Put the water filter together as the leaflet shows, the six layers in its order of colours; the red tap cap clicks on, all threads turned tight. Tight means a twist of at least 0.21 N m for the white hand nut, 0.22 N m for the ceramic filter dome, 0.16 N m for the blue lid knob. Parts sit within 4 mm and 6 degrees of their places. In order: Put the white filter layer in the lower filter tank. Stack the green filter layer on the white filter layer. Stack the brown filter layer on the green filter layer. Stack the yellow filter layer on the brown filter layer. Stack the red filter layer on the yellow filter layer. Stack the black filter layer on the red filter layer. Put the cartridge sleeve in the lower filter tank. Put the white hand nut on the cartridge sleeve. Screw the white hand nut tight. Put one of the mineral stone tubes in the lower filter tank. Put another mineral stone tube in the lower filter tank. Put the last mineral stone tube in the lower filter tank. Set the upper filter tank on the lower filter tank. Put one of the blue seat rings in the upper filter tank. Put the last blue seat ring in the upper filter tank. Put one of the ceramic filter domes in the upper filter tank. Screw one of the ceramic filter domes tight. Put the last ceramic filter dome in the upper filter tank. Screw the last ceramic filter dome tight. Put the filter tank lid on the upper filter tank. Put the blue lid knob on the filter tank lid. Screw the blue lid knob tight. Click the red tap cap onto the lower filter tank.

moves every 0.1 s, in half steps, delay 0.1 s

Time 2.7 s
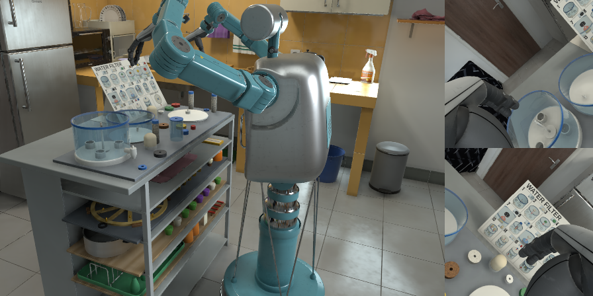C522 R470564664500600500406500533096t515488623i521606624m504606625e540546704 L440555566500600500594500467096t515512623i521394624m504394625e469538491

hold
B502501504
B508505516
B515511531
B522516545
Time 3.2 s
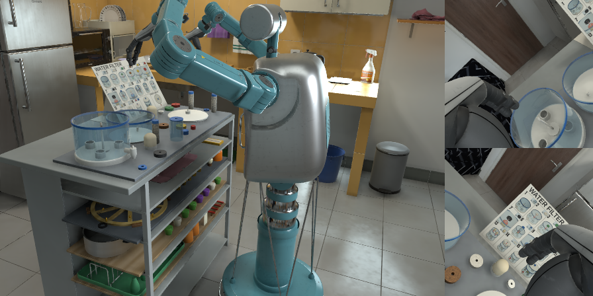C522 R466564660500600500405500530096t515488623i521606624m504606625e536546703 L439554562500600500595500470096t515512623i521394624m504394625e469537489

B528520556
B531522564
B533524569
B533525570
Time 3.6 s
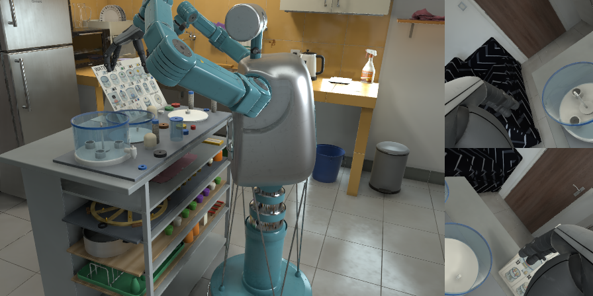C522 R437565636500600500401500513096t515488623i521606624m504606625e502546692 L428555534500600500599500487096t515512623i521394624m504394625e471538470

B531523566
B528520559
B523517549
B517513536
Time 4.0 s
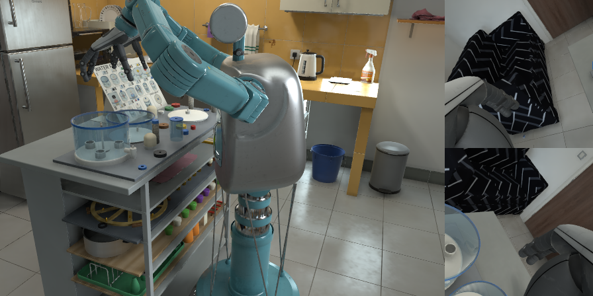C522 R412564603500600500400500493096t515488623i521606624m504606625e463546671 L423555502500600500600500507096t515512623i521394624m504394625e478538447

B511507522
hold
hold
hold
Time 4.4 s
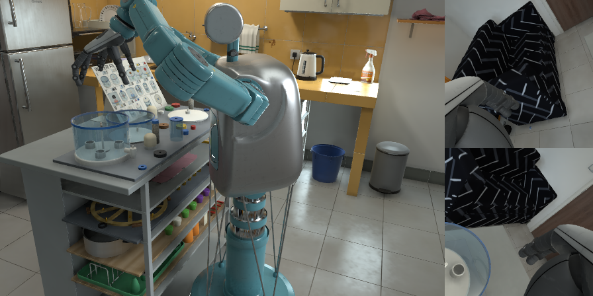C522 R406564593500600500401500488096t515488623i521606624m504606625e450546661 L423555492500600500599500512096t515512623i521394624m504394625e482538438

hold
hold
hold
hold
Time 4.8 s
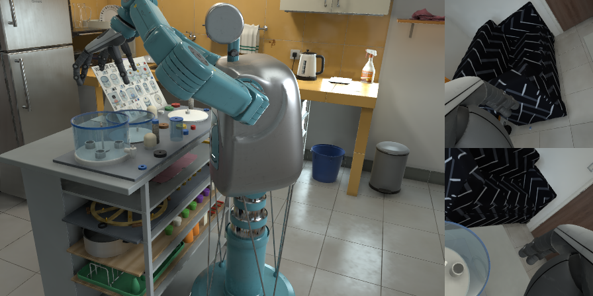C522 R406564594500600500401500488096t515488623i521606624m504606625e450546661 L423555493500600500599500512096t515512623i521394624m504394625e482538439

hold
hold
hold
R500502500 L500502500
Re501496501 Le501496499
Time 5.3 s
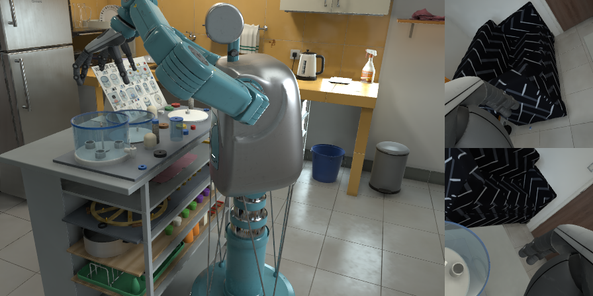C522 R406564594500600500401500488096t515488623i521606624m504606625e450546661 L423555493500600500599500512096t515512623i521394624m504394625e481538439

hold
Re507488504 Le506488497
Re509486506 Le507484496
Re509482506 Le508480494
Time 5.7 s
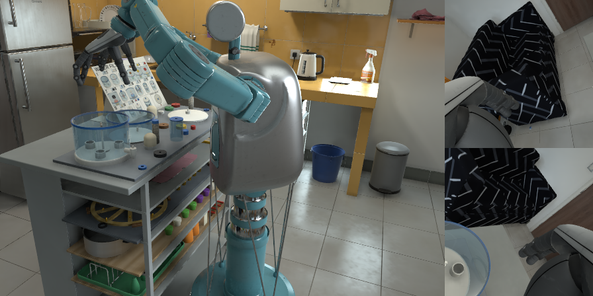C522 R406565594500600500401500488096t515488623i521606624m504606625e451545661 L423555493500600500599500512096t515512623i521394624m504394625e482536438

R500504500e509482506 L500504500e508482494
Re509480506 Le510480496
Re509480506 Le510480496
Re509480506 Le507480496
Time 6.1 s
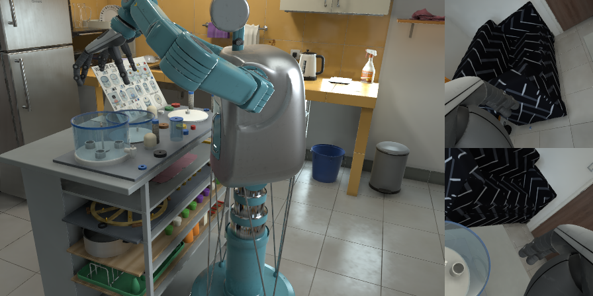C522 R406565594500600500401500488096t515488623i521606624m504606625e452540663 L423555493500600500599500512096t515512623i521394624m504394625e484532437

Re509478506 Le507478496
Re509476506 Le510474496
Re509478506 Le510476496
Re507480504 Le507480496
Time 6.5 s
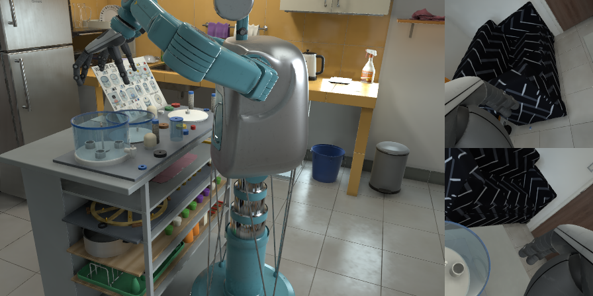C522 R406565594500600500401500488096t515488623i521606624m504606625e454535664 L423555493500600500599500512096t515512623i521394624m504394625e486527436

Re507478504 L500500500e506478497
Re507476504 Le507474496
R501500501e507474504 Le508472497
Re507476504 Le506476497
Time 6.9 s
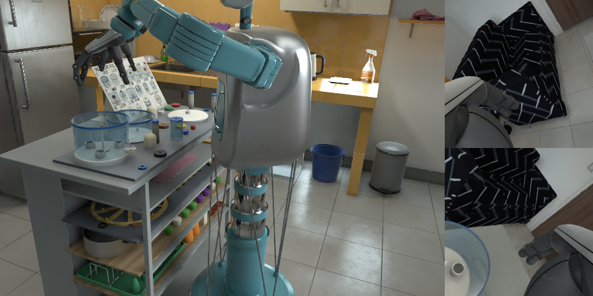C522 R406565594500600500401500488096t515488623i521606624m504606625e456531664 L423555493500600500599500512096t515512623i521394624m504394625e487522436

R500500500e506476503 L500500500e506476497
Re507474501 Le506474497
R500498500e504476501 Le504476499
Re504482501 L500498500e504482499
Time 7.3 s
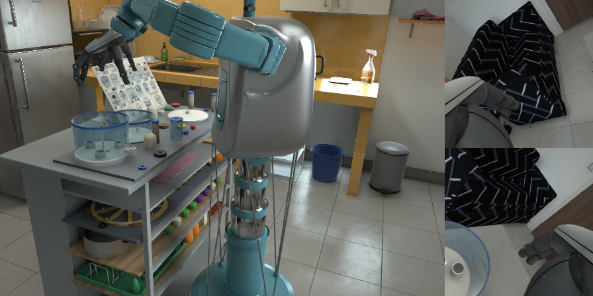C522 R406565594500600500401500488096t515488623i521606624m504606625e457525665 L423555493500600500599500512096t515512623i521394624m504394625e488517435

Re503490500 Le503488500
Re503492500 Le501490501
Re500492500 Le501494499
hold
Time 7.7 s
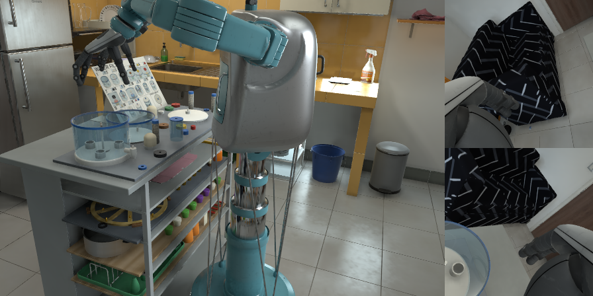C522 R406565594500600500401500488096t515488623i521606624m504606625e458522665 L423555493500600500599500512096t515512623i521394624m504394625e489513435

hold
hold
hold
hold
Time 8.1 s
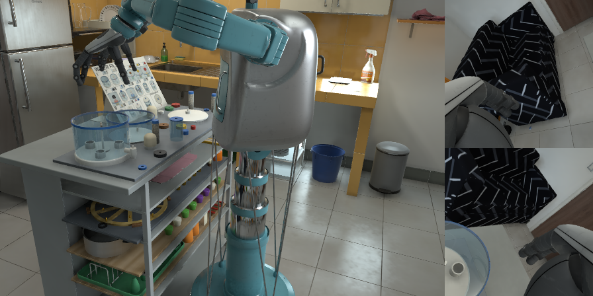C522 R406565594500600500401500488096t515488623i521606624m504606625e458522665 L423555493500600500599500512096t515512623i521394624m504394625e489513435

R504512518t500502501i500498501m500497500
R507530538500502500500t500508501i500492501m500492500
R512548559t500511501i500489501m500488500
R513556575500504500500t500512500i500488500m500488500
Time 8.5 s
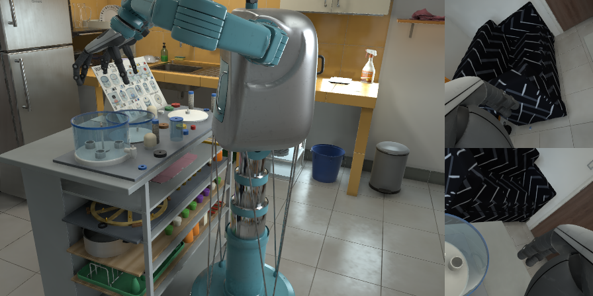C522 R407569599500600500401500489092t515493624i521599626m504601625e460524668 L423555493500600500599500512096t515512623i521394624m504394625e489513435

R515562582500504500500t500512500i500489500m500488500
R516566583500504500500t500504500i500498500m500498500
R516566583500504500500t500515500i500491500m500494500
R515566582500504500500t500503500i500497500m500496500
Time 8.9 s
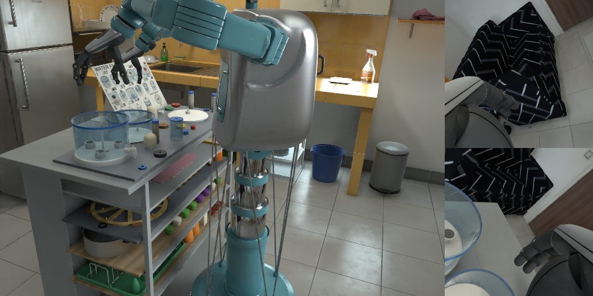C522 R410582616500600500400500491070t515505624i521589626m504590625e473530679 L423555493500600500599500512096t515512623i521394624m504394625e489513435

R515564582500504500500t500509500i500495500
R516564583500504500500t500497500i500501500
R516566583t500497500
R515566582500504500500
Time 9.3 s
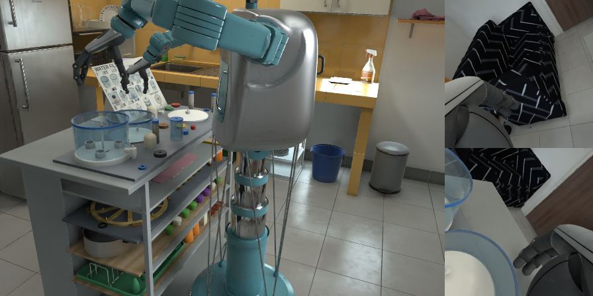C522 R414596634500600500400500494059t515511625i521584626m504585625e487533686 L423555493500600500599500512096t515512623i521394624m504394625e489513435

R513566583500504500500
R515566582500504500500
R515568582500504500500
R515568579500504500500
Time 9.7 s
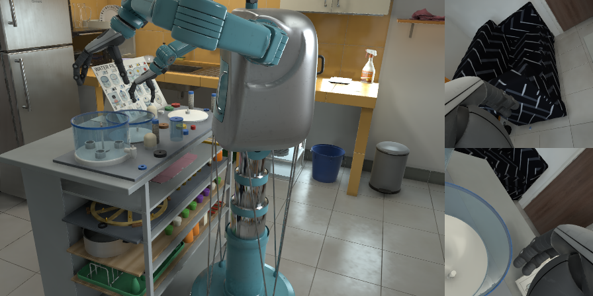C522 R417611651500600500400500496062t515509624i521585626m504585625e496533690 L423555493500600500599500512096t515512623i521394624m504394625e489513435

R513568575500504500500
R512566568
R509556548
R506540528
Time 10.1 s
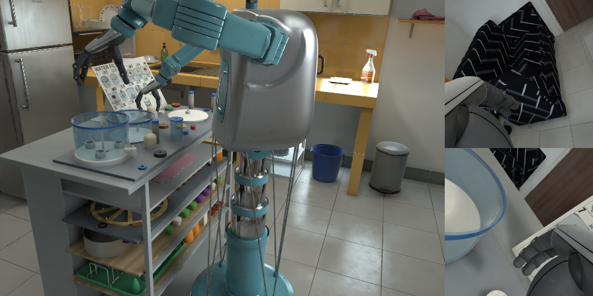C522 R420625667500600500400500499062t515509624i521585626m504585625e499534690 L423555493500600500599500512096t515512623i521394624m504394625e489513435

R503522511
hold
R500500500500502500500
hold
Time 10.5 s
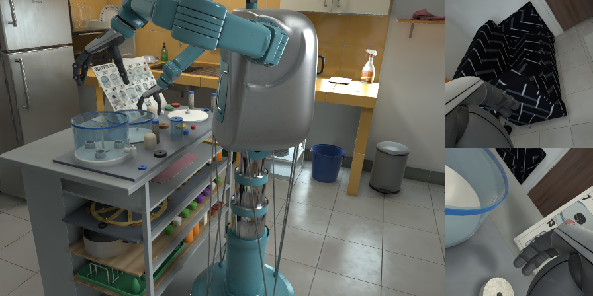C522 R420629669500600500400500499062t515509624i521585626m504585625e497536690 L423555493500600500599500512096t515512623i521394624m504394625e489513435

hold
R500512500
R499526499501500501500
R499534499
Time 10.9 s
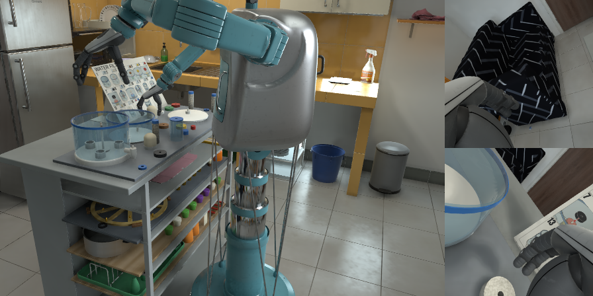C522 R421631669500600500400500499062t515509624i521585626m504585625e497536690 L423555493500600500599500512096t515512623i521394624m504394625e489513435

R499536501e477512492
R499532501e477510492
R499524501
R500514500
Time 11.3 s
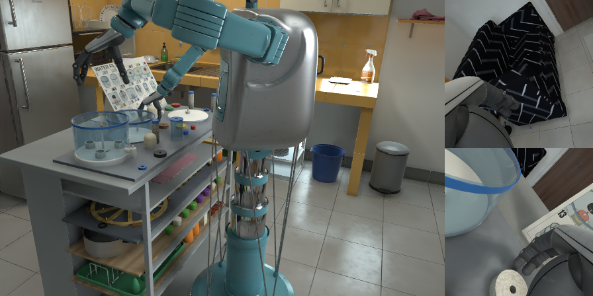C522 R420638669500600500400500499062t515509624i521585626m504585625e493538688 L423555493500600500599500512096t515512623i521394624m504394625e489513435

hold
hold
Rt500503500i500498500m500497500
Rt500505500i500496500m500495500
Ri500496500m500495500
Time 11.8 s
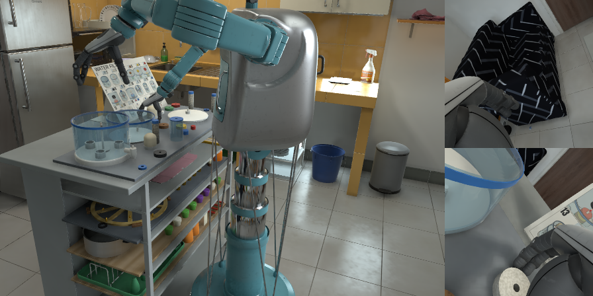C522 R420639669500600500400500499059t515510624i521584626m504584625e492539688 L423555493500600500599500512096t515512623i521394624m504394625e489513435

Rt500504500i500495500m500495500
Rt500504500i500495500m500495500
Rt500504500i500495500m500495500
Rt500504500i500495500m500495500
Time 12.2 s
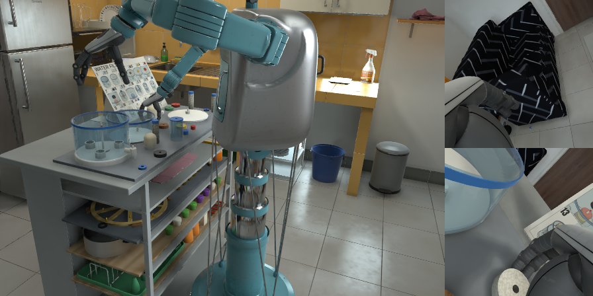C522 R420639669500600500400500499048t515515624i521578626m504578625e492539688 L423555493500600500599500512096t515512623i521394624m504394625e489513435

Rt500504500i500494500m500495500
Rt500499500i500494500m500498500
Rt500504499i500497499
Rt501513498i500494499m500497499
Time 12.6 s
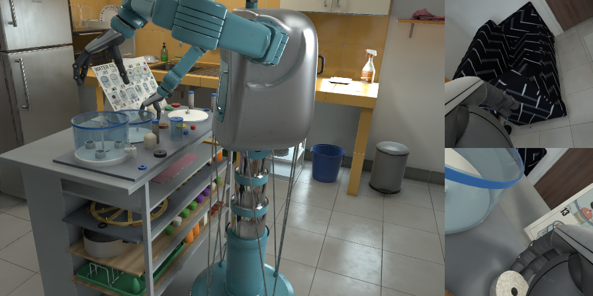C522 R420639669500600500400500499043t515516625i521573626m504574626e492539688 L423555493500600500599500512096t515512623i521394624m504394625e489513435

Rt501521496i500490498m500494498
R501496499t501520496i500489498
R500476497t501520496i499486497m500492498
R499452493t501517497i499488497m500493498
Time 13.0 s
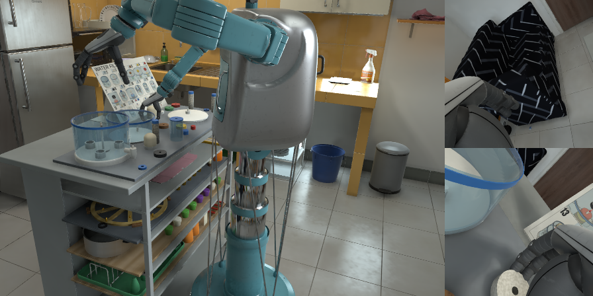C522 R420638669500600500400500499040t515519624i522574626m504574625e492539688 L423555493500600500599500512096t515512623i521394624m504394625e489513435

R494426483t501514498i499490498
R493410468500498500500m500494498
R488410449500496500500t501516497
R484418434500494500500t501518497i500489498
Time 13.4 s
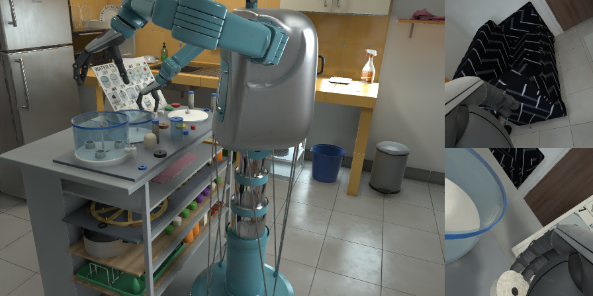C522 R419622664499600500400499499040t515518624i521573625m504573625e498534690 L423555493500600500599500512096t515512623i521394624m504394625e489513435

R480432418500492497500t501516497i500490498m501495499
R477444410500492497500t501518497i500489498m501494499
R476456403500492500500t501520496i499488498
R475464400499494501500t501521495i499487497m500493498
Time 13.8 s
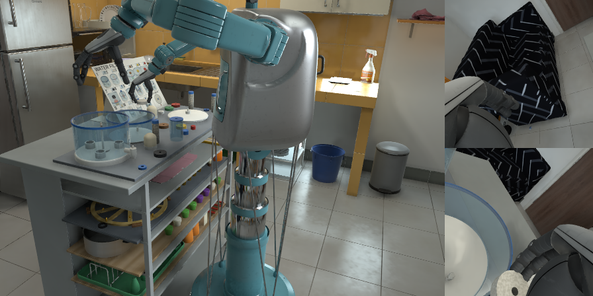C522 R414608646500600500400500493040t515518624i522573625m504573625e495533689 L423555493500600500599500512096t515512623i521394624m504394625e489513435

R474472398500492500500t501519496i499488497
R473478397500492500500t501520496i499487497m500492498e422502462
R473480394500492500500t501517497i499489498m500493499
R473480394499492501500t501515497i500490498m500494498
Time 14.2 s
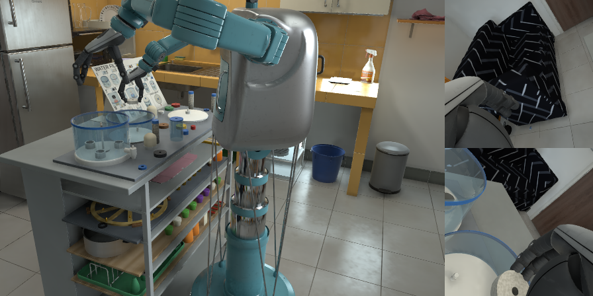C522 R409602625500600500401500488040t515519624i521573625m504573625e480535683 L423555493500600500599500512096t515512623i521394624m504394625e489513435

R475482394499492501500i500491498
R474484395500492500500
R474484395500492500500e429498432
R474486395500492500500e432496424
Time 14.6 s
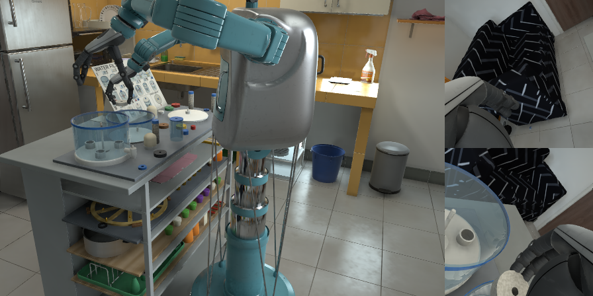C522 R403599602500600500402500482040t516518624i521573625m504573625e464536672 L423555493500600500599500512096t515512623i521394624m504394625e489513435

R473490394500492500500e437502418
R475498394499492501500e444508414
R477514401499492501500e453512414
R478526414500494500500t500517497i499490498m501494499
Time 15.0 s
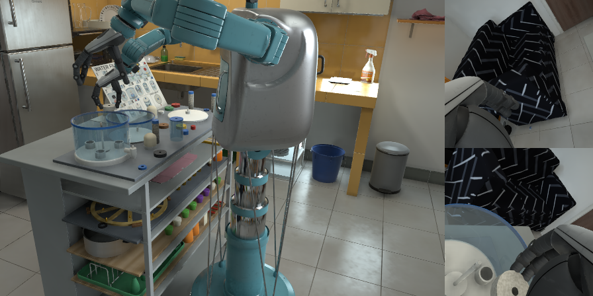C522 R397598579500600500403500476040t516518624i521573625m504573625e450536655 L423555493500600500599500512096t515512623i521394624m504394625e489513435

R486536441500496500500t500519496i499488497
R493536470t501521495i499487497m501493498
R497524492499498501500
Rt501515498i500491499m500494499
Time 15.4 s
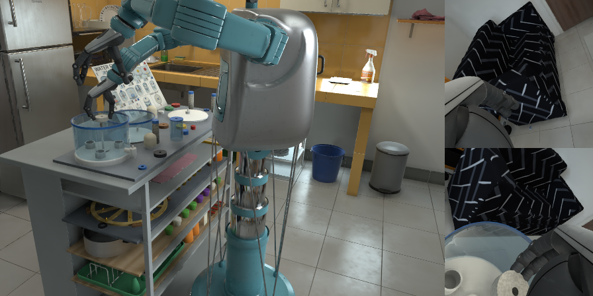C522 R395605569500600500403501474040t515519624i521573625m504573625e445540642 L423555493500600500599500512096t515512623i521394624m504394625e489513435

hold
hold
R496500501t501515497
R492504503
R493514501
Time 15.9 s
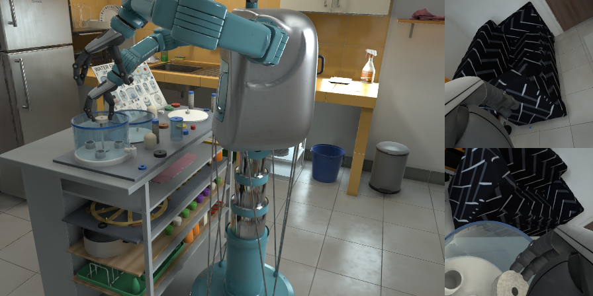C522 R394605569500600500404500473040t515518625i521573626m504573626e445541642 L423555493500600500599500512096t515512623i521394624m504394625e489513435

R497526500
R500536500
R500544500
R500556500
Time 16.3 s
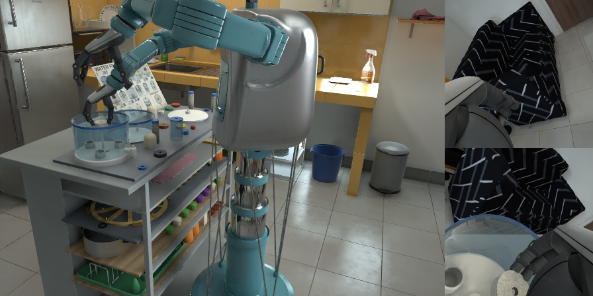C522 R393610569500600500404500473040t515518624i521573626m504573626e445544641 L423555493500600500599500512096t515512623i521394624m504394625e489513435

R500566500e503530486
R501568499e504530484
R500562500t501516497i499490498m501494498e506530486
R500546500t501515498
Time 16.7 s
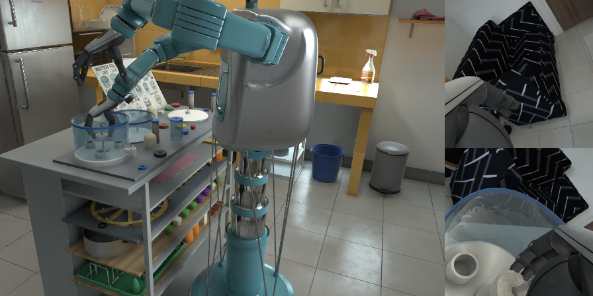C522 R393623569500600500404500473040t515518624i521573626m504573626e446550638 L423555493500600500599500512096t515512623i521394624m504394625e489513435

R501530501
R500514500t501515497
hold
hold
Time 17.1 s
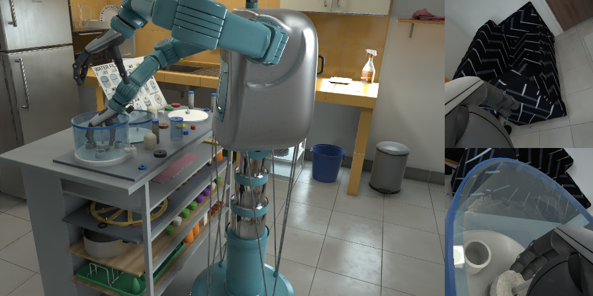C522 R393630569500600500404500473040t515518625i521573626m505573626e447554637 L423555493500600500599500512096t515512623i521394624m504394625e489513435

hold
R500498500t500508499i500495499m500497499
R500496500t500500501i500499500m500499500
R500496500t500499500i500501500m500501500
R500492500t500499500i500502500m500502500
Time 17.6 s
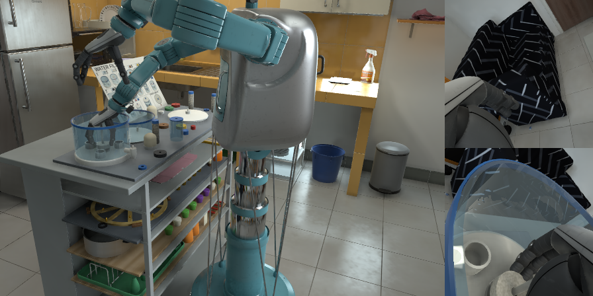C522 R393630569500600500404500473042t515516625i521574626m505574626e447554637 L423555493500600500599500512096t515512623i521394624m504394625e489513435

R501474501t500499500i500503500m500503500
R501450504500502500500t500498500i500503500m500503500
R503426511t500493500i500508500m500508500
R504408521500504500500t500493500i500509500m500509500e497446537
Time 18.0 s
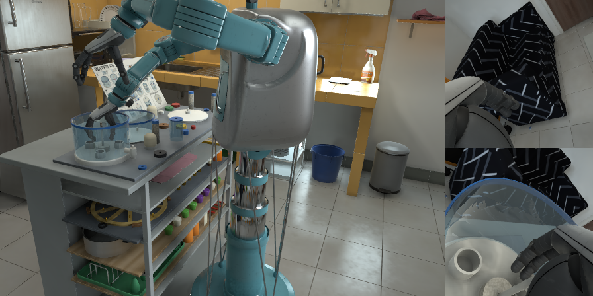C522 R393623569500600500403500474048t515515625i521577626m504577626e447551638 L423555493500600500599500512096t515512623i521394624m504394625e489513435

R510408541500508500500e503444545
R514416557501510499500
R519434575500514497500
R523452590499518499500
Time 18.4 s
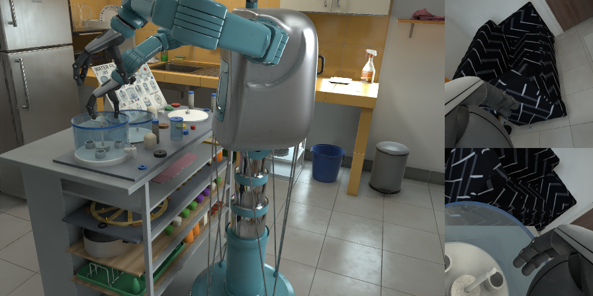C522 R396604579499600500402499480062t515508625i521585626m504585626e448541648 L423555493500600500599500512096t515512623i521394624m504394625e489513435

R525474600500518500500
R527492603501518499500e551484573
R527508603501520499500
R525516603501520499500
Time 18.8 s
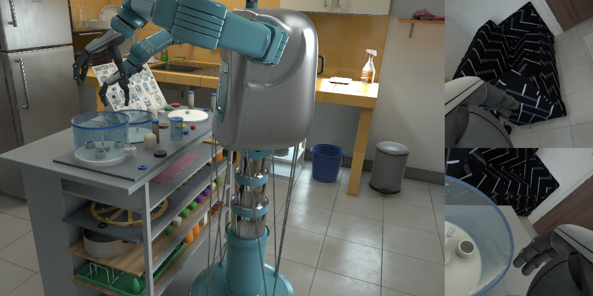C522 R401599600499600500400499493062t515508625i521585626m504585626e458537665 L423555493500600500599500512096t515512623i521394624m504394625e489513435

R525522603501520499500
R526522602500520500500
R526522602500520500500
R527522603500520500500
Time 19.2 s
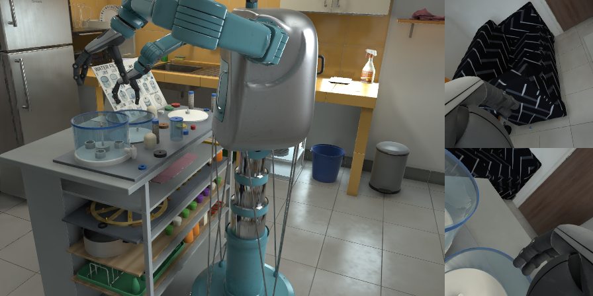C522 R407603622499600500400499508062t515508625i521585626m504585626e471537677 L423555493500600500599500512096t515512623i521394624m504394625e489513435

R526522602500518500500
R526522602501518499500
R525522603501520499500
R525522603500520500500
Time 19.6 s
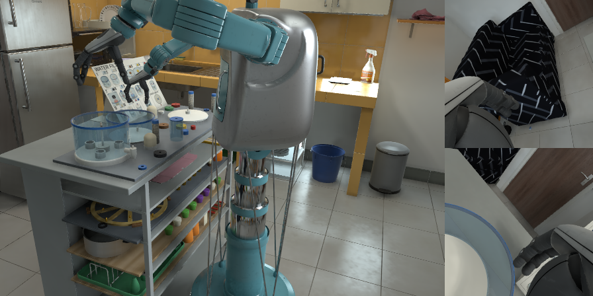C522 R413608644500600500402500522062t515508625i521585626m504585626e486536686 L423555493500600500599500512096t515512623i521394624m504394625e489513435

R526522602500520500500
R527522603500520500500
R526522602500520500500
R526522602500520500500
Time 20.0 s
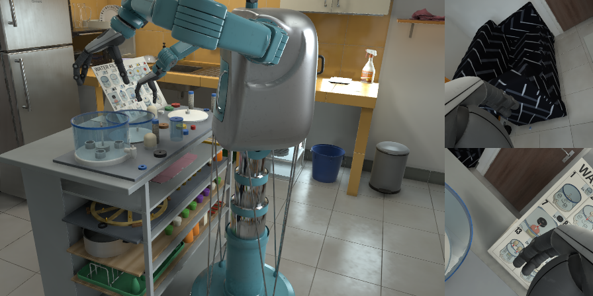C522 R419613666500600500407500536062t515508625i521585626m504585626e498533690 L423555493500600500599500512096t515512623i521394624m504394625e489513435

R526522602500518500500
R525520603500518500500
R526520602501520499500
R526522602501520499500
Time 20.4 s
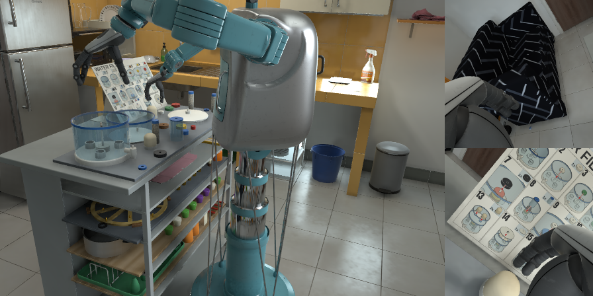C522 R424617688500600499413500549062t515508625i521585626m504585626e505530691 L423555493500600500599500512096t515512623i521394624m504394625e489513435

R526524602500520500500e514504503 Le499500499
R526524602501520501500
R525526600501520501500
R526530599500518500500
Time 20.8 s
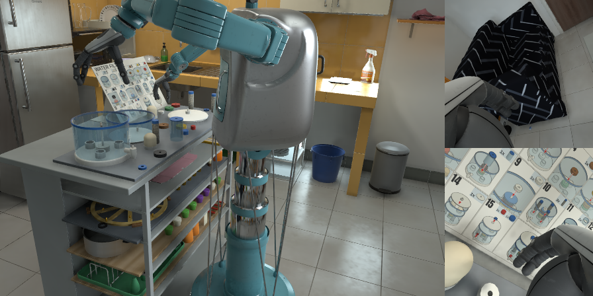C522 R430623709500600500421500561062t515508625i521585626m504585626e508531692 L423555493500600500599500512096t515512623i521394624m504394625e489513435

R522534592500516500500
R520538579503514500500
R512542548503510500500
R504546518
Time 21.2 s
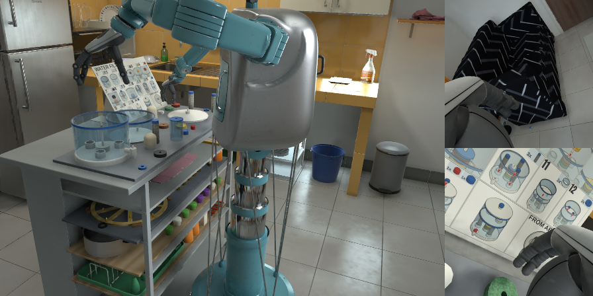C522 R435630727500600500428500570062t515508625i521585626m504585626e503533691 L423555493500600500599500512096t515512623i521394624m504394625e489513435

R500544503
R500538500500500500500
R500522500
R500508500
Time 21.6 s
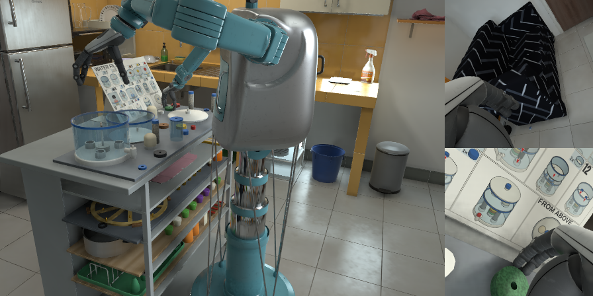C522 R435639728500600500429500570062t515508625i521585626m504585626e497538689 L423555493500600500599500512096t515512623i521394624m504394625e489513435

hold
hold
R494500500t500503500i500496500m500495500 L500500500
R490500501
Rt500503500i500496500m500495500
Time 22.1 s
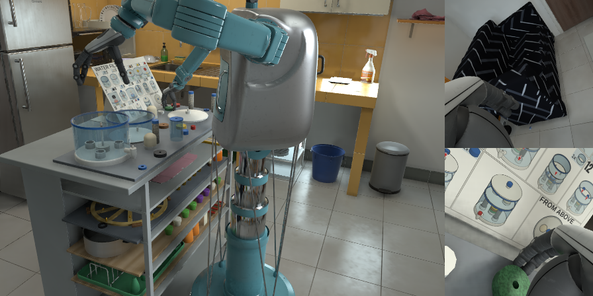C522 R435639728500600500429500570061t515509625i521585626m505584626e496539689 L423555493500600500599500512096t515512623i521394624m504394625e489513435

Rt500503500i500496500m500494500
Ri500495500m500494500
Rt500503500i500495500m500494500
Rt500503500i500494500m500494500
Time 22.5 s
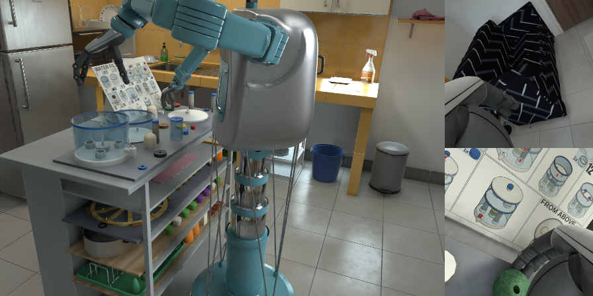C522 R434639729500600500429500570051t515512625i521579626m505577626e495539689 L423555493500600500599500512096t515512623i521394624m504394625e489513435

Rt500504500i500494500m500494500
Rt500505500i500494500m500494500
Rt500500499i500493499m500499499
Rt500504499i500497499m500497499
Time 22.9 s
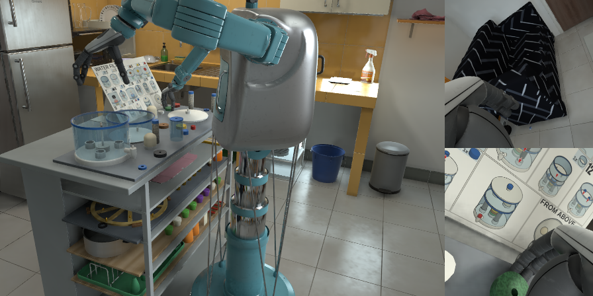C522 R434639729500600500429500570043t515514625i521572626m505572626e495539689 L423555493500600500599500512096t515512623i521394624m504394625e489513435

Rt500513498i499493498m500495498
Rt501522497i499490498m500494498
R499496499t501523496i499488497m500493498
R497476492500498500500i500487497m500492498
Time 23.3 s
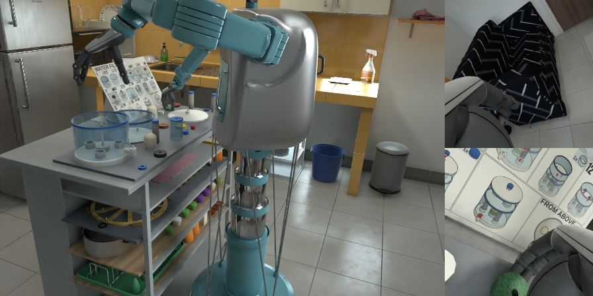C522 R434639729500600500429500570041t515515624i521570625m504571625e495539689 L423555493500600500599500512096t515512623i521394624m504394625e489513435

R496456479500496500500
R488444452500492500500
R481440425500486500500
R477448407500482500500
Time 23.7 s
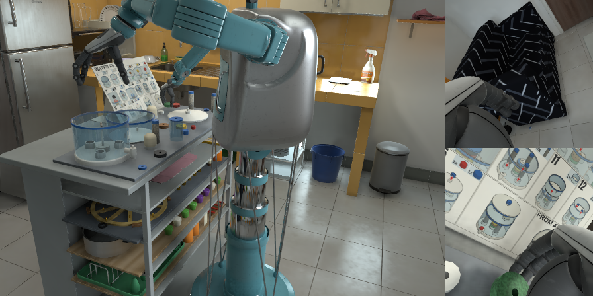C522 R433632724500600500427500568040t515516624i522570625m504571626e501534691 L423555493500600500599500512096t515512623i521394624m504394625e489513435

R475458400500480500500
R475466397499480499500
R475470394499480499500m500490497
R475474394499480501500
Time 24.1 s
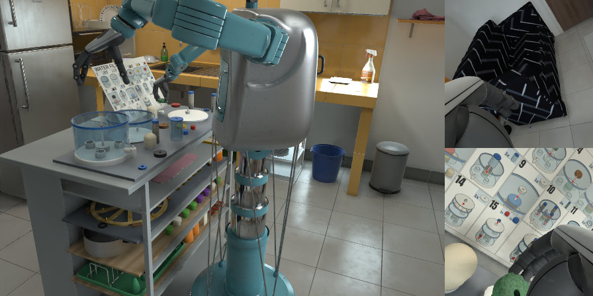C522 R427622703500600501418500558038t515517624i522568625m504571626e507531692 L423555493500600500599500512096t515512623i521394624m504394625e489513435

R474476393499480501500
R474478393499480499500
R473478394499480499500t501514498i499494499m501493498
R473478394500480500500t501516497i499492498m501492497
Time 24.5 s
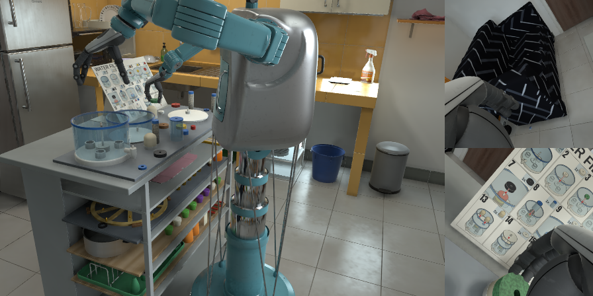C522 R422616680500600500411500545037t516517624i522568625m503571626e503531691 L423555493500600500599500512096t515512623i521394624m504394625e489513435

R474478393500480500500t500514498i499493499m501493498
R474478393499480499500i499493498
R475478394499480499500m501492498e442506482
R474478393500480500500i500495499
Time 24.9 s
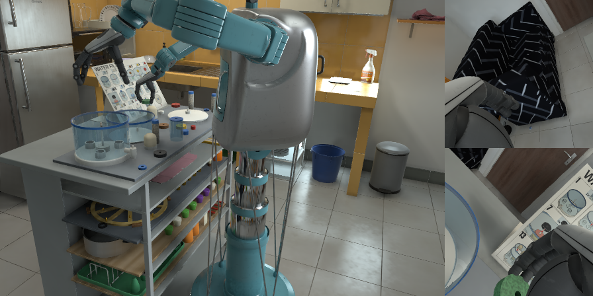C522 R416612657500600500405500531037t516517624i521567625m504571626e494534689 L423555493500600500599500512096t515512623i521394624m504394625e489513435

R473476394499480501500
R475478394499480499500
R475476394500480500500
R474478393500478500500
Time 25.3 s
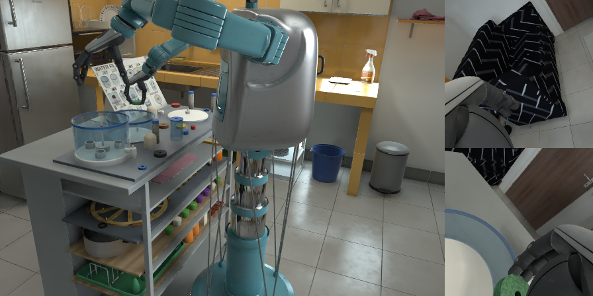C522 R410607635500600500401500517037t516517624i522567625m504571626e481535683 L423555493500600500599500512096t515512623i521394624m504394625e489513435

R474478393499478501500e430498451
R474476393499480501500
R475476394500480500500
R475480394500480500500
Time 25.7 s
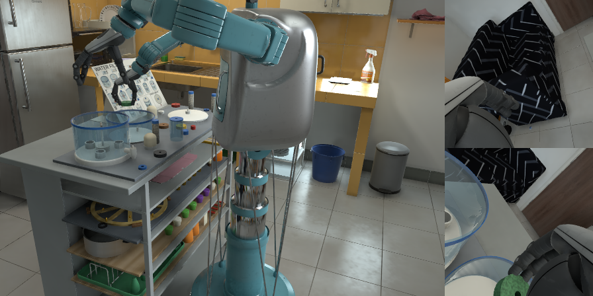C522 R405602612500600500400500502037t516517624i522567625m504571626e466536673 L423555493500600500599500512096t515512623i521394624m504394625e489513435

R473482394500480500500
R474486393500480500500e443498424
R474492393499480501500e449498421
R475508397499480501500e457506421
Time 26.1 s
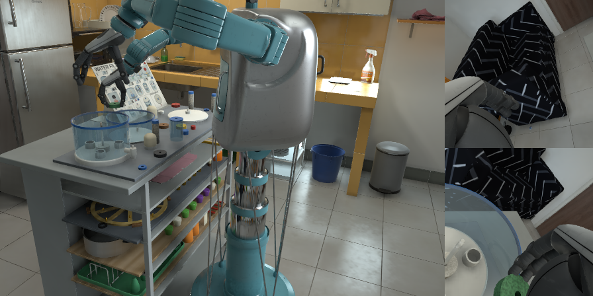C522 R399598589500600500401500487037t516517624i522567625m504571626e453536658 L423555493500600500599500512096t515512623i521394624m504394625e489513435

R477522407499482501500t499515497m500491497
R486534438500488500500t500517497i499493498
R494538469t500519496i499492497m501490496
R497524492499498501500t500519496i499491497m501489496
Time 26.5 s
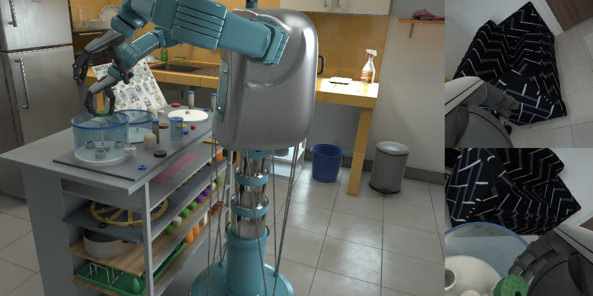C522 R394602570500600500403500475037t515518624i521567625m504571626e445538643 L423555493500600500599500512096t515512623i521394624m504394625e489513435

Rt500513498i499496499m501492497
hold
hold
R496502496
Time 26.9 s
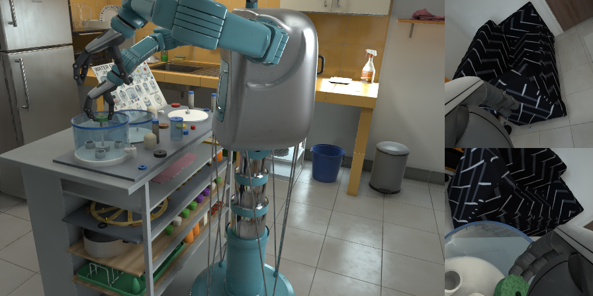C522 R394605569500600500404500474037t515517624i521567625m504571626e445540642 L423555493500600500599500512096t515512623i521394624m504394625e489513435

R494504492
R496514493
R497524497
R500534500
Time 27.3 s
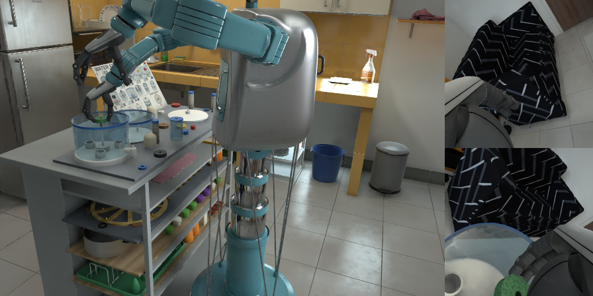C522 R393606568500600500404500474037t515517624i521567625m504571626e445541640 L423555493500600500599500512096t515512623i521394624m504394625e489513435

R500542500
R500556500e501524487
R500566500
R501566501
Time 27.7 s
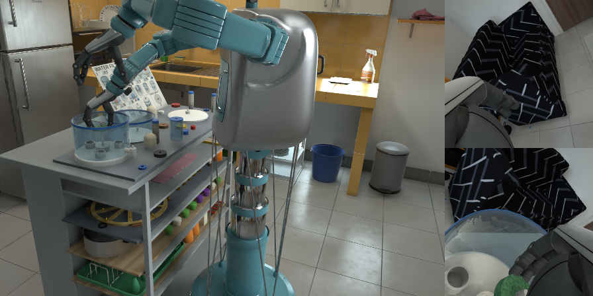C522 R393616567500600500404500474037t515517624i521567625m504571626e445546639 L423555493500600500599500512096t515512623i521394624m504394625e489513435

R501558501
R500542500
R500528500
R500514500
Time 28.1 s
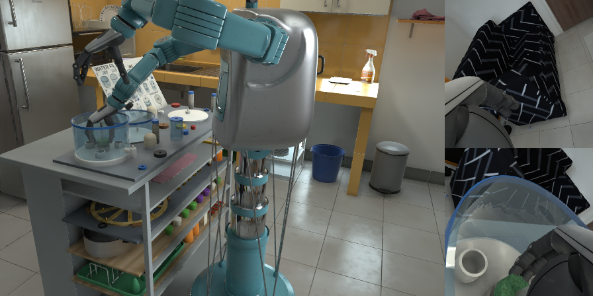C522 R393628568500600500404500474037t515517624i521567625m504571626e446553636 L423555493500600500599500512096t515512623i521394624m504394625e489513435

hold
hold
R500500500501500499500t499510498i500497499m500494498
R500498500t500503500i500499500m500498500
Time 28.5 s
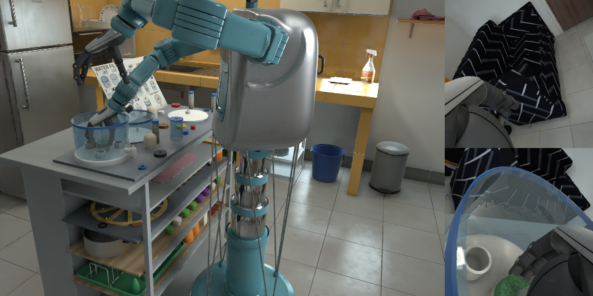C522 R393629568500600500404500474037t515517624i521567625m504571625e447554636 L423555493500600500599500512096t515512623i521394624m504394625e489513435

R500496500t500499500i500501500m500501500
R500492500t500499500
R501474501t500499500i500502500m500502500
R501450504t500498500i500503500m500502500e494468517
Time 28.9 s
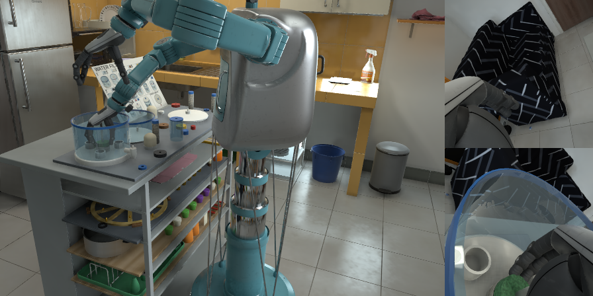C522 R393629568500600500404500474040t515515624i521568625m504573626e446553636 L423555493500600500599500512096t515512623i521394624m504394625e489513435

R504426510t500495500i500508500m500506500e494454525
R510410518t500491500i500515500m500511500e499448538
R516404532t500493500e506446551
R523410545t500497500i500508500e514448559
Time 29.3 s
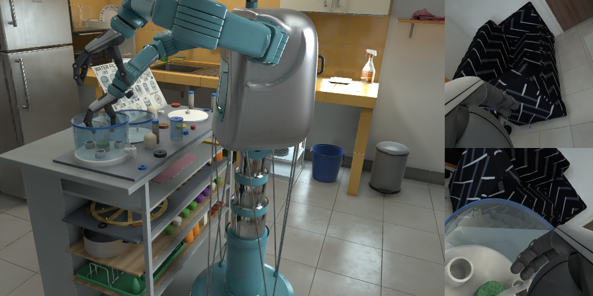C522 R394614570500600500404500474053t515511624i521577625m504580626e446545641 L423555493500600500599500512096t515512623i521394624m504394625e489513435

R530422561
R537438576t500501500
R543456587
R546470590
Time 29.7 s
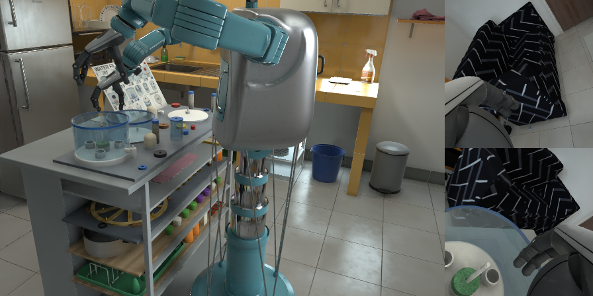C522 R400597582500600500404500474062t515508624i521585625m504585626e451535656 L423555493500600500599500512096t515512623i521394624m504394625e489513435

R547484595
R549496596
R549504596
R549506596
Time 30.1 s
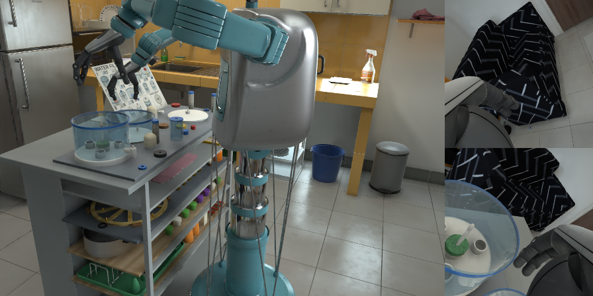C522 R410593602500600500404500474062t515508624i521585625m504585626e466533674 L423555493500600500599500512096t515512623i521394624m504394625e489513435

R547506597
R547508595
R547514595
R547520595
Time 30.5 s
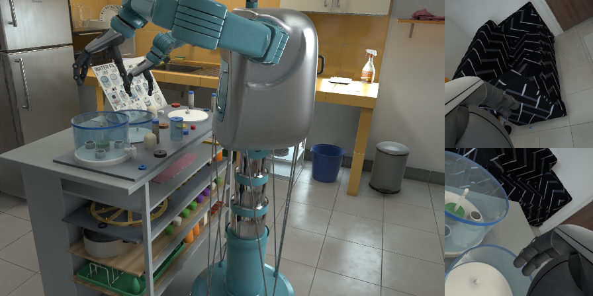C522 R421594622500600500404500474062t515508624i521585625m504585626e488532687 L423555493500600500599500512096t515512623i521394624m504394625e489513435

R544530592
R543542585e583494512
R539558578e567500507 Le499504499
R533572569
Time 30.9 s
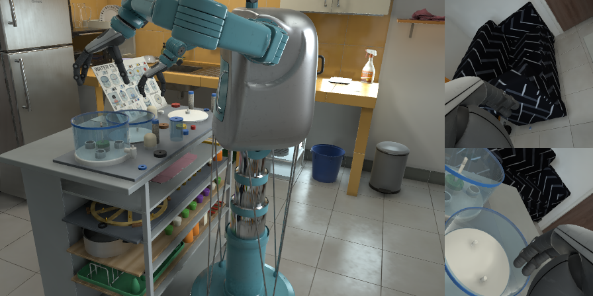C522 R431601642500600500404500473062t515508624i521585625m504585626e508530692 L423555493500600500599500512096t515512623i521394624m504394625e489513435

R527584555
R521596541
R511594525
R506588514
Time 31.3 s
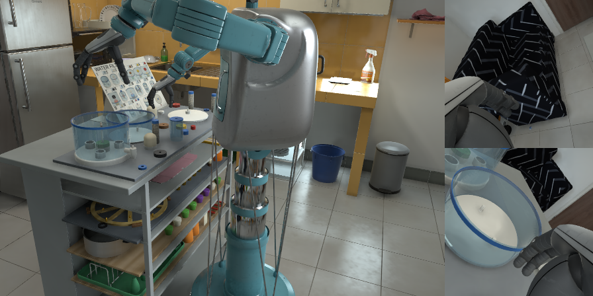C522 R437618654500600500404500474062t515508624i521585625m504585626e512531692 L423555493500600500599500512096t515512623i521394624m504394625e489513435

R504572507
R501556501
R500544500
R501538499
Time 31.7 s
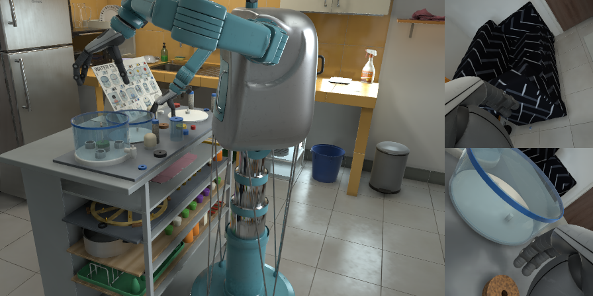C522 R438634656500600500404500473062t515508624i521585625m504585626e502534691 L423555493500600500599500512096t515512623i521394624m504394625e489513435

R499522499
hold
R500500500m500501500
hold
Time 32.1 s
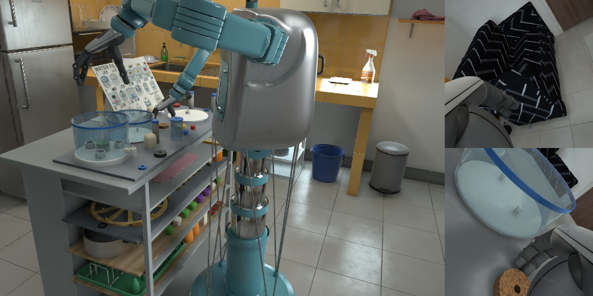C522 R438639655500600500404500474062t515508624i521585625m504584626e498536690 L423555493500600500599500512096t515512623i521394624m504394625e489513435

hold
R497500500t500503500i500497500m500497500
R496500501t500505500i500495500m500495500
Rt500505500i500495500m500495500
R499500501t500505500i500495500m500495500
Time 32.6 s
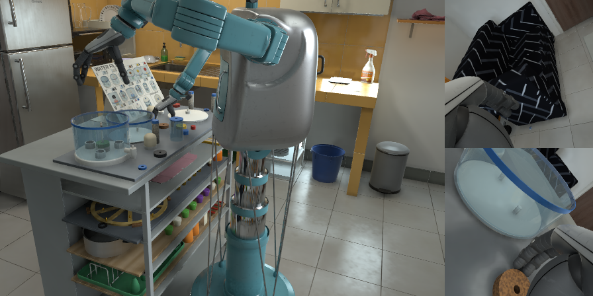C522 R438639655500600500404500474057t515510624i521582625m504583626e498536690 L423555493500600500599500512096t515512623i521394624m504394625e489513435

Rt500504500i500495500m500495500
Rt500504500i500495500m500495500
Rt500504500i500495500m500494500
Rt500504500i500495500m500494500
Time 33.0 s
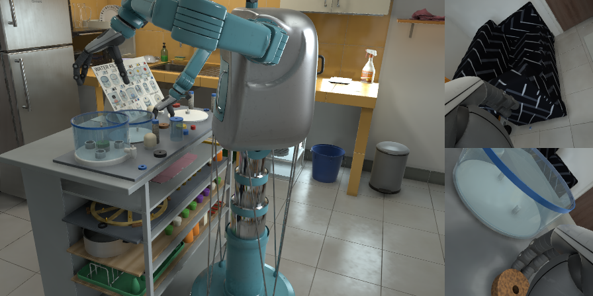C522 R437639656500600500404500474046t515516624i521576625m504576626e498536690 L423555493500600500599500512096t515512623i521394624m504394625e489513435

Rt500499500i500501500m500494500
Rt500507499i500497499m500498499
Rt501515497i500492498m500497498
Rt501522496i500488498m500495498
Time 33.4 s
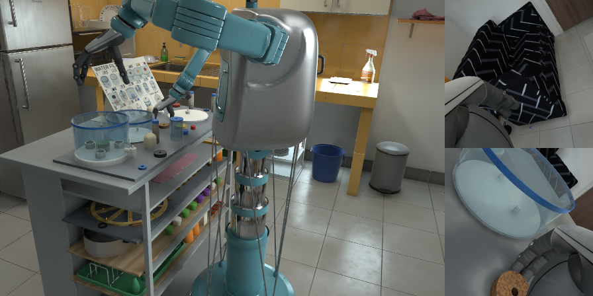C522 R437639656500600500404500474042t515516625i521574625m504572626e498536690 L423555493500600500599500512096t515512623i521394624m504394625e489513435

Rt501520496
R500496500t501519496i499488498m501491498
R500476500
R500450500
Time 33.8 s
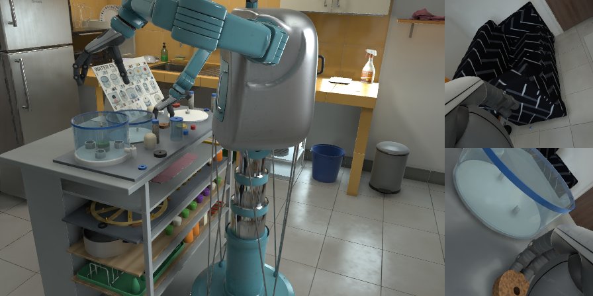C522 R437639656500600500404500474038t516520624i522572625m504574626e498536690 L423555493500600500599500512096t515512623i521394624m504394625e489513435

R497420497
R496400493
R493394482500500500500
R487396470
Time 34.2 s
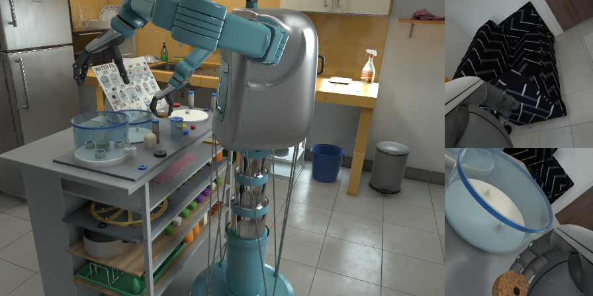C522 R437623655500600500403500474038t516519624i522572625m504573626e510532692 L423555493500600500599500512096t515512623i521394624m504394625e489513435

R479404453
R471414441
R463432424
R456450414
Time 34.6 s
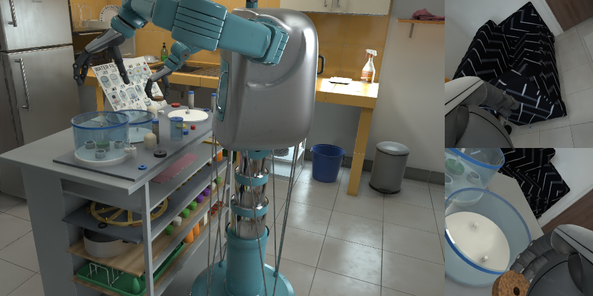C522 R433603646500600500403500474038t516519624i522572625m504573626e512530692 L423555493500600500599500512096t515512623i521394624m504394625e489513435

R453470405
R451484401
R450496400
R450504400
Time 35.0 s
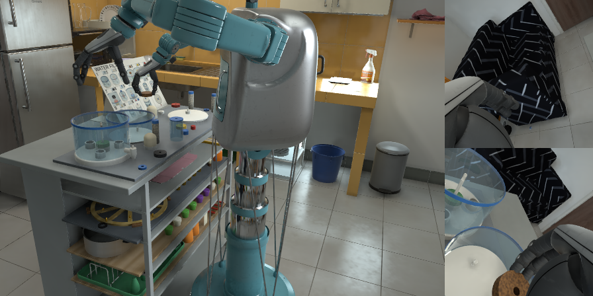C522 R423595627500600500403500474038t516519624i521572625m504573626e492531688 L423555493500600500599500512096t515512623i521394624m504394625e489513435

R450510400
R450510400
R453510400
R453510400
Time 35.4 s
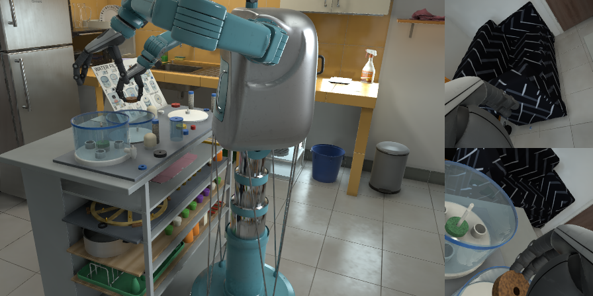C522 R412597605501600500403501474038t516519624i522572625m504573626e469535676 L423555493500600500599500512096t515512623i521394624m504394625e489513435

R451512401
R451516401
R454518404e444514408
R457522413e456512414
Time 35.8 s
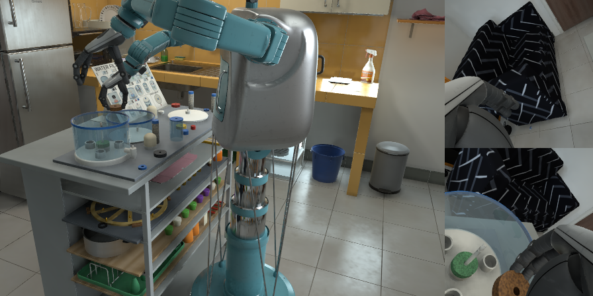C522 R401600584501600500403501474038t516519624i522572625m504573626e453539657 L423555493500600500599500512096t515512623i521394624m504394625e489513435

R467524437
R480524460
R491516483
hold
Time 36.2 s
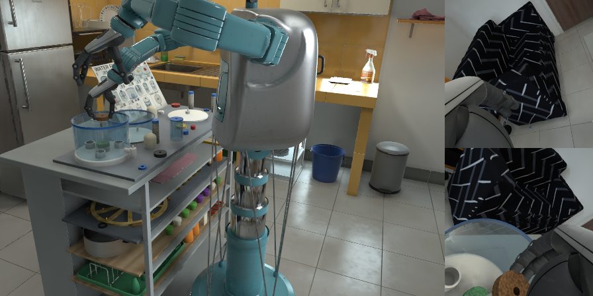C522 R394605569501600501403501474038t516519624i522572625m504573626e446542643 L423555493500600500599500512096t515512623i521394624m504394625e489514435

hold
R499500501
hold
hold
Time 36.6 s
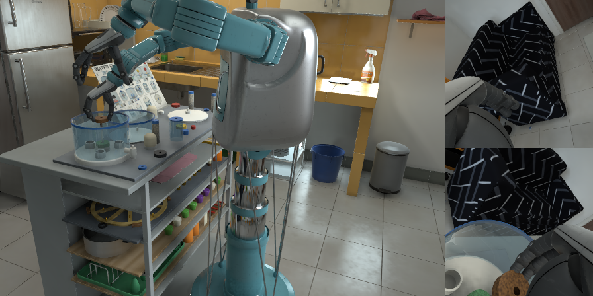C522 R394605569500600500403500474038t516519624i522572625m504573626e446543642 L423555493500600500599500512096t515512623i521394624m504394625e489514435

R499500499
R496504499
R496512499t500519496m501491497
R497522500
R500528500
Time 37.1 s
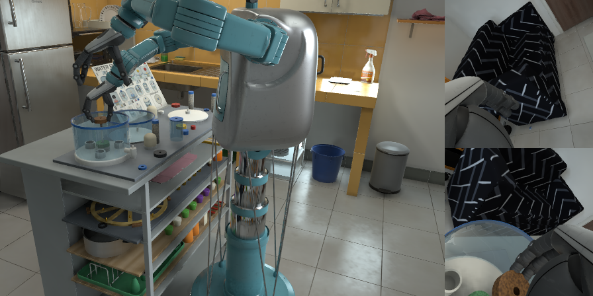C522 R393606569500600500403500474038t516519624i522572625m504573626e445543641 L423555493500600500599500512096t515512623i521394624m504394625e489514435

R500534500
R500546500
R500556500
R500556500e504524490
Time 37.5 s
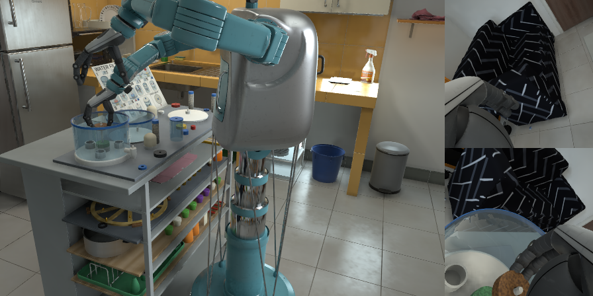C522 R393614569500600500403500474038t515519624i521571625m504573625e446548640 L423555493500600500599500512096t515512623i521394624m504394625e489514435

R500548500499500501500e503520492
R500536500
R500524500
hold
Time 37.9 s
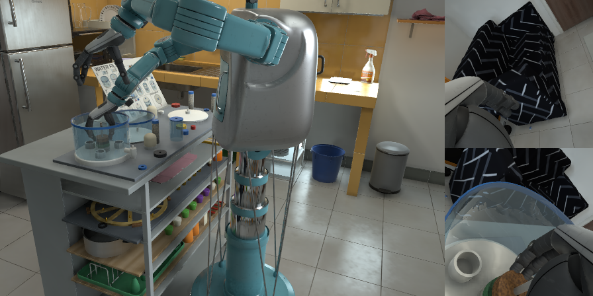C522 R393625569500600500403500474038t515519624i521571625m504573625e447553638 L423555493500600500599500512096t515512623i521394624m504394625e489514435

hold
R500500500
hold
Rt500515497i499492498m500493498
Rt500505499i500497499m500498499
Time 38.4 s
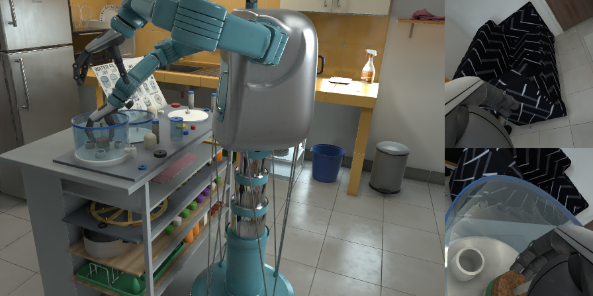C522 R393626569500600500403500474038t515519624i521571625m504573625e447553638 L423555493500600500599500512096t515512623i521394624m504394625e489514435

R500498500t500499500i500501500m500501500
R500496500t500499500i500501500m500501500
R500490500t500499500i500502500m500502500
R501472501t500498500i500502500m500502500
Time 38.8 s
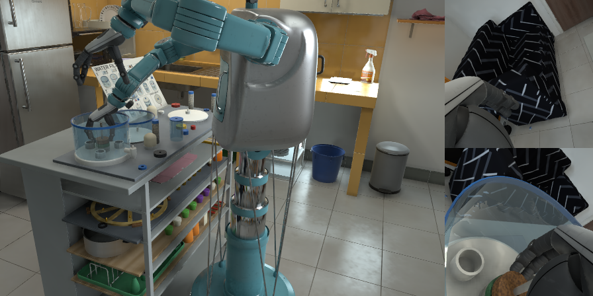C522 R393625569500600500403500474042t515517624i522573625m504575625e447553638 L423555493500600500599500512096t515512623i521394624m504394625e489514435

R503448503t500495500i500506500m500506500
R507422510500496500500t500491500i500511500m500510500
R514406520501494499500t500493500e502444541
R527406538501490499500e512440559
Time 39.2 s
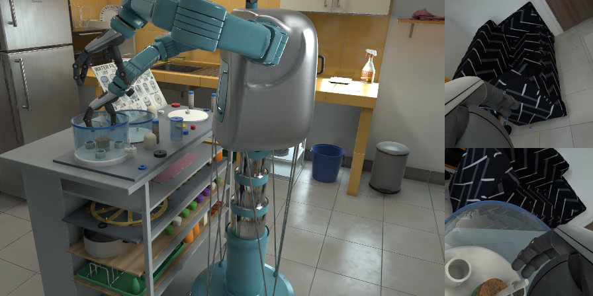C522 R394613570499600500404499472057t515510624i522582625m504583626e447548642 L423555493500600500599500512096t515512623i521394624m504394625e489514435

R540418554499484499500e526448576
R553444572499480499500i499501500
R561466583501476499500
R565490587501474499500
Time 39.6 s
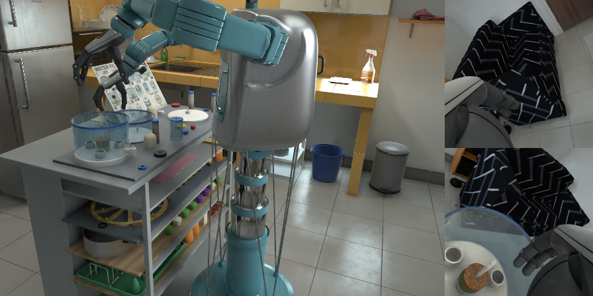C522 R403597583499600499408499461062t515508624i521585625m504585625e452538657 L423555493500600500599500512096t515512623i521394624m504394625e489514435

R567508589501474499500
R565522590500474497500
R564530589500474497500
R565532587499474499500
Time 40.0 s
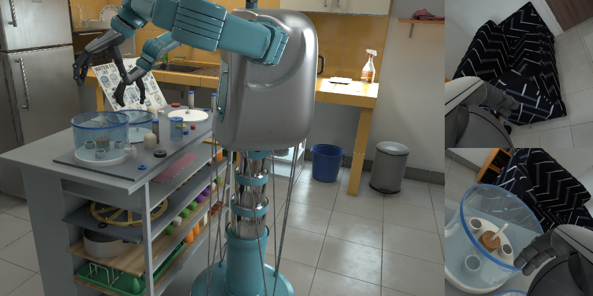C522 R417599601500600500417500444063t515508624i521585625m504585625e469536676 L423555493500600500599500512096t515512623i521394624m504394625e489514435

R564532586500476500500
R564532586501476499500
R564532586501474499500
R563532587500474500500
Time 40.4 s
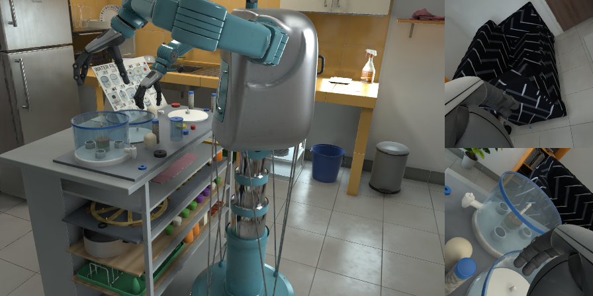C522 R432606619500600500429500430063t515508624i521585625m504585625e490534688 L423555493500600500599500512096t515512623i521394624m504394625e489514435

R563534587500476500500
R563536585501476499500
R561542583501474499500
R558548580500474500500e548498503 Le500498500
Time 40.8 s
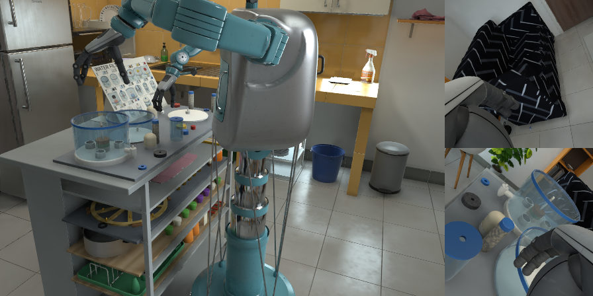C522 R445613638500600500442500418063t515508624i521585625m504585625e508530692 L423555493500600500599500512096t515512623i521394624m504394625e489514435

R557554576500476500500
R547562563500480500500
R537570548501484499500
R520566528501490499500
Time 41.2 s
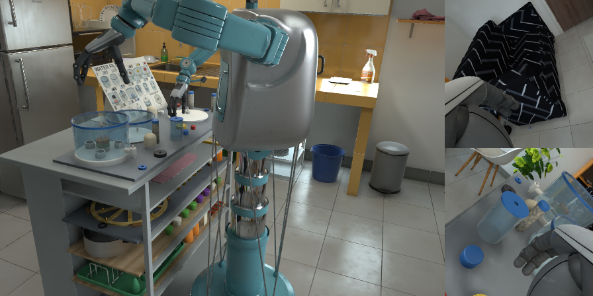C522 R456626653500600499456499410063t515508624i521585625m504585625e516531692 L423555493500600500599500512096t515512623i521394624m504394625e489513435

R509558511
R500548503
R500540500
R500524500
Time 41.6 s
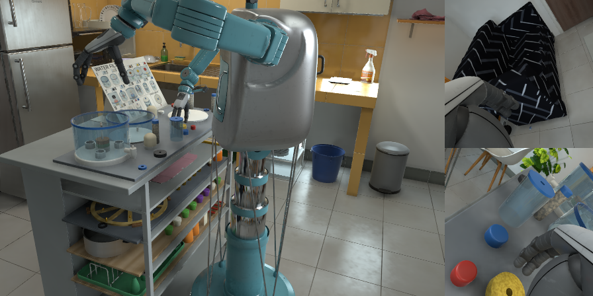C522 R458637655500600500458500409063t515508624i521585625m504585625e508534692 L423555493500600500599500512096t515512623i521394624m504394625e489513435

hold
hold
Rt500504500i500497500m500497500
Rt500506500i500494500m500495500
hold
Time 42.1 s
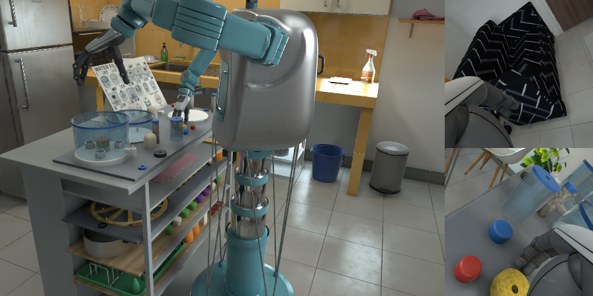C522 R458639655500600500458500409062t515509624i521585625m504585625e505534691 L423555493500600500599500512096t515512623i521394624m504394625e489513435

Rt500505500i500495500m500495500
Rt500504500i500495500m500495500
Rt500504500i500495500m500495500
Rt500504500i500496500m500495500
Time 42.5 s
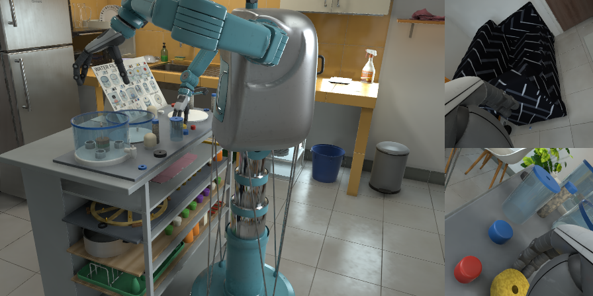C522 R458639655500600500458500409049t515515624i521578625m504580625e505534691 L423555493500600500599500512096t515512623i521394624m504394625e489513435

Rt500504500i500495500m500495500
Rt500499500i500501500m500495500
Rm500495500
Rt500501500i500499500m500499500
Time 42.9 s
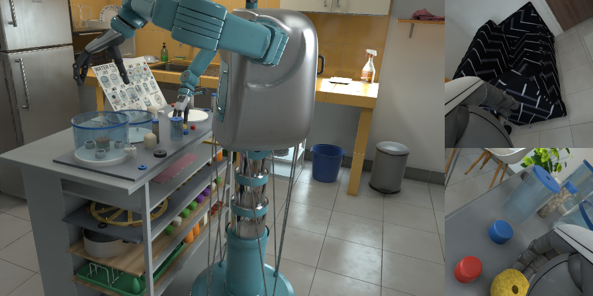C522 R458639655500600500458500409044t515516624i521575625m504574626e505534691 L423555493500600500599500512096t515512623i521394624m504394625e489513435

Rt500509499i500494499m500498499
Rt501517497i500489498m500496498
Rt501521496i500487498m500493498
R499496499t501519496
R499478496t501520496i499487497m501492498
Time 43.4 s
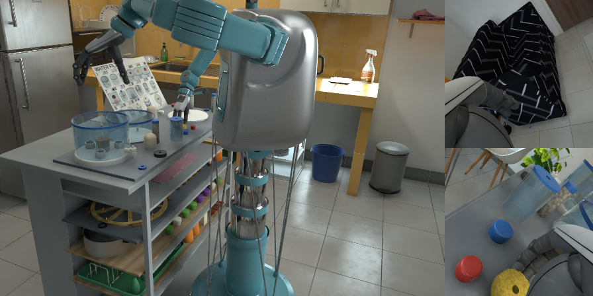C522 R458640655500600500458500409039t515519624i521573625m504573625e505534691 L423555493500600500599500512096t515512623i521394624m504394625e489513435

R497456494t501516497i499489498m501493498e530482507
R490430487t501513498i499492499m501494499
R483414477
R473414465
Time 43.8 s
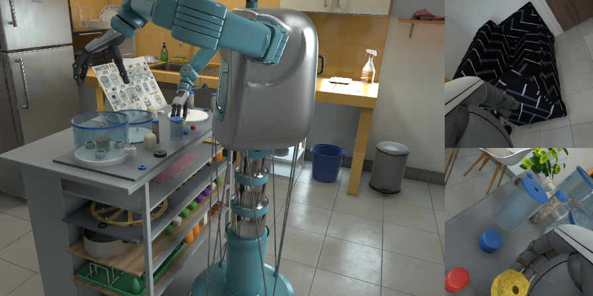C522 R457631654500600500458500409039t515519624i521573625m504573625e511531692 L423555493500600500599500512096t515512623i521394624m504394625e489513435

R464420451t501516497i499490498
R456432439t501514498i500491498
R450444431
R444454425
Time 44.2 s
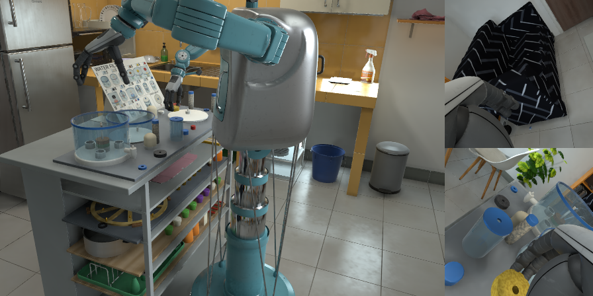C522 R450614644500600500458500409039t515519624i521572626m504573626e513529692 L423555493500600500599500512096t515512623i521394624m504394625e489513435

R442462422i499492498
R442472420
R440476418
R439480417499500501500
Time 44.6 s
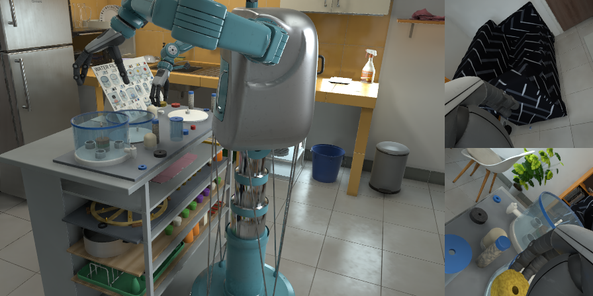C522 R438605628501600500458500409039t515518624i522572625m504573626e499532690 L423555493500600500599500512096t515512623i521394624m504394625e489513435

R439482417
R440482418t502515497
R440482418t502517497i499490498m500494498
R440484418t501515497i499491498
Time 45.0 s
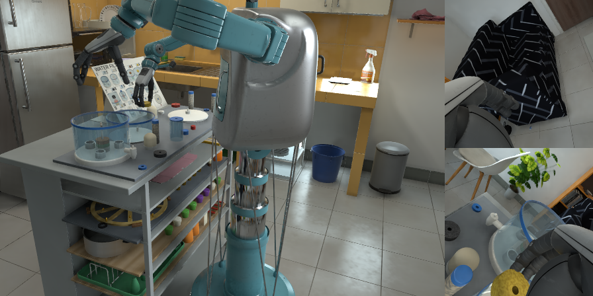C522 R424601610500600500459500409039t516518624i522572625m504573626e480535683 L423555493500600500599500512096t515512623i521394624m504394625e489513435

R439484417
R439484417t501517497i499490498e423500432
R440488418t501519496i499489498m501493498e429496430
R440494418t501520495i499488497
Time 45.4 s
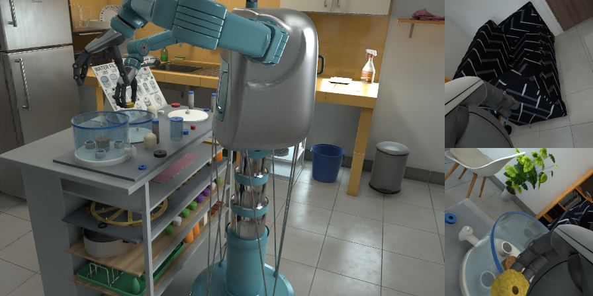C522 R411598593501600500459500409039t516518624i521572625m504573625e463536670 L423555493500600500599500512096t515512623i521394624m504394625e489513435

R440502418t501520496
R443514424
R450528434
R467538456
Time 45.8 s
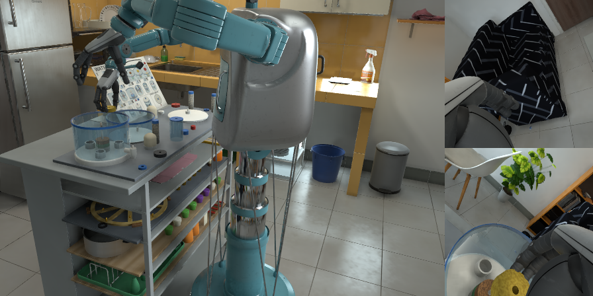C522 R398598575501600500459500409039t516519624i521572625m504573625e450538654 L423555493500600500599500512096t515512623i521394624m504394625e489513435

R486538480
R496522496
Rt500514498i499492499m500495499
hold
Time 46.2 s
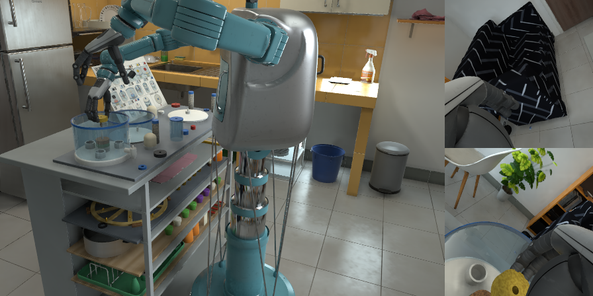C522 R394605569500600500459500409039t516519624i521572625m504573625e447542646 L423555493500600500599500512096t515512623i521394624m504394625e489513435

R500502500
R500504500
R499510501
R499518501
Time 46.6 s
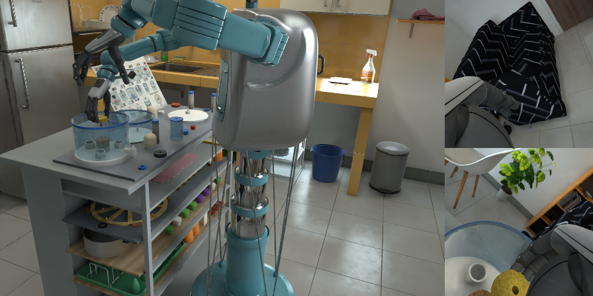C522 R394605569500600500458500409039t516518625i521573626m504573626e447542646 L423555493500600500599500512096t515512623i521394624m504394625e489513435

R500524500
R500530500
R500538500e499512490
R501548501
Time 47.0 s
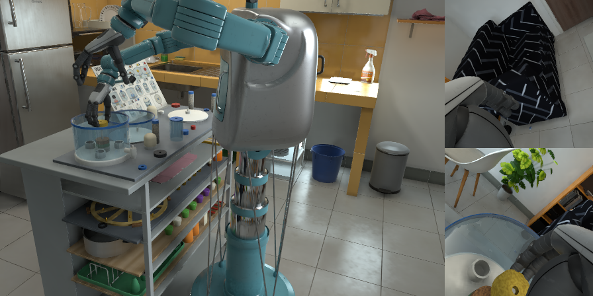C522 R394610569500600500458500409039t516518625i521573626m504573626e447545645 L423555493500600500599500512096t515512623i521394624m504394625e489513435

R500548500
R500544500
R500532500
R500520500
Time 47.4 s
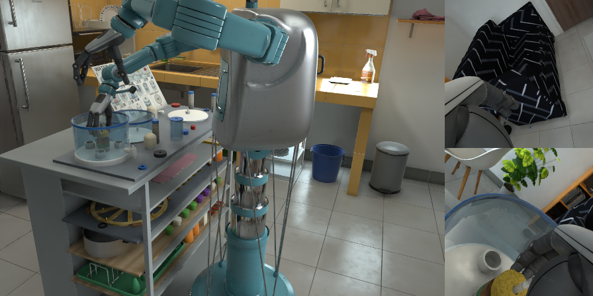C522 R394620569500600500459500409039t516518625i521573626m504573626e447549642 L423555493500600500599500512096t515512623i521394624m504394625e489513435

R500508500
R500502500
hold
hold
Rt500507499i500496499m500497499
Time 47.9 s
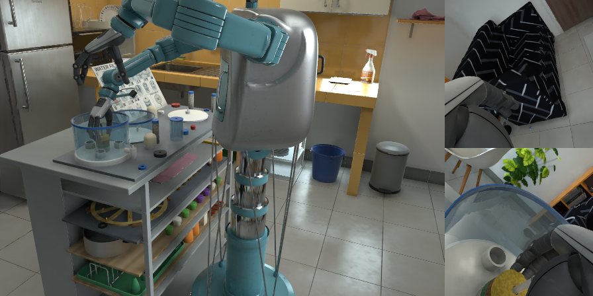C522 R394623569500600500458500409040t515518625i521573626m503573626e448551642 L423555493500600500599500512096t515512623i521394624m504394625e489513435

R500498500t501500500i500499500m500499500
Rt500499500i500501500m500501500
R499492501t500499500i500502500m500502500
R500472503t500499500i500503500m500503500
R500450506500502500500t500498500i500503500m500503500
R506428520501508499500t500493500i500508500m500508500
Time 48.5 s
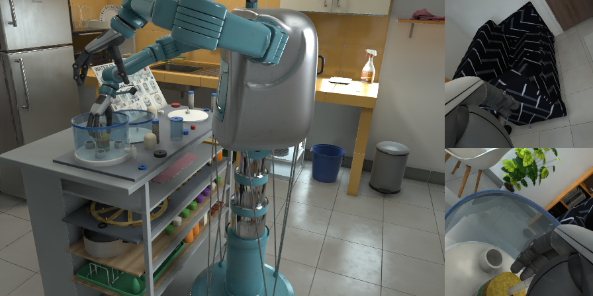C522 R394619570500600500458500409045t516516625i521576626m503576626e448550643 L423555493500600500599500512096t515512623i521394624m504394625e489513435

R510416538501514499500t499492500i500510500m501509500e510444552
R516424561500522500500i500507500
R522442581500528500500
R524464595500532500500
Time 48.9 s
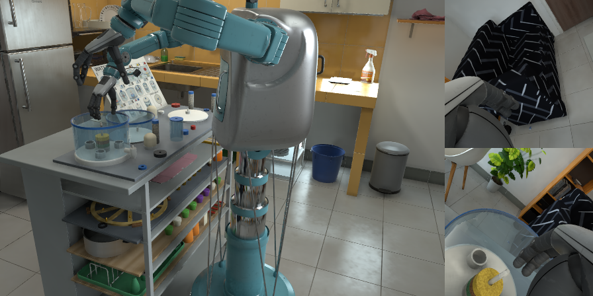C522 R396603580500600500447500415061t515509625i521585626m504585626e450539653 L423555493500600500599500512096t515512623i521394624m504394625e489513435

R526482602500536497500
R527498603500536497500
R527508603500536500500
R527514603500536500500
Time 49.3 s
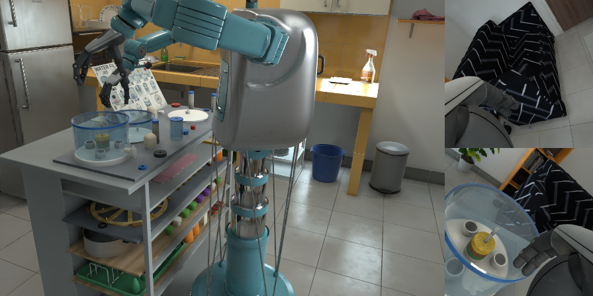C522 R402600601500600500427500432062t515508625i521585626m504585626e463536670 L423555493500600500599500512096t515512623i521394624m504394625e489513435

R527518603501536499500e570494552
R526518602501536499500e568492545
R526520602500536500500e569494541
R527522603500536500500e565492534
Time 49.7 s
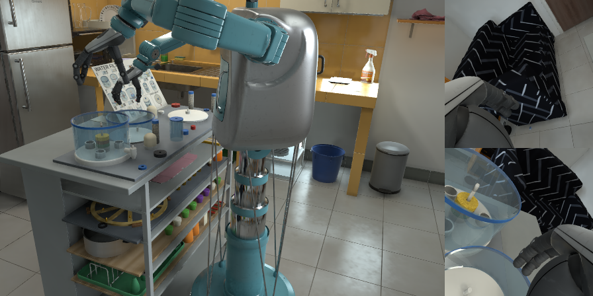C522 R408603623500600500411500454062t515508625i521585626m504585626e478535682 L423555493500600500599500512096t515512623i521394624m504394625e489513435

R525520603501536499500e564490529
R526518602501536499500
R527520603500536500500
R527518603500536500500
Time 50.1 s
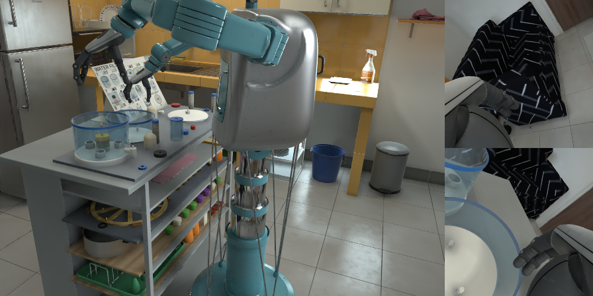C522 R414607645500600500402500479062t515508625i521585626m504585626e492533688 L423555493500600500599500512096t515512623i521394624m504394625e489513435

R526518605500536500500
R525518603501536499500
R526520602501536499500
R526520602501538501500
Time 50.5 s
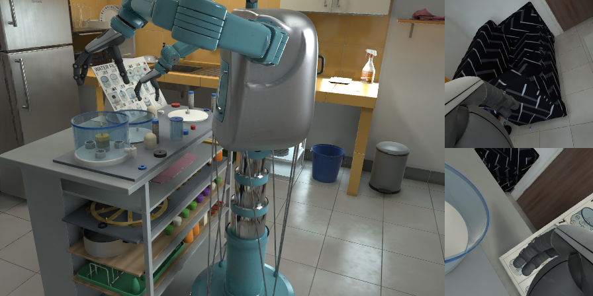C522 R420611667500600500400500506062t515508625i521585626m504585626e504531691 L423555493500600500599500512096t515512623i521394624m504394625e489513435

R527520603501538501500
R527518603500536500500
R527518603501536499500
R525518603501536499500
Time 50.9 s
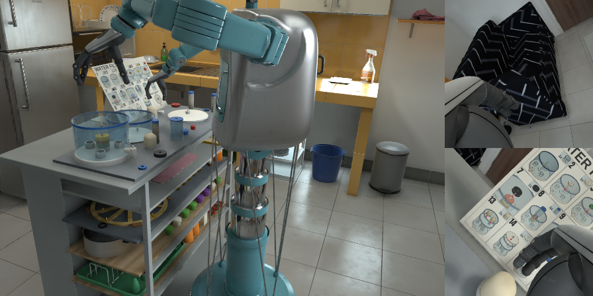C522 R426615689500600500406500533062t515508625i521585626m504585626e510530692 L423555493500600500599500512096t515512623i521394624m504394625e489513435

R526518605500536500500
R527520603501536501500
R527520603501536501500
R526520602500536500500
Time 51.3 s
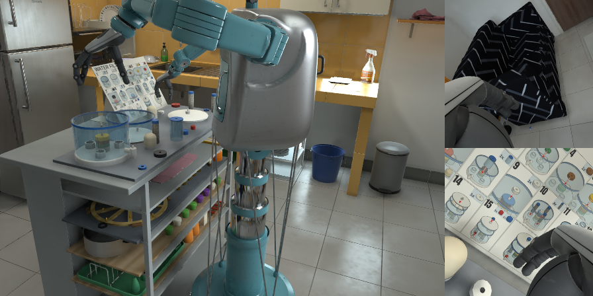C522 R432620711500600500418500557062t515508625i521585626m504585626e511529692 L423555493500600500599500512096t515512623i521394624m504394625e489513435

R526520602501536499500
R526524602501536499500
R525526600501536501500
R523532590501532501500
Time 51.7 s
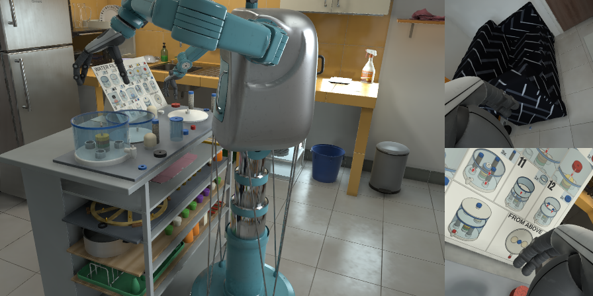C522 R438625733500600499436501577062t515508625i521585626m504585626e507531692 L423555493500600500599500512096t515512623i521394624m504394625e489513435

R520538579501528499500
R510542549501518499500
R502544521e455534483
R500544506
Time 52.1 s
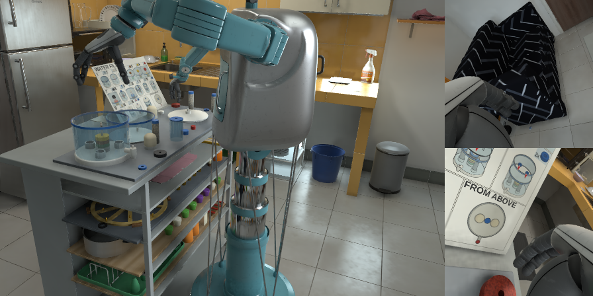C522 R441633747500600499450501586062t515508625i521585626m504585626e497538689 L423555493500600500599500512096t515512623i521394624m504394625e489513435

R497538503
R500526500
hold
hold
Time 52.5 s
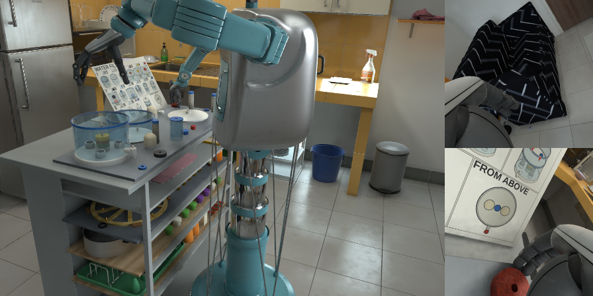C522 R441639747500600500449500586062t515508625i521585626m504585626e491544686 L423555493500600500599500512096t515512623i521394624m504394625e489513435

hold
Rt500502500i500498500m500497500
R496500499t500504500i500496500m500495500
Rt500504500m500494500
Rt500504500i500496500m500494500
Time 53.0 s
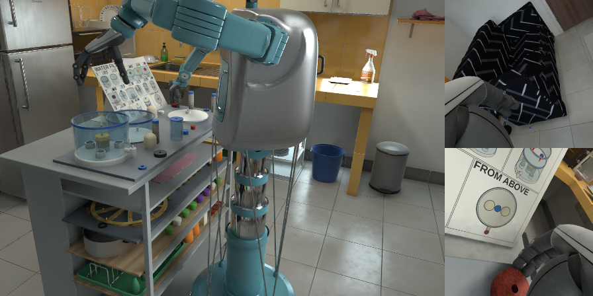C522 R441639747500600500449500586057t515510625i521582626m504581626e491544686 L423555493500600500599500512096t515512623i521394624m504394625e489513435

Rt500504500i500495500m500494500
Rt500504500i500495500m500494500
Rt500504500i500495500m500494500
Rt500504500i500494500m500494500
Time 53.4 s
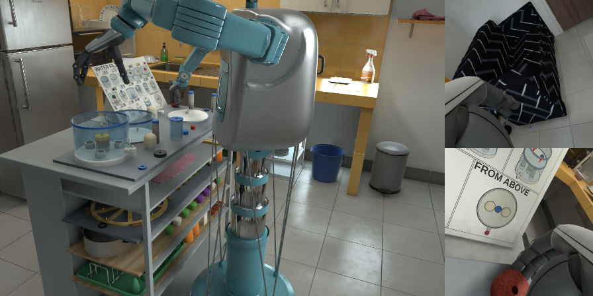C522 R441639747500600500449500586046t515515625i521577626m504574626e491544686 L423555493500600500599500512096t515512623i521394624m504394625e489513435

Rt500504500i500494500m500497500
Rt500500499i500494499m500499499
Rt500508499m500496499
Rt501516497i500492498m500494498
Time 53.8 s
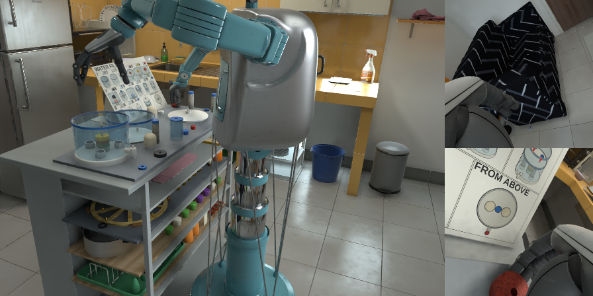C522 R441639747500600500449500586042t515514624i521572626m504572626e491544686 L423555493500600500599500512096t515512623i521394624m504394625e489513435

Rt501521497i499490498m500493498
R500496500t501515497i499493498m500494498
R497478492t501514498
R496458479500498500500
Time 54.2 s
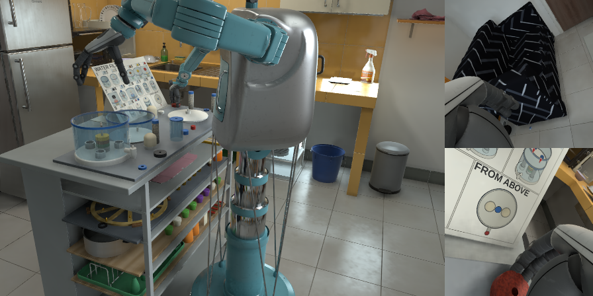C522 R441639747500600500449500586039t516517624i521571625m504571626e491544686 L423555493500600500599500512096t515512623i521394624m504394625e489513435

R490446453500496500500t500514498
R483444427500492500500t500515497i500492498
R477450410500490500500t500517497i500491498m501493498
R474458401500488500500t500519497i500489498
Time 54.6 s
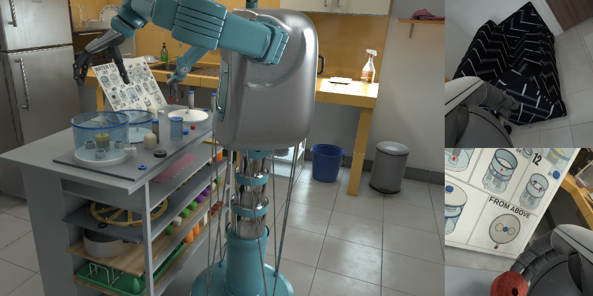C522 R438627735500600501446500584039t516517624i521571625m504571626e501534690 L423555493500600500599500512096t515512623i521394624m504394625e489513435

R473468400500488500500t500520496m500492498
R473474397497488500500
R474478395497488500500m500492497
R474478395499488499500
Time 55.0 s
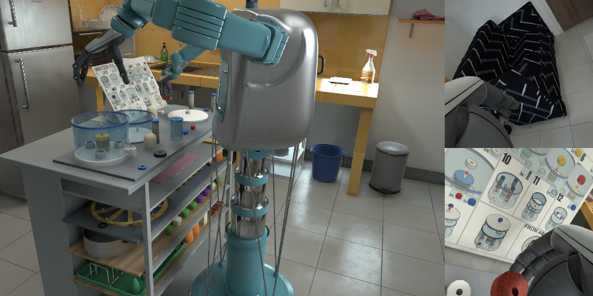C522 R432621714500600500439499579039t515517624i522571625m504571626e507531692 L423555493500600500599500512096t515512623i521394624m504394625e489513435

R471480395499488499500
R471482395499486499500
R474482395500488500500t501517497i499491498m501493498
R474482395500488500500t501515497i499493498
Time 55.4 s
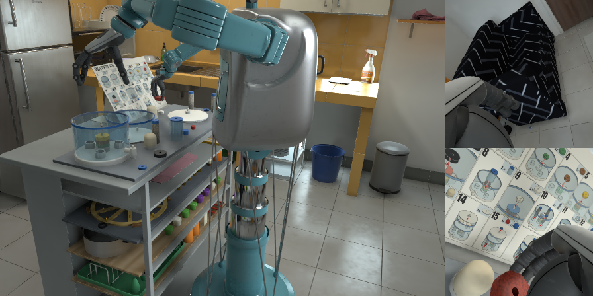C522 R426616691500600500432500573039t515517624i522571625m504571625e504531691 L423555493500600500599500512096t515512623i521394624m504394625e489513435

R473480397500488500500t500514498i499493499m501494498
R473480397499488499500
R474482395499488499500
R474482395500488500500e441508480
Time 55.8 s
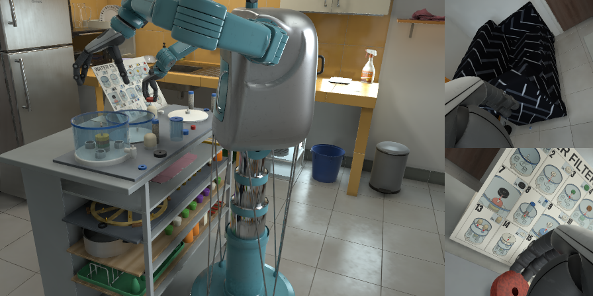C522 R420612669500600500426500567039t515517624i521571625m504572625e496533689 L423555493500600500599500512096t515512623i521394624m504394625e489513435

R474480395500488500500t501514498e433506473
R471478395500488500500e432506469
R473482397499488499500e429504464
R474482395499488499500
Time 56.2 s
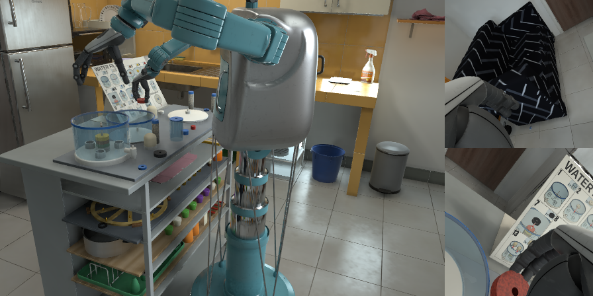C522 R414608647500600501421500561039t515517624i521571625m504571625e482535684 L423555493500600500599500512096t515512623i521394624m504394625e489513435

R474480395500488500500t501516497i499491498m500493498
R471480395500488500500t500514498i499493498m500494498
R473480397499488499500t501516497i499491498m500493498
R473480397499488501500t501518497i499490498m501492498e436498437
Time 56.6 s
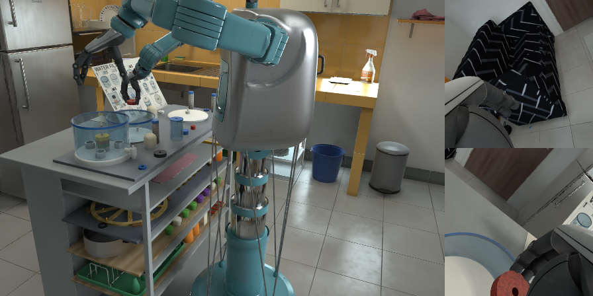C522 R408604625500600500415500553039t515517624i521571625m504571625e467536674 L423555493500600500599500512096t515512623i521394624m504394625e489513435

R474480395499488501500t501520496i499489498e437496430
R474480395500488500500e443500427
R474482395500488500500e447500420
R473486397500488500500e453498417
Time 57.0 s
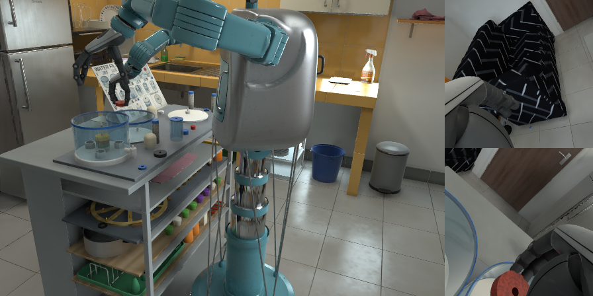C522 R402599602500600500411500546039t515517624i521571625m504571626e454536660 L423555493500600500599500512096t515512623i521394624m504394625e489513435

R473492394500488500500e457498413
R473498394499488501500
R474510401499488501500
R477524412499490501500
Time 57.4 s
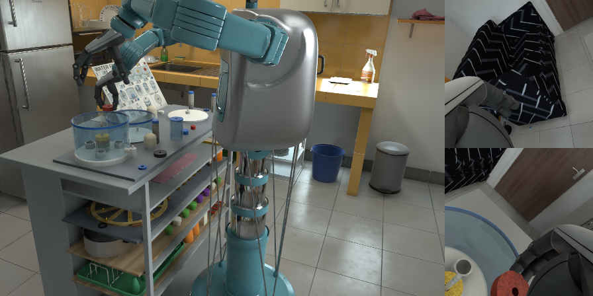C522 R396598580500600500407500538039t515517624i521571626m504571626e444536641 L423555493500600500599500512096t515512623i521394624m504394625e489513435

R487534442500494500500
R494536472499496501500
R497524492499498501500
R499510499t500513498i500493498m500494498
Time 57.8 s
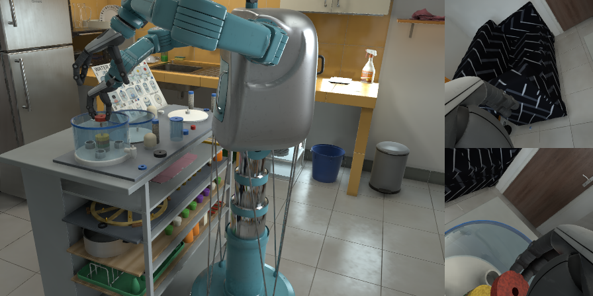C522 R393605569500600500406500534039t515517624i521571626m504571626e442541629 L423555493500600500599500512096t515512623i521394624m504394625e489513435

hold
hold
R496500501t500514498
R493504501
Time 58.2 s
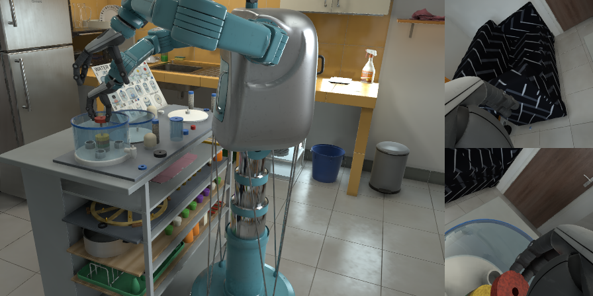C522 R393606569500600500406500534039t515517624i521571625m504571626e442542628 L423555493500600500599500512096t515512623i521394624m504394625e489513435

R494512500
R499522499
R500530500e500508492
R501534501
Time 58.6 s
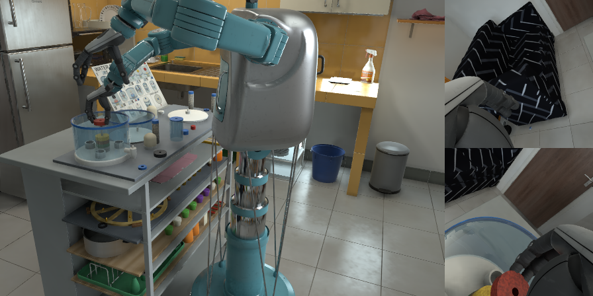C522 R392609569500600500406500534039t515517624i521571625m504571626e442543628 L423555493500600500599500512096t515512623i521394624m504394625e489513435

R501536501
R500540500
R500534500
R500524500
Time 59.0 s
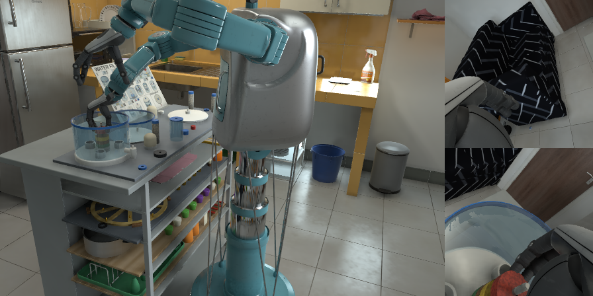C522 R392617569500600500406500534039t515517624i521571625m504571626e442547626 L423555493500600500599500512096t515512623i521394624m504394625e489513435

R500512500
R500504500
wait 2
Rt500507499i499496499m501497499
R500498500t501500500i500499500m500499500
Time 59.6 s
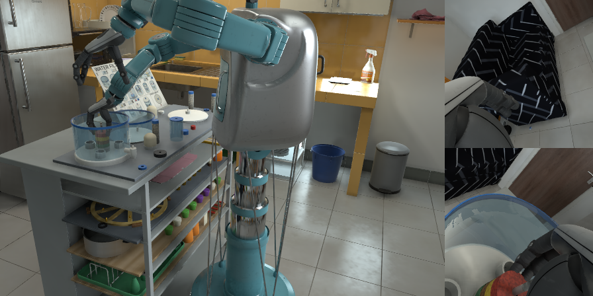C522 R392619569500600500406500534039t515517624i521571625m504571626e443548626 L423555493500600500599500512096t515512623i521394624m504394625e489513435

R500496500t500499500i500501500m500501500
R500490500t500499500i500502500m500502500
R501474501500492500500t500499500i500503500m500503500
R504456501500482500500t500498500i500503500m500503500
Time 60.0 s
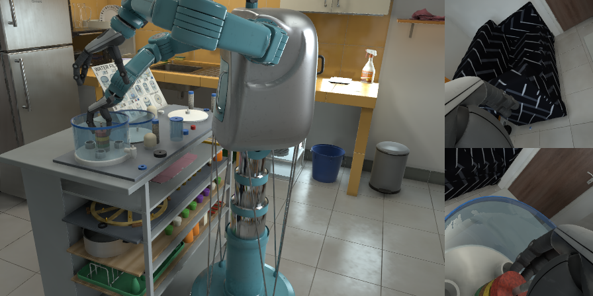C522 R392618569500600500406500533043t515515624i521573625m504573626e443548626 L423555493500600500599500512096t515512623i521394624m504394625e489513435

R510438501500472500500t500493500i500509500m500510500e497458537
R516426501500466500500t500493500i500510500m500511500e499450544
R527428501500464500500t500495500i500508500e504456549
R538438501501464499500e509462551
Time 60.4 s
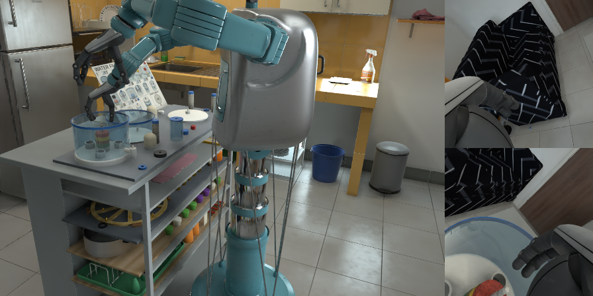C522 R395604570499600500401499512059t515509624i521583625m504584626e443540633 L423555493500600500599500512096t515512623i521394624m504394625e489513435

R550450504501462499500e512468548
R558462504500462500500e516474552
R569474507499462499500
R579486505500462497500t500501500
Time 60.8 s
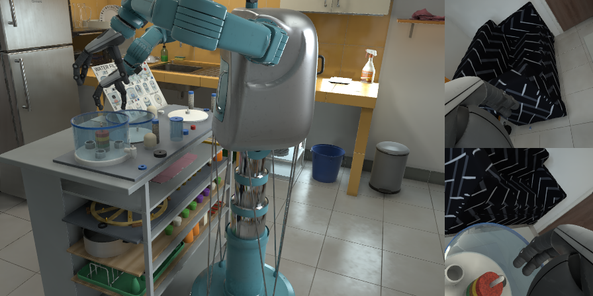C522 R406594570499600500401499485062t515508624i522585625m504586626e445533644 L423555493500600500599500512096t515512623i521394624m504394625e489513435

R589498507501462499500
R593510505500462500500e521502544
R589524507499462499500e521508535
R581534507500462497500e520514531
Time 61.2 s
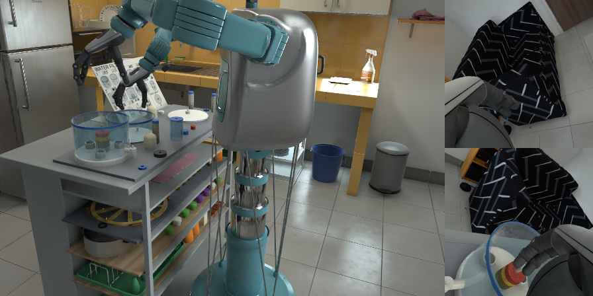C522 R425594571499600500410499457062t515509624i522585625m504586626e450533654 L423555493500600500599500512096t515512623i521394624m504394625e489513435

R571546505501462499500
R559554505501462499500
R550562504500462497500
R541570504499462499500
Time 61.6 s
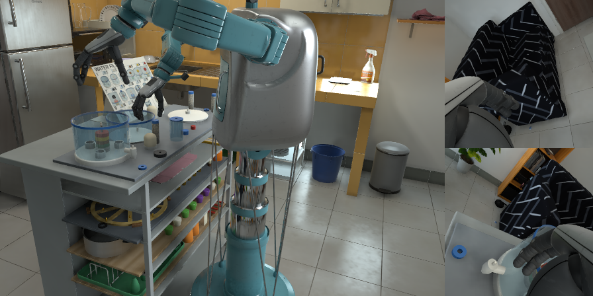C522 R439604572499600501425500434062t515509624i521585625m504586626e454537659 L423555493500600500599500512096t515512623i521394624m504394625e489513435

R531578503500462500500e510528507
R523584503500462500500e504526499
R514584500500464500500e500526492
R507582501499470499500e499528487
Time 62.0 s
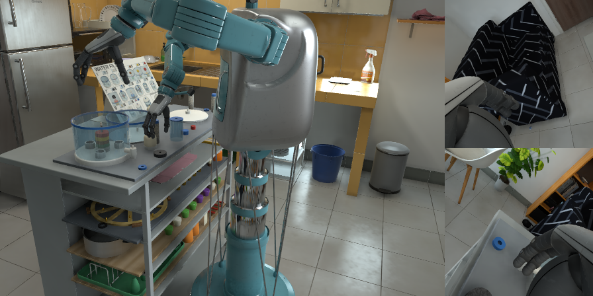C522 R446621573500600500447500415062t515509624i521585625m504586626e456544661 L423555493500600500599500512096t515512623i521394624m504394625e489513435

R504570501499480499500e497526486
R501556501500490500500
R500546500
R500538500
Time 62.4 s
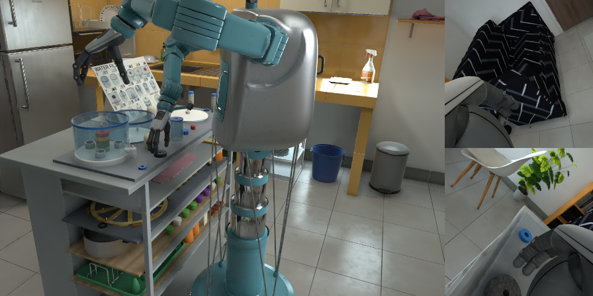C522 R446636573500600500458500409062t515509624i521585625m504586626e456549658 L423555493500600500599500512096t515512623i521394624m504394625e489513435

R500522500
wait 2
Rt500503500i500497500m500497500
Rt500505500i500495500m500495500
Ri500495500m500495500
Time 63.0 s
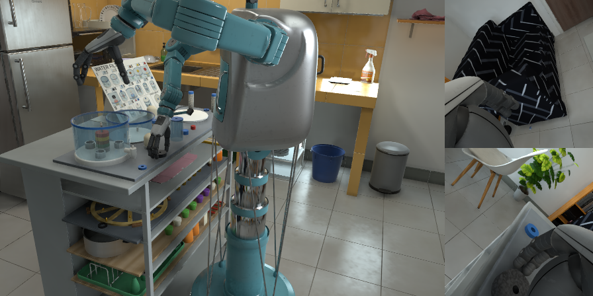C522 R447639573500600500458500409060t515509624i521584625m504585626e456553657 L423555493500600500599500512096t515512623i521394624m504394625e489513435

Rt500504500i500495500m500495500
Rt500504500i500495500m500495500
Rt500504500i500495500m500494500
Rt500504500i500495500m500494500
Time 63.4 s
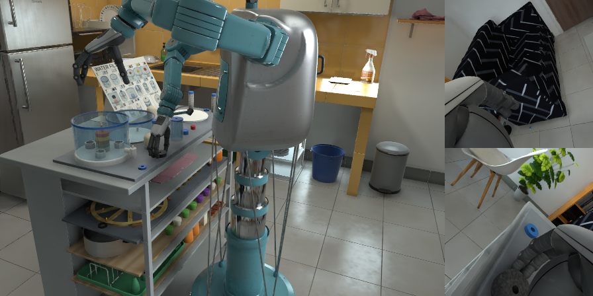C522 R446639573500600500458500409049t515515624i521577625m504579626e456553657 L423555493500600500599500512096t515512623i521394624m504394625e489513435

Rt500504500i500495500m500494500
Rt500499500i499500500m500494500
Rt500501500i500499500m500499500
Rt500509499i500495499m500498499
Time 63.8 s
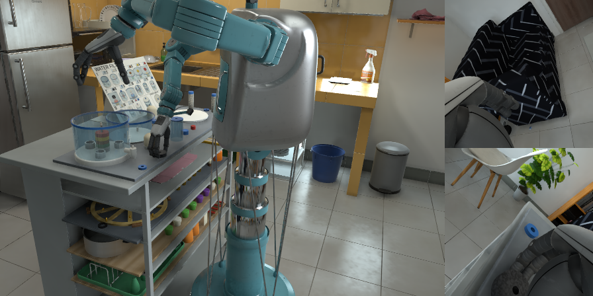C522 R446639573500600500458500409043t515516625i521574625m504574626e456553657 L423555493500600500599500512096t515512623i521394624m504394625e489513435

Rt501518497i500490498m500496498
R500498500t501521496i499488498m500493498
R500480500t501518496i499489498m500492498
R497454500t501519496i499488498m501489498
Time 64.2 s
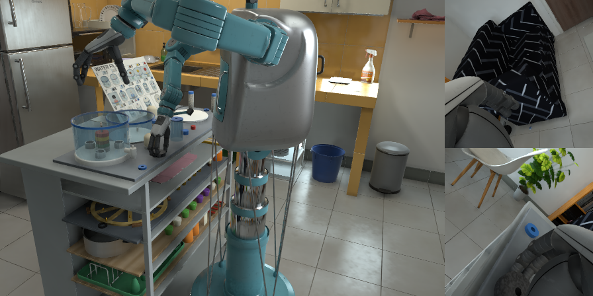C522 R447639573500600500458500409037t516520624i521571625m504575625e456553657 L423555493500600500599500512096t515512623i521394624m504394625e489513435

R493428499
R489410497m501490497
R477402497e487418507
R469402497e487408501
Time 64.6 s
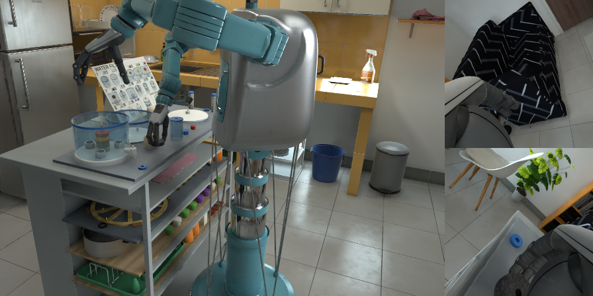C522 R445626573499600500458500409036t516520624i521569625m504573626e455544660 L423555493500600500599500512096t515512623i521394624m504394625e489513435

R455408495e489408494
R442418493e491416489
R426432495e491426480
R414444493e490450479
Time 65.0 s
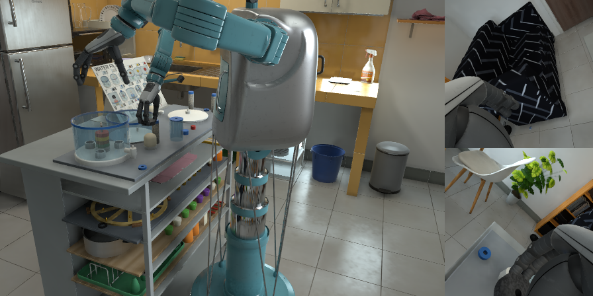C522 R436606572500600500458500409035t516520624i521568625m504573625e453525659 L423555493500600500599500512096t515512623i521394624m504394625e489513435

R405460493e487468473 Le500502500
R401474492
R398486492
R400498493
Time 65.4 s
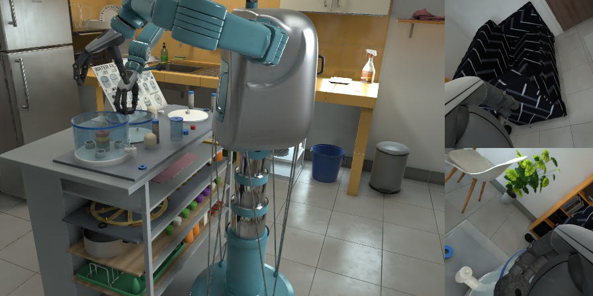C522 R416597571500600500458500409034t516521624i521567625m504573625e450517653 L423555493500600500599500512096t515512623i521394624m504394625e489513435

R408518493
R422534493
R450542496
R477540500
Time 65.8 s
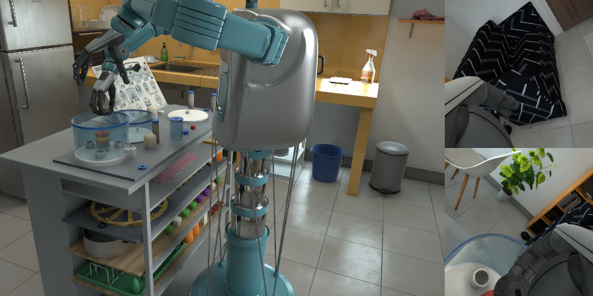C522 R397600570500600500458500409034t516521624i521567625m504573625e445526645 L423555493500600500599500512096t515512623i521394624m504394625e489513435

R493524501t499518496i500493498
hold
hold
hold
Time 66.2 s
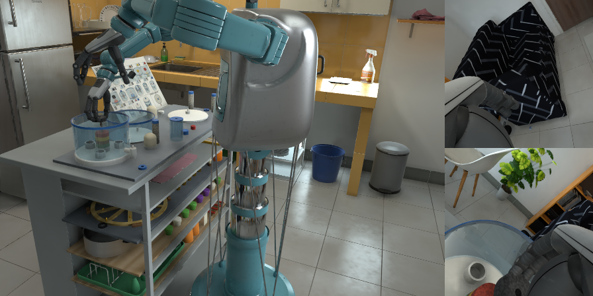C522 R394605570500600500458500409033t515522624i521566625m504573625e445530643 L423555493500600500599500512096t515512623i521394624m504394625e489513435

R506502497
R508504494
R506510494
R501518499e497502492
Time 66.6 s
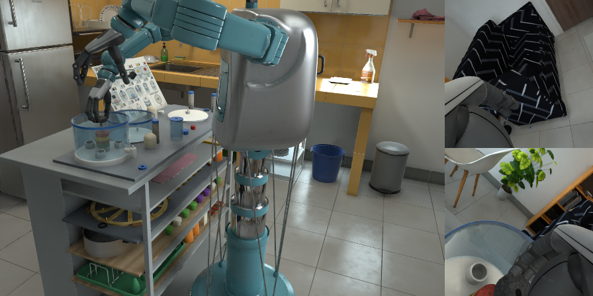C522 R395606569500600500458500409032t514522624i521566625m504573625e445530643 L423555493500600500599500512096t515512623i521394624m504394625e489513435

R500524500
R500526500
R500530500t502517496m501490497
R499528501
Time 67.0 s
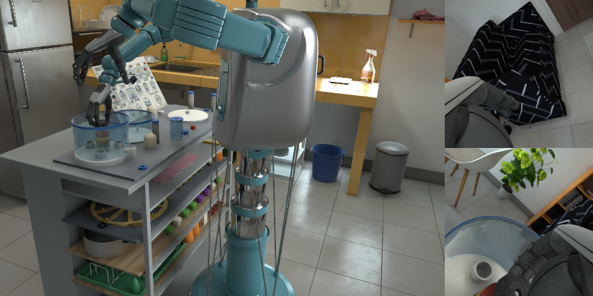C522 R395610569500600500458500409032t514523624i521566625m504573625e444532642 L423555493500600500599500512096t515512623i521394624m504394625e489513435

R500526500
R500518500
R500510500
hold
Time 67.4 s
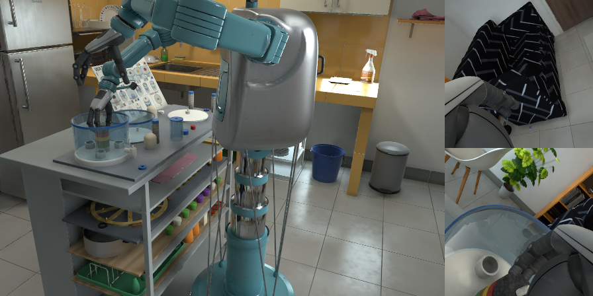C522 R395616569500600500458500409032t515522624i521566625m504573625e444536641 L423555493500600500599500512096t515512623i521394624m504394625e489513435

hold
hold
Rt501509498i500496499m500495499
R500498500t499500500i500499500m500500501
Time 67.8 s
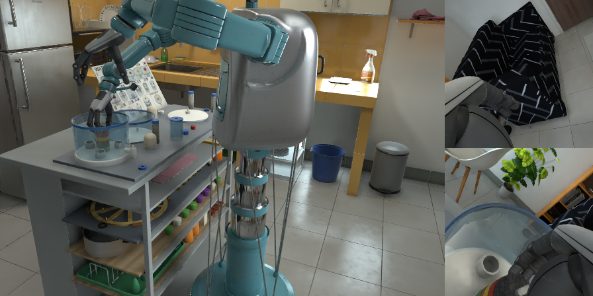C522 R395616569500600500458500409033t515522624i522568625m504573625e444536640 L423555493500600500599500512096t515512623i521394624m504394625e489513435

R500496500t500499500i499500500m500501500
R501492501t500499500i500501500m500502500
R503474503t500499500i500502500m500502499
R509454508t500498500i500502500m500503500
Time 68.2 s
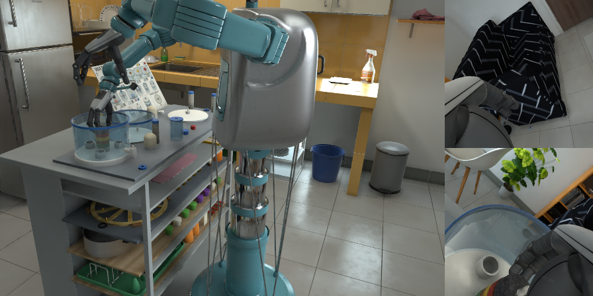C522 R395615569500600500458500409038t515520624i521569625m504575626e444535641 L423555493500600500599500512096t515512623i521394624m504394625e489513435

R530440524500496500500t500492500i500511500m500508500
R551438542500492500500t500487499i499518499m500515499e526448562
R568452556499492499500t500485500i499519500m500516499e536454572
R579470562500490497500i500511500m500508500
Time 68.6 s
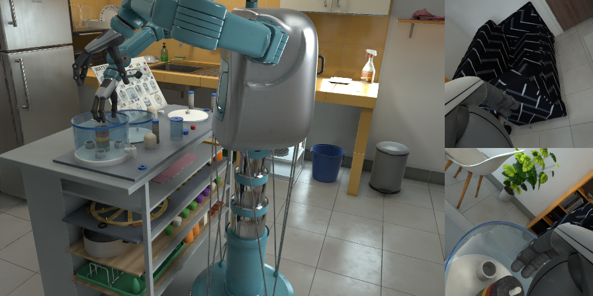C522 R401604574499600500461500408055t515512624i521581625m504584626e447527649 L423555493500600500599500512096t515512623i521394624m504394625e489513435

R585488565500490497500m500501500
R585500567501490499500
R585510567501490499500
R585514567500488497500
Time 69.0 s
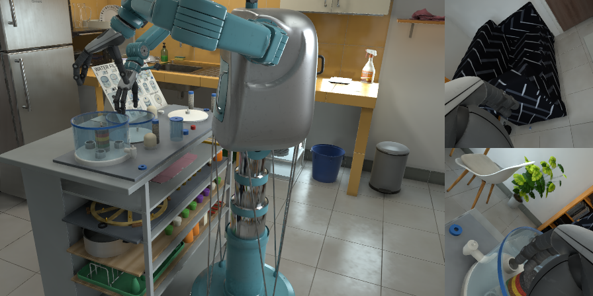C522 R418600587499600500467500406075t515502624i521592625m504592625e459523666 L423555493500600500599500512096t515512623i521394624m504394625e489513435

R585518567500488497500
R585518567501490499500
R585520565500490500500
R582524565501490499500
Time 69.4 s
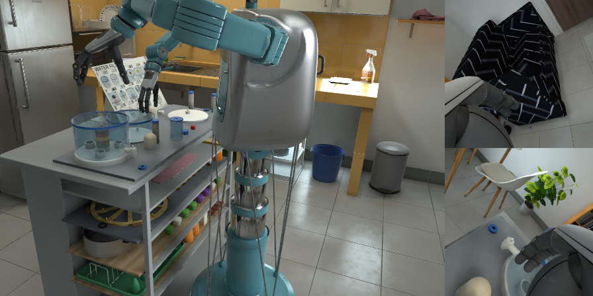C522 R436603601499600500474500403075t515502624i521592625m504591625e475527681 L423555493500600500599500512096t515512623i521394624m504394625e489513435

R578526563501490499500
R572528558500490497500
R554528542500492497500
R534526525
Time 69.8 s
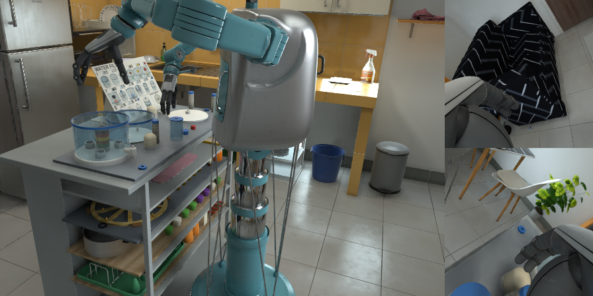C522 R453608614500600500481500402075t515502624i521592625m504591625e496532689 L423555493500600500599500512096t515512623i521394624m504394625e489513435

R514516511500498500500
R504508504
hold
R500500500
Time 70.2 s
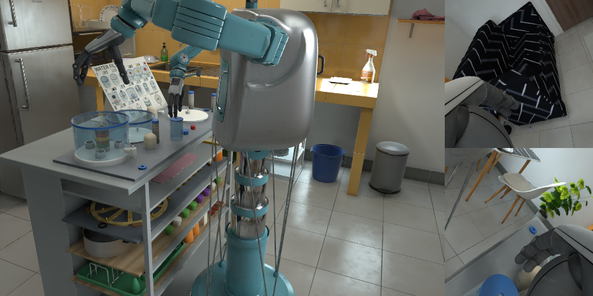C522 R457612618500600500483500401075t515502624i521592625m504591625e501533691 L423555493500600500599500512096t515512623i521394624m504394625e489513435

R499502499
R499520501
R500538503501500499500
R499546501
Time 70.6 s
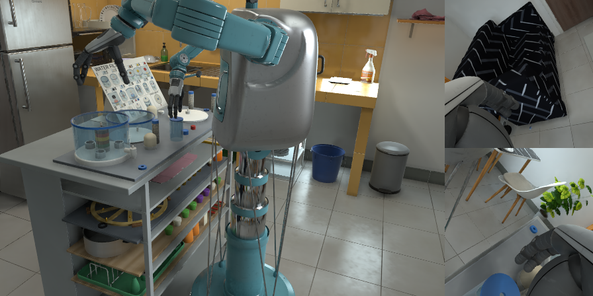C522 R458614618500600500483500401075t515502624i521592625m504591625e500533690 L423555493500600500599500512096t515512623i521394624m504394625e489513435

R499542499
R500524500
hold
R500500500
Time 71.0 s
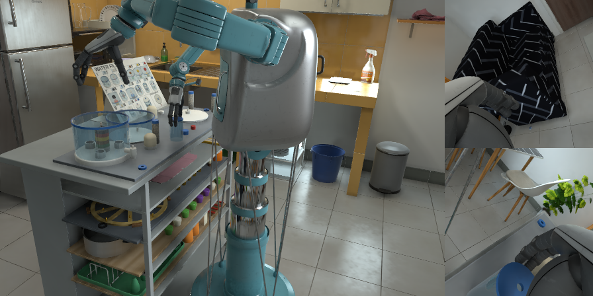C522 R457622618501600500483500401075t515502624i521592625m504591625e494534689 L423555493500600500599500512096t515512623i521394624m504394625e489513435

R500500500
Rt500503500i500497500m500497500
Rt500505500i500495500m500495500
Ri500495500m500495500
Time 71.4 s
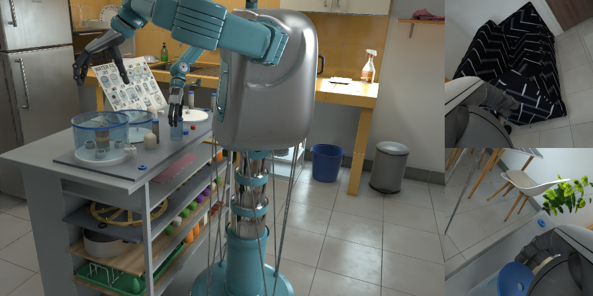C522 R457622618501600500483500401072t515503624i521590625m504590625e494534689 L423555493500600500599500512096t515512623i521394624m504394625e489513435

Rt500504500i500495500m500495500
Rt500504500i500495500m500495500
Rt500504500i500495500m500495500
Rt500504500i500495500m500495500
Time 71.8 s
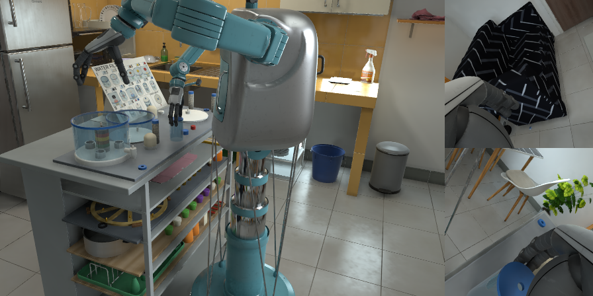C522 R457622618501600500483500401060t515508624i521583625m504583625e494534689 L423555493500600500599500512096t515512623i521394624m504394625e489513435

Rt500504500i500495500m500495500
Rt500504500i500495500m500495500
Rt500499500i500495500m500501500
Rt500504500i500498500m500499500
Rt500513499i499494499m500497499
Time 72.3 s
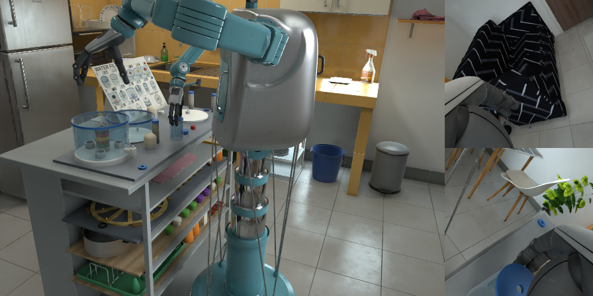C522 R457622618500600500483500401054t515510625i521578626m504579625e494534689 L423555493500600500599500512096t515512623i521394624m504394625e489513435

Rt501521497i499490498m500493498
Rt501521497i499488498
R500496500t501521497i500486498m500492499
R500478500
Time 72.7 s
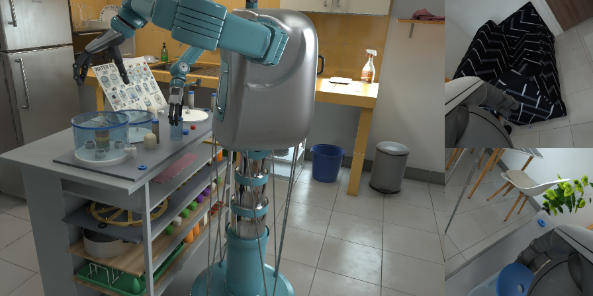C522 R457622618501600500483500401051t515513624i521578625m504579625e494534689 L423555493500600500599500512096t515512623i521394624m504394625e489513435

R499454499
R497426497
R493408493
R480406483
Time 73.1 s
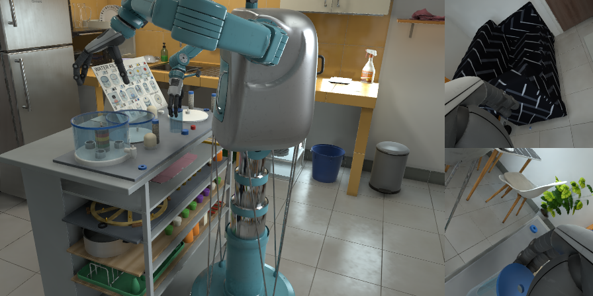C522 R457610618500600500483500401050t515513624i522576625m503579625e500533690 L423555493500600500599500512096t515512623i521394624m504394625e489513435

R465412473
R447426459
R435442449
R425458442
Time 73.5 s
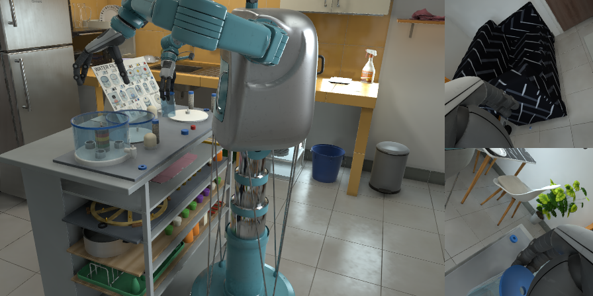C522 R448592611501600500483501401050t515513624i522576625m503579625e496530690 L423555493500600500599500512096t515512623i521394624m504394625e489513435

R419468440
R419476437
R419478437
R419478437
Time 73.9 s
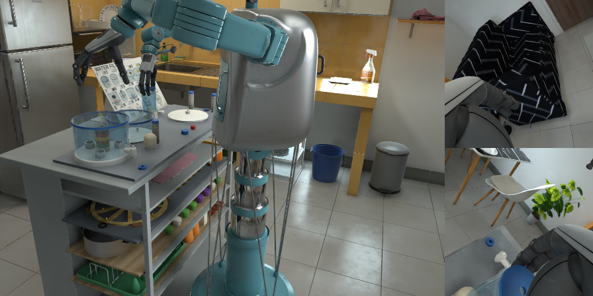C522 R431586598501600501483501401050t515513624i522576625m503579625e475525681 L423555493500600500599500512096t515512623i521394624m504394625e489513435

R419476437e426482432
R419478437e433482431
R419480440
R419484440
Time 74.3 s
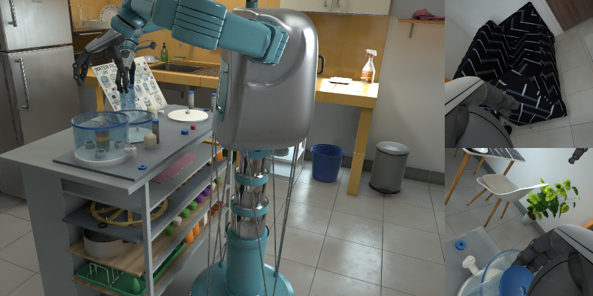C522 R414581585501600500483501401050t515513624i522576625m503579625e459522666 L423555493500600500599500512096t515512623i521394624m504394625e489513435

R419488440
R426512444
R438534452
R462544470e480524455
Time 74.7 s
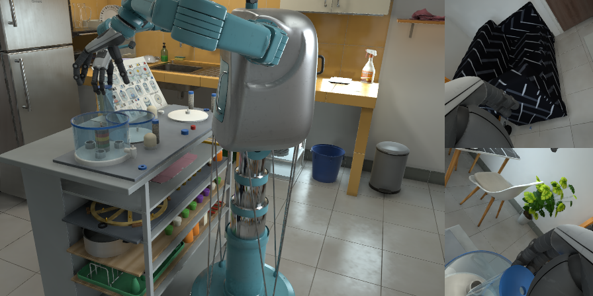C522 R397581572501600500484501401050t515513624i522576625m503579625e448523649 L423555493500600500599500512096t515512623i521394624m504394625e489513435

R483542489e493512479
R496526501e499508496
hold
hold
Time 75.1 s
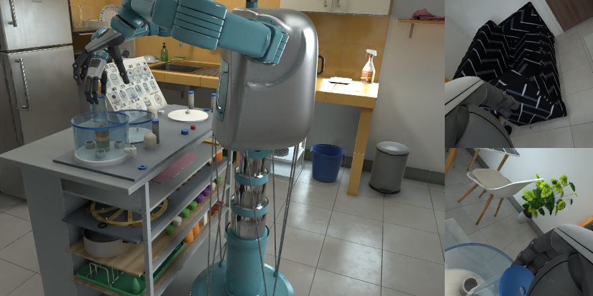C522 R394588570501600500483500401050t515513624i522576625m503579625e444527643 L423555493500600500599500512096t515512623i521394624m504394625e489513435

hold
R503502500501500504500
R506502497501500507500
R506500497501500507500
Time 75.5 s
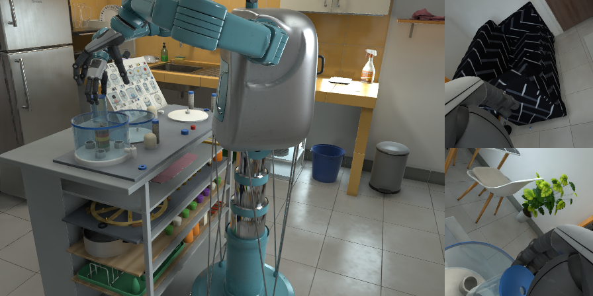C522 R394588570499600501483501401050t515513624i522576625m503579625e445527643 L423555493500600500599500512096t515512623i521394624m504394625e489513435

R504502499503500506500
R503512500
R501522499t502521497i499488498m501491498
R500530500
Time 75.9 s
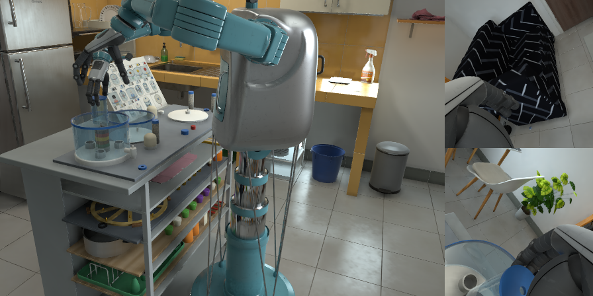C522 R395590569496600502483501401050t515513624i522576625m503579625e445526644 L423555493500600500599500512096t515512623i521394624m504394625e489513435

R500536500
R500542500
R500544500
R500546500
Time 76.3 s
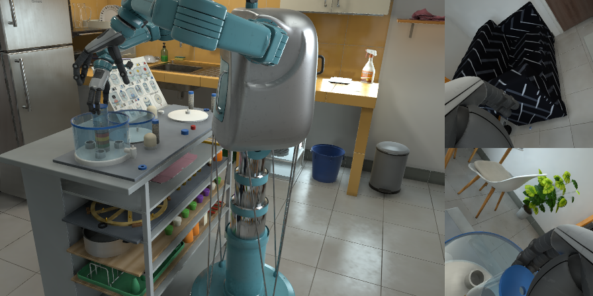C522 R395598569496600502483501401050t516513624i521576625m504579625e445531643 L423555493500600500599500512096t515512623i521394624m504394625e489513435

R500548500
R500548500e499520490
R500546500
R500546500
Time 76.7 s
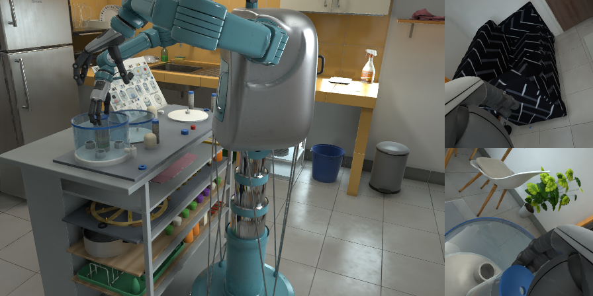C522 R395608569496600502483501401050t516513624i521576625m504579625e444536642 L423555493500600500599500512096t515512623i521394624m504394625e489513435

R500542500
R500534500
R500524500
R500512500
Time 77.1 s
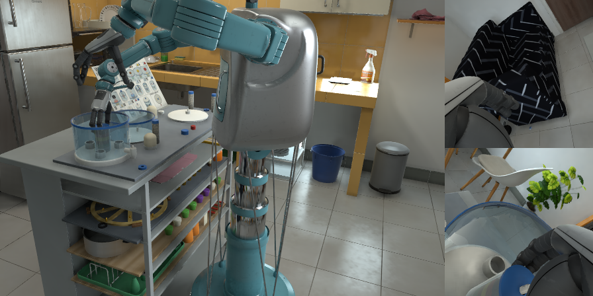C522 R395617569496600502483501401050t516513624i521576625m504579625e445542640 L423555493500600500599500512096t515512623i521394624m504394625e489513435

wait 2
Rt500516498i499491499m501494499
R500500500t500505500i500497500m500498500
R500498500t500499500i500501500m500501500
R500494503t500499500i500501500m500501500
R500474506500502500500t500499500i500502500m500502500
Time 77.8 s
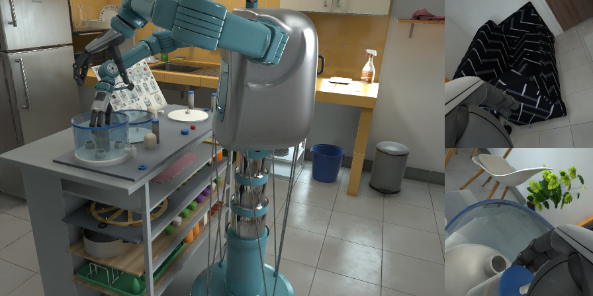C522 R395617569496600502483501401052t516511625i522577626m504579626e445542639 L423555493500600500599500512096t515512623i521394624m504394625e489513435

R503450514500504500500t500498500i500502500m500502500
R509434537500510500500t500495500i500507500m500506500e512448548
R514432565500516500500t500494499i500510499m500508499e526444573
R520446588499522499500t500496500i500508500m500506500e537450582
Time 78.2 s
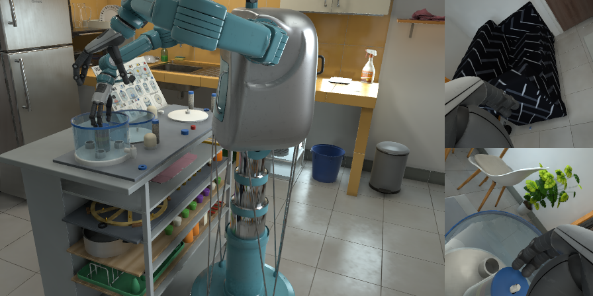C522 R395608573495600502480501402059t516509625i522582626m504583626e446536645 L423555493500600500599500512096t515512623i521394624m504394625e489513435

R522466600499524499500i500503500m500502500
R523480605499526499500
R525492606500526497500
R523498607500526497500
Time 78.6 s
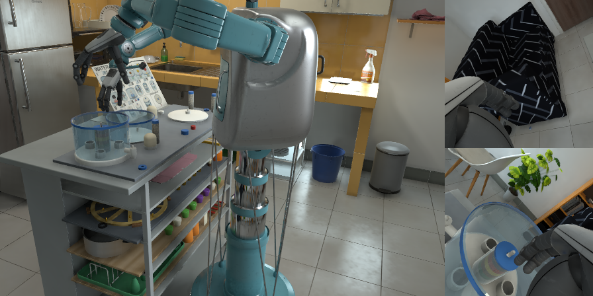C522 R400600593496600502463500407069t516505624i522589625m504589626e456528663 L423555493500600500599500512096t515512623i521394624m504394625e489513435

R525504609500528497500
R525508609500528500500e571498559
R523508607500526500500
R523508607499526499500
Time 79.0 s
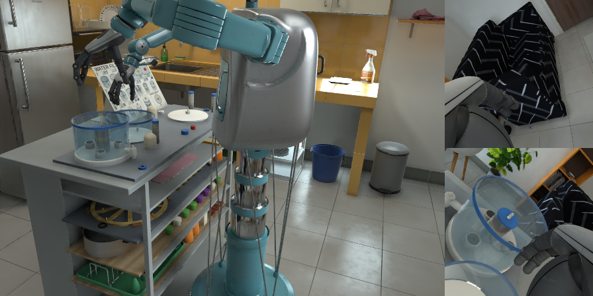C522 R406600616497600502445500417069t516505625i522589625m504589626e471528678 L423555493500600500599500512096t515512623i521394624m504394625e489513435

R523508607500528497500
R525508609501528499500
R525508609500526500500
R525508609499526499500
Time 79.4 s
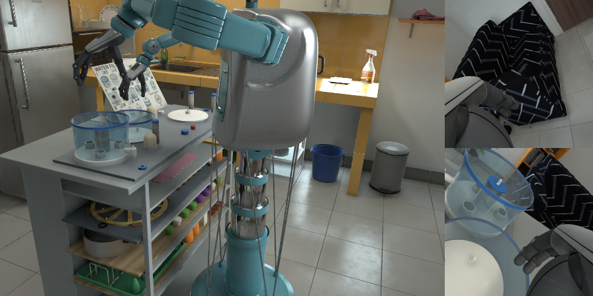C522 R411602639498600502429500430069t516505625i522589625m504589626e488530687 L423555493500600500599500512096t515512623i521394624m504394625e489513435

R523508607499528499500
R523508607500528500500
R523508607500526500500
R525510609500526500500e545508505
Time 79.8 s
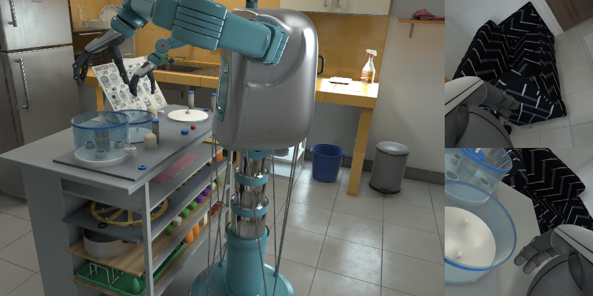C522 R416603662499600501416500445069t516505625i522589625m504589626e502531691 L423555493500600500599500512096t515512623i521394624m504394625e489513435

R523514607500528500500e537512503
R523520607499528499500e528510503
R523528605499526499500e517506500
R522542600501524499500
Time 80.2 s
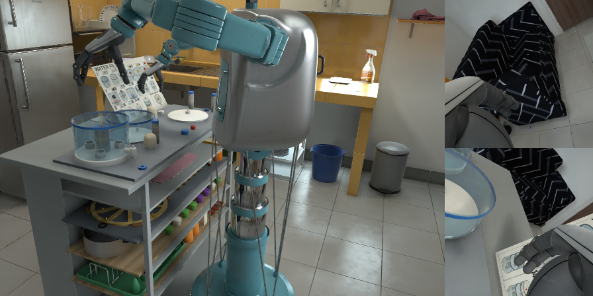C522 R422606685499600500407499463069t516505625i522589625m504589626e510533692 L423555493500600500599500512096t515512623i521394624m504394625e489513435

R519554589500522500500
R514566571500518500500
R510572552500514500500
R506558534503508500500
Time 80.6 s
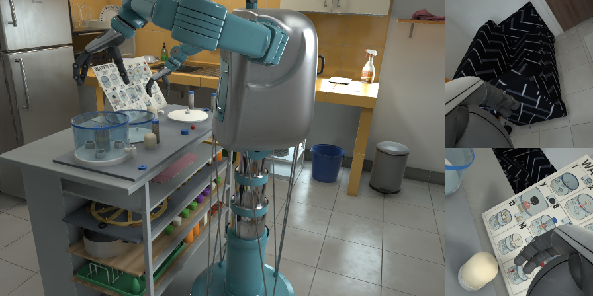C522 R426617704500600499402500478069t516505625i522589625m504589626e507534691 L423555493500600500599500512096t515512623i521394624m504394625e489513435

R501534516503504500500
R501520504
R499516501
R499516501
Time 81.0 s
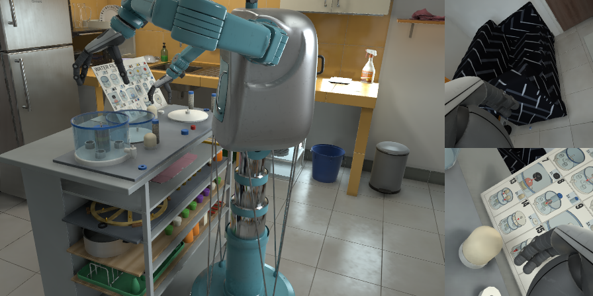C522 R427626709500600500402500482069t516505625i522589625m504589626e500534690 L423555493500600500599500512096t515512623i521394624m504394625e489513435

R500516500
hold
hold
hold
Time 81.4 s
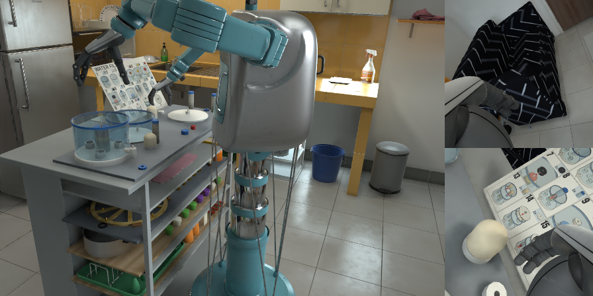C522 R427629709500600500402500482069t516505625i522589625m504589626e499536690 L423555493500600500599500512096t515512623i521394624m504394625e489514435

hold
hold
hold
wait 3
Re504504499
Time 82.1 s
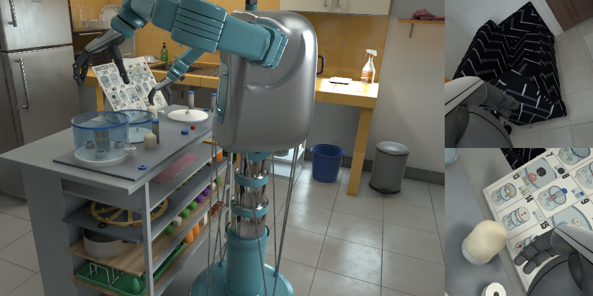C522 R427629709500600500402500482069t516505625i522589625m504589626e499536690 L423555493500600500599500512096t515512623i521394624m504394625e489514435

hold
hold
hold
hold
Re497500500
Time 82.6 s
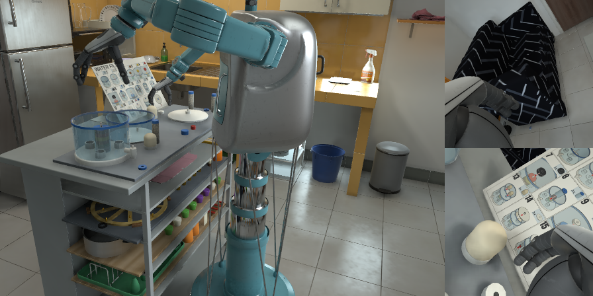C522 R427629709500600500402500482069t516505625i522589625m504589626e499536690 L423555493500600500599500512096t515512623i521394624m504394625e489514435

Re497500500
Re497500500
Re500500500
Re500500500
Re500502500
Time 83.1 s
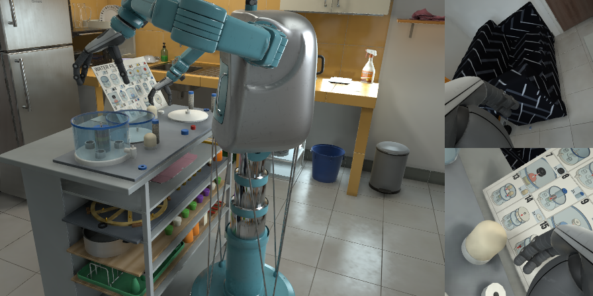C522 R427629709500600500402500482069t516505625i522589625m504589626e499536690 L423555493500600500599500512096t515512623i521394624m504394625e489514435

Re500500500
Re500500500
Re500500500
R500500500e500502500
Re500502500
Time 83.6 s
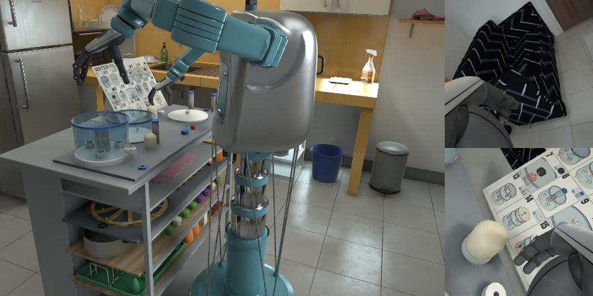C522 R427629709500600500402500482069t516505625i522589625m504589626e499536690 L423555493500600500599500512096t515512623i521394624m504394625e489514435

Re500500500
Re499500499
Re524528501
Re528532503
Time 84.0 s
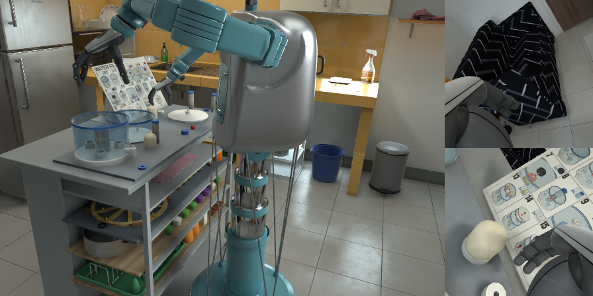C522 R427629709500600500402500482069t516505625i522589625m504589626e499536690 L423555493500600500599500512096t515512623i521394624m504394625e489514435

Re534540503
Re538546501
Re540546503
Re540546503
Re540546503
Re540546503
Re540546503
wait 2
R500504500t499504500i499496500m500496500
R499510499t499509500i499491500m500491500
R499514499t500502500i500498500m500496500
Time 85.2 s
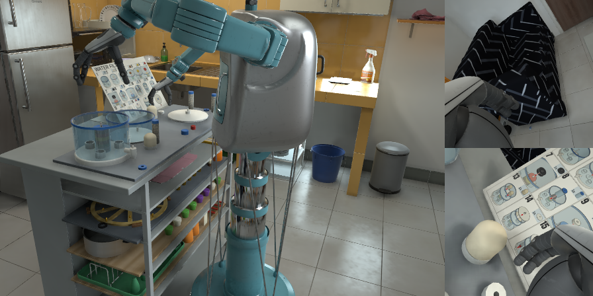C522 R427629709500600500402500482067t515506625i521588625m504588626e499536690 L423555493500600500599500512096t515512623i521394624m504394625e489514435

R499514499t500505500i500497500m500498500
R499516501t500501500i500497500m500497500
R499526501t500503500i500495500m500495500
R501536499t500504500i500495500m500495500
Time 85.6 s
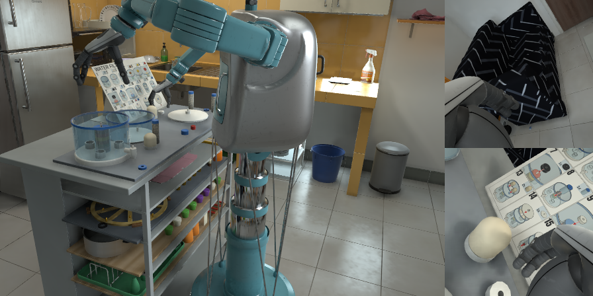C522 R427632709500600501402500482055t515512625i521582626m504582626e497538690 L423555493500600500599500512096t515512623i521394624m504394625e489514435

R503534500
R501526501500500500500t500501500
R499514501t501509499i500494499m500496499
Rt500502500i500499500m500499500
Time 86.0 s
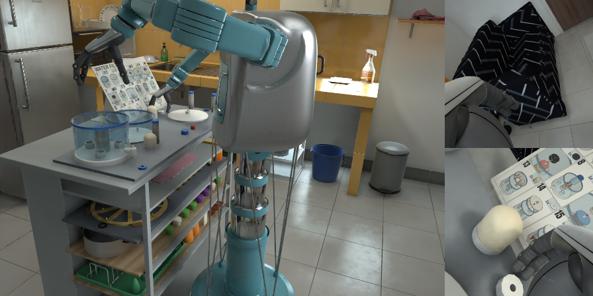C522 R427639709500600500402500482048t515515625i521577626m504577626e497545688 L423555493500600500599500512096t515512623i521394624m504394625e489514435

Ri500501500m500501500
Rm500502500
Rt500503500i500496500m500496500
Rt500505500
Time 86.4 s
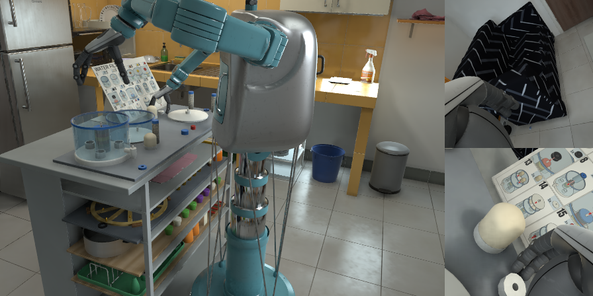C522 R427639709500600500402500482044t515517625i521576625m504577625e496545688 L423555493500600500599500512096t515512623i521394624m504394625e489514435

Rt500505500i500495500m500495500
Rt500505500i500495500m500495500
Rt500505500i500495500m500495500
Rt500505500i500495500m500495500
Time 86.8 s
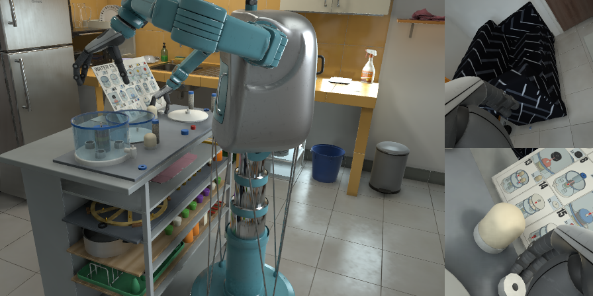C522 R427639709500600500402500482031t515523625i521569625m504570625e496545688 L423555493500600500599500512096t515512623i521394624m504394625e489514435

Rt500505500i500495500m500495500
Rt500500499i501500500m500495500
Rt500502499i500498499m500499499
Rt501513497i499492498m500497499
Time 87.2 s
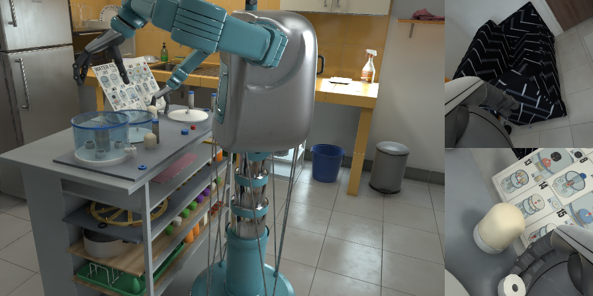C522 R427639709500600500402500482027t515525625i521567626m504565626e496545688 L423555493500600500599500512096t515512623i521394624m504394625e489514435

Rt502523494i499487496m501495497
Rt501520495
R501494499500498500500m500494497
R501474499500492500500t501519494i499487496m500493498
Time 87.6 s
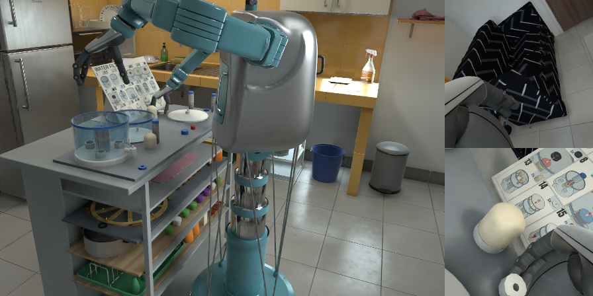C522 R427639709500600500402500482023t515528624i521566625m504566625e496545688 L423555493500600500599500512096t515512623i521394624m504394625e489514435

R500448500500484500500t502520494
R497422494499476499500
R496410482499470499500t502521493i500486496
R490424453500466500500t502522493m501492497
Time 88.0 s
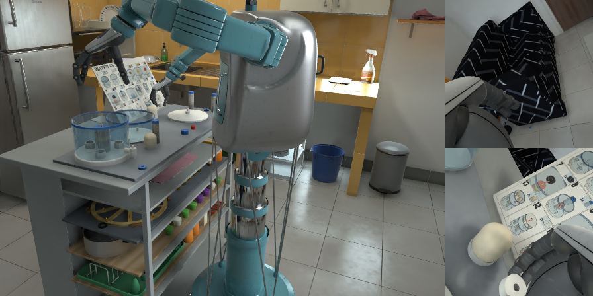C522 R426627708501600500405501468023t515528624i521566625m504565625e499539690 L423555493500600500599500512096t515512623i521394624m504394625e489514435

R483446424499464501500t502524492i499484495m501491497
R477466404497464500500t502525491i498483494
R477476398499466499500
R477480395500468500500m500491496
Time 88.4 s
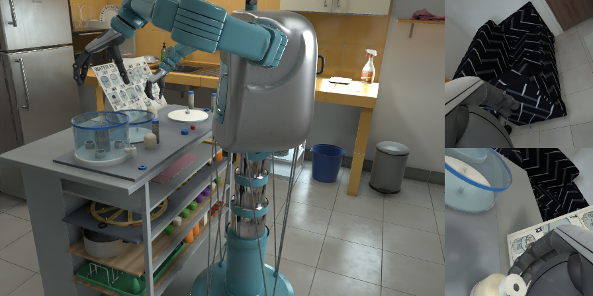C522 R422616691500600500417500445022t515528624i521565625m504566625e501533691 L423555493500600500599500512096t515512623i521394624m504394625e489514435

R475478394500468500500
R475480394497468500500
R475480394497468500500
R475480394500468500500
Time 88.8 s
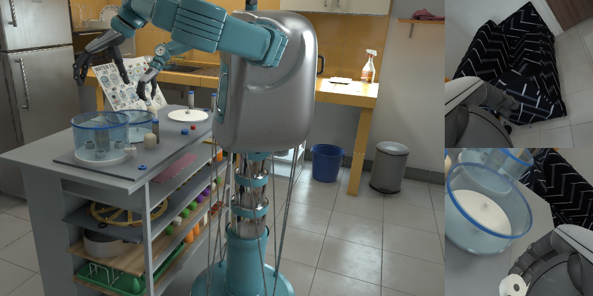C522 R417612669500600500432500427022t515528624i521565625m504565625e498536690 L423555493500600500599500512096t515512623i521394624m504394625e489514435

R477480395500468500500
R477480395499468499500
R477480395497468500500
R477480395499468501500
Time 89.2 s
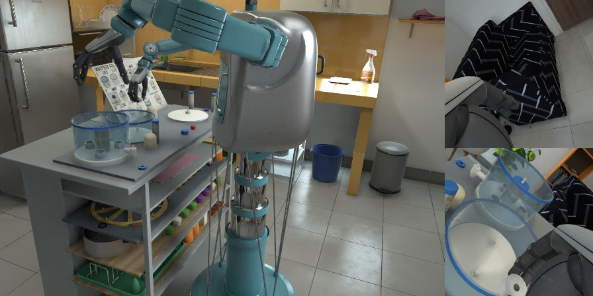C522 R412607646501600500451500413022t515528624i521565625m504565625e489542686 L423555493500600500599500512096t515512623i521394624m504394625e489514435

R475480397500468500500
R474478395500468500500
R475480394500468500500
R477480395500468500500
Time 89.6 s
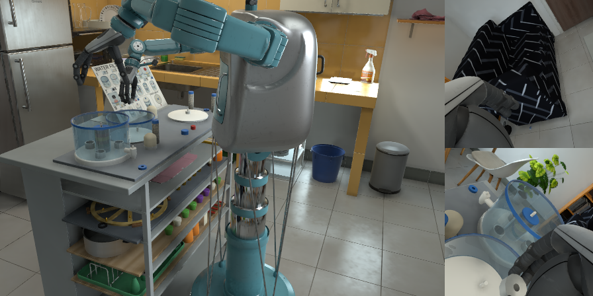C522 R407603624500600500473500404022t515528624i521565625m504565625e476549678 L423555493500600500599500512096t515512623i521394624m504394625e489514435

R477480395500466500500
R477480395499466501500
R477480395499468501500
R477480395500470500500
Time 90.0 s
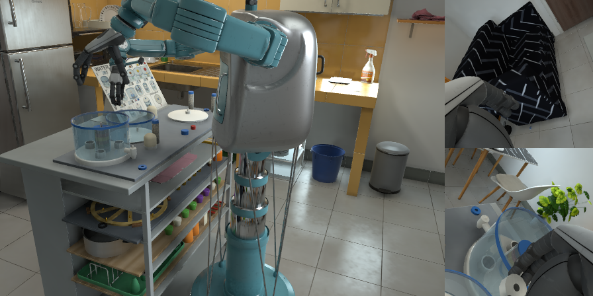C522 R401599602500600500498500400022t515528624i521565625m504565625e461553664 L423555493500600500599500512096t515512623i521394624m504394625e489514435

R477480395500468500500
R477482395500468500500
R477490401500468500500
R483518421501466501500
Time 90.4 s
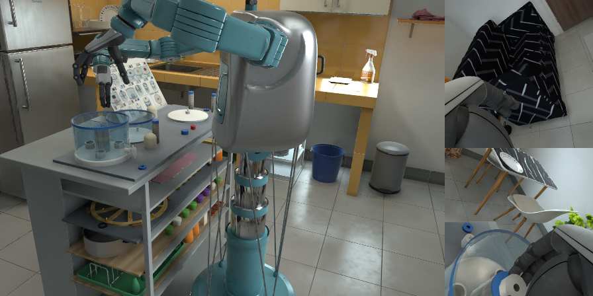C522 R396595579501600500521500402022t515528624i521565625m504565625e448553643 L423555493500600500599500512096t515512623i521394624m504394625e489514435

R488544446500468503500
R494552475499476501500
R499544493500484500500
R500526500
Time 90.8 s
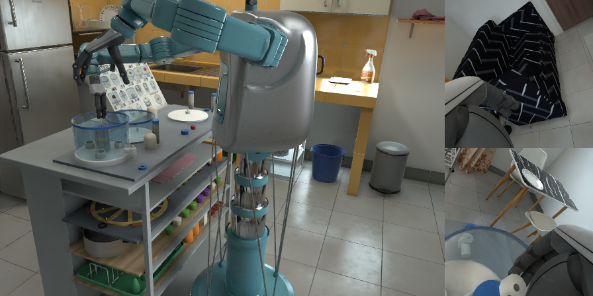C522 R394603570501600500541499409022t515528624i521565625m504565625e443552623 L423555493500600500599500512096t515512623i521394624m504394625e489514435

hold
hold
hold
R497500503
R494502506
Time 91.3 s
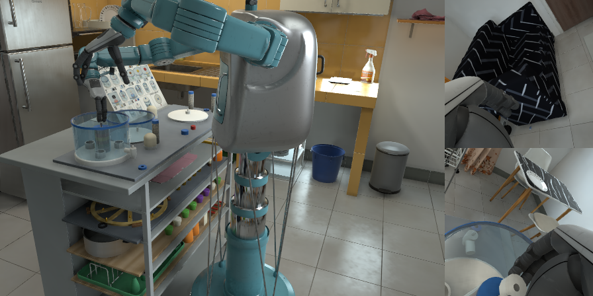C522 R394605570500600500543500410022t515528624i521565625m504565625e443552621 L423555493500600500599500512096t515512623i521394624m504394625e489514435

R494512503
R499520501
R501524499501500501500
R500522500
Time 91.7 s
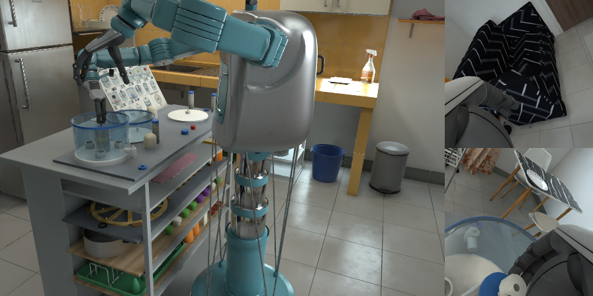C522 R393607570500600500543500410022t515528624i521565625m504565625e443553619 L423555493500600500599500512096t515512623i521394624m504394625e489514435

hold
hold
R499504501
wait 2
R499502501
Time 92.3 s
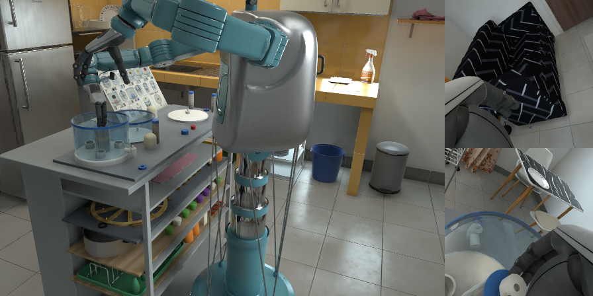C522 R393610570500600500543500410022t515528624i521565625m504565625e443554619 L423555493500600500599500512096t515512623i521394624m504394625e489514435

R499502501500504500500
R499502501500532500500
R499502501500560500500e519526589
R499502501500578500500
R499502501500590500500
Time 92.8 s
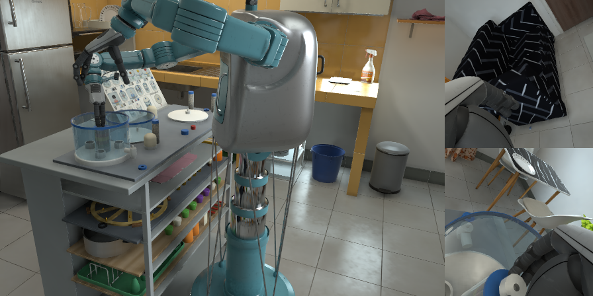C522 R393610570500600501522501403022t515528624i521565625m504565625e445557628 L423555493500600500599500512096t515512623i521394624m504394625e489514435

R499502501499596501500
R499502501499596501500
R499502501497594500500e521516532
R497502500497594500500
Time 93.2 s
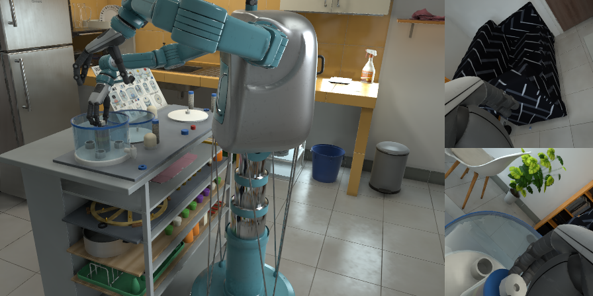C522 R394610570500600501457501410022t515528624i521565625m504565625e451560644 L423555493500600500599500512096t515512623i521394624m504394625e489514435

R497502500500598500500
R499502501500600500500
R497502503501602501500
R497502503501602501500
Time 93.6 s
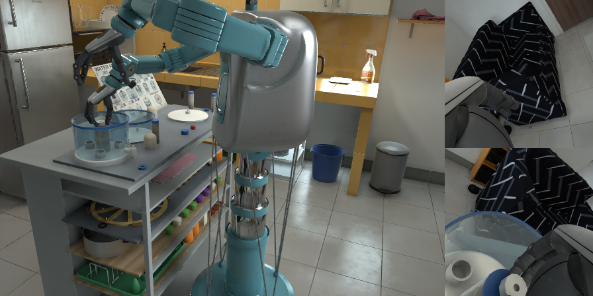C522 R393610570501600500409501459022t515528624i521565625m504565625e453565642 L423555493500600500599500512096t515512623i521394624m504394625e489514435

R497502503501604501500
R497502503501604501500
R497502503501602501500e490504405
R497502503500600500500
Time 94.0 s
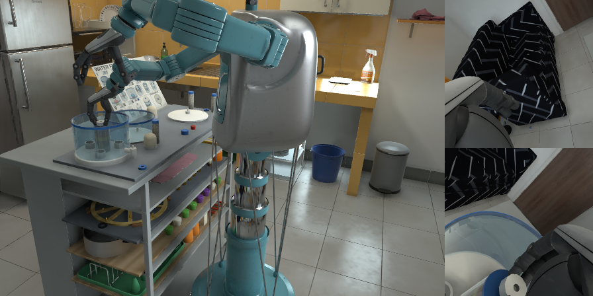C522 R393610570500600500405500532022t515528624i521565625m504565625e452570626 L423555493500600500599500512096t515512623i521394624m504394625e489514435

R499502504500594500500
R500502503501560501500
R501502501503522500500
hold
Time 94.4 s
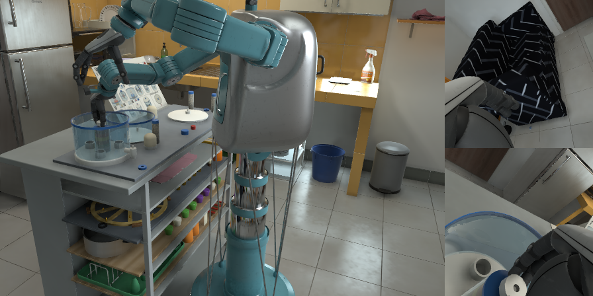C522 R393610570500600500442500582022t515527624i521564625m504565625e451569608 L423555493500600500599500512096t515512623i521394624m504394625e489514435

hold
R500502503500496500500t501520494i500488496m500494498
R500502503500492500500t500507498i500496499m500498499
R500502503500490500500t500499500i500501500m500501500
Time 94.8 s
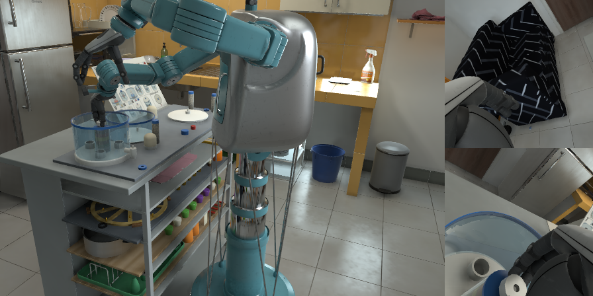C522 R393610570500600500443500582023t515527624i521565625m504565625e450569607 L423555493500600500599500512096t515512623i521394624m504394625e489514435

R501502501500484500500t500499500i499501500
R500502500500454500500t499499500i500502500m500502500
R500502500499420499500t499499500i500502500m500503500e500506585
R501500501499402499500t499495499i500506500m500506500
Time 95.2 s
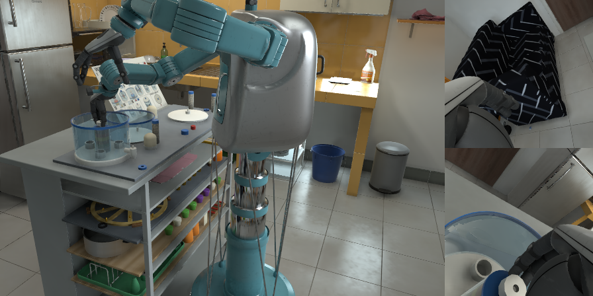C522 R393610570499600500431499572027t516524624i521566625m504566625e451570612 L423555493500600500599500512096t515512623i521394624m504394625e489514435

R503498500500398500500t499493499i500507500m500508500
R503500497500396500500t500494500i500506501m500506501
R503500497499396499500t500498500i500504500e509478588
R503500497499396499500
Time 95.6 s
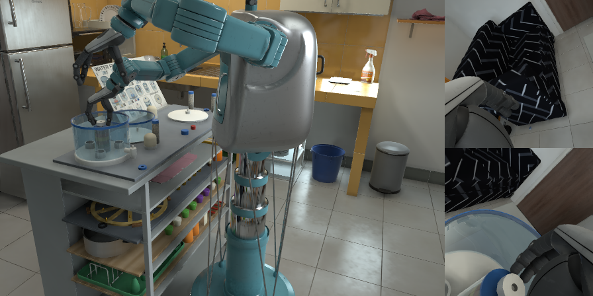C522 R393610570500600501400500509041t515518624i521573625m504574625e452569632 L423555493500600500599500512096t515512623i521394624m504394625e489514435

R501498499497398500500t500501500m500501500
R503498500497400500500
R501496499497402500500
R501496499497404500500e484464504
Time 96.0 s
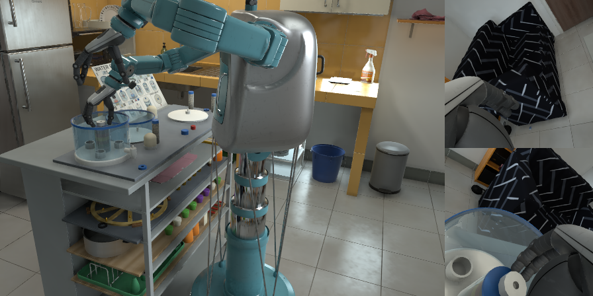C522 R393611570500600502420501441043t515518624i521575625m504575625e453564644 L423555493500600500599500512096t515512623i521394624m504394625e489514435

R499496499497406500500
R499496499497404500500
R500498497497402500500
R500498497497408500500
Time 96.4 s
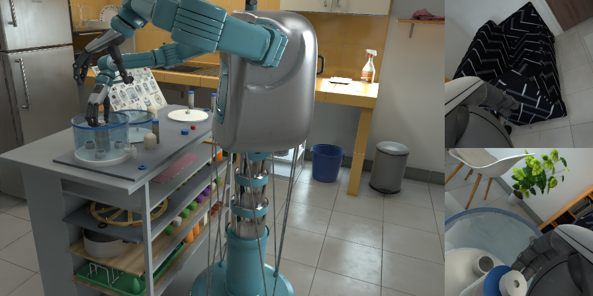C522 R393610571500600501476501403043t515518624i521575625m504575625e449559641 L423555493500600500599500512096t515512623i521394624m504394625e489514435

R499498499499416501500
R500500500500428500500
R500498500501458501500
R500498500501486501500
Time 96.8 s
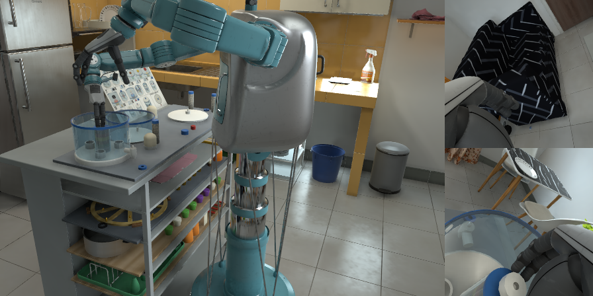C522 R393610570500600499537499407043t515518624i521575625m504575625e443554621 L423555493500600500599500512096t515512623i521394624m504394625e489514435

hold
hold
hold
Rm500499500
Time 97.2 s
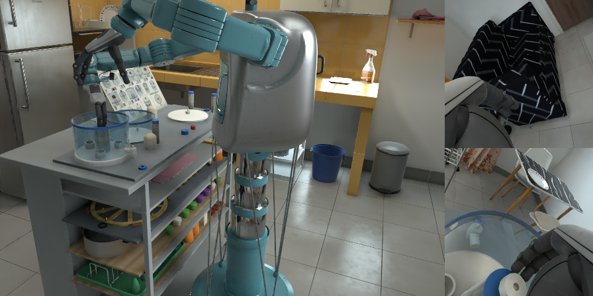C522 R393610570500600500543500410043t515518624i521575625m504575625e443553619 L423555493500600500599500512096t515512623i521394624m504394625e489514435

R500500500500502500500t500505500i500496500m500495500
R500500500500506500500
R500500500500508500500i500496500m500495500
R500498500500506500500t500503500i500496500m500495500
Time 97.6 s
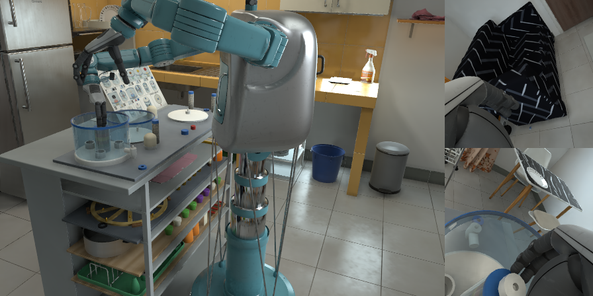C522 R393610570500600500541500409036t515521624i521573625m504572625e443553619 L423555493500600500599500512096t515512623i521394624m504394625e489514435

R500498500500506500500t500503500i500496500m500495500
R500500500500508500500t500503500i500496500m500495500
R499500501500508500500t500503500i500496500m500495500
R499500501500512500500t500504500i500501500m500499499
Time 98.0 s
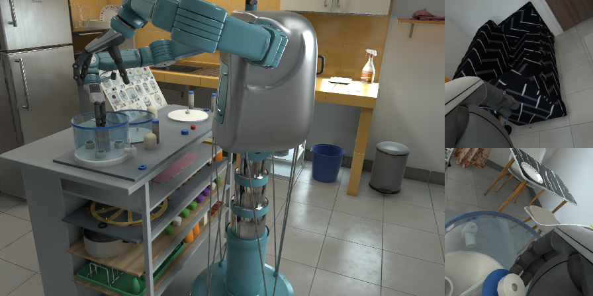C522 R393610570500600500536500407028t515524624i521568625m504566626e443554622 L423555493500600500599500512096t515512623i521394624m504394625e489514435

R499500501500544500500m500500499
R500500503500576500500i500496499m501497499e524520595
R501500501500590500500t501512497i500489498m501494499
R503500500500594500500t503521493i499483496m501490497
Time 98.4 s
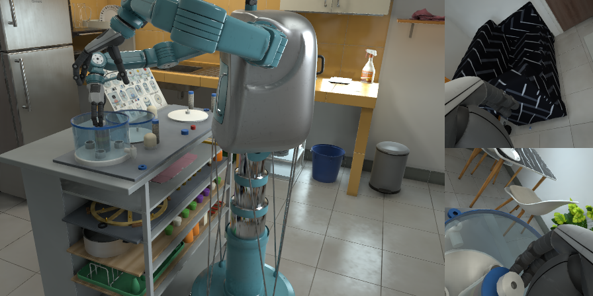C522 R393610570500600501506501400025t515527624i521569625m504565625e446557633 L423555493500600500599500512096t515512623i521394624m504394625e489514435

R503502500497592500500t503524492i499483495m500489496
R503502500497590500500t503524492i499483495m500489496e520514537
R503502500500590500500
R501502499500592500500
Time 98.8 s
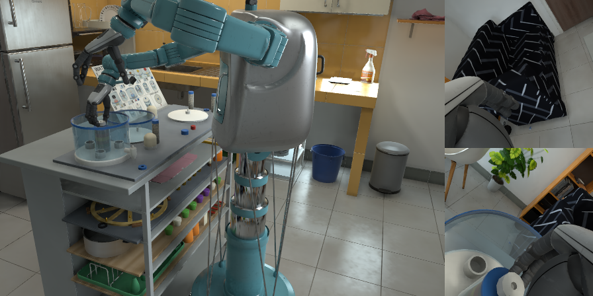C522 R393610570500600500443500418022t514528624i521567625m504563625e451559646 L423555493500600500599500512096t515512623i521394624m504394625e489514435

R501502499500596500500t504524491
R501502499500600500500
R500502497501602501500
R500502497501602501500
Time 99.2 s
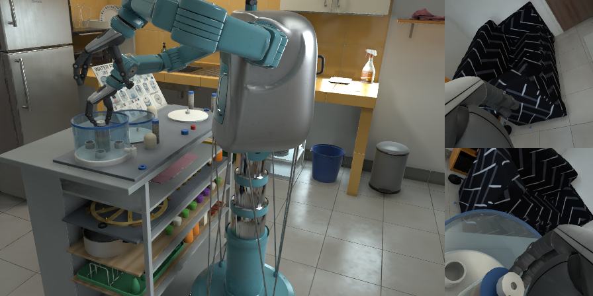C522 R393610570501600500403501474021t515528624i521566625m504563625e452564641 L423555493500600500599500512096t515512623i521394624m504394625e489514435

R499502499501602501500
R499502499501602501500e490508400
R499502499501602499500
R497502497501602499500
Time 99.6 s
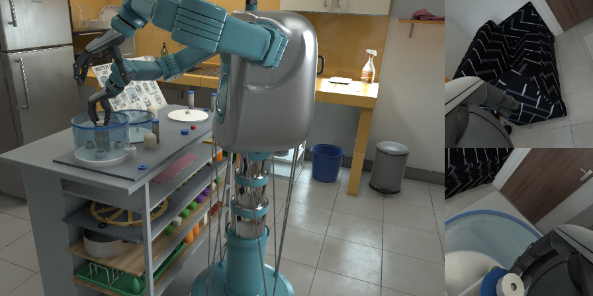C522 R393610570500600499411500546022t514527624i521565625m504562625e450569624 L423555493500600500599500512096t515512623i521394624m504394625e489514435

R499502499503588500500
R499500499503550500500
hold
Rt506526492m501492497
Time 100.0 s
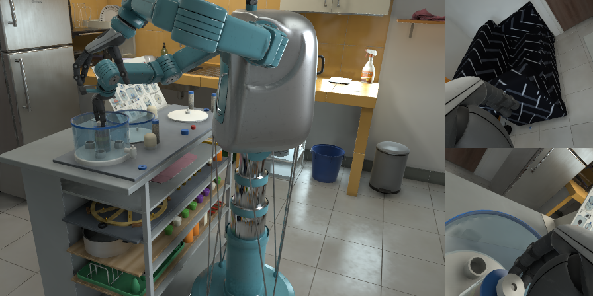C522 R393610570500600500452500587022t514527624i521565625m504562625e450567606 L423555493500600500599500512096t515512623i521394624m504394625e489514435

R499502499
Rt503516496i500491497m500495498
R497502500500496500500t500503500i500498500m500499500
R497502500500492500500t500499500i500501500m500501500
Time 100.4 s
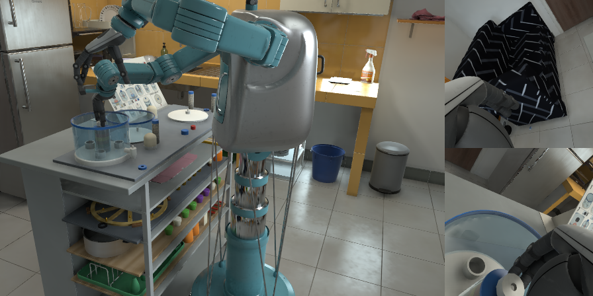C522 R393610570500600500452500588022t514527624i521565625m504562625e450567606 L423555493500600500599500512096t515512623i521394624m504394625e489514435

R499502499500492500500t500499500i500501500m500502500
R499502499501478499500t500499500i500502500m500502500
R499502499501442499500t500498500i500503500m500502500e496506561
R500500500500412500500t501494500i500507500m500510500
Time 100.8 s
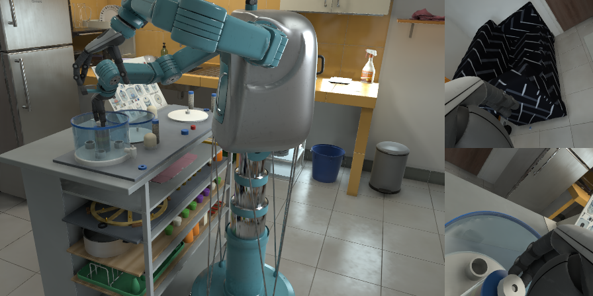C522 R393610570500600500445500583027t514524624i521567625m504565626e450568608 L423555493500600500599500512096t515512623i521394624m504394625e489514435

R501500501500400500500t501493500i500507500m500513499
R501500501500396497500t501496500m500509499
R501500499500396497500m500503500e509482596
R501500499499396499500i500501500m500499500
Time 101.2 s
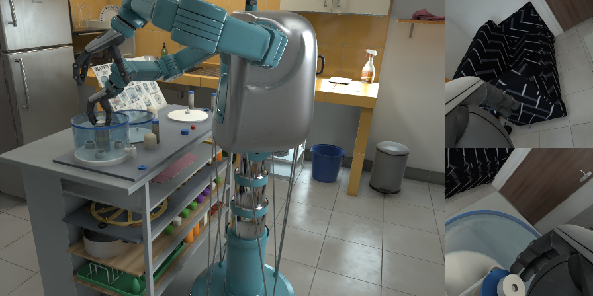C522 R393610570500600501404500528042t514518624i521574626m504576625e451568628 L423555493500600500599500512096t515512623i521394624m504394625e489514435

R500498500497398500500
R499498501497398500500
R497498500499400499500
R497500500499402499500e490462518
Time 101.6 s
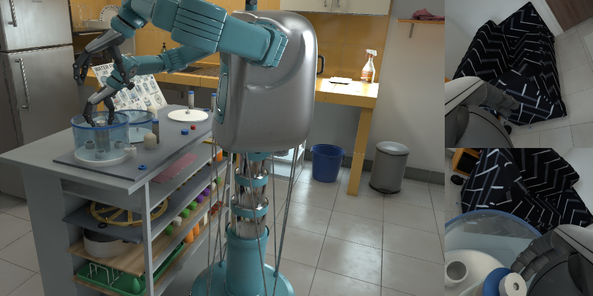C522 R393610570500600501411500455042t515518624i521575626m504576625e453563644 L423555493500600500599500512096t515512623i521394624m504394625e489514435

R496498501497408500500
R496496501497414500500
R499498499500412500500
R499500499500408500500
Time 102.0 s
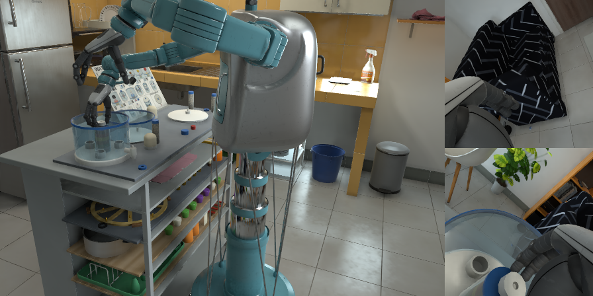C522 R393610570500600501459501409042t515518624i521575626m504575625e450558644 L423555493500600500599500512096t515512623i521394624m504394625e489514435

R499498499500410500500
R499498499500416500500
R500500500500426500500
R501500499500452500500
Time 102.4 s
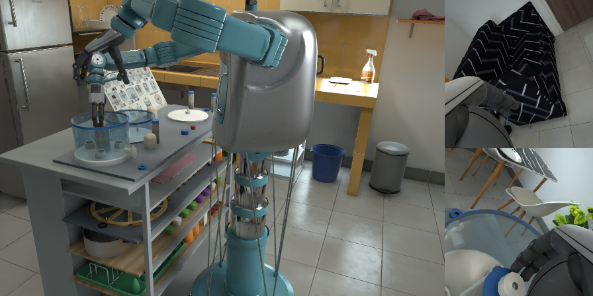C522 R393610570500600500523500403042t515518624i521575626m504575625e445555628 L423555493500600500599500512096t515512623i521394624m504394625e489514435

hold
R499500501501496501500
hold
hold
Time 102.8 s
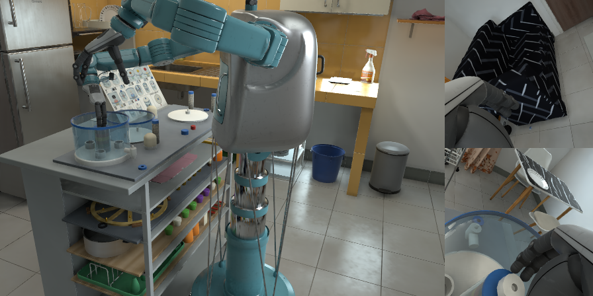C522 R393610570500600500543500410042t515518624i521575626m504575625e443553618 L423555493500600500599500512096t515512623i521394624m504394625e489514435

R500500500501504499500t500503500i500497500m500498500
R500500500500506500500t500505500i500495500m500496500
R501500501500506500500t500505500i500494500m500496500
R501500501500506500500t500505500i500494500m500496500
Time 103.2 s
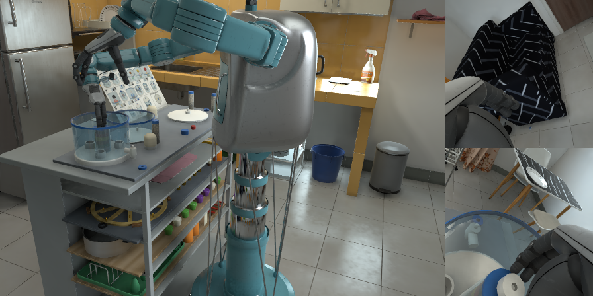C522 R393610570500600500541500409038t515520624i521572626m504574625e443553619 L423555493500600500599500512096t515512623i521394624m504394625e489514435

R500500500500508500500t500504500i500494500m500496500
R499500499500508500500t500504500i500494500m500496500
R500498500500508500500t501500500i500499500m500496501
R499500501500514500500m500496500
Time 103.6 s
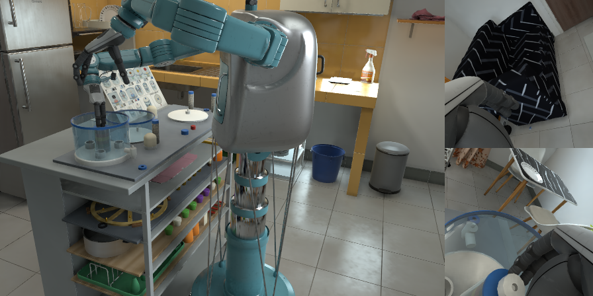C522 R393610570500600500536500407028t515524625i521567626m504568625e443554622 L423555493500600500599500512096t515512623i521394624m504394625e489514435

R499500501500544500500m500495500e512510562
R499500501500576500500m500494500
R501500501500590500500t500505499i499495499m500499499
R501502501499592501500t501515497i499488497m501497498
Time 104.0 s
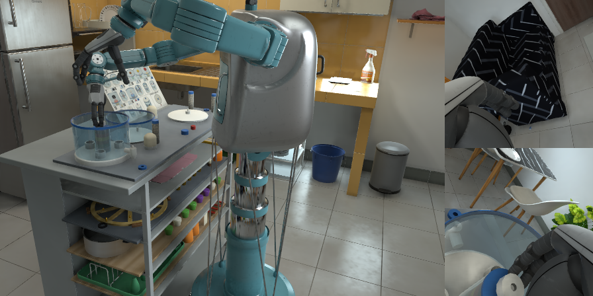C522 R393610570500600501506501400027t516524625i521568626m504564626e446556633 L423555493500600500599500512096t515512623i521394624m504394625e489514435

R501502501499592501500t502523493i499483495m501494497
R501500501497590500500t503525492i499482494m501492497e519510538
R500500500497590500500t503525492i499481494m500491497
R500502500500594500500t504524492
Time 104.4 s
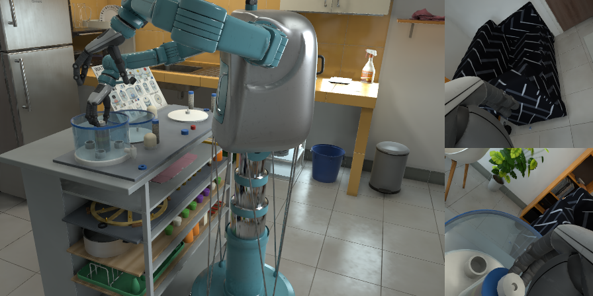C522 R393610570500600501443501418022t514528624i521566626m504564625e451557646 L423555493500600500599500512096t515512623i521394624m504394625e489514435

R500502500500596500500
R500502500500600500500
R500502500501602501500
R499502499501602501500
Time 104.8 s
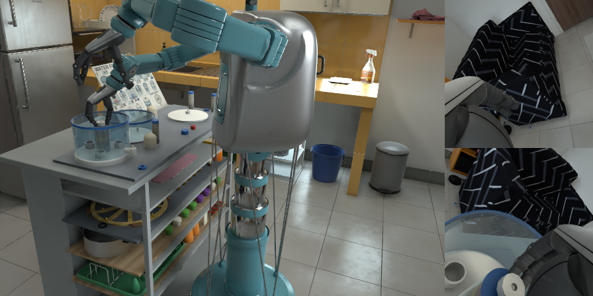C522 R393610570500600500403500474022t514527624i521565626m504563625e451563642 L423555493500600500599500512096t515512623i521394624m504394625e489514435

R499502499501602501500e487514411
R499502499501602499500t505526491m501493497
R499502499501602499500
R499502499503604500500
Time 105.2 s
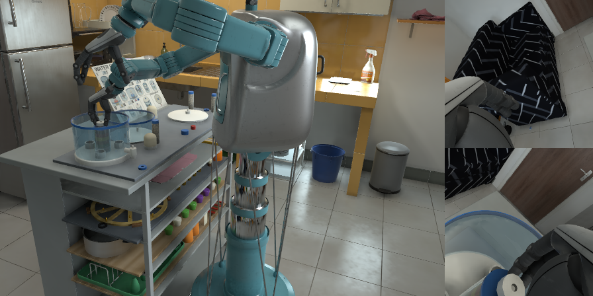C522 R393610570500600499411500546022t514527624i521564626m504562625e449566624 L423555493500600500599500512096t515512623i521394624m504394625e489514435

R501502499503588500500
R501502499503548500500
hold
hold
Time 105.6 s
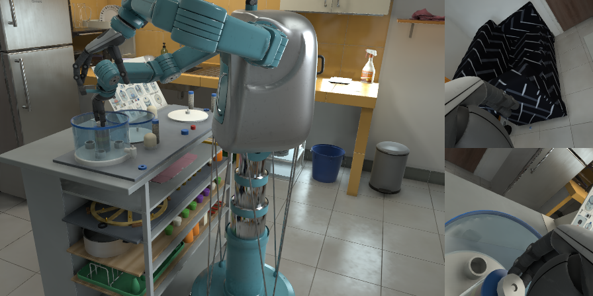C522 R393610570500600500452500587022t514527624i521565626m504563625e449566607 L423555493500600500599500512096t515512623i521394624m504394625e489514435

hold
R499502499500498500500t504516496i499489497m500496499
R499502499500494500500t500503500i500498500m500499500
R499502499500492500500t500499500i500501500m500501500
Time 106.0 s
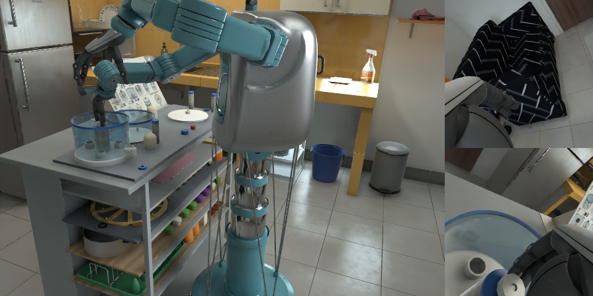C522 R393610570499600500452500588022t514527624i521565626m504563625e449566606 L423555493500600500599500512096t515512623i521394624m504394625e489514435

R499502499500486497500t500499500i500501500m500502500
R499502499500454497500t500499499i500502499e496502550
R499502499500418500500t500498500i500502500m500502500
R500500500500400500500t500493499i500507499m500508499
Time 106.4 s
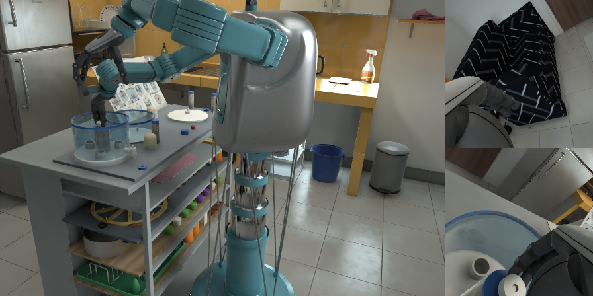C522 R393610570500600500438500578027t514525624i521567626m504566626e449567611 L423555493500600500599500512096t515512623i521394624m504394625e489514435

R501500501500398500500t501491500i500508500m500511499e506492602
R501500501499398499500t501495500m500508500
R501500501499398499500
R500500500499396499500t501501500
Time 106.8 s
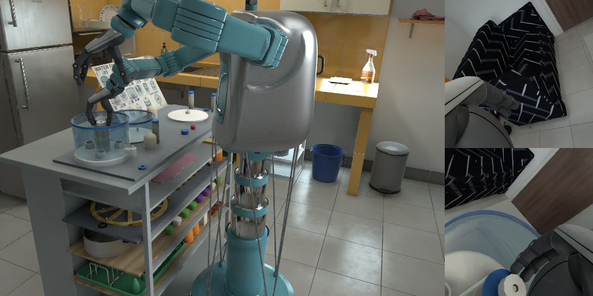C522 R393610570500600501401500515043t514517624i521575626m504575625e450565632 L423555493500600500599500512096t515512623i521394624m504394625e489514435

R500498500499398499500m500499500e506468562
R499498501499404499500
R499500501499408499500e494464525
R496498501497412500500
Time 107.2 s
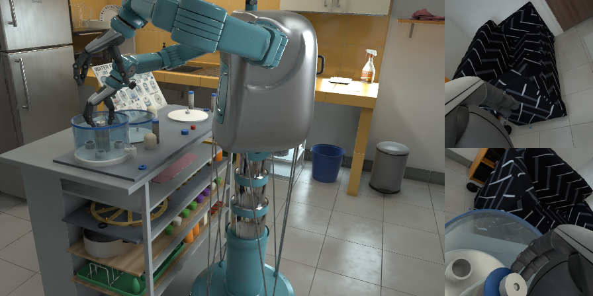C522 R394611570500600501417501444043t515518624i521576626m504575625e452560645 L423555493500600500599500512096t515512623i521394624m504394625e489514435

R496496501497414500500
R497498500499414499500
R499500499500410500500
R499500499500408500500
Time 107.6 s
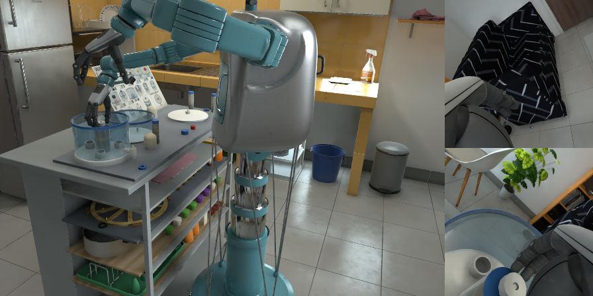C522 R393610570500600501467501406043t515518624i521576626m504575625e449556643 L423555493500600500599500512096t515512623i521394624m504394625e489514435

R499498499500414500500
R499498499500420500500
R500500500500436500500
R503500500500466500500
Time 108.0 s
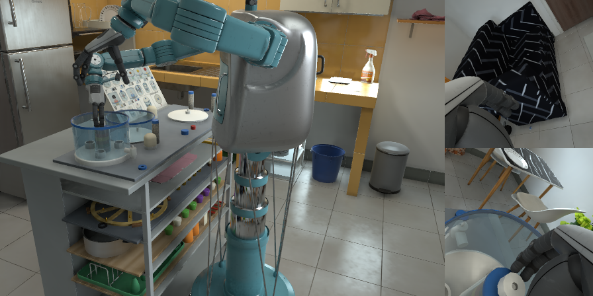C522 R393610570500600500529500404043t515518624i521576626m504575625e444554625 L423555493500600500599500512096t515512623i521394624m504394625e489514435

hold
hold
hold
R499500499501502501500t500504500i500494499m500495500
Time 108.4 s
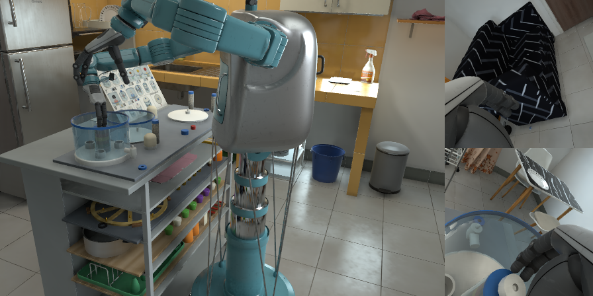C522 R393610570500600500543500410043t515518624i521576626m504575625e443552618 L423555493500600500599500512096t515512623i521394624m504394625e489514435

R499500499500506500500
R500500500500508500500t500504500i500494500m500495500
R501500501500508500500t500504500i500496500m500495500
R500500500500508500500i500496500m500495500
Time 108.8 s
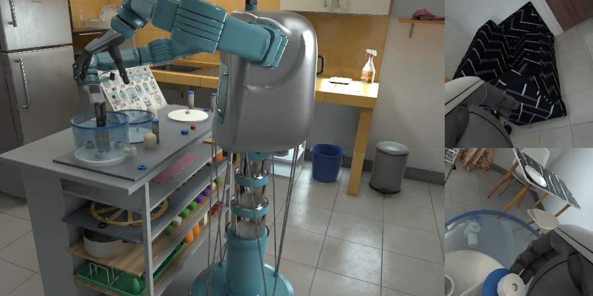C522 R393610570500600500540500408034t515521624i521570625m504570625e443553620 L423555493500600500599500512096t515512623i521394624m504394625e489514435

R500500500500506500500t500503500i500495500m500495500
R500498500500506500500t500503500m500495500
R499498501500514500500t500499500i500501500m500495500
R499500501500544500500t500504499i500497499m500499499e512508562
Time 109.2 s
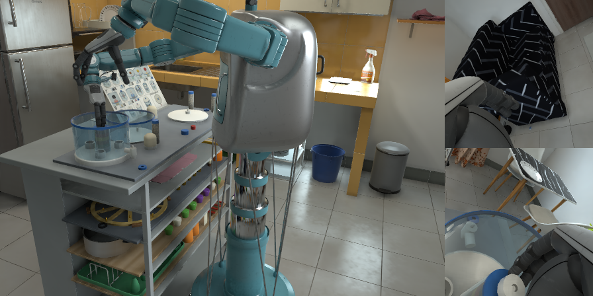C522 R393610570500600500535500406027t515524624i521566626m504565626e443554623 L423555493500600500599500512096t515512623i521394624m504394625e489514435

R499502501500576500500t501514497i499490497m500496498
R500502503500590500500t502524493i499484495m500493496
R500500503499590501500t503525492i499482494m500492496
R501500501499588501500m501491496
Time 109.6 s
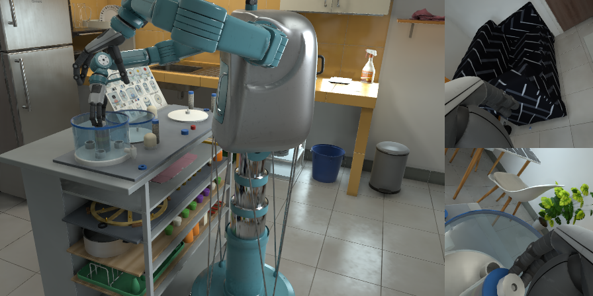C522 R393610570500600501490501401024t515526624i521566625m504564625e447556638 L423555493500600500599500512096t515512623i521394624m504394625e489514435

R500500500497586500500i499482494
R500500500497586500500
R500500500500590500500
R500502500500592500500
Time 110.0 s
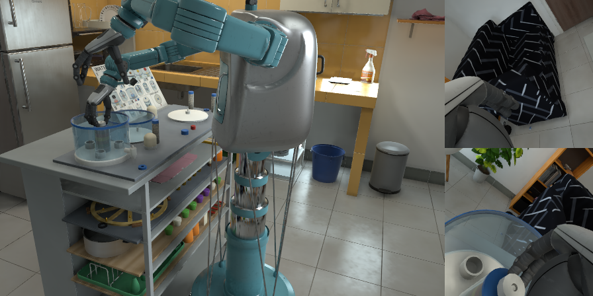C522 R393610570500600500433500426023t515527624i522565625m504564625e451556647 L423555493500600500599500512096t515512623i521394624m504394625e489514435

R500502500500596500500
R500502500501600501500
R500502500501602501500
R500502500501602501500
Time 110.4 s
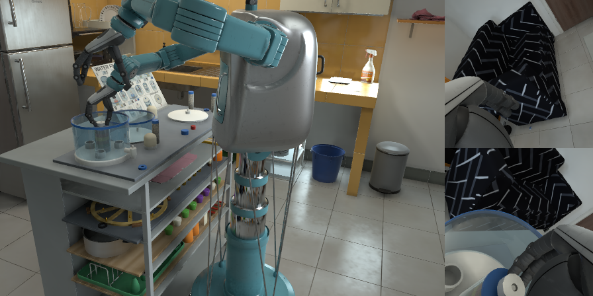C522 R393610570500600500401500487023t515526624i522565625m504564625e450561639 L423555493500600500599500512096t515512623i521394624m504394625e489514435

R500502500501602501500
R500502500501602499500
R500502500501602499500e495500394
R501502499503596500500
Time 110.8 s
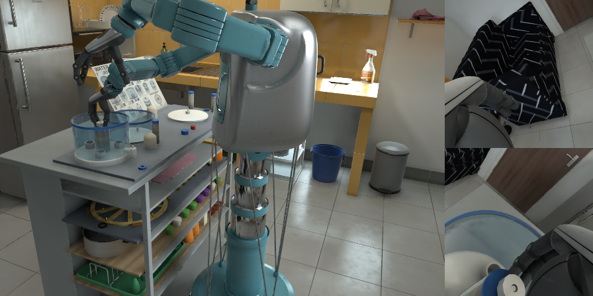C522 R393610570500600499418500558023t514526624i522564625m505564625e448565621 L423555493500600500599500512096t515512623i521394624m504394625e489514435

R501500499503560500500t505525492m500491497
R501500499501522499500
hold
hold
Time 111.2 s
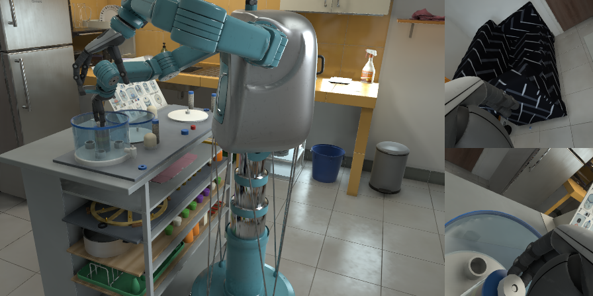C522 R393610570500600500452500588023t514526624i522564625m504564625e448564607 L423555493500600500599500512096t515512623i521394624m504394625e489514435

R501502499500498500500t503517496i499489497m500494498
R501502499500494500500t501506499i499496499m500498499
R501502499500492500500t500499500i500501500m500501500
R499502499500486500500t500499500m500501500
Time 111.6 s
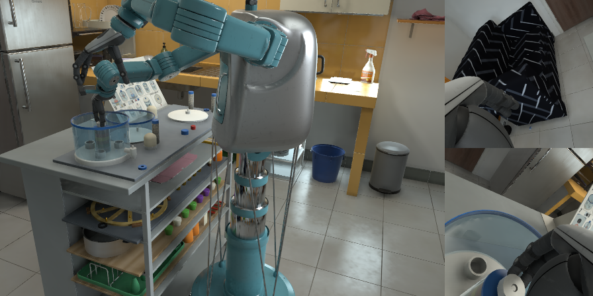C522 R393610570500600500450500587024t515526624i522565625m504564625e448564608 L423555493500600500599500512096t515512623i521394624m504394625e489514435

R499502499500454500500t500498500i500501500m500502500
R500500500500420500500t500498500i500501500m500502500e498502585
R501500501500402500500t500494500i500506500m500507500
R501500501500398500500t500494500i500509500m500509500
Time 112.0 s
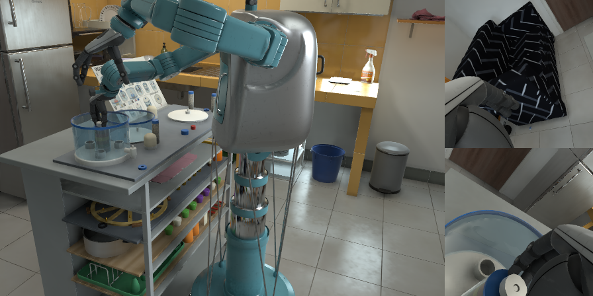C522 R393611570500600500425500566029t515523624i522567625m504567625e448565617 L423555493500600500599500512096t515512623i521394624m504394625e489514435

R500500500500396500500t500496500i500507500
R500500500499396499500i499503500e510476589
R499500501499398499500
R499498501499400499500
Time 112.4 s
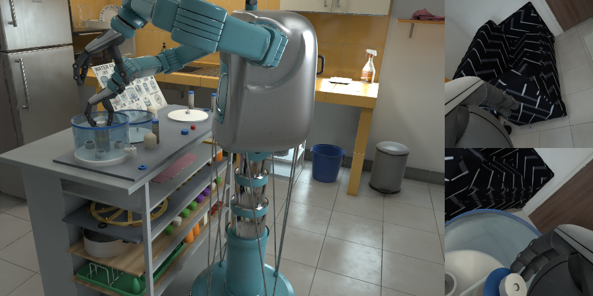C522 R393611570500600501400500496042t515518624i522575626m504575625e450563637 L423555493500600500599500512096t515512623i521394624m504394625e489514435

R499498501499404499500
R497498500499410499500e494462525
R496498501497416500500
R494496503497418500500
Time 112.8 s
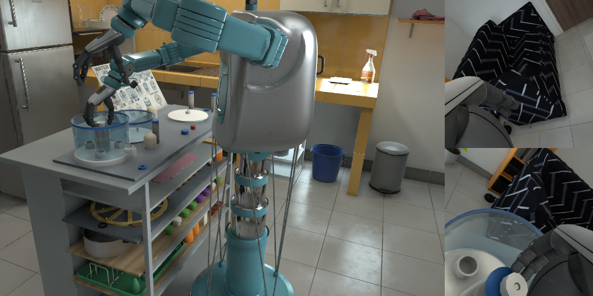C522 R394611570500600501427501432043t515518624i521575625m504576625e451556646 L423555493500600500599500512096t515512623i521394624m504394625e489514435

R496498501499418499500
R497498500500412500500
R499498499500408500500
R500500497500412500500
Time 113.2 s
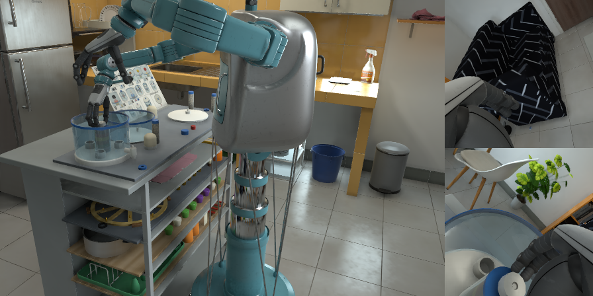C522 R393611570500600501480501402043t515518624i521575625m504576625e448555641 L423555493500600500599500512096t515512623i521394624m504394625e489514435

R500500497500418500500
R501500499500432500500
R501498499500462500500
hold
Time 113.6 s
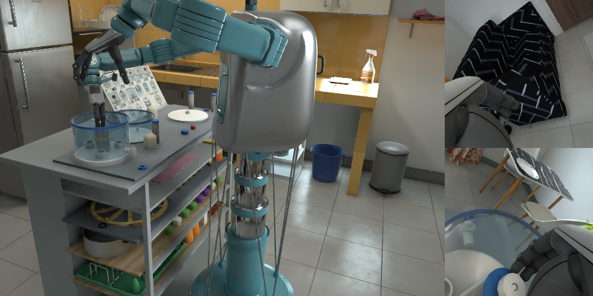C522 R393611570500600500538500407043t515518624i521575625m504576625e443553621 L423555493500600500599500512096t515512623i521394624m504394625e489514435

R500500503501498501500
hold
hold
R499500499500504500500t500504500i500496500m500496500
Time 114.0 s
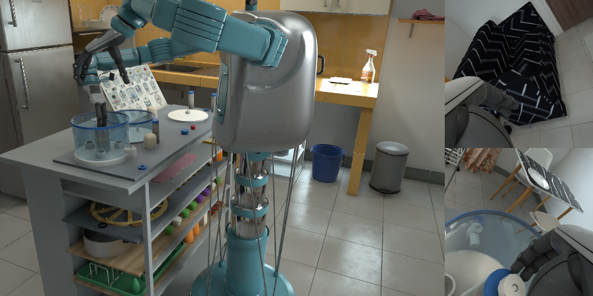C522 R393610570500600500543500410043t515518624i521575625m504576625e443552619 L423555493500600500599500512096t515512623i521394624m504394625e489514435

R500500500500506500500t500505500i500495500m500495500
R499500501500506500500t500505500i500495500m500495500
R500500500500506500500t500504500i500495500m500495500
R500500500500508500500t500503500i500495500m500495500
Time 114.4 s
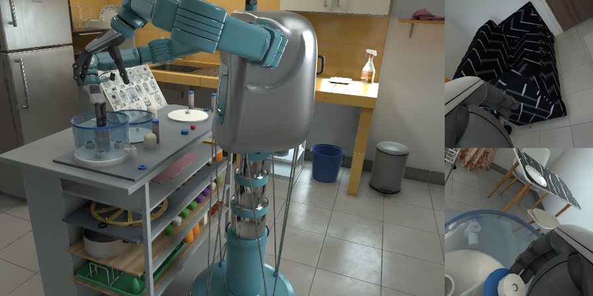C522 R393610570500600500540500408034t515522624i521571625m504571625e443552620 L423555493500600500599500512096t515512623i521394624m504394625e489514435

R500498500500508500500t500503500i500495500m500495500
R499498501500508500500t500503500i500499500m500495500
R499500501500512500500t500499500m500495500
R499502501500542500500t500504499i500495498m500498499e512506559
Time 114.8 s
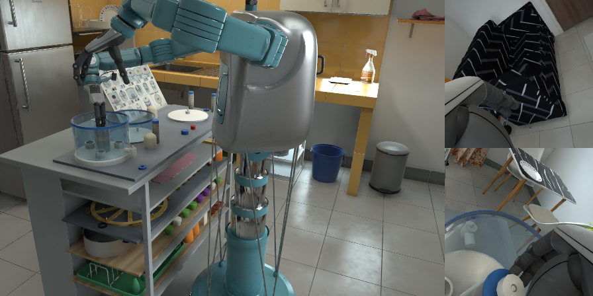C522 R393610570500600500535500406027t515525624i521568626m504566626e443553623 L423555493500600500599500512096t515512623i521394624m504394625e489514435

R500502503500574500500t501513497i500488497m501497498
R503500503500588500500t502520495i499485496m501495497
R501500501500588500500t503521493i499483495m500493497
R501500499497586500500t504522493i499482494m500492497
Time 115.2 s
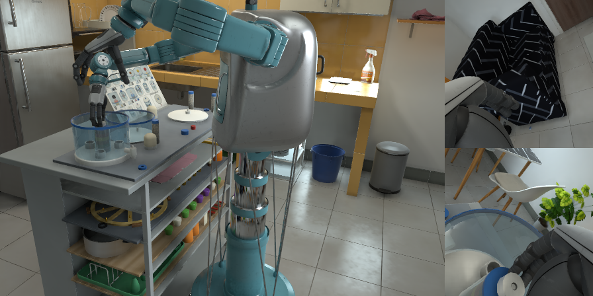C522 R393610570500600501491501400022t514528624i521566625m504564625e447554638 L423555493500600500599500512096t515512623i521394624m504394625e489514435

R501500499497584500500
R503500500499582501500
R501500499500586500500t505523492
R501500499500590500500
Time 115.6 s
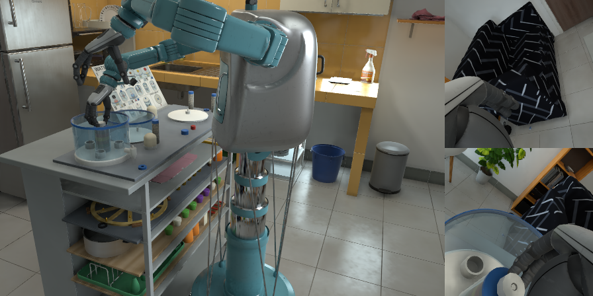C522 R393611570500600501435500424021t513528624i522565625m504563625e450553647 L423555493500600500599500512096t515512623i521394624m504394625e489514435

R501500499500596500500
R501500499500600500500
R500502497501602501500t506523492i498482494
R500500497501602501500
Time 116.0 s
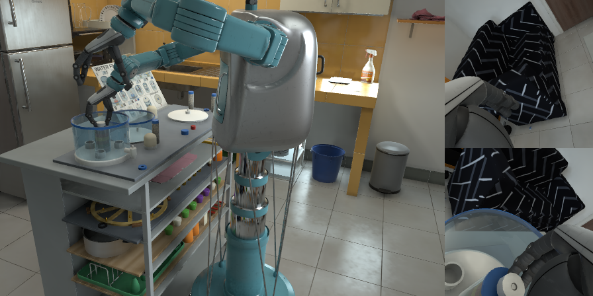C522 R393611570501600500401501483021t513528624i522565625m504563625e449559641 L423555493500600500599500512096t515512623i521394624m504394625e489514435

R500500497501602501500
R499502499501602501500e490512400
R499500499501602499500
R499500499501598499500
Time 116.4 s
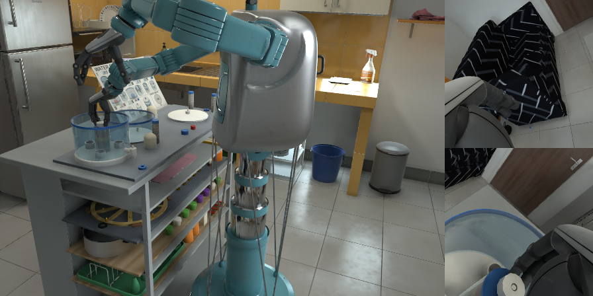C522 R393611570500600499416500555022t514527624i521565625m504562624e447563622 L423555493500600500599500512096t515512623i521394624m504394625e489514435

R500500497503568500500t507524492i500483494m500495498
R500500497503530500500
hold
hold
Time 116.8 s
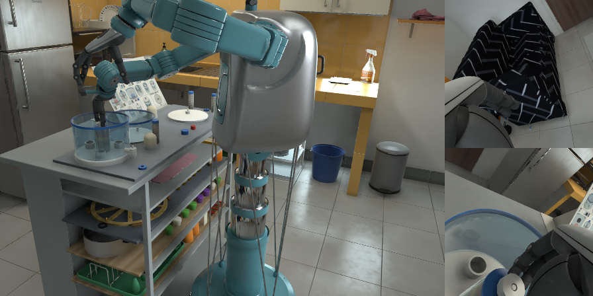C522 R393611570500600500452500588021t514527624i522565625m503562624e447563608 L423555493500600500599500512096t515512623i521394624m504394625e489514435

R499500499500496500500t506521493i499486495m501496498
R499500499500494500500t503509498i499494498m500498499
R499500499500492500500t500499500i499500500m499500500
R497500497501486499500t500499500i500501500m500501500
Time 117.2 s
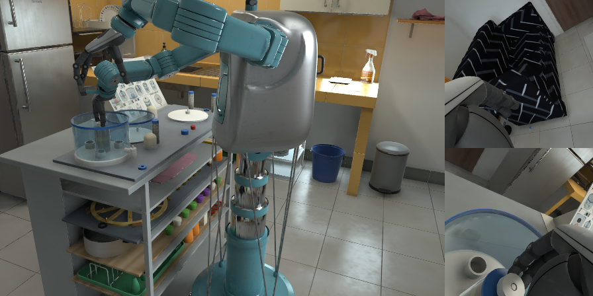C522 R393611570499600500451500587022t514527624i522565625m504563624e447563608 L423555493500600500599500512096t515512623i521394624m504394625e489514435

R497500497501452499500t500499500i501501500m500502500
R499500499500418500500t500498500i501502500m500503500e498498585
R501502501499400499500t500496500i500504500m500504500
R501502501500396497500t501492500i499508500m501511500
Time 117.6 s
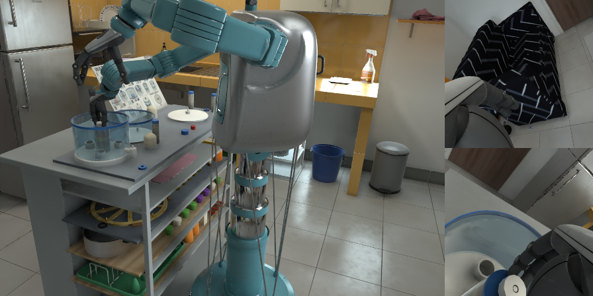C522 R393611570499600500425499566028t514524624i522567625m503566625e447563618 L423555493500600500599500512096t515512623i521394624m504394625e489514435

R501502501501396499500t501492500m501509500e508482595
R501500499500398500500t501497500
R500500500499398499500
R501500501499398499500
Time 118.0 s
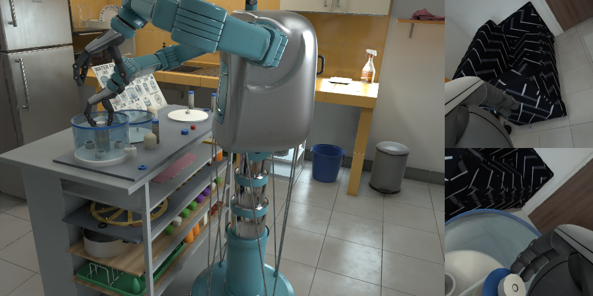C522 R393611570499600501400499497044t515517624i521575625m504575625e449560637 L423555493500600500599500512096t515512623i521394624m504394625e489514435

R500500503499404499500e504468544
R499500501499410499500
R497498500499416499500e492470506
R497498500499418499500
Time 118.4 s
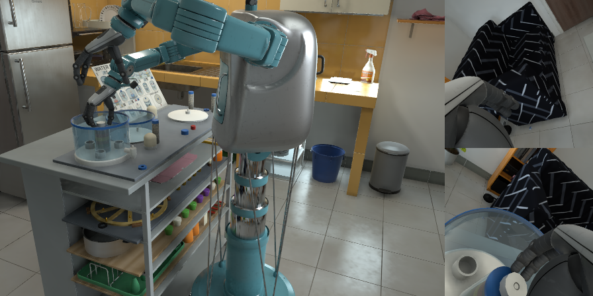C522 R393611570500600501427501432043t515518624i521575625m504576625e450554647 L423555493500600500599500512096t515512623i521394624m504394625e489514435

R497498500499420499500
R497500500499418499500
R499500499500412500500
R499500499500414500500
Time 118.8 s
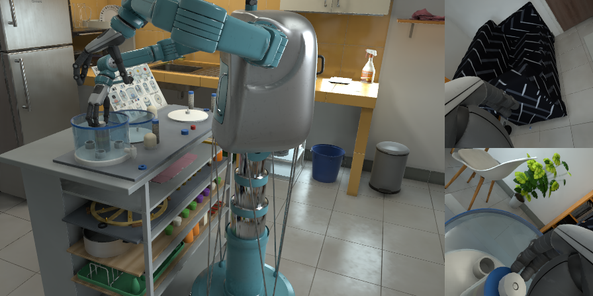C522 R393611570500600501477501403043t515518624i521575625m504576625e448553642 L423555493500600500599500512096t515512623i521394624m504394625e489514435

R499500499500420500500
R500500500500428500500
R501498499500454500500
R501498499501482501500
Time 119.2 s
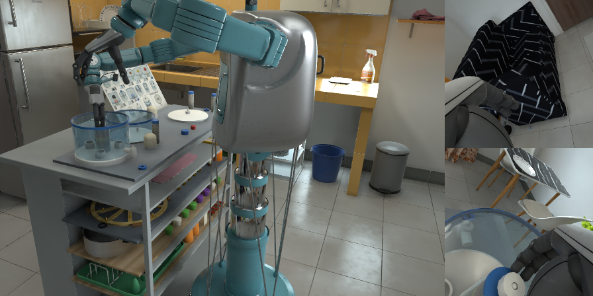C522 R393611570500600500535499407043t515518624i521575625m504576625e443552622 L423555493500600500599500512096t515512623i521394624m504394625e489514435

hold
hold
hold
hold
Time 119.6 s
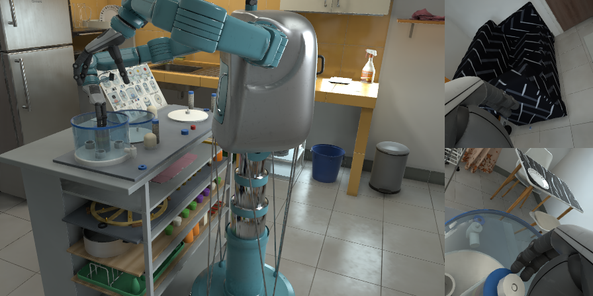C522 R393611570500600500543500410043t515518624i521575625m504576625e442551618 L423555493500600500599500512096t515512623i521394624m504394625e489514435

R500500500500502500500t500505501i500495500m500496501
R501500501500506500500
R501500501500508500500t500505500i500495500m500495500
R500500500500508500500t500505500i500495500m500494500
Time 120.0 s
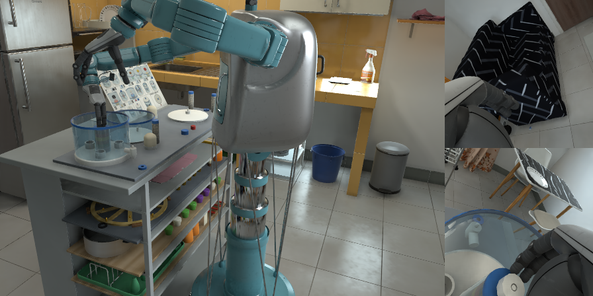C522 R393611570500600500541500409036t515521625i521572626m504573626e442552620 L423555493500600500599500512096t515512623i521394624m504394625e489514435

R499500499500506500500t500505500i500495500m500494500
R500500500500506500500t500505500i500494500m500495500
R500500500500508500500t500500499i500497500m500494500
R500500500500512500500i500500499m500494500
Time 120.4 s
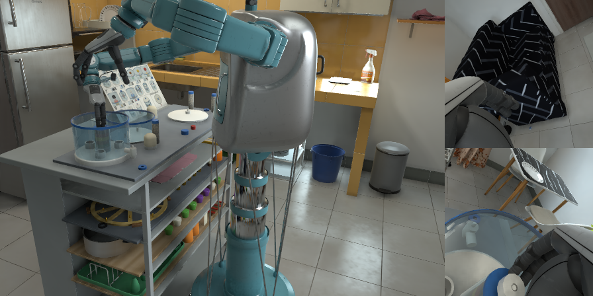C522 R393611570500600500536500407027t515525625i521567626m504566626e443552622 L423555493500600500599500512096t515512623i521394624m504394625e489514435

R499500501500542500500t501503499i500497499m500499499e509504559
R499500501500574500500t501514498i500492498m500498498
R501500504500586500500t502523494i499485496m500495497
R501500501499586501500t503528491i499481494m501491496
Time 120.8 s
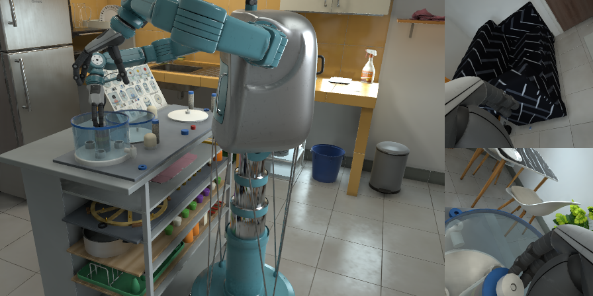C522 R393611570500600501507501400025t515525624i522566625m504564625e445553634 L423555493500600500599500512096t515512623i521394624m504394625e489514435

R500502500497584500500m501490496
R501500499497582500500i498480493
R503502500500580500500
R501502499500582500500t505526491
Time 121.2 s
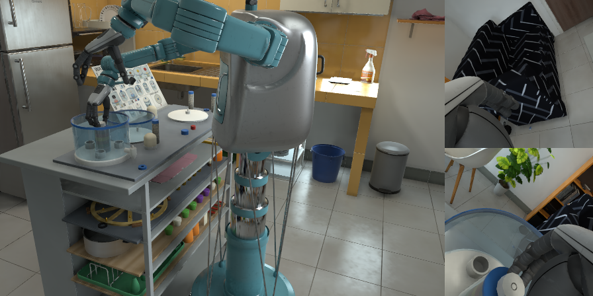C522 R393611570500600501448501414023t513527624i522566625m504564625e449552646 L423555493500600500599500512096t515512623i521394624m504394625e489514435

R501502499500584500500
R501502499499590501500
R501502499499598501500
R500502497500602500500
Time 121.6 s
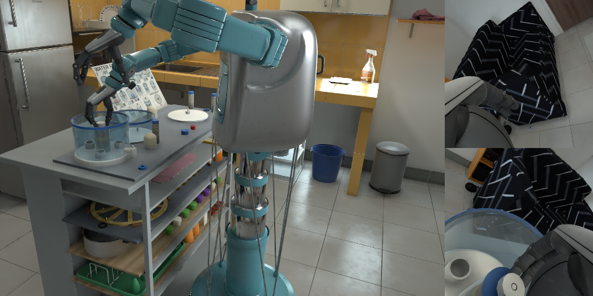C522 R393611570500600500408500460023t514527624i520566625m504563625e449555645 L423555493500600500599500512096t515512623i521394624m504394625e489514435

R500502497500602500500
R500502497501602501500e485518410
R499502499503602500500
R497502497501602499500
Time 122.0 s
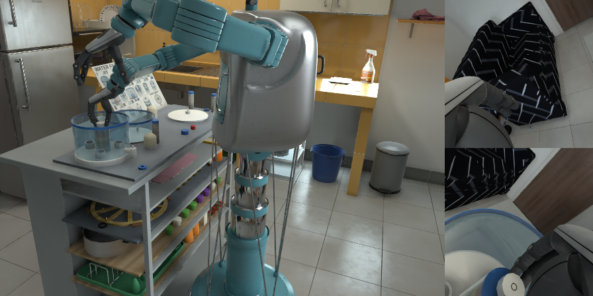C522 R393611570500600499406500533023t514527624i520565625m504563625e447560630 L423555493500600500599500512096t515512623i521394624m504394625e489514435

R499502499501602499500
R500502497503580500500i500482494m500493497
R500502497503540500500
hold
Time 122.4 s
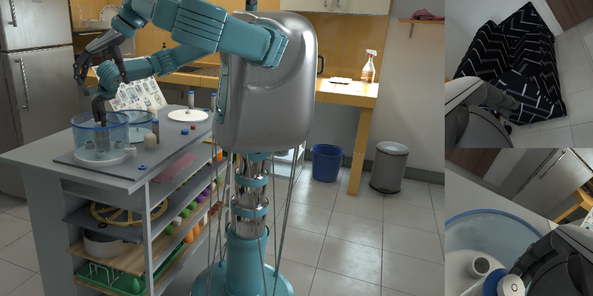C522 R393611570500600500448500585023t513526624i521565625m504563625e446562610 L423555493500600500599500512096t515512623i521394624m504394625e489514435

hold
hold
R499502499500498500500t503514497i499491498m500496499
R499502499499494499500t500499500i500499500m500499500
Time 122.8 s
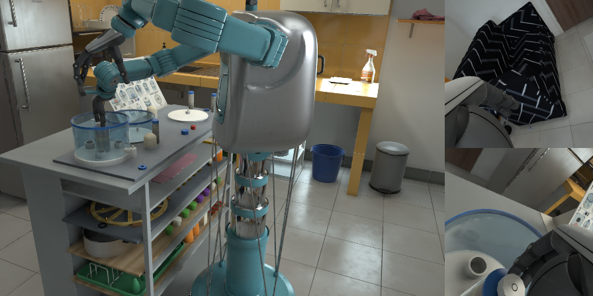C522 R393611570499600500452499588023t513526624i521565625m504563625e447562608 L423555493500600500599500512096t515512623i521394624m504394625e489514435

R499502499500492497500i500501500m500501500
R500502500501486499500t500499500i500501500m500502500
R500502500501454499500t500499500i500502500m500502500e495496548
R500502500501418499500t500498500i500503500m500503500
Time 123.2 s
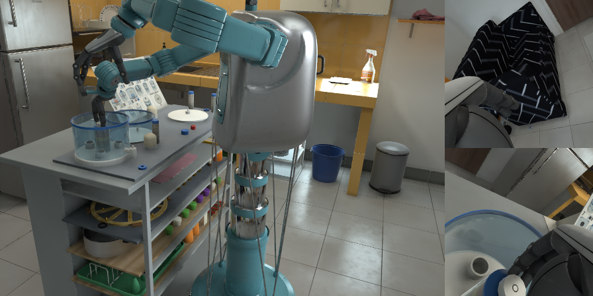C522 R393611570499600500447500585027t513524624i521567626m503565626e446562610 L423555493500600500599500512096t515512623i521394624m504394625e489514435

R501500501499400499500t501493500i500508500m500509500
R501500501499398499500t502494500m501509500e506486602
R501500501501398499500t502496500
R501500499500396500500t501499500
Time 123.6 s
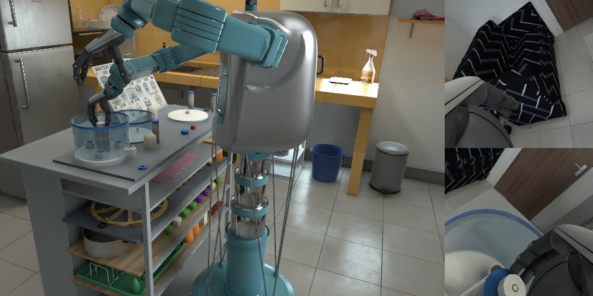C522 R393611570500600500406500534040t514519624i521574626m503573626e447560629 L423555493500600500599500512096t515512623i521394624m504394625e489514435

R501502499499396499500
R500500503499398499500e510470561
R499498501499404499500
R500498500499412499500e497464523
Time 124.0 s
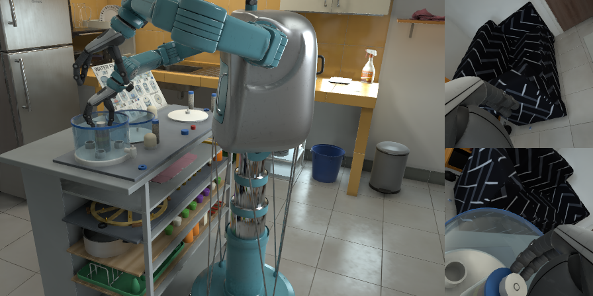C522 R393611570500600501408500460043t515518624i521575626m504576626e449555644 L423555493500600500599500512096t515512623i521394624m504394625e489514435

R500500500499418499500
R496498501499424499500m500498499
R497498500499424499500
R499498499500420500500
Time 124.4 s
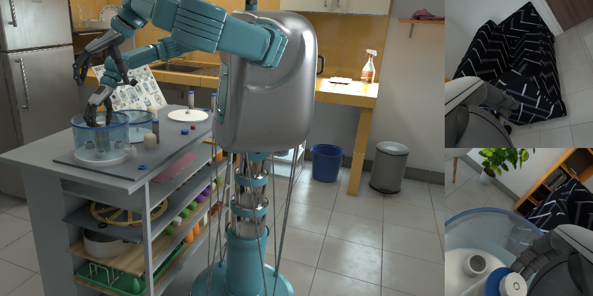C522 R393611570500600501448501415043t515518624i521575626m504576626e448550646 L423555493500600500599500512096t515512623i521394624m504394625e489514435

R500500500500416500500
R500500500500416500500
R501500499500420500500
R500500497500424500500
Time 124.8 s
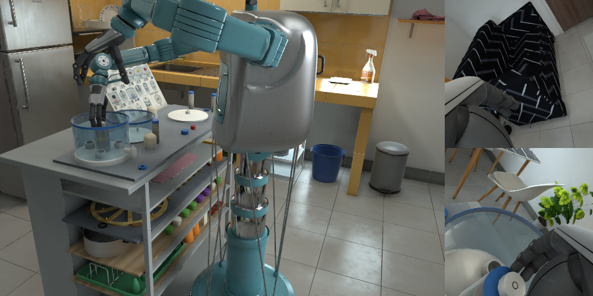C522 R393611570500600501505501400042t515518624i521575626m504575625e445553635 L423555493500600500599500512096t515512623i521394624m504394625e489514435

R501500499500444500500
Rm500501500
R499500501501494501500
hold
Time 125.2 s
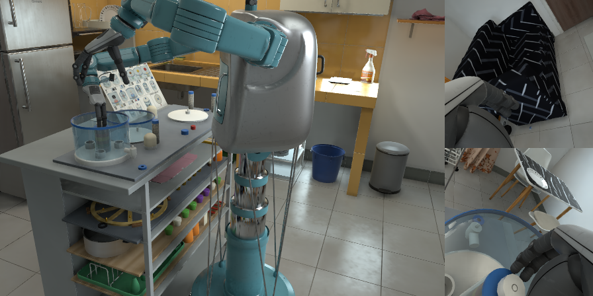C522 R393611570500600500543500410042t515518624i521575626m504575625e442551619 L423555493500600500599500512096t515512623i521394624m504394625e489514435

hold
R500500500t501501500i500498499
R500500500500504500500t501505500i500493499m500496500
R500500503500506500500i500494500
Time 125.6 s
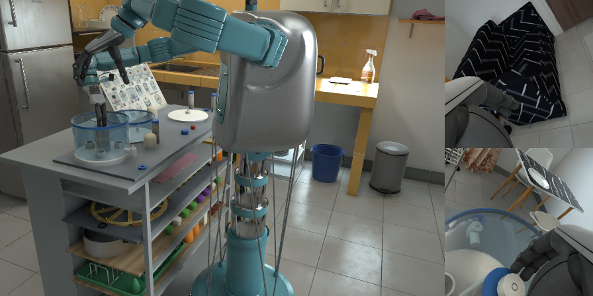C522 R393611570500600500543500410042t515518624i521574626m504576625e442551618 L423555493500600500599500512096t515512623i521394624m504394625e489514435

R501500501500506500500t500505500m500496500
R500500500500508500500t500504500i500496500m500496500
R500500500500508500500t500504500i500494500m500496500
R500498500500508500500t500504500i500497500m500496500
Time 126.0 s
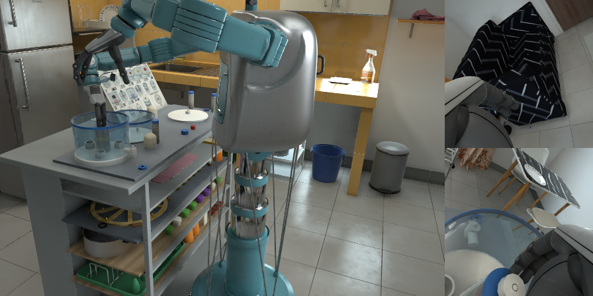C522 R393611570500600500539500408031t515523624i521568626m504571625e443551621 L423555493500600500599500512096t515512623i521394624m504394625e489514435

R500498500500506500500t500501500i500500499m500496501
R499500501500512500500t500499500m500496501
R497500500500542500500m500495500e509502559
R499500501500574500500t500506499i500497500m500498499
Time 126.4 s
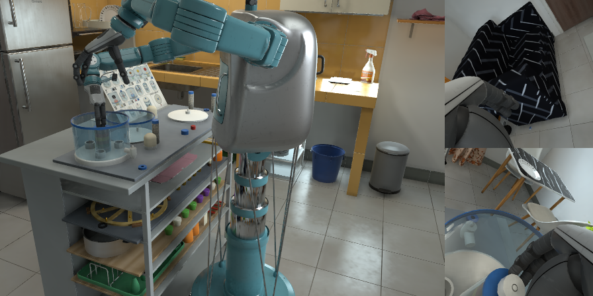C522 R393611570500600500532500405028t515525625i521568625m504566626e443552625 L423555493500600500599500512096t515512623i521394624m504394625e489514435

R501500501500586500500t501516496i499491498m500496498
R501500501499584501500t502524493i499485496m500494497
R501502499497582500500t503525492i499483495m500492497
R501500499497578500500i499482495m500491497
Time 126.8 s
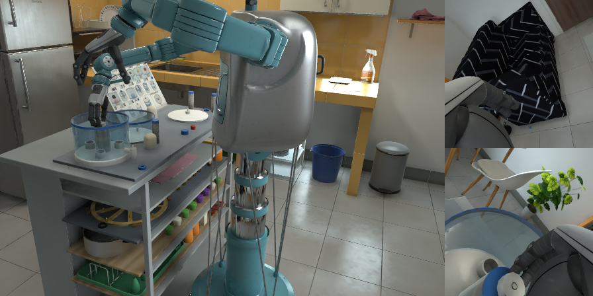C522 R393611570500600501476501403022t514528624i521567625m504564625e447552642 L423555493500600500599500512096t515512623i521394624m504394625e489514435

R501502499499576499500e513512518
R501502499499582499500t505525492m501492497e518550501
R501502499500592500500t505525491
R499502499499584501500
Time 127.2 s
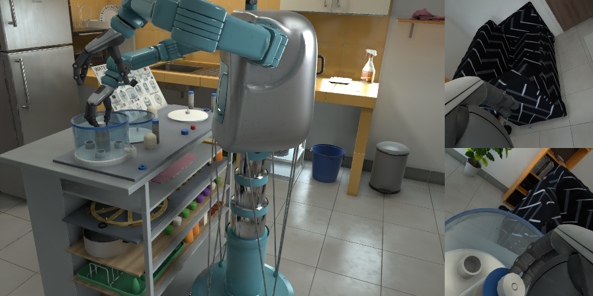C522 R393611570500600500427501432021t513528624i521566625m504563625e450554647 L423555493500600500599500512096t515512623i521394624m504394625e489514435

R499502499499560501500
R500502497500532500500
hold
hold
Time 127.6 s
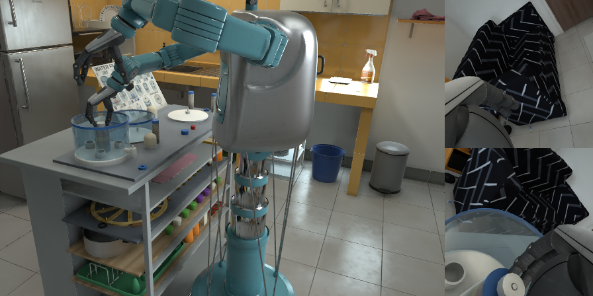C522 R393611570499600500405499470021t514528624i521565625m504563625e451560643 L423555493500600500599500512096t515512623i521394624m504394625e489514435

hold
R499502499501528499500
R499502499501550499500t506525491i499484494m500493497
R500502497500540500500
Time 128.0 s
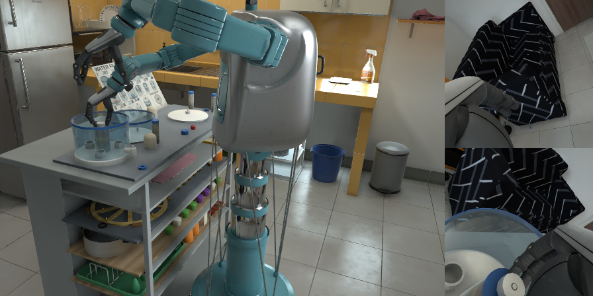C522 R393611570500600500402500478021t514528624i521565625m504563625e450560641 L423555493500600500599500512096t515512623i521394624m504394625e489514435

hold
hold
hold
hold
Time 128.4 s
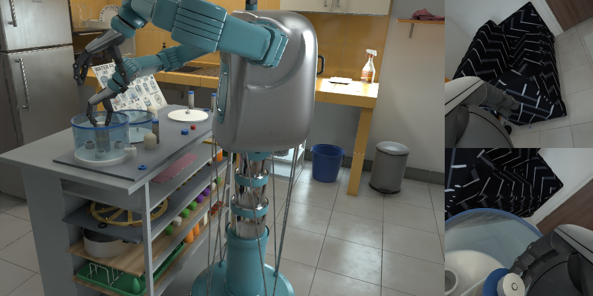C522 R393611570499600500400499496021t514528624i521565625m504563625e450562638 L423555493500600500599500512096t515512623i521394624m504394625e489514435

R499502499501526499500
R499502499501550499500
R500502497501540499500
hold
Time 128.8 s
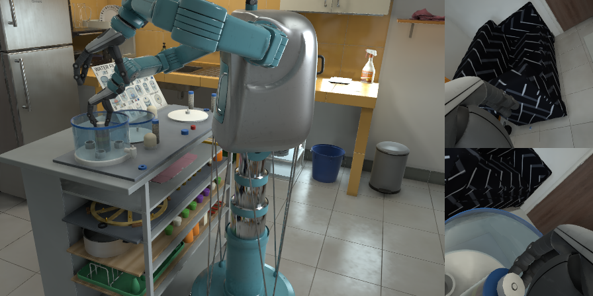C522 R393611570499600500401499513021t514528624i521565625m504563625e449563634 L423555493500600500599500512096t515512623i521394624m504394625e489514435

Rt507526491
hold
hold
R499502499500526500500
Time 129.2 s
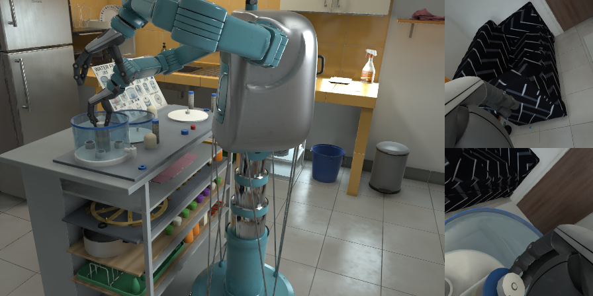C522 R393611570499600500402499520021t515528624i521566625m504563625e449564632 L423555493500600500599500512096t515512623i521394624m504394625e489514435

R499502499500550500500
R499502496501540499500
hold
R499500499
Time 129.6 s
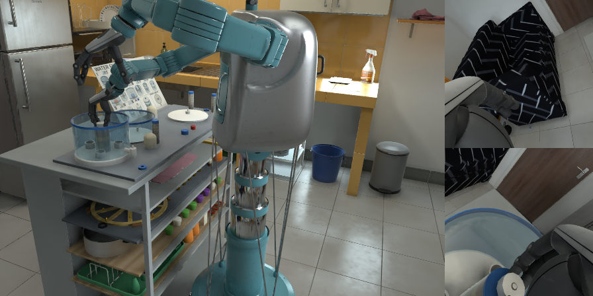C522 R393611570499600500409499542021t515528624i521566625m504562625e449565626 L423555493500600500599500512096t515512623i521394624m504394625e489514435

hold
hold
R497502497500528500500
R499502499499550499500e494498449
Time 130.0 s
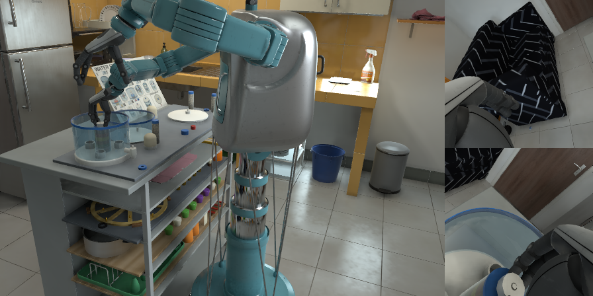C522 R393611570499600500410499543021t515528624i521566625m504562625e449565625 L423555493500600500599500512096t515512623i521394624m504394625e489514435

R499502499500538500500i499483494m501495498
R499502499501514499500
hold
hold
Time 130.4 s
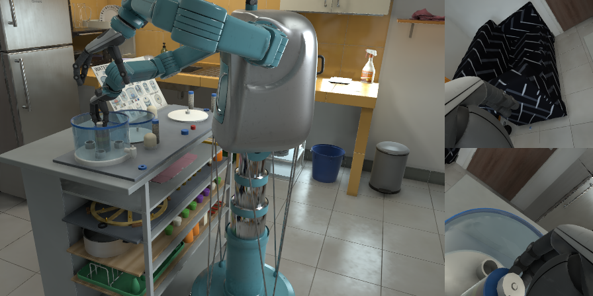C522 R393611570499600500423499563022t515528624i521565625m504563625e448565619 L423555493500600500599500512096t515512623i521394624m504394625e489514435

hold
R497502497500528500500t506527490i499482493m500494497
R497502497500550500500t506529489i499481493m500493497
R499502499501540499500
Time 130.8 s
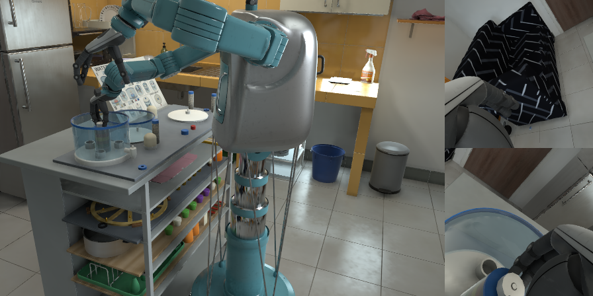C522 R393611570499600500427499569022t515528624i521565625m504563625e448565616 L423555493500600500599500512096t515512623i521394624m504394625e489514435

hold
hold
hold
R499502499499528499500
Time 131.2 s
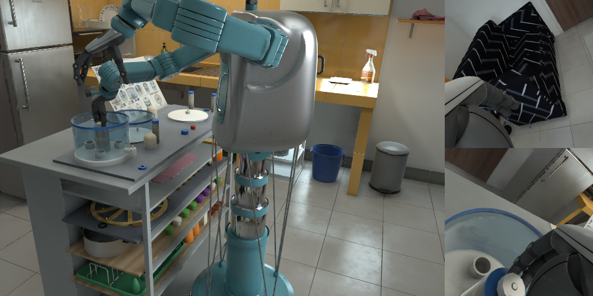C522 R393611570499600500440499580021t514528624i522565625m504563625e448565611 L423555493500600500599500512096t515512623i521394624m504394625e489514435

R499502499499550499500
R499502499501538499500
hold
hold
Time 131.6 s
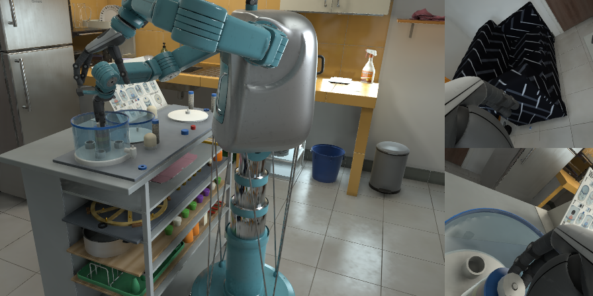C522 R393611570499600500460500592021t513528624i522565625m504563625e448564604 L423555493500600500599500512096t515512623i521394624m504394625e489514435

Rt509529489i498481493
hold
hold
R499502499500518497500
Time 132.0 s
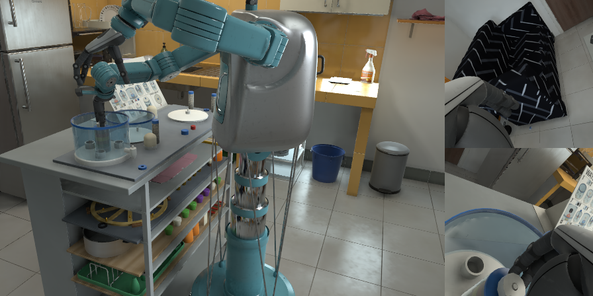C522 R393611570499600500461499592021t514528624i521565625m504563625e448564604 L423555493500600500599500512096t515512623i521394624m504394625e489514435

R500502500500534497500e498478465
R500502500500526500500
hold
R500502500500502497500
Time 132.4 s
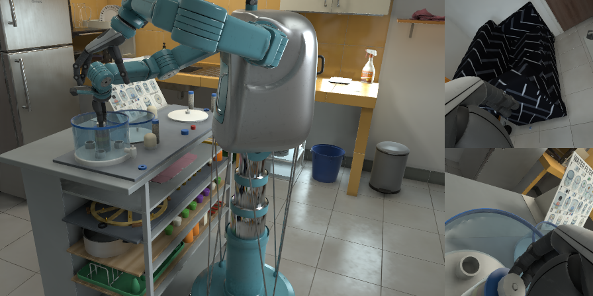C522 R393611570499600500475499597021t513528624i521565625m504563625e448561599 L423555493500600500599500512096t515512623i521394624m504394625e489514435

R500502500500502497500
Rt510529489m501493498
hold
R500502500500504497500
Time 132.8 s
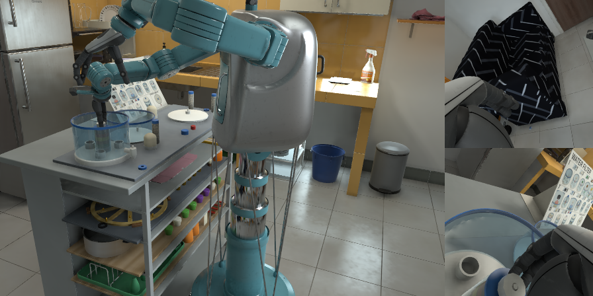C522 R393611570499600500476500597021t513528624i521565625m504563625e448561599 L423555493500600500599500512096t515512623i521394624m504394625e489514435

R500502500500516497500e496482482
R500502500500528497500
R500502500499522499500e497478477
R500502500500510500500t512529489m500492497
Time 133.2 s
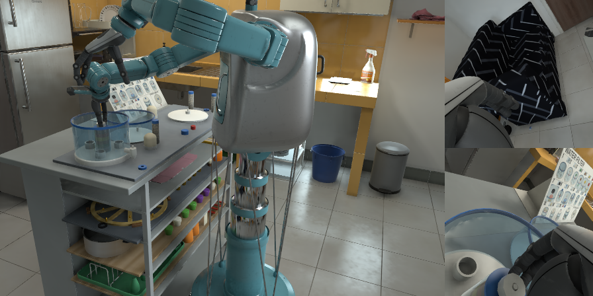C522 R393611570499600500486500599022t513528624i521565625m504564625e448559596 L423555493500600500599500512096t515512623i521394624m504394625e489514435

hold
R500502500500502497500
hold
hold
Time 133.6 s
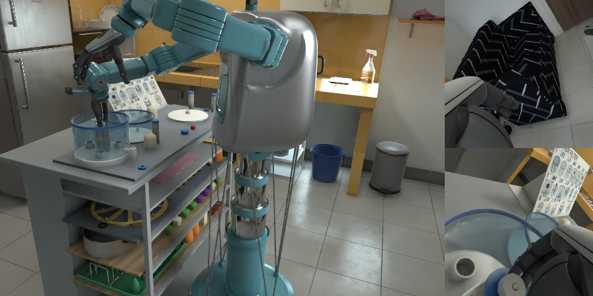C522 R393611570499600500490500599022t512528624i521565625m504564625e448557595 L423555493500600500599500512096t515512623i521394624m504394625e489514435

R500502500499498499500t510522493i499485495m500494498
R500502500499496499500t504508498i500495498m500498499
R500502500501496499500t500499500i500501500m500501500e496494507
R500502500501490499500t500499500i500501500m500501500e493494513
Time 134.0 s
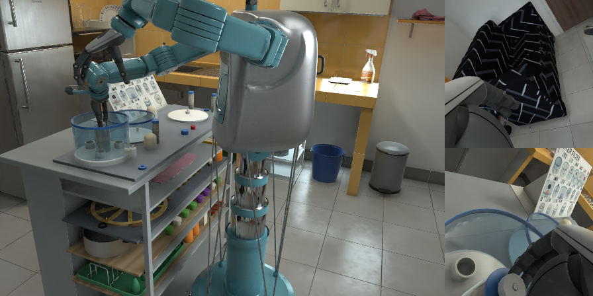C522 R393611570499600500488500599022t512528624i521566625m503564625e447557596 L423555493500600500599500512096t515512623i521394624m504394625e489514435

R499500501500466497500t501499500i500502500m500502500
R500500500500440497500t501498500i500502500m500502500
R501502501500426497500t501495500i500505500m500507500
R503502500499424499500t502491500i500508500m501511499
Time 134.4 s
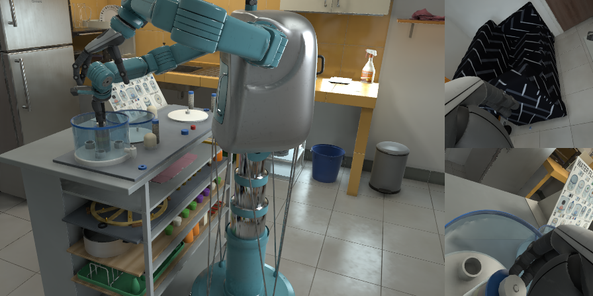C522 R393611570499600500464499593028t513525624i521568625m503567625e446558604 L423555493500600500599500512096t515512623i521394624m504394625e489514435

R503502500499426499500t502494500i500505500m501508499e495496579
R501500501500430500500m501504500
R500500500500456500500m500500501
hold
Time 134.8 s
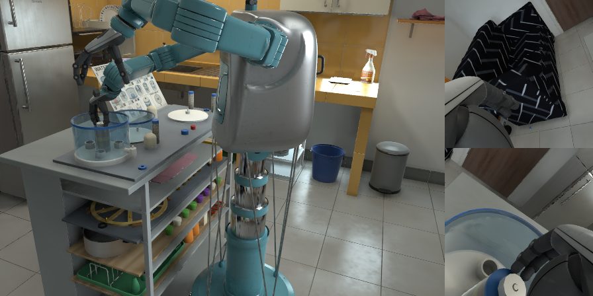C522 R393611570499600500421499561043t514518624i521575625m504576625e445558621 L423555493500600500599500512096t515512623i521394624m504394625e489514435

Rm500499500
hold
Rt501502500i500498500
Rt501505501i500496501
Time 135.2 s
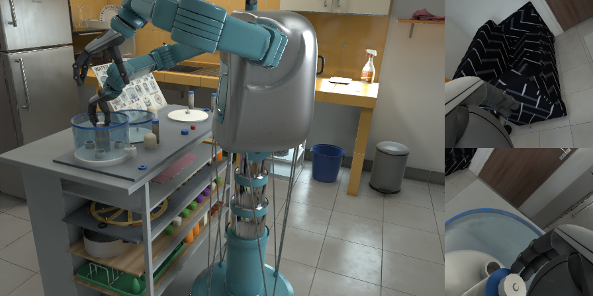C522 R393611570499600500417499556043t514518624i521575625m504576625e445558622 L423555493500600500599500512096t515512623i521394624m504394625e489514435

hold
Rt500504500i500495500
Rt500501500i500497500
Rt501511498i500491498m500496499
Rt502522494i499484496m500492498
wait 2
R500498500t502525493i499482495m501491498
R500498500500504500500t502528491i499480494
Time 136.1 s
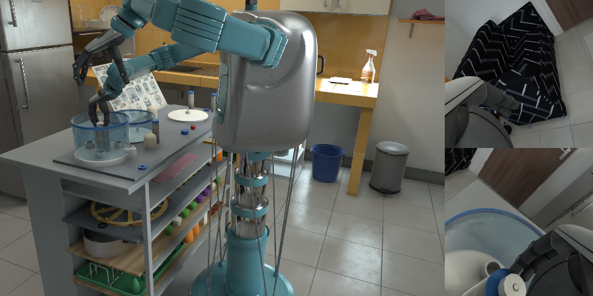C522 R393611570499600500417499556037t515521625i521572626m504576625e445558622 L423555493500600500599500512096t515512623i521394624m504394625e489514435

R500498500500530500500t503531490i499478493m501489497
R500498500500554500500
R501498501500544500500
R503498503t508531490
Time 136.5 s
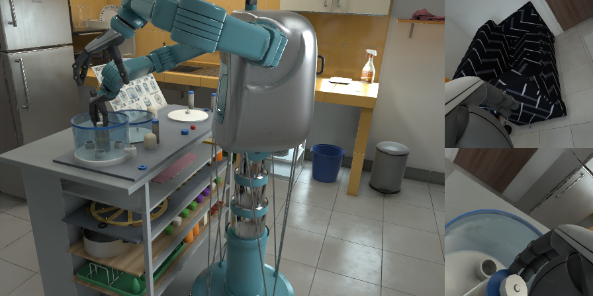C522 R393611569500600500432500573024t511528623i521566625m504569624e445559616 L423555493500600500599500512096t515512623i521394624m504394625e489514435

Rt506527491i499480494m500494499
hold
hold
Rt507527490
R500498503500504500500
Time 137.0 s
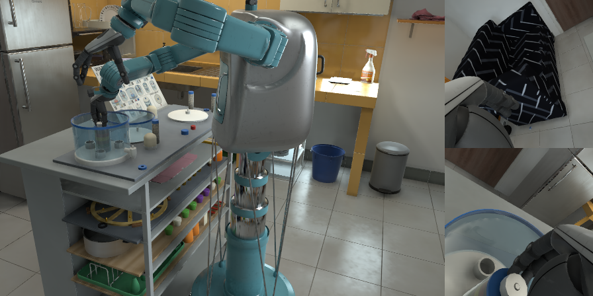C522 R393611569499600500435499576023t511529624i522566625m504568624e445559614 L423555493500600500599500512096t515512623i521394624m504394625e489514435

R500498503499518499500
R500500503499532499500
R500500503501526499500
hold
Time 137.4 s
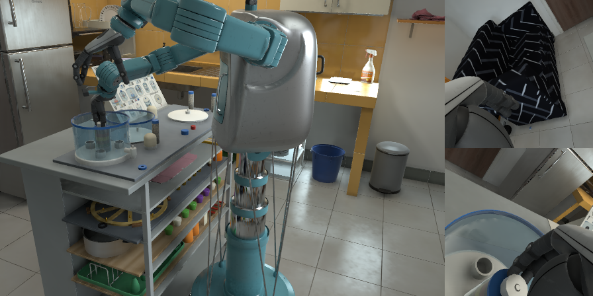C522 R393611570500600500446500584022t512529623i522564625m504568624e445559611 L423555493500600500599500512096t515512623i521394624m504394625e489514435

hold
R503500503500500500500
hold
hold
R501500501500528500500
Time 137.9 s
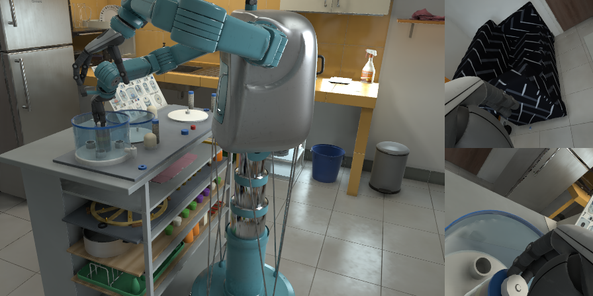C522 R393611570500600500448500585022t512530623i522564625m504568624e446559609 L423555493500600500599500512096t515512623i521394624m504394625e489514435

R501500501500550500500e503488449
R501500501500538500500
R504500501500516500500i498484494m500491497
hold
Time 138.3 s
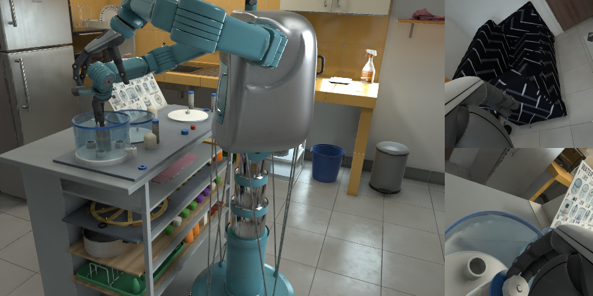C522 R392611570499600500468500595021t509530623i522563625m505570624e446558603 L423555493500600500599500512096t515512623i521394624m504394625e489514435

hold
hold
Rt507519494i498488496m500493498 Lt500498501i500502501m500503500
Rt503507499i499496499m500497500 Lt500492501i500508501m500508500
Rt500499500i500501500m500501500 Lt500489501i500511501m500512500
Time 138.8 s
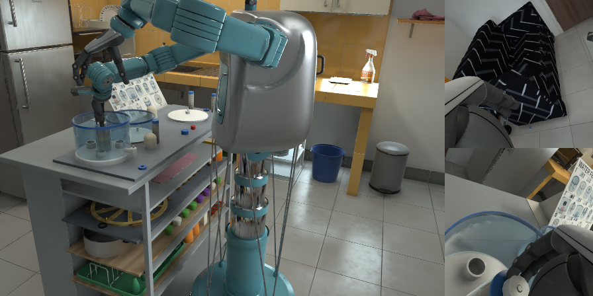C522 R392611570499600500469500595021t509530623i522563625m505570624e446558602 L423555493500600500599500512096t515512623i521395624m504394625e489514435

Rt500499500i500501500m500501500 Lt500488500i500513500m500512500
R504500501t500499500i500502500m500502500 Lt500488500i500511500m500512500
Rt500498500i500501500m500502500 Lt500488500i500511500m500512500
Rt501493500i500506500m500505500 Lt500486500i500512500m500512500
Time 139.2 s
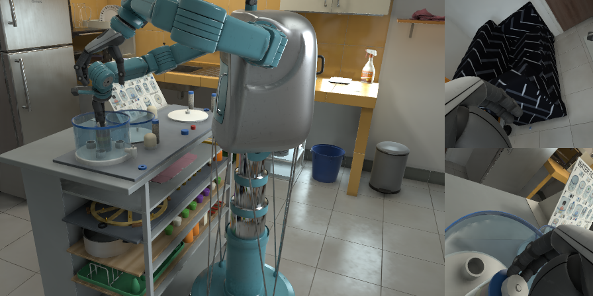C522 R393611570499600500470500595026t509528623i523566626m505572625e446558602 L423555493500600500599500512072t515497624i521411625m504409625e489514435

Rt504490500i499510499m500507500 Lt500487500i500511500m500512500
Rt505493501i499510499m499504500 Lt500489500i500512500m500512500
Ri498505500m499500500 Lt500491500i500511500m500512500
Rt503499500i499500500m499497500 Lt500492500i500506500m500505500
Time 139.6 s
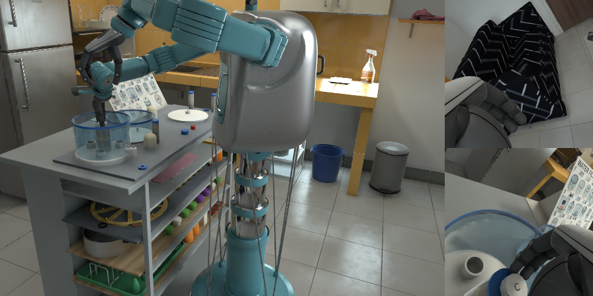C522 R393611570499600500470500595042t512519624i522575625m505578625e446558602 L423555493500600500599500512042t515482624i521425626m504425625e489514435

Rt502500500m500498500 Lt500498500i500504500m500504500
Lt500497500
Lt500497499i500504499m500503499
L500502503t500499500i500501500m500501500
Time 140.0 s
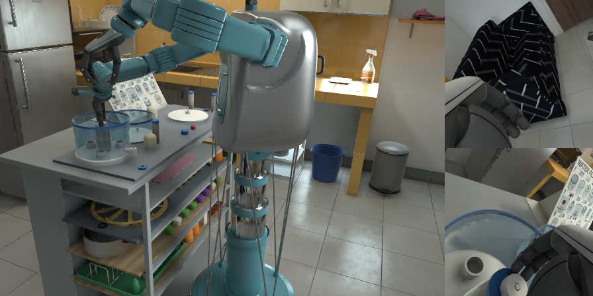C522 R393611570499600500470500595042t515518624i521576625m504576625e446558602 L423555493500600500599500512028t515475624i521433626m504432625e489514435

R501500504 L497512520500508503500t500499500
R503500506 L495524540499516507500
R503500506500494500500 L490538561500524511500i500499500
R500500503500482500500 L488548578500528514500
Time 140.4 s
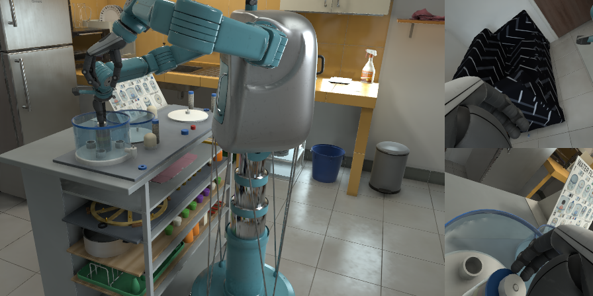C522 R393611571499600500470500595042t515518624i521576625m504576625e446558603 L422558499497600500600503504026t515474624i521433626m504433625e487515436

R499500501500450500500 L488554586501532516500
R499500501500418500500 L488556589503534517500e461530528
R501500501501402499500 L488556589503534517500e461532531
R501500499500398497500 L488556589504534516500e461540534
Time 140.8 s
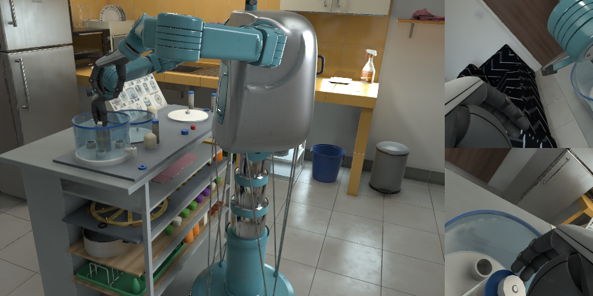C522 R393611571499600500432499573042t515518624i521576625m504576625e445559614 L419570517486599503597515481026t515473624i521433625m504433625e479521442

R500500500499398499500 L485556586504534516500e463546534
R500500500499398499500 L485558584507534516500e468548536
R500500500499396499500 L486560585509532514500e469552540
R500500500499396499500 L486562582509532514500e473560541
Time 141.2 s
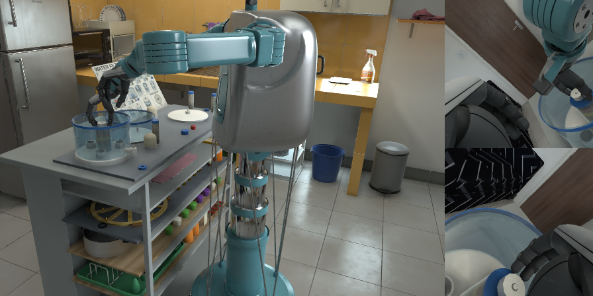C522 R394611571500600501400500506042t515518624i521576625m504576625e446556634 L416582536477597511587526458026t515473624i521433625m504433625e470530449

R499498501497400500500 L486560576509530514500e479558538
R500500500499404499500e507466541 L488558567507526513500
R497500500499412499500 L490546547506518508500
R496498501497420500500e494472506 L492534525504510504500
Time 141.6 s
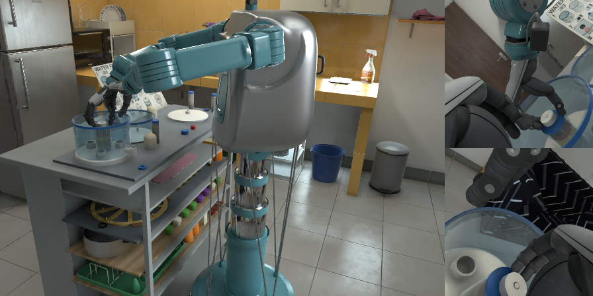C522 R394611571500600502421501438042t515518624i521576625m504575625e449551647 L413594552472594521574535443026t515473624i521433625m504433625e465541458

R496498501497426500500 L494524511503506503500
R496498501500428500500 L497514506
R497500497500426500500
R500500497499436499500
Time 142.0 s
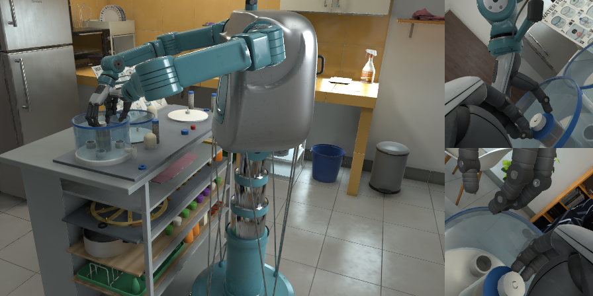C522 R393611571500600501465501406042t515518624i521576625m504575625e448548646 L413598555471593524571537441026t515473624i521433625m504433625e465546461

R501500499499466499500
R501500499500490500500
R500500500
hold
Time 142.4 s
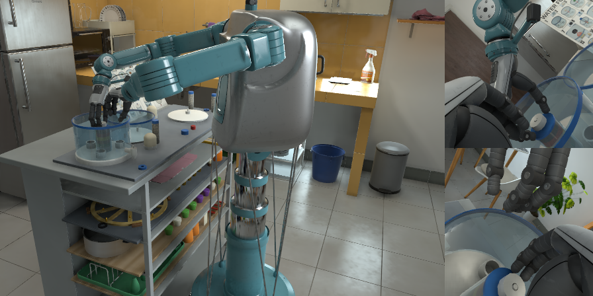C522 R394611571500600500487500401042t515518624i521576625m504575625e446550641 L413598555471593524571537441026t515473624i521433625m504433625e465546461

L500506500
L501518499
L503528500
L501534499
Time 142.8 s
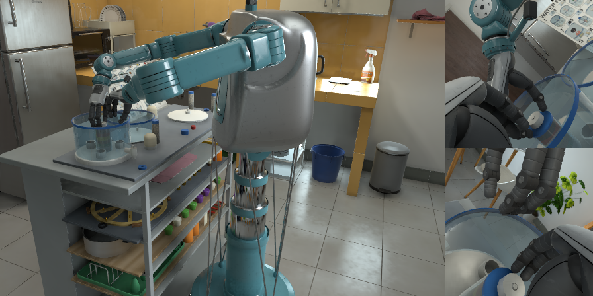C522 R394611571500600500487500401042t515518624i521576625m504575625e446550641 L413601555471593524571537441026t515473624i521433625m504433625e465548461

L500534500
L500530500
L500522500
L500512500
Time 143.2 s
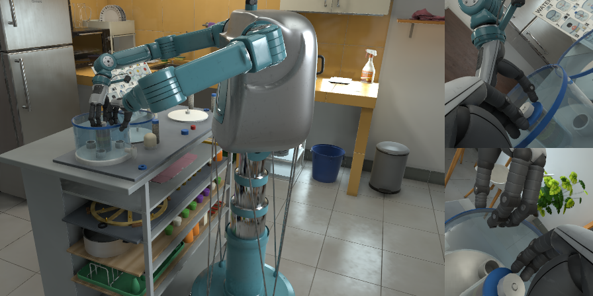C522 R394611571500600500487500401042t515518624i521576625m504575625e446550641 L413608555471593524571537441026t515473624i521433625m504433625e467553462

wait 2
Rt500501500i500499500m500498500 Lt500498500i500503500m500502500
Rt500504500i500496500m500496500 Lt500495500i500505500m500505500
Rm500496500 Li500505500m500505500
Rt500504500i500496500m500496500 Lt500496500i500506500m500505500
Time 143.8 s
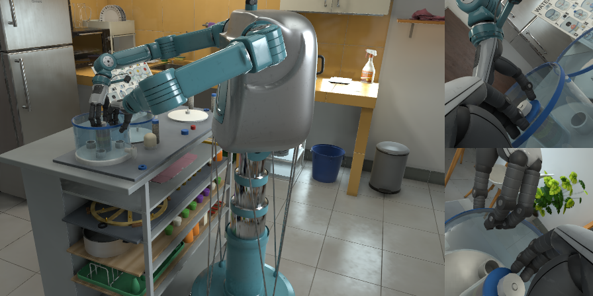C522 R394611571500600500487500401039t515520624i521574625m504574625e446550641 L413608555471593524571537441022t516472624i521435626m504435625e467554462

Rt500503500i500497500m500496500 Lt500496500i500506500m500505500
Rt500503500i500497500m500496500 Lt500496500i500506500m500505500
Rt500503500i500497500m500496500 Lt499496500i500506500m500505500
Rt500503500i500497500m500496500 Lt499496500i500506500m500506500
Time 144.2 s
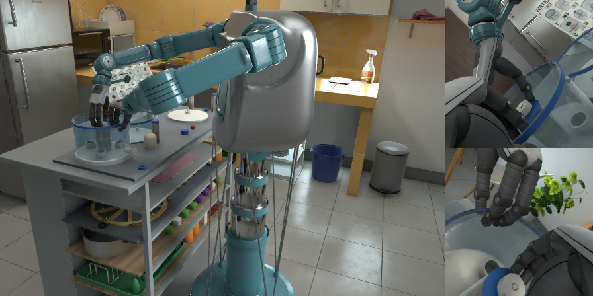C522 R394611571500600500487500401030t515524624i521570625m504568625e446550641 L413608555471593524571537441010t516466624i521442626m504442626e467554462

Rt500504500i500496500m500496500 Lt500496500i500506500m500506500
Rt499500500i500501500m500501500 Lt500498499i500503499m500501499
Rt501511498i499495499m500497499 Lt501487495i499509495m500503497
Rt502523493i499487496m500493497 Lt503476489i498516491m500507495
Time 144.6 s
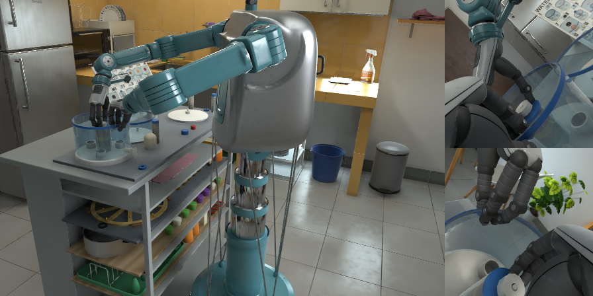C522 R394611571500600500487500401027t515525624i521568625m504566625e446550641 L413608555471593524571537441003t515464625i521447626m504446626e467554462

Rt503531488i499480493m500489496 Lt504470486i498520490m501510495
R500500500500514500500 L500498500m501510495
R500500500500528500500t503530489i499480494m501488496 Lt504473487
R500498500499522501500 L501498501
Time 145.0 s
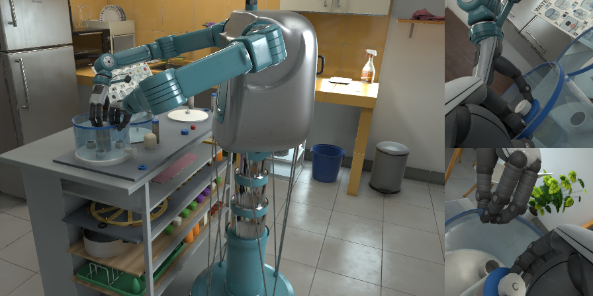C522 R394611571500600501483501401023t515528624i521566625m504565625e447550642 L413609555471593524572537441000t515461623i520448625m505446625e467554462

hold
R497500500500502500500t506530488
hold
hold
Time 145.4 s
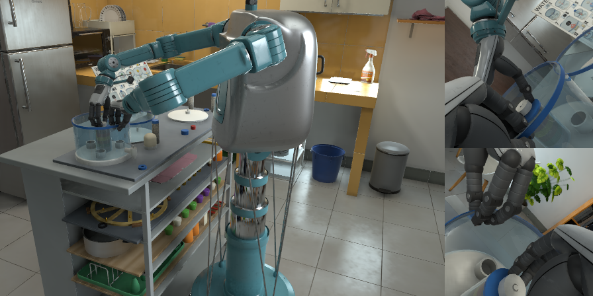C522 R394611571500600500474500404023t513528624i521565625m504565625e447550644 L413609555471593524572537441000t515461623i521448625m505446625e467554462

R497500503500516500500
R497500503500530500500
R497500503500524500500
Rt509530488
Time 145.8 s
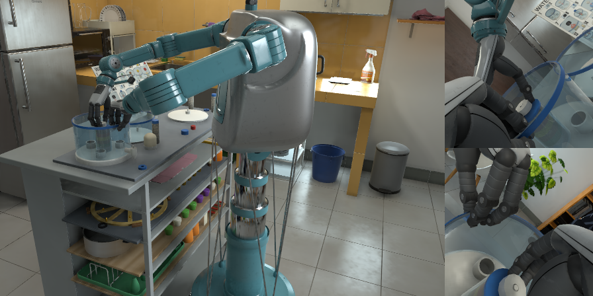C522 R394611571500600500464500407022t512528624i522565625m504566625e448549645 L413609555471593524572537441000t516461623i521448625m505446625e467554462

hold
hold
R497500503501516501500
R497500503501530501500t511530488i498482493m500488495e499482510
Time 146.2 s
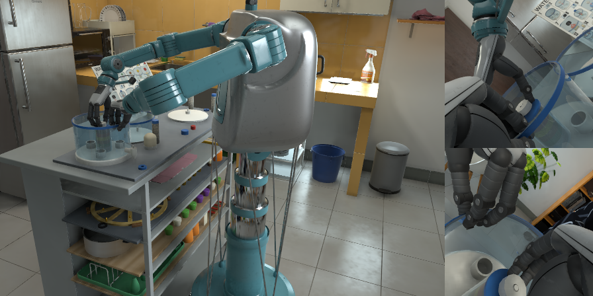C522 R394611571500600500461500408022t511528624i522565625m504565625e448549646 L413609555471593524572537441000t515461623i521448625m505446625e467554462

R497500503500524500500
R497500503500510500500
Rt510527490i498482494m501492497
Rt510530488i498480492m501491496
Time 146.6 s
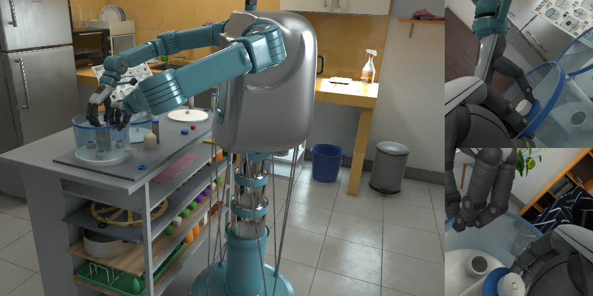C522 R393611571500600500448500414021t513529624i522566625m504563624e448546647 L413609555471593524572537441000t515461623i521448625m505446625e467554462

hold
Rt510530488
Rt511530488
hold
R501500499500510500500
R501500499500524500500
R500498500500526500500
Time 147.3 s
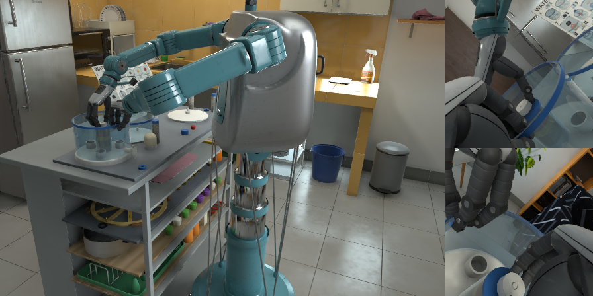C522 R393611571500600500446500416021t513529624i521566625m504563624e448546647 L413609555471593524572537441000t515461623i521448625m505446625e467554462

R501498499500516500500
hold
Rt513530488
hold
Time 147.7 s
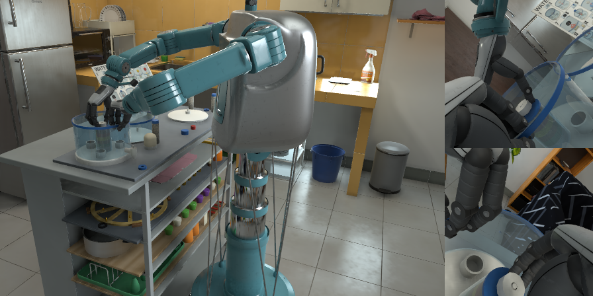C522 R393611571500600500437500422021t512529624i521566625m504563624e448546648 L413609555471593524572537441000t515461623i521448625m505446625e467554462

hold
R503500500500518500500
R503500500500530500500t514530488m500492497
R501498499500524500500
hold
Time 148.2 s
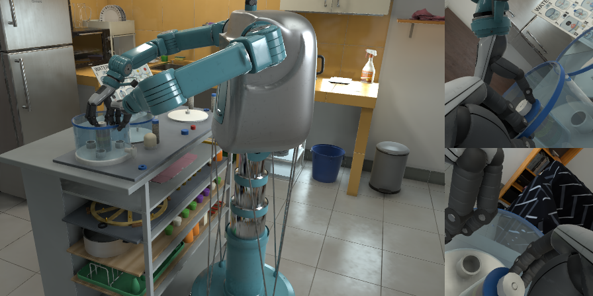C522 R393611571500600500428500430021t512529624i521566625m504563624e448546648 L413609555471593524572537441000t515461623i521448625m505446625e467554462

Rt515530488
hold
hold
R503500500500518500500t516531487
R503500500499530501500
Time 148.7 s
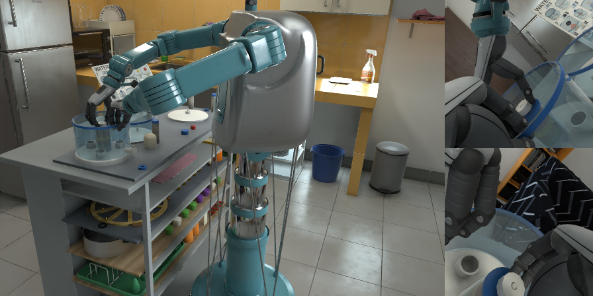C522 R393611571500600501426501433021t512529624i522566625m504563624e448546648 L413609555471593524572537441000t515461623i521448625m505446625e467554462

R501500499499524501500
R501498499500512500500
hold
hold
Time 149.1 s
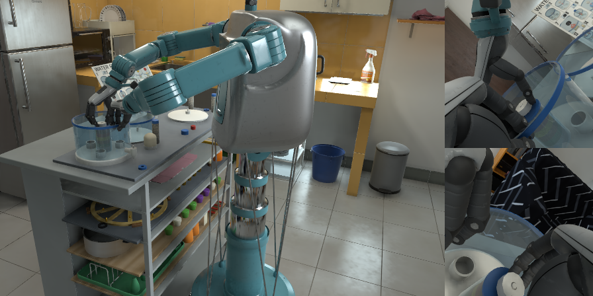C522 R393611571500600500418500443021t512529624i522566625m504563625e448547648 L413609555471593524572537441000t515461623i521448625m505446625e467554462

Rt512524492i498485495m500493497 L501496501t502480491i498515493m500508496
R501496499t505508498i499495498m500498499 Lt501493498i499505498m500503499
Rt500499500i500501500m500501500 L501494501t500501500i501500500m500499500
R501490501500502500500t501499500i500501500m500501500 L501490499i502499500
R506474503500496500500t501498500i500501500m500501500e500480508 L506476491t500501500i501498500m500498500
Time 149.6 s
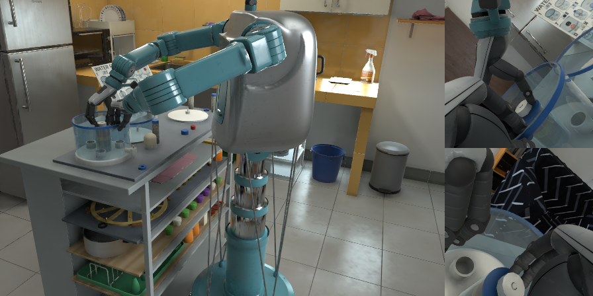C522 R394611571500600500418500443023t511528624i522567625m503565625e448547647 L413608555471593524572537441001t515463624i520447625m505446625e467554462

R513458510500488500500t501498500i500501500m500502500e504468521 L514466480497500497500t500501500i501498500m500498500
R533452527500478500500t501494500i500505500m500506500 L531472455493502493500t500505500i501494499m500495499
R551454542500470500500t502492500i500508500m501509500 L545488429491502489500t500511500i500488499m500489499e525452443
R565464553500468500500t502494500i500506500 L551500418491502489500t500509500i500489500m499491500e536454435
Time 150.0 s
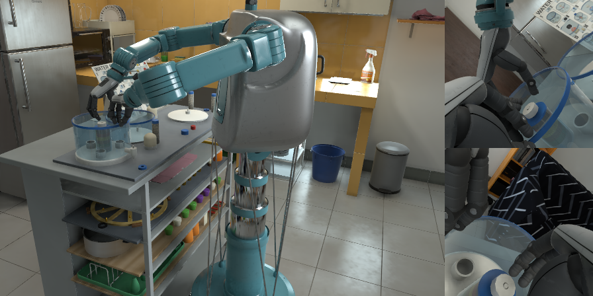C522 R397603574500600500423500436029t512525624i522570625m503568625e450542652 L416603550473594522572535440007t515465624i522443625m505442625e468548457

R572478560500470500500t502497500i499502500 L553506415490502487500
R577488565500472497500 L556508415489504486500t500502501m499498501
R579496565500472497500 L556508415489504486500i499500500
R578504563501472499500 L556508415489502486500
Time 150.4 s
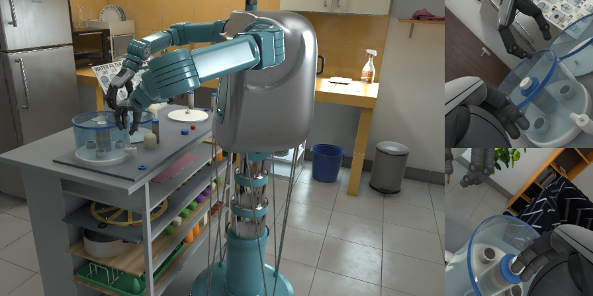C522 R412598586499600500439499421041t514519624i521575625m504575625e460538668 L428603532482597516573524436026t515474624i522433625m504433625e477540443

R578512563501472499500 L553510415489502486500
R575522563501470499500 L553510415489502486500e561462459
R570534558500468497500 L553508415489502489500
R554550545500468497500 L553508418489502489500e575482461
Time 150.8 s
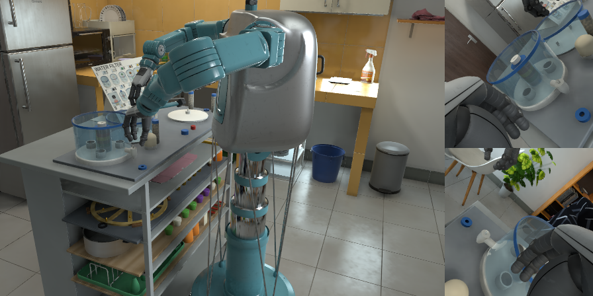C522 R428600599499600500457500410041t514519624i521575625m504575625e475537680 L439605514491599508574512434026t515474625i521433625m504433626e490532432

R534560528500474500500 L549510425490502487500e576498466
R514556514500484500500 L536508440491502489500e561502476
R504550504e490510493 L527506459493502493500e544504484
R500542500 L513502479e524504493
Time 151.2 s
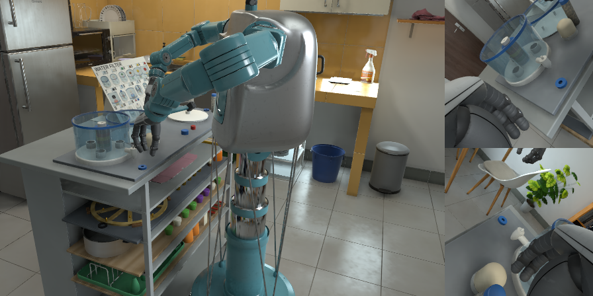C522 R436611605499600500474500403041t514519624i521575625m504575625e481539683 L450607498498600502573502432026t515474625i521433625m504433626e505531425

R500534500 L504500493
R501522501
hold
hold
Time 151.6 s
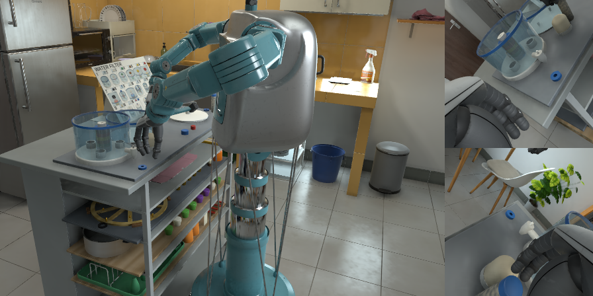C522 R437618606500600500475500403041t514519624i521575625m504575625e479541682 L451607495500600500573500432026t515474625i521433625m504433626e508531424

R500500500
Rt501502500i500498500m500498500
Rt501504500i500496500m500495500
hold
Rt500503500i500496500m500495500
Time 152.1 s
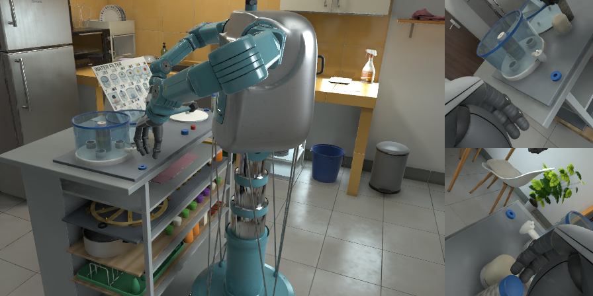C522 R437618606500600500475500403036t515521624i521572625m504572625e479541682 L451607495500600500573500432026t515474625i521433625m504433626e508531424

Rt500503500i500496500m500496500
Rm500496500
Rt500503500i500496500m500495500
Ri500496500m500496500
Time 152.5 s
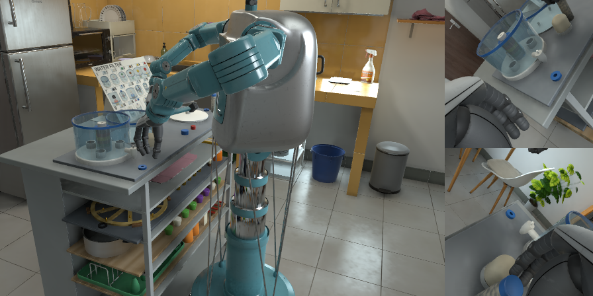C522 R437618606500600500475500403028t515524624i521568625m504566625e479541682 L451607495500600500573500432026t515474625i521433625m504433626e508531424

Rt500503500i500496500m500495500
Rt500503500i500496500m500495500
Rt500498500i500501500m500495500
Rt500502500i500499500m500500499
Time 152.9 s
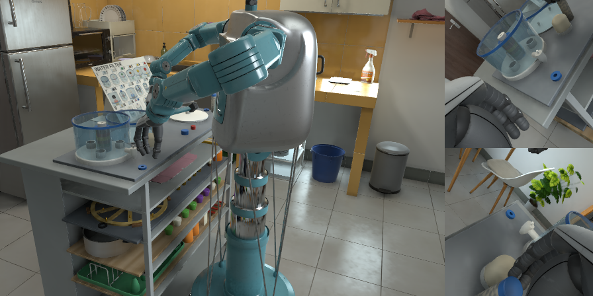C522 R437618606500600500475500403023t515525624i521564625m504561626e479541682 L451607495500600500573500432026t515474625i521433625m504433626e508531424

Rt501510498i500495499m500499499
Rt501513497i500493498m500499499
R500496500t500508498i500495498
R500478500t500509498i500494498m500497499
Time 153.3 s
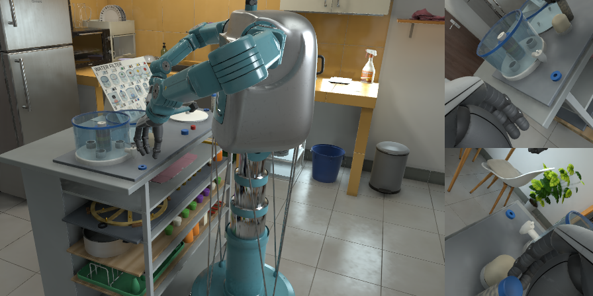C522 R437618606500600500475500403021t516527624i521564625m504562625e479541682 L451607495500600500573500432026t515474625i521433625m504433626e508531424

R499454499t500508498
R497428497500498500500t500509498i500493498m500496498
R496408496t501510498
R486402489500492500500t501512497i499492498m500495498
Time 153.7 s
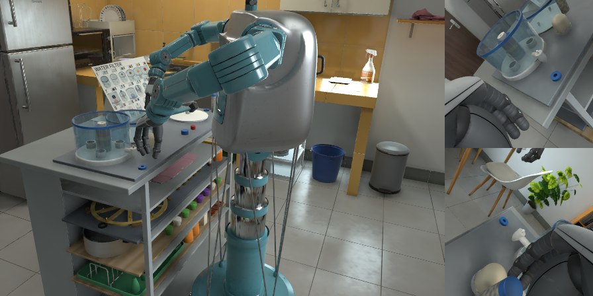C522 R436607605499600500475500403021t515527624i521564625m504561625e481538683 L451607495500600500573500432026t515474625i521433625m504433626e508531424

R476404479501484499500t501514497i499491498
R460414466501476499500t501514496i499490497
R449426455500472500500t501515496e432476458
R442440448499468499500m501495498e422482442
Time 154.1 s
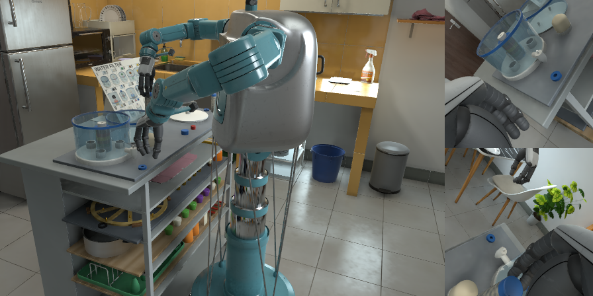C522 R430587600500600500488500401020t515528624i521564625m504561625e476534681 L451607495500600500573500432026t515474625i521433625m504433626e508531424

R439452448500464500500e420488432
R438462447500464500500
R438472447500464500500
R439498448500464500500
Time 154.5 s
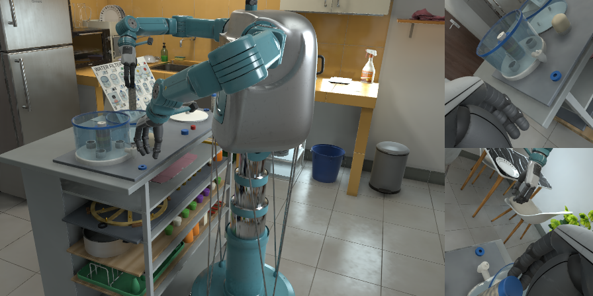C522 R417577589500600500514500401020t515528624i521564625m504561625e459531667 L451607495500600500573500432026t515474625i521433625m504433626e508531424

R446530452500468500500
R462566468501478501500
R479588482500490503500e484536465
R491596494500496503500e497540483
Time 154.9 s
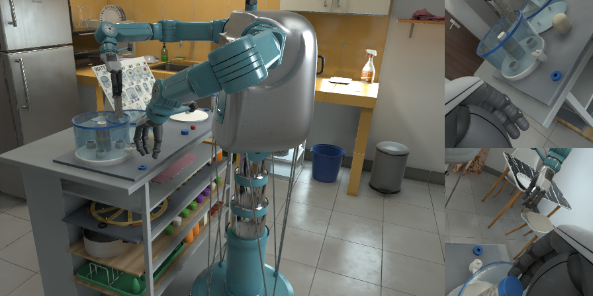C522 R407586580501600500534500406020t515528624i521564625m504561625e447535650 L451607495500600500573500432026t515474625i521433625m504433626e508531424

R499590501e501540490
R501572501e503532494
R500550500
R500524500
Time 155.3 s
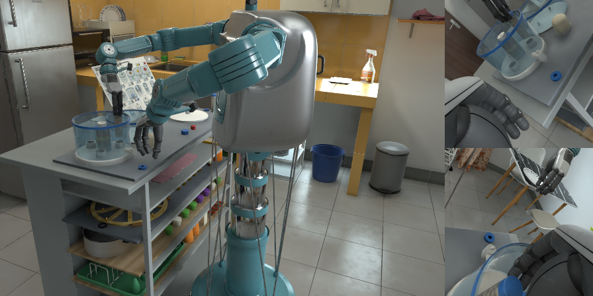C522 R406604580500600500535500406020t515528624i521564625m504561625e447543647 L451607495500600500573500432026t515474625i521433625m504433626e508531424

L500500500
hold
hold
R499500499501500499500
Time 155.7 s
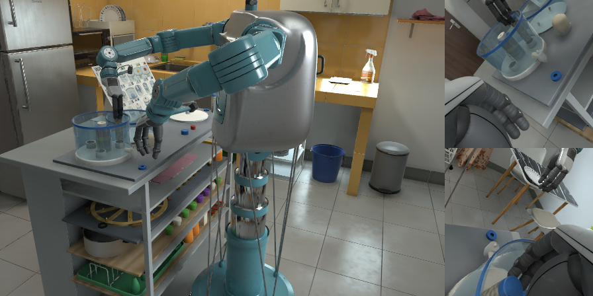C522 R406605580500600500535500406020t515528624i521564625m504561625e447545646 L451607495500600500573500432026t515474625i521433625m504433626e508531424

R499502496
R499512496501500499500
R500522500
R500526500
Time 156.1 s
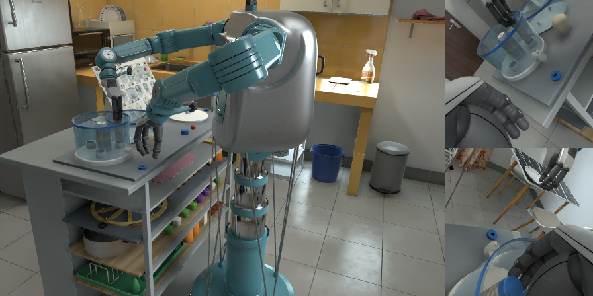C522 R406607579501600501535501406020t515528624i521564625m504561625e447545645 L451607495500600500573500432026t515474625i521433625m504433626e508531424

R500526500
R501524499
R500520500
R500512500
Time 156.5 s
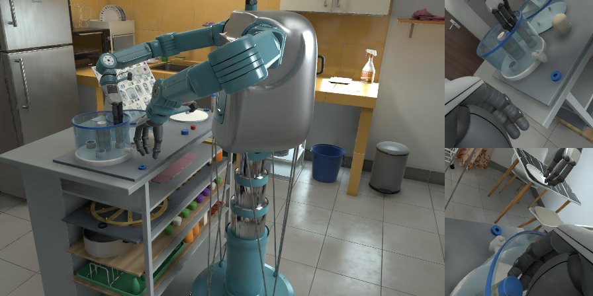C522 R406613579501600501535501406020t515528624i521564625m504561625e447548644 L451607495500600500573500432026t515474625i521433625m504433626e508531424

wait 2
Rt500507499i500495499m500498500
R500500500t500501500i500500501m500499500
R500498500t500499500i500501500m500501500
R500494503t500499500i500501500m500502500
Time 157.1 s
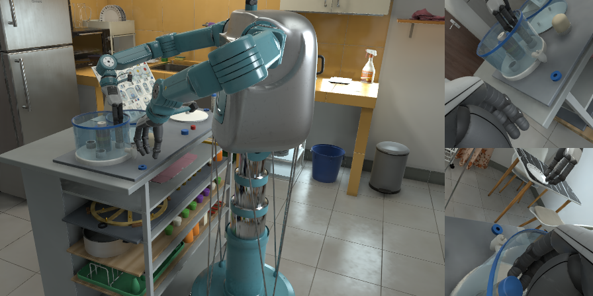C522 R406613579501600501535501406021t515527624i521564626m504561625e447549644 L451607495500600500573500432026t515474625i521433625m504433626e508531424

R500474506500502500500t500498499i500502499m500503499
R504450513500504500500t500498500i500503500m500503500
R513436535500510500500t500492500i500509500m500511500e516460552
R523434562500518500500t500494500
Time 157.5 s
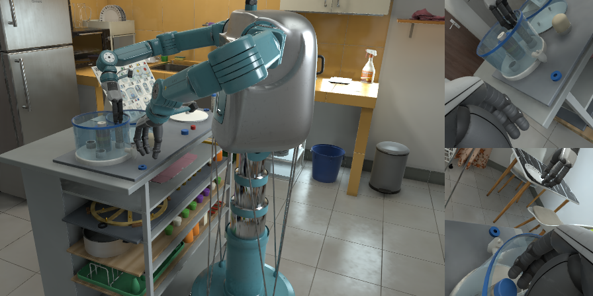C522 R406608581501600501534501406026t515525624i521567625m504564625e447546646 L451607495500600500573500432026t515474625i521433625m504433626e508531424

R530446583500524500500i500506500m500508500
R534464596500526500500
R536482603500528497500
R536494603500528497500
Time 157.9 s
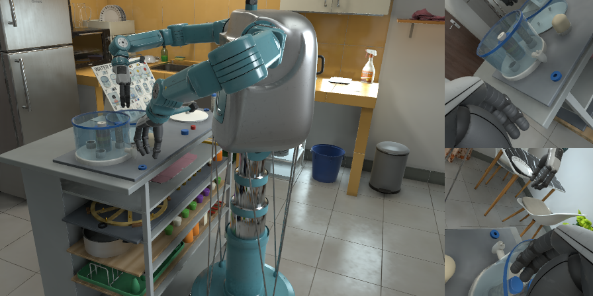C522 R412596597500600501518501402041t515519624i521575625m504575625e458539665 L451607495500600500573500432026t515474625i521433625m504433626e508531424

R537500604499528499500
R537504604500530500500
R537508604500530500500
R536508603500528500500
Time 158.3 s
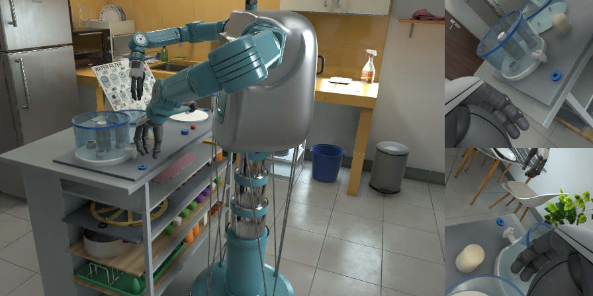C522 R421596619501600501496501400041t515519624i521575625m504575625e477537681 L451607495500600500573500432026t515474625i521433625m504433626e508531424

R536508603500528500500
R537508604501528499500
R537510604501528499500
R537510604500530500500
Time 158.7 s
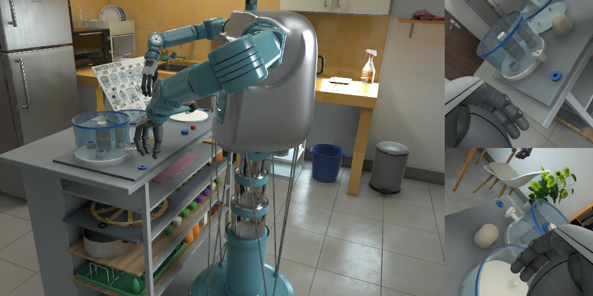C522 R429598641500600501475501403041t515519624i521575625m504575625e496533689 L451607495500600500573500432026t515474625i521433625m504433626e508531424

R534508604500530500500e572484512
R537508604500530500500e565490508
R537508604500528500500e558494504
R537508604500528500500
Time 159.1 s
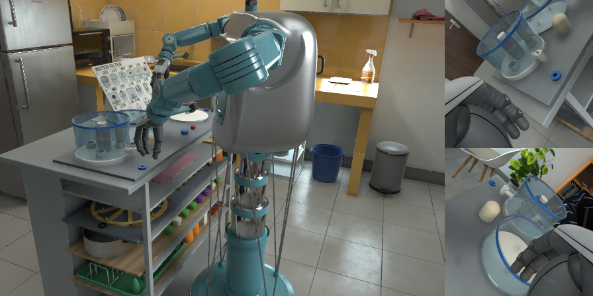C522 R437600664501600500455500411041t515519624i521575625m504575625e511529692 L451607495500600500573500432026t515474625i521433625m504433626e508531424

R537510604501530499500
R537510604501530499500
R536508603500530500500
R537508604500528500500
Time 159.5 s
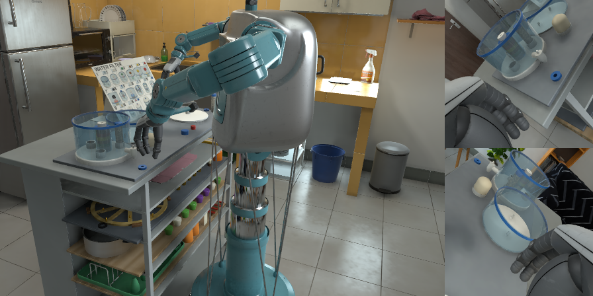C522 R445601686501600500436500423041t515519624i521575625m504575625e521528692 L451607495500600500573500432026t515474625i521433625m504433626e508531424

R537510604500528500500
R536512603501530501500
R536514603503530500500
R536516603501528499500
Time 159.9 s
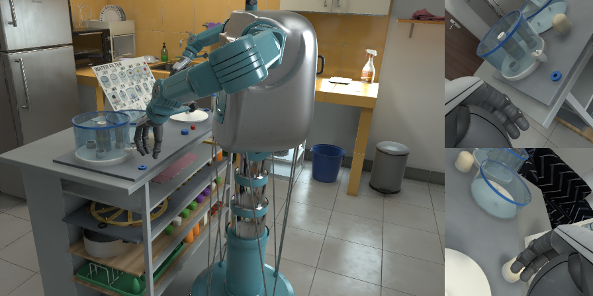C522 R453603708500600499421499438041t515519624i521575625m504575625e525528691 L451607495500600500573500432026t515474625i521433625m504433626e508531424

R533520597501526499500
R529528585501524501500e476536502 Le500498500
R519540552501516501500e479542499
R507546521e480534497
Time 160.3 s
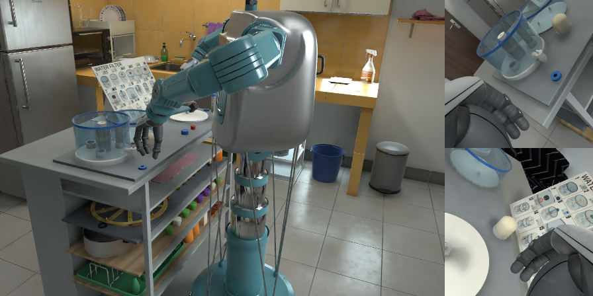C522 R460608729500600499411500455041t515519624i521575625m504575625e521533692 L451607495500600500573500432026t515474625i521433625m504433626e508531424

R503546506501502499500e479524499
R500540503e484524496
R500524503e487514499
Re496504499
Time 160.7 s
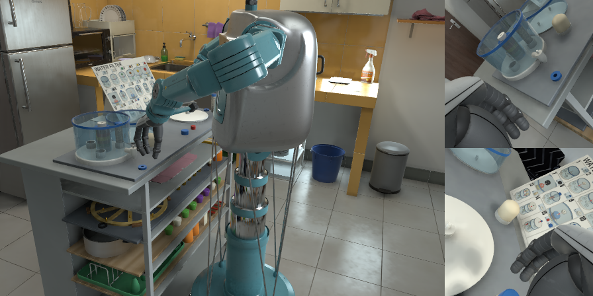C522 R462617731500600500409500458042t515519624i521575625m504575625e516540691 L451607495500600500573500432026t515474625i521433625m504433626e508531424

hold
R500500497
hold
hold
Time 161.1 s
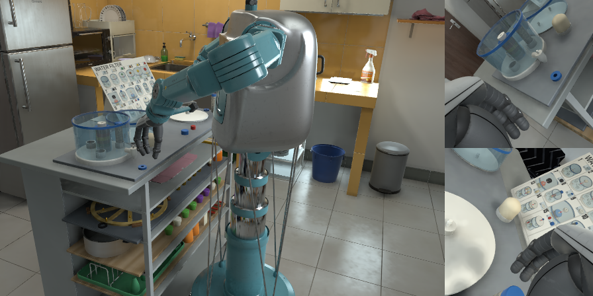C522 R461618731500600500409500458042t515519624i521575625m504575625e516540691 L451607495500600500573500432026t515474625i521433625m504433626e508531424

R500492500500508500500
R500484500500518500500e535494501
R503474503500526500500e549490498
R501464504500532500500e554484497
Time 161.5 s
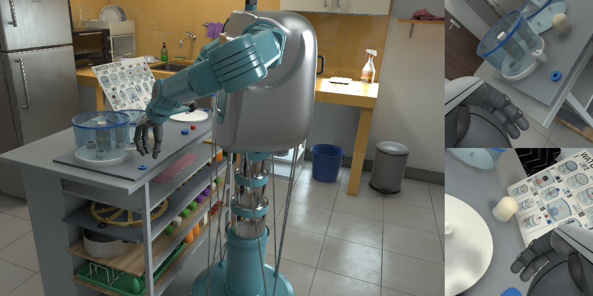C522 R461617731500600500407500463042t515519624i521575625m504575625e520539691 L451607495500600500573500432026t515474625i521433625m504433626e508531424

R503462506500536500500
R503464508500536500500
R504476510500536500500
R504490510501536501500
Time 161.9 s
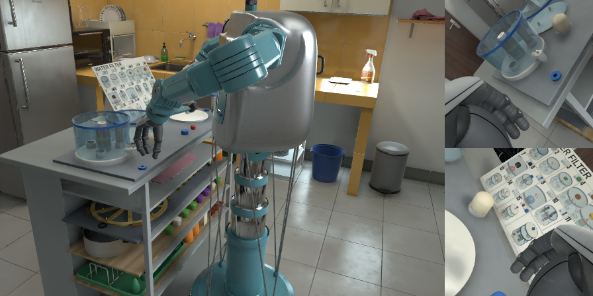C522 R462609733500600500401500488042t515519624i521575625m504575625e530535690 L451607495500600500573500432026t515474625i521433625m504433626e508531424

R503504506501534501500
R501516501500530500500
R500530500500520500500
R500540500500510500500
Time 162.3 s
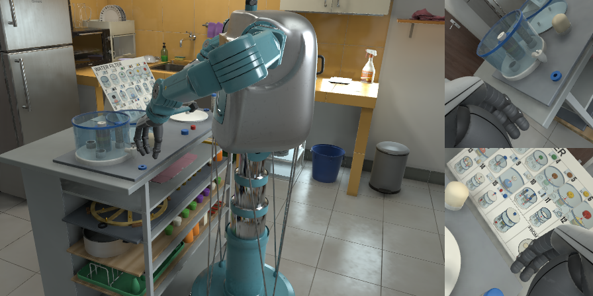C522 R463609734500600500401500513042t515519624i521575625m504575625e534531690 L451607495500600500573500432026t515474625i521433625m504433626e508531424

R500540500
R500536500
R500522500
hold
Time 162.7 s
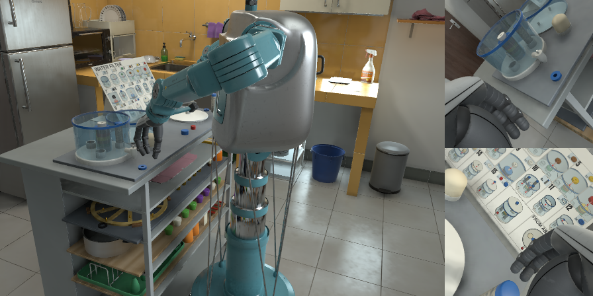C522 R463617734500600500401500517042t515519624i521575625m504575625e532534690 L451607495500600500573500432026t515474625i521433625m504433626e508531424

hold
hold
R504500501t500505501i500495500m500495500
R507500501
Ri500495500m500495500
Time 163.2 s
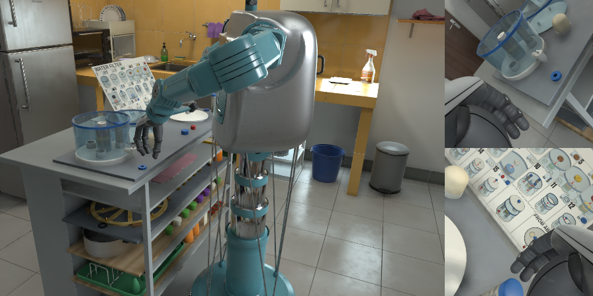C522 R463618734500600500401500517040t515520624i521574625m504574625e532535690 L451607495500600500573500432026t515474625i521433625m504433626e508531424

Rt500505500i500495500m500495500
R500500500t500505500i500495500m500495500
Rt500505500i500495500m500495500
Rt500505500i500495500m500495500
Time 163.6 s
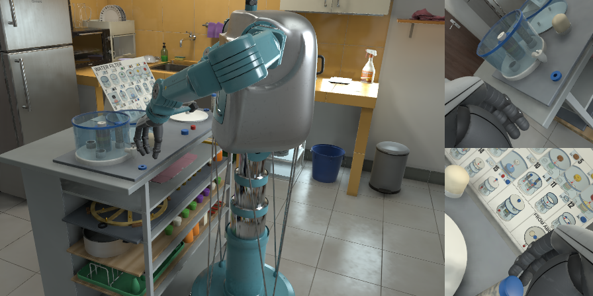C522 R464618734500600500401500517026t515526625i521567626m504567625e532535690 L451607495500600500573500432026t515474625i521433625m504433626e508531424

Rt500500499i500499500m500495500
Rm500495500
Rt500507499i500495499m500500499
Rt501514497i499492498m500499499
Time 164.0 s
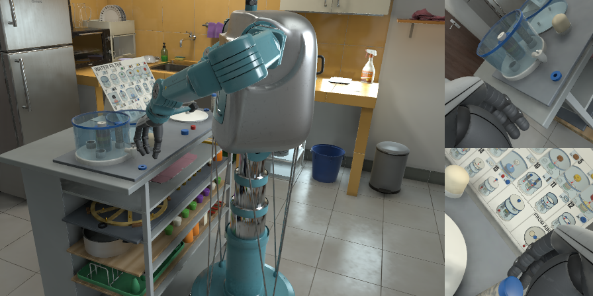C522 R464618734500600500401500517023t515526624i521565626m504562626e532535690 L451607495500600500573500432026t515474625i521433625m504433626e508531424

Rt501515497i499491498
Rm500497499
R499498499t501512497i500491497
R494482489500496500500i500490497
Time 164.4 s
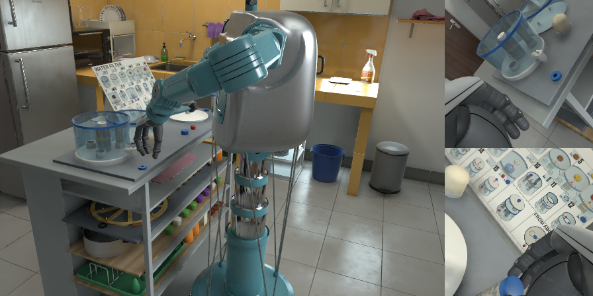C522 R464618734500600500401500517020t515529625i521565626m504563625e532535690 L451607495500600500573500432026t515474625i521433625m504433626e508531424

R486462472500492500500
R471456446500484500500
R460458424500478500500t502513496m501496498
R453464411500474500500t502515496i499489497m501495498
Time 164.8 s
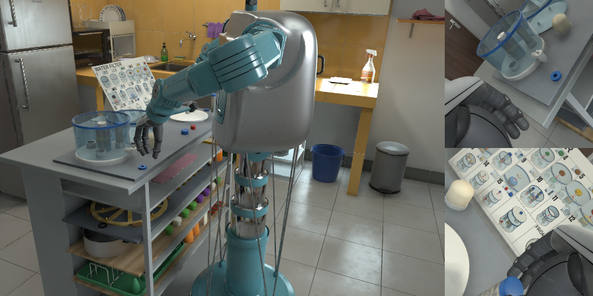C522 R460612728500600501401500511020t515529625i522564626m504563625e534530690 L451607495500600500573500432026t515474625i521433625m504433626e508531424

R450470405500474500500t502516495i499488496
R449474404497474500500
R449474404497472500500
R450474403500472500500
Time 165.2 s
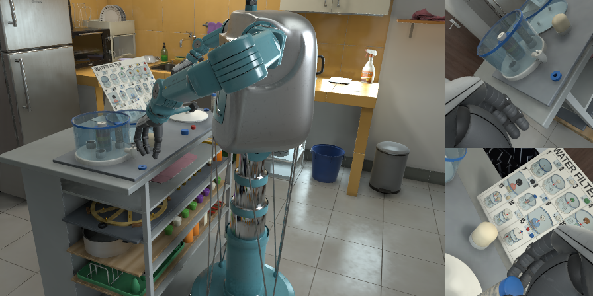C522 R450605709500600501400500492019t515529624i522564626m504563625e532524690 L451607495500600500573500432026t515474625i521433625m504433626e508531424

R450476403500472500500
R450476405497472500500
R450474405497472500500
R449474404500472500500
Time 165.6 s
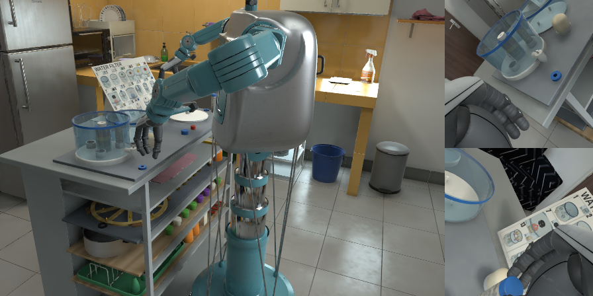C522 R439600688500600500404501471019t515529624i522564626m504563625e526522691 L451607495500600500573500432026t515474625i521433625m504433626e508531424

R450474403500474500500
R451476404499474501500
R450474405499472501500
R449474404499472501500
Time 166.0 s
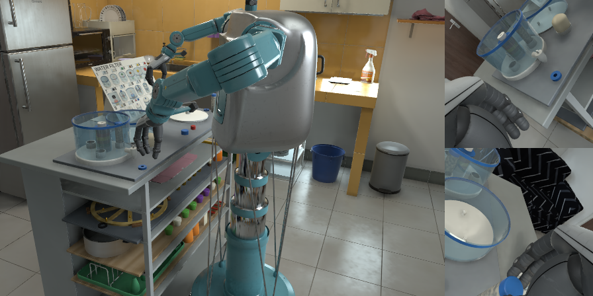C522 R428595668500600500412500453019t515529624i522564626m504563625e515525692 L451607495500600500573500432026t515474625i521433625m504433626e508531424

R449474404500472500500
R449476404500472500500
R450474405500474500500
R451474404499474501500
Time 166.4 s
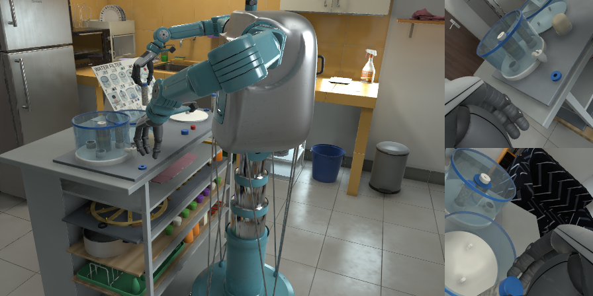C522 R417589647500600500424500435019t515529624i522564626m504563625e500531690 L451607495500600500573500432026t515474625i521433625m504433626e508531424

R451474404499472501500
R450476405500472500500
R449474404500474500500e408514448
R449474404500474500500e408506440
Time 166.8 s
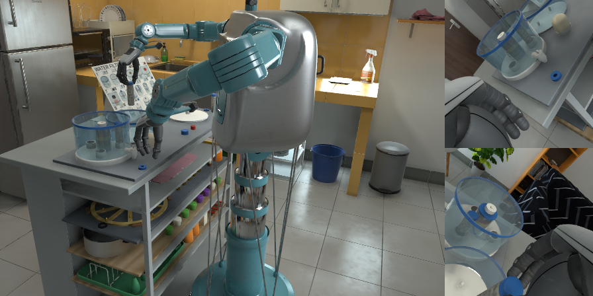C522 R406584627500600500438500421019t515529624i522564626m504563625e481538683 L451607495500600500573500432026t515474625i521433625m504433626e508531424

R451474404500472500500
R451476404499472501500
R449474404499474501500
R450476405501474501500
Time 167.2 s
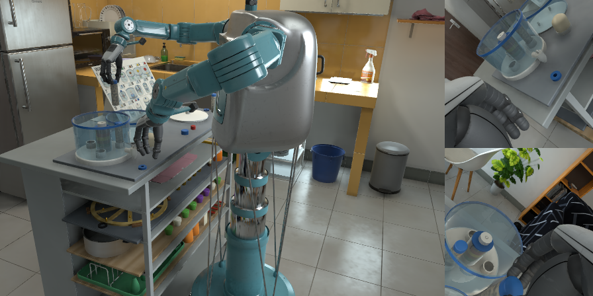C522 R395579607500600500455500411019t515529624i522564626m504563625e462539669 L451607495500600500573500432026t515474625i521433625m504433626e508531424

R451482404501472501500
R451504407499474501500t503516495
R456532414499476501500
R467566439501482501500
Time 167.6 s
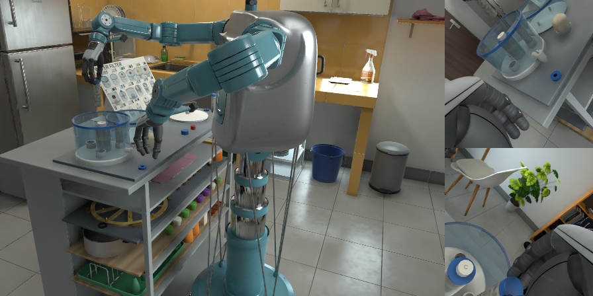C522 R384576586501600500474500403019t515529624i522564626m504563625e447539648 L451607495500600500573500432026t515474625i521433625m504433626e508531424

R481592465501490501500e487530445
R491604486
R497600497
R501580501
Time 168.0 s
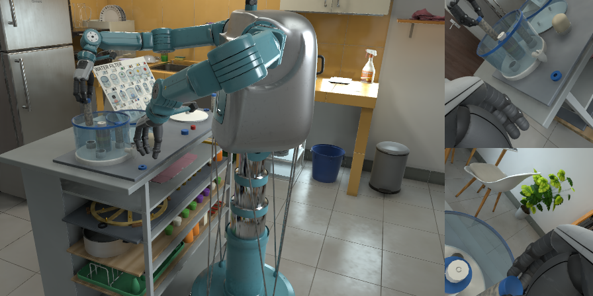C522 R380593577501600500483501401019t516529624i522564626m504563625e443545634 L451607495500600500573500432026t515474625i521433625m504433626e508531424

R500554500
R499526501
hold
hold
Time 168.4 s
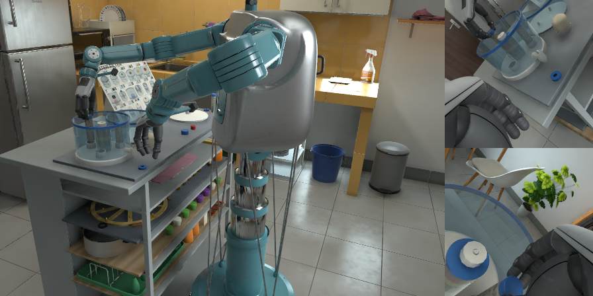C522 R380606577500600500483500401019t516529624i522564626m504563625e444551632 L451607495500600500573500432026t515474625i521433625m504433626e508531424

hold
R500510500e503496489 Le496490501
R501520499
R501524499
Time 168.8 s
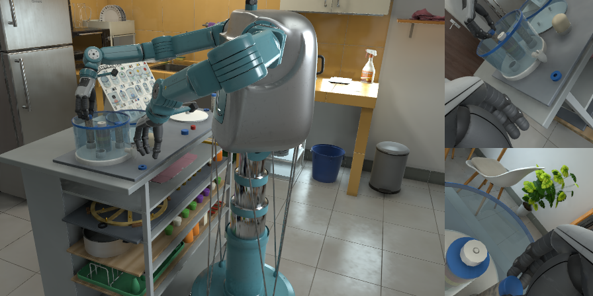C522 R379607577500600500483500402019t516529624i522564626m504563625e444551631 L451607495500600500573500432026t515474625i521433625m504433626e508530424

R500526500
R499520499
R501518499
R500510500
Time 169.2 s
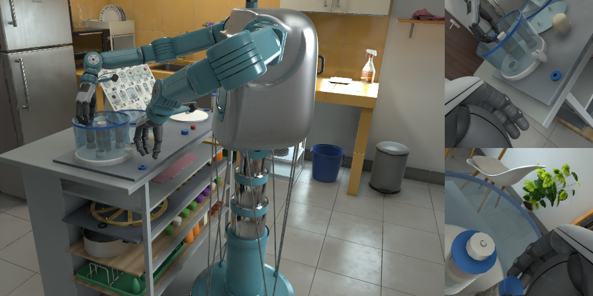C522 R380612577500600500483500401019t516529624i522564626m504563625e445552628 L451607495500600500573500432026t515474625i521433625m504433626e507529425

hold
hold
R500502500
Rt501512497i499491497m500496498
Rt500504499i500497499m500499499
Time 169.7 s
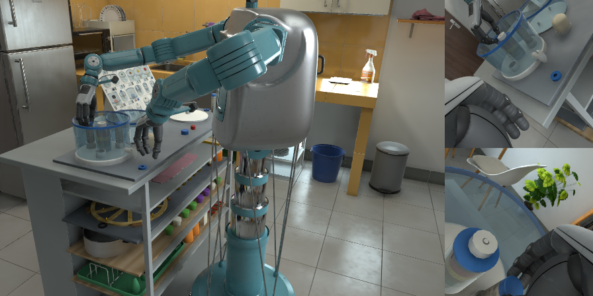C522 R380613577500600500483500401019t516529624i522564625m504563625e445553628 L451607495500600500573500432026t515474625i521433625m504433626e507529425

R500500500t500499500i500501500m500501500
R500498500t500499500i500501500m500502500
R501492501t500499500i500502500m500502500
R503472506t500498500i500502500m500503500
R506450511t500495500i500506500m500506500
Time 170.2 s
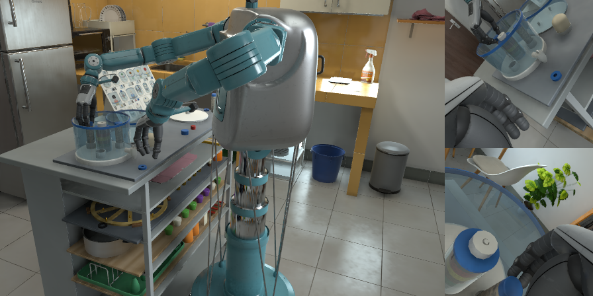C522 R380613577500600500483500401024t516527624i522566626m504565625e445553629 L451607495500600500573500432026t515474625i521433625m504433626e507529425

R521436530499502499500t500492500i500509500m500510501
R541434552499504499500i499507500
R555446572500506500500e542480617
R564464583500506500500e550482614
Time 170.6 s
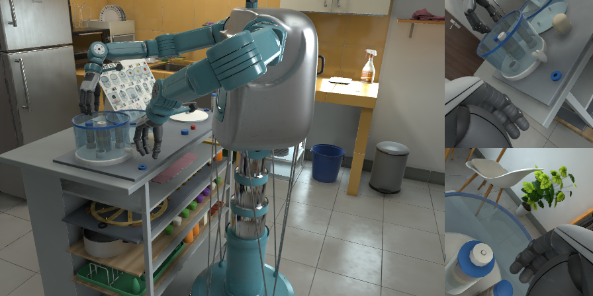C522 R384600583500600500481500402039t516520624i522574626m504574626e447549642 L451607495500600500573500432026t515474625i521433625m504433626e507529425

R567480589499506499500e561486606
R567492589499508499500
R568500590499508499500
R570506589500508497500
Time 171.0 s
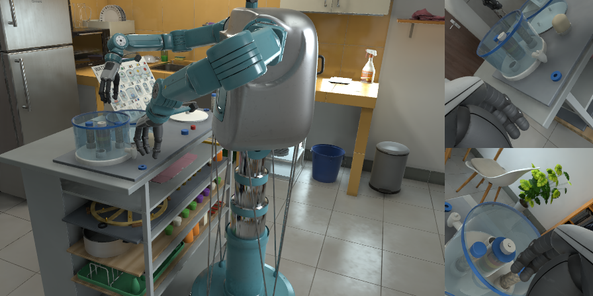C522 R398595601499600500476500403042t516519624i521575626m504575626e460546665 L451607495500600500573500432026t515474625i521433625m504433626e507529425

R567506589500506497500
R567508589500506497500
R568508590499508499500
R568508590500508500500
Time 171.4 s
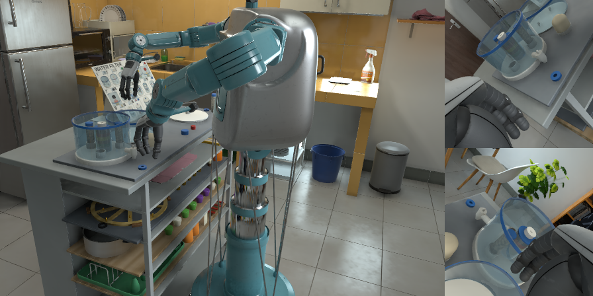C522 R413596620500600500471500404042t516519624i521575626m504575626e478542681 L451607495500600500573500432026t515474625i521433625m504433626e507529425

R567508589501506499500
R567506589500506497500
R567506589499508499500
R567508589500508500500
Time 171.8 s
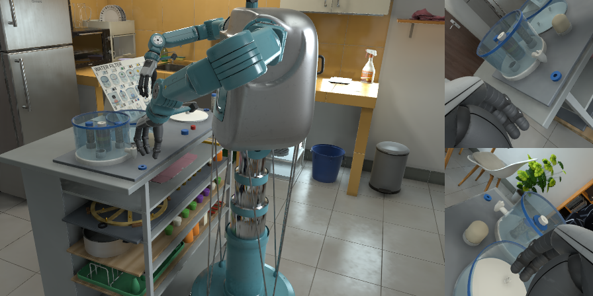C522 R428598639500600500466500406042t516519624i521575626m504575626e497533690 L451607495500600500573500432026t515474625i521433625m504433626e507529425

R567510589501508499500e572452510
R567508589501506499500
R567506589500506500500
R568508590500508500500
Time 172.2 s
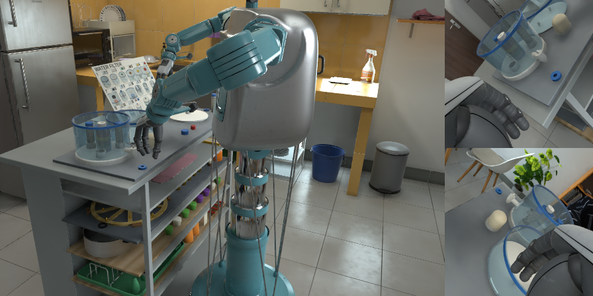C522 R442599658500600500460500408042t516519624i521575626m504575626e512522692 L451607495500600500573500432026t515474625i521433625m504433626e507529425

R568508590501508499500
R567508589500506497500
R567508589499506499500
R567508589500508500500
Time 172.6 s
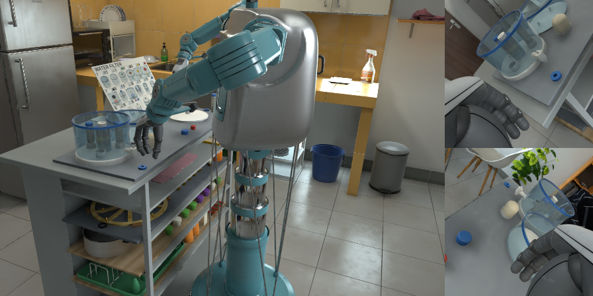C522 R457601677500600500455500410042t516519624i521575626m504575626e524516691 L451607495500600500573500432026t515474625i521433625m504433626e507529425

R568508587501508499500
R568508587501506499500e533514496
R567508589501506499500e534530497
R567510589501508499500e533544498
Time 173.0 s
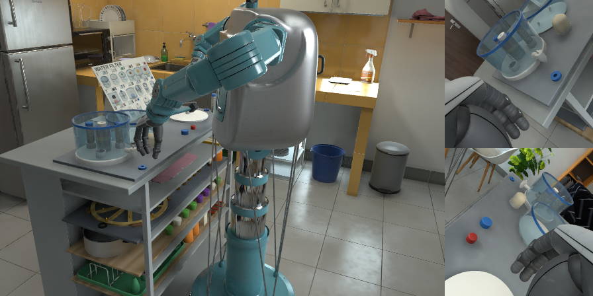C522 R472602696500600500451499413042t516519624i521575626m504575626e531516689 L451607495500600500573500432026t515474625i521433625m504433626e507529425

R567514589501508499500e520544500
R567516589501508499500e507546501
R561520583501506499500e492552506
R554528573501506499500e484556504
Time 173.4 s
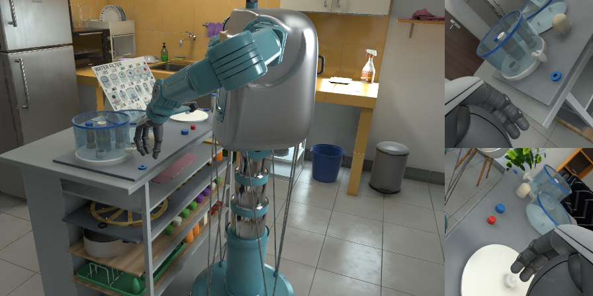C522 R486605715500600500446500416042t516519624i521575626m504575626e536526689 L451607495500600500573500432026t515474625i521433625m504433626e508530425

R536540547e480554503 Le499500501
R516546521e480544500
R503544506e484538499
R499538501e489534497
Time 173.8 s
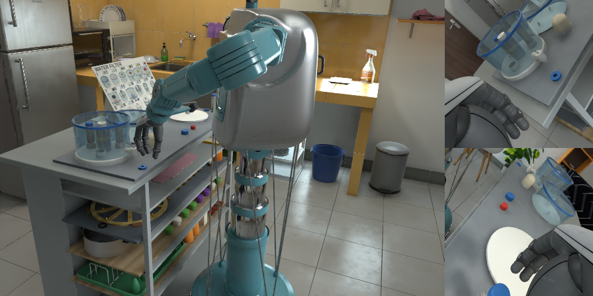C522 R495613725500600499443499418042t516519624i521575626m504575626e532537690 L451607495500600500573500432026t515474625i521433625m504433626e507529425

R499524501e494522497
hold
R500502500
hold
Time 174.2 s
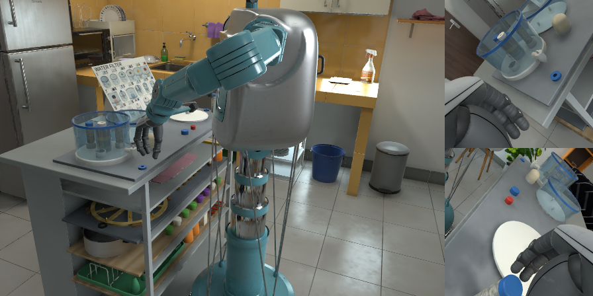C522 R494618725500600500443500418042t516519624i521575626m504575626e530542689 L451607495500600500573500432026t515474625i521433625m504433626e507529425

Rt499504500i500497500m500496500
R501500499t499506500i500494500m500494500
R503500497m500494500
Rt500505500i500494500m500494500
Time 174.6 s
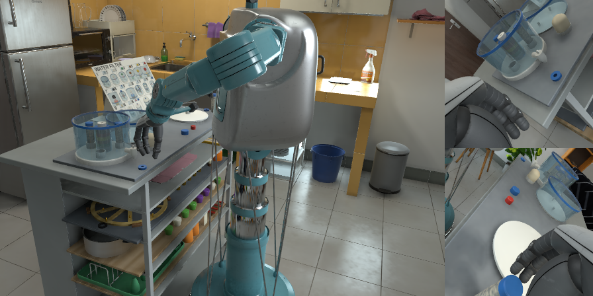C522 R495618725500600500443500418035t515522624i521572626m504572626e531542689 L451607495500600500573500432026t515474625i521433625m504433626e507529425

Rt500504500i500494500m500494500
Rt500504500i500494500m500494500
Rt500504500i500494500m500494500
Rt500499500i500499500m500497500
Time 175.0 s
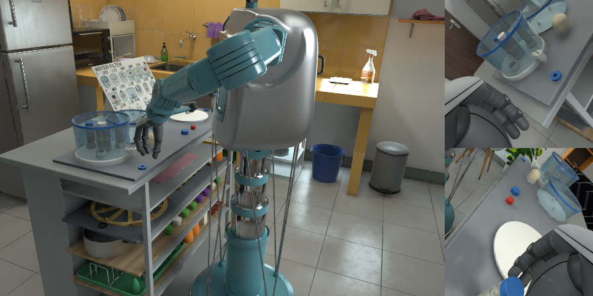C522 R495618725500600500443500418024t515527625i521565626m504565626e531542689 L451607495500600500573500432026t515474625i521433625m504433626e507529425

Rt501506498i500496498m500498498
R500500500t501513496i500493497m500497498
Rt502518495i499490497m500496498
Rt501516496m500495498
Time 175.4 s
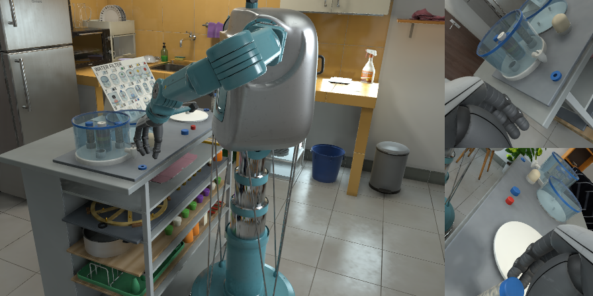C522 R495618725500600500443500418021t515527624i521563625m504563625e531542689 L451607495500600500573500432026t515474625i521433625m504433626e507529425

hold
hold
R500496500
R499476499e517498497
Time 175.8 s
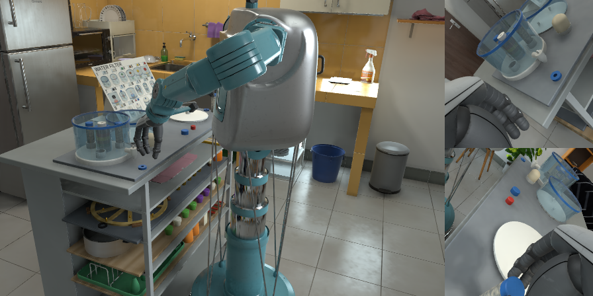C522 R495618725500600500443500418020t515528624i521564625m504563625e531542689 L451607495500600500573500432026t515474625i521433625m504433626e507529425

R494452494500502500500
R486428483500504500500
R474416469499506501500
R459424451499508501500
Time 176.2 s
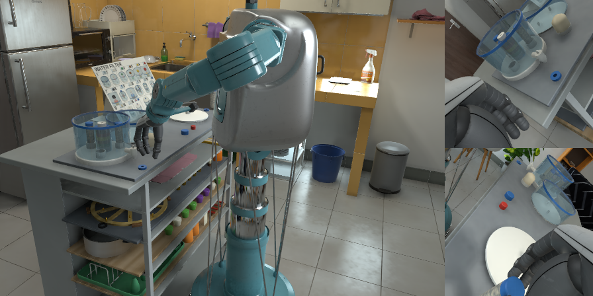C522 R493609723500600500442501418020t515528624i521564625m504563625e537538688 L451607495500600500573500432026t515474625i521433625m504433626e508530424

R445442437500512500500
R433464425500514500500
R429478421499514501500
R430486420499514501500
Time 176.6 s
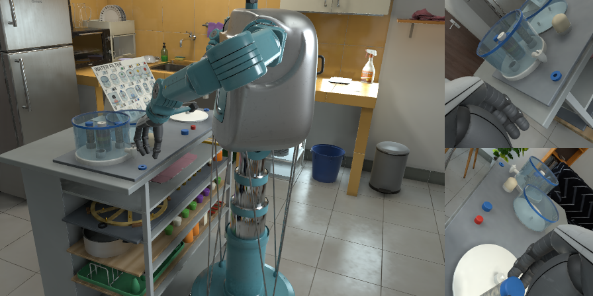C522 R482596711501600501436501423020t515528624i521564625m504563625e545532686 L451607495500600500573500432026t515474625i521433625m504433626e508530425

R429488418499516501500e494478503
R430488417499516501500
R430488417499514501500
R430488417497514503500
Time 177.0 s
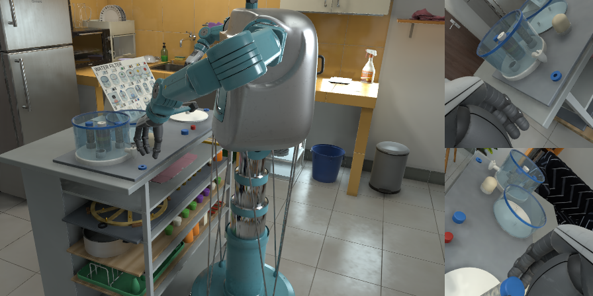C522 R467593694501600501428501431020t515528624i521564625m504563625e545527686 L451607495500600500573500432026t515474625i521433625m504433626e507530425

R432488415499516501500
R432486415499516501500
R433486414499516501500
R435486415499516501500
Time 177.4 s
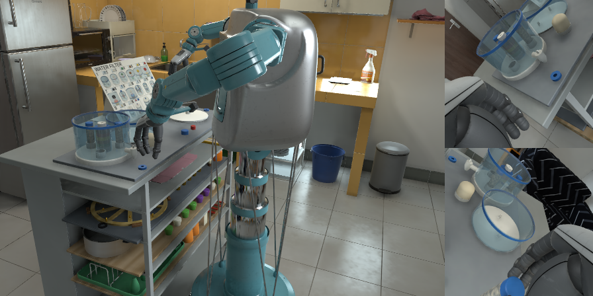C522 R452591676500600501421501439020t515528624i521564625m504563625e538524688 L451607495500600500573500432026t515474625i521433625m504433626e507530425

R436486414499516501500
R437486413499518501500t500514496
R439486411500518500500
R439484411500518500500
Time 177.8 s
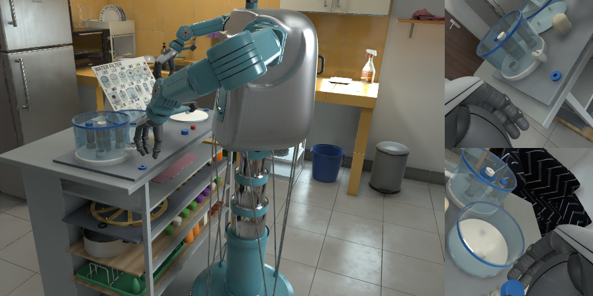C522 R438588658500600500414500449019t515529624i521562625m503564625e524522691 L451607495500600500573500432026t515474625i521433625m504433626e507530425

R439484411499518501500
R443486410499518501500
R444484408499518501500
R446484407500518500500
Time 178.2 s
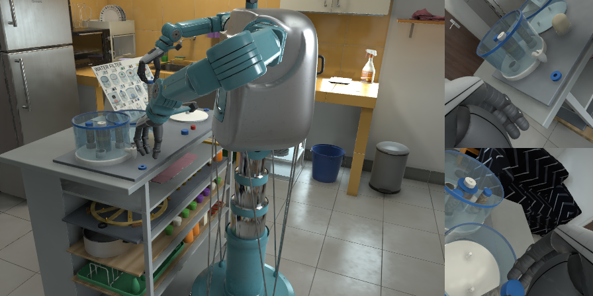C522 R425585639500600500408500460019t515529624i521562625m503564625e505528691 L451607495500600500573500432026t515474625i521433625m504433626e507530425

R447484405500518500500e390526464
R451484404500518500500e391516454
R454482404500520500500e392516441
R460484401500520500500e396518431
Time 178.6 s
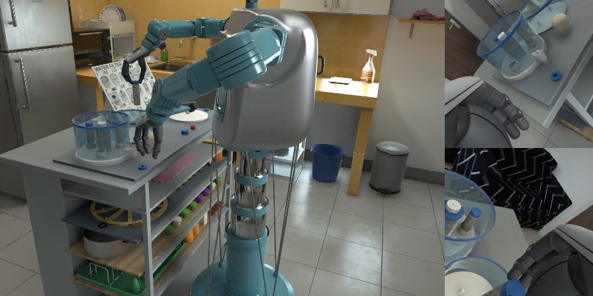C522 R414581618501600500404501473019t515529624i521562625m503564625e481533684 L451607495500600500573500432026t515474625i521433625m504433626e507529425

R463482401500520503500e402514420
R468482398500520503500e409506413
R473482397500520500500
R475482397500520500500
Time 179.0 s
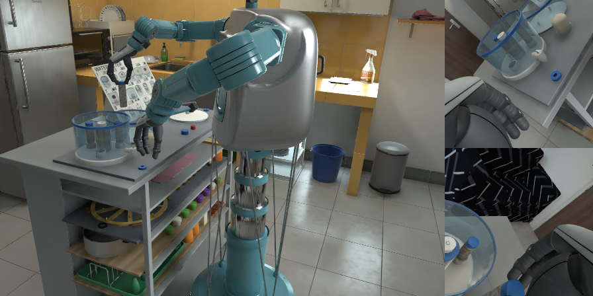C522 R406578597500600500401500488019t515529624i521562625m503564625e460536668 L451607495500600500573500432026t515474625i521433625m504433626e507529425

R475482397500520500500t499514496i500492497m501493497
R475484394500520500500
R477492395501520501500e456492386
R478516403500520503500e468500390
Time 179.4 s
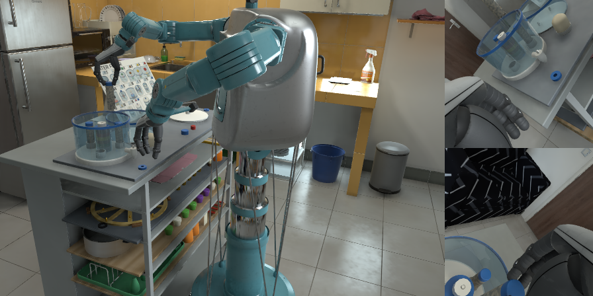C522 R400574575501600500400501503019t514529624i521562625m504564625e445536644 L451607495500600500573500432026t515474625i521433625m504433626e507529425

R480542412500518503500e483518404
R487574439500512500500e494532432
R491594466499506501500
R496604487499502501500
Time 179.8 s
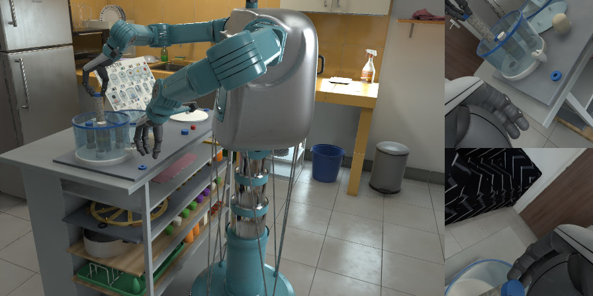C522 R396582557501600501401501516019t514529624i521562625m504564625e441539624 L451607495500600500573500432026t515474625i521433625m504433626e507529425

R500598497
R501578501
R501552501
R501528501
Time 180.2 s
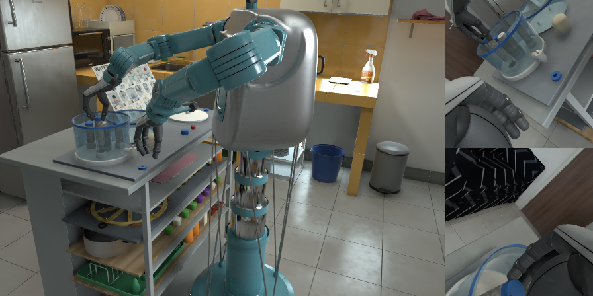C522 R395602555500600500401500517019t514529624i521561625m504564625e443549621 L451607495500600500573500432026t515474625i521433625m504433626e507529425

hold
Rt502514496
hold
hold
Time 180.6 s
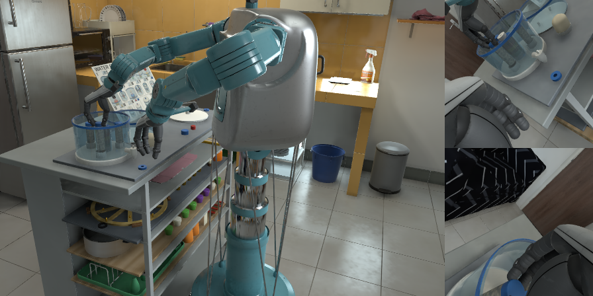C522 R395606555500600500401500516019t514529624i521562625m504564625e443551621 L451607495500600500573500432026t515474625i521433625m504433626e507529425

R499500496504500501500
R496502490508500503500
R497510492
R501520496
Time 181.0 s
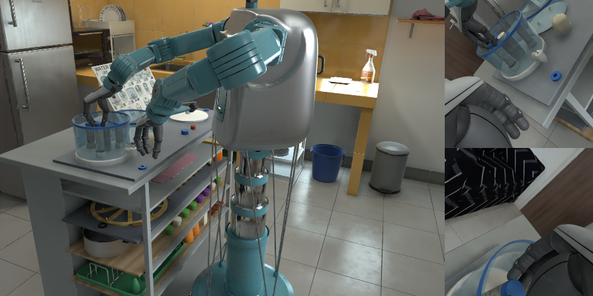C522 R395606555499600503401499517019t515529624i521562625m504564625e443551619 L451607495500600500573500432026t515474625i521433625m504433626e507529425

R500526500e501506496
R500524500
R500520500
R500518500
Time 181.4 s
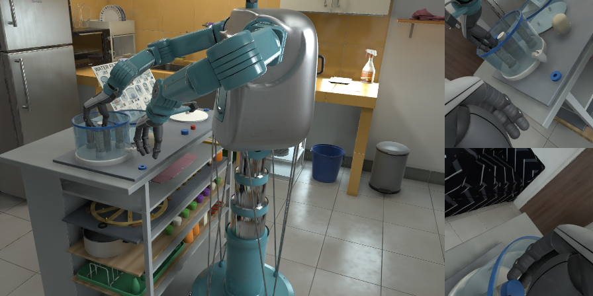C522 R395611554499600504401498517019t515529624i521562625m504564625e443552617 L451607495500600500573500432026t515474625i521433625m504433626e507529425

hold
hold
hold
R500502500
Rt501511497i500495499m500495498
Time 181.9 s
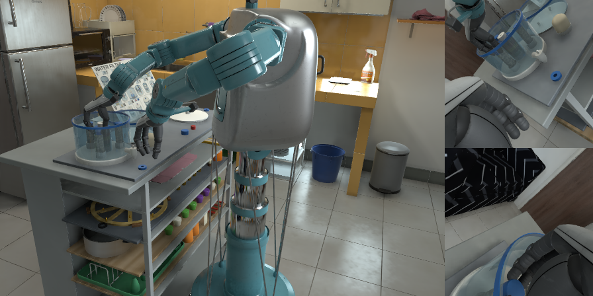C522 R395613554499600504401498516019t515529624i521562625m504564625e444553617 L451607495500600500573500432026t515474625i521433625m504433626e507529425

Rt500504499i500498499m500498499
R501500499t500499500i500501500m500501500
R501498499t500499500i500501500m500501500
R500494500t500498500i500502500m500502500
R500478500t500498500i500502500m500502500
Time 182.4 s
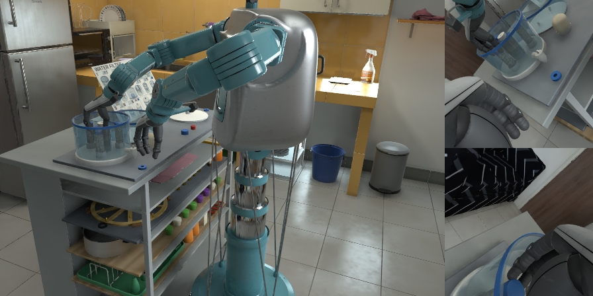C522 R395613554499600504401498516022t514527624i521563625m504565625e444553617 L451607495500600500573500432026t515474625i521433625m504433626e507529425

R500458500t500495500i500506500m500506500
R499442501t500494500i500508500m500507500
R499434501t501495500
R500442500i500504500e492466503
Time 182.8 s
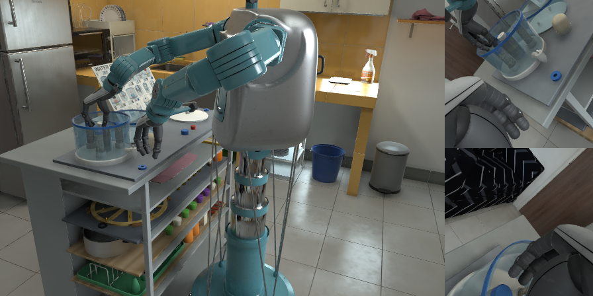C522 R395605554499600504401498516032t514523624i521569625m504571625e443550618 L451607495500600500573500432026t515474625i521433625m504433626e507529425

R500458500
R500478500
hold
hold
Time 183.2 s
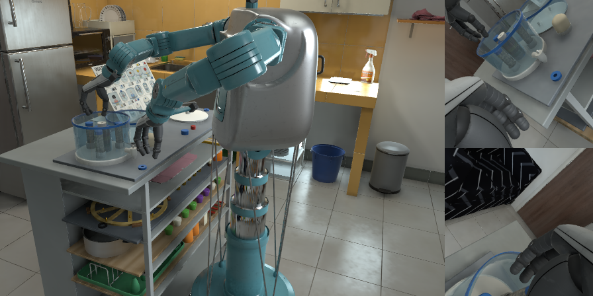C522 R395596554499600504401498517038t515520624i521573625m504573625e442545619 L451607495500600500573500432026t515474625i521433625m504433626e507529425

hold
R500500500
R500498500e497502500 L500498500e504506499
Re494508500 Le506512497
Re493514501 Le507516496
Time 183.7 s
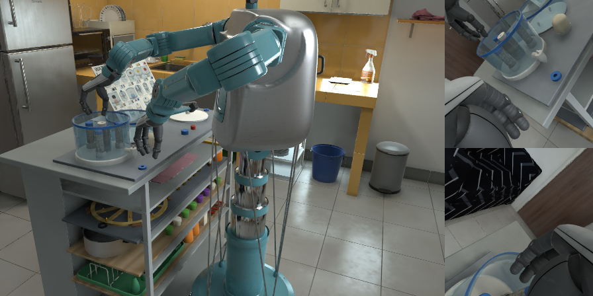C522 R395595554499600504401498516038t515520624i521573625m504573625e441545619 L452607495500600500573500432026t515474625i521433625m504433626e508530425

Re492516500 L499498499e510520496
Re490518501 Le511526494
Re489520500 Le511530494
Re489522500 Le511532494
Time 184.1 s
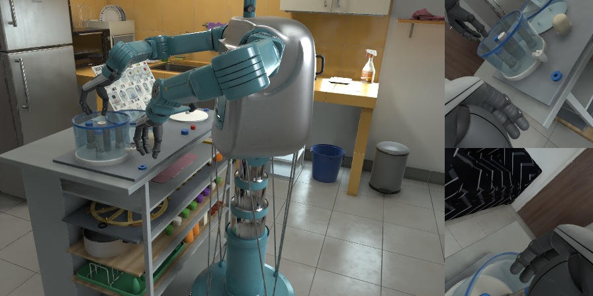C522 R395595554499600504401498516038t515520624i521573625m504573625e440548619 L451607495500600500573500432026t515474625i521433625m504433626e509534424

Re489522500 Le510532496
Re490520499 L500500500e507530496
Re490518499 Le506528497
R500500500e492516497 Le503524497
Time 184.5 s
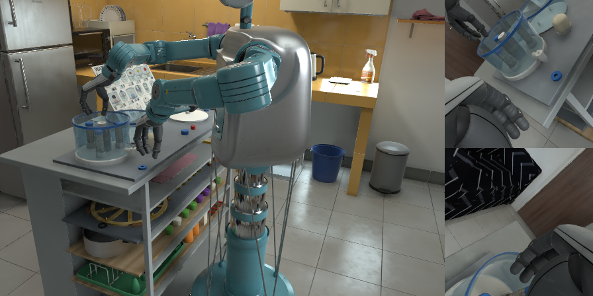C522 R395595554499600504401498516038t515520624i521573625m504573625e437553620 L451607495500600500573500432026t515474625i521433625m504433626e512541422

R500502500e493512499 L500502500e503520497
R500502500e496506499 L500502500e501512499
hold
hold
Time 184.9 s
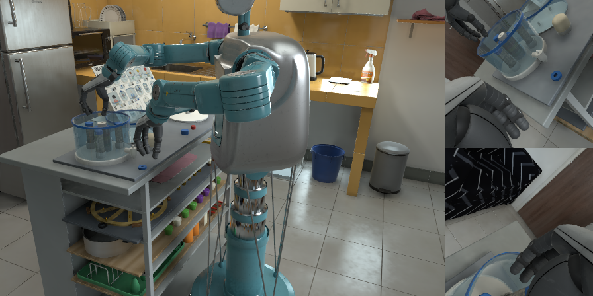C522 R395595554499600504401498516038t515520624i521573625m504573625e436556620 L451607495500600500573500432026t515474625i521433625m504433626e512545422

hold
hold
hold
R499480501500492500500t500504500i500498500m500496500 L496484513500502500500t500499500i500501500m500501500
R500456506500482500500t500505500i500496500m500495500 L489470531500504500500
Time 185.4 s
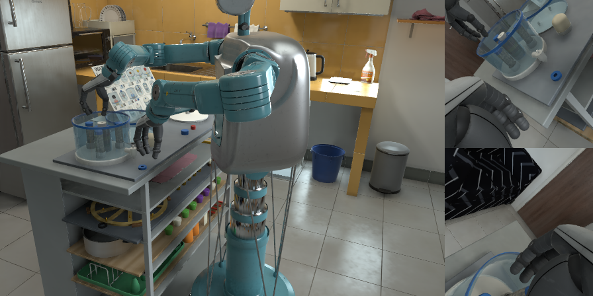C522 R395595554499600504401498516038t515520624i521573625m504573625e436556620 L451607495500600500573500432026t515474625i521433625m504433626e512545422

R500436514499472499500t500505500m500495500 L479470558500510500500
R500430523499466499500t500504501i500496501m500496500 L469478582501512499500
R500434534500462500500t500499500i500501500m500499500 L465488595501514499500e388466547
R502444544500462500500t500504499i500497499m500497499 L464496596500514500500e389472561
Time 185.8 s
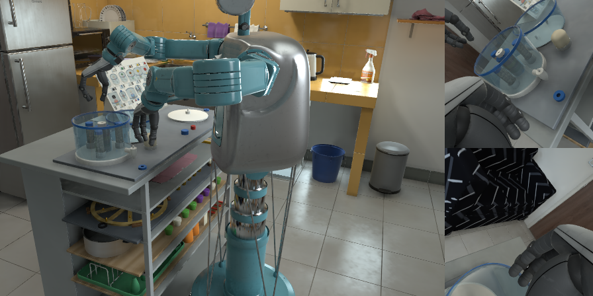C522 R395582558498600503400499494027t515526625i521568626m504567625e436550626 L446601509500600500568500427024t515473625i521434625m504434626e499540426

R503454554499462499500t500501500i500499500m500499500 L465498598500516500500e397480567
R503464562499460499500t500506499i500496500m500498500 L464500599501516501500e406486573
R505474572499460499500t500510498i499494499m501497499 L464500599501514501500e414486581
R505484581499462499500t500499500i500499500m500501500 L465500598501514501500
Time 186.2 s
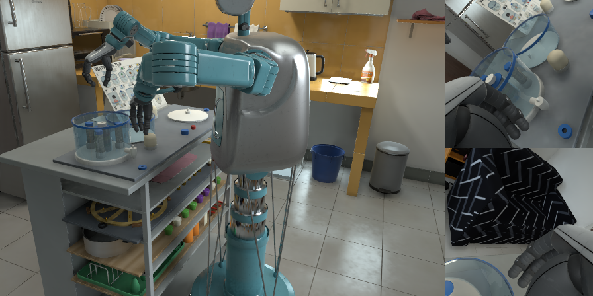C522 R396572569498600502406499466021t515529624i521566625m504565625e440547641 L439601530500600500559500419024t515473625i521434625m504434626e476535441

R505492586500462497500 L465498598501514501500
R505498592500462497500i500503501 L464500596501514501500
R506506599499460499500 L462500598500516500500
R506512605500460500500 L464500599500516500500e455504591
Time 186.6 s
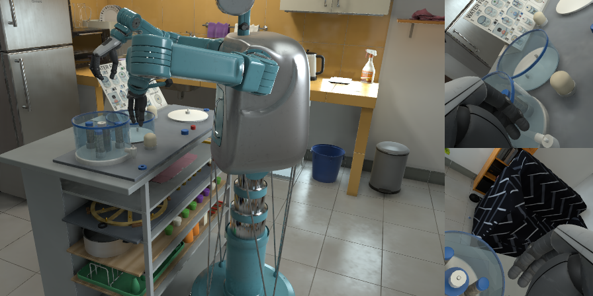C522 R397571588498600501419499441024t515528624i521566625m504567625e449550659 L431601551501600500550500414024t515473625i521434625m504434626e461534459

R505512606500462500500 L465498598501514501500e462510592
R505512606500462497500 L464500596501514501500e469516591
R506516602500460497500 L464500596501514501500e475522593
R505522598500460500500 L464502596501514501500e481528596
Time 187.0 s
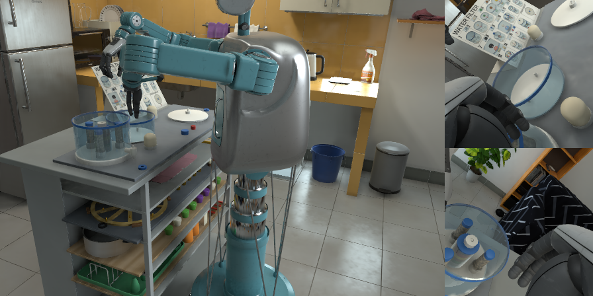C522 R399574611499600500440499420024t515527624i521566625m504567625e461552673 L424601572501600500540500408024t515473625i521434625m504434626e453536480

R505528592500460500500 L464506596501516501500e486546599
R503532585501460499500 L464516594501514501500e493570600
R503540576501460499500 L468534581501512501500e503576593
R503548568501462499500 L475552565500510503500e512564585
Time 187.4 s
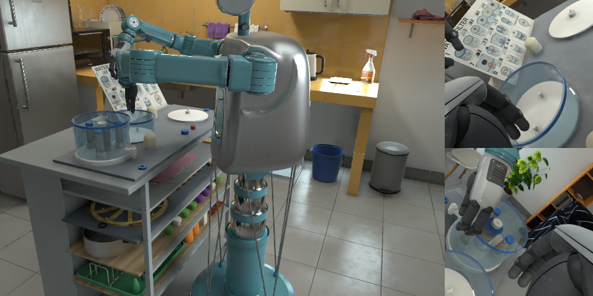C522 R400580630499600499465499406024t515527624i521566625m504567625e468554678 L417603593501600500530500405024t515473625i521434625m504434626e450546501

R503554559503462500500 L483552540500506503500
R503560551503460500500 L493544516
R502568541501460499500 L496526501
R502576533501460499500
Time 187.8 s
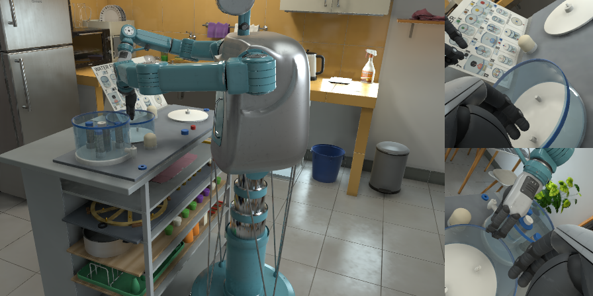C522 R401592642500600500493500400024t515527624i521566625m504567625e467557677 L414613600501600500526500403024t515473625i521434625m504434626e452557514

R503580525501462499500
R502580518501466501500
R500568508501472501500e479516479
R500548503501480499500 L499500499
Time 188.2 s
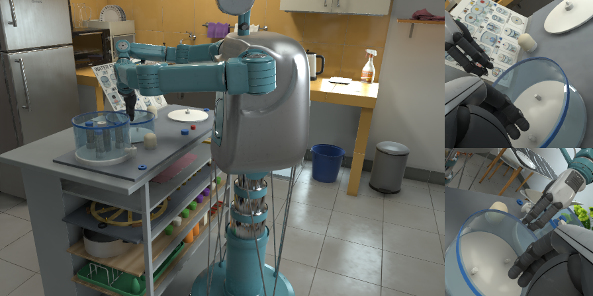C522 R401609647500600499520499402024t515527624i521566625m504567625e463563672 L414613600500600500526500404024t515473625i521434625m504434626e453558514

R499524501
R500508500501498501500
hold
hold
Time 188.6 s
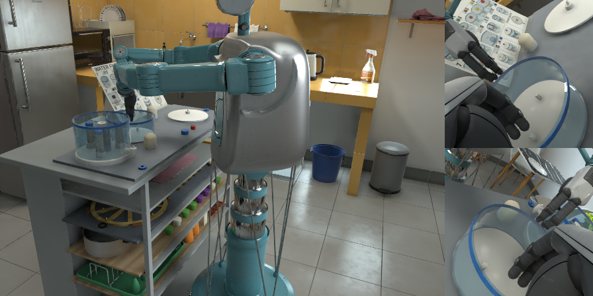C522 R401613647500600500526500404024t515527624i521566625m504567625e460564670 L414613600500600500526500404024t515473625i521434625m504434626e452558514

R500512500 L500514500
R500526500 L500528497
R500536500 L500534497
R499536501 L499534499e506530506
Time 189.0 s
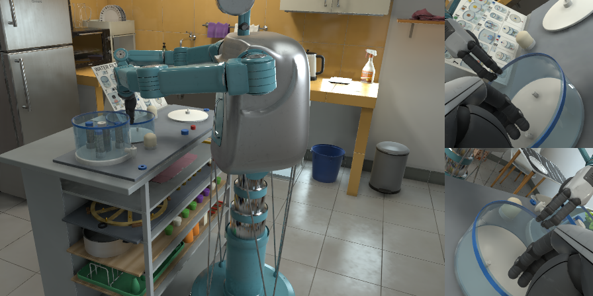C522 R401617647500600500526500403024t515527624i521566625m504567625e461565670 L414617600500600500526500404024t515473625i521434625m504434626e453559514

R500532500 L501532501e506528506
R500524500 L500526500e504520504
R500514500 L500514500
hold
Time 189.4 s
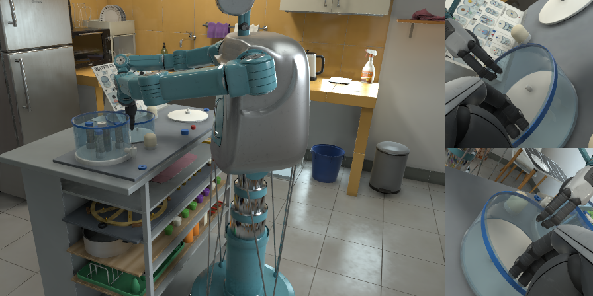C522 R401623648500600500526500403024t515527624i521566625m504567625e460568669 L414623600500600500526500404024t515473625i521434625m504434626e454565515

hold
hold
Rt500504500i500495500m500495500 Lt500494500i500504500m500506500
hold
Rt500504500i500494500m500495500 Lt500494499i500504500m500506499
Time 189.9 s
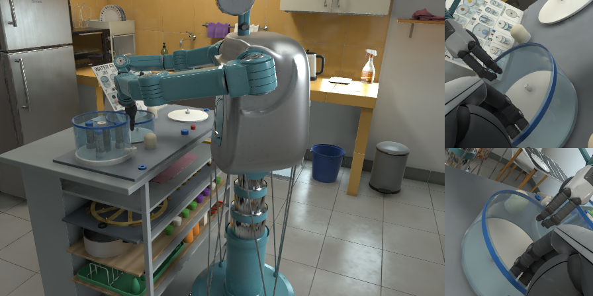C522 R401623648500600500526500403020t515529624i521564626m504564625e460568668 L414623600500600500526500404019t515470625i521436625m504437626e454565515

Rt500504500i500494500m500495500 Lt500494499i500504500m500506499
Ri500494500m500495500 Lt500495500i500504500m500505500
Rt500503500i500494500m500495500 Li500505500m500504500
Rt499504500i500494500m500495500 Lt500497500i500505500m500505500
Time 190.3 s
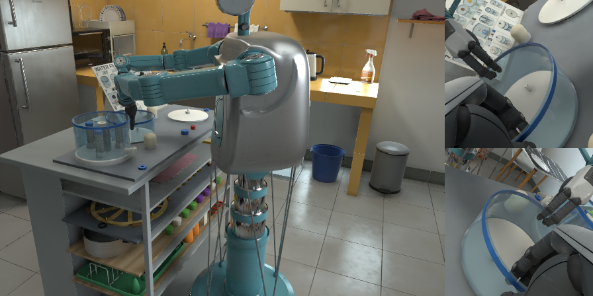C522 R401623648500600500526500403009t516533624i521557626m504558625e460568668 L414623600500600500526500404006t515464624i521441625m504444625e454565515

Ri500494499m500495500 Lt500495500i500505500m500505500
Rt500504500i500499499m500495500 Lt500495500i500505500m500502500
Rt500504500m500499499 Lt500499500i500503500
Rt500504500 Lt501491497i500505498m501504498
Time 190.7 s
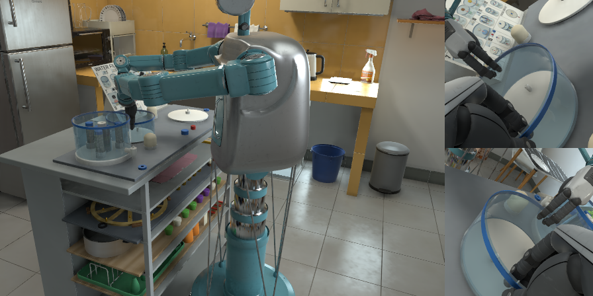C522 R401623647500600500526500403001t515537624i521554626m504553626e460568668 L414623600500600500526500404000t515461625i521446626m504446626e454565515

Rt500503499i500496499m501497499 Lt502482492i499510495m501507496
Rt501511496i499489497m501493498 Lt503476489i499513493m501509495
Rt502518492i499484494m501490496 Lt503478490
R500488500t503521491i498484493m500490495 L500488500t502478490i499514494m500510495
R500464500t503522491i498484493 L500464500
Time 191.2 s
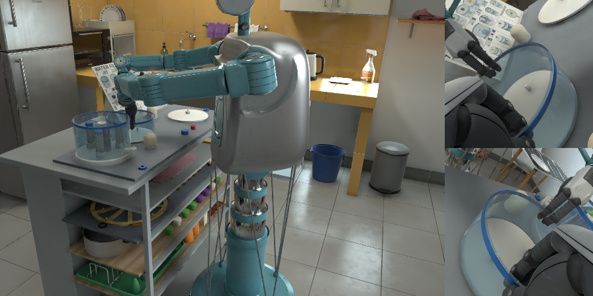C522 R401623647500600500526500403000t515539624i522552626m504553626e460568668 L414623600500600500526500404000t515459624i521447625m505446625e454565515

R500438500 L500438500
R500422500 L499422499
R500418500m502491496 L500418500
R500416500 L500416500
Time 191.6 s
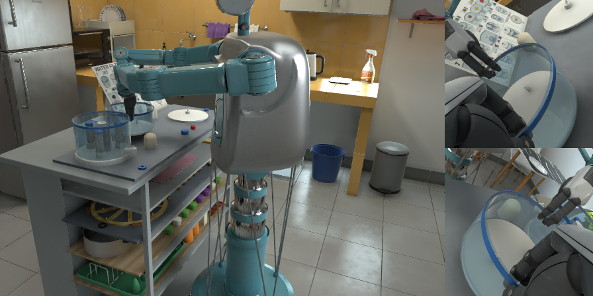C522 R401612647500600500526500403000t515539624i521552626m503552625e460564670 L414612600500600500526500403000t514459624i519447625m503447625e453559514

R500416500 L500416500e497450497
R500416500 L500416500e499448501
R500416500 L501418499e500452503
R499418499 L500418497e503444503
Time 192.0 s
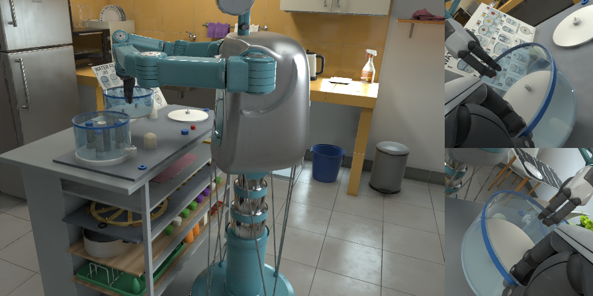C522 R401594647500600500526500403000t515539624i521552626m505552626e459558670 L414594600500600500526500404000t514459624i519447625m503447625e452549513

R497424486 L496422484e503444492
R493432468 L491432466e498458479
R488450446e479476479 L486450446e497472460
R483474429 L481472428e494478441
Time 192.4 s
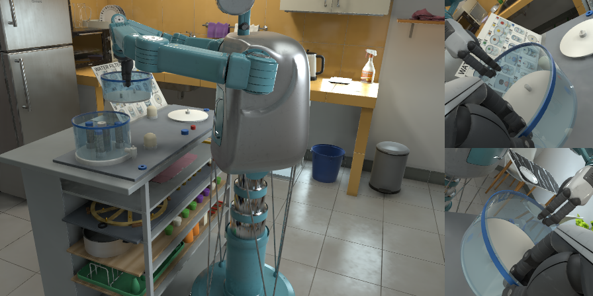C522 R400578644500600500526500403000t515539624i522552626m505552626e456551668 L413578597500600500526500403000t514459624i519447625m503447625e452539511

R480488421 L480486421e494486435
R480492421 L478494419499502499500e498498436
R480492421 L478494419e498506442
R481494419 L478494419e501508442
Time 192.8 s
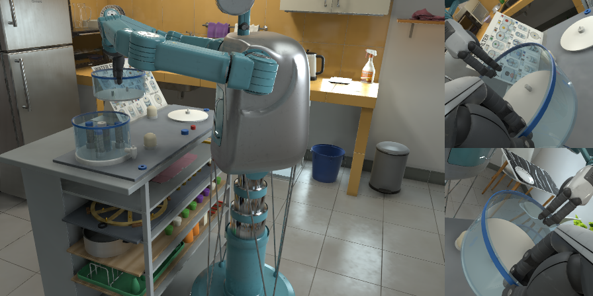C522 R396574629500600501526500403000t515539624i522552626m505552626e451549661 L409574581500600500526500403000t514459624i519447625m503447625e451536498

R481494419499502501500 L480494418e503508443
R481494419 L481492419500500500500e505502446
R481494422 L480494421
R481496422 L480496421
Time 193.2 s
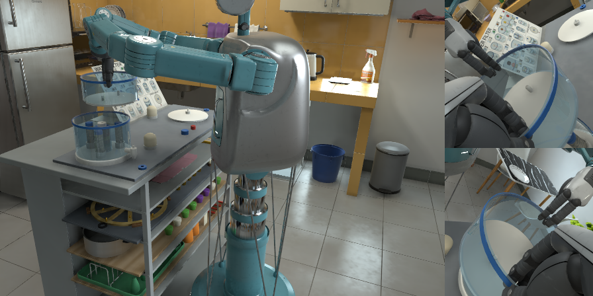C522 R392573611500600500525500403000t516539624i521552626m505552626e445549652 L404573564500600500525500403000t514459624i519447625m503447625e452538486

R483514429 L481514428
R486538443 L486538443
R490552465 L491552463
R497552486 L496550484
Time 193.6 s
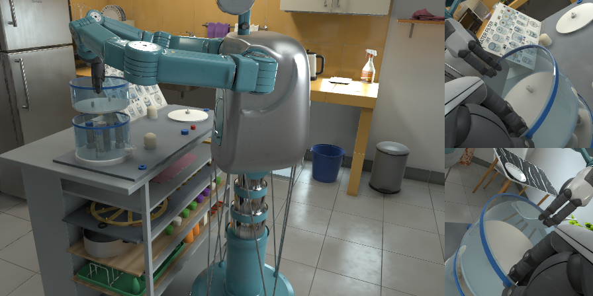C522 R388576596500600500525500403000t516539624i521552626m505552626e441549643 L400576549500600500525500403000t514459624i519447625m503447625e453541476

R500536497 L500536497
R501516501 L501516501
hold
hold
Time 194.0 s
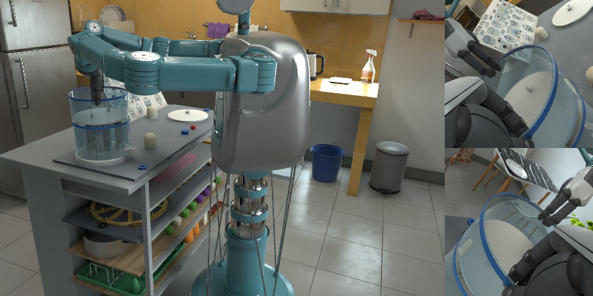C522 R387584595500600500525500403000t516539624i521552626m505552626e441554642 L399584547500600500525500403000t514459624i519447625m503447625e453546474

hold
R500500500 L503498500
R501502499501498499500 L504500499500498500500
R501506499 L504506499
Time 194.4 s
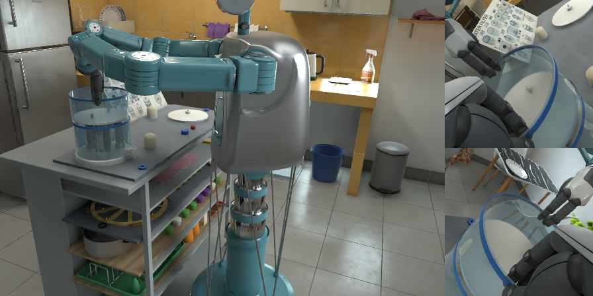C522 R387584594500600500525500403000t516539624i521552626m505552626e441554643 L400584547500600500525500403000t514459624i519447625m503447625e453546474

R501510499 L501512499e500498497
R500514500 L500514500
R500514503 L500512500
hold
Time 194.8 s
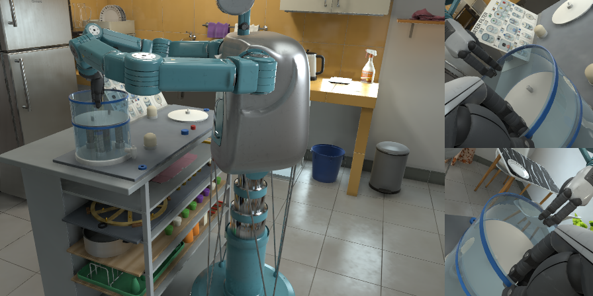C522 R388587594501600500526500403000t516539624i521552626m505552626e441555642 L400587547500600500526500403000t514459624i519447625m503447625e454546473

R500502500 L501502499
hold
L500500500
Rt502517493i499489495m500493497 L500502500t502484494i501511496m501508497
Rt501506498i499496499m500498499 L500500500t500494498i501504499m500503499
R500500500t500499500i500501500m500501500 Lt500501500i499500500m500499500
R500498500t500499500i500501500m500501500 L500498500t500501500i499499500
R500496500t500498500i500502500m500502500 L500494500t500501500i499498500m500498500
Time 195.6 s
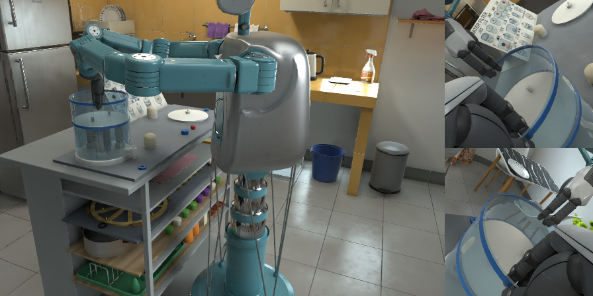C522 R388587594500600500526500403001t516538624i522553626m505553626e441555642 L400587547500600500526500403001t514461624i519446626m503445626e454547473

R500484500t500498500i500502500m500502500 L500482500t500502499i500498499m500498499
R500468500t500495499i500507499m500507499 L500470500t500506499i500494499m500493499
R500456500t500491500i500511500m500511499 L500460500t501509500i501491500m500491500
R500454500t500493500i500509499 L500454500
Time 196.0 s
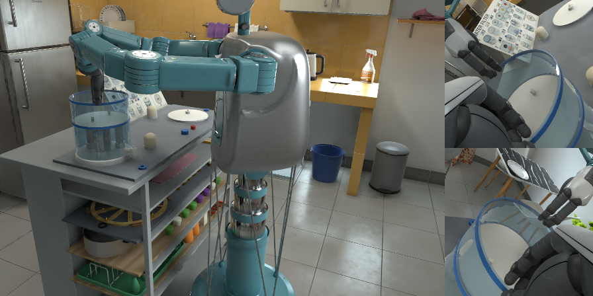C522 R388583594500600500526500403009t516534624i522558625m504558626e440554642 L400583547500600500526500403009t514465623i519441625m503440625e454545473

R500462500i499505500m500505500 L500460500i502496501m501497500
R501472499t500499500 L500472500m501499500
R500484500 L500486500
L500494500
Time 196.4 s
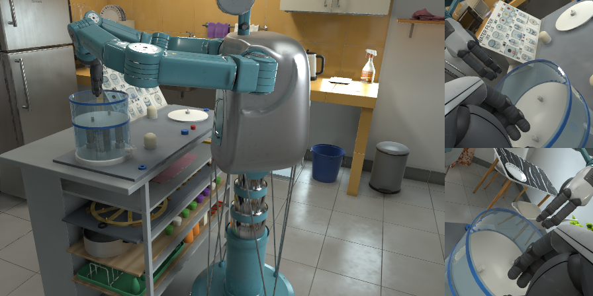C522 R388575594500600500526500403022t516529624i521565625m504565625e440549640 L400575547500600500526500403020t515471624i521435626m504435625e454541474

hold
hold
L500498500
R501490499499500501500e500498497 L500490500e499508504
R501472499e501492487 L501472501e499514513
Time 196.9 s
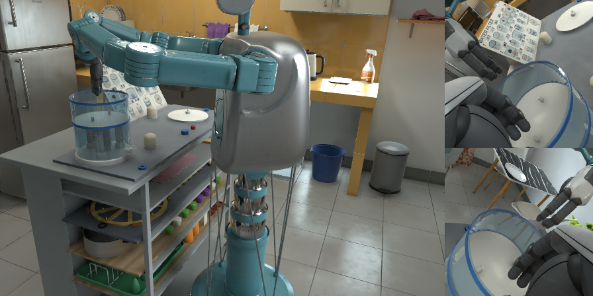C522 R388575594500600500526500403022t516528624i521565625m504565625e440549640 L400575547500600500526500403021t515471624i521436626m504435625e454541474

R503456500e501480476 L503458500499500501500e500508520
R501448501e501468470 L503448500e503496525
R500450500e503460472 L500448500e503486525
R500456500e503460477 L499456501e503482523
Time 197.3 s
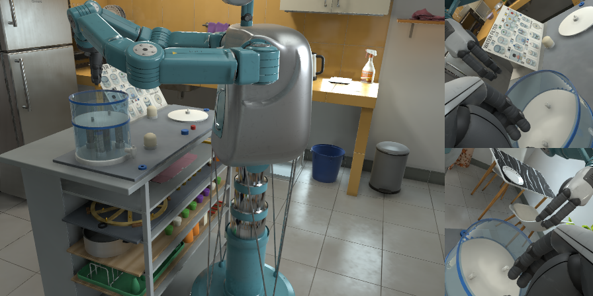C522 R388565594500600499526500403022t516528624i521565625m504565625e440545636 L401565547500600500526500403021t515471624i521436626m504435625e454542478

R500462500e503464480 L497464500e504480518
R499464501e503464480 L499466499e506482520
R499470499e504464479 L500468500500500500500e506484520
R499482499e504476482 L500482500e506494520
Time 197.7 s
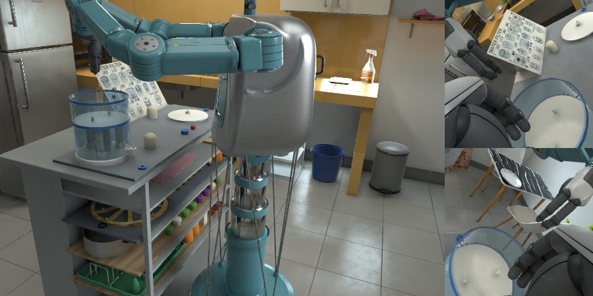C522 R388557594500600500526500403022t516528624i521565625m504565625e440537631 L400557547500600500526500403021t515471624i521436626m504435625e455538483

Re501492487 Le501504513
hold
hold
R500498500
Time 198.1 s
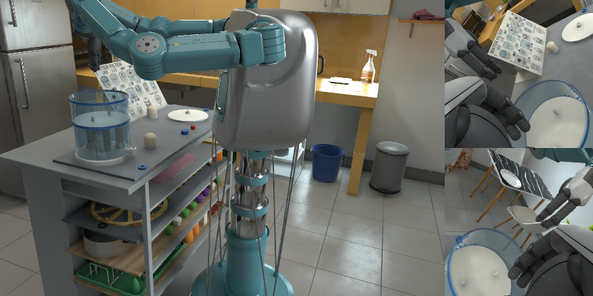C522 R387556594500600500526500403022t516528624i521565625m504565625e441534629 L400556547500600500526500403021t515471624i521436626m504435625e455538486

hold
Rt499499501i500502501m500499500
Rt499491502i499512502m500491494
Rt499477502i497526502m501479476
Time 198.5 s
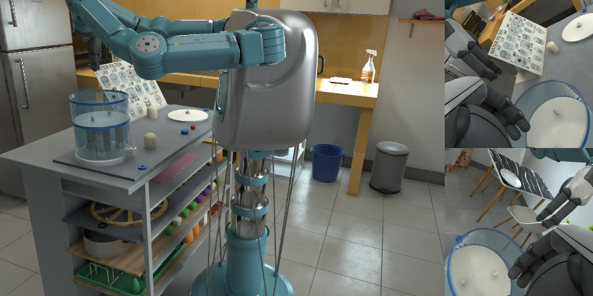C522 R388556594500600500526500403023t515527625i521567626m504564625e441534629 L400555547500600500526500403021t515471624i521436626m504435625e455537486

Rt500469500i495530499m501479459
Rt501470497i496527496m502490461 L500500500
Rt501480496m501499476
Rm500501490
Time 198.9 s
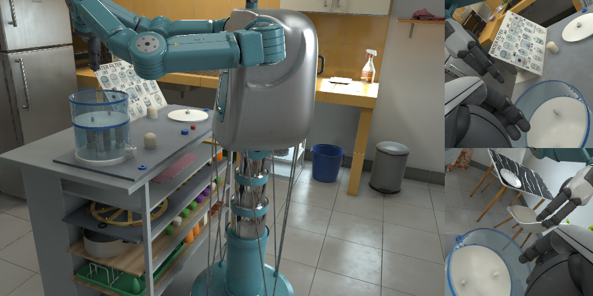C522 R388556594500600500526500403063t515494625i516602625m506543581e441534629 L400555547500600500526500403021t515471624i521436626m504435625e455537486

Rt500496499
Rm500500498
hold
hold
R513510518500506500500t500505502i499490502e507522535 L516510490
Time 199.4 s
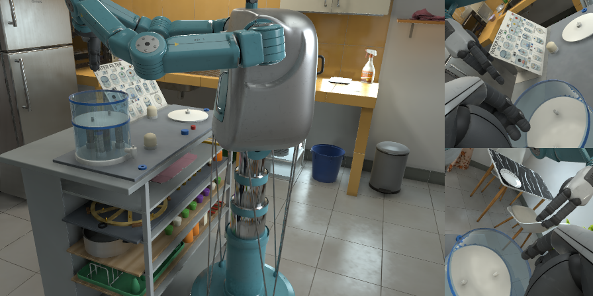C522 R388556594500600500526500403072t515488623i516606624m506543574e441534629 L400555547500600500526500403021t515471624i521436626m504435625e455537486

R526522539500514500500t500511502i499484501e520544573 L532520479500498500500
R541536561500522500500t500512501i500485497 L551532466501496499500
R553542572499526499500t500512500i500489491 L562538457501496499500
R557546579499528499500i501489484 L568544452500496500500
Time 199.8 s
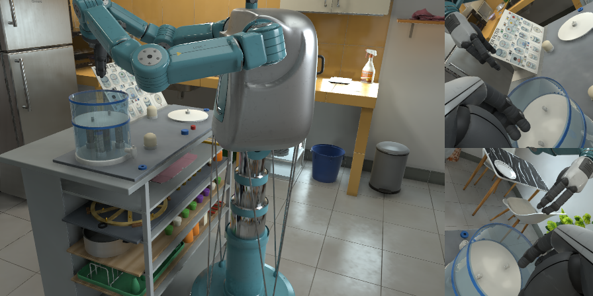C522 R394561604499600500514500401053t515498625i515588623m506543574e445543641 L408561542500600500528500404021t515471624i521436626m504435625e458544478

R557546582499530499500i501489486 L572546450499494499500
R558548583500530497500t500500497i500497492 L573548452500494497500
R557548582500528497500t500504493i500497498 L573546452500496497500
R557548582500528500500t500511485 L572548450501496499500
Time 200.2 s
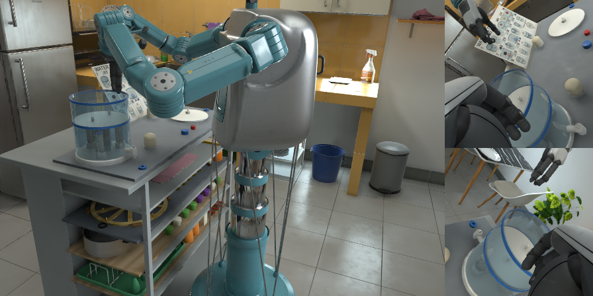C522 R406571621500600500492500400041t515505624i516577608m506543574e461556662 L423570531500600500532500405021t515471624i521436626m504435625e468555462

R556546580500530500500t500511484 L572548450501496499500
R554546579500528500500t500508492 L569548453499496499500
R553544578499526499500t500500503i501496498m500500499 L565548457499496499500
R551542573500526497500t500499499i500500499m500501500e595492543 L559548460500496497500
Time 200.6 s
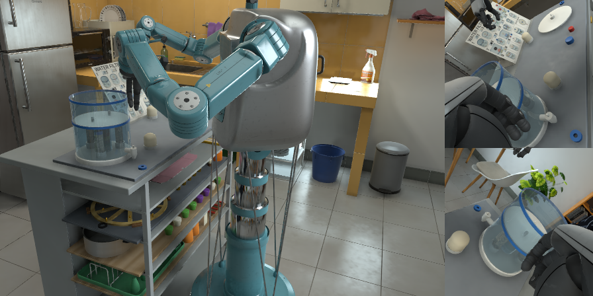C522 R418581638499600500472499404027t516517609i516575608m506543574e483558678 L438580521499600500535500406021t515471624i521436626m504435625e482563449

R550542569501526499500t500501496i500501500e584522518 L554546463500496497500
R551546570501526499500m500500501e582542502 L541542470
R556548578501528499500t501502498 L528536480500498500500
R557550582501530499500t500501499 L516526490
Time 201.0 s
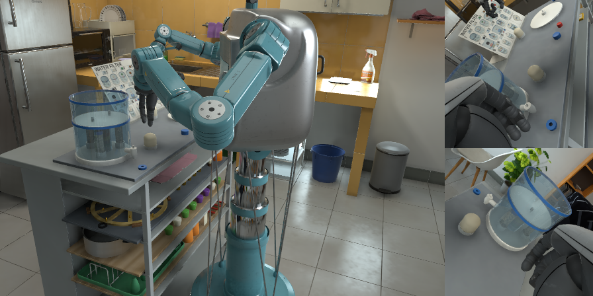C522 R429590653499600500453499411027t516518607i516575607m506544574e502561684 L448590514500600501537500407021t515471624i521436626m504435625e497566439

R558550583501530499500
R558550583500530497500
R558552583500530497500
R558552583501530499500
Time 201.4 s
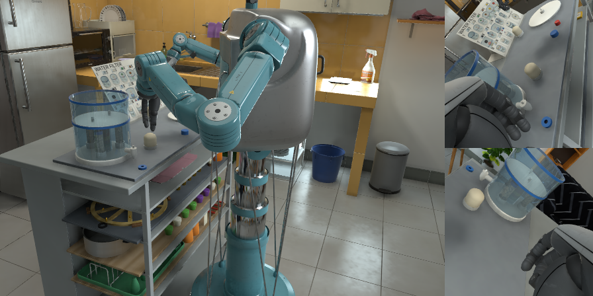C522 R441600670499600499435499424026t516519606i516575607m506544575e520570680 L450592513500600501537501407021t515471624i521436626m504435625e500566438

R560552582501528499500
R558552580500528497500
R557550582501530499500
R557550582501530499500
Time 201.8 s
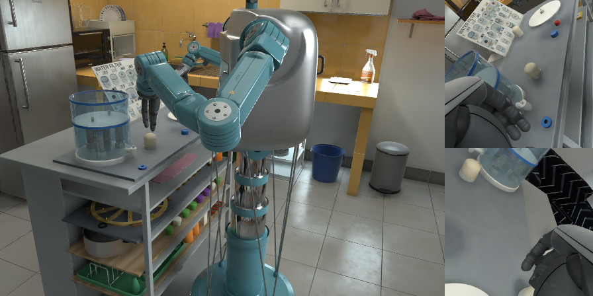C522 R454610688499600499420499440026t516519606i516575607m506544575e532575674 L450592513500600501537500407021t515471624i521436626m504435625e500566438

R558550580501530499500
R557548579501530499500
R556548580501530499500
R557548582501530499500
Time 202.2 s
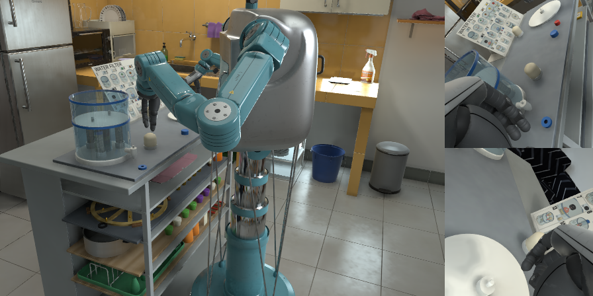C522 R466620705500600500409500459026t516519606i516575607m506544575e538577670 L450592513500600501537500407021t515471624i521436626m504435625e500566438

R557548582501530499500
R554546579501528499500
R551544576501528501500
R544538566501524501500
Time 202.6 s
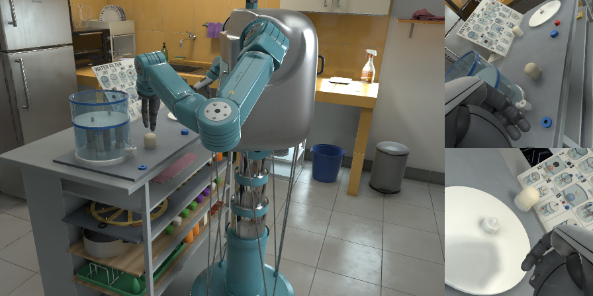C522 R479631722500600500402500479026t516519606i516575607m506544575e538577671 L450592513500600501537500407021t515471624i521436626m504435625e500566438

R534528548501518499500
R519516530501510499500
R507508513501504499500
hold
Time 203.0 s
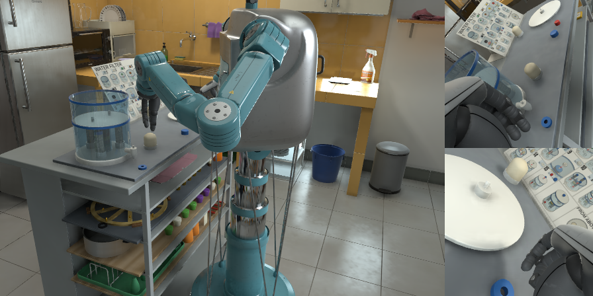C522 R485636731500600500400500490026t516519606i516575607m506544575e535576673 L450592513500600500537500407021t515471624i521436626m504435625e500566438

hold
hold
R499518499
R497536497
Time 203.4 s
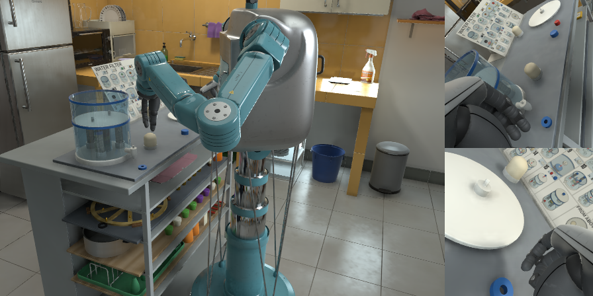C522 R485636732500600500400500491026t516519606i516575607m506544575e535575673 L450592513500600500537500407021t515471624i521436626m504435625e500566438

R497542497
R497534500
R500520500
R500508500
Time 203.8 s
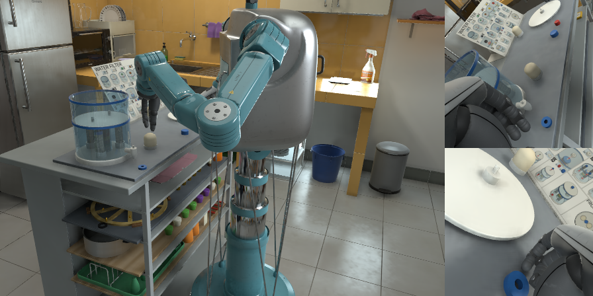C522 R484644731500600500400500490026t516519606i516575607m506544575e531577673 L450592513500600500537500407021t515471624i521436626m504435625e500566438

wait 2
Rt500502500i500498501
Rt501504500i500496501
Ri500496501
Rt501503500i501495500
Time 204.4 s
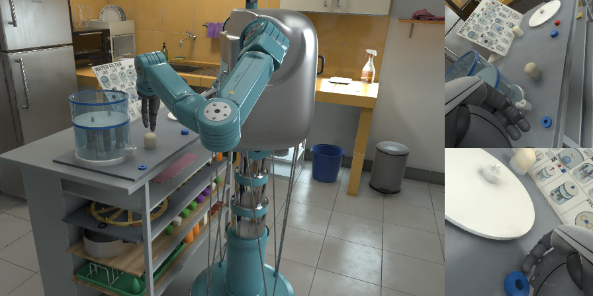C522 R484644731500600500400500490022t516521606i517573607m506544575e530577673 L450592513500600500537500407021t515471624i521436626m504435625e500566438

Ri500495500
Ri501495500
Rt500503500i500495500
Rt500503500i500495500
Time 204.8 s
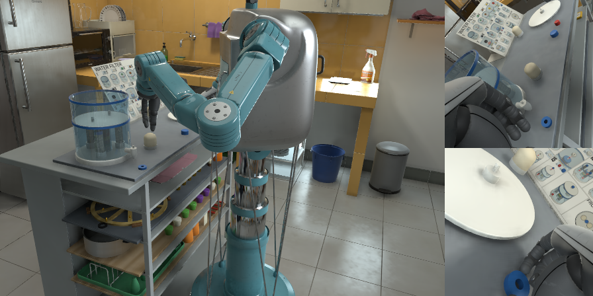C522 R484644731500600500400500491017t517523606i517568607m506543575e530577673 L450592513500600500537500407021t515471624i521436626m504435625e500566438

Rt500504500i500496500
Rt500499500i500500501
Rt500500499i500498499m500500499
Rt500502499i500497499m500500497
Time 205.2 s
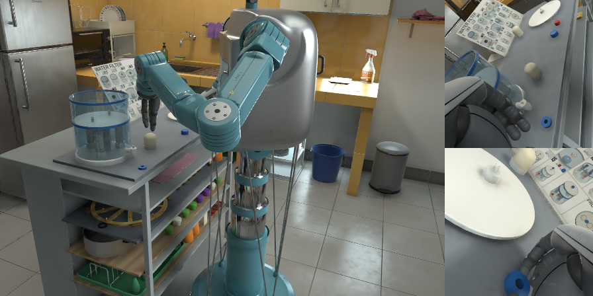C522 R484644731500600500400500491015t517525606i517566607m506543575e530577673 L450592513500600500537500407021t515471624i521436626m504435625e500566438

R501502499
R501494499t500503500i500497500m500500497
R500484497500502500500i501496499m500500497
R490470487t501503499m500500497
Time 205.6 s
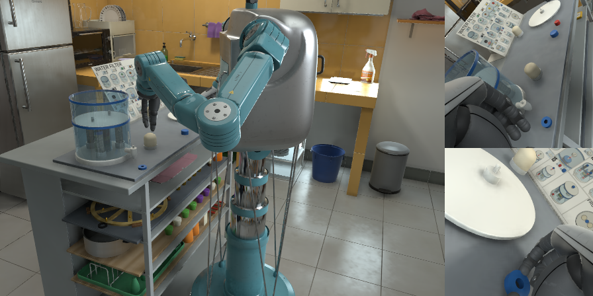C522 R485644731500600500400500491013t517526606i517566608m506543571e531577673 L450592513500600500537500407021t515471624i521436626m504435625e500566438

R480460472500502500500m500500497
R464454451500504500500
R450452431500506500500i500496499m500500497
R443456418499506501500
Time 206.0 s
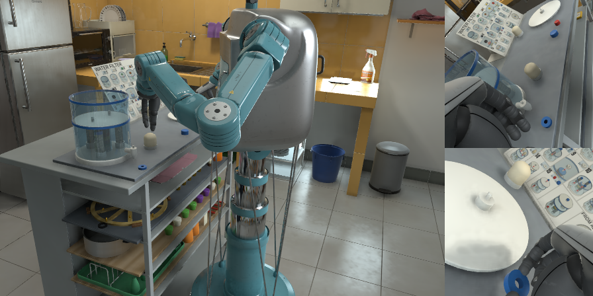C522 R479635723501600501400501494013t518527607i518565607m506544568e537579669 L450592513500600500537500407021t515471624i521436626m504435625e500566438

R439458414499506501500
R439460414499508501500m500501498
R439462414499508501500
R437464413499508501500
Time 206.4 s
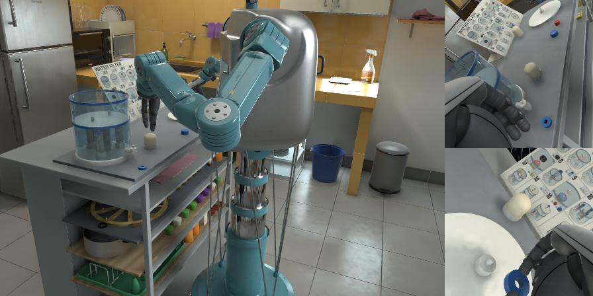C522 R466626705501600501400501499013t518527607i517566608m506544565e543583662 L450592513500600500537500407021t515471624i521436626m504435625e500566438

R437466413499506501500
R440466413499506501500
R440466413499508501500
R440466413500508500500
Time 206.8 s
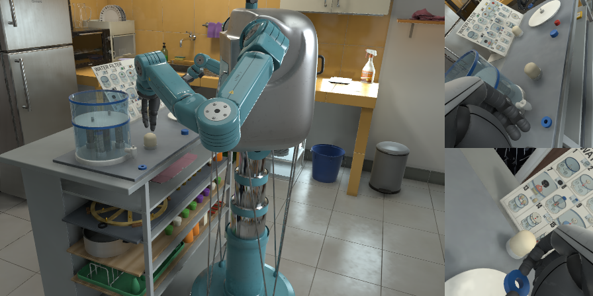C522 R453619687500600501400500504013t518527607i517566608m506545564e540587659 L450592513500600500537500407021t515471624i521436626m504435625e500566438

R442464411500508500500
R442464411497506500500
R443464410497506500500
R444464411499508501500e428518490
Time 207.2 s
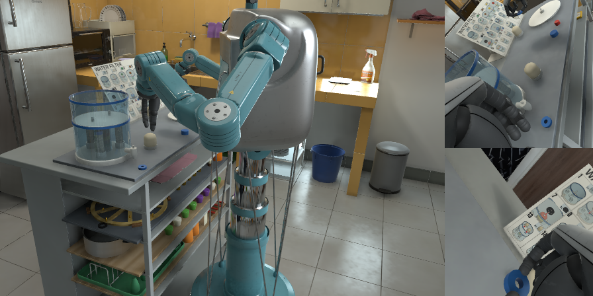C522 R440611668500600500400500510013t518527607i517566608m506545564e531590658 L450592513500600500537500407021t515471624i521436626m504435625e500566438

R446464410499508501500e421516486
R444462408500508500500e414512485
R447462408500508500500
R450462408499506501500
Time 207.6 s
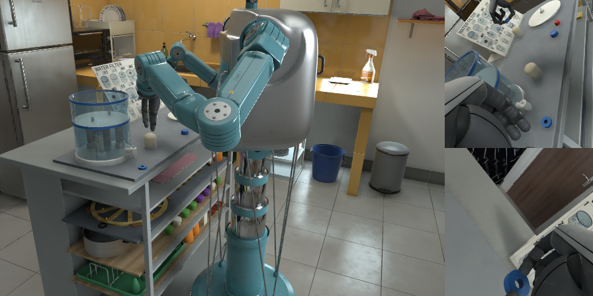C522 R428603648500600501401500516013t518527607i517566608m506545564e514593656 L450592513500600500537500407021t515471624i521436626m504435625e500566438

R450464408499506501500
R450462408500508500500
R453462405499508499500
R454462404499508499500
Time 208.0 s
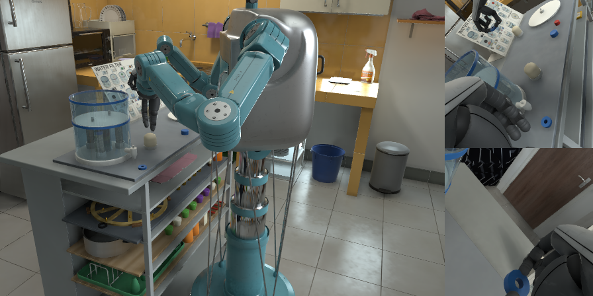C522 R417595629500600500402500522013t518527607i517566608m506545564e494594649 L450592513500600500537500407021t515471624i521436626m504435625e500566438

R456462405500508500500
R463464415500506503500
R467466422499504501500e425448502
R470468425499504501500e415412548
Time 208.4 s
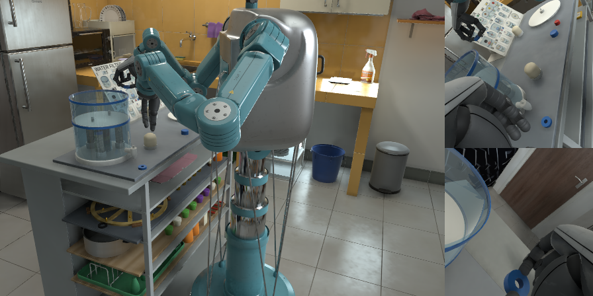C522 R408587609500600500404500527013t518527607i517566608m506545564e475590636 L450592513500600500537500407021t515471624i521436626m504435625e500566438

R467468422500508500500t499502499i501495498e408390539
R464468411499510499500e411394496 L500500500
R463468404499510499500e423410458
R463474398497508500500e439430434
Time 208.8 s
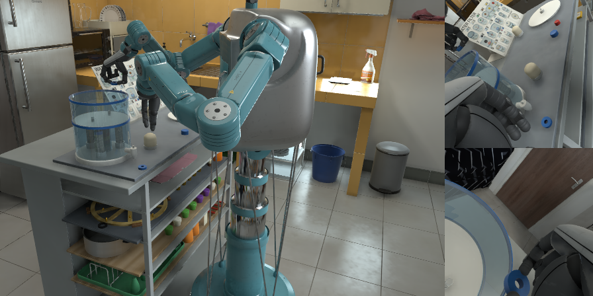C522 R401580592500600501406499533013t517527607i518565608m506545564e456570641 L450592513500600500537500407021t515471624i521436626m504435625e500566438

R461488397497508500500e456452417
R463510401497508500500e473474408
R467540411497508500500e488492418
R473568425499506501500e497500441
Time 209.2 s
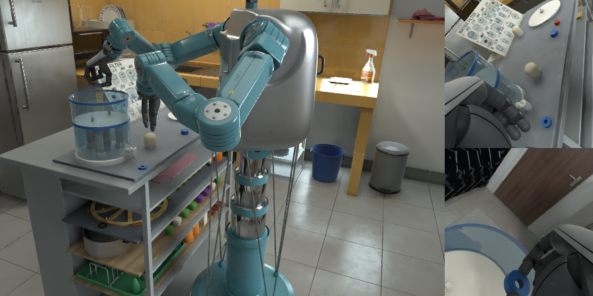C522 R393580571500600501408500539013t517527607i518566608m506545564e446558624 L450592513500600500537500407021t515471624i521436626m504435625e500566438

R481590451e507518462
R489592472e513528479
R497578486497500500500
R500554497
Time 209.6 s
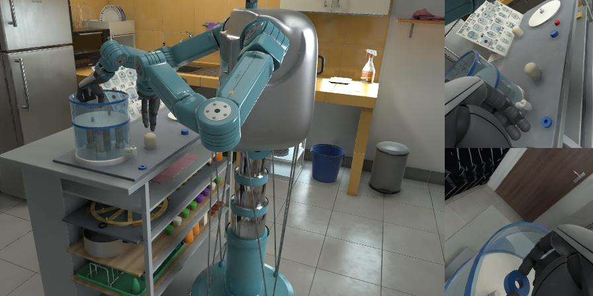C522 R389597561500600501409500542013t517527607i518566608m506545564e447561614 L450592513500600500537500407021t515471624i521436626m504435625e500566438

R501528499
hold
hold
hold
R501500501
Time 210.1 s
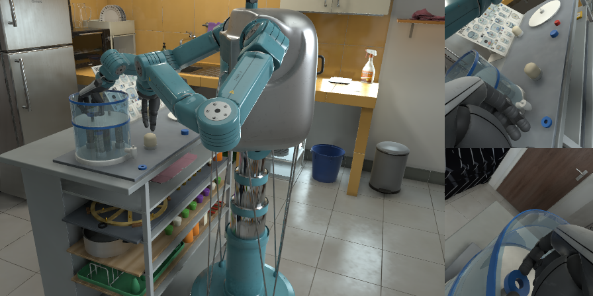C522 R389602561500600500409500542013t517527607i518566608m506545564e448564614 L450592513500600500537500407021t515471624i521436626m504435625e500566438

R503504500
R503514500
R500522500
R500526500
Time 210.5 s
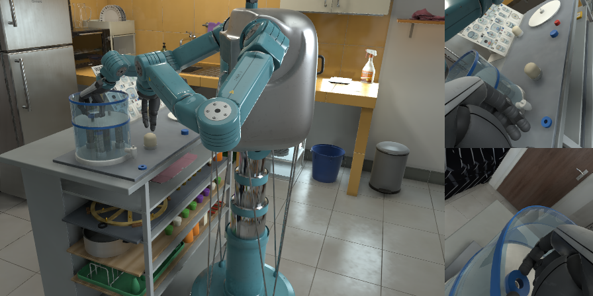C522 R389604561500600500409500542013t517527607i518566608m506545564e449564614 L450592513500600500537500407021t515471624i521436626m504435625e500566438

R500522500
R500514500
hold
hold
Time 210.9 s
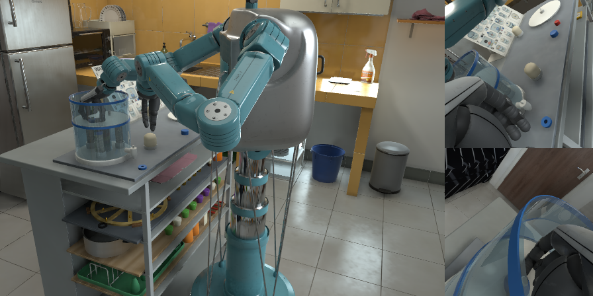C522 R389608561500600500409500542013t517527607i518566608m506545564e450566614 L450592513500600500537500407021t515471624i521436626m504435625e500566438

hold
R500498500t500501499i501498499
Rt499500500i500499500
R500496500t500499500i500501500
R500492500t500498500i500502500
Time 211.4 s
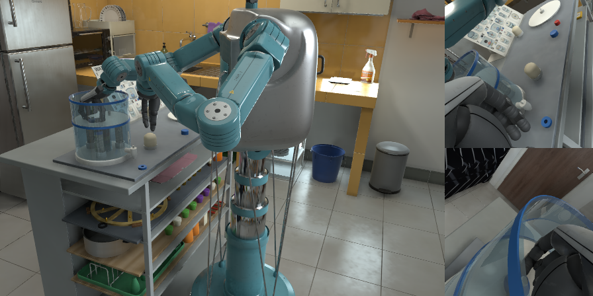C522 R389608561500600500409500542014t517527607i518566608m506545564e449566614 L450592513500600500537500407021t515471624i521436626m504435625e500566438

R500482500t500497500
R500472500t500497501i500503500
R500468500t500495500i499506500m500499504
R500472500m500500506
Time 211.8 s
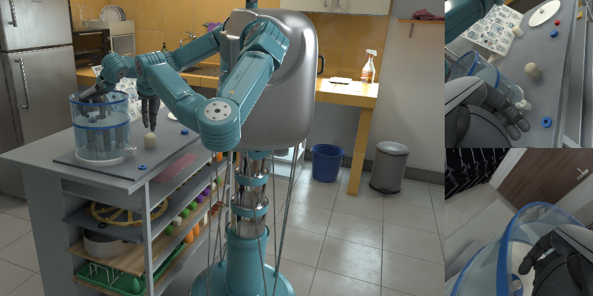C522 R389604561500600500409500542018t517524607i518568608m506545564e449565614 L450592513500600500537500407021t515471624i521436626m504435625e500566438

R500484500m500500506
Rm500500506
hold
hold
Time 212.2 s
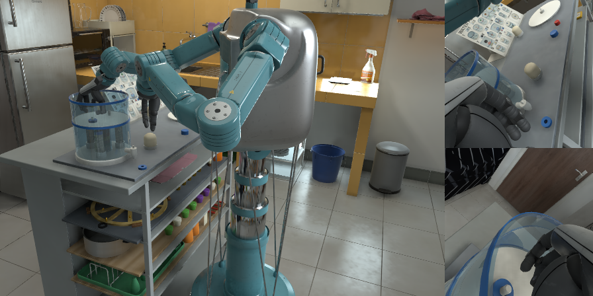C522 R389600561500600500409500542024t517520607i517574608m506544571e448564614 L450592513500600500537500407021t515471624i521436626m504435625e500566438

Rm500500501 Lt500502500i500498500m500501500
Lt500510502i499488502m500508494
Lt500524503i497473502m501519477
Lt500534500i495466499m502519461
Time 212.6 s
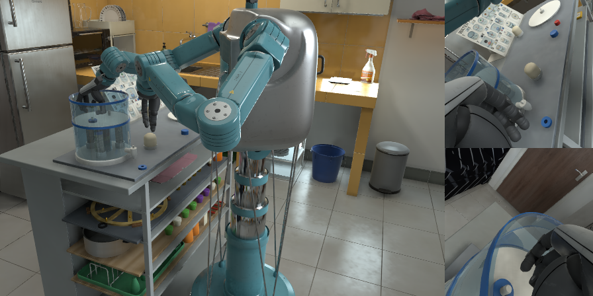C522 R389600561500600500409500542024t517520607i517574608m506544574e448564614 L450592513500600500537500407028t515477625i521427627m504441621e500566438

Lt500530497i495473496m502511460
Lm501503477
Lm500501491
Lt500503499m500500495
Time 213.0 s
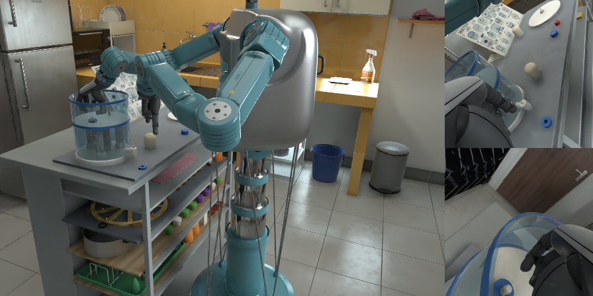C522 R389600561500600500409500542024t517520607i517574608m506544574e448564614 L450592513500600500537500407068t515510624i515397624m506457578e500566438

Li500498499
Lm500499498
hold
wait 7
R501478501500496500500 L497492506500492500500t500495501i500501500
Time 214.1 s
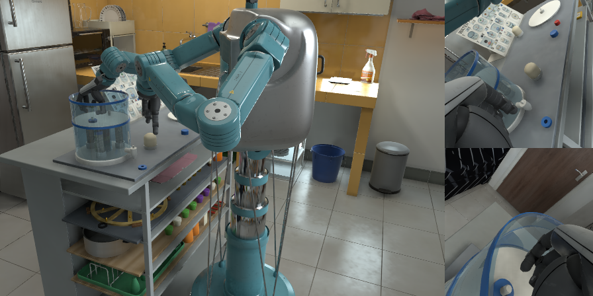C522 R389600561500600500409500542024t517520607i517574608m506544574e448564614 L450592513500600500537500407069t515512623i515399625m506456574e500566438

R500452506500490500500 L492488514500484500500t500489501i500506500
R500428520500480500500e485468538 L485500530500474500500t500486501i500510500
R502420538500472500500 L476520544500468500500t500487496i500508498
R503434565500468500500 L471536558500464500500t500488490i500509490
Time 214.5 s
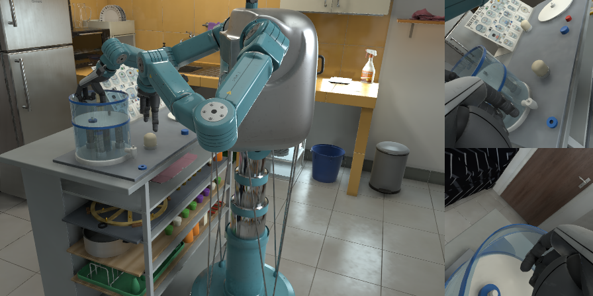C522 R389591563500600500406500534024t517520607i517574608m506544574e446560618 L448591516500600500547500412055t515501624i515406626m506456574e498567440

R505454586500466500500 L468548564499462501500t501488483i501512483
R506478599500468500500 L468558564499462501500t501491487i501511485
R506500602500470497500 L469566562500464500500t500498497i500502498
R506516602500474497500e546498607 L471572555500464500500t500494498i500503500m500500498
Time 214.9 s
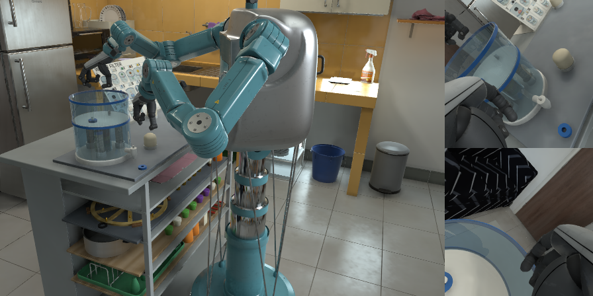C522 R391581579499600500401499511024t517520607i517574608m506544574e448557638 L441601529501600500569500428031t516485609i516422610m506456574e492577452

R506524602500476500500 L475578548499462501500t500497497i500503497m500500499
R506530602500478500500 L480582540500462503500i500502496m500500501
R506534599500478500500 L486584531500464503500i500501498m500500501
R505534598500480500500 L489586520499464501500
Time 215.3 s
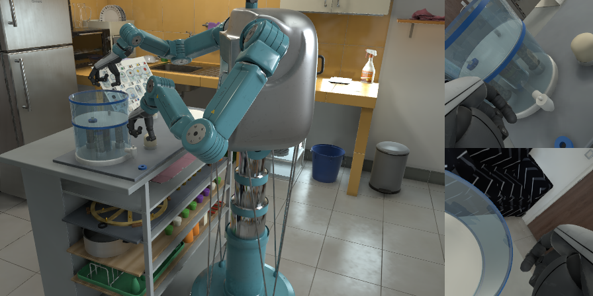C522 R392586601500600500400500492024t517520607i517574608m506544574e460557659 L436617539501600500586499449026t516481607i516425608m506456574e493587466

R506534599499480499500 L493582513499466501500
R506534599499480499500 L497568506499474501500
R506534599500478500500 L500548503500484500500
R506536599500478500500 L500526500500492500500t500499500
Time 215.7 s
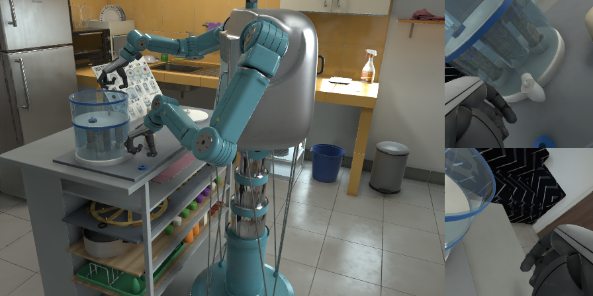C522 R394593622500600500403500477024t517520607i517574608m506544574e473554674 L434633543500600500596500471026t516482606i516425608m506456574e498594475

R506534599500480500500
R506534599500480500500
R505534598500478500500
R505534595500480500500
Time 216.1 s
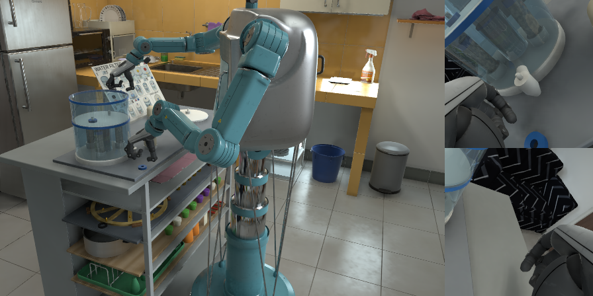C522 R395600643500600500408500462024t517520607i517574608m506544574e483549682 L434636543500600500597500474025t516481606i516425608m506456574e500595477

R505530586500482500500
R505524569501484501500
R503516545501488501500
R503510523
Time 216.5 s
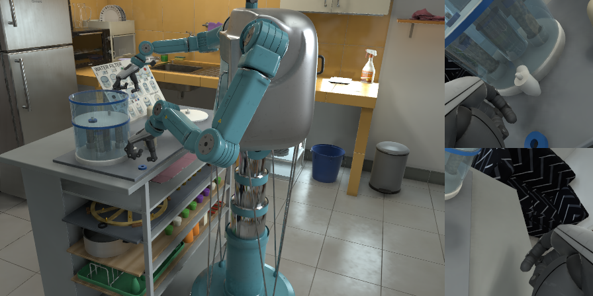C522 R396606661499600499414499450024t517520607i517574608m506544574e486549683 L434636543500600500597500474025t516481606i516425608m506456574e500595477

hold
hold
hold
L500518500
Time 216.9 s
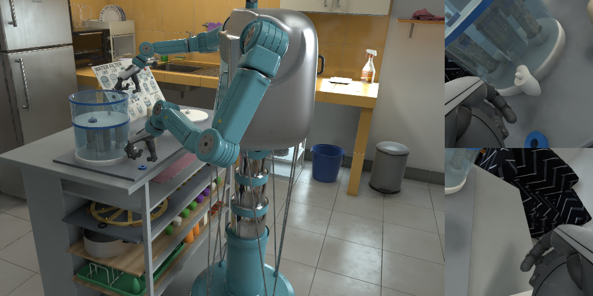C522 R397608664499600500415499448024t517520607i517574608m506544574e486549683 L434636543500600500597500474025t516481606i516425608m506456574e500595477

L500534500501498501500
L501538501
L501532501
L500520500
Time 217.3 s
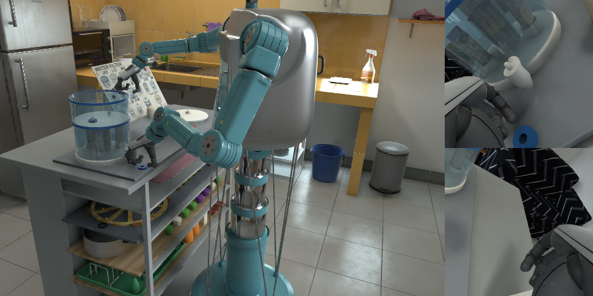C522 R397608664499600500415500448024t517520607i517574608m506544574e486549683 L434643543500600500597500475025t516481606i516425608m506456574e501596477

hold
hold
Lt500498500i500503500
Lt501496500i501505500
hold
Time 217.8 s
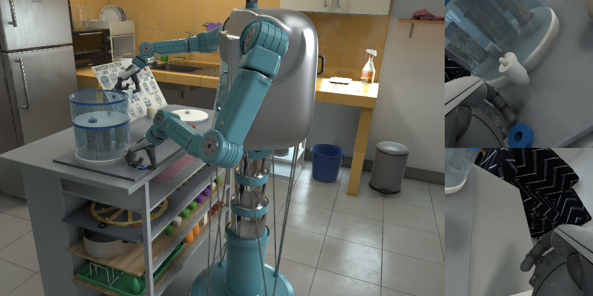C522 R397608664499600500415500448024t517520607i517574608m506544574e486549683 L434644543500600501597501475023t516480606i516427607m506456574e502597478

Li501505500
Li500505500
Lt500497500i500505500
Lt500497500i500505500
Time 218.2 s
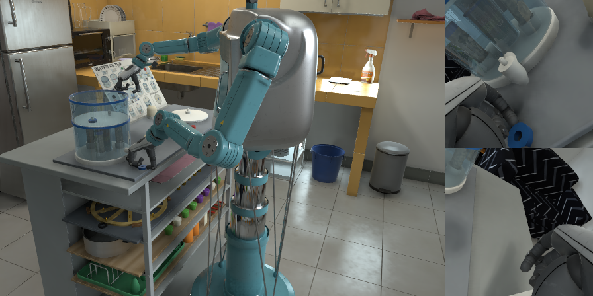C522 R397608664499600500415500448024t517520607i517574608m506544574e486549683 L434644543500600501597500475017t517477606i517433607m506456574e502597478

Lt500496500i500504500
Lt500501500i500501500
Lt500499499i500502499m500500498
L500500500t500498499i500503499m500500497
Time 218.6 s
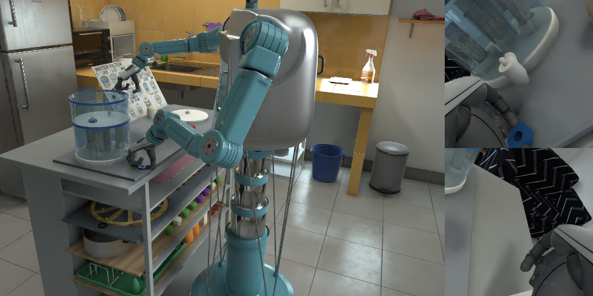C522 R397608664499600500415500448024t517520607i517574608m506544574e486549683 L434644543500600501597500475015t517475606i517434608m506456574e502597478

L500492500t500496499m500500497
L500482500i500504499m500500497
L499466499m500500497
L499450499i501505498m500500497e483490492
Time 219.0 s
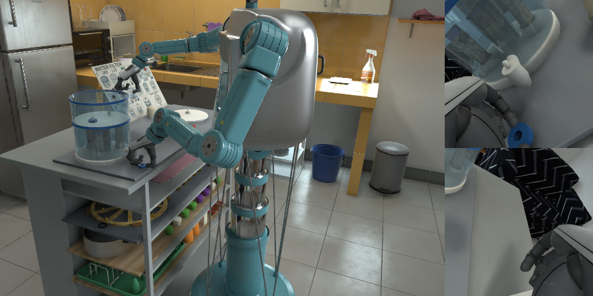C522 R397608664499600500415500448024t517520607i517574608m506544574e486549683 L434642543500600500597500475013t517473606i517434608m506456570e502597477

L499426501m500500497e475488492
L499410501
L500400500m500500497
L500396500
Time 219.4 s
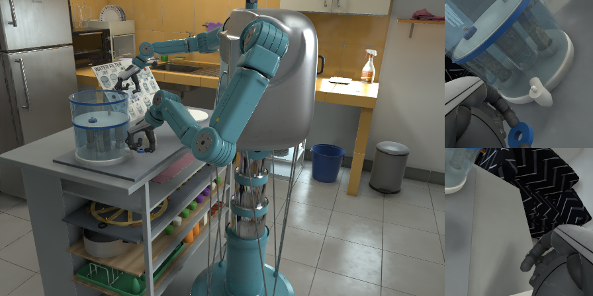C522 R397608664499600500415500448024t517520607i517574608m506544574e486549683 L434625543500600501597501475013t517473606i518435608m506456567e497594476

L500396500
L499396501
L496396504e441464517
L489398511499502499500e424442509
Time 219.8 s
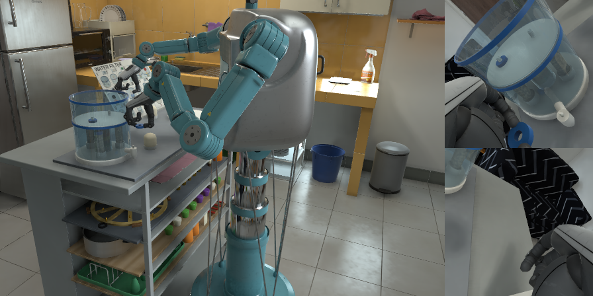C522 R397608664499600500415500448024t517520607i517574608m506544574e486549683 L434603543499600501597501475013t517473606i518435608m506456565e489590478

L475408526499504499500e411420507
L459420541500506500500e411408513
L447442557500508500500e421406520
L437462567500508500500e435410529
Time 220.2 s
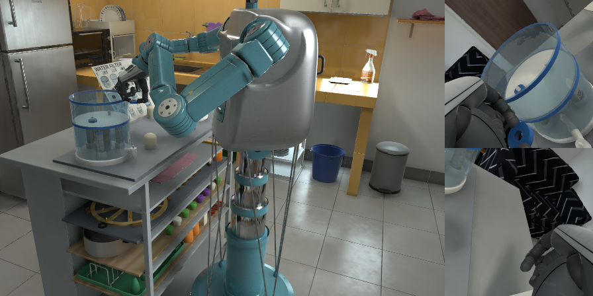C522 R397608664499600500415500448024t517520607i517574608m506544574e486549683 L428585549499600500596501472013t517473606i518435608m506456565e472575481

L430478571501510499500e454432547
L427488574503510500500e469456562
L425498575501510501500e476464569
L427508574501510501500e478452565
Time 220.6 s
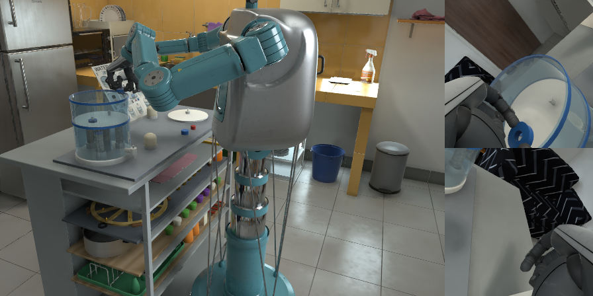C522 R397608664499600500415500448024t517520607i517574608m506544574e486549683 L413580565501600500594499465013t517473606i518435608m506456565e461560491

L432530568501510501500e482448552
L442552558503508503500e487454547
L459574541503506503500e495472534
L475582526e500490523
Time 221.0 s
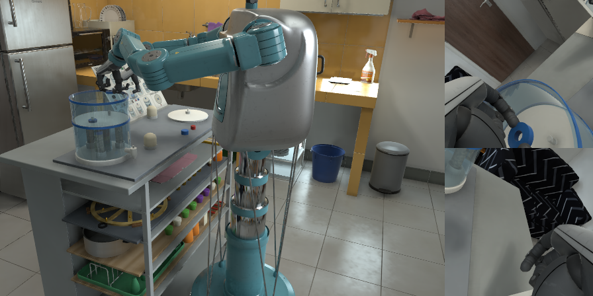C522 R397607664499600500415500448024t517520607i517574608m506544574e486549683 L400588578501600500592499460013t517473606i518435608m506456565e457549504

R500500500 L487572510e500500511
L496552501501502501500e500502503
L500528500e500502500
hold
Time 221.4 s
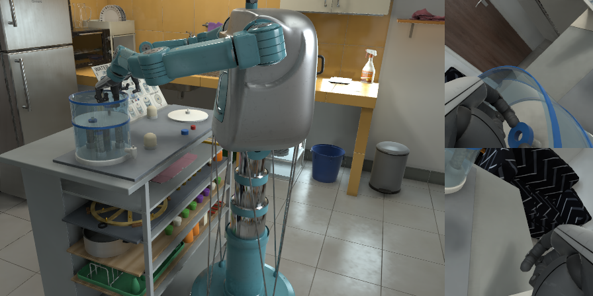C522 R397607664499600500415500448024t517520607i517574608m506544574e486549683 L398601581500600500591500458013t517473606i518435608m506456565e457547507

hold
hold
L500510500
L501520501
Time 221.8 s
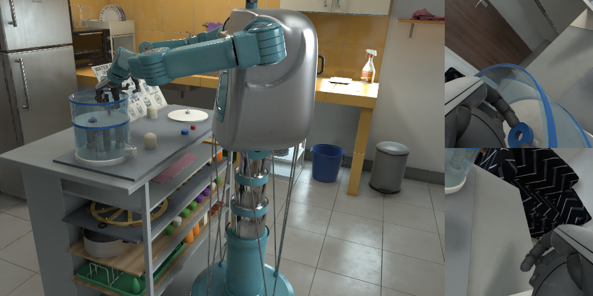C522 R397607664499600500415500448024t517520607i517574608m506544574e486549683 L398601581500600500591500458013t517473606i518435608m506456565e457547507

L501524501
L500524500
L500520500
L500518500
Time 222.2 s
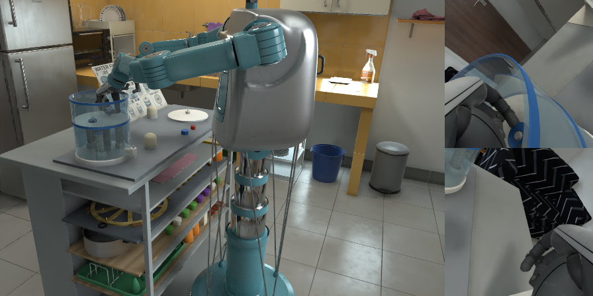C522 R397607664499600500415500448024t517520607i517574608m506544574e486549683 L398606581500600500591500458013t517473606i518435608m506456565e458550508

hold
hold
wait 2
Lt500499499i500502499
L500498500t501500500i500501500
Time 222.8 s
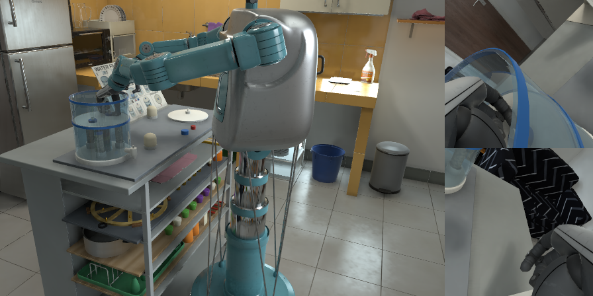C522 R397607664499600500415500448024t517520607i517574608m506544574e486549683 L398608581500600500591500458013t517473606i518435608m506456565e458551508

L500496500t500501500i500499500
L500492500t499502500i500498500
L500478500t499503500i500498499
L500460500t500504501i500497500
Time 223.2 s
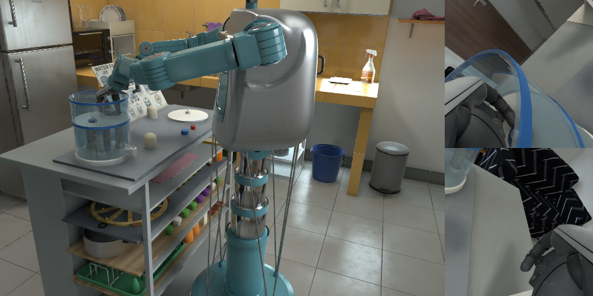C522 R397607664499600500415500448024t517520607i517574608m506544574e486549683 L398607581500600500591500458015t517474607i517433608m506456565e458551508

L500438500t499505500i499494500m500500504
L500420500m500500506
L500416500m500500506e489446494
L500422500m500500505e489436494
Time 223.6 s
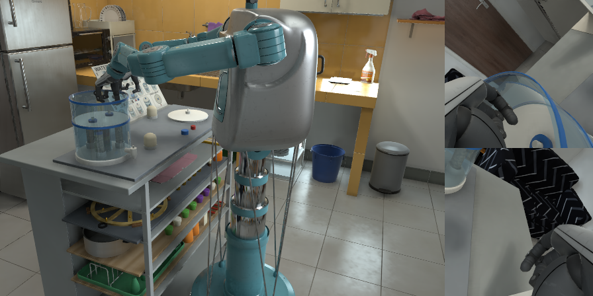C522 R397607664499600500415500448024t517520607i517574608m506544574e486549683 L398595581500600500591501458023t516480607i517427608m506457568e456545506

L500438500e493448496
L501458499m500500502
L500478500
Lm500500501
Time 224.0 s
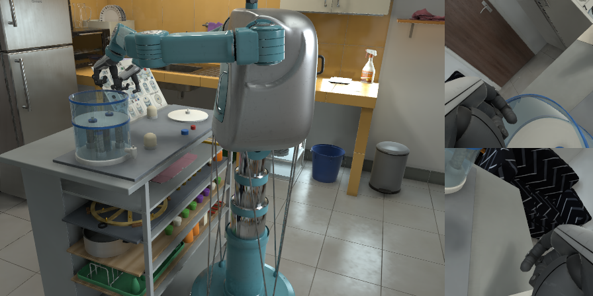C522 R397607664499600500415500448024t517520607i517574608m506544574e486549683 L398581581500600500591500458024t516480607i516426608m506457573e455535505

hold
hold
Lt501500501i500499502m500500501
Lt501504508i500493510m499499511
Lt502515516i501481517m498488533
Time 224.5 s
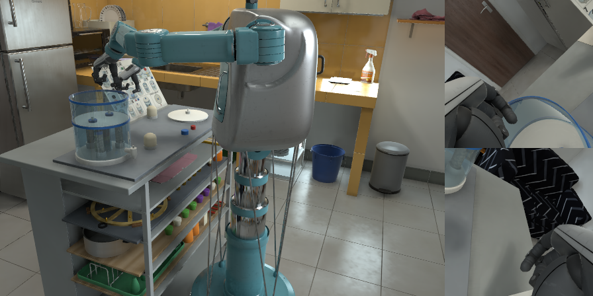C522 R397607664499600500415500448024t517520607i517574608m506544574e486549683 L398580581500600500591500458024t516480607i516425609m506457575e455534505

Lt499525515i503475513m498460546
Lt498525508i504481505m499441536
Lt499516501i504492500m500458517
Lt499506499i502495499m500477501
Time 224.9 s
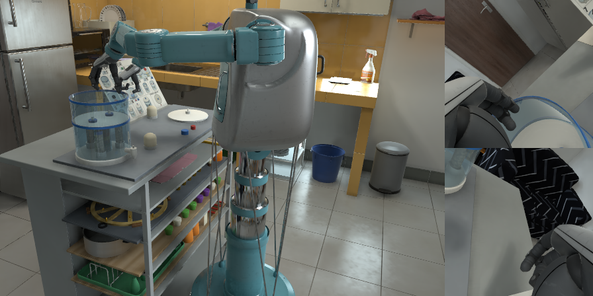C522 R397607664499600500415500448024t517520607i517574608m506544574e486549683 L398580581500600500591500458088t516507624i519398625m504410625e455534505

Lt499503499m500489499
hold
hold
hold
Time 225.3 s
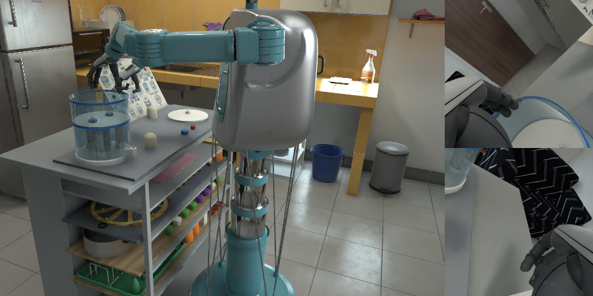C522 R397607664499600500415500448024t517520607i517574608m506544574e486549683 L398580581500600500591500458096t515512623i521395624m504394625e455534505

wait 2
Rt500500502i499502503m500500502
Rt501494510i499509512m499501516
Rt502483516i501521516m498519539
Rt500473513i503527511m498543546
Rt498475506i505517505m499553532
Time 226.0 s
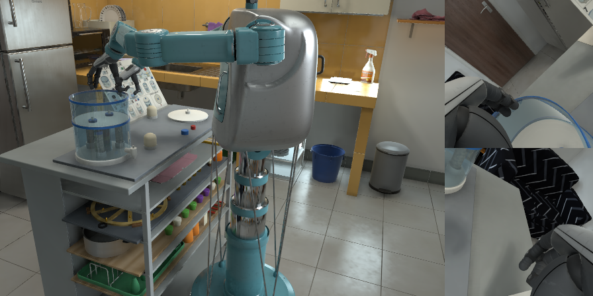C522 R397607664499600500415500448038t518513617i516586621m505546594e486549683 L398580581500600500591500458096t515512623i521395624m504394625e455534505

Rm500539511
Rt498494499i502503499m500522500
Rm500512500
Ri501504499m500507500
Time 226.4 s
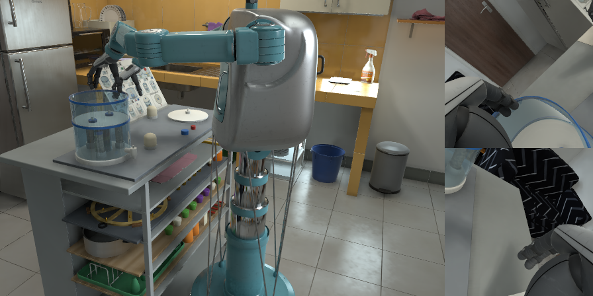C522 R397607664499600500415500448096t516488623i520602625m504600625e486549683 L398580581500600500591500458096t515512623i521395624m504394625e455534505

hold
hold
hold
hold
hold
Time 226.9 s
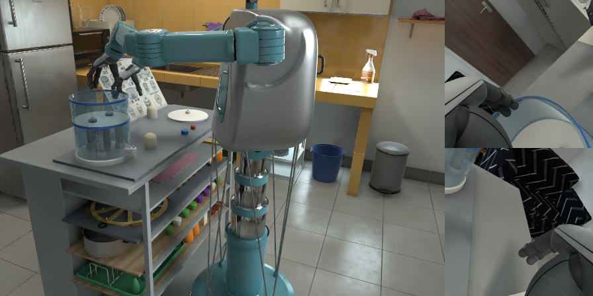C522 R397607664499600500415500448096t516488623i521606624m504606625e486549683 L398580581500600500591500458096t515512623i521395624m504394625e455534505

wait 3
R503502503t500502501i500497501m500499500 L501498496
R513508518500496500500t500511501i500491501m500494500 L507488484500498500500
R526516537500494500500t500516501i500486501m500488500 L515478467
R543524556501492499500t500512501i500488500m500488500 L529478445500498500500
R554532570501490499500t500507500i500491499m500488500 L539486423500496500500
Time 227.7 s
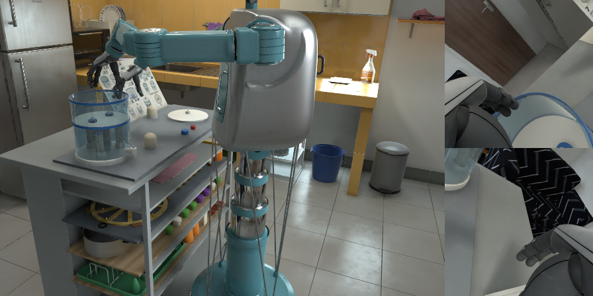C522 R399609668499600500416500446087t515496624i521596626m504600625e488548684 L399578577500600500591500459096t515512623i521395624m504394625e454533501

R558536578499488499500i500496500m500495500 L543494411499496499500e509496402
R557542579499488499500t500502498i500498500m500495500 L546500408499496499500e517496401
R551546573500488500500t500498500i500497500 L546504408500496497500e524500402
R546550559501490499500t500503501i500495500m500495500 L546506408500496497500
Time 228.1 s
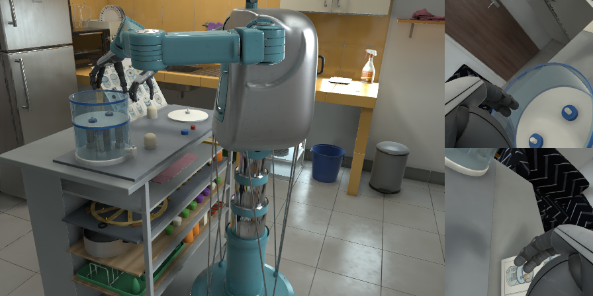C522 R411617684500600500421500439069t516504624i521587625m504590625e494546687 L408576560499600500592501462096t515512623i521395624m504394625e456533481

R528548537501494499500t500501500i500499500m500499500e496520493 L545506406499496499500
R511548514t500506500i500499500 L545510406499496499500
R501546501t500507500i500498500m500499500 L546514408500496497500
R500540500t500500499i500502500m500501500 L546518408500496497500
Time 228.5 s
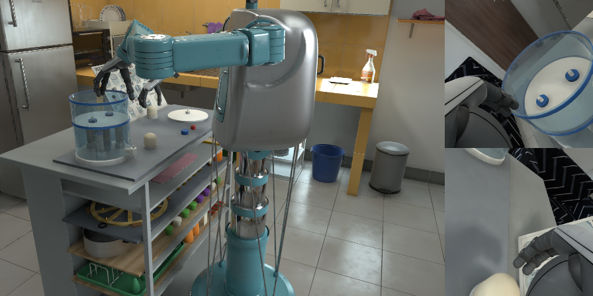C522 R418627692500600500424500435064t516506625i521584625m504587625e494551685 L418577540499600501593501464096t515512623i521395624m504394625e463534461

R500522500i500503500 L545522409499496499500e562504423
Rm500501500 L545528412499496499500e566504430
R500500500t500499500 L541540422499496499500
L534548435499496499500
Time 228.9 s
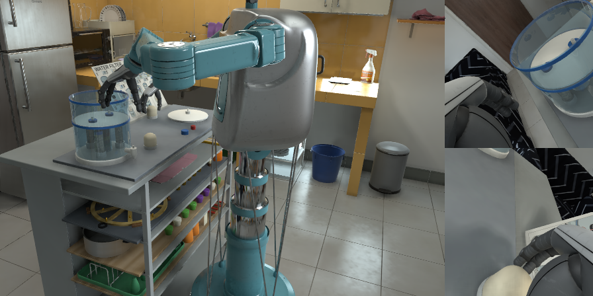C522 R418632692501600500424500435065t515507624i521586625m504587625e492555684 L427582521499600500595501467096t515512623i521395624m504394625e477536443

L521546456
L510540479
L504524493
hold
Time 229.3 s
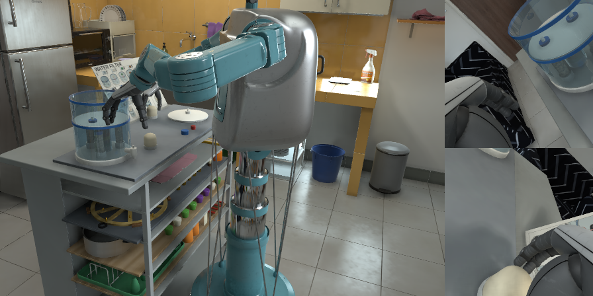C522 R418632692501600500424501435065t515507624i521586625m504587625e492555684 L432591511500600500595500469096t515512623i521395624m504394625e486540436

hold
hold
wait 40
Rt500504500i500496500m500497500 Lt500492501i500508501m500505500
Rt500506500i500495500m500495500 Lt500486501i500514501m500510500
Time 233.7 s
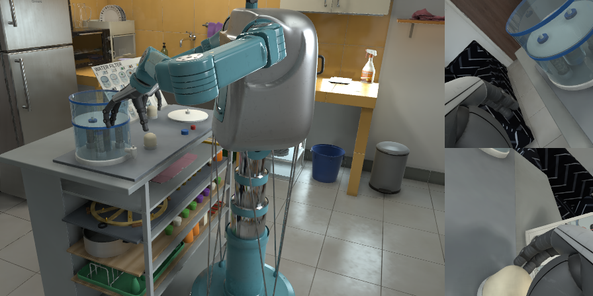C522 R418632692501600500424501435065t515507624i521586625m504587625e492555684 L432592510500600500595500469096t515511623i521395624m504394625e486541436

Ri500495500m500495500 Lt500484501i500515501m500513501
Rt500505500i500495500m500495500 Lt500487500i500513500m500513500
Rt500504500i500495500m500495500 Lt500487500i500513500m500512500
Rt500504500i500495500m500495500 Lt500486500i500512500m500512500
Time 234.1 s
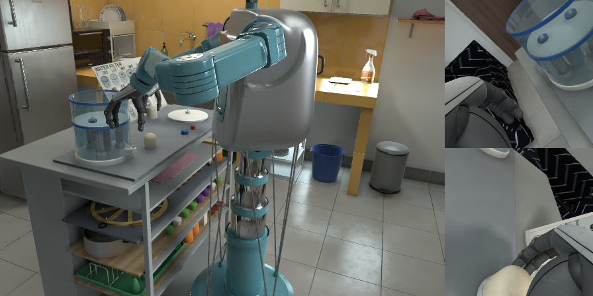C522 R418632692501600500424501435052t516514624i521580625m504581625e492555684 L432592510500600500595500469067t515493624i521414625m504409625e486541436

Rt500504500i500495500m500495500 Lt500487500i501512500m500512500
Rt499504500i500495500m500495500 Lt500490500i501512500m500512500
Rt499504500i500501500m500495500 Lt500491500i500505500m500512500
Rt500499500i500501500m500495500 Lt500498500i500505500m500510500
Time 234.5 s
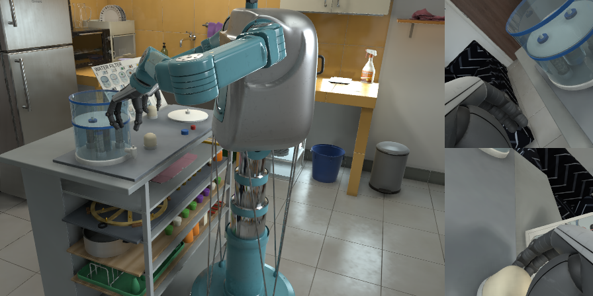C522 R418632692501600500424501435043t515517624i521575625m504575625e492555684 L432592510500600500595500469037t515479624i521429625m504425625e486541436

Rt500505499i500496499m500499499 Lt500498500m500505500
Rt501514498i500489499m500496499 Li500502500m500500499
Rt502523495i499485497m500494498 Lt501490498i500506499m500502499
Rt502524495i499485497m500492498 Lt500499500i500501500m500501500
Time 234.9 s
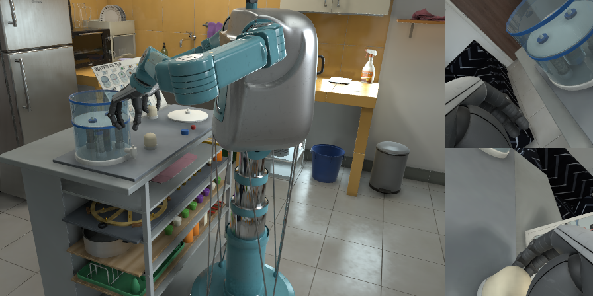C522 R418632692501600500424501435041t515518624i521574625m504574625e492555684 L432592510500600500595500469029t515475624i521432625m504431625e486541436

Rt502524495i499484497m500491498 Lt501494499i500504499m500503500
Lt500503501i500497501m500500501
R499496499500498500500 L499496501500502500500
R499478487500492500500 L499476501501508501500
R494458472500484500500 L497452503503516506500
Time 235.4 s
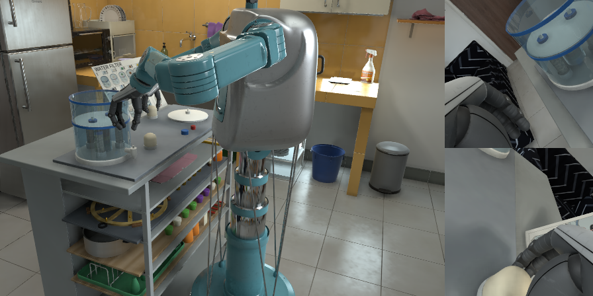C522 R418632692501600500424501435040t515519624i521574626m504573625e492555684 L432592511500600500595500469025t515473624i521433626m504433625e486541436

R491440449500476500500 L494430506504526510500
R487434428500470500500 L490422510506534511500
R485432418500468500500 L482424518507536510500e503464494
R485436415500468500500 L472434526507536510500
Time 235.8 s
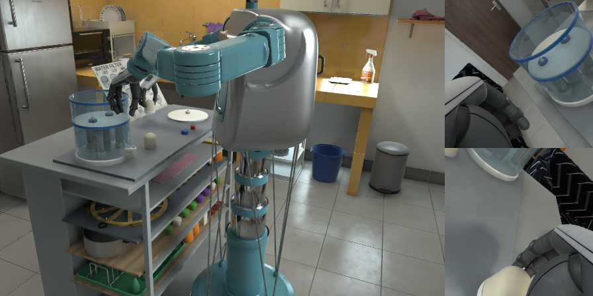C522 R416621682501600501436501423040t515519624i521574626m504573625e493549686 L431579512494600503588507452026t515474624i521432626m504432625e489535434

R485438412499468499500 L463446537509538511500
R485440410497468500500 L456458544509538511500
R484440408497468500500 L446472551510536510500
R484440408500468500500 L439484561511536508500
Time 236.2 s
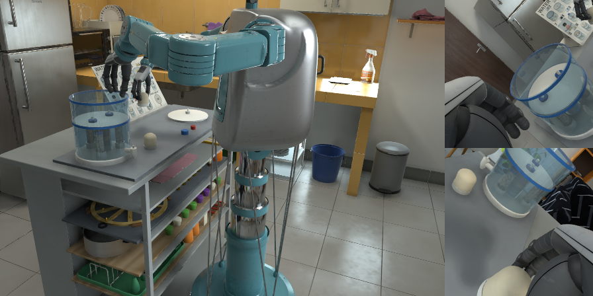C522 R413608663501600501456501410040t515519624i521574626m504573625e490547685 L423567520489599511570516431026t515474624i521432626m504432625e484531436

R484442408500468500500t501524494e455506478 L434498567511536508500
R484442408499468499500 L430508568511536508500
R483442410497470500500 L434520564511538508500
R485442410497470500500 L441528557511538508500
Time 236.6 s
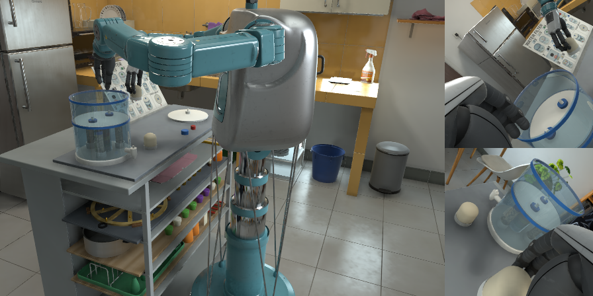C522 R409595644501600501478501402040t515519624i521574626m504573625e480549680 L410565534488597522549525416026t515474624i521432626m504432625e472535449

R485442410500468500500 L452540545511534506500
R484442408500468500500 L462546536511532506500
R484442408500470500500 L477546520510524504500
R485442410499470499500 L490538507507516504500
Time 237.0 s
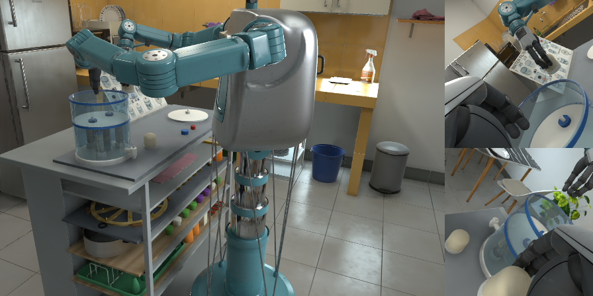C522 R406583625500600501501501400040t515519624i521574626m504573625e466550670 L399573545492594534524534409026t515474624i521432626m504432625e463545465

R485444407499468499500 L497522500503508503500
R485450407500464500500
R485462410499464501500 L500500500
R485478415499462501500
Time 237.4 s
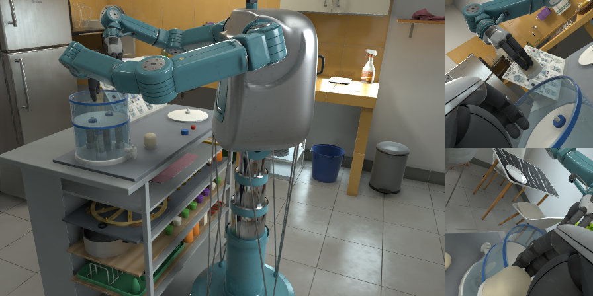C522 R402571605501600501525500403040t515519624i521574626m504573625e452546654 L398578546494593537517538409026t515474624i521432626m504432625e462549469

R488496424500462500500
R490512434500462500500
R491532446500462500500
R494550458499462501500
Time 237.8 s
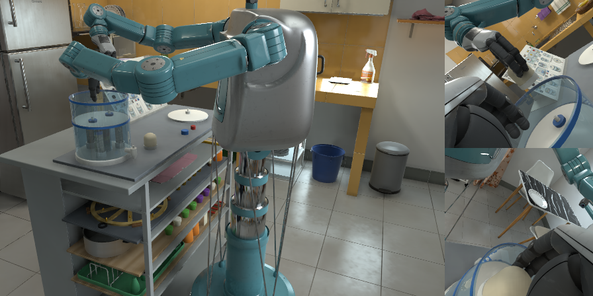C522 R399570588501600500551500414040t515519624i521574626m504573625e443542636 L398578546493593537517538409026t515474624i521432626m504432625e462549469

R496570470499464501500
R497578480500468500500
R499568490501476501500
R500546494501484501500
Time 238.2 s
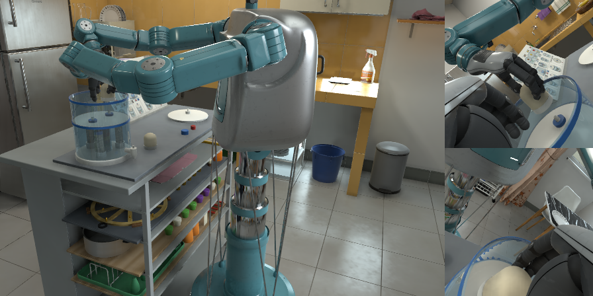C522 R398583581501600500572499431040t515519624i521574626m504573625e441543622 L398578546493593537517538409026t515474624i521432626m504432625e462549469

R500522497
R500506500
hold
hold
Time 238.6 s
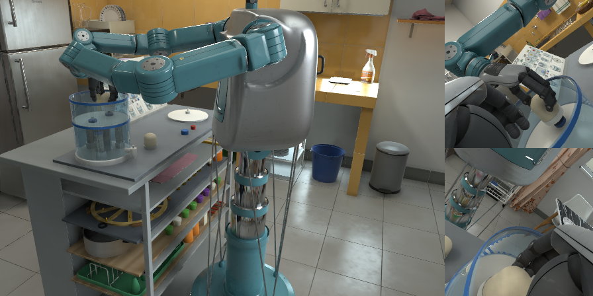C522 R398590581501600500577500436040t515519624i521574626m504573625e441544618 L398578546493593537517538409026t515474624i521432626m504432625e462549469

R500500503499498501500 L500514500
R500502506 L499526499
R500508503 L499532501500502500500
R500512500 L499532501e500508506
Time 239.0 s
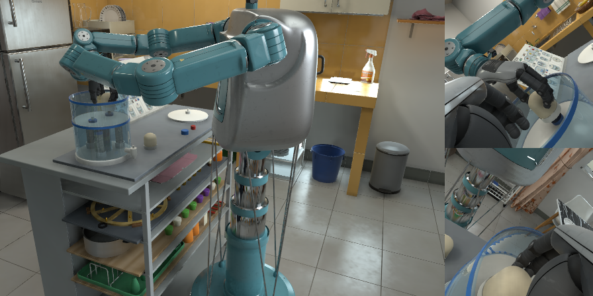C522 R398590581500600500577500437040t515519624i521574626m504573625e441545619 L398581546493593537517538409026t515474624i521432626m504432625e463550469

R500514500 L500532500
R500512500 L500528497
R500508500
L500506500
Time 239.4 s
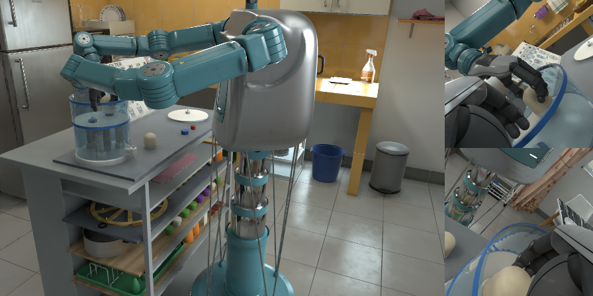C522 R398593581500600500577500437040t515519624i521574626m504573626e441546619 L398587546494593537516538409026t515474624i521432626m504432625e463553470

hold
hold
Lt500496500i500505500m500503500
R500502500 Lt500494500i500507500m500505500
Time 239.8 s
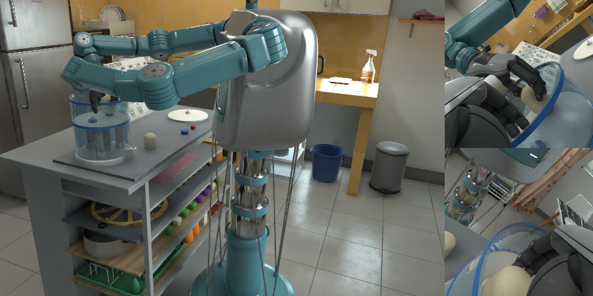C522 R398593581500600500577500437040t515519624i521574626m504573626e441546619 L398588546494593537516538409026t515474624i521432626m504432625e463553470

Li500507500m500505500
Lt500495500i500507500m500506500
Lt500495500i500507500m500506500
Lt500495500i500507499m500506500
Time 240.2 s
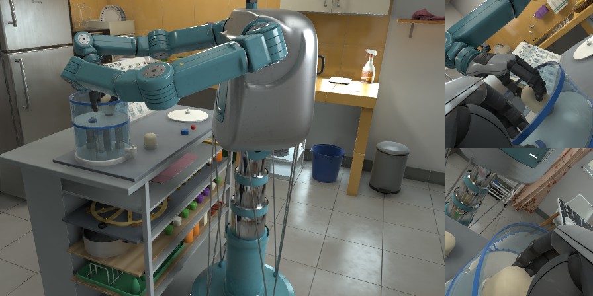C522 R398593581500600500577500437040t515519624i521574626m504573626e441546619 L398588546494593537516538409014t515468625i521440626m504438626e463553470

Lt500495500i500507499m500506500
Lt500495500m500506500
R500502500500508500500e501500516 Lt500499500i500501500m500503500
R500502500500542500500 Lt500491496i499506497m500502498
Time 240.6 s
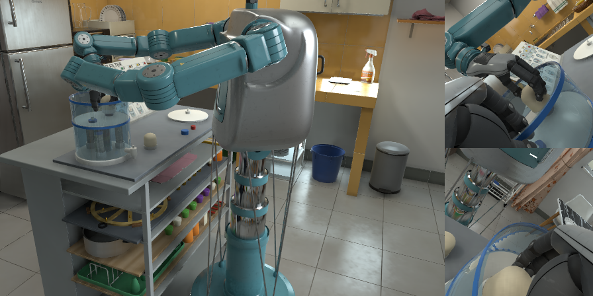C522 R398593581500600500577500437040t515519624i521574626m504573626e441546619 L398588546494593537516538409002t516464625i522447626m504446626e463553470

R500502500500578500500 Lt501482493i498512495m500504497
R500502500500598500500 Lt502476490i498516493m500506496
R500502500500602500500
R500502500500602500500 Li500516493m501507497
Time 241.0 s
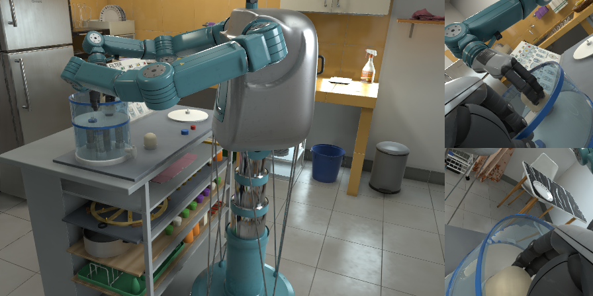C522 R398593581500600501540501408040t514519624i521574626m504573626e446553635 L398588546494593537516537409000t515461624i520448625m504447625e463553470

R500502500497602500500
R500502500497602500500 Lt504478491
R500502500500602500500
R500504500500602500500t504524494i499484496m501491497
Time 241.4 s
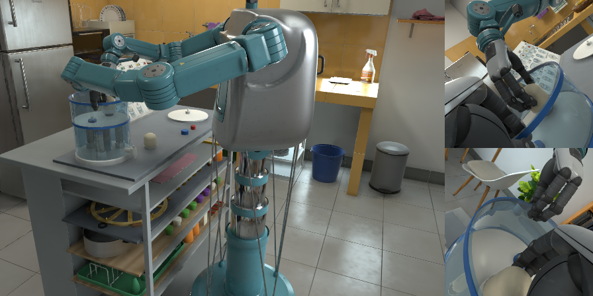C522 R398593581500600500467500406040t514519624i521574626m504573626e455560651 L398588546494593537516537409000t514461624i518448625m505447625e463553470

R500504500499602501500
R500502500500602500500
R499502499500602500500
R499502499500604500500
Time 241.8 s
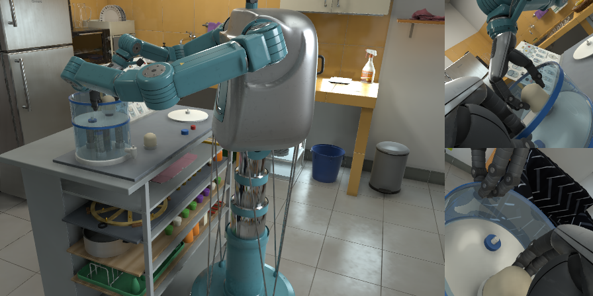C522 R398593581500600500412500453040t515519624i521574625m504573625e458563652 L398588546494593537516537409000t514461624i518448625m505447625e463553470

R500502500501596501500e478514434
R500502500501562501500
hold
hold
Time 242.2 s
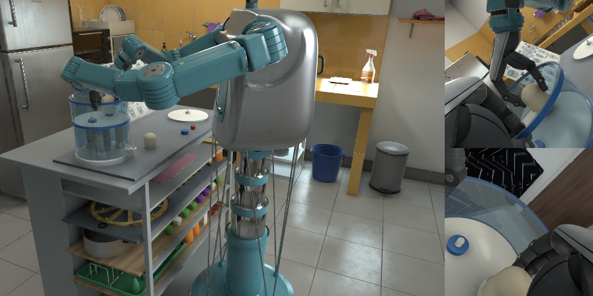C522 R398593581500600500401500514040t515519624i521574625m504573625e454566641 L398588546494593537516537409000t514461624i518448625m505447625e463553471

hold
R500502500500498500500t502512498i499492498m500496499
R500502500500494500500t499500500i500499500m500499500
R500502500501492499500t500499500i500501500m500501500
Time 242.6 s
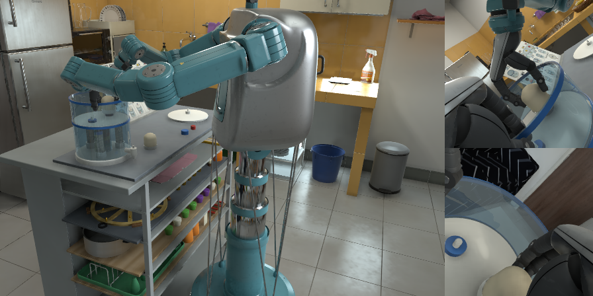C522 R398593581500600500401500514041t515518624i521574625m504573625e454566641 L398588546494593537516537409000t514461624i518448625m505447625e463553471

R500502500501486499500t500499500i500501500m500502500
R500502500500456500500t500499500i500502500m500502500 Li502517492
R501502501500422500500t500498500i500502500m500503500
R500500503500404500500t500492500i500508500m500508500
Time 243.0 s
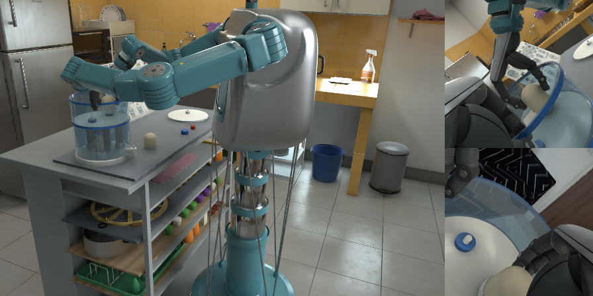C522 R398593581500600500400500491046t515516624i521577625m504576625e455565644 L398588546494593537516538409000t514461624i518448625m505447625e463553471

R500498503500400500500t500494500i500507500
R499498501497400500500
R497498500497400500500i500501500
R497498500497400500500
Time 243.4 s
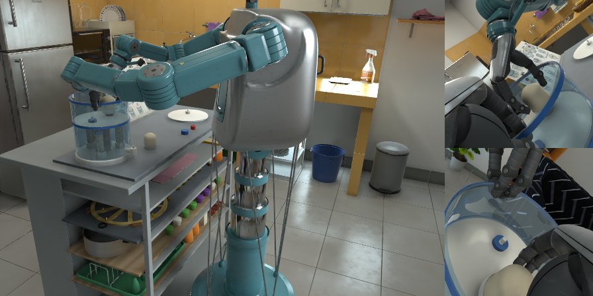C522 R398594581501600501432501427059t515510624i521583625m504583625e458561654 L398588546494593537516537409000t514461624i519448625m505447625e463553470

R497496500497402500500
R499498501499402501500
R500498500500400500500t500501500
R500500500500400500500t500501500
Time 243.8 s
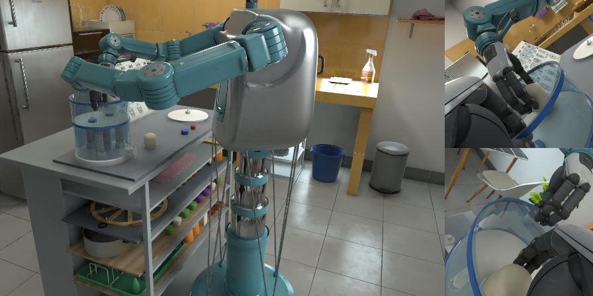C522 R398593581500600500498500400059t515510624i521583625m504583625e453557648 L398588546494593537516537409000t514461624i519448625m505447625e463553470

R499500499500400500500t500501500
R499500499501402501500t500499500
R500500497501408501500t500499500
R501498499501440501500
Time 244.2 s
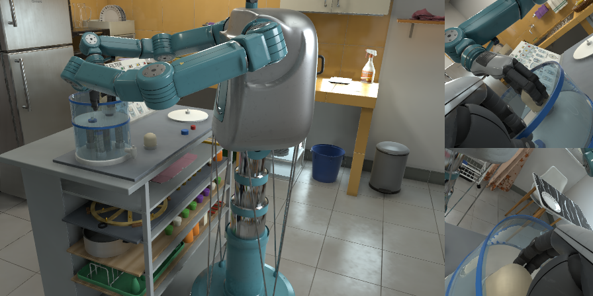C522 R398593581500600499564499423058t515510624i521583625m504583625e444550629 L398588546494593537516537409000t514461624i519448625m505447625e463553470

R501498501503476500500
hold
hold
hold
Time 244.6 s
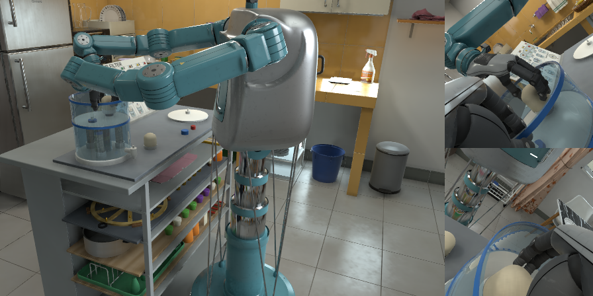C522 R398593581500600500577499437058t515510624i521583625m504583625e441544618 L398588546494593537516537409000t514461624i519448625m505447625e463553470

R499500499501504501500t500502500i500498500m500498500
R500500500500506500500t500505500i500495500m500495500
R501500501500508500500m500495500
R500500500500508500500t500505500i500495500m500495500
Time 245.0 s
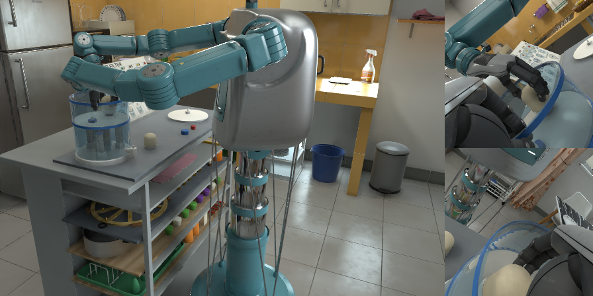C522 R398593581500600500575500434052t515513624i521580626m504580625e441545619 L398588546494593537516537409000t514461624i519448625m505447625e463553470

R500500500500508500500t500504500i500495500m500495500
R500500500500506500500t500504500i500495500m500495500
R500500500500506500500t500504500i500499500m500495500
R499500501500514500500t500499500i500499500m500499500
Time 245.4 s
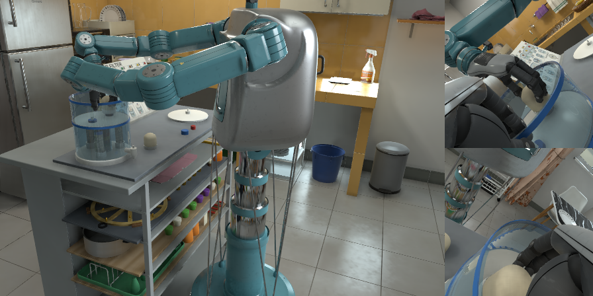C522 R398593581500600500572500431044t515517624i521576626m504575626e442546621 L398588546494593537516537409000t514461624i519448625m505447625e463553470

R499502501500546500500t500508499i500493499m500498499
R499502501500580500500t501517497i500487498m500495498e529542599
R500502503500598500500t502524494i499484496m500492497
R501502501500602500500t502522495
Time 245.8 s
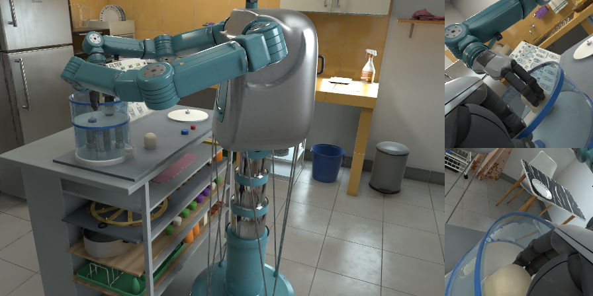C522 R398593581500600501539501408041t514519624i522575626m504574625e445551632 L398588546494593537516537409000t514461624i519448625m505447625e463553471

R501502501497602500500t503523494i499483496m501491498
R501502501497602500500
R501502501499602501500
R500502500500602500500
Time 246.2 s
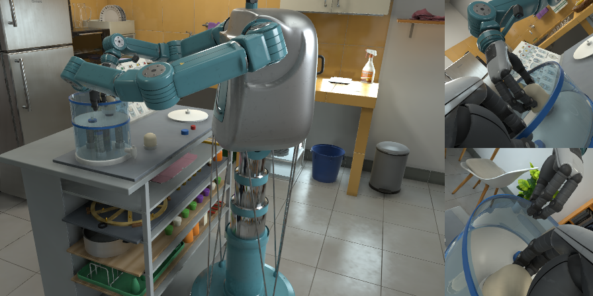C522 R398593581500600501466501406040t514519624i522575625m504573625e454558650 L398588546494593537516537409000t514461624i519448625m505447625e463553470

R501502499497602500500
R501502499499602501500
R501502499500602500500
R501502499500602500500
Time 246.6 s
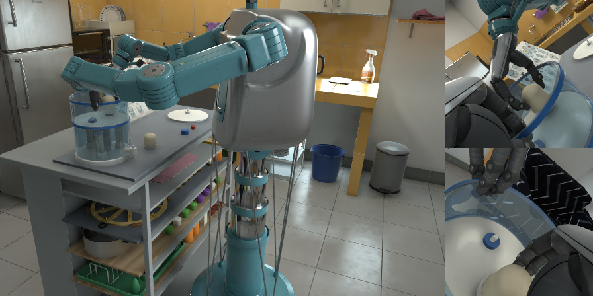C522 R398593581500600500411500454040t514519624i522575625m504573625e458561654 L398588546494593537516537409000t514461624i519448625m505447625e463553470

R500502500500602500500
R500502500500594500500
R501502499501560501500
Rt504524495m500492498
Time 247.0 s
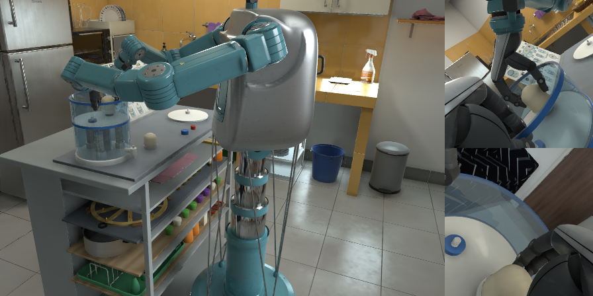C522 R398593581500600499402500521040t514519624i522574625m504573625e454566641 L398588546494593537516537409000t514461624i519448625m505447625e463553470

R500502500501504499500
hold
L500498500500500500500
Rt503519497i499488498m500494499
R500502500500498500500t501506499i500496499m500498499
R500502500500494500500t500499500i500501500m500501500
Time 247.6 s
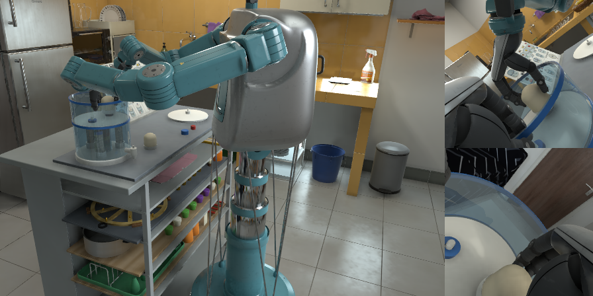C522 R398593581500600500403500526040t515518624i522574625m504573625e453566638 L398588546494593537516537409000t514461624i519448625m505447625e463553470

R500502500500492500500t500499500i500501500m500501500e500494508
R500502500500486500500t500499500i500502500m500502500e500492514
R500502500500454500500t500498500i500502500m500503500
R500500500500418500500t500495500i500505500m500507500
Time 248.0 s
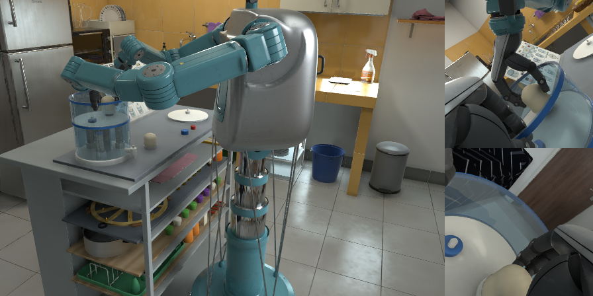C522 R398594581500600500402500520044t515516624i522576625m504574625e453565640 L398588546494593537516537409000t514461624i519448625m505447625e463553470

R499498501500400500500t500493500i500506500m500508500
R500498500499396501500t500495500i499505500
R500498500497396500500t500498500
R499498501497396500500 L500500500
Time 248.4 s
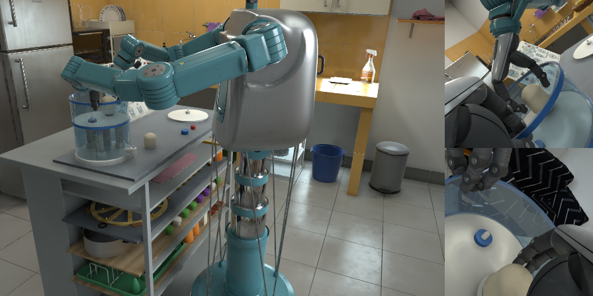C522 R398594581500600501411501455057t515510624i522582625m504582625e457561652 L398588546494593537516537409000t514461624i519448625m505447625e463553470

R497498500497396500500
R497498500500396500500
R499498499499398501500
R499498499497398500500
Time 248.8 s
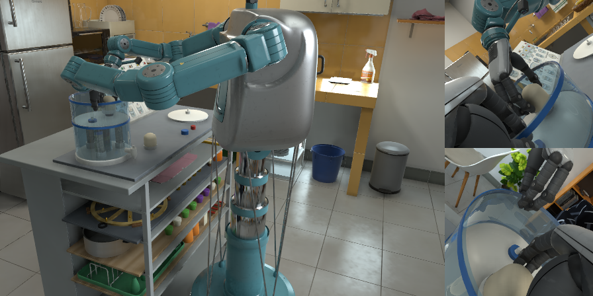C522 R398594581500600501467501406058t515511624i521583625m504583625e455557652 L398588546494593537516537409000t514461624i519448625m505447625e463553470

R499498499499396499500
R500498497500396500500
R501500499501400501500
R501500499501406501500
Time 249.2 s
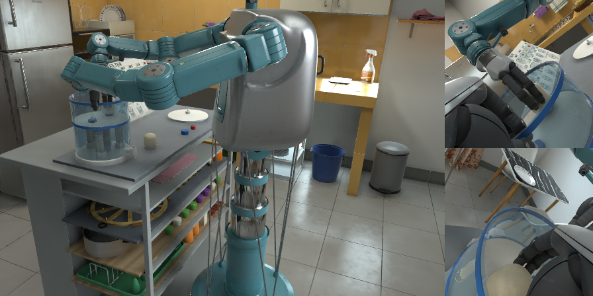C522 R398594581500600499540499408058t515510624i521583625m504583625e446552635 L398588546494593537516537409000t514461624i519448625m505447625e463553470

R500500500503436500500
R500498500503474500500
hold
hold
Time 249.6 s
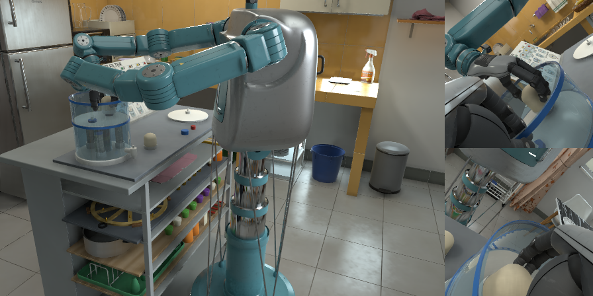C522 R398594581501600499577499436058t515510624i521583625m504583625e441544618 L398588546494593537516537409000t514461624i519448625m505447625e463553470

R500500500501502501500t500502500i500498500m500498500
R501500499501506501500t500506500i500495500m500495500
R500500500500508500500i500495500
R500500500500508500500t500505500i500495500m500495500
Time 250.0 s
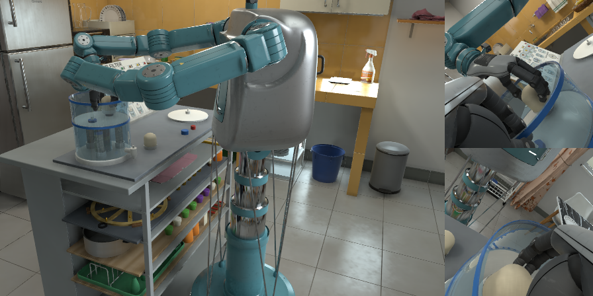C522 R398594581500600500576500435054t515512624i521581625m504581625e441545619 L398588546494593537516537409000t514461624i519448625m505447625e463553470

R500500500500506500500t500504500i500495500m500495500
R500500500500506500500t500504500i500495500m500495500
R500500500500508500500t500504500i500501500m500495500
R499500501500514500500t500499500i500501500m500495500
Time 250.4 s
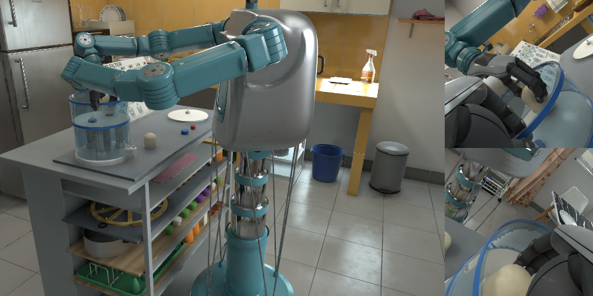C522 R398593581500600500572500431044t515517625i521576625m504575625e442546621 L398588546494593537516537409000t514461624i519448625m505447625e463553470

R499500501500546500500t500508499i500494499m500498499e513520561
R499500501500580500500t501517497i500487498m500496498
R501502504500598500500t502525494i499484497m500493497
R503502503500602500500
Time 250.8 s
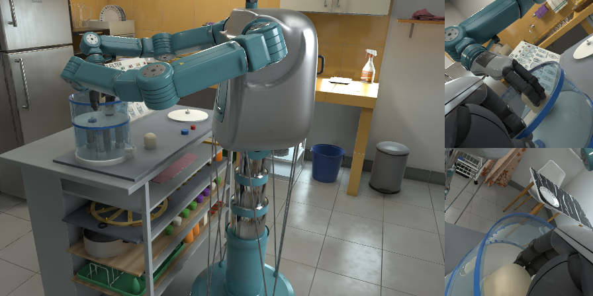C522 R397593581500600501547501412041t514518624i521576625m504574625e445550633 L398588546494593537516537409000t514461624i519448625m505447625e463553471

R501500501497602500500t504523494i499483497m501491498
R500500500497602500500
R501502499499602501500
R503502500499600501500
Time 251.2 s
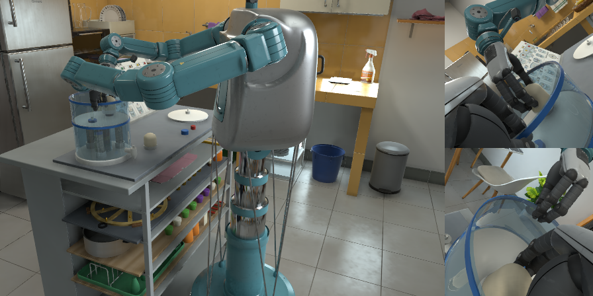C522 R398594581500600501474501403040t515519624i521575625m504573625e454557651 L398588546494593537516537409000t514461624i519448625m505447625e463553471

R503502500499600499500
R501502499499602499500
R500502497500602500500
R500502497500602500500
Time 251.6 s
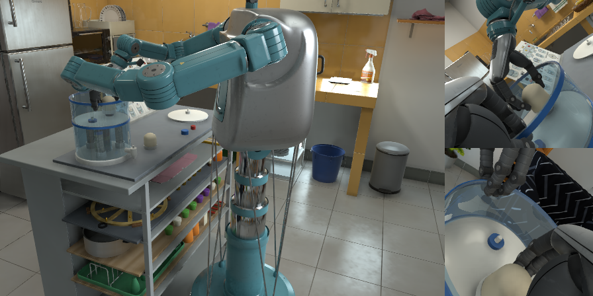C522 R398594582500600500416501446040t515519624i521575625m504572625e457559654 L398588546494593537516537409000t514461624i519448625m505447625e463553471

R500502497500602500500e474518435
R500502497501596501500
R500502497503560500500
R500502497503522500500t504525494m500493498
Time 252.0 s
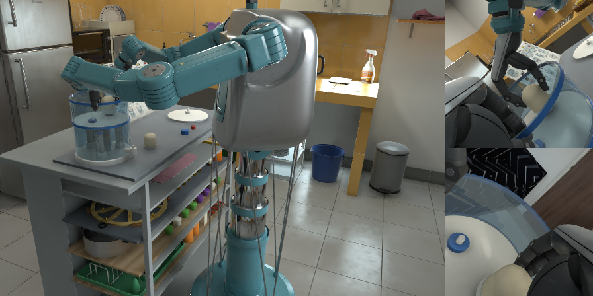C522 R398594581500600499401500516040t514518624i521574625m504572625e453563642 L398588546494593537516537409000t514461624i519448625m505447625e463553470

R500502500501504499500
hold
Rt504519497i499489498m500495499
R501502499500498500500t501507499i500496499m500498499
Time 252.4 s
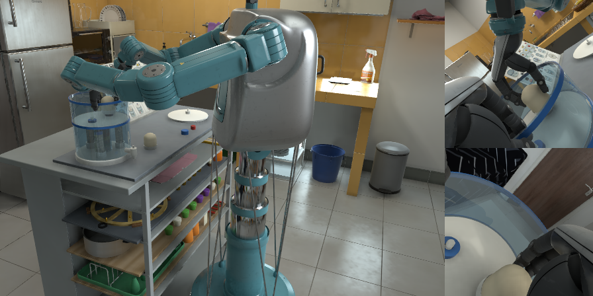C522 R398594581500600500403500526040t514518624i521574625m504572625e452564640 L398588546494593537516537409000t514461624i519449625m505447625e463553470

R500502500500494500500t500499500i500501500m500501500
R500502500500492500500t500499500i500501500m500501500
R499502499500486500500t500498500i500501500m500502500
R500502500501454499500t500498500i500502500m500502500
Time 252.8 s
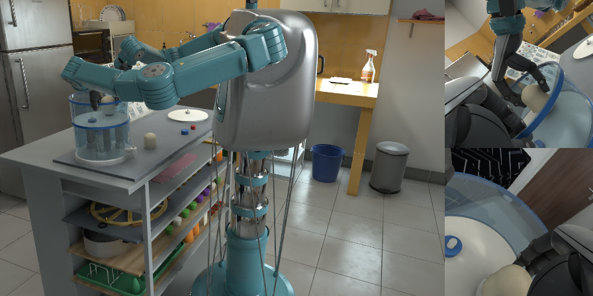C522 R398594581500600500402500521044t514516624i521576625m503574625e452564640 L398588546494593537516537409000t514461624i519449625m505447625e463553470

R500500500501418499500t500495500i500505500m500507500
R500500503500400500500t500494500i500507500m501509500
R499500501497396500500t501496500i500505500
R499498501497396500500m500503500
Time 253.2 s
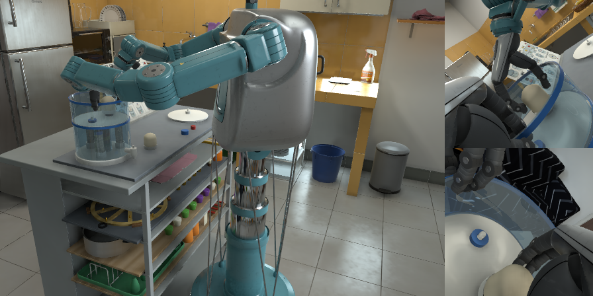C522 R398594581500600501407501463056t514511624i521582626m504582625e456561650 L398588546494593537516537409000t514461624i519448625m505447625e463553470

R499498501497398500500
R497498500497398500500
R497498500499396499500
R499498499500396500500
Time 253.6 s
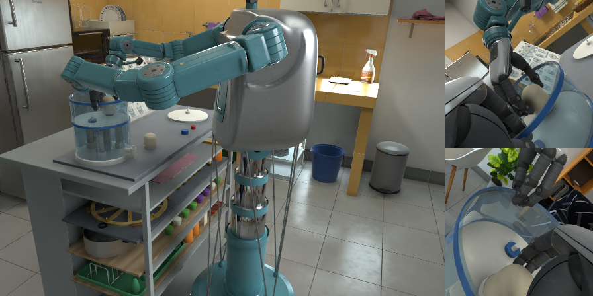C522 R398594581500600501457501410058t515510624i521583625m504583625e456557654 L398588546494593537516537409000t514461624i519448625m505447625e463553470

R499498499499396501500
R500498497499396501500
R501498499500398500500
R501500499500400500500
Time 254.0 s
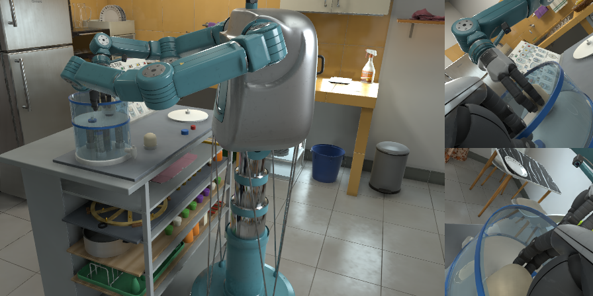C522 R398594581500600500532500405058t515510624i521583625m504583625e448554641 L398588546494593537516537409000t514461624i519448625m505447625e463553470

R500500500501406501500
R500498500501436501500
hold
hold
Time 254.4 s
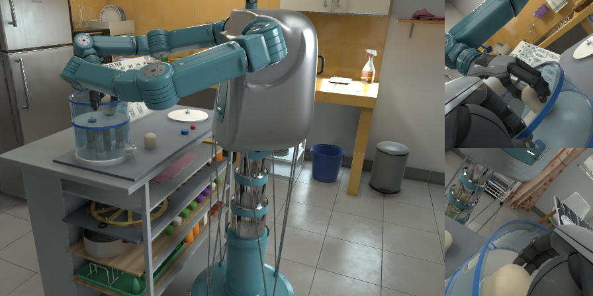C522 R398594581500600498577499436058t515510624i521583625m504583625e441545619 L398588546494593537516537409000t514461624i519448625m505447625e463553470

R500502503503500500500
hold
hold
R500500500501502501500t500503500i500498500m500498500
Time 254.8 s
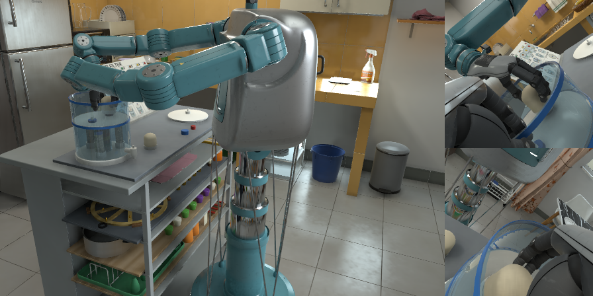C522 R398594581500600500577499436058t515510624i521583625m504583625e441544618 L398588546494593537516537409000t514461624i519448625m505447625e463553470

R500498500501506501500t500506500i500495500m500495500
R500498500500508500500
R500500500500508500500t500505500i500495500m500495500
R500500500500506500500t500504500i500495500m500495500
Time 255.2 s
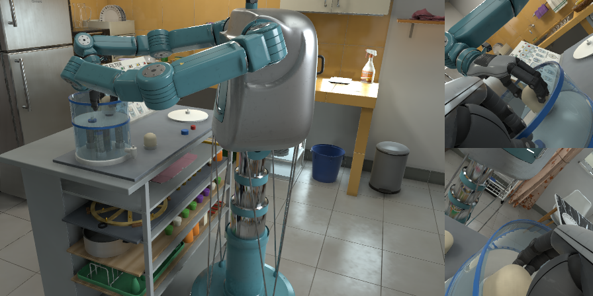C522 R398594581500600500574500433049t515515624i521579625m504579625e441545620 L398588546494593537516537409000t514461624i519448625m505447625e463553470

R500500500500506500500t500504500i500495500m500495500
R500500500500508500500t500499500i500499500m500495500
R500500500500514500500m500495500
R499500501500546500500t501504499i500496499m500499499e513520564
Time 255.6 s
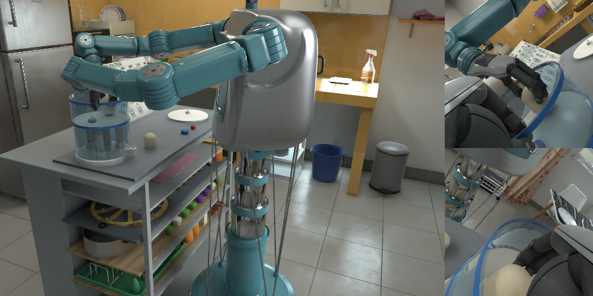C522 R398594581500600500571500429044t515516624i521576626m504574626e442546622 L398588546494593537516537409000t514461624i519448625m505447625e463553470

R499500501500580500500t501514498i499490498m500497498
R501502504500598500500t502523496i499485497m501494498
R501500501497602500500t502524495i499484497m501492498
R501500501497602500500i499483497
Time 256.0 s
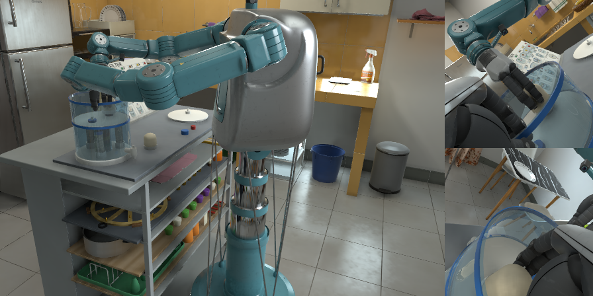C522 R398594581500600501521502402040t514519624i521575625m504573625e447552639 L398588546494593537516537409000t514461624i519448625m505447625e463553470

R501500501497602500500t503523495m500492498
R501502501499602501500e533502558
R501502499499602501500
R501502499500600500500
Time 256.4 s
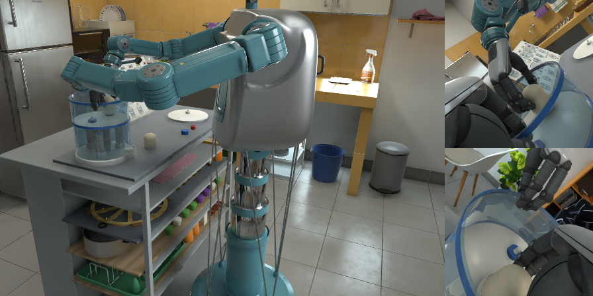C522 R398594581500600501449501414040t514519624i521575626m504573625e455556654 L398588546494593537516537409000t514461624i519448625m505447625e463553470

R501502499500600500500
R501502499499602501500
R501502499499602501500
R500502500500602500500
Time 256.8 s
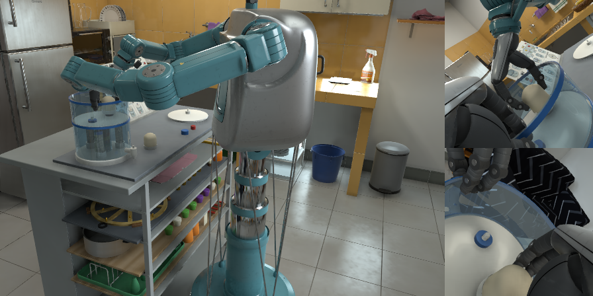C522 R398594581500600500404500471040t514519624i521574626m504573625e456558653 L398588546494593537516537409000t514461624i519448625m505447625e463553470

R499502499501596501500
R500502497501562501500
Rt505524494
hold
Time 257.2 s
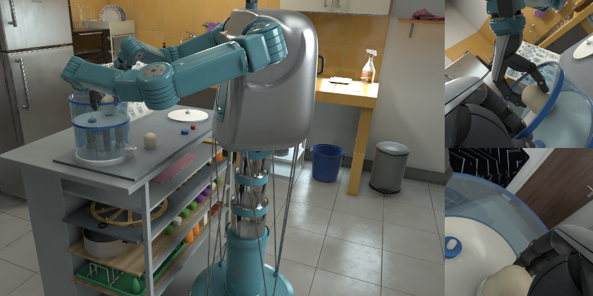C522 R398594581500600499403500526040t513519624i521574626m504573625e452562641 L398588546494593537516537409000t514461624i519448625m505447625e463553470

R500502500
Rt503518497i499488498m500494499
R500502500501498499500t501506499i500496499m500498499
R500502500501494499500t500499500i500501500m500501500
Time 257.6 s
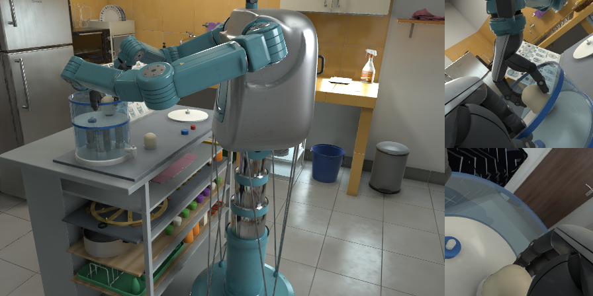C522 R398594581500600500403500526040t514518624i521575626m503573625e452562640 L398588546494593537516537409000t514461624i519448625m505447625e463553470

R500502500500492500500t500499500i500501500m500501500
R500502500500486500500t500499500i500502500m500502500
R500502500500454500500t500498500i500502500m500503500
R500500500500418500500t500495500i500505500m500506500e520480565
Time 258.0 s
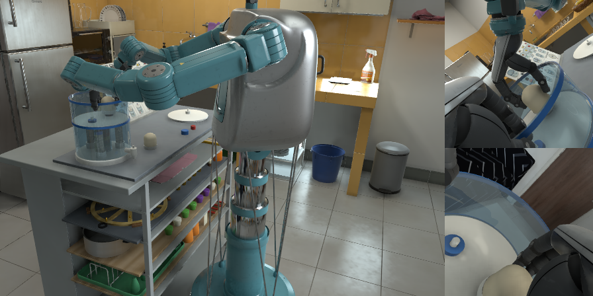C522 R398594581500600500401500515045t514516624i521577626m503575625e452562642 L398588546494593537516537409000t514461624i519448625m505447625e463553470

R500500503500400500500t500493500i500506500m501508500
R499498501500396500500t501495500
R500498500497396500500t501498500
R497498500497398500500
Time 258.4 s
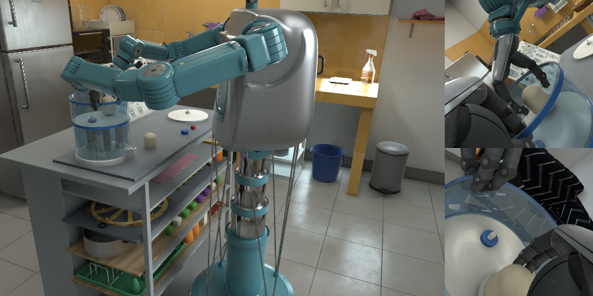C522 R398594581501600501416501446058t515510624i521583626m504583625e456558654 L398588546494593537516537409000t515461624i519448625m505447625e463553470

R497498500497398500500
R497498500497396500500
R497496500499396501500
R499498499500396500500
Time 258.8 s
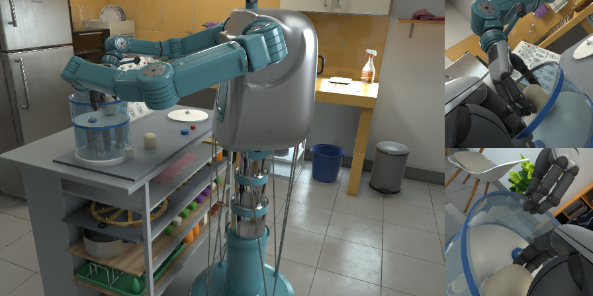C522 R398594581500600500475500403058t515510624i521583626m504583625e454555653 L398588546494593537516537409000t515461624i519448625m505447625e463553470

R501500499500396500500
R501500499500396500500
R500500500500400500500
R499500499501406501500
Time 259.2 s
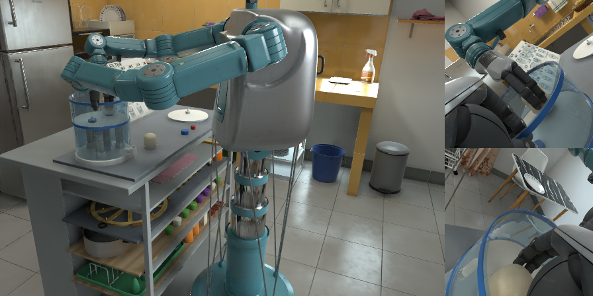C522 R398594581500600499549499413058t515510624i521583626m504583625e445551636 L398588546494593537516537409000t515461624i519448625m505447625e463553470

R501498499501436501500
hold
hold
R500502503503500500500
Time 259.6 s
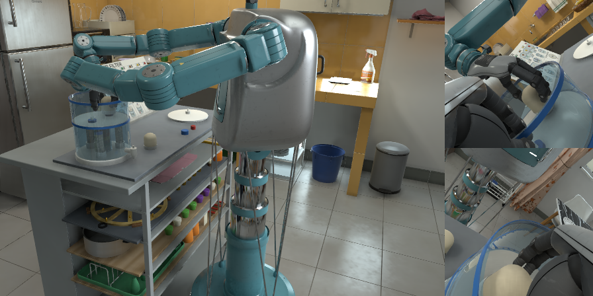C522 R398594581500600499577499436058t515510624i521583626m504583625e441544619 L398588546494593537516537409000t514461624i519448625m505447625e463553470

hold
hold
R500498500501504501500t500503500i500499500m500498500
R500498500500506500500t500506500i500495500m500495500
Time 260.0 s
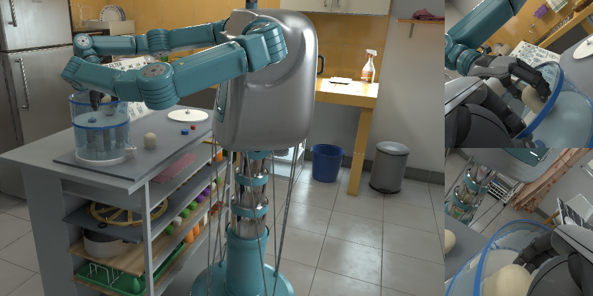C522 R398594581500600500577500436058t515510624i521583626m504583625e441544618 L398588546494593537516537409000t514461624i519448625m505447625e463553470

R500500500500506500500
R500500500500506500500t500505500i500495500m500495500
R500500500500508500500t500504500i500495500m500495500
R500500500500508500500t500504500i500494500m500495500
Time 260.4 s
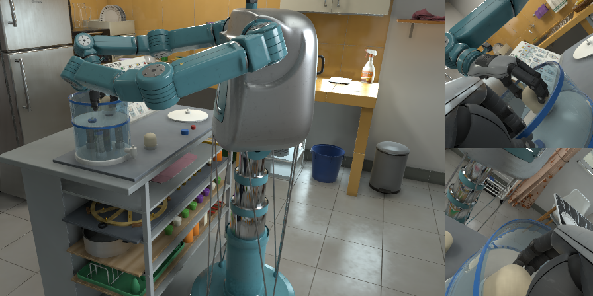C522 R398594581500600500574500433046t515516624i521578626m504578625e441545620 L398588546494593537516537409000t515461624i519448625m505447625e463553470

R500498500500506500500t500499500i500494500m500495500
R500498500500514500500i500500499m500495500
R499500501500546500500t501504500i500496499m500499500e513520564
R499502501500580500500t501515498i499491498m500498499
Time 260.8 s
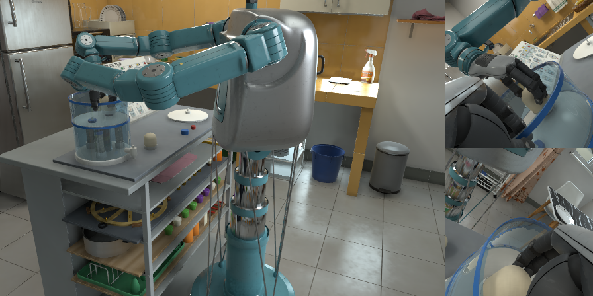C522 R398594580500600500566500425044t515515624i521575625m504573626e442546623 L398588546494593537516537409000t515461624i519448625m505447625e463553470

R501502504500598500500t502523495i499485497m500495498
R500502503499602501500t502524494i499483496m500493497
R501502501497602500500t503524495i499482497m500492498e544518592
R501500501497602500500i499482496
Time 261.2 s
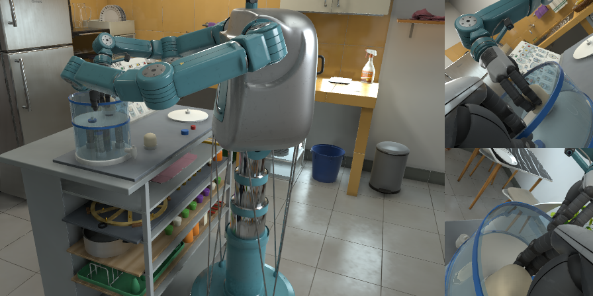C522 R397594581500600501502501400040t514519624i521575625m504573625e449553644 L398588546494593537516537409000t514461624i519448625m505447625e463553470

R501502501500602500500
R501502501500602500500t504524494
R501502499499602501500
R501502499499602501500
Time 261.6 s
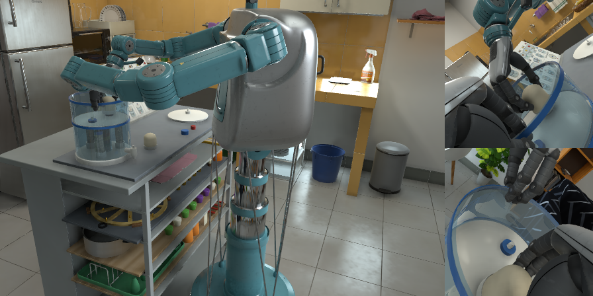C522 R398594581500600501434501425040t514519624i521574625m504573625e456554656 L398588546494593537516537409000t515461624i519448625m505447625e463553470

R501502499500602500500
R500502500500602500500
R499502499500602500500
R500502497501596501500
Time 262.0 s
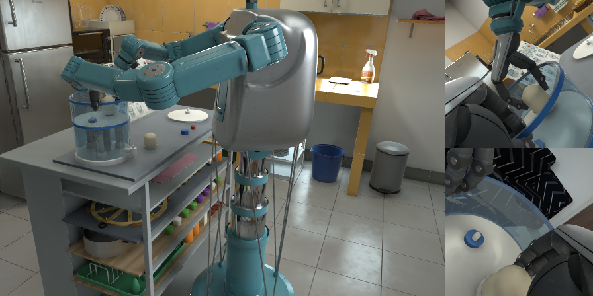C522 R398594581500600500401500490040t514518624i521574625m504572625e455558651 L398588546494593537516537409000t514461624i519448625m505447625e463553470

R500502497501560501500
R501502499501522501500
R500502500
hold
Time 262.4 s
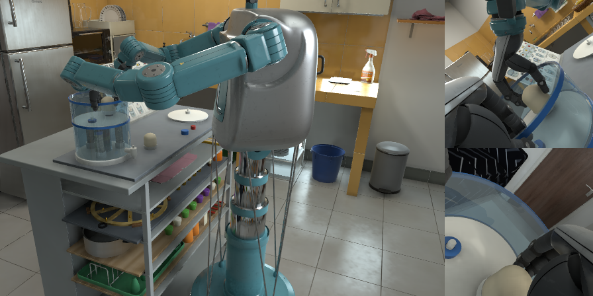C522 R398594581499600499403500526040t514518624i521574625m504572625e451561641 L398588546494593537516537409000t514461624i519448625m505447625e463553470

Rt503518496i500487497m500495498
R500502500501498499500t501506499i500496499m500498499
R500502500500496500500t500499500i500501500m500501500
R500502500500494500500t500499500i500501500m500501500
R500502500500486500500t500499500i500502500m500502500
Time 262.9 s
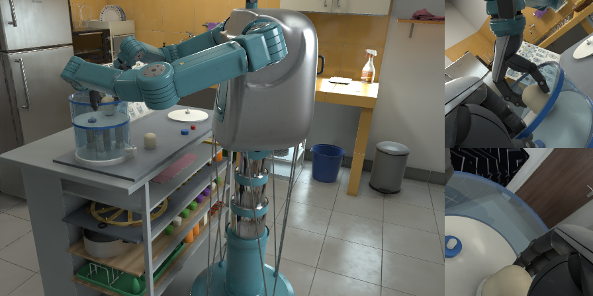C522 R398594581500600500403500524042t514517624i521575625m503573625e451561641 L398588546494593537516537409000t514461624i519448625m505447625e463553470

R500500500500452500500t500498500i500502500m500503500
R500500500500418500500t500495500i500505500m500507500e520478565
R500500503500400500500t501493500i500506500m501509500
R499498501500398500500t501496500i500505500m501506500
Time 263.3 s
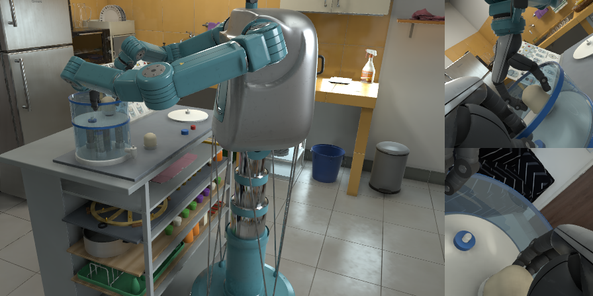C522 R398595581500600500400500491049t514514624i521578625m503577625e454559649 L398588546494593537516537409000t515461624i519448625m505447625e463553470

R497498500497398500500
R497498500497400500500
R499498501497402500500
R499498499499402499500
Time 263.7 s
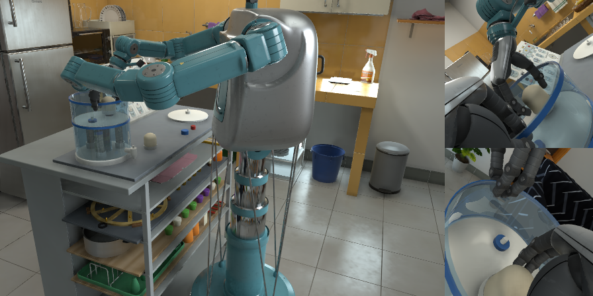C522 R398595581500600501433501426058t515510624i521583625m504583625e456554656 L398588546494593537516537409000t515461624i519448625m505447625e463553471

R499498499500400500500
R499498499499398501500
R500498500499396501500
R500500500500396500500
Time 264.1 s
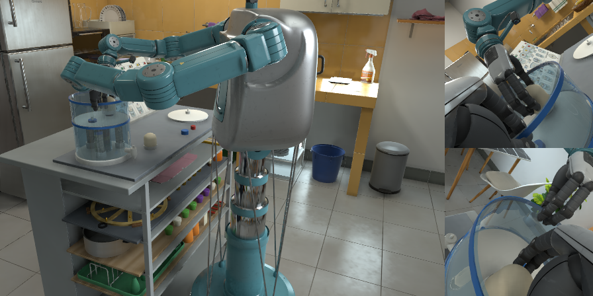C522 R398594581500600500500500400058t515510624i521583625m504583625e451553648 L398588546494593537516537409000t515461624i519448625m505447625e463553470

R500500497500400500500
R500500497501404501500
R501498499503428500500
R501498501503466500500
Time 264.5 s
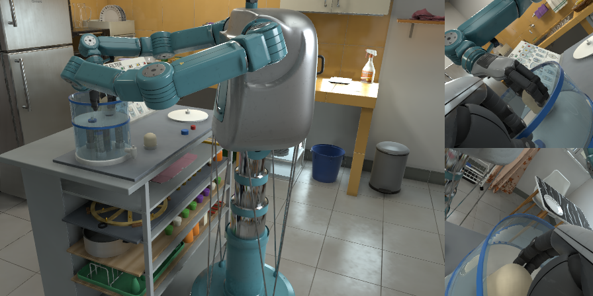C522 R398594581500600499567499426058t515510624i521583625m504583625e442546625 L398588546494593537516537409000t515461624i519448625m505447625e463553470

hold
hold
hold
hold
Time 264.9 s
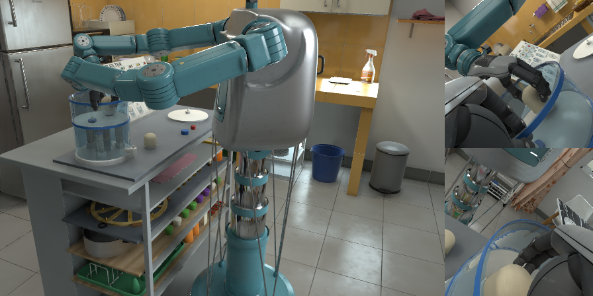C522 R398594581500600499577499437058t515510624i521583625m504583625e441543618 L398588546494593537516537409000t515461624i519448625m505447625e463553470

R500500500501504501500t501505500i500496500m500497500
R500500500500506500500t501507500i500495500m500495500
R500500500500506500500i500495500
R500500500500508500500t500504500i500495500m500495500
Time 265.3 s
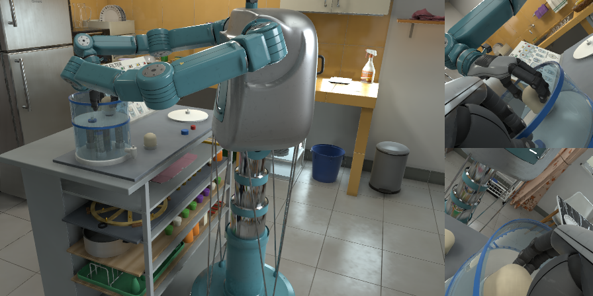C522 R398594581500600500576500435051t515514624i521580625m504581625e441544619 L398588546494593537516537409000t514461624i519448625m505447625e463553470

R500500500500508500500t500504500i500495500m500495500
R500498500500506500500i500495500m500495500
R500498500500506500500t500499500i500501500m500495500
R500500500500514500500m500495500
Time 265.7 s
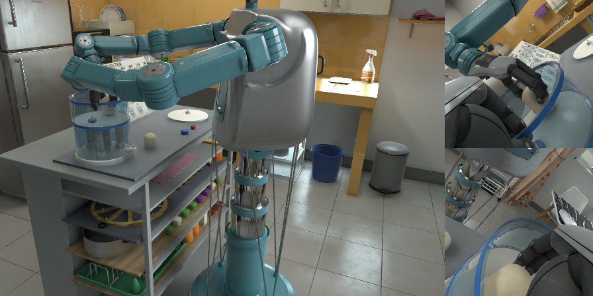C522 R398594581500600500572500431043t515517624i521576625m504575625e442545621 L398588546494593537516537409000t515461624i519448625m505447625e463553470

R499500501500546500500t501508499i500494499m500498499e513518566
R500500503500580500500t501518497i499488498m500496498
R501502504500598500500t502525495i499484497m500493498
R501500501499602499500t503523495i499484497m500492498
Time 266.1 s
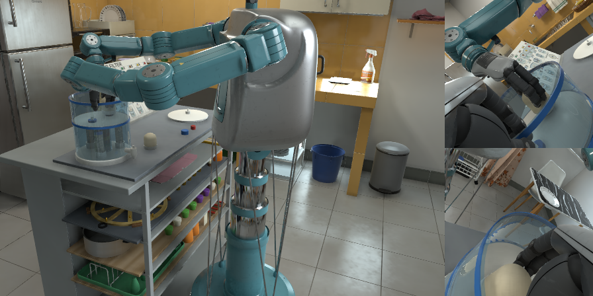C522 R397594581500600501547501412041t514518624i521575625m504573625e444548634 L398588546494593537516537409000t515461624i519448625m505447625e463553470

R501500501497602500500t503523495i500483497m500491498
R501502501499602501500
R503502500499600501500m500492498
R501502499497598500500
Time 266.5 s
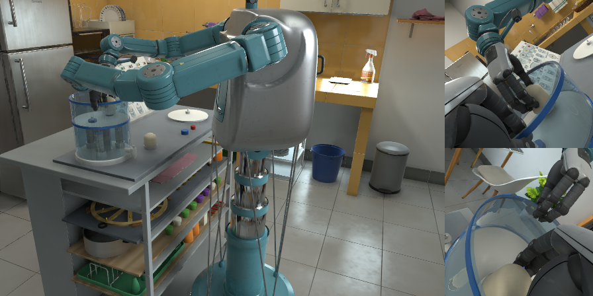C522 R397594581500600501474501403039t514519624i522574625m504572625e453553652 L398588546494593537516537409000t514461624i519448625m505447625e463553470

R501502499499598499500
R501502499500600500500t505524494i498484496e500506494
R501502499500602500500
R500502497499602501500
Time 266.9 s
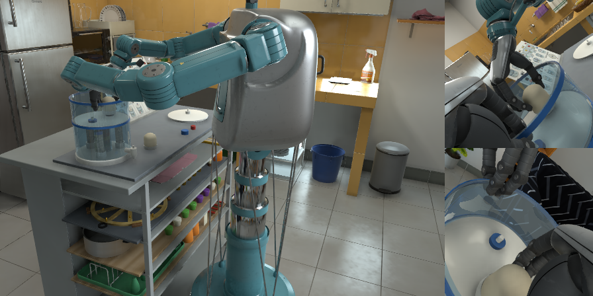C522 R398594581501600501417501445039t513519624i522574625m504572625e456554656 L398588546494593537516537409000t515461624i519448625m505447625e463553470

R500502497501602501500
R500502497501598501500
R500502497501566501500
hold
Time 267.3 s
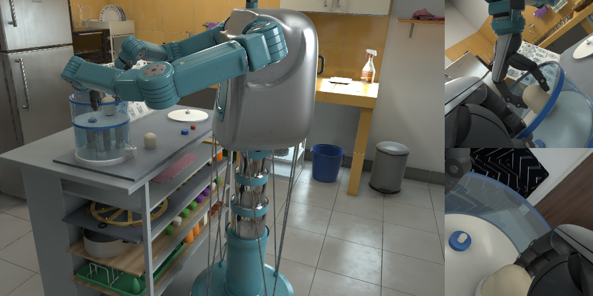C522 R398594581500600500401500514039t513518624i521574625m504571625e452559644 L398588546494593537516537409000t514461624i519448625m505447625e463553471

hold
hold
R500502497500498500500t503514498i500491499m500497499
R500502497500494500500t500501500i500499500m500499500
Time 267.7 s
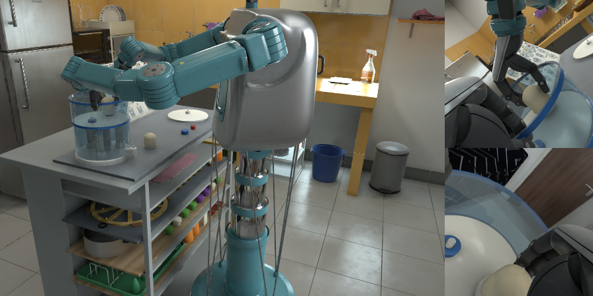C522 R398594581500600500403500526039t514518624i521574625m504571625e451559641 L398588546494593537516537409000t514461624i519448625m505447625e463553470

R499502499500492500500t500499500i500501500m500501500
R499502499500486500500t500499500i500501500m500501500
R500502497500454500500t500499500i500502500m500502500e509486540
R500502500500418500500t500498500i500503500m500503500
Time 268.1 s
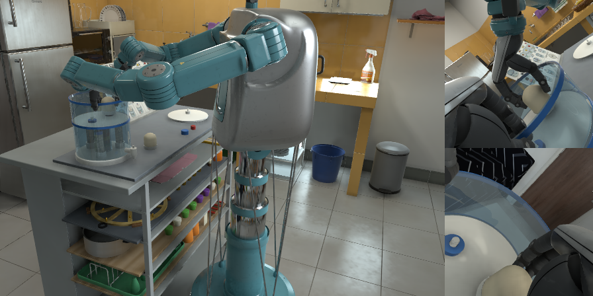C522 R398594581500600500401500515044t513516624i521576626m503573625e451559643 L398588546494593537516537409000t514461624i519448625m505447625e463553470

R500500503500400500500t501493500i500508500m501510500
R501500501499396499500i500506500m501510500
R500498500499398499500t501496500m501506500
R497498500499400501500t501500500
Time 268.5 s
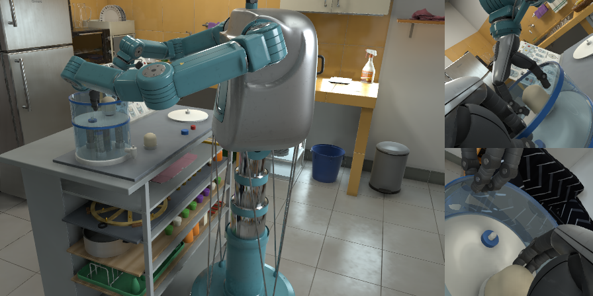C522 R398595581501600501415501447058t514510624i521583626m504583625e455555655 L398588546494593537516537409000t515461624i519448625m505447625e463553470

R496498501499402501500
R499498501499402499500
R499498499499400499500
R499500499499398501500
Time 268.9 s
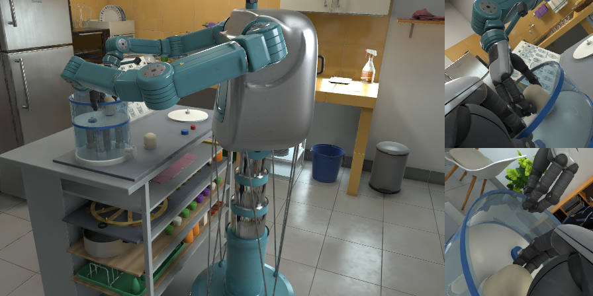C522 R398595581500600501472501404058t515510624i521583626m504583625e454552654 L398588546494593537516537409000t515461624i519448625m505447625e463553470

R501500499499396501500
R501498499500396500500
R500500497501400499500
R500502497503404500500
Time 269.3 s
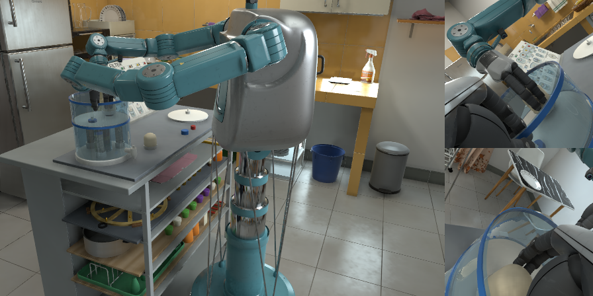C522 R398594581500600499545499411058t515510624i521583626m504583625e446550638 L398588546494593537516537409000t515461624i519448625m505447625e463553470

R500500500501430501500
R501498501501466501500
hold
hold
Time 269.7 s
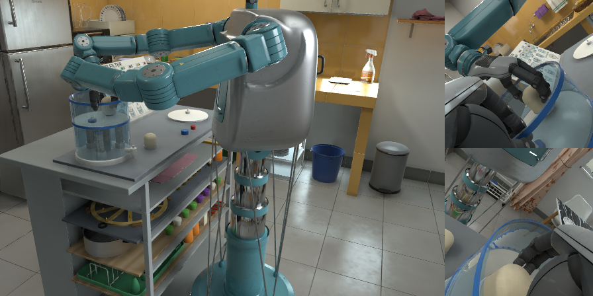C522 R398594581500600499577499437058t515510624i521583626m504583625e441544619 L398588546494593537516537409000t515461624i519448625m505447625e463553470

Rt500501500
R500500500503504500500t500505500i500495500m500495500
R500498500500506500500
R500500500500508500500t500505500i500495500m500495500
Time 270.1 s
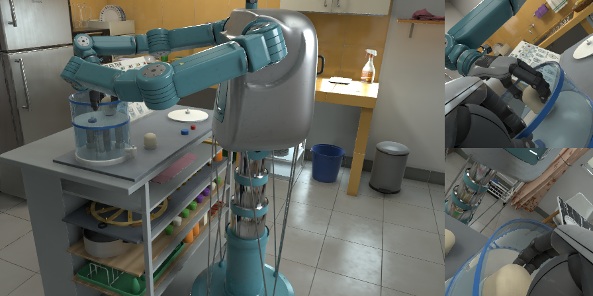C522 R398594581500600500576500435053t515513624i521580626m504581625e441544619 L398588546494593537516537409000t515461624i519448625m505447625e463553470

R500500500500508500500t500504500i500495500m500495500
R500500500500506500500t500504500i500495500m500495500
R501498501500506500500t500499500i500495500m500495500
R500498500500508500500i500499500m500495500
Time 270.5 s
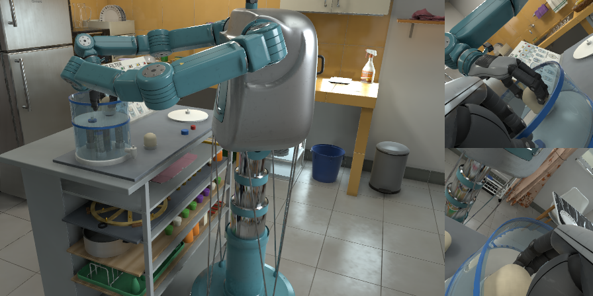C522 R398594581500600500573500432044t515516624i521576626m504575625e441544621 L398588546494593537516537409000t515461624i519448625m505447625e463553470

R499500501500514500500m500495500
R499500501500546500500t501509499i500493499m500498499e512512565
R499502501500580500500t502519497i500487497m500496498
R501502504500598500500t502525495i499483496m500493497
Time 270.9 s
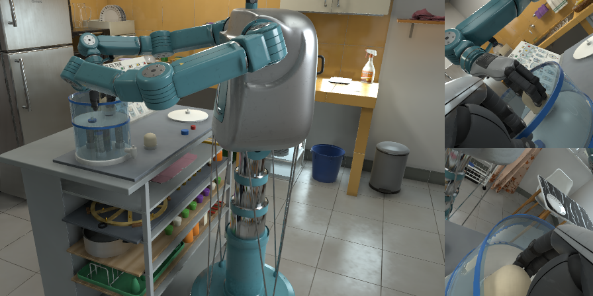C522 R397594581500600501554501416042t514517624i521574626m504572625e443546628 L398588546494593537516537409000t515461624i519448625m505447625e463553471

R503502503500602500500
R501502501497602500500t504524495i499483496m500492498
R501502501497602500500
R501502501497600500500
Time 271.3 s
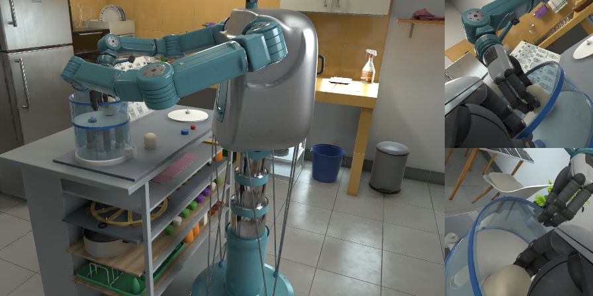C522 R398594581500600501484501401040t514518624i521574625m504572625e451551649 L398588546494593537516537409000t515461624i519448625m505447625e463553471

R503502500499598501500e524514532
R503502500500598500500
R501502499500600500500
R501502499499602501500
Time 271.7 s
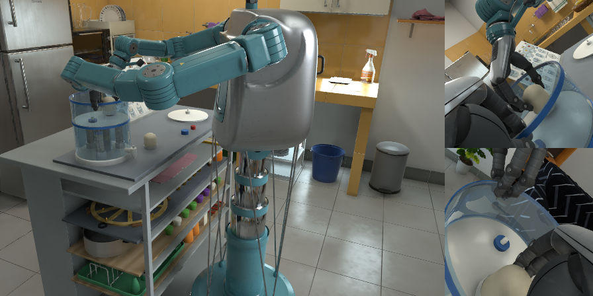C522 R398594581501600501422501437040t514518624i521574625m504571625e456554657 L398588546494593537516537409000t515461624i519448625m505447625e463553470

R500502497499602501500
R500502497500602500500
R500502497501598501500e471512427
R500502497501566501500
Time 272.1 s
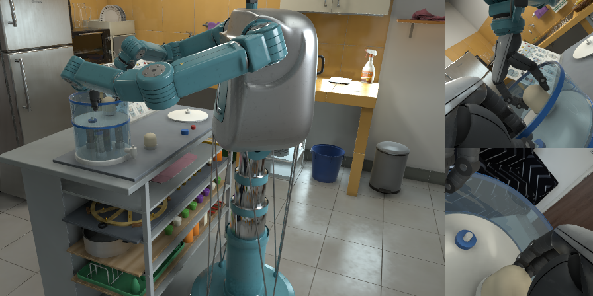C522 R398594581501600500400501506039t513518624i521573625m504571625e453558648 L398588546494593536516537409000t515461624i519448625m505447625e463553470

hold
R501502499501506501500
hold
R500502497500500500500
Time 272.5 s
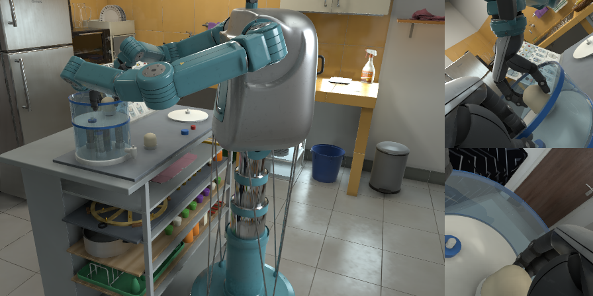C522 R398594581500600500403500526039t513518624i521573625m504571625e450559642 L398588546494593537516537409000t514461624i519448625m505447625e463553470

Rt504520496i499486497m500494498
R500502497500496500500t502508499i500495499m500498499
R500502497500494500500t500499500i500501500m500501500
R501502499500494500500t500499500i500501500m500501500
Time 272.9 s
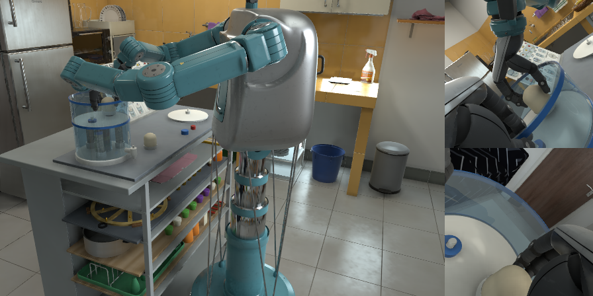C522 R398594581500600500403500525041t513517624i521574625m504572625e450559642 L398588546494593537516537409000t514461624i519448625m505447625e463553470

R501502499500488500500t500498500i500502500m500502500
R500502500500456500500t500498500i500502500m500502500
R500502500500420500500t501495500i500504500m500506500
R500500503500402500500t501494500i500507500m501510500
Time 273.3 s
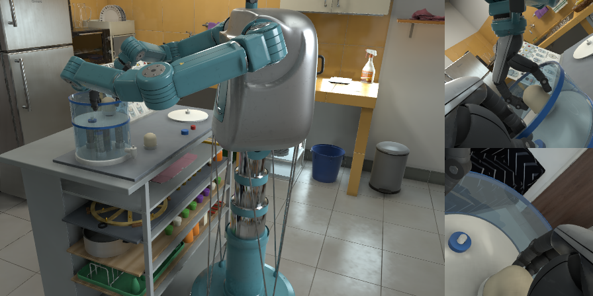C522 R398595581500600500400500502046t513515624i521577625m504575625e452558645 L398588546494593537516537409000t515461624i519448625m505447625e463553470

R499498501499398501500t501496500m501508500e521472558
R497498500497398500500t501498500
R499498501499400499500t501500500
R499498501497402500500
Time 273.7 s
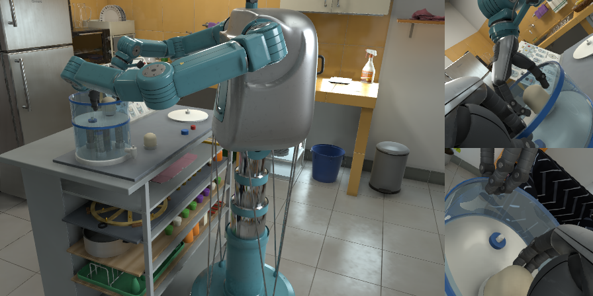C522 R398595581500600501425501434058t514510624i521583625m504584625e456553656 L398588546494593537516537409000t515461624i519448625m505447625e463553470

R497498500497402500500
R497498500499400501500
R499498499500398500500
R500498500500396500500
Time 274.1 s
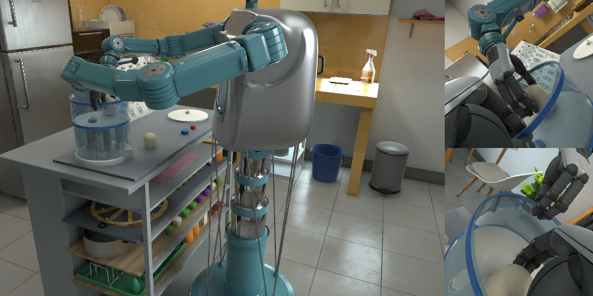C522 R398595581500600500488500401058t515510624i521583625m504584625e453552652 L398588546494593537516537409000t515461624i519448625m505447625e463553470

R501498499500396500500
R501500499500398500500
R500500500501400501500
R500500500501426501500
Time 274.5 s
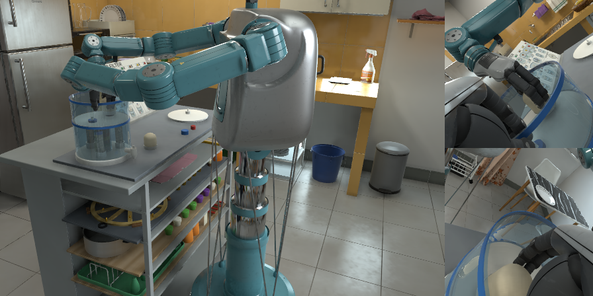C522 R398595581500600499559499419058t515510624i521583625m504584625e444548632 L398588546494593537516537409000t515461624i519448625m505447625e463553470

R501498499503464500500
hold
R500500503
hold
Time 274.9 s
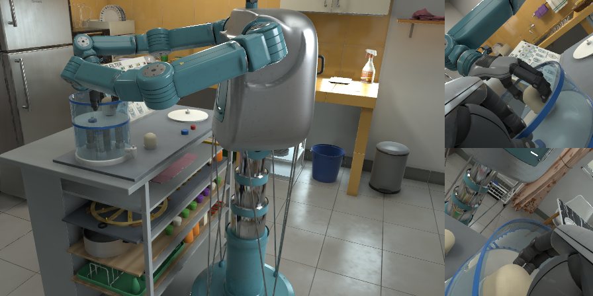C522 R398595581500600499577499437058t515510624i521583625m504584625e441543618 L398588546494593537516537409000t515461624i519448625m505447625e463553470

hold
R500500500500504500500t500504500i500497500m500497500
R500500500500506500500t500505500i500495500m500495500
R500500500500508500500t500505500i500495500
R500500500500508500500t500504500i500495500m500495500
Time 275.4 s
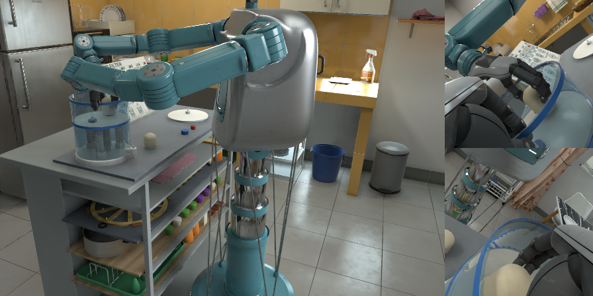C522 R398594581500600500576500435053t515513624i521581625m505581625e441544619 L398588546494593537516537409000t515461624i519448625m505447625e463553470

R501500501500506500500t500504500i500495500m500495500
R501500501500506500500t500504500i500495500m500495500
R500500500500508500500t500499500i500499500m500495500
R499500501500514500500m500495500
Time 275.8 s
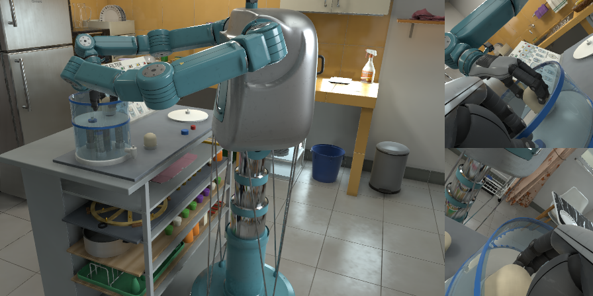C522 R398594581500600500573500431044t515517624i521576626m505575625e442545622 L398588546494593537516537409000t515461624i519448625m505447625e463553470

R499500501500546500500t501504500i500496500m500499500e512516565
R499500501500580500500t501514498i500491499m500497499
R500502503500598500500t502522496i499485497m500494498
R500502503500602500500t503524494i499484496m500493497
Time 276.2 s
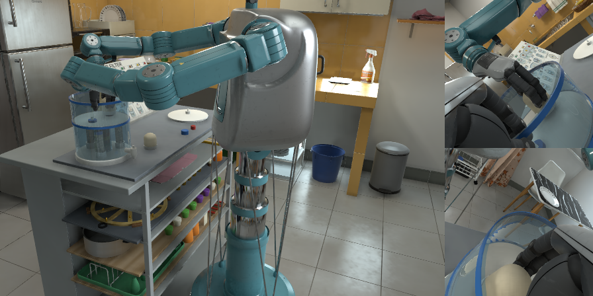C522 R398594581500600501547501412042t514517624i521575626m505573625e444548634 L398588546494593537516537409000t515461624i519448625m505447625e463553470

R501502501499604501500t503524495i499482496m500491498
R503502500497598500500t503524494e539502575
R503500500497574500500
R501500499497546500500
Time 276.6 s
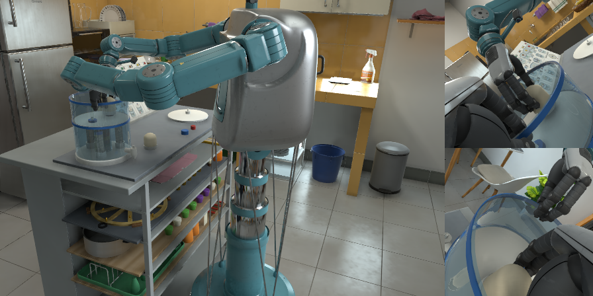C522 R398595581500600501475501403040t514518624i521574625m504572625e453551653 L398588546494593537516537409000t515461624i519448625m505447625e463553470

R500500497497522500500
hold
R501500499500502500500t504522496i499486497m500494498
Rt504519496i499488497m500495498
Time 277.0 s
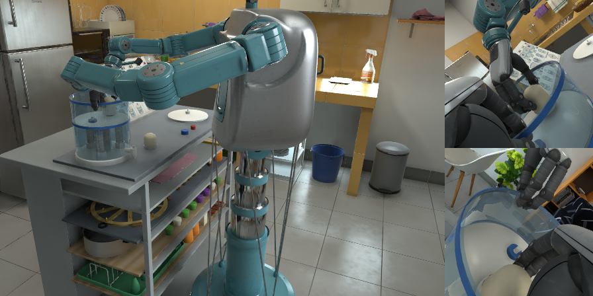C522 R398595581500600500455500411040t513518624i521573626m504571625e455551656 L398588546494593537516537409000t515461624i519448625m505447625e463553470

Rt504518497
hold
R500500500500504500500t503519496
R500502500500526500500t503521496i500487498
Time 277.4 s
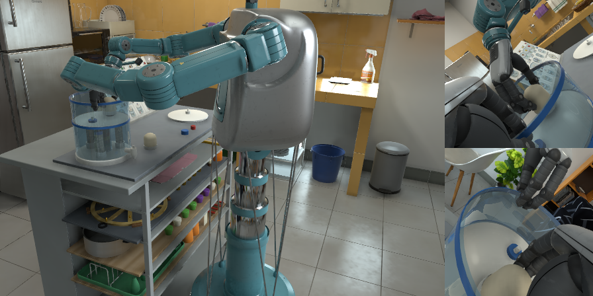C522 R398595581500600500454500411040t514518624i521574625m504571625e455551656 L398588546494593537516537409000t515461624i519448625m505447625e463553470

R500500500500548500500t503522495i500486497
R501500499499538501500t503523495i499485497m500494499
Rt504525494i499484496m500493498
hold
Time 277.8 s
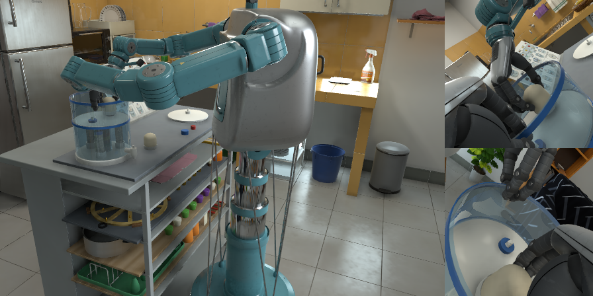C522 R398595581500600500435500424040t513518624i521574625m504571625e456551657 L398588546494593537516537409000t514461624i519448625m505447625e463553470

hold
R500502500500526500500
R500500500500550500500
R499500499500540500500
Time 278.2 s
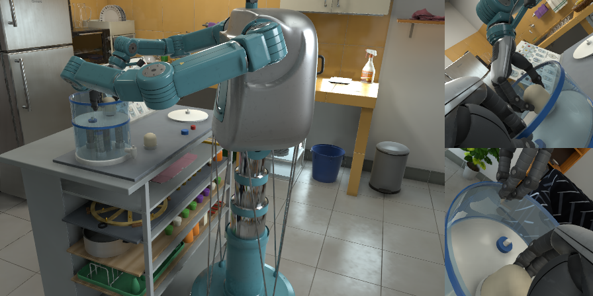C522 R398595581500600500429500429040t514518624i521573625m504571625e456551658 L398588546494593537516537409000t514461624i519448625m505447625e463553470

hold
hold
hold
R500502500500528500500
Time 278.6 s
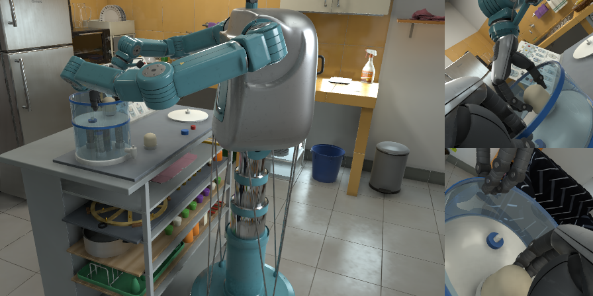C522 R398595581500600500418500443040t513518624i521573625m504571625e456552657 L398588546494593537516537409000t514461624i519448625m505447625e463553470

R500502500500550500500
R500500500500538500500t507526494
R500500500500516500500
hold
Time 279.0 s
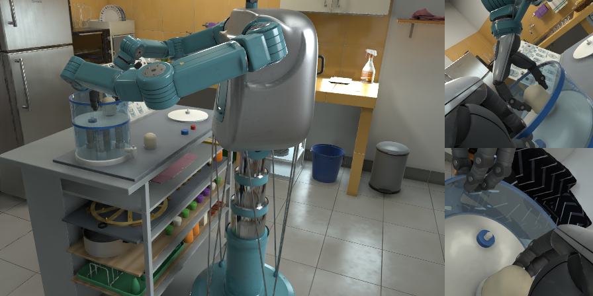C522 R398595581500600500407500462039t511518624i522573625m504572625e455554655 L398588546494593537516537409000t514461624i519448625m505447625e463553470

hold
R499500499501518501500t510530492i498482495m501491497
R500500500501534501500t511533490i498479494m501490497
R500500500500526500500t511534490e493500487
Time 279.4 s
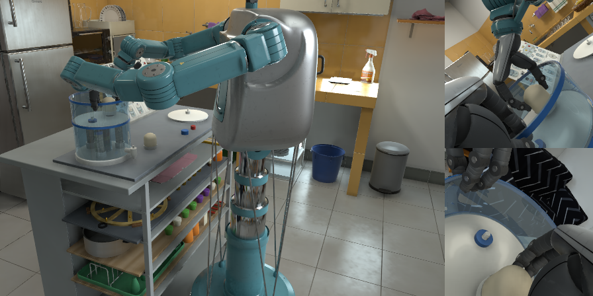C522 R398595581500600500405500468039t511518624i522573625m504571625e455554654 L398588546494593537516537409000t514461624i519448625m505447625e463553470

R499500499499512501500t512534490
hold
hold
R497500500500518500500t514535490
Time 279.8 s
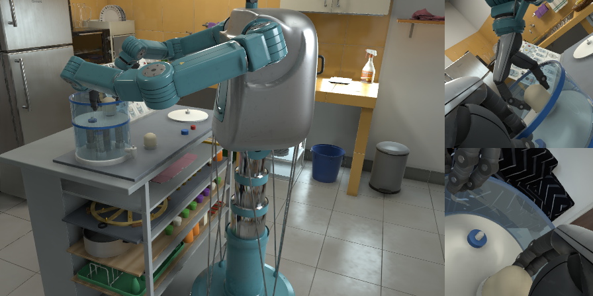C522 R398595581500600500402500478039t510518624i521573625m505572625e454554653 L398588546494593537516537409000t514461624i519448625m505447625e463553471

R499500501500532500500
R500500500500526500500
Rt516535489
R499502499
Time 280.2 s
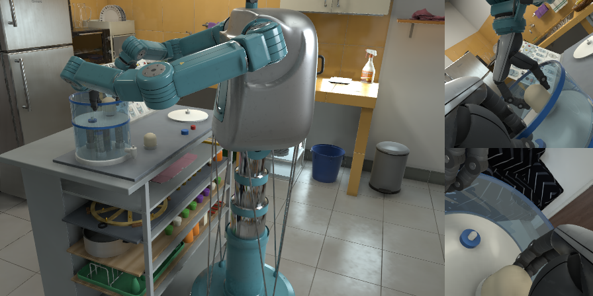C522 R398595581500600500400500491039t509518624i521573625m505571625e453555650 L398588546494593537516537409000t514461624i519449625m505447625e463553471

hold
hold
R499502499500518500500t517535489i499479494
R499500499500532500500
R499500496500526500500
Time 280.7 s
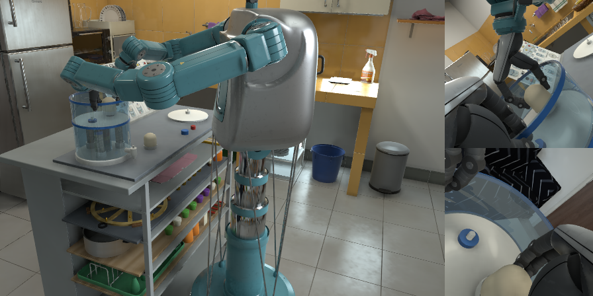C522 R398595581500600500400500496038t510518624i522573625m505571625e453556649 L398588546493593536516537409000t514461624i519449625m505447625e463553470

Rt519535489i497478494
hold
hold
Rt511519497i499489498m500496499 L503498503t502489496i501509496m500503498
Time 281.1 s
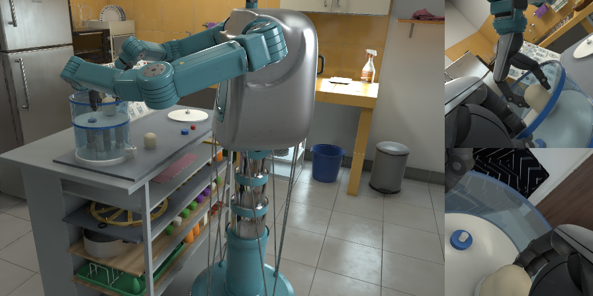C522 R398595581500600500400500505038t509518624i522572625m505570625e452556647 L398588546493593536517537409000t514461624i519449625m505447625e463553470

Rt500501500i501500500m501500500 L503496503t500501500i500501500m500501500
R499498496t500499500i501501500m500501500 L503494503i500499500m500499500
R500492497t501499500i500502500m500502500 L503492503t500501500i499498500m500498500
R500472500t502499500i500502500m500502500 L500478500i499497500m500497500
R500448500t501498500i500503500m500502500 L500460500t501501499i499497500m500496500
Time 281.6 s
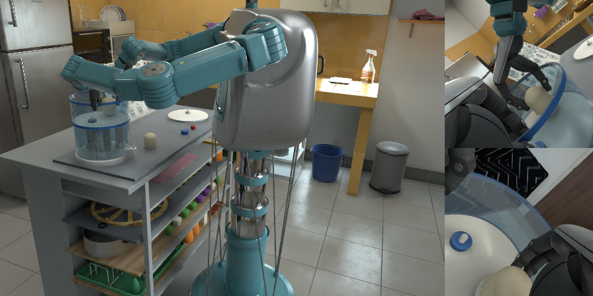C522 R398594581500600500400500506043t508516624i522574625m505572625e452556647 L398587546494593537516537409003t513465625i519448625m505446625e463552470

R500426500t503493500i500508500m500508500e484462496 L500442500t501507499i500490500m500491500
R500414500t504493500i499508500m500510500e482454496 L500434500t502511499i502487500m500488500
R500424500t505496500 L499442499t501507500
R500446500m499504500 L500460500
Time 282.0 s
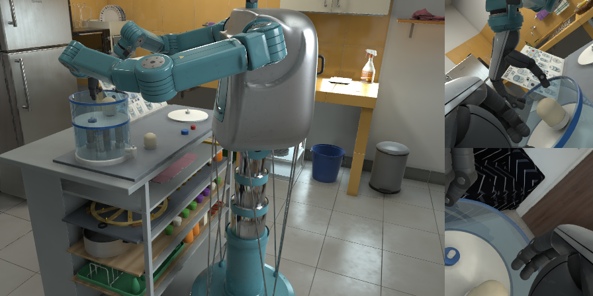C522 R398580581500600500400500507055t511510624i522581625m505579625e449549646 L398576546493593537516537409018t514471624i519438625m505437625e462547469

R500472500t502501500 L500478500i501498500m499499500
hold
Li501500500
hold
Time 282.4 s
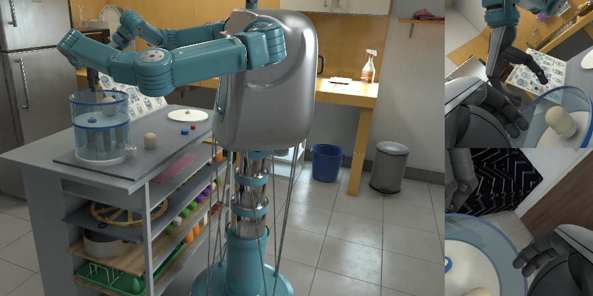C522 R398572581500600500400500507058t514510624i521583625m504583625e447546645 L398570546494593537516537409027t515474624i521433625m504433625e461544469

B500500499
B500501494
B500503484
B501504473
B502506462
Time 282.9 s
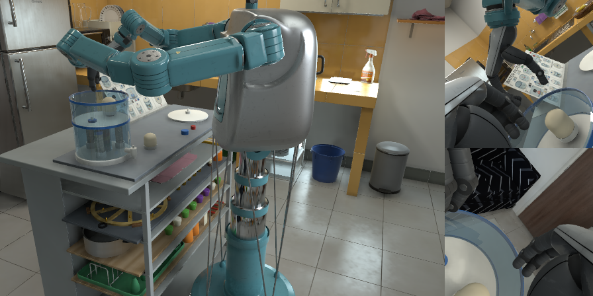C522 R399572585500600500401500510058t514510624i521583625m504583625e449546647 L398570550495593537513537408027t515474624i521433625m504433625e459544470

R499500501 B502508452
B502510443
B502511436
B503511431
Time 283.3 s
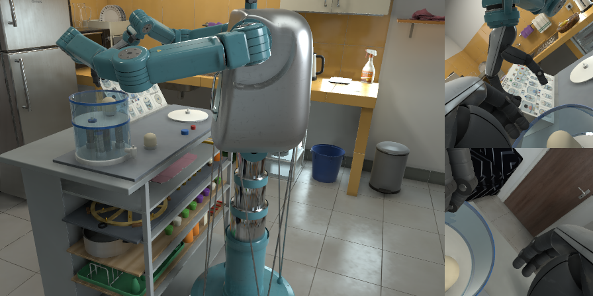C522 R404572601500600500403500526058t514510624i521583625m504583625e462546654 L397570567501593537499537407027t515474624i521433625m504433625e447544478

B503512427
B503512424
B503512423
B504512425
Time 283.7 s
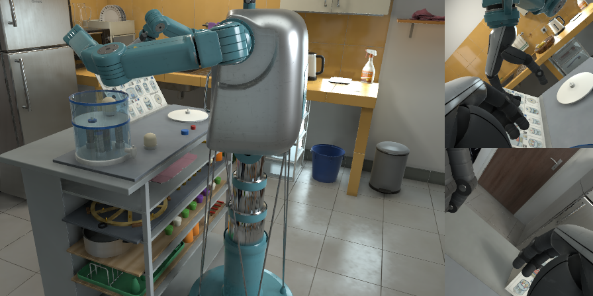C522 R416572624500600500412500547058t514510624i521583625m504583625e485546662 L402570592509593536478537410027t515474624i521433625m504433625e430544493

B503512428
B503511432
B503510438
B502509446
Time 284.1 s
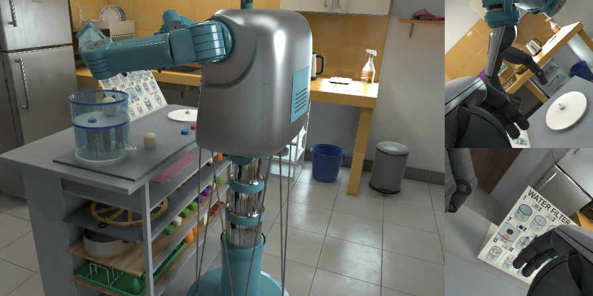C522 R433572642500600500424500565058t514510624i521583625m504583625e508546665 L412570615517593533459537417027t515474624i521433625m504433625e418544513

B501508455
B501506464
B501504475
B501502486
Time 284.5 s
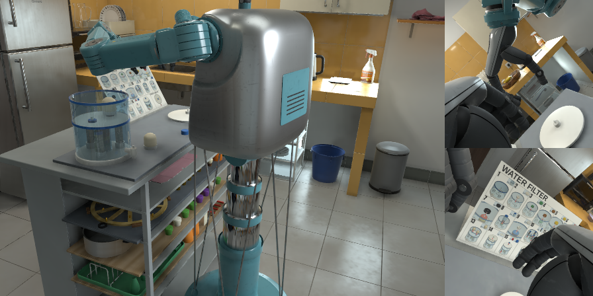C522 R444572651500600500433500574058t514510624i521583625m504583625e523546664 L420570627521593531448537423027t515474624i521433625m504433625e412544526

hold
hold
hold
hold
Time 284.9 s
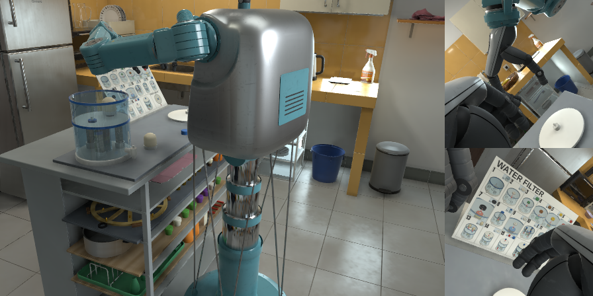C522 R445572653500600500434500575058t514510624i521583625m504583625e526546663 L421570628521593531447537424027t515474624i521433625m504433625e411544529

hold
R500484503500492500500 L503486497499492501500t500506500i500494500m500494500
R501468504500484500500 L504472490494484503500t500511500i500488500m500488500
R501464513500476500500 L507476479492474506500t500516500i500484500m500484500
R500476523500470500500 L513494467489468506500t500514500i500486500m500486500
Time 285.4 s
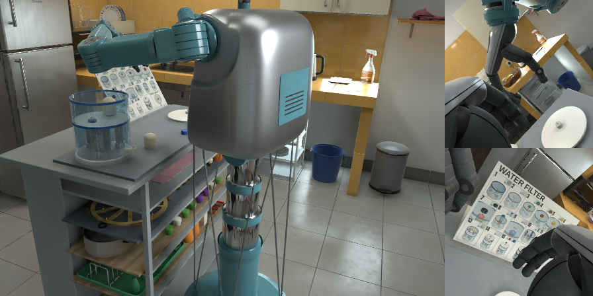C522 R445569653500600500430500571058t514510624i521583625m504583625e526544664 L421568627519594530451535420037t515479624i521427625m504427625e410542526

R502506535500466500500 L518518456489464506500i500492500
R503538545500464500500 L522538449487464504500
R503564551499464501500 L525556440487464501500
R503578548499466501500 L525566438487464501500
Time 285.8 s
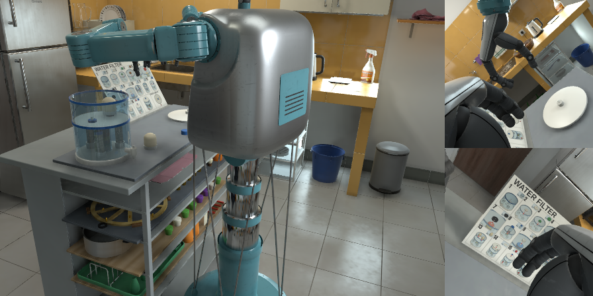C522 R446570660500600500415500552058t514510624i521583625m504583625e533544666 L424571618507597525472526408064t515493624i521414625m504413625e405537514

R503582537500466500500 L525576438487464501500
R502580524501468501500 L524582439486464500500
R501564513501476501500 L521584445487464499500
R500544506500484500500 L518586450487464499500
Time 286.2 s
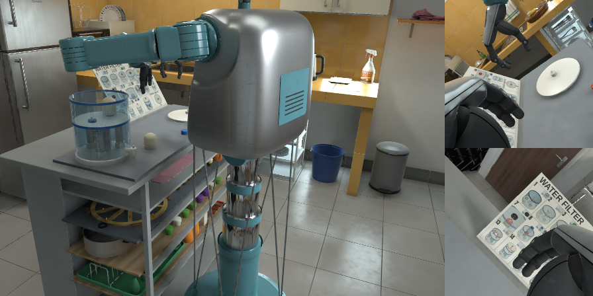C522 R446587668500600500404500530058t514510624i521583625m504583625e541551666 L429586605500599517497517401065t515493624i521413625m504413625e405541504

R499522501 L514590458487464499500e513550493
R500508500 L513594465486464497500e514552503
Re503494503 L510596476486464497500e518556513
L507592484489468497500e521556515
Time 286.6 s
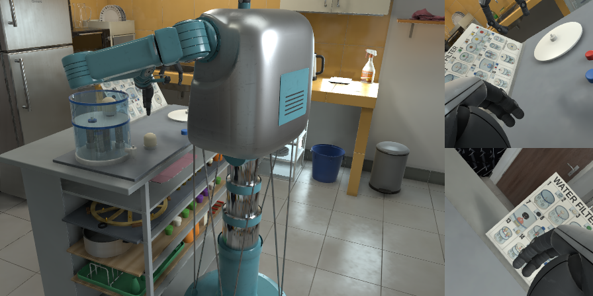C522 R446593669500600500403500523058t514510624i521583625m504583625e542553666 L432606595499600507523507403065t515493624i521413625m504413625e407552501

L504572490492474497500e520544514
L501550496494482497500e514530511
L500526500497492500500
L500510500
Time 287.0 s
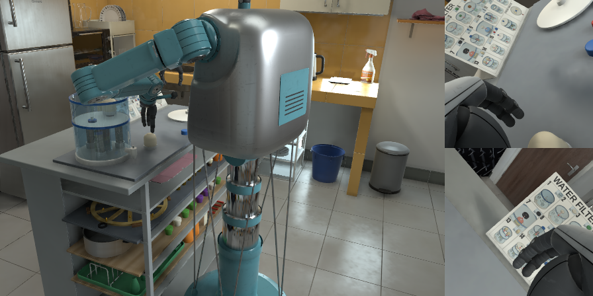C522 R446593669500600500403500523058t514510624i521583625m504583625e542552666 L433621592500600500542500409065t515493624i521413625m504413625e411562504

hold
L500500500500500500500
L500502500
L500512500
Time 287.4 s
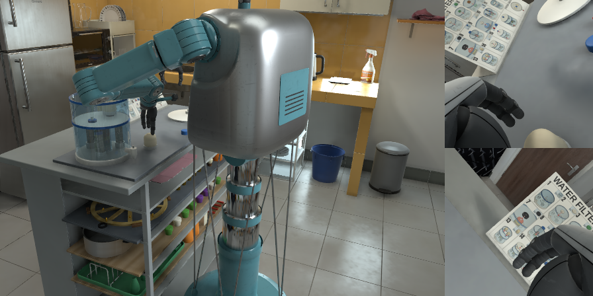C522 R446593669500600500403500523058t514510624i521583625m504583625e542552666 L433623592500600500543500410065t515493624i521413625m504413625e412562505

L500524500
L500534500
L500536500
L500530500
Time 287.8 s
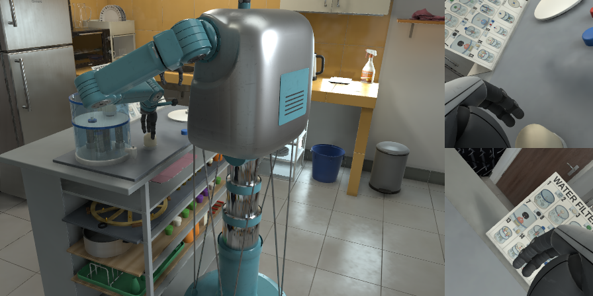C522 R446593669500600500403500523058t514510624i521583625m504583625e542552666 L433628592500600500543500410065t515493624i521413625m504413625e413565505

L500524500
L500514500
hold
hold
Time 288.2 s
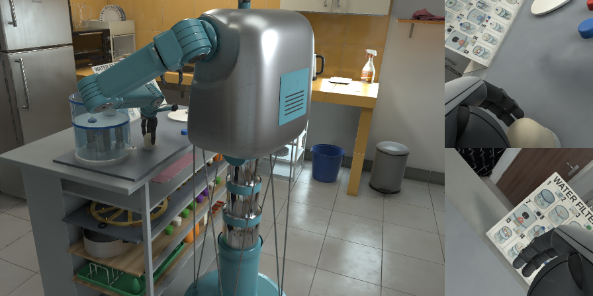C522 R446593669500600500403500523058t514510624i521583625m504583625e542552666 L433632592500600500543500410065t515493624i521413625m504413625e414567504

hold
Rt501506500i500494500m500495500 Lt500493500i500505500m500505500
Rt501512500i500489500m500489500
Rt500512500i500488500m500488500 Li500505500m500505500
Rt500511500i500490500m500489500 Lt500495500i500505500m500505500
Rt500502500m500495500 Li500505500m500505500
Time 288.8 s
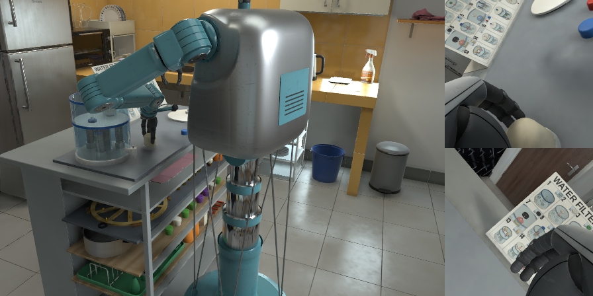C522 R446593669500600500403500523039t515520624i521573626m504574625e542552666 L433632592500600500543500410054t515487624i521418625m504418625e414567504

Rt500502500m500497500 Lt500496500i500505500m500505500
Rt500498500m501500500 Lt500497500i500505500m500505500
Rt500505499i500496499m500498499 Lt500496500i500505500m500505500
Rt500501500i500499500m500499500 Lt500501500i499500500m500505500
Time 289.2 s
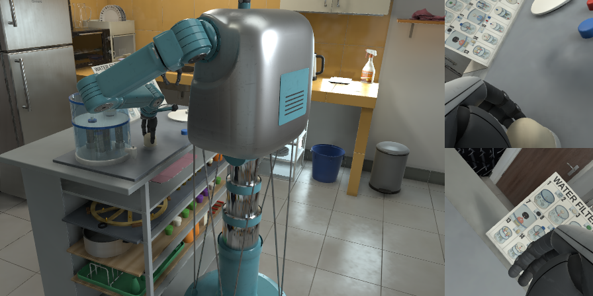C522 R446593669500600500403500523030t515523624i521568626m504568625e542552666 L433632592500600500543500410044t515483624i521424625m504424625e414567504

Rt500503500i500498500m500499500 Lt500501500i500501500m501500500
Rt501508499i499495499m500497500 Lt501491499i500506499m500502499
Rt500501500i499500500m500499500 Lt501481497i500512498m500505498
Ri500503500m500501500 Lt502475495i500516497m500508498
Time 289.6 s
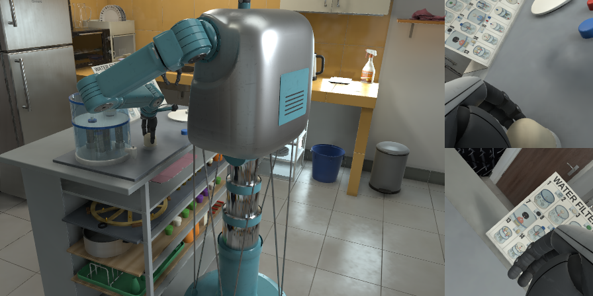C522 R446593669500600500403500523023t515528624i521564625m504566625e542552666 L433632592500600500543500410043t515483624i521425625m504426625e414567504

hold
L500488500500498500500t502476494i499516496m500509498
L500466500500494500500
L499438501500490500500e486474506
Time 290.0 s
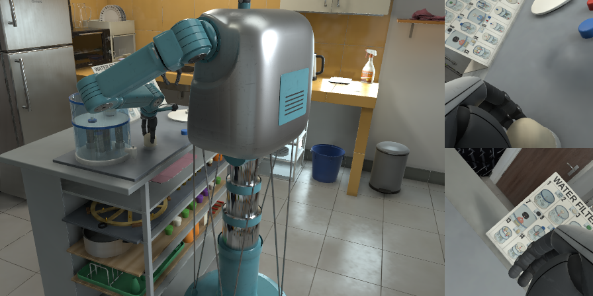C522 R446593669500600500403500523025t515527624i521567625m504567625e542552666 L433632592500600500543500410040t515481624i522426625m504427625e414567504

L500414500500486500500e482464510
R496498487500496503500 L500400500500484500500e483462514
R489494463501492504500 L500396500500482500500e485462518
R480490438501486507500 L500394500499482499500e485458524
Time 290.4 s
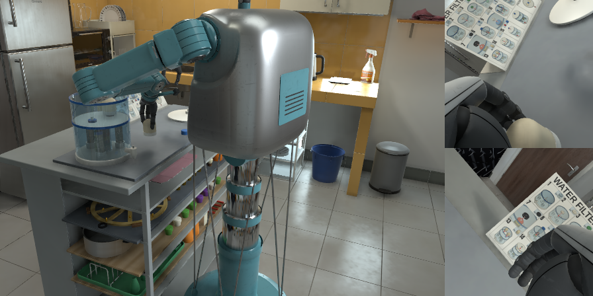C522 R446592668499600500402500522026t515527624i521567625m504567625e542553666 L433615592500600500552500414040t515481624i521426625m503427625e411561506

R473486414501482510500 L500394500499482499500e486456528
R470484400501478513500 L497394500500482500500e487454527
R468484395500476514500 L491394494500482500500e489450523
R468484395500476514500 L479400485499480501500e487448510
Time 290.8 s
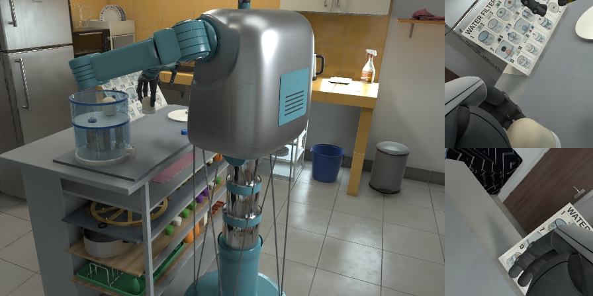C522 R440590651492600501401492509026t515527624i521567625m504567625e538554665 L433593592500600501563500422040t515481624i521426625m503427625e408552511

R468484395499478513500 L460412472499478501500e487452490
R467482394499478513500 L442430459499478499500e487460462
R467482394499476513500 L428452448499480499500e488470438
R468482395499476513500 L419470440500480500500e494480424
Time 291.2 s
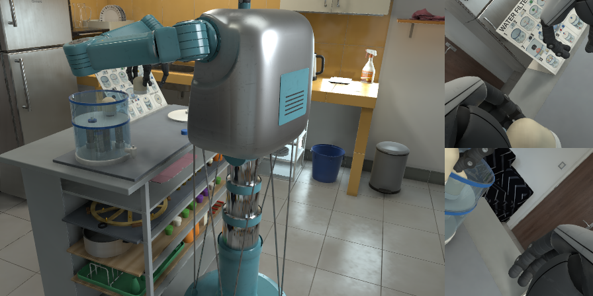C522 R433586629483598499402483493026t515527624i521567625m504567625e530558661 L425574586500600500574500433040t515481624i521426625m503427625e405542508

R467484397497478514500 L418482438500482500500e500486418
R467482397497478514500 L416490440499482501500e504490422
R467484397496476513500 L415496438499482501500e508492424
R468484401494476511500 L419512440500480500500e512498431
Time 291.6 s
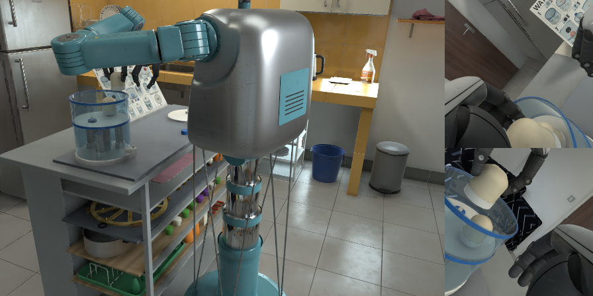C522 R425582606474596494407473476026t515527624i521567625m504567625e519560655 L407569574500600500583500444040t515481624i521426625m503427625e405538492

R470484403494478511500 L425534445500476500500
R474486415496482510500 L440558455499476501500
R480490438497486508500 L462576470500478503500
R489494463497492506500 L480576486501482501500
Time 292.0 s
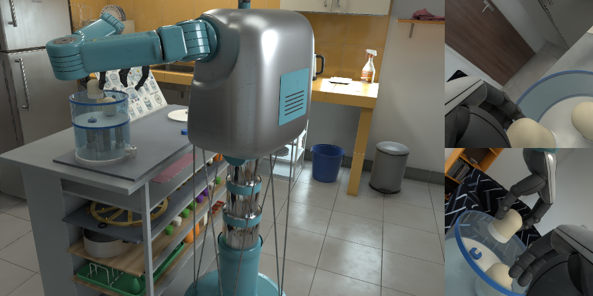C522 R418579586468594486414465463026t515527624i521567625m504567625e508562646 L392576562501600500591499458040t515481624i521426625m503427625e407540479

R496498484 L494560497500488500500t501476494
R500498497499498501500 L500536500
L500516500
hold
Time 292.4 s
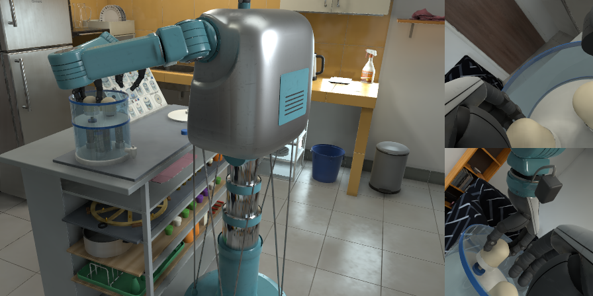C522 R417578581466593484416463460026t515527624i521567625m504567625e506562644 L389589560500600500594500466040t515481624i521426625m503427625e409545478

R500500500
hold
R499508501 L501500501500498500500
R497522500500502500500
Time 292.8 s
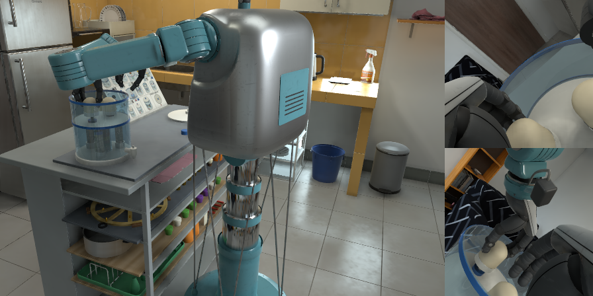C522 R417578581466593483417462460026t515527624i521567625m504567625e506562644 L389590560500600500594500466040t515481624i521426625m503427625e409545478

R497532500 L499504501
R499534501 L499510501
R499532501 L500516500
R500532500 L500516500
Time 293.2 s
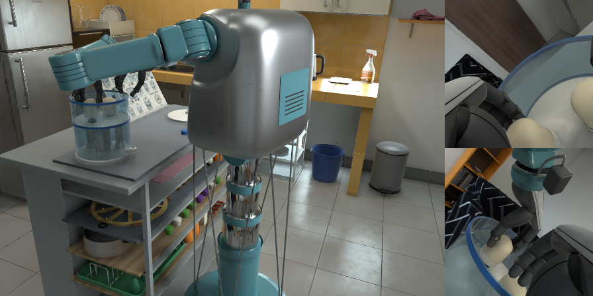C522 R416584581466593484416462460026t515527624i521567625m504567625e507565643 L389591561500600500594500467040t515481624i521426625m503427625e409546479

R501522499 L500510500
R501510499 L500504500
hold
hold
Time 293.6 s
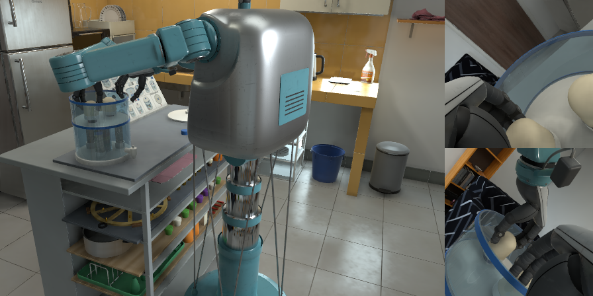C522 R416588581466593484416462460026t515527624i521567625m504567625e509567642 L389593560500600500594500467040t515481624i521427625m503427625e409547479

R499500501t500502500i500498500m500498500
Rt500504500i500496500m500496500 L500502500500508500500
Rm500496500 L501502499500542500500
R500500500t500503500i500496500m500496500 L501502499500578500500e515474442
Rt500503500i500496500m500496500 L501502499500596500500
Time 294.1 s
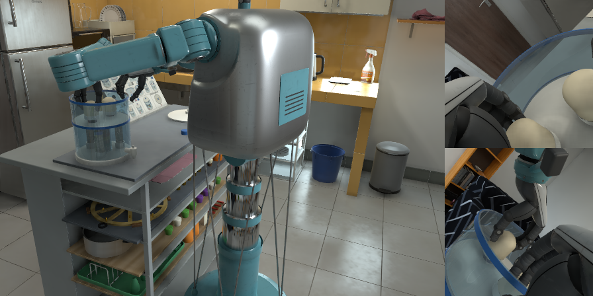C522 R416588581466593484416462460019t515530624i521564625m504564625e509567642 L389593561500600500586500449040t515481624i521426625m503427625e410546476

Ri500496500m500496500 L501502499501598499500
Rt500503500i500496500m500495500 L501502499501594499500
Rt500503500i500496500m500495500 L500502497500590500500
Rt500503500i500496500m500495500 L499502499500590500500
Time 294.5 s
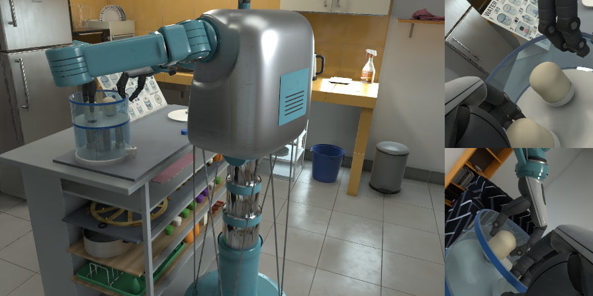C522 R416588581466593484416462460010t516533624i521559625m504558625e509567643 L389593560500600500533500406040t515481624i521426625m503427625e412541467

Rt499503500i500495500m500495500 L499502499500588500500
Rt499503500i500495500m500495500 L499502499501590499500
Rt500503500i500495500m500498500 L499502499500596500500
Rt500500501i500497500 L499502499500600500500e476510581
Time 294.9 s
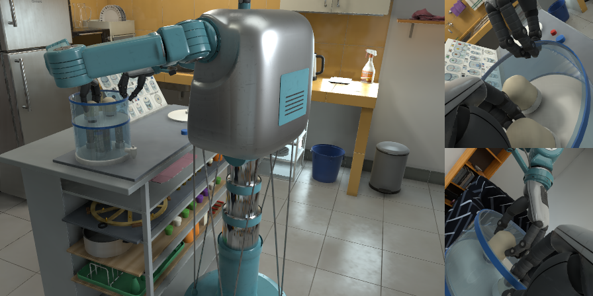C522 R416588581466593484416462460002t515536624i521554626m504553626e509567643 L389593560500600500468500405040t515481624i521426625m503427625e410543473

Rt501507498i499496498m500497498 L499502499500602500500
Rt502515494i499491495m500494497 L497502500500602500500
Rt503523490i499486493m501492496 L497502500499602501500
Rt502521491m501492496 L499502501499586501500
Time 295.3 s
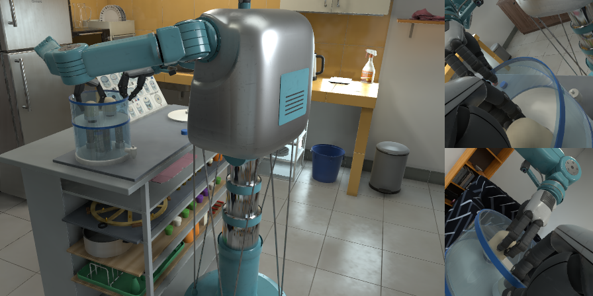C522 R416588581466593484416462460000t515539624i521552625m504553625e509567642 L389593560500600501412501452040t515481624i521426625m503427625e406545491

Ri498486494m501491496 L500500500497548500500
Lt499477494m502508497
L499500499499502501500
hold
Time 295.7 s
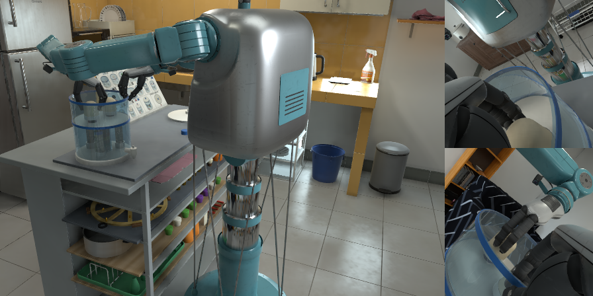C522 R416588581466593484416463460000t515539623i519552625m505552625e509567642 L389593560501600501402501480040t514481624i521426625m504427625e405544503

L500500500
hold
Lt502476495m500509498
L500502500t502480496i499514497m500508498
L500502500500498500500t501491499i500506499m500503499
L500502500500494500500t500501500i500499500m501500500
L500502500500492500500m500499500e499494490
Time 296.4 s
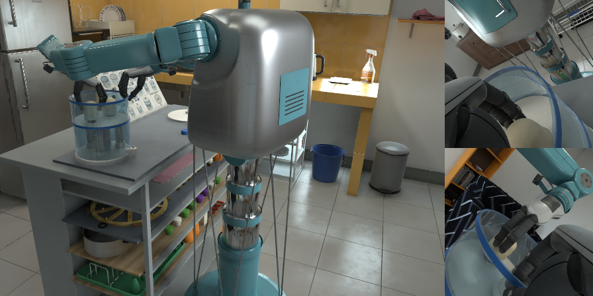C522 R416588581466593484416462460000t515539623i519552625m505552626e509567642 L389593560500600500402500480040t513482624i521426625m504427625e405544503

L499502499500490500500t500501500i500498500m500498500
L499500499500464500500t500501500i500498500m500497500
L500502500500428500500t501504500i500496500m500496500
L501500499500406500500t501507500i499491500m500493500
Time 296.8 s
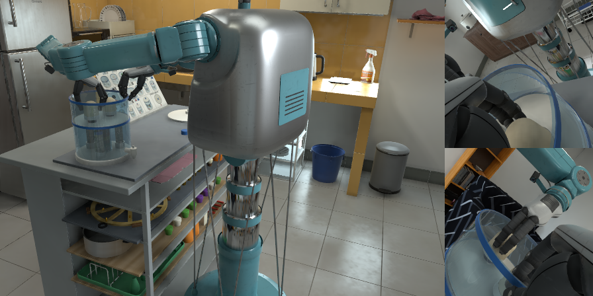C522 R416588581466593484416462460000t515539623i519552625m505552626e509567642 L389593560500600500406500467045t513484624i522424625m504424625e405544499

L503498500501400499500t502505500i499494500
L501498501501400499500e521488405
L501500501501400499500
L500500500503404500500
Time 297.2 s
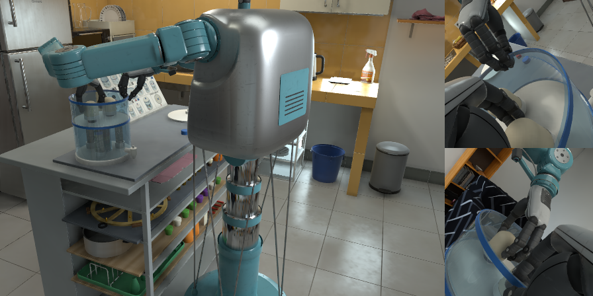C522 R416588581466593484416462460000t514539623i519552625m505552626e509567643 L389593560500600499450499414057t515489624i521417625m504417625e408544480

L501500499503408500500
L503498500503410500500
L503498503503412500500
L503500503501412499500e503512500
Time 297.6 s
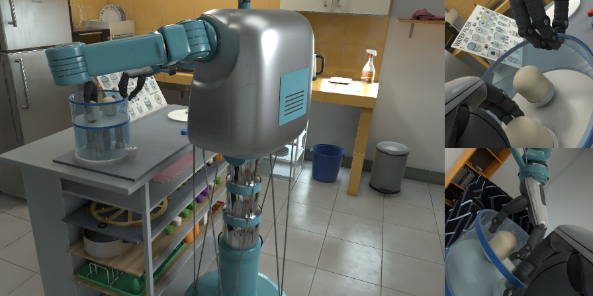C522 R416588581466593484416462460000t514539623i519552625m505552626e509567642 L389593560500600499516500401058t515489624i521417625m504417625e412541468

L499500501500406500500
Rm500491495 L497498503500402500500
L497498503501400501500
L499500501501414501500
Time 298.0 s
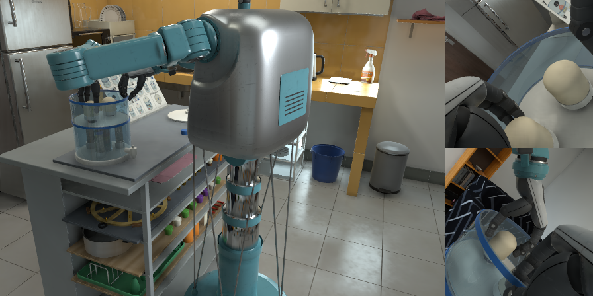C522 R416588581466593484416462460000t514539623i519552625m505552626e509567642 L389593561501600500574499433058t515489624i521417625m504417625e411544471

L500500500500452500500
hold
hold
hold
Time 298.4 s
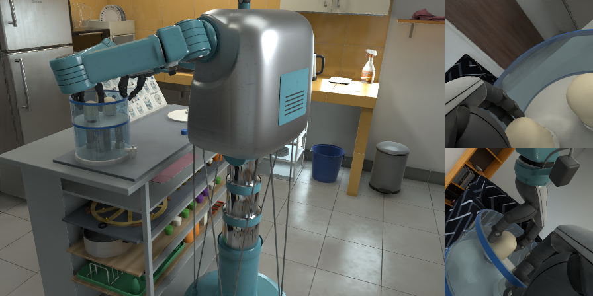C522 R416588581466593484416462460000t514539623i519552625m505552625e509567642 L389593561500600501594500467058t515489624i521417625m504417625e409548478

L500500500499502501500t500494500i500505500m500504500
L500500500500506500500t500493500m500505500
L500500500500508500500i500505500m500505500
L500500500500508500500t500496500i500505500m500505500
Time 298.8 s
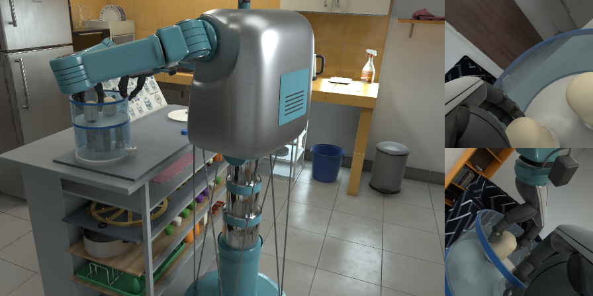C522 R416588581466593484416462460000t514539623i519552625m505552625e509567642 L389593561500600500594500465050t515485624i521420625m505420625e409548478

L500500500500506500500t500496500i500505500m500505500
L500500500500506500500i500501500m500505500
L500500500500508500500i500502500m500501500
L501500499500514500500t501488498i500508499m500503499
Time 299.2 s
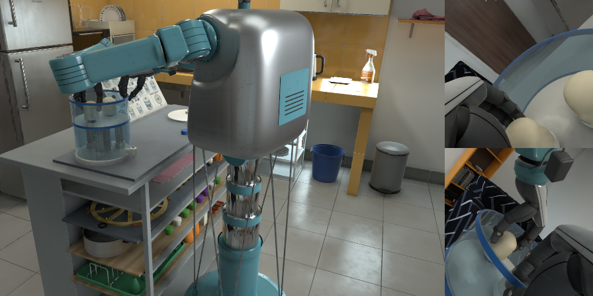C522 R416588581466593484416462460000t514539623i519552625m505552625e509567642 L389593561500600500592500460043t515482624i521424625m504425626e410547477

L501500499500546500500t501479495i500514497m500506498
L501502499500580500500t501478495i500515497m500508498
L501502499500594500500t501477495i500517497m500510498
L500500500500594500500
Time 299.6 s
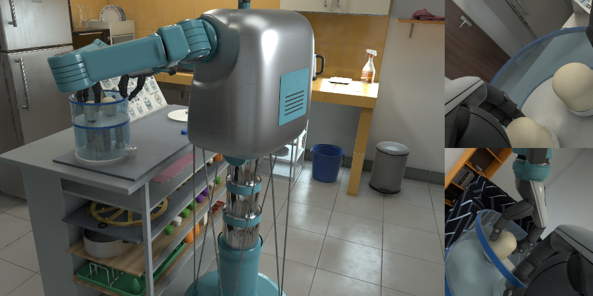C522 R416588581466593484416462460000t514539623i519552625m505552625e509567642 L389593561500600500574500433040t516480624i521425625m504425625e411545471

L500502500500590500500
L500502500501588499500t501477494
L500502500500590500500
L500502500500594500500e482506544
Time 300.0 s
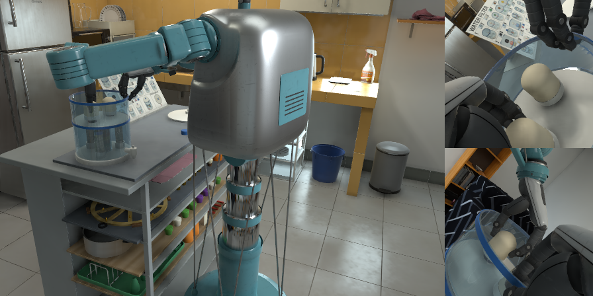C522 R416588581466593484416462460000t514539623i519552625m505552625e509567642 L389593560500600500517500401040t515481624i521426626m504426625e412543468

L500502500500598500500
L500502500500600500500
L500502500500602500500
L500502500499602501500
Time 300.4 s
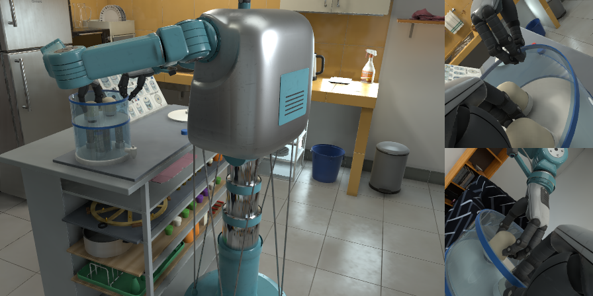C522 R416588581466593484416462460000t514539623i519552625m505552625e509567642 L389593560500600501449501414040t515481624i522426626m504426625e408545479

L501502501499602501500
L501502501499604501500e491488606
L501502501497584500500
L501502501497544500500
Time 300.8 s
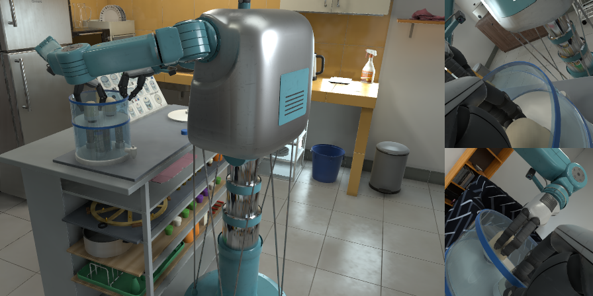C522 R416588581466593484416463460000t514539623i519552625m505552625e509567642 L389593560500600502404501471040t516481624i522426626m504427625e405545500

hold
hold
Lt500480496i499512497m501506498
L500502500499496501500t500492499i500504499m500502499
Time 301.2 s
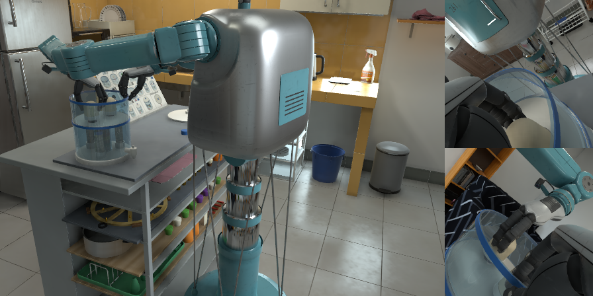C522 R416588581466593484416463460000t514539624i519551625m505552625e509567643 L389593561501600501400501490040t516481624i522426626m504427625e405544506

L500502500499492501500t500501500i500499500m500499500
L501502499500486500500t500501500i500499500
L501502499500454500500t500501500i500498500m500499500
L500502500500418500500t501501500i500498500m500498500
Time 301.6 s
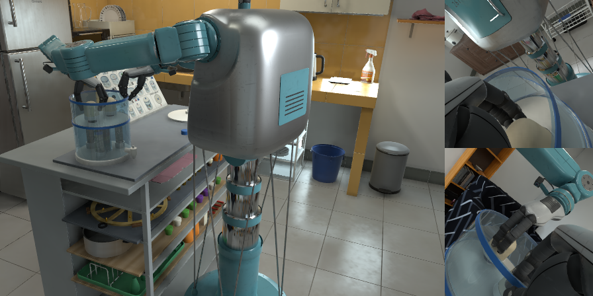C522 R416588581466593484416462460000t514539624i519552625m505552625e509567643 L389593561500600501401500485044t515484624i522425625m504425625e405544504

L500500497500400500500t501504500i500495500m500494500e508506401
L501498499501396499500t500508500i500493500m500492500
L500498500501396499500t500506500
L500498500501396499500t500502500i499497500e522484412
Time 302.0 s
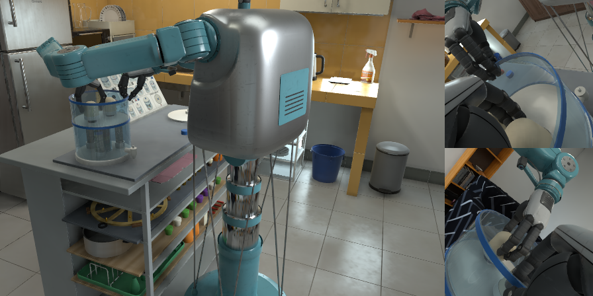C522 R416588581466593484416462460000t514539624i519552625m505552625e509567642 L389594560499600500432499427053t516488624i522420625m504420625e407546486

L500498500503402500500
L501500501503406500500t500499500
L501500501503410500500
L501500501501414499500
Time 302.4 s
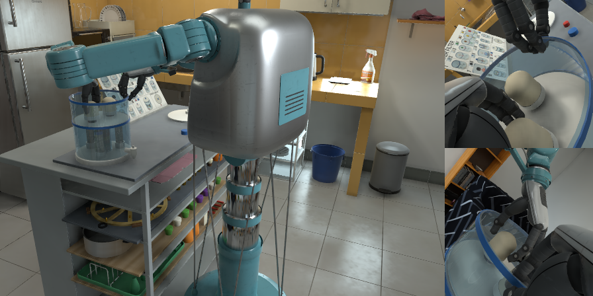C522 R416588581466593484416462460000t514539623i519552625m505552625e509567642 L389594561500600499498499400058t516490624i521417625m504417625e411542470

L501498501501412499500e507522496
L500500500500404500500
L497500500500398500500
L496498501501396501500
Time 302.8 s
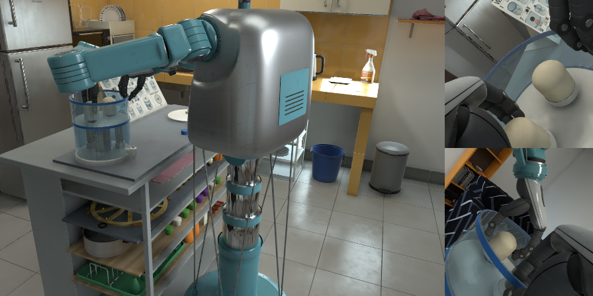C522 R416588581466593484416462460000t514539623i519552625m505552625e509567642 L390594561501600500559499420058t515490624i521417625m504417625e413545468

L499498501500412503500
L499498501499450501500
hold
hold
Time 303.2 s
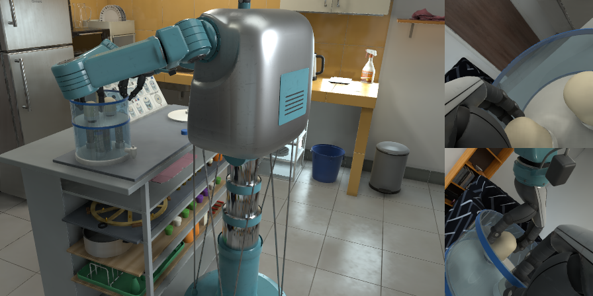C522 R416588581466593484416462460000t514539623i519552625m505552625e509567642 L389593561500600501594500466058t515490624i521417625m504417625e410551478

hold
L500502500500500500500
Lt500498500i500502500m500502500
L501500499500502500500t500495500i500505500m500505500
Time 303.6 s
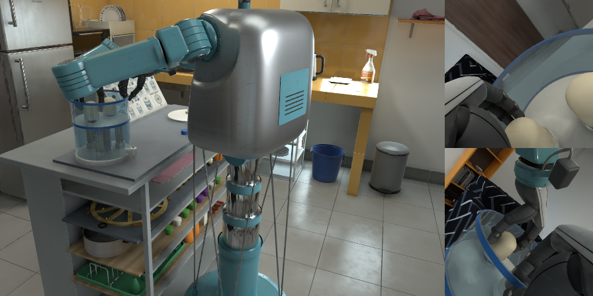C522 R416588581466593484416462460000t514539623i519552625m505552625e509567642 L389594561500600500594500467058t515490624i521417625m504417625e410551479

L501500499500506500500m500505500
L500500500500508500500t500495500i500505500m500505500
L500500500500506500500t499496500i500505500m500505500
L500498500500506500500t499496500i500505500m500505500
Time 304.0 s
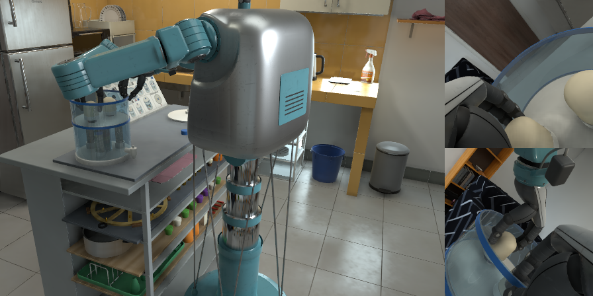C522 R416588581466593484416462460000t514539623i519552625m505552625e509567642 L389594561500600500593500463047t516484624i521422625m504423625e410551478

L501498501500508500500t500496500i501500500m500501500
L501498501500508500500t500499500i500502500m500501500
L503498500500510500500t501490499i500508499m500504499
L501500499500538500500t501481496i499514497m500508498
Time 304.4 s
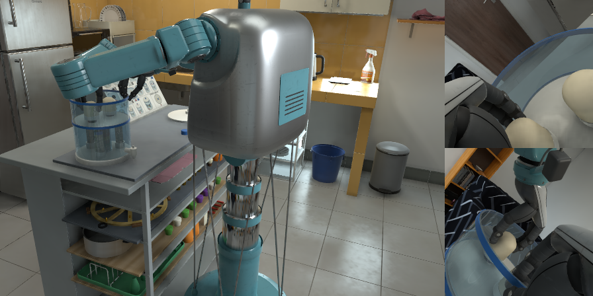C522 R416588581466593484416462460000t514539623i519552625m505552625e509567642 L389593561500600500591500458044t515482625i521423626m504424626e411550477

L501502499499574499500t501477494i499516496m500510497
L501500499500594500500
L500500500500598500500t501477494i500517496m501511497
L499500499501596499500
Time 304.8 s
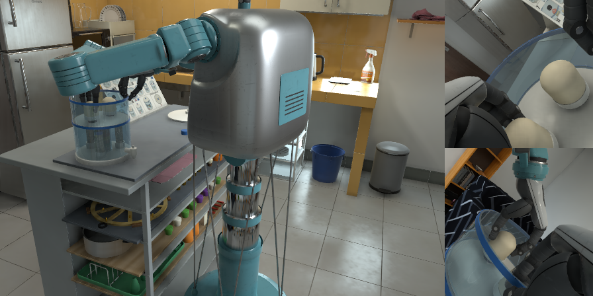C522 R416588581466593484416462460000t514539623i519552625m505552625e509567642 L389594561500600499557500418040t515480624i521425625m503425625e412547469

L499500499501594499500m501510498
L500500500501592501500
L500500500501594501500
L499502501500598500500
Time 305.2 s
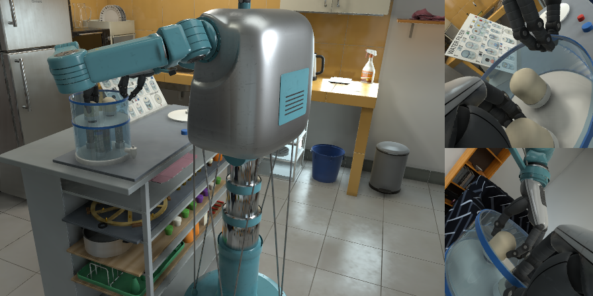C522 R416588581466593484416462460000t514539623i519552625m505552625e509567642 L389594560500600500492500400040t516481624i521426625m504426626e412545470

L499502501500600500500
L501502501500602500500
L501502501499602501500e478496599
L501502501499602501500
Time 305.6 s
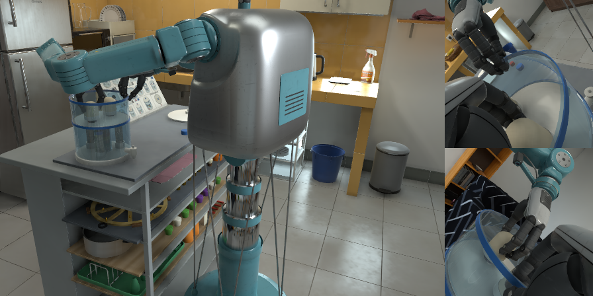C522 R416588581466593484416463460000t514539623i519552625m505552625e509567642 L389594560500600501427501431040t516482624i521426625m504427626e408548485

L501502501499604501500
L501500501497584500500
L501500501497544500500
hold
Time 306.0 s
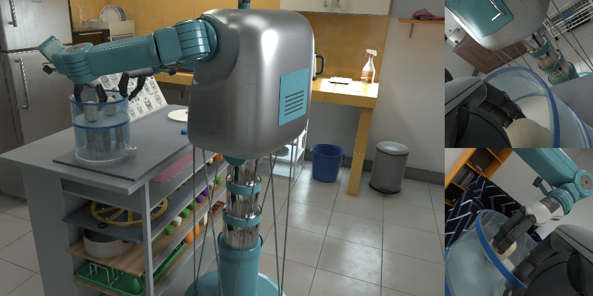C522 R416588581466593484416463460000t514539624i519551625m505552625e509567643 L389594561501600501401501488040t517482624i521427625m504427625e406546505

hold
L503500500499498501500t499480496i499512498m500506498
L503500500499496501500t499492499i500504499m500502499
L503502500497494500500t500501500i500499500m500499500
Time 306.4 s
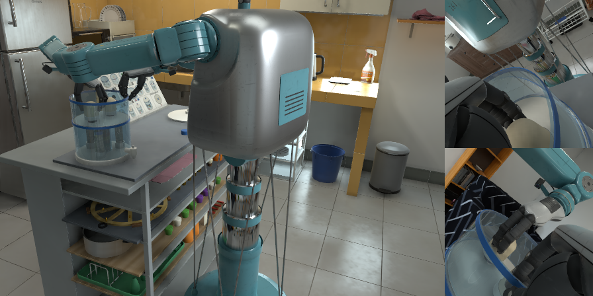C522 R416588581466593484416463460000t514539624i519551625m505552625e509567643 L389594561500600501401500489041t516482624i521427625m504427625e406546506

L500502500499486499500m500499500
L500502500500454500500t501501500i500498500m500498500
L501502499499418501500t500501500i500497500m500497500e502508415
L500500497500400500500t500504500i500495500m500494500
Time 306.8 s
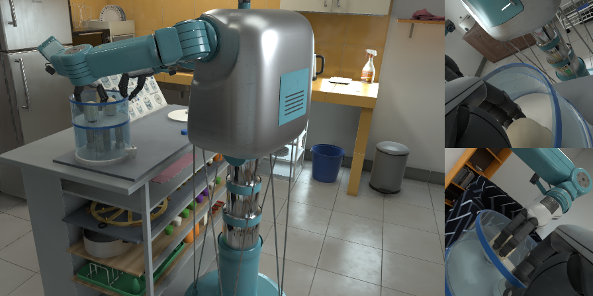C522 R416588581466593484416462460000t514539624i519551625m505552625e509567642 L389594561500600500406500466045t516485625i522425625m504425625e406547502

L501500499501396499500t500507500i500493500m500492500
L500500500501396499500t499505500
L500500500500396500500t499502500
L500500500500398500500t499499500e522478424
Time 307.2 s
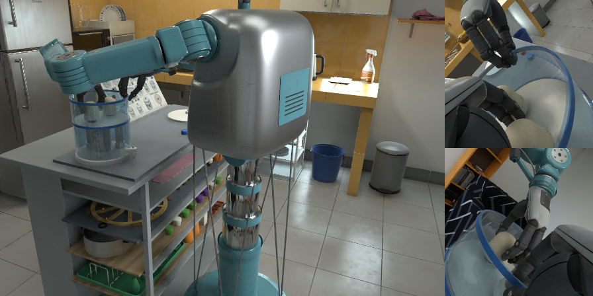C522 R416588581466593484416462460000t514539624i519552625m505552625e509567643 L389594561500600499455499411059t516491625i522418625m504417625e408548481

L503500500501404499500
L503498500503408500500
L503500500503410500500e513508476
L501500501501408501500e508532497
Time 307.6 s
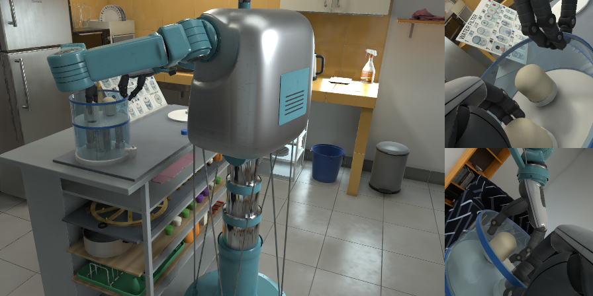C522 R416588581466593484416462460000t514539623i519552625m505552625e509567642 L389594561500600499523499403058t515490625i522417625m504417625e412544469

L499500501500402500500
L496498501500396500500
L499498501501396501500
L500498500501418501500
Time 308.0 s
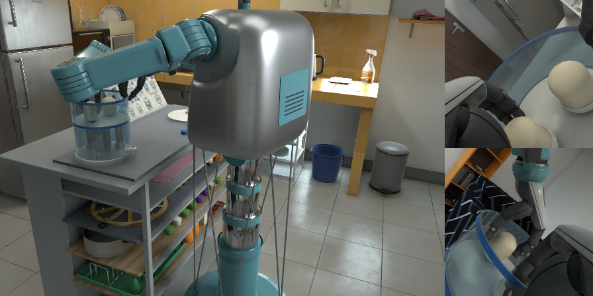C522 R416588581466593484416463460000t514539623i519552625m505552625e509567643 L389594561501600500582500442058t515490625i522417625m504417625e412551472

L500500500500458500500
hold
hold
hold
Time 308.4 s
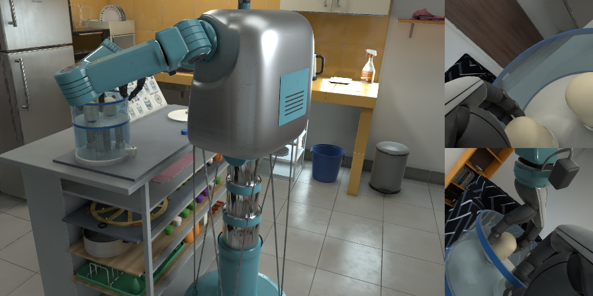C522 R416588581466593484416462460000t514539623i519552625m505552625e509567643 L389594561500600501595500467058t515490625i522417625m504417625e411555479

L500500500499504501500t500495500i499505501m500505500
L500500500500506500500
L500500500500508500500i500505500m500505500
L500500500500508500500t500496500i500505500m500505500
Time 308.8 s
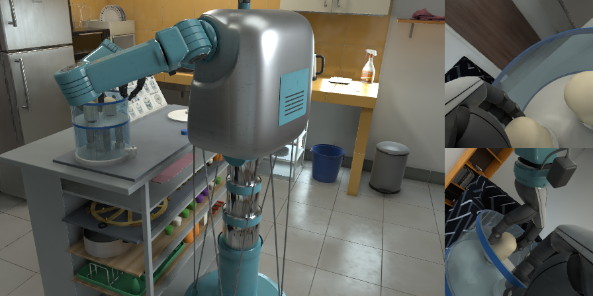C522 R416588581466593484416462460000t514539623i519552625m505552625e509567643 L389594561500600501593500464050t515486625i521421626m504421625e411555479

L500500500500506500500t500496500i500506500m500505500
L501498501500506500500t500496500i500501500m500505500
L503498500500508500500t500496500m500500499
L503500500500514500500t500496499i500506499m500502499
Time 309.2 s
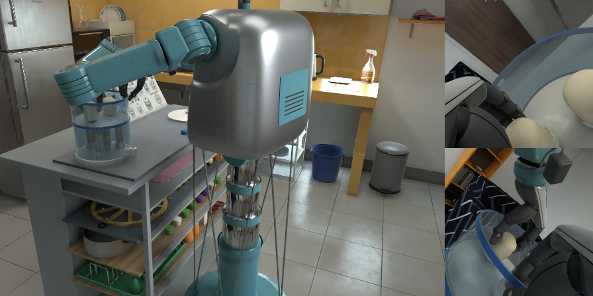C522 R416588581466593484416462460000t514539623i519552625m505552625e509567643 L389594561500600500592500460044t515483625i521423626m504424626e411554478

L503500500499546499500t500488498i500513498m501506499
L501500499499580499500t501480495i500518496m501510498
L501500499501596499500t502478495i499518496
L501500499501598499500t502476494i499518496m500510497
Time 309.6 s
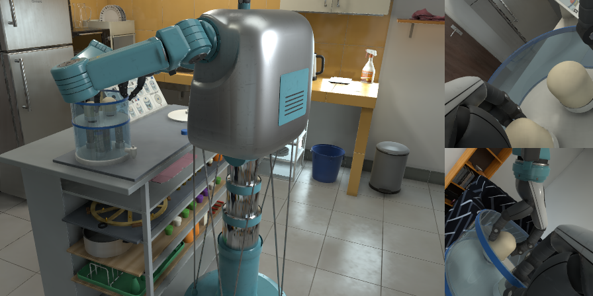C522 R416588581466593484416462460000t514539623i519551625m505552625e509567643 L389594561500600499568499427041t515481624i522426625m504425625e413551472

L500500500501594501500
L500500500501592501500
L499500499500596500500
L497500500500600500500
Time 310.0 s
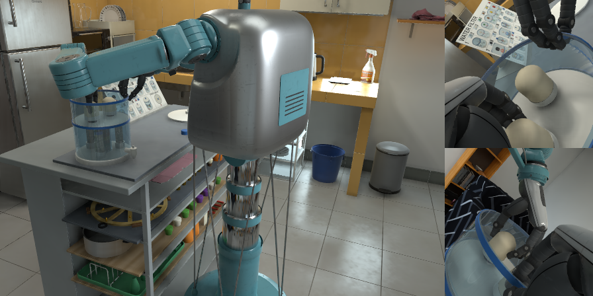C522 R416588581466593484416462460000t514539623i519551625m505552625e509567643 L389594561500600500505500400040t515481624i521426625m503426625e413548469

L499500501500602500500
L501502501500602500500
L501502501500602500500
L501500501500602500500e482492600
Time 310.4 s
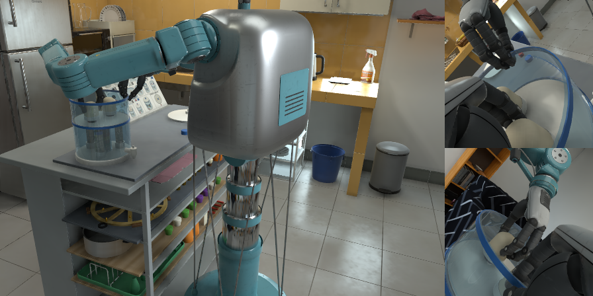C522 R416588581466593484416463460000t514539623i519552625m505552625e509567643 L389594561500600501437500423040t515482624i521427625m503427625e409551482

L501502501499602501500
L501502501499602501500i499516496m501507498
L501500501497574500500e496478572
L501500501497532500500
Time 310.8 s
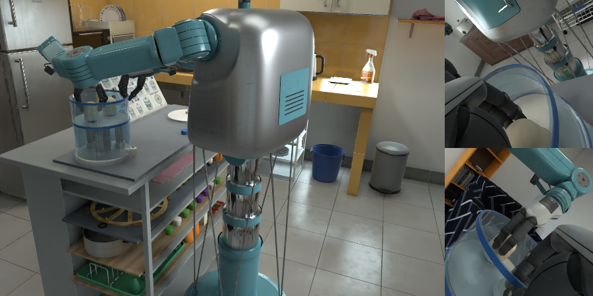C522 R416588581466593484416463460000t514539623i519551625m505552625e509567642 L389594561500600501401500484040t516482624i521427625m504427625e406549503

hold
hold
L501500501499498501500t500484497i499510498m500505499
L501500501499496501500t500496500i500502500m500501500
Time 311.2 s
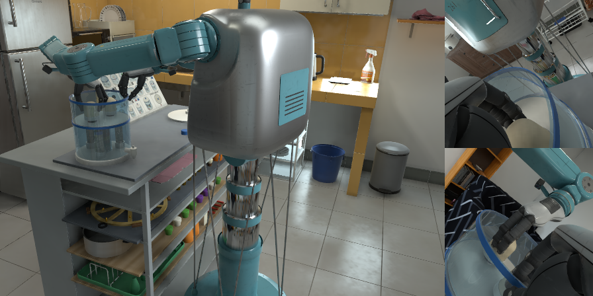C522 R416588581466593484416463460000t514539624i519551625m505552625e509567643 L389594561500600501400500490040t516482624i521427625m504427625e406547507

L501500501500494500500t500501500i500499500m500499500
L501502501499486499500t500501500i500499500m500498500
L501502499499452499500t500501500i500498500m500498500
L501502499500418500500t500501500i500497500m500497500
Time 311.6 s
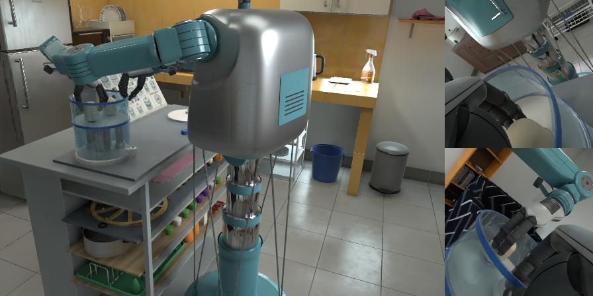C522 R416588581466593484416462460000t514539623i519552625m505552625e509567643 L389594561500600500402500481045t516485625i522425626m504425625e406547506

L500500497500400500500t500505500i500493500m500493500
L500500497500396500500t500506500i500492500m500493500e514504398
L500500500500396500500t499504500
L500500500501396499500t499501500
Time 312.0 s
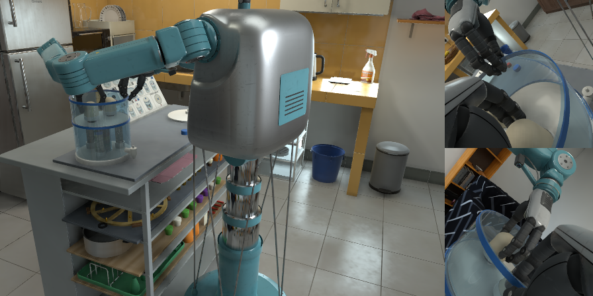C522 R416588581466593484416462460000t514539623i519552625m505552625e509567642 L389594561499600500439499421057t516490625i522418626m504418625e408550487

L501500499501400499500m500499500
L501500499501404499500t500499500i499500500
L500500500500406500500
L501500501501410501500
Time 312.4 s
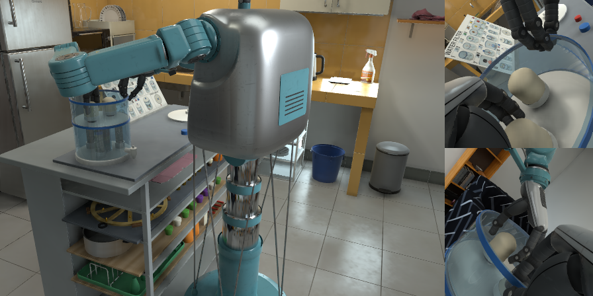C522 R416588581466593484416462460000t514539623i519552625m505552625e509567642 L389594561500600499507499400059t515490625i521417626m504417625e412547471

L501500501503408500500
L500500500501402499500
L499498501500398500500
L499500501501396501500
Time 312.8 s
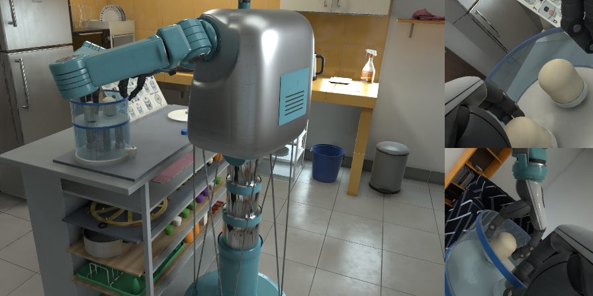C522 R416588581466593484416462460000t514539623i519552625m505552625e509567642 L389594561501600500569499428058t515490625i521417626m504417625e413548469

L499500501501418501500
L500500500499458501500
hold
L500500500
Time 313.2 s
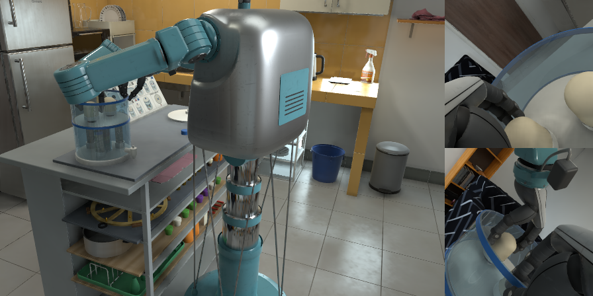C522 R416588581466593484416462460000t514539623i519552625m505552625e509567642 L389594561500600500594500467058t515490625i521417626m504417625e411554479

hold
L500500500500502500500t500495500i500505500m500505500
L500500500500504500500
L500500500500506500500i500505500m500505500
L500500500500508500500t500496500i500505500m500505500
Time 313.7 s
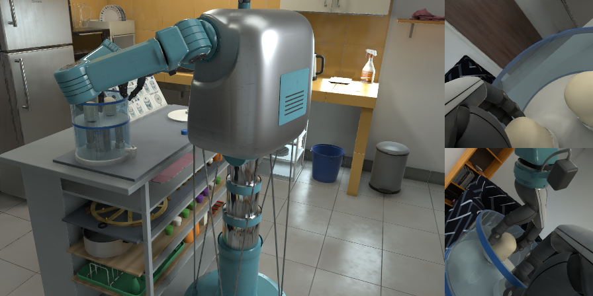C522 R416588581466593484416462460000t514539623i519552625m505552625e509567642 L389594561500600500594500466051t515487625i521420626m504421625e411554479

L500500500500508500500t500496500i500506500m500505500
L500500500500506500500t500496500i500501500m500501500
L501500499501506499500t500496500m500499500
L503498500501508499500t500497499i500504499m500502499
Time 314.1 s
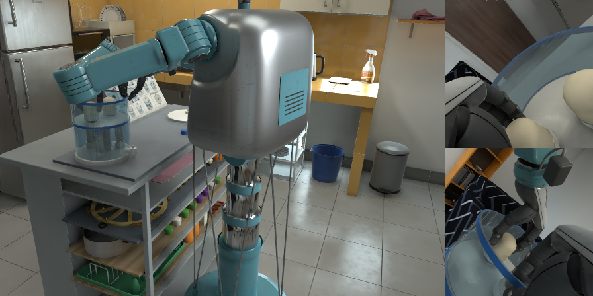C522 R416588581466593484416462460000t514539623i519552625m505552625e509567642 L389594561499600500592501461044t516483625i521424626m504424626e411553478

L501498499500528500500t500489498i500511498m500506499
L501500501499566499500t501481496i500517497m500510498
L501500499500590500500t501478495i500517497m501510498
L501500499500598500500t501477494i500517496
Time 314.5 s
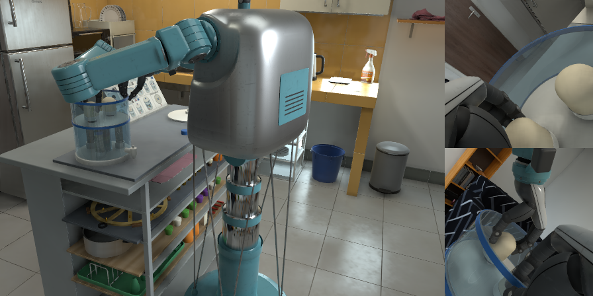C522 R416588581466593484416462460000t514539623i519551625m505552625e509567643 L389594561500600500580500440041t515481624i521425625m503425625e412551473

L501500499500596500500
L500500500501594499500t502477494m500509497
L500500500501594499500
L499500501501596501500
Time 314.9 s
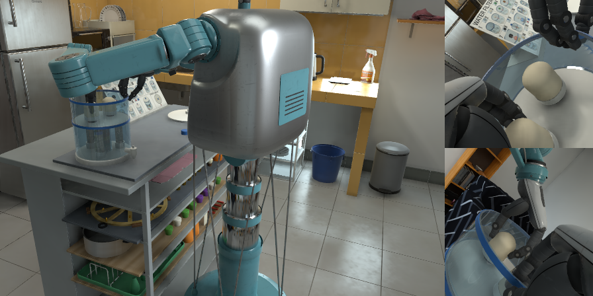C522 R416588581466593484416462460000t514539623i519551625m505552625e509567643 L389594561500600499522499402040t515481624i522426625m504426625e413547468

L499500501501600501500
L500500500500602500500
L501500501500602500500
L501500501500602500500
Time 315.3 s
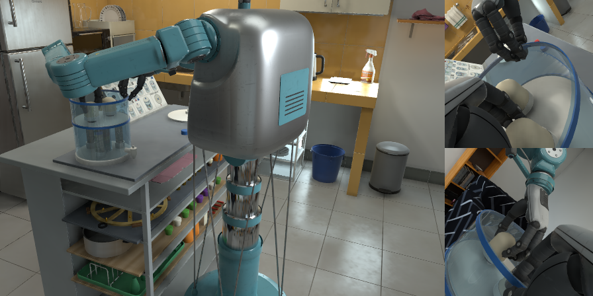C522 R416588581466593484416462460000t514539623i519552625m505552625e509567642 L389594561500600500452500412040t516481624i522426625m504426625e409550480

L501502501499604501500
Rt502520492 L501502501499604501500
L501500501499590501500
L501500501497552500500
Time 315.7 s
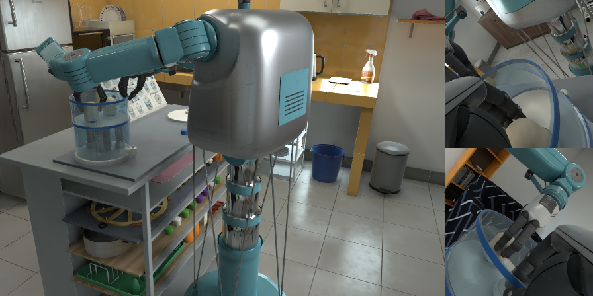C522 R416588581466593484416463460000t514539624i519551625m505552625e509567642 L389594561500600501405500468040t517481624i522427625m504427625e406549501

L503500500497518500500
L503500500
hold
Lt499484497i499510498m501505499
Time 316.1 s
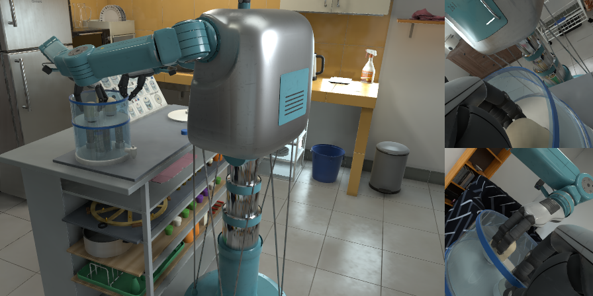C522 R416588581466593484416463460000t514539624i519551625m505552625e509567643 L389594561500600501400500491040t517482624i522427625m504427625e406548507

L501500501499498501500t500496500i500502500m500501500
L501500501499494501500t500501500i500499500m500499500
L501500501500492500500t500501500i500499500m500498500
L500502500500482500500t500501500i500498500m500498500e498498482
L501502499500446500500t500501500i500497500m500497500
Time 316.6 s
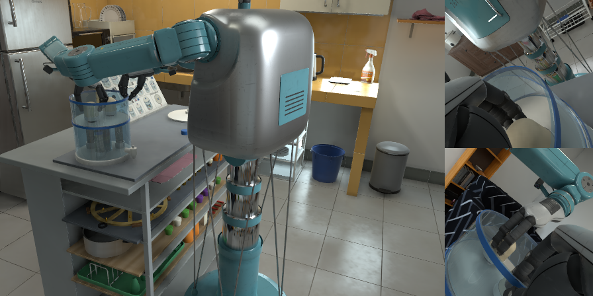C522 R416588581466593484416462460000t514539624i519551625m505552625e509567642 L389594561500600501401500487044t517485624i522425625m504426625e406548507

L500502497499412499500t499505500i500493500m500493500
L500500497499398499500t499506500i500493500m500493500
L499498499500396500500t499504500i499495500e516502395
L500500500503396500500t499501500m500497500
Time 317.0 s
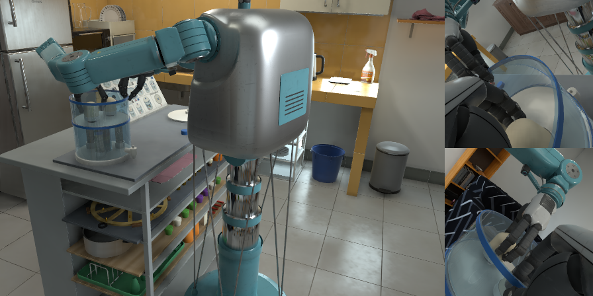C522 R416588581466593484416462460000t514539624i519551625m505552625e509567642 L389594561500600499421499438055t516489625i522419625m504419625e407551492

L501500499501396499500
L501500499501398499500
L500500500501402501500
L501500501501404501500
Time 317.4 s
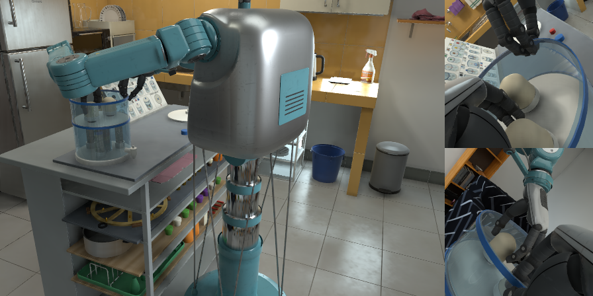C522 R416588581466593484416462460000t514539624i519551625m505552625e509567642 L389594561500600499486499401058t516490625i521417625m504417625e412549473

L501498501503406500500e513520484
L500500500501402499500
L499500501501398499500
L499498501501396501500
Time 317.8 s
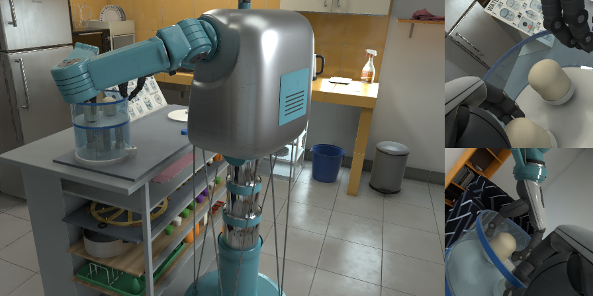C522 R416588581466593484416462460000t514539624i519551625m505552625e509567642 L389595561501600499553499415058t516490625i521417625m504417625e414551469

L500500500500400500500
L500500500500434500500
L500500500499474501500
hold
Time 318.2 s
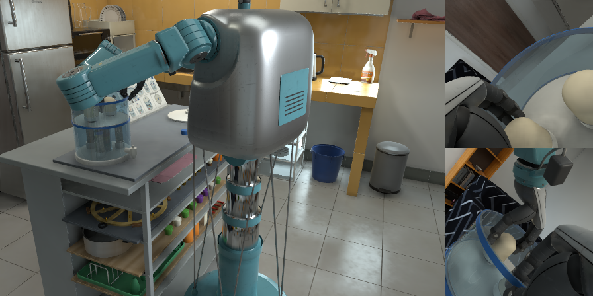C522 R416588581466593484416462460000t514539624i519552625m505552625e509567642 L389594561500600501594500465058t516490625i521417625m504417625e412558479

hold
L500500500499504499500t499497500i500502500m500502500
L500500500499506499500t499495500i500505500m500505500
L500500500500506500500t500495500i500505500
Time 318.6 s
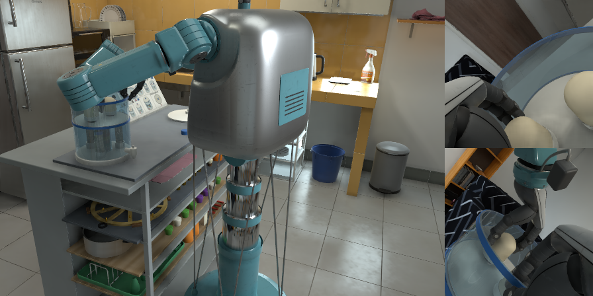C522 R416588581466593484416462460000t514539624i519552625m505552625e509567642 L389594561500600500594500466057t515490625i521417625m504417625e412558480

L500500500500506500500t500495500i500505500m500505500
L500500500500508500500t500496500i500505500m500505500
L500500500500508500500t500496500i501500500m500505500
L500500500500508500500t500496500i500499500m501500500
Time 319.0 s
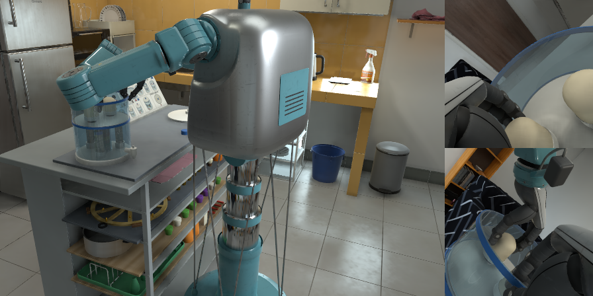C522 R416588581466593484416462460000t514539624i519551625m505552625e509567643 L389594561500600500592500461046t515484625i521423625m504423625e412557479

L501500499500514500500t500496500m500499500
L501500499500544500500t500496499i500504499m500502499
L500500500500580500500t501488498i500510499m500507499
L500500500500598500500t501480496i500515498m500510498
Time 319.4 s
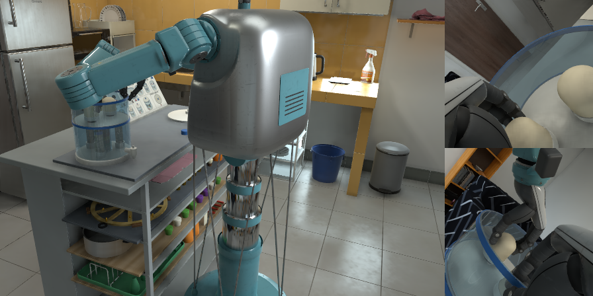C522 R416588581466593484416462460000t514539624i519552625m505552625e509567642 L389594561500600500585500447043t516481625i521422625m504423625e413556475

L500500500501600499500t501478495i499515498m501510498
L500500500501600499500t501477494i499516497m501511497
L500500500501598501500i499515497
L500500500501598501500
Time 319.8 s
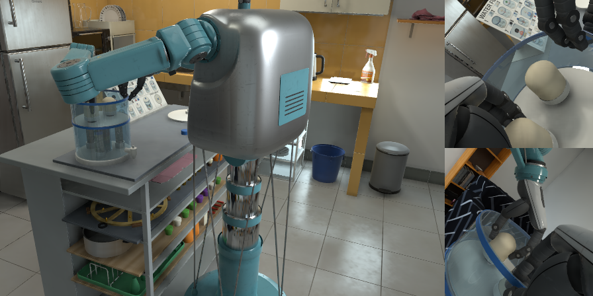C522 R416588581466593484416462460000t514539624i519551625m505552625e509567643 L389594561500600499528499404040t516480624i521425625m504425625e414550469

L500500500500600500500t501476494
L499500501500602500500
L500500503500602500500
L501500501500602500500
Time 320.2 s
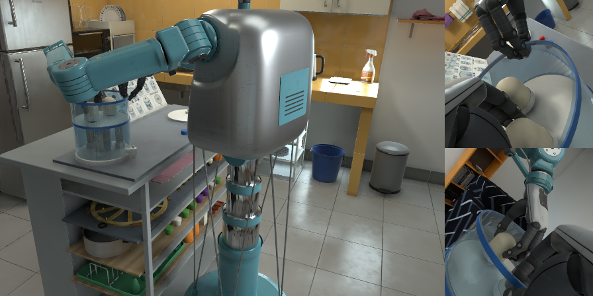C522 R416588581466593484416463460000t514539624i519551625m505552625e509567643 L389594561500600500457500410040t516480624i521426625m504426625e410552479

L501502501500604500500
L503502503499604501500
L503502503499598501500e489468596
L503500503497564500500
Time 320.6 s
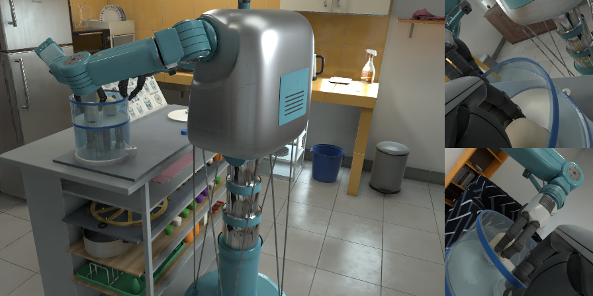C522 R416588581466593484416463460000t514539624i519551625m505552625e509567643 L389594561500600501407500463040t516481625i521426625m504426625e407552500

L503500503497526500500t499475494m500508498
hold
hold
L503500503499498501500t499480496i500511498m501506499
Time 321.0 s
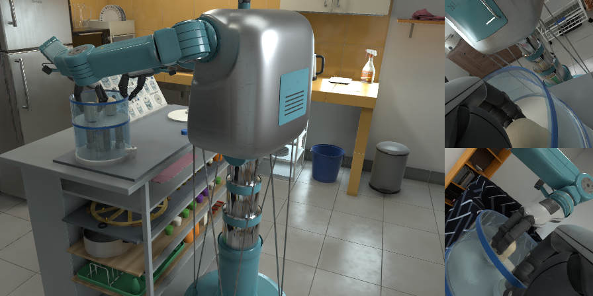C522 R416588581466593484416463460000t514538624i519551625m505552625e509567643 L389594561500600501400500490040t517481625i521426625m504426625e406548507

L503500503500496500500t499492499i500504500m500502500
L501500501500494500500t500501500i500499500m500499500
L501502501499486501500t500501500
L501502501499454501500t500501500i499498500m500498500
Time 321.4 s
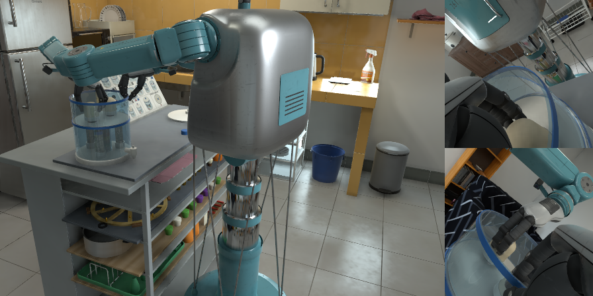C522 R416588581466593484416463460000t514539624i519551625m505552625e509567643 L389594561500600501401500488042t517483625i522426626m504426626e406548507

L500502500499418499500t500501500i500498500m500497500e504510419
L500500497500400497500t500504500i500495500m500495500
L501500499500396500500t499507500i500493500m500493500
L501500499500396500500t499505500
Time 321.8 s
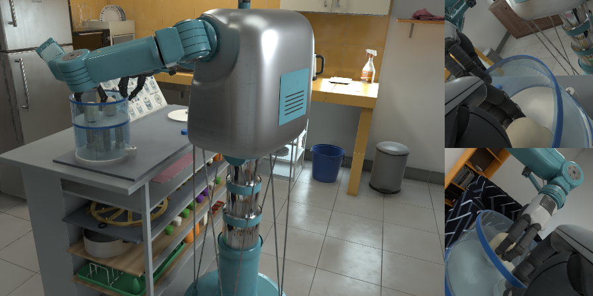C522 R416588581466593484416462460000t514539624i519551625m505552625e509567642 L389594561500600500419500441048t517486625i521423626m504422625e407550493

L501500499501396499500t499502500
L501500499501398499500
L500498500501400501500e519478435
L500500500501402501500
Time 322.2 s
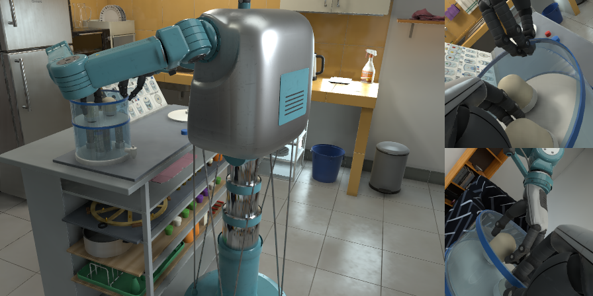C522 R416588581466593484416462460000t514539624i519551625m505552625e509567642 L389595561500600499481499402058t516490625i521417626m504417625e411549474

L501500501503406500500e515516479
L501500501501404499500
L500500500501400499500e502538524
L499498501501396501500
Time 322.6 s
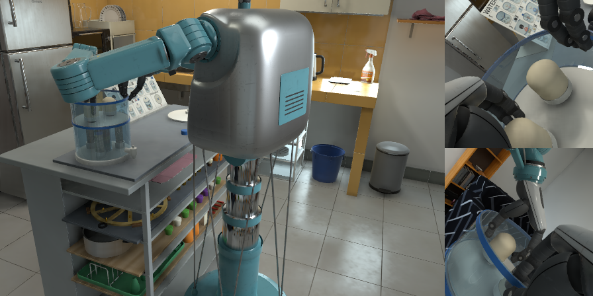C522 R416588581466593484416462460000t514539624i519551625m505552625e509567642 L389595561500600499550499413058t516490625i521417626m504417625e414551469

L499500501500396500500
L499498501499426501500
L500500500499466501500
hold
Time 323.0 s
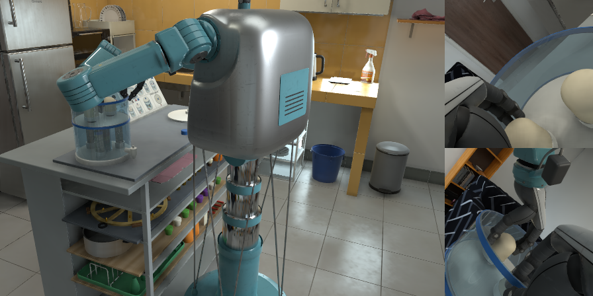C522 R416588581466593484416462460000t514539624i519551625m505552625e509567642 L389594561500600501593500464058t516490625i521417626m504417625e413559479

hold
L500500500499504499500t500499500i500501500m500501500
L500500500500506500500t500495500i500505500m500505500
L500500500500508500500
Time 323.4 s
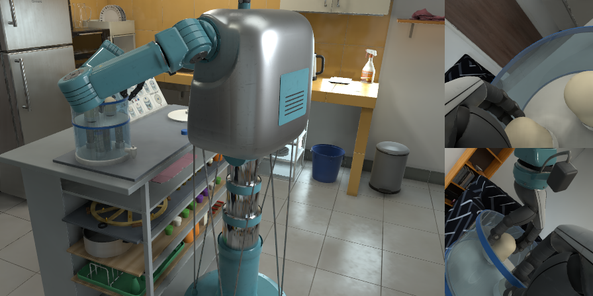C522 R416588581466593484416462460000t514539624i519551625m505552625e509567643 L389594561500600500594500466058t516490625i521417626m504417625e413559480

L501500499500508500500i500505500m500505500
L500498500500506500500t499496500i500505500m500505500
L500500500500506500500i500505500m500505500
L500500500500508500500t500496500i500500499m501500500
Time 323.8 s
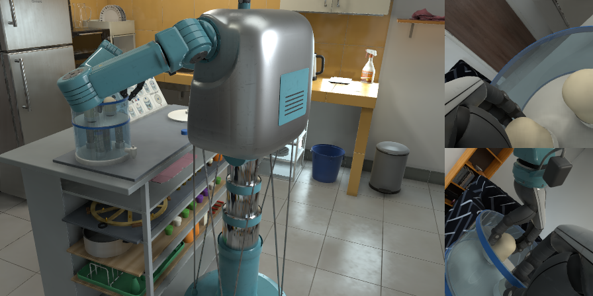C522 R416588581466593484416462460000t514539624i519551625m505552625e509567643 L389594561500600501592500462047t515485625i521423626m504423626e413558479

L501500499500514500500t500495500i500499500m500499500
L503500500500546500500t500499500
L501500499499580499500t500493498i500507499m500506498
L500500497500598500500t501485497i500513498m501509498
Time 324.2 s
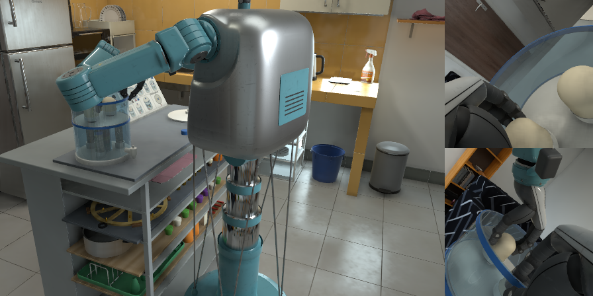C522 R416588581466593484416462460000t514539624i519551625m505552625e509567642 L389594561500600500585500447044t515482625i521422626m504423626e413557475

L499500499500602500500t501477494i499517496m501511497
L500500500503600500500i499515497
L499500499503598500500t501477494i499515497m500510497
L497500500500598500500
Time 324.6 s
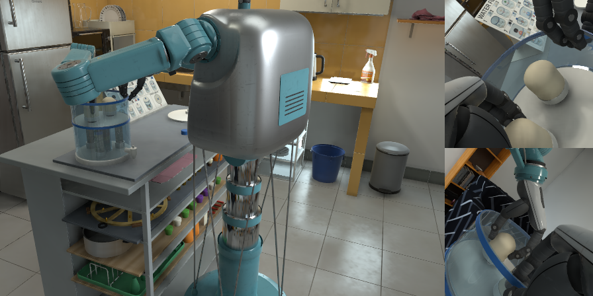C522 R416588581466593484416462460000t514539624i519551625m505552625e509567642 L389594561500600499528499404040t516481624i521426625m504425625e414551469

L499500501500600500500
L499500501501602499500
L500500503500602500500
L500500503500602500500
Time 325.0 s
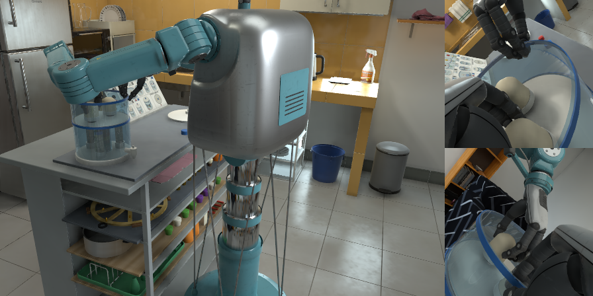C522 R416588581466593484416462460000t514539624i519551625m505552625e509567642 L389595561500600500457500410040t516481624i521426625m503425625e411553479

L500500503500602500500
L501500504500602500500e485478603
L501500504499598501500t499476494m501509498e491464595
L503500503497566500500
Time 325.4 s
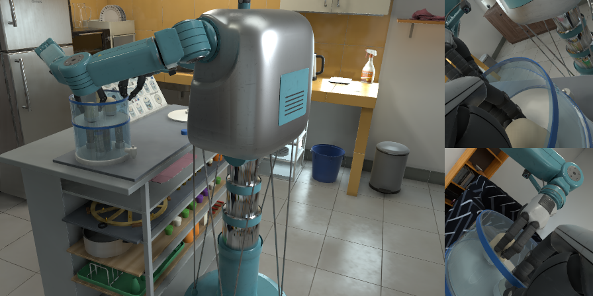C522 R416588581466593484416463460000t514539624i519551625m505552625e509567642 L389595561500600501407501463040t517481624i521427625m504426625e407551500

hold
hold
Lt497476494
Lt498481496i499511498m500507498
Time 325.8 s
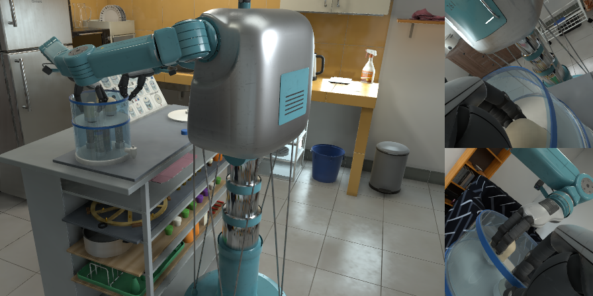C522 R416588581466593484416463460000t514539624i519551625m505552625e509567642 L389595561500600500400500490040t517482624i521427625m504426625e407548507

L501500504500498500500t499493499i500504499m500503499
L501500504500496500500t501500500i500499500m500499500
L501500504500494500500t500501500i500499500
L501500501500488500500t500501500i500498500m500498500
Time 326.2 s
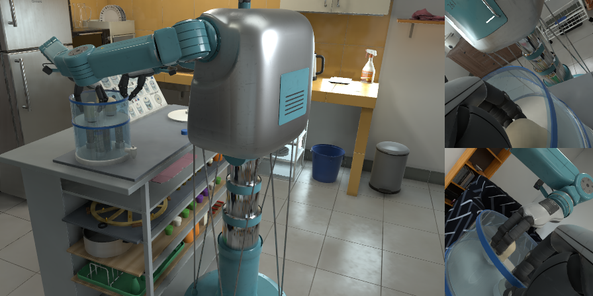C522 R416588581466593484416463460000t514539624i519551625m505552625e509567642 L389595561500600501401500489042t517483624i522426625m504426625e407548507

L501500501500456500500t499501500i500498500m500497500e498504456
L500502500499420499500t499504500i500495500m500494500
L500502497499402499500t499506500i500493500m500493500
L500500497500396500500t499505500
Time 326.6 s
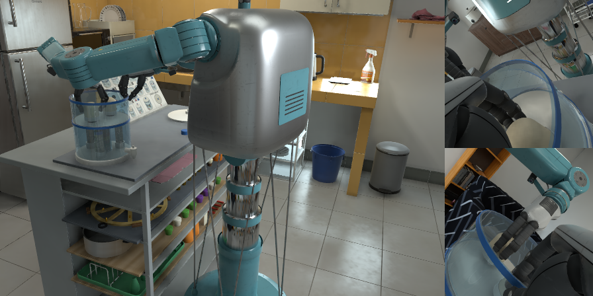C522 R416588581466593484416462460000t514539624i519551625m505552625e509567642 L389595561500600500409500459049t517486624i522423625m504422625e407549499

L501498499501396499500t499502500i499497500
L500498500501396499500e522488404
L500500500501398499500
L501500499501400499500
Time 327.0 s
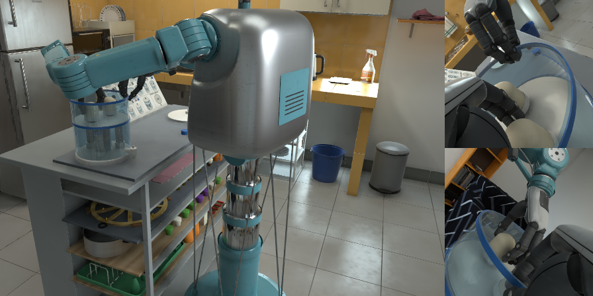C522 R416588581466593484416462460000t514539624i519551625m505552625e509567642 L389595561500600499462499408058t516490624i521417625m504417625e410550478

L503500500501402501500
L501500501501406501500e515514476
L501500501503404500500e511536500
L499500501501398499500
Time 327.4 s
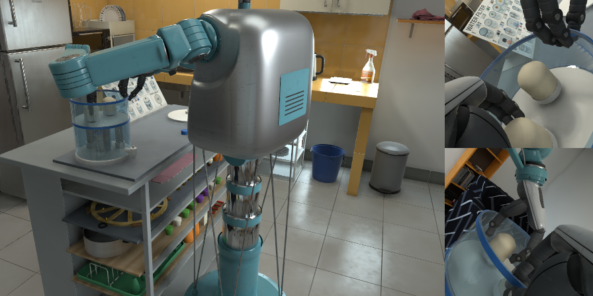C522 R416588581466593484416462460000t514539624i519551625m505552625e509567642 L389595561500600499532499405058t516490624i521417625m504417625e414549468

L497500500500396500500
L499498501500396500500
L499500501500422500500
L499500501499462501500
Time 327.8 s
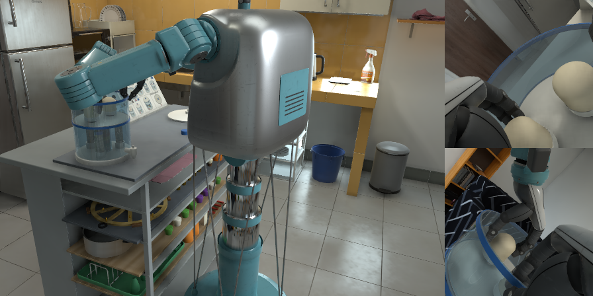C522 R416588581466593484416463460000t514539624i519551625m505552625e509567643 L389595561501600501588500452058t516490624i521417625m504417625e413557476

hold
hold
L500500500500502500500t499499500i500501500m500501500
L500500500500504500500t499494500i500505500m500505500
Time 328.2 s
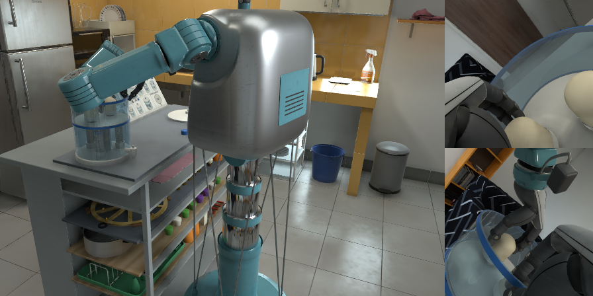C522 R416588581466593484416462460000t514539624i519551625m505552625e509567643 L389595561500600500595500468058t516490624i521417625m504417625e413559480

L501500499500506500500
L501500499500508500500t500495500i500505500m500505500
L500500500500508500500t500496500i500505500m500505500
L500498500500506500500t500496500i501500500m500505500
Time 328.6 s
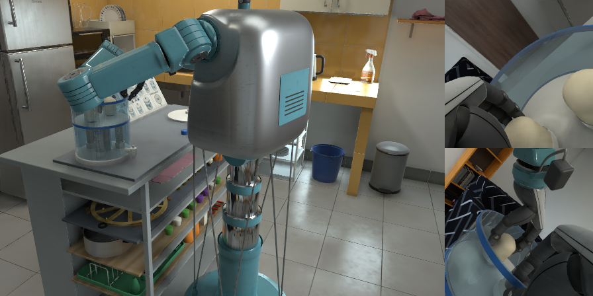C522 R416588581466593484416462460000t514539624i519551625m505552625e509567643 L389595561500600500593500464048t515485625i521422625m504422625e413559479

L500498500500506500500t500496500i500499500m501500500
L501498501500508500500t500496500m500499500
L501500501500514500500t500496499i500504500m500503499
L500500500500546500500t501488498i500510499m500507499
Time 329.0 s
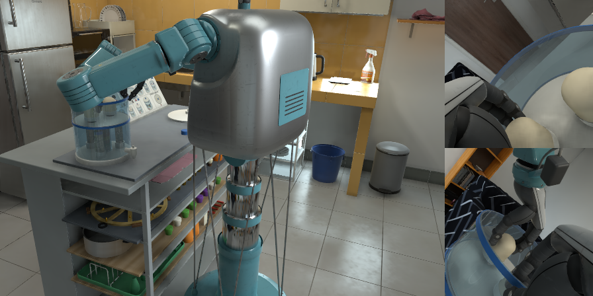C522 R416588581466593484416462460000t514539624i519551625m505552625e509567643 L389594561500600500591500459045t515482625i521422625m504423626e413558478

L500502497499580499500t502480495i500515497m500510497
L500502497500598500500t501478494i499514497m501510497
L501502499500602500500t501477494i499515497m501511497
L500502500501600499500
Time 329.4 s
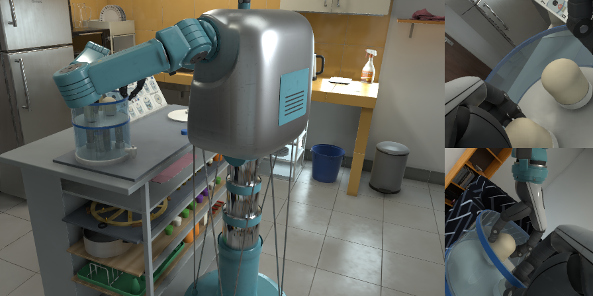C522 R416588581466593484416462460000t514539624i519551625m505552625e509567643 L389595561500600499561500420040t516480624i521425625m504425625e414553470

L500502500501596499500
L500500500503574500500t500477494
L499500501501548501500
L500500503500524500500
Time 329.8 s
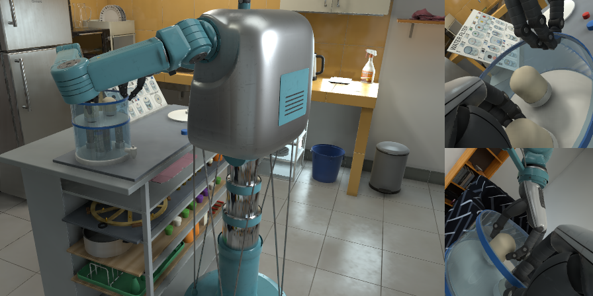C522 R416588581466593484416462460000t514539624i519551625m505552625e509567643 L389595561500600500499500400040t516481624i521426625m504426625e413551471

hold
L501500501500502500500
hold
hold
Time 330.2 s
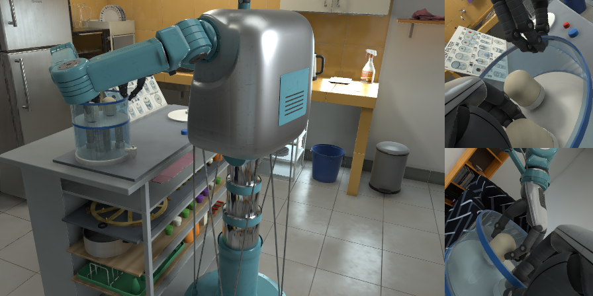C522 R416588581466593484416463460000t514539624i519551625m505552625e509567643 L389595561500600500488500401040t516481624i521426625m504426625e413552473

L500502500500528500500
L500502500500550500500
L500500503500538500500
hold
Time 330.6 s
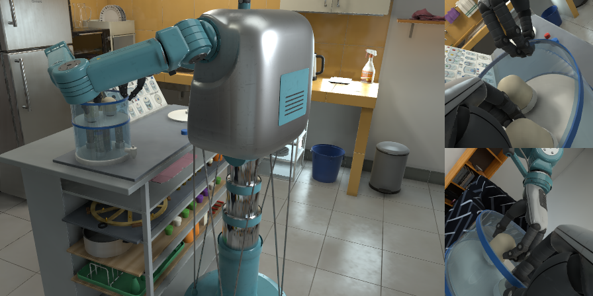C522 R416588581466593484416462460000t514539624i519551625m505552625e509567643 L389595561500600500468501405040t517481624i521426625m504426625e412553476

Lt497476494i500513497m501508498
hold
L501500501500502500500
Lt496476494
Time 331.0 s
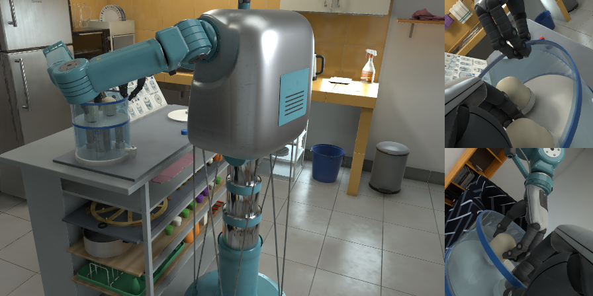C522 R416588581466593484416463460000t514539624i519551625m505552625e509567643 L389595561500600500465500406040t518481624i521426625m504427625e411553477

hold
L501500501500506500500
L501502501499528501500
L501502501501548501500t495476494
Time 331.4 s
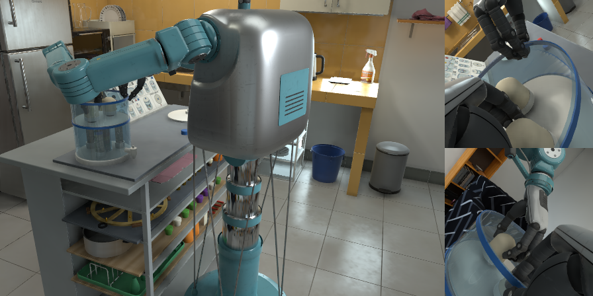C522 R416588581466593484416463460000t514539624i519551625m505552625e509567643 L389595561500600500461500408040t518481624i521426625m504426625e411553478

L501500501500538500500
L501500501500516500500
hold
Lt493476494
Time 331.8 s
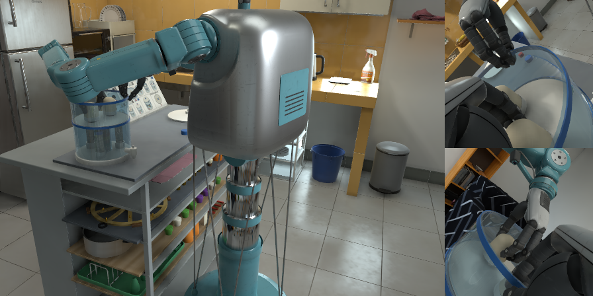C522 R416588581466593484416463460000t514539624i519551625m505552625e509567642 L389595561500600501444501417040t518481624i521426625m504427625e410554483

hold
hold
L501502501499518501500t493469490i500517496m501510497
L501502501500532500500t493467490i500518496m501511497
L501502501500524500500
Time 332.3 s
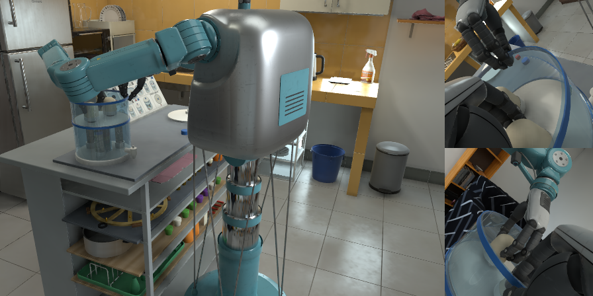C522 R416588580466593484416463460000t514539624i519551625m505552625e509568642 L389595561500600501438500421039t518481624i521427625m503427625e409554484

hold
hold
Lt494475494i500514497m501508498
Lt497492498i500505499m501503499
Lt500501500i500499500m500499500
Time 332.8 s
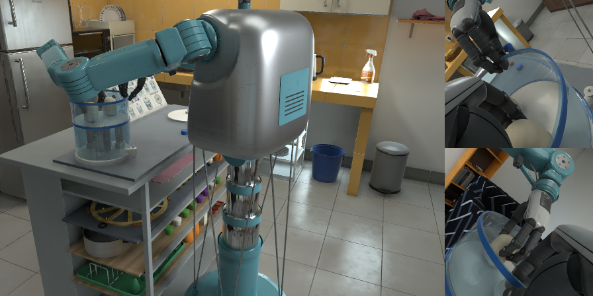C522 R416588580466593484416463460000t514539624i519551625m505552625e509568642 L389594561500600501434501425039t519481624i521427625m503427625e409554487

L501502501t500501500i499498500m500499500
Lt500501500i499497500m500498500
Lt499501500i500497500m500497500
L500500500500502500500t498505500i500494500m500494500
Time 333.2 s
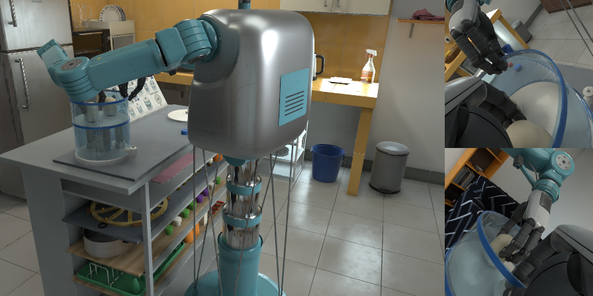C522 R416588581466593484416462460000t514539624i519551625m505552625e509568642 L389595561500600501433501426045t520484624i521424625m503425625e409554487

L500500500t497508500i500493500m501492500
Lt496506500m501494500
Lt497502500
hold
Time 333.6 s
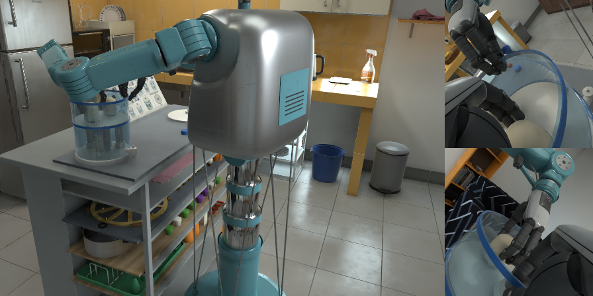C522 R416588581466593484416462460000t514539624i519551625m505552625e509568642 L389595561500600501432501427059t516491625i521417625m504417625e409554487

R499500504500498500500 L500502500500498500500
R497500506500496500500 L500502500500496500500
R496500507501494501500 L501500499500494500500
R496498507500494500500 L501500499499492499500
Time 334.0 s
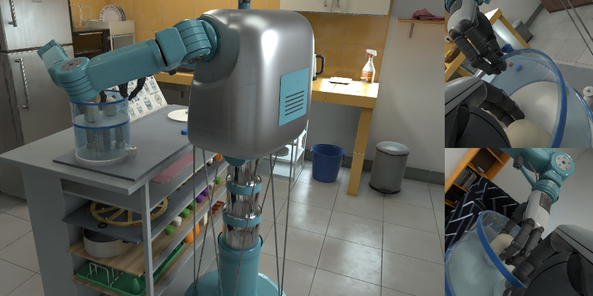C522 R416588581467593483417463459000t514539624i519551625m505552625e509567643 L389595561500600501433501425058t515490625i521417625m504417625e409554487

R496500507500494500500 L501500499500494500500e500492492
R496500507 L501500501500496500500
R497498506500498500500
L500500500500498500500
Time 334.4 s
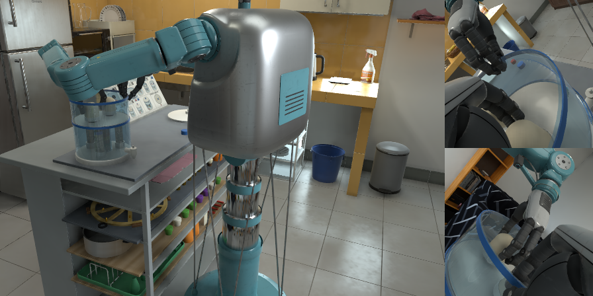C522 R416588582467593482419463456000t514539624i519551625m505552625e508565644 L390595561500600500436500423058t515490625i521417625m504417625e409553485

hold
hold
Rt502516494i501489495m500494497 L500476500
Rt501505498i501496499m500498499 L500450500
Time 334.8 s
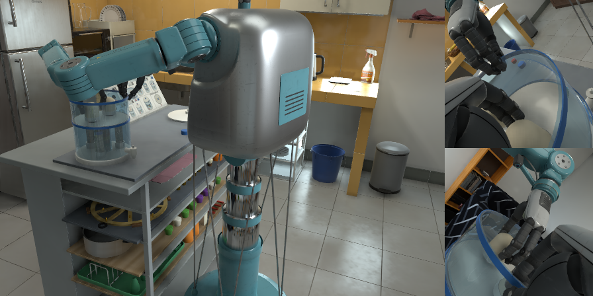C522 R416588582468593482419463455000t514539624i519551625m505552625e508565644 L390594561500600500437500422058t515490625i521417625m504417625e409553485

R500496500t500499500i499500500m500501500 L500424494
R501492501t500499500i499501500m500501500 L501410484500498500500
R506476511t500499500i499502500m500502500 L504420459500496500500
R513464527501504499500t500498500i500502500m500502500 L505446432500492500500
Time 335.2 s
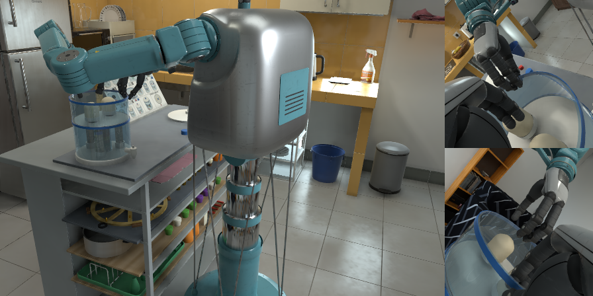C522 R416587583467593482419463455002t515536624i519554625m505554626e508564644 L390578558500600501438500422058t515490625i521417625m504417625e408548484

R523472556503508494500t500495500i499507499m500507499 L507486411499490499500
R536490586506512491500t500489500i501513498m500511499 L507522402499490499500
R540508599504514490500t500485500i501517500m500517499e557484551 L508542404499490499500
R540520599503514492500i502513501e561488546 L507546405500490500500
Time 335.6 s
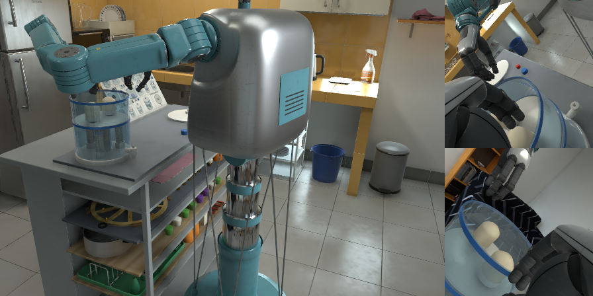C522 R421583597470594486415467460020t515529624i519564624m505564626e514561651 L391577539500600500444500417058t515490625i521417625m504417625e413544467

R539530597503514492500 L507548402500490500500
R537534596504514490500m499502500 L507548402500488500500
R537538596504514490500 L507548405500488500500
R537540596503514492500 L505548404499490499500
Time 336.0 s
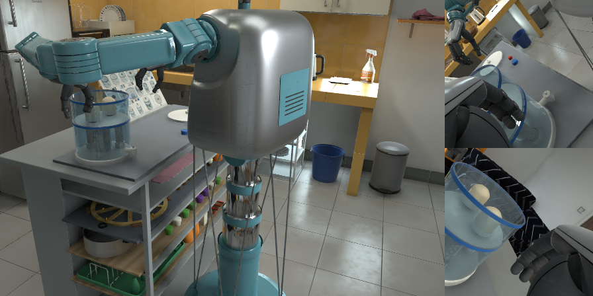C522 R430589618475596492409473469039t514520624i520574625m504574625e527559659 L392587519499600501451500413058t515490625i521417625m504417625e424535449

R537540596503514492500 L505548404499490499500
R539538597503516489500i501500500 L505550407500490500500
R537538596501516490500 L505554412500490500500
R536538597503514492500 L505554421500490500500
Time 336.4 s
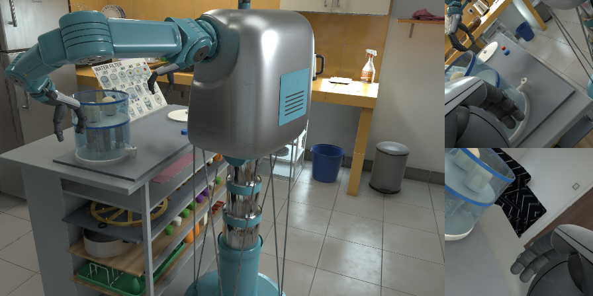C522 R439597638481598496404480479039t514520624i521574626m504574625e539558663 L393598499500600501458500409058t515490625i521417625m504417625e432523441

R536540597503514492500e535486510 L504548445
R536538597501514490500 L503540469
R537538596501514490500 L501524487499498499500
R537540596501514490500
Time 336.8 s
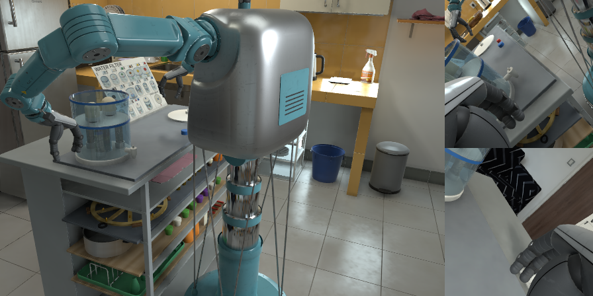C522 R447606659487599498402487489039t514519624i521574626m504574625e547556665 L394607488500600501461501408058t515490625i521417625m504417625e434521440

R537540596501514490500
R537540596501514490500
R537542596501514490500
R536546595501514490500
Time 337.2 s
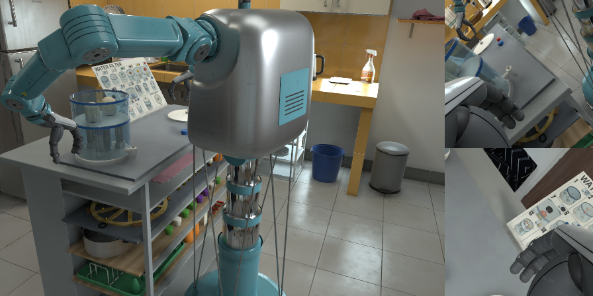C522 R455614680494600499400494499039t514519624i521574626m504574625e551556665 L394607488500600500462500408058t515490625i521417625m504417625e434521440

R533550586501512493500
R527550575501512493500
R519552547
R509552520
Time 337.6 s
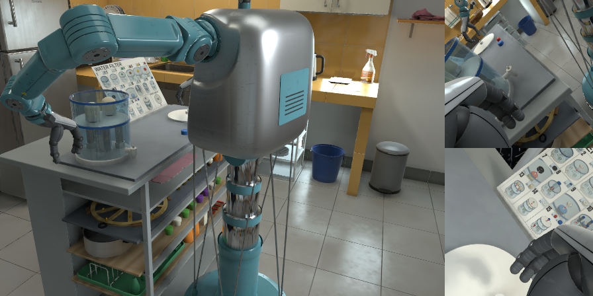C522 R462625697500600500400500507039t514519624i521574626m504574625e548559664 L394607488500600500462500408058t515490625i521417625m504417625e434521440

R501548504
R499538501
R500524500
hold
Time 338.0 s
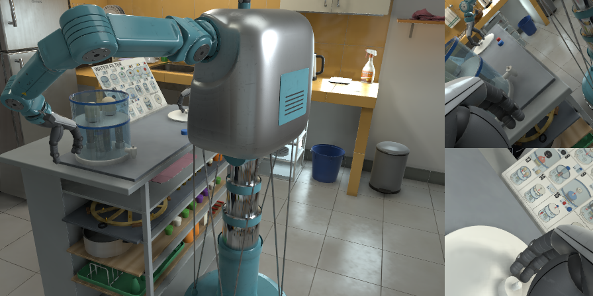C522 R463634698500600500400500508039t514519624i521574626m504574625e544563662 L394607488500600500462500408058t515490625i521417625m504417625e434521440

hold
Rt501502500i500497500m500498500
Rt501504500i500495500m500496500
Ri500495500m500496501
Rt500503501i500495500m500496501
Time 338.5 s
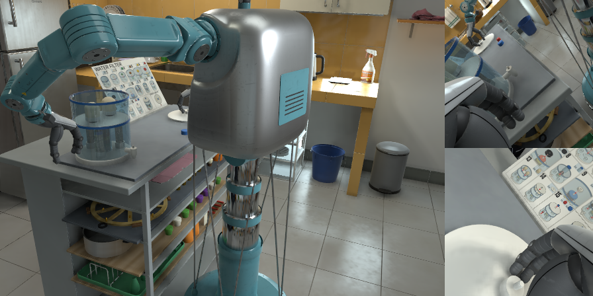C522 R463634698500600500400500508036t515521624i521571626m504572625e543564661 L394607488500600500462500408058t515490625i521417625m504417625e434521440

Rt500503501i500494500m500495500
Rt500504501i500494500m500494500
Rt500506500i500499500m500494500
Rt500507500m500494500
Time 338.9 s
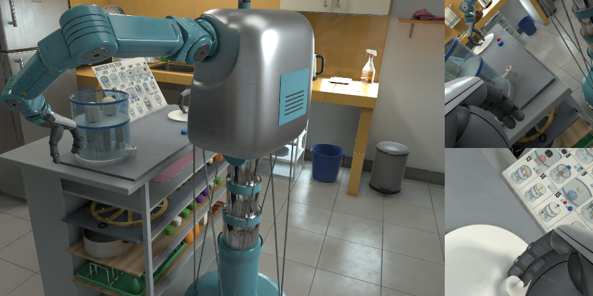C522 R463634698500600500400500508027t515524625i522566626m504566626e543564661 L394607488500600500462500408058t515490625i521417625m504417625e434521440

Rt500507499m500499499
Rt500504499
Rt501510497i499492498m501494498
Rt501518494i499485496m501490497
R500498500t501518494
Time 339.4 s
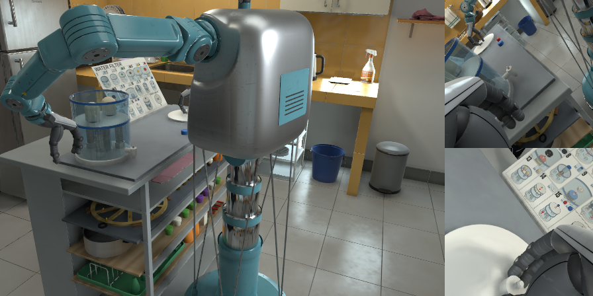C522 R463634698500600500400500508019t515531624i521565626m504564626e543564661 L394607488500600500462500408058t515490625i521417625m504417625e434521440

R500476500t501519494i499486496
R497450497t501518494i499488496e518470518
R494420492t502519494i499488496
R491402483
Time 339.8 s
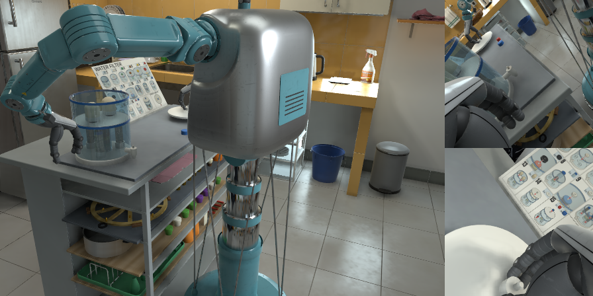C522 R463628698500600501400500508018t515530624i521564626m504563626e545561663 L394607488500600500462500408058t515490625i521417625m504417625e434521440

R486394472499498499500t502522492i499486495m500491496
R480398460499496499500t502525491i499485494m500490496
R473406451500496500500t502526490i499484494
R466414441500496500500
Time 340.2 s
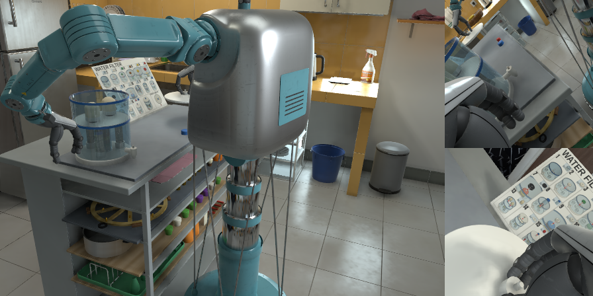C522 R459606691500600500400500506018t515531624i521563625m504563626e550552667 L394607488500600500462500408058t515490625i521417625m504417625e434521440

R461424431500494500500
R459434422499494501500
R456444417497494500500e466480500
R453452411499492499500e458482497
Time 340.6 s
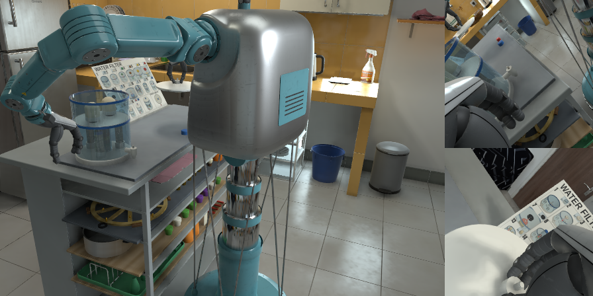C522 R451591676500600500400500503017t515531624i522563625m503563626e547547668 L394607488500600500462500408058t515490625i521417625m504417625e434521440

R451458410500492500500e452486495
R451464407500492500500
R451466407500492500500
R451466407500492500500
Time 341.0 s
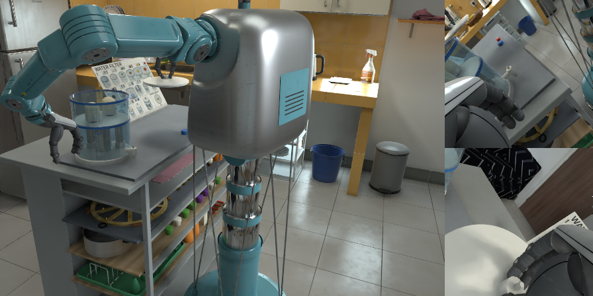C522 R440582657500600500400500497017t515531624i522563625m503563626e537544667 L394607488500600500462500408058t515490625i521417625m504417625e434521440

R450466405499492501500
R449466407499492501500
R450466408500492500500
R451466407500494500500e432478466
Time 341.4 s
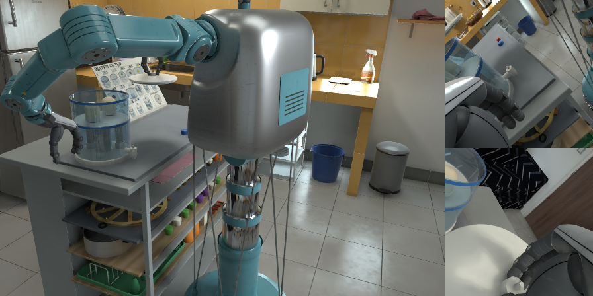C522 R429575637500600500400500491017t515531624i522563625m503563626e522542663 L394607488500600500462500408058t515490625i521417625m504417625e434521440

R451466407500494500500e432474461
R451466407500492500500e430476454
R451466407499492501500e430476448
R450468408499492501500
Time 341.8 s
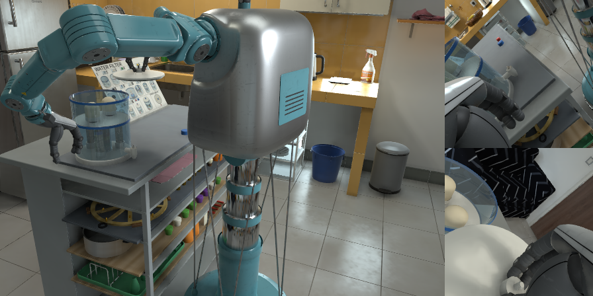C522 R419568617500600500401500486017t515531624i522563625m503563626e507538654 L394607488500600500462500408058t515490625i521417625m504417625e434521440

R450468408501492501500
R451468407501492501500
R451472404500494500500e442468422
R450482403499494501500e447456420
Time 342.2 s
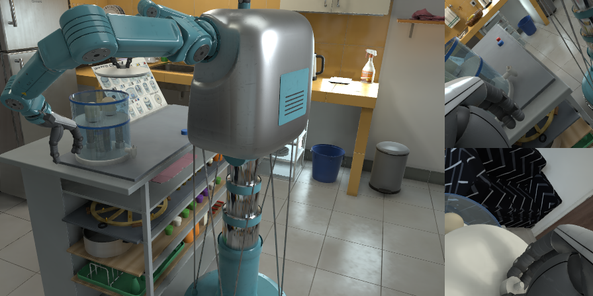C522 R408562597500600500402501480017t515531624i522563625m503563626e493532640 L394607488500600500462500408058t515490625i521417625m504417625e434521440

R449496404500492503500e457450418
R450512408500492503500e466454415
R459538422499494501500e473476422
R469560444499496501500 Le503506497
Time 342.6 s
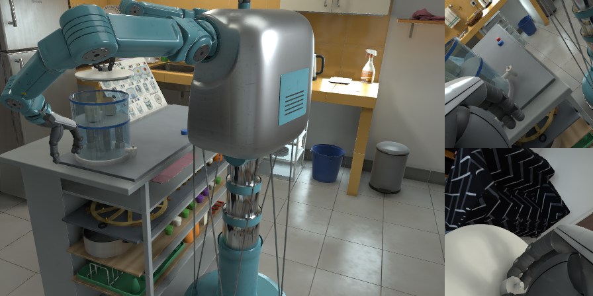C522 R397562577500600500403500475017t515531624i522563625m503563626e483523622 L394607488500600500462500408058t515490625i521417625m504417625e434521440

R483562469
R493550487
R497524497
R500510500
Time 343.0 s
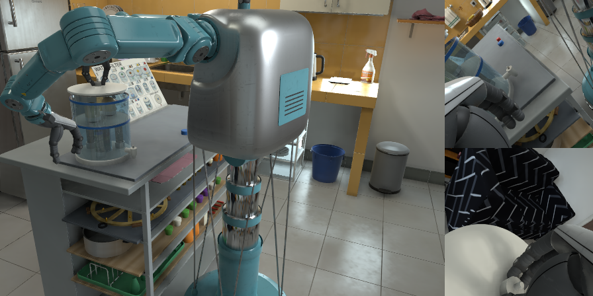C522 R394574571500600500403500474017t515531624i522563625m503563626e480527613 L394607488500600500462500408058t515490625i521417625m504417625e434522440

hold
hold
R501500501
R504502501
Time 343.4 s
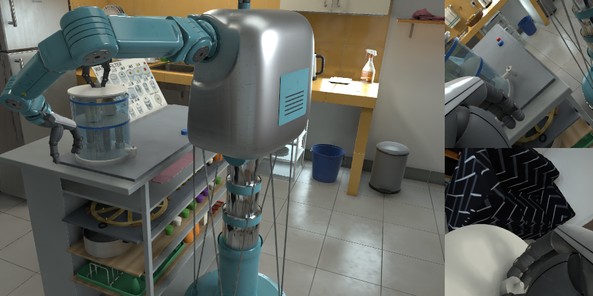C522 R394574571500600500403500474017t515531624i522563625m503563626e480527613 L394607488500600500462500408058t515490625i521417625m504417625e434522440

R504510501503500500500
R501518501
R500522500
R500520500
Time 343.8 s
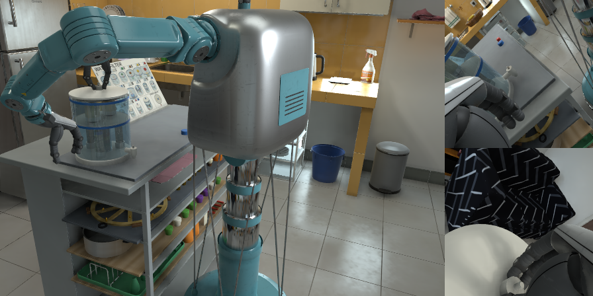C522 R394577571500600501404500474017t515531624i522563625m503563626e480528614 L394607488500600500462500408058t515490625i521417625m504417625e434522440

R500512500
hold
hold
Rt501513496i499492497m501495498 L500476500t500494500i500505500m500505500
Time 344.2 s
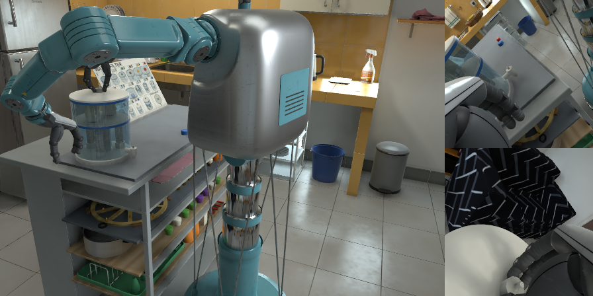C522 R394579571500600501404500474017t515531624i522563625m503563626e480530614 L394607488500600500462500408058t515490625i521417625m504417625e434522440

R500502500t500501500i500500501m500499500 L500448500
R500500500t500499500i500501500m500501500 L500420503t500499500i500501500m501500500
R501496504t500499500i500501500m500502500 L501404507t500493499i500504500m500502499
R510484516t500499500i500502500m500502500 L504396518500498500500t500499500i500501500m500502500
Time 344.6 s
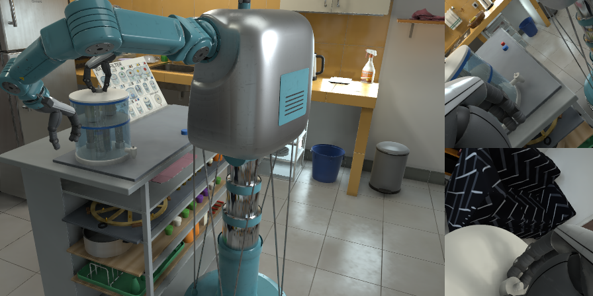C522 R394579571500600501404500474021t515529625i522565626m503564626e480530614 L394595488500600500462500408051t515486625i521421625m504419625e437518438

R519472532t500498500i500502500m500503500 L509396531500496500500t500495500i500504500m500503500
R534476562t500492499i500507499m500508499e524480572 L513406549500494500500t500501500i501500500
R551490587i499504498m500507499e543482599 L519420566500492500500
R560504599499502499500t500495500 L524440586501490499500
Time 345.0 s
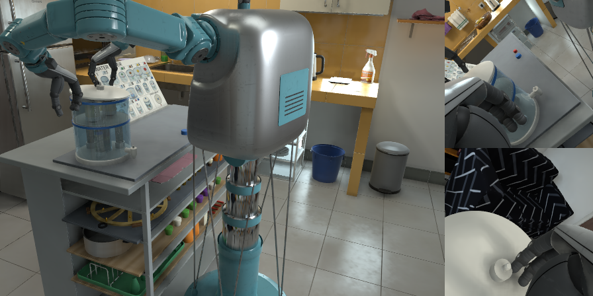C522 R399575580500600501403500474033t515524624i522574626m503570625e483527622 L396574496500600500465500406045t515483624i521423625m504422625e442511437

R558510597i499499500m501501500 L526460596501488499500i500499500
R557514596i500497500 L526484602501486499500t500501500
R556512597 L526498605501486499500
R557514599i500499500e571504573 L529510607501486499500
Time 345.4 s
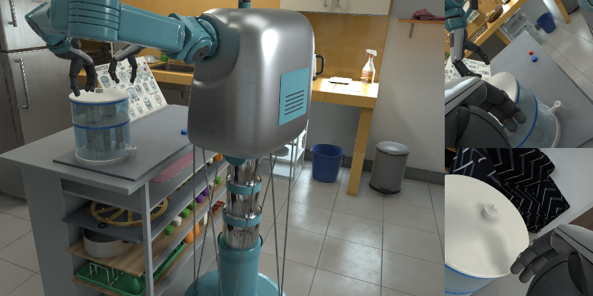C522 R412576600499600501403499475037t515521624i521573625m504573625e495527643 L402567517500600499474500404047t515484624i521422625m504423625e438513439

R558514597500502497500 L530518606501486501500
R557514596 L530522603501486501500
R556514594 L530520603501484499500
R556514594 L532520605501484499500
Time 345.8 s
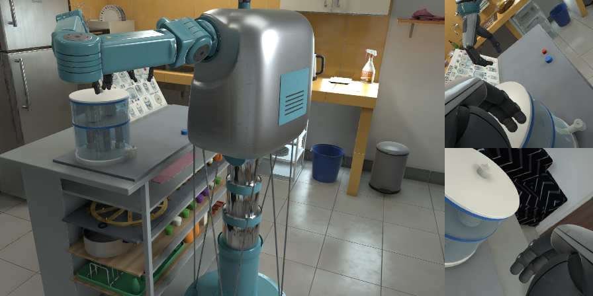C522 R424580621500600501403500476037t515521624i521573625m504573625e511529657 L409571539500600500483500401047t515484624i521422625m504423625e425534448

R557512596500502500500e577506539 L537520604501486501500
R557514596e577504534 L540520602501486501500
R557512596e572506527 L541520600500486500500
R557514596e569510521 L543522599500486500500
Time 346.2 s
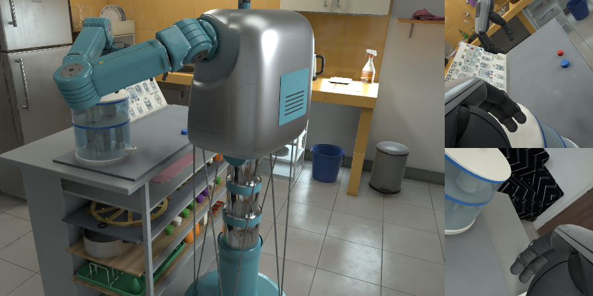C522 R437582641500600500403500476037t515521624i521573625m504573625e527531666 L417575561500600500494500400047t515484624i521422625m504423625e415553468

R557514596e565508517 L544522597501486501500
R557514596500502500500 L547524595501484501500
R556512594 L550522595500484500500
R556512594 L553522595500486500500
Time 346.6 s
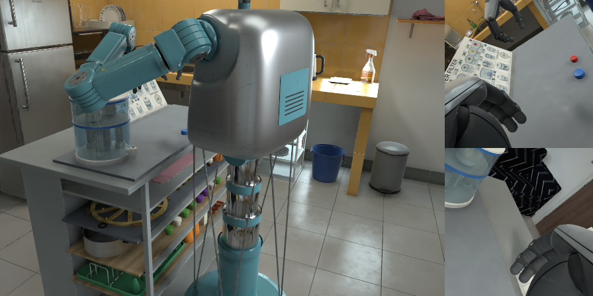C522 R449585662499600500403499477037t515521624i521573625m504573625e542533670 L427580582500600500505500400047t515484624i521422625m504423625e412562492

R557516596 L554522593503486500500
R557514596500502497500 L557524590503486500500
R556512594e528502500 L560524587501486501500
R556514594e520500500 L561528586501486501500
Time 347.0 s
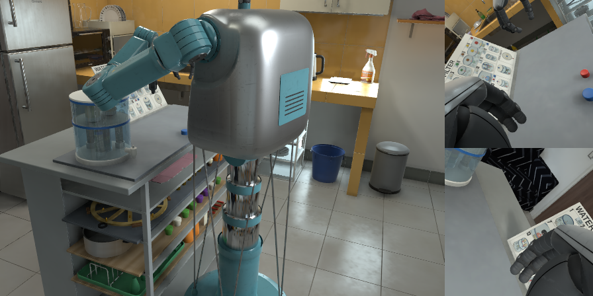C522 R461588682500600500402500478037t515521624i521573625m504573625e552536670 L439585601500600500516500401047t515484624i521422625m504423625e416568514

R557514596 L561532586500486500500
R556514592501502501500 L558542583500486500500
R550510586 L556550580500488500500
R540510568 L550562572503488500500
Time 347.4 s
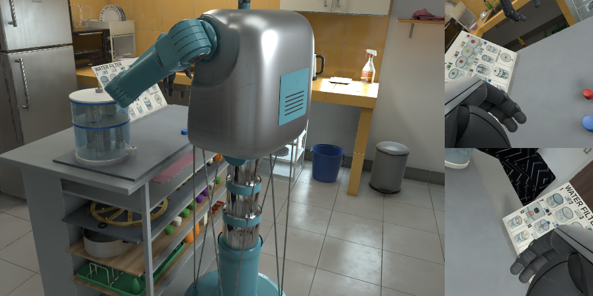C522 R473591702500600500402500479037t515521624i521573625m504573625e555537670 L452592620500600500526500403047t515484624i521422625m504423625e426571534

R527508547 L546574565503488500500
R513504524 L538588552500492500500e545514531
R504500507 L531596542500494500500e524498524
L520600531501494499500e507488518
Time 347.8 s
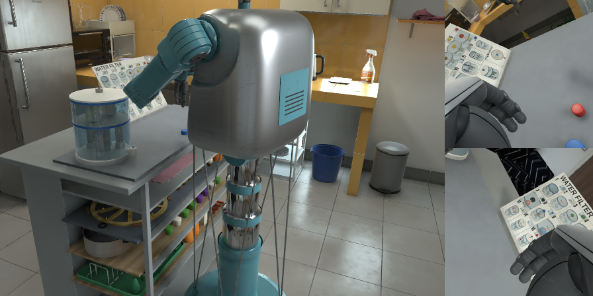C522 R479592711499600500402499479037t515521624i521573625m504573625e553538670 L461608633500600499533500406047t515484624i521422625m504423625e437574544

L511600520e503488514
L503580508e500492508
L499556501e501500501
L499532499
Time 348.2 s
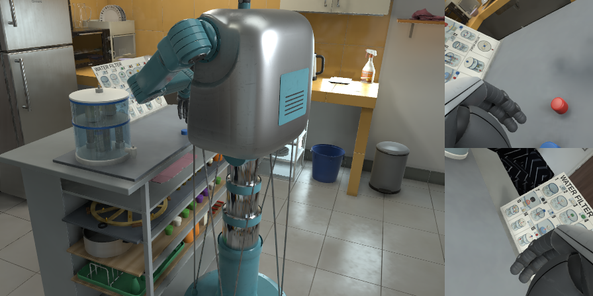C522 R478592710500600501402500479037t515521624i521573625m504573625e553538670 L464626637500600500535500406047t515484624i521422625m504423625e439571548

hold
hold
hold
hold
L500514497
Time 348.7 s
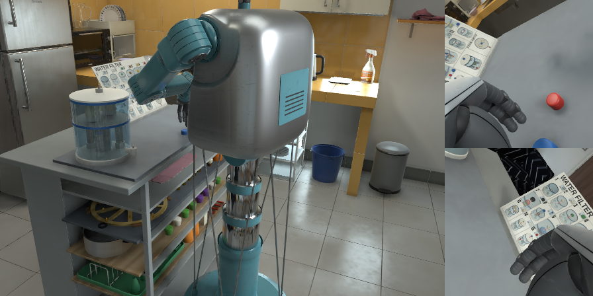C522 R478592710500600501402500479037t515521624i521573625m504573625e553538670 L464629637500600500535500406047t515484624i521422625m504423625e440572548

L500528494
L499536496
L499536499
L501532499
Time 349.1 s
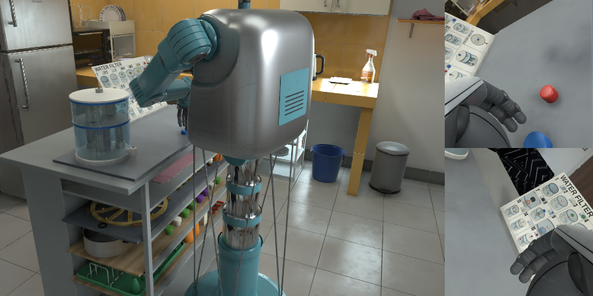C522 R478592710500600501402500479037t515521624i521573625m504573625e553538670 L464635636500600500535500406047t515484624i521422625m504423625e441574547

L501524499
L500514500
hold
hold
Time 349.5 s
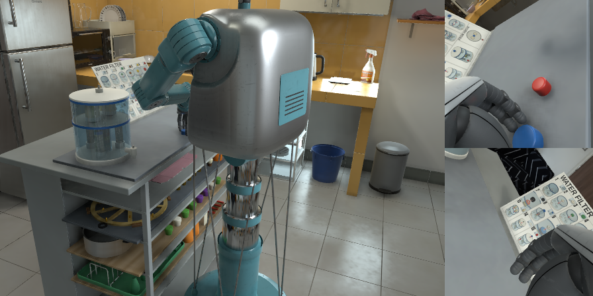C522 R478592710500600501402500479037t515521624i521573625m504573625e553538670 L464639636500600500535500406047t515484624i521422625m504423625e443576547

L500500500
Rt500497500i500503500m500503500 Lt500497500i500502500m500503500
Rt500491500i500509500m500509500 Lt500495500i500504500m500505500
Rt500486500i500514500m500514500 Li500505500m500505500
Rt500483500i500516500m500516500 Lt500496500i500505500m500505500
Rt500482500i500517500m500517500 Lt500496500i500504500m500505500
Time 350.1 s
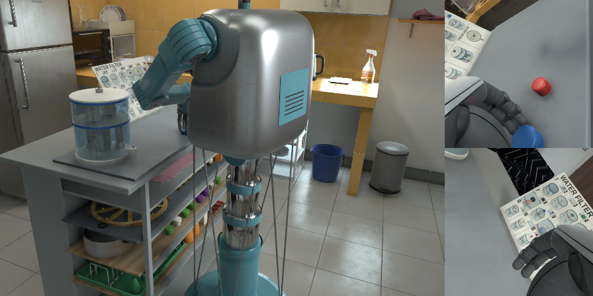C522 R478592710500600501402500479059t515510625i521584625m504584625e553538670 L464639636500600500535500406038t515480624i521427625m504428625e443576547

Rt500483499i500517500m500517500 Li500504500m500505500
Rt500486498i500513499m500514500 Lt500496500i500504500m500505500
Lt500496500i500504500m500505500
Lt500501500i500504500m500502500
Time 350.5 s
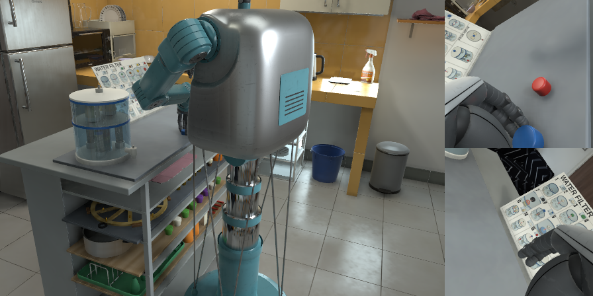C522 R478592710500600501402500479096t515490623i521605625m504604625e553538670 L464639636500600500535500406029t516477624i521431625m504433625e443576547

Lt500497499i500502499
Lt500490498i499504499m500502499
Lt501483496i499507498m500504498
L500496500500498500500i499508498
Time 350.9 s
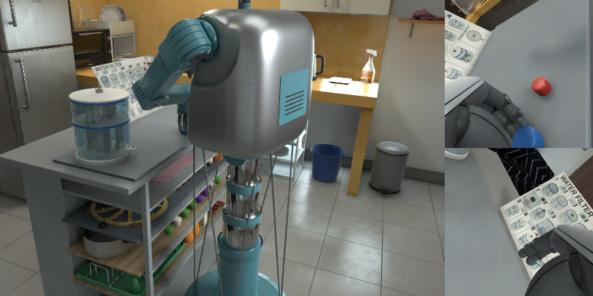C522 R478592710500600501402500479096t515488623i521605624m504606625e553538670 L464639636500600500535500406027t515475624i521432625m504434625e443576547

L500478500500492500500t501485497i500510498m500506498
L499456499500484500500t501486497
L496432496500474500500e489480509
R500500497 L491416492499468501500i499510497e486472514
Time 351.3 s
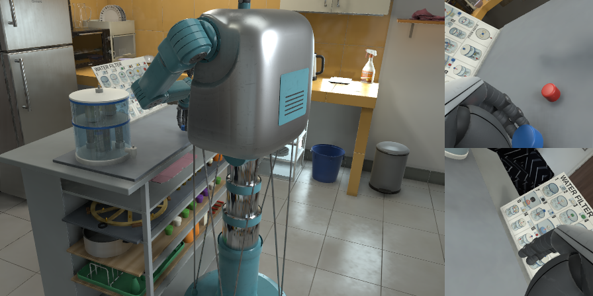C522 R478592710500600501402500479096t515488623i521605624m504606625e553538670 L463633636501600500543500410025t515474624i521433625m504435625e442575547

R491498480 L484410487499464501500e479458518
R481494456499498501500 L482412482500462500500e476456518
R473490431497496506500 L474416475500462500500e472448517
R466488412497494508500 L470422470499462501500e469442514
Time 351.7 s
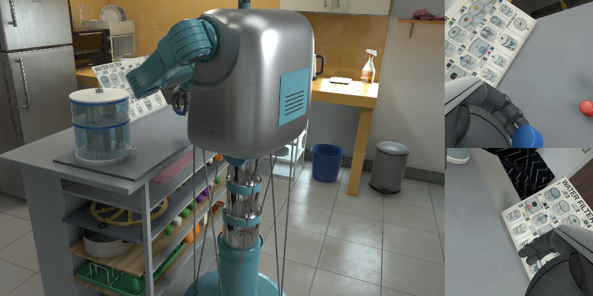C522 R476591704499600500402499478096t515488623i521605624m504606625e555538670 L460614632500600501565500424025t515474624i521433625m504435625e438568550

R463488404497494508500 L463426466499462501500e465430510
R460488401497496508500 L459430462497462500500e460422506
R460486401497496508500 L453434456499462499500e462430496
R460486401496494507500 L449440452499462499500e466450486
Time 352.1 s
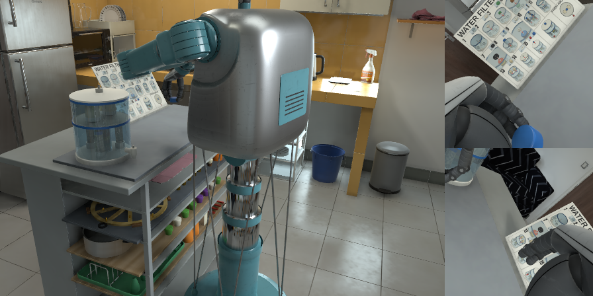C522 R467589684493600499404493475096t515488623i521605624m504606625e560537670 L452598625500600501583501445025t515474624i521433625m504435625e430554552

R460486401496494507500 L443444447497462500500e463446480
R460488401497494508500e484494501 L438448444497462500500e457432472
R460488401497494508500 L433450439499462501500e457420466
R460486401497494508500 L430454437500462500500e460416461
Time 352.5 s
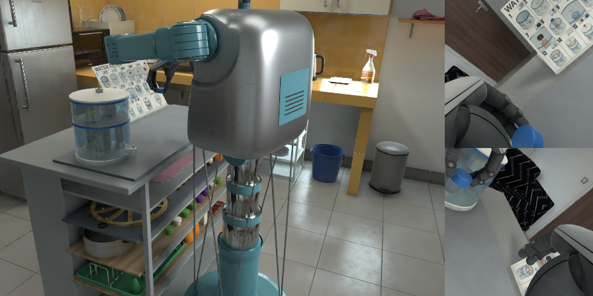C522 R458586663487599497405487471096t515488623i521605624m504606625e558536670 L440587614500600501595500470025t515474624i521433625m504435625e422542548

R460488401496494507500 L429456432499462499500e464416453
R461488403496494507500 L429456432499462499500e471412449
R461488403497494508500 L429454435497462500500e479412448
R460488401497494508500 L430456434497462500500e487416448
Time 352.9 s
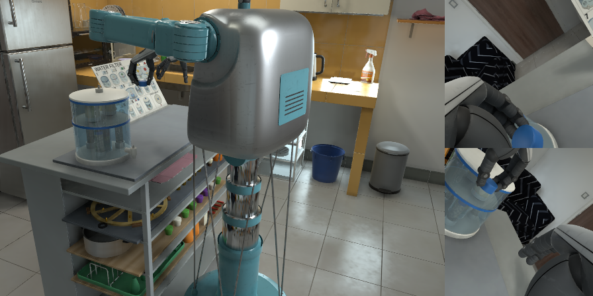C522 R449583642482598494407481467096t515488623i521605624m504606625e551536670 L425577600500600501600500497025t515474624i521433625m504435625e414524538

R460486401496496507500 L432458435500462500500e494420449
R460486401496496507500 L432462438500462500500e498428448
R461488403496494507500 L433466439499462499500e503440455
R461488403497494508500 L437470441499462499500e501456456
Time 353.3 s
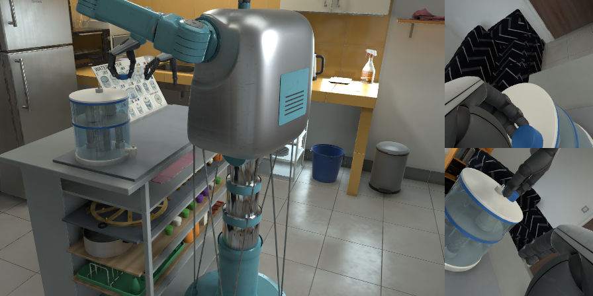C522 R440580620477597491410476464096t515488623i521605624m504606625e538537669 L410569586500600501597500525025t515474624i521433625m504435625e412507526

R461486403497494508500 L442478445500462500500e497478463
R461488403496496507500 L446490449499462501500e493496468
R460488407496496507500 L453504456499464501500
R463490412496496507500 L463516466499468501500
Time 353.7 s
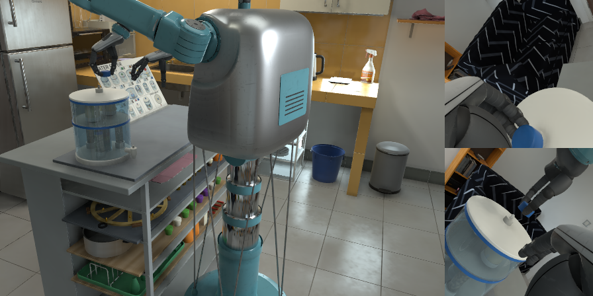C522 R432577599473595487413470462096t515488623i521605624m504606625e523540663 L398565575500600500586500551025t515474624i521433625m504435625e411502518

R473492431497496506500 L477524480500474500500
R481494453499496504500 L490526490500482500500
R491496477 L497516497499492501500
L500506500499498501500
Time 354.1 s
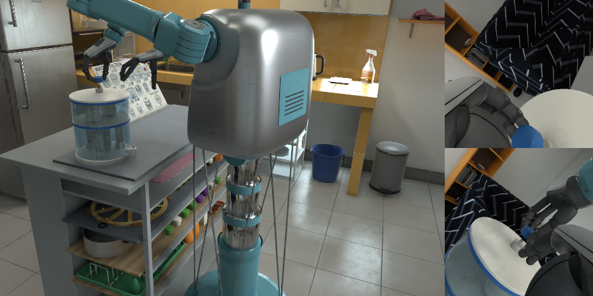C522 R426576586470594485415467460096t515488623i521605624m504606625e512543657 L394570571500600500576500565025t515474624i521433625m504435625e410505517

hold
hold
R501514499 L501502501
R503526497500500503500
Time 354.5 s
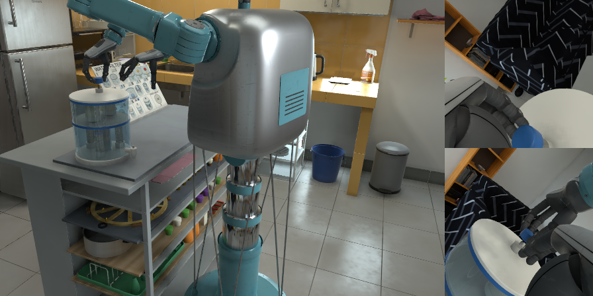C522 R426576586470594485415466460096t515488623i521605624m504606625e511543656 L394570571500600500576500565025t515474624i521433625m504435625e410505517

R504532499 L501508501501500499500
R503532500 L501516501
R500534500 L500518500
R499532499 L500516500
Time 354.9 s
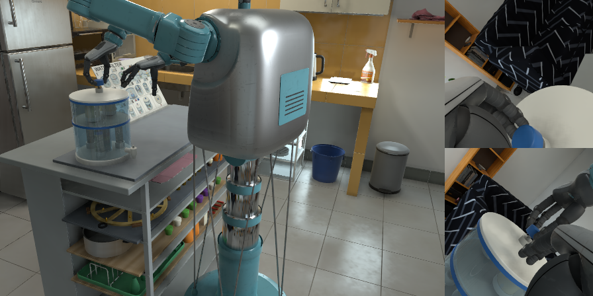C522 R426583586469594485415465460096t515488623i521605624m504606625e512548656 L394573571500600501576500565025t515474624i521433625m504435625e409506518

R500530500 L500510500
R500526500
R501522501
hold
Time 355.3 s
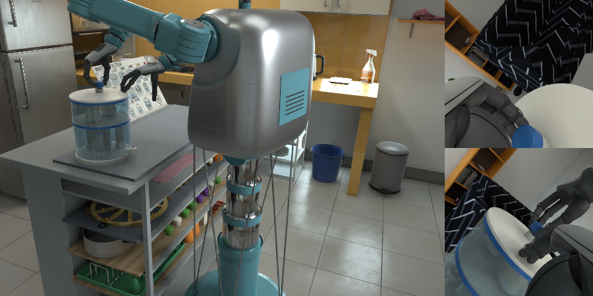C522 R426587586467593485416463460096t515488623i521606624m504609624e513552655 L394574571500600500576500565025t515474624i521433625m504435625e409507518

L500504500
Rm500495502
Lt502482495i500512497
Rm500494502 Lt502476492i500516495m501507497
Rm500493502 L500502500500508500500
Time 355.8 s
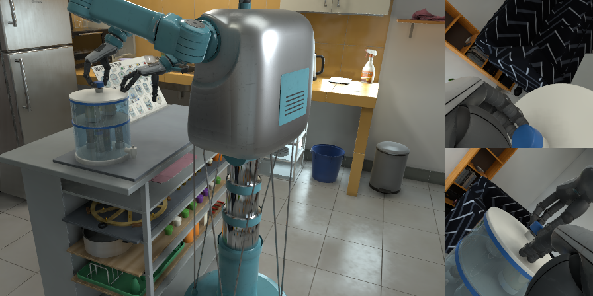C522 R427587586466593484417462460096t515487623i521607624m504610624e514553655 L394574571500600500576500565025t515474624i521433625m504435625e409507518

L499502501500544500500t502475492i499517495m501509498
Rm500492502 L499502501500582497500e493488439
Ri500498501m499491503 L500502500500600497500m500509497
L500502500501604499500e494500407
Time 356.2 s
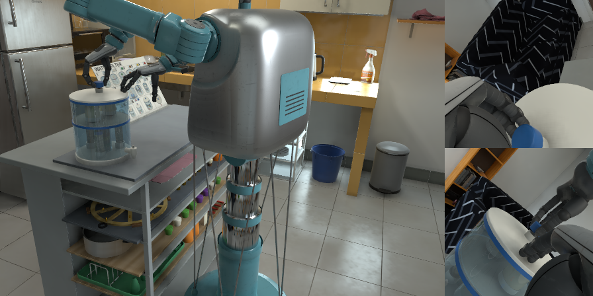C522 R427587586466593484417462460096t515487623i521607624m504610624e514553655 L394574571500600500592500540024t515473624i522433625m504436625e408506512

Rm500490503 L500502500501604499500
L500502500501604499500e502516401
Rm500490502 L500502500501604499500
Rm500490502 L500502500501604499500
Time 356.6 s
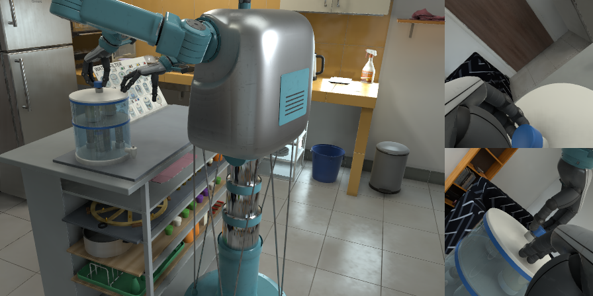C522 R426587585465592484417462460096t515487623i521606624m504609625e514553655 L394574571500600500594500465024t515473624i522433625m504436625e407507492

Rm500489502 L500502500501596499500
L500502500499586499500e508510460
Rm500489502 L500502500499580499500
L500502500501578499500
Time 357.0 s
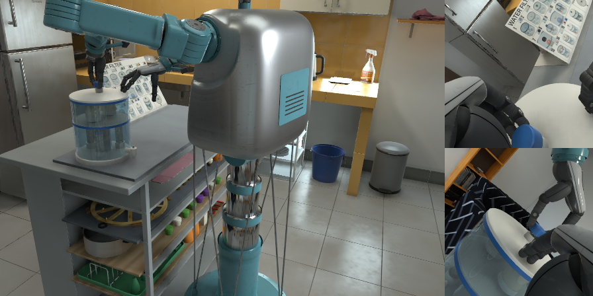C522 R426587585465592484417462460096t515488623i521605624m504608625e514553655 L394574571500600500549500413024t515473624i522433625m504436625e409512478

Rm500488502 L500502500501578499500e492540500
L499502501499582499500e483560517
L499502501497590500500t504475492
Rm500488502 L500502500499596501500
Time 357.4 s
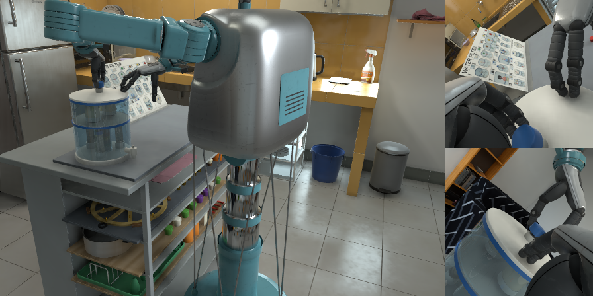C522 R426587585465592484417462460096t515488623i521605624m504608625e514553655 L394574571500600500493500400024t514473624i522433625m504436625e407520478

Rm500487502 L500502500500600500500
Ri499500500 L500502500500604500500
Ri499500500 L499502501499606501500
L500502500499582501500
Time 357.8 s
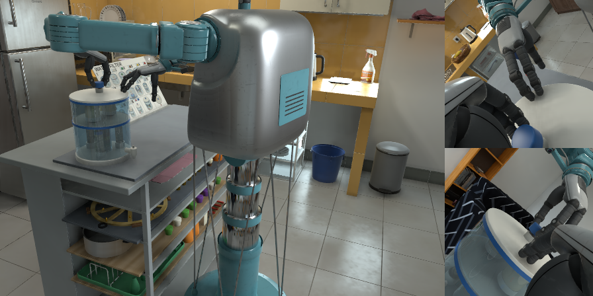C522 R426587585465592484417462460096t515488623i521605624m504608625e514553655 L394574571501600501428501430024t515473624i521433625m504436625e404526493

Ri501500500m500487502 L500502500499540501500
hold
Rm499486502
hold
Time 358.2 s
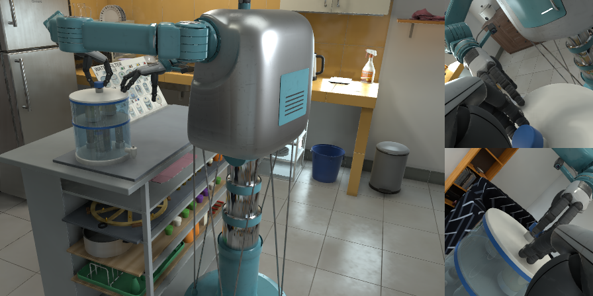C522 R426587585465592484417462460096t515488623i521605624m504607625e514553655 L394574571501600501408502461024t515474624i521434625m504436625e404527504

Lt501487497i499509498m500504499
Ri500502499 L497502500499496501500t499500500i500501500m500501500
L497502500499494501500t500501500i500499500m500499500
Rm500486502 L497502500500492503500t500501500i500498500m500498500
Rm500485502 L497502500500470503500t501501500i500498500m500497500e500492466
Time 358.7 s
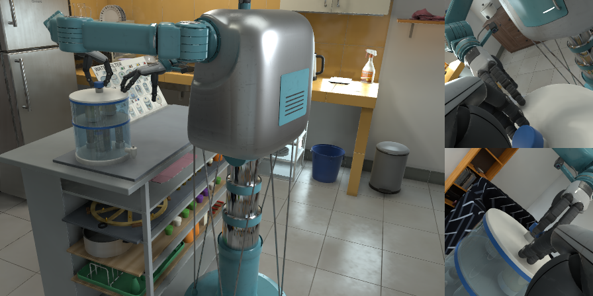C522 R426587585465592484417462460096t515488623i521604625m504607625e514553655 L394574571501600500409501459027t515476625i521433625m503436625e404527504

L499502499499434501500t501502500i500497500m500497500
Ri501503499 L500502497500408500500t500507500i500492500m500491500
L499500499500398500500t500505500i500494500e512488408
Ri501504498 L499498501501400499500i500497500
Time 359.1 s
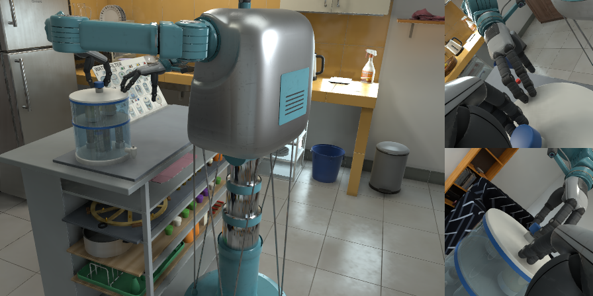C522 R426587585465592484417462460096t515488623i521604625m504607625e514553655 L394575571500600500433499426035t515479625i521428625m503431625e404526491

L500498503503404500500m501498500
Ri500502499e494498497 L501500501503410500500e515474453
Rm500485502 L501500501501414499500
L500500503501416499500
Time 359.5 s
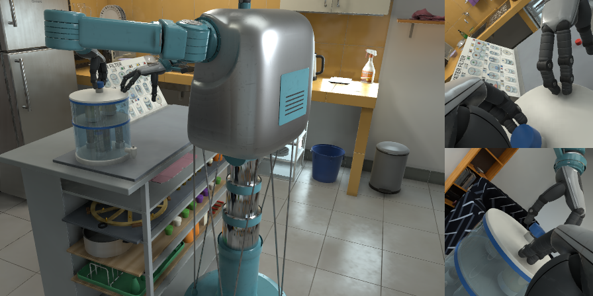C522 R426587585465592484417462460096t515488623i522605624m504607625e514553655 L394575571500600500497500400042t515482625i521425625m504425625e407522478

Rm501484503 L500500503501414499500e499498504
L499500501500410500500
L497500503500406500500
Ri500504498 L496500504500400500500
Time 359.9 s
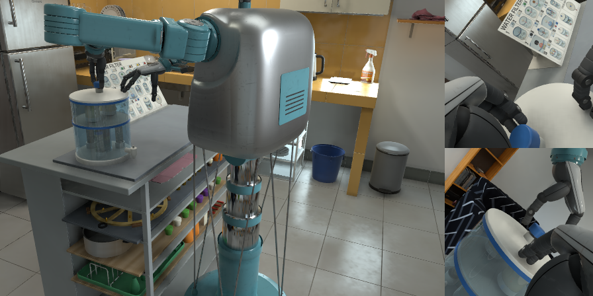C522 R426586585465592484417462460096t515488623i521605625m504607626e514553655 L395575571501600500557499418042t515482625i521425625m504425625e408520478

L497500503500398500500e486484582
Rm500484502 L497500503500396500500
Ri500505498 L496500501499396501500e496478603
L497502500497396500500
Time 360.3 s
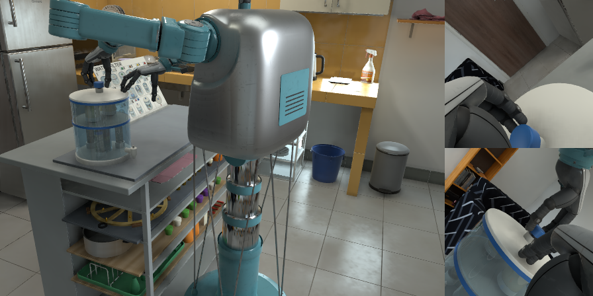C522 R426587585465592484417462460096t515488623i521605625m504607626e514553655 L394574571501600501597500477042t515482625i521425625m504425625e405517493

Ri500503499 L499502501497398500500e510476600
Ri500501500 L500502500499398499500e522454595
Ri500499500m500484501 L499498501499420499500e524452572
L499498501500458500500
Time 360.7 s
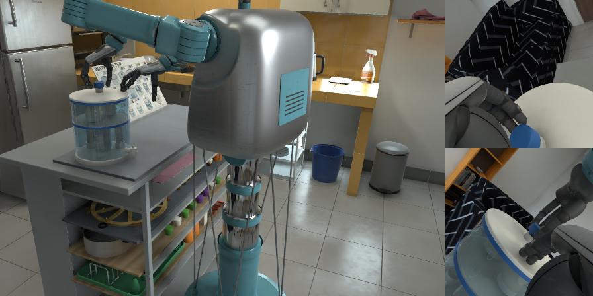C522 R426586585465592484417462460096t515488623i521607624m504607626e514553655 L394575571500600501587499550042t515482625i521425625m504425625e407511514

hold
hold
hold
hold
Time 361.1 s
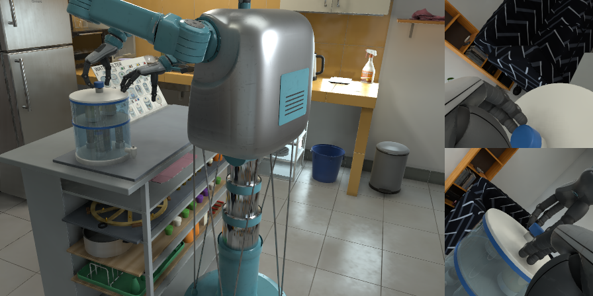C522 R426587585465592484417462460096t515488623i521605624m504607625e514553655 L394574572500600501576499565042t515482625i521425625m504425625e409508518

hold
hold
Rm501483502
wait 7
Rm500483503
hold
hold
hold
Rm500483502
Lt500496500i500503500m500504500
L500502500499504499500t500494500i500505500m500505500
L500502500499506499500t500494500i500505500m500505500
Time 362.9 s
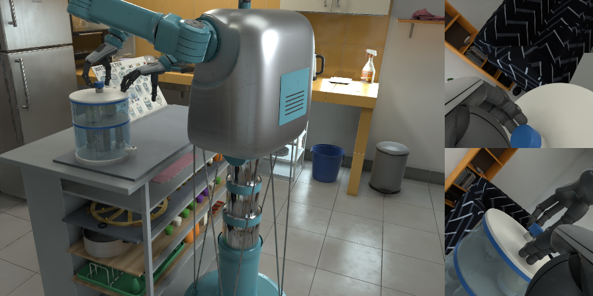C522 R426586585465592484417462460096t515488623i521605624m504607626e514553655 L394574572500600501576499565039t515480625i521427625m504427625e409508518

L497500500500506500500t500495500i500505500m500505500
L497500500500506500500t500495500i500505500m500505500
L499500501500508500500t500498500i500505500m500505500
Rm500483501 L499502501500508500500t500500499i499500500m500503500
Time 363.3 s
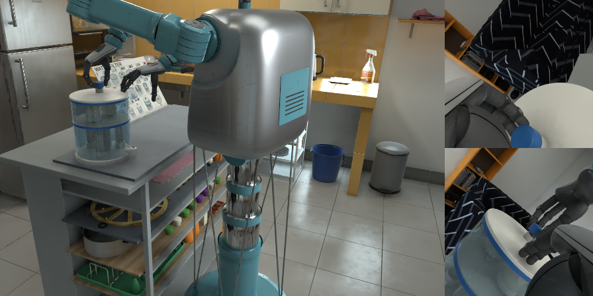C522 R426586585465592484417462460096t515488623i521605624m504607626e514553655 L394574571500600500579500561028t515476625i522432626m504433626e409508517

L499502501500508500500t500489497i499507498m500503498
L500502503500516500500t501479494i499512496m500505497
L500500503500550500500e497488463
L499500501500584500500i500512497m500505498
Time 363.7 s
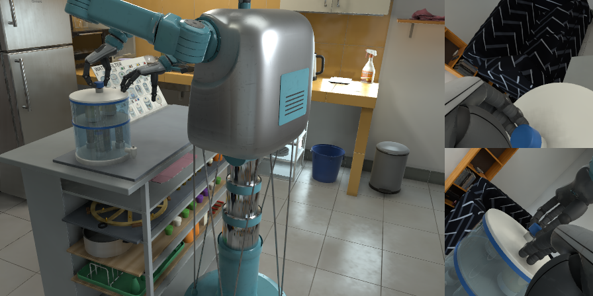C522 R426587585465592484417462460096t515488623i521605624m504606625e514553655 L394575572500600500586500551025t515474624i521433625m504434625e408508516

L500500500500600500500t501482495
L500500500500604500500t501480494i500514496m500506498e495504402
L500502500501604499500t502477493i499515495m500507498
Rm501484502 L500502500501604499500t502475492i499517495m501508498
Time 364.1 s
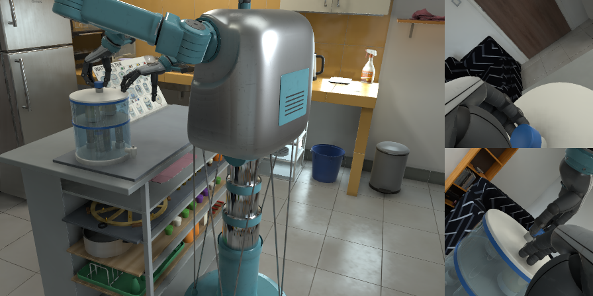C522 R426586585465592484417462460096t515488623i521605624m504606625e514553655 L394575571500600500598500480025t515473624i521433625m504434625e407507499

L500502500501604499500e509522411
Rm501485502 L500502500500602500500m501508497
L500502500500592500500
L500502500501582499500
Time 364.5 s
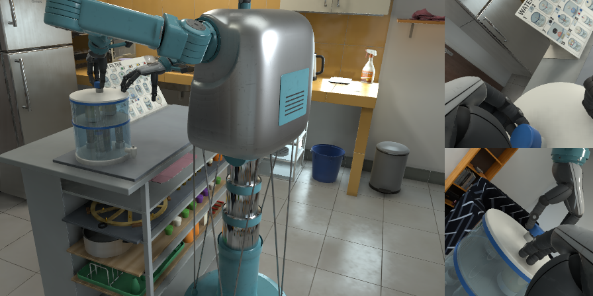C522 R426586585465592484417462460096t515488623i521605624m504605625e514553655 L394575571500600499559499419025t515473624i521433625m504434625e408511481

L499502501503578500500
L499502501501578501500
Rm500486503 L500502503499578501500e489540511
Re496496499 L499502501499586501500e483558528
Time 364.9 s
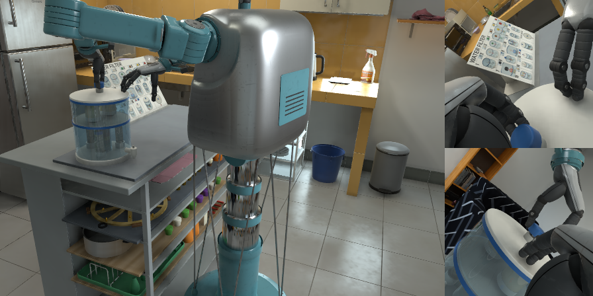C522 R426586585465592484417462460096t515488623i521605624m504606625e514553655 L394575571500600500505500400025t515473624i521433625m504434625e408516477

L500502500500596500500
L500502500500604500500
L500502500500606500500
Rm500486502 L500502500500606500500
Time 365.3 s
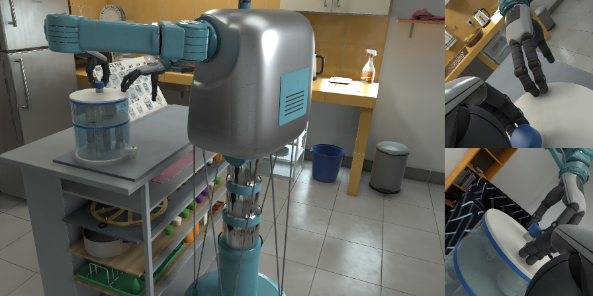C522 R426586585465592484417461460096t515488623i521605624m504606626e514553655 L394575571500600501439500420025t515473624i521433625m504434625e405525487

L500502500499604501500e495502608
L500502500497574500500
Rm500487502 L500502500497534500500
hold
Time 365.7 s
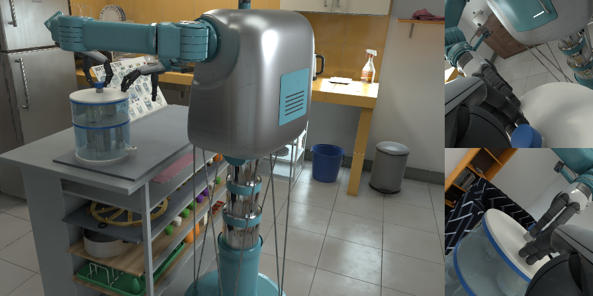C522 R426586585465592484417461460096t515488623i521605624m505606626e514553655 L394575571501600501405501469024t515473624i521433625m504435625e404527506

hold
hold
hold
hold
Rm499488501
hold
hold
hold
Rm500488502
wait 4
L500502500499498501500t501486496i500509497m500504498
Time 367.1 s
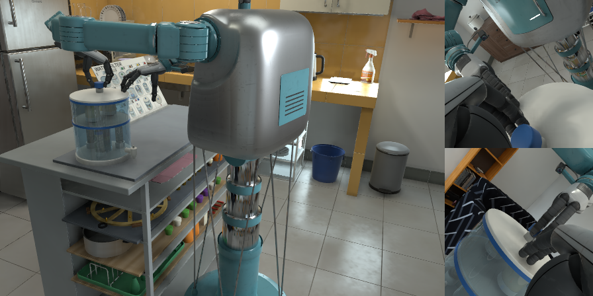C522 R426587585465592484417462460096t515488623i521605624m504606625e514553655 L394575571501600501404501471024t515473624i521433625m504435625e404527507

L500502500499494501500t500499500i500501500m500501500
L500502500499494501500t500501500i500499500m500499500
L500502500500486500500t500501500i500498500m500498500
L499502499500452500500t500501500i500497500m500497500
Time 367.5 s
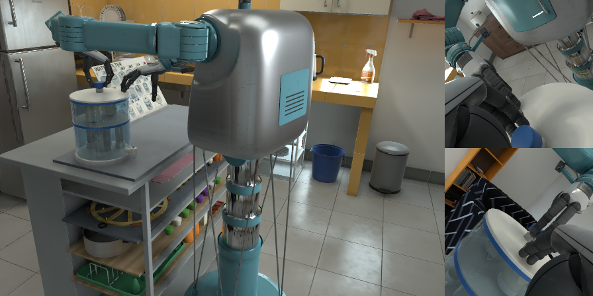C522 R426587585465592484417462460096t515488623i521605624m504606625e514553655 L394575571500600501406500467028t515476625i521432625m504434625e404527506

Rm500488502 L499502499499416499500t500501500i500497500m500497500e502492412
Rm500488503 L499502499499398499500t501506500i500493500m500493500
L500500500500394500500t500505500m500493500
L499500501503400500500
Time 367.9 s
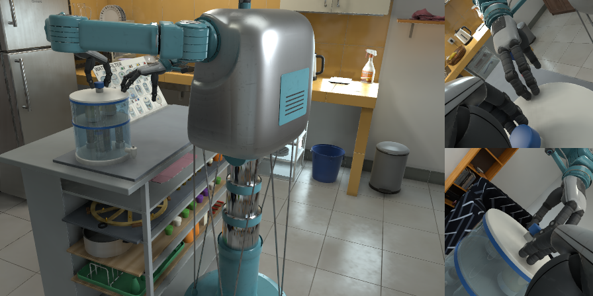C522 R426587585465592484417462460096t515488623i521605624m504606625e514553655 L394575571500600499441499419038t515480625i521427625m504428625e404526491

Rm500488502 L499500501503404500500t500501500
R499518501 L499500501501410499500e513476456
L500498503501416499500
L500500503501418499500
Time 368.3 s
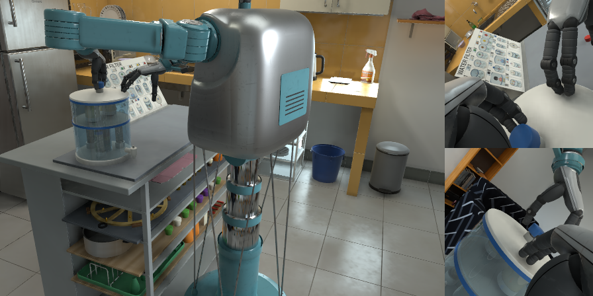C522 R426586585465592484417462460096t515488623i521605624m504606626e514553655 L395575571500600500506500400043t515482625i521424625m504425625e407522478

L499502501501416499500
L499500501500412500500e493500518
Rm500489502 L497500503500406500500
L494500503500398500500
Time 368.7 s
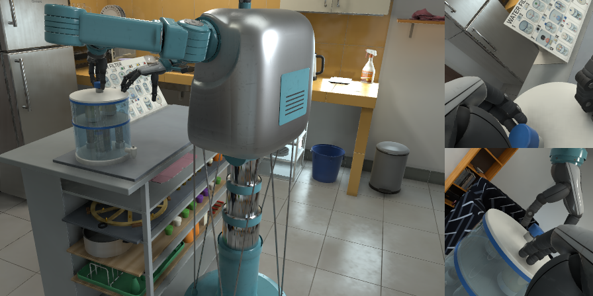C522 R426586585465592484417462460096t515488623i521605624m504606625e514553655 L395575571501600500563499423043t515482625i521424625m504425625e408520478

L494500503500394500500e485484581
L497502503500394500500
L496502501499394501500e496476603
L497502500497394500500
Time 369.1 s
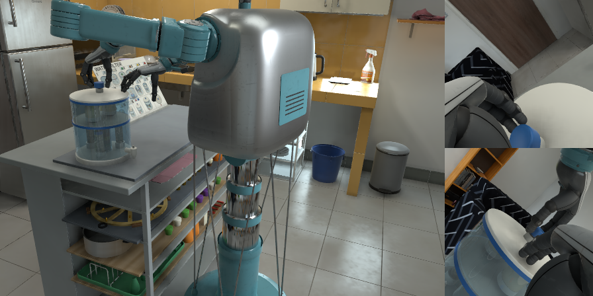C522 R426586585465592484417462460096t515488623i521605624m504606625e514553655 L395575572501600501599499488043t515482625i521424625m504425625e405518494

L497500500497394500500e512472602
L500502500499394499500e522456595
L499500501499424499500e523456571
L499500501499466499500
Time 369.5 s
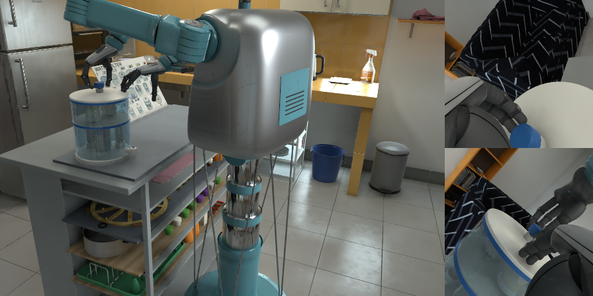C522 R426586585465592484417462460096t515488623i521605624m504606625e514553655 L394575572500600501581499559043t515482625i521424625m504425625e407512514

Rm500489501
hold
hold
hold
Rm500489502
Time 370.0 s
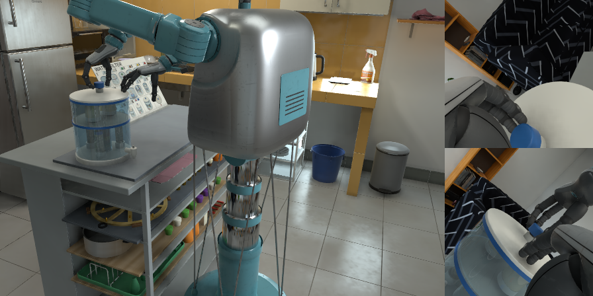C522 R426587585465592484417462460096t515488623i521605624m504607625e514553655 L394575572500600500576499565043t515482625i521424625m504425625e409509518

L497502500
hold
hold
hold
Rm500489503
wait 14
Rm499488502
L497502500500502500500t500494500i500505500m500505500
L497502500500504500500
L497500500500506500500t500494500i500505500m500505500
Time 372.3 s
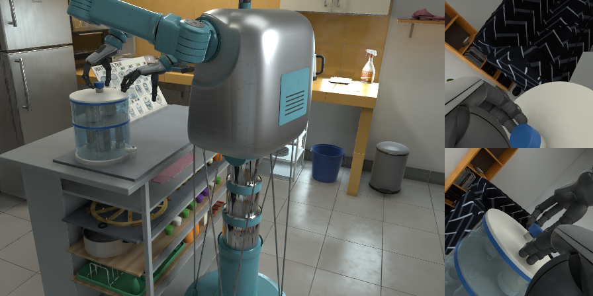C522 R426587585465592484417462460096t515488623i521605624m504606625e514553655 L394575572500600500577499564038t515479625i521427625m504427625e409509518

L497500500500506500500t500495500i500505500m500505500
L497500500500506500500t500495500i500505500m500505500
L499500501500508500500t500500499i500501500m500505500
L499500501500508500500t500498500i500502500m499500500
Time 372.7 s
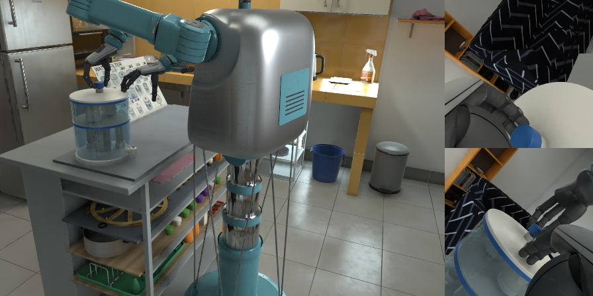C522 R426587585465592484417462460096t515488623i521605624m504606625e514553655 L394575571500600500580500561028t515475625i522431626m504433625e408509517

L499500501500508500500t500488497i499508498m500502499
Rm500489501 L499500501500528500500t501479494i499514496m500505497
L499502501500566500500t501477493i499515495m501507497
L497500500500594500500t501477493i499516495m501508497e493492422
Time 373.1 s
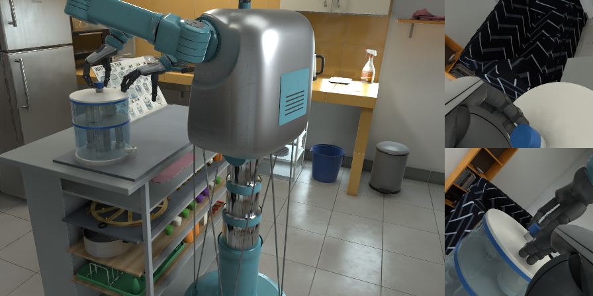C522 R426587585465592484417462460096t515488623i521605624m504607625e514553655 L394575572500600500589500546025t516473624i521432625m504433625e408509515

Rm500488502 L497500500500602500500t502476492i499516495
L499500501500604500500t502474491i499517495m500509497e498504402
L499500501501604499500
L499500499501604499500
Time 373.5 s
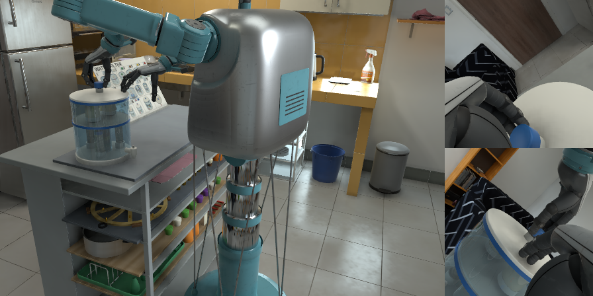C522 R426587585465592484417462460096t515488623i521605624m504606625e514553655 L394575572500600499596500473024t516473624i521433625m504433625e407508497

L499502499503604500500e511524415
Rm500488503 L497502500501598501500
L497502500500586500500
L499502501501580499500
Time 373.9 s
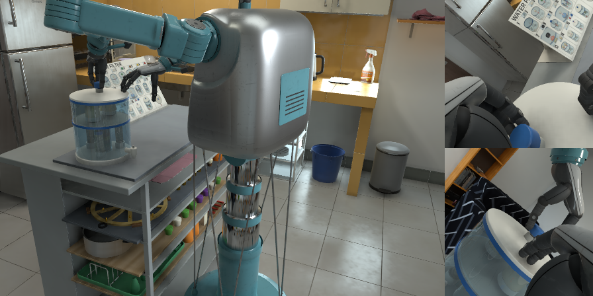C522 R426587585465592484417462460096t515488623i521605624m504607625e514553655 L395575571500600500553500415024t516472624i521433625m503433625e408513480

L499502501501578499500
Rm501488502 L499500501500578500500e493532504
Re492496497 L497502503499580501500e487552518
L499502501500590500500
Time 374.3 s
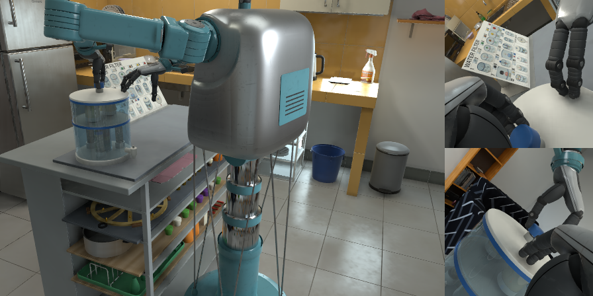C522 R426587585465592484417462460096t515488623i521605624m504606625e514553655 L394575571500600500499500400024t516473624i521433625m503434625e408517478

L497502500500600500500
L499502501500604500500t500475491m501508497
L499502501500606500500
L499502501500606500500
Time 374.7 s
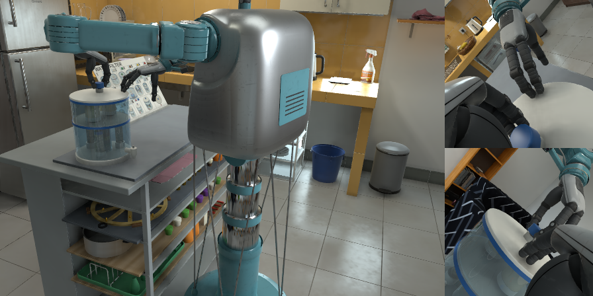C522 R426587585465592484417462460096t515488623i521605624m505606625e514553655 L394575571500600501434501425024t516473624i521433625m504434625e405526489

Rm500489502 L499502501499596501500
L500502503499560501500
hold
hold
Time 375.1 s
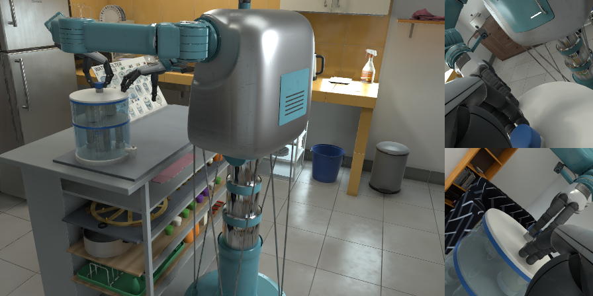C522 R426587586465592484417462460096t515488623i521605624m504606625e514553655 L394575571501600501404501470024t516473624i521433625m504434625e404528506

hold
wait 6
Lt499474491
Rm500490502
hold
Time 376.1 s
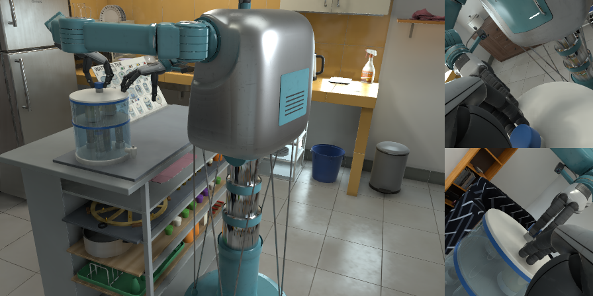C522 R426586585465592484417462460096t515488623i521605624m504606625e514553655 L394575571500600501404501471024t516473624i521433625m504434625e404528507

hold
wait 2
L501502501497498500500t499487497i500508498m500504499
L501502501497496500500t501500500i500501500m500501500
L500502503499494501500t500501500i500499500m500499500
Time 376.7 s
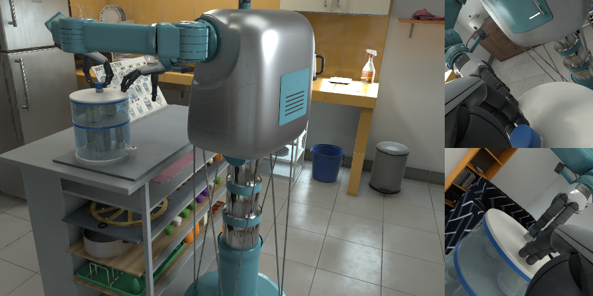C522 R426587585465592484417462460096t515488623i521605624m504606625e514553655 L394575571500600501405501470025t515473624i521433625m504434625e404528507

L499502501499486501500t500501500i500498500m500498500
L497502500500452500500i500497500m500497500e497496452
L499502499499416499500t500501500i500497500m500497500
L500502497499398499500t500507499i500493500m500493500e508488398
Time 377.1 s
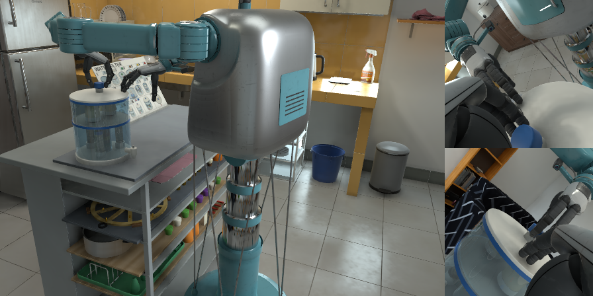C522 R426587586465592484417462460096t515488623i521605624m504607625e514553655 L394575572500600501411500454030t515477625i521431626m504432625e404528502

L500500500500396500500i500495500
L499500501501400499500t500505500
L499500501501404499500t500501500
L499500501501408499500t500499500
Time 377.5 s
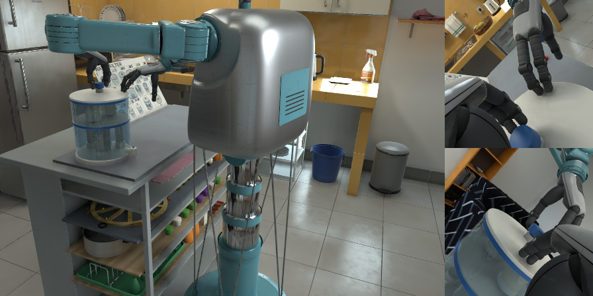C522 R426587585465592484417462460096t515488623i521605624m504607625e514553655 L394575571500600499465499406043t515483624i521425626m504425625e406525483

L499500501503414500500e513476470
L499500501500416500500
L499500501500414500500
L499502501500412500500
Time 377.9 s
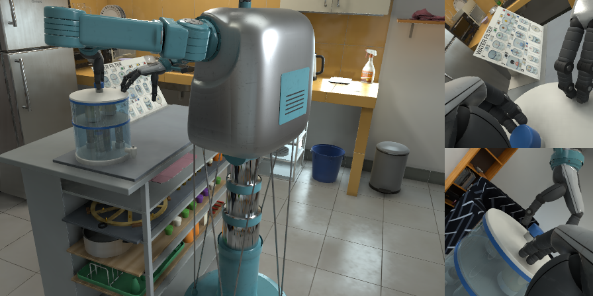C522 R426587585465592484417462460096t515488623i521605624m504607625e514552655 L394575571500600500529500404042t515482624i521425626m504425625e408520477

L496502501501406499500
L496500504501398499500
L497500503500394500500
L497502503499392501500e489484599
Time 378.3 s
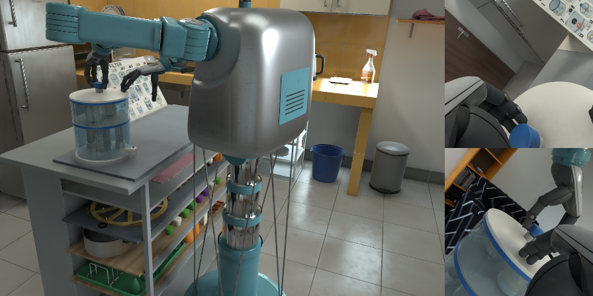C522 R426587585465592484417462460096t515488623i521605624m504607625e514553655 L394575572501600501583499444042t515482624i521425626m504425625e406519485

Rm499489502 L496502501499392501500
L497500500497394500500e502490600
L499502499497394497500e512476599
L497502500499396499500e522456592
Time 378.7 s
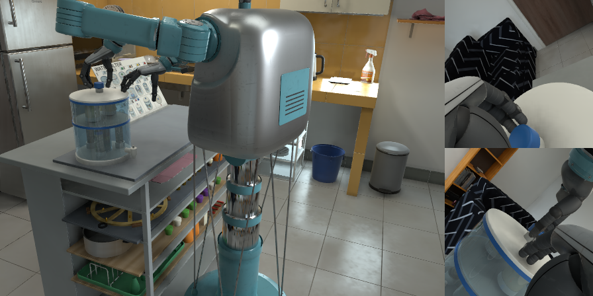C522 R426587585465592484417462460096t515488623i521605624m504607625e514553655 L394575572500600501598500519042t515482624i521425626m504425625e405517505

Rm500489502 L499500501499428501500e522458564
L499498501499470501500
hold
Rm500488502
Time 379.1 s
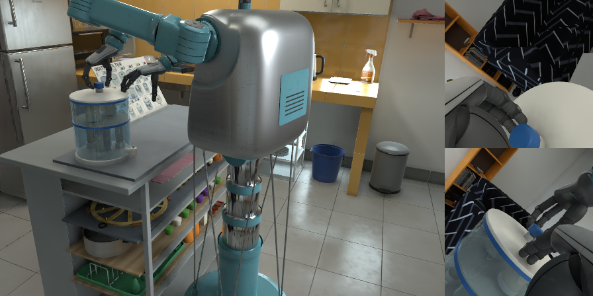C522 R426587585465592484417462460096t515488623i521605624m504607625e514553655 L394575572499600500576500565042t515482624i521425626m504425625e408510518

hold
hold
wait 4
L497500500500502500500i500502500m500501500
L497500500500506500500t500496500i500506500m500505500
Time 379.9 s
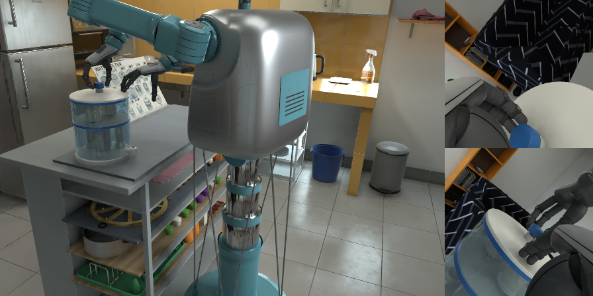C522 R426587585465592484417462460096t515488623i521605624m504607625e514553655 L394575572500600500576500565042t515482624i521425626m504425625e408510518

L497500500501508499500
L497502500500506500500t500496500i500506500m500505500
L499500501500506500500t500496500i500506500m500505500
L499500501499508499500i500506500m500505500
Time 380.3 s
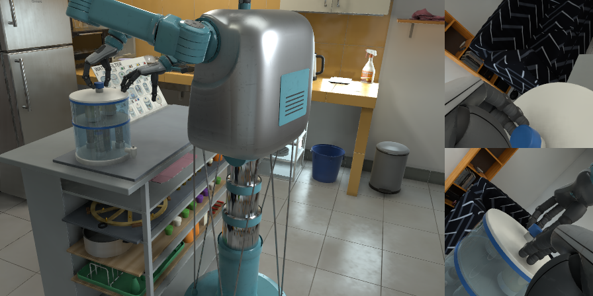C522 R426587585465592484417462460096t515488623i521605624m504606625e514553655 L394575572500600501579500561032t515478624i521432626m504430625e408510517

L500500500499508499500t500497500i500501499m500505500
Rm501488502 L501502501500514500500t500496500m500505500
L500502503500546500500t500496499i499508498m500501499
L499500501501582499500t501487497i499515497m501504498e493490434
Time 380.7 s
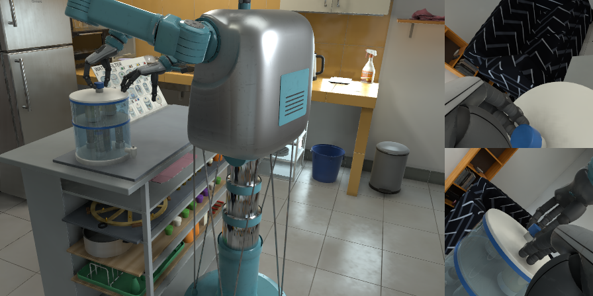C522 R426587585465592484417462460096t515488623i521605624m504606625e514553655 L394575572500600500585500552027t516475624i522431625m503434626e408510516

L499500501501600499500t502478493i499521494m501507496
L501502501501604501500t502476492i499521493m501508497
Rm500489502 L501500501501604501500t502476492m500508497e500514401
L501500501500604500500
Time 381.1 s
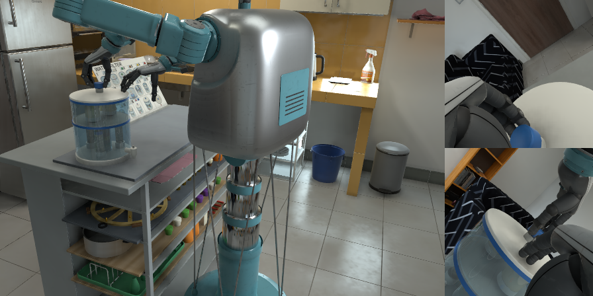C522 R426587586465592484417462460096t515488623i521605624m504606625e514553655 L394575572500600500598500482024t515474624i521434626m504435625e406509499

L500502500499604499500i499521493e509520411
L500502500501602499500
L500502500501594499500e511512449
L500502500501584499500
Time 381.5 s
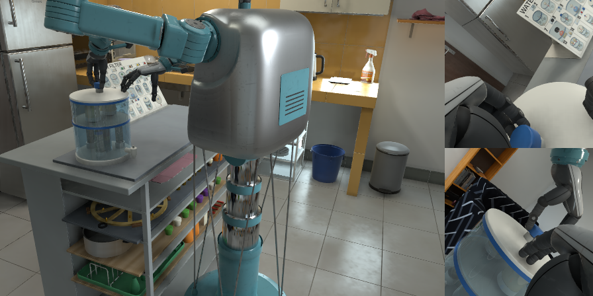C522 R426587585465592484417462460096t515488623i521605624m504606625e514553655 L394575572500600500560500420024t514474624i522434626m503435625e408513481

L500502500500578500500
L499502499500576500500
L499502499500576500500t505476492e489546509
L497502500500584500500e486562526
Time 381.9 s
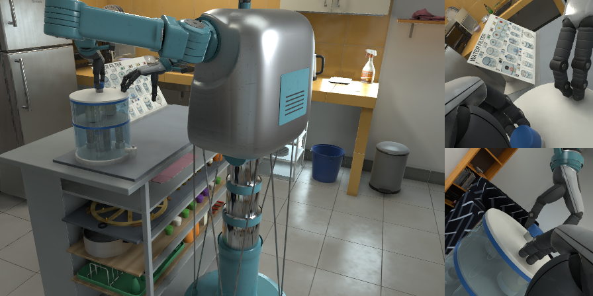C522 R426587586465592484417462460096t515488623i521605624m504606625e514553655 L394575572500600500507500400024t514474624i522434626m503435625e408516477

L499502499500596500500
Rm499489502 L499502499499604501500
L499502499499606501500
L499502499500604500500
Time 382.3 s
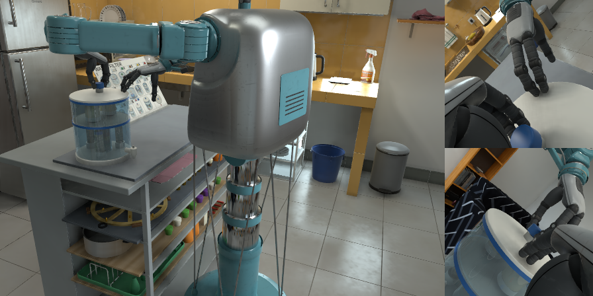C522 R426587585465592484417462460096t515488623i521605624m504607625e514553655 L394576571500600500441500420024t515474624i522434626m503436624e405526487

L497502500500604500500
L497502500500578500500
L500502500499536501500
L499502499e500490508
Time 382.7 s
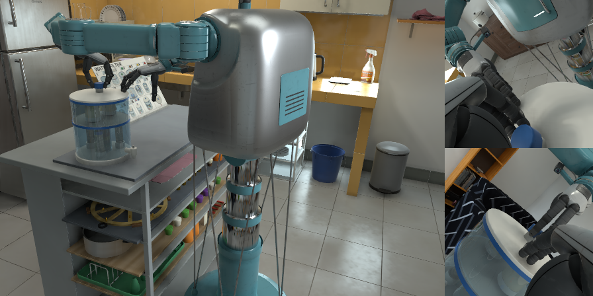C522 R426587585465592484417462460096t515488623i521605624m504607625e514553655 L394576571501600501405502470024t516474624i522434626m503436624e404529506

hold
Rm500489502 L497502500500500500500
Lt503475492m501506498
hold
hold
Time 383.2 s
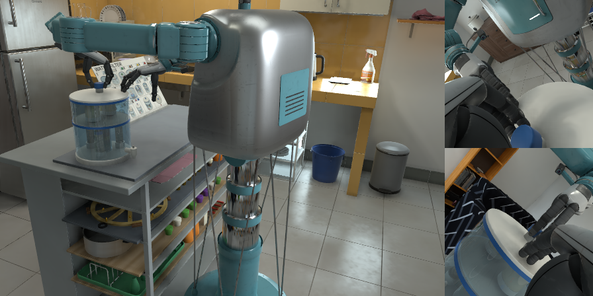C522 R426587585465592484417462460096t515488623i521605624m504607625e514553655 L394576571501600501404501471024t516474624i522435626m504436625e404528507

Rm500488502
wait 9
L497502500500498500500t502482495i499514496m500504499
Rm501488502 L497502500499494501500t500495499i500504499m500501500
L497502500500494500500t500501500i500499500m500499500
L497502500500486500500t500501500i500499500m500499500
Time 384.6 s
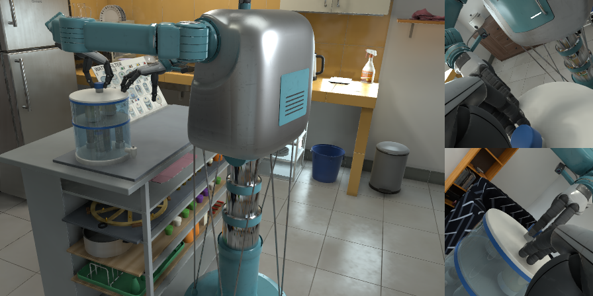C522 R426587585465592484417462460096t515488623i521605624m504607625e514553655 L394576571500600500405500469025t515475624i522434626m504436625e404528507

L497502500500452500500t501502500i500499500m500498500
Rm500488502 L499502499500416500500t501502500i500498500m500498500
L500500500500398500500t501506500i499492499m500493500e508488398
L500500500501396499500t500507500i499491499m500492500
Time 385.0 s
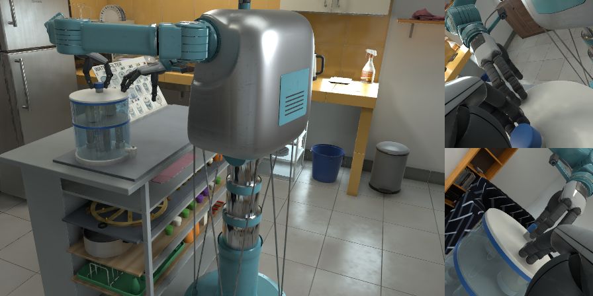C522 R426587586465592484417462460096t515488623i521605624m505607625e514553655 L394576571500600500420500439030t515477624i522431626m504433625e404528497

Rm500488502 L500500503501400499500t499504500i499494499m500493500
L499500501501404499500t499501500i500499500
L499498501503410500500t500499500
L501500501503414500500e510478470
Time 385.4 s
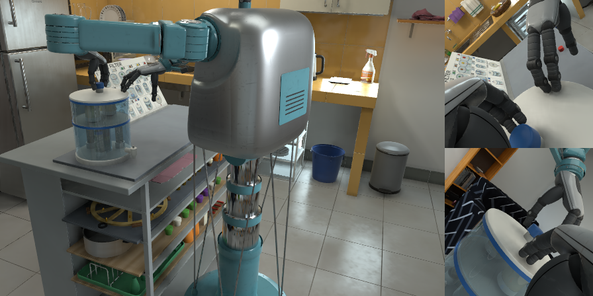C522 R426587585465592484417462460096t515488623i521605624m504606625e514553655 L394576571500600499482499402044t515483624i521424625m504425625e407525480

L501500501501414499500
L499500501501414499500
L497500503500412500500
L497500503500406500500
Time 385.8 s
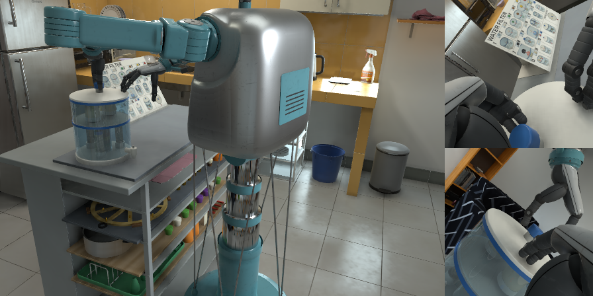C522 R426587585465592484417462460096t515488623i521605624m504606625e514553655 L395576571500600500543500410043t515482624i521425625m504424625e408521477

L497500503500398500500
L496502501500394500500
L496502501500392500500e489488596
L496502501500392500500
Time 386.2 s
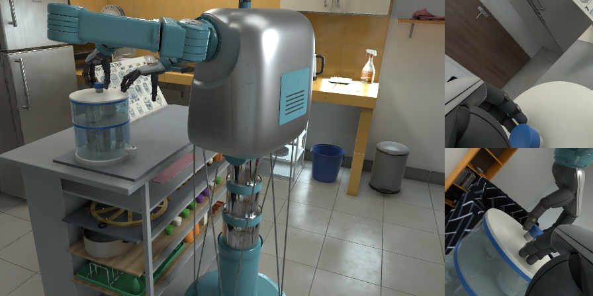C522 R426587585465592484417462460096t515488623i521605624m504606625e514553655 L394576572500600501592500461043t515482624i521425625m504424625e405519489

Rm499488502 L499500501497394500500e499492603
Re493496499 L500502500497394497500e510474600
L500502500499396499500e522452595
L499500501497428500500e520460565
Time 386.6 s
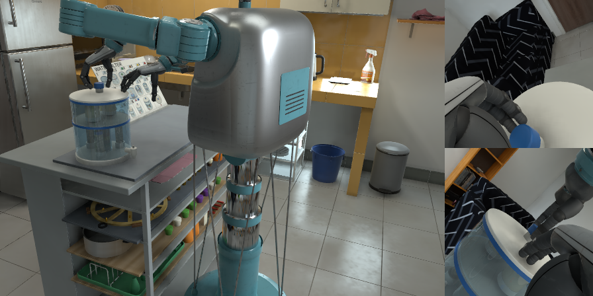C522 R426587585465592484417462460096t515488623i521605624m504606625e514552655 L394576572501600501593499537043t515482624i521425625m504424625e405516510

L499498501499470501500
hold
L499502499
hold
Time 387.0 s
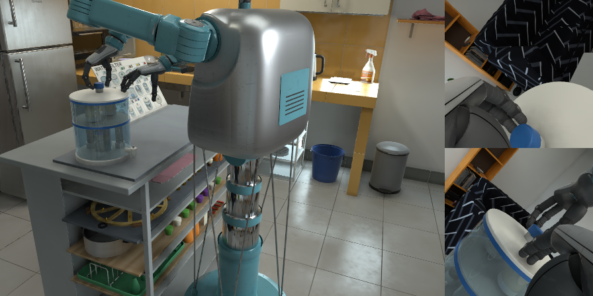C522 R426587585465592484417462460096t515488623i521605624m504606625e514552655 L394575572499600501576500565043t515482624i521425625m504424625e408511518

Rm501488502
hold
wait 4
L497502500499502499500t500496500i500505500m500505500e503490500
L497500500499506499500e504484499
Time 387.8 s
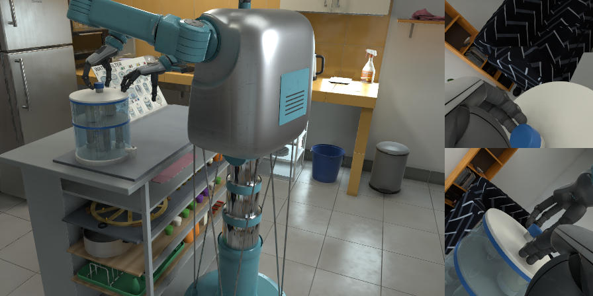C522 R426587585465592484417462460096t515488623i521605624m504606625e514552655 L394576572500600500576500565043t515482624i521425625m504424625e408511518

L499500501500508500500t500496500i500505500m500505500e503488497
Rm500488503 L499500501500506500500t500496500i500505500m500505500e503488497
L497500500500506500500i500505500m500505500e503488497
L499500501500508500500t500497500i500505500m500505500e501492496
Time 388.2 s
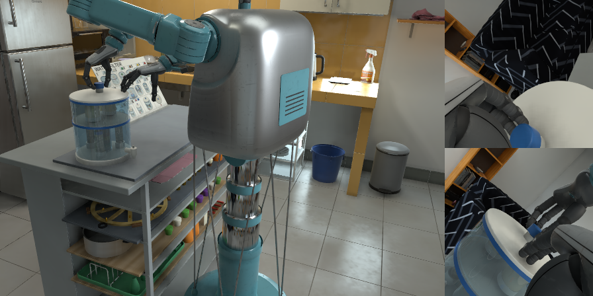C522 R426587585465592484417462460096t515488623i521605624m504606625e514553655 L394576571500600500579500561032t516477624i521431625m504430625e409509518

L499500501501508499500t499500500i499500500m500505500e500496494
L499500501501514499500t500497500i500504499m500501500e497500489
Rm499488502 L499500501500546500500t501487497i499511497m501504498
L499502501500582500500t501478494i499516495m501507497
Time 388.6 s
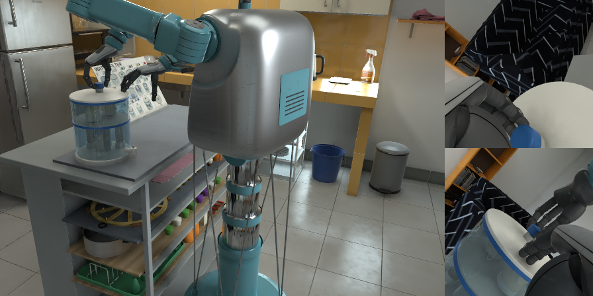C522 R426586585465592484417462460096t515488623i521605624m504606626e514553655 L394575572500600500583499555029t516476624i521432626m504434626e409507516

Rm499488501 L500502500500600500500t501483495i499513496m501506497
Rm500488501 L500502500500604500500t501481495i500514496m500506498
L500502500500604500500t501479494i500516495m500507497
L500502500501604499500t501476493i499517495m500508497
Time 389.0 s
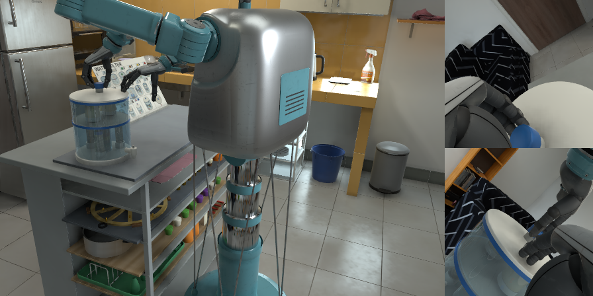C522 R426587585465592484417462460096t515488623i521605624m504606625e514553655 L394576572500600500600500492025t516474624i521434625m504434625e407508500

L500502500501604499500e509522408
L499502499501602499500
L499502499501594499500
L499502499501584499500
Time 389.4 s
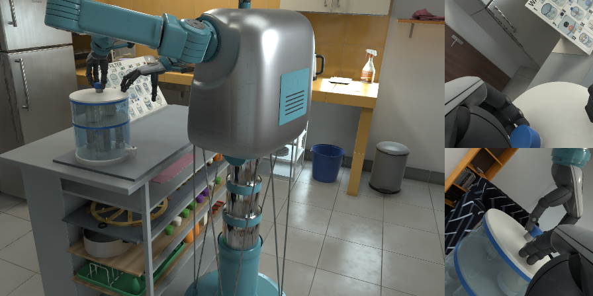C522 R426587585465592484417462460096t515488623i521605624m504606625e514552655 L394576572500600500566500425025t516474624i521434626m503434625e408513481

L497502500500580500500e501510490
L497502500500578500500
L496502501501578501500e489546509
L496502501500586500500e486562526
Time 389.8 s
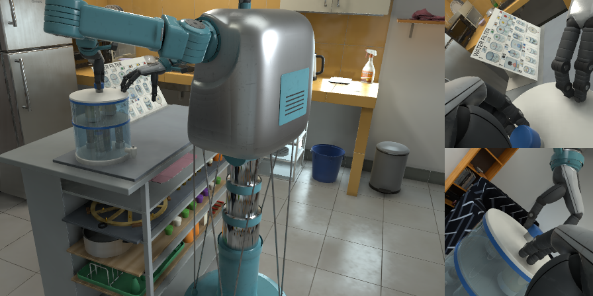C522 R426587585465592484417462460096t515488623i521605624m504606625e514553655 L395576571500600500512500401025t516474624i521434625m503434625e408516478

L496502499500596500500
L497504500500602500500
L497504500500604500500e483512591
L499502501500606500500
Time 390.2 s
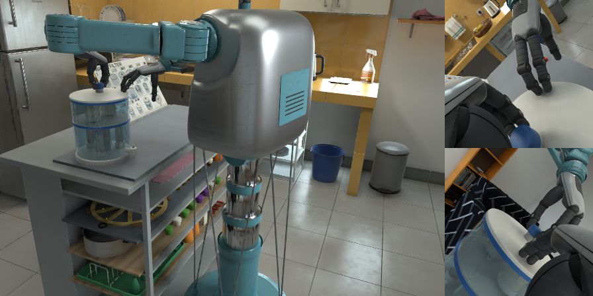C522 R426587585465592484417462460096t515488623i521605624m504606625e514553655 L394576571500600500447500415025t516474624i521434626m503435625e405526487

L499504501499604501500
L499502501499576501500
Rm501488503
L500502503497508500500
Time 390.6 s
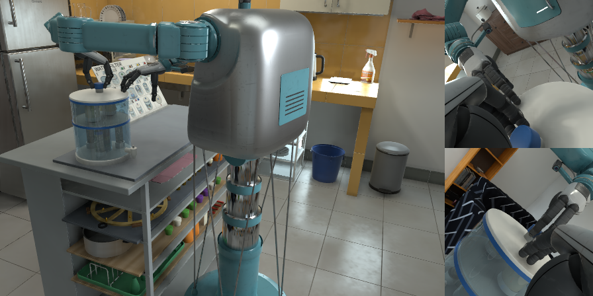C522 R426587585465592484417462460096t515488623i521605624m504606625e514552655 L394576571500600501405501467025t516474624i521434626m503435625e404527506

hold
Rm500489502
hold
hold
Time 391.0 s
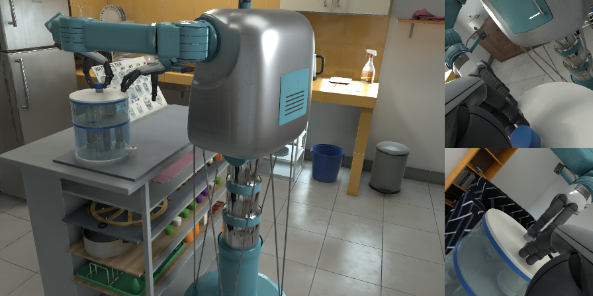C522 R426586585465592484417462460096t515488623i521605624m504606626e514553655 L394576571501600501404501471025t516474624i521435626m503435625e404527507

Lt500476492
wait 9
L499502501499498501500t499484496i500510497m501505499
Rm500490501 L499502501499496501500t500496499i500503499m500501499
L499502501500494500500t500501500i500499500m500499500
L499502501500486500500t500501500i499499500m500499500
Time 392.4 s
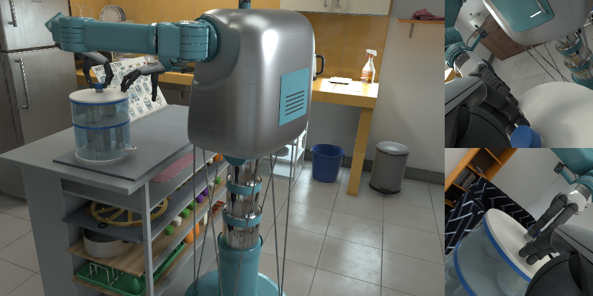C522 R426587585465592484417462460096t515488623i521605624m504607625e514553655 L394576571500600501405500469027t516476624i521434626m503434625e404527507

L499502501500452500500t500501500i499498500m500498500e497496452
L499502501499416501500t500501500i500498500m500497500
Rm500489502 L499502499500398500500t500506500i500492500m500493500e507490400
Rm500488502 L499500499501396499500i500491500m500493500
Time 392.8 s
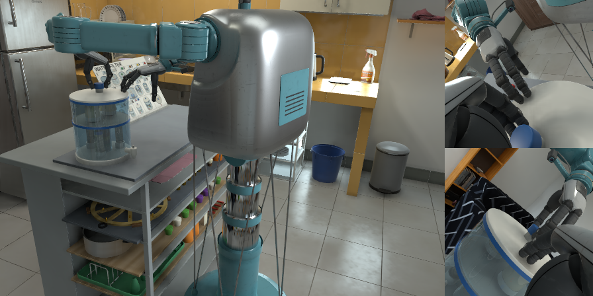C522 R426587585465592484417462460096t515488623i521606624m504607625e514553655 L394576572499600500427499432032t516478624i521431626m503431625e404527497

L499500501501400499500t500503500i500495500
L499500501501404499500e515474439
L499502501501410499500
L500500500501416499500m501499500
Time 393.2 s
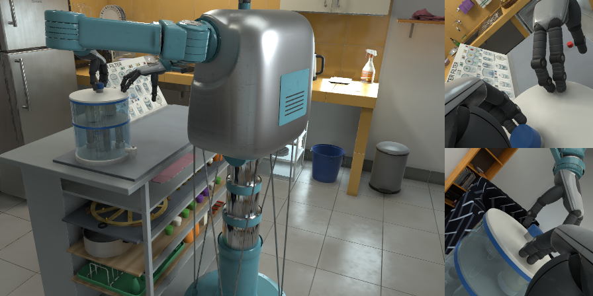C522 R426587585465592484417462460096t515487623i521606624m504607625e514553655 L394576571500600500490500400042t515482624i521424626m503425625e407523480

L500500500501418499500
Rm501488503 L499500501500416500500
L497502503500412500500
L497500503500406500500
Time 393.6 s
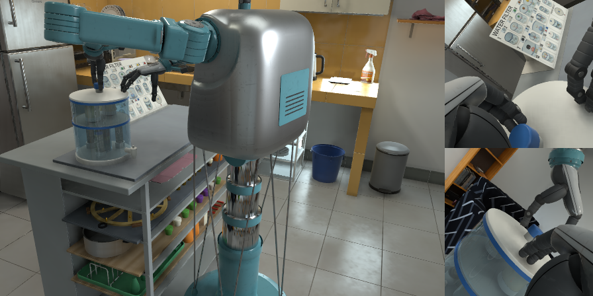C522 R426587585465592484417462460096t515487623i521605624m504607625e514553655 L394576571500600500549499413043t515482624i521424626m504424625e408519477

L497500503500398500500
Rm500488502 L496500501500394500500
L496502501500394500500
L496502501500394500500e495490602
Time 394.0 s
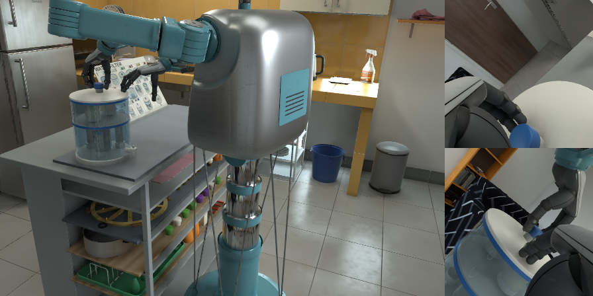C522 R426587586465592484417462460096t515487623i521605624m505607625e514553655 L394576572501600501595500469043t515482624i521424626m504424625e405517489

L497502500499392499500
Rm500488502 L500502500497392500500e509488602
L500504500496396499500e520464596
L499500501497426500500e520464568
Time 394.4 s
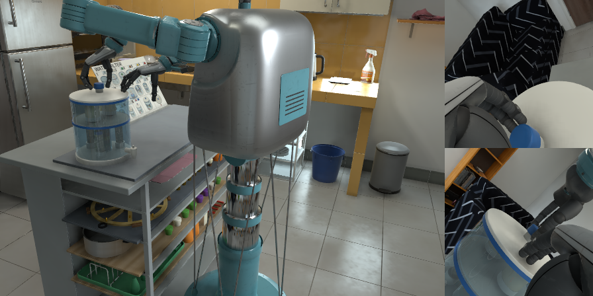C522 R426587586465592484417462460096t515487623i521605624m504606625e514552655 L394576572500600501590499545043t515482624i521424626m504424625e406515509

L499498501500466500500
hold
hold
Rm500488502
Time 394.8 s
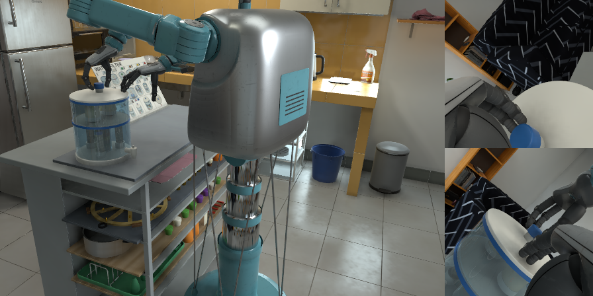C522 R426587585465592484417462460096t515487623i521605624m504606625e514553655 L394576572500600501576499565043t515482624i521424626m504424625e408511518

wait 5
Lt500499500i500502500m500501500
L497500500500502500500t500495500i500506500m500505500
L497500500500506500500i500506500
L497500500500506500500t500495500i500506500m500505500
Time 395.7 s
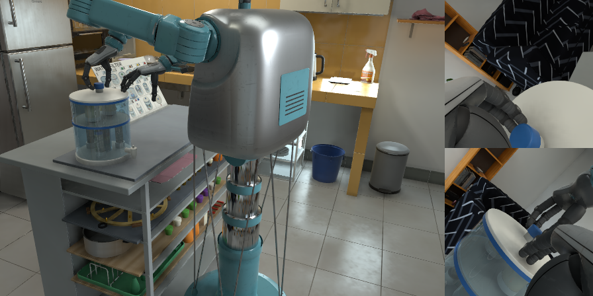C522 R426587585465592484417462460096t515487623i521605624m504606625e514553655 L394576572500600501577500564039t516480624i521427626m504426625e408511518

L500500500500506500500t500496500i500506500m500505500
L499500501500508500500t500496500i500502500m500505500
L499500501500508500500t499496500m500505500
L499500501500508500500t500496499i500507498m500501499
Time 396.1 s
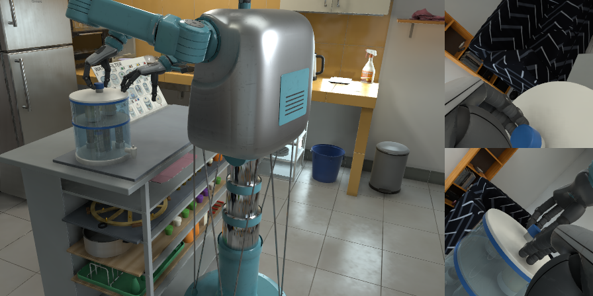C522 R426587585465592484417462460096t515487623i521605624m504606625e514553655 L394576572500600501580500560029t516475625i521431626m504432626e408511517

L499500501500514500500t501486496i500513496m500504498
L499502501500546500500t501477493i500519495m500507497e497488466
L499500501500584500500i499518495
L500500500500602500500t501482495i499514496
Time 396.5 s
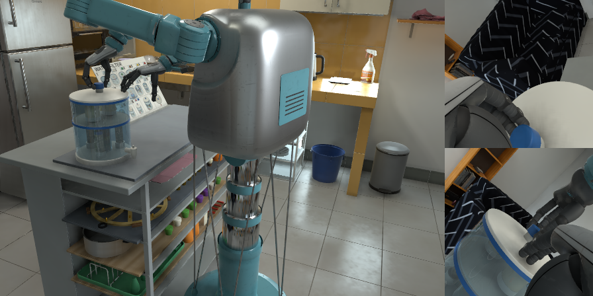C522 R426587586465592484417462460096t515487623i521605624m504606625e514553655 L394576572500600501589500546025t516473624i522434625m504433625e407510513

L500500500500606500500t501480493i499515495e497500404
Rm499487501 L501502499500608500500t502477492i499516494m500507497
L501502499500608500500t502476492i499517494m500508497
L499502499501604499500
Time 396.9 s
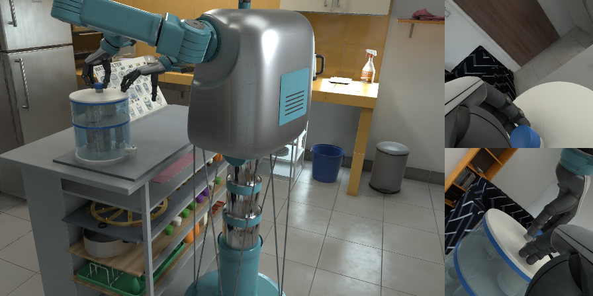C522 R426587585465592484417462460096t515487623i521605624m504606625e514553655 L394576572500600500596500471024t516473624i522434625m504433625e406510494

Rm500488502 L499502499501602499500t501477492m501508497e512518428
L499502499501594499500
L499502499500584500500
L497502500500574500500
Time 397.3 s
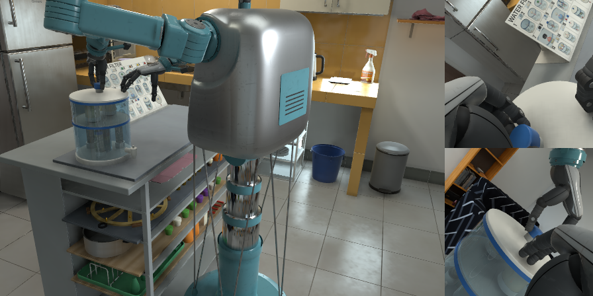C522 R426587585465592484417462460096t515487623i521605624m504606625e514552655 L394576572500600500551500414023t519472624i522434625m504434625e408514479

L497500500501556499500t495478492i498518494
L499500501501538499500
Rm500488503 L499500501500520500500t492478493
L499500501500508500500
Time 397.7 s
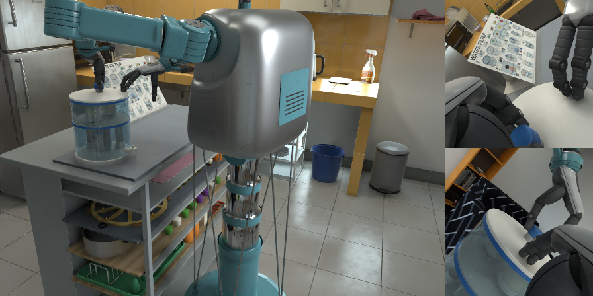C522 R426587585465592484417462460096t515487623i521606624m504606625e514552655 L394576572500600501512501401022t522472623i520434625m504435624e408517477

Lt491478492
hold
Lt489478492
Rm500487502
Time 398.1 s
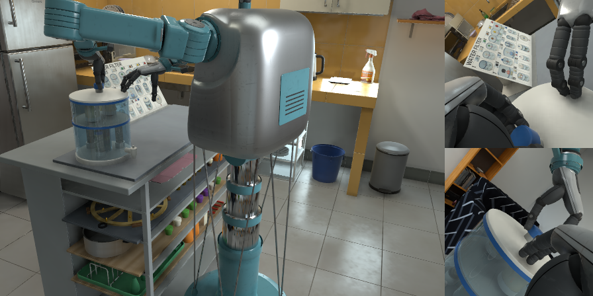C522 R426587585465592484417462460096t515487623i521605624m504607625e514552655 L394576572500600501509501400022t522472624i520434625m504435624e408517478

hold
hold
Lt489478492
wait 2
Lt488478492
hold
Rm500486501 Lt487478492
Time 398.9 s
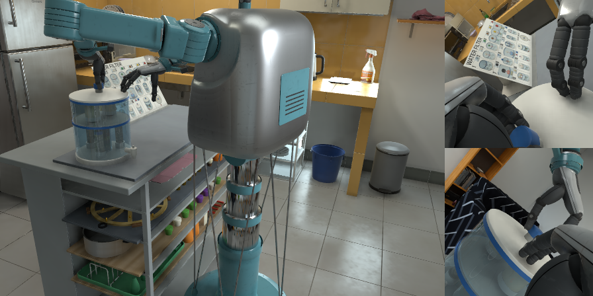C522 R426587585465592484417462460096t515487623i521605624m504607625e514552655 L394576572500600501509501400023t520472624i520434625m504435624e408517478

hold
hold
L499502499500520500500
L499502499500534500500t488473489i500520493m501509497
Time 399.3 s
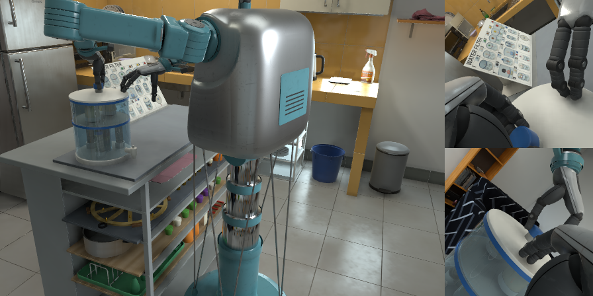C522 R426587585465592484417462460096t515487623i521606624m504607625e514552655 L394576572500600501508501400023t519472624i520435625m504434624e408517478

Rm500485502 L497502500500528500500t487472488
hold
Lt489472488i500515494m502512495
Lt492473489i500510496
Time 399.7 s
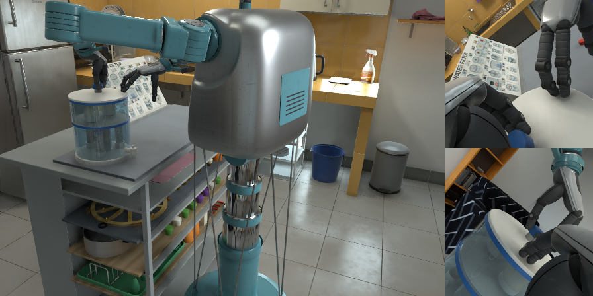C522 R427587585466593484417462460096t515487623i521606624m504607625e514552655 L396576571500600500493500400018t514471623i521442623m504433625e408519479

hold
hold
hold
hold
Rm500484503 Lt494473489i499508497
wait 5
Rm499485502
hold
hold
L489500503500498500500t498476491i499507497m500512495
Rm500485501 L489500503500496500500t497489497i500503499m500505498
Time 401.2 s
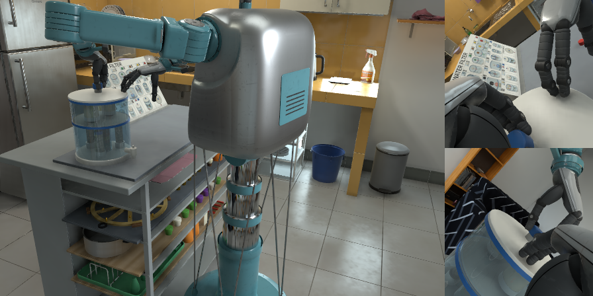C522 R426587585465592484417462459096t515487623i521606624m504606626e514552655 L396576571501600500493500400018t514470623i521442623m505433625e408519479

L489500503501494501500t500501500i500499500m500499500
L489500503501488501500e503488497
L489500503499468501500t499501500i500498500m500499500
L490502504499446501500t498501500i500499500m500498500
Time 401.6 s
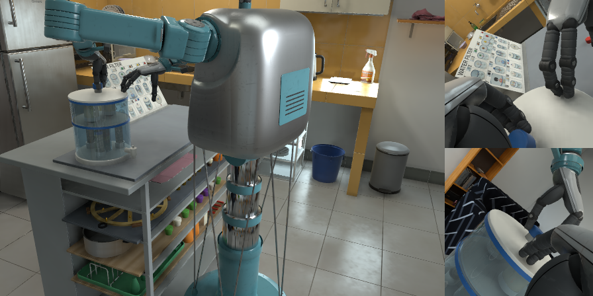C522 R426587585465592484417462459096t515487623i521606624m504606625e514552655 L395576571500600501501501400023t516473624i522440624m505431625e408518478

L492502503500434500500t498503500i500497500m500496500
L492502500500430500500t499508500i500487501m500491500
Rm500486502 L492502500500430500500t500509500i499485501m499494500
L496502501500430500500t501506500i498487501m499498500
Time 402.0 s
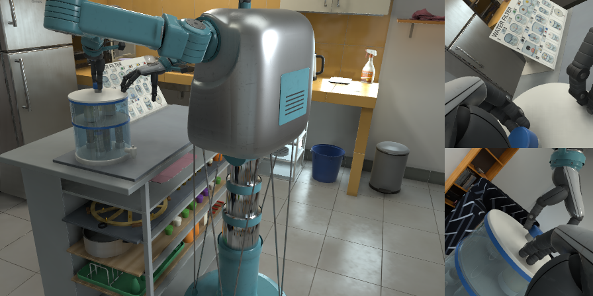C522 R426587585465592484417462459096t515487623i521606624m504605625e514552655 L394576572500600500547500412037t514479624i522431625m505424625e409513479

L497500503500432500500t501501500i499496500e495482537
L497500503500432500500i500501500
Rm499487502 L497500503500432500500m500501500
L499502501500436500500
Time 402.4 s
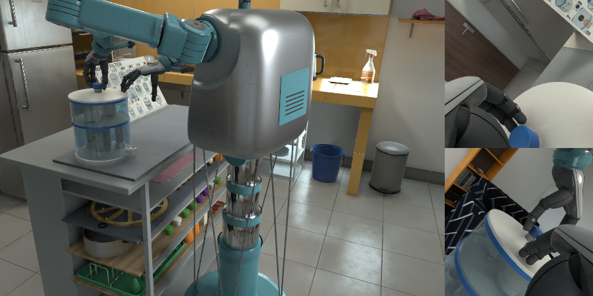C522 R426587585465592484417462459096t515487623i521606624m505606625e514552655 L393576572500600500584500445043t515482624i521424625m504424625e407510486

L499502501500460500500
L499502501500484500500
hold
hold
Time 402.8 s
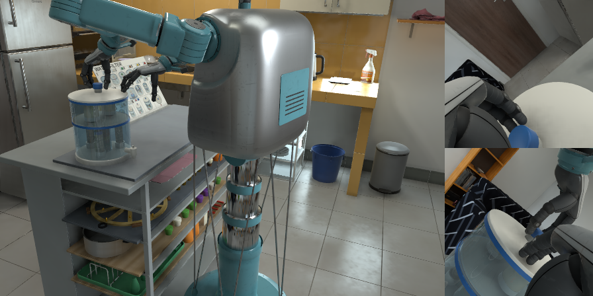C522 R426587585465592484417462459096t515487623i521606624m504606625e514552655 L393576572500600500595500468042t515482624i521425625m504425625e407509493

Rm499487502
hold
Rm499488502
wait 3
Lt500498500i500502500m500503500
Lt500496500i500504500m500505500
Li500504500m500505500
Rm499488503 Lt500496500i500504500m500505500
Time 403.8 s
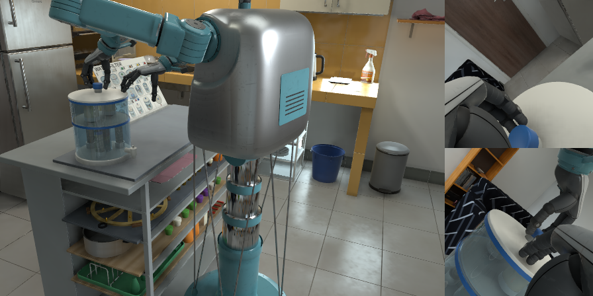C522 R426587585465592484417462459096t515487623i521606624m504606625e514552655 L393576572500600500595500467037t515479624i521427625m504428625e407509493

Lt500497500i500504500m500505500
Lt500497500i500504500m500505500
Lt500497500i500504500m500500499
Lt500496500i500504500m500499499
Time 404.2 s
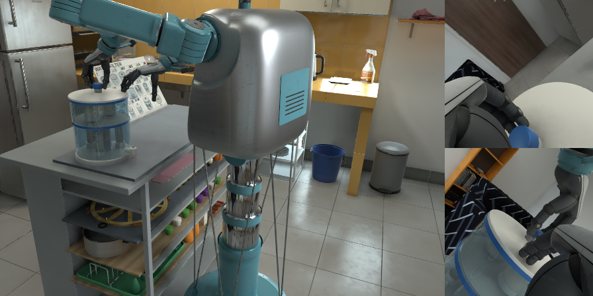C522 R426586585465592484417462459096t515487623i521606624m504606626e514552655 L393576572500600500595500467029t515476624i521432625m504432626e407509493

Lt500496500i499500500
Rm499489501 Lt500501500i500501500
Lt501490498i499509498m500505499
Lt502478493i499517495m500509498
Lt503469488i499521492m500511496
hold
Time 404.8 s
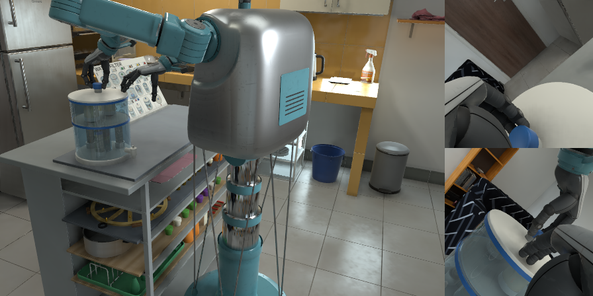C522 R426587585465592484417462459096t515487623i521606624m504606625e514552655 L393576572500600500594500467024t515472624i521434625m504432625e407509493

L499498499500506500500i499521492m501511496
L499498499500532500500t502473490i499518494m501510497e504500470
L499498499500554500500t501478492i499515495m500508497
Rm499489502 L500498500500542500500t500475491i499518494m500509497
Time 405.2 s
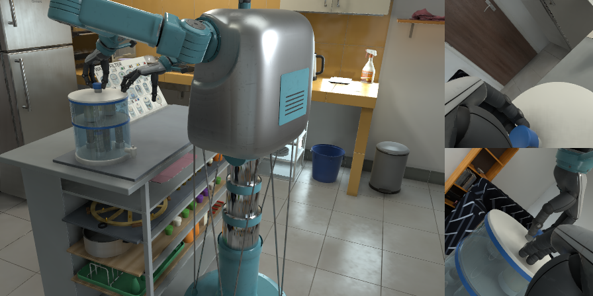C522 R426587585465592484417462459096t515487623i521606624m504606625e514552655 L393576572500600500589500454023t518471624i521434625m504433625e407509491

Lt498472490i499521493m501509497
Lt496471489i500522492m501509497
hold
Lt495472489
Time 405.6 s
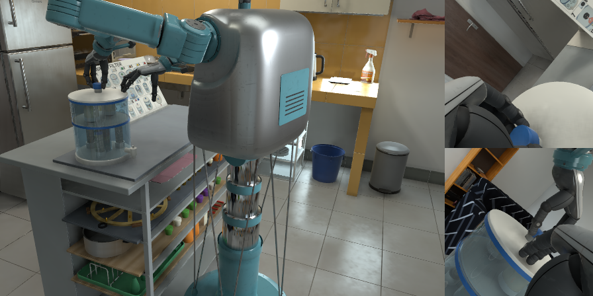C522 R426587585465592484417462459096t515487623i521606624m504606625e514552655 L394576572500600500582500443022t520470624i521434625m503434625e407510486

Rm499490502
hold
Lt494472488m501510496
hold
hold
Lt493472488
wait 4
Lt492472488m502510496
hold
L499498501500510500500
L499498501500524500500
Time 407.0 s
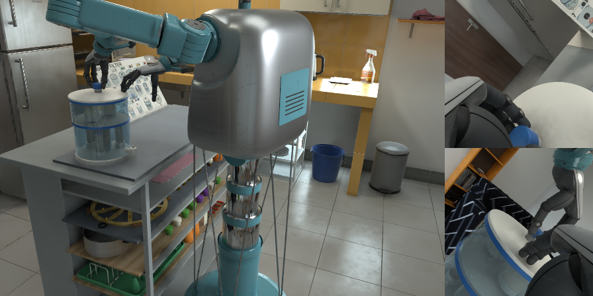C522 R426587585465592484417462459096t515487623i521606624m504606625e514552655 L394576572500600500582500443022t519471624i522435625m504433625e407510486

L500498500501528499500t491472488i498521492
L499498499501518499500
L497500500500508500500
Rm499490502
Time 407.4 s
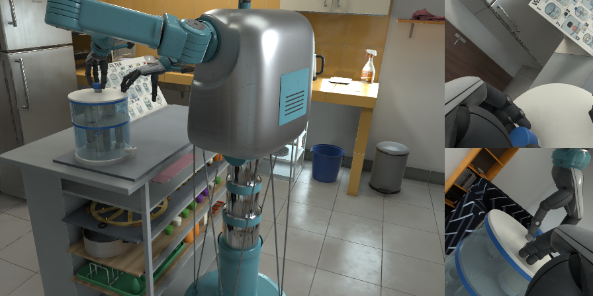C522 R426587585465592484417462459096t515487623i521606624m504607625e514552655 L394576572500600501574501433021t519470624i523436625m503433625e408512483

Lt490472488i498518493m502512495
hold
hold
Lt489472488
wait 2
Rm499489502 Li498513495m501514495
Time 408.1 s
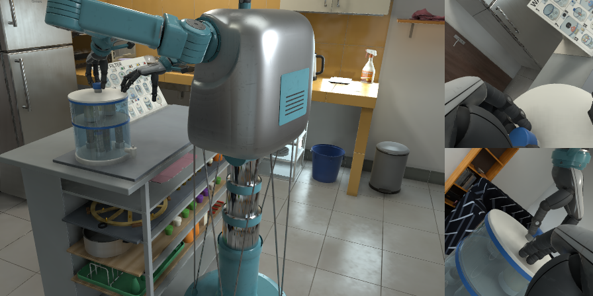C522 R426587585465592484417462459096t515487623i521606624m504607625e514552655 L394576573500600501573501432019t517470624i523440624m504432625e408512483

Lt494473489i498509497
Rm499487502
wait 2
Rm498487502
Rm498486502
hold
L489498492497510500500
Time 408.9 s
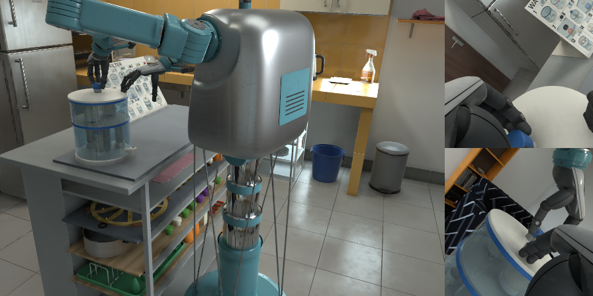C522 R427587585466592484417462459096t515487623i521606624m505608625e514552655 L395576573500600501573501431017t514469623i521442624m505432625e408512484

L489498492497524500500
Rm498485501 L487500493500524500500
Lt495474489
L487498493499502501500
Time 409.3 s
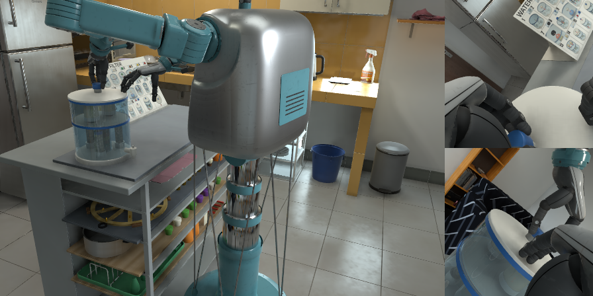C522 R427587585466592484417462459096t515487623i521606624m504608625e514552655 L395576573501600501563501423017t515469623i521442624m505432625e408513481

hold
Rm499486502
hold
hold
hold
hold
hold
Rm499486503
hold
hold
Lm500514494
hold
hold
hold
hold
hold
hold
Rm499486502
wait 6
Rm500486501
Li500509497m501515494
hold
hold
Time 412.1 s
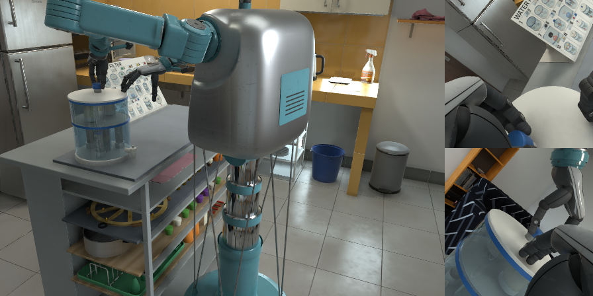C522 R426587585465592484417462459096t515487623i521606624m504606625e514552655 L395576573500600501562501422017t516469624i522442624m505432625e408513481

hold
hold
Rm499487502
hold
hold
hold
hold
Rm498487502 Li499507497
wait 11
Rm499486502
hold
hold
hold
Lm500515493
Rm500486503
hold
hold
hold
hold
hold
hold
Rm499487501
hold
hold
hold
Rm498487502 Li499506498m499516493
hold
hold
hold
hold
hold
hold
hold
hold
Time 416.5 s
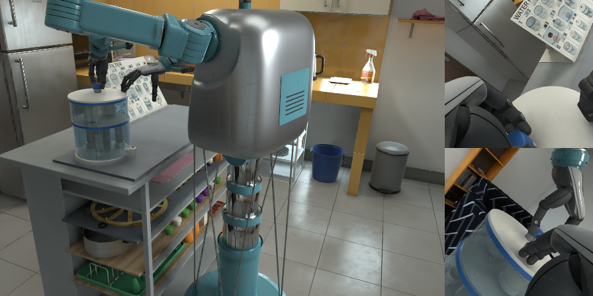C522 R426587585465592484417462459096t515487623i521606624m504606625e514552655 L395576573500600501562501422017t515469623i521442624m504433625e408513481

hold
hold
hold
hold
hold
hold
Rm499486501
Li500506498m501516492
hold
hold
Rm500486502
hold
hold
hold
hold
hold
Rm499487503
hold
hold
hold
Lt493474488i500505498m501517492
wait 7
Rm499486501
hold
hold
hold
Rm499487502 Lt492475489i499504499
hold
hold
hold
hold
hold
hold
R499510501t500507501i500494501m499489501 Lt497480492m501514494
R499502501t500513501i500487501m500490500 Lt497492498i500501500m501506498
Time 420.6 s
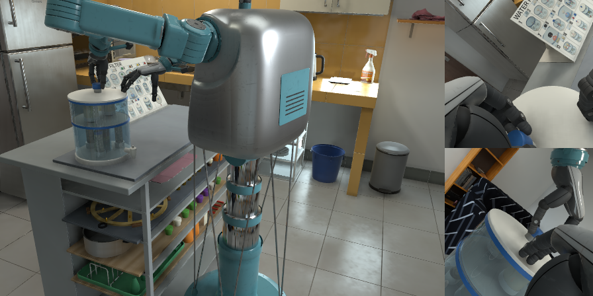C522 R426587585465592484417462459096t515487623i521606624m504606625e514552655 L395576573500600501562501422016t515468623i522442624m504432624e408513481

R499494501t500516501i500484501m500487500 L489494494t500501500i500499500m500499500
R501486504t500514500i500486500m500487500 L487492493e503492497
R509486517503502494500t500513500i500486500m500487500 L477486486500500500500t499500499i500498500m499498500e506492489
R520492534506502494500t500513500i500486500m500487500 L463482475500502500500t497500499i500498500m500497500e508496477
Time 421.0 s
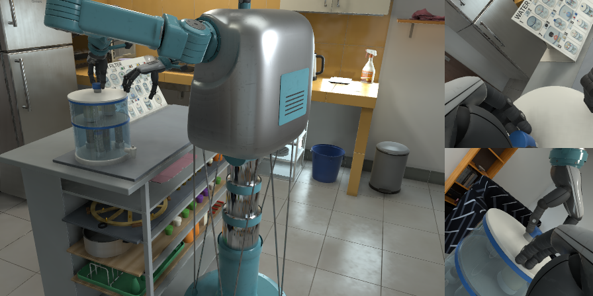C522 R427585586468593485416464460074t515504624i521590625m504595625e513550655 L394575572500600501562501422021t518472624i522440624m504431624e408512481

R536512552510500493500t500513500i500488500m500488500 L442492456497504500500t496504499i500494500m500495500
R546532568511500491500t500504500i500495500m500488500 L423508444497506500500t495510500i499486500m500491500
R550544575511502491500t500502500i500496500m500494500 L415520435499508499500t494510500i499485500m500494500
R548548576511502491500t500502500m500495500 L416524437500508500500m500498500
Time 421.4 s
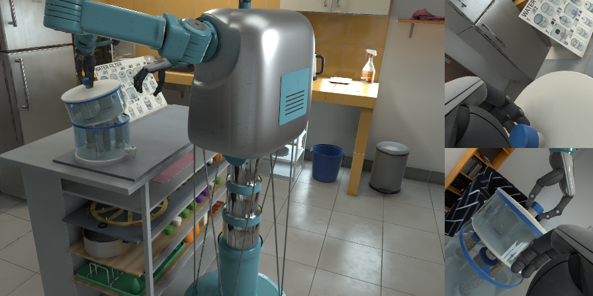C522 R434587597472595491414470458045t515518624i521575625m504579625e521547661 L384573565500600500559500420034t516478624i522431625m504426625e410513474

R551552576511500491500t500503500m500496500e564490527 L421524438500508500500t500501501i500498501m500502501
R551552576511500491500i500499500m500499500e560488522 L422526440499508501500i500502501
R550554575511502491500t500501500m500499500e557492517 L421528441499508501500
R548554573511502491500t500503500i500498500m500499500 L421530441500508500500t501499500
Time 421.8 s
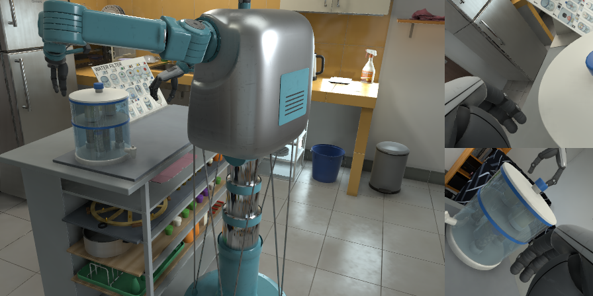C522 R445598613477597499412479457039t515520624i521573625m504574625e535546667 L366578552501600501554500416044t514483624i521423625m504424625e412519468

R550554575511502491500t501509499i500495500m500497500 L421530441500508500500
R550556575511502491500t500500501i500501500m500499500 L423534441499508501500e489518517
R548558573510500493500t500497500 L429536447499508501500e489518526
R548558573510500493500 L435536452500508503500
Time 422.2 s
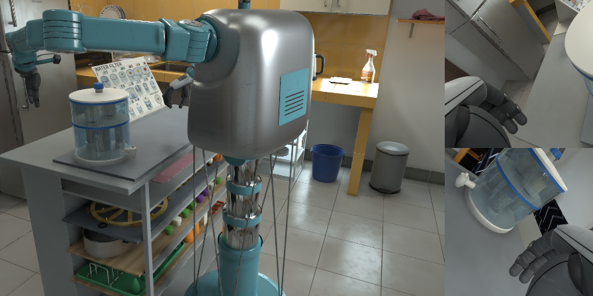C522 R456610629483598507411488457032t516525624i521570625m504572625e547545669 L350585539501600500549500413042t515482624i521424626m504425626e410523469

R548558573511502491500 L452536466500506503500
R547560569513502493500 L472532480
R541560563510502493500 L487516490
R536562552507500496500
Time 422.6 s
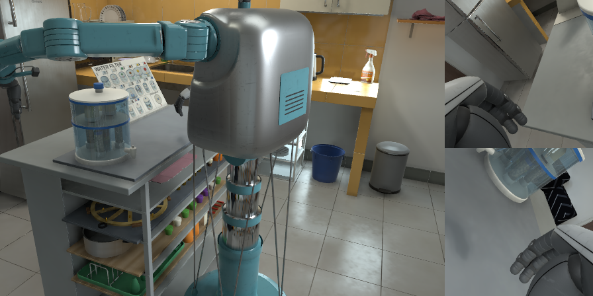C522 R467622645488598515410496457038t515520624i521573625m504573625e555545669 L339592532500600501546500411042t515482624i521425626m504425626e408529475

R520556531506500497500 L499500499500500500500
R509552511 L500502500
R501544501
R501538501
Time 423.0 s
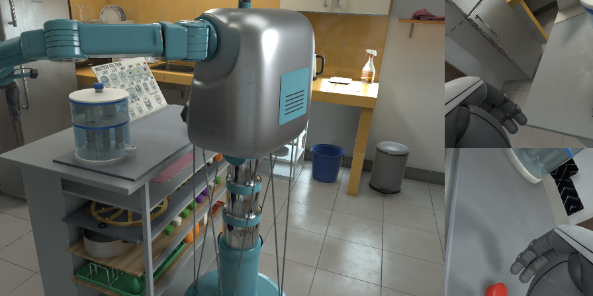C522 R472634652491598519410500457038t515520624i521573625m504573625e556548668 L339593532500600501546501411042t515482624i521425626m504425626e408529475

R500522500
hold
hold
Ri500501501
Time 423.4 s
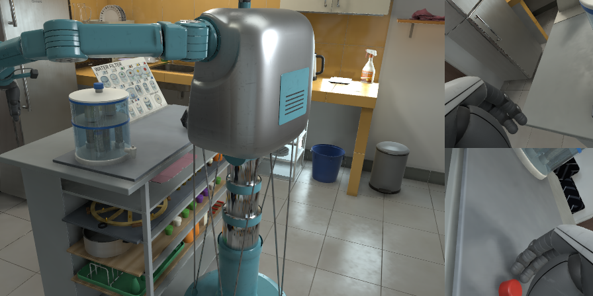C522 R472639652490598519410499457038t515520624i521572625m504573625e555551667 L339593532500600501546501411042t515482624i521425626m504425626e408529475

hold
Ri500502501
L500498500
hold
Ri500503500
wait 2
R500502503t500505500i500497500m500496500
R500502506
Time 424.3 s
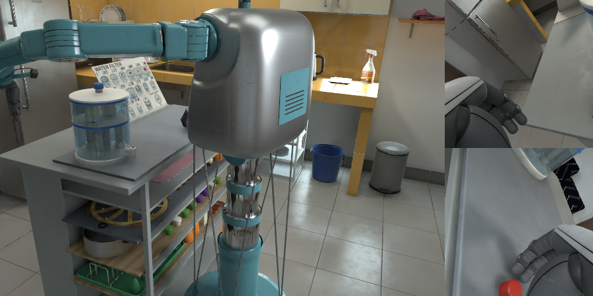C522 R472639652490598519410499457038t515520624i521572625m504573625e555551667 L339593532500600501546500411042t515482624i521425626m504425626e408529475

Ri500496500m500496500
Rt500503500i500496500m500496500
Rt500503500i500496500m500496500
Rt500503500i500495500m500496500
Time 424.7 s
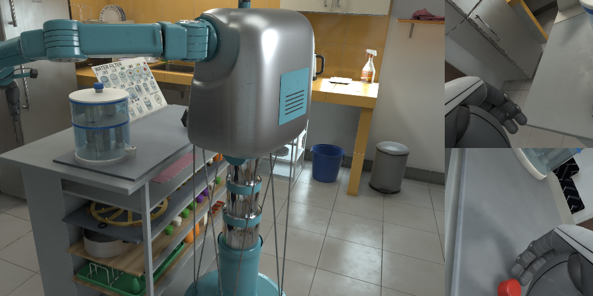C522 R472639652490598518410499457029t515525624i521571625m504568625e555550667 L339593532500600501546501411042t515482624i521425626m504425626e408529475

Rt500503500i500494500m500496500
Rt500503500m500496500
Rt500504500i500493499m500496500
Ri500492499m500495500
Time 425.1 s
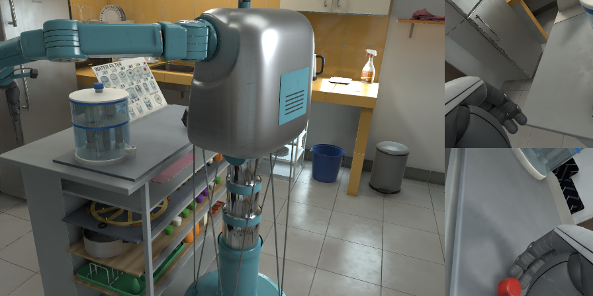C522 R472639652490598518410499457022t516528624i521569626m504563625e555550667 L339593532500600501546501411042t515482624i521425626m504425626e408529475

Rt499499500m500501500
Rt499500500i500498500m500499500
Rt500509498i500494498m500497499
R504502501t502519494i499489496m500493497
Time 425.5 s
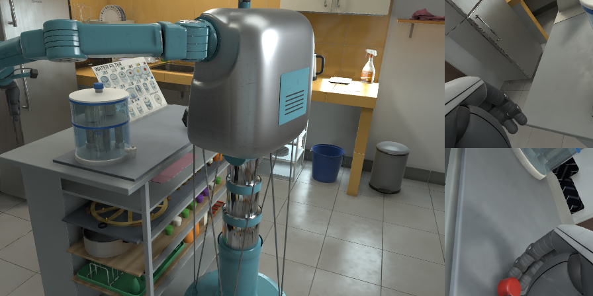C522 R472639653490598519410499457020t515528624i521565626m504562626e555550667 L339593532500600501546501411042t515482624i521425626m504425626e408529475

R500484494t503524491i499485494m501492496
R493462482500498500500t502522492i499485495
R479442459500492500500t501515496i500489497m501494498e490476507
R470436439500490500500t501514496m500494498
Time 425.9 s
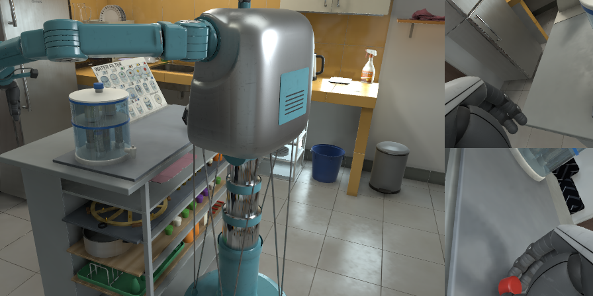C522 R471635651490598519410499457015t516532624i521563625m504561625e556549668 L339593532500600501546500411042t515482624i521425626m504425626e408529475

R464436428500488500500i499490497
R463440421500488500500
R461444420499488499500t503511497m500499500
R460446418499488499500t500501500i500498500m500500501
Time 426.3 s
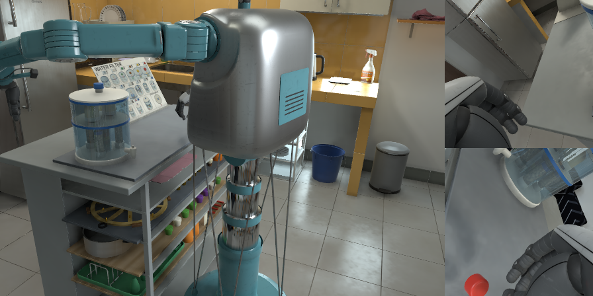C522 R464622637489598518414499449000t516541621i521556623m504555623e550546668 L339593532500600501546500411042t515482624i521425626m504425626e408529475

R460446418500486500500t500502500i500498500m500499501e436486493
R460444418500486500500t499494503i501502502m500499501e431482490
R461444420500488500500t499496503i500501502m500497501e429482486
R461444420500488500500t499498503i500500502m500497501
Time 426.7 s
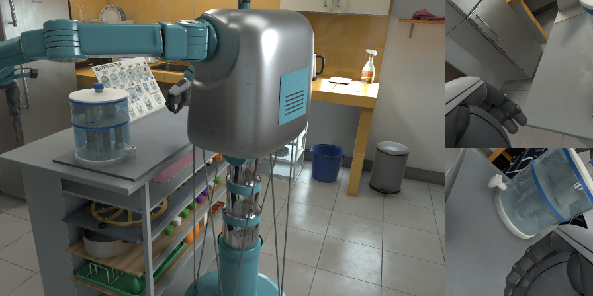C522 R455610619488598517419500441000t516542622i521555624m504555624e536544667 L339593532500600501546500411042t515482624i521425626m504425626e408529475

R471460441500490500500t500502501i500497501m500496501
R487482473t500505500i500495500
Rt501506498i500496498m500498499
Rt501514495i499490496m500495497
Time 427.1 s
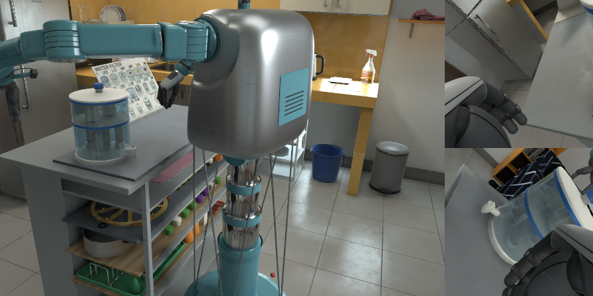C522 R449602607487598516423500436000t515541625i521554626m504551626e525541664 L339593531500600501546500411042t515482624i521425626m504425626e408529475

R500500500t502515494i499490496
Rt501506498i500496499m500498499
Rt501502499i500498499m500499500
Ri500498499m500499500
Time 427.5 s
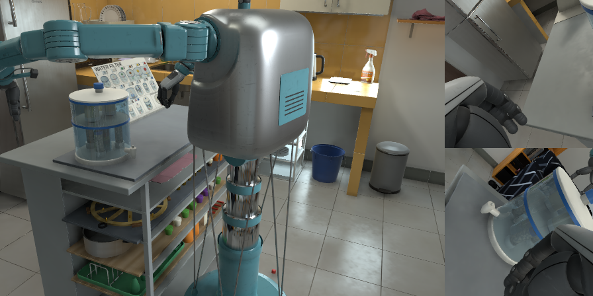C522 R449602607487598516423500436000t515544624i521552625m504549625e525541664 L339593532500600501546500411042t515482624i521425626m504425626e408529475

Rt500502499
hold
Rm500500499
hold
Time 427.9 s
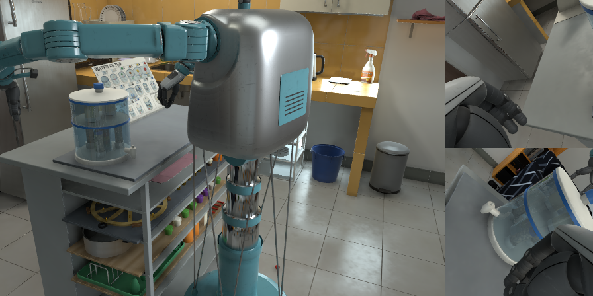C522 R449602607487598516423500436000t515542624i521553625m504549625e525541664 L339593532500600501546500411042t515482624i521425626m504425626e408529475

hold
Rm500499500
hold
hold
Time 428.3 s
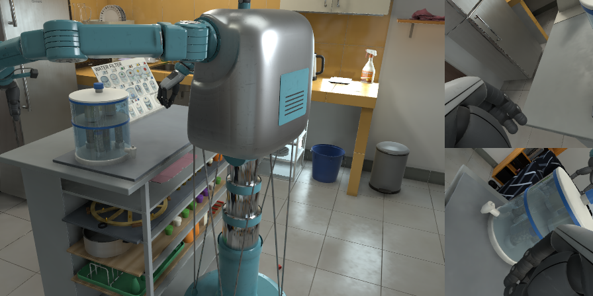C522 R449602607487598516423500436000t515542624i521553625m504550625e525541664 L339593532500600501546500411042t515482624i521425626m504425626e408529475

R493478496t500501500i500499500m500501500
R484454490499504499500t500490501i500510501m500512501
R465438476497508497500t500478501i501523501m499523501
R443434463496510496500t500474500i500524500m500525500
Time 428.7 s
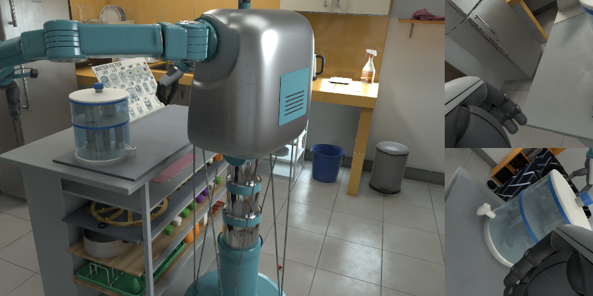C522 R448597606487598516422500437000t515541624i521555626m504553625e524539664 L339593532500600501546500411042t515482624i521425626m504425626e408529475

R428438454494512494500
R422444448493514496500m501509499
R419450445493516496500m501503500e422472442
R418456447493516496500e428472437
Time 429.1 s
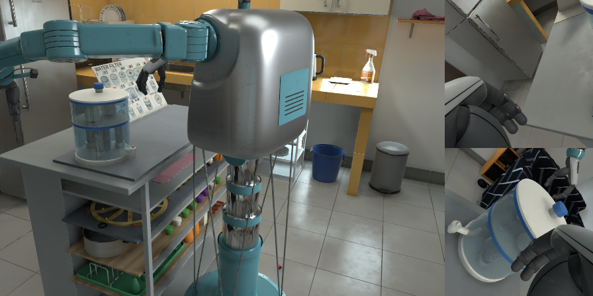C522 R434584597492599513417500444047t515516624i521578626m504577625e509533656 L339593532500600501546500411042t515482624i521425626m504425626e408529475

R415458447493516496500
R413460445492516497500
R415464444492516497500
R416464445493516499500
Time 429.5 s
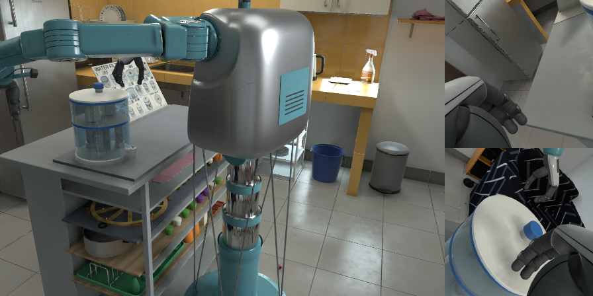C522 R416575585497600508411501454049t514515624i521579626m504579625e493528641 L339593532500600501546500411042t515482624i521425626m504425626e408529475

R418466447493516499500
R422468451493514499500
R438474464494512500500
R456484476497508503500
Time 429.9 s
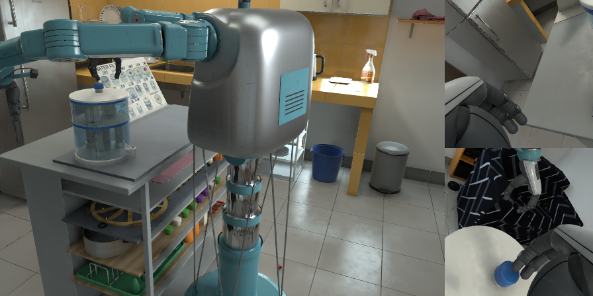C522 R399568574501600502407502465049t514515624i521579626m504579625e482525620 L339593532500600501546500411042t515482624i521425626m504425626e408529475

R477492489
R493498499500502503500
R499500501
hold
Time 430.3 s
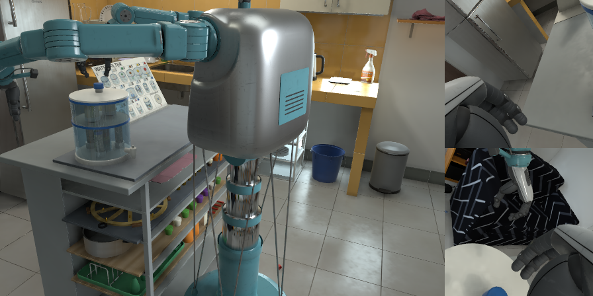C522 R393565570500600500405500468049t514515624i521579626m504579625e480525611 L339593532500600501546500411042t515482624i521425626m504425626e408529475

R500502500
R504512501
R506526503
R504532504
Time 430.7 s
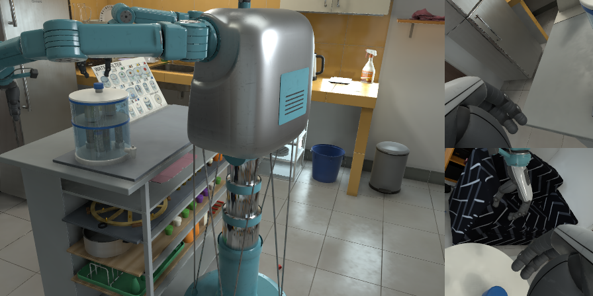C522 R393566570500600500405500468049t514515624i521579626m504579625e480525612 L339593532500600501546501411042t515482624i521425626m504425626e408529475

R501532501
R500530500499500499500e499510501
R500526500
R500516500
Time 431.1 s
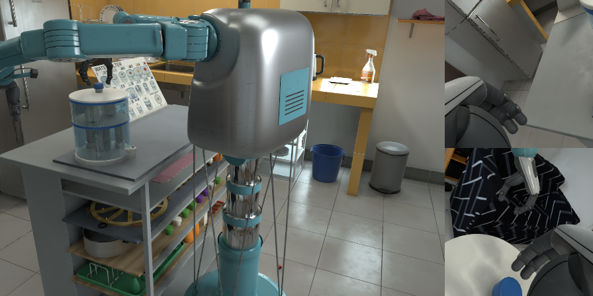C522 R394573571500600500405500468049t514515624i521579626m504579625e480528613 L339593532500600501546501411042t515482624i521425626m504425626e408529475

hold
hold
hold
Rt501504500i500497500m500497500
Rt501506500i500495500m500495500
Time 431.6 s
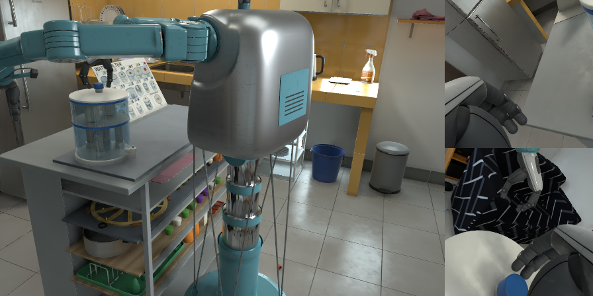C522 R394575571500600500405500468049t514515624i521578626m504578625e480529614 L339593532500600501546500411042t515482624i521425626m504425626e408529475

Ri500495500m500495500
Rt500504500i500494500m500495500
Rt500503500i500494500m500495500
Rt500503500i500494500m500495500
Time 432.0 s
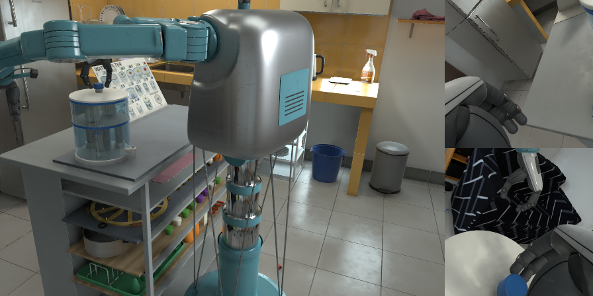C522 R394575571500600500405500468036t515521624i521572626m504572625e480529614 L339593532500600501546500411042t515482624i521425626m504425626e408529475

Rt500503500i500494500m500495500
Rt500503500i500494500m500495500
Rt500504500i500499499m500495500
Rt500503500i500496499m500499500
Rt501511497i499491497m500497498
Rt501519495i499486496m500494497
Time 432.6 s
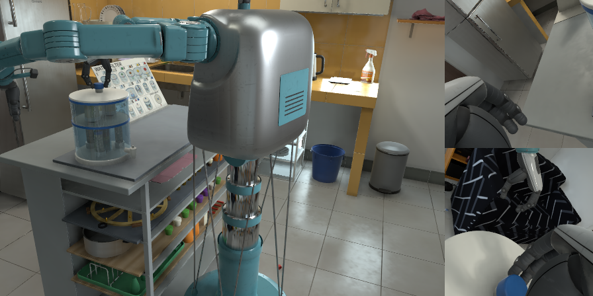C522 R394575571500600500405500468027t516524624i521566625m504567626e480529614 L339593532500600501546500411042t515482624i521425626m504425626e408529475

R500498500t501521494i499484495m500493497
R500492500t500513497i500489497m500495498
R501484501t500514497
R501482501t501513497
R500482500
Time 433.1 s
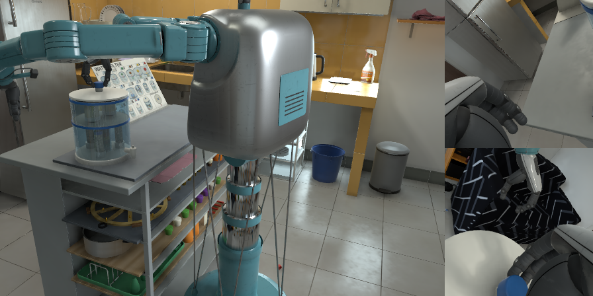C522 R394574571500600500405500468026t515525624i522564625m504566625e480529614 L339593532500600501546500411042t515482624i521425626m504425626e408529475

R499480499t502515496
R499482499t502517495i499489496m500495498
R500488500t503519495i498487496m500494498
Rt503520494
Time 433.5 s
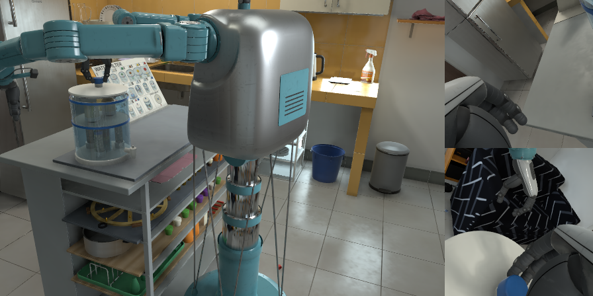C522 R394570571500600500405500468025t515525624i522564625m504566625e480527613 L339593532500600501546500411042t515482624i521425626m504425626e408529475

hold
hold
hold
R506478506500498500500 Lt500499500i500501500m500501500
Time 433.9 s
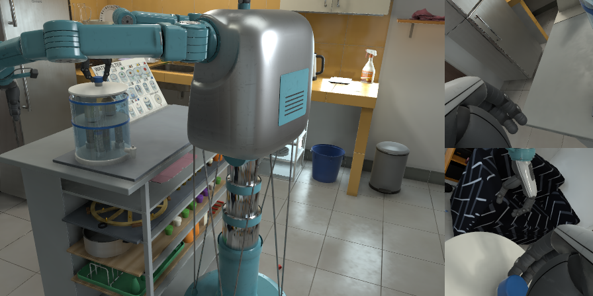C522 R394570571500600500405500468025t515526624i521565625m504566625e480527613 L339593532500600501546500411042t515482624i521425626m504425626e408529475

R513458515500496500500
R531460534500490500500e521468555
R548476551500484500500e530476580
R558490563500480500500e539492592
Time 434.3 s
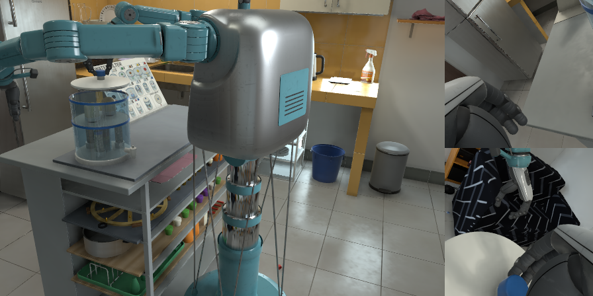C522 R397564574500600500406500465025t515526624i521565625m504566625e482523619 L339593531500600501546500411041t515481624i521425626m504426626e408529475

R561500566500478500500e546504590
R563500565500478500500
R564502563499478499500
R563504565500478497500
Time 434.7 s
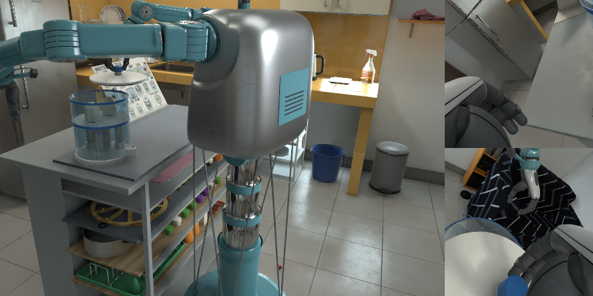C522 R410563588499600500413499451025t515526624i521565625m504566625e492522638 L339593532500600501546500411041t515481624i521425626m504426626e408529475

R560502565500478497500
R560502565499478499500
R563504565496478501500 L503498503
R565506565494480506500 L518490513500504500500
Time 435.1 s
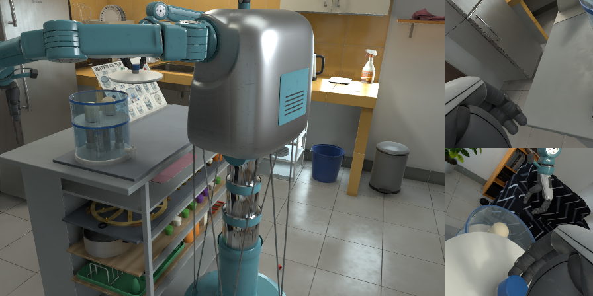C522 R423563601499600500421499438025t515526624i521565625m504566625e503527651 L339593532500600501546500411041t515481624i521425626m504426626e408529475

R563510562489480511500 L535482527500510500500
R551514548480484517500 L555474544500516500500
R538518535476488521500 L568468556500522500500
R528518522475492523500 L575464563500524500500
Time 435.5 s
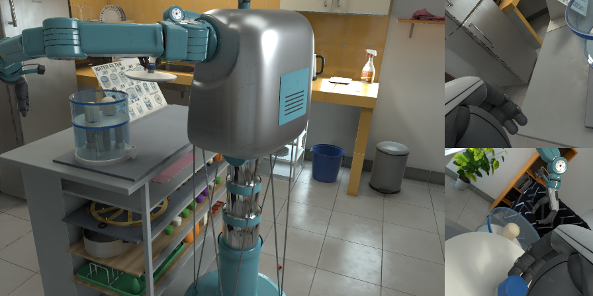C522 R435565613491599491431487428025t515526624i521565625m504566625e519535662 L346589537500600501540501408041t515481624i521425626m504426626e409527472

R521518515472496523500e533532510 L578462563500522500500e503476497
R518520513470496524500e555558507 L578462563500522500500
R518520515470498524500t501519494i500486495 L578462563501524499500
R520522514470498524500 L578464563500524497500
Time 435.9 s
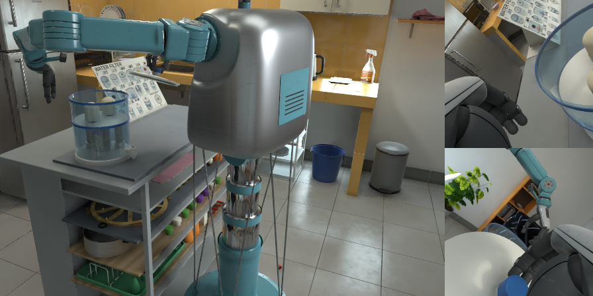C522 R439569616475592471439462430025t515526624i521565625m504566625e532547665 L362581550499600500524501403041t515481624i521425626m504426626e410523471

R517518514470496524500 L578462563499524499500e494474523
R517522511472496523500 L578464563500522500500
R516522513472498523500 L578462563501522499500
R516522513472498523500 L578462563501524499500
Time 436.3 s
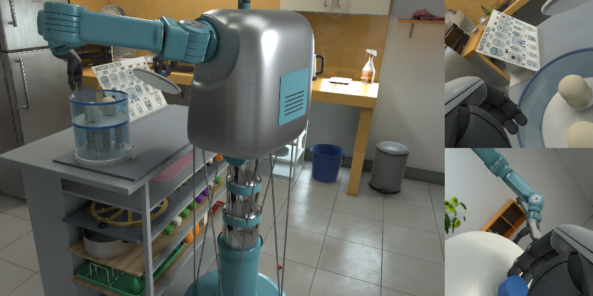C522 R443573618461578452450438440025t514525623i522564625m504566625e541561663 L379573564499600500507500400041t515481624i521425626m504426626e409518475

R517522511472496523500 L578462563499524499500
R516522510470496524500 L578464563500524500500e493472547
R516522510470496524500 L578462563501522499500e495472551
R516522510472496523500t504520495i499487496m501493498e498558451 L577462562501522499500e496472555
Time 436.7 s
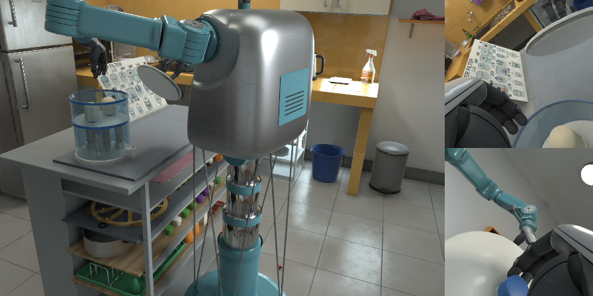C522 R446577620450558436463419455025t514525623i522564625m504566625e546574655 L396565577500600500489500401041t515481624i521425626m504426626e407514484

R514522511470496521500e491558443 L577462562500522500500
R514522511470496521500e484552442 L578464563500524500500
R516522510470496521500e480546444 L578464563500524500500
R514522508470498521500e474538446 L578462563500522500500
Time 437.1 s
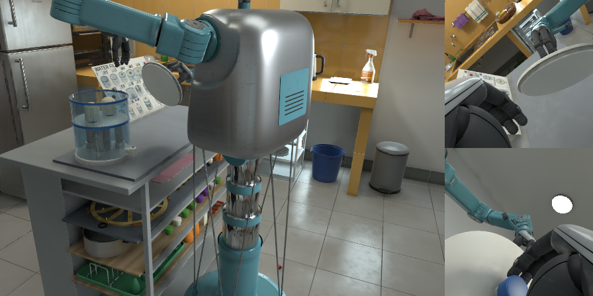C522 R449580622443534425479406473025t515525624i522564625m505566625e545586644 L413557591500600500473500404041t515481624i521425626m504426626e407508497

R513520507473498519500e470530451 L578462563501522499500
R510516504480496514500e473518462 L578462563501522499500
R506512500486496511500e479510476 L577464562500524500500
Re487506487 L575464560500522500500
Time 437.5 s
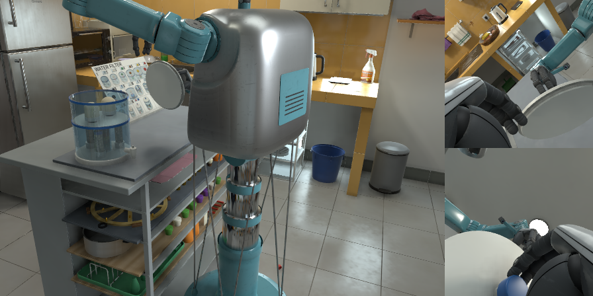C522 R452584624442511420493401491025t515525624i522564625m505566625e539592634 L429549604500600500457500410041t515481624i521425626m504426626e409503512

R500500500 L571468556501520499500
L555474544501516499500
L535482530500512500500
L517492514
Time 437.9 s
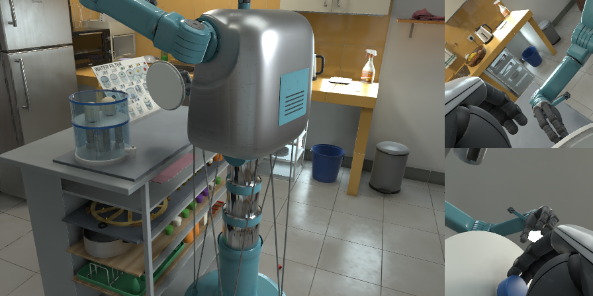C522 R452584624442507419496400494025t515525624i522564625m505566625e538593633 L444542615500600500444500417041t515481624i521425626m504426626e415501527

L506498506
hold
hold
L496514493504498499500
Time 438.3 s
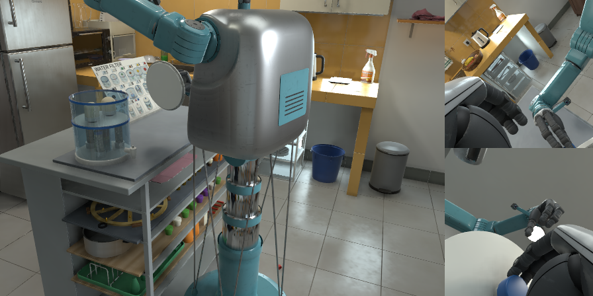C522 R452584624442507419496400494025t515525624i522564625m505566625e538593633 L446541617500600500442500419041t515481624i521425626m504426626e416500530

L491530486507498496500
R500500500 L489538480508498494500e477522466
L487538482508498494500e480520466
Rt504520494 L491538486507498496500
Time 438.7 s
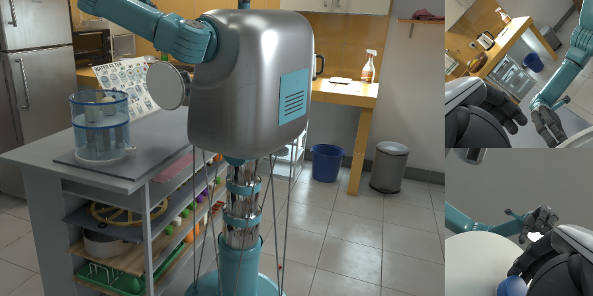C522 R452584624442507419496400494025t515525624i522564625m505566625e538593633 L445547615503600505443506418041t515481624i521425626m504426626e413504526

L494540489504498496500
L497540494
L500538500501500499500
R500498500497500500500 L503536503
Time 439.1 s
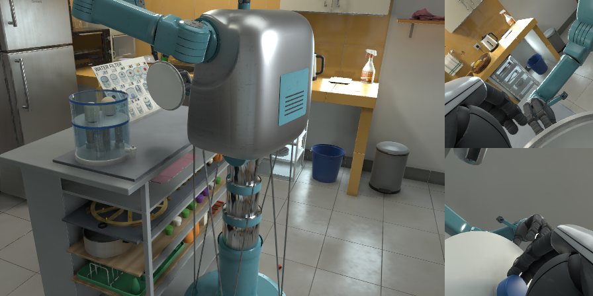C522 R452584624442507419496400494025t516525624i522564625m505565625e538593633 L444556613505600508444509418041t515481624i521425626m504426626e410508521

L503534503
L500530503
R500500500 L500528503
L501518501
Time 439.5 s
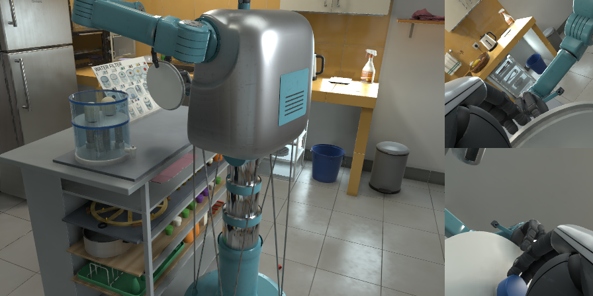C522 R452584624442507419496400495024t516525624i522564625m505565625e538593633 L444563614506600508444510418041t515481624i521425626m504426626e409512522

hold
hold
hold
Lt500495500i500506500m500506500
hold
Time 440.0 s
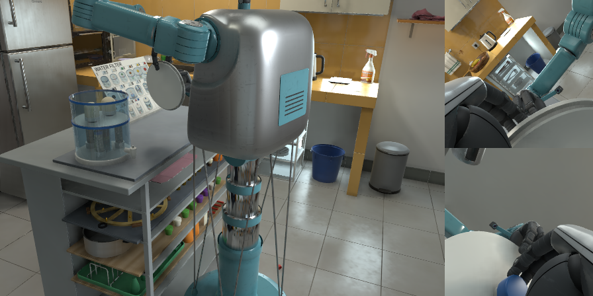C522 R452584624442507419496400495024t516525624i522564625m505565625e538593633 L444564614505600508444510418040t515481624i521426626m504426626e409513522

Lt500495500i500506500m500506500
Lt500496500i500506500m500506500
Lt500496500i500506500m500506500
Lt500495500i500506500m500506500
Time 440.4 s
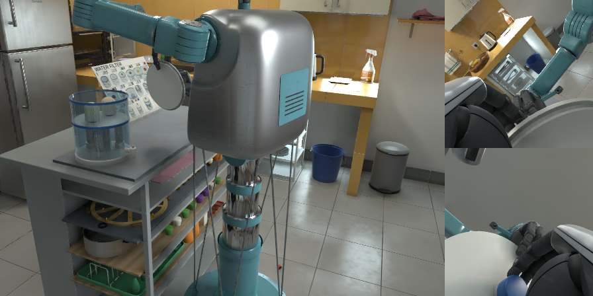C522 R452584624442507419496400495024t516525624i522564625m505565625e538593633 L444564614505600508444510418026t515475625i521434626m504434626e409513522

Lt500495500i500506500m500506500
Lt500495500i500507500m500506500
Lt500495500i500503500m500500499
Lt500495500i500500499
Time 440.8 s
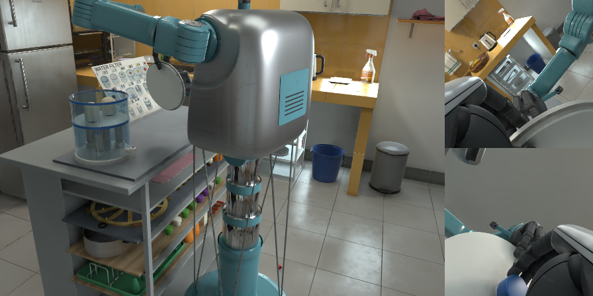C522 R452584624442507419496400495024t516526624i522564625m505566625e538593633 L444564614505600508444510418014t515469625i521441626m504440626e409513522

Lt500499500i500504499m501503499
Rt501519495i499487496m500493497 Lt501490496i499512496m501507498
Lt502480492i499519493m501510497
Lt503472488i498521491m500511496
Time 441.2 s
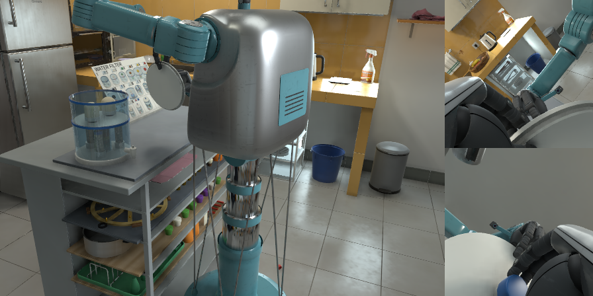C522 R452584624442507419496400495024t516526624i522564625m504566625e538593633 L444564614505600508444510418011t515467624i521442626m504441625e409513522

hold
hold
Rt500510498i499493498m500496498
Rt499500500i501500500m501500500
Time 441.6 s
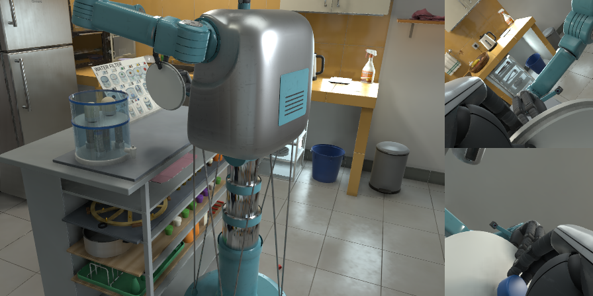C522 R452584624442507419495400495024t516526624i521564625m504566625e538593633 L444564614506600508444510418009t515467624i516443625m504443625e409513522

Rt500499500i500501500m500501500
Rt500499500i500502500m500502500
Rt500499500i500502500m500502500
Rt500498500i500503500m500503500
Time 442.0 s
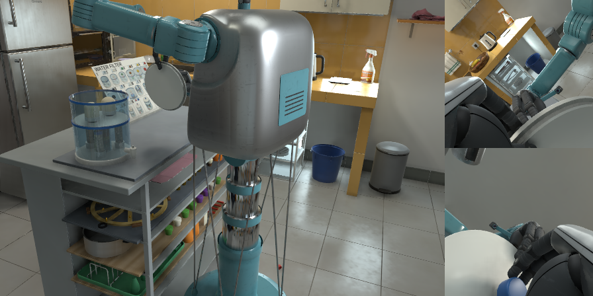C522 R452584624442507419496400495029t516523624i521566626m504568626e538593633 L444564614506600508444510418009t516467624i516443625m504443625e409513522

Rt500492500i500510500m500508500 Lt501473489i504521491m501508496
Rt500491500i500511500m500509500
Rt499494500
Rt499499500
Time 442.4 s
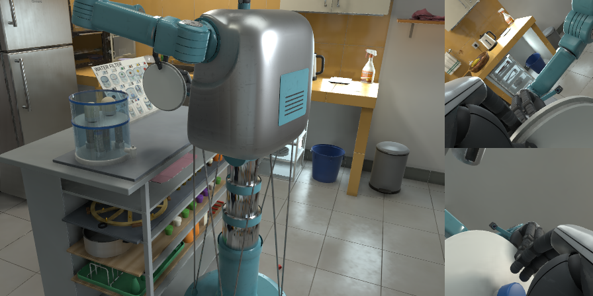C522 R452584624442506419496400495046t516515624i522576626m504577626e538593633 L444564614505600508444510418009t516466624i516442625m504444625e409513522

hold
hold
R504500507 Lt499474489
R514498520e503498500
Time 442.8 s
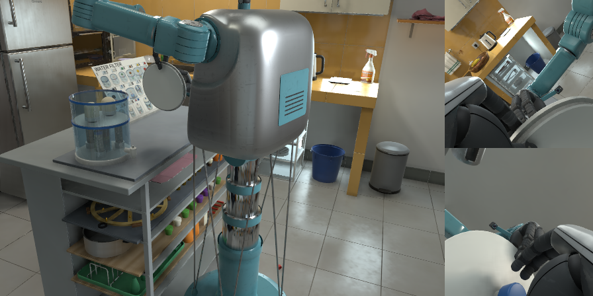C522 R452584624442506419496400495048t515515624i522578626m504578626e538593633 L444564614505600508444510418009t516466624i516442625m504444625e409513522

R521498530e504498501
R524498532
R523498534
R521496532
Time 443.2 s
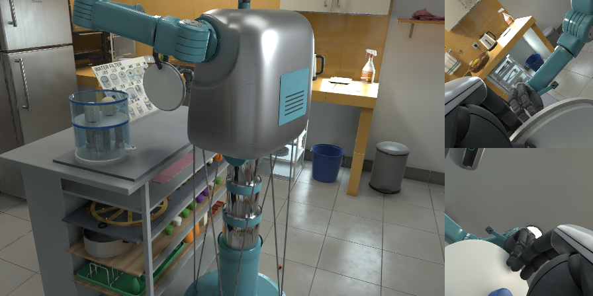C522 R457584630442507419496400495048t515516624i522578626m504578626e539593633 L444564614505600508444510418009t515466624i516442625m504443625e409513522

R517498523
hold
R501500501 Lt499474489i503522490
hold
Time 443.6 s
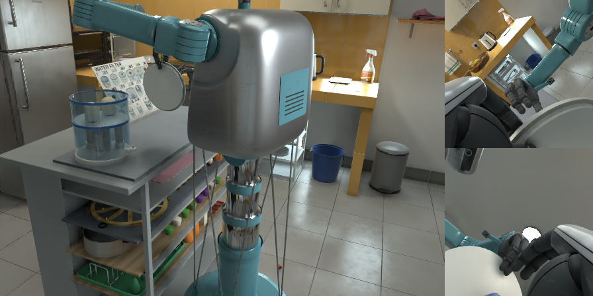C522 R460583634442506419496400495048t515516624i522578626m504578626e540592635 L444564614505600508444510418009t515466624i517442625m504443625e409513522

Li501520491m500509495
R500498500506500497500t500501500i499499500m500499499 Li497511496m500512494
R501494504511502494500 Lt507474489i496507497
R504492507518504487500
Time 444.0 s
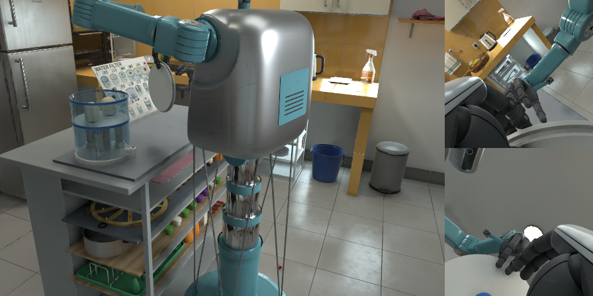C522 R459583634442510419494400492047t515516624i521578626m504578625e540591636 L444564614505600508444510418009t508466623i524446625m503440626e409513522

R504490510524506482500i500499500 Lt508474490i497512495
R506488511527508479500 Lt507475490i497515493
R504486513530508479500
R504486513530506479500 Lt507476490i498517493
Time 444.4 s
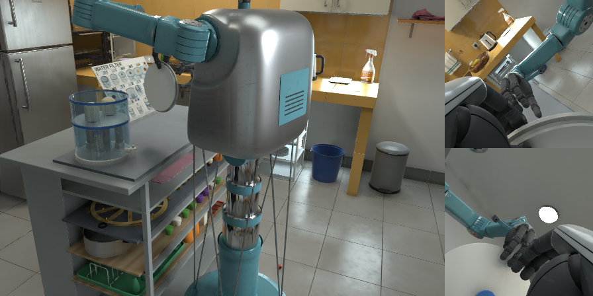C522 R460582637441531425480405476046t515516624i521577626m504577625e547589640 L444564614506600508444510418009t511466623i521443625m503440626e409513522

R503486511528506477500
R504486510530508476500e534464539
R504486510530508476500 Lt507475490i500519492
R504488510527508476500 L497492494
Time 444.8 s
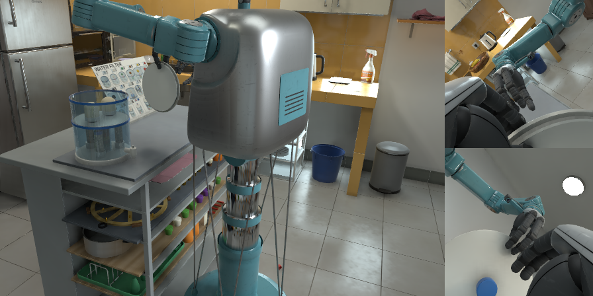C522 R461580639446557438463418457046t515516624i521577626m504577625e554583648 L444564614506600508444510418009t512466623i520443626m503441626e409513522

R503488511527506476500 L489478483499500501500t507475490i498518493e498484482
R503488511527506476500 L483466475i496514494m501512494e498478476
R501486510528508474500 L481462470499500501500
R503488508528508474500 L481462470497502503500i498517492
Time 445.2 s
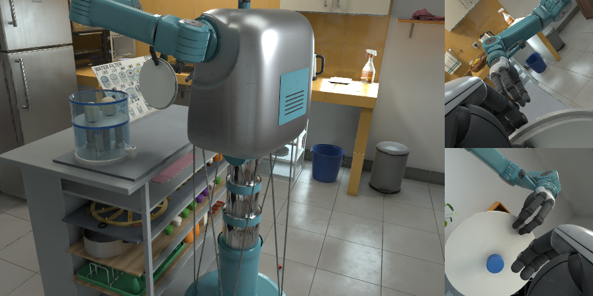C522 R462578642456577454446436445046t515516624i521577626m504577625e558574655 L442560610505600507444509418009t514466624i523443626m503442625e408511519

R501488510525508474500 L480460472
R503488514524510476500 L481462470496502501500
R504486518524514476500 L480462469
R506482523521520476500 L480462469t506474489i496516493
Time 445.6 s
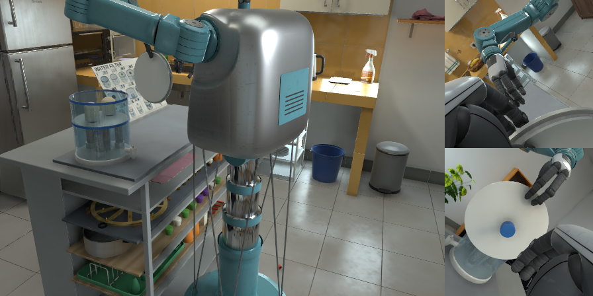C522 R463576646469591473432459439046t515516624i521577626m504577625e558566661 L437552604503600505443506418009t514467624i524443625m503442625e408508513

R507480527515526479500 L481462470499500501500
R510480532513530482500 L481462470497500503500e504480476
R510482535511532483500 L481462470496502501500t506474489i499519492m502509495e506478477
R510480535508532483500 L481460470496502501500e504484479
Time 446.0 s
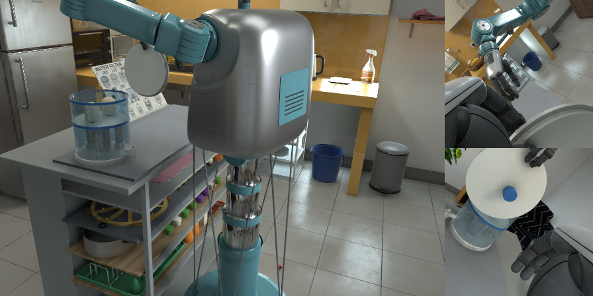C522 R466573653480597489416477451046t515516624i521577626m504577625e559558665 L433544597502600504443505418009t515467624i520442626m503444625e408505507

R510480535508534483500 L480462472
R510480535508534483500 L480462472497500503500
R509480537506534483500 L481462470
R513480535504534484500 L483464472497502503500
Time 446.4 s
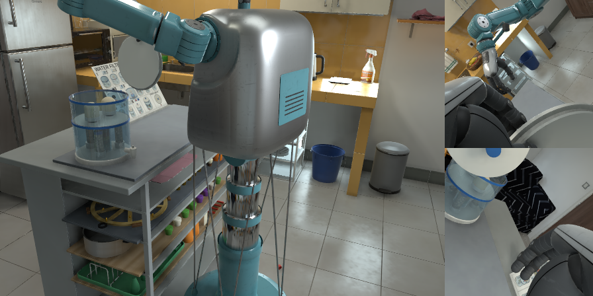C522 R468569661491600498404491472046t515516624i521577626m504577625e560552667 L429536591501600502442502419009t516467624i521442626m504444625e409503503

R516482532503534489500 L483468475
R519484530501536493500 L489476483
R521484527500538494500
R524484527500538497500
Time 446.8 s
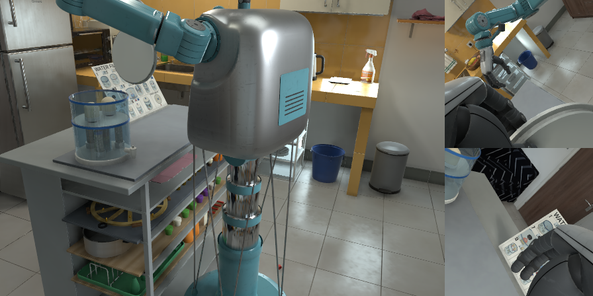C522 R472565668499600500400499499046t515516624i521577626m504577625e561548668 L426530586500600501441501419009t516467624i521442626m504444625e409501500

R526486525501538499500 L500500500
R527486524500538500500
R527486521500536500500
R527486521500536500500
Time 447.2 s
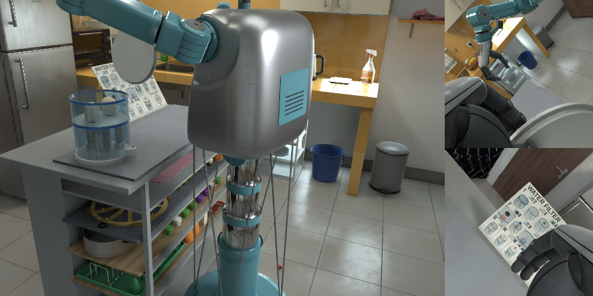C522 R478562673500600500404500527046t515516624i521577626m504577625e566545668 L426530586500600501441501419009t516467624i521442626m504444625e409501500

R526486523500538500500
R526486523500538500500 L500498500
R527486524500538500500
R527486524500538500500
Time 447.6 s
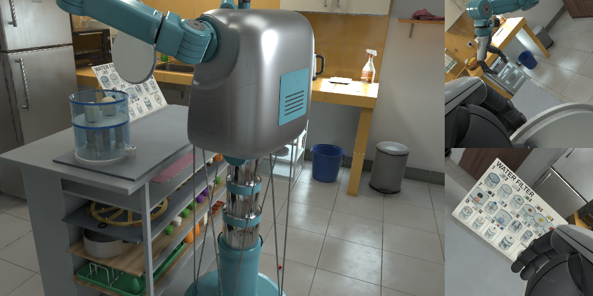C522 R483559678500600500415500552046t515516624i521577626m504577625e569543668 L426530586500600501441501419009t516467624i521442626m504444625e409501500

R524488521501536499500
R521490518501530499500
R516492513500522500500
R510494507500514500500 Lt504474489m500510494
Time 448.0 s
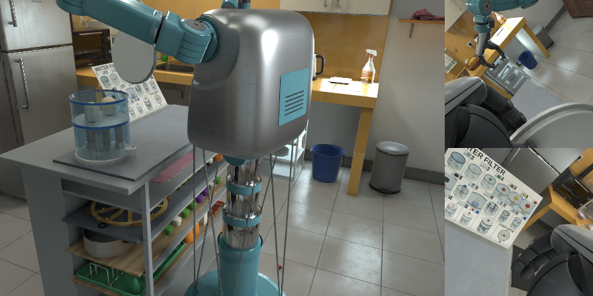C522 R488556682500600501430499572046t515516624i521577626m504577625e571541668 L426530586500600501441501419009t516467624i521442626m504444625e409501500

hold
hold
Lm501508495
hold
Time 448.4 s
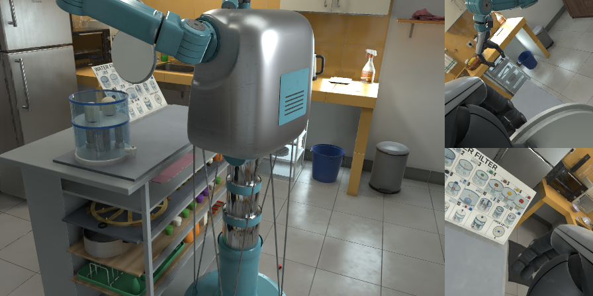C522 R489556682500600501433499574046t515516624i521577626m504577625e571541668 L426530586500600501441501419009t516467624i521442626m503444624e409501500

B500499502
B499497508
B498493517
R501500501 B498489525
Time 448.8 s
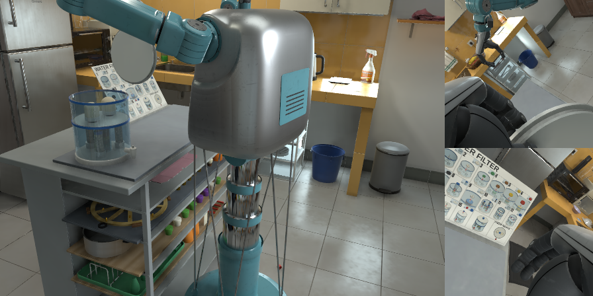C522 R487556682500600501432500573046t515516624i521577626m504577625e570541669 L426530585500600501443501418009t516467624i521442626m503444624e410501499

B497486534
B496483542
B496479549
B496476556
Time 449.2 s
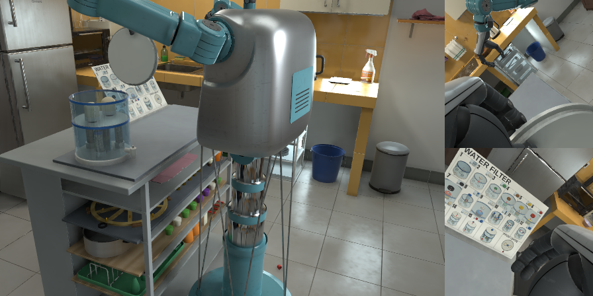C522 R477556682500600501424500565046t515516624i521577626m504577625e561541676 L427530578500600501452501412009t516467624i521442626m503444624e419501492

B495474562
L500500503497500500500 B494472567
B494470571
L500498500500500500500t503474489m501508496 B495469575
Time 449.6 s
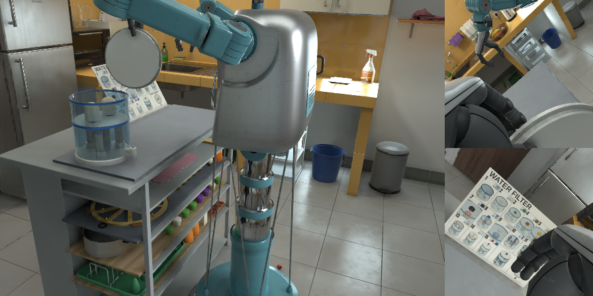C522 R459556678500600501413500549046t515516624i521577626m504577625e544541689 L430530567500600500470500405009t516467624i521442626m503444624e439501481

B495468578
B494467580
B494466580
L503498500 B494466580
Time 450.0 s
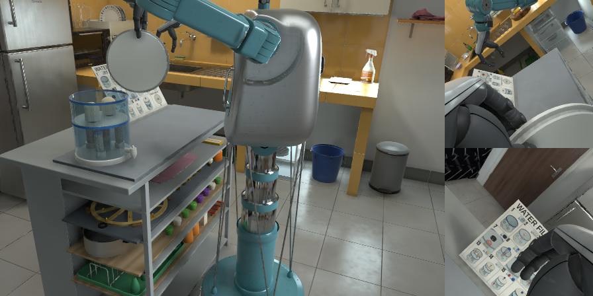C522 R438556669500600501404500526046t515516624i521577626m504577625e519541700 L437530554500600501494501400009t515467624i521442626m503444624e466501473

B495467579
B495468577
B495469574
B494471570
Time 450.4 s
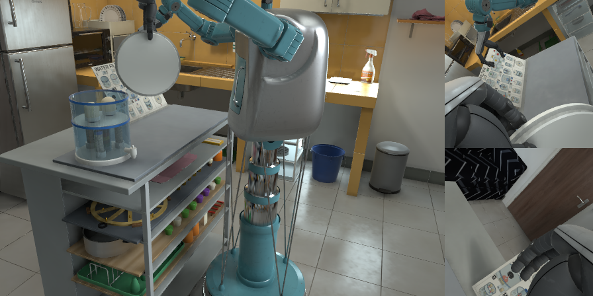C522 R420556655500600501400500502046t515516624i521577626m504577625e491541704 L447530543500600501518501402009t515467624i521442626m503444624e495501471

B495473564
B495476559
B496478553
B496481546
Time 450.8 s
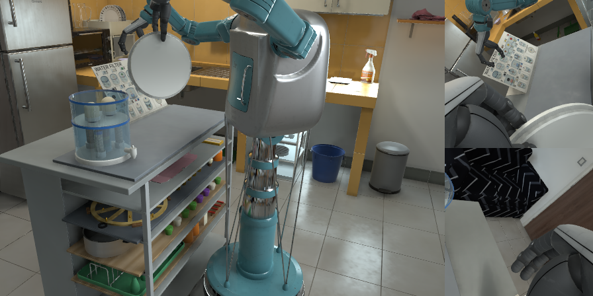C522 R409556641500600500401500483046t515516624i521577626m504577625e468541703 L457530536500600500537500407009t515467624i521442626m503444624e519501475

B497484538
B497488530
B498491522
B499495513
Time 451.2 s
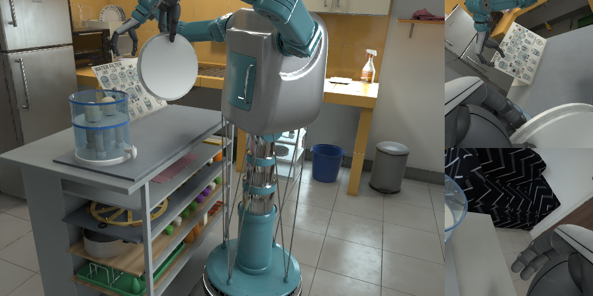C522 R404556632500600500404500472046t515516624i521577626m504577625e454541699 L463530533500600500547500412009t515467624i521442626m503444624e532501480

hold
hold
R500500503
R497504523501506499500
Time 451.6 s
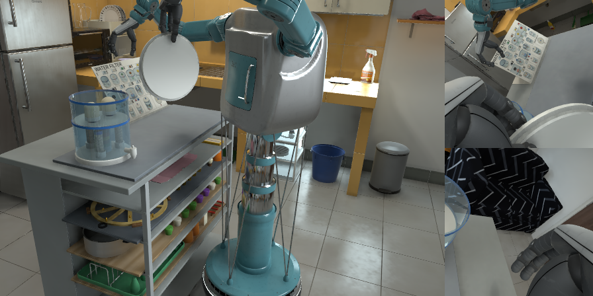C522 R403556631499600500404500471046t515516624i521577626m504577625e451541698 L464530533500600500548500412009t515467624i521442626m503444624e535501481

R493506547500510497500
R490510569500516494500
R488514583501520493500
R485514592501520493500
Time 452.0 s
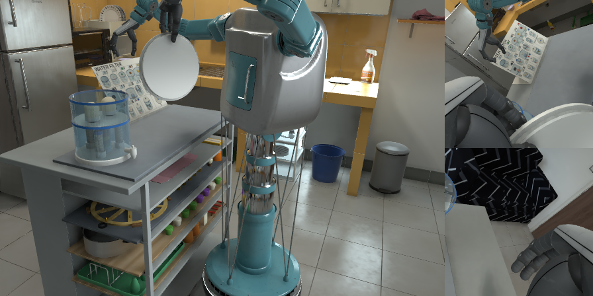C522 R402558642502600501402503480046t515516624i521577626m504577625e456538704 L464530533500600500548500412009t515467624i521442626m503444624e535501481

R485514595500520494500
R486514596500522494500
R486514593501522496500
R486514593501522493500
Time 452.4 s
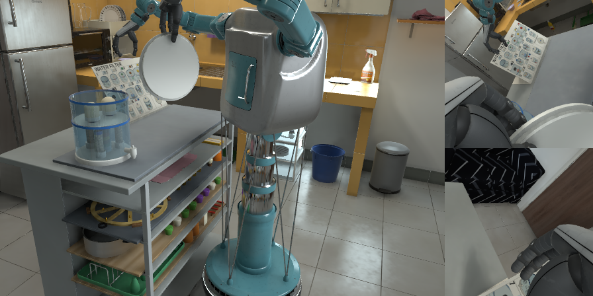C522 R399561662507600500400507495046t515516624i521577626m504577625e467530714 L464530533500600500548500412009t515467624i521442626m503444624e535501481

R485514595501522493500
R485514595500522494500
R486516593500520494500
R486514593500520494500
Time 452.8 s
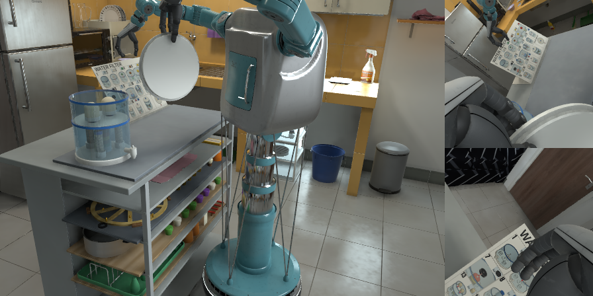C522 R396564682512599499401512511046t515516624i521577626m504577625e476522719 L464530533500600500548500412009t515467624i521442626m503444624e535501481

R485514595500522494500
R486514596499522496500
R486514596499522496500
R483514593500520494500
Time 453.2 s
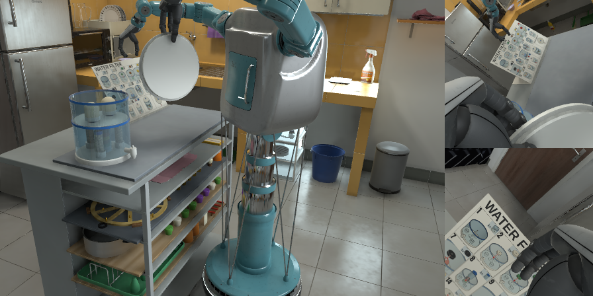C522 R394567703516599495405516526046t515516624i521577626m504577625e479518720 L464530533500600500548500412009t515467624i521442626m503444624e535501481

R476516589500520494500
R459516578499516496500
R444514565500512497500
R441514546
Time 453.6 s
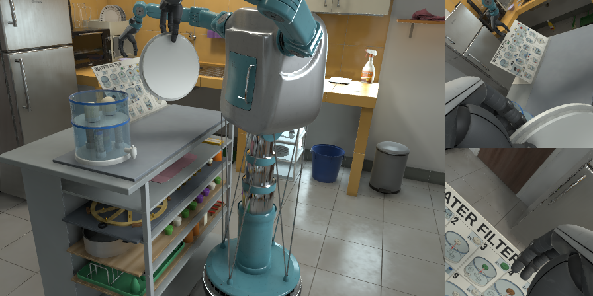C522 R387570721519598492410520538046t515516624i521577626m504577625e474523718 L464530533500600500548500412009t515467624i521442626m503444624e535501481

R445512527
R453508516
R463504509
R479502504
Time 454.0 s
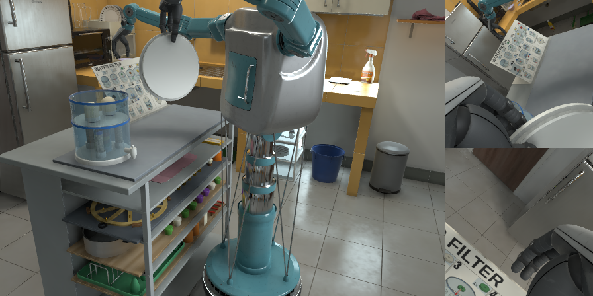C522 R377572727519598491411521539046t515516624i521577626m504577625e459535708 L464530533500600500548500412009t515467624i521442626m503444624e535501481

R490500501
hold
R499498499500500500500
hold
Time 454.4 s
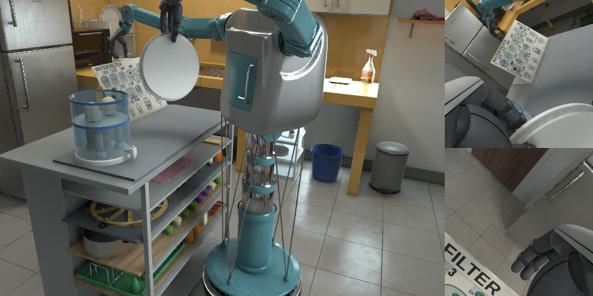C522 R375572727519598492411521539046t515516624i521577626m504577625e455535704 L464530533500600500548500412009t515467624i521442626m503444624e535501481

hold
hold
hold
R501510501t500505500i500494500m500496500
R501522499
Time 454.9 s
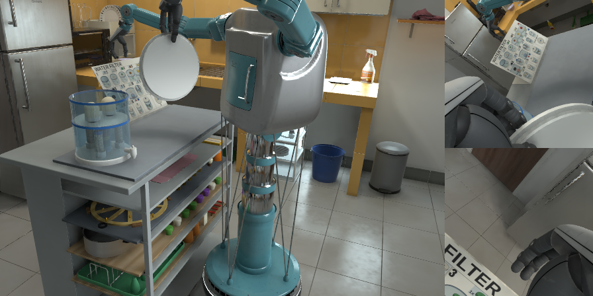C522 R375572727519598492411521539046t515516624i521577626m504577625e455535704 L464530533500600500548500412009t515467624i521442626m503444624e535501481

R503528497i500494500m500496500
R503528497t500504500m500496500
R503528497t500499500m500501500
R501528496t500505499i500495499m500499500
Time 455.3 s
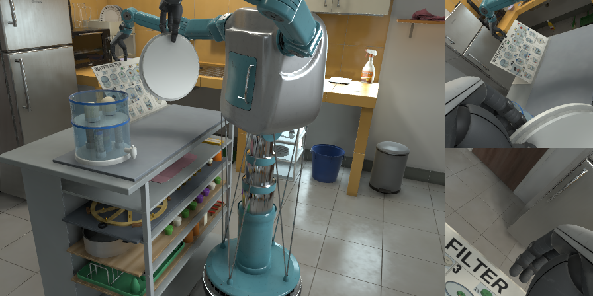C522 R375578727519598492411521540035t515521624i521570626m504572625e457537705 L464530533500600500548500412009t515467624i521442626m503444624e535501481

R501526496t500501500i501500500m500498500
R501524499500498500500t500504499i500498499m500499500
R501514499t501510498i500495498m500497499
Rt500500501i500501500m499500500
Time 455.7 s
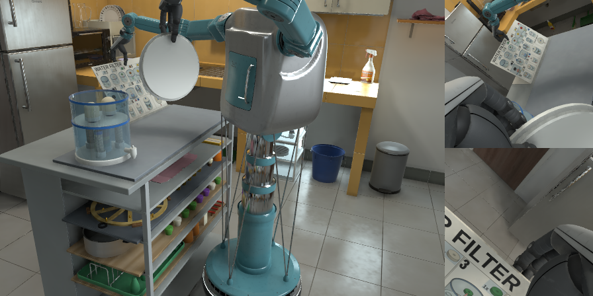C522 R375583726519598492410521539030t515524624i521568625m504571625e458539706 L464530533500600500548500412009t515467624i521442626m503444624e535501481

Rt500503500i500499500m500498500
Rt499495501i500504501m500499501
Ri500503501
hold
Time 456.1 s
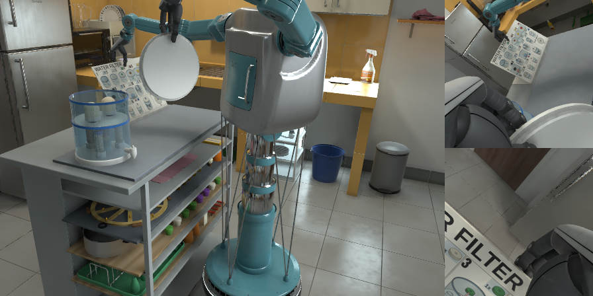C522 R375584726519598492410521539027t515526624i521567625m504569625e458539706 L464530533500600500548500412009t515467624i521442626m503444624e535501481

hold
R499500501
hold
hold
R500500500
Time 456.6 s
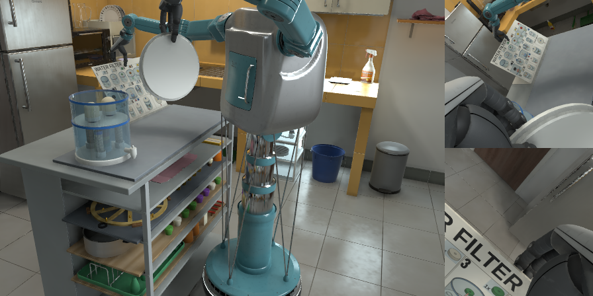C522 R375584726519598492410521539030t515524624i521569626m504569625e458539706 L464530533500600500548500412009t515467624i521442626m503444624e535501481

hold
Rt500505500i500494500m500495500
hold
Ri500494500m500495500
Rt500504500i500494500m500495500
Ri500494500m500495500
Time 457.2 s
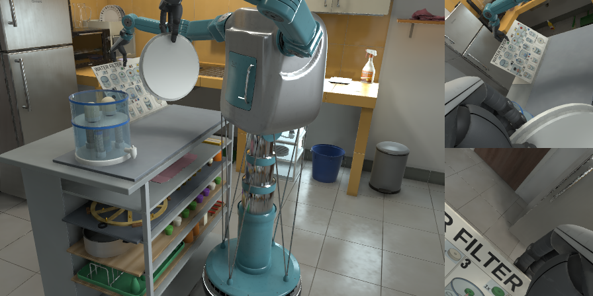C522 R375584726519598492410521539020t515529624i521563626m504564625e458539706 L464530533500600500548500412009t515467624i521442626m503444624e535501481

Rt500503501i500494500m500495500
Rt500504501i500493500m500495500
Rt500505500i500493500m500495500
Rt500507499i500494499m500494499
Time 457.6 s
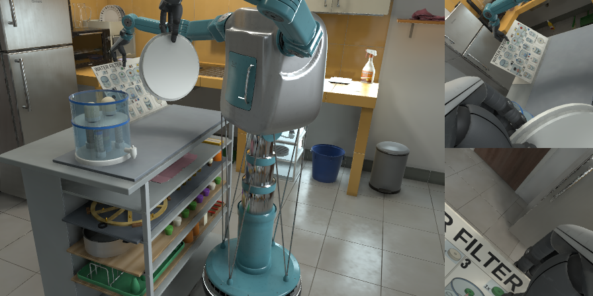C522 R375584726519598492410521539010t515532625i521556626m504558626e458539706 L464530533500600500548500412009t515467624i521442626m503444624e535501481

Rt500507500i500497499m500494500
Rt500502500i500498499m500498500
Rt501507497i499492497m500499498
Rt501514494i498487495m500496497
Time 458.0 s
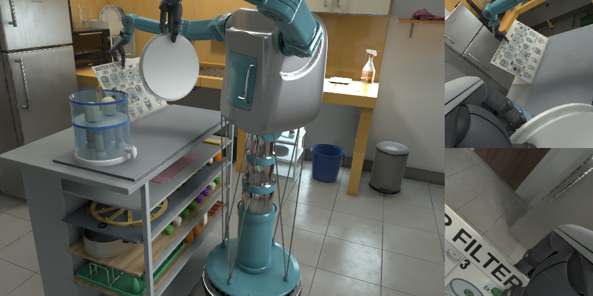C522 R375584726519598492410521539001t515537625i522553626m504553626e458539706 L464530533500600500548500412009t515467624i521442626m503444624e535501481

Rt502519492i498484494m500494497 Lt502474490i498520492m501508497
hold
R501498499e509492506 Li500521491
R506496497 Lt504473489i504521490
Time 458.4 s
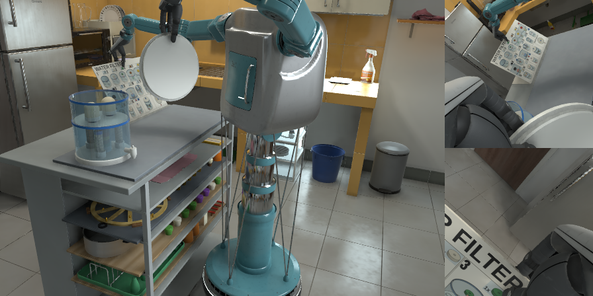C522 R375584726520598492410521539000t515538624i520551626m504552625e458539706 L464530533500600500548500412009t514467624i516443626m503444625e535501481

R508494497
R510494496
R508494497
R508494497
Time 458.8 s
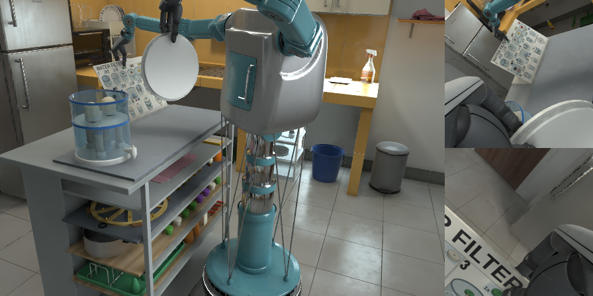C522 R377583725520598492410521539000t515538624i520550626m504551625e460538708 L464530533500600500548500412009t515467624i516443625m504445624e535501481

R506496497
R503498497 Lt502473489m501506497
hold
hold
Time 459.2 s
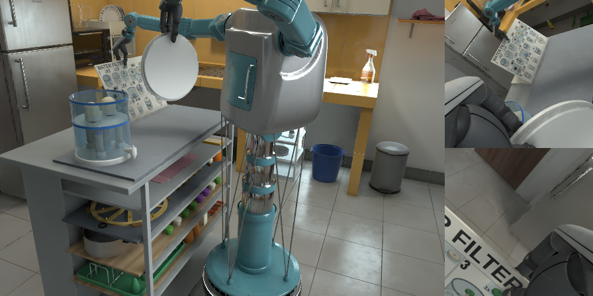C522 R378582724520598492410521539000t515538624i520550626m504551625e462537710 L464530533500600500548500412009t514467624i516443625m504445624e535501481

R513492496500500503500t502522491i499484493m501495497
R525486491t503527488i499481491m501494496
R534482489m501493496
R534482486
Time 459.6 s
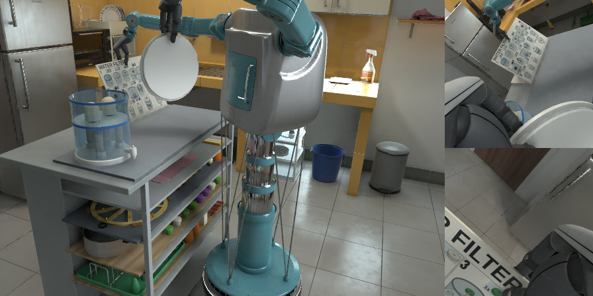C522 R381581723519598492410520539000t515538624i521550626m504551624e466533713 L464530533500600500548500412009t514467624i516443625m504444625e535501481

R535482484
R535484484
R537484486
R535484487
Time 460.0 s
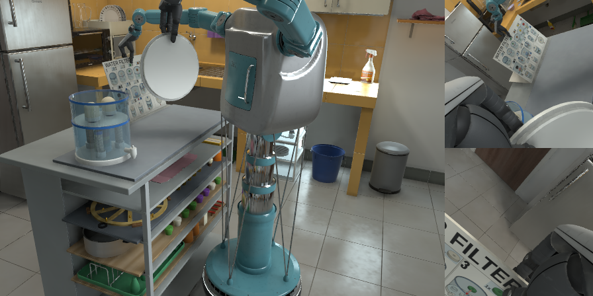C522 R388578720518598492410520539000t515538624i520550625m505551624e474522718 L464530533500600500548500412009t514467624i516443625m504444625e535501481

R527478490
R516470493
R507468496t504528487
R503470500
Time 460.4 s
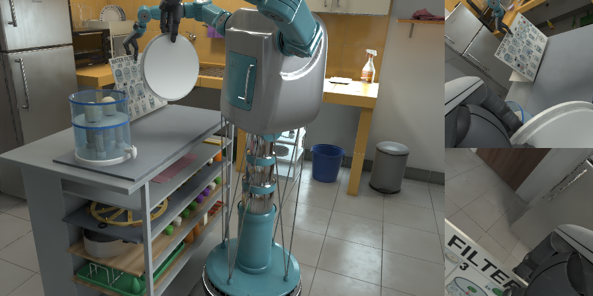C522 R394574718518598492410520539000t514538624i520549625m505551624e479515720 L464530533500600500548500412009t514467624i516443625m504444625e535501481

R501482501
R500492500 Lt501473489i503521491
hold
Li501520491m500507496
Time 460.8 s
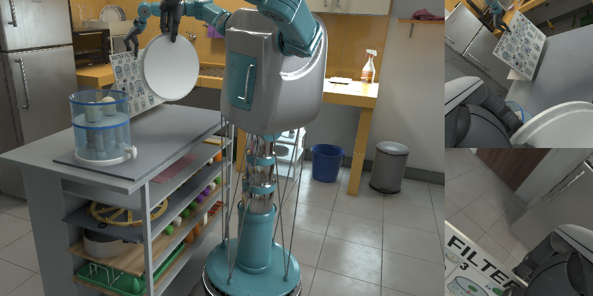C522 R394570718518598492410520539000t515538624i520549625m505551624e480514720 L464530533500600500548500412009t514467624i518443625m504444625e535501481

R500496497 Lt504473489i499514494m500510495
R494490489499496499500 Lt506473489i496509496
R487484479500492500500 Lt509473489i495505498m500512494
R484480473500492500500 Li496510496
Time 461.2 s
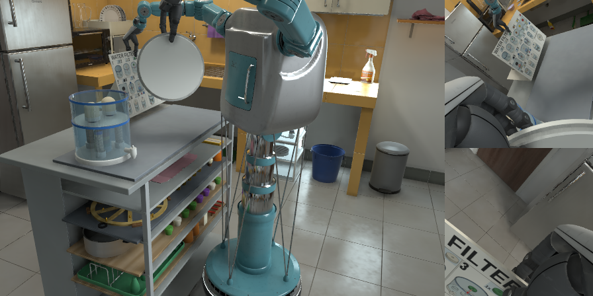C522 R394569717519598492410521538000t515538624i520549625m505551624e479515720 L464530533500600500548500412008t509467623i524446625m504441626e535501481

R484478470501492499500 Lt509474490i497514494m501511495
R486478472501492499500 Li497517493m502510496
R489482477500492500500 Li498518492
R493488487
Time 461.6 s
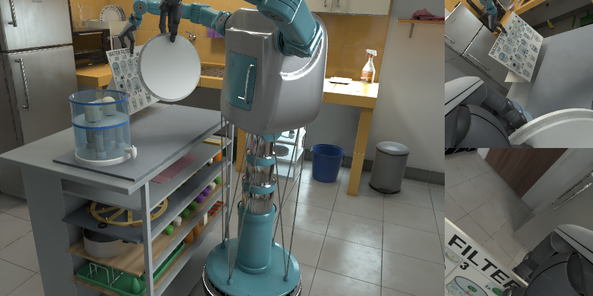C522 R390565711520598493408521532000t515538624i520549625m505551624e475520718 L464530533500600500548500412009t513466624i521442626m503442625e535501481

hold
hold
hold
hold
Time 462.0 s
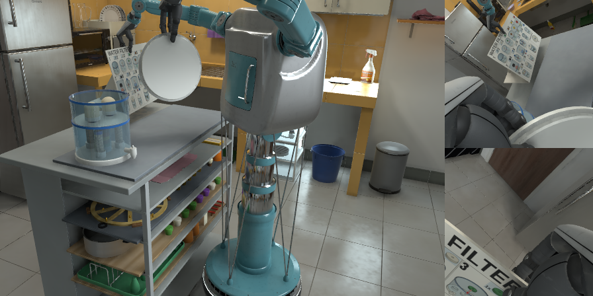C522 R389564709520598494407521531000t515538624i520549625m505551624e473522718 L464530533500600500548500412009t513467624i521443626m504442625e535501481

Lt507474489i499518492m500510495 B498501495
B495502484
B491504471
Lm501508496 B487507460
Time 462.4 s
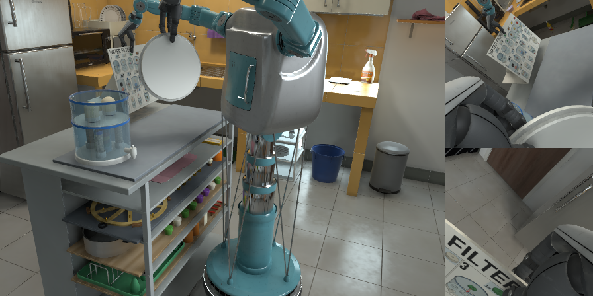C522 R392564712520598493408521532000t514538624i520549625m505552624e477522719 L463530534500600500546500411009t514467624i521443626m503443625e533501481

B484509451
B482510442
B480511435
B478512429
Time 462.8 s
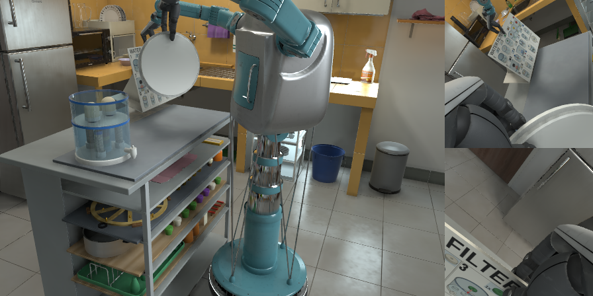C522 R418564733518598490413521546000t514538624i520549625m505552624e502522728 L462530547500600500533500406009t515467624i520443626m503444625e523501484

B477513426
B476513424
B476513424
B477513426
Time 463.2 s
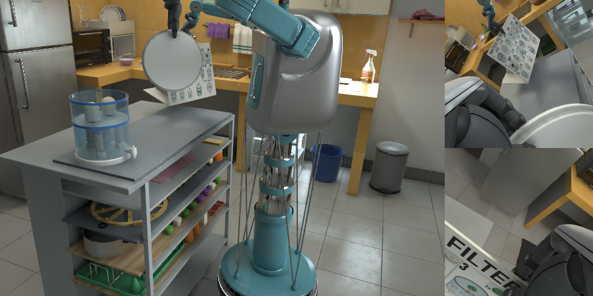C522 R462564758515598486426520564000t514538624i520549625m505552624e543522734 L463530567500600500511500401009t515467624i520443626m503444625e508501491

B478512430
B480511435
Rt505528487i499483492 B482510442
B485508451
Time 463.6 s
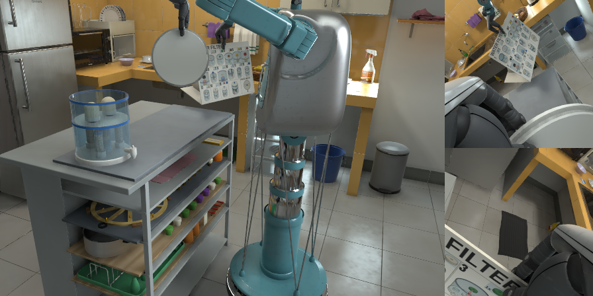C522 R509564772512598483441520578000t514538624i520549625m505552624e583522730 L468530585500600500489500401009t515467624i520443626m503444625e496501501

B488506461
B491505472
B495503484
B498501493
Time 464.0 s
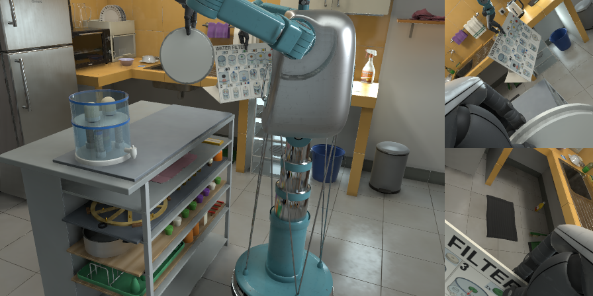C522 R537564775510598482452521585000t515538624i520550625m505551624e605522724 L473530594500600500477500403009t515467624i520443626m503444625e490501508

B498499492
B494498482
B489496470
B485495459
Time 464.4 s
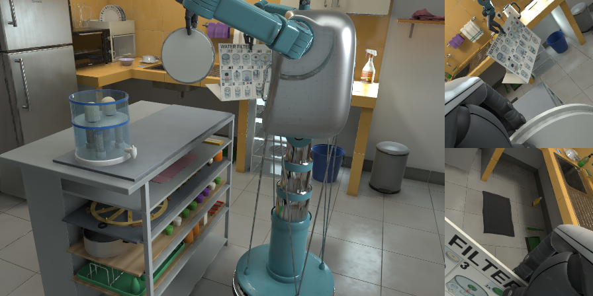C522 R544564776510598482455521587000t515538624i520550625m505552624e611522723 L474530598500600500473500404009t515467624i520442626m503444625e489501511

R506498500 B482495449
B480495440
B477494434
B475494429
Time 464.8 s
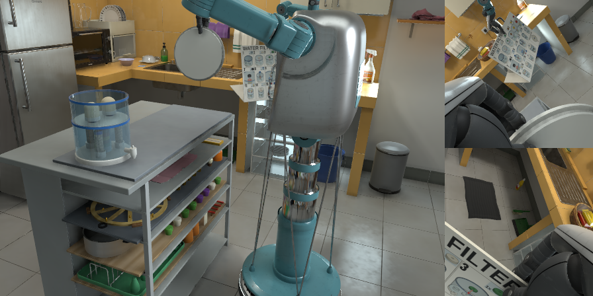C522 R581564779507598480469521593000t514538624i520550625m505551624e639522717 L485530614500600500459500409009t515467624i520442626m503444625e486501526

B474494425
B474494423
B474493424
B475493426
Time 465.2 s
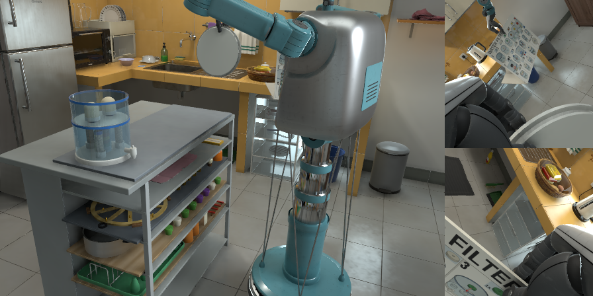C522 R636564773502598480490521597000t514538624i520550625m505552624e678522699 L504530634500600500439500421009t515467624i520442626m503444625e485501548

B476494430
B478495436
B481495443
B484495452
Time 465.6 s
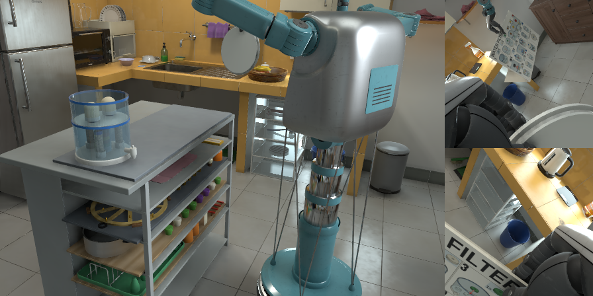C522 R685564756497598480512521597000t514538624i520550625m505551624e710522675 L527530649500600500423500436009t515467624i520442626m503444625e490501569

B487496462
Lt504474489i499519492 B490497472
B494498483
hold
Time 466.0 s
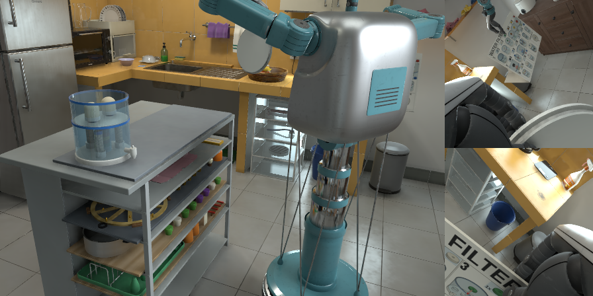C522 R711564742495598480524521595000t514538624i520550625m505551624e726522658 L541530655500600500416500446009t515467624i520442626m503444625e494501580

Li501521491
Rm500494497
Li499518492
Li493508496
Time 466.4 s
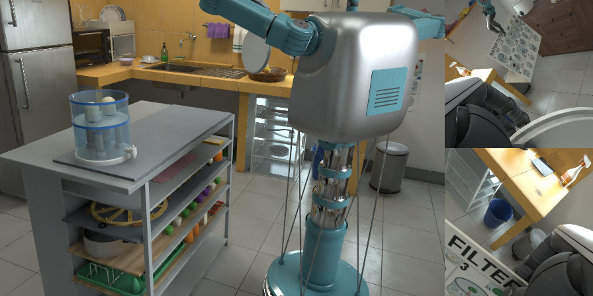C522 R713564741495598480525521595000t514538624i520550625m505552624e727522657 L541530656500600500416500446009t515468624i527446625m503442625e494501581

hold
Lt505472489i496513495
Lt504475490i498518492
Li498520491
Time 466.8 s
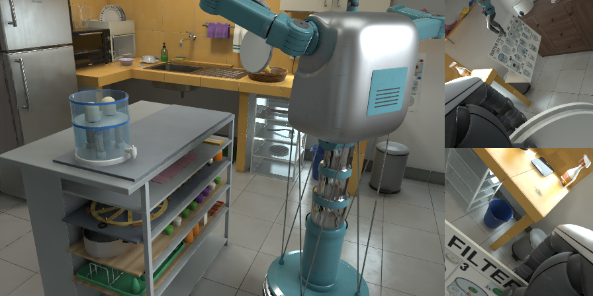C522 R713564741495598480525521595000t514538624i520550625m504552624e727522657 L542530655500600500416500446009t516466624i522441626m503442625e494501581

hold
Li497518493
B498494500
B492482500
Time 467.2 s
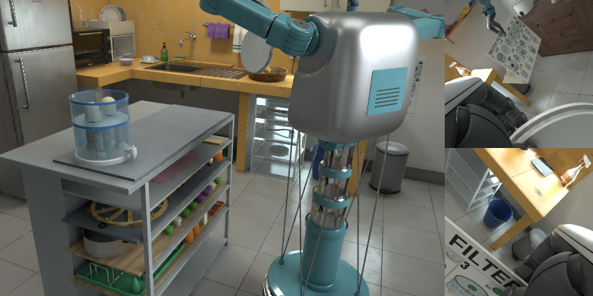C522 R713564741495598480525521595000t514538624i520550625m504552624e727522657 L542530655500600500416500446009t516466624i523442626m503443625e494501581

B485468500
B481458500
B480456500
B482461500
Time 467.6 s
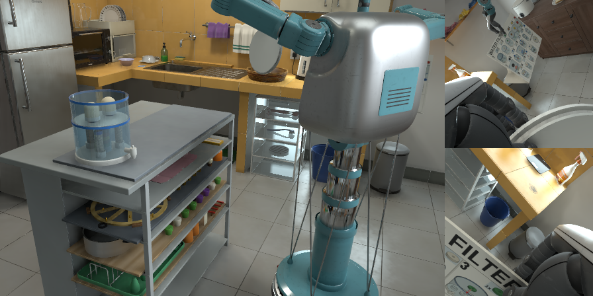C522 R727564742495598480525521595000t514538624i520550625m504552624e740522659 L555530657500600500416501446009t516466624i524443626m503443625e508501583

Li496518492m502510495 B487472500
B494486500
hold
Li499520491
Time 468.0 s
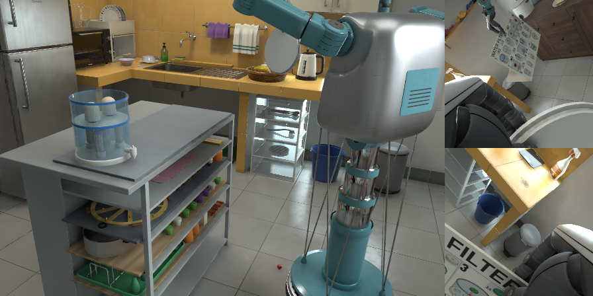C522 R742564744494598480525521595000t514538624i520550625m504552624e755522660 L571530658500600500416500446009t516466624i520442626m504444625e522501584

hold
Lt502474490i502521491
Lt500474489i504522490
hold
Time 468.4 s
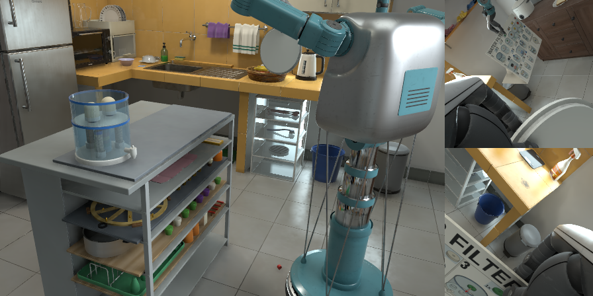C522 R740564744495598480525521595000t514538624i520550625m504552624e754522660 L569530658500600500416500446008t517467624i516443625m504445624e522501584

hold
Lt500473489i502520491m500506497
hold
hold
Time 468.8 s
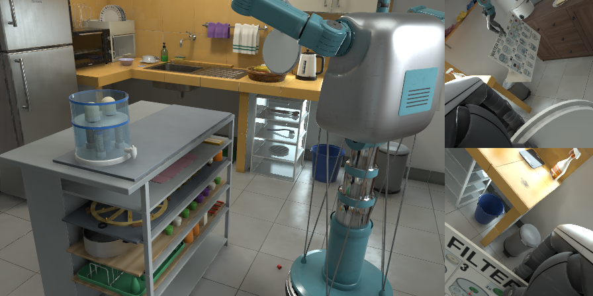C522 R740564744495598480525521595000t514538624i520550625m504552624e754522660 L569530658500600500416500446008t516467624i518443625m504445624e522501584

R483510503500492500500 L500522494i503521491
R465524507500482500500 L500546489
R445538510500472500500 L500570483500502500500t500473489i501520491
R434546513500466500500 L501584482i498515493e482534479
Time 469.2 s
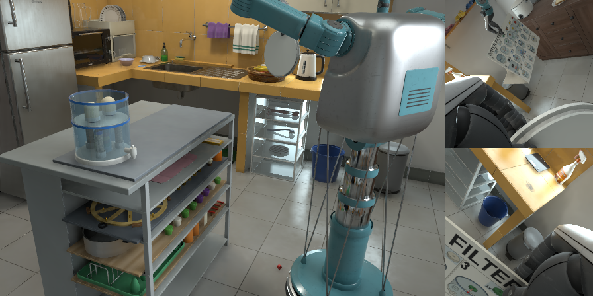C522 R737566744496598480519521596000t514538624i520550625m504552624e754524661 L569535657500600500416500446009t515468624i522444625m504444624e520503583

R427552514500462500500 L501592479500502500500t502473489i495510496m501510495e482538479
R425552516500460500500 L501592479500502500500t506472489i494506498e484536482
R424550514500462500500 L501592479i497512495e486538483
R425552513500462500500 L501594479500502500500i498515493e487540485
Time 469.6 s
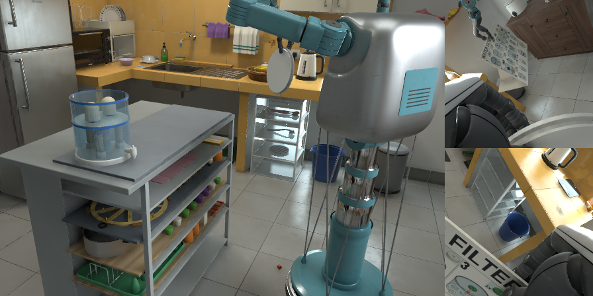C522 R722577748502598479492521598000t514538624i520550625m504552624e750535667 L569554653500600500415500448009t512467624i522444626m504442625e516511579

R425552513500462500500 L498594479e490538487
R427554512500460500500 L497592480501502499500e489538486
R425552507500460500500 L498592482e493538487
R426550500500462500500 L497594483t506474489i498516493
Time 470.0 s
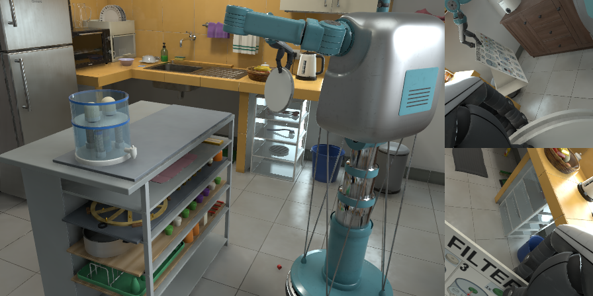C522 R707589751508598481465521591000t514538624i520550625m504552624e741546673 L569574649500600500414501449009t513466624i522443625m504442625e514520576

R426548492501462501500 L494594483501500499500
R428548485500462500500 L494594483501500496500
R429546478500462500500 L493594484e497542492
R429546472500462500500 L491594486503500497500e501542499
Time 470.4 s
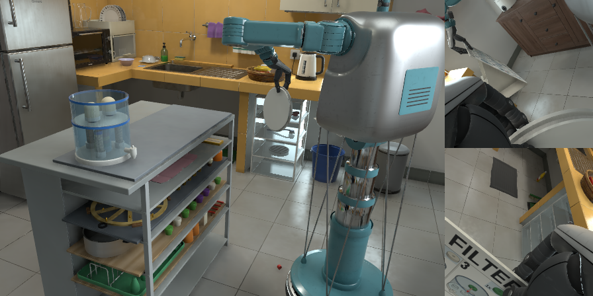C522 R691600750513598484440521577000t514538624i520550625m504552624e733553677 L569595645502600501414503449009t513467624i523444625m504442625e513530574

R429546464499460501500 L491592486e503544497
R429542458499460501500t506528487 L491592486503500497500t507474489e506548500
R429544452500462500500 L491594486503500497500e506548497
R430544451500462500500 L491594486503500497500e508552500
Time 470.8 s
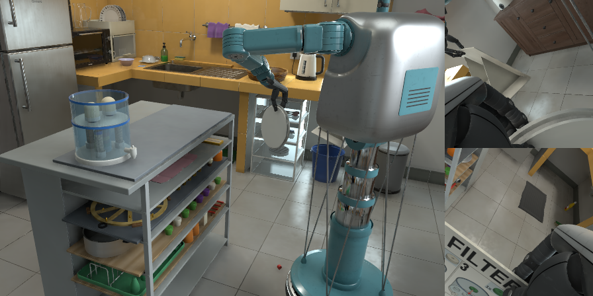C522 R676610743517598488420521557000t514538624i520550625m504552624e728560678 L567615642504600502414505449009t514467624i523443626m504442625e514539573

R432544452500462500500 L491592486503500497500e511554500
R432544452500462500500 L491594486503500497500e516558499
R430542454500462500500 L491594486e520560497
R429542452499460501500 L491594486503500497500e523562497
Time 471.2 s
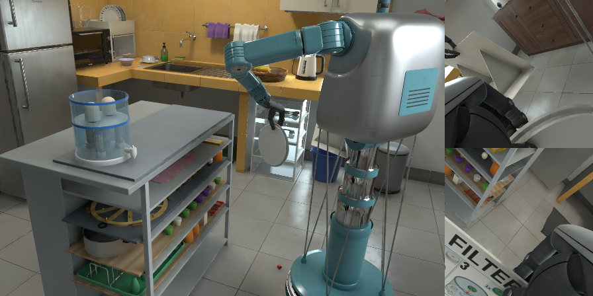C522 R661620733520598493408521532000t515538624i520550625m504552624e722566678 L565635640507600504414508449009t516467624i523443626m504443625e516551573

R430544451499460501500 L491594486
R432544452500462500500 L490594487503500497500
R432542452500462500500 L490592487503500497500
R432542452500462500500 L490594484503500497500
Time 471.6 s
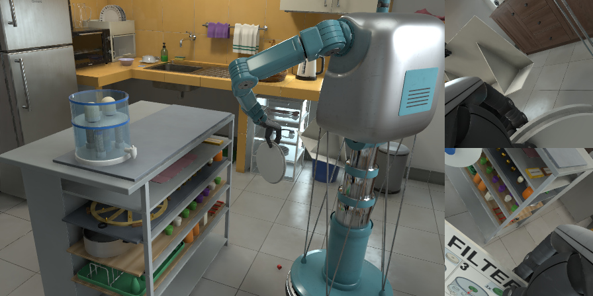C522 R646629723521598499402521504000t515538624i520550625m504552624e712572678 L563656637509599505414511450009t516467624i523443626m504443624e522565572

R432542452500462500500 L491592486
R430542454500462500500 L493586487501500499500e552558515
R433542454500462500500 L494568492e547544518
R439538456501464501500 L494548494503500500500e537532514
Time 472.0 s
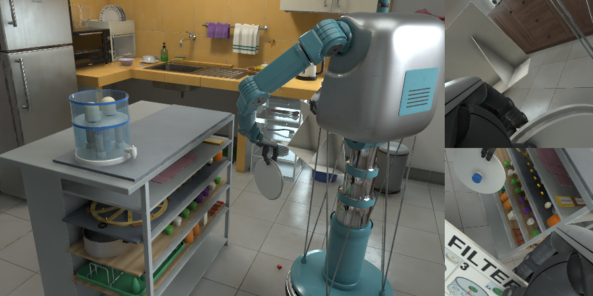C522 R632639713521598505405521477000t515539624i520550625m504552624e700577678 L562676634512599506414513450009t516467624i523443626m504443624e533580574

R452530466501474501500 L497524494
R466518478500482500500
R483508489
R496502496
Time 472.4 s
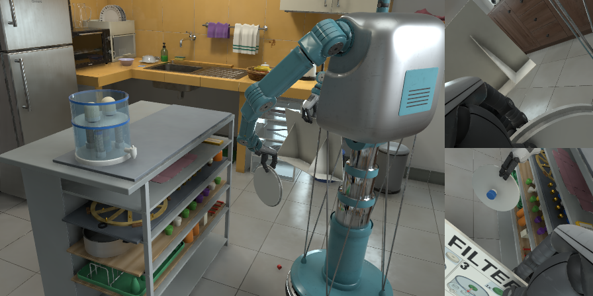C522 R621646706519598509412521457000t515539624i520550625m504552624e689579676 L561682633512599507415514450009t516467624i523443626m504443624e538584575

R501500499500500500500
Li497518492
R500498500 L500500500
R500502500 L500504500
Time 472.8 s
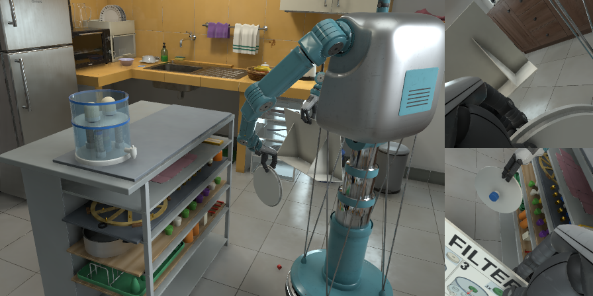C522 R620646706519598509413521456000t515539624i520550625m504552624e688579676 L561682633512599507414514450009t516467624i522443626m504443624e538584575

R500508500e501510501 L500508500e503516494
R500514500e501520501 L500516500e503526489
R500522500e501528501 L500522500e501534487
R499526499e501534501 L500528500e503538489
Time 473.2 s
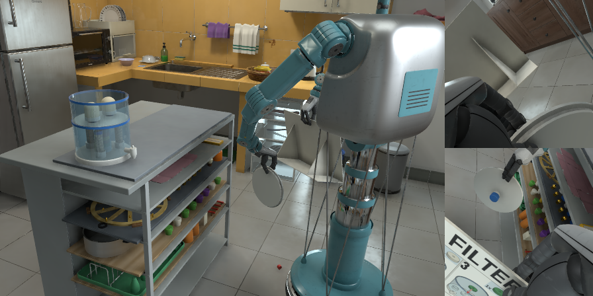C522 R620649706519598509412521456000t515539624i520550625m504552624e688581676 L561684633512599507414514450009t517467624i521443626m504444624e539587574

R500534500e503542503 L499534499e501544490
R500540500e503546503 L500540500e501550493
R500546500e501548501 L500546500e504552496
R500548500e499548501 L501550499e507554499
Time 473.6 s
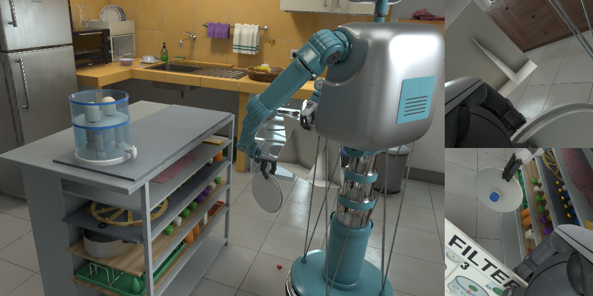C522 R620656706519598509412521456000t515539624i520550625m504552624e688590676 L561692633512599507414514450009t517467624i521443626m504444624e539596572

R500546500e500548503 L501546499e506550497
R499540499e501546504 L500540500e499546496
R500540500e503544506 L500540500499500499500e499546496
R500542500e503546506 L500542500e499546496
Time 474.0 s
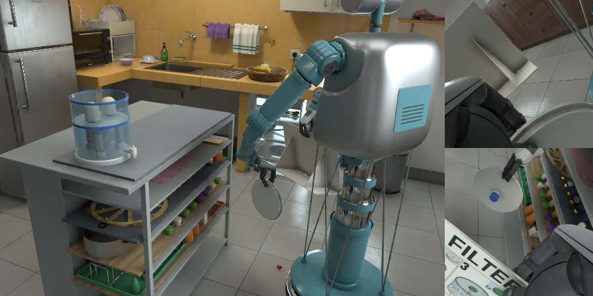C522 R620666706519598509412521456000t515539624i520550625m504552624e689600677 L561702633512599507414514450009t517467624i521443626m504444624e540607572

R500542500e503548506 L500542500e497546494
R500540500e503548506 L500542500e496546493
R500538500e504546507 L500540500t502473489i499519492m500507496e493544493
R501540499499500499500e504546507 L500540500e493544493
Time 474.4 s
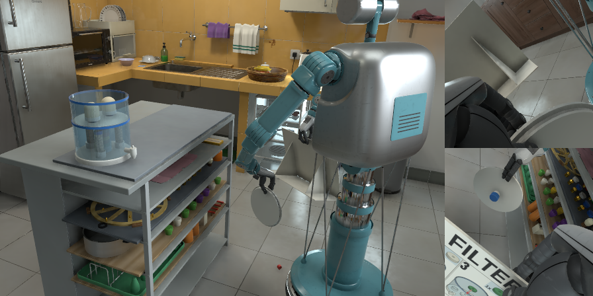C522 R620676706519598509412521456000t515539624i520550625m504552624e689610678 L561711633513599506415514450009t517467624i521443626m504444624e540617571

R500542500e503548506 L500542500e496546493
R500542500e504548507 L501542499e496546493
R500542500e506548506 L500542500e496546496
R500540500e506548506 L500542500e496544496
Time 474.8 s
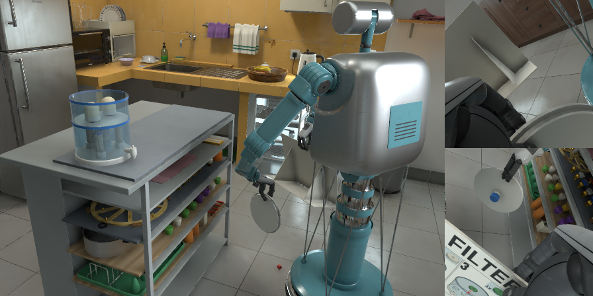C522 R620685706519598508413521456000t515539624i520550625m504552624e690620679 L561720633513599506415514450009t516467624i520442626m503444624e539627570

R500540500e506546506 L501540499e494544494
R500538500e507546507 L500540500e494542494
R500542500e504546507 L499544499e496546496
R500542500e504548507 L500542500e496546496
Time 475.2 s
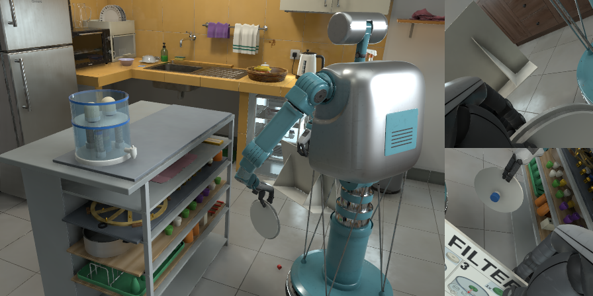C522 R620694706519598509413521456000t515539624i520550625m504552624e691630680 L561729633513599506415514450009t516467624i520442626m503444624e538637569

R499540499e506548508 L500540500e493544496
R500542500e506548508 L500542500e494544497
R500542500e504546507 L500542500e494544497
R500540500e504546507 L500540500t502474489m501507497e496542496
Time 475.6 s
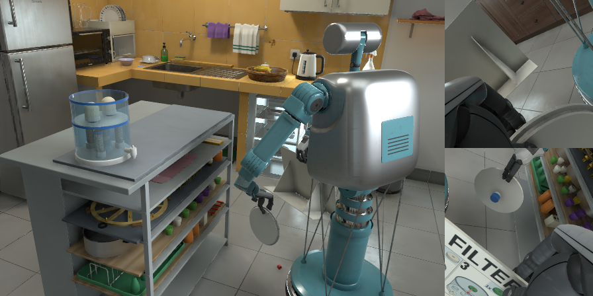C522 R620703706519598509413521456000t515539624i520550625m504552624e692641682 L561739632513599506415514450009t516467624i520442626m503444624e537647569

R500538500e506544508 L500538500e494542494
R500540500e506546508 L501542499e494544497
R500538500e506546508 L500540500e493544496
R500540500e506546508 L500542500e494544497
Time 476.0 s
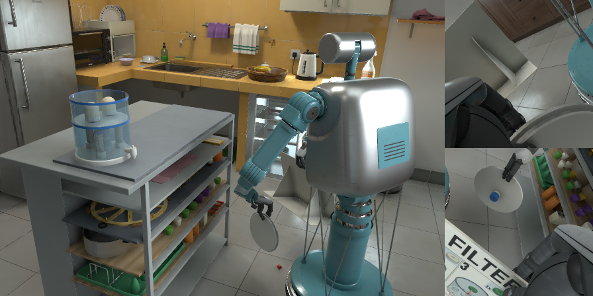C522 R620712706519598509413521456000t515539624i520550625m504552624e693651684 L561748633513599506415514450009t515467624i520442626m503443624e536656568

R500542500e504546507 L500542500e496544499
R500542500e504546507 L500542500e496544499
R501540499e506546508 L500540500e494542497
R499538499e504546510 L500540500e494542497
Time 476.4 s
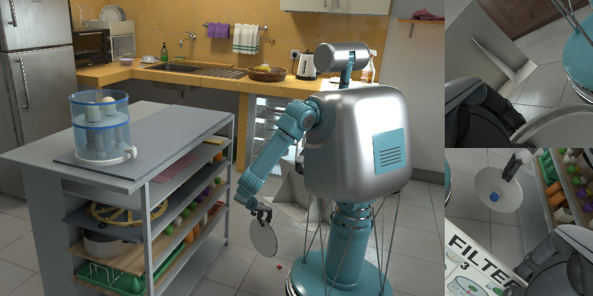C522 R620721706519598509413521456000t515539624i520550625m504552624e694661685 L561757632513599506415514450009t515466624i520442626m503443624e535666568

R500540500e504546510 L500540500e496544499
R500542500e504544510 L499542499e496544499
R500540500e504544510 L500540500e496542499
R500538500e504544510 L499538501e494540497
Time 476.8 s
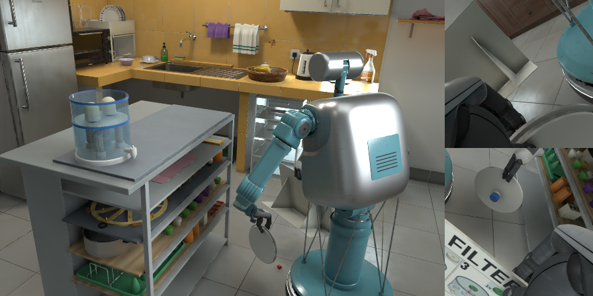C522 R620730706519598509413521456000t515539624i520550625m504552624e695670687 L561766632513599506415514450009t515466624i520442626m503443624e534675567

R500538500e504544510 L500540500e496542499
R500538500e504544510 L500540500e497542497
R500538500e504544510 L501538501e497542497
R500534500e504542510 L499534501e493540496
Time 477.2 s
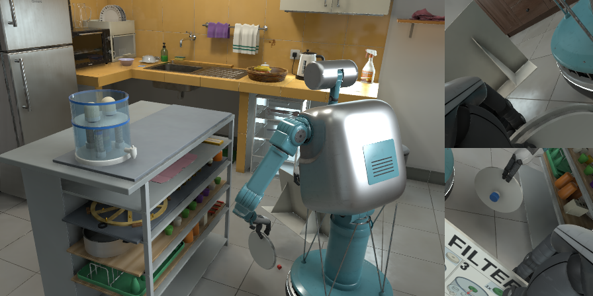C522 R620739706519598509413521456000t515539624i520550625m504552624e696680689 L561774633513599506415514450009t515466624i520442626m503443624e533684567

R500528500e506540511 L499530501e490536493
R499520501501500501500e504532510 L500524500501500501500e494528494
R499514501e504520507 L500516500e500520494
R499508501e501510504 L499508501e504512499
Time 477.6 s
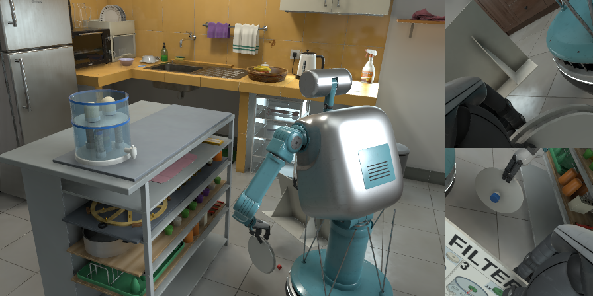C522 R620745706519598509413521456000t515539624i520550625m504552624e698688691 L561781633512599507415514450009t515466624i520442626m503443624e532692566

R500504500
R500500500
L500500500
hold
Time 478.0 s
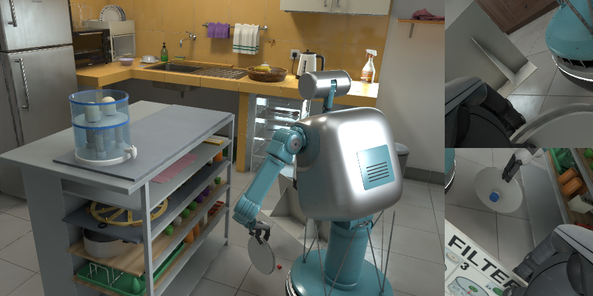C522 R620746706519598509412521456000t515539624i520550625m504552624e698689692 L561782633512599507414514450009t515466624i520442626m503443624e532693566

hold
R499522499
R497544500500502500500
R497556500
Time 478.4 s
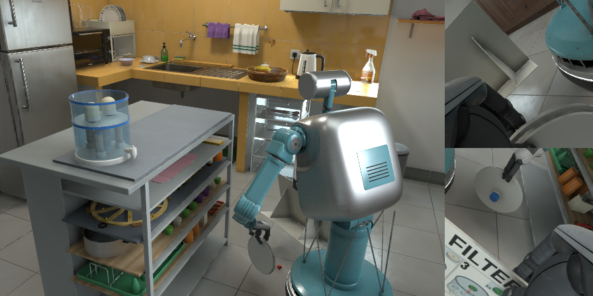C522 R620748706519598509412521457000t515539624i520550625m504552624e697690691 L561782633512599507415514450009t515466624i520442626m503443624e532693566

R497560497500502500500
R497562497500504500500
R497562500
R496562501501504501500 Lt501474489
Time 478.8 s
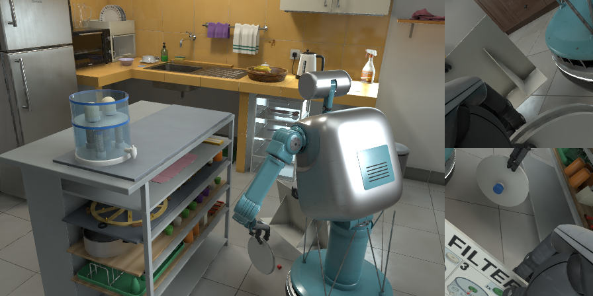C522 R619761706519598508412521458000t515539624i520550625m504552624e694693688 L561782633512599507415514450009t515466624i520442626m503443624e532693566

R496562499
R496560499501502499500
R496560499501502499500
R497554500500504500500
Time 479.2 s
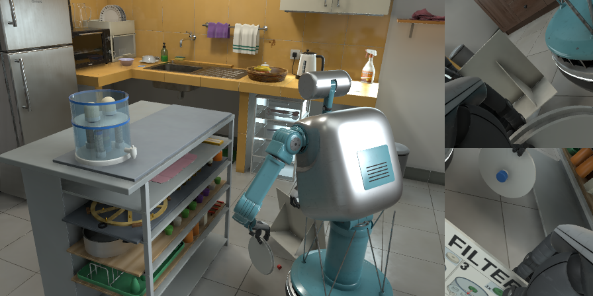C522 R619775706519598508411521460000t515539624i520550625m504552624e689696685 L561782633512599507414514450009t513466624i520443626m503443625e532693566

R499544499
R499532501
R499524501
R500520500
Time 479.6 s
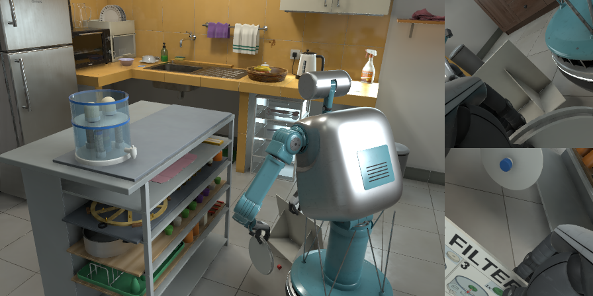C522 R618785706519598507410521462000t515539624i520550625m504552624e683698684 L561782633512599507415514450009t513466624i520443626m503442625e532693566

R499518499 Lt504474490
R500512500
hold
R501498499
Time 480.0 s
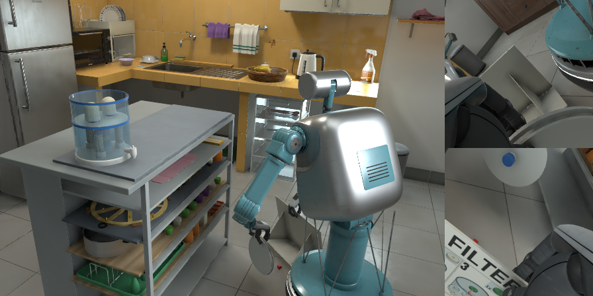C522 R618789706519598508410521462000t515539624i520550625m504552624e681699683 L561782633512599507415514450009t513466624i520443626m503442625e532693566

hold
hold
R499504499
R497508497501500499500
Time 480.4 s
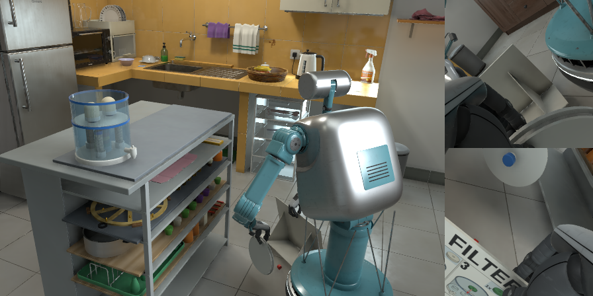C522 R618789706519598508410521462000t515539624i520550625m504552624e681699683 L561782633512599507415514450009t513467624i520443626m503442625e532693566

R487510493503500497500
R477508489504500493500
R472508486504500490500t505528486i499482491
R472510486504500490500
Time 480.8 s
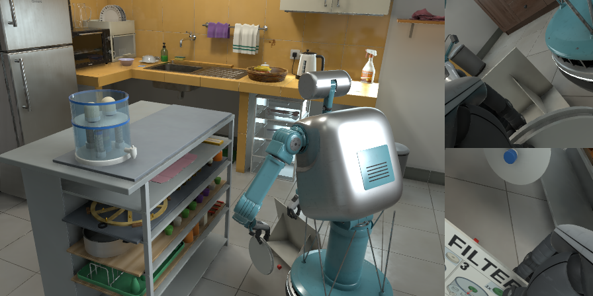C522 R616791704522597509411524462000t515539624i520550625m504552624e677700682 L561782633512599507415514450009t513467624i520443626m503442625e532693566

R472510486504500490500 Lt505474489
R473510487504500490500i498484493
R473512487504500490500
R473512487504500493500
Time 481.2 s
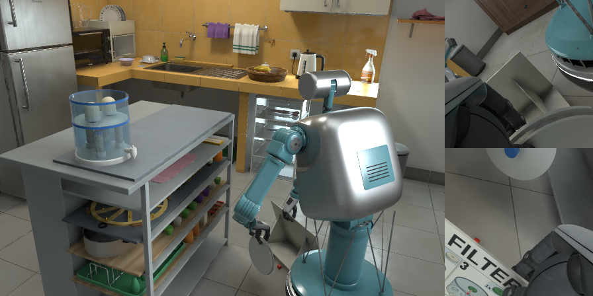C522 R610793702529595512413532463000t515539624i521551626m504552625e669700681 L561782633512599507415514450009t514466624i520443626m503443625e532693566

R477510489504500493500t504526487i499480490m500492496
R482508490503500494500
R486506492503500494500
R487504493i498483492m501493497
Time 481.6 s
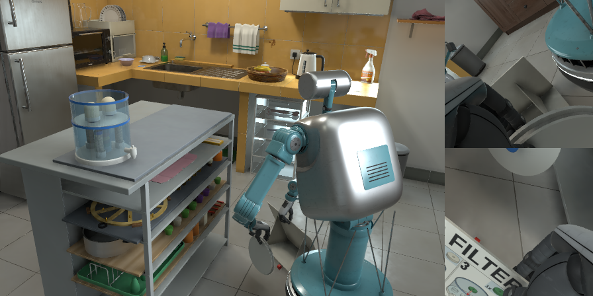C522 R605796699534593515414537464000t515539624i521550626m504552624e661700680 L561782633512599507415514450009t514466624i520443626m503443625e532693566

R489504494501500496500
R490504496501500496500
R492502497
Rm500492495
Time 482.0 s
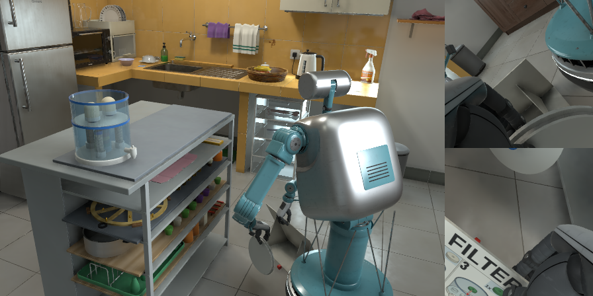C522 R603797698537592516416540464000t515539623i521551626m505552625e656699679 L561782633512599507415514450009t514466624i520443626m503443625e532693566

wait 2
Rm500493497
hold
R500500497
hold
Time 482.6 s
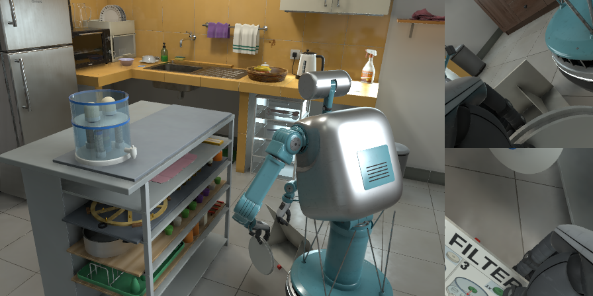C522 R603797698537591516416540464000t515539623i521551626m503552624e655699679 L561782633512599507415514450009t514466624i520443626m503443625e532693566

hold
hold
R500500500t502514495i499491497m501497499 L490502490500492500500
R499498499t501500500i500499500m500499500 L482504479500484500500
R494488497t500499500i500501500m500501500 L474508469500480500500
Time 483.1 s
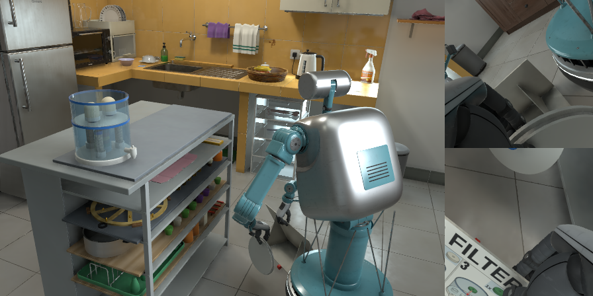C522 R603797698537591516416540464000t515539623i521551626m503553625e655699679 L560782633512599507416514448009t514466624i520443626m503443625e532693565

R489476494t500499500i500504501m500502500 L472510469500476500500
R484468493t500499499i500503499m500502499 L469510466501474501500
R486468492t500498500i500506501m500503500 L469510463501474501500
R484464490t500492500i500513499m500509500 L469510463500476500500
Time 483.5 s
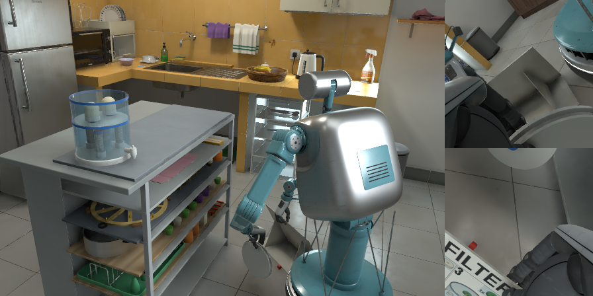C522 R600793697537591516416540464003t515537624i522554627m503555625e657699679 L554784626511599509426514435009t514466624i520443626m503443625e534691558

R483458492t500487501i500518498m500513500 L469510466500476500500
R486448494i500513498m500513500 L469510466500474500500
R491440494i500506500m501507500 L472510466500474500500
R494432483500498500500 L477508472500480500500
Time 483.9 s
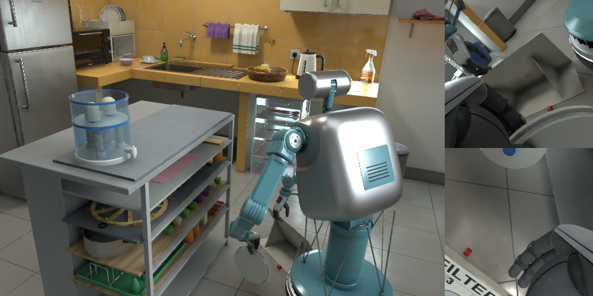C522 R597784695537591516416540465028t515526624i522570625m503568625e660700680 L547787619509599511439514422009t514466624i520443626m503443625e537689552

R496428470500494500500 L484504482500486500500
R494438449499488499500 L490502490
R491452432499486499500
R490464419499484501500
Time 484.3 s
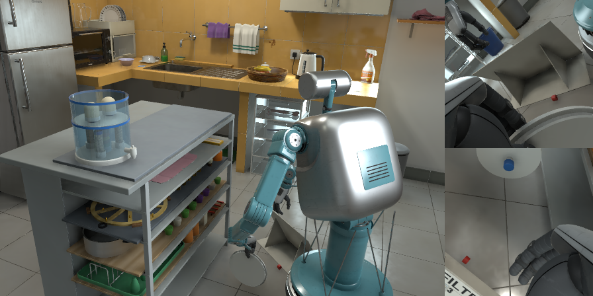C522 R596769689536592518417540461032t515523624i521571625m504570625e666700680 L544788614508599512448514416009t514466624i520443626m503443625e540689549

R490470414499482501500 Lt506474489
R490472414499482501500
R488472415500482500500
R488472415499482499500
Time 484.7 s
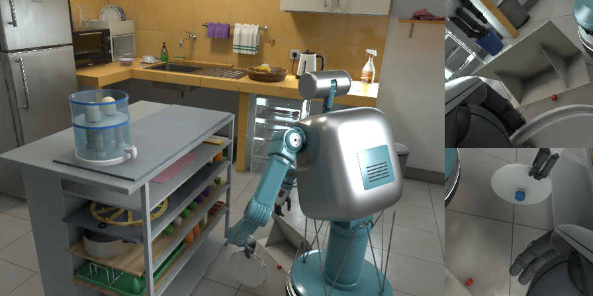C522 R593762671533592522422539450032t515523624i521571625m504570625e666702675 L543788614508599512448514416009t515466624i520443626m503443625e540689549

R488472415497482500500
R491472415499482501500
R491470415499484501500
R488470415499484501500
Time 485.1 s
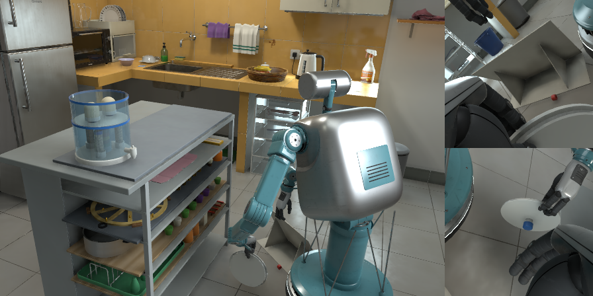C522 R591756653529592525430539440032t515523624i521571625m504570625e662704669 L543788614508599512448514416009t515466624i520443626m503443625e540689549

R490474419499482501500
R494480435499486499500
R496484453499490499500
R497490475
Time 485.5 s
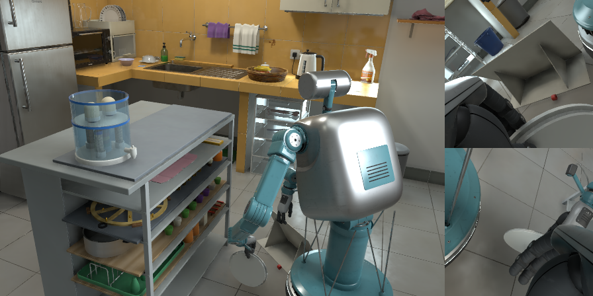C522 R589751637526593528437538432032t515523624i521571625m504570625e657704662 L543788614508599512448514416009t515466624i520442626m503443625e540689549

hold
hold
hold
Lt504474489 B500501497
B500502487
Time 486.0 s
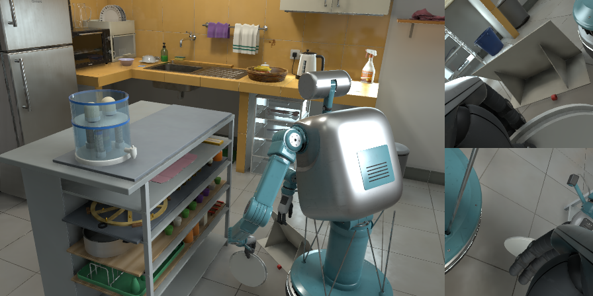C522 R588749634525593528439538431032t515523624i521571625m504570625e655704661 L543788614508599512448514416009t515466624i520442626m503443625e540689549

B501503473
B501504459
B501505448
B501506439
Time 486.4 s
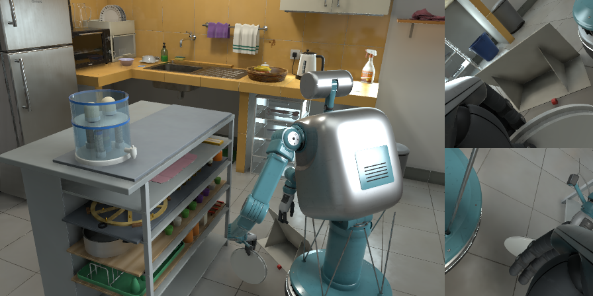C522 R591749637527593526433538436032t515523624i521571625m504570625e660704659 L545788621509599511442514420009t515466624i520443626m503443625e537689557

B501507432
B501508429
B502508428
B502507430
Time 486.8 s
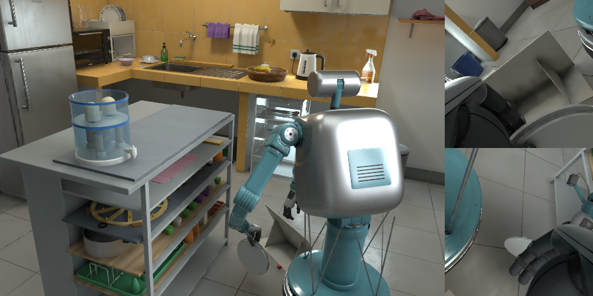C522 R601749646532593520422538450032t515523624i521571625m504570625e673704653 L552788640511599509427514433009t515466624i520443626m503443625e531689578

B501506435
B501506443
B501505453
B501504465
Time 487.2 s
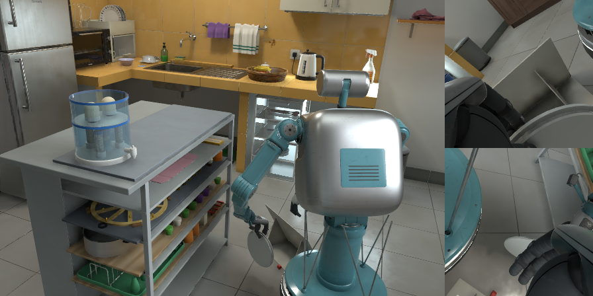C522 R612749652535593513413538467032t515523624i521571625m504570625e684704645 L563788656512599507415514449009t515466624i520443626m503443625e530689600

B500502479
hold
hold
Lt503474489
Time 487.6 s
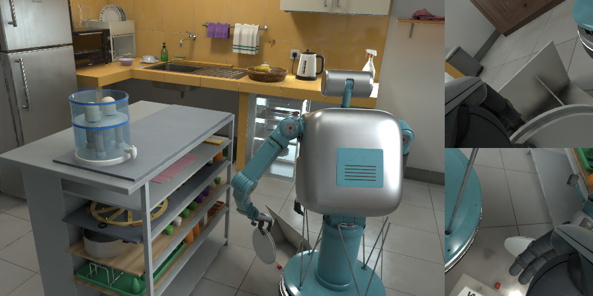C522 R616749654536593510411538473032t515523624i521571625m504570625e688704642 L568788661513599506411514456009t515466624i520443626m503443625e531689607

hold
hold
L513510507500502500500
L527520513500504500500
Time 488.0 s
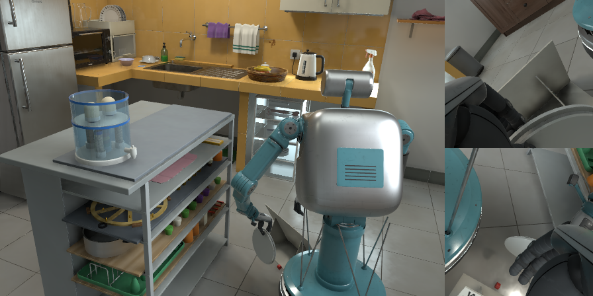C522 R616749654536593511411538473032t515523624i521571625m504570625e688704642 L568788661513599506412514456009t514466624i520443626m503443625e531689607

L537526517500504500500
L537528517500504500500
L537528520500506500500
L535528518501506501500
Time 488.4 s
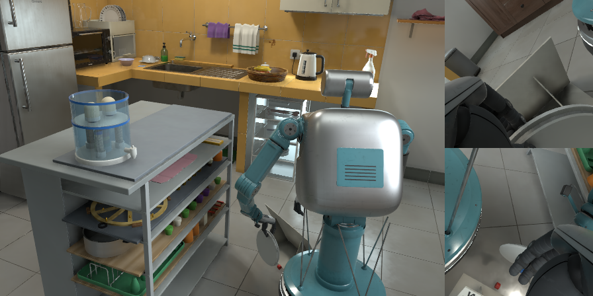C522 R616749654536593511411538473032t515523624i521571625m504570625e688704642 L575793664513599506410514458009t514466624i520443626m503443625e536694612

L537528517501504501500
L537528517500504500500
L533532518500504500500
L528534514
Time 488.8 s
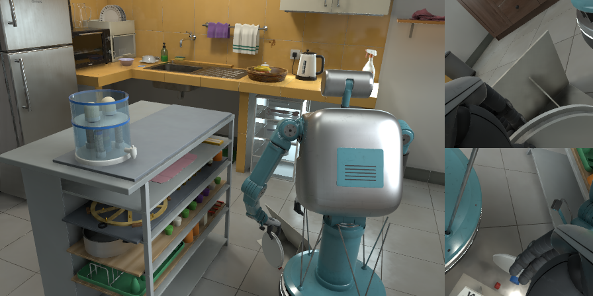C522 R616749654536593511411538473032t515523624i521571625m504570625e688704642 L582800668513599506409514462009t514466624i520443626m503443625e544699618

L523530511
L517524508
L513520507
L511516506
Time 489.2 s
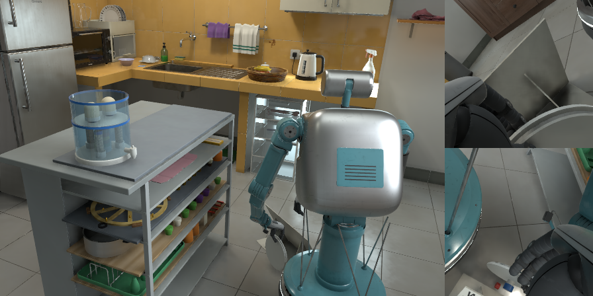C522 R616749654536593511411538473032t515523624i521571625m504570625e688704642 L587806670513599505408514462009t514466624i520443626m503443625e552703624

L507510504
hold
hold
hold
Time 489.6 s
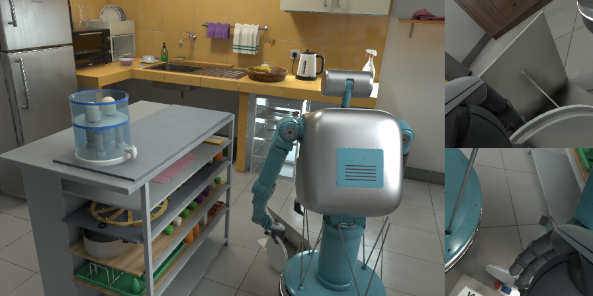C522 R616749654536593511411538473032t515523624i521571625m504570625e688704642 L589809671513599506408514462009t514466624i520443626m503443625e556704627

L504502501
L511506506
L516506507
L513504507
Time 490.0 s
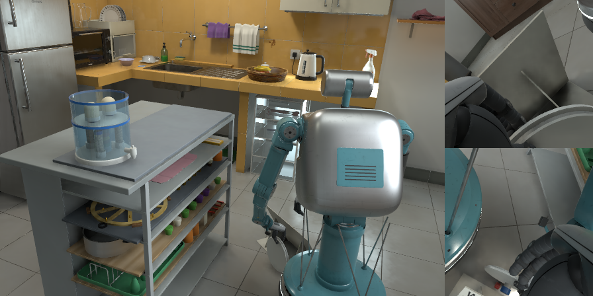C522 R616749654536593511411538473032t515523624i521571625m504570625e688704642 L590810672513599505408514462009t514466624i520443626m503443625e557704628

L511502506500502497500
L511500506501500496500
L511498506501500496500
L509498506501500496500
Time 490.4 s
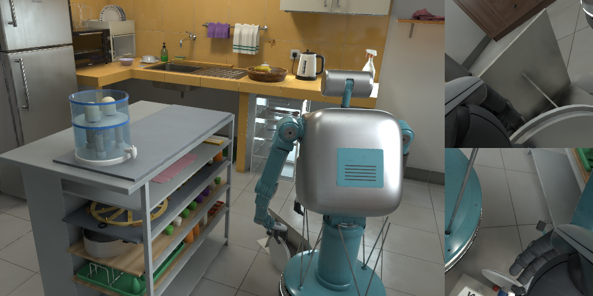C522 R616749654536593511411538473032t515523624i521571625m504570625e688704642 L593810673515599506409516463009t514466624i520443626m503443625e560705630

L506494506501500496500
L506492503503500494500
L504492501503500494500
L504494501503500494500
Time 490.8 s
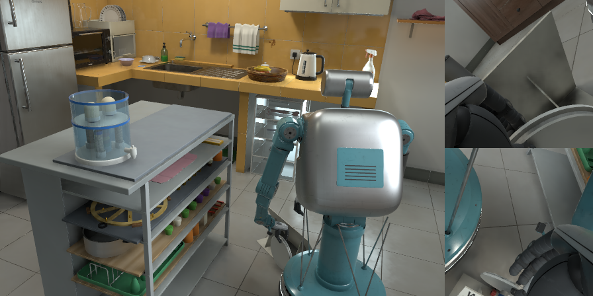C522 R616749654536593511411538473032t515523624i521571625m504570625e688704642 L595809674518598507409519463009t514466624i520443626m503443625e560705631

L503496503504500490500
L503498503506500489500
L503500503
hold
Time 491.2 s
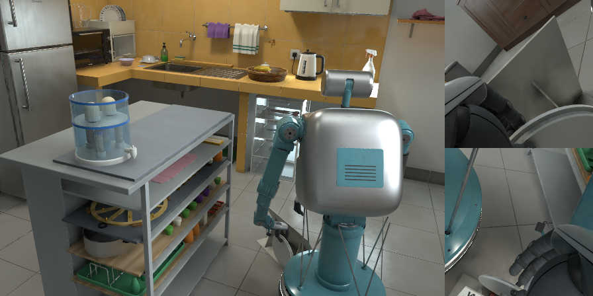C522 R616749654536593511411538473032t515523624i521571625m504570625e688704642 L596808675524596510411526464009t514466624i520443626m503443625e562705634

hold
hold
hold
hold
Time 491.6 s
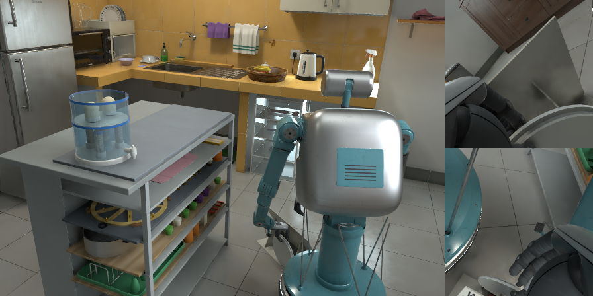C522 R616749654536593511411538473032t515523624i521571625m504570625e688704642 L596808675525596510411527464009t514466624i520443626m503443625e563705635

hold
hold
hold
L489490494499500501500
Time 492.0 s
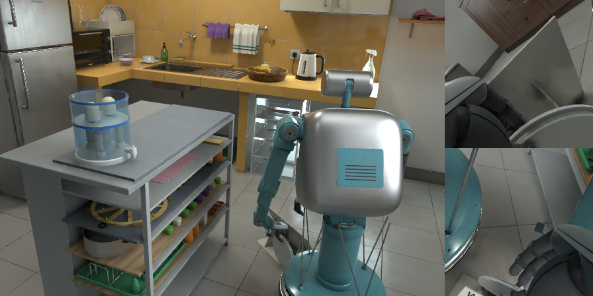C522 R616749654536593511411538473032t515523624i521571625m504570625e688704642 L596808675525596510411527464009t514466624i520443626m503443625e563705635

L476480487497500506500
L466472480496502510500
L467464482496504510500e433478448
L473454485497512508500e428472465
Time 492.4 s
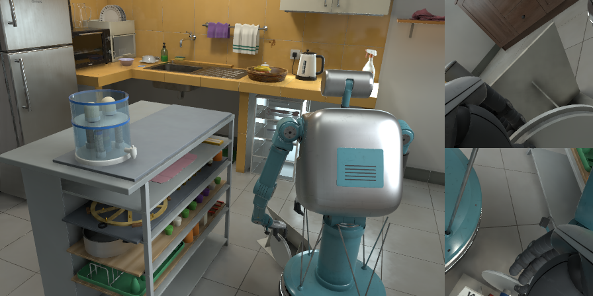C522 R616749654536593511411538473032t515523624i521571625m504570625e688704642 L591805672521597508409522464009t514466624i520443626m503443625e555704626

L484446487499520507500
L496442493497528506500
L504442496499534504500
L506444497500534503500
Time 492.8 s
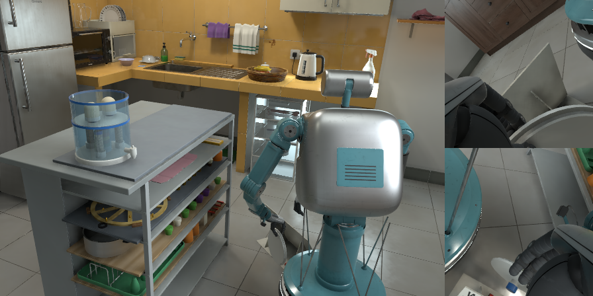C522 R616749654536593511411538473032t515523624i521571625m504570625e688704642 L587794670515599504404516476009t514466624i520443626m503443625e541698621

L507448499500532500500
L504460499500524500500
L503472500499516501500
hold
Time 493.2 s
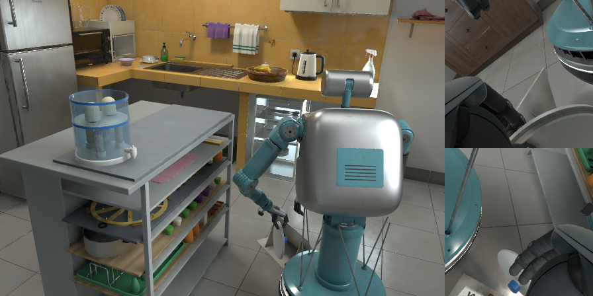C522 R616749654536593511411538473032t515523624i521571625m504570625e688704642 L588784669514599501401514498009t514466624i520443626m503443625e533693625

L499496501500504500500
L500498500
hold
B500500501
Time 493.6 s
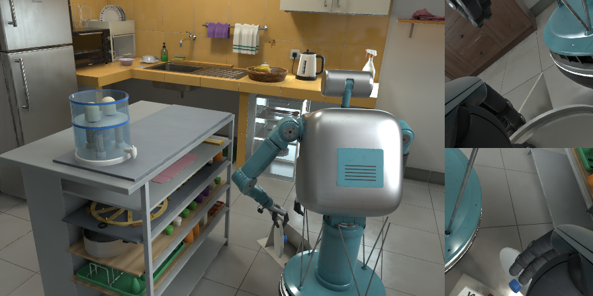C522 R616749654536593511411538473032t515523624i521571625m504570625e688704642 L589782669514599500401514502009t514466624i520443626m503443625e532692626

L500500500 B500499510
B500497527
B500496544
B500495556
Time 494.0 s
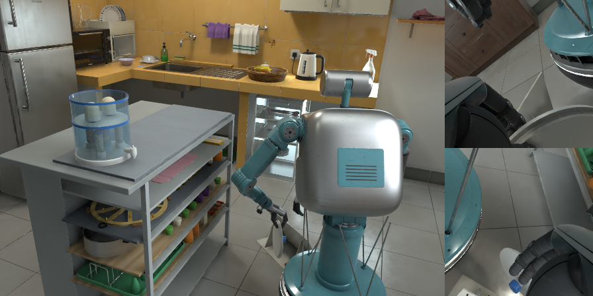C522 R614749653536593512412538470032t515523624i521571625m504570625e686704644 L586782667514599500401514499009t514466624i520443626m503443625e531692622

B500494561
B500494559
B500495550
B501497536
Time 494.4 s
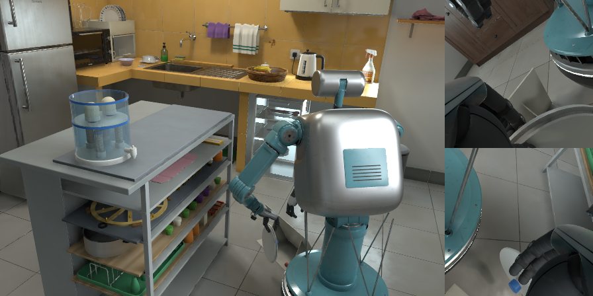C522 R604749648533593518419538455032t515523624i521571625m504570625e676704652 L574782657513599503403514481009t514466624i520443626m503443625e528692602

B501498518
B500499511
B499498520
B499497537
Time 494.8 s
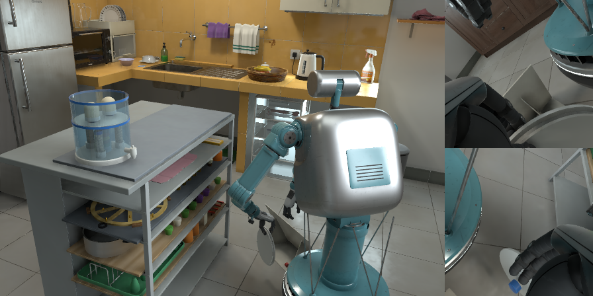C522 R600749646532593521423538449032t515523624i521571625m504570625e671704655 L569782652513599504405514474009t514466624i520443626m503443625e527692594

B499495552
B498494560
B498494559
B499495552
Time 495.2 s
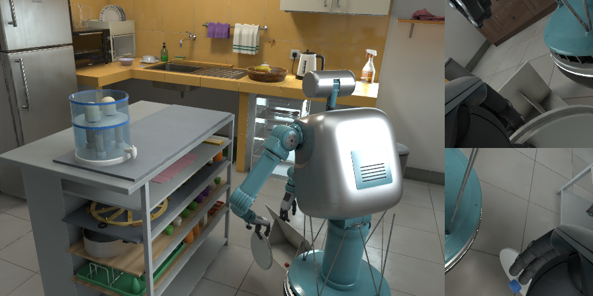C522 R592749639528593525431538438032t515523624i521571625m504570625e662704658 L561782641513599505409514460009t514466624i520443626m503443625e528692578

B500497539
B500498522
hold
hold
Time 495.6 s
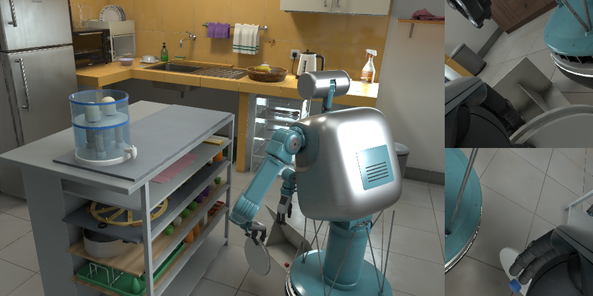C522 R587749633525593528439538430032t515523624i521571625m504570625e654704661 L556782631512599507415514449009t514466624i520443626m503443625e531692564

hold
hold
hold
R503508523500504500500
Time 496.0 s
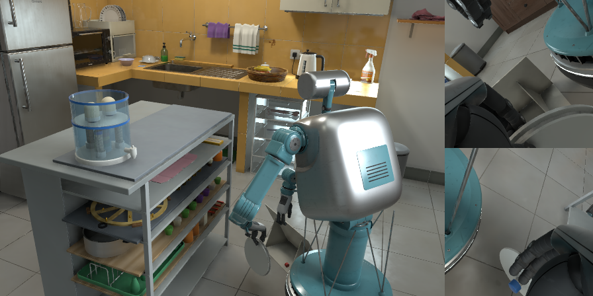C522 R587749633525593528439538430032t515523624i521571625m504570625e654704661 L556782631512599507415514449009t514466624i520443626m503443625e531692565

R504518549500510500500
R506526571499516501500
R507530581499518501500
R509534585499518501500
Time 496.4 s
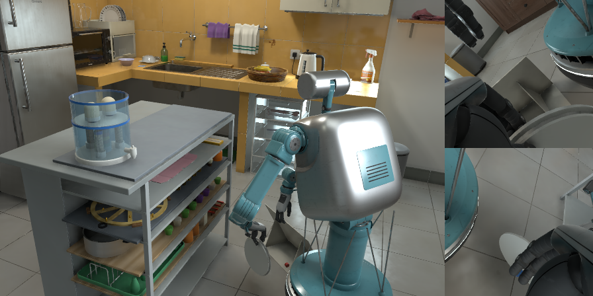C522 R588753644527593525433537435032t515523624i521571625m504570625e658704665 L556782631512599507415514449009t514466624i520443626m503443625e531692565

R507534586500518503500
R509532588500518503500
R509532588500518500500
R507532586500518500500
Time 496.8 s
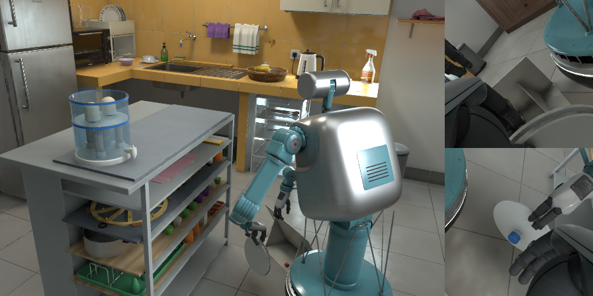C522 R591761662529593521425536445032t515523624i521571625m504570625e663703671 L556782631512599507415514449009t514466624i520443626m503443625e531692565

R507532586500520503500
R509532585500518503500
R509534585499518501500
R506540579500516503500
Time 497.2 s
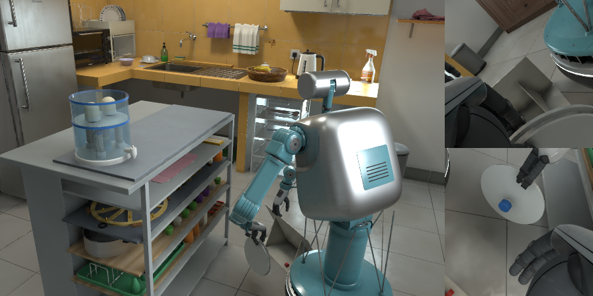C522 R593768681531594516418535455032t515523624i521571625m504570625e666702677 L556782631512599507415514449009t514466624i520443626m503443625e531692565

R507550569501514501500
R504550544501510501500
R502542518
R501524504
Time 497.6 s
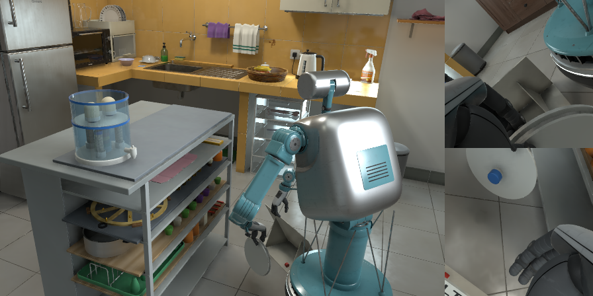C522 R594778693532594513414534463032t515523624i521571625m504570625e663700680 L556782631512599507415514449009t514466624i520443626m503443625e531692565

hold
R500502500500500500500
hold
hold
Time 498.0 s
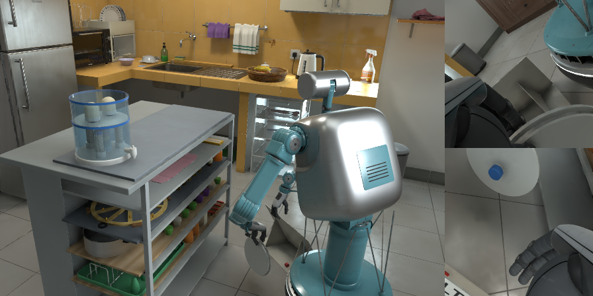C522 R594780693531594513414534463032t515523624i521571625m504570625e662700680 L556782631512599507415514449009t514466624i520443626m503443625e531692565

R506514503
R513530507
R517538508
R517538508
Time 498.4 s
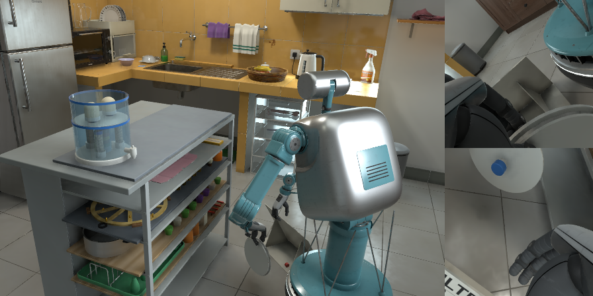C522 R596784694532594513414534463032t515523624i521571625m504570625e662700679 L556782631512599507415514449009t514466624i520443626m503443625e531692565

R517536508
R517532508
R516528507
R514526506
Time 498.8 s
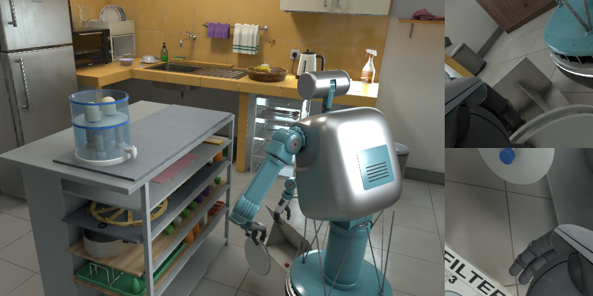C522 R599791696531594513414534463032t515523624i521571625m504570625e660700679 L556782631512599507415514449009t514466624i520443626m503443625e531692565

R513526507
R513524507
R507514504
hold
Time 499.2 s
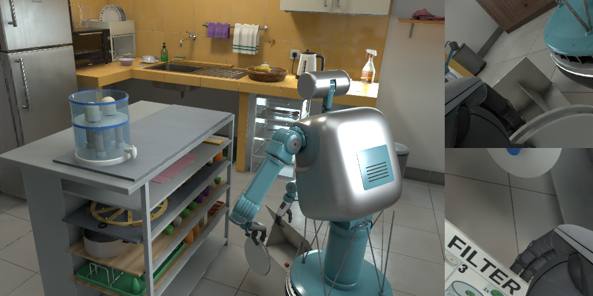C522 R602797697531594513414534463032t515523624i521571625m504570625e658700679 L556782631512599507415514449009t514466624i520443626m503443625e531692565

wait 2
Rt500506500i500495500m500496500
hold
Rt500506500i500495500m500496500
Rt500505500i500495500m500496500
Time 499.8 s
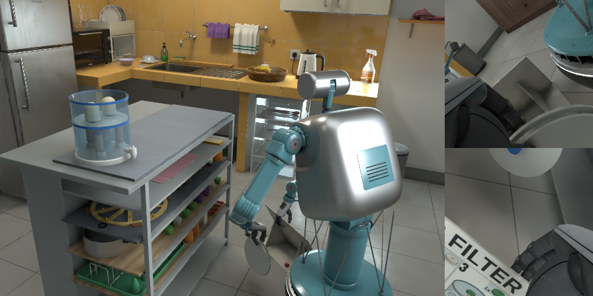C522 R602797697531594513414534463025t515527624i521567626m504567625e658700679 L556782631512599507415514449009t514466624i520443626m503443625e531692565

Rt500504500i500495500m500496500
Rt500504500i500494500m500496500
Rt500504500i500494500m500496500
Rt500505500i500494500m500496500
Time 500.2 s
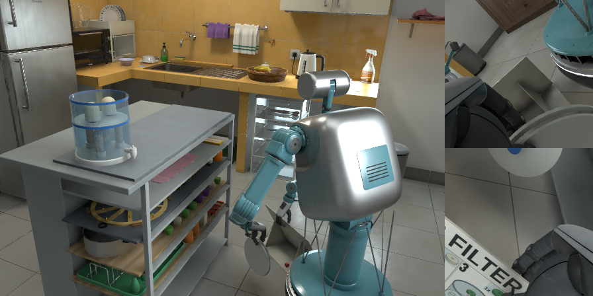C522 R602797697531594513414534463014t515533625i521561626m504563625e658700679 L556782631512599507415514449009t514466624i520443626m503443625e531692565

Rt500505500i500494500m500496501
Rt500505500i500494500m500496501
Rt500500499i500495500m500495500
Rt500499499m500494499
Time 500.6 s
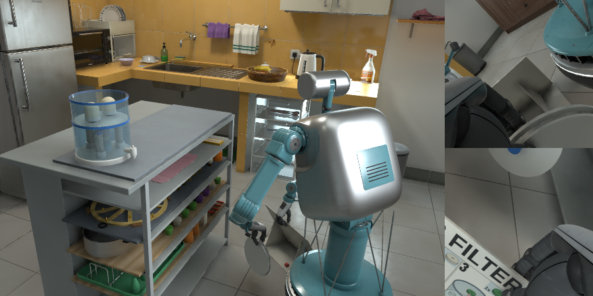C522 R602797697531594513414534463004t515537625i522554626m504558626e658700679 L556782631512599507415514449009t514466624i520443626m503443625e531692565

Rt500503499i499497499m500499499
Rt501514496i499491496m500498498
Rt502524491i498485493m500495496
Rt503529487i498481491m500492496
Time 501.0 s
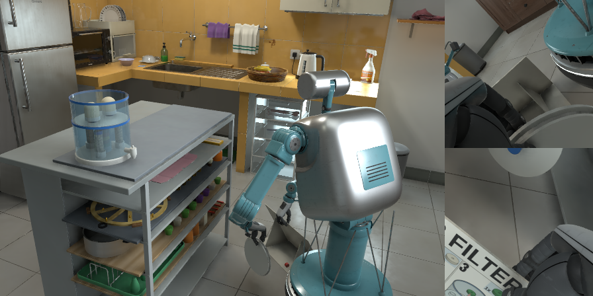C522 R602797697531594513414534463000t515539624i521551626m504554624e658700679 L556782631512599507415514449009t514466624i520443626m503443625e531692565

hold
hold
R500500500i499480490
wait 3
R507494504
R514490508500500503500
R518488510499500504500
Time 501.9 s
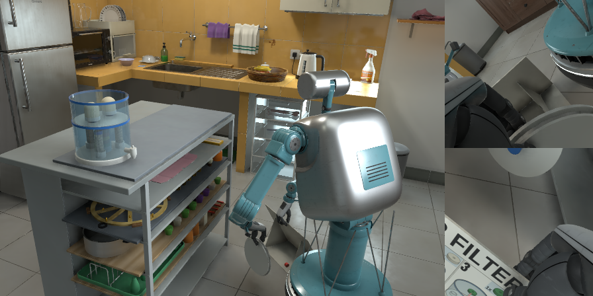C522 R603796697531594513414534463000t514540624i520551626m504553624e659700679 L556782631512599507415514449009t514466624i520443626m503443625e531692565

R518488510497500506500
R518488510497500506500
R518490510499500504500
R518490510499500504500
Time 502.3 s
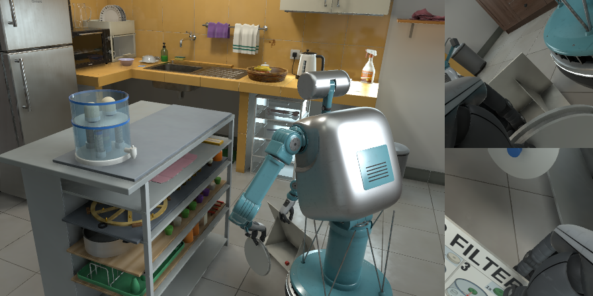C522 R607794699528595512412530463000t514540624i520551626m504553624e666700680 L556782631512599507415514449009t514466624i520443626m503443625e531692565

R518490510499500504500
R520490508497500503500
R520490508497500503500
R518490510499500504500
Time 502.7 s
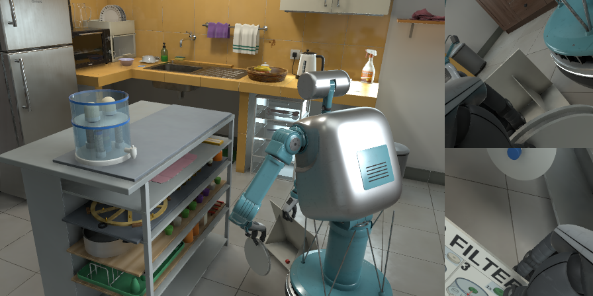C522 R611792701525596511411527463000t514540624i520551626m504553624e672700681 L556782631512599507415514449009t514466624i520443626m503443625e531692565

R520490511499500504500
R520492511499500504500
R520492511499500504500
R518488510499500504500 Lt503475490
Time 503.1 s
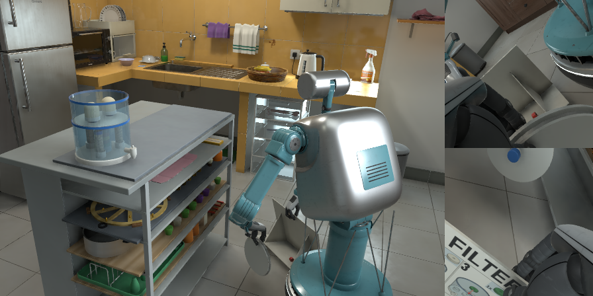C522 R615790703522597509411524462000t514540624i520551625m504553624e677700682 L556782631512599507415514449009t514466624i520443626m503443625e531692565

R517484508497500503500
R510478504
R504474501
R500472500
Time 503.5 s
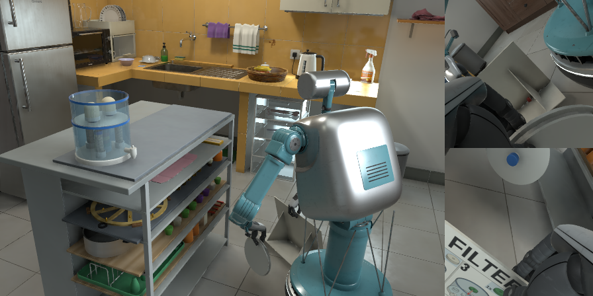C522 R618787705520598508410521462000t514540624i520551625m504553624e682699683 L556782631512599507415514449009t514466624i520443626m503443625e531692565

R500472500
R500472500
R500472500
R501472501
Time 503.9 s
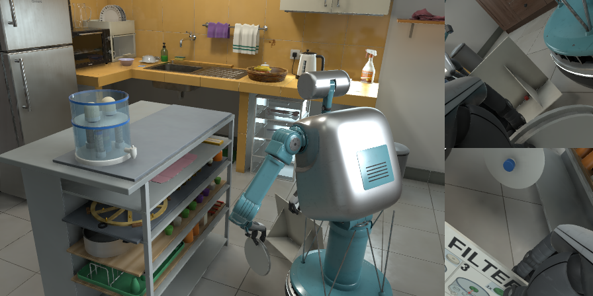C522 R618781705520598508410521462000t514540624i520551625m504553624e685698683 L556782631512599507415514449009t514466624i520443626m503443625e531692565

R500476500
R499484499
hold
hold
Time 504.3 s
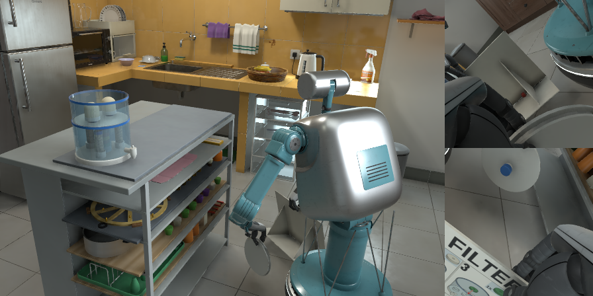C522 R618777705520598508410521462000t514540624i520551625m504553624e688697684 L556782631512599507415514449009t514466624i520443626m503443625e531692565

hold
R499478501
R499454501
R499440501
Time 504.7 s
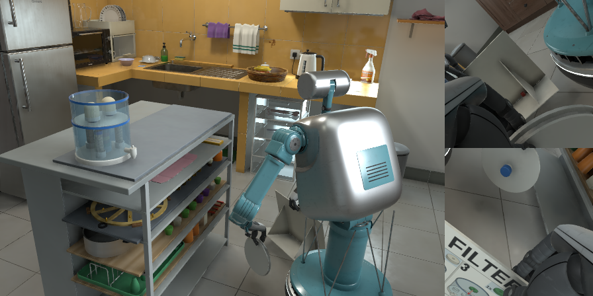C522 R618775705520598508410521462000t514540624i520551625m504553624e688697684 L556782631512599507415514449009t514466624i520443626m503443625e531693565

R500436500t504526488m501492496
R500434500
R500434500
R500434500
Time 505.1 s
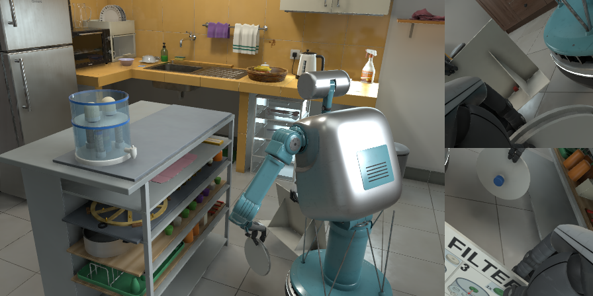C522 R618762705520598508410521462000t514540624i520551625m504553624e693694687 L556782631512599507415514449009t514466624i520443626m503443625e531692565

R500436500
R500444500
R500456500
R500474500500500500500
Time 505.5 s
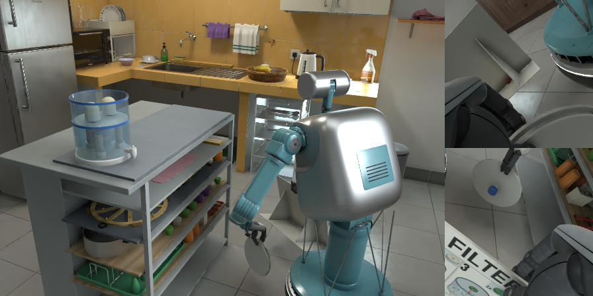C522 R618749705519598508410521462000t514540624i520551625m504553624e696691689 L556782631512599507415514449009t514466624i520443626m503443625e531692565

hold
hold
hold
L500498500
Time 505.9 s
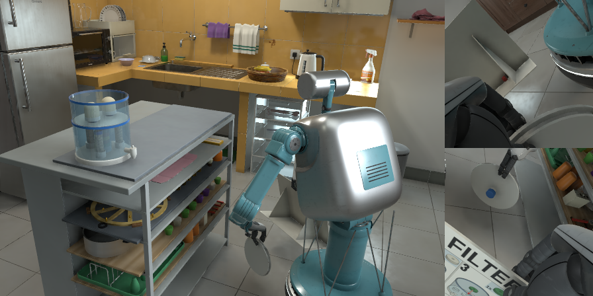C522 R618746705519598508410521462000t514540624i520551625m504553624e696690690 L556782631512599507415514449009t514466624i520443626m503443625e531693565

R499492501 L500492500
R499484501e500482503 L499484501e506490497
R500476500e501470501 L499478501e513482499
R500470500501500501500e500466497 L500472500e513476499
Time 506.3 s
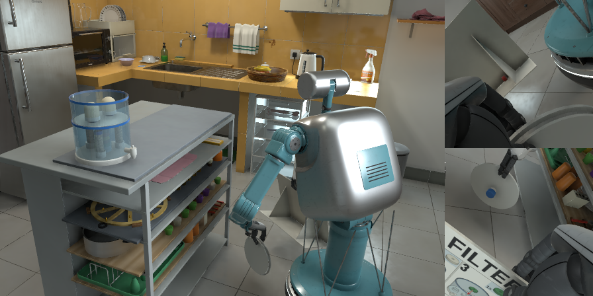C522 R618745705519598508410521462000t514540624i520551625m504553624e696689691 L556781631512599507415514449009t514466624i520443626m503443625e531692564

R500466500t505526488i499481491m500491495e500464494 L500468500500500500500e511472497
R500460500e499458493 L499460501e510466496
R500452500e497454494 L499454501501500501500e508460494
R500448500e499452496 L500450500e507458493
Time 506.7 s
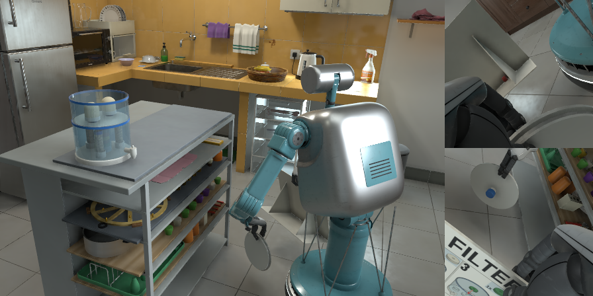C522 R618737705519598509410521462000t514540624i520551626m504553624e696681690 L556774632512599507415514449009t514466624i520443626m503443625e534686564

R500446500e500450497 L500446500e506458491
R500452500e497452494 L500452500e507460496
R500454500e497454492 L500456500e510460499
R500456497e497454492 L500458500e511462500
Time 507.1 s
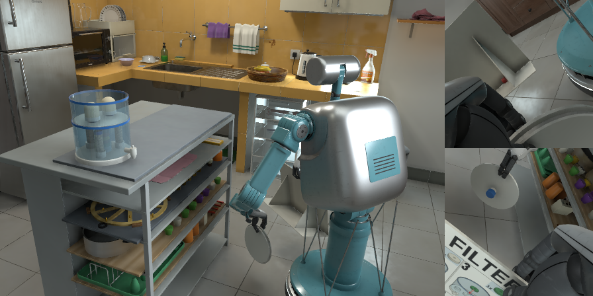C522 R618726705519598509410521462000t515540624i520551626m504553624e696671689 L556763632511599508415513450009t514466624i520443626m503443625e535677562

R499456499e497454492 L500458500e510462499
R500458500e499454493 L501458499e508460497
R500456500e499454493 L500456500e508460497
R500456500e497454492 L500458500e508460500
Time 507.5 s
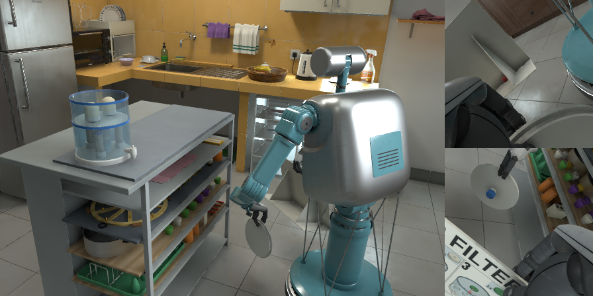C522 R618717705519598509410521462000t515540624i520551626m504553624e695661687 L556754632511599508415513450009t514466624i520443626m503443625e537669562

R500456500e497454492 L500456500e508460500
R500456500e497454492 L500456500e508460500
R500458500e497454492 L500460500e510460501
R499456499e497454492 L500458500e508460500
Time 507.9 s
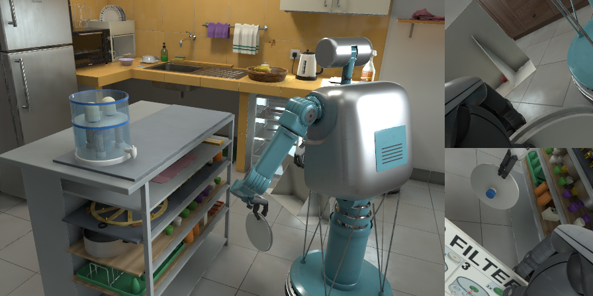C522 R618708705519598509410521462000t515540624i520551626m504553624e694651685 L556745632511599508415513450009t514466624i520443626m503443625e539660562

R500456500e499454493 L500456500e508460500
R500458500e497454492 L500456500e508460500
R500458500e497454492 L500458500e510460501
R500458500e497454492 L500460500e510460501
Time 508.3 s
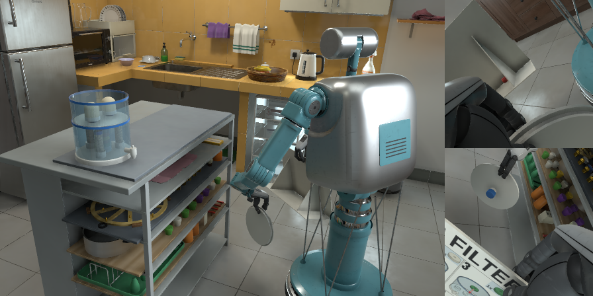C522 R618699705519598509410521462000t515540624i520551626m504553624e693642684 L556736632511599508415514450009t514466624i520443626m503443625e541652562

R500458500e497456492 L501460499e507460501
R500458500e497456492 L500458500e507460501
R500458500t503526489m501492496e497456492 L500458500e508460503
R500456500e496454493 L500456500e508458500
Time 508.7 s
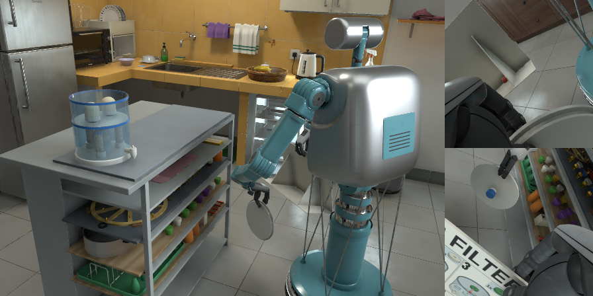C522 R618691705519598509410521462000t515540624i520551626m504553624e693632682 L556727632511599508415513450009t514466624i520443626m503443625e543643563

R499456499e496454493 L500456500e507458501
R500458500e496454493 L500458500e508458503
R500456500e496454493 L501458499e508458503
R500454500e496454493 L501456499e507458501
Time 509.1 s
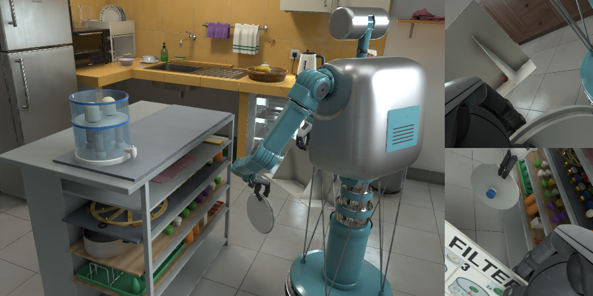C522 R618682705519598509410521462000t514540624i520551626m504553624e692622680 L556718632511599508415513450009t514466624i520443626m503443625e545634563

R500456500e496454493 L500458500e508458503
R500458500e496454493 L500458500e507458504
R499456499e496454493 L500458500e507458504
R499456499e496454493 L499458499e508458503
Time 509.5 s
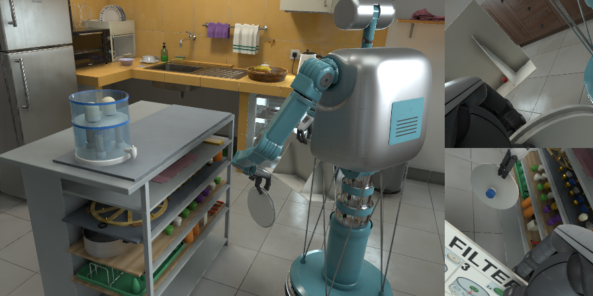C522 R618673705519598509410521462000t514540624i520551626m504553624e691612679 L556709632511599508415514450009t514466624i520443626m503443625e547625564

R501456499e496454493 L500456500e507458501
R500458500e496454493 L501458499e506458503
R500458500e496454493 L501458499e507458504
R500456500e496454493 L500456500e507458504
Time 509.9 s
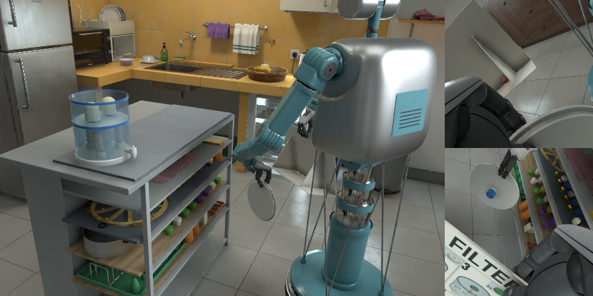C522 R618664705519598509410521462000t514540624i520551626m504553624e690603677 L556700632511599508415514450009t514466624i520443626m503443625e548616565

R500456500e496454493 L500456500e507458504
R500456500e494454494 L500456500e507458504
R500456500e494456494 L500456500499500499500e507458504
R500458497e494458494 L501460499e509460506
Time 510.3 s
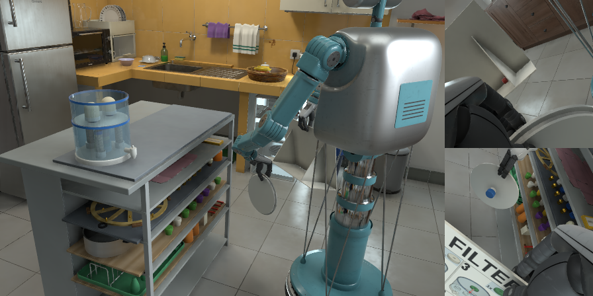C522 R618655705519598509410521462000t514540624i520551626m504553624e689593676 L556691632511599508415514450009t514466624i520443626m503443625e550607565

R501466499e493458493 L501466499e509460508
R500472500e491460492 L500472500e510460513
R500478500e493472493 L499478499e507470510
R500484500e496484496 L500484500e507484504
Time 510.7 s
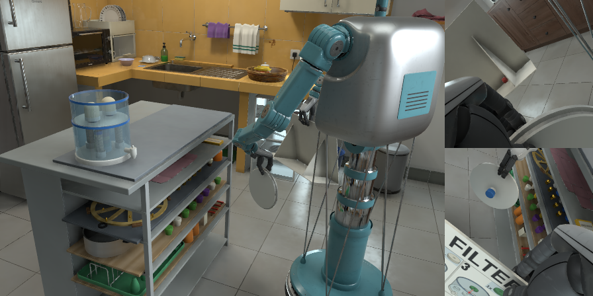C522 R618648705519598509410521462000t514540624i520551626m504553624e687584674 L556684631512599507415514449009t514466624i520443626m503443625e552598568

hold
hold
R500492500 L500496503
R507472504499502499500 L504478510500502500500
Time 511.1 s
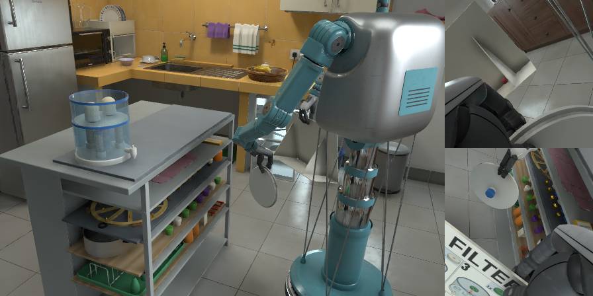C522 R618646705519598509410521462000t514540624i520551626m504553624e687582673 L556682631512599507415514449009t514466624i520443626m503443625e553596568

R513452510 L510458518500504500500
R518434515500504500500 L516438530500504500500
R523424517500504500500 L521424538501506499500
R523420517500504500500 L523416542501506499500
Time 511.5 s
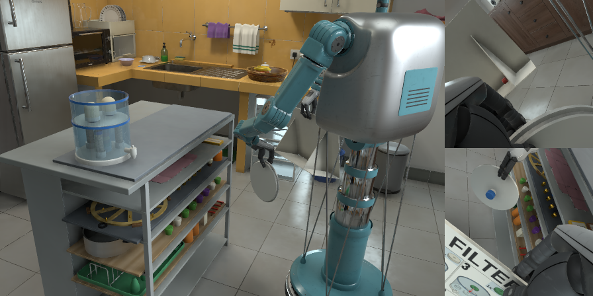C522 R620638707519598508409521463000t514540624i520551626m504553624e690580676 L558675635512599507414514451009t514466624i520443626m503443625e552596566

R521420518500504500500 L523416542500506500500
R521420518500506500500 L523416542501506499500
R521420518500506500500 L523416542501508499500
R523420517499504499500 L523416542500508497500
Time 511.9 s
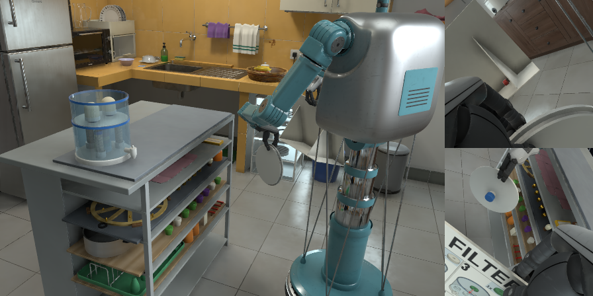C522 R625621710519598507408521467000t514540624i520551626m504553624e696575679 L563657644512599507412514455009t514466624i520443626m503443625e549594567

R523422517499504499500 L523416542500508497500
R521422518500506500500 L523416542500506497500
R521420518 L523416542500506500500
R523420517500504500500 L523416542500506500500
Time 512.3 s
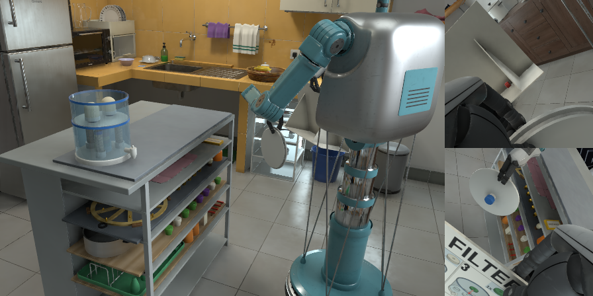C522 R630605714520598506407521470000t514540624i520551626m504553624e699569683 L568639653514599506410515460009t514466624i520443626m503443625e547591574

R523422517499504499500 L521418544501508499500
R521420518499506499500 L521418544501508499500
R521420518500506500500 L523416542501506499500
R523420517 L523416542500506497500
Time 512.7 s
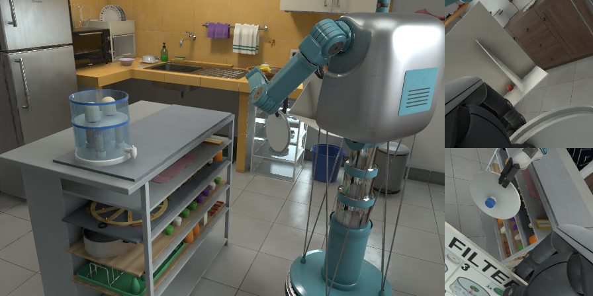C522 R635588718520598505406521473000t514540624i520551626m504553624e700562687 L573622662514599506408515465009t514466624i520443626m503443625e546587585

R523420517500504500500e511446520 L523416542500506497500
R523422517499506499500e514438520 L523416542500506500500
R523424517e516436515 L524416541500508500500
R517436514500504500500e511446511 L523416542501508499500e492440557
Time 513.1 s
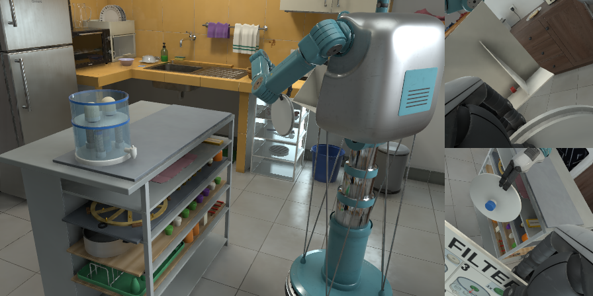C522 R640571722521598505405521477000t514540624i520551626m504553624e702551691 L578604671515599505406516469009t514466624i520443626m503443625e546580597

R513450510e510456507 L523416542501506499500e482428552
R506472506e506476503 L521418541501506499500e492430551
L520424537501506499500
L516440530
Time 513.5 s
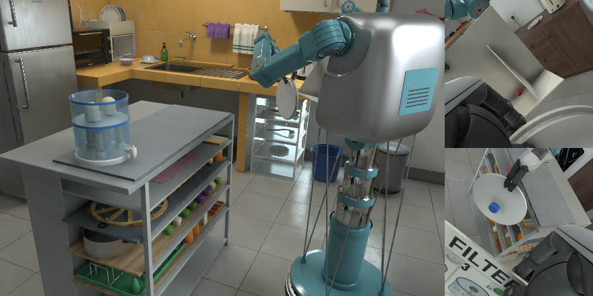C522 R643561724521598504405521478000t514540624i520551626m504553624e704542693 L583586680516599504405517474009t514466624i520443626m503443625e545566609

L511456523500502500500
L506476511
hold
hold
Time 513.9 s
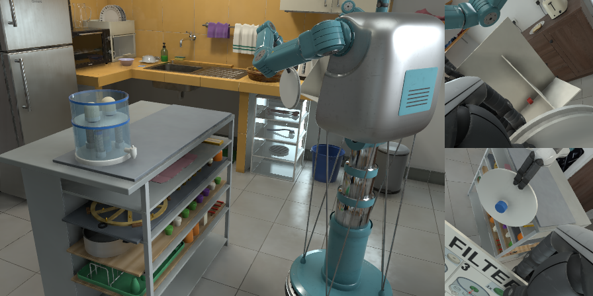C522 R643561724521598504405521478000t514540624i520551626m504553624e704542693 L586577685516599504404517476009t514466624i520443626m503443625e547559616

B501500501
B506504510
B515511526
B526519543
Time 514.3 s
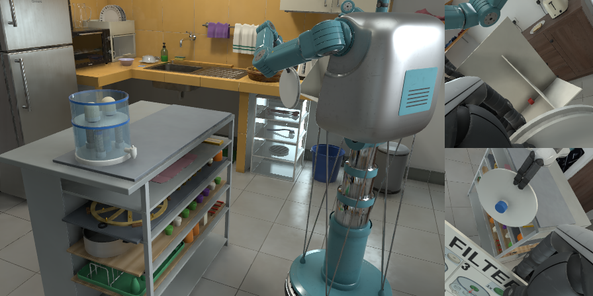C522 R641561724520598504405521477000t514540624i520551626m504553624e702542694 L584577685516599504405517475009t514466624i520443626m503443625e546559615

B533525555
B536528561
B535527560
R504496496 L504496496500502500500 B530523552
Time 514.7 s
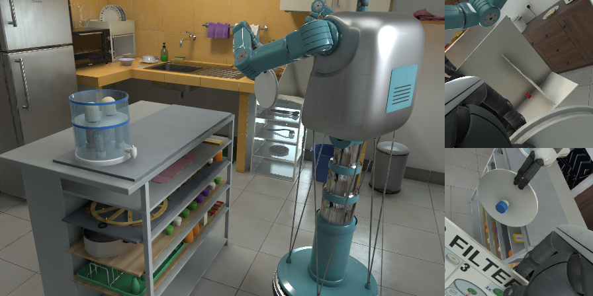C522 R602561728520598507410521462000t514540624i520551626m504553624e668542707 L552577680516599507410517461009t514466624i520443626m503443625e526559605

B522517539
L506496500 B512509521
B506503510
B511503516
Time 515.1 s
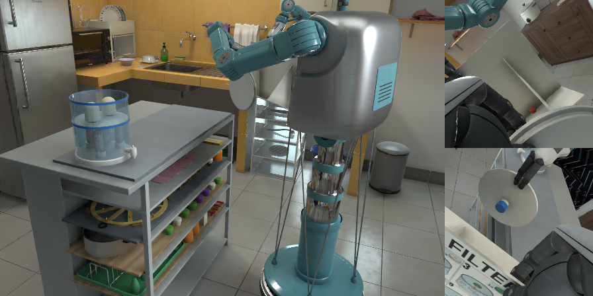C522 R571561726519598510415521452000t514539624i520551626m504553624e640542714 L527577672515598508415517450009t514466624i520443626m503443625e512559595

B523508534
B534513550
B541516559
B543516561
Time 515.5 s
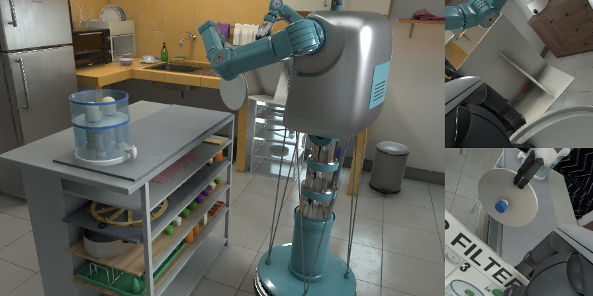C522 R551561725517598511420521444000t514540624i520551626m504554625e620542720 L513577668514599510420517443009t514466624i520443626m503443625e503558589

B539515557
B531512546
Rt505526488 B520508531
B509503514
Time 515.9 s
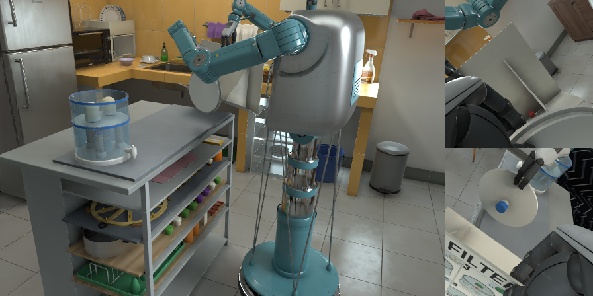C522 R511561719516598514431521431000t514539625i520551626m504552624e580542725 L483577655512599512431517430009t514466624i520443626m503443625e487558576

B508500511
B517500524
B531501543
B541503556
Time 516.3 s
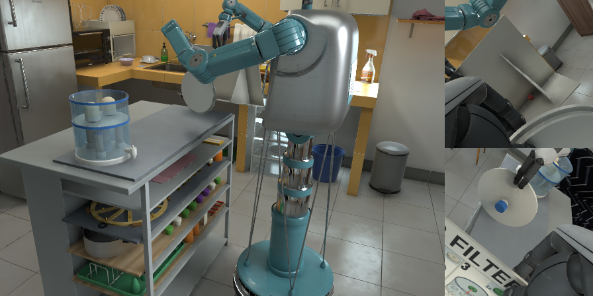C522 R501560716514598515434521427000t514540624i520551625m504553624e567542726 L476576651511599513435517426009t514466624i520443626m503443625e483558572

B546504561
B545504560
B538503552
B528502539
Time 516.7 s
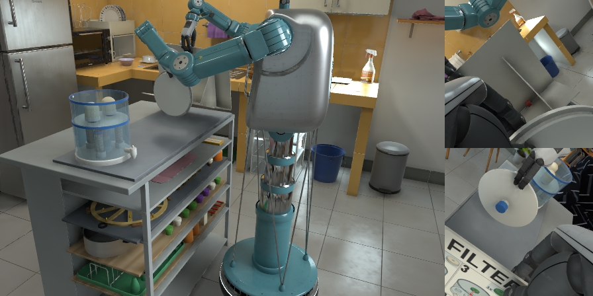C522 R461561705512598518449521417000t514540624i520551626m504553624e526542727 L449577637509599514449517416009t514466624i520443626m503443625e471559561

B515500521
hold
L508496503
hold
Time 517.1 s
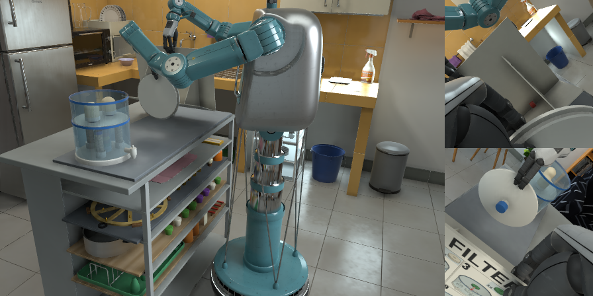C522 R445561698511598519455521413000t514539624i520551626m504553624e509542725 L438577629508599515456517412009t514466624i520443626m503443625e467558555

hold
hold
R500498500
hold
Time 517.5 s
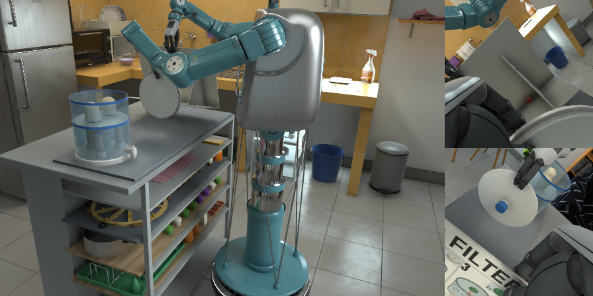C522 R446561698510598518455521413000t514540624i520551626m504553624e510542725 L439577629508599515456517412009t514466624i520443626m503443625e468558556

hold
Lt504475490
hold
R501500499 L501500501
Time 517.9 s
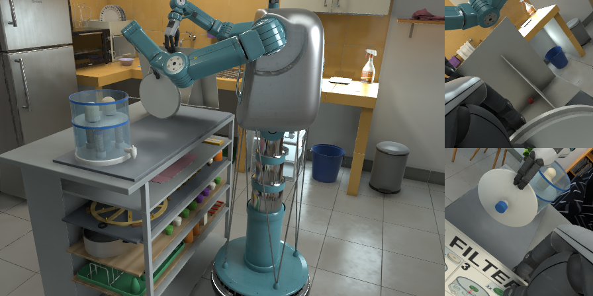C522 R446561698510598518455521413000t514540624i520551626m504553624e510542725 L439577630508599515456517412009t514466624i520443626m503443625e467558556

R501512499 L503514506503500500500
R501528496 L504528510504502499500
R501536496 L504536513506502497500
R501534496 L503536514506502497500
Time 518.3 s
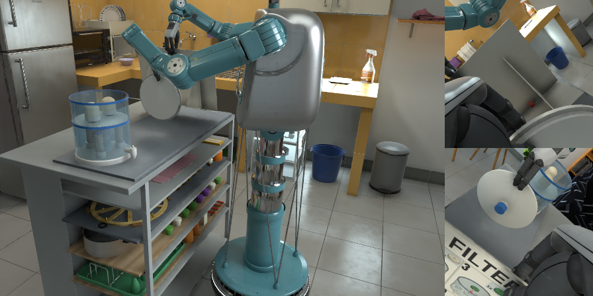C522 R447564698510598518455521413000t514540624i520551626m504553624e511544725 L440580631508598516455518413009t514466624i520443626m503443625e468560556

R501532496 L503536514506500497500
R503530494 L504538513506500497500
R500524492501500501500 L503536508
R497518489503500500500 L501532504
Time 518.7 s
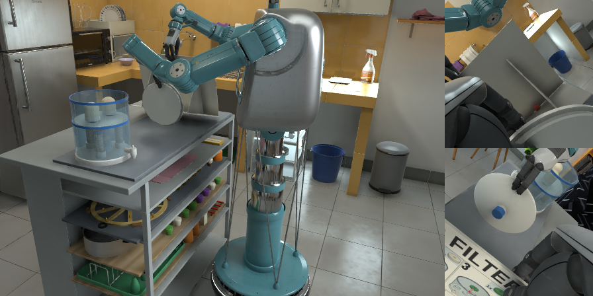C522 R447571697510598518455521413000t514540624i520551626m504553624e512548726 L440588634511597520455523414009t514466624i520443626m503443625e470564558

R493512482504500499500 L500526503
R490508476506500497500 L500518500
R490506473507500496500 L501510499
R489508475507500496500 L501504499501500499500
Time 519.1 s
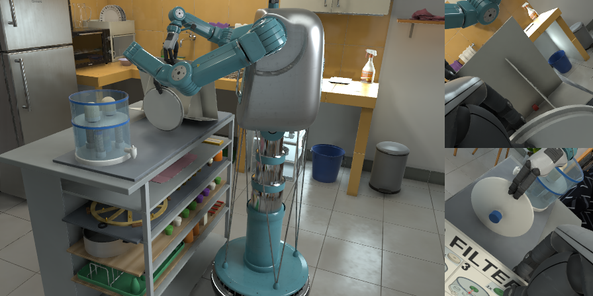C522 R445575693511597521455524414000t514540624i520551626m504553624e511549724 L440594635511597521455524414009t514466624i520443626m503443625e472566558

R489510475506500497500
R490510476507500499500 L500498500
R490510476507500499500
R490512476507500496500
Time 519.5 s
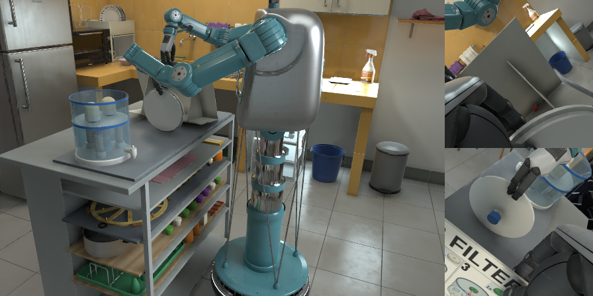C522 R443577688514596526456529415000t514540624i520551626m504553624e506549720 L441595634512597521455524414009t514466624i520443626m503443625e472567558

R490512476507500496500
R490514476506500497500
R491514477506500497500 L500498500
R491512480506500497500
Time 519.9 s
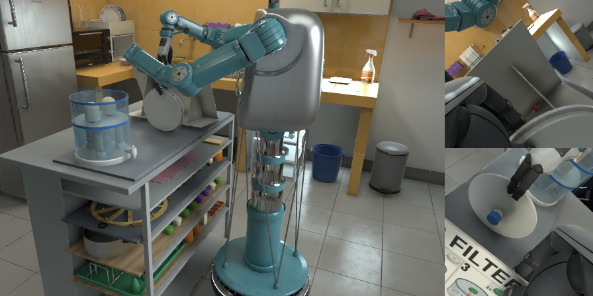C522 R441579683516594531457535417000t514540624i520551626m504553624e502549716 L441595634512597521455524414009t514466624i520443626m503443625e472567558

R496508487
hold
R501500501
hold
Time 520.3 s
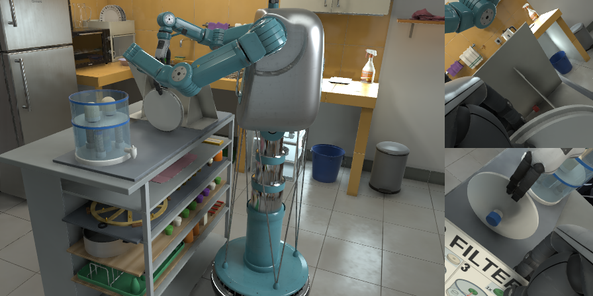C522 R440581680517593533457538418000t514540624i520551626m504553624e500549713 L440595634512597521455524414009t514466624i520443626m503443625e472567558

hold
R499504496
R497504492
R497502489504500499500
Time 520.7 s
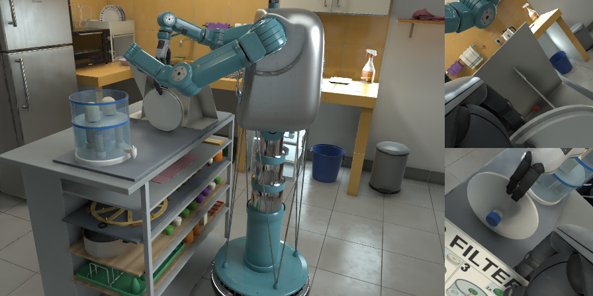C522 R440581680517593533457538418000t514540624i520551626m504553624e500549713 L441595635512597521455524414009t514466624i520443626m503443625e472567558

R496500487506500497500
R494498486506500497500
R494498486506500497500
R494500486506500497500
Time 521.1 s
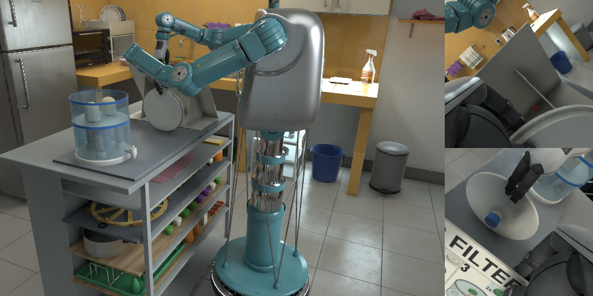C522 R439581678519591536458541419000t514540624i520551626m504553624e498549710 L441595635512597521455524414009t514466624i520443626m503443625e472567558

R494500486506500497500t506526488i499482491
R494500486506500497500
R494500486506500497500
R496500484506500497500i498484493
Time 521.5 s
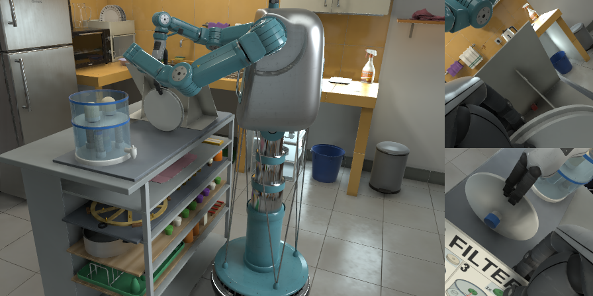C522 R438581675521589540459545421000t514539624i521551625m504553624e495547707 L441595635511597521455524414009t514466624i520443626m503443625e472567558

R496500484506500497500
R496500487506500497500
R496500487506500497500
Ri498483492
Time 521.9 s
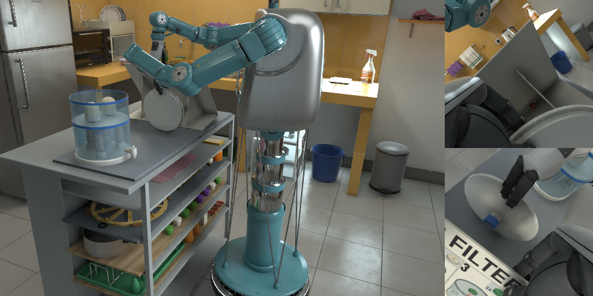C522 R436580673523587544460550423000t514540624i521551626m504553624e492546703 L441595635512597521455524414009t514466624i520443626m503443625e472567558

hold
hold
R500502494501500499500i496486494
R497500489503500497500
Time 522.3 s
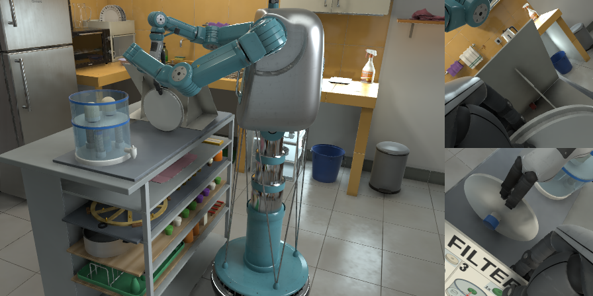C522 R436580672523586546460551424000t515539624i524551626m504553624e491545702 L441595635512597521455524414009t514466624i520443626m503443625e472567558

R494500486506500497500i497484493
R494502489506500497500i500479489
R494502489506500497500i499481490
R496500487504500499500i496488494
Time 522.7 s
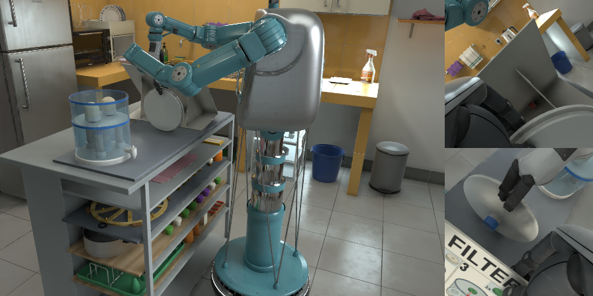C522 R435580670525584548461555426000t516539624i524550626m504553624e489544698 L441595635512597521455524414009t514466624i520443626m503443625e472567558

R496500487504500499500i497487494
R496502490506500497500i497485493
R496502490506500497500
R496502487506500497500i495487494
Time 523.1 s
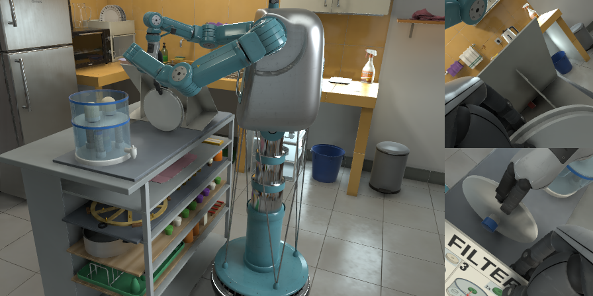C522 R434580667527582551462558428000t516540624i524551625m504553624e488543695 L441595635512597521455524414009t514466624i520443626m503443625e472567558

R496502487
R496502490504500499500i497484493
R496502496i500480490
hold
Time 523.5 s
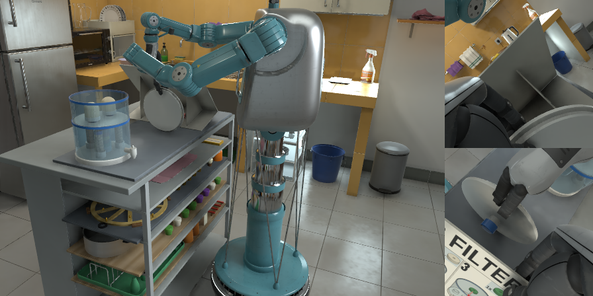C522 R434580665528579554463561430000t515540624i519552625m504553624e486542691 L441595634511597521455524414009t514466624i520443626m503443625e472567558

hold
Ri499482492
hold
hold
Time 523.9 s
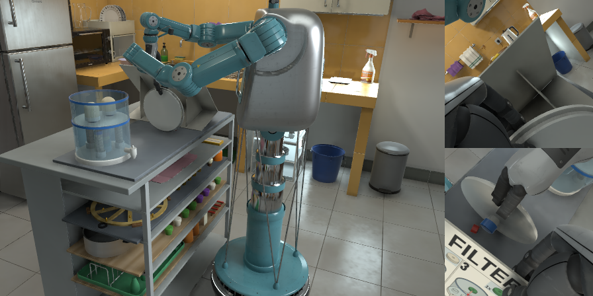C522 R433580665528579555463561430000t515540624i520551625m504553624e486542691 L441595635511597521455524414009t514466624i520443626m503443625e472567558

hold
hold
hold
hold
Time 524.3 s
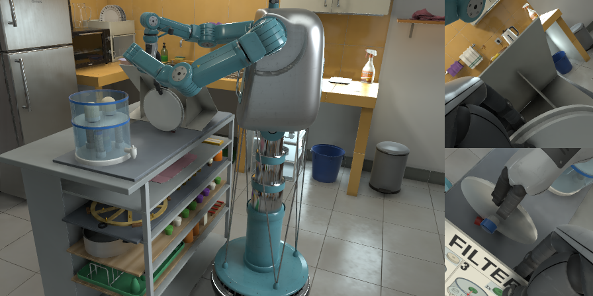C522 R433580665528579555463561430000t515540624i520551626m504553624e486542691 L441595635511597521455524414009t514466624i520443626m503443625e472567558

R506500511494500503500 L497482494499500501500
R513498524486500506500 L496466487
R516498532483500509500 L494458486499500501500
R517500534482500510500 L494454483499500501500
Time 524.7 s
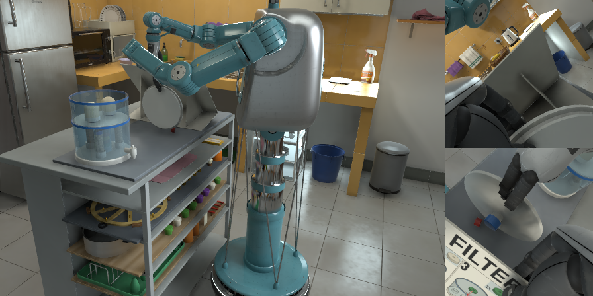C522 R435580668526583550462556426000t515540624i520551626m504553624e488543695 L440590633511597521455523414009t514466624i520443626m503443625e471565557

R517500534482500510500 L497442477496500501500
R516500535483500509500 L500430472496496501500
R516502535484500507500t504526489i499481491 L506422469496492501500e481466459
R517506540486500506500e536512547 L514420469497490500500e483464452
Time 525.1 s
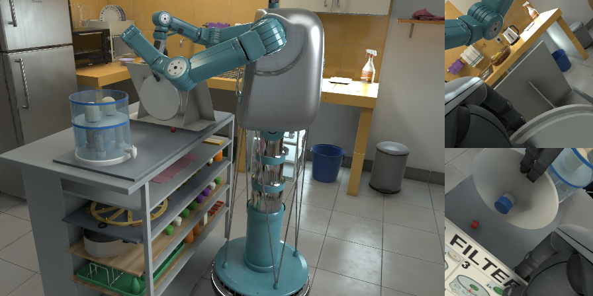C522 R438580674519591538458542420000t515540624i520551626m504553624e495548706 L439577628509598519457521412009t514466624i520443626m503443625e469561554

R517504542487502504500e536506544 L517418469497488500500
R519502547490502501500t503527487m501494497 L521416470497488500500
R520500548490500501500 L521416470497488500500
R520500545492500503500 L518418470497486500500
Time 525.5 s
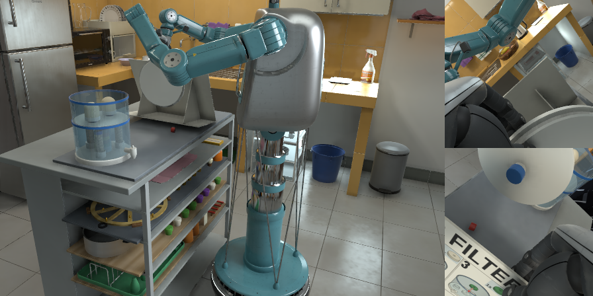C522 R441577681514595529456533416000t515540624i522551626m504553624e501548715 L443559620506598517464518408009t514466624i520443626m503443625e466554545

R520500545493500501500 L517418469497486500500
R520498545492500500500 L520418469497488500500
R519496547490500501500 L520418469496488501500
R519492544492500503500 L518422470496488501500
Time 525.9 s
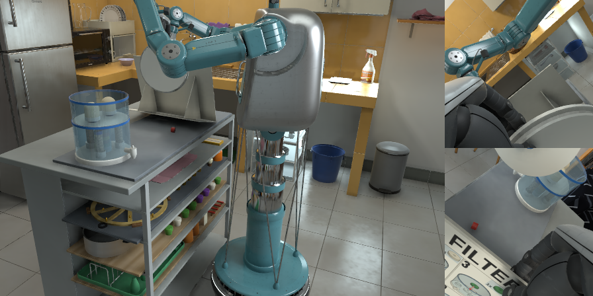C522 R444574689511597523455525414000t515540624i522551626m505553624e507548721 L447542613504599515473516405009t514466624i520443626m503443625e464547540

R513472532494500503500 L515436476497490500500
R509450523496504501500 L511454483499492499500
R506442531499516501500 L506474489
R510454547501526499500t504527487m500492496
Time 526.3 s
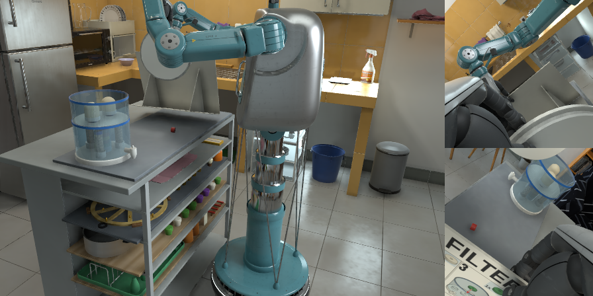C522 R447567696510598518453520414000t515540624i522551626m505554624e512547725 L450530609503599514480514403009t514466624i520443626m503443625e463539538

R512474559501534499500
R512490565500538500500
R513498566500540500500
R514498565500538500500
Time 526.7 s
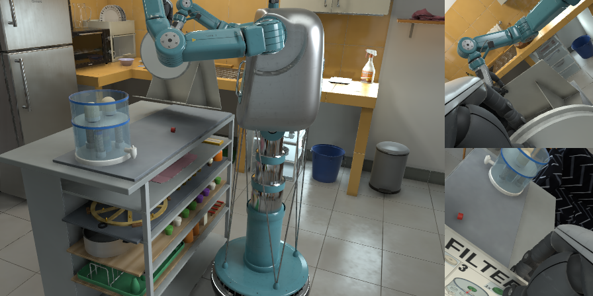C522 R450562708514598515433521429000t515540624i522551626m505554625e517544730 L450530608503599514480514403009t514466624i520443626m503443625e463538537

R513498564500538500500
R513498566500538500500
R513500566500538500500
R514498565501538499500
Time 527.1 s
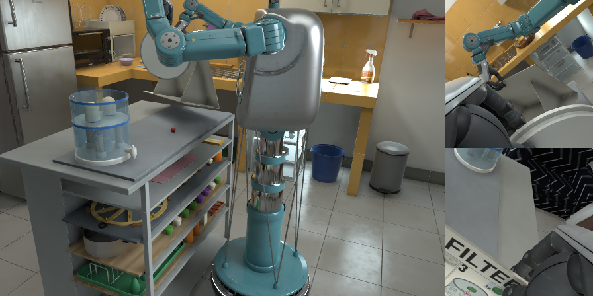C522 R453562722518598510415521451000t515540624i522551626m505554624e525543734 L450530608503599514480514403009t514466624i520443626m503443625e463538537

R514498565501540499500
R513498566501540501500
R514498565501538501500
R519498564500538500500
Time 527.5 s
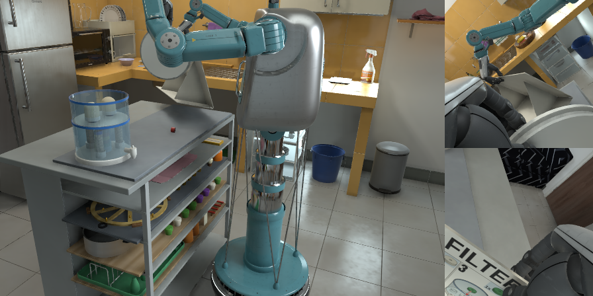C522 R456562736520598505405521477000t515540624i522551626m505554624e531541737 L450530608503599514480514403009t514466624i520443626m503443625e463538537

R523498562500538500500m500490495
R527498561500538500500
R531496559501538499500
R533496558501538499500
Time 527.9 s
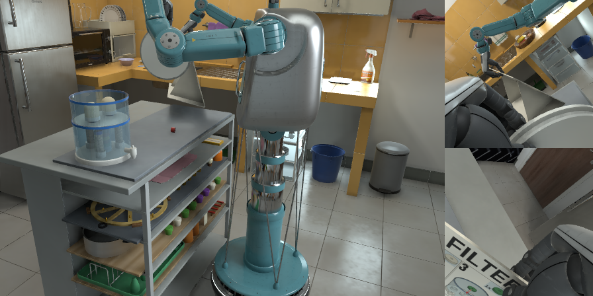C522 R461562749521598499402521505000t515540624i522551626m504554624e538539740 L450530608503599514480514403009t514466624i520443626m503443625e463538537

R537496556500538500500
R541496555501538501500
R546496554501538501500
R547496552500538500500
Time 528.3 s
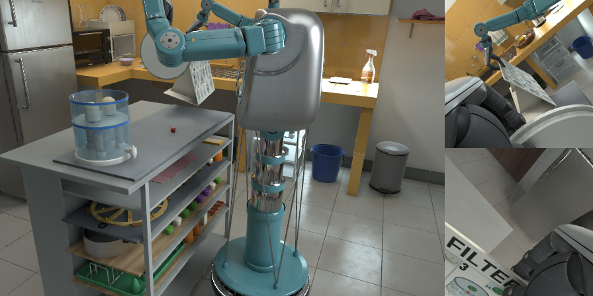C522 R469562761519598493408520532000t515540624i522551626m504554624e546537742 L450530608503599514480514403009t514466624i520443626m503443625e463538537

R547496552500538500500
R546496554501540499500
R547494555501540499500
R547494552500538500500
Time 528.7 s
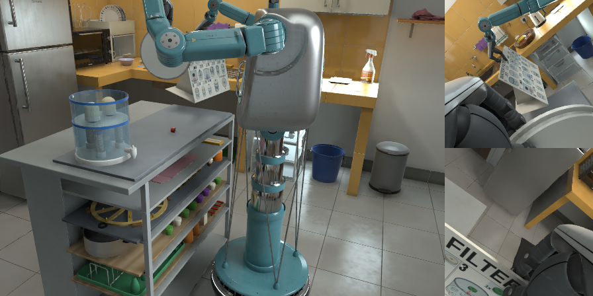C522 R479561772517598488421521558000t515540624i522551626m504554624e555532743 L450530608503599514480514403009t514466624i520443626m503443625e463538537

R547496552500538500500
R547496552500538500500
R545496551500536500500
R543496548501534499500
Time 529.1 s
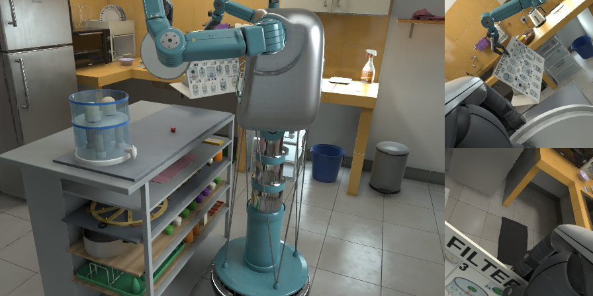C522 R489561783512598483440521577000t515540624i522551626m504553624e561528743 L450530608503599514480514403009t514466624i520443626m503443625e463538537

R533496538501528499500
R523498525500518500500t505526488
R513498513500510500500
hold
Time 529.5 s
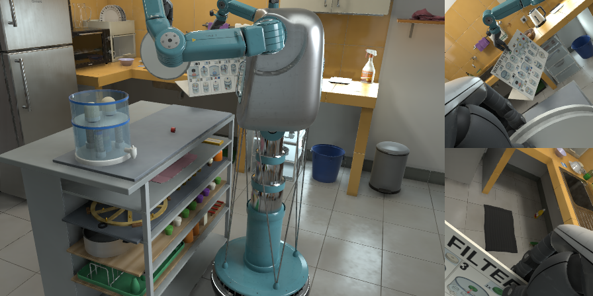C522 R495561790509598481455521587000t516540624i522551626m504553624e563526742 L450530608503599514480514403009t514466624i520443626m503443625e463538537

hold
hold
B500500504
B502500517
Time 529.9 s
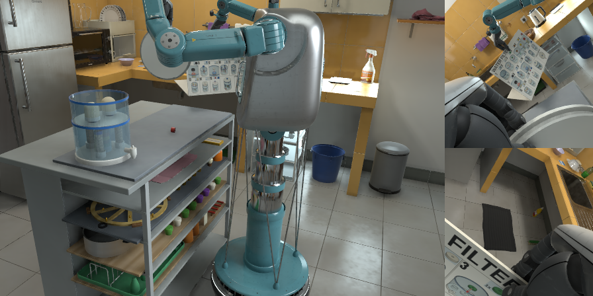C522 R495561791510598482455521587000t516540624i522551626m504553624e563526742 L450530608503599514480514403009t514466624i520443626m503443625e463538537

B503501534
B505501549
B506502559
B506502563
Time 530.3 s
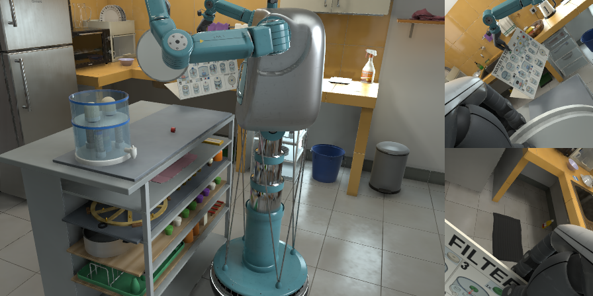C522 R473561782512598483446521581000t516540624i522551626m504552624e549526742 L449530596501599514492514401009t514466624i520443626m503443625e468538529

B506501560
B505501551
B503501537
B502500520
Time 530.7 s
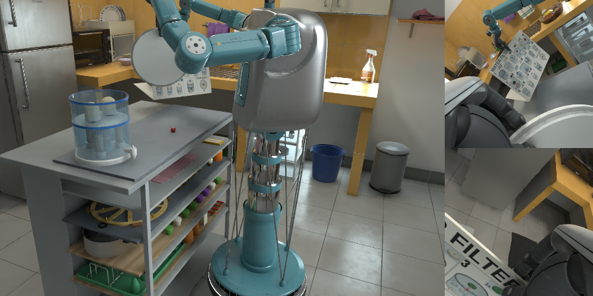C522 R441561765515598485432521571000t516540624i522551626m504553624e521526738 L450530577499599514509514401009t514466624i520443626m503443625e481538514

B501500510
B501500516
B503500533
B505500550
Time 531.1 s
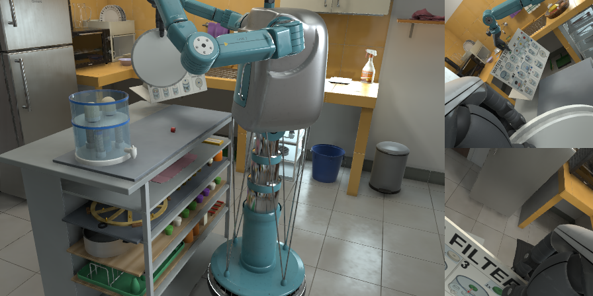C522 R432561759515598486429521567000t516540624i522551626m504552624e513526736 L451530572498599514514514402009t514466624i520443626m503443625e485538510

B506500560
B507499563
B506499560
B505500551
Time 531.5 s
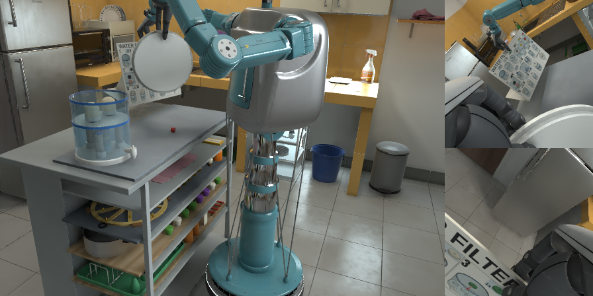C522 R403560734518598489418521553000t516540624i522551626m504553624e489526727 L456530553496599513532514406009t514466624i520443626m503443625e500538499

B504500537
B502500519
hold
hold
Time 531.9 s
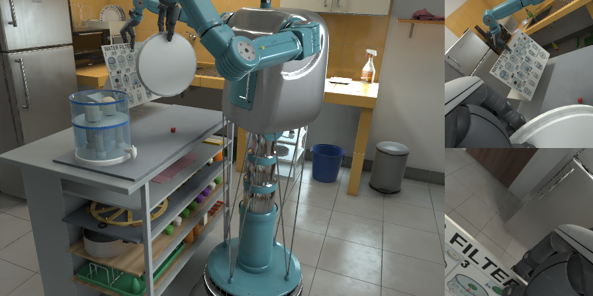C522 R390560718519598491413521545000t516540624i522551626m504553624e473526719 L460530544494599513541514410009t514466624i520443626m503443625e511538494

hold
hold
hold
hold
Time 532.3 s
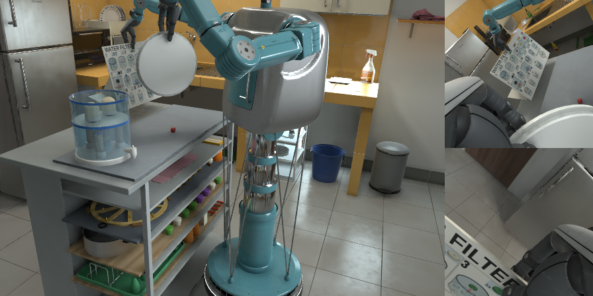C522 R391560719518598491413521545000t516540624i522551626m504553624e474526719 L460530544495599513540514410009t514466624i520443626m503443625e511538494

hold
R501518501
R501540501500498500500
R501550501500496500500
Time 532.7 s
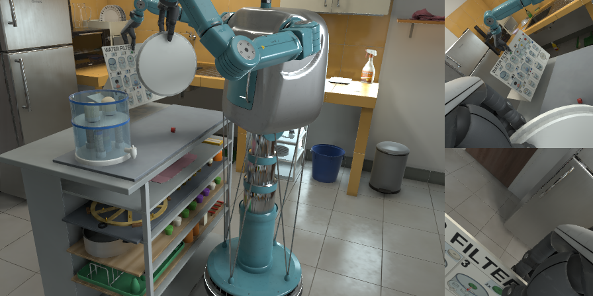C522 R391563719519598491413521545000t516540624i522551626m504553624e474526719 L460530544495599513540514410009t514466624i520443626m503443625e511538494

R503550503
R501544501499498501500
R499534501t503526488m501491495
R494524503
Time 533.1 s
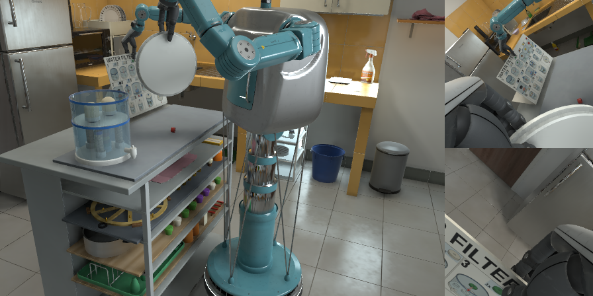C522 R391574720519598491412521543000t516540624i522551626m504553624e477524720 L460530544495599513540514410009t514466624i520443626m503443625e511538494

R489518506
R483512509500500497500
R479506510
R476506510
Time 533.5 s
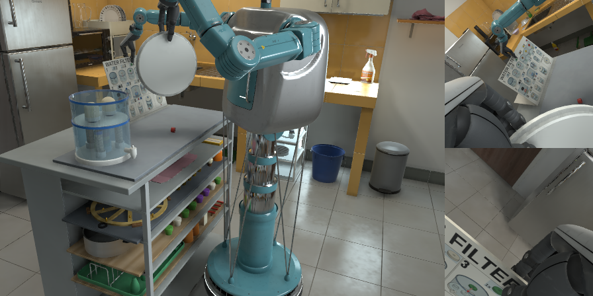C522 R388578721520598490412522543000t516540624i522551626m505552624e474527719 L460530544494599513540514410009t514466624i520443626m503443625e511538494

R476508510
R476510510499500499500
R476510510
R476512510
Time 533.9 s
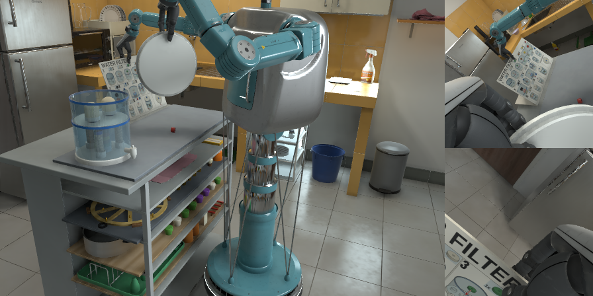C522 R383579724520597489413523543000t516540624i522551626m505553624e468534715 L460530544494599513540514410009t514466624i520443626m503443625e511538494

R477512509
R477512509501500499500
R477514509500500497500
R477516509
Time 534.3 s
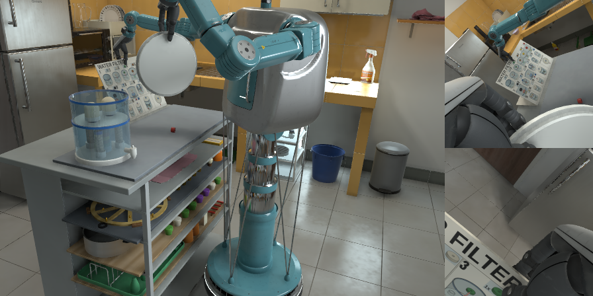C522 R378581726521597489413524543000t516540624i522551626m505553624e461537709 L460530544494599513540514410009t514466624i520443626m503443625e511538494

R480514509
R489508506
R496504501500500500500
hold
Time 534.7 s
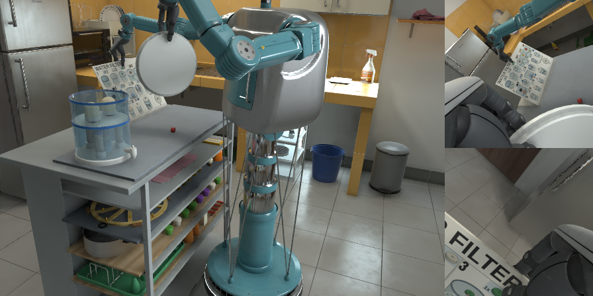C522 R375584727522597489413525542000t516540624i522551626m505553624e455537702 L460530544494599513540514410009t514466624i520443626m503443625e511538494

hold
Rt502520492i498486494m499493496
Rt501507498i499495498m500497499
Rt500499500i499500500m501500500
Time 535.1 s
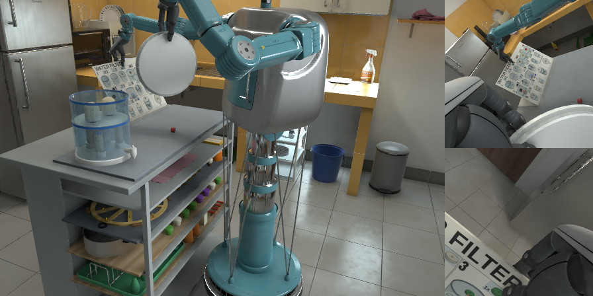C522 R375584727523597489413525542000t516540624i524551626m505553624e454537702 L460530544494599513540514410009t514466624i520443626m503443625e511538494

Rt500499500i499501500m501501500
Rt500498500i499501500m500502500
Rt500498500i500502500
Rt500495500i500507500m500506500
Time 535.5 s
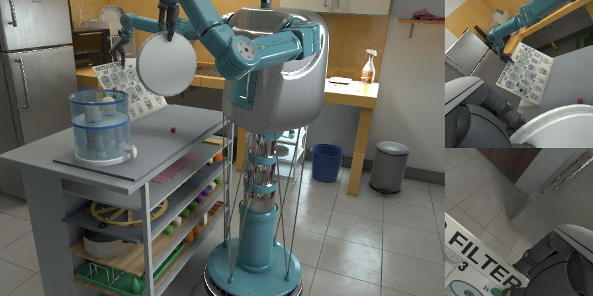C522 R375584727522597489413525542003t516537624i522554626m506555625e454537702 L460530544495599513540514410009t514466624i520443626m503443625e511538494

Rt499489500i500516500m500511500
Rt499485500i499517499m499516500
Rt499483500i499517499m499518501
Rm499512501
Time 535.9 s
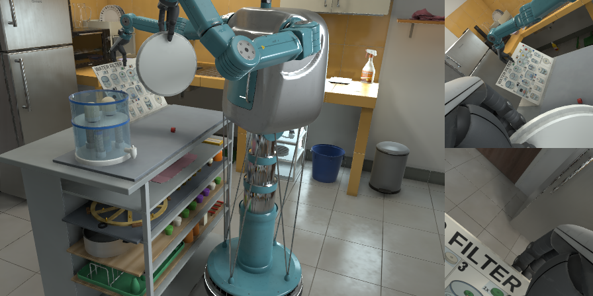C522 R375584727522597489413525542030t515525625i522570626m505569625e455537702 L460530544494599513540514410009t514466624i520443626m503443625e511538494

Rt500494500 Lt503476490
hold
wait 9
R500498500
R497484503
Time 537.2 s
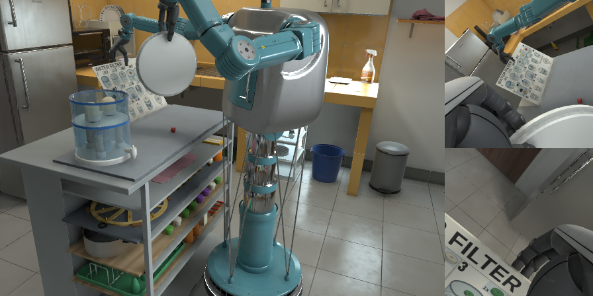C522 R375584727522597489413525542047t515516625i522578625m504578626e455537702 L460530544494599513540514410009t514467624i520443626m503443625e511538494

R494470503
R493460501
R496454501501500501500
R511448497503500503500
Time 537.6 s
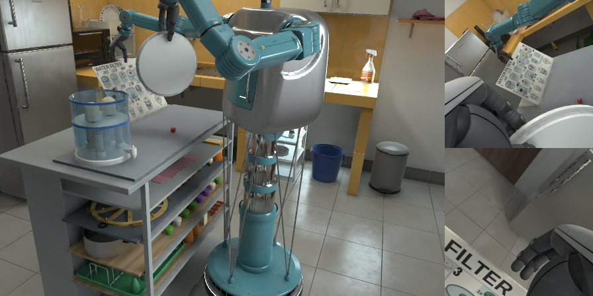C522 R374578727522597489413525542047t515516625i522578625m504578626e452534699 L460530544495599513540514410009t514467624i520443626m503443625e511538494

R527444490504498507500
R541450470504494510500
R548458446504486510500
R542472421501478507500
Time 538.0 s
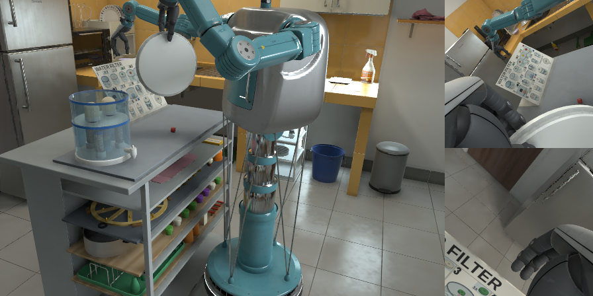C522 R378567725517598492411519542047t515516625i521578625m504578626e461534709 L460530545495599513540514410009t514467624i520443626m503443625e511538494

R528488404500472506500
R519498398499468504500
R516502398499466504500
R518500400499466504500
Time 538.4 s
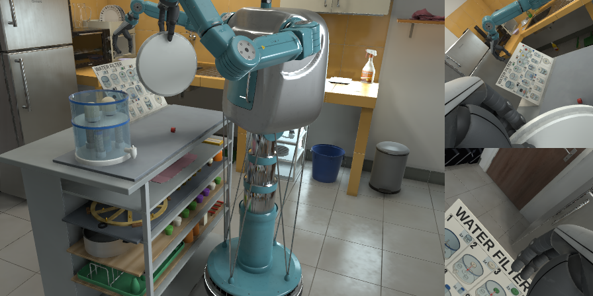C522 R385564706513599498404514524047t515516625i521578625m504578626e471529717 L460530544495599513540514410009t514467624i520443626m503443625e511538494

R518500400499468504500
R516500398499468504500
R515500400499466504500
R515500402497466506500
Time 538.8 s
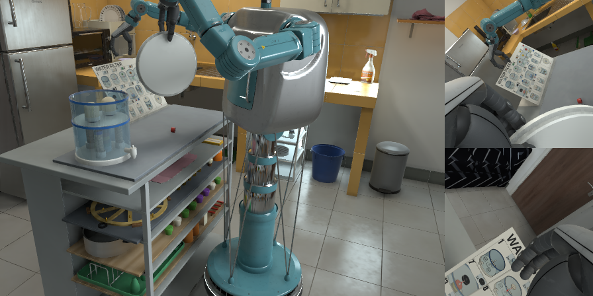C522 R388564685510599501401510500047t515516625i521578625m504578626e471530717 L460530544495599513540514410009t514467624i520443626m503443625e511538494

R517500401497468506500
R517500401499468504500e470518476
R517500401499468504500e472522475
R515498402496468504500e469528469
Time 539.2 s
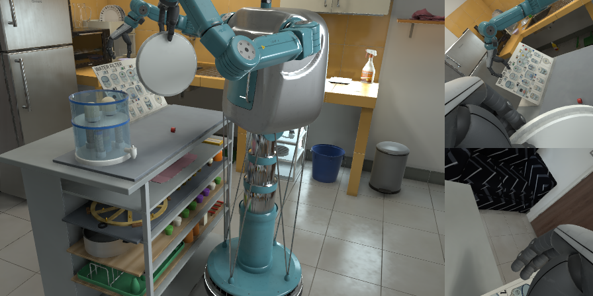C522 R391564664506600502403506476047t515516625i521578625m504578626e466534713 L460530544494599513540514410009t514467624i520443626m503443625e511538494

R515500402496468504500e464530462
R515500402497468506500e464526459
R517500407499468504500e464522456
R514500424497474503500
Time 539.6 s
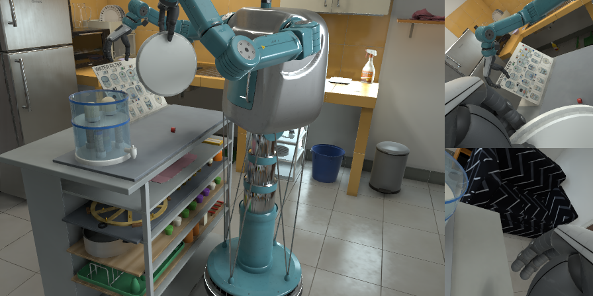C522 R394564642502600501411502454047t515516625i521578625m504578626e458540706 L460530544495599513540514410009t514467624i520443626m503443625e511538494

R510500445497482503500
R504500470499490501500
hold
R501500499
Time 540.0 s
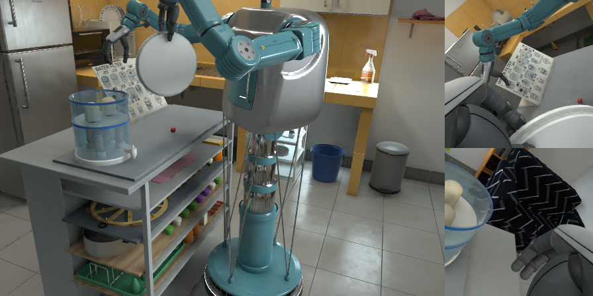C522 R396564630500600501419500441047t515516625i521578625m504578626e454543699 L460530544495599513540514410009t514467624i520443626m503443625e511538494

hold
hold
B502503493
B506508478
B510514460
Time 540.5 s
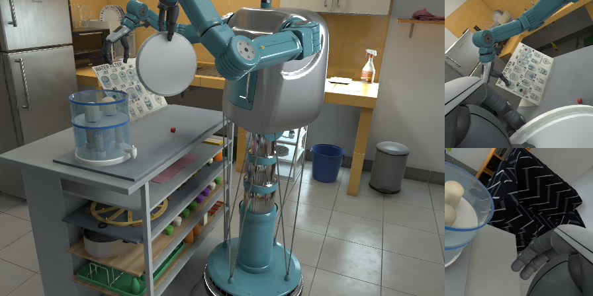C522 R396564630500600500419500442047t515516625i521578625m504578626e454543699 L460530545495599513540514409009t514467624i520443626m503443625e510538494

B514519447
B517522439
B517523436
B516522439
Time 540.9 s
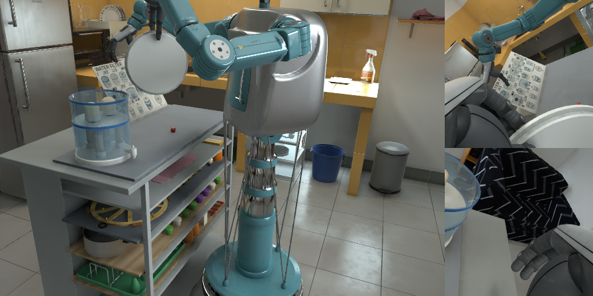C522 R400563643500600500411500455047t515516625i521578625m504578626e467543703 L450530549497599514525514404009t514467624i520443626m503443625e492538491

B514519449
B510514463
B505507480
B502503490
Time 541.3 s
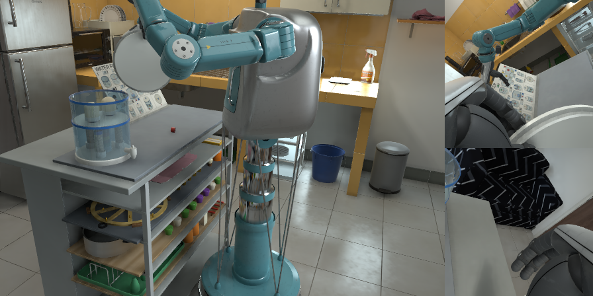C522 R406564656500600500405500469047t515516625i521578625m504578626e482543704 L440530555499599514510514401009t514467624i520443626m503443625e473538491

B502506484
B504514467
B506521451
B508526440
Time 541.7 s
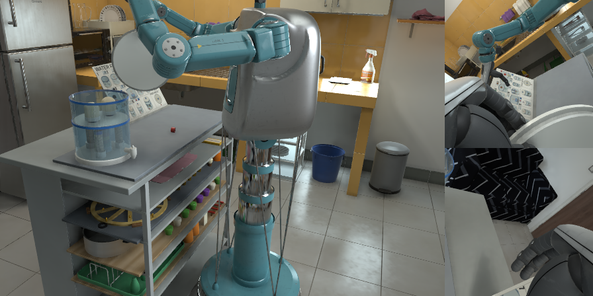C522 R410564661500600500403500476047t515516625i521578625m504578626e489543704 L438530559500599514504514401009t514467624i520443626m503443625e466538492

B510527436
B510526438
B508523445
B505518458
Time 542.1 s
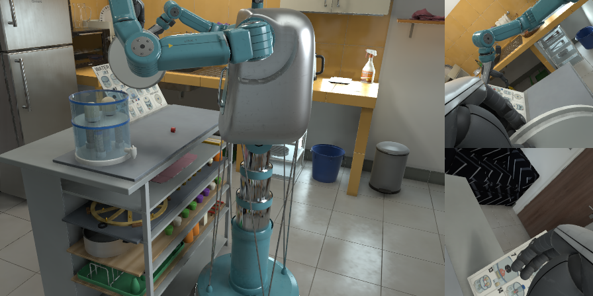C522 R424563673500600500400500494047t515516625i521578625m504578626e509543700 L431530566502599514485514402009t514467624i520443626m503443625e447538496

B503511474
B501505488
B500505487
B499512473
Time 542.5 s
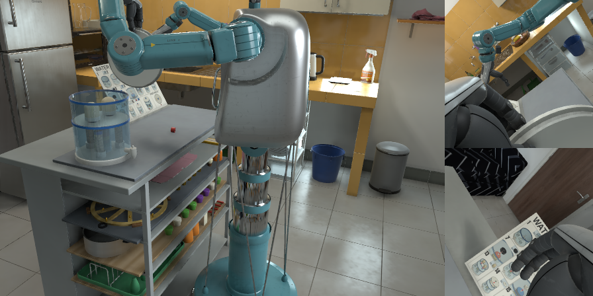C522 R431563677500600500400500503047t515516625i521578625m504578626e519543697 L429530570504599514476514404009t514467624i520443626m503443625e439538499

B500520456
B500526444
B500529438
B500528437
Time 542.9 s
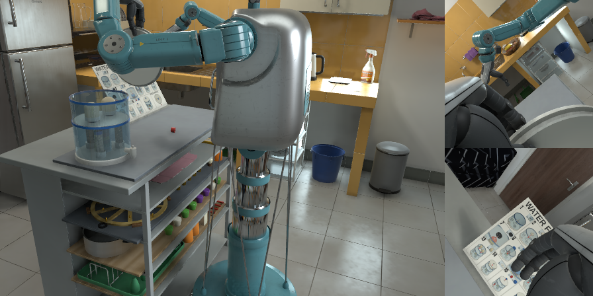C522 R444563681500600500401500515047t515516625i521578625m504578626e534543690 L429530576505599513465514407009t514467624i520443626m503443625e430538504

B500525443
B500521454
B500514469
B500506486
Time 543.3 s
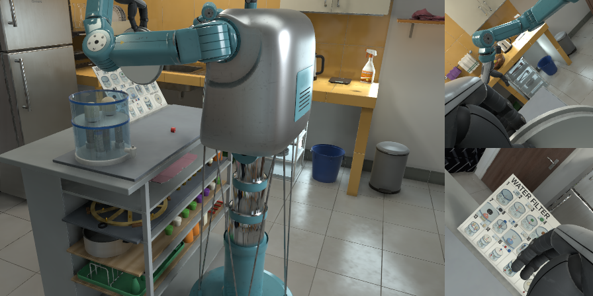C522 R463563684500600500405500532047t515516625i521578625m504578626e553543678 L430530583507599512449514415009t514467624i520443626m503443625e419538512

hold
hold
hold
hold
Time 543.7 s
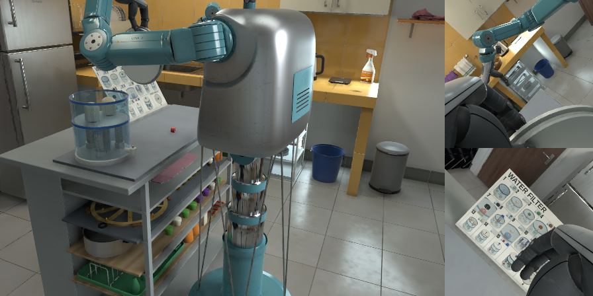C522 R466564685500600500406500535047t515516625i521578625m504578626e555543676 L430530584508599512447514416009t514467624i520443626m503443625e417538514

hold
hold
R500502494503494506500t500499500i500501500 L506518511501500499500
R500504486504486513500t500497500i500503500m500502500 L510538524506500497500
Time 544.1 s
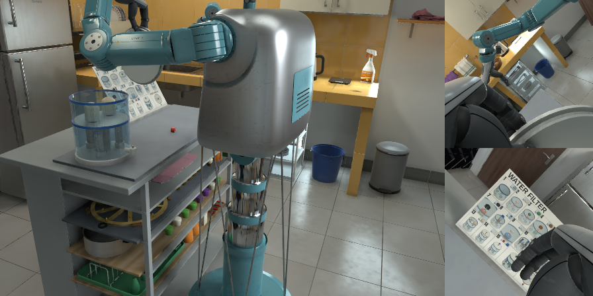C522 R466564685500600500406500534047t515516625i521578625m504578626e555543676 L430530584508599512447514416009t514467624i520443626m503443625e417538514

R501508479504480518500 L514552531507500496500
R501510473504476524500 L516554532507500496500
R500512472504474527500 L514556534507500496500
R500510472503472528500 L514556534508500497500
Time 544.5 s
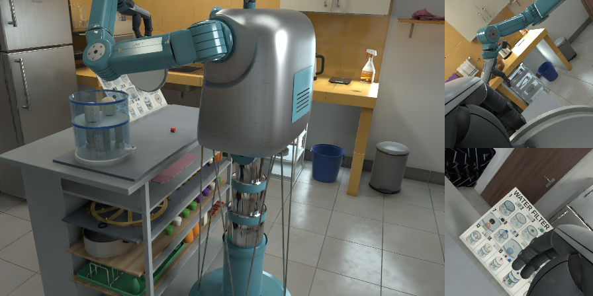C522 R465565681487599503403487521052t515513625i522580625m504580626e563543675 L433540590510598516448519417009t514467624i520443626m503443625e419547514

R500510472502472527500 L514558534507498496500
R500512472502472527500 L516558535507498496500
R500514472500472528500 L516556535507500496500
R498514473497472528500 L516556532508500497500
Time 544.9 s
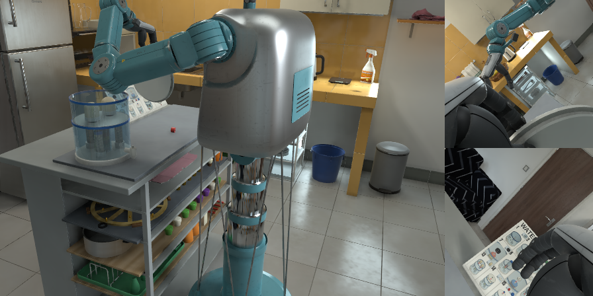C522 R464567674468595501405468501052t515513625i522580625m504580626e574540673 L436552598513597521449525417009t514467624i520443626m503443625e422556515

R498512473494472528500 L511550528507500496500
R498512476494472528500 L509538523506500497500
R497512477494472525500 L506520514
R497514475493472527500
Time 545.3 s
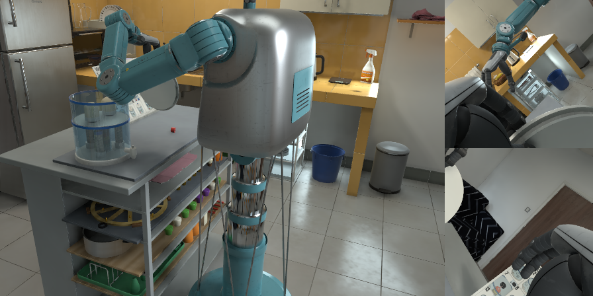C522 R463570668450586490416449483052t515513625i522580625m504580626e578538672 L439563604516595525450530419009t514467624i520443626m503443625e426564516

R497512475490472527500 L500500500
R497512475490472527500
R496512473489472526500e474600472 L500498497501500499500
R496514473487472524500e464596468
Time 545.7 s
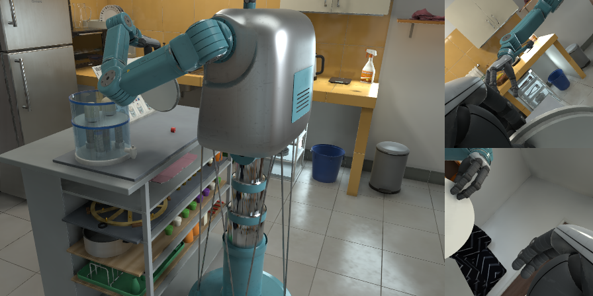C522 R462572662438574474432432471052t515513625i522580625m504580626e576553669 L439564605516595526450530419009t514467624i520443626m503443625e426564516

R497516475486472523500e459580470 L500500500
R496514476485472524500e450572471
R494514475483472523500e443570466
R494514475485472521500e439556468
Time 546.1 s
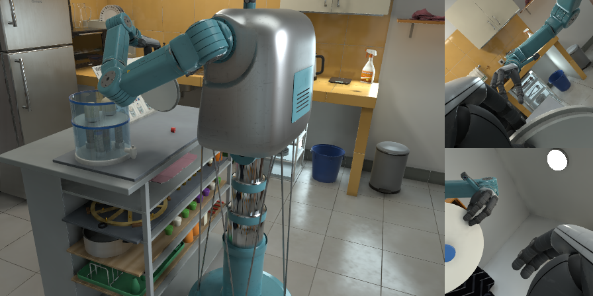C522 R461574656433558453452419467052t515513625i522580625m504580626e568571662 L439564605516595526450531419009t514467624i520443626m503443625e426565516

R493514473483472520500e433550468
R493514473482472518500e432542469
R491516475480472517500e431532471
R493514476479472516500e426526469
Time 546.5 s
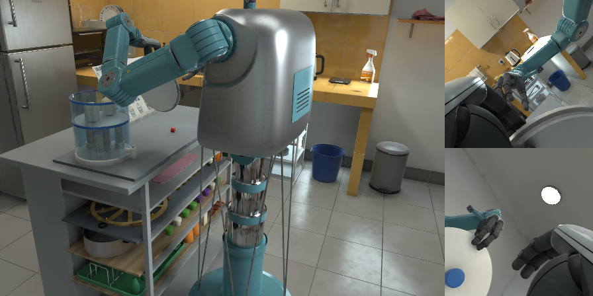C522 R460577650437540434473409470052t515513625i522580625m504580626e554582655 L440564605516595526450531419009t514467624i520443626m503443625e426565516

R493514473477472514500
R489516469477472514500
R479516453483478511500
R471516438489486506500
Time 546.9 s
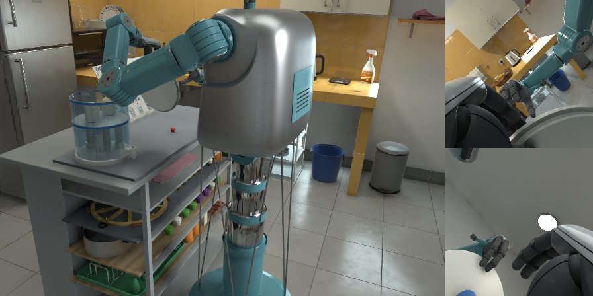C522 R458579644449521417489402482052t515513625i522580625m504580626e539586649 L439564605516595526450531419009t514467624i520443626m503443625e426565516

R473512439494492503500
R480508455
R489504477 L500498500
hold
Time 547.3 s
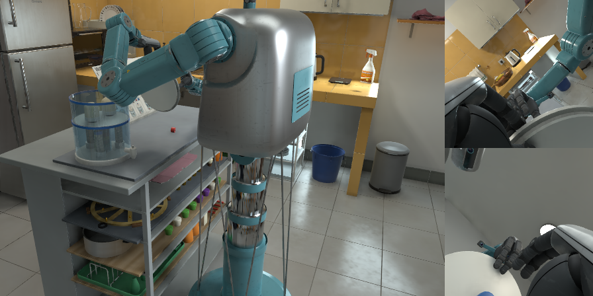C522 R453581632455515412494401487052t515513625i522580625m504580626e532589643 L439564605516595526450531419009t514467624i520443626m503443625e426565516

hold
hold
hold
R493502487
R487504476
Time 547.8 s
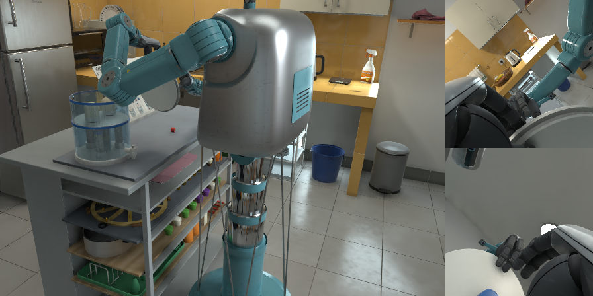C522 R453582631454515412493401487052t515513625i522580625m504580626e532590643 L439564605516595526450531419009t514467624i520443626m503443625e426565516

R483506469500502500500
R484506470
R487506470
R487506473e499504493
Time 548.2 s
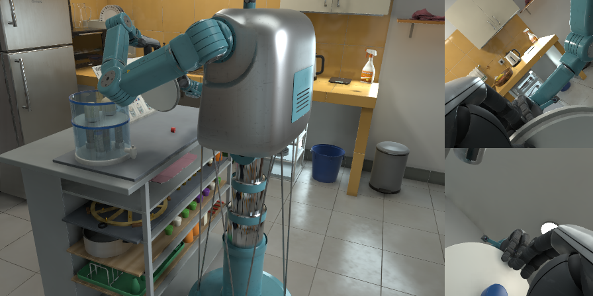C522 R449583625454515413493401487052t515513625i522580625m504580626e531591640 L439564605516595526450531419009t514467624i520443626m503443625e426565516

R487504476
R487502479
R490502479
R491504480
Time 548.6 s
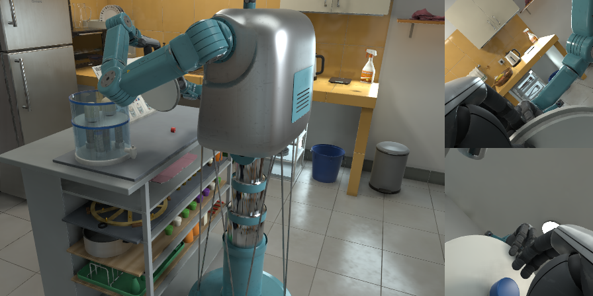C522 R447584620454515413493401487052t515513625i522580625m504580626e530592638 L439564605516595526450531419009t514467624i520443626m503443625e426565516

hold
hold
hold
R500500500
Rt500504500i500497500m500497500
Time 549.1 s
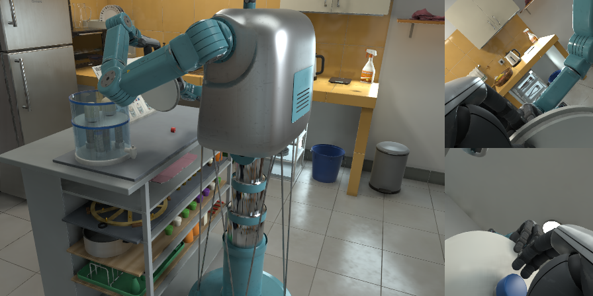C522 R445584618454515413493401487052t515513625i522580625m504580626e530593637 L439564605516595526450531419009t514467624i520443626m503443625e426565516

Rt500506500i500495500m500494500
hold
Rt500505500i500495500m500494500
Rt500504500i500495500m500494500
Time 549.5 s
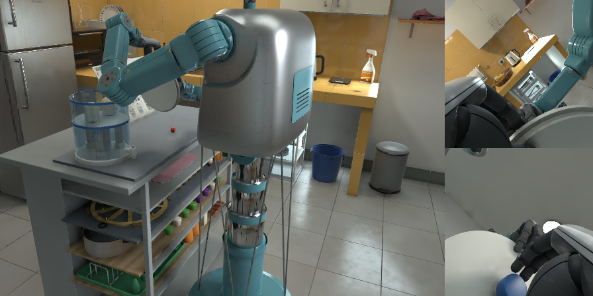C522 R445584618454515413493401487042t515518625i521576625m504574626e530593637 L439564605516595526450531419009t514467624i520443626m503443625e426565516

Rt500504500i500495500m500494500
Rt500505500i500495500m500494500
Rt500505500i500495500m500494500
Rt500505500i500495500m500499500
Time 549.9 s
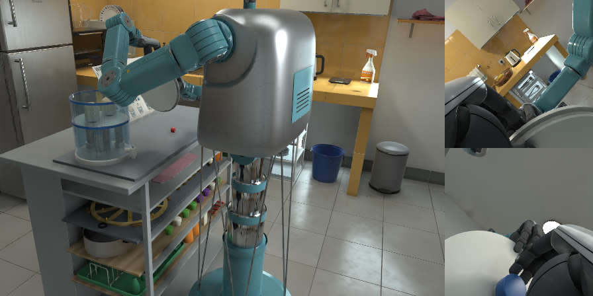C522 R445584618454515413493401487030t515523625i521569625m504568626e529593637 L439564605516595526450531419009t514467624i520443626m503443625e426565516

Rt500500499i500495500m500500499
Rt501509498i499496499m500495498
Rt502518495i499491497m500492497
Ri499491497
Rt501517496m500492498
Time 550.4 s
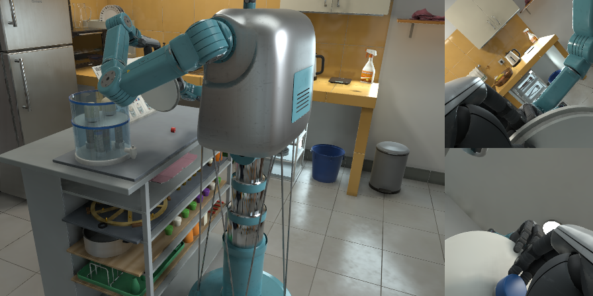C522 R445584617454515413493401487026t515526624i521567625m504567625e529593637 L439564605516595526450531419009t514467624i520443626m503443625e426565516

Rt501516496
hold
Ri500491497
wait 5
L500500500t502487496i500510496m501504498
Lt500501500i500501500m500501500
Li500499500m500499500
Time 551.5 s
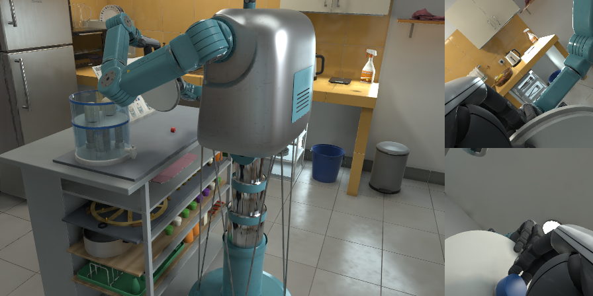C522 R445584617453515413493401487025t515526624i522566625m504566626e530593637 L439564605516595526450531419010t514467624i520442626m503443625e426565516

Lt500501500i500498500m500498500
Lt500501500i500498500m500497500
Lt500502500i500498500m500497500
Lt500508500i500491500m500491500
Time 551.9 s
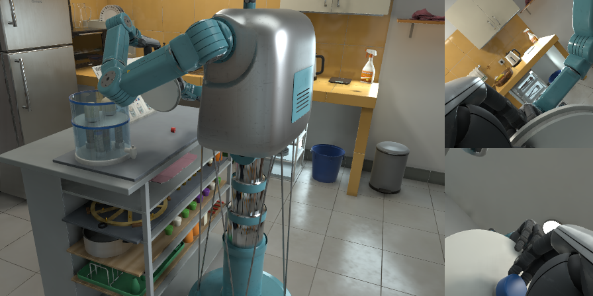C522 R445584618454515413493401487025t516526624i522566625m504566626e530593637 L439564605516595526450531419015t514470624i520440626m503440625e426565516

Rt500516496 Lt501512500i500486499m500487500
Lt501515500i500483499m501485500
Lt501516500i501483500m501483501
Lt500517500i501483500m501482500
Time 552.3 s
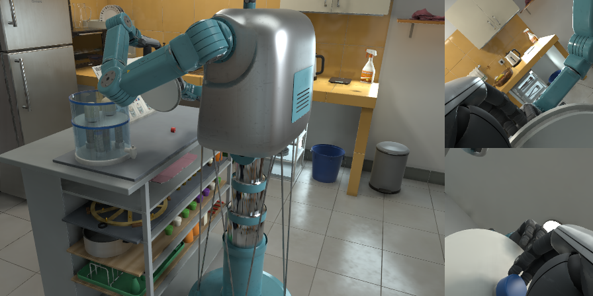C522 R445584618454515413493401487025t515526624i522566625m504566626e530593637 L439564605516595526450531419044t515483624i520424625m503425625e426565516

Lt500518500i500483500m500481500
Lt500515500i500483500m500482500
Lt500515499i500485499m500484500
Lt500510498i500491498
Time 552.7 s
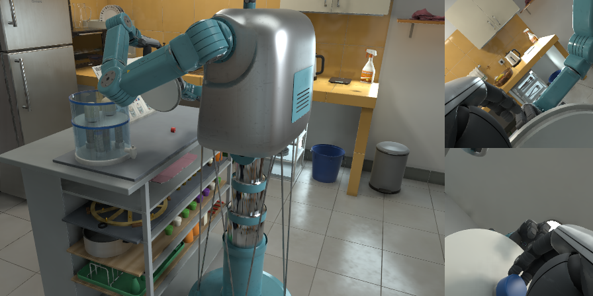C522 R445584618454515413493401487025t515526624i522566625m504566626e530593637 L439564605516595526450531419089t515505625i521400626m504401626e426565516

hold
hold
hold
hold
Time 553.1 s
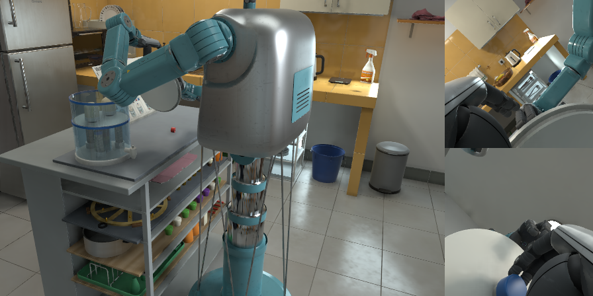C522 R445584618454515413493401487025t515526624i522566625m504566626e530593637 L439564605516595526450531419096t515512623i521397625m504394626e426565516

hold
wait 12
L500490497
L500474494
L500460494
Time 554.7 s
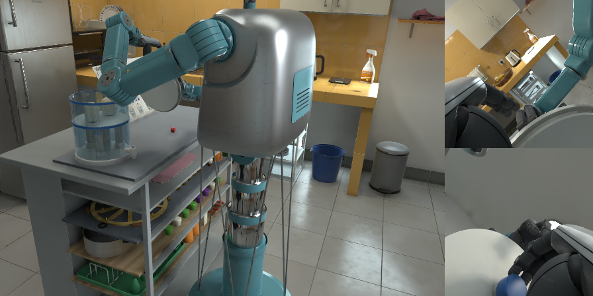C522 R445584618454515413493401487025t515526624i522566625m504566626e530593637 L439562605517595526450531419096t515512623i521397625m504394626e426564516

L500454494
L497452486
L491448475500498500500
L480456458500496500500
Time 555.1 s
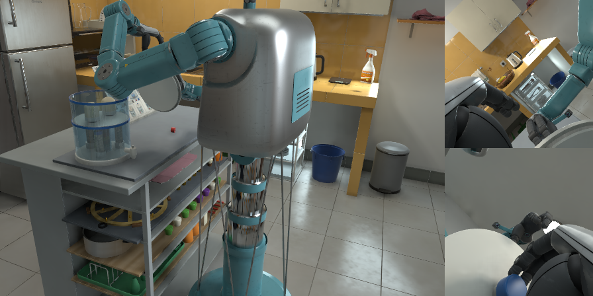C522 R445584618454515413493401487025t515526624i522566625m504566626e530593637 L439552602516595526450531419096t515512623i521397625m504394626e424560517

L469470438500494500500
L459482425500492500500
L456486420500492500500
L456488420499492499500
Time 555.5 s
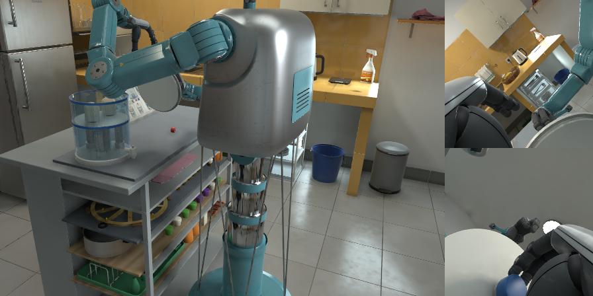C522 R445584618454515413493401487025t515526624i522566625m504566626e530593637 L432546589515595528454531417096t515512623i521397625m504394626e421557508

L456492422499492499500
R500494500503500497500 L454498424500490500500
R499486499510502493500 L453504422500488500500
R497476497518502490500 L452506424500486500500
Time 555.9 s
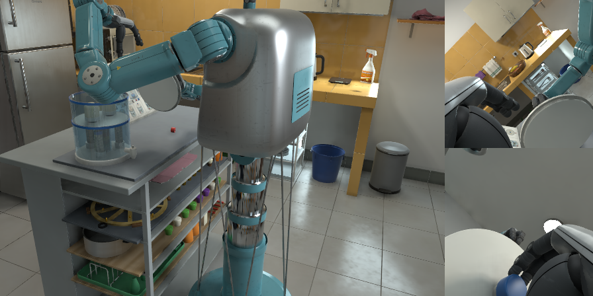C522 R445584618454517413492402485025t515526624i522566625m504566626e530593637 L422545572513595529461532414096t515512623i521396625m504394626e420557494

R496466496527504487500t500516496m501492497 L452510424500486500500
R493460496530504484500t500518495 L450512425500486500500
R493460496531504483500t500520494i499490497m501491496 L450514425500486500500
R493460496532504481500t501522493i499489497m500490496 L450514425500486500500
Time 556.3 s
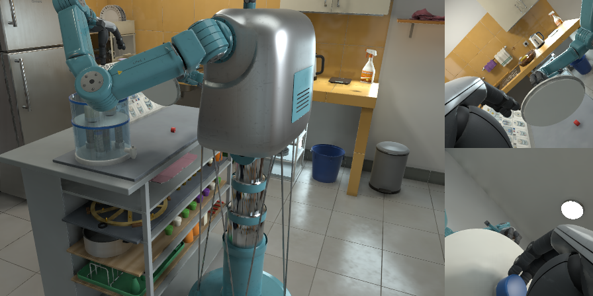C522 R444577617455539420481408466025t514526624i522566625m505566626e534590643 L411547556510595531470533410096t515512623i521396625m504394626e423558480

R493458496532504481500t502523493i499488497 L450514425500484500500
R493460493531504483500m500489496e496452552 L450512425500484500500
R490462490530506481500 L450512425500484500500
R484466485531508480500 L450514425500486500500
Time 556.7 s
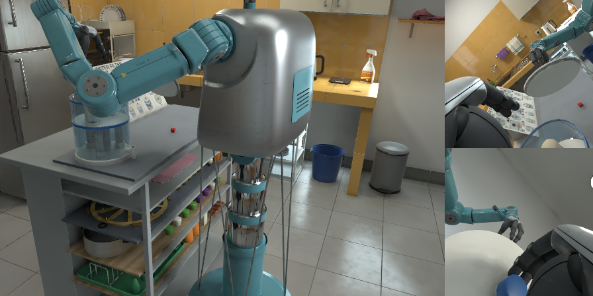C522 R443570616460563434467422446025t514526624i521565625m504566626e534581654 L400550540507594533480533408096t515512623i521396625m504394626e427558467

R480470477531508480500 L450514425500486500500
R477474469530510481500 L456512434500486500500
R473478465528514480500 L467508448500488500500
R470482459528514480500 L480504469
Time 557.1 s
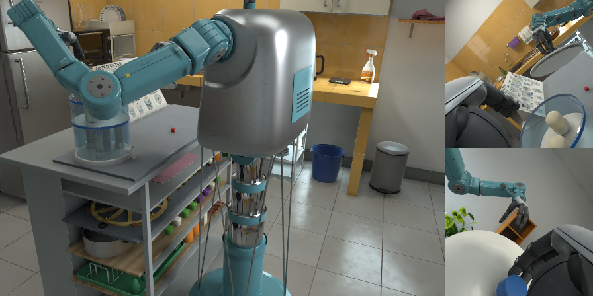C522 R438565611467582453452442433025t514526624i521565625m504566626e528570661 L390552525503594534490534407096t515512623i521396625m504394626e431557459

R469484458525514480500 L490502487
R467484456525516480500
R466484458527516479500
R463484455525516477500t504523493
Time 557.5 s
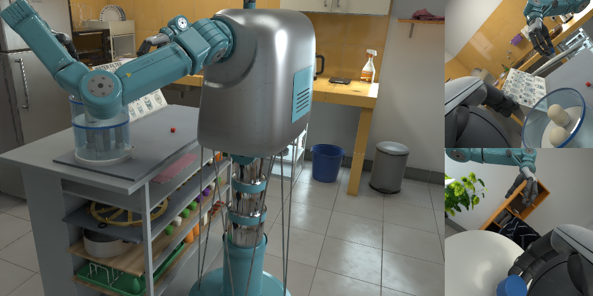C522 R432562603477594474437465430025t514526624i521565625m504566626e516559662 L388553523503594534492534406096t515512623i521396625m504394626e432556458

R457486452524518476500
R450490448521520479500
R440494444515522484500
R433500442508524489500
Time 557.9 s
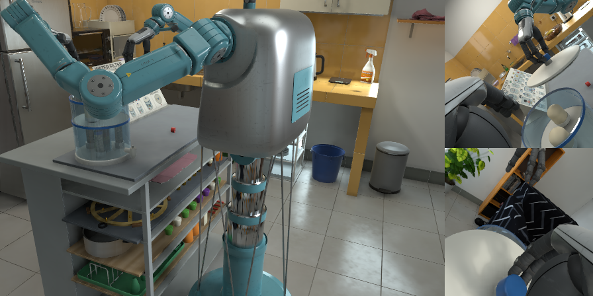C522 R422561593491599492424488436025t515526624i521565625m504566626e498547653 L388553523503594534492534406096t515512623i521396625m504394626e432556458

R433502445507524493500
R433504448504522496500
R435504449503522497500e457468429
R436506451501522496500e461454431
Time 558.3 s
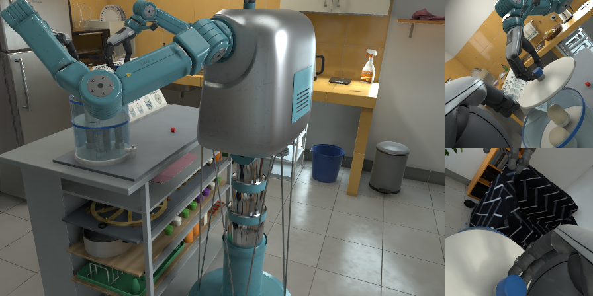C522 R408561582497600498414496449025t515526624i521565625m504566626e485540638 L388553523503594534492534406096t515512623i521396625m504394626e432556458

R436504451501522496500e467446425 L501500499
R440504455503520497500e474452421
R452502463501516499500e481456431
R469502478500510500500e490472453
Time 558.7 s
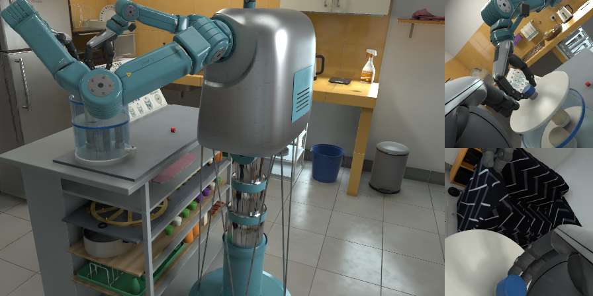C522 R395562572501600500407501463025t515526624i521565625m504566626e478530622 L388553523503594534492534406096t515512623i521396625m504394626e432556458

hold
R497498500
R500500500
hold
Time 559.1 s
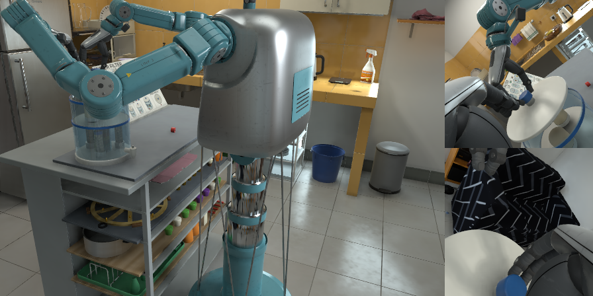C522 R392562571500600500406500466025t515526624i521565625m504566626e476526615 L388553523503594534492534406096t515512623i521396625m504394626e432556458

hold
Rt501523493
hold
hold
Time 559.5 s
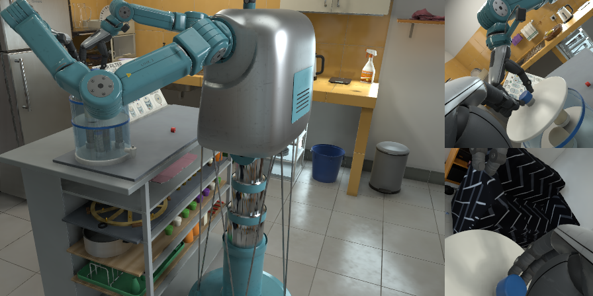C522 R392563571500600500406500466025t515526624i521565625m504566626e476526615 L388553523503594534492534406096t515512623i521396625m504394626e432556458

hold
hold
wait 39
R506510500501500501500 L501518510
R510524499504500501500e504500516 L506536520
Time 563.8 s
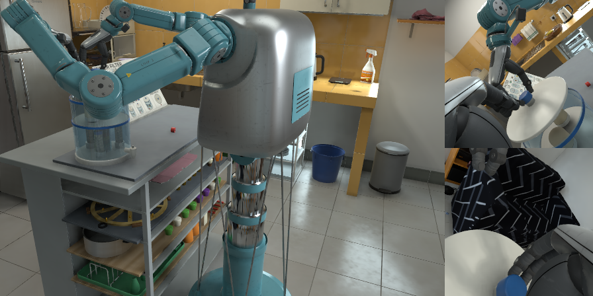C522 R392563571500600500406500466025t515526624i521565625m504566626e476526615 L388553523503594534492534406096t515512623i521396625m504394626e432556458

R510532499504500501500e503494514 L507546524
R506530500e501492510 L507546524
R503530500e500502506 L507548524501498499500
R499526501 L506548525
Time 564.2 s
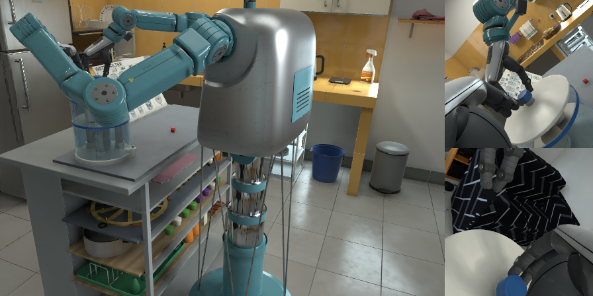C522 R394570570499600503406500466025t515526624i521565625m504566626e477526618 L389563528503594534492534406096t515512623i521396625m504394626e434561458

R500520500 L504546524
R501518499 L506544523
R500516500 L504540518
R500514500 L503536517
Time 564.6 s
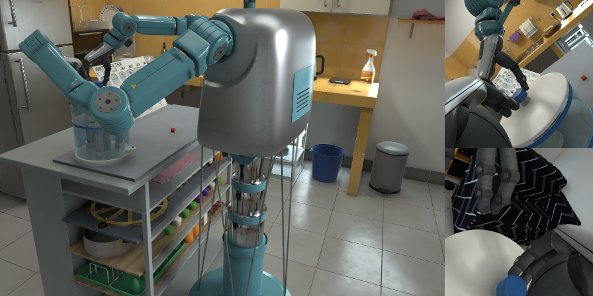C522 R394574570499600502406500466025t515526624i521565625m504566626e477528619 L391573533503594534493534406096t515512623i521396625m504394626e437566460

R500508500 L500532514
L501528513
L501516507
L500506503
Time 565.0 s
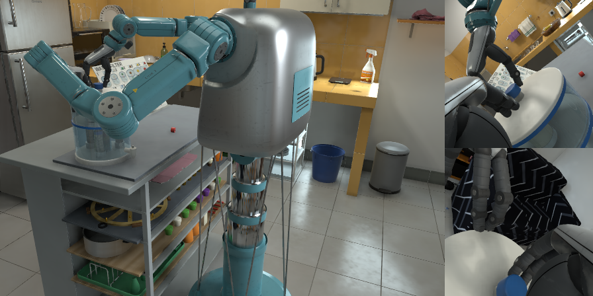C522 R394575570499600502406500466025t515526624i521565625m504566626e477529619 L391579536503594534493534406096t515512623i521396625m504394626e438570461

hold
hold
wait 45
Rt502528490i499484494m501488495 L500508500
Rt502530489i499483494 L500518500
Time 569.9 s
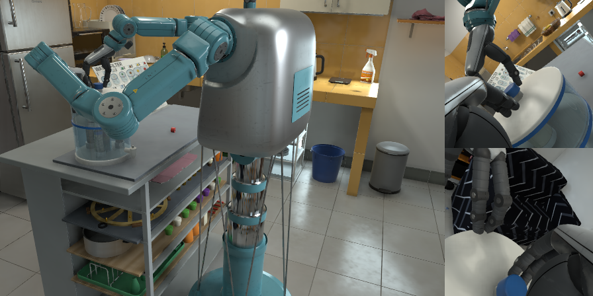C522 R394575570499600502406500466025t515526624i521565625m504566626e477529619 L391579536503594534492534406096t515512623i521396625m504394626e438570461

L500524500
L500522500
L500522500
L500522500
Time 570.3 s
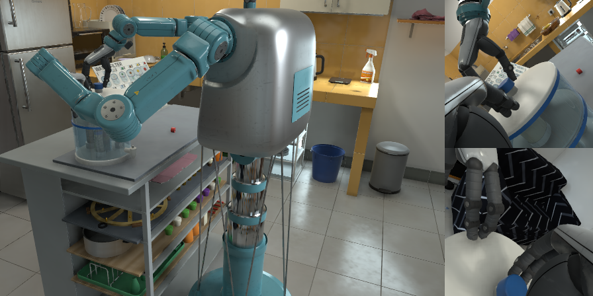C522 R394575570499600502406500466024t515526624i521565625m505566625e477529619 L391584536503594534492534406096t515512623i521396625m504394626e440572461

L500522500
L497520500
L499518501
hold
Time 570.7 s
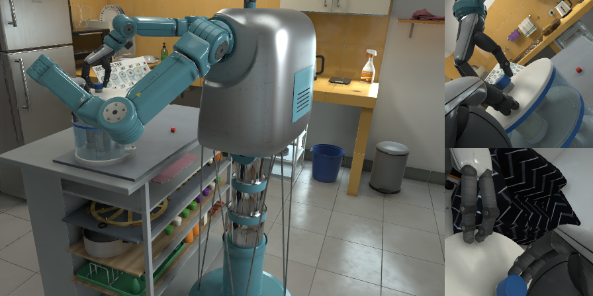C522 R394575570499600503406500466024t515527624i521565625m505566626e477529619 L391587536503593536492536407096t515512623i521395624m505391624e441573461

hold
Lm500503501
R500504500500508500500 Lm500504501
R500504500500516500500 Lm499505502
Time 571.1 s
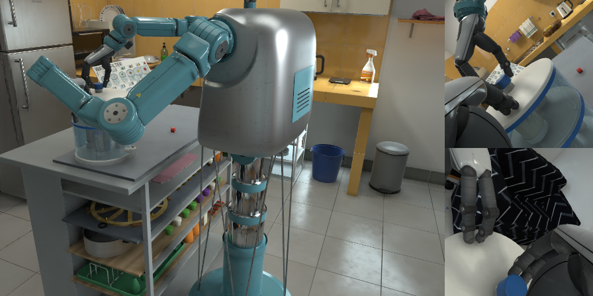C522 R394575570499600502406500467024t515527624i521565625m505566626e477529619 L391587536503593537492537407096t515513623i521395624m504391624e441573461

R499502501501520499500
R499502501500520497500
R499502501500514500500t506529489m500486494 Lm499506502
Lm500507502
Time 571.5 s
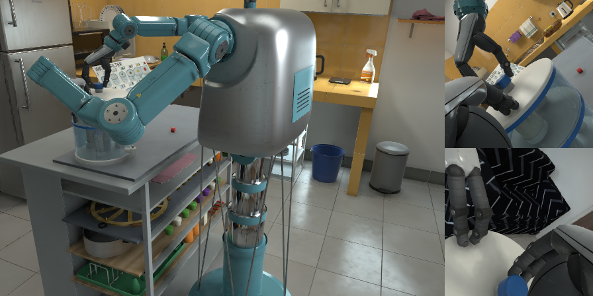C522 R394575570500600503402500480024t511527624i522565625m505567626e477528617 L391587536503593537492537407096t515513623i521394624m504391625e441574461

Li501499499
Lm500508502
hold
Rt508530489 Lm499509502
hold
L500514500i500497499m499509502
Rt509530489m500486495 Lm499510502
hold
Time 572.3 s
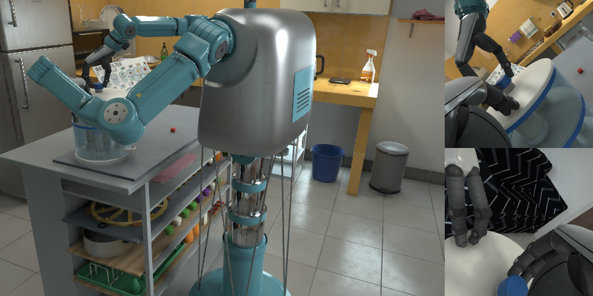C522 R394575570499600503402500481024t512527624i522564625m505567625e477528618 L391587536503593537492537407096t515513623i521395624m504392625e441574462

hold
R497502500499516499500 Li500501500m500511502
R497502500499530499500
R499502501501524499500 Lm500512502
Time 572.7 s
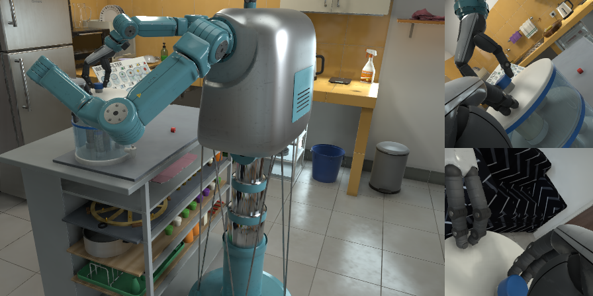C522 R394575570499600502401500484024t512527624i522564625m505567625e476528617 L391587536503593537492537408096t515513623i521394624m504392625e441574462

hold
Rt509530489i498486495
R499502504500502500500 Lm500513502
Li500498499
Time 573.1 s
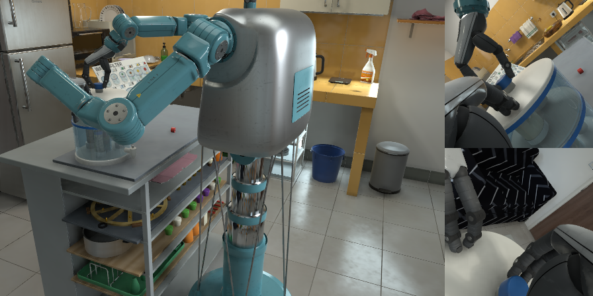C522 R394575570500600503400500494023t513527624i522563624m505567625e476527615 L391587536503593537492537408096t515513623i521396625m504392625e441574462

hold
Li500497499m500514502
hold
Li500497499
Lm500515502
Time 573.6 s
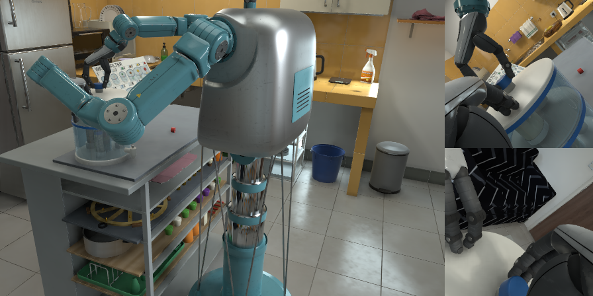C522 R394575570499600503400499494023t513527624i521563624m505567625e476527616 L391587536503593537492537408096t515512623i521394624m504392625e441574462

Rt508523492i499489496m500489496 Li500499500
Rt503508498i500496499m500496499 Li500501500m500516502
Rt500499500i500501500m500501500
Rt500499500i500501500m500501500
Rt500499500i500502500m500502500 Lm500516502
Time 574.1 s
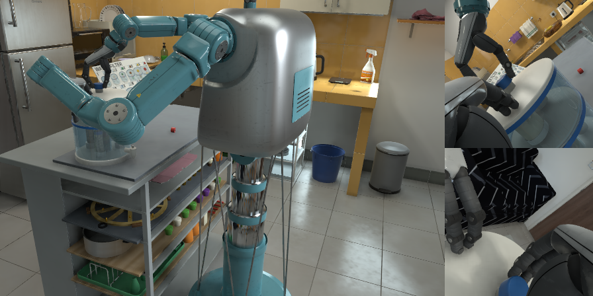C522 R394575570499600503400499494026t513525624i521565625m504568626e476527616 L391587536503593537492537408096t515513623i521394624m504392625e441574462

R497502503t500498500i499502500m500502500 Lm500517502
Rt500494500i499505500m500505500
Rt501491500i499510501m500506500
Rt501494500i500511500
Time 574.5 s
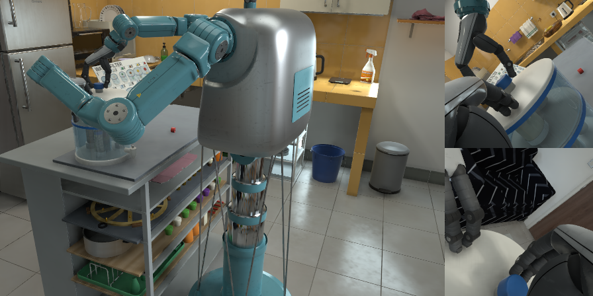C522 R394576571500600503400500495035t514521624i521570625m504572626e476527615 L391587536503593537492537408096t515513623i521394624m504393625e441574462

Rt501498500i501505500
Rt501501500i501500500
Lm501517502
hold
Ri500499500
R499498499
R499482499 Lm500518503
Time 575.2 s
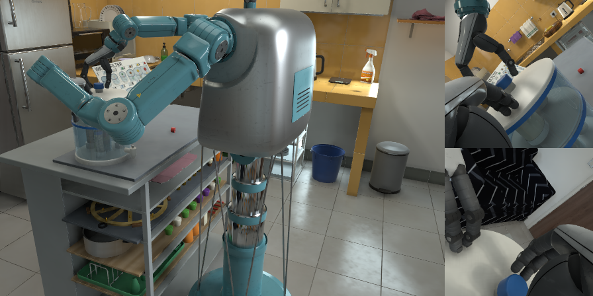C522 R394576571500600503400500495043t515518624i521576625m504576626e476527615 L391587536503593537492537408096t515513623i521394624m504393625e441574462

R500462500 L501512496
R503448503499500499500e504468507 L501496496
R511448511499498499500e506466520 L500480497
R534464531494494500500e516478564 L500464500
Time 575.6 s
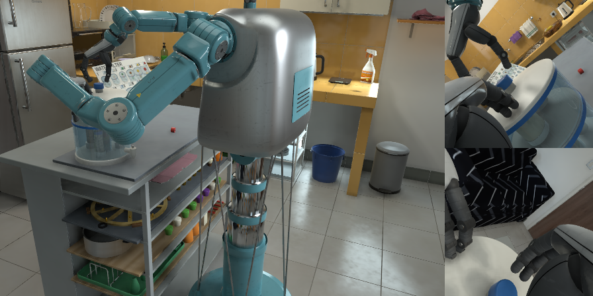C522 R394569571500600502400500495042t515518624i521575625m504576626e476523616 L391586536503593537492537407096t515513623i521394624m504398627e441573461

R560484551490490499500 L501450507494502500500m500500499
R575498563486488497500 L506446525493506501500m500487498
R579506565486486497500 L506446542490508501500m500485498
R578508563486486497500 L506452554487510501500
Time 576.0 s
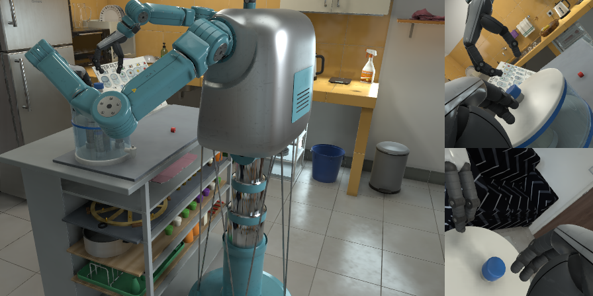C522 R405564579500600496401499488042t515518624i521575625m504576626e483522634 L391577538503594533491533406096t515512623i521394624m504405627e436569463

R577508562486488494500e565518593 L507458561487510501500m500495499
R578508563486488494500e573514586 L510462564487512501500
R578510563486486494500e577522579 L512462565489512503500
R575514563486486494500 L510462564489512503500
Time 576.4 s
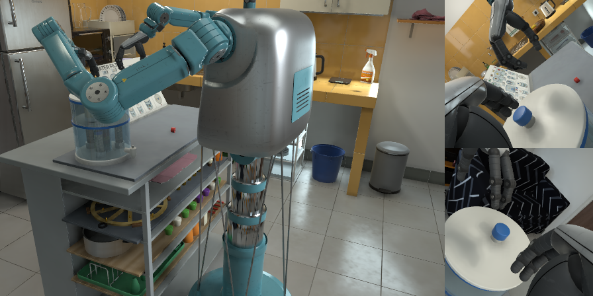C522 R422565592502599486402499479042t515518624i521575625m504576626e497525655 L393567550504597523483524404096t515512623i521394624m504394625e427563474

R574520562486488494500 L509464562489512503500
R572526560486488494500 L506470551490510501500
R572534560484488493500 L506478537493506501500
R568542559484488493500 L504488518
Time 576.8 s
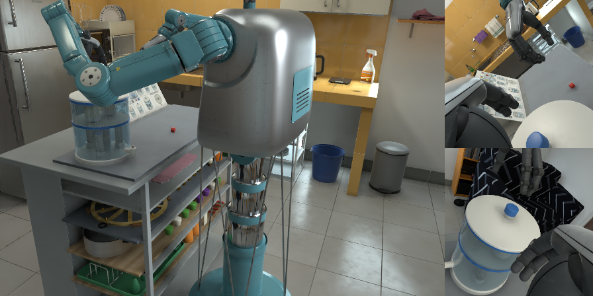C522 R438569605507597477405499470042t515518624i521575625m504576626e514532668 L395560562504599515474515405096t515512623i521394624m504394625e420556489

R565548556484490493500
R562552553484490493500
R560556553484490493500e576522517
R558558555486492492500
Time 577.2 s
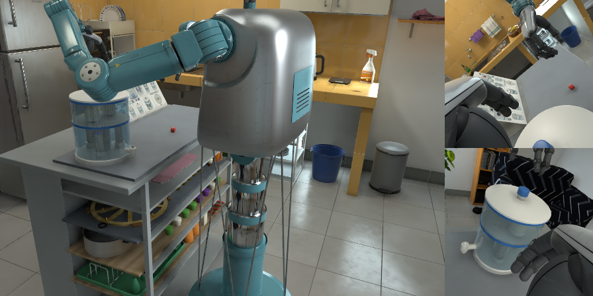C522 R453578616513593467407499463042t515518624i521575625m504576626e533540674 L396558565504599513473514405096t515512623i521394624m504394625e420555491

R560558553486492492500
R560558553486490492500
R560558553487490493500
R558558552487490493500
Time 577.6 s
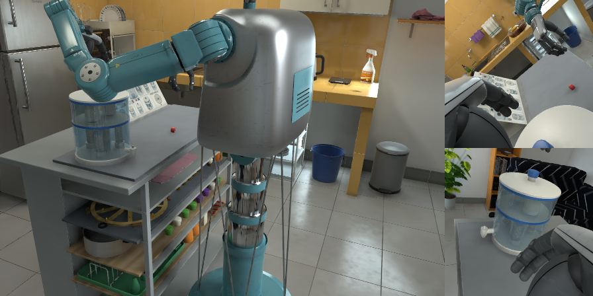C522 R466590627520588458410500457042t515518624i521575625m504576626e546544676 L396558565504599513473514405096t515512623i521394624m504394625e420555491

R558560552486490492500
R558560552486490492500
R560558553486490492500
R560558553486490492500
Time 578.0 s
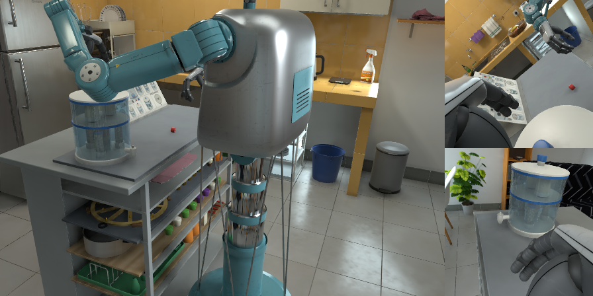C522 R479603638528582450413500451042t515518624i521575625m504576626e554548675 L396558565504599513473514405096t515512623i521394624m504394625e420555491

R558558552487492490500
R557558551489492492500e493516496
R554554548489490492500
R543542537493492493500
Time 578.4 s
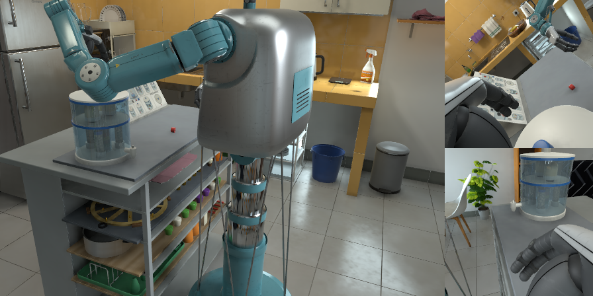C522 R492615649536575444416499446042t515518624i521575625m504576626e556552674 L396558565504599513473514405096t515512623i521394624m504394625e420555491

R530530524494494494500
R516516513
R506506506
hold
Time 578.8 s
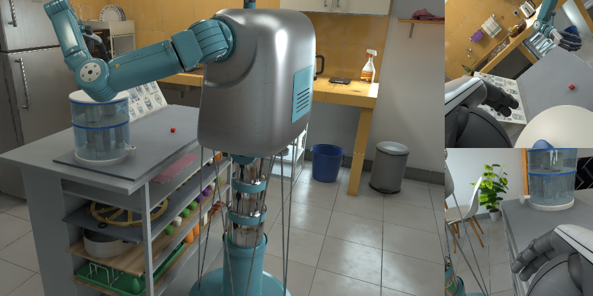C522 R499621655541570442419499442042t515518624i521575625m504576626e553555673 L396558565504599513473514405096t515512623i521394624m504394625e420555491

hold
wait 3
B500499501
B500497510
R500500500 B500492525
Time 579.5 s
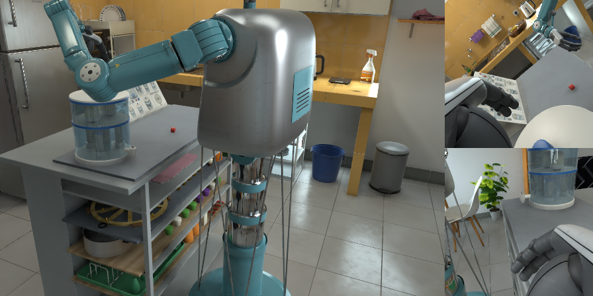C522 R499621655541571442419500442042t515518624i521575625m504576626e553555673 L396558564504599513473514405096t515512623i521394624m504394625e420555491

B499487542
B499483555
B500481562
B500480563
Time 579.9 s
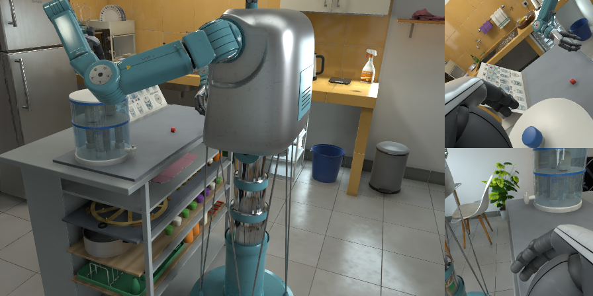C522 R489621655547571447426500433042t515518624i521575625m504576626e541555679 L397558553502599514485514402096t515512623i521394624m504394625e430555483

B499481559
B499485550
B500489536
B500494518
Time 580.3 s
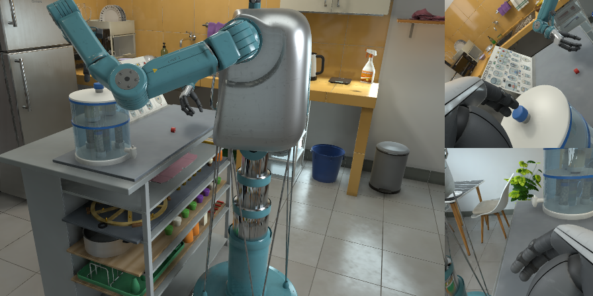C522 R474621653556571457439499420042t515518624i521575625m504576626e520555686 L402558537500599514503514401096t515512623i521394624m504394625e446555473

B499497510
B498496517
B496491534
B495486550
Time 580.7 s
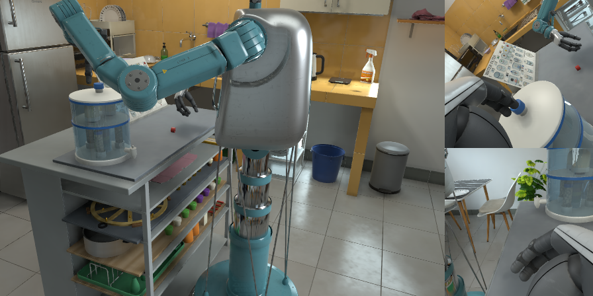C522 R469621652558571460444500417042t515518624i521575625m504576626e514555687 L404559531499599514508514401096t515512623i521394624m504394625e452555471

B494482560
B493481564
B493482562
B494485555
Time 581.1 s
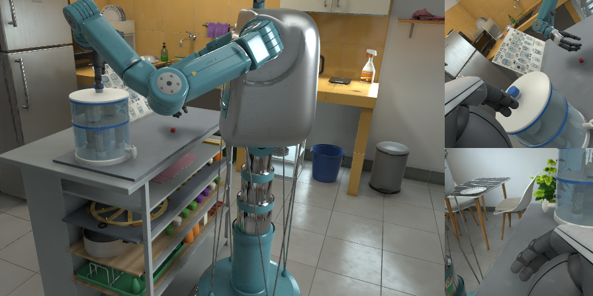C522 R458621646564571471459499409042t515518624i521575625m504576626e496555688 L414558516497599514525514404096t515512623i521394624m504394625e472555464

B495488543
B497492527
hold
hold
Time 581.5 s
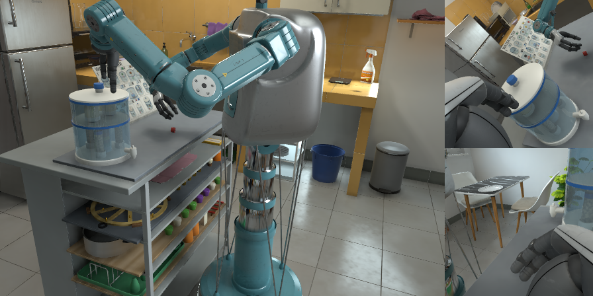C522 R450621640568571480472500404042t515518624i521575625m504576626e482555687 L424558505495599513538514408096t515512623i521394624m504394625e488555462

hold
hold
hold
hold
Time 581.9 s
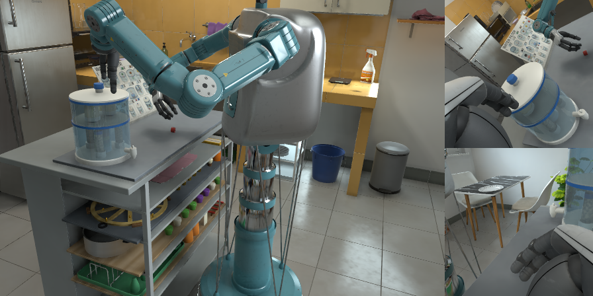C522 R450621640568571480472500404042t515518624i521575625m504576626e482555687 L424559505495599513538514408096t515512623i521394624m504394625e488555462

hold
hold
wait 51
R499514499500494500500
R497528497500486500500
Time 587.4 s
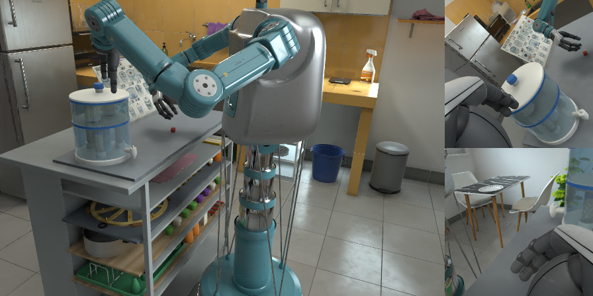C522 R450621640568571480472500404042t515518624i521575625m504576626e482555687 L424558505495599513538514408096t515512623i521394624m504394625e488555462

R497538497501482499500
R497540497503482500500
R497538497501488501500
R499534499500494500500
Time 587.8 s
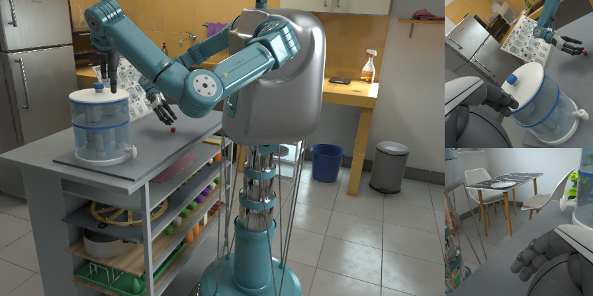C522 R450628639570570488483500402042t515518624i521575625m504576626e477561680 L424559505495599513538514408096t515512623i521394624m504394625e488555462

R500532500500496500500
R500528500
R499524501
R500522500
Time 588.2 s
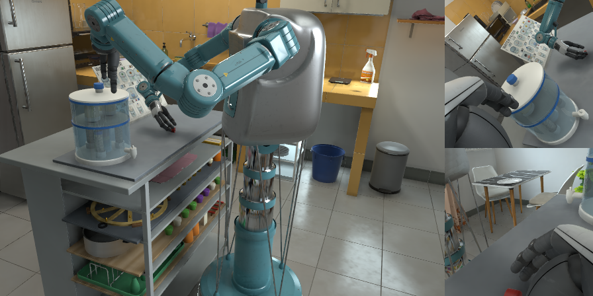C522 R449635639570570490486500401042t515518624i521575625m504576626e474565674 L424558505495599513538514408096t515512623i521394624m504394625e488555462

R500514500
hold
Rm499500500
hold
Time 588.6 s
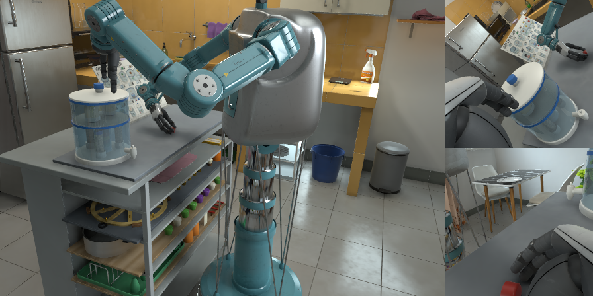C522 R449638639570571490486500401042t515518624i521575625m505575625e474567672 L424558505495599513538514408096t515512623i521394624m504394625e488555462

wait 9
Rm499501499
hold
hold
hold
Rm499500501
hold
hold
Rm499500501
hold
hold
hold
hold
hold
hold
hold
Rm500501500
hold
hold
hold
hold
Rm500500501
hold
hold
hold
Rm499500500
hold
hold
R500504503500502500500t500505500i500495500m500494500
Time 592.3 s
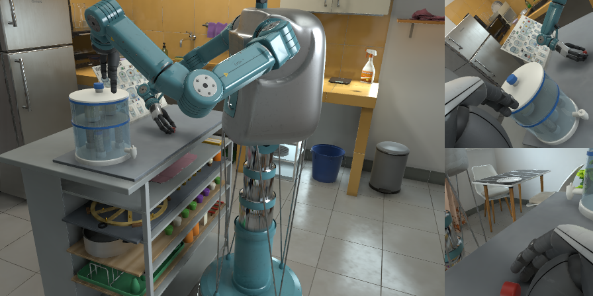C522 R449638639570571490486500401042t515518624i521575625m504575626e474567672 L424558505495599513538514408096t515512623i521394624m504394625e488555462

R501506504
R501506504i500495500
Rt500504500i500495500m499493499
Ri500495500
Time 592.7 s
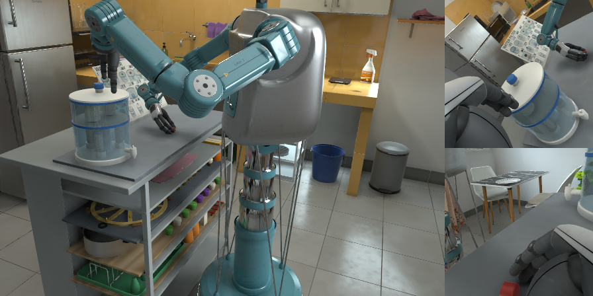C522 R449638639570571489485499401034t515523624i521570625m505574626e474567672 L424558505495599513538514408096t515512623i521394624m504394625e488555462

Rt500503500i500495500m499493499
Rt500504500i500495500
Ri500495500m500493499
Rt500504500i500495500
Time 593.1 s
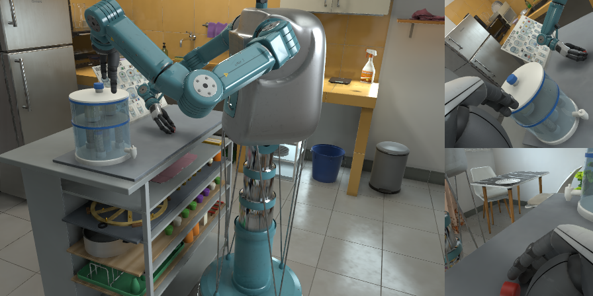C522 R449638639570571488485498401026t515527624i521563625m505573626e474567672 L424558505495599513538514408096t515512623i521394624m504394625e488555462

Rt500504500i500495500m499493499
Rt500504500i500499500m499493499
Rt500499500
hold
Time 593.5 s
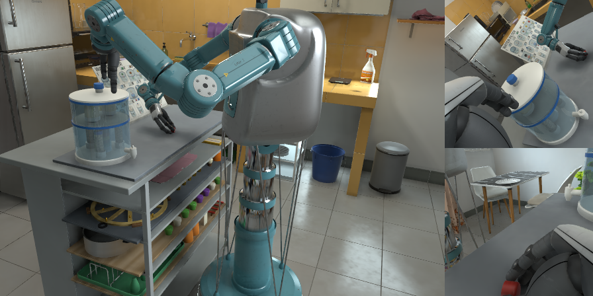C522 R449638639570571488485499401021t515529625i521561626m505570626e474567672 L424558505495599513538514408096t515512623i521394624m504394625e488555462

Rm500493499
R503500506
R503492506
R501486501m500494500
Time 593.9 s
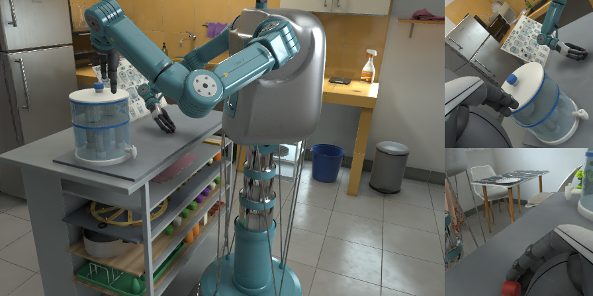C522 R449638640570571489485499401020t515528624i521561626m505564625e474567673 L424559505495599513538514408096t515512623i521394624m504394625e488555462

R499484499t500505499i500497499m499500500
R500484500t500509498i499495498m500499499
R500486500t500512497i499493498m500499498
R500492500t500508498i500496499m500497498
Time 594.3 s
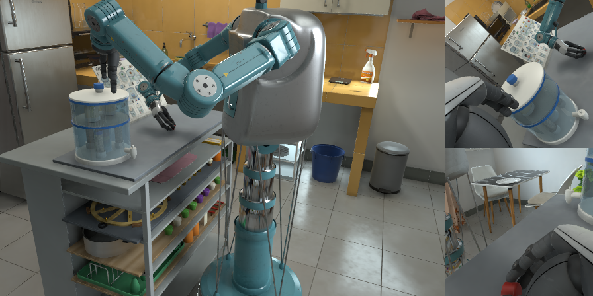C522 R449634640570571489485500401017t515530624i521559625m504564626e475565675 L424558505495599513538514408096t515512623i521394624m504394625e488555462

Ri500495499
hold
hold
hold
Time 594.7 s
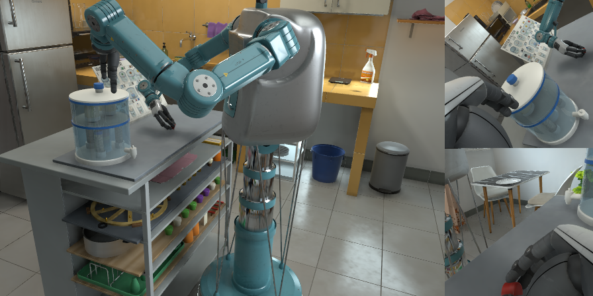C522 R449634640570571489485500401016t515530624i521558625m504564625e475564676 L424558505495599513538514408096t515512623i521394624m504394625e488555462

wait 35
Rt499507498
hold
hold
hold
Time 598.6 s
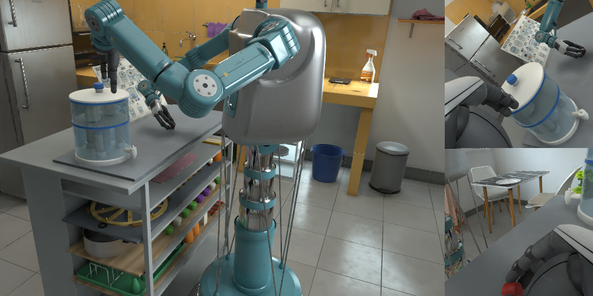C522 R449634640570571489485500401016t514530624i521558625m504564625e475564676 L424558505495599513538514408096t515512623i521394624m504394625e488555462

hold
hold
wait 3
R491498492501506504500
R484498482503514511500t501506499m501497500
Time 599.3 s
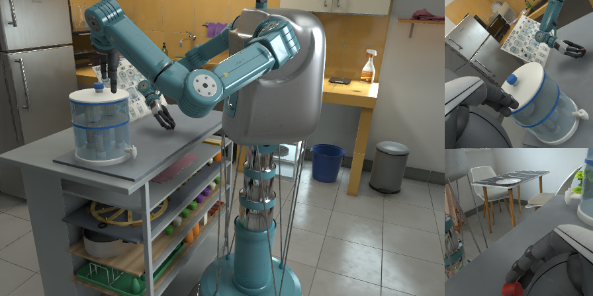C522 R449634640570571489485500401016t514530624i521558625m504564625e475564676 L424558505495599513538514408096t515512623i521394624m504394625e488555462

R477498472504520518500e514482528
R472500463503524523500
R469498458503526525500
R469500458506526525500
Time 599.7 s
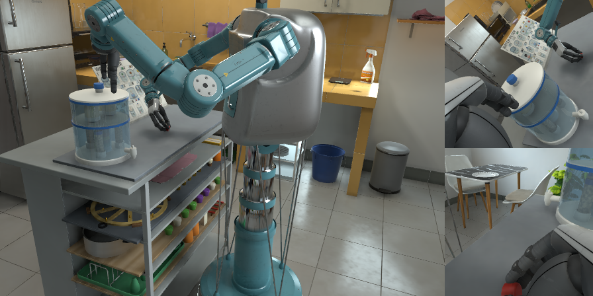C522 R443634633557580482470499405016t514529624i521558625m505564626e478561681 L424558505495599513538514408096t515512623i521394624m504394625e488555462

R469498458509528525500t501508498i499495498
R467498456509528525500t501509498
R470498459510526527500t501510498i500494498m500496498
R474500463513522527500t501509498
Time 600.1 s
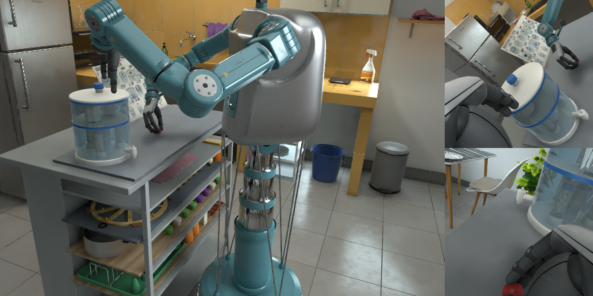C522 R436634624537590478452498412015t515530624i521557625m505563626e482559685 L424558505495599513538514408096t515512623i521394624m504394625e488555462

R480498469516518530500
R487498476517514531500t501507498i499497499
R494498483519508532500t500505499i499500500
R500500489519504532500t500504499
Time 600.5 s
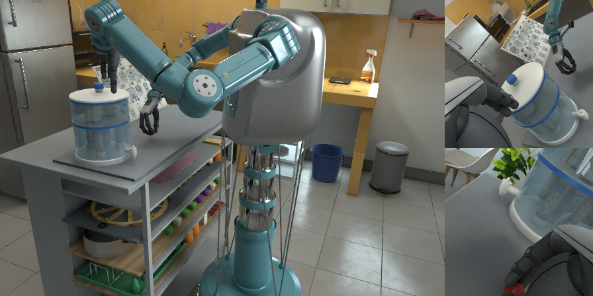C522 R431634618514598486442497418012t515532624i521554624m504564625e483555688 L424558505495599513538514408096t515512623i521394624m504394625e488555462

R501500490519502532500
R503500492520502531500
R500500494520502531500
R500500494520502531500
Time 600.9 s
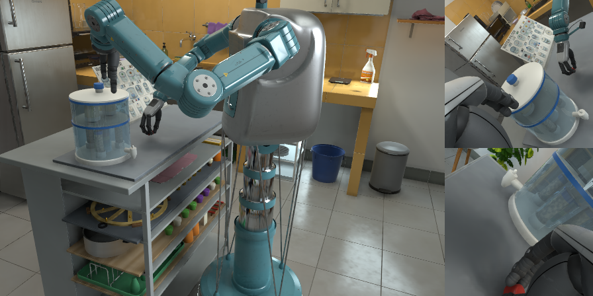C522 R431634616492600501442496419013t515532624i520555624m504563625e484554689 L424558505495599513538514408096t515512623i521394624m504394625e488555462

R500502494521502532500
R500502494521502532500
R499502493520502531500
R499504496519502530500
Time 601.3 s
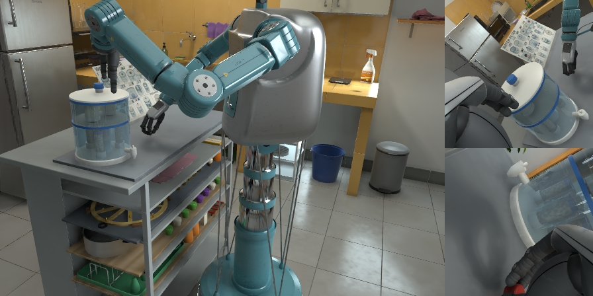C522 R430634616470594516442495419013t515532624i520555624m504563625e488561688 L424558505495599513538514408096t515512623i521394624m504394625e488555462

R501514496514500523500
R500524497509500514500
R499526499
R500520500
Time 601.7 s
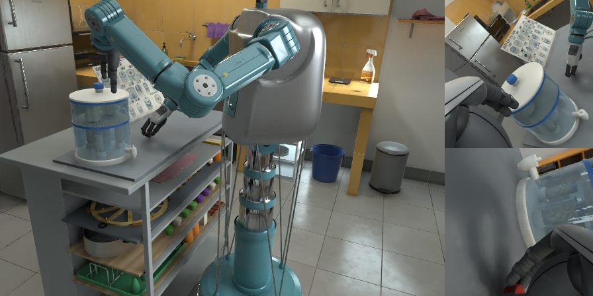C522 R429637615457587524442493419013t515532624i520555624m504563625e491568685 L424558505495599513538514408096t515512623i521394624m504394625e488555462

R501512501
hold
Rt500505498m500495498
Rt500506498m500494498
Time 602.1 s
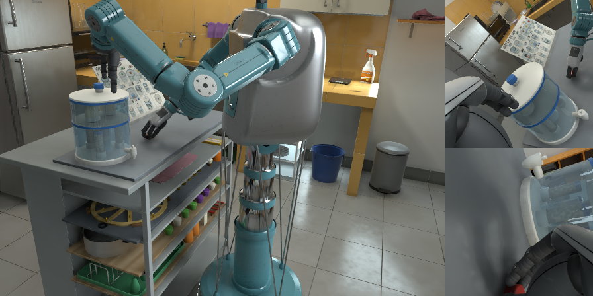C522 R429639615457587524442493419013t515532624i520555624m504563625e491569685 L424558505495599513538514408096t515512623i521394624m504394625e488555462

Rt500507498i500498500
Rt500508498
hold
hold
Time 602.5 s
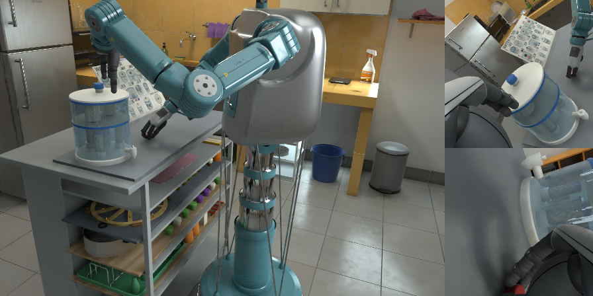C522 R429639615457587523442493419012t515532624i520554624m504563625e491569685 L424558505495599513538514408096t515512623i521394624m504394625e488555462

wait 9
Rt499507499m500494498
hold
hold
Rt499509498m501493498
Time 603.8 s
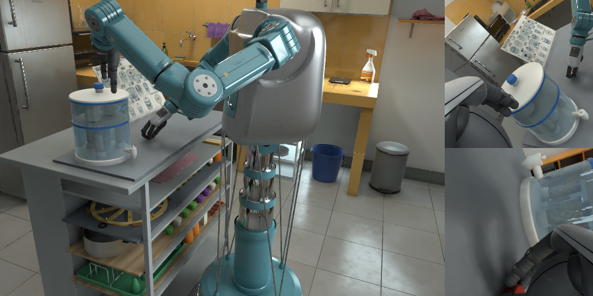C522 R429639615457587523442493419012t515532624i520554624m504563626e491569685 L424558505495599513538514408096t515512623i521394624m504394625e488555462

hold
hold
hold
hold
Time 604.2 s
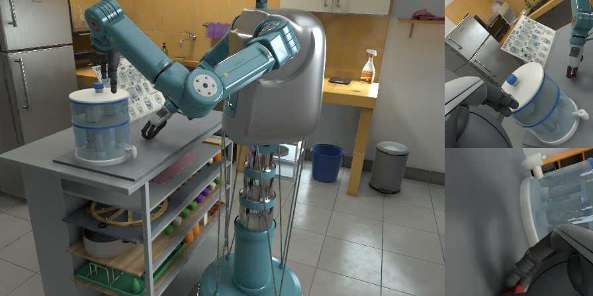C522 R429639615457587523442493419011t514532625i520554624m504563626e491569685 L424558505495599513538514408096t515512623i521394624m504394625e488555462

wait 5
Rm500492497
hold
hold
hold
Rt499507498
Rt500503499i500499500m500497499
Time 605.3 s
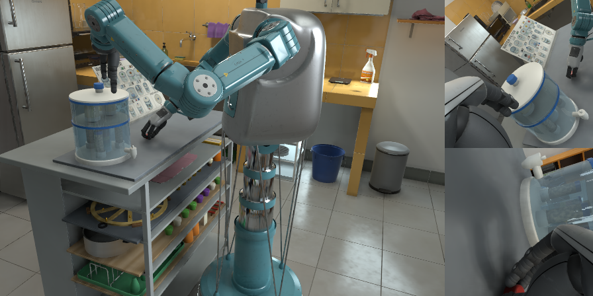C522 R429639615457587523442493419011t514532625i520554624m504563626e491569685 L424558505495599513538514408096t515512623i521394624m504394625e488555462

Rt500499500i500501500m500501500
hold
Rt500499500i500503500m500502500
Rt500498500i500503500m500502500
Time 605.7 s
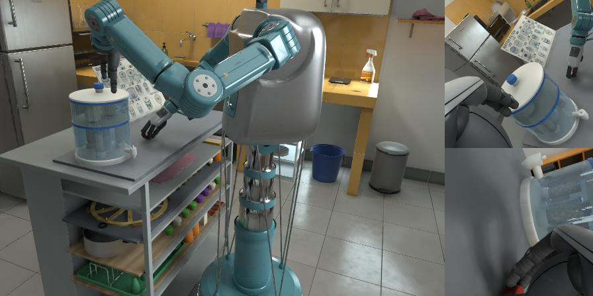C522 R429639615457587523442493419014t514531625i520554624m504565626e491569685 L424558505495599513538514408096t515512623i521394624m504394625e488555462

Rt500495500i500505501m500504500
Rt501489500i500516501m500508499
Rt501483500i500522501m500511499
Rt502483499i501524500m500506499
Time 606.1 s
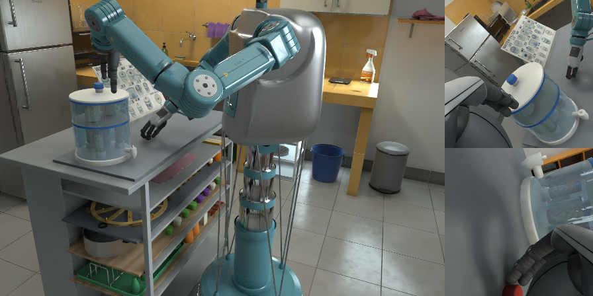C522 R429639615457587524442493419027t514526624i520564625m504571626e491569685 L424558505495599513538514408096t515512623i521394624m504394625e488555462

Rt502486500i501513500
Ri501501500
Ri500495501
Rt503496500
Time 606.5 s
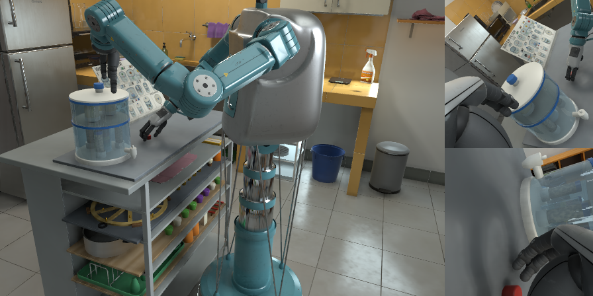C522 R429639615457587524442493419049t514514624i521579625m504575625e491569685 L424558505495599513538514408096t515512623i521394624m504394625e488555462

Rt503498500i500497500
hold
Rt503499501
Rt503500501
Rt503501501
R499502501497500494500t503502501
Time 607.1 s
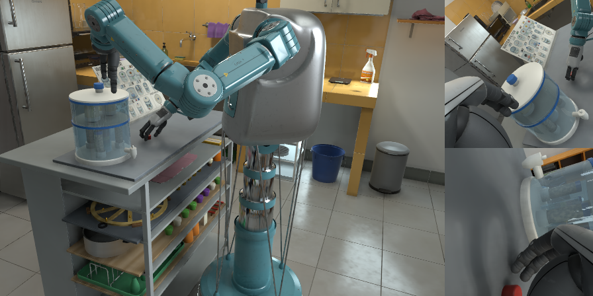C522 R429639615457587524442493419047t514514624i521575625m504575625e491569685 L424558505495599513538514408096t515512623i521394624m504394625e488555462

R497500503493502487500
R494498506489502477500t504503500
R492498509486502469500
R490498507483504466500t503503500
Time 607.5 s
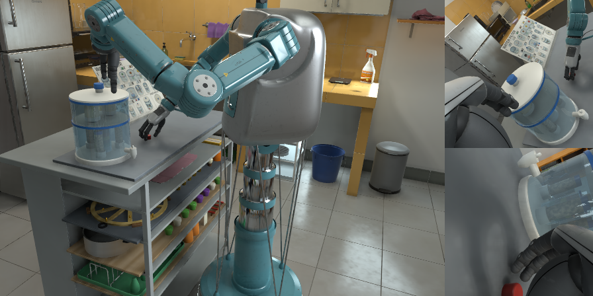C522 R429639616468593519441496420045t516516625i521575625m504575625e489567685 L424558505495599513538514408096t515512623i521394624m504394625e488555462

R490500507481504468500
R492500506484504473500
R494498506489502480500t500501500
R497498503494502489500t498501500
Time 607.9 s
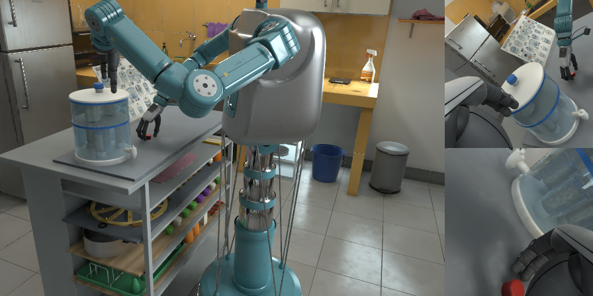C522 R428639617489599509438500421042t518518625i521575625m504575625e484561686 L424558505495599513538514408096t515512623i521394624m504394625e488555462

Rt498500500
Rt498500500
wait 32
R497500500t500504500i500497500m500496500
R496500499t500505500i500496500m500495500
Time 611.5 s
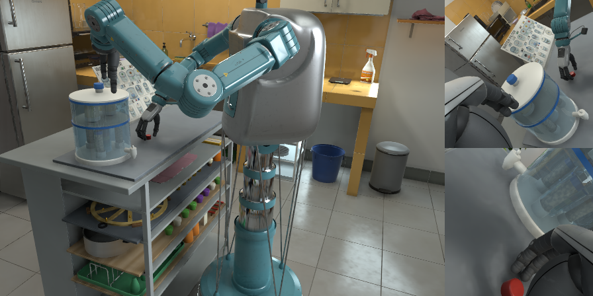C522 R428639617492599507438501422042t515518625i521575625m504575625e483559686 L424558505495599513538514408096t515512623i521394624m504394625e488555462

R497500497t500506500i500496500m500495500
Rt500505500i500496500m500495500
Rt500505500i500496500m500495500
Rt500505500i500496500m500495500
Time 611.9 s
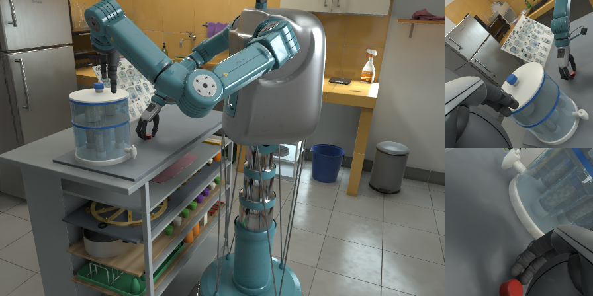C522 R427639616492599507438501422031t515524625i521570625m504569625e483559686 L424558505495599513538514408096t515512623i521394624m504394625e488555462

Rt500505500i500496500m500495500
Rt500505500i500496500m500495500
Rt500505500i500496500m500495500
Rt499500499i500496500m501500500
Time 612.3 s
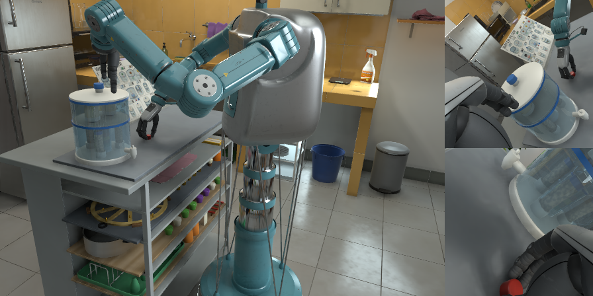C522 R427639616492599507438501422020t516529625i521565625m504564625e483559686 L424558505495599513538514408096t515512623i521394624m504394625e488555462

Ri500495500
Rt500505499i500499500m500497499
Rt501512498i500498499m500495499
Rt502514497i500497498
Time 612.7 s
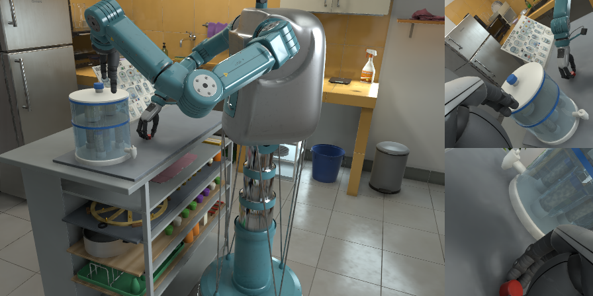C522 R427639616492599507438501422019t515529624i521562626m504563626e483559686 L424558505495599513538514408096t515512623i521394624m504394625e488555462

R500494500t501512497i499495498m500495498
R500488500
R500486500
R500488500t500510497i500495499
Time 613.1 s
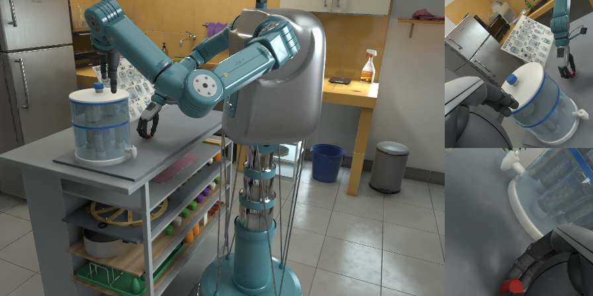C522 R427638616492599507438501422016t516532625i521563625m504563626e483559686 L424558505495599513538514408096t515512623i521394624m504394625e488555462

R500492500
hold
hold
hold
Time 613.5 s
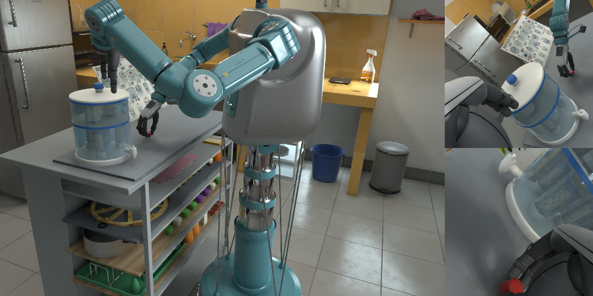C522 R427636616492599507438501422016t516532624i521563625m504563626e483558686 L424558505495599513538514408096t515512623i521394624m504394625e488555462

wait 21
Rt499509498m501494498
hold
hold
hold
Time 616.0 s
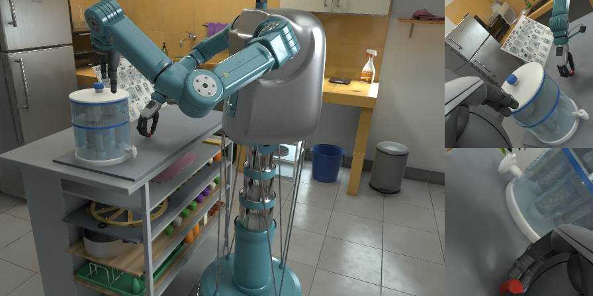C522 R427636616492599507438501422017t515531625i521562625m504563626e483558686 L424558505495599513538514408096t515512623i521394624m504394625e488555462

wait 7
Rt501510497
hold
hold
hold
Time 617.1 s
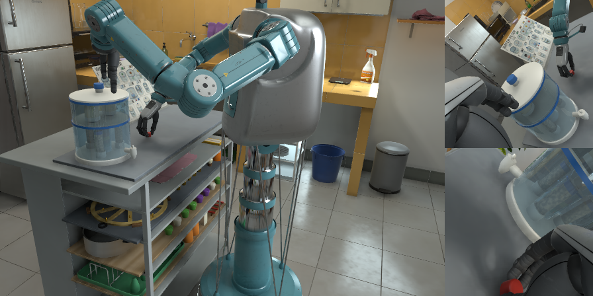C522 R427636616492599507438501422016t516531625i521562625m504563626e483558686 L424558505495599513538514408096t515512623i521394624m504394625e488555462

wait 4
R500498497
R501492482
R504486462500498500500
R507484448
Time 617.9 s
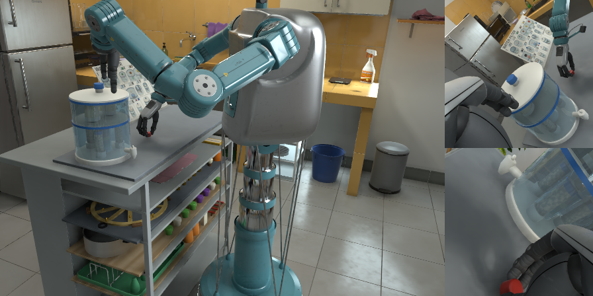C522 R428635615492599507438501422016t516531625i521562625m504563626e483558686 L424558505495599513538514408096t515512623i521394624m504394625e488555462

R507482442500498500500
R508480441500498500500
R508480441
R507480442501498501500
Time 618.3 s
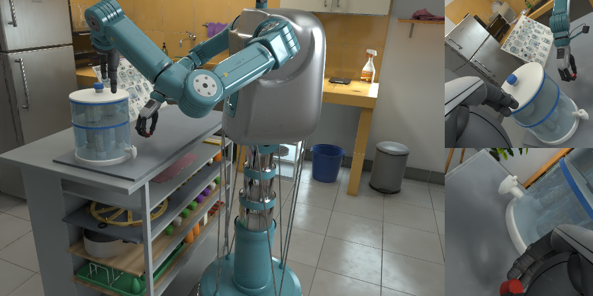C522 R429632603492599507439501421016t516531625i521562625m504563626e479562681 L424558505495599513538514408096t515512623i521394624m504394625e488555462

R507480442
R505480441500496500500e470508462
R505480441
R501478442501498499500
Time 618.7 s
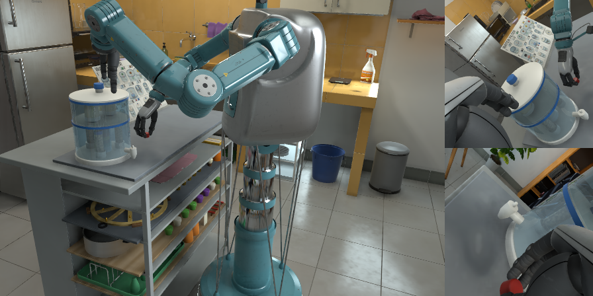C522 R430627591491599507440501420016t516531625i521562625m504563626e473565673 L424558505495599513538514408096t515512623i521394624m504394625e488555462

R500478443503498500500
R498478445501496501500
R497478446
R497478449500498500500
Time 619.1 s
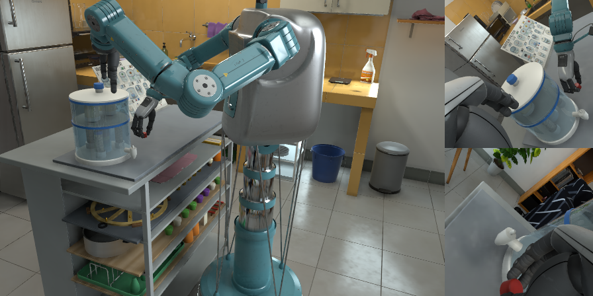C522 R430623578491599508442502419016t516531625i521562625m504563626e467566664 L424558505495599513538514408096t515512623i521394624m504394625e488555462

R496480451500498500500
R493482451500498500500
R490486451500498500500
R487494453
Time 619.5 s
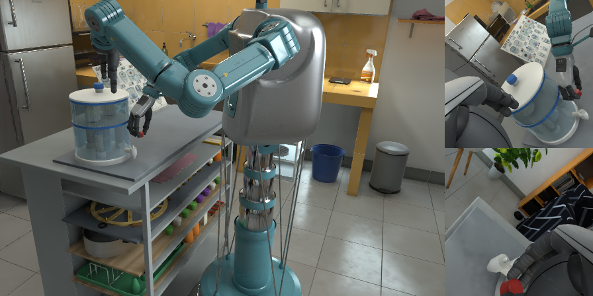C522 R429618568491599509443502418016t516531625i521562625m504563626e463567655 L424558505495599513538514408096t515512623i521394624m504394625e488555462

R484498459
R486500466e487494465
R489502472
R493502484
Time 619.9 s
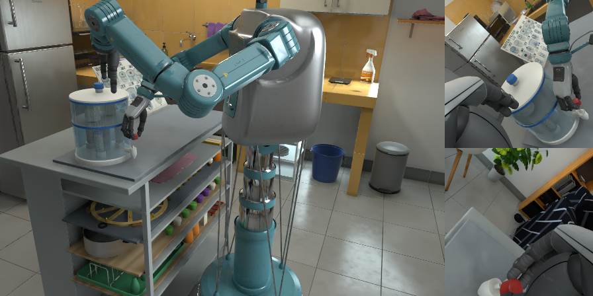C522 R426618559491599509443502418016t516531625i521562625m504563626e460567646 L424558505495599513538514408096t515512623i521394624m504394625e488555462

R497500494
hold
hold
hold
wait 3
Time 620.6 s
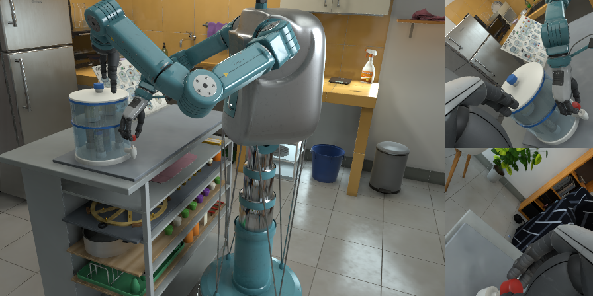C522 R425618557491599508444502417016t516531625i521562625m504563626e459566644 L424558505495599513538514408096t515512623i521394624m504394625e488555462

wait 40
R500508500501500504500
R503514500501500510500
R503518500501500510500
R501518501500500506500
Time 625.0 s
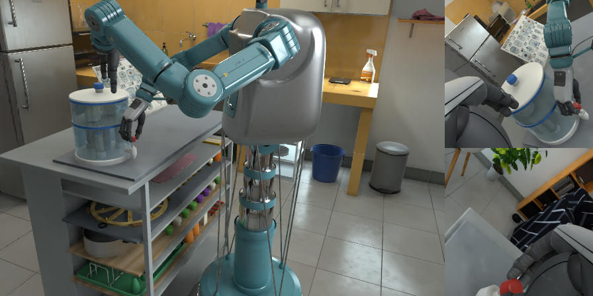C522 R425619557488599509444501417016t516531625i521562625m504563626e460567644 L424558505495599513538514408096t515512623i521394624m504394625e488555462

R500518500
R500516500
R500514500
R500512500
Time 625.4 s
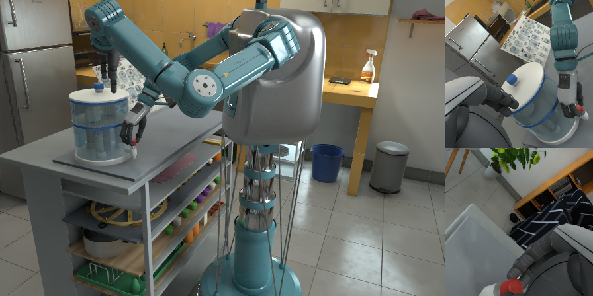C522 R425623557485599509444499417016t516531625i521562625m504563626e461569644 L424558505495599513538514408096t515512623i521394624m504394625e488555462

hold
hold
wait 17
Rt501511497i500494498m500493497
Rt502516495i500491497m500491496
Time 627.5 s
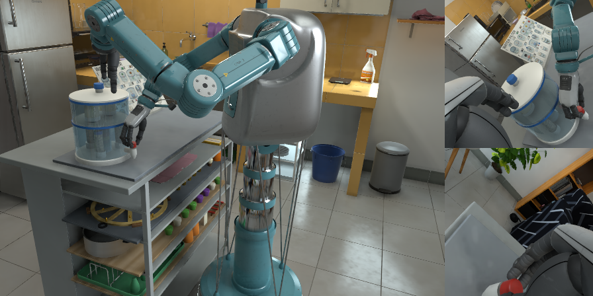C522 R425624557485599509444499417016t516531625i521562625m504563626e461570643 L424558505495599513538514408096t515512623i521394624m504394625e488555462

hold
R500502500t501517495i499491497
R500504500
R500508500
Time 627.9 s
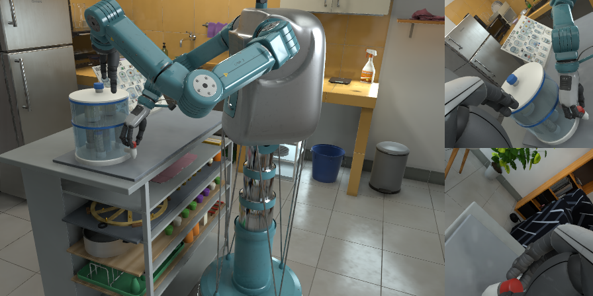C522 R425624557485599509444499417015t517532624i522561625m504562625e461570643 L424558505495599513538514408096t515512623i521394624m504394625e488555462

R500510500
R500510500
R500512500t500517495i499491497
R500514500t501519493i499489496m501491496
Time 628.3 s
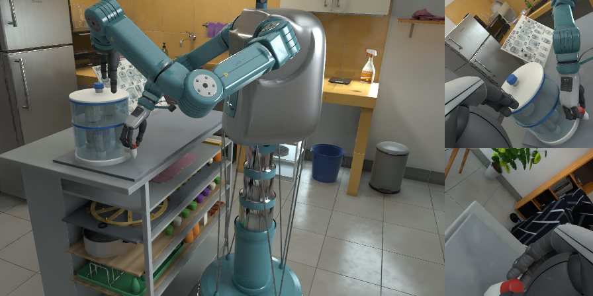C522 R425626557485599509444499417015t517532625i521561625m504562625e462571643 L424558505495599513538514408096t515512623i521394624m504394625e488555462

Rt501522492i499488495
Rt501523492
R501510501m500491496
hold
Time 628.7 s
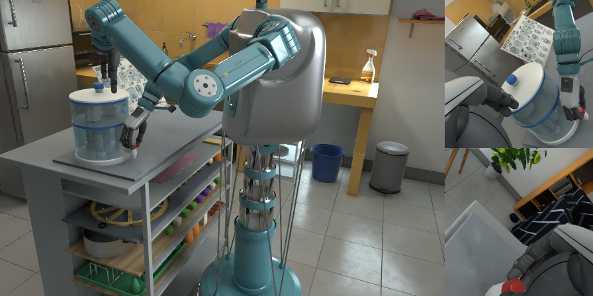C522 R425626556485599509444499417014t517532624i521560624m504562625e462571643 L424558505495599513538514408096t515512623i521394624m504394625e488555462

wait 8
R500506503
R500500503
R500496503
R501494501t500522492
R500494500t499520493i500489497m502491497
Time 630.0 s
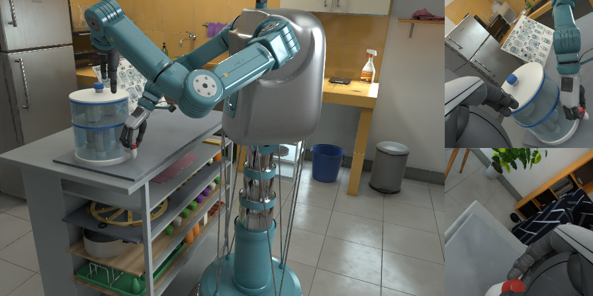C522 R425626557486599509444499417014t517533624i521561624m503562625e462571643 L424559505495599513538514408096t515512623i521394624m504394625e488555462

R500494500t499522492i500487496m502490496
hold
hold
Ri498488496
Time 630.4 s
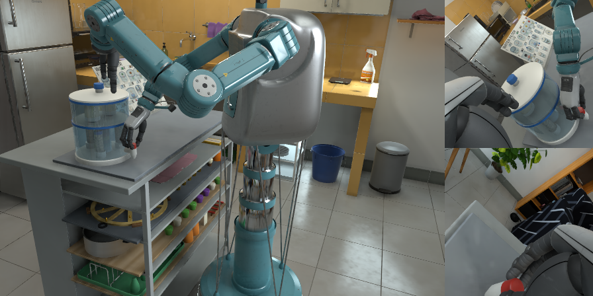C522 R425626557486599509443499418014t517533624i522561624m504563625e462571643 L424558505495599513538514408096t515512623i521394624m504394625e488555462

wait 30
R500498500t499511497i500494498m500494498
R500500500t500501500i500499500m500499500
Rt500499500i500501500m500501500
Rt500499500i500502500m500502500
Rt500499500i500502500m500503500
Rt500498500i500503500m500503500
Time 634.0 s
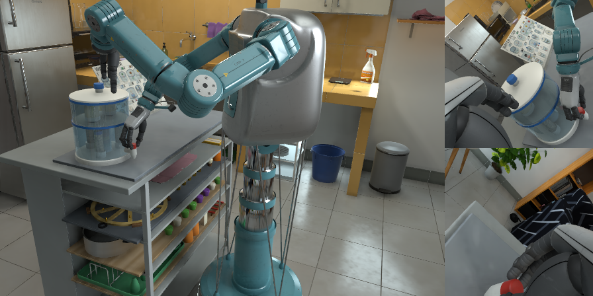C522 R425626556485599509444499417019t517530625i522563625m504565626e462571643 L424558505495599513538514408096t515512623i521394624m504394625e488555462

Rt499491499i500509500m500508500
R501498501t499488499i500512500m500510499
R503486500t499491499i500508500
R506470500m500503500
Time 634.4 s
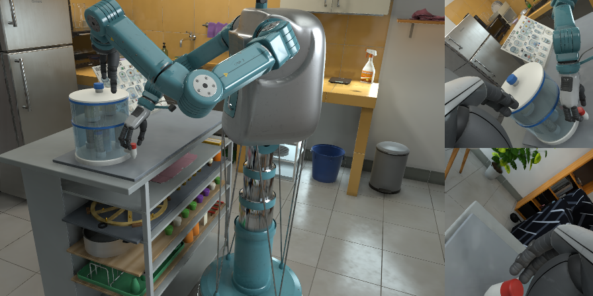C522 R425625557485599509444499417038t516521624i522573625m504574625e462571643 L424559505495599513538514408096t515512623i521394624m504394625e488555462

R509456506i499501500
R514452514
R521454530501500499500
R527460547504500499500e497474542
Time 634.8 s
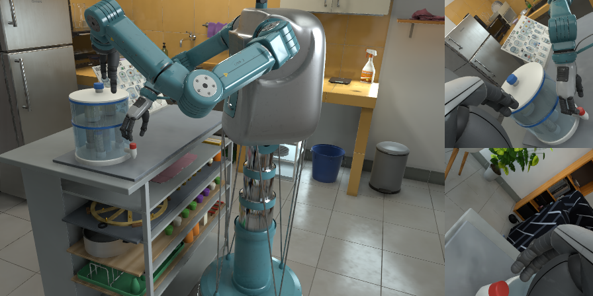C522 R428616559485598509444499417042t515518624i521575625m504575625e461568646 L424558505495599513538514408096t515512623i521394624m504394625e488555462

R529462559504502496500
R527462569503506494500
R522464578499510493500
R516466583496512493500
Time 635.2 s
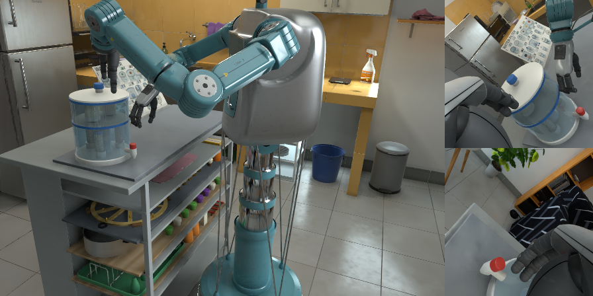C522 R434608572488599511441502419042t515518624i521575625m504575625e462563657 L424559505495599513538514408096t515512623i521394624m504394625e488555462

R512470585494514492500
R509470585493516493500
R507470586493516493500
R509472588493516493500
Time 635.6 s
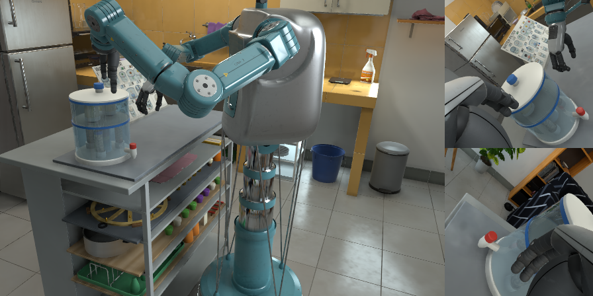C522 R436601590494600507433501426042t515518624i521575625m504575625e469558674 L424559505495599513538514408096t515512623i521394624m504394625e488555462

R510472586493516493500
R509472582493516493500
R507478566494512494500
R504484547496508496500
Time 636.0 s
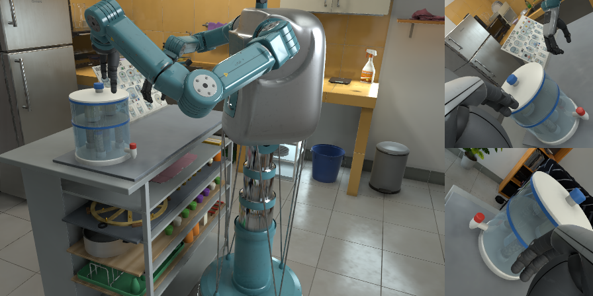C522 R439595608499600502425500434042t515518624i521575625m504575625e482549690 L424558505495599513538514408096t515512623i521394624m504394625e488555462

R502490524
R500496508500502500500
hold
hold
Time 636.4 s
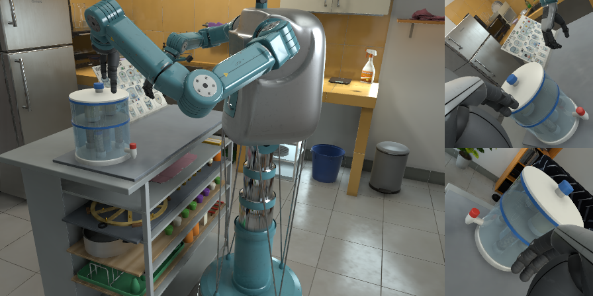C522 R439593612500600500423500436042t515518624i521575625m504575625e488544694 L424559505495599513538514408096t515512623i521394624m504394625e488555462

hold
hold
hold
hold
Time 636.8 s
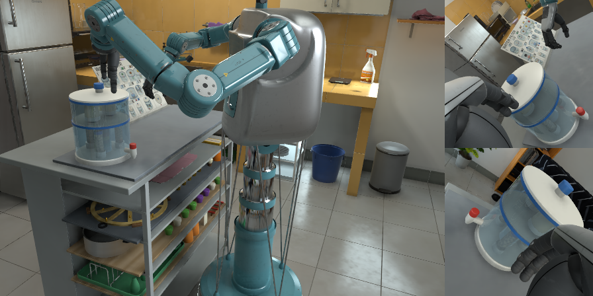C522 R439593612500600500423500436042t515518624i521575625m504575625e488544694 L424558505495599513538514408096t515512623i521394624m504394625e488555462

hold
hold
hold
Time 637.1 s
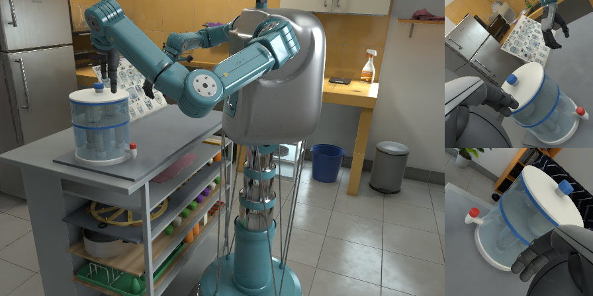C522 R439593612500600500423500436042t515518624i521575625m504575625e488544694 L424558505495599513538514408096t515512623i521394624m504394625e488555462

hold
hold
hold
hold
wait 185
done
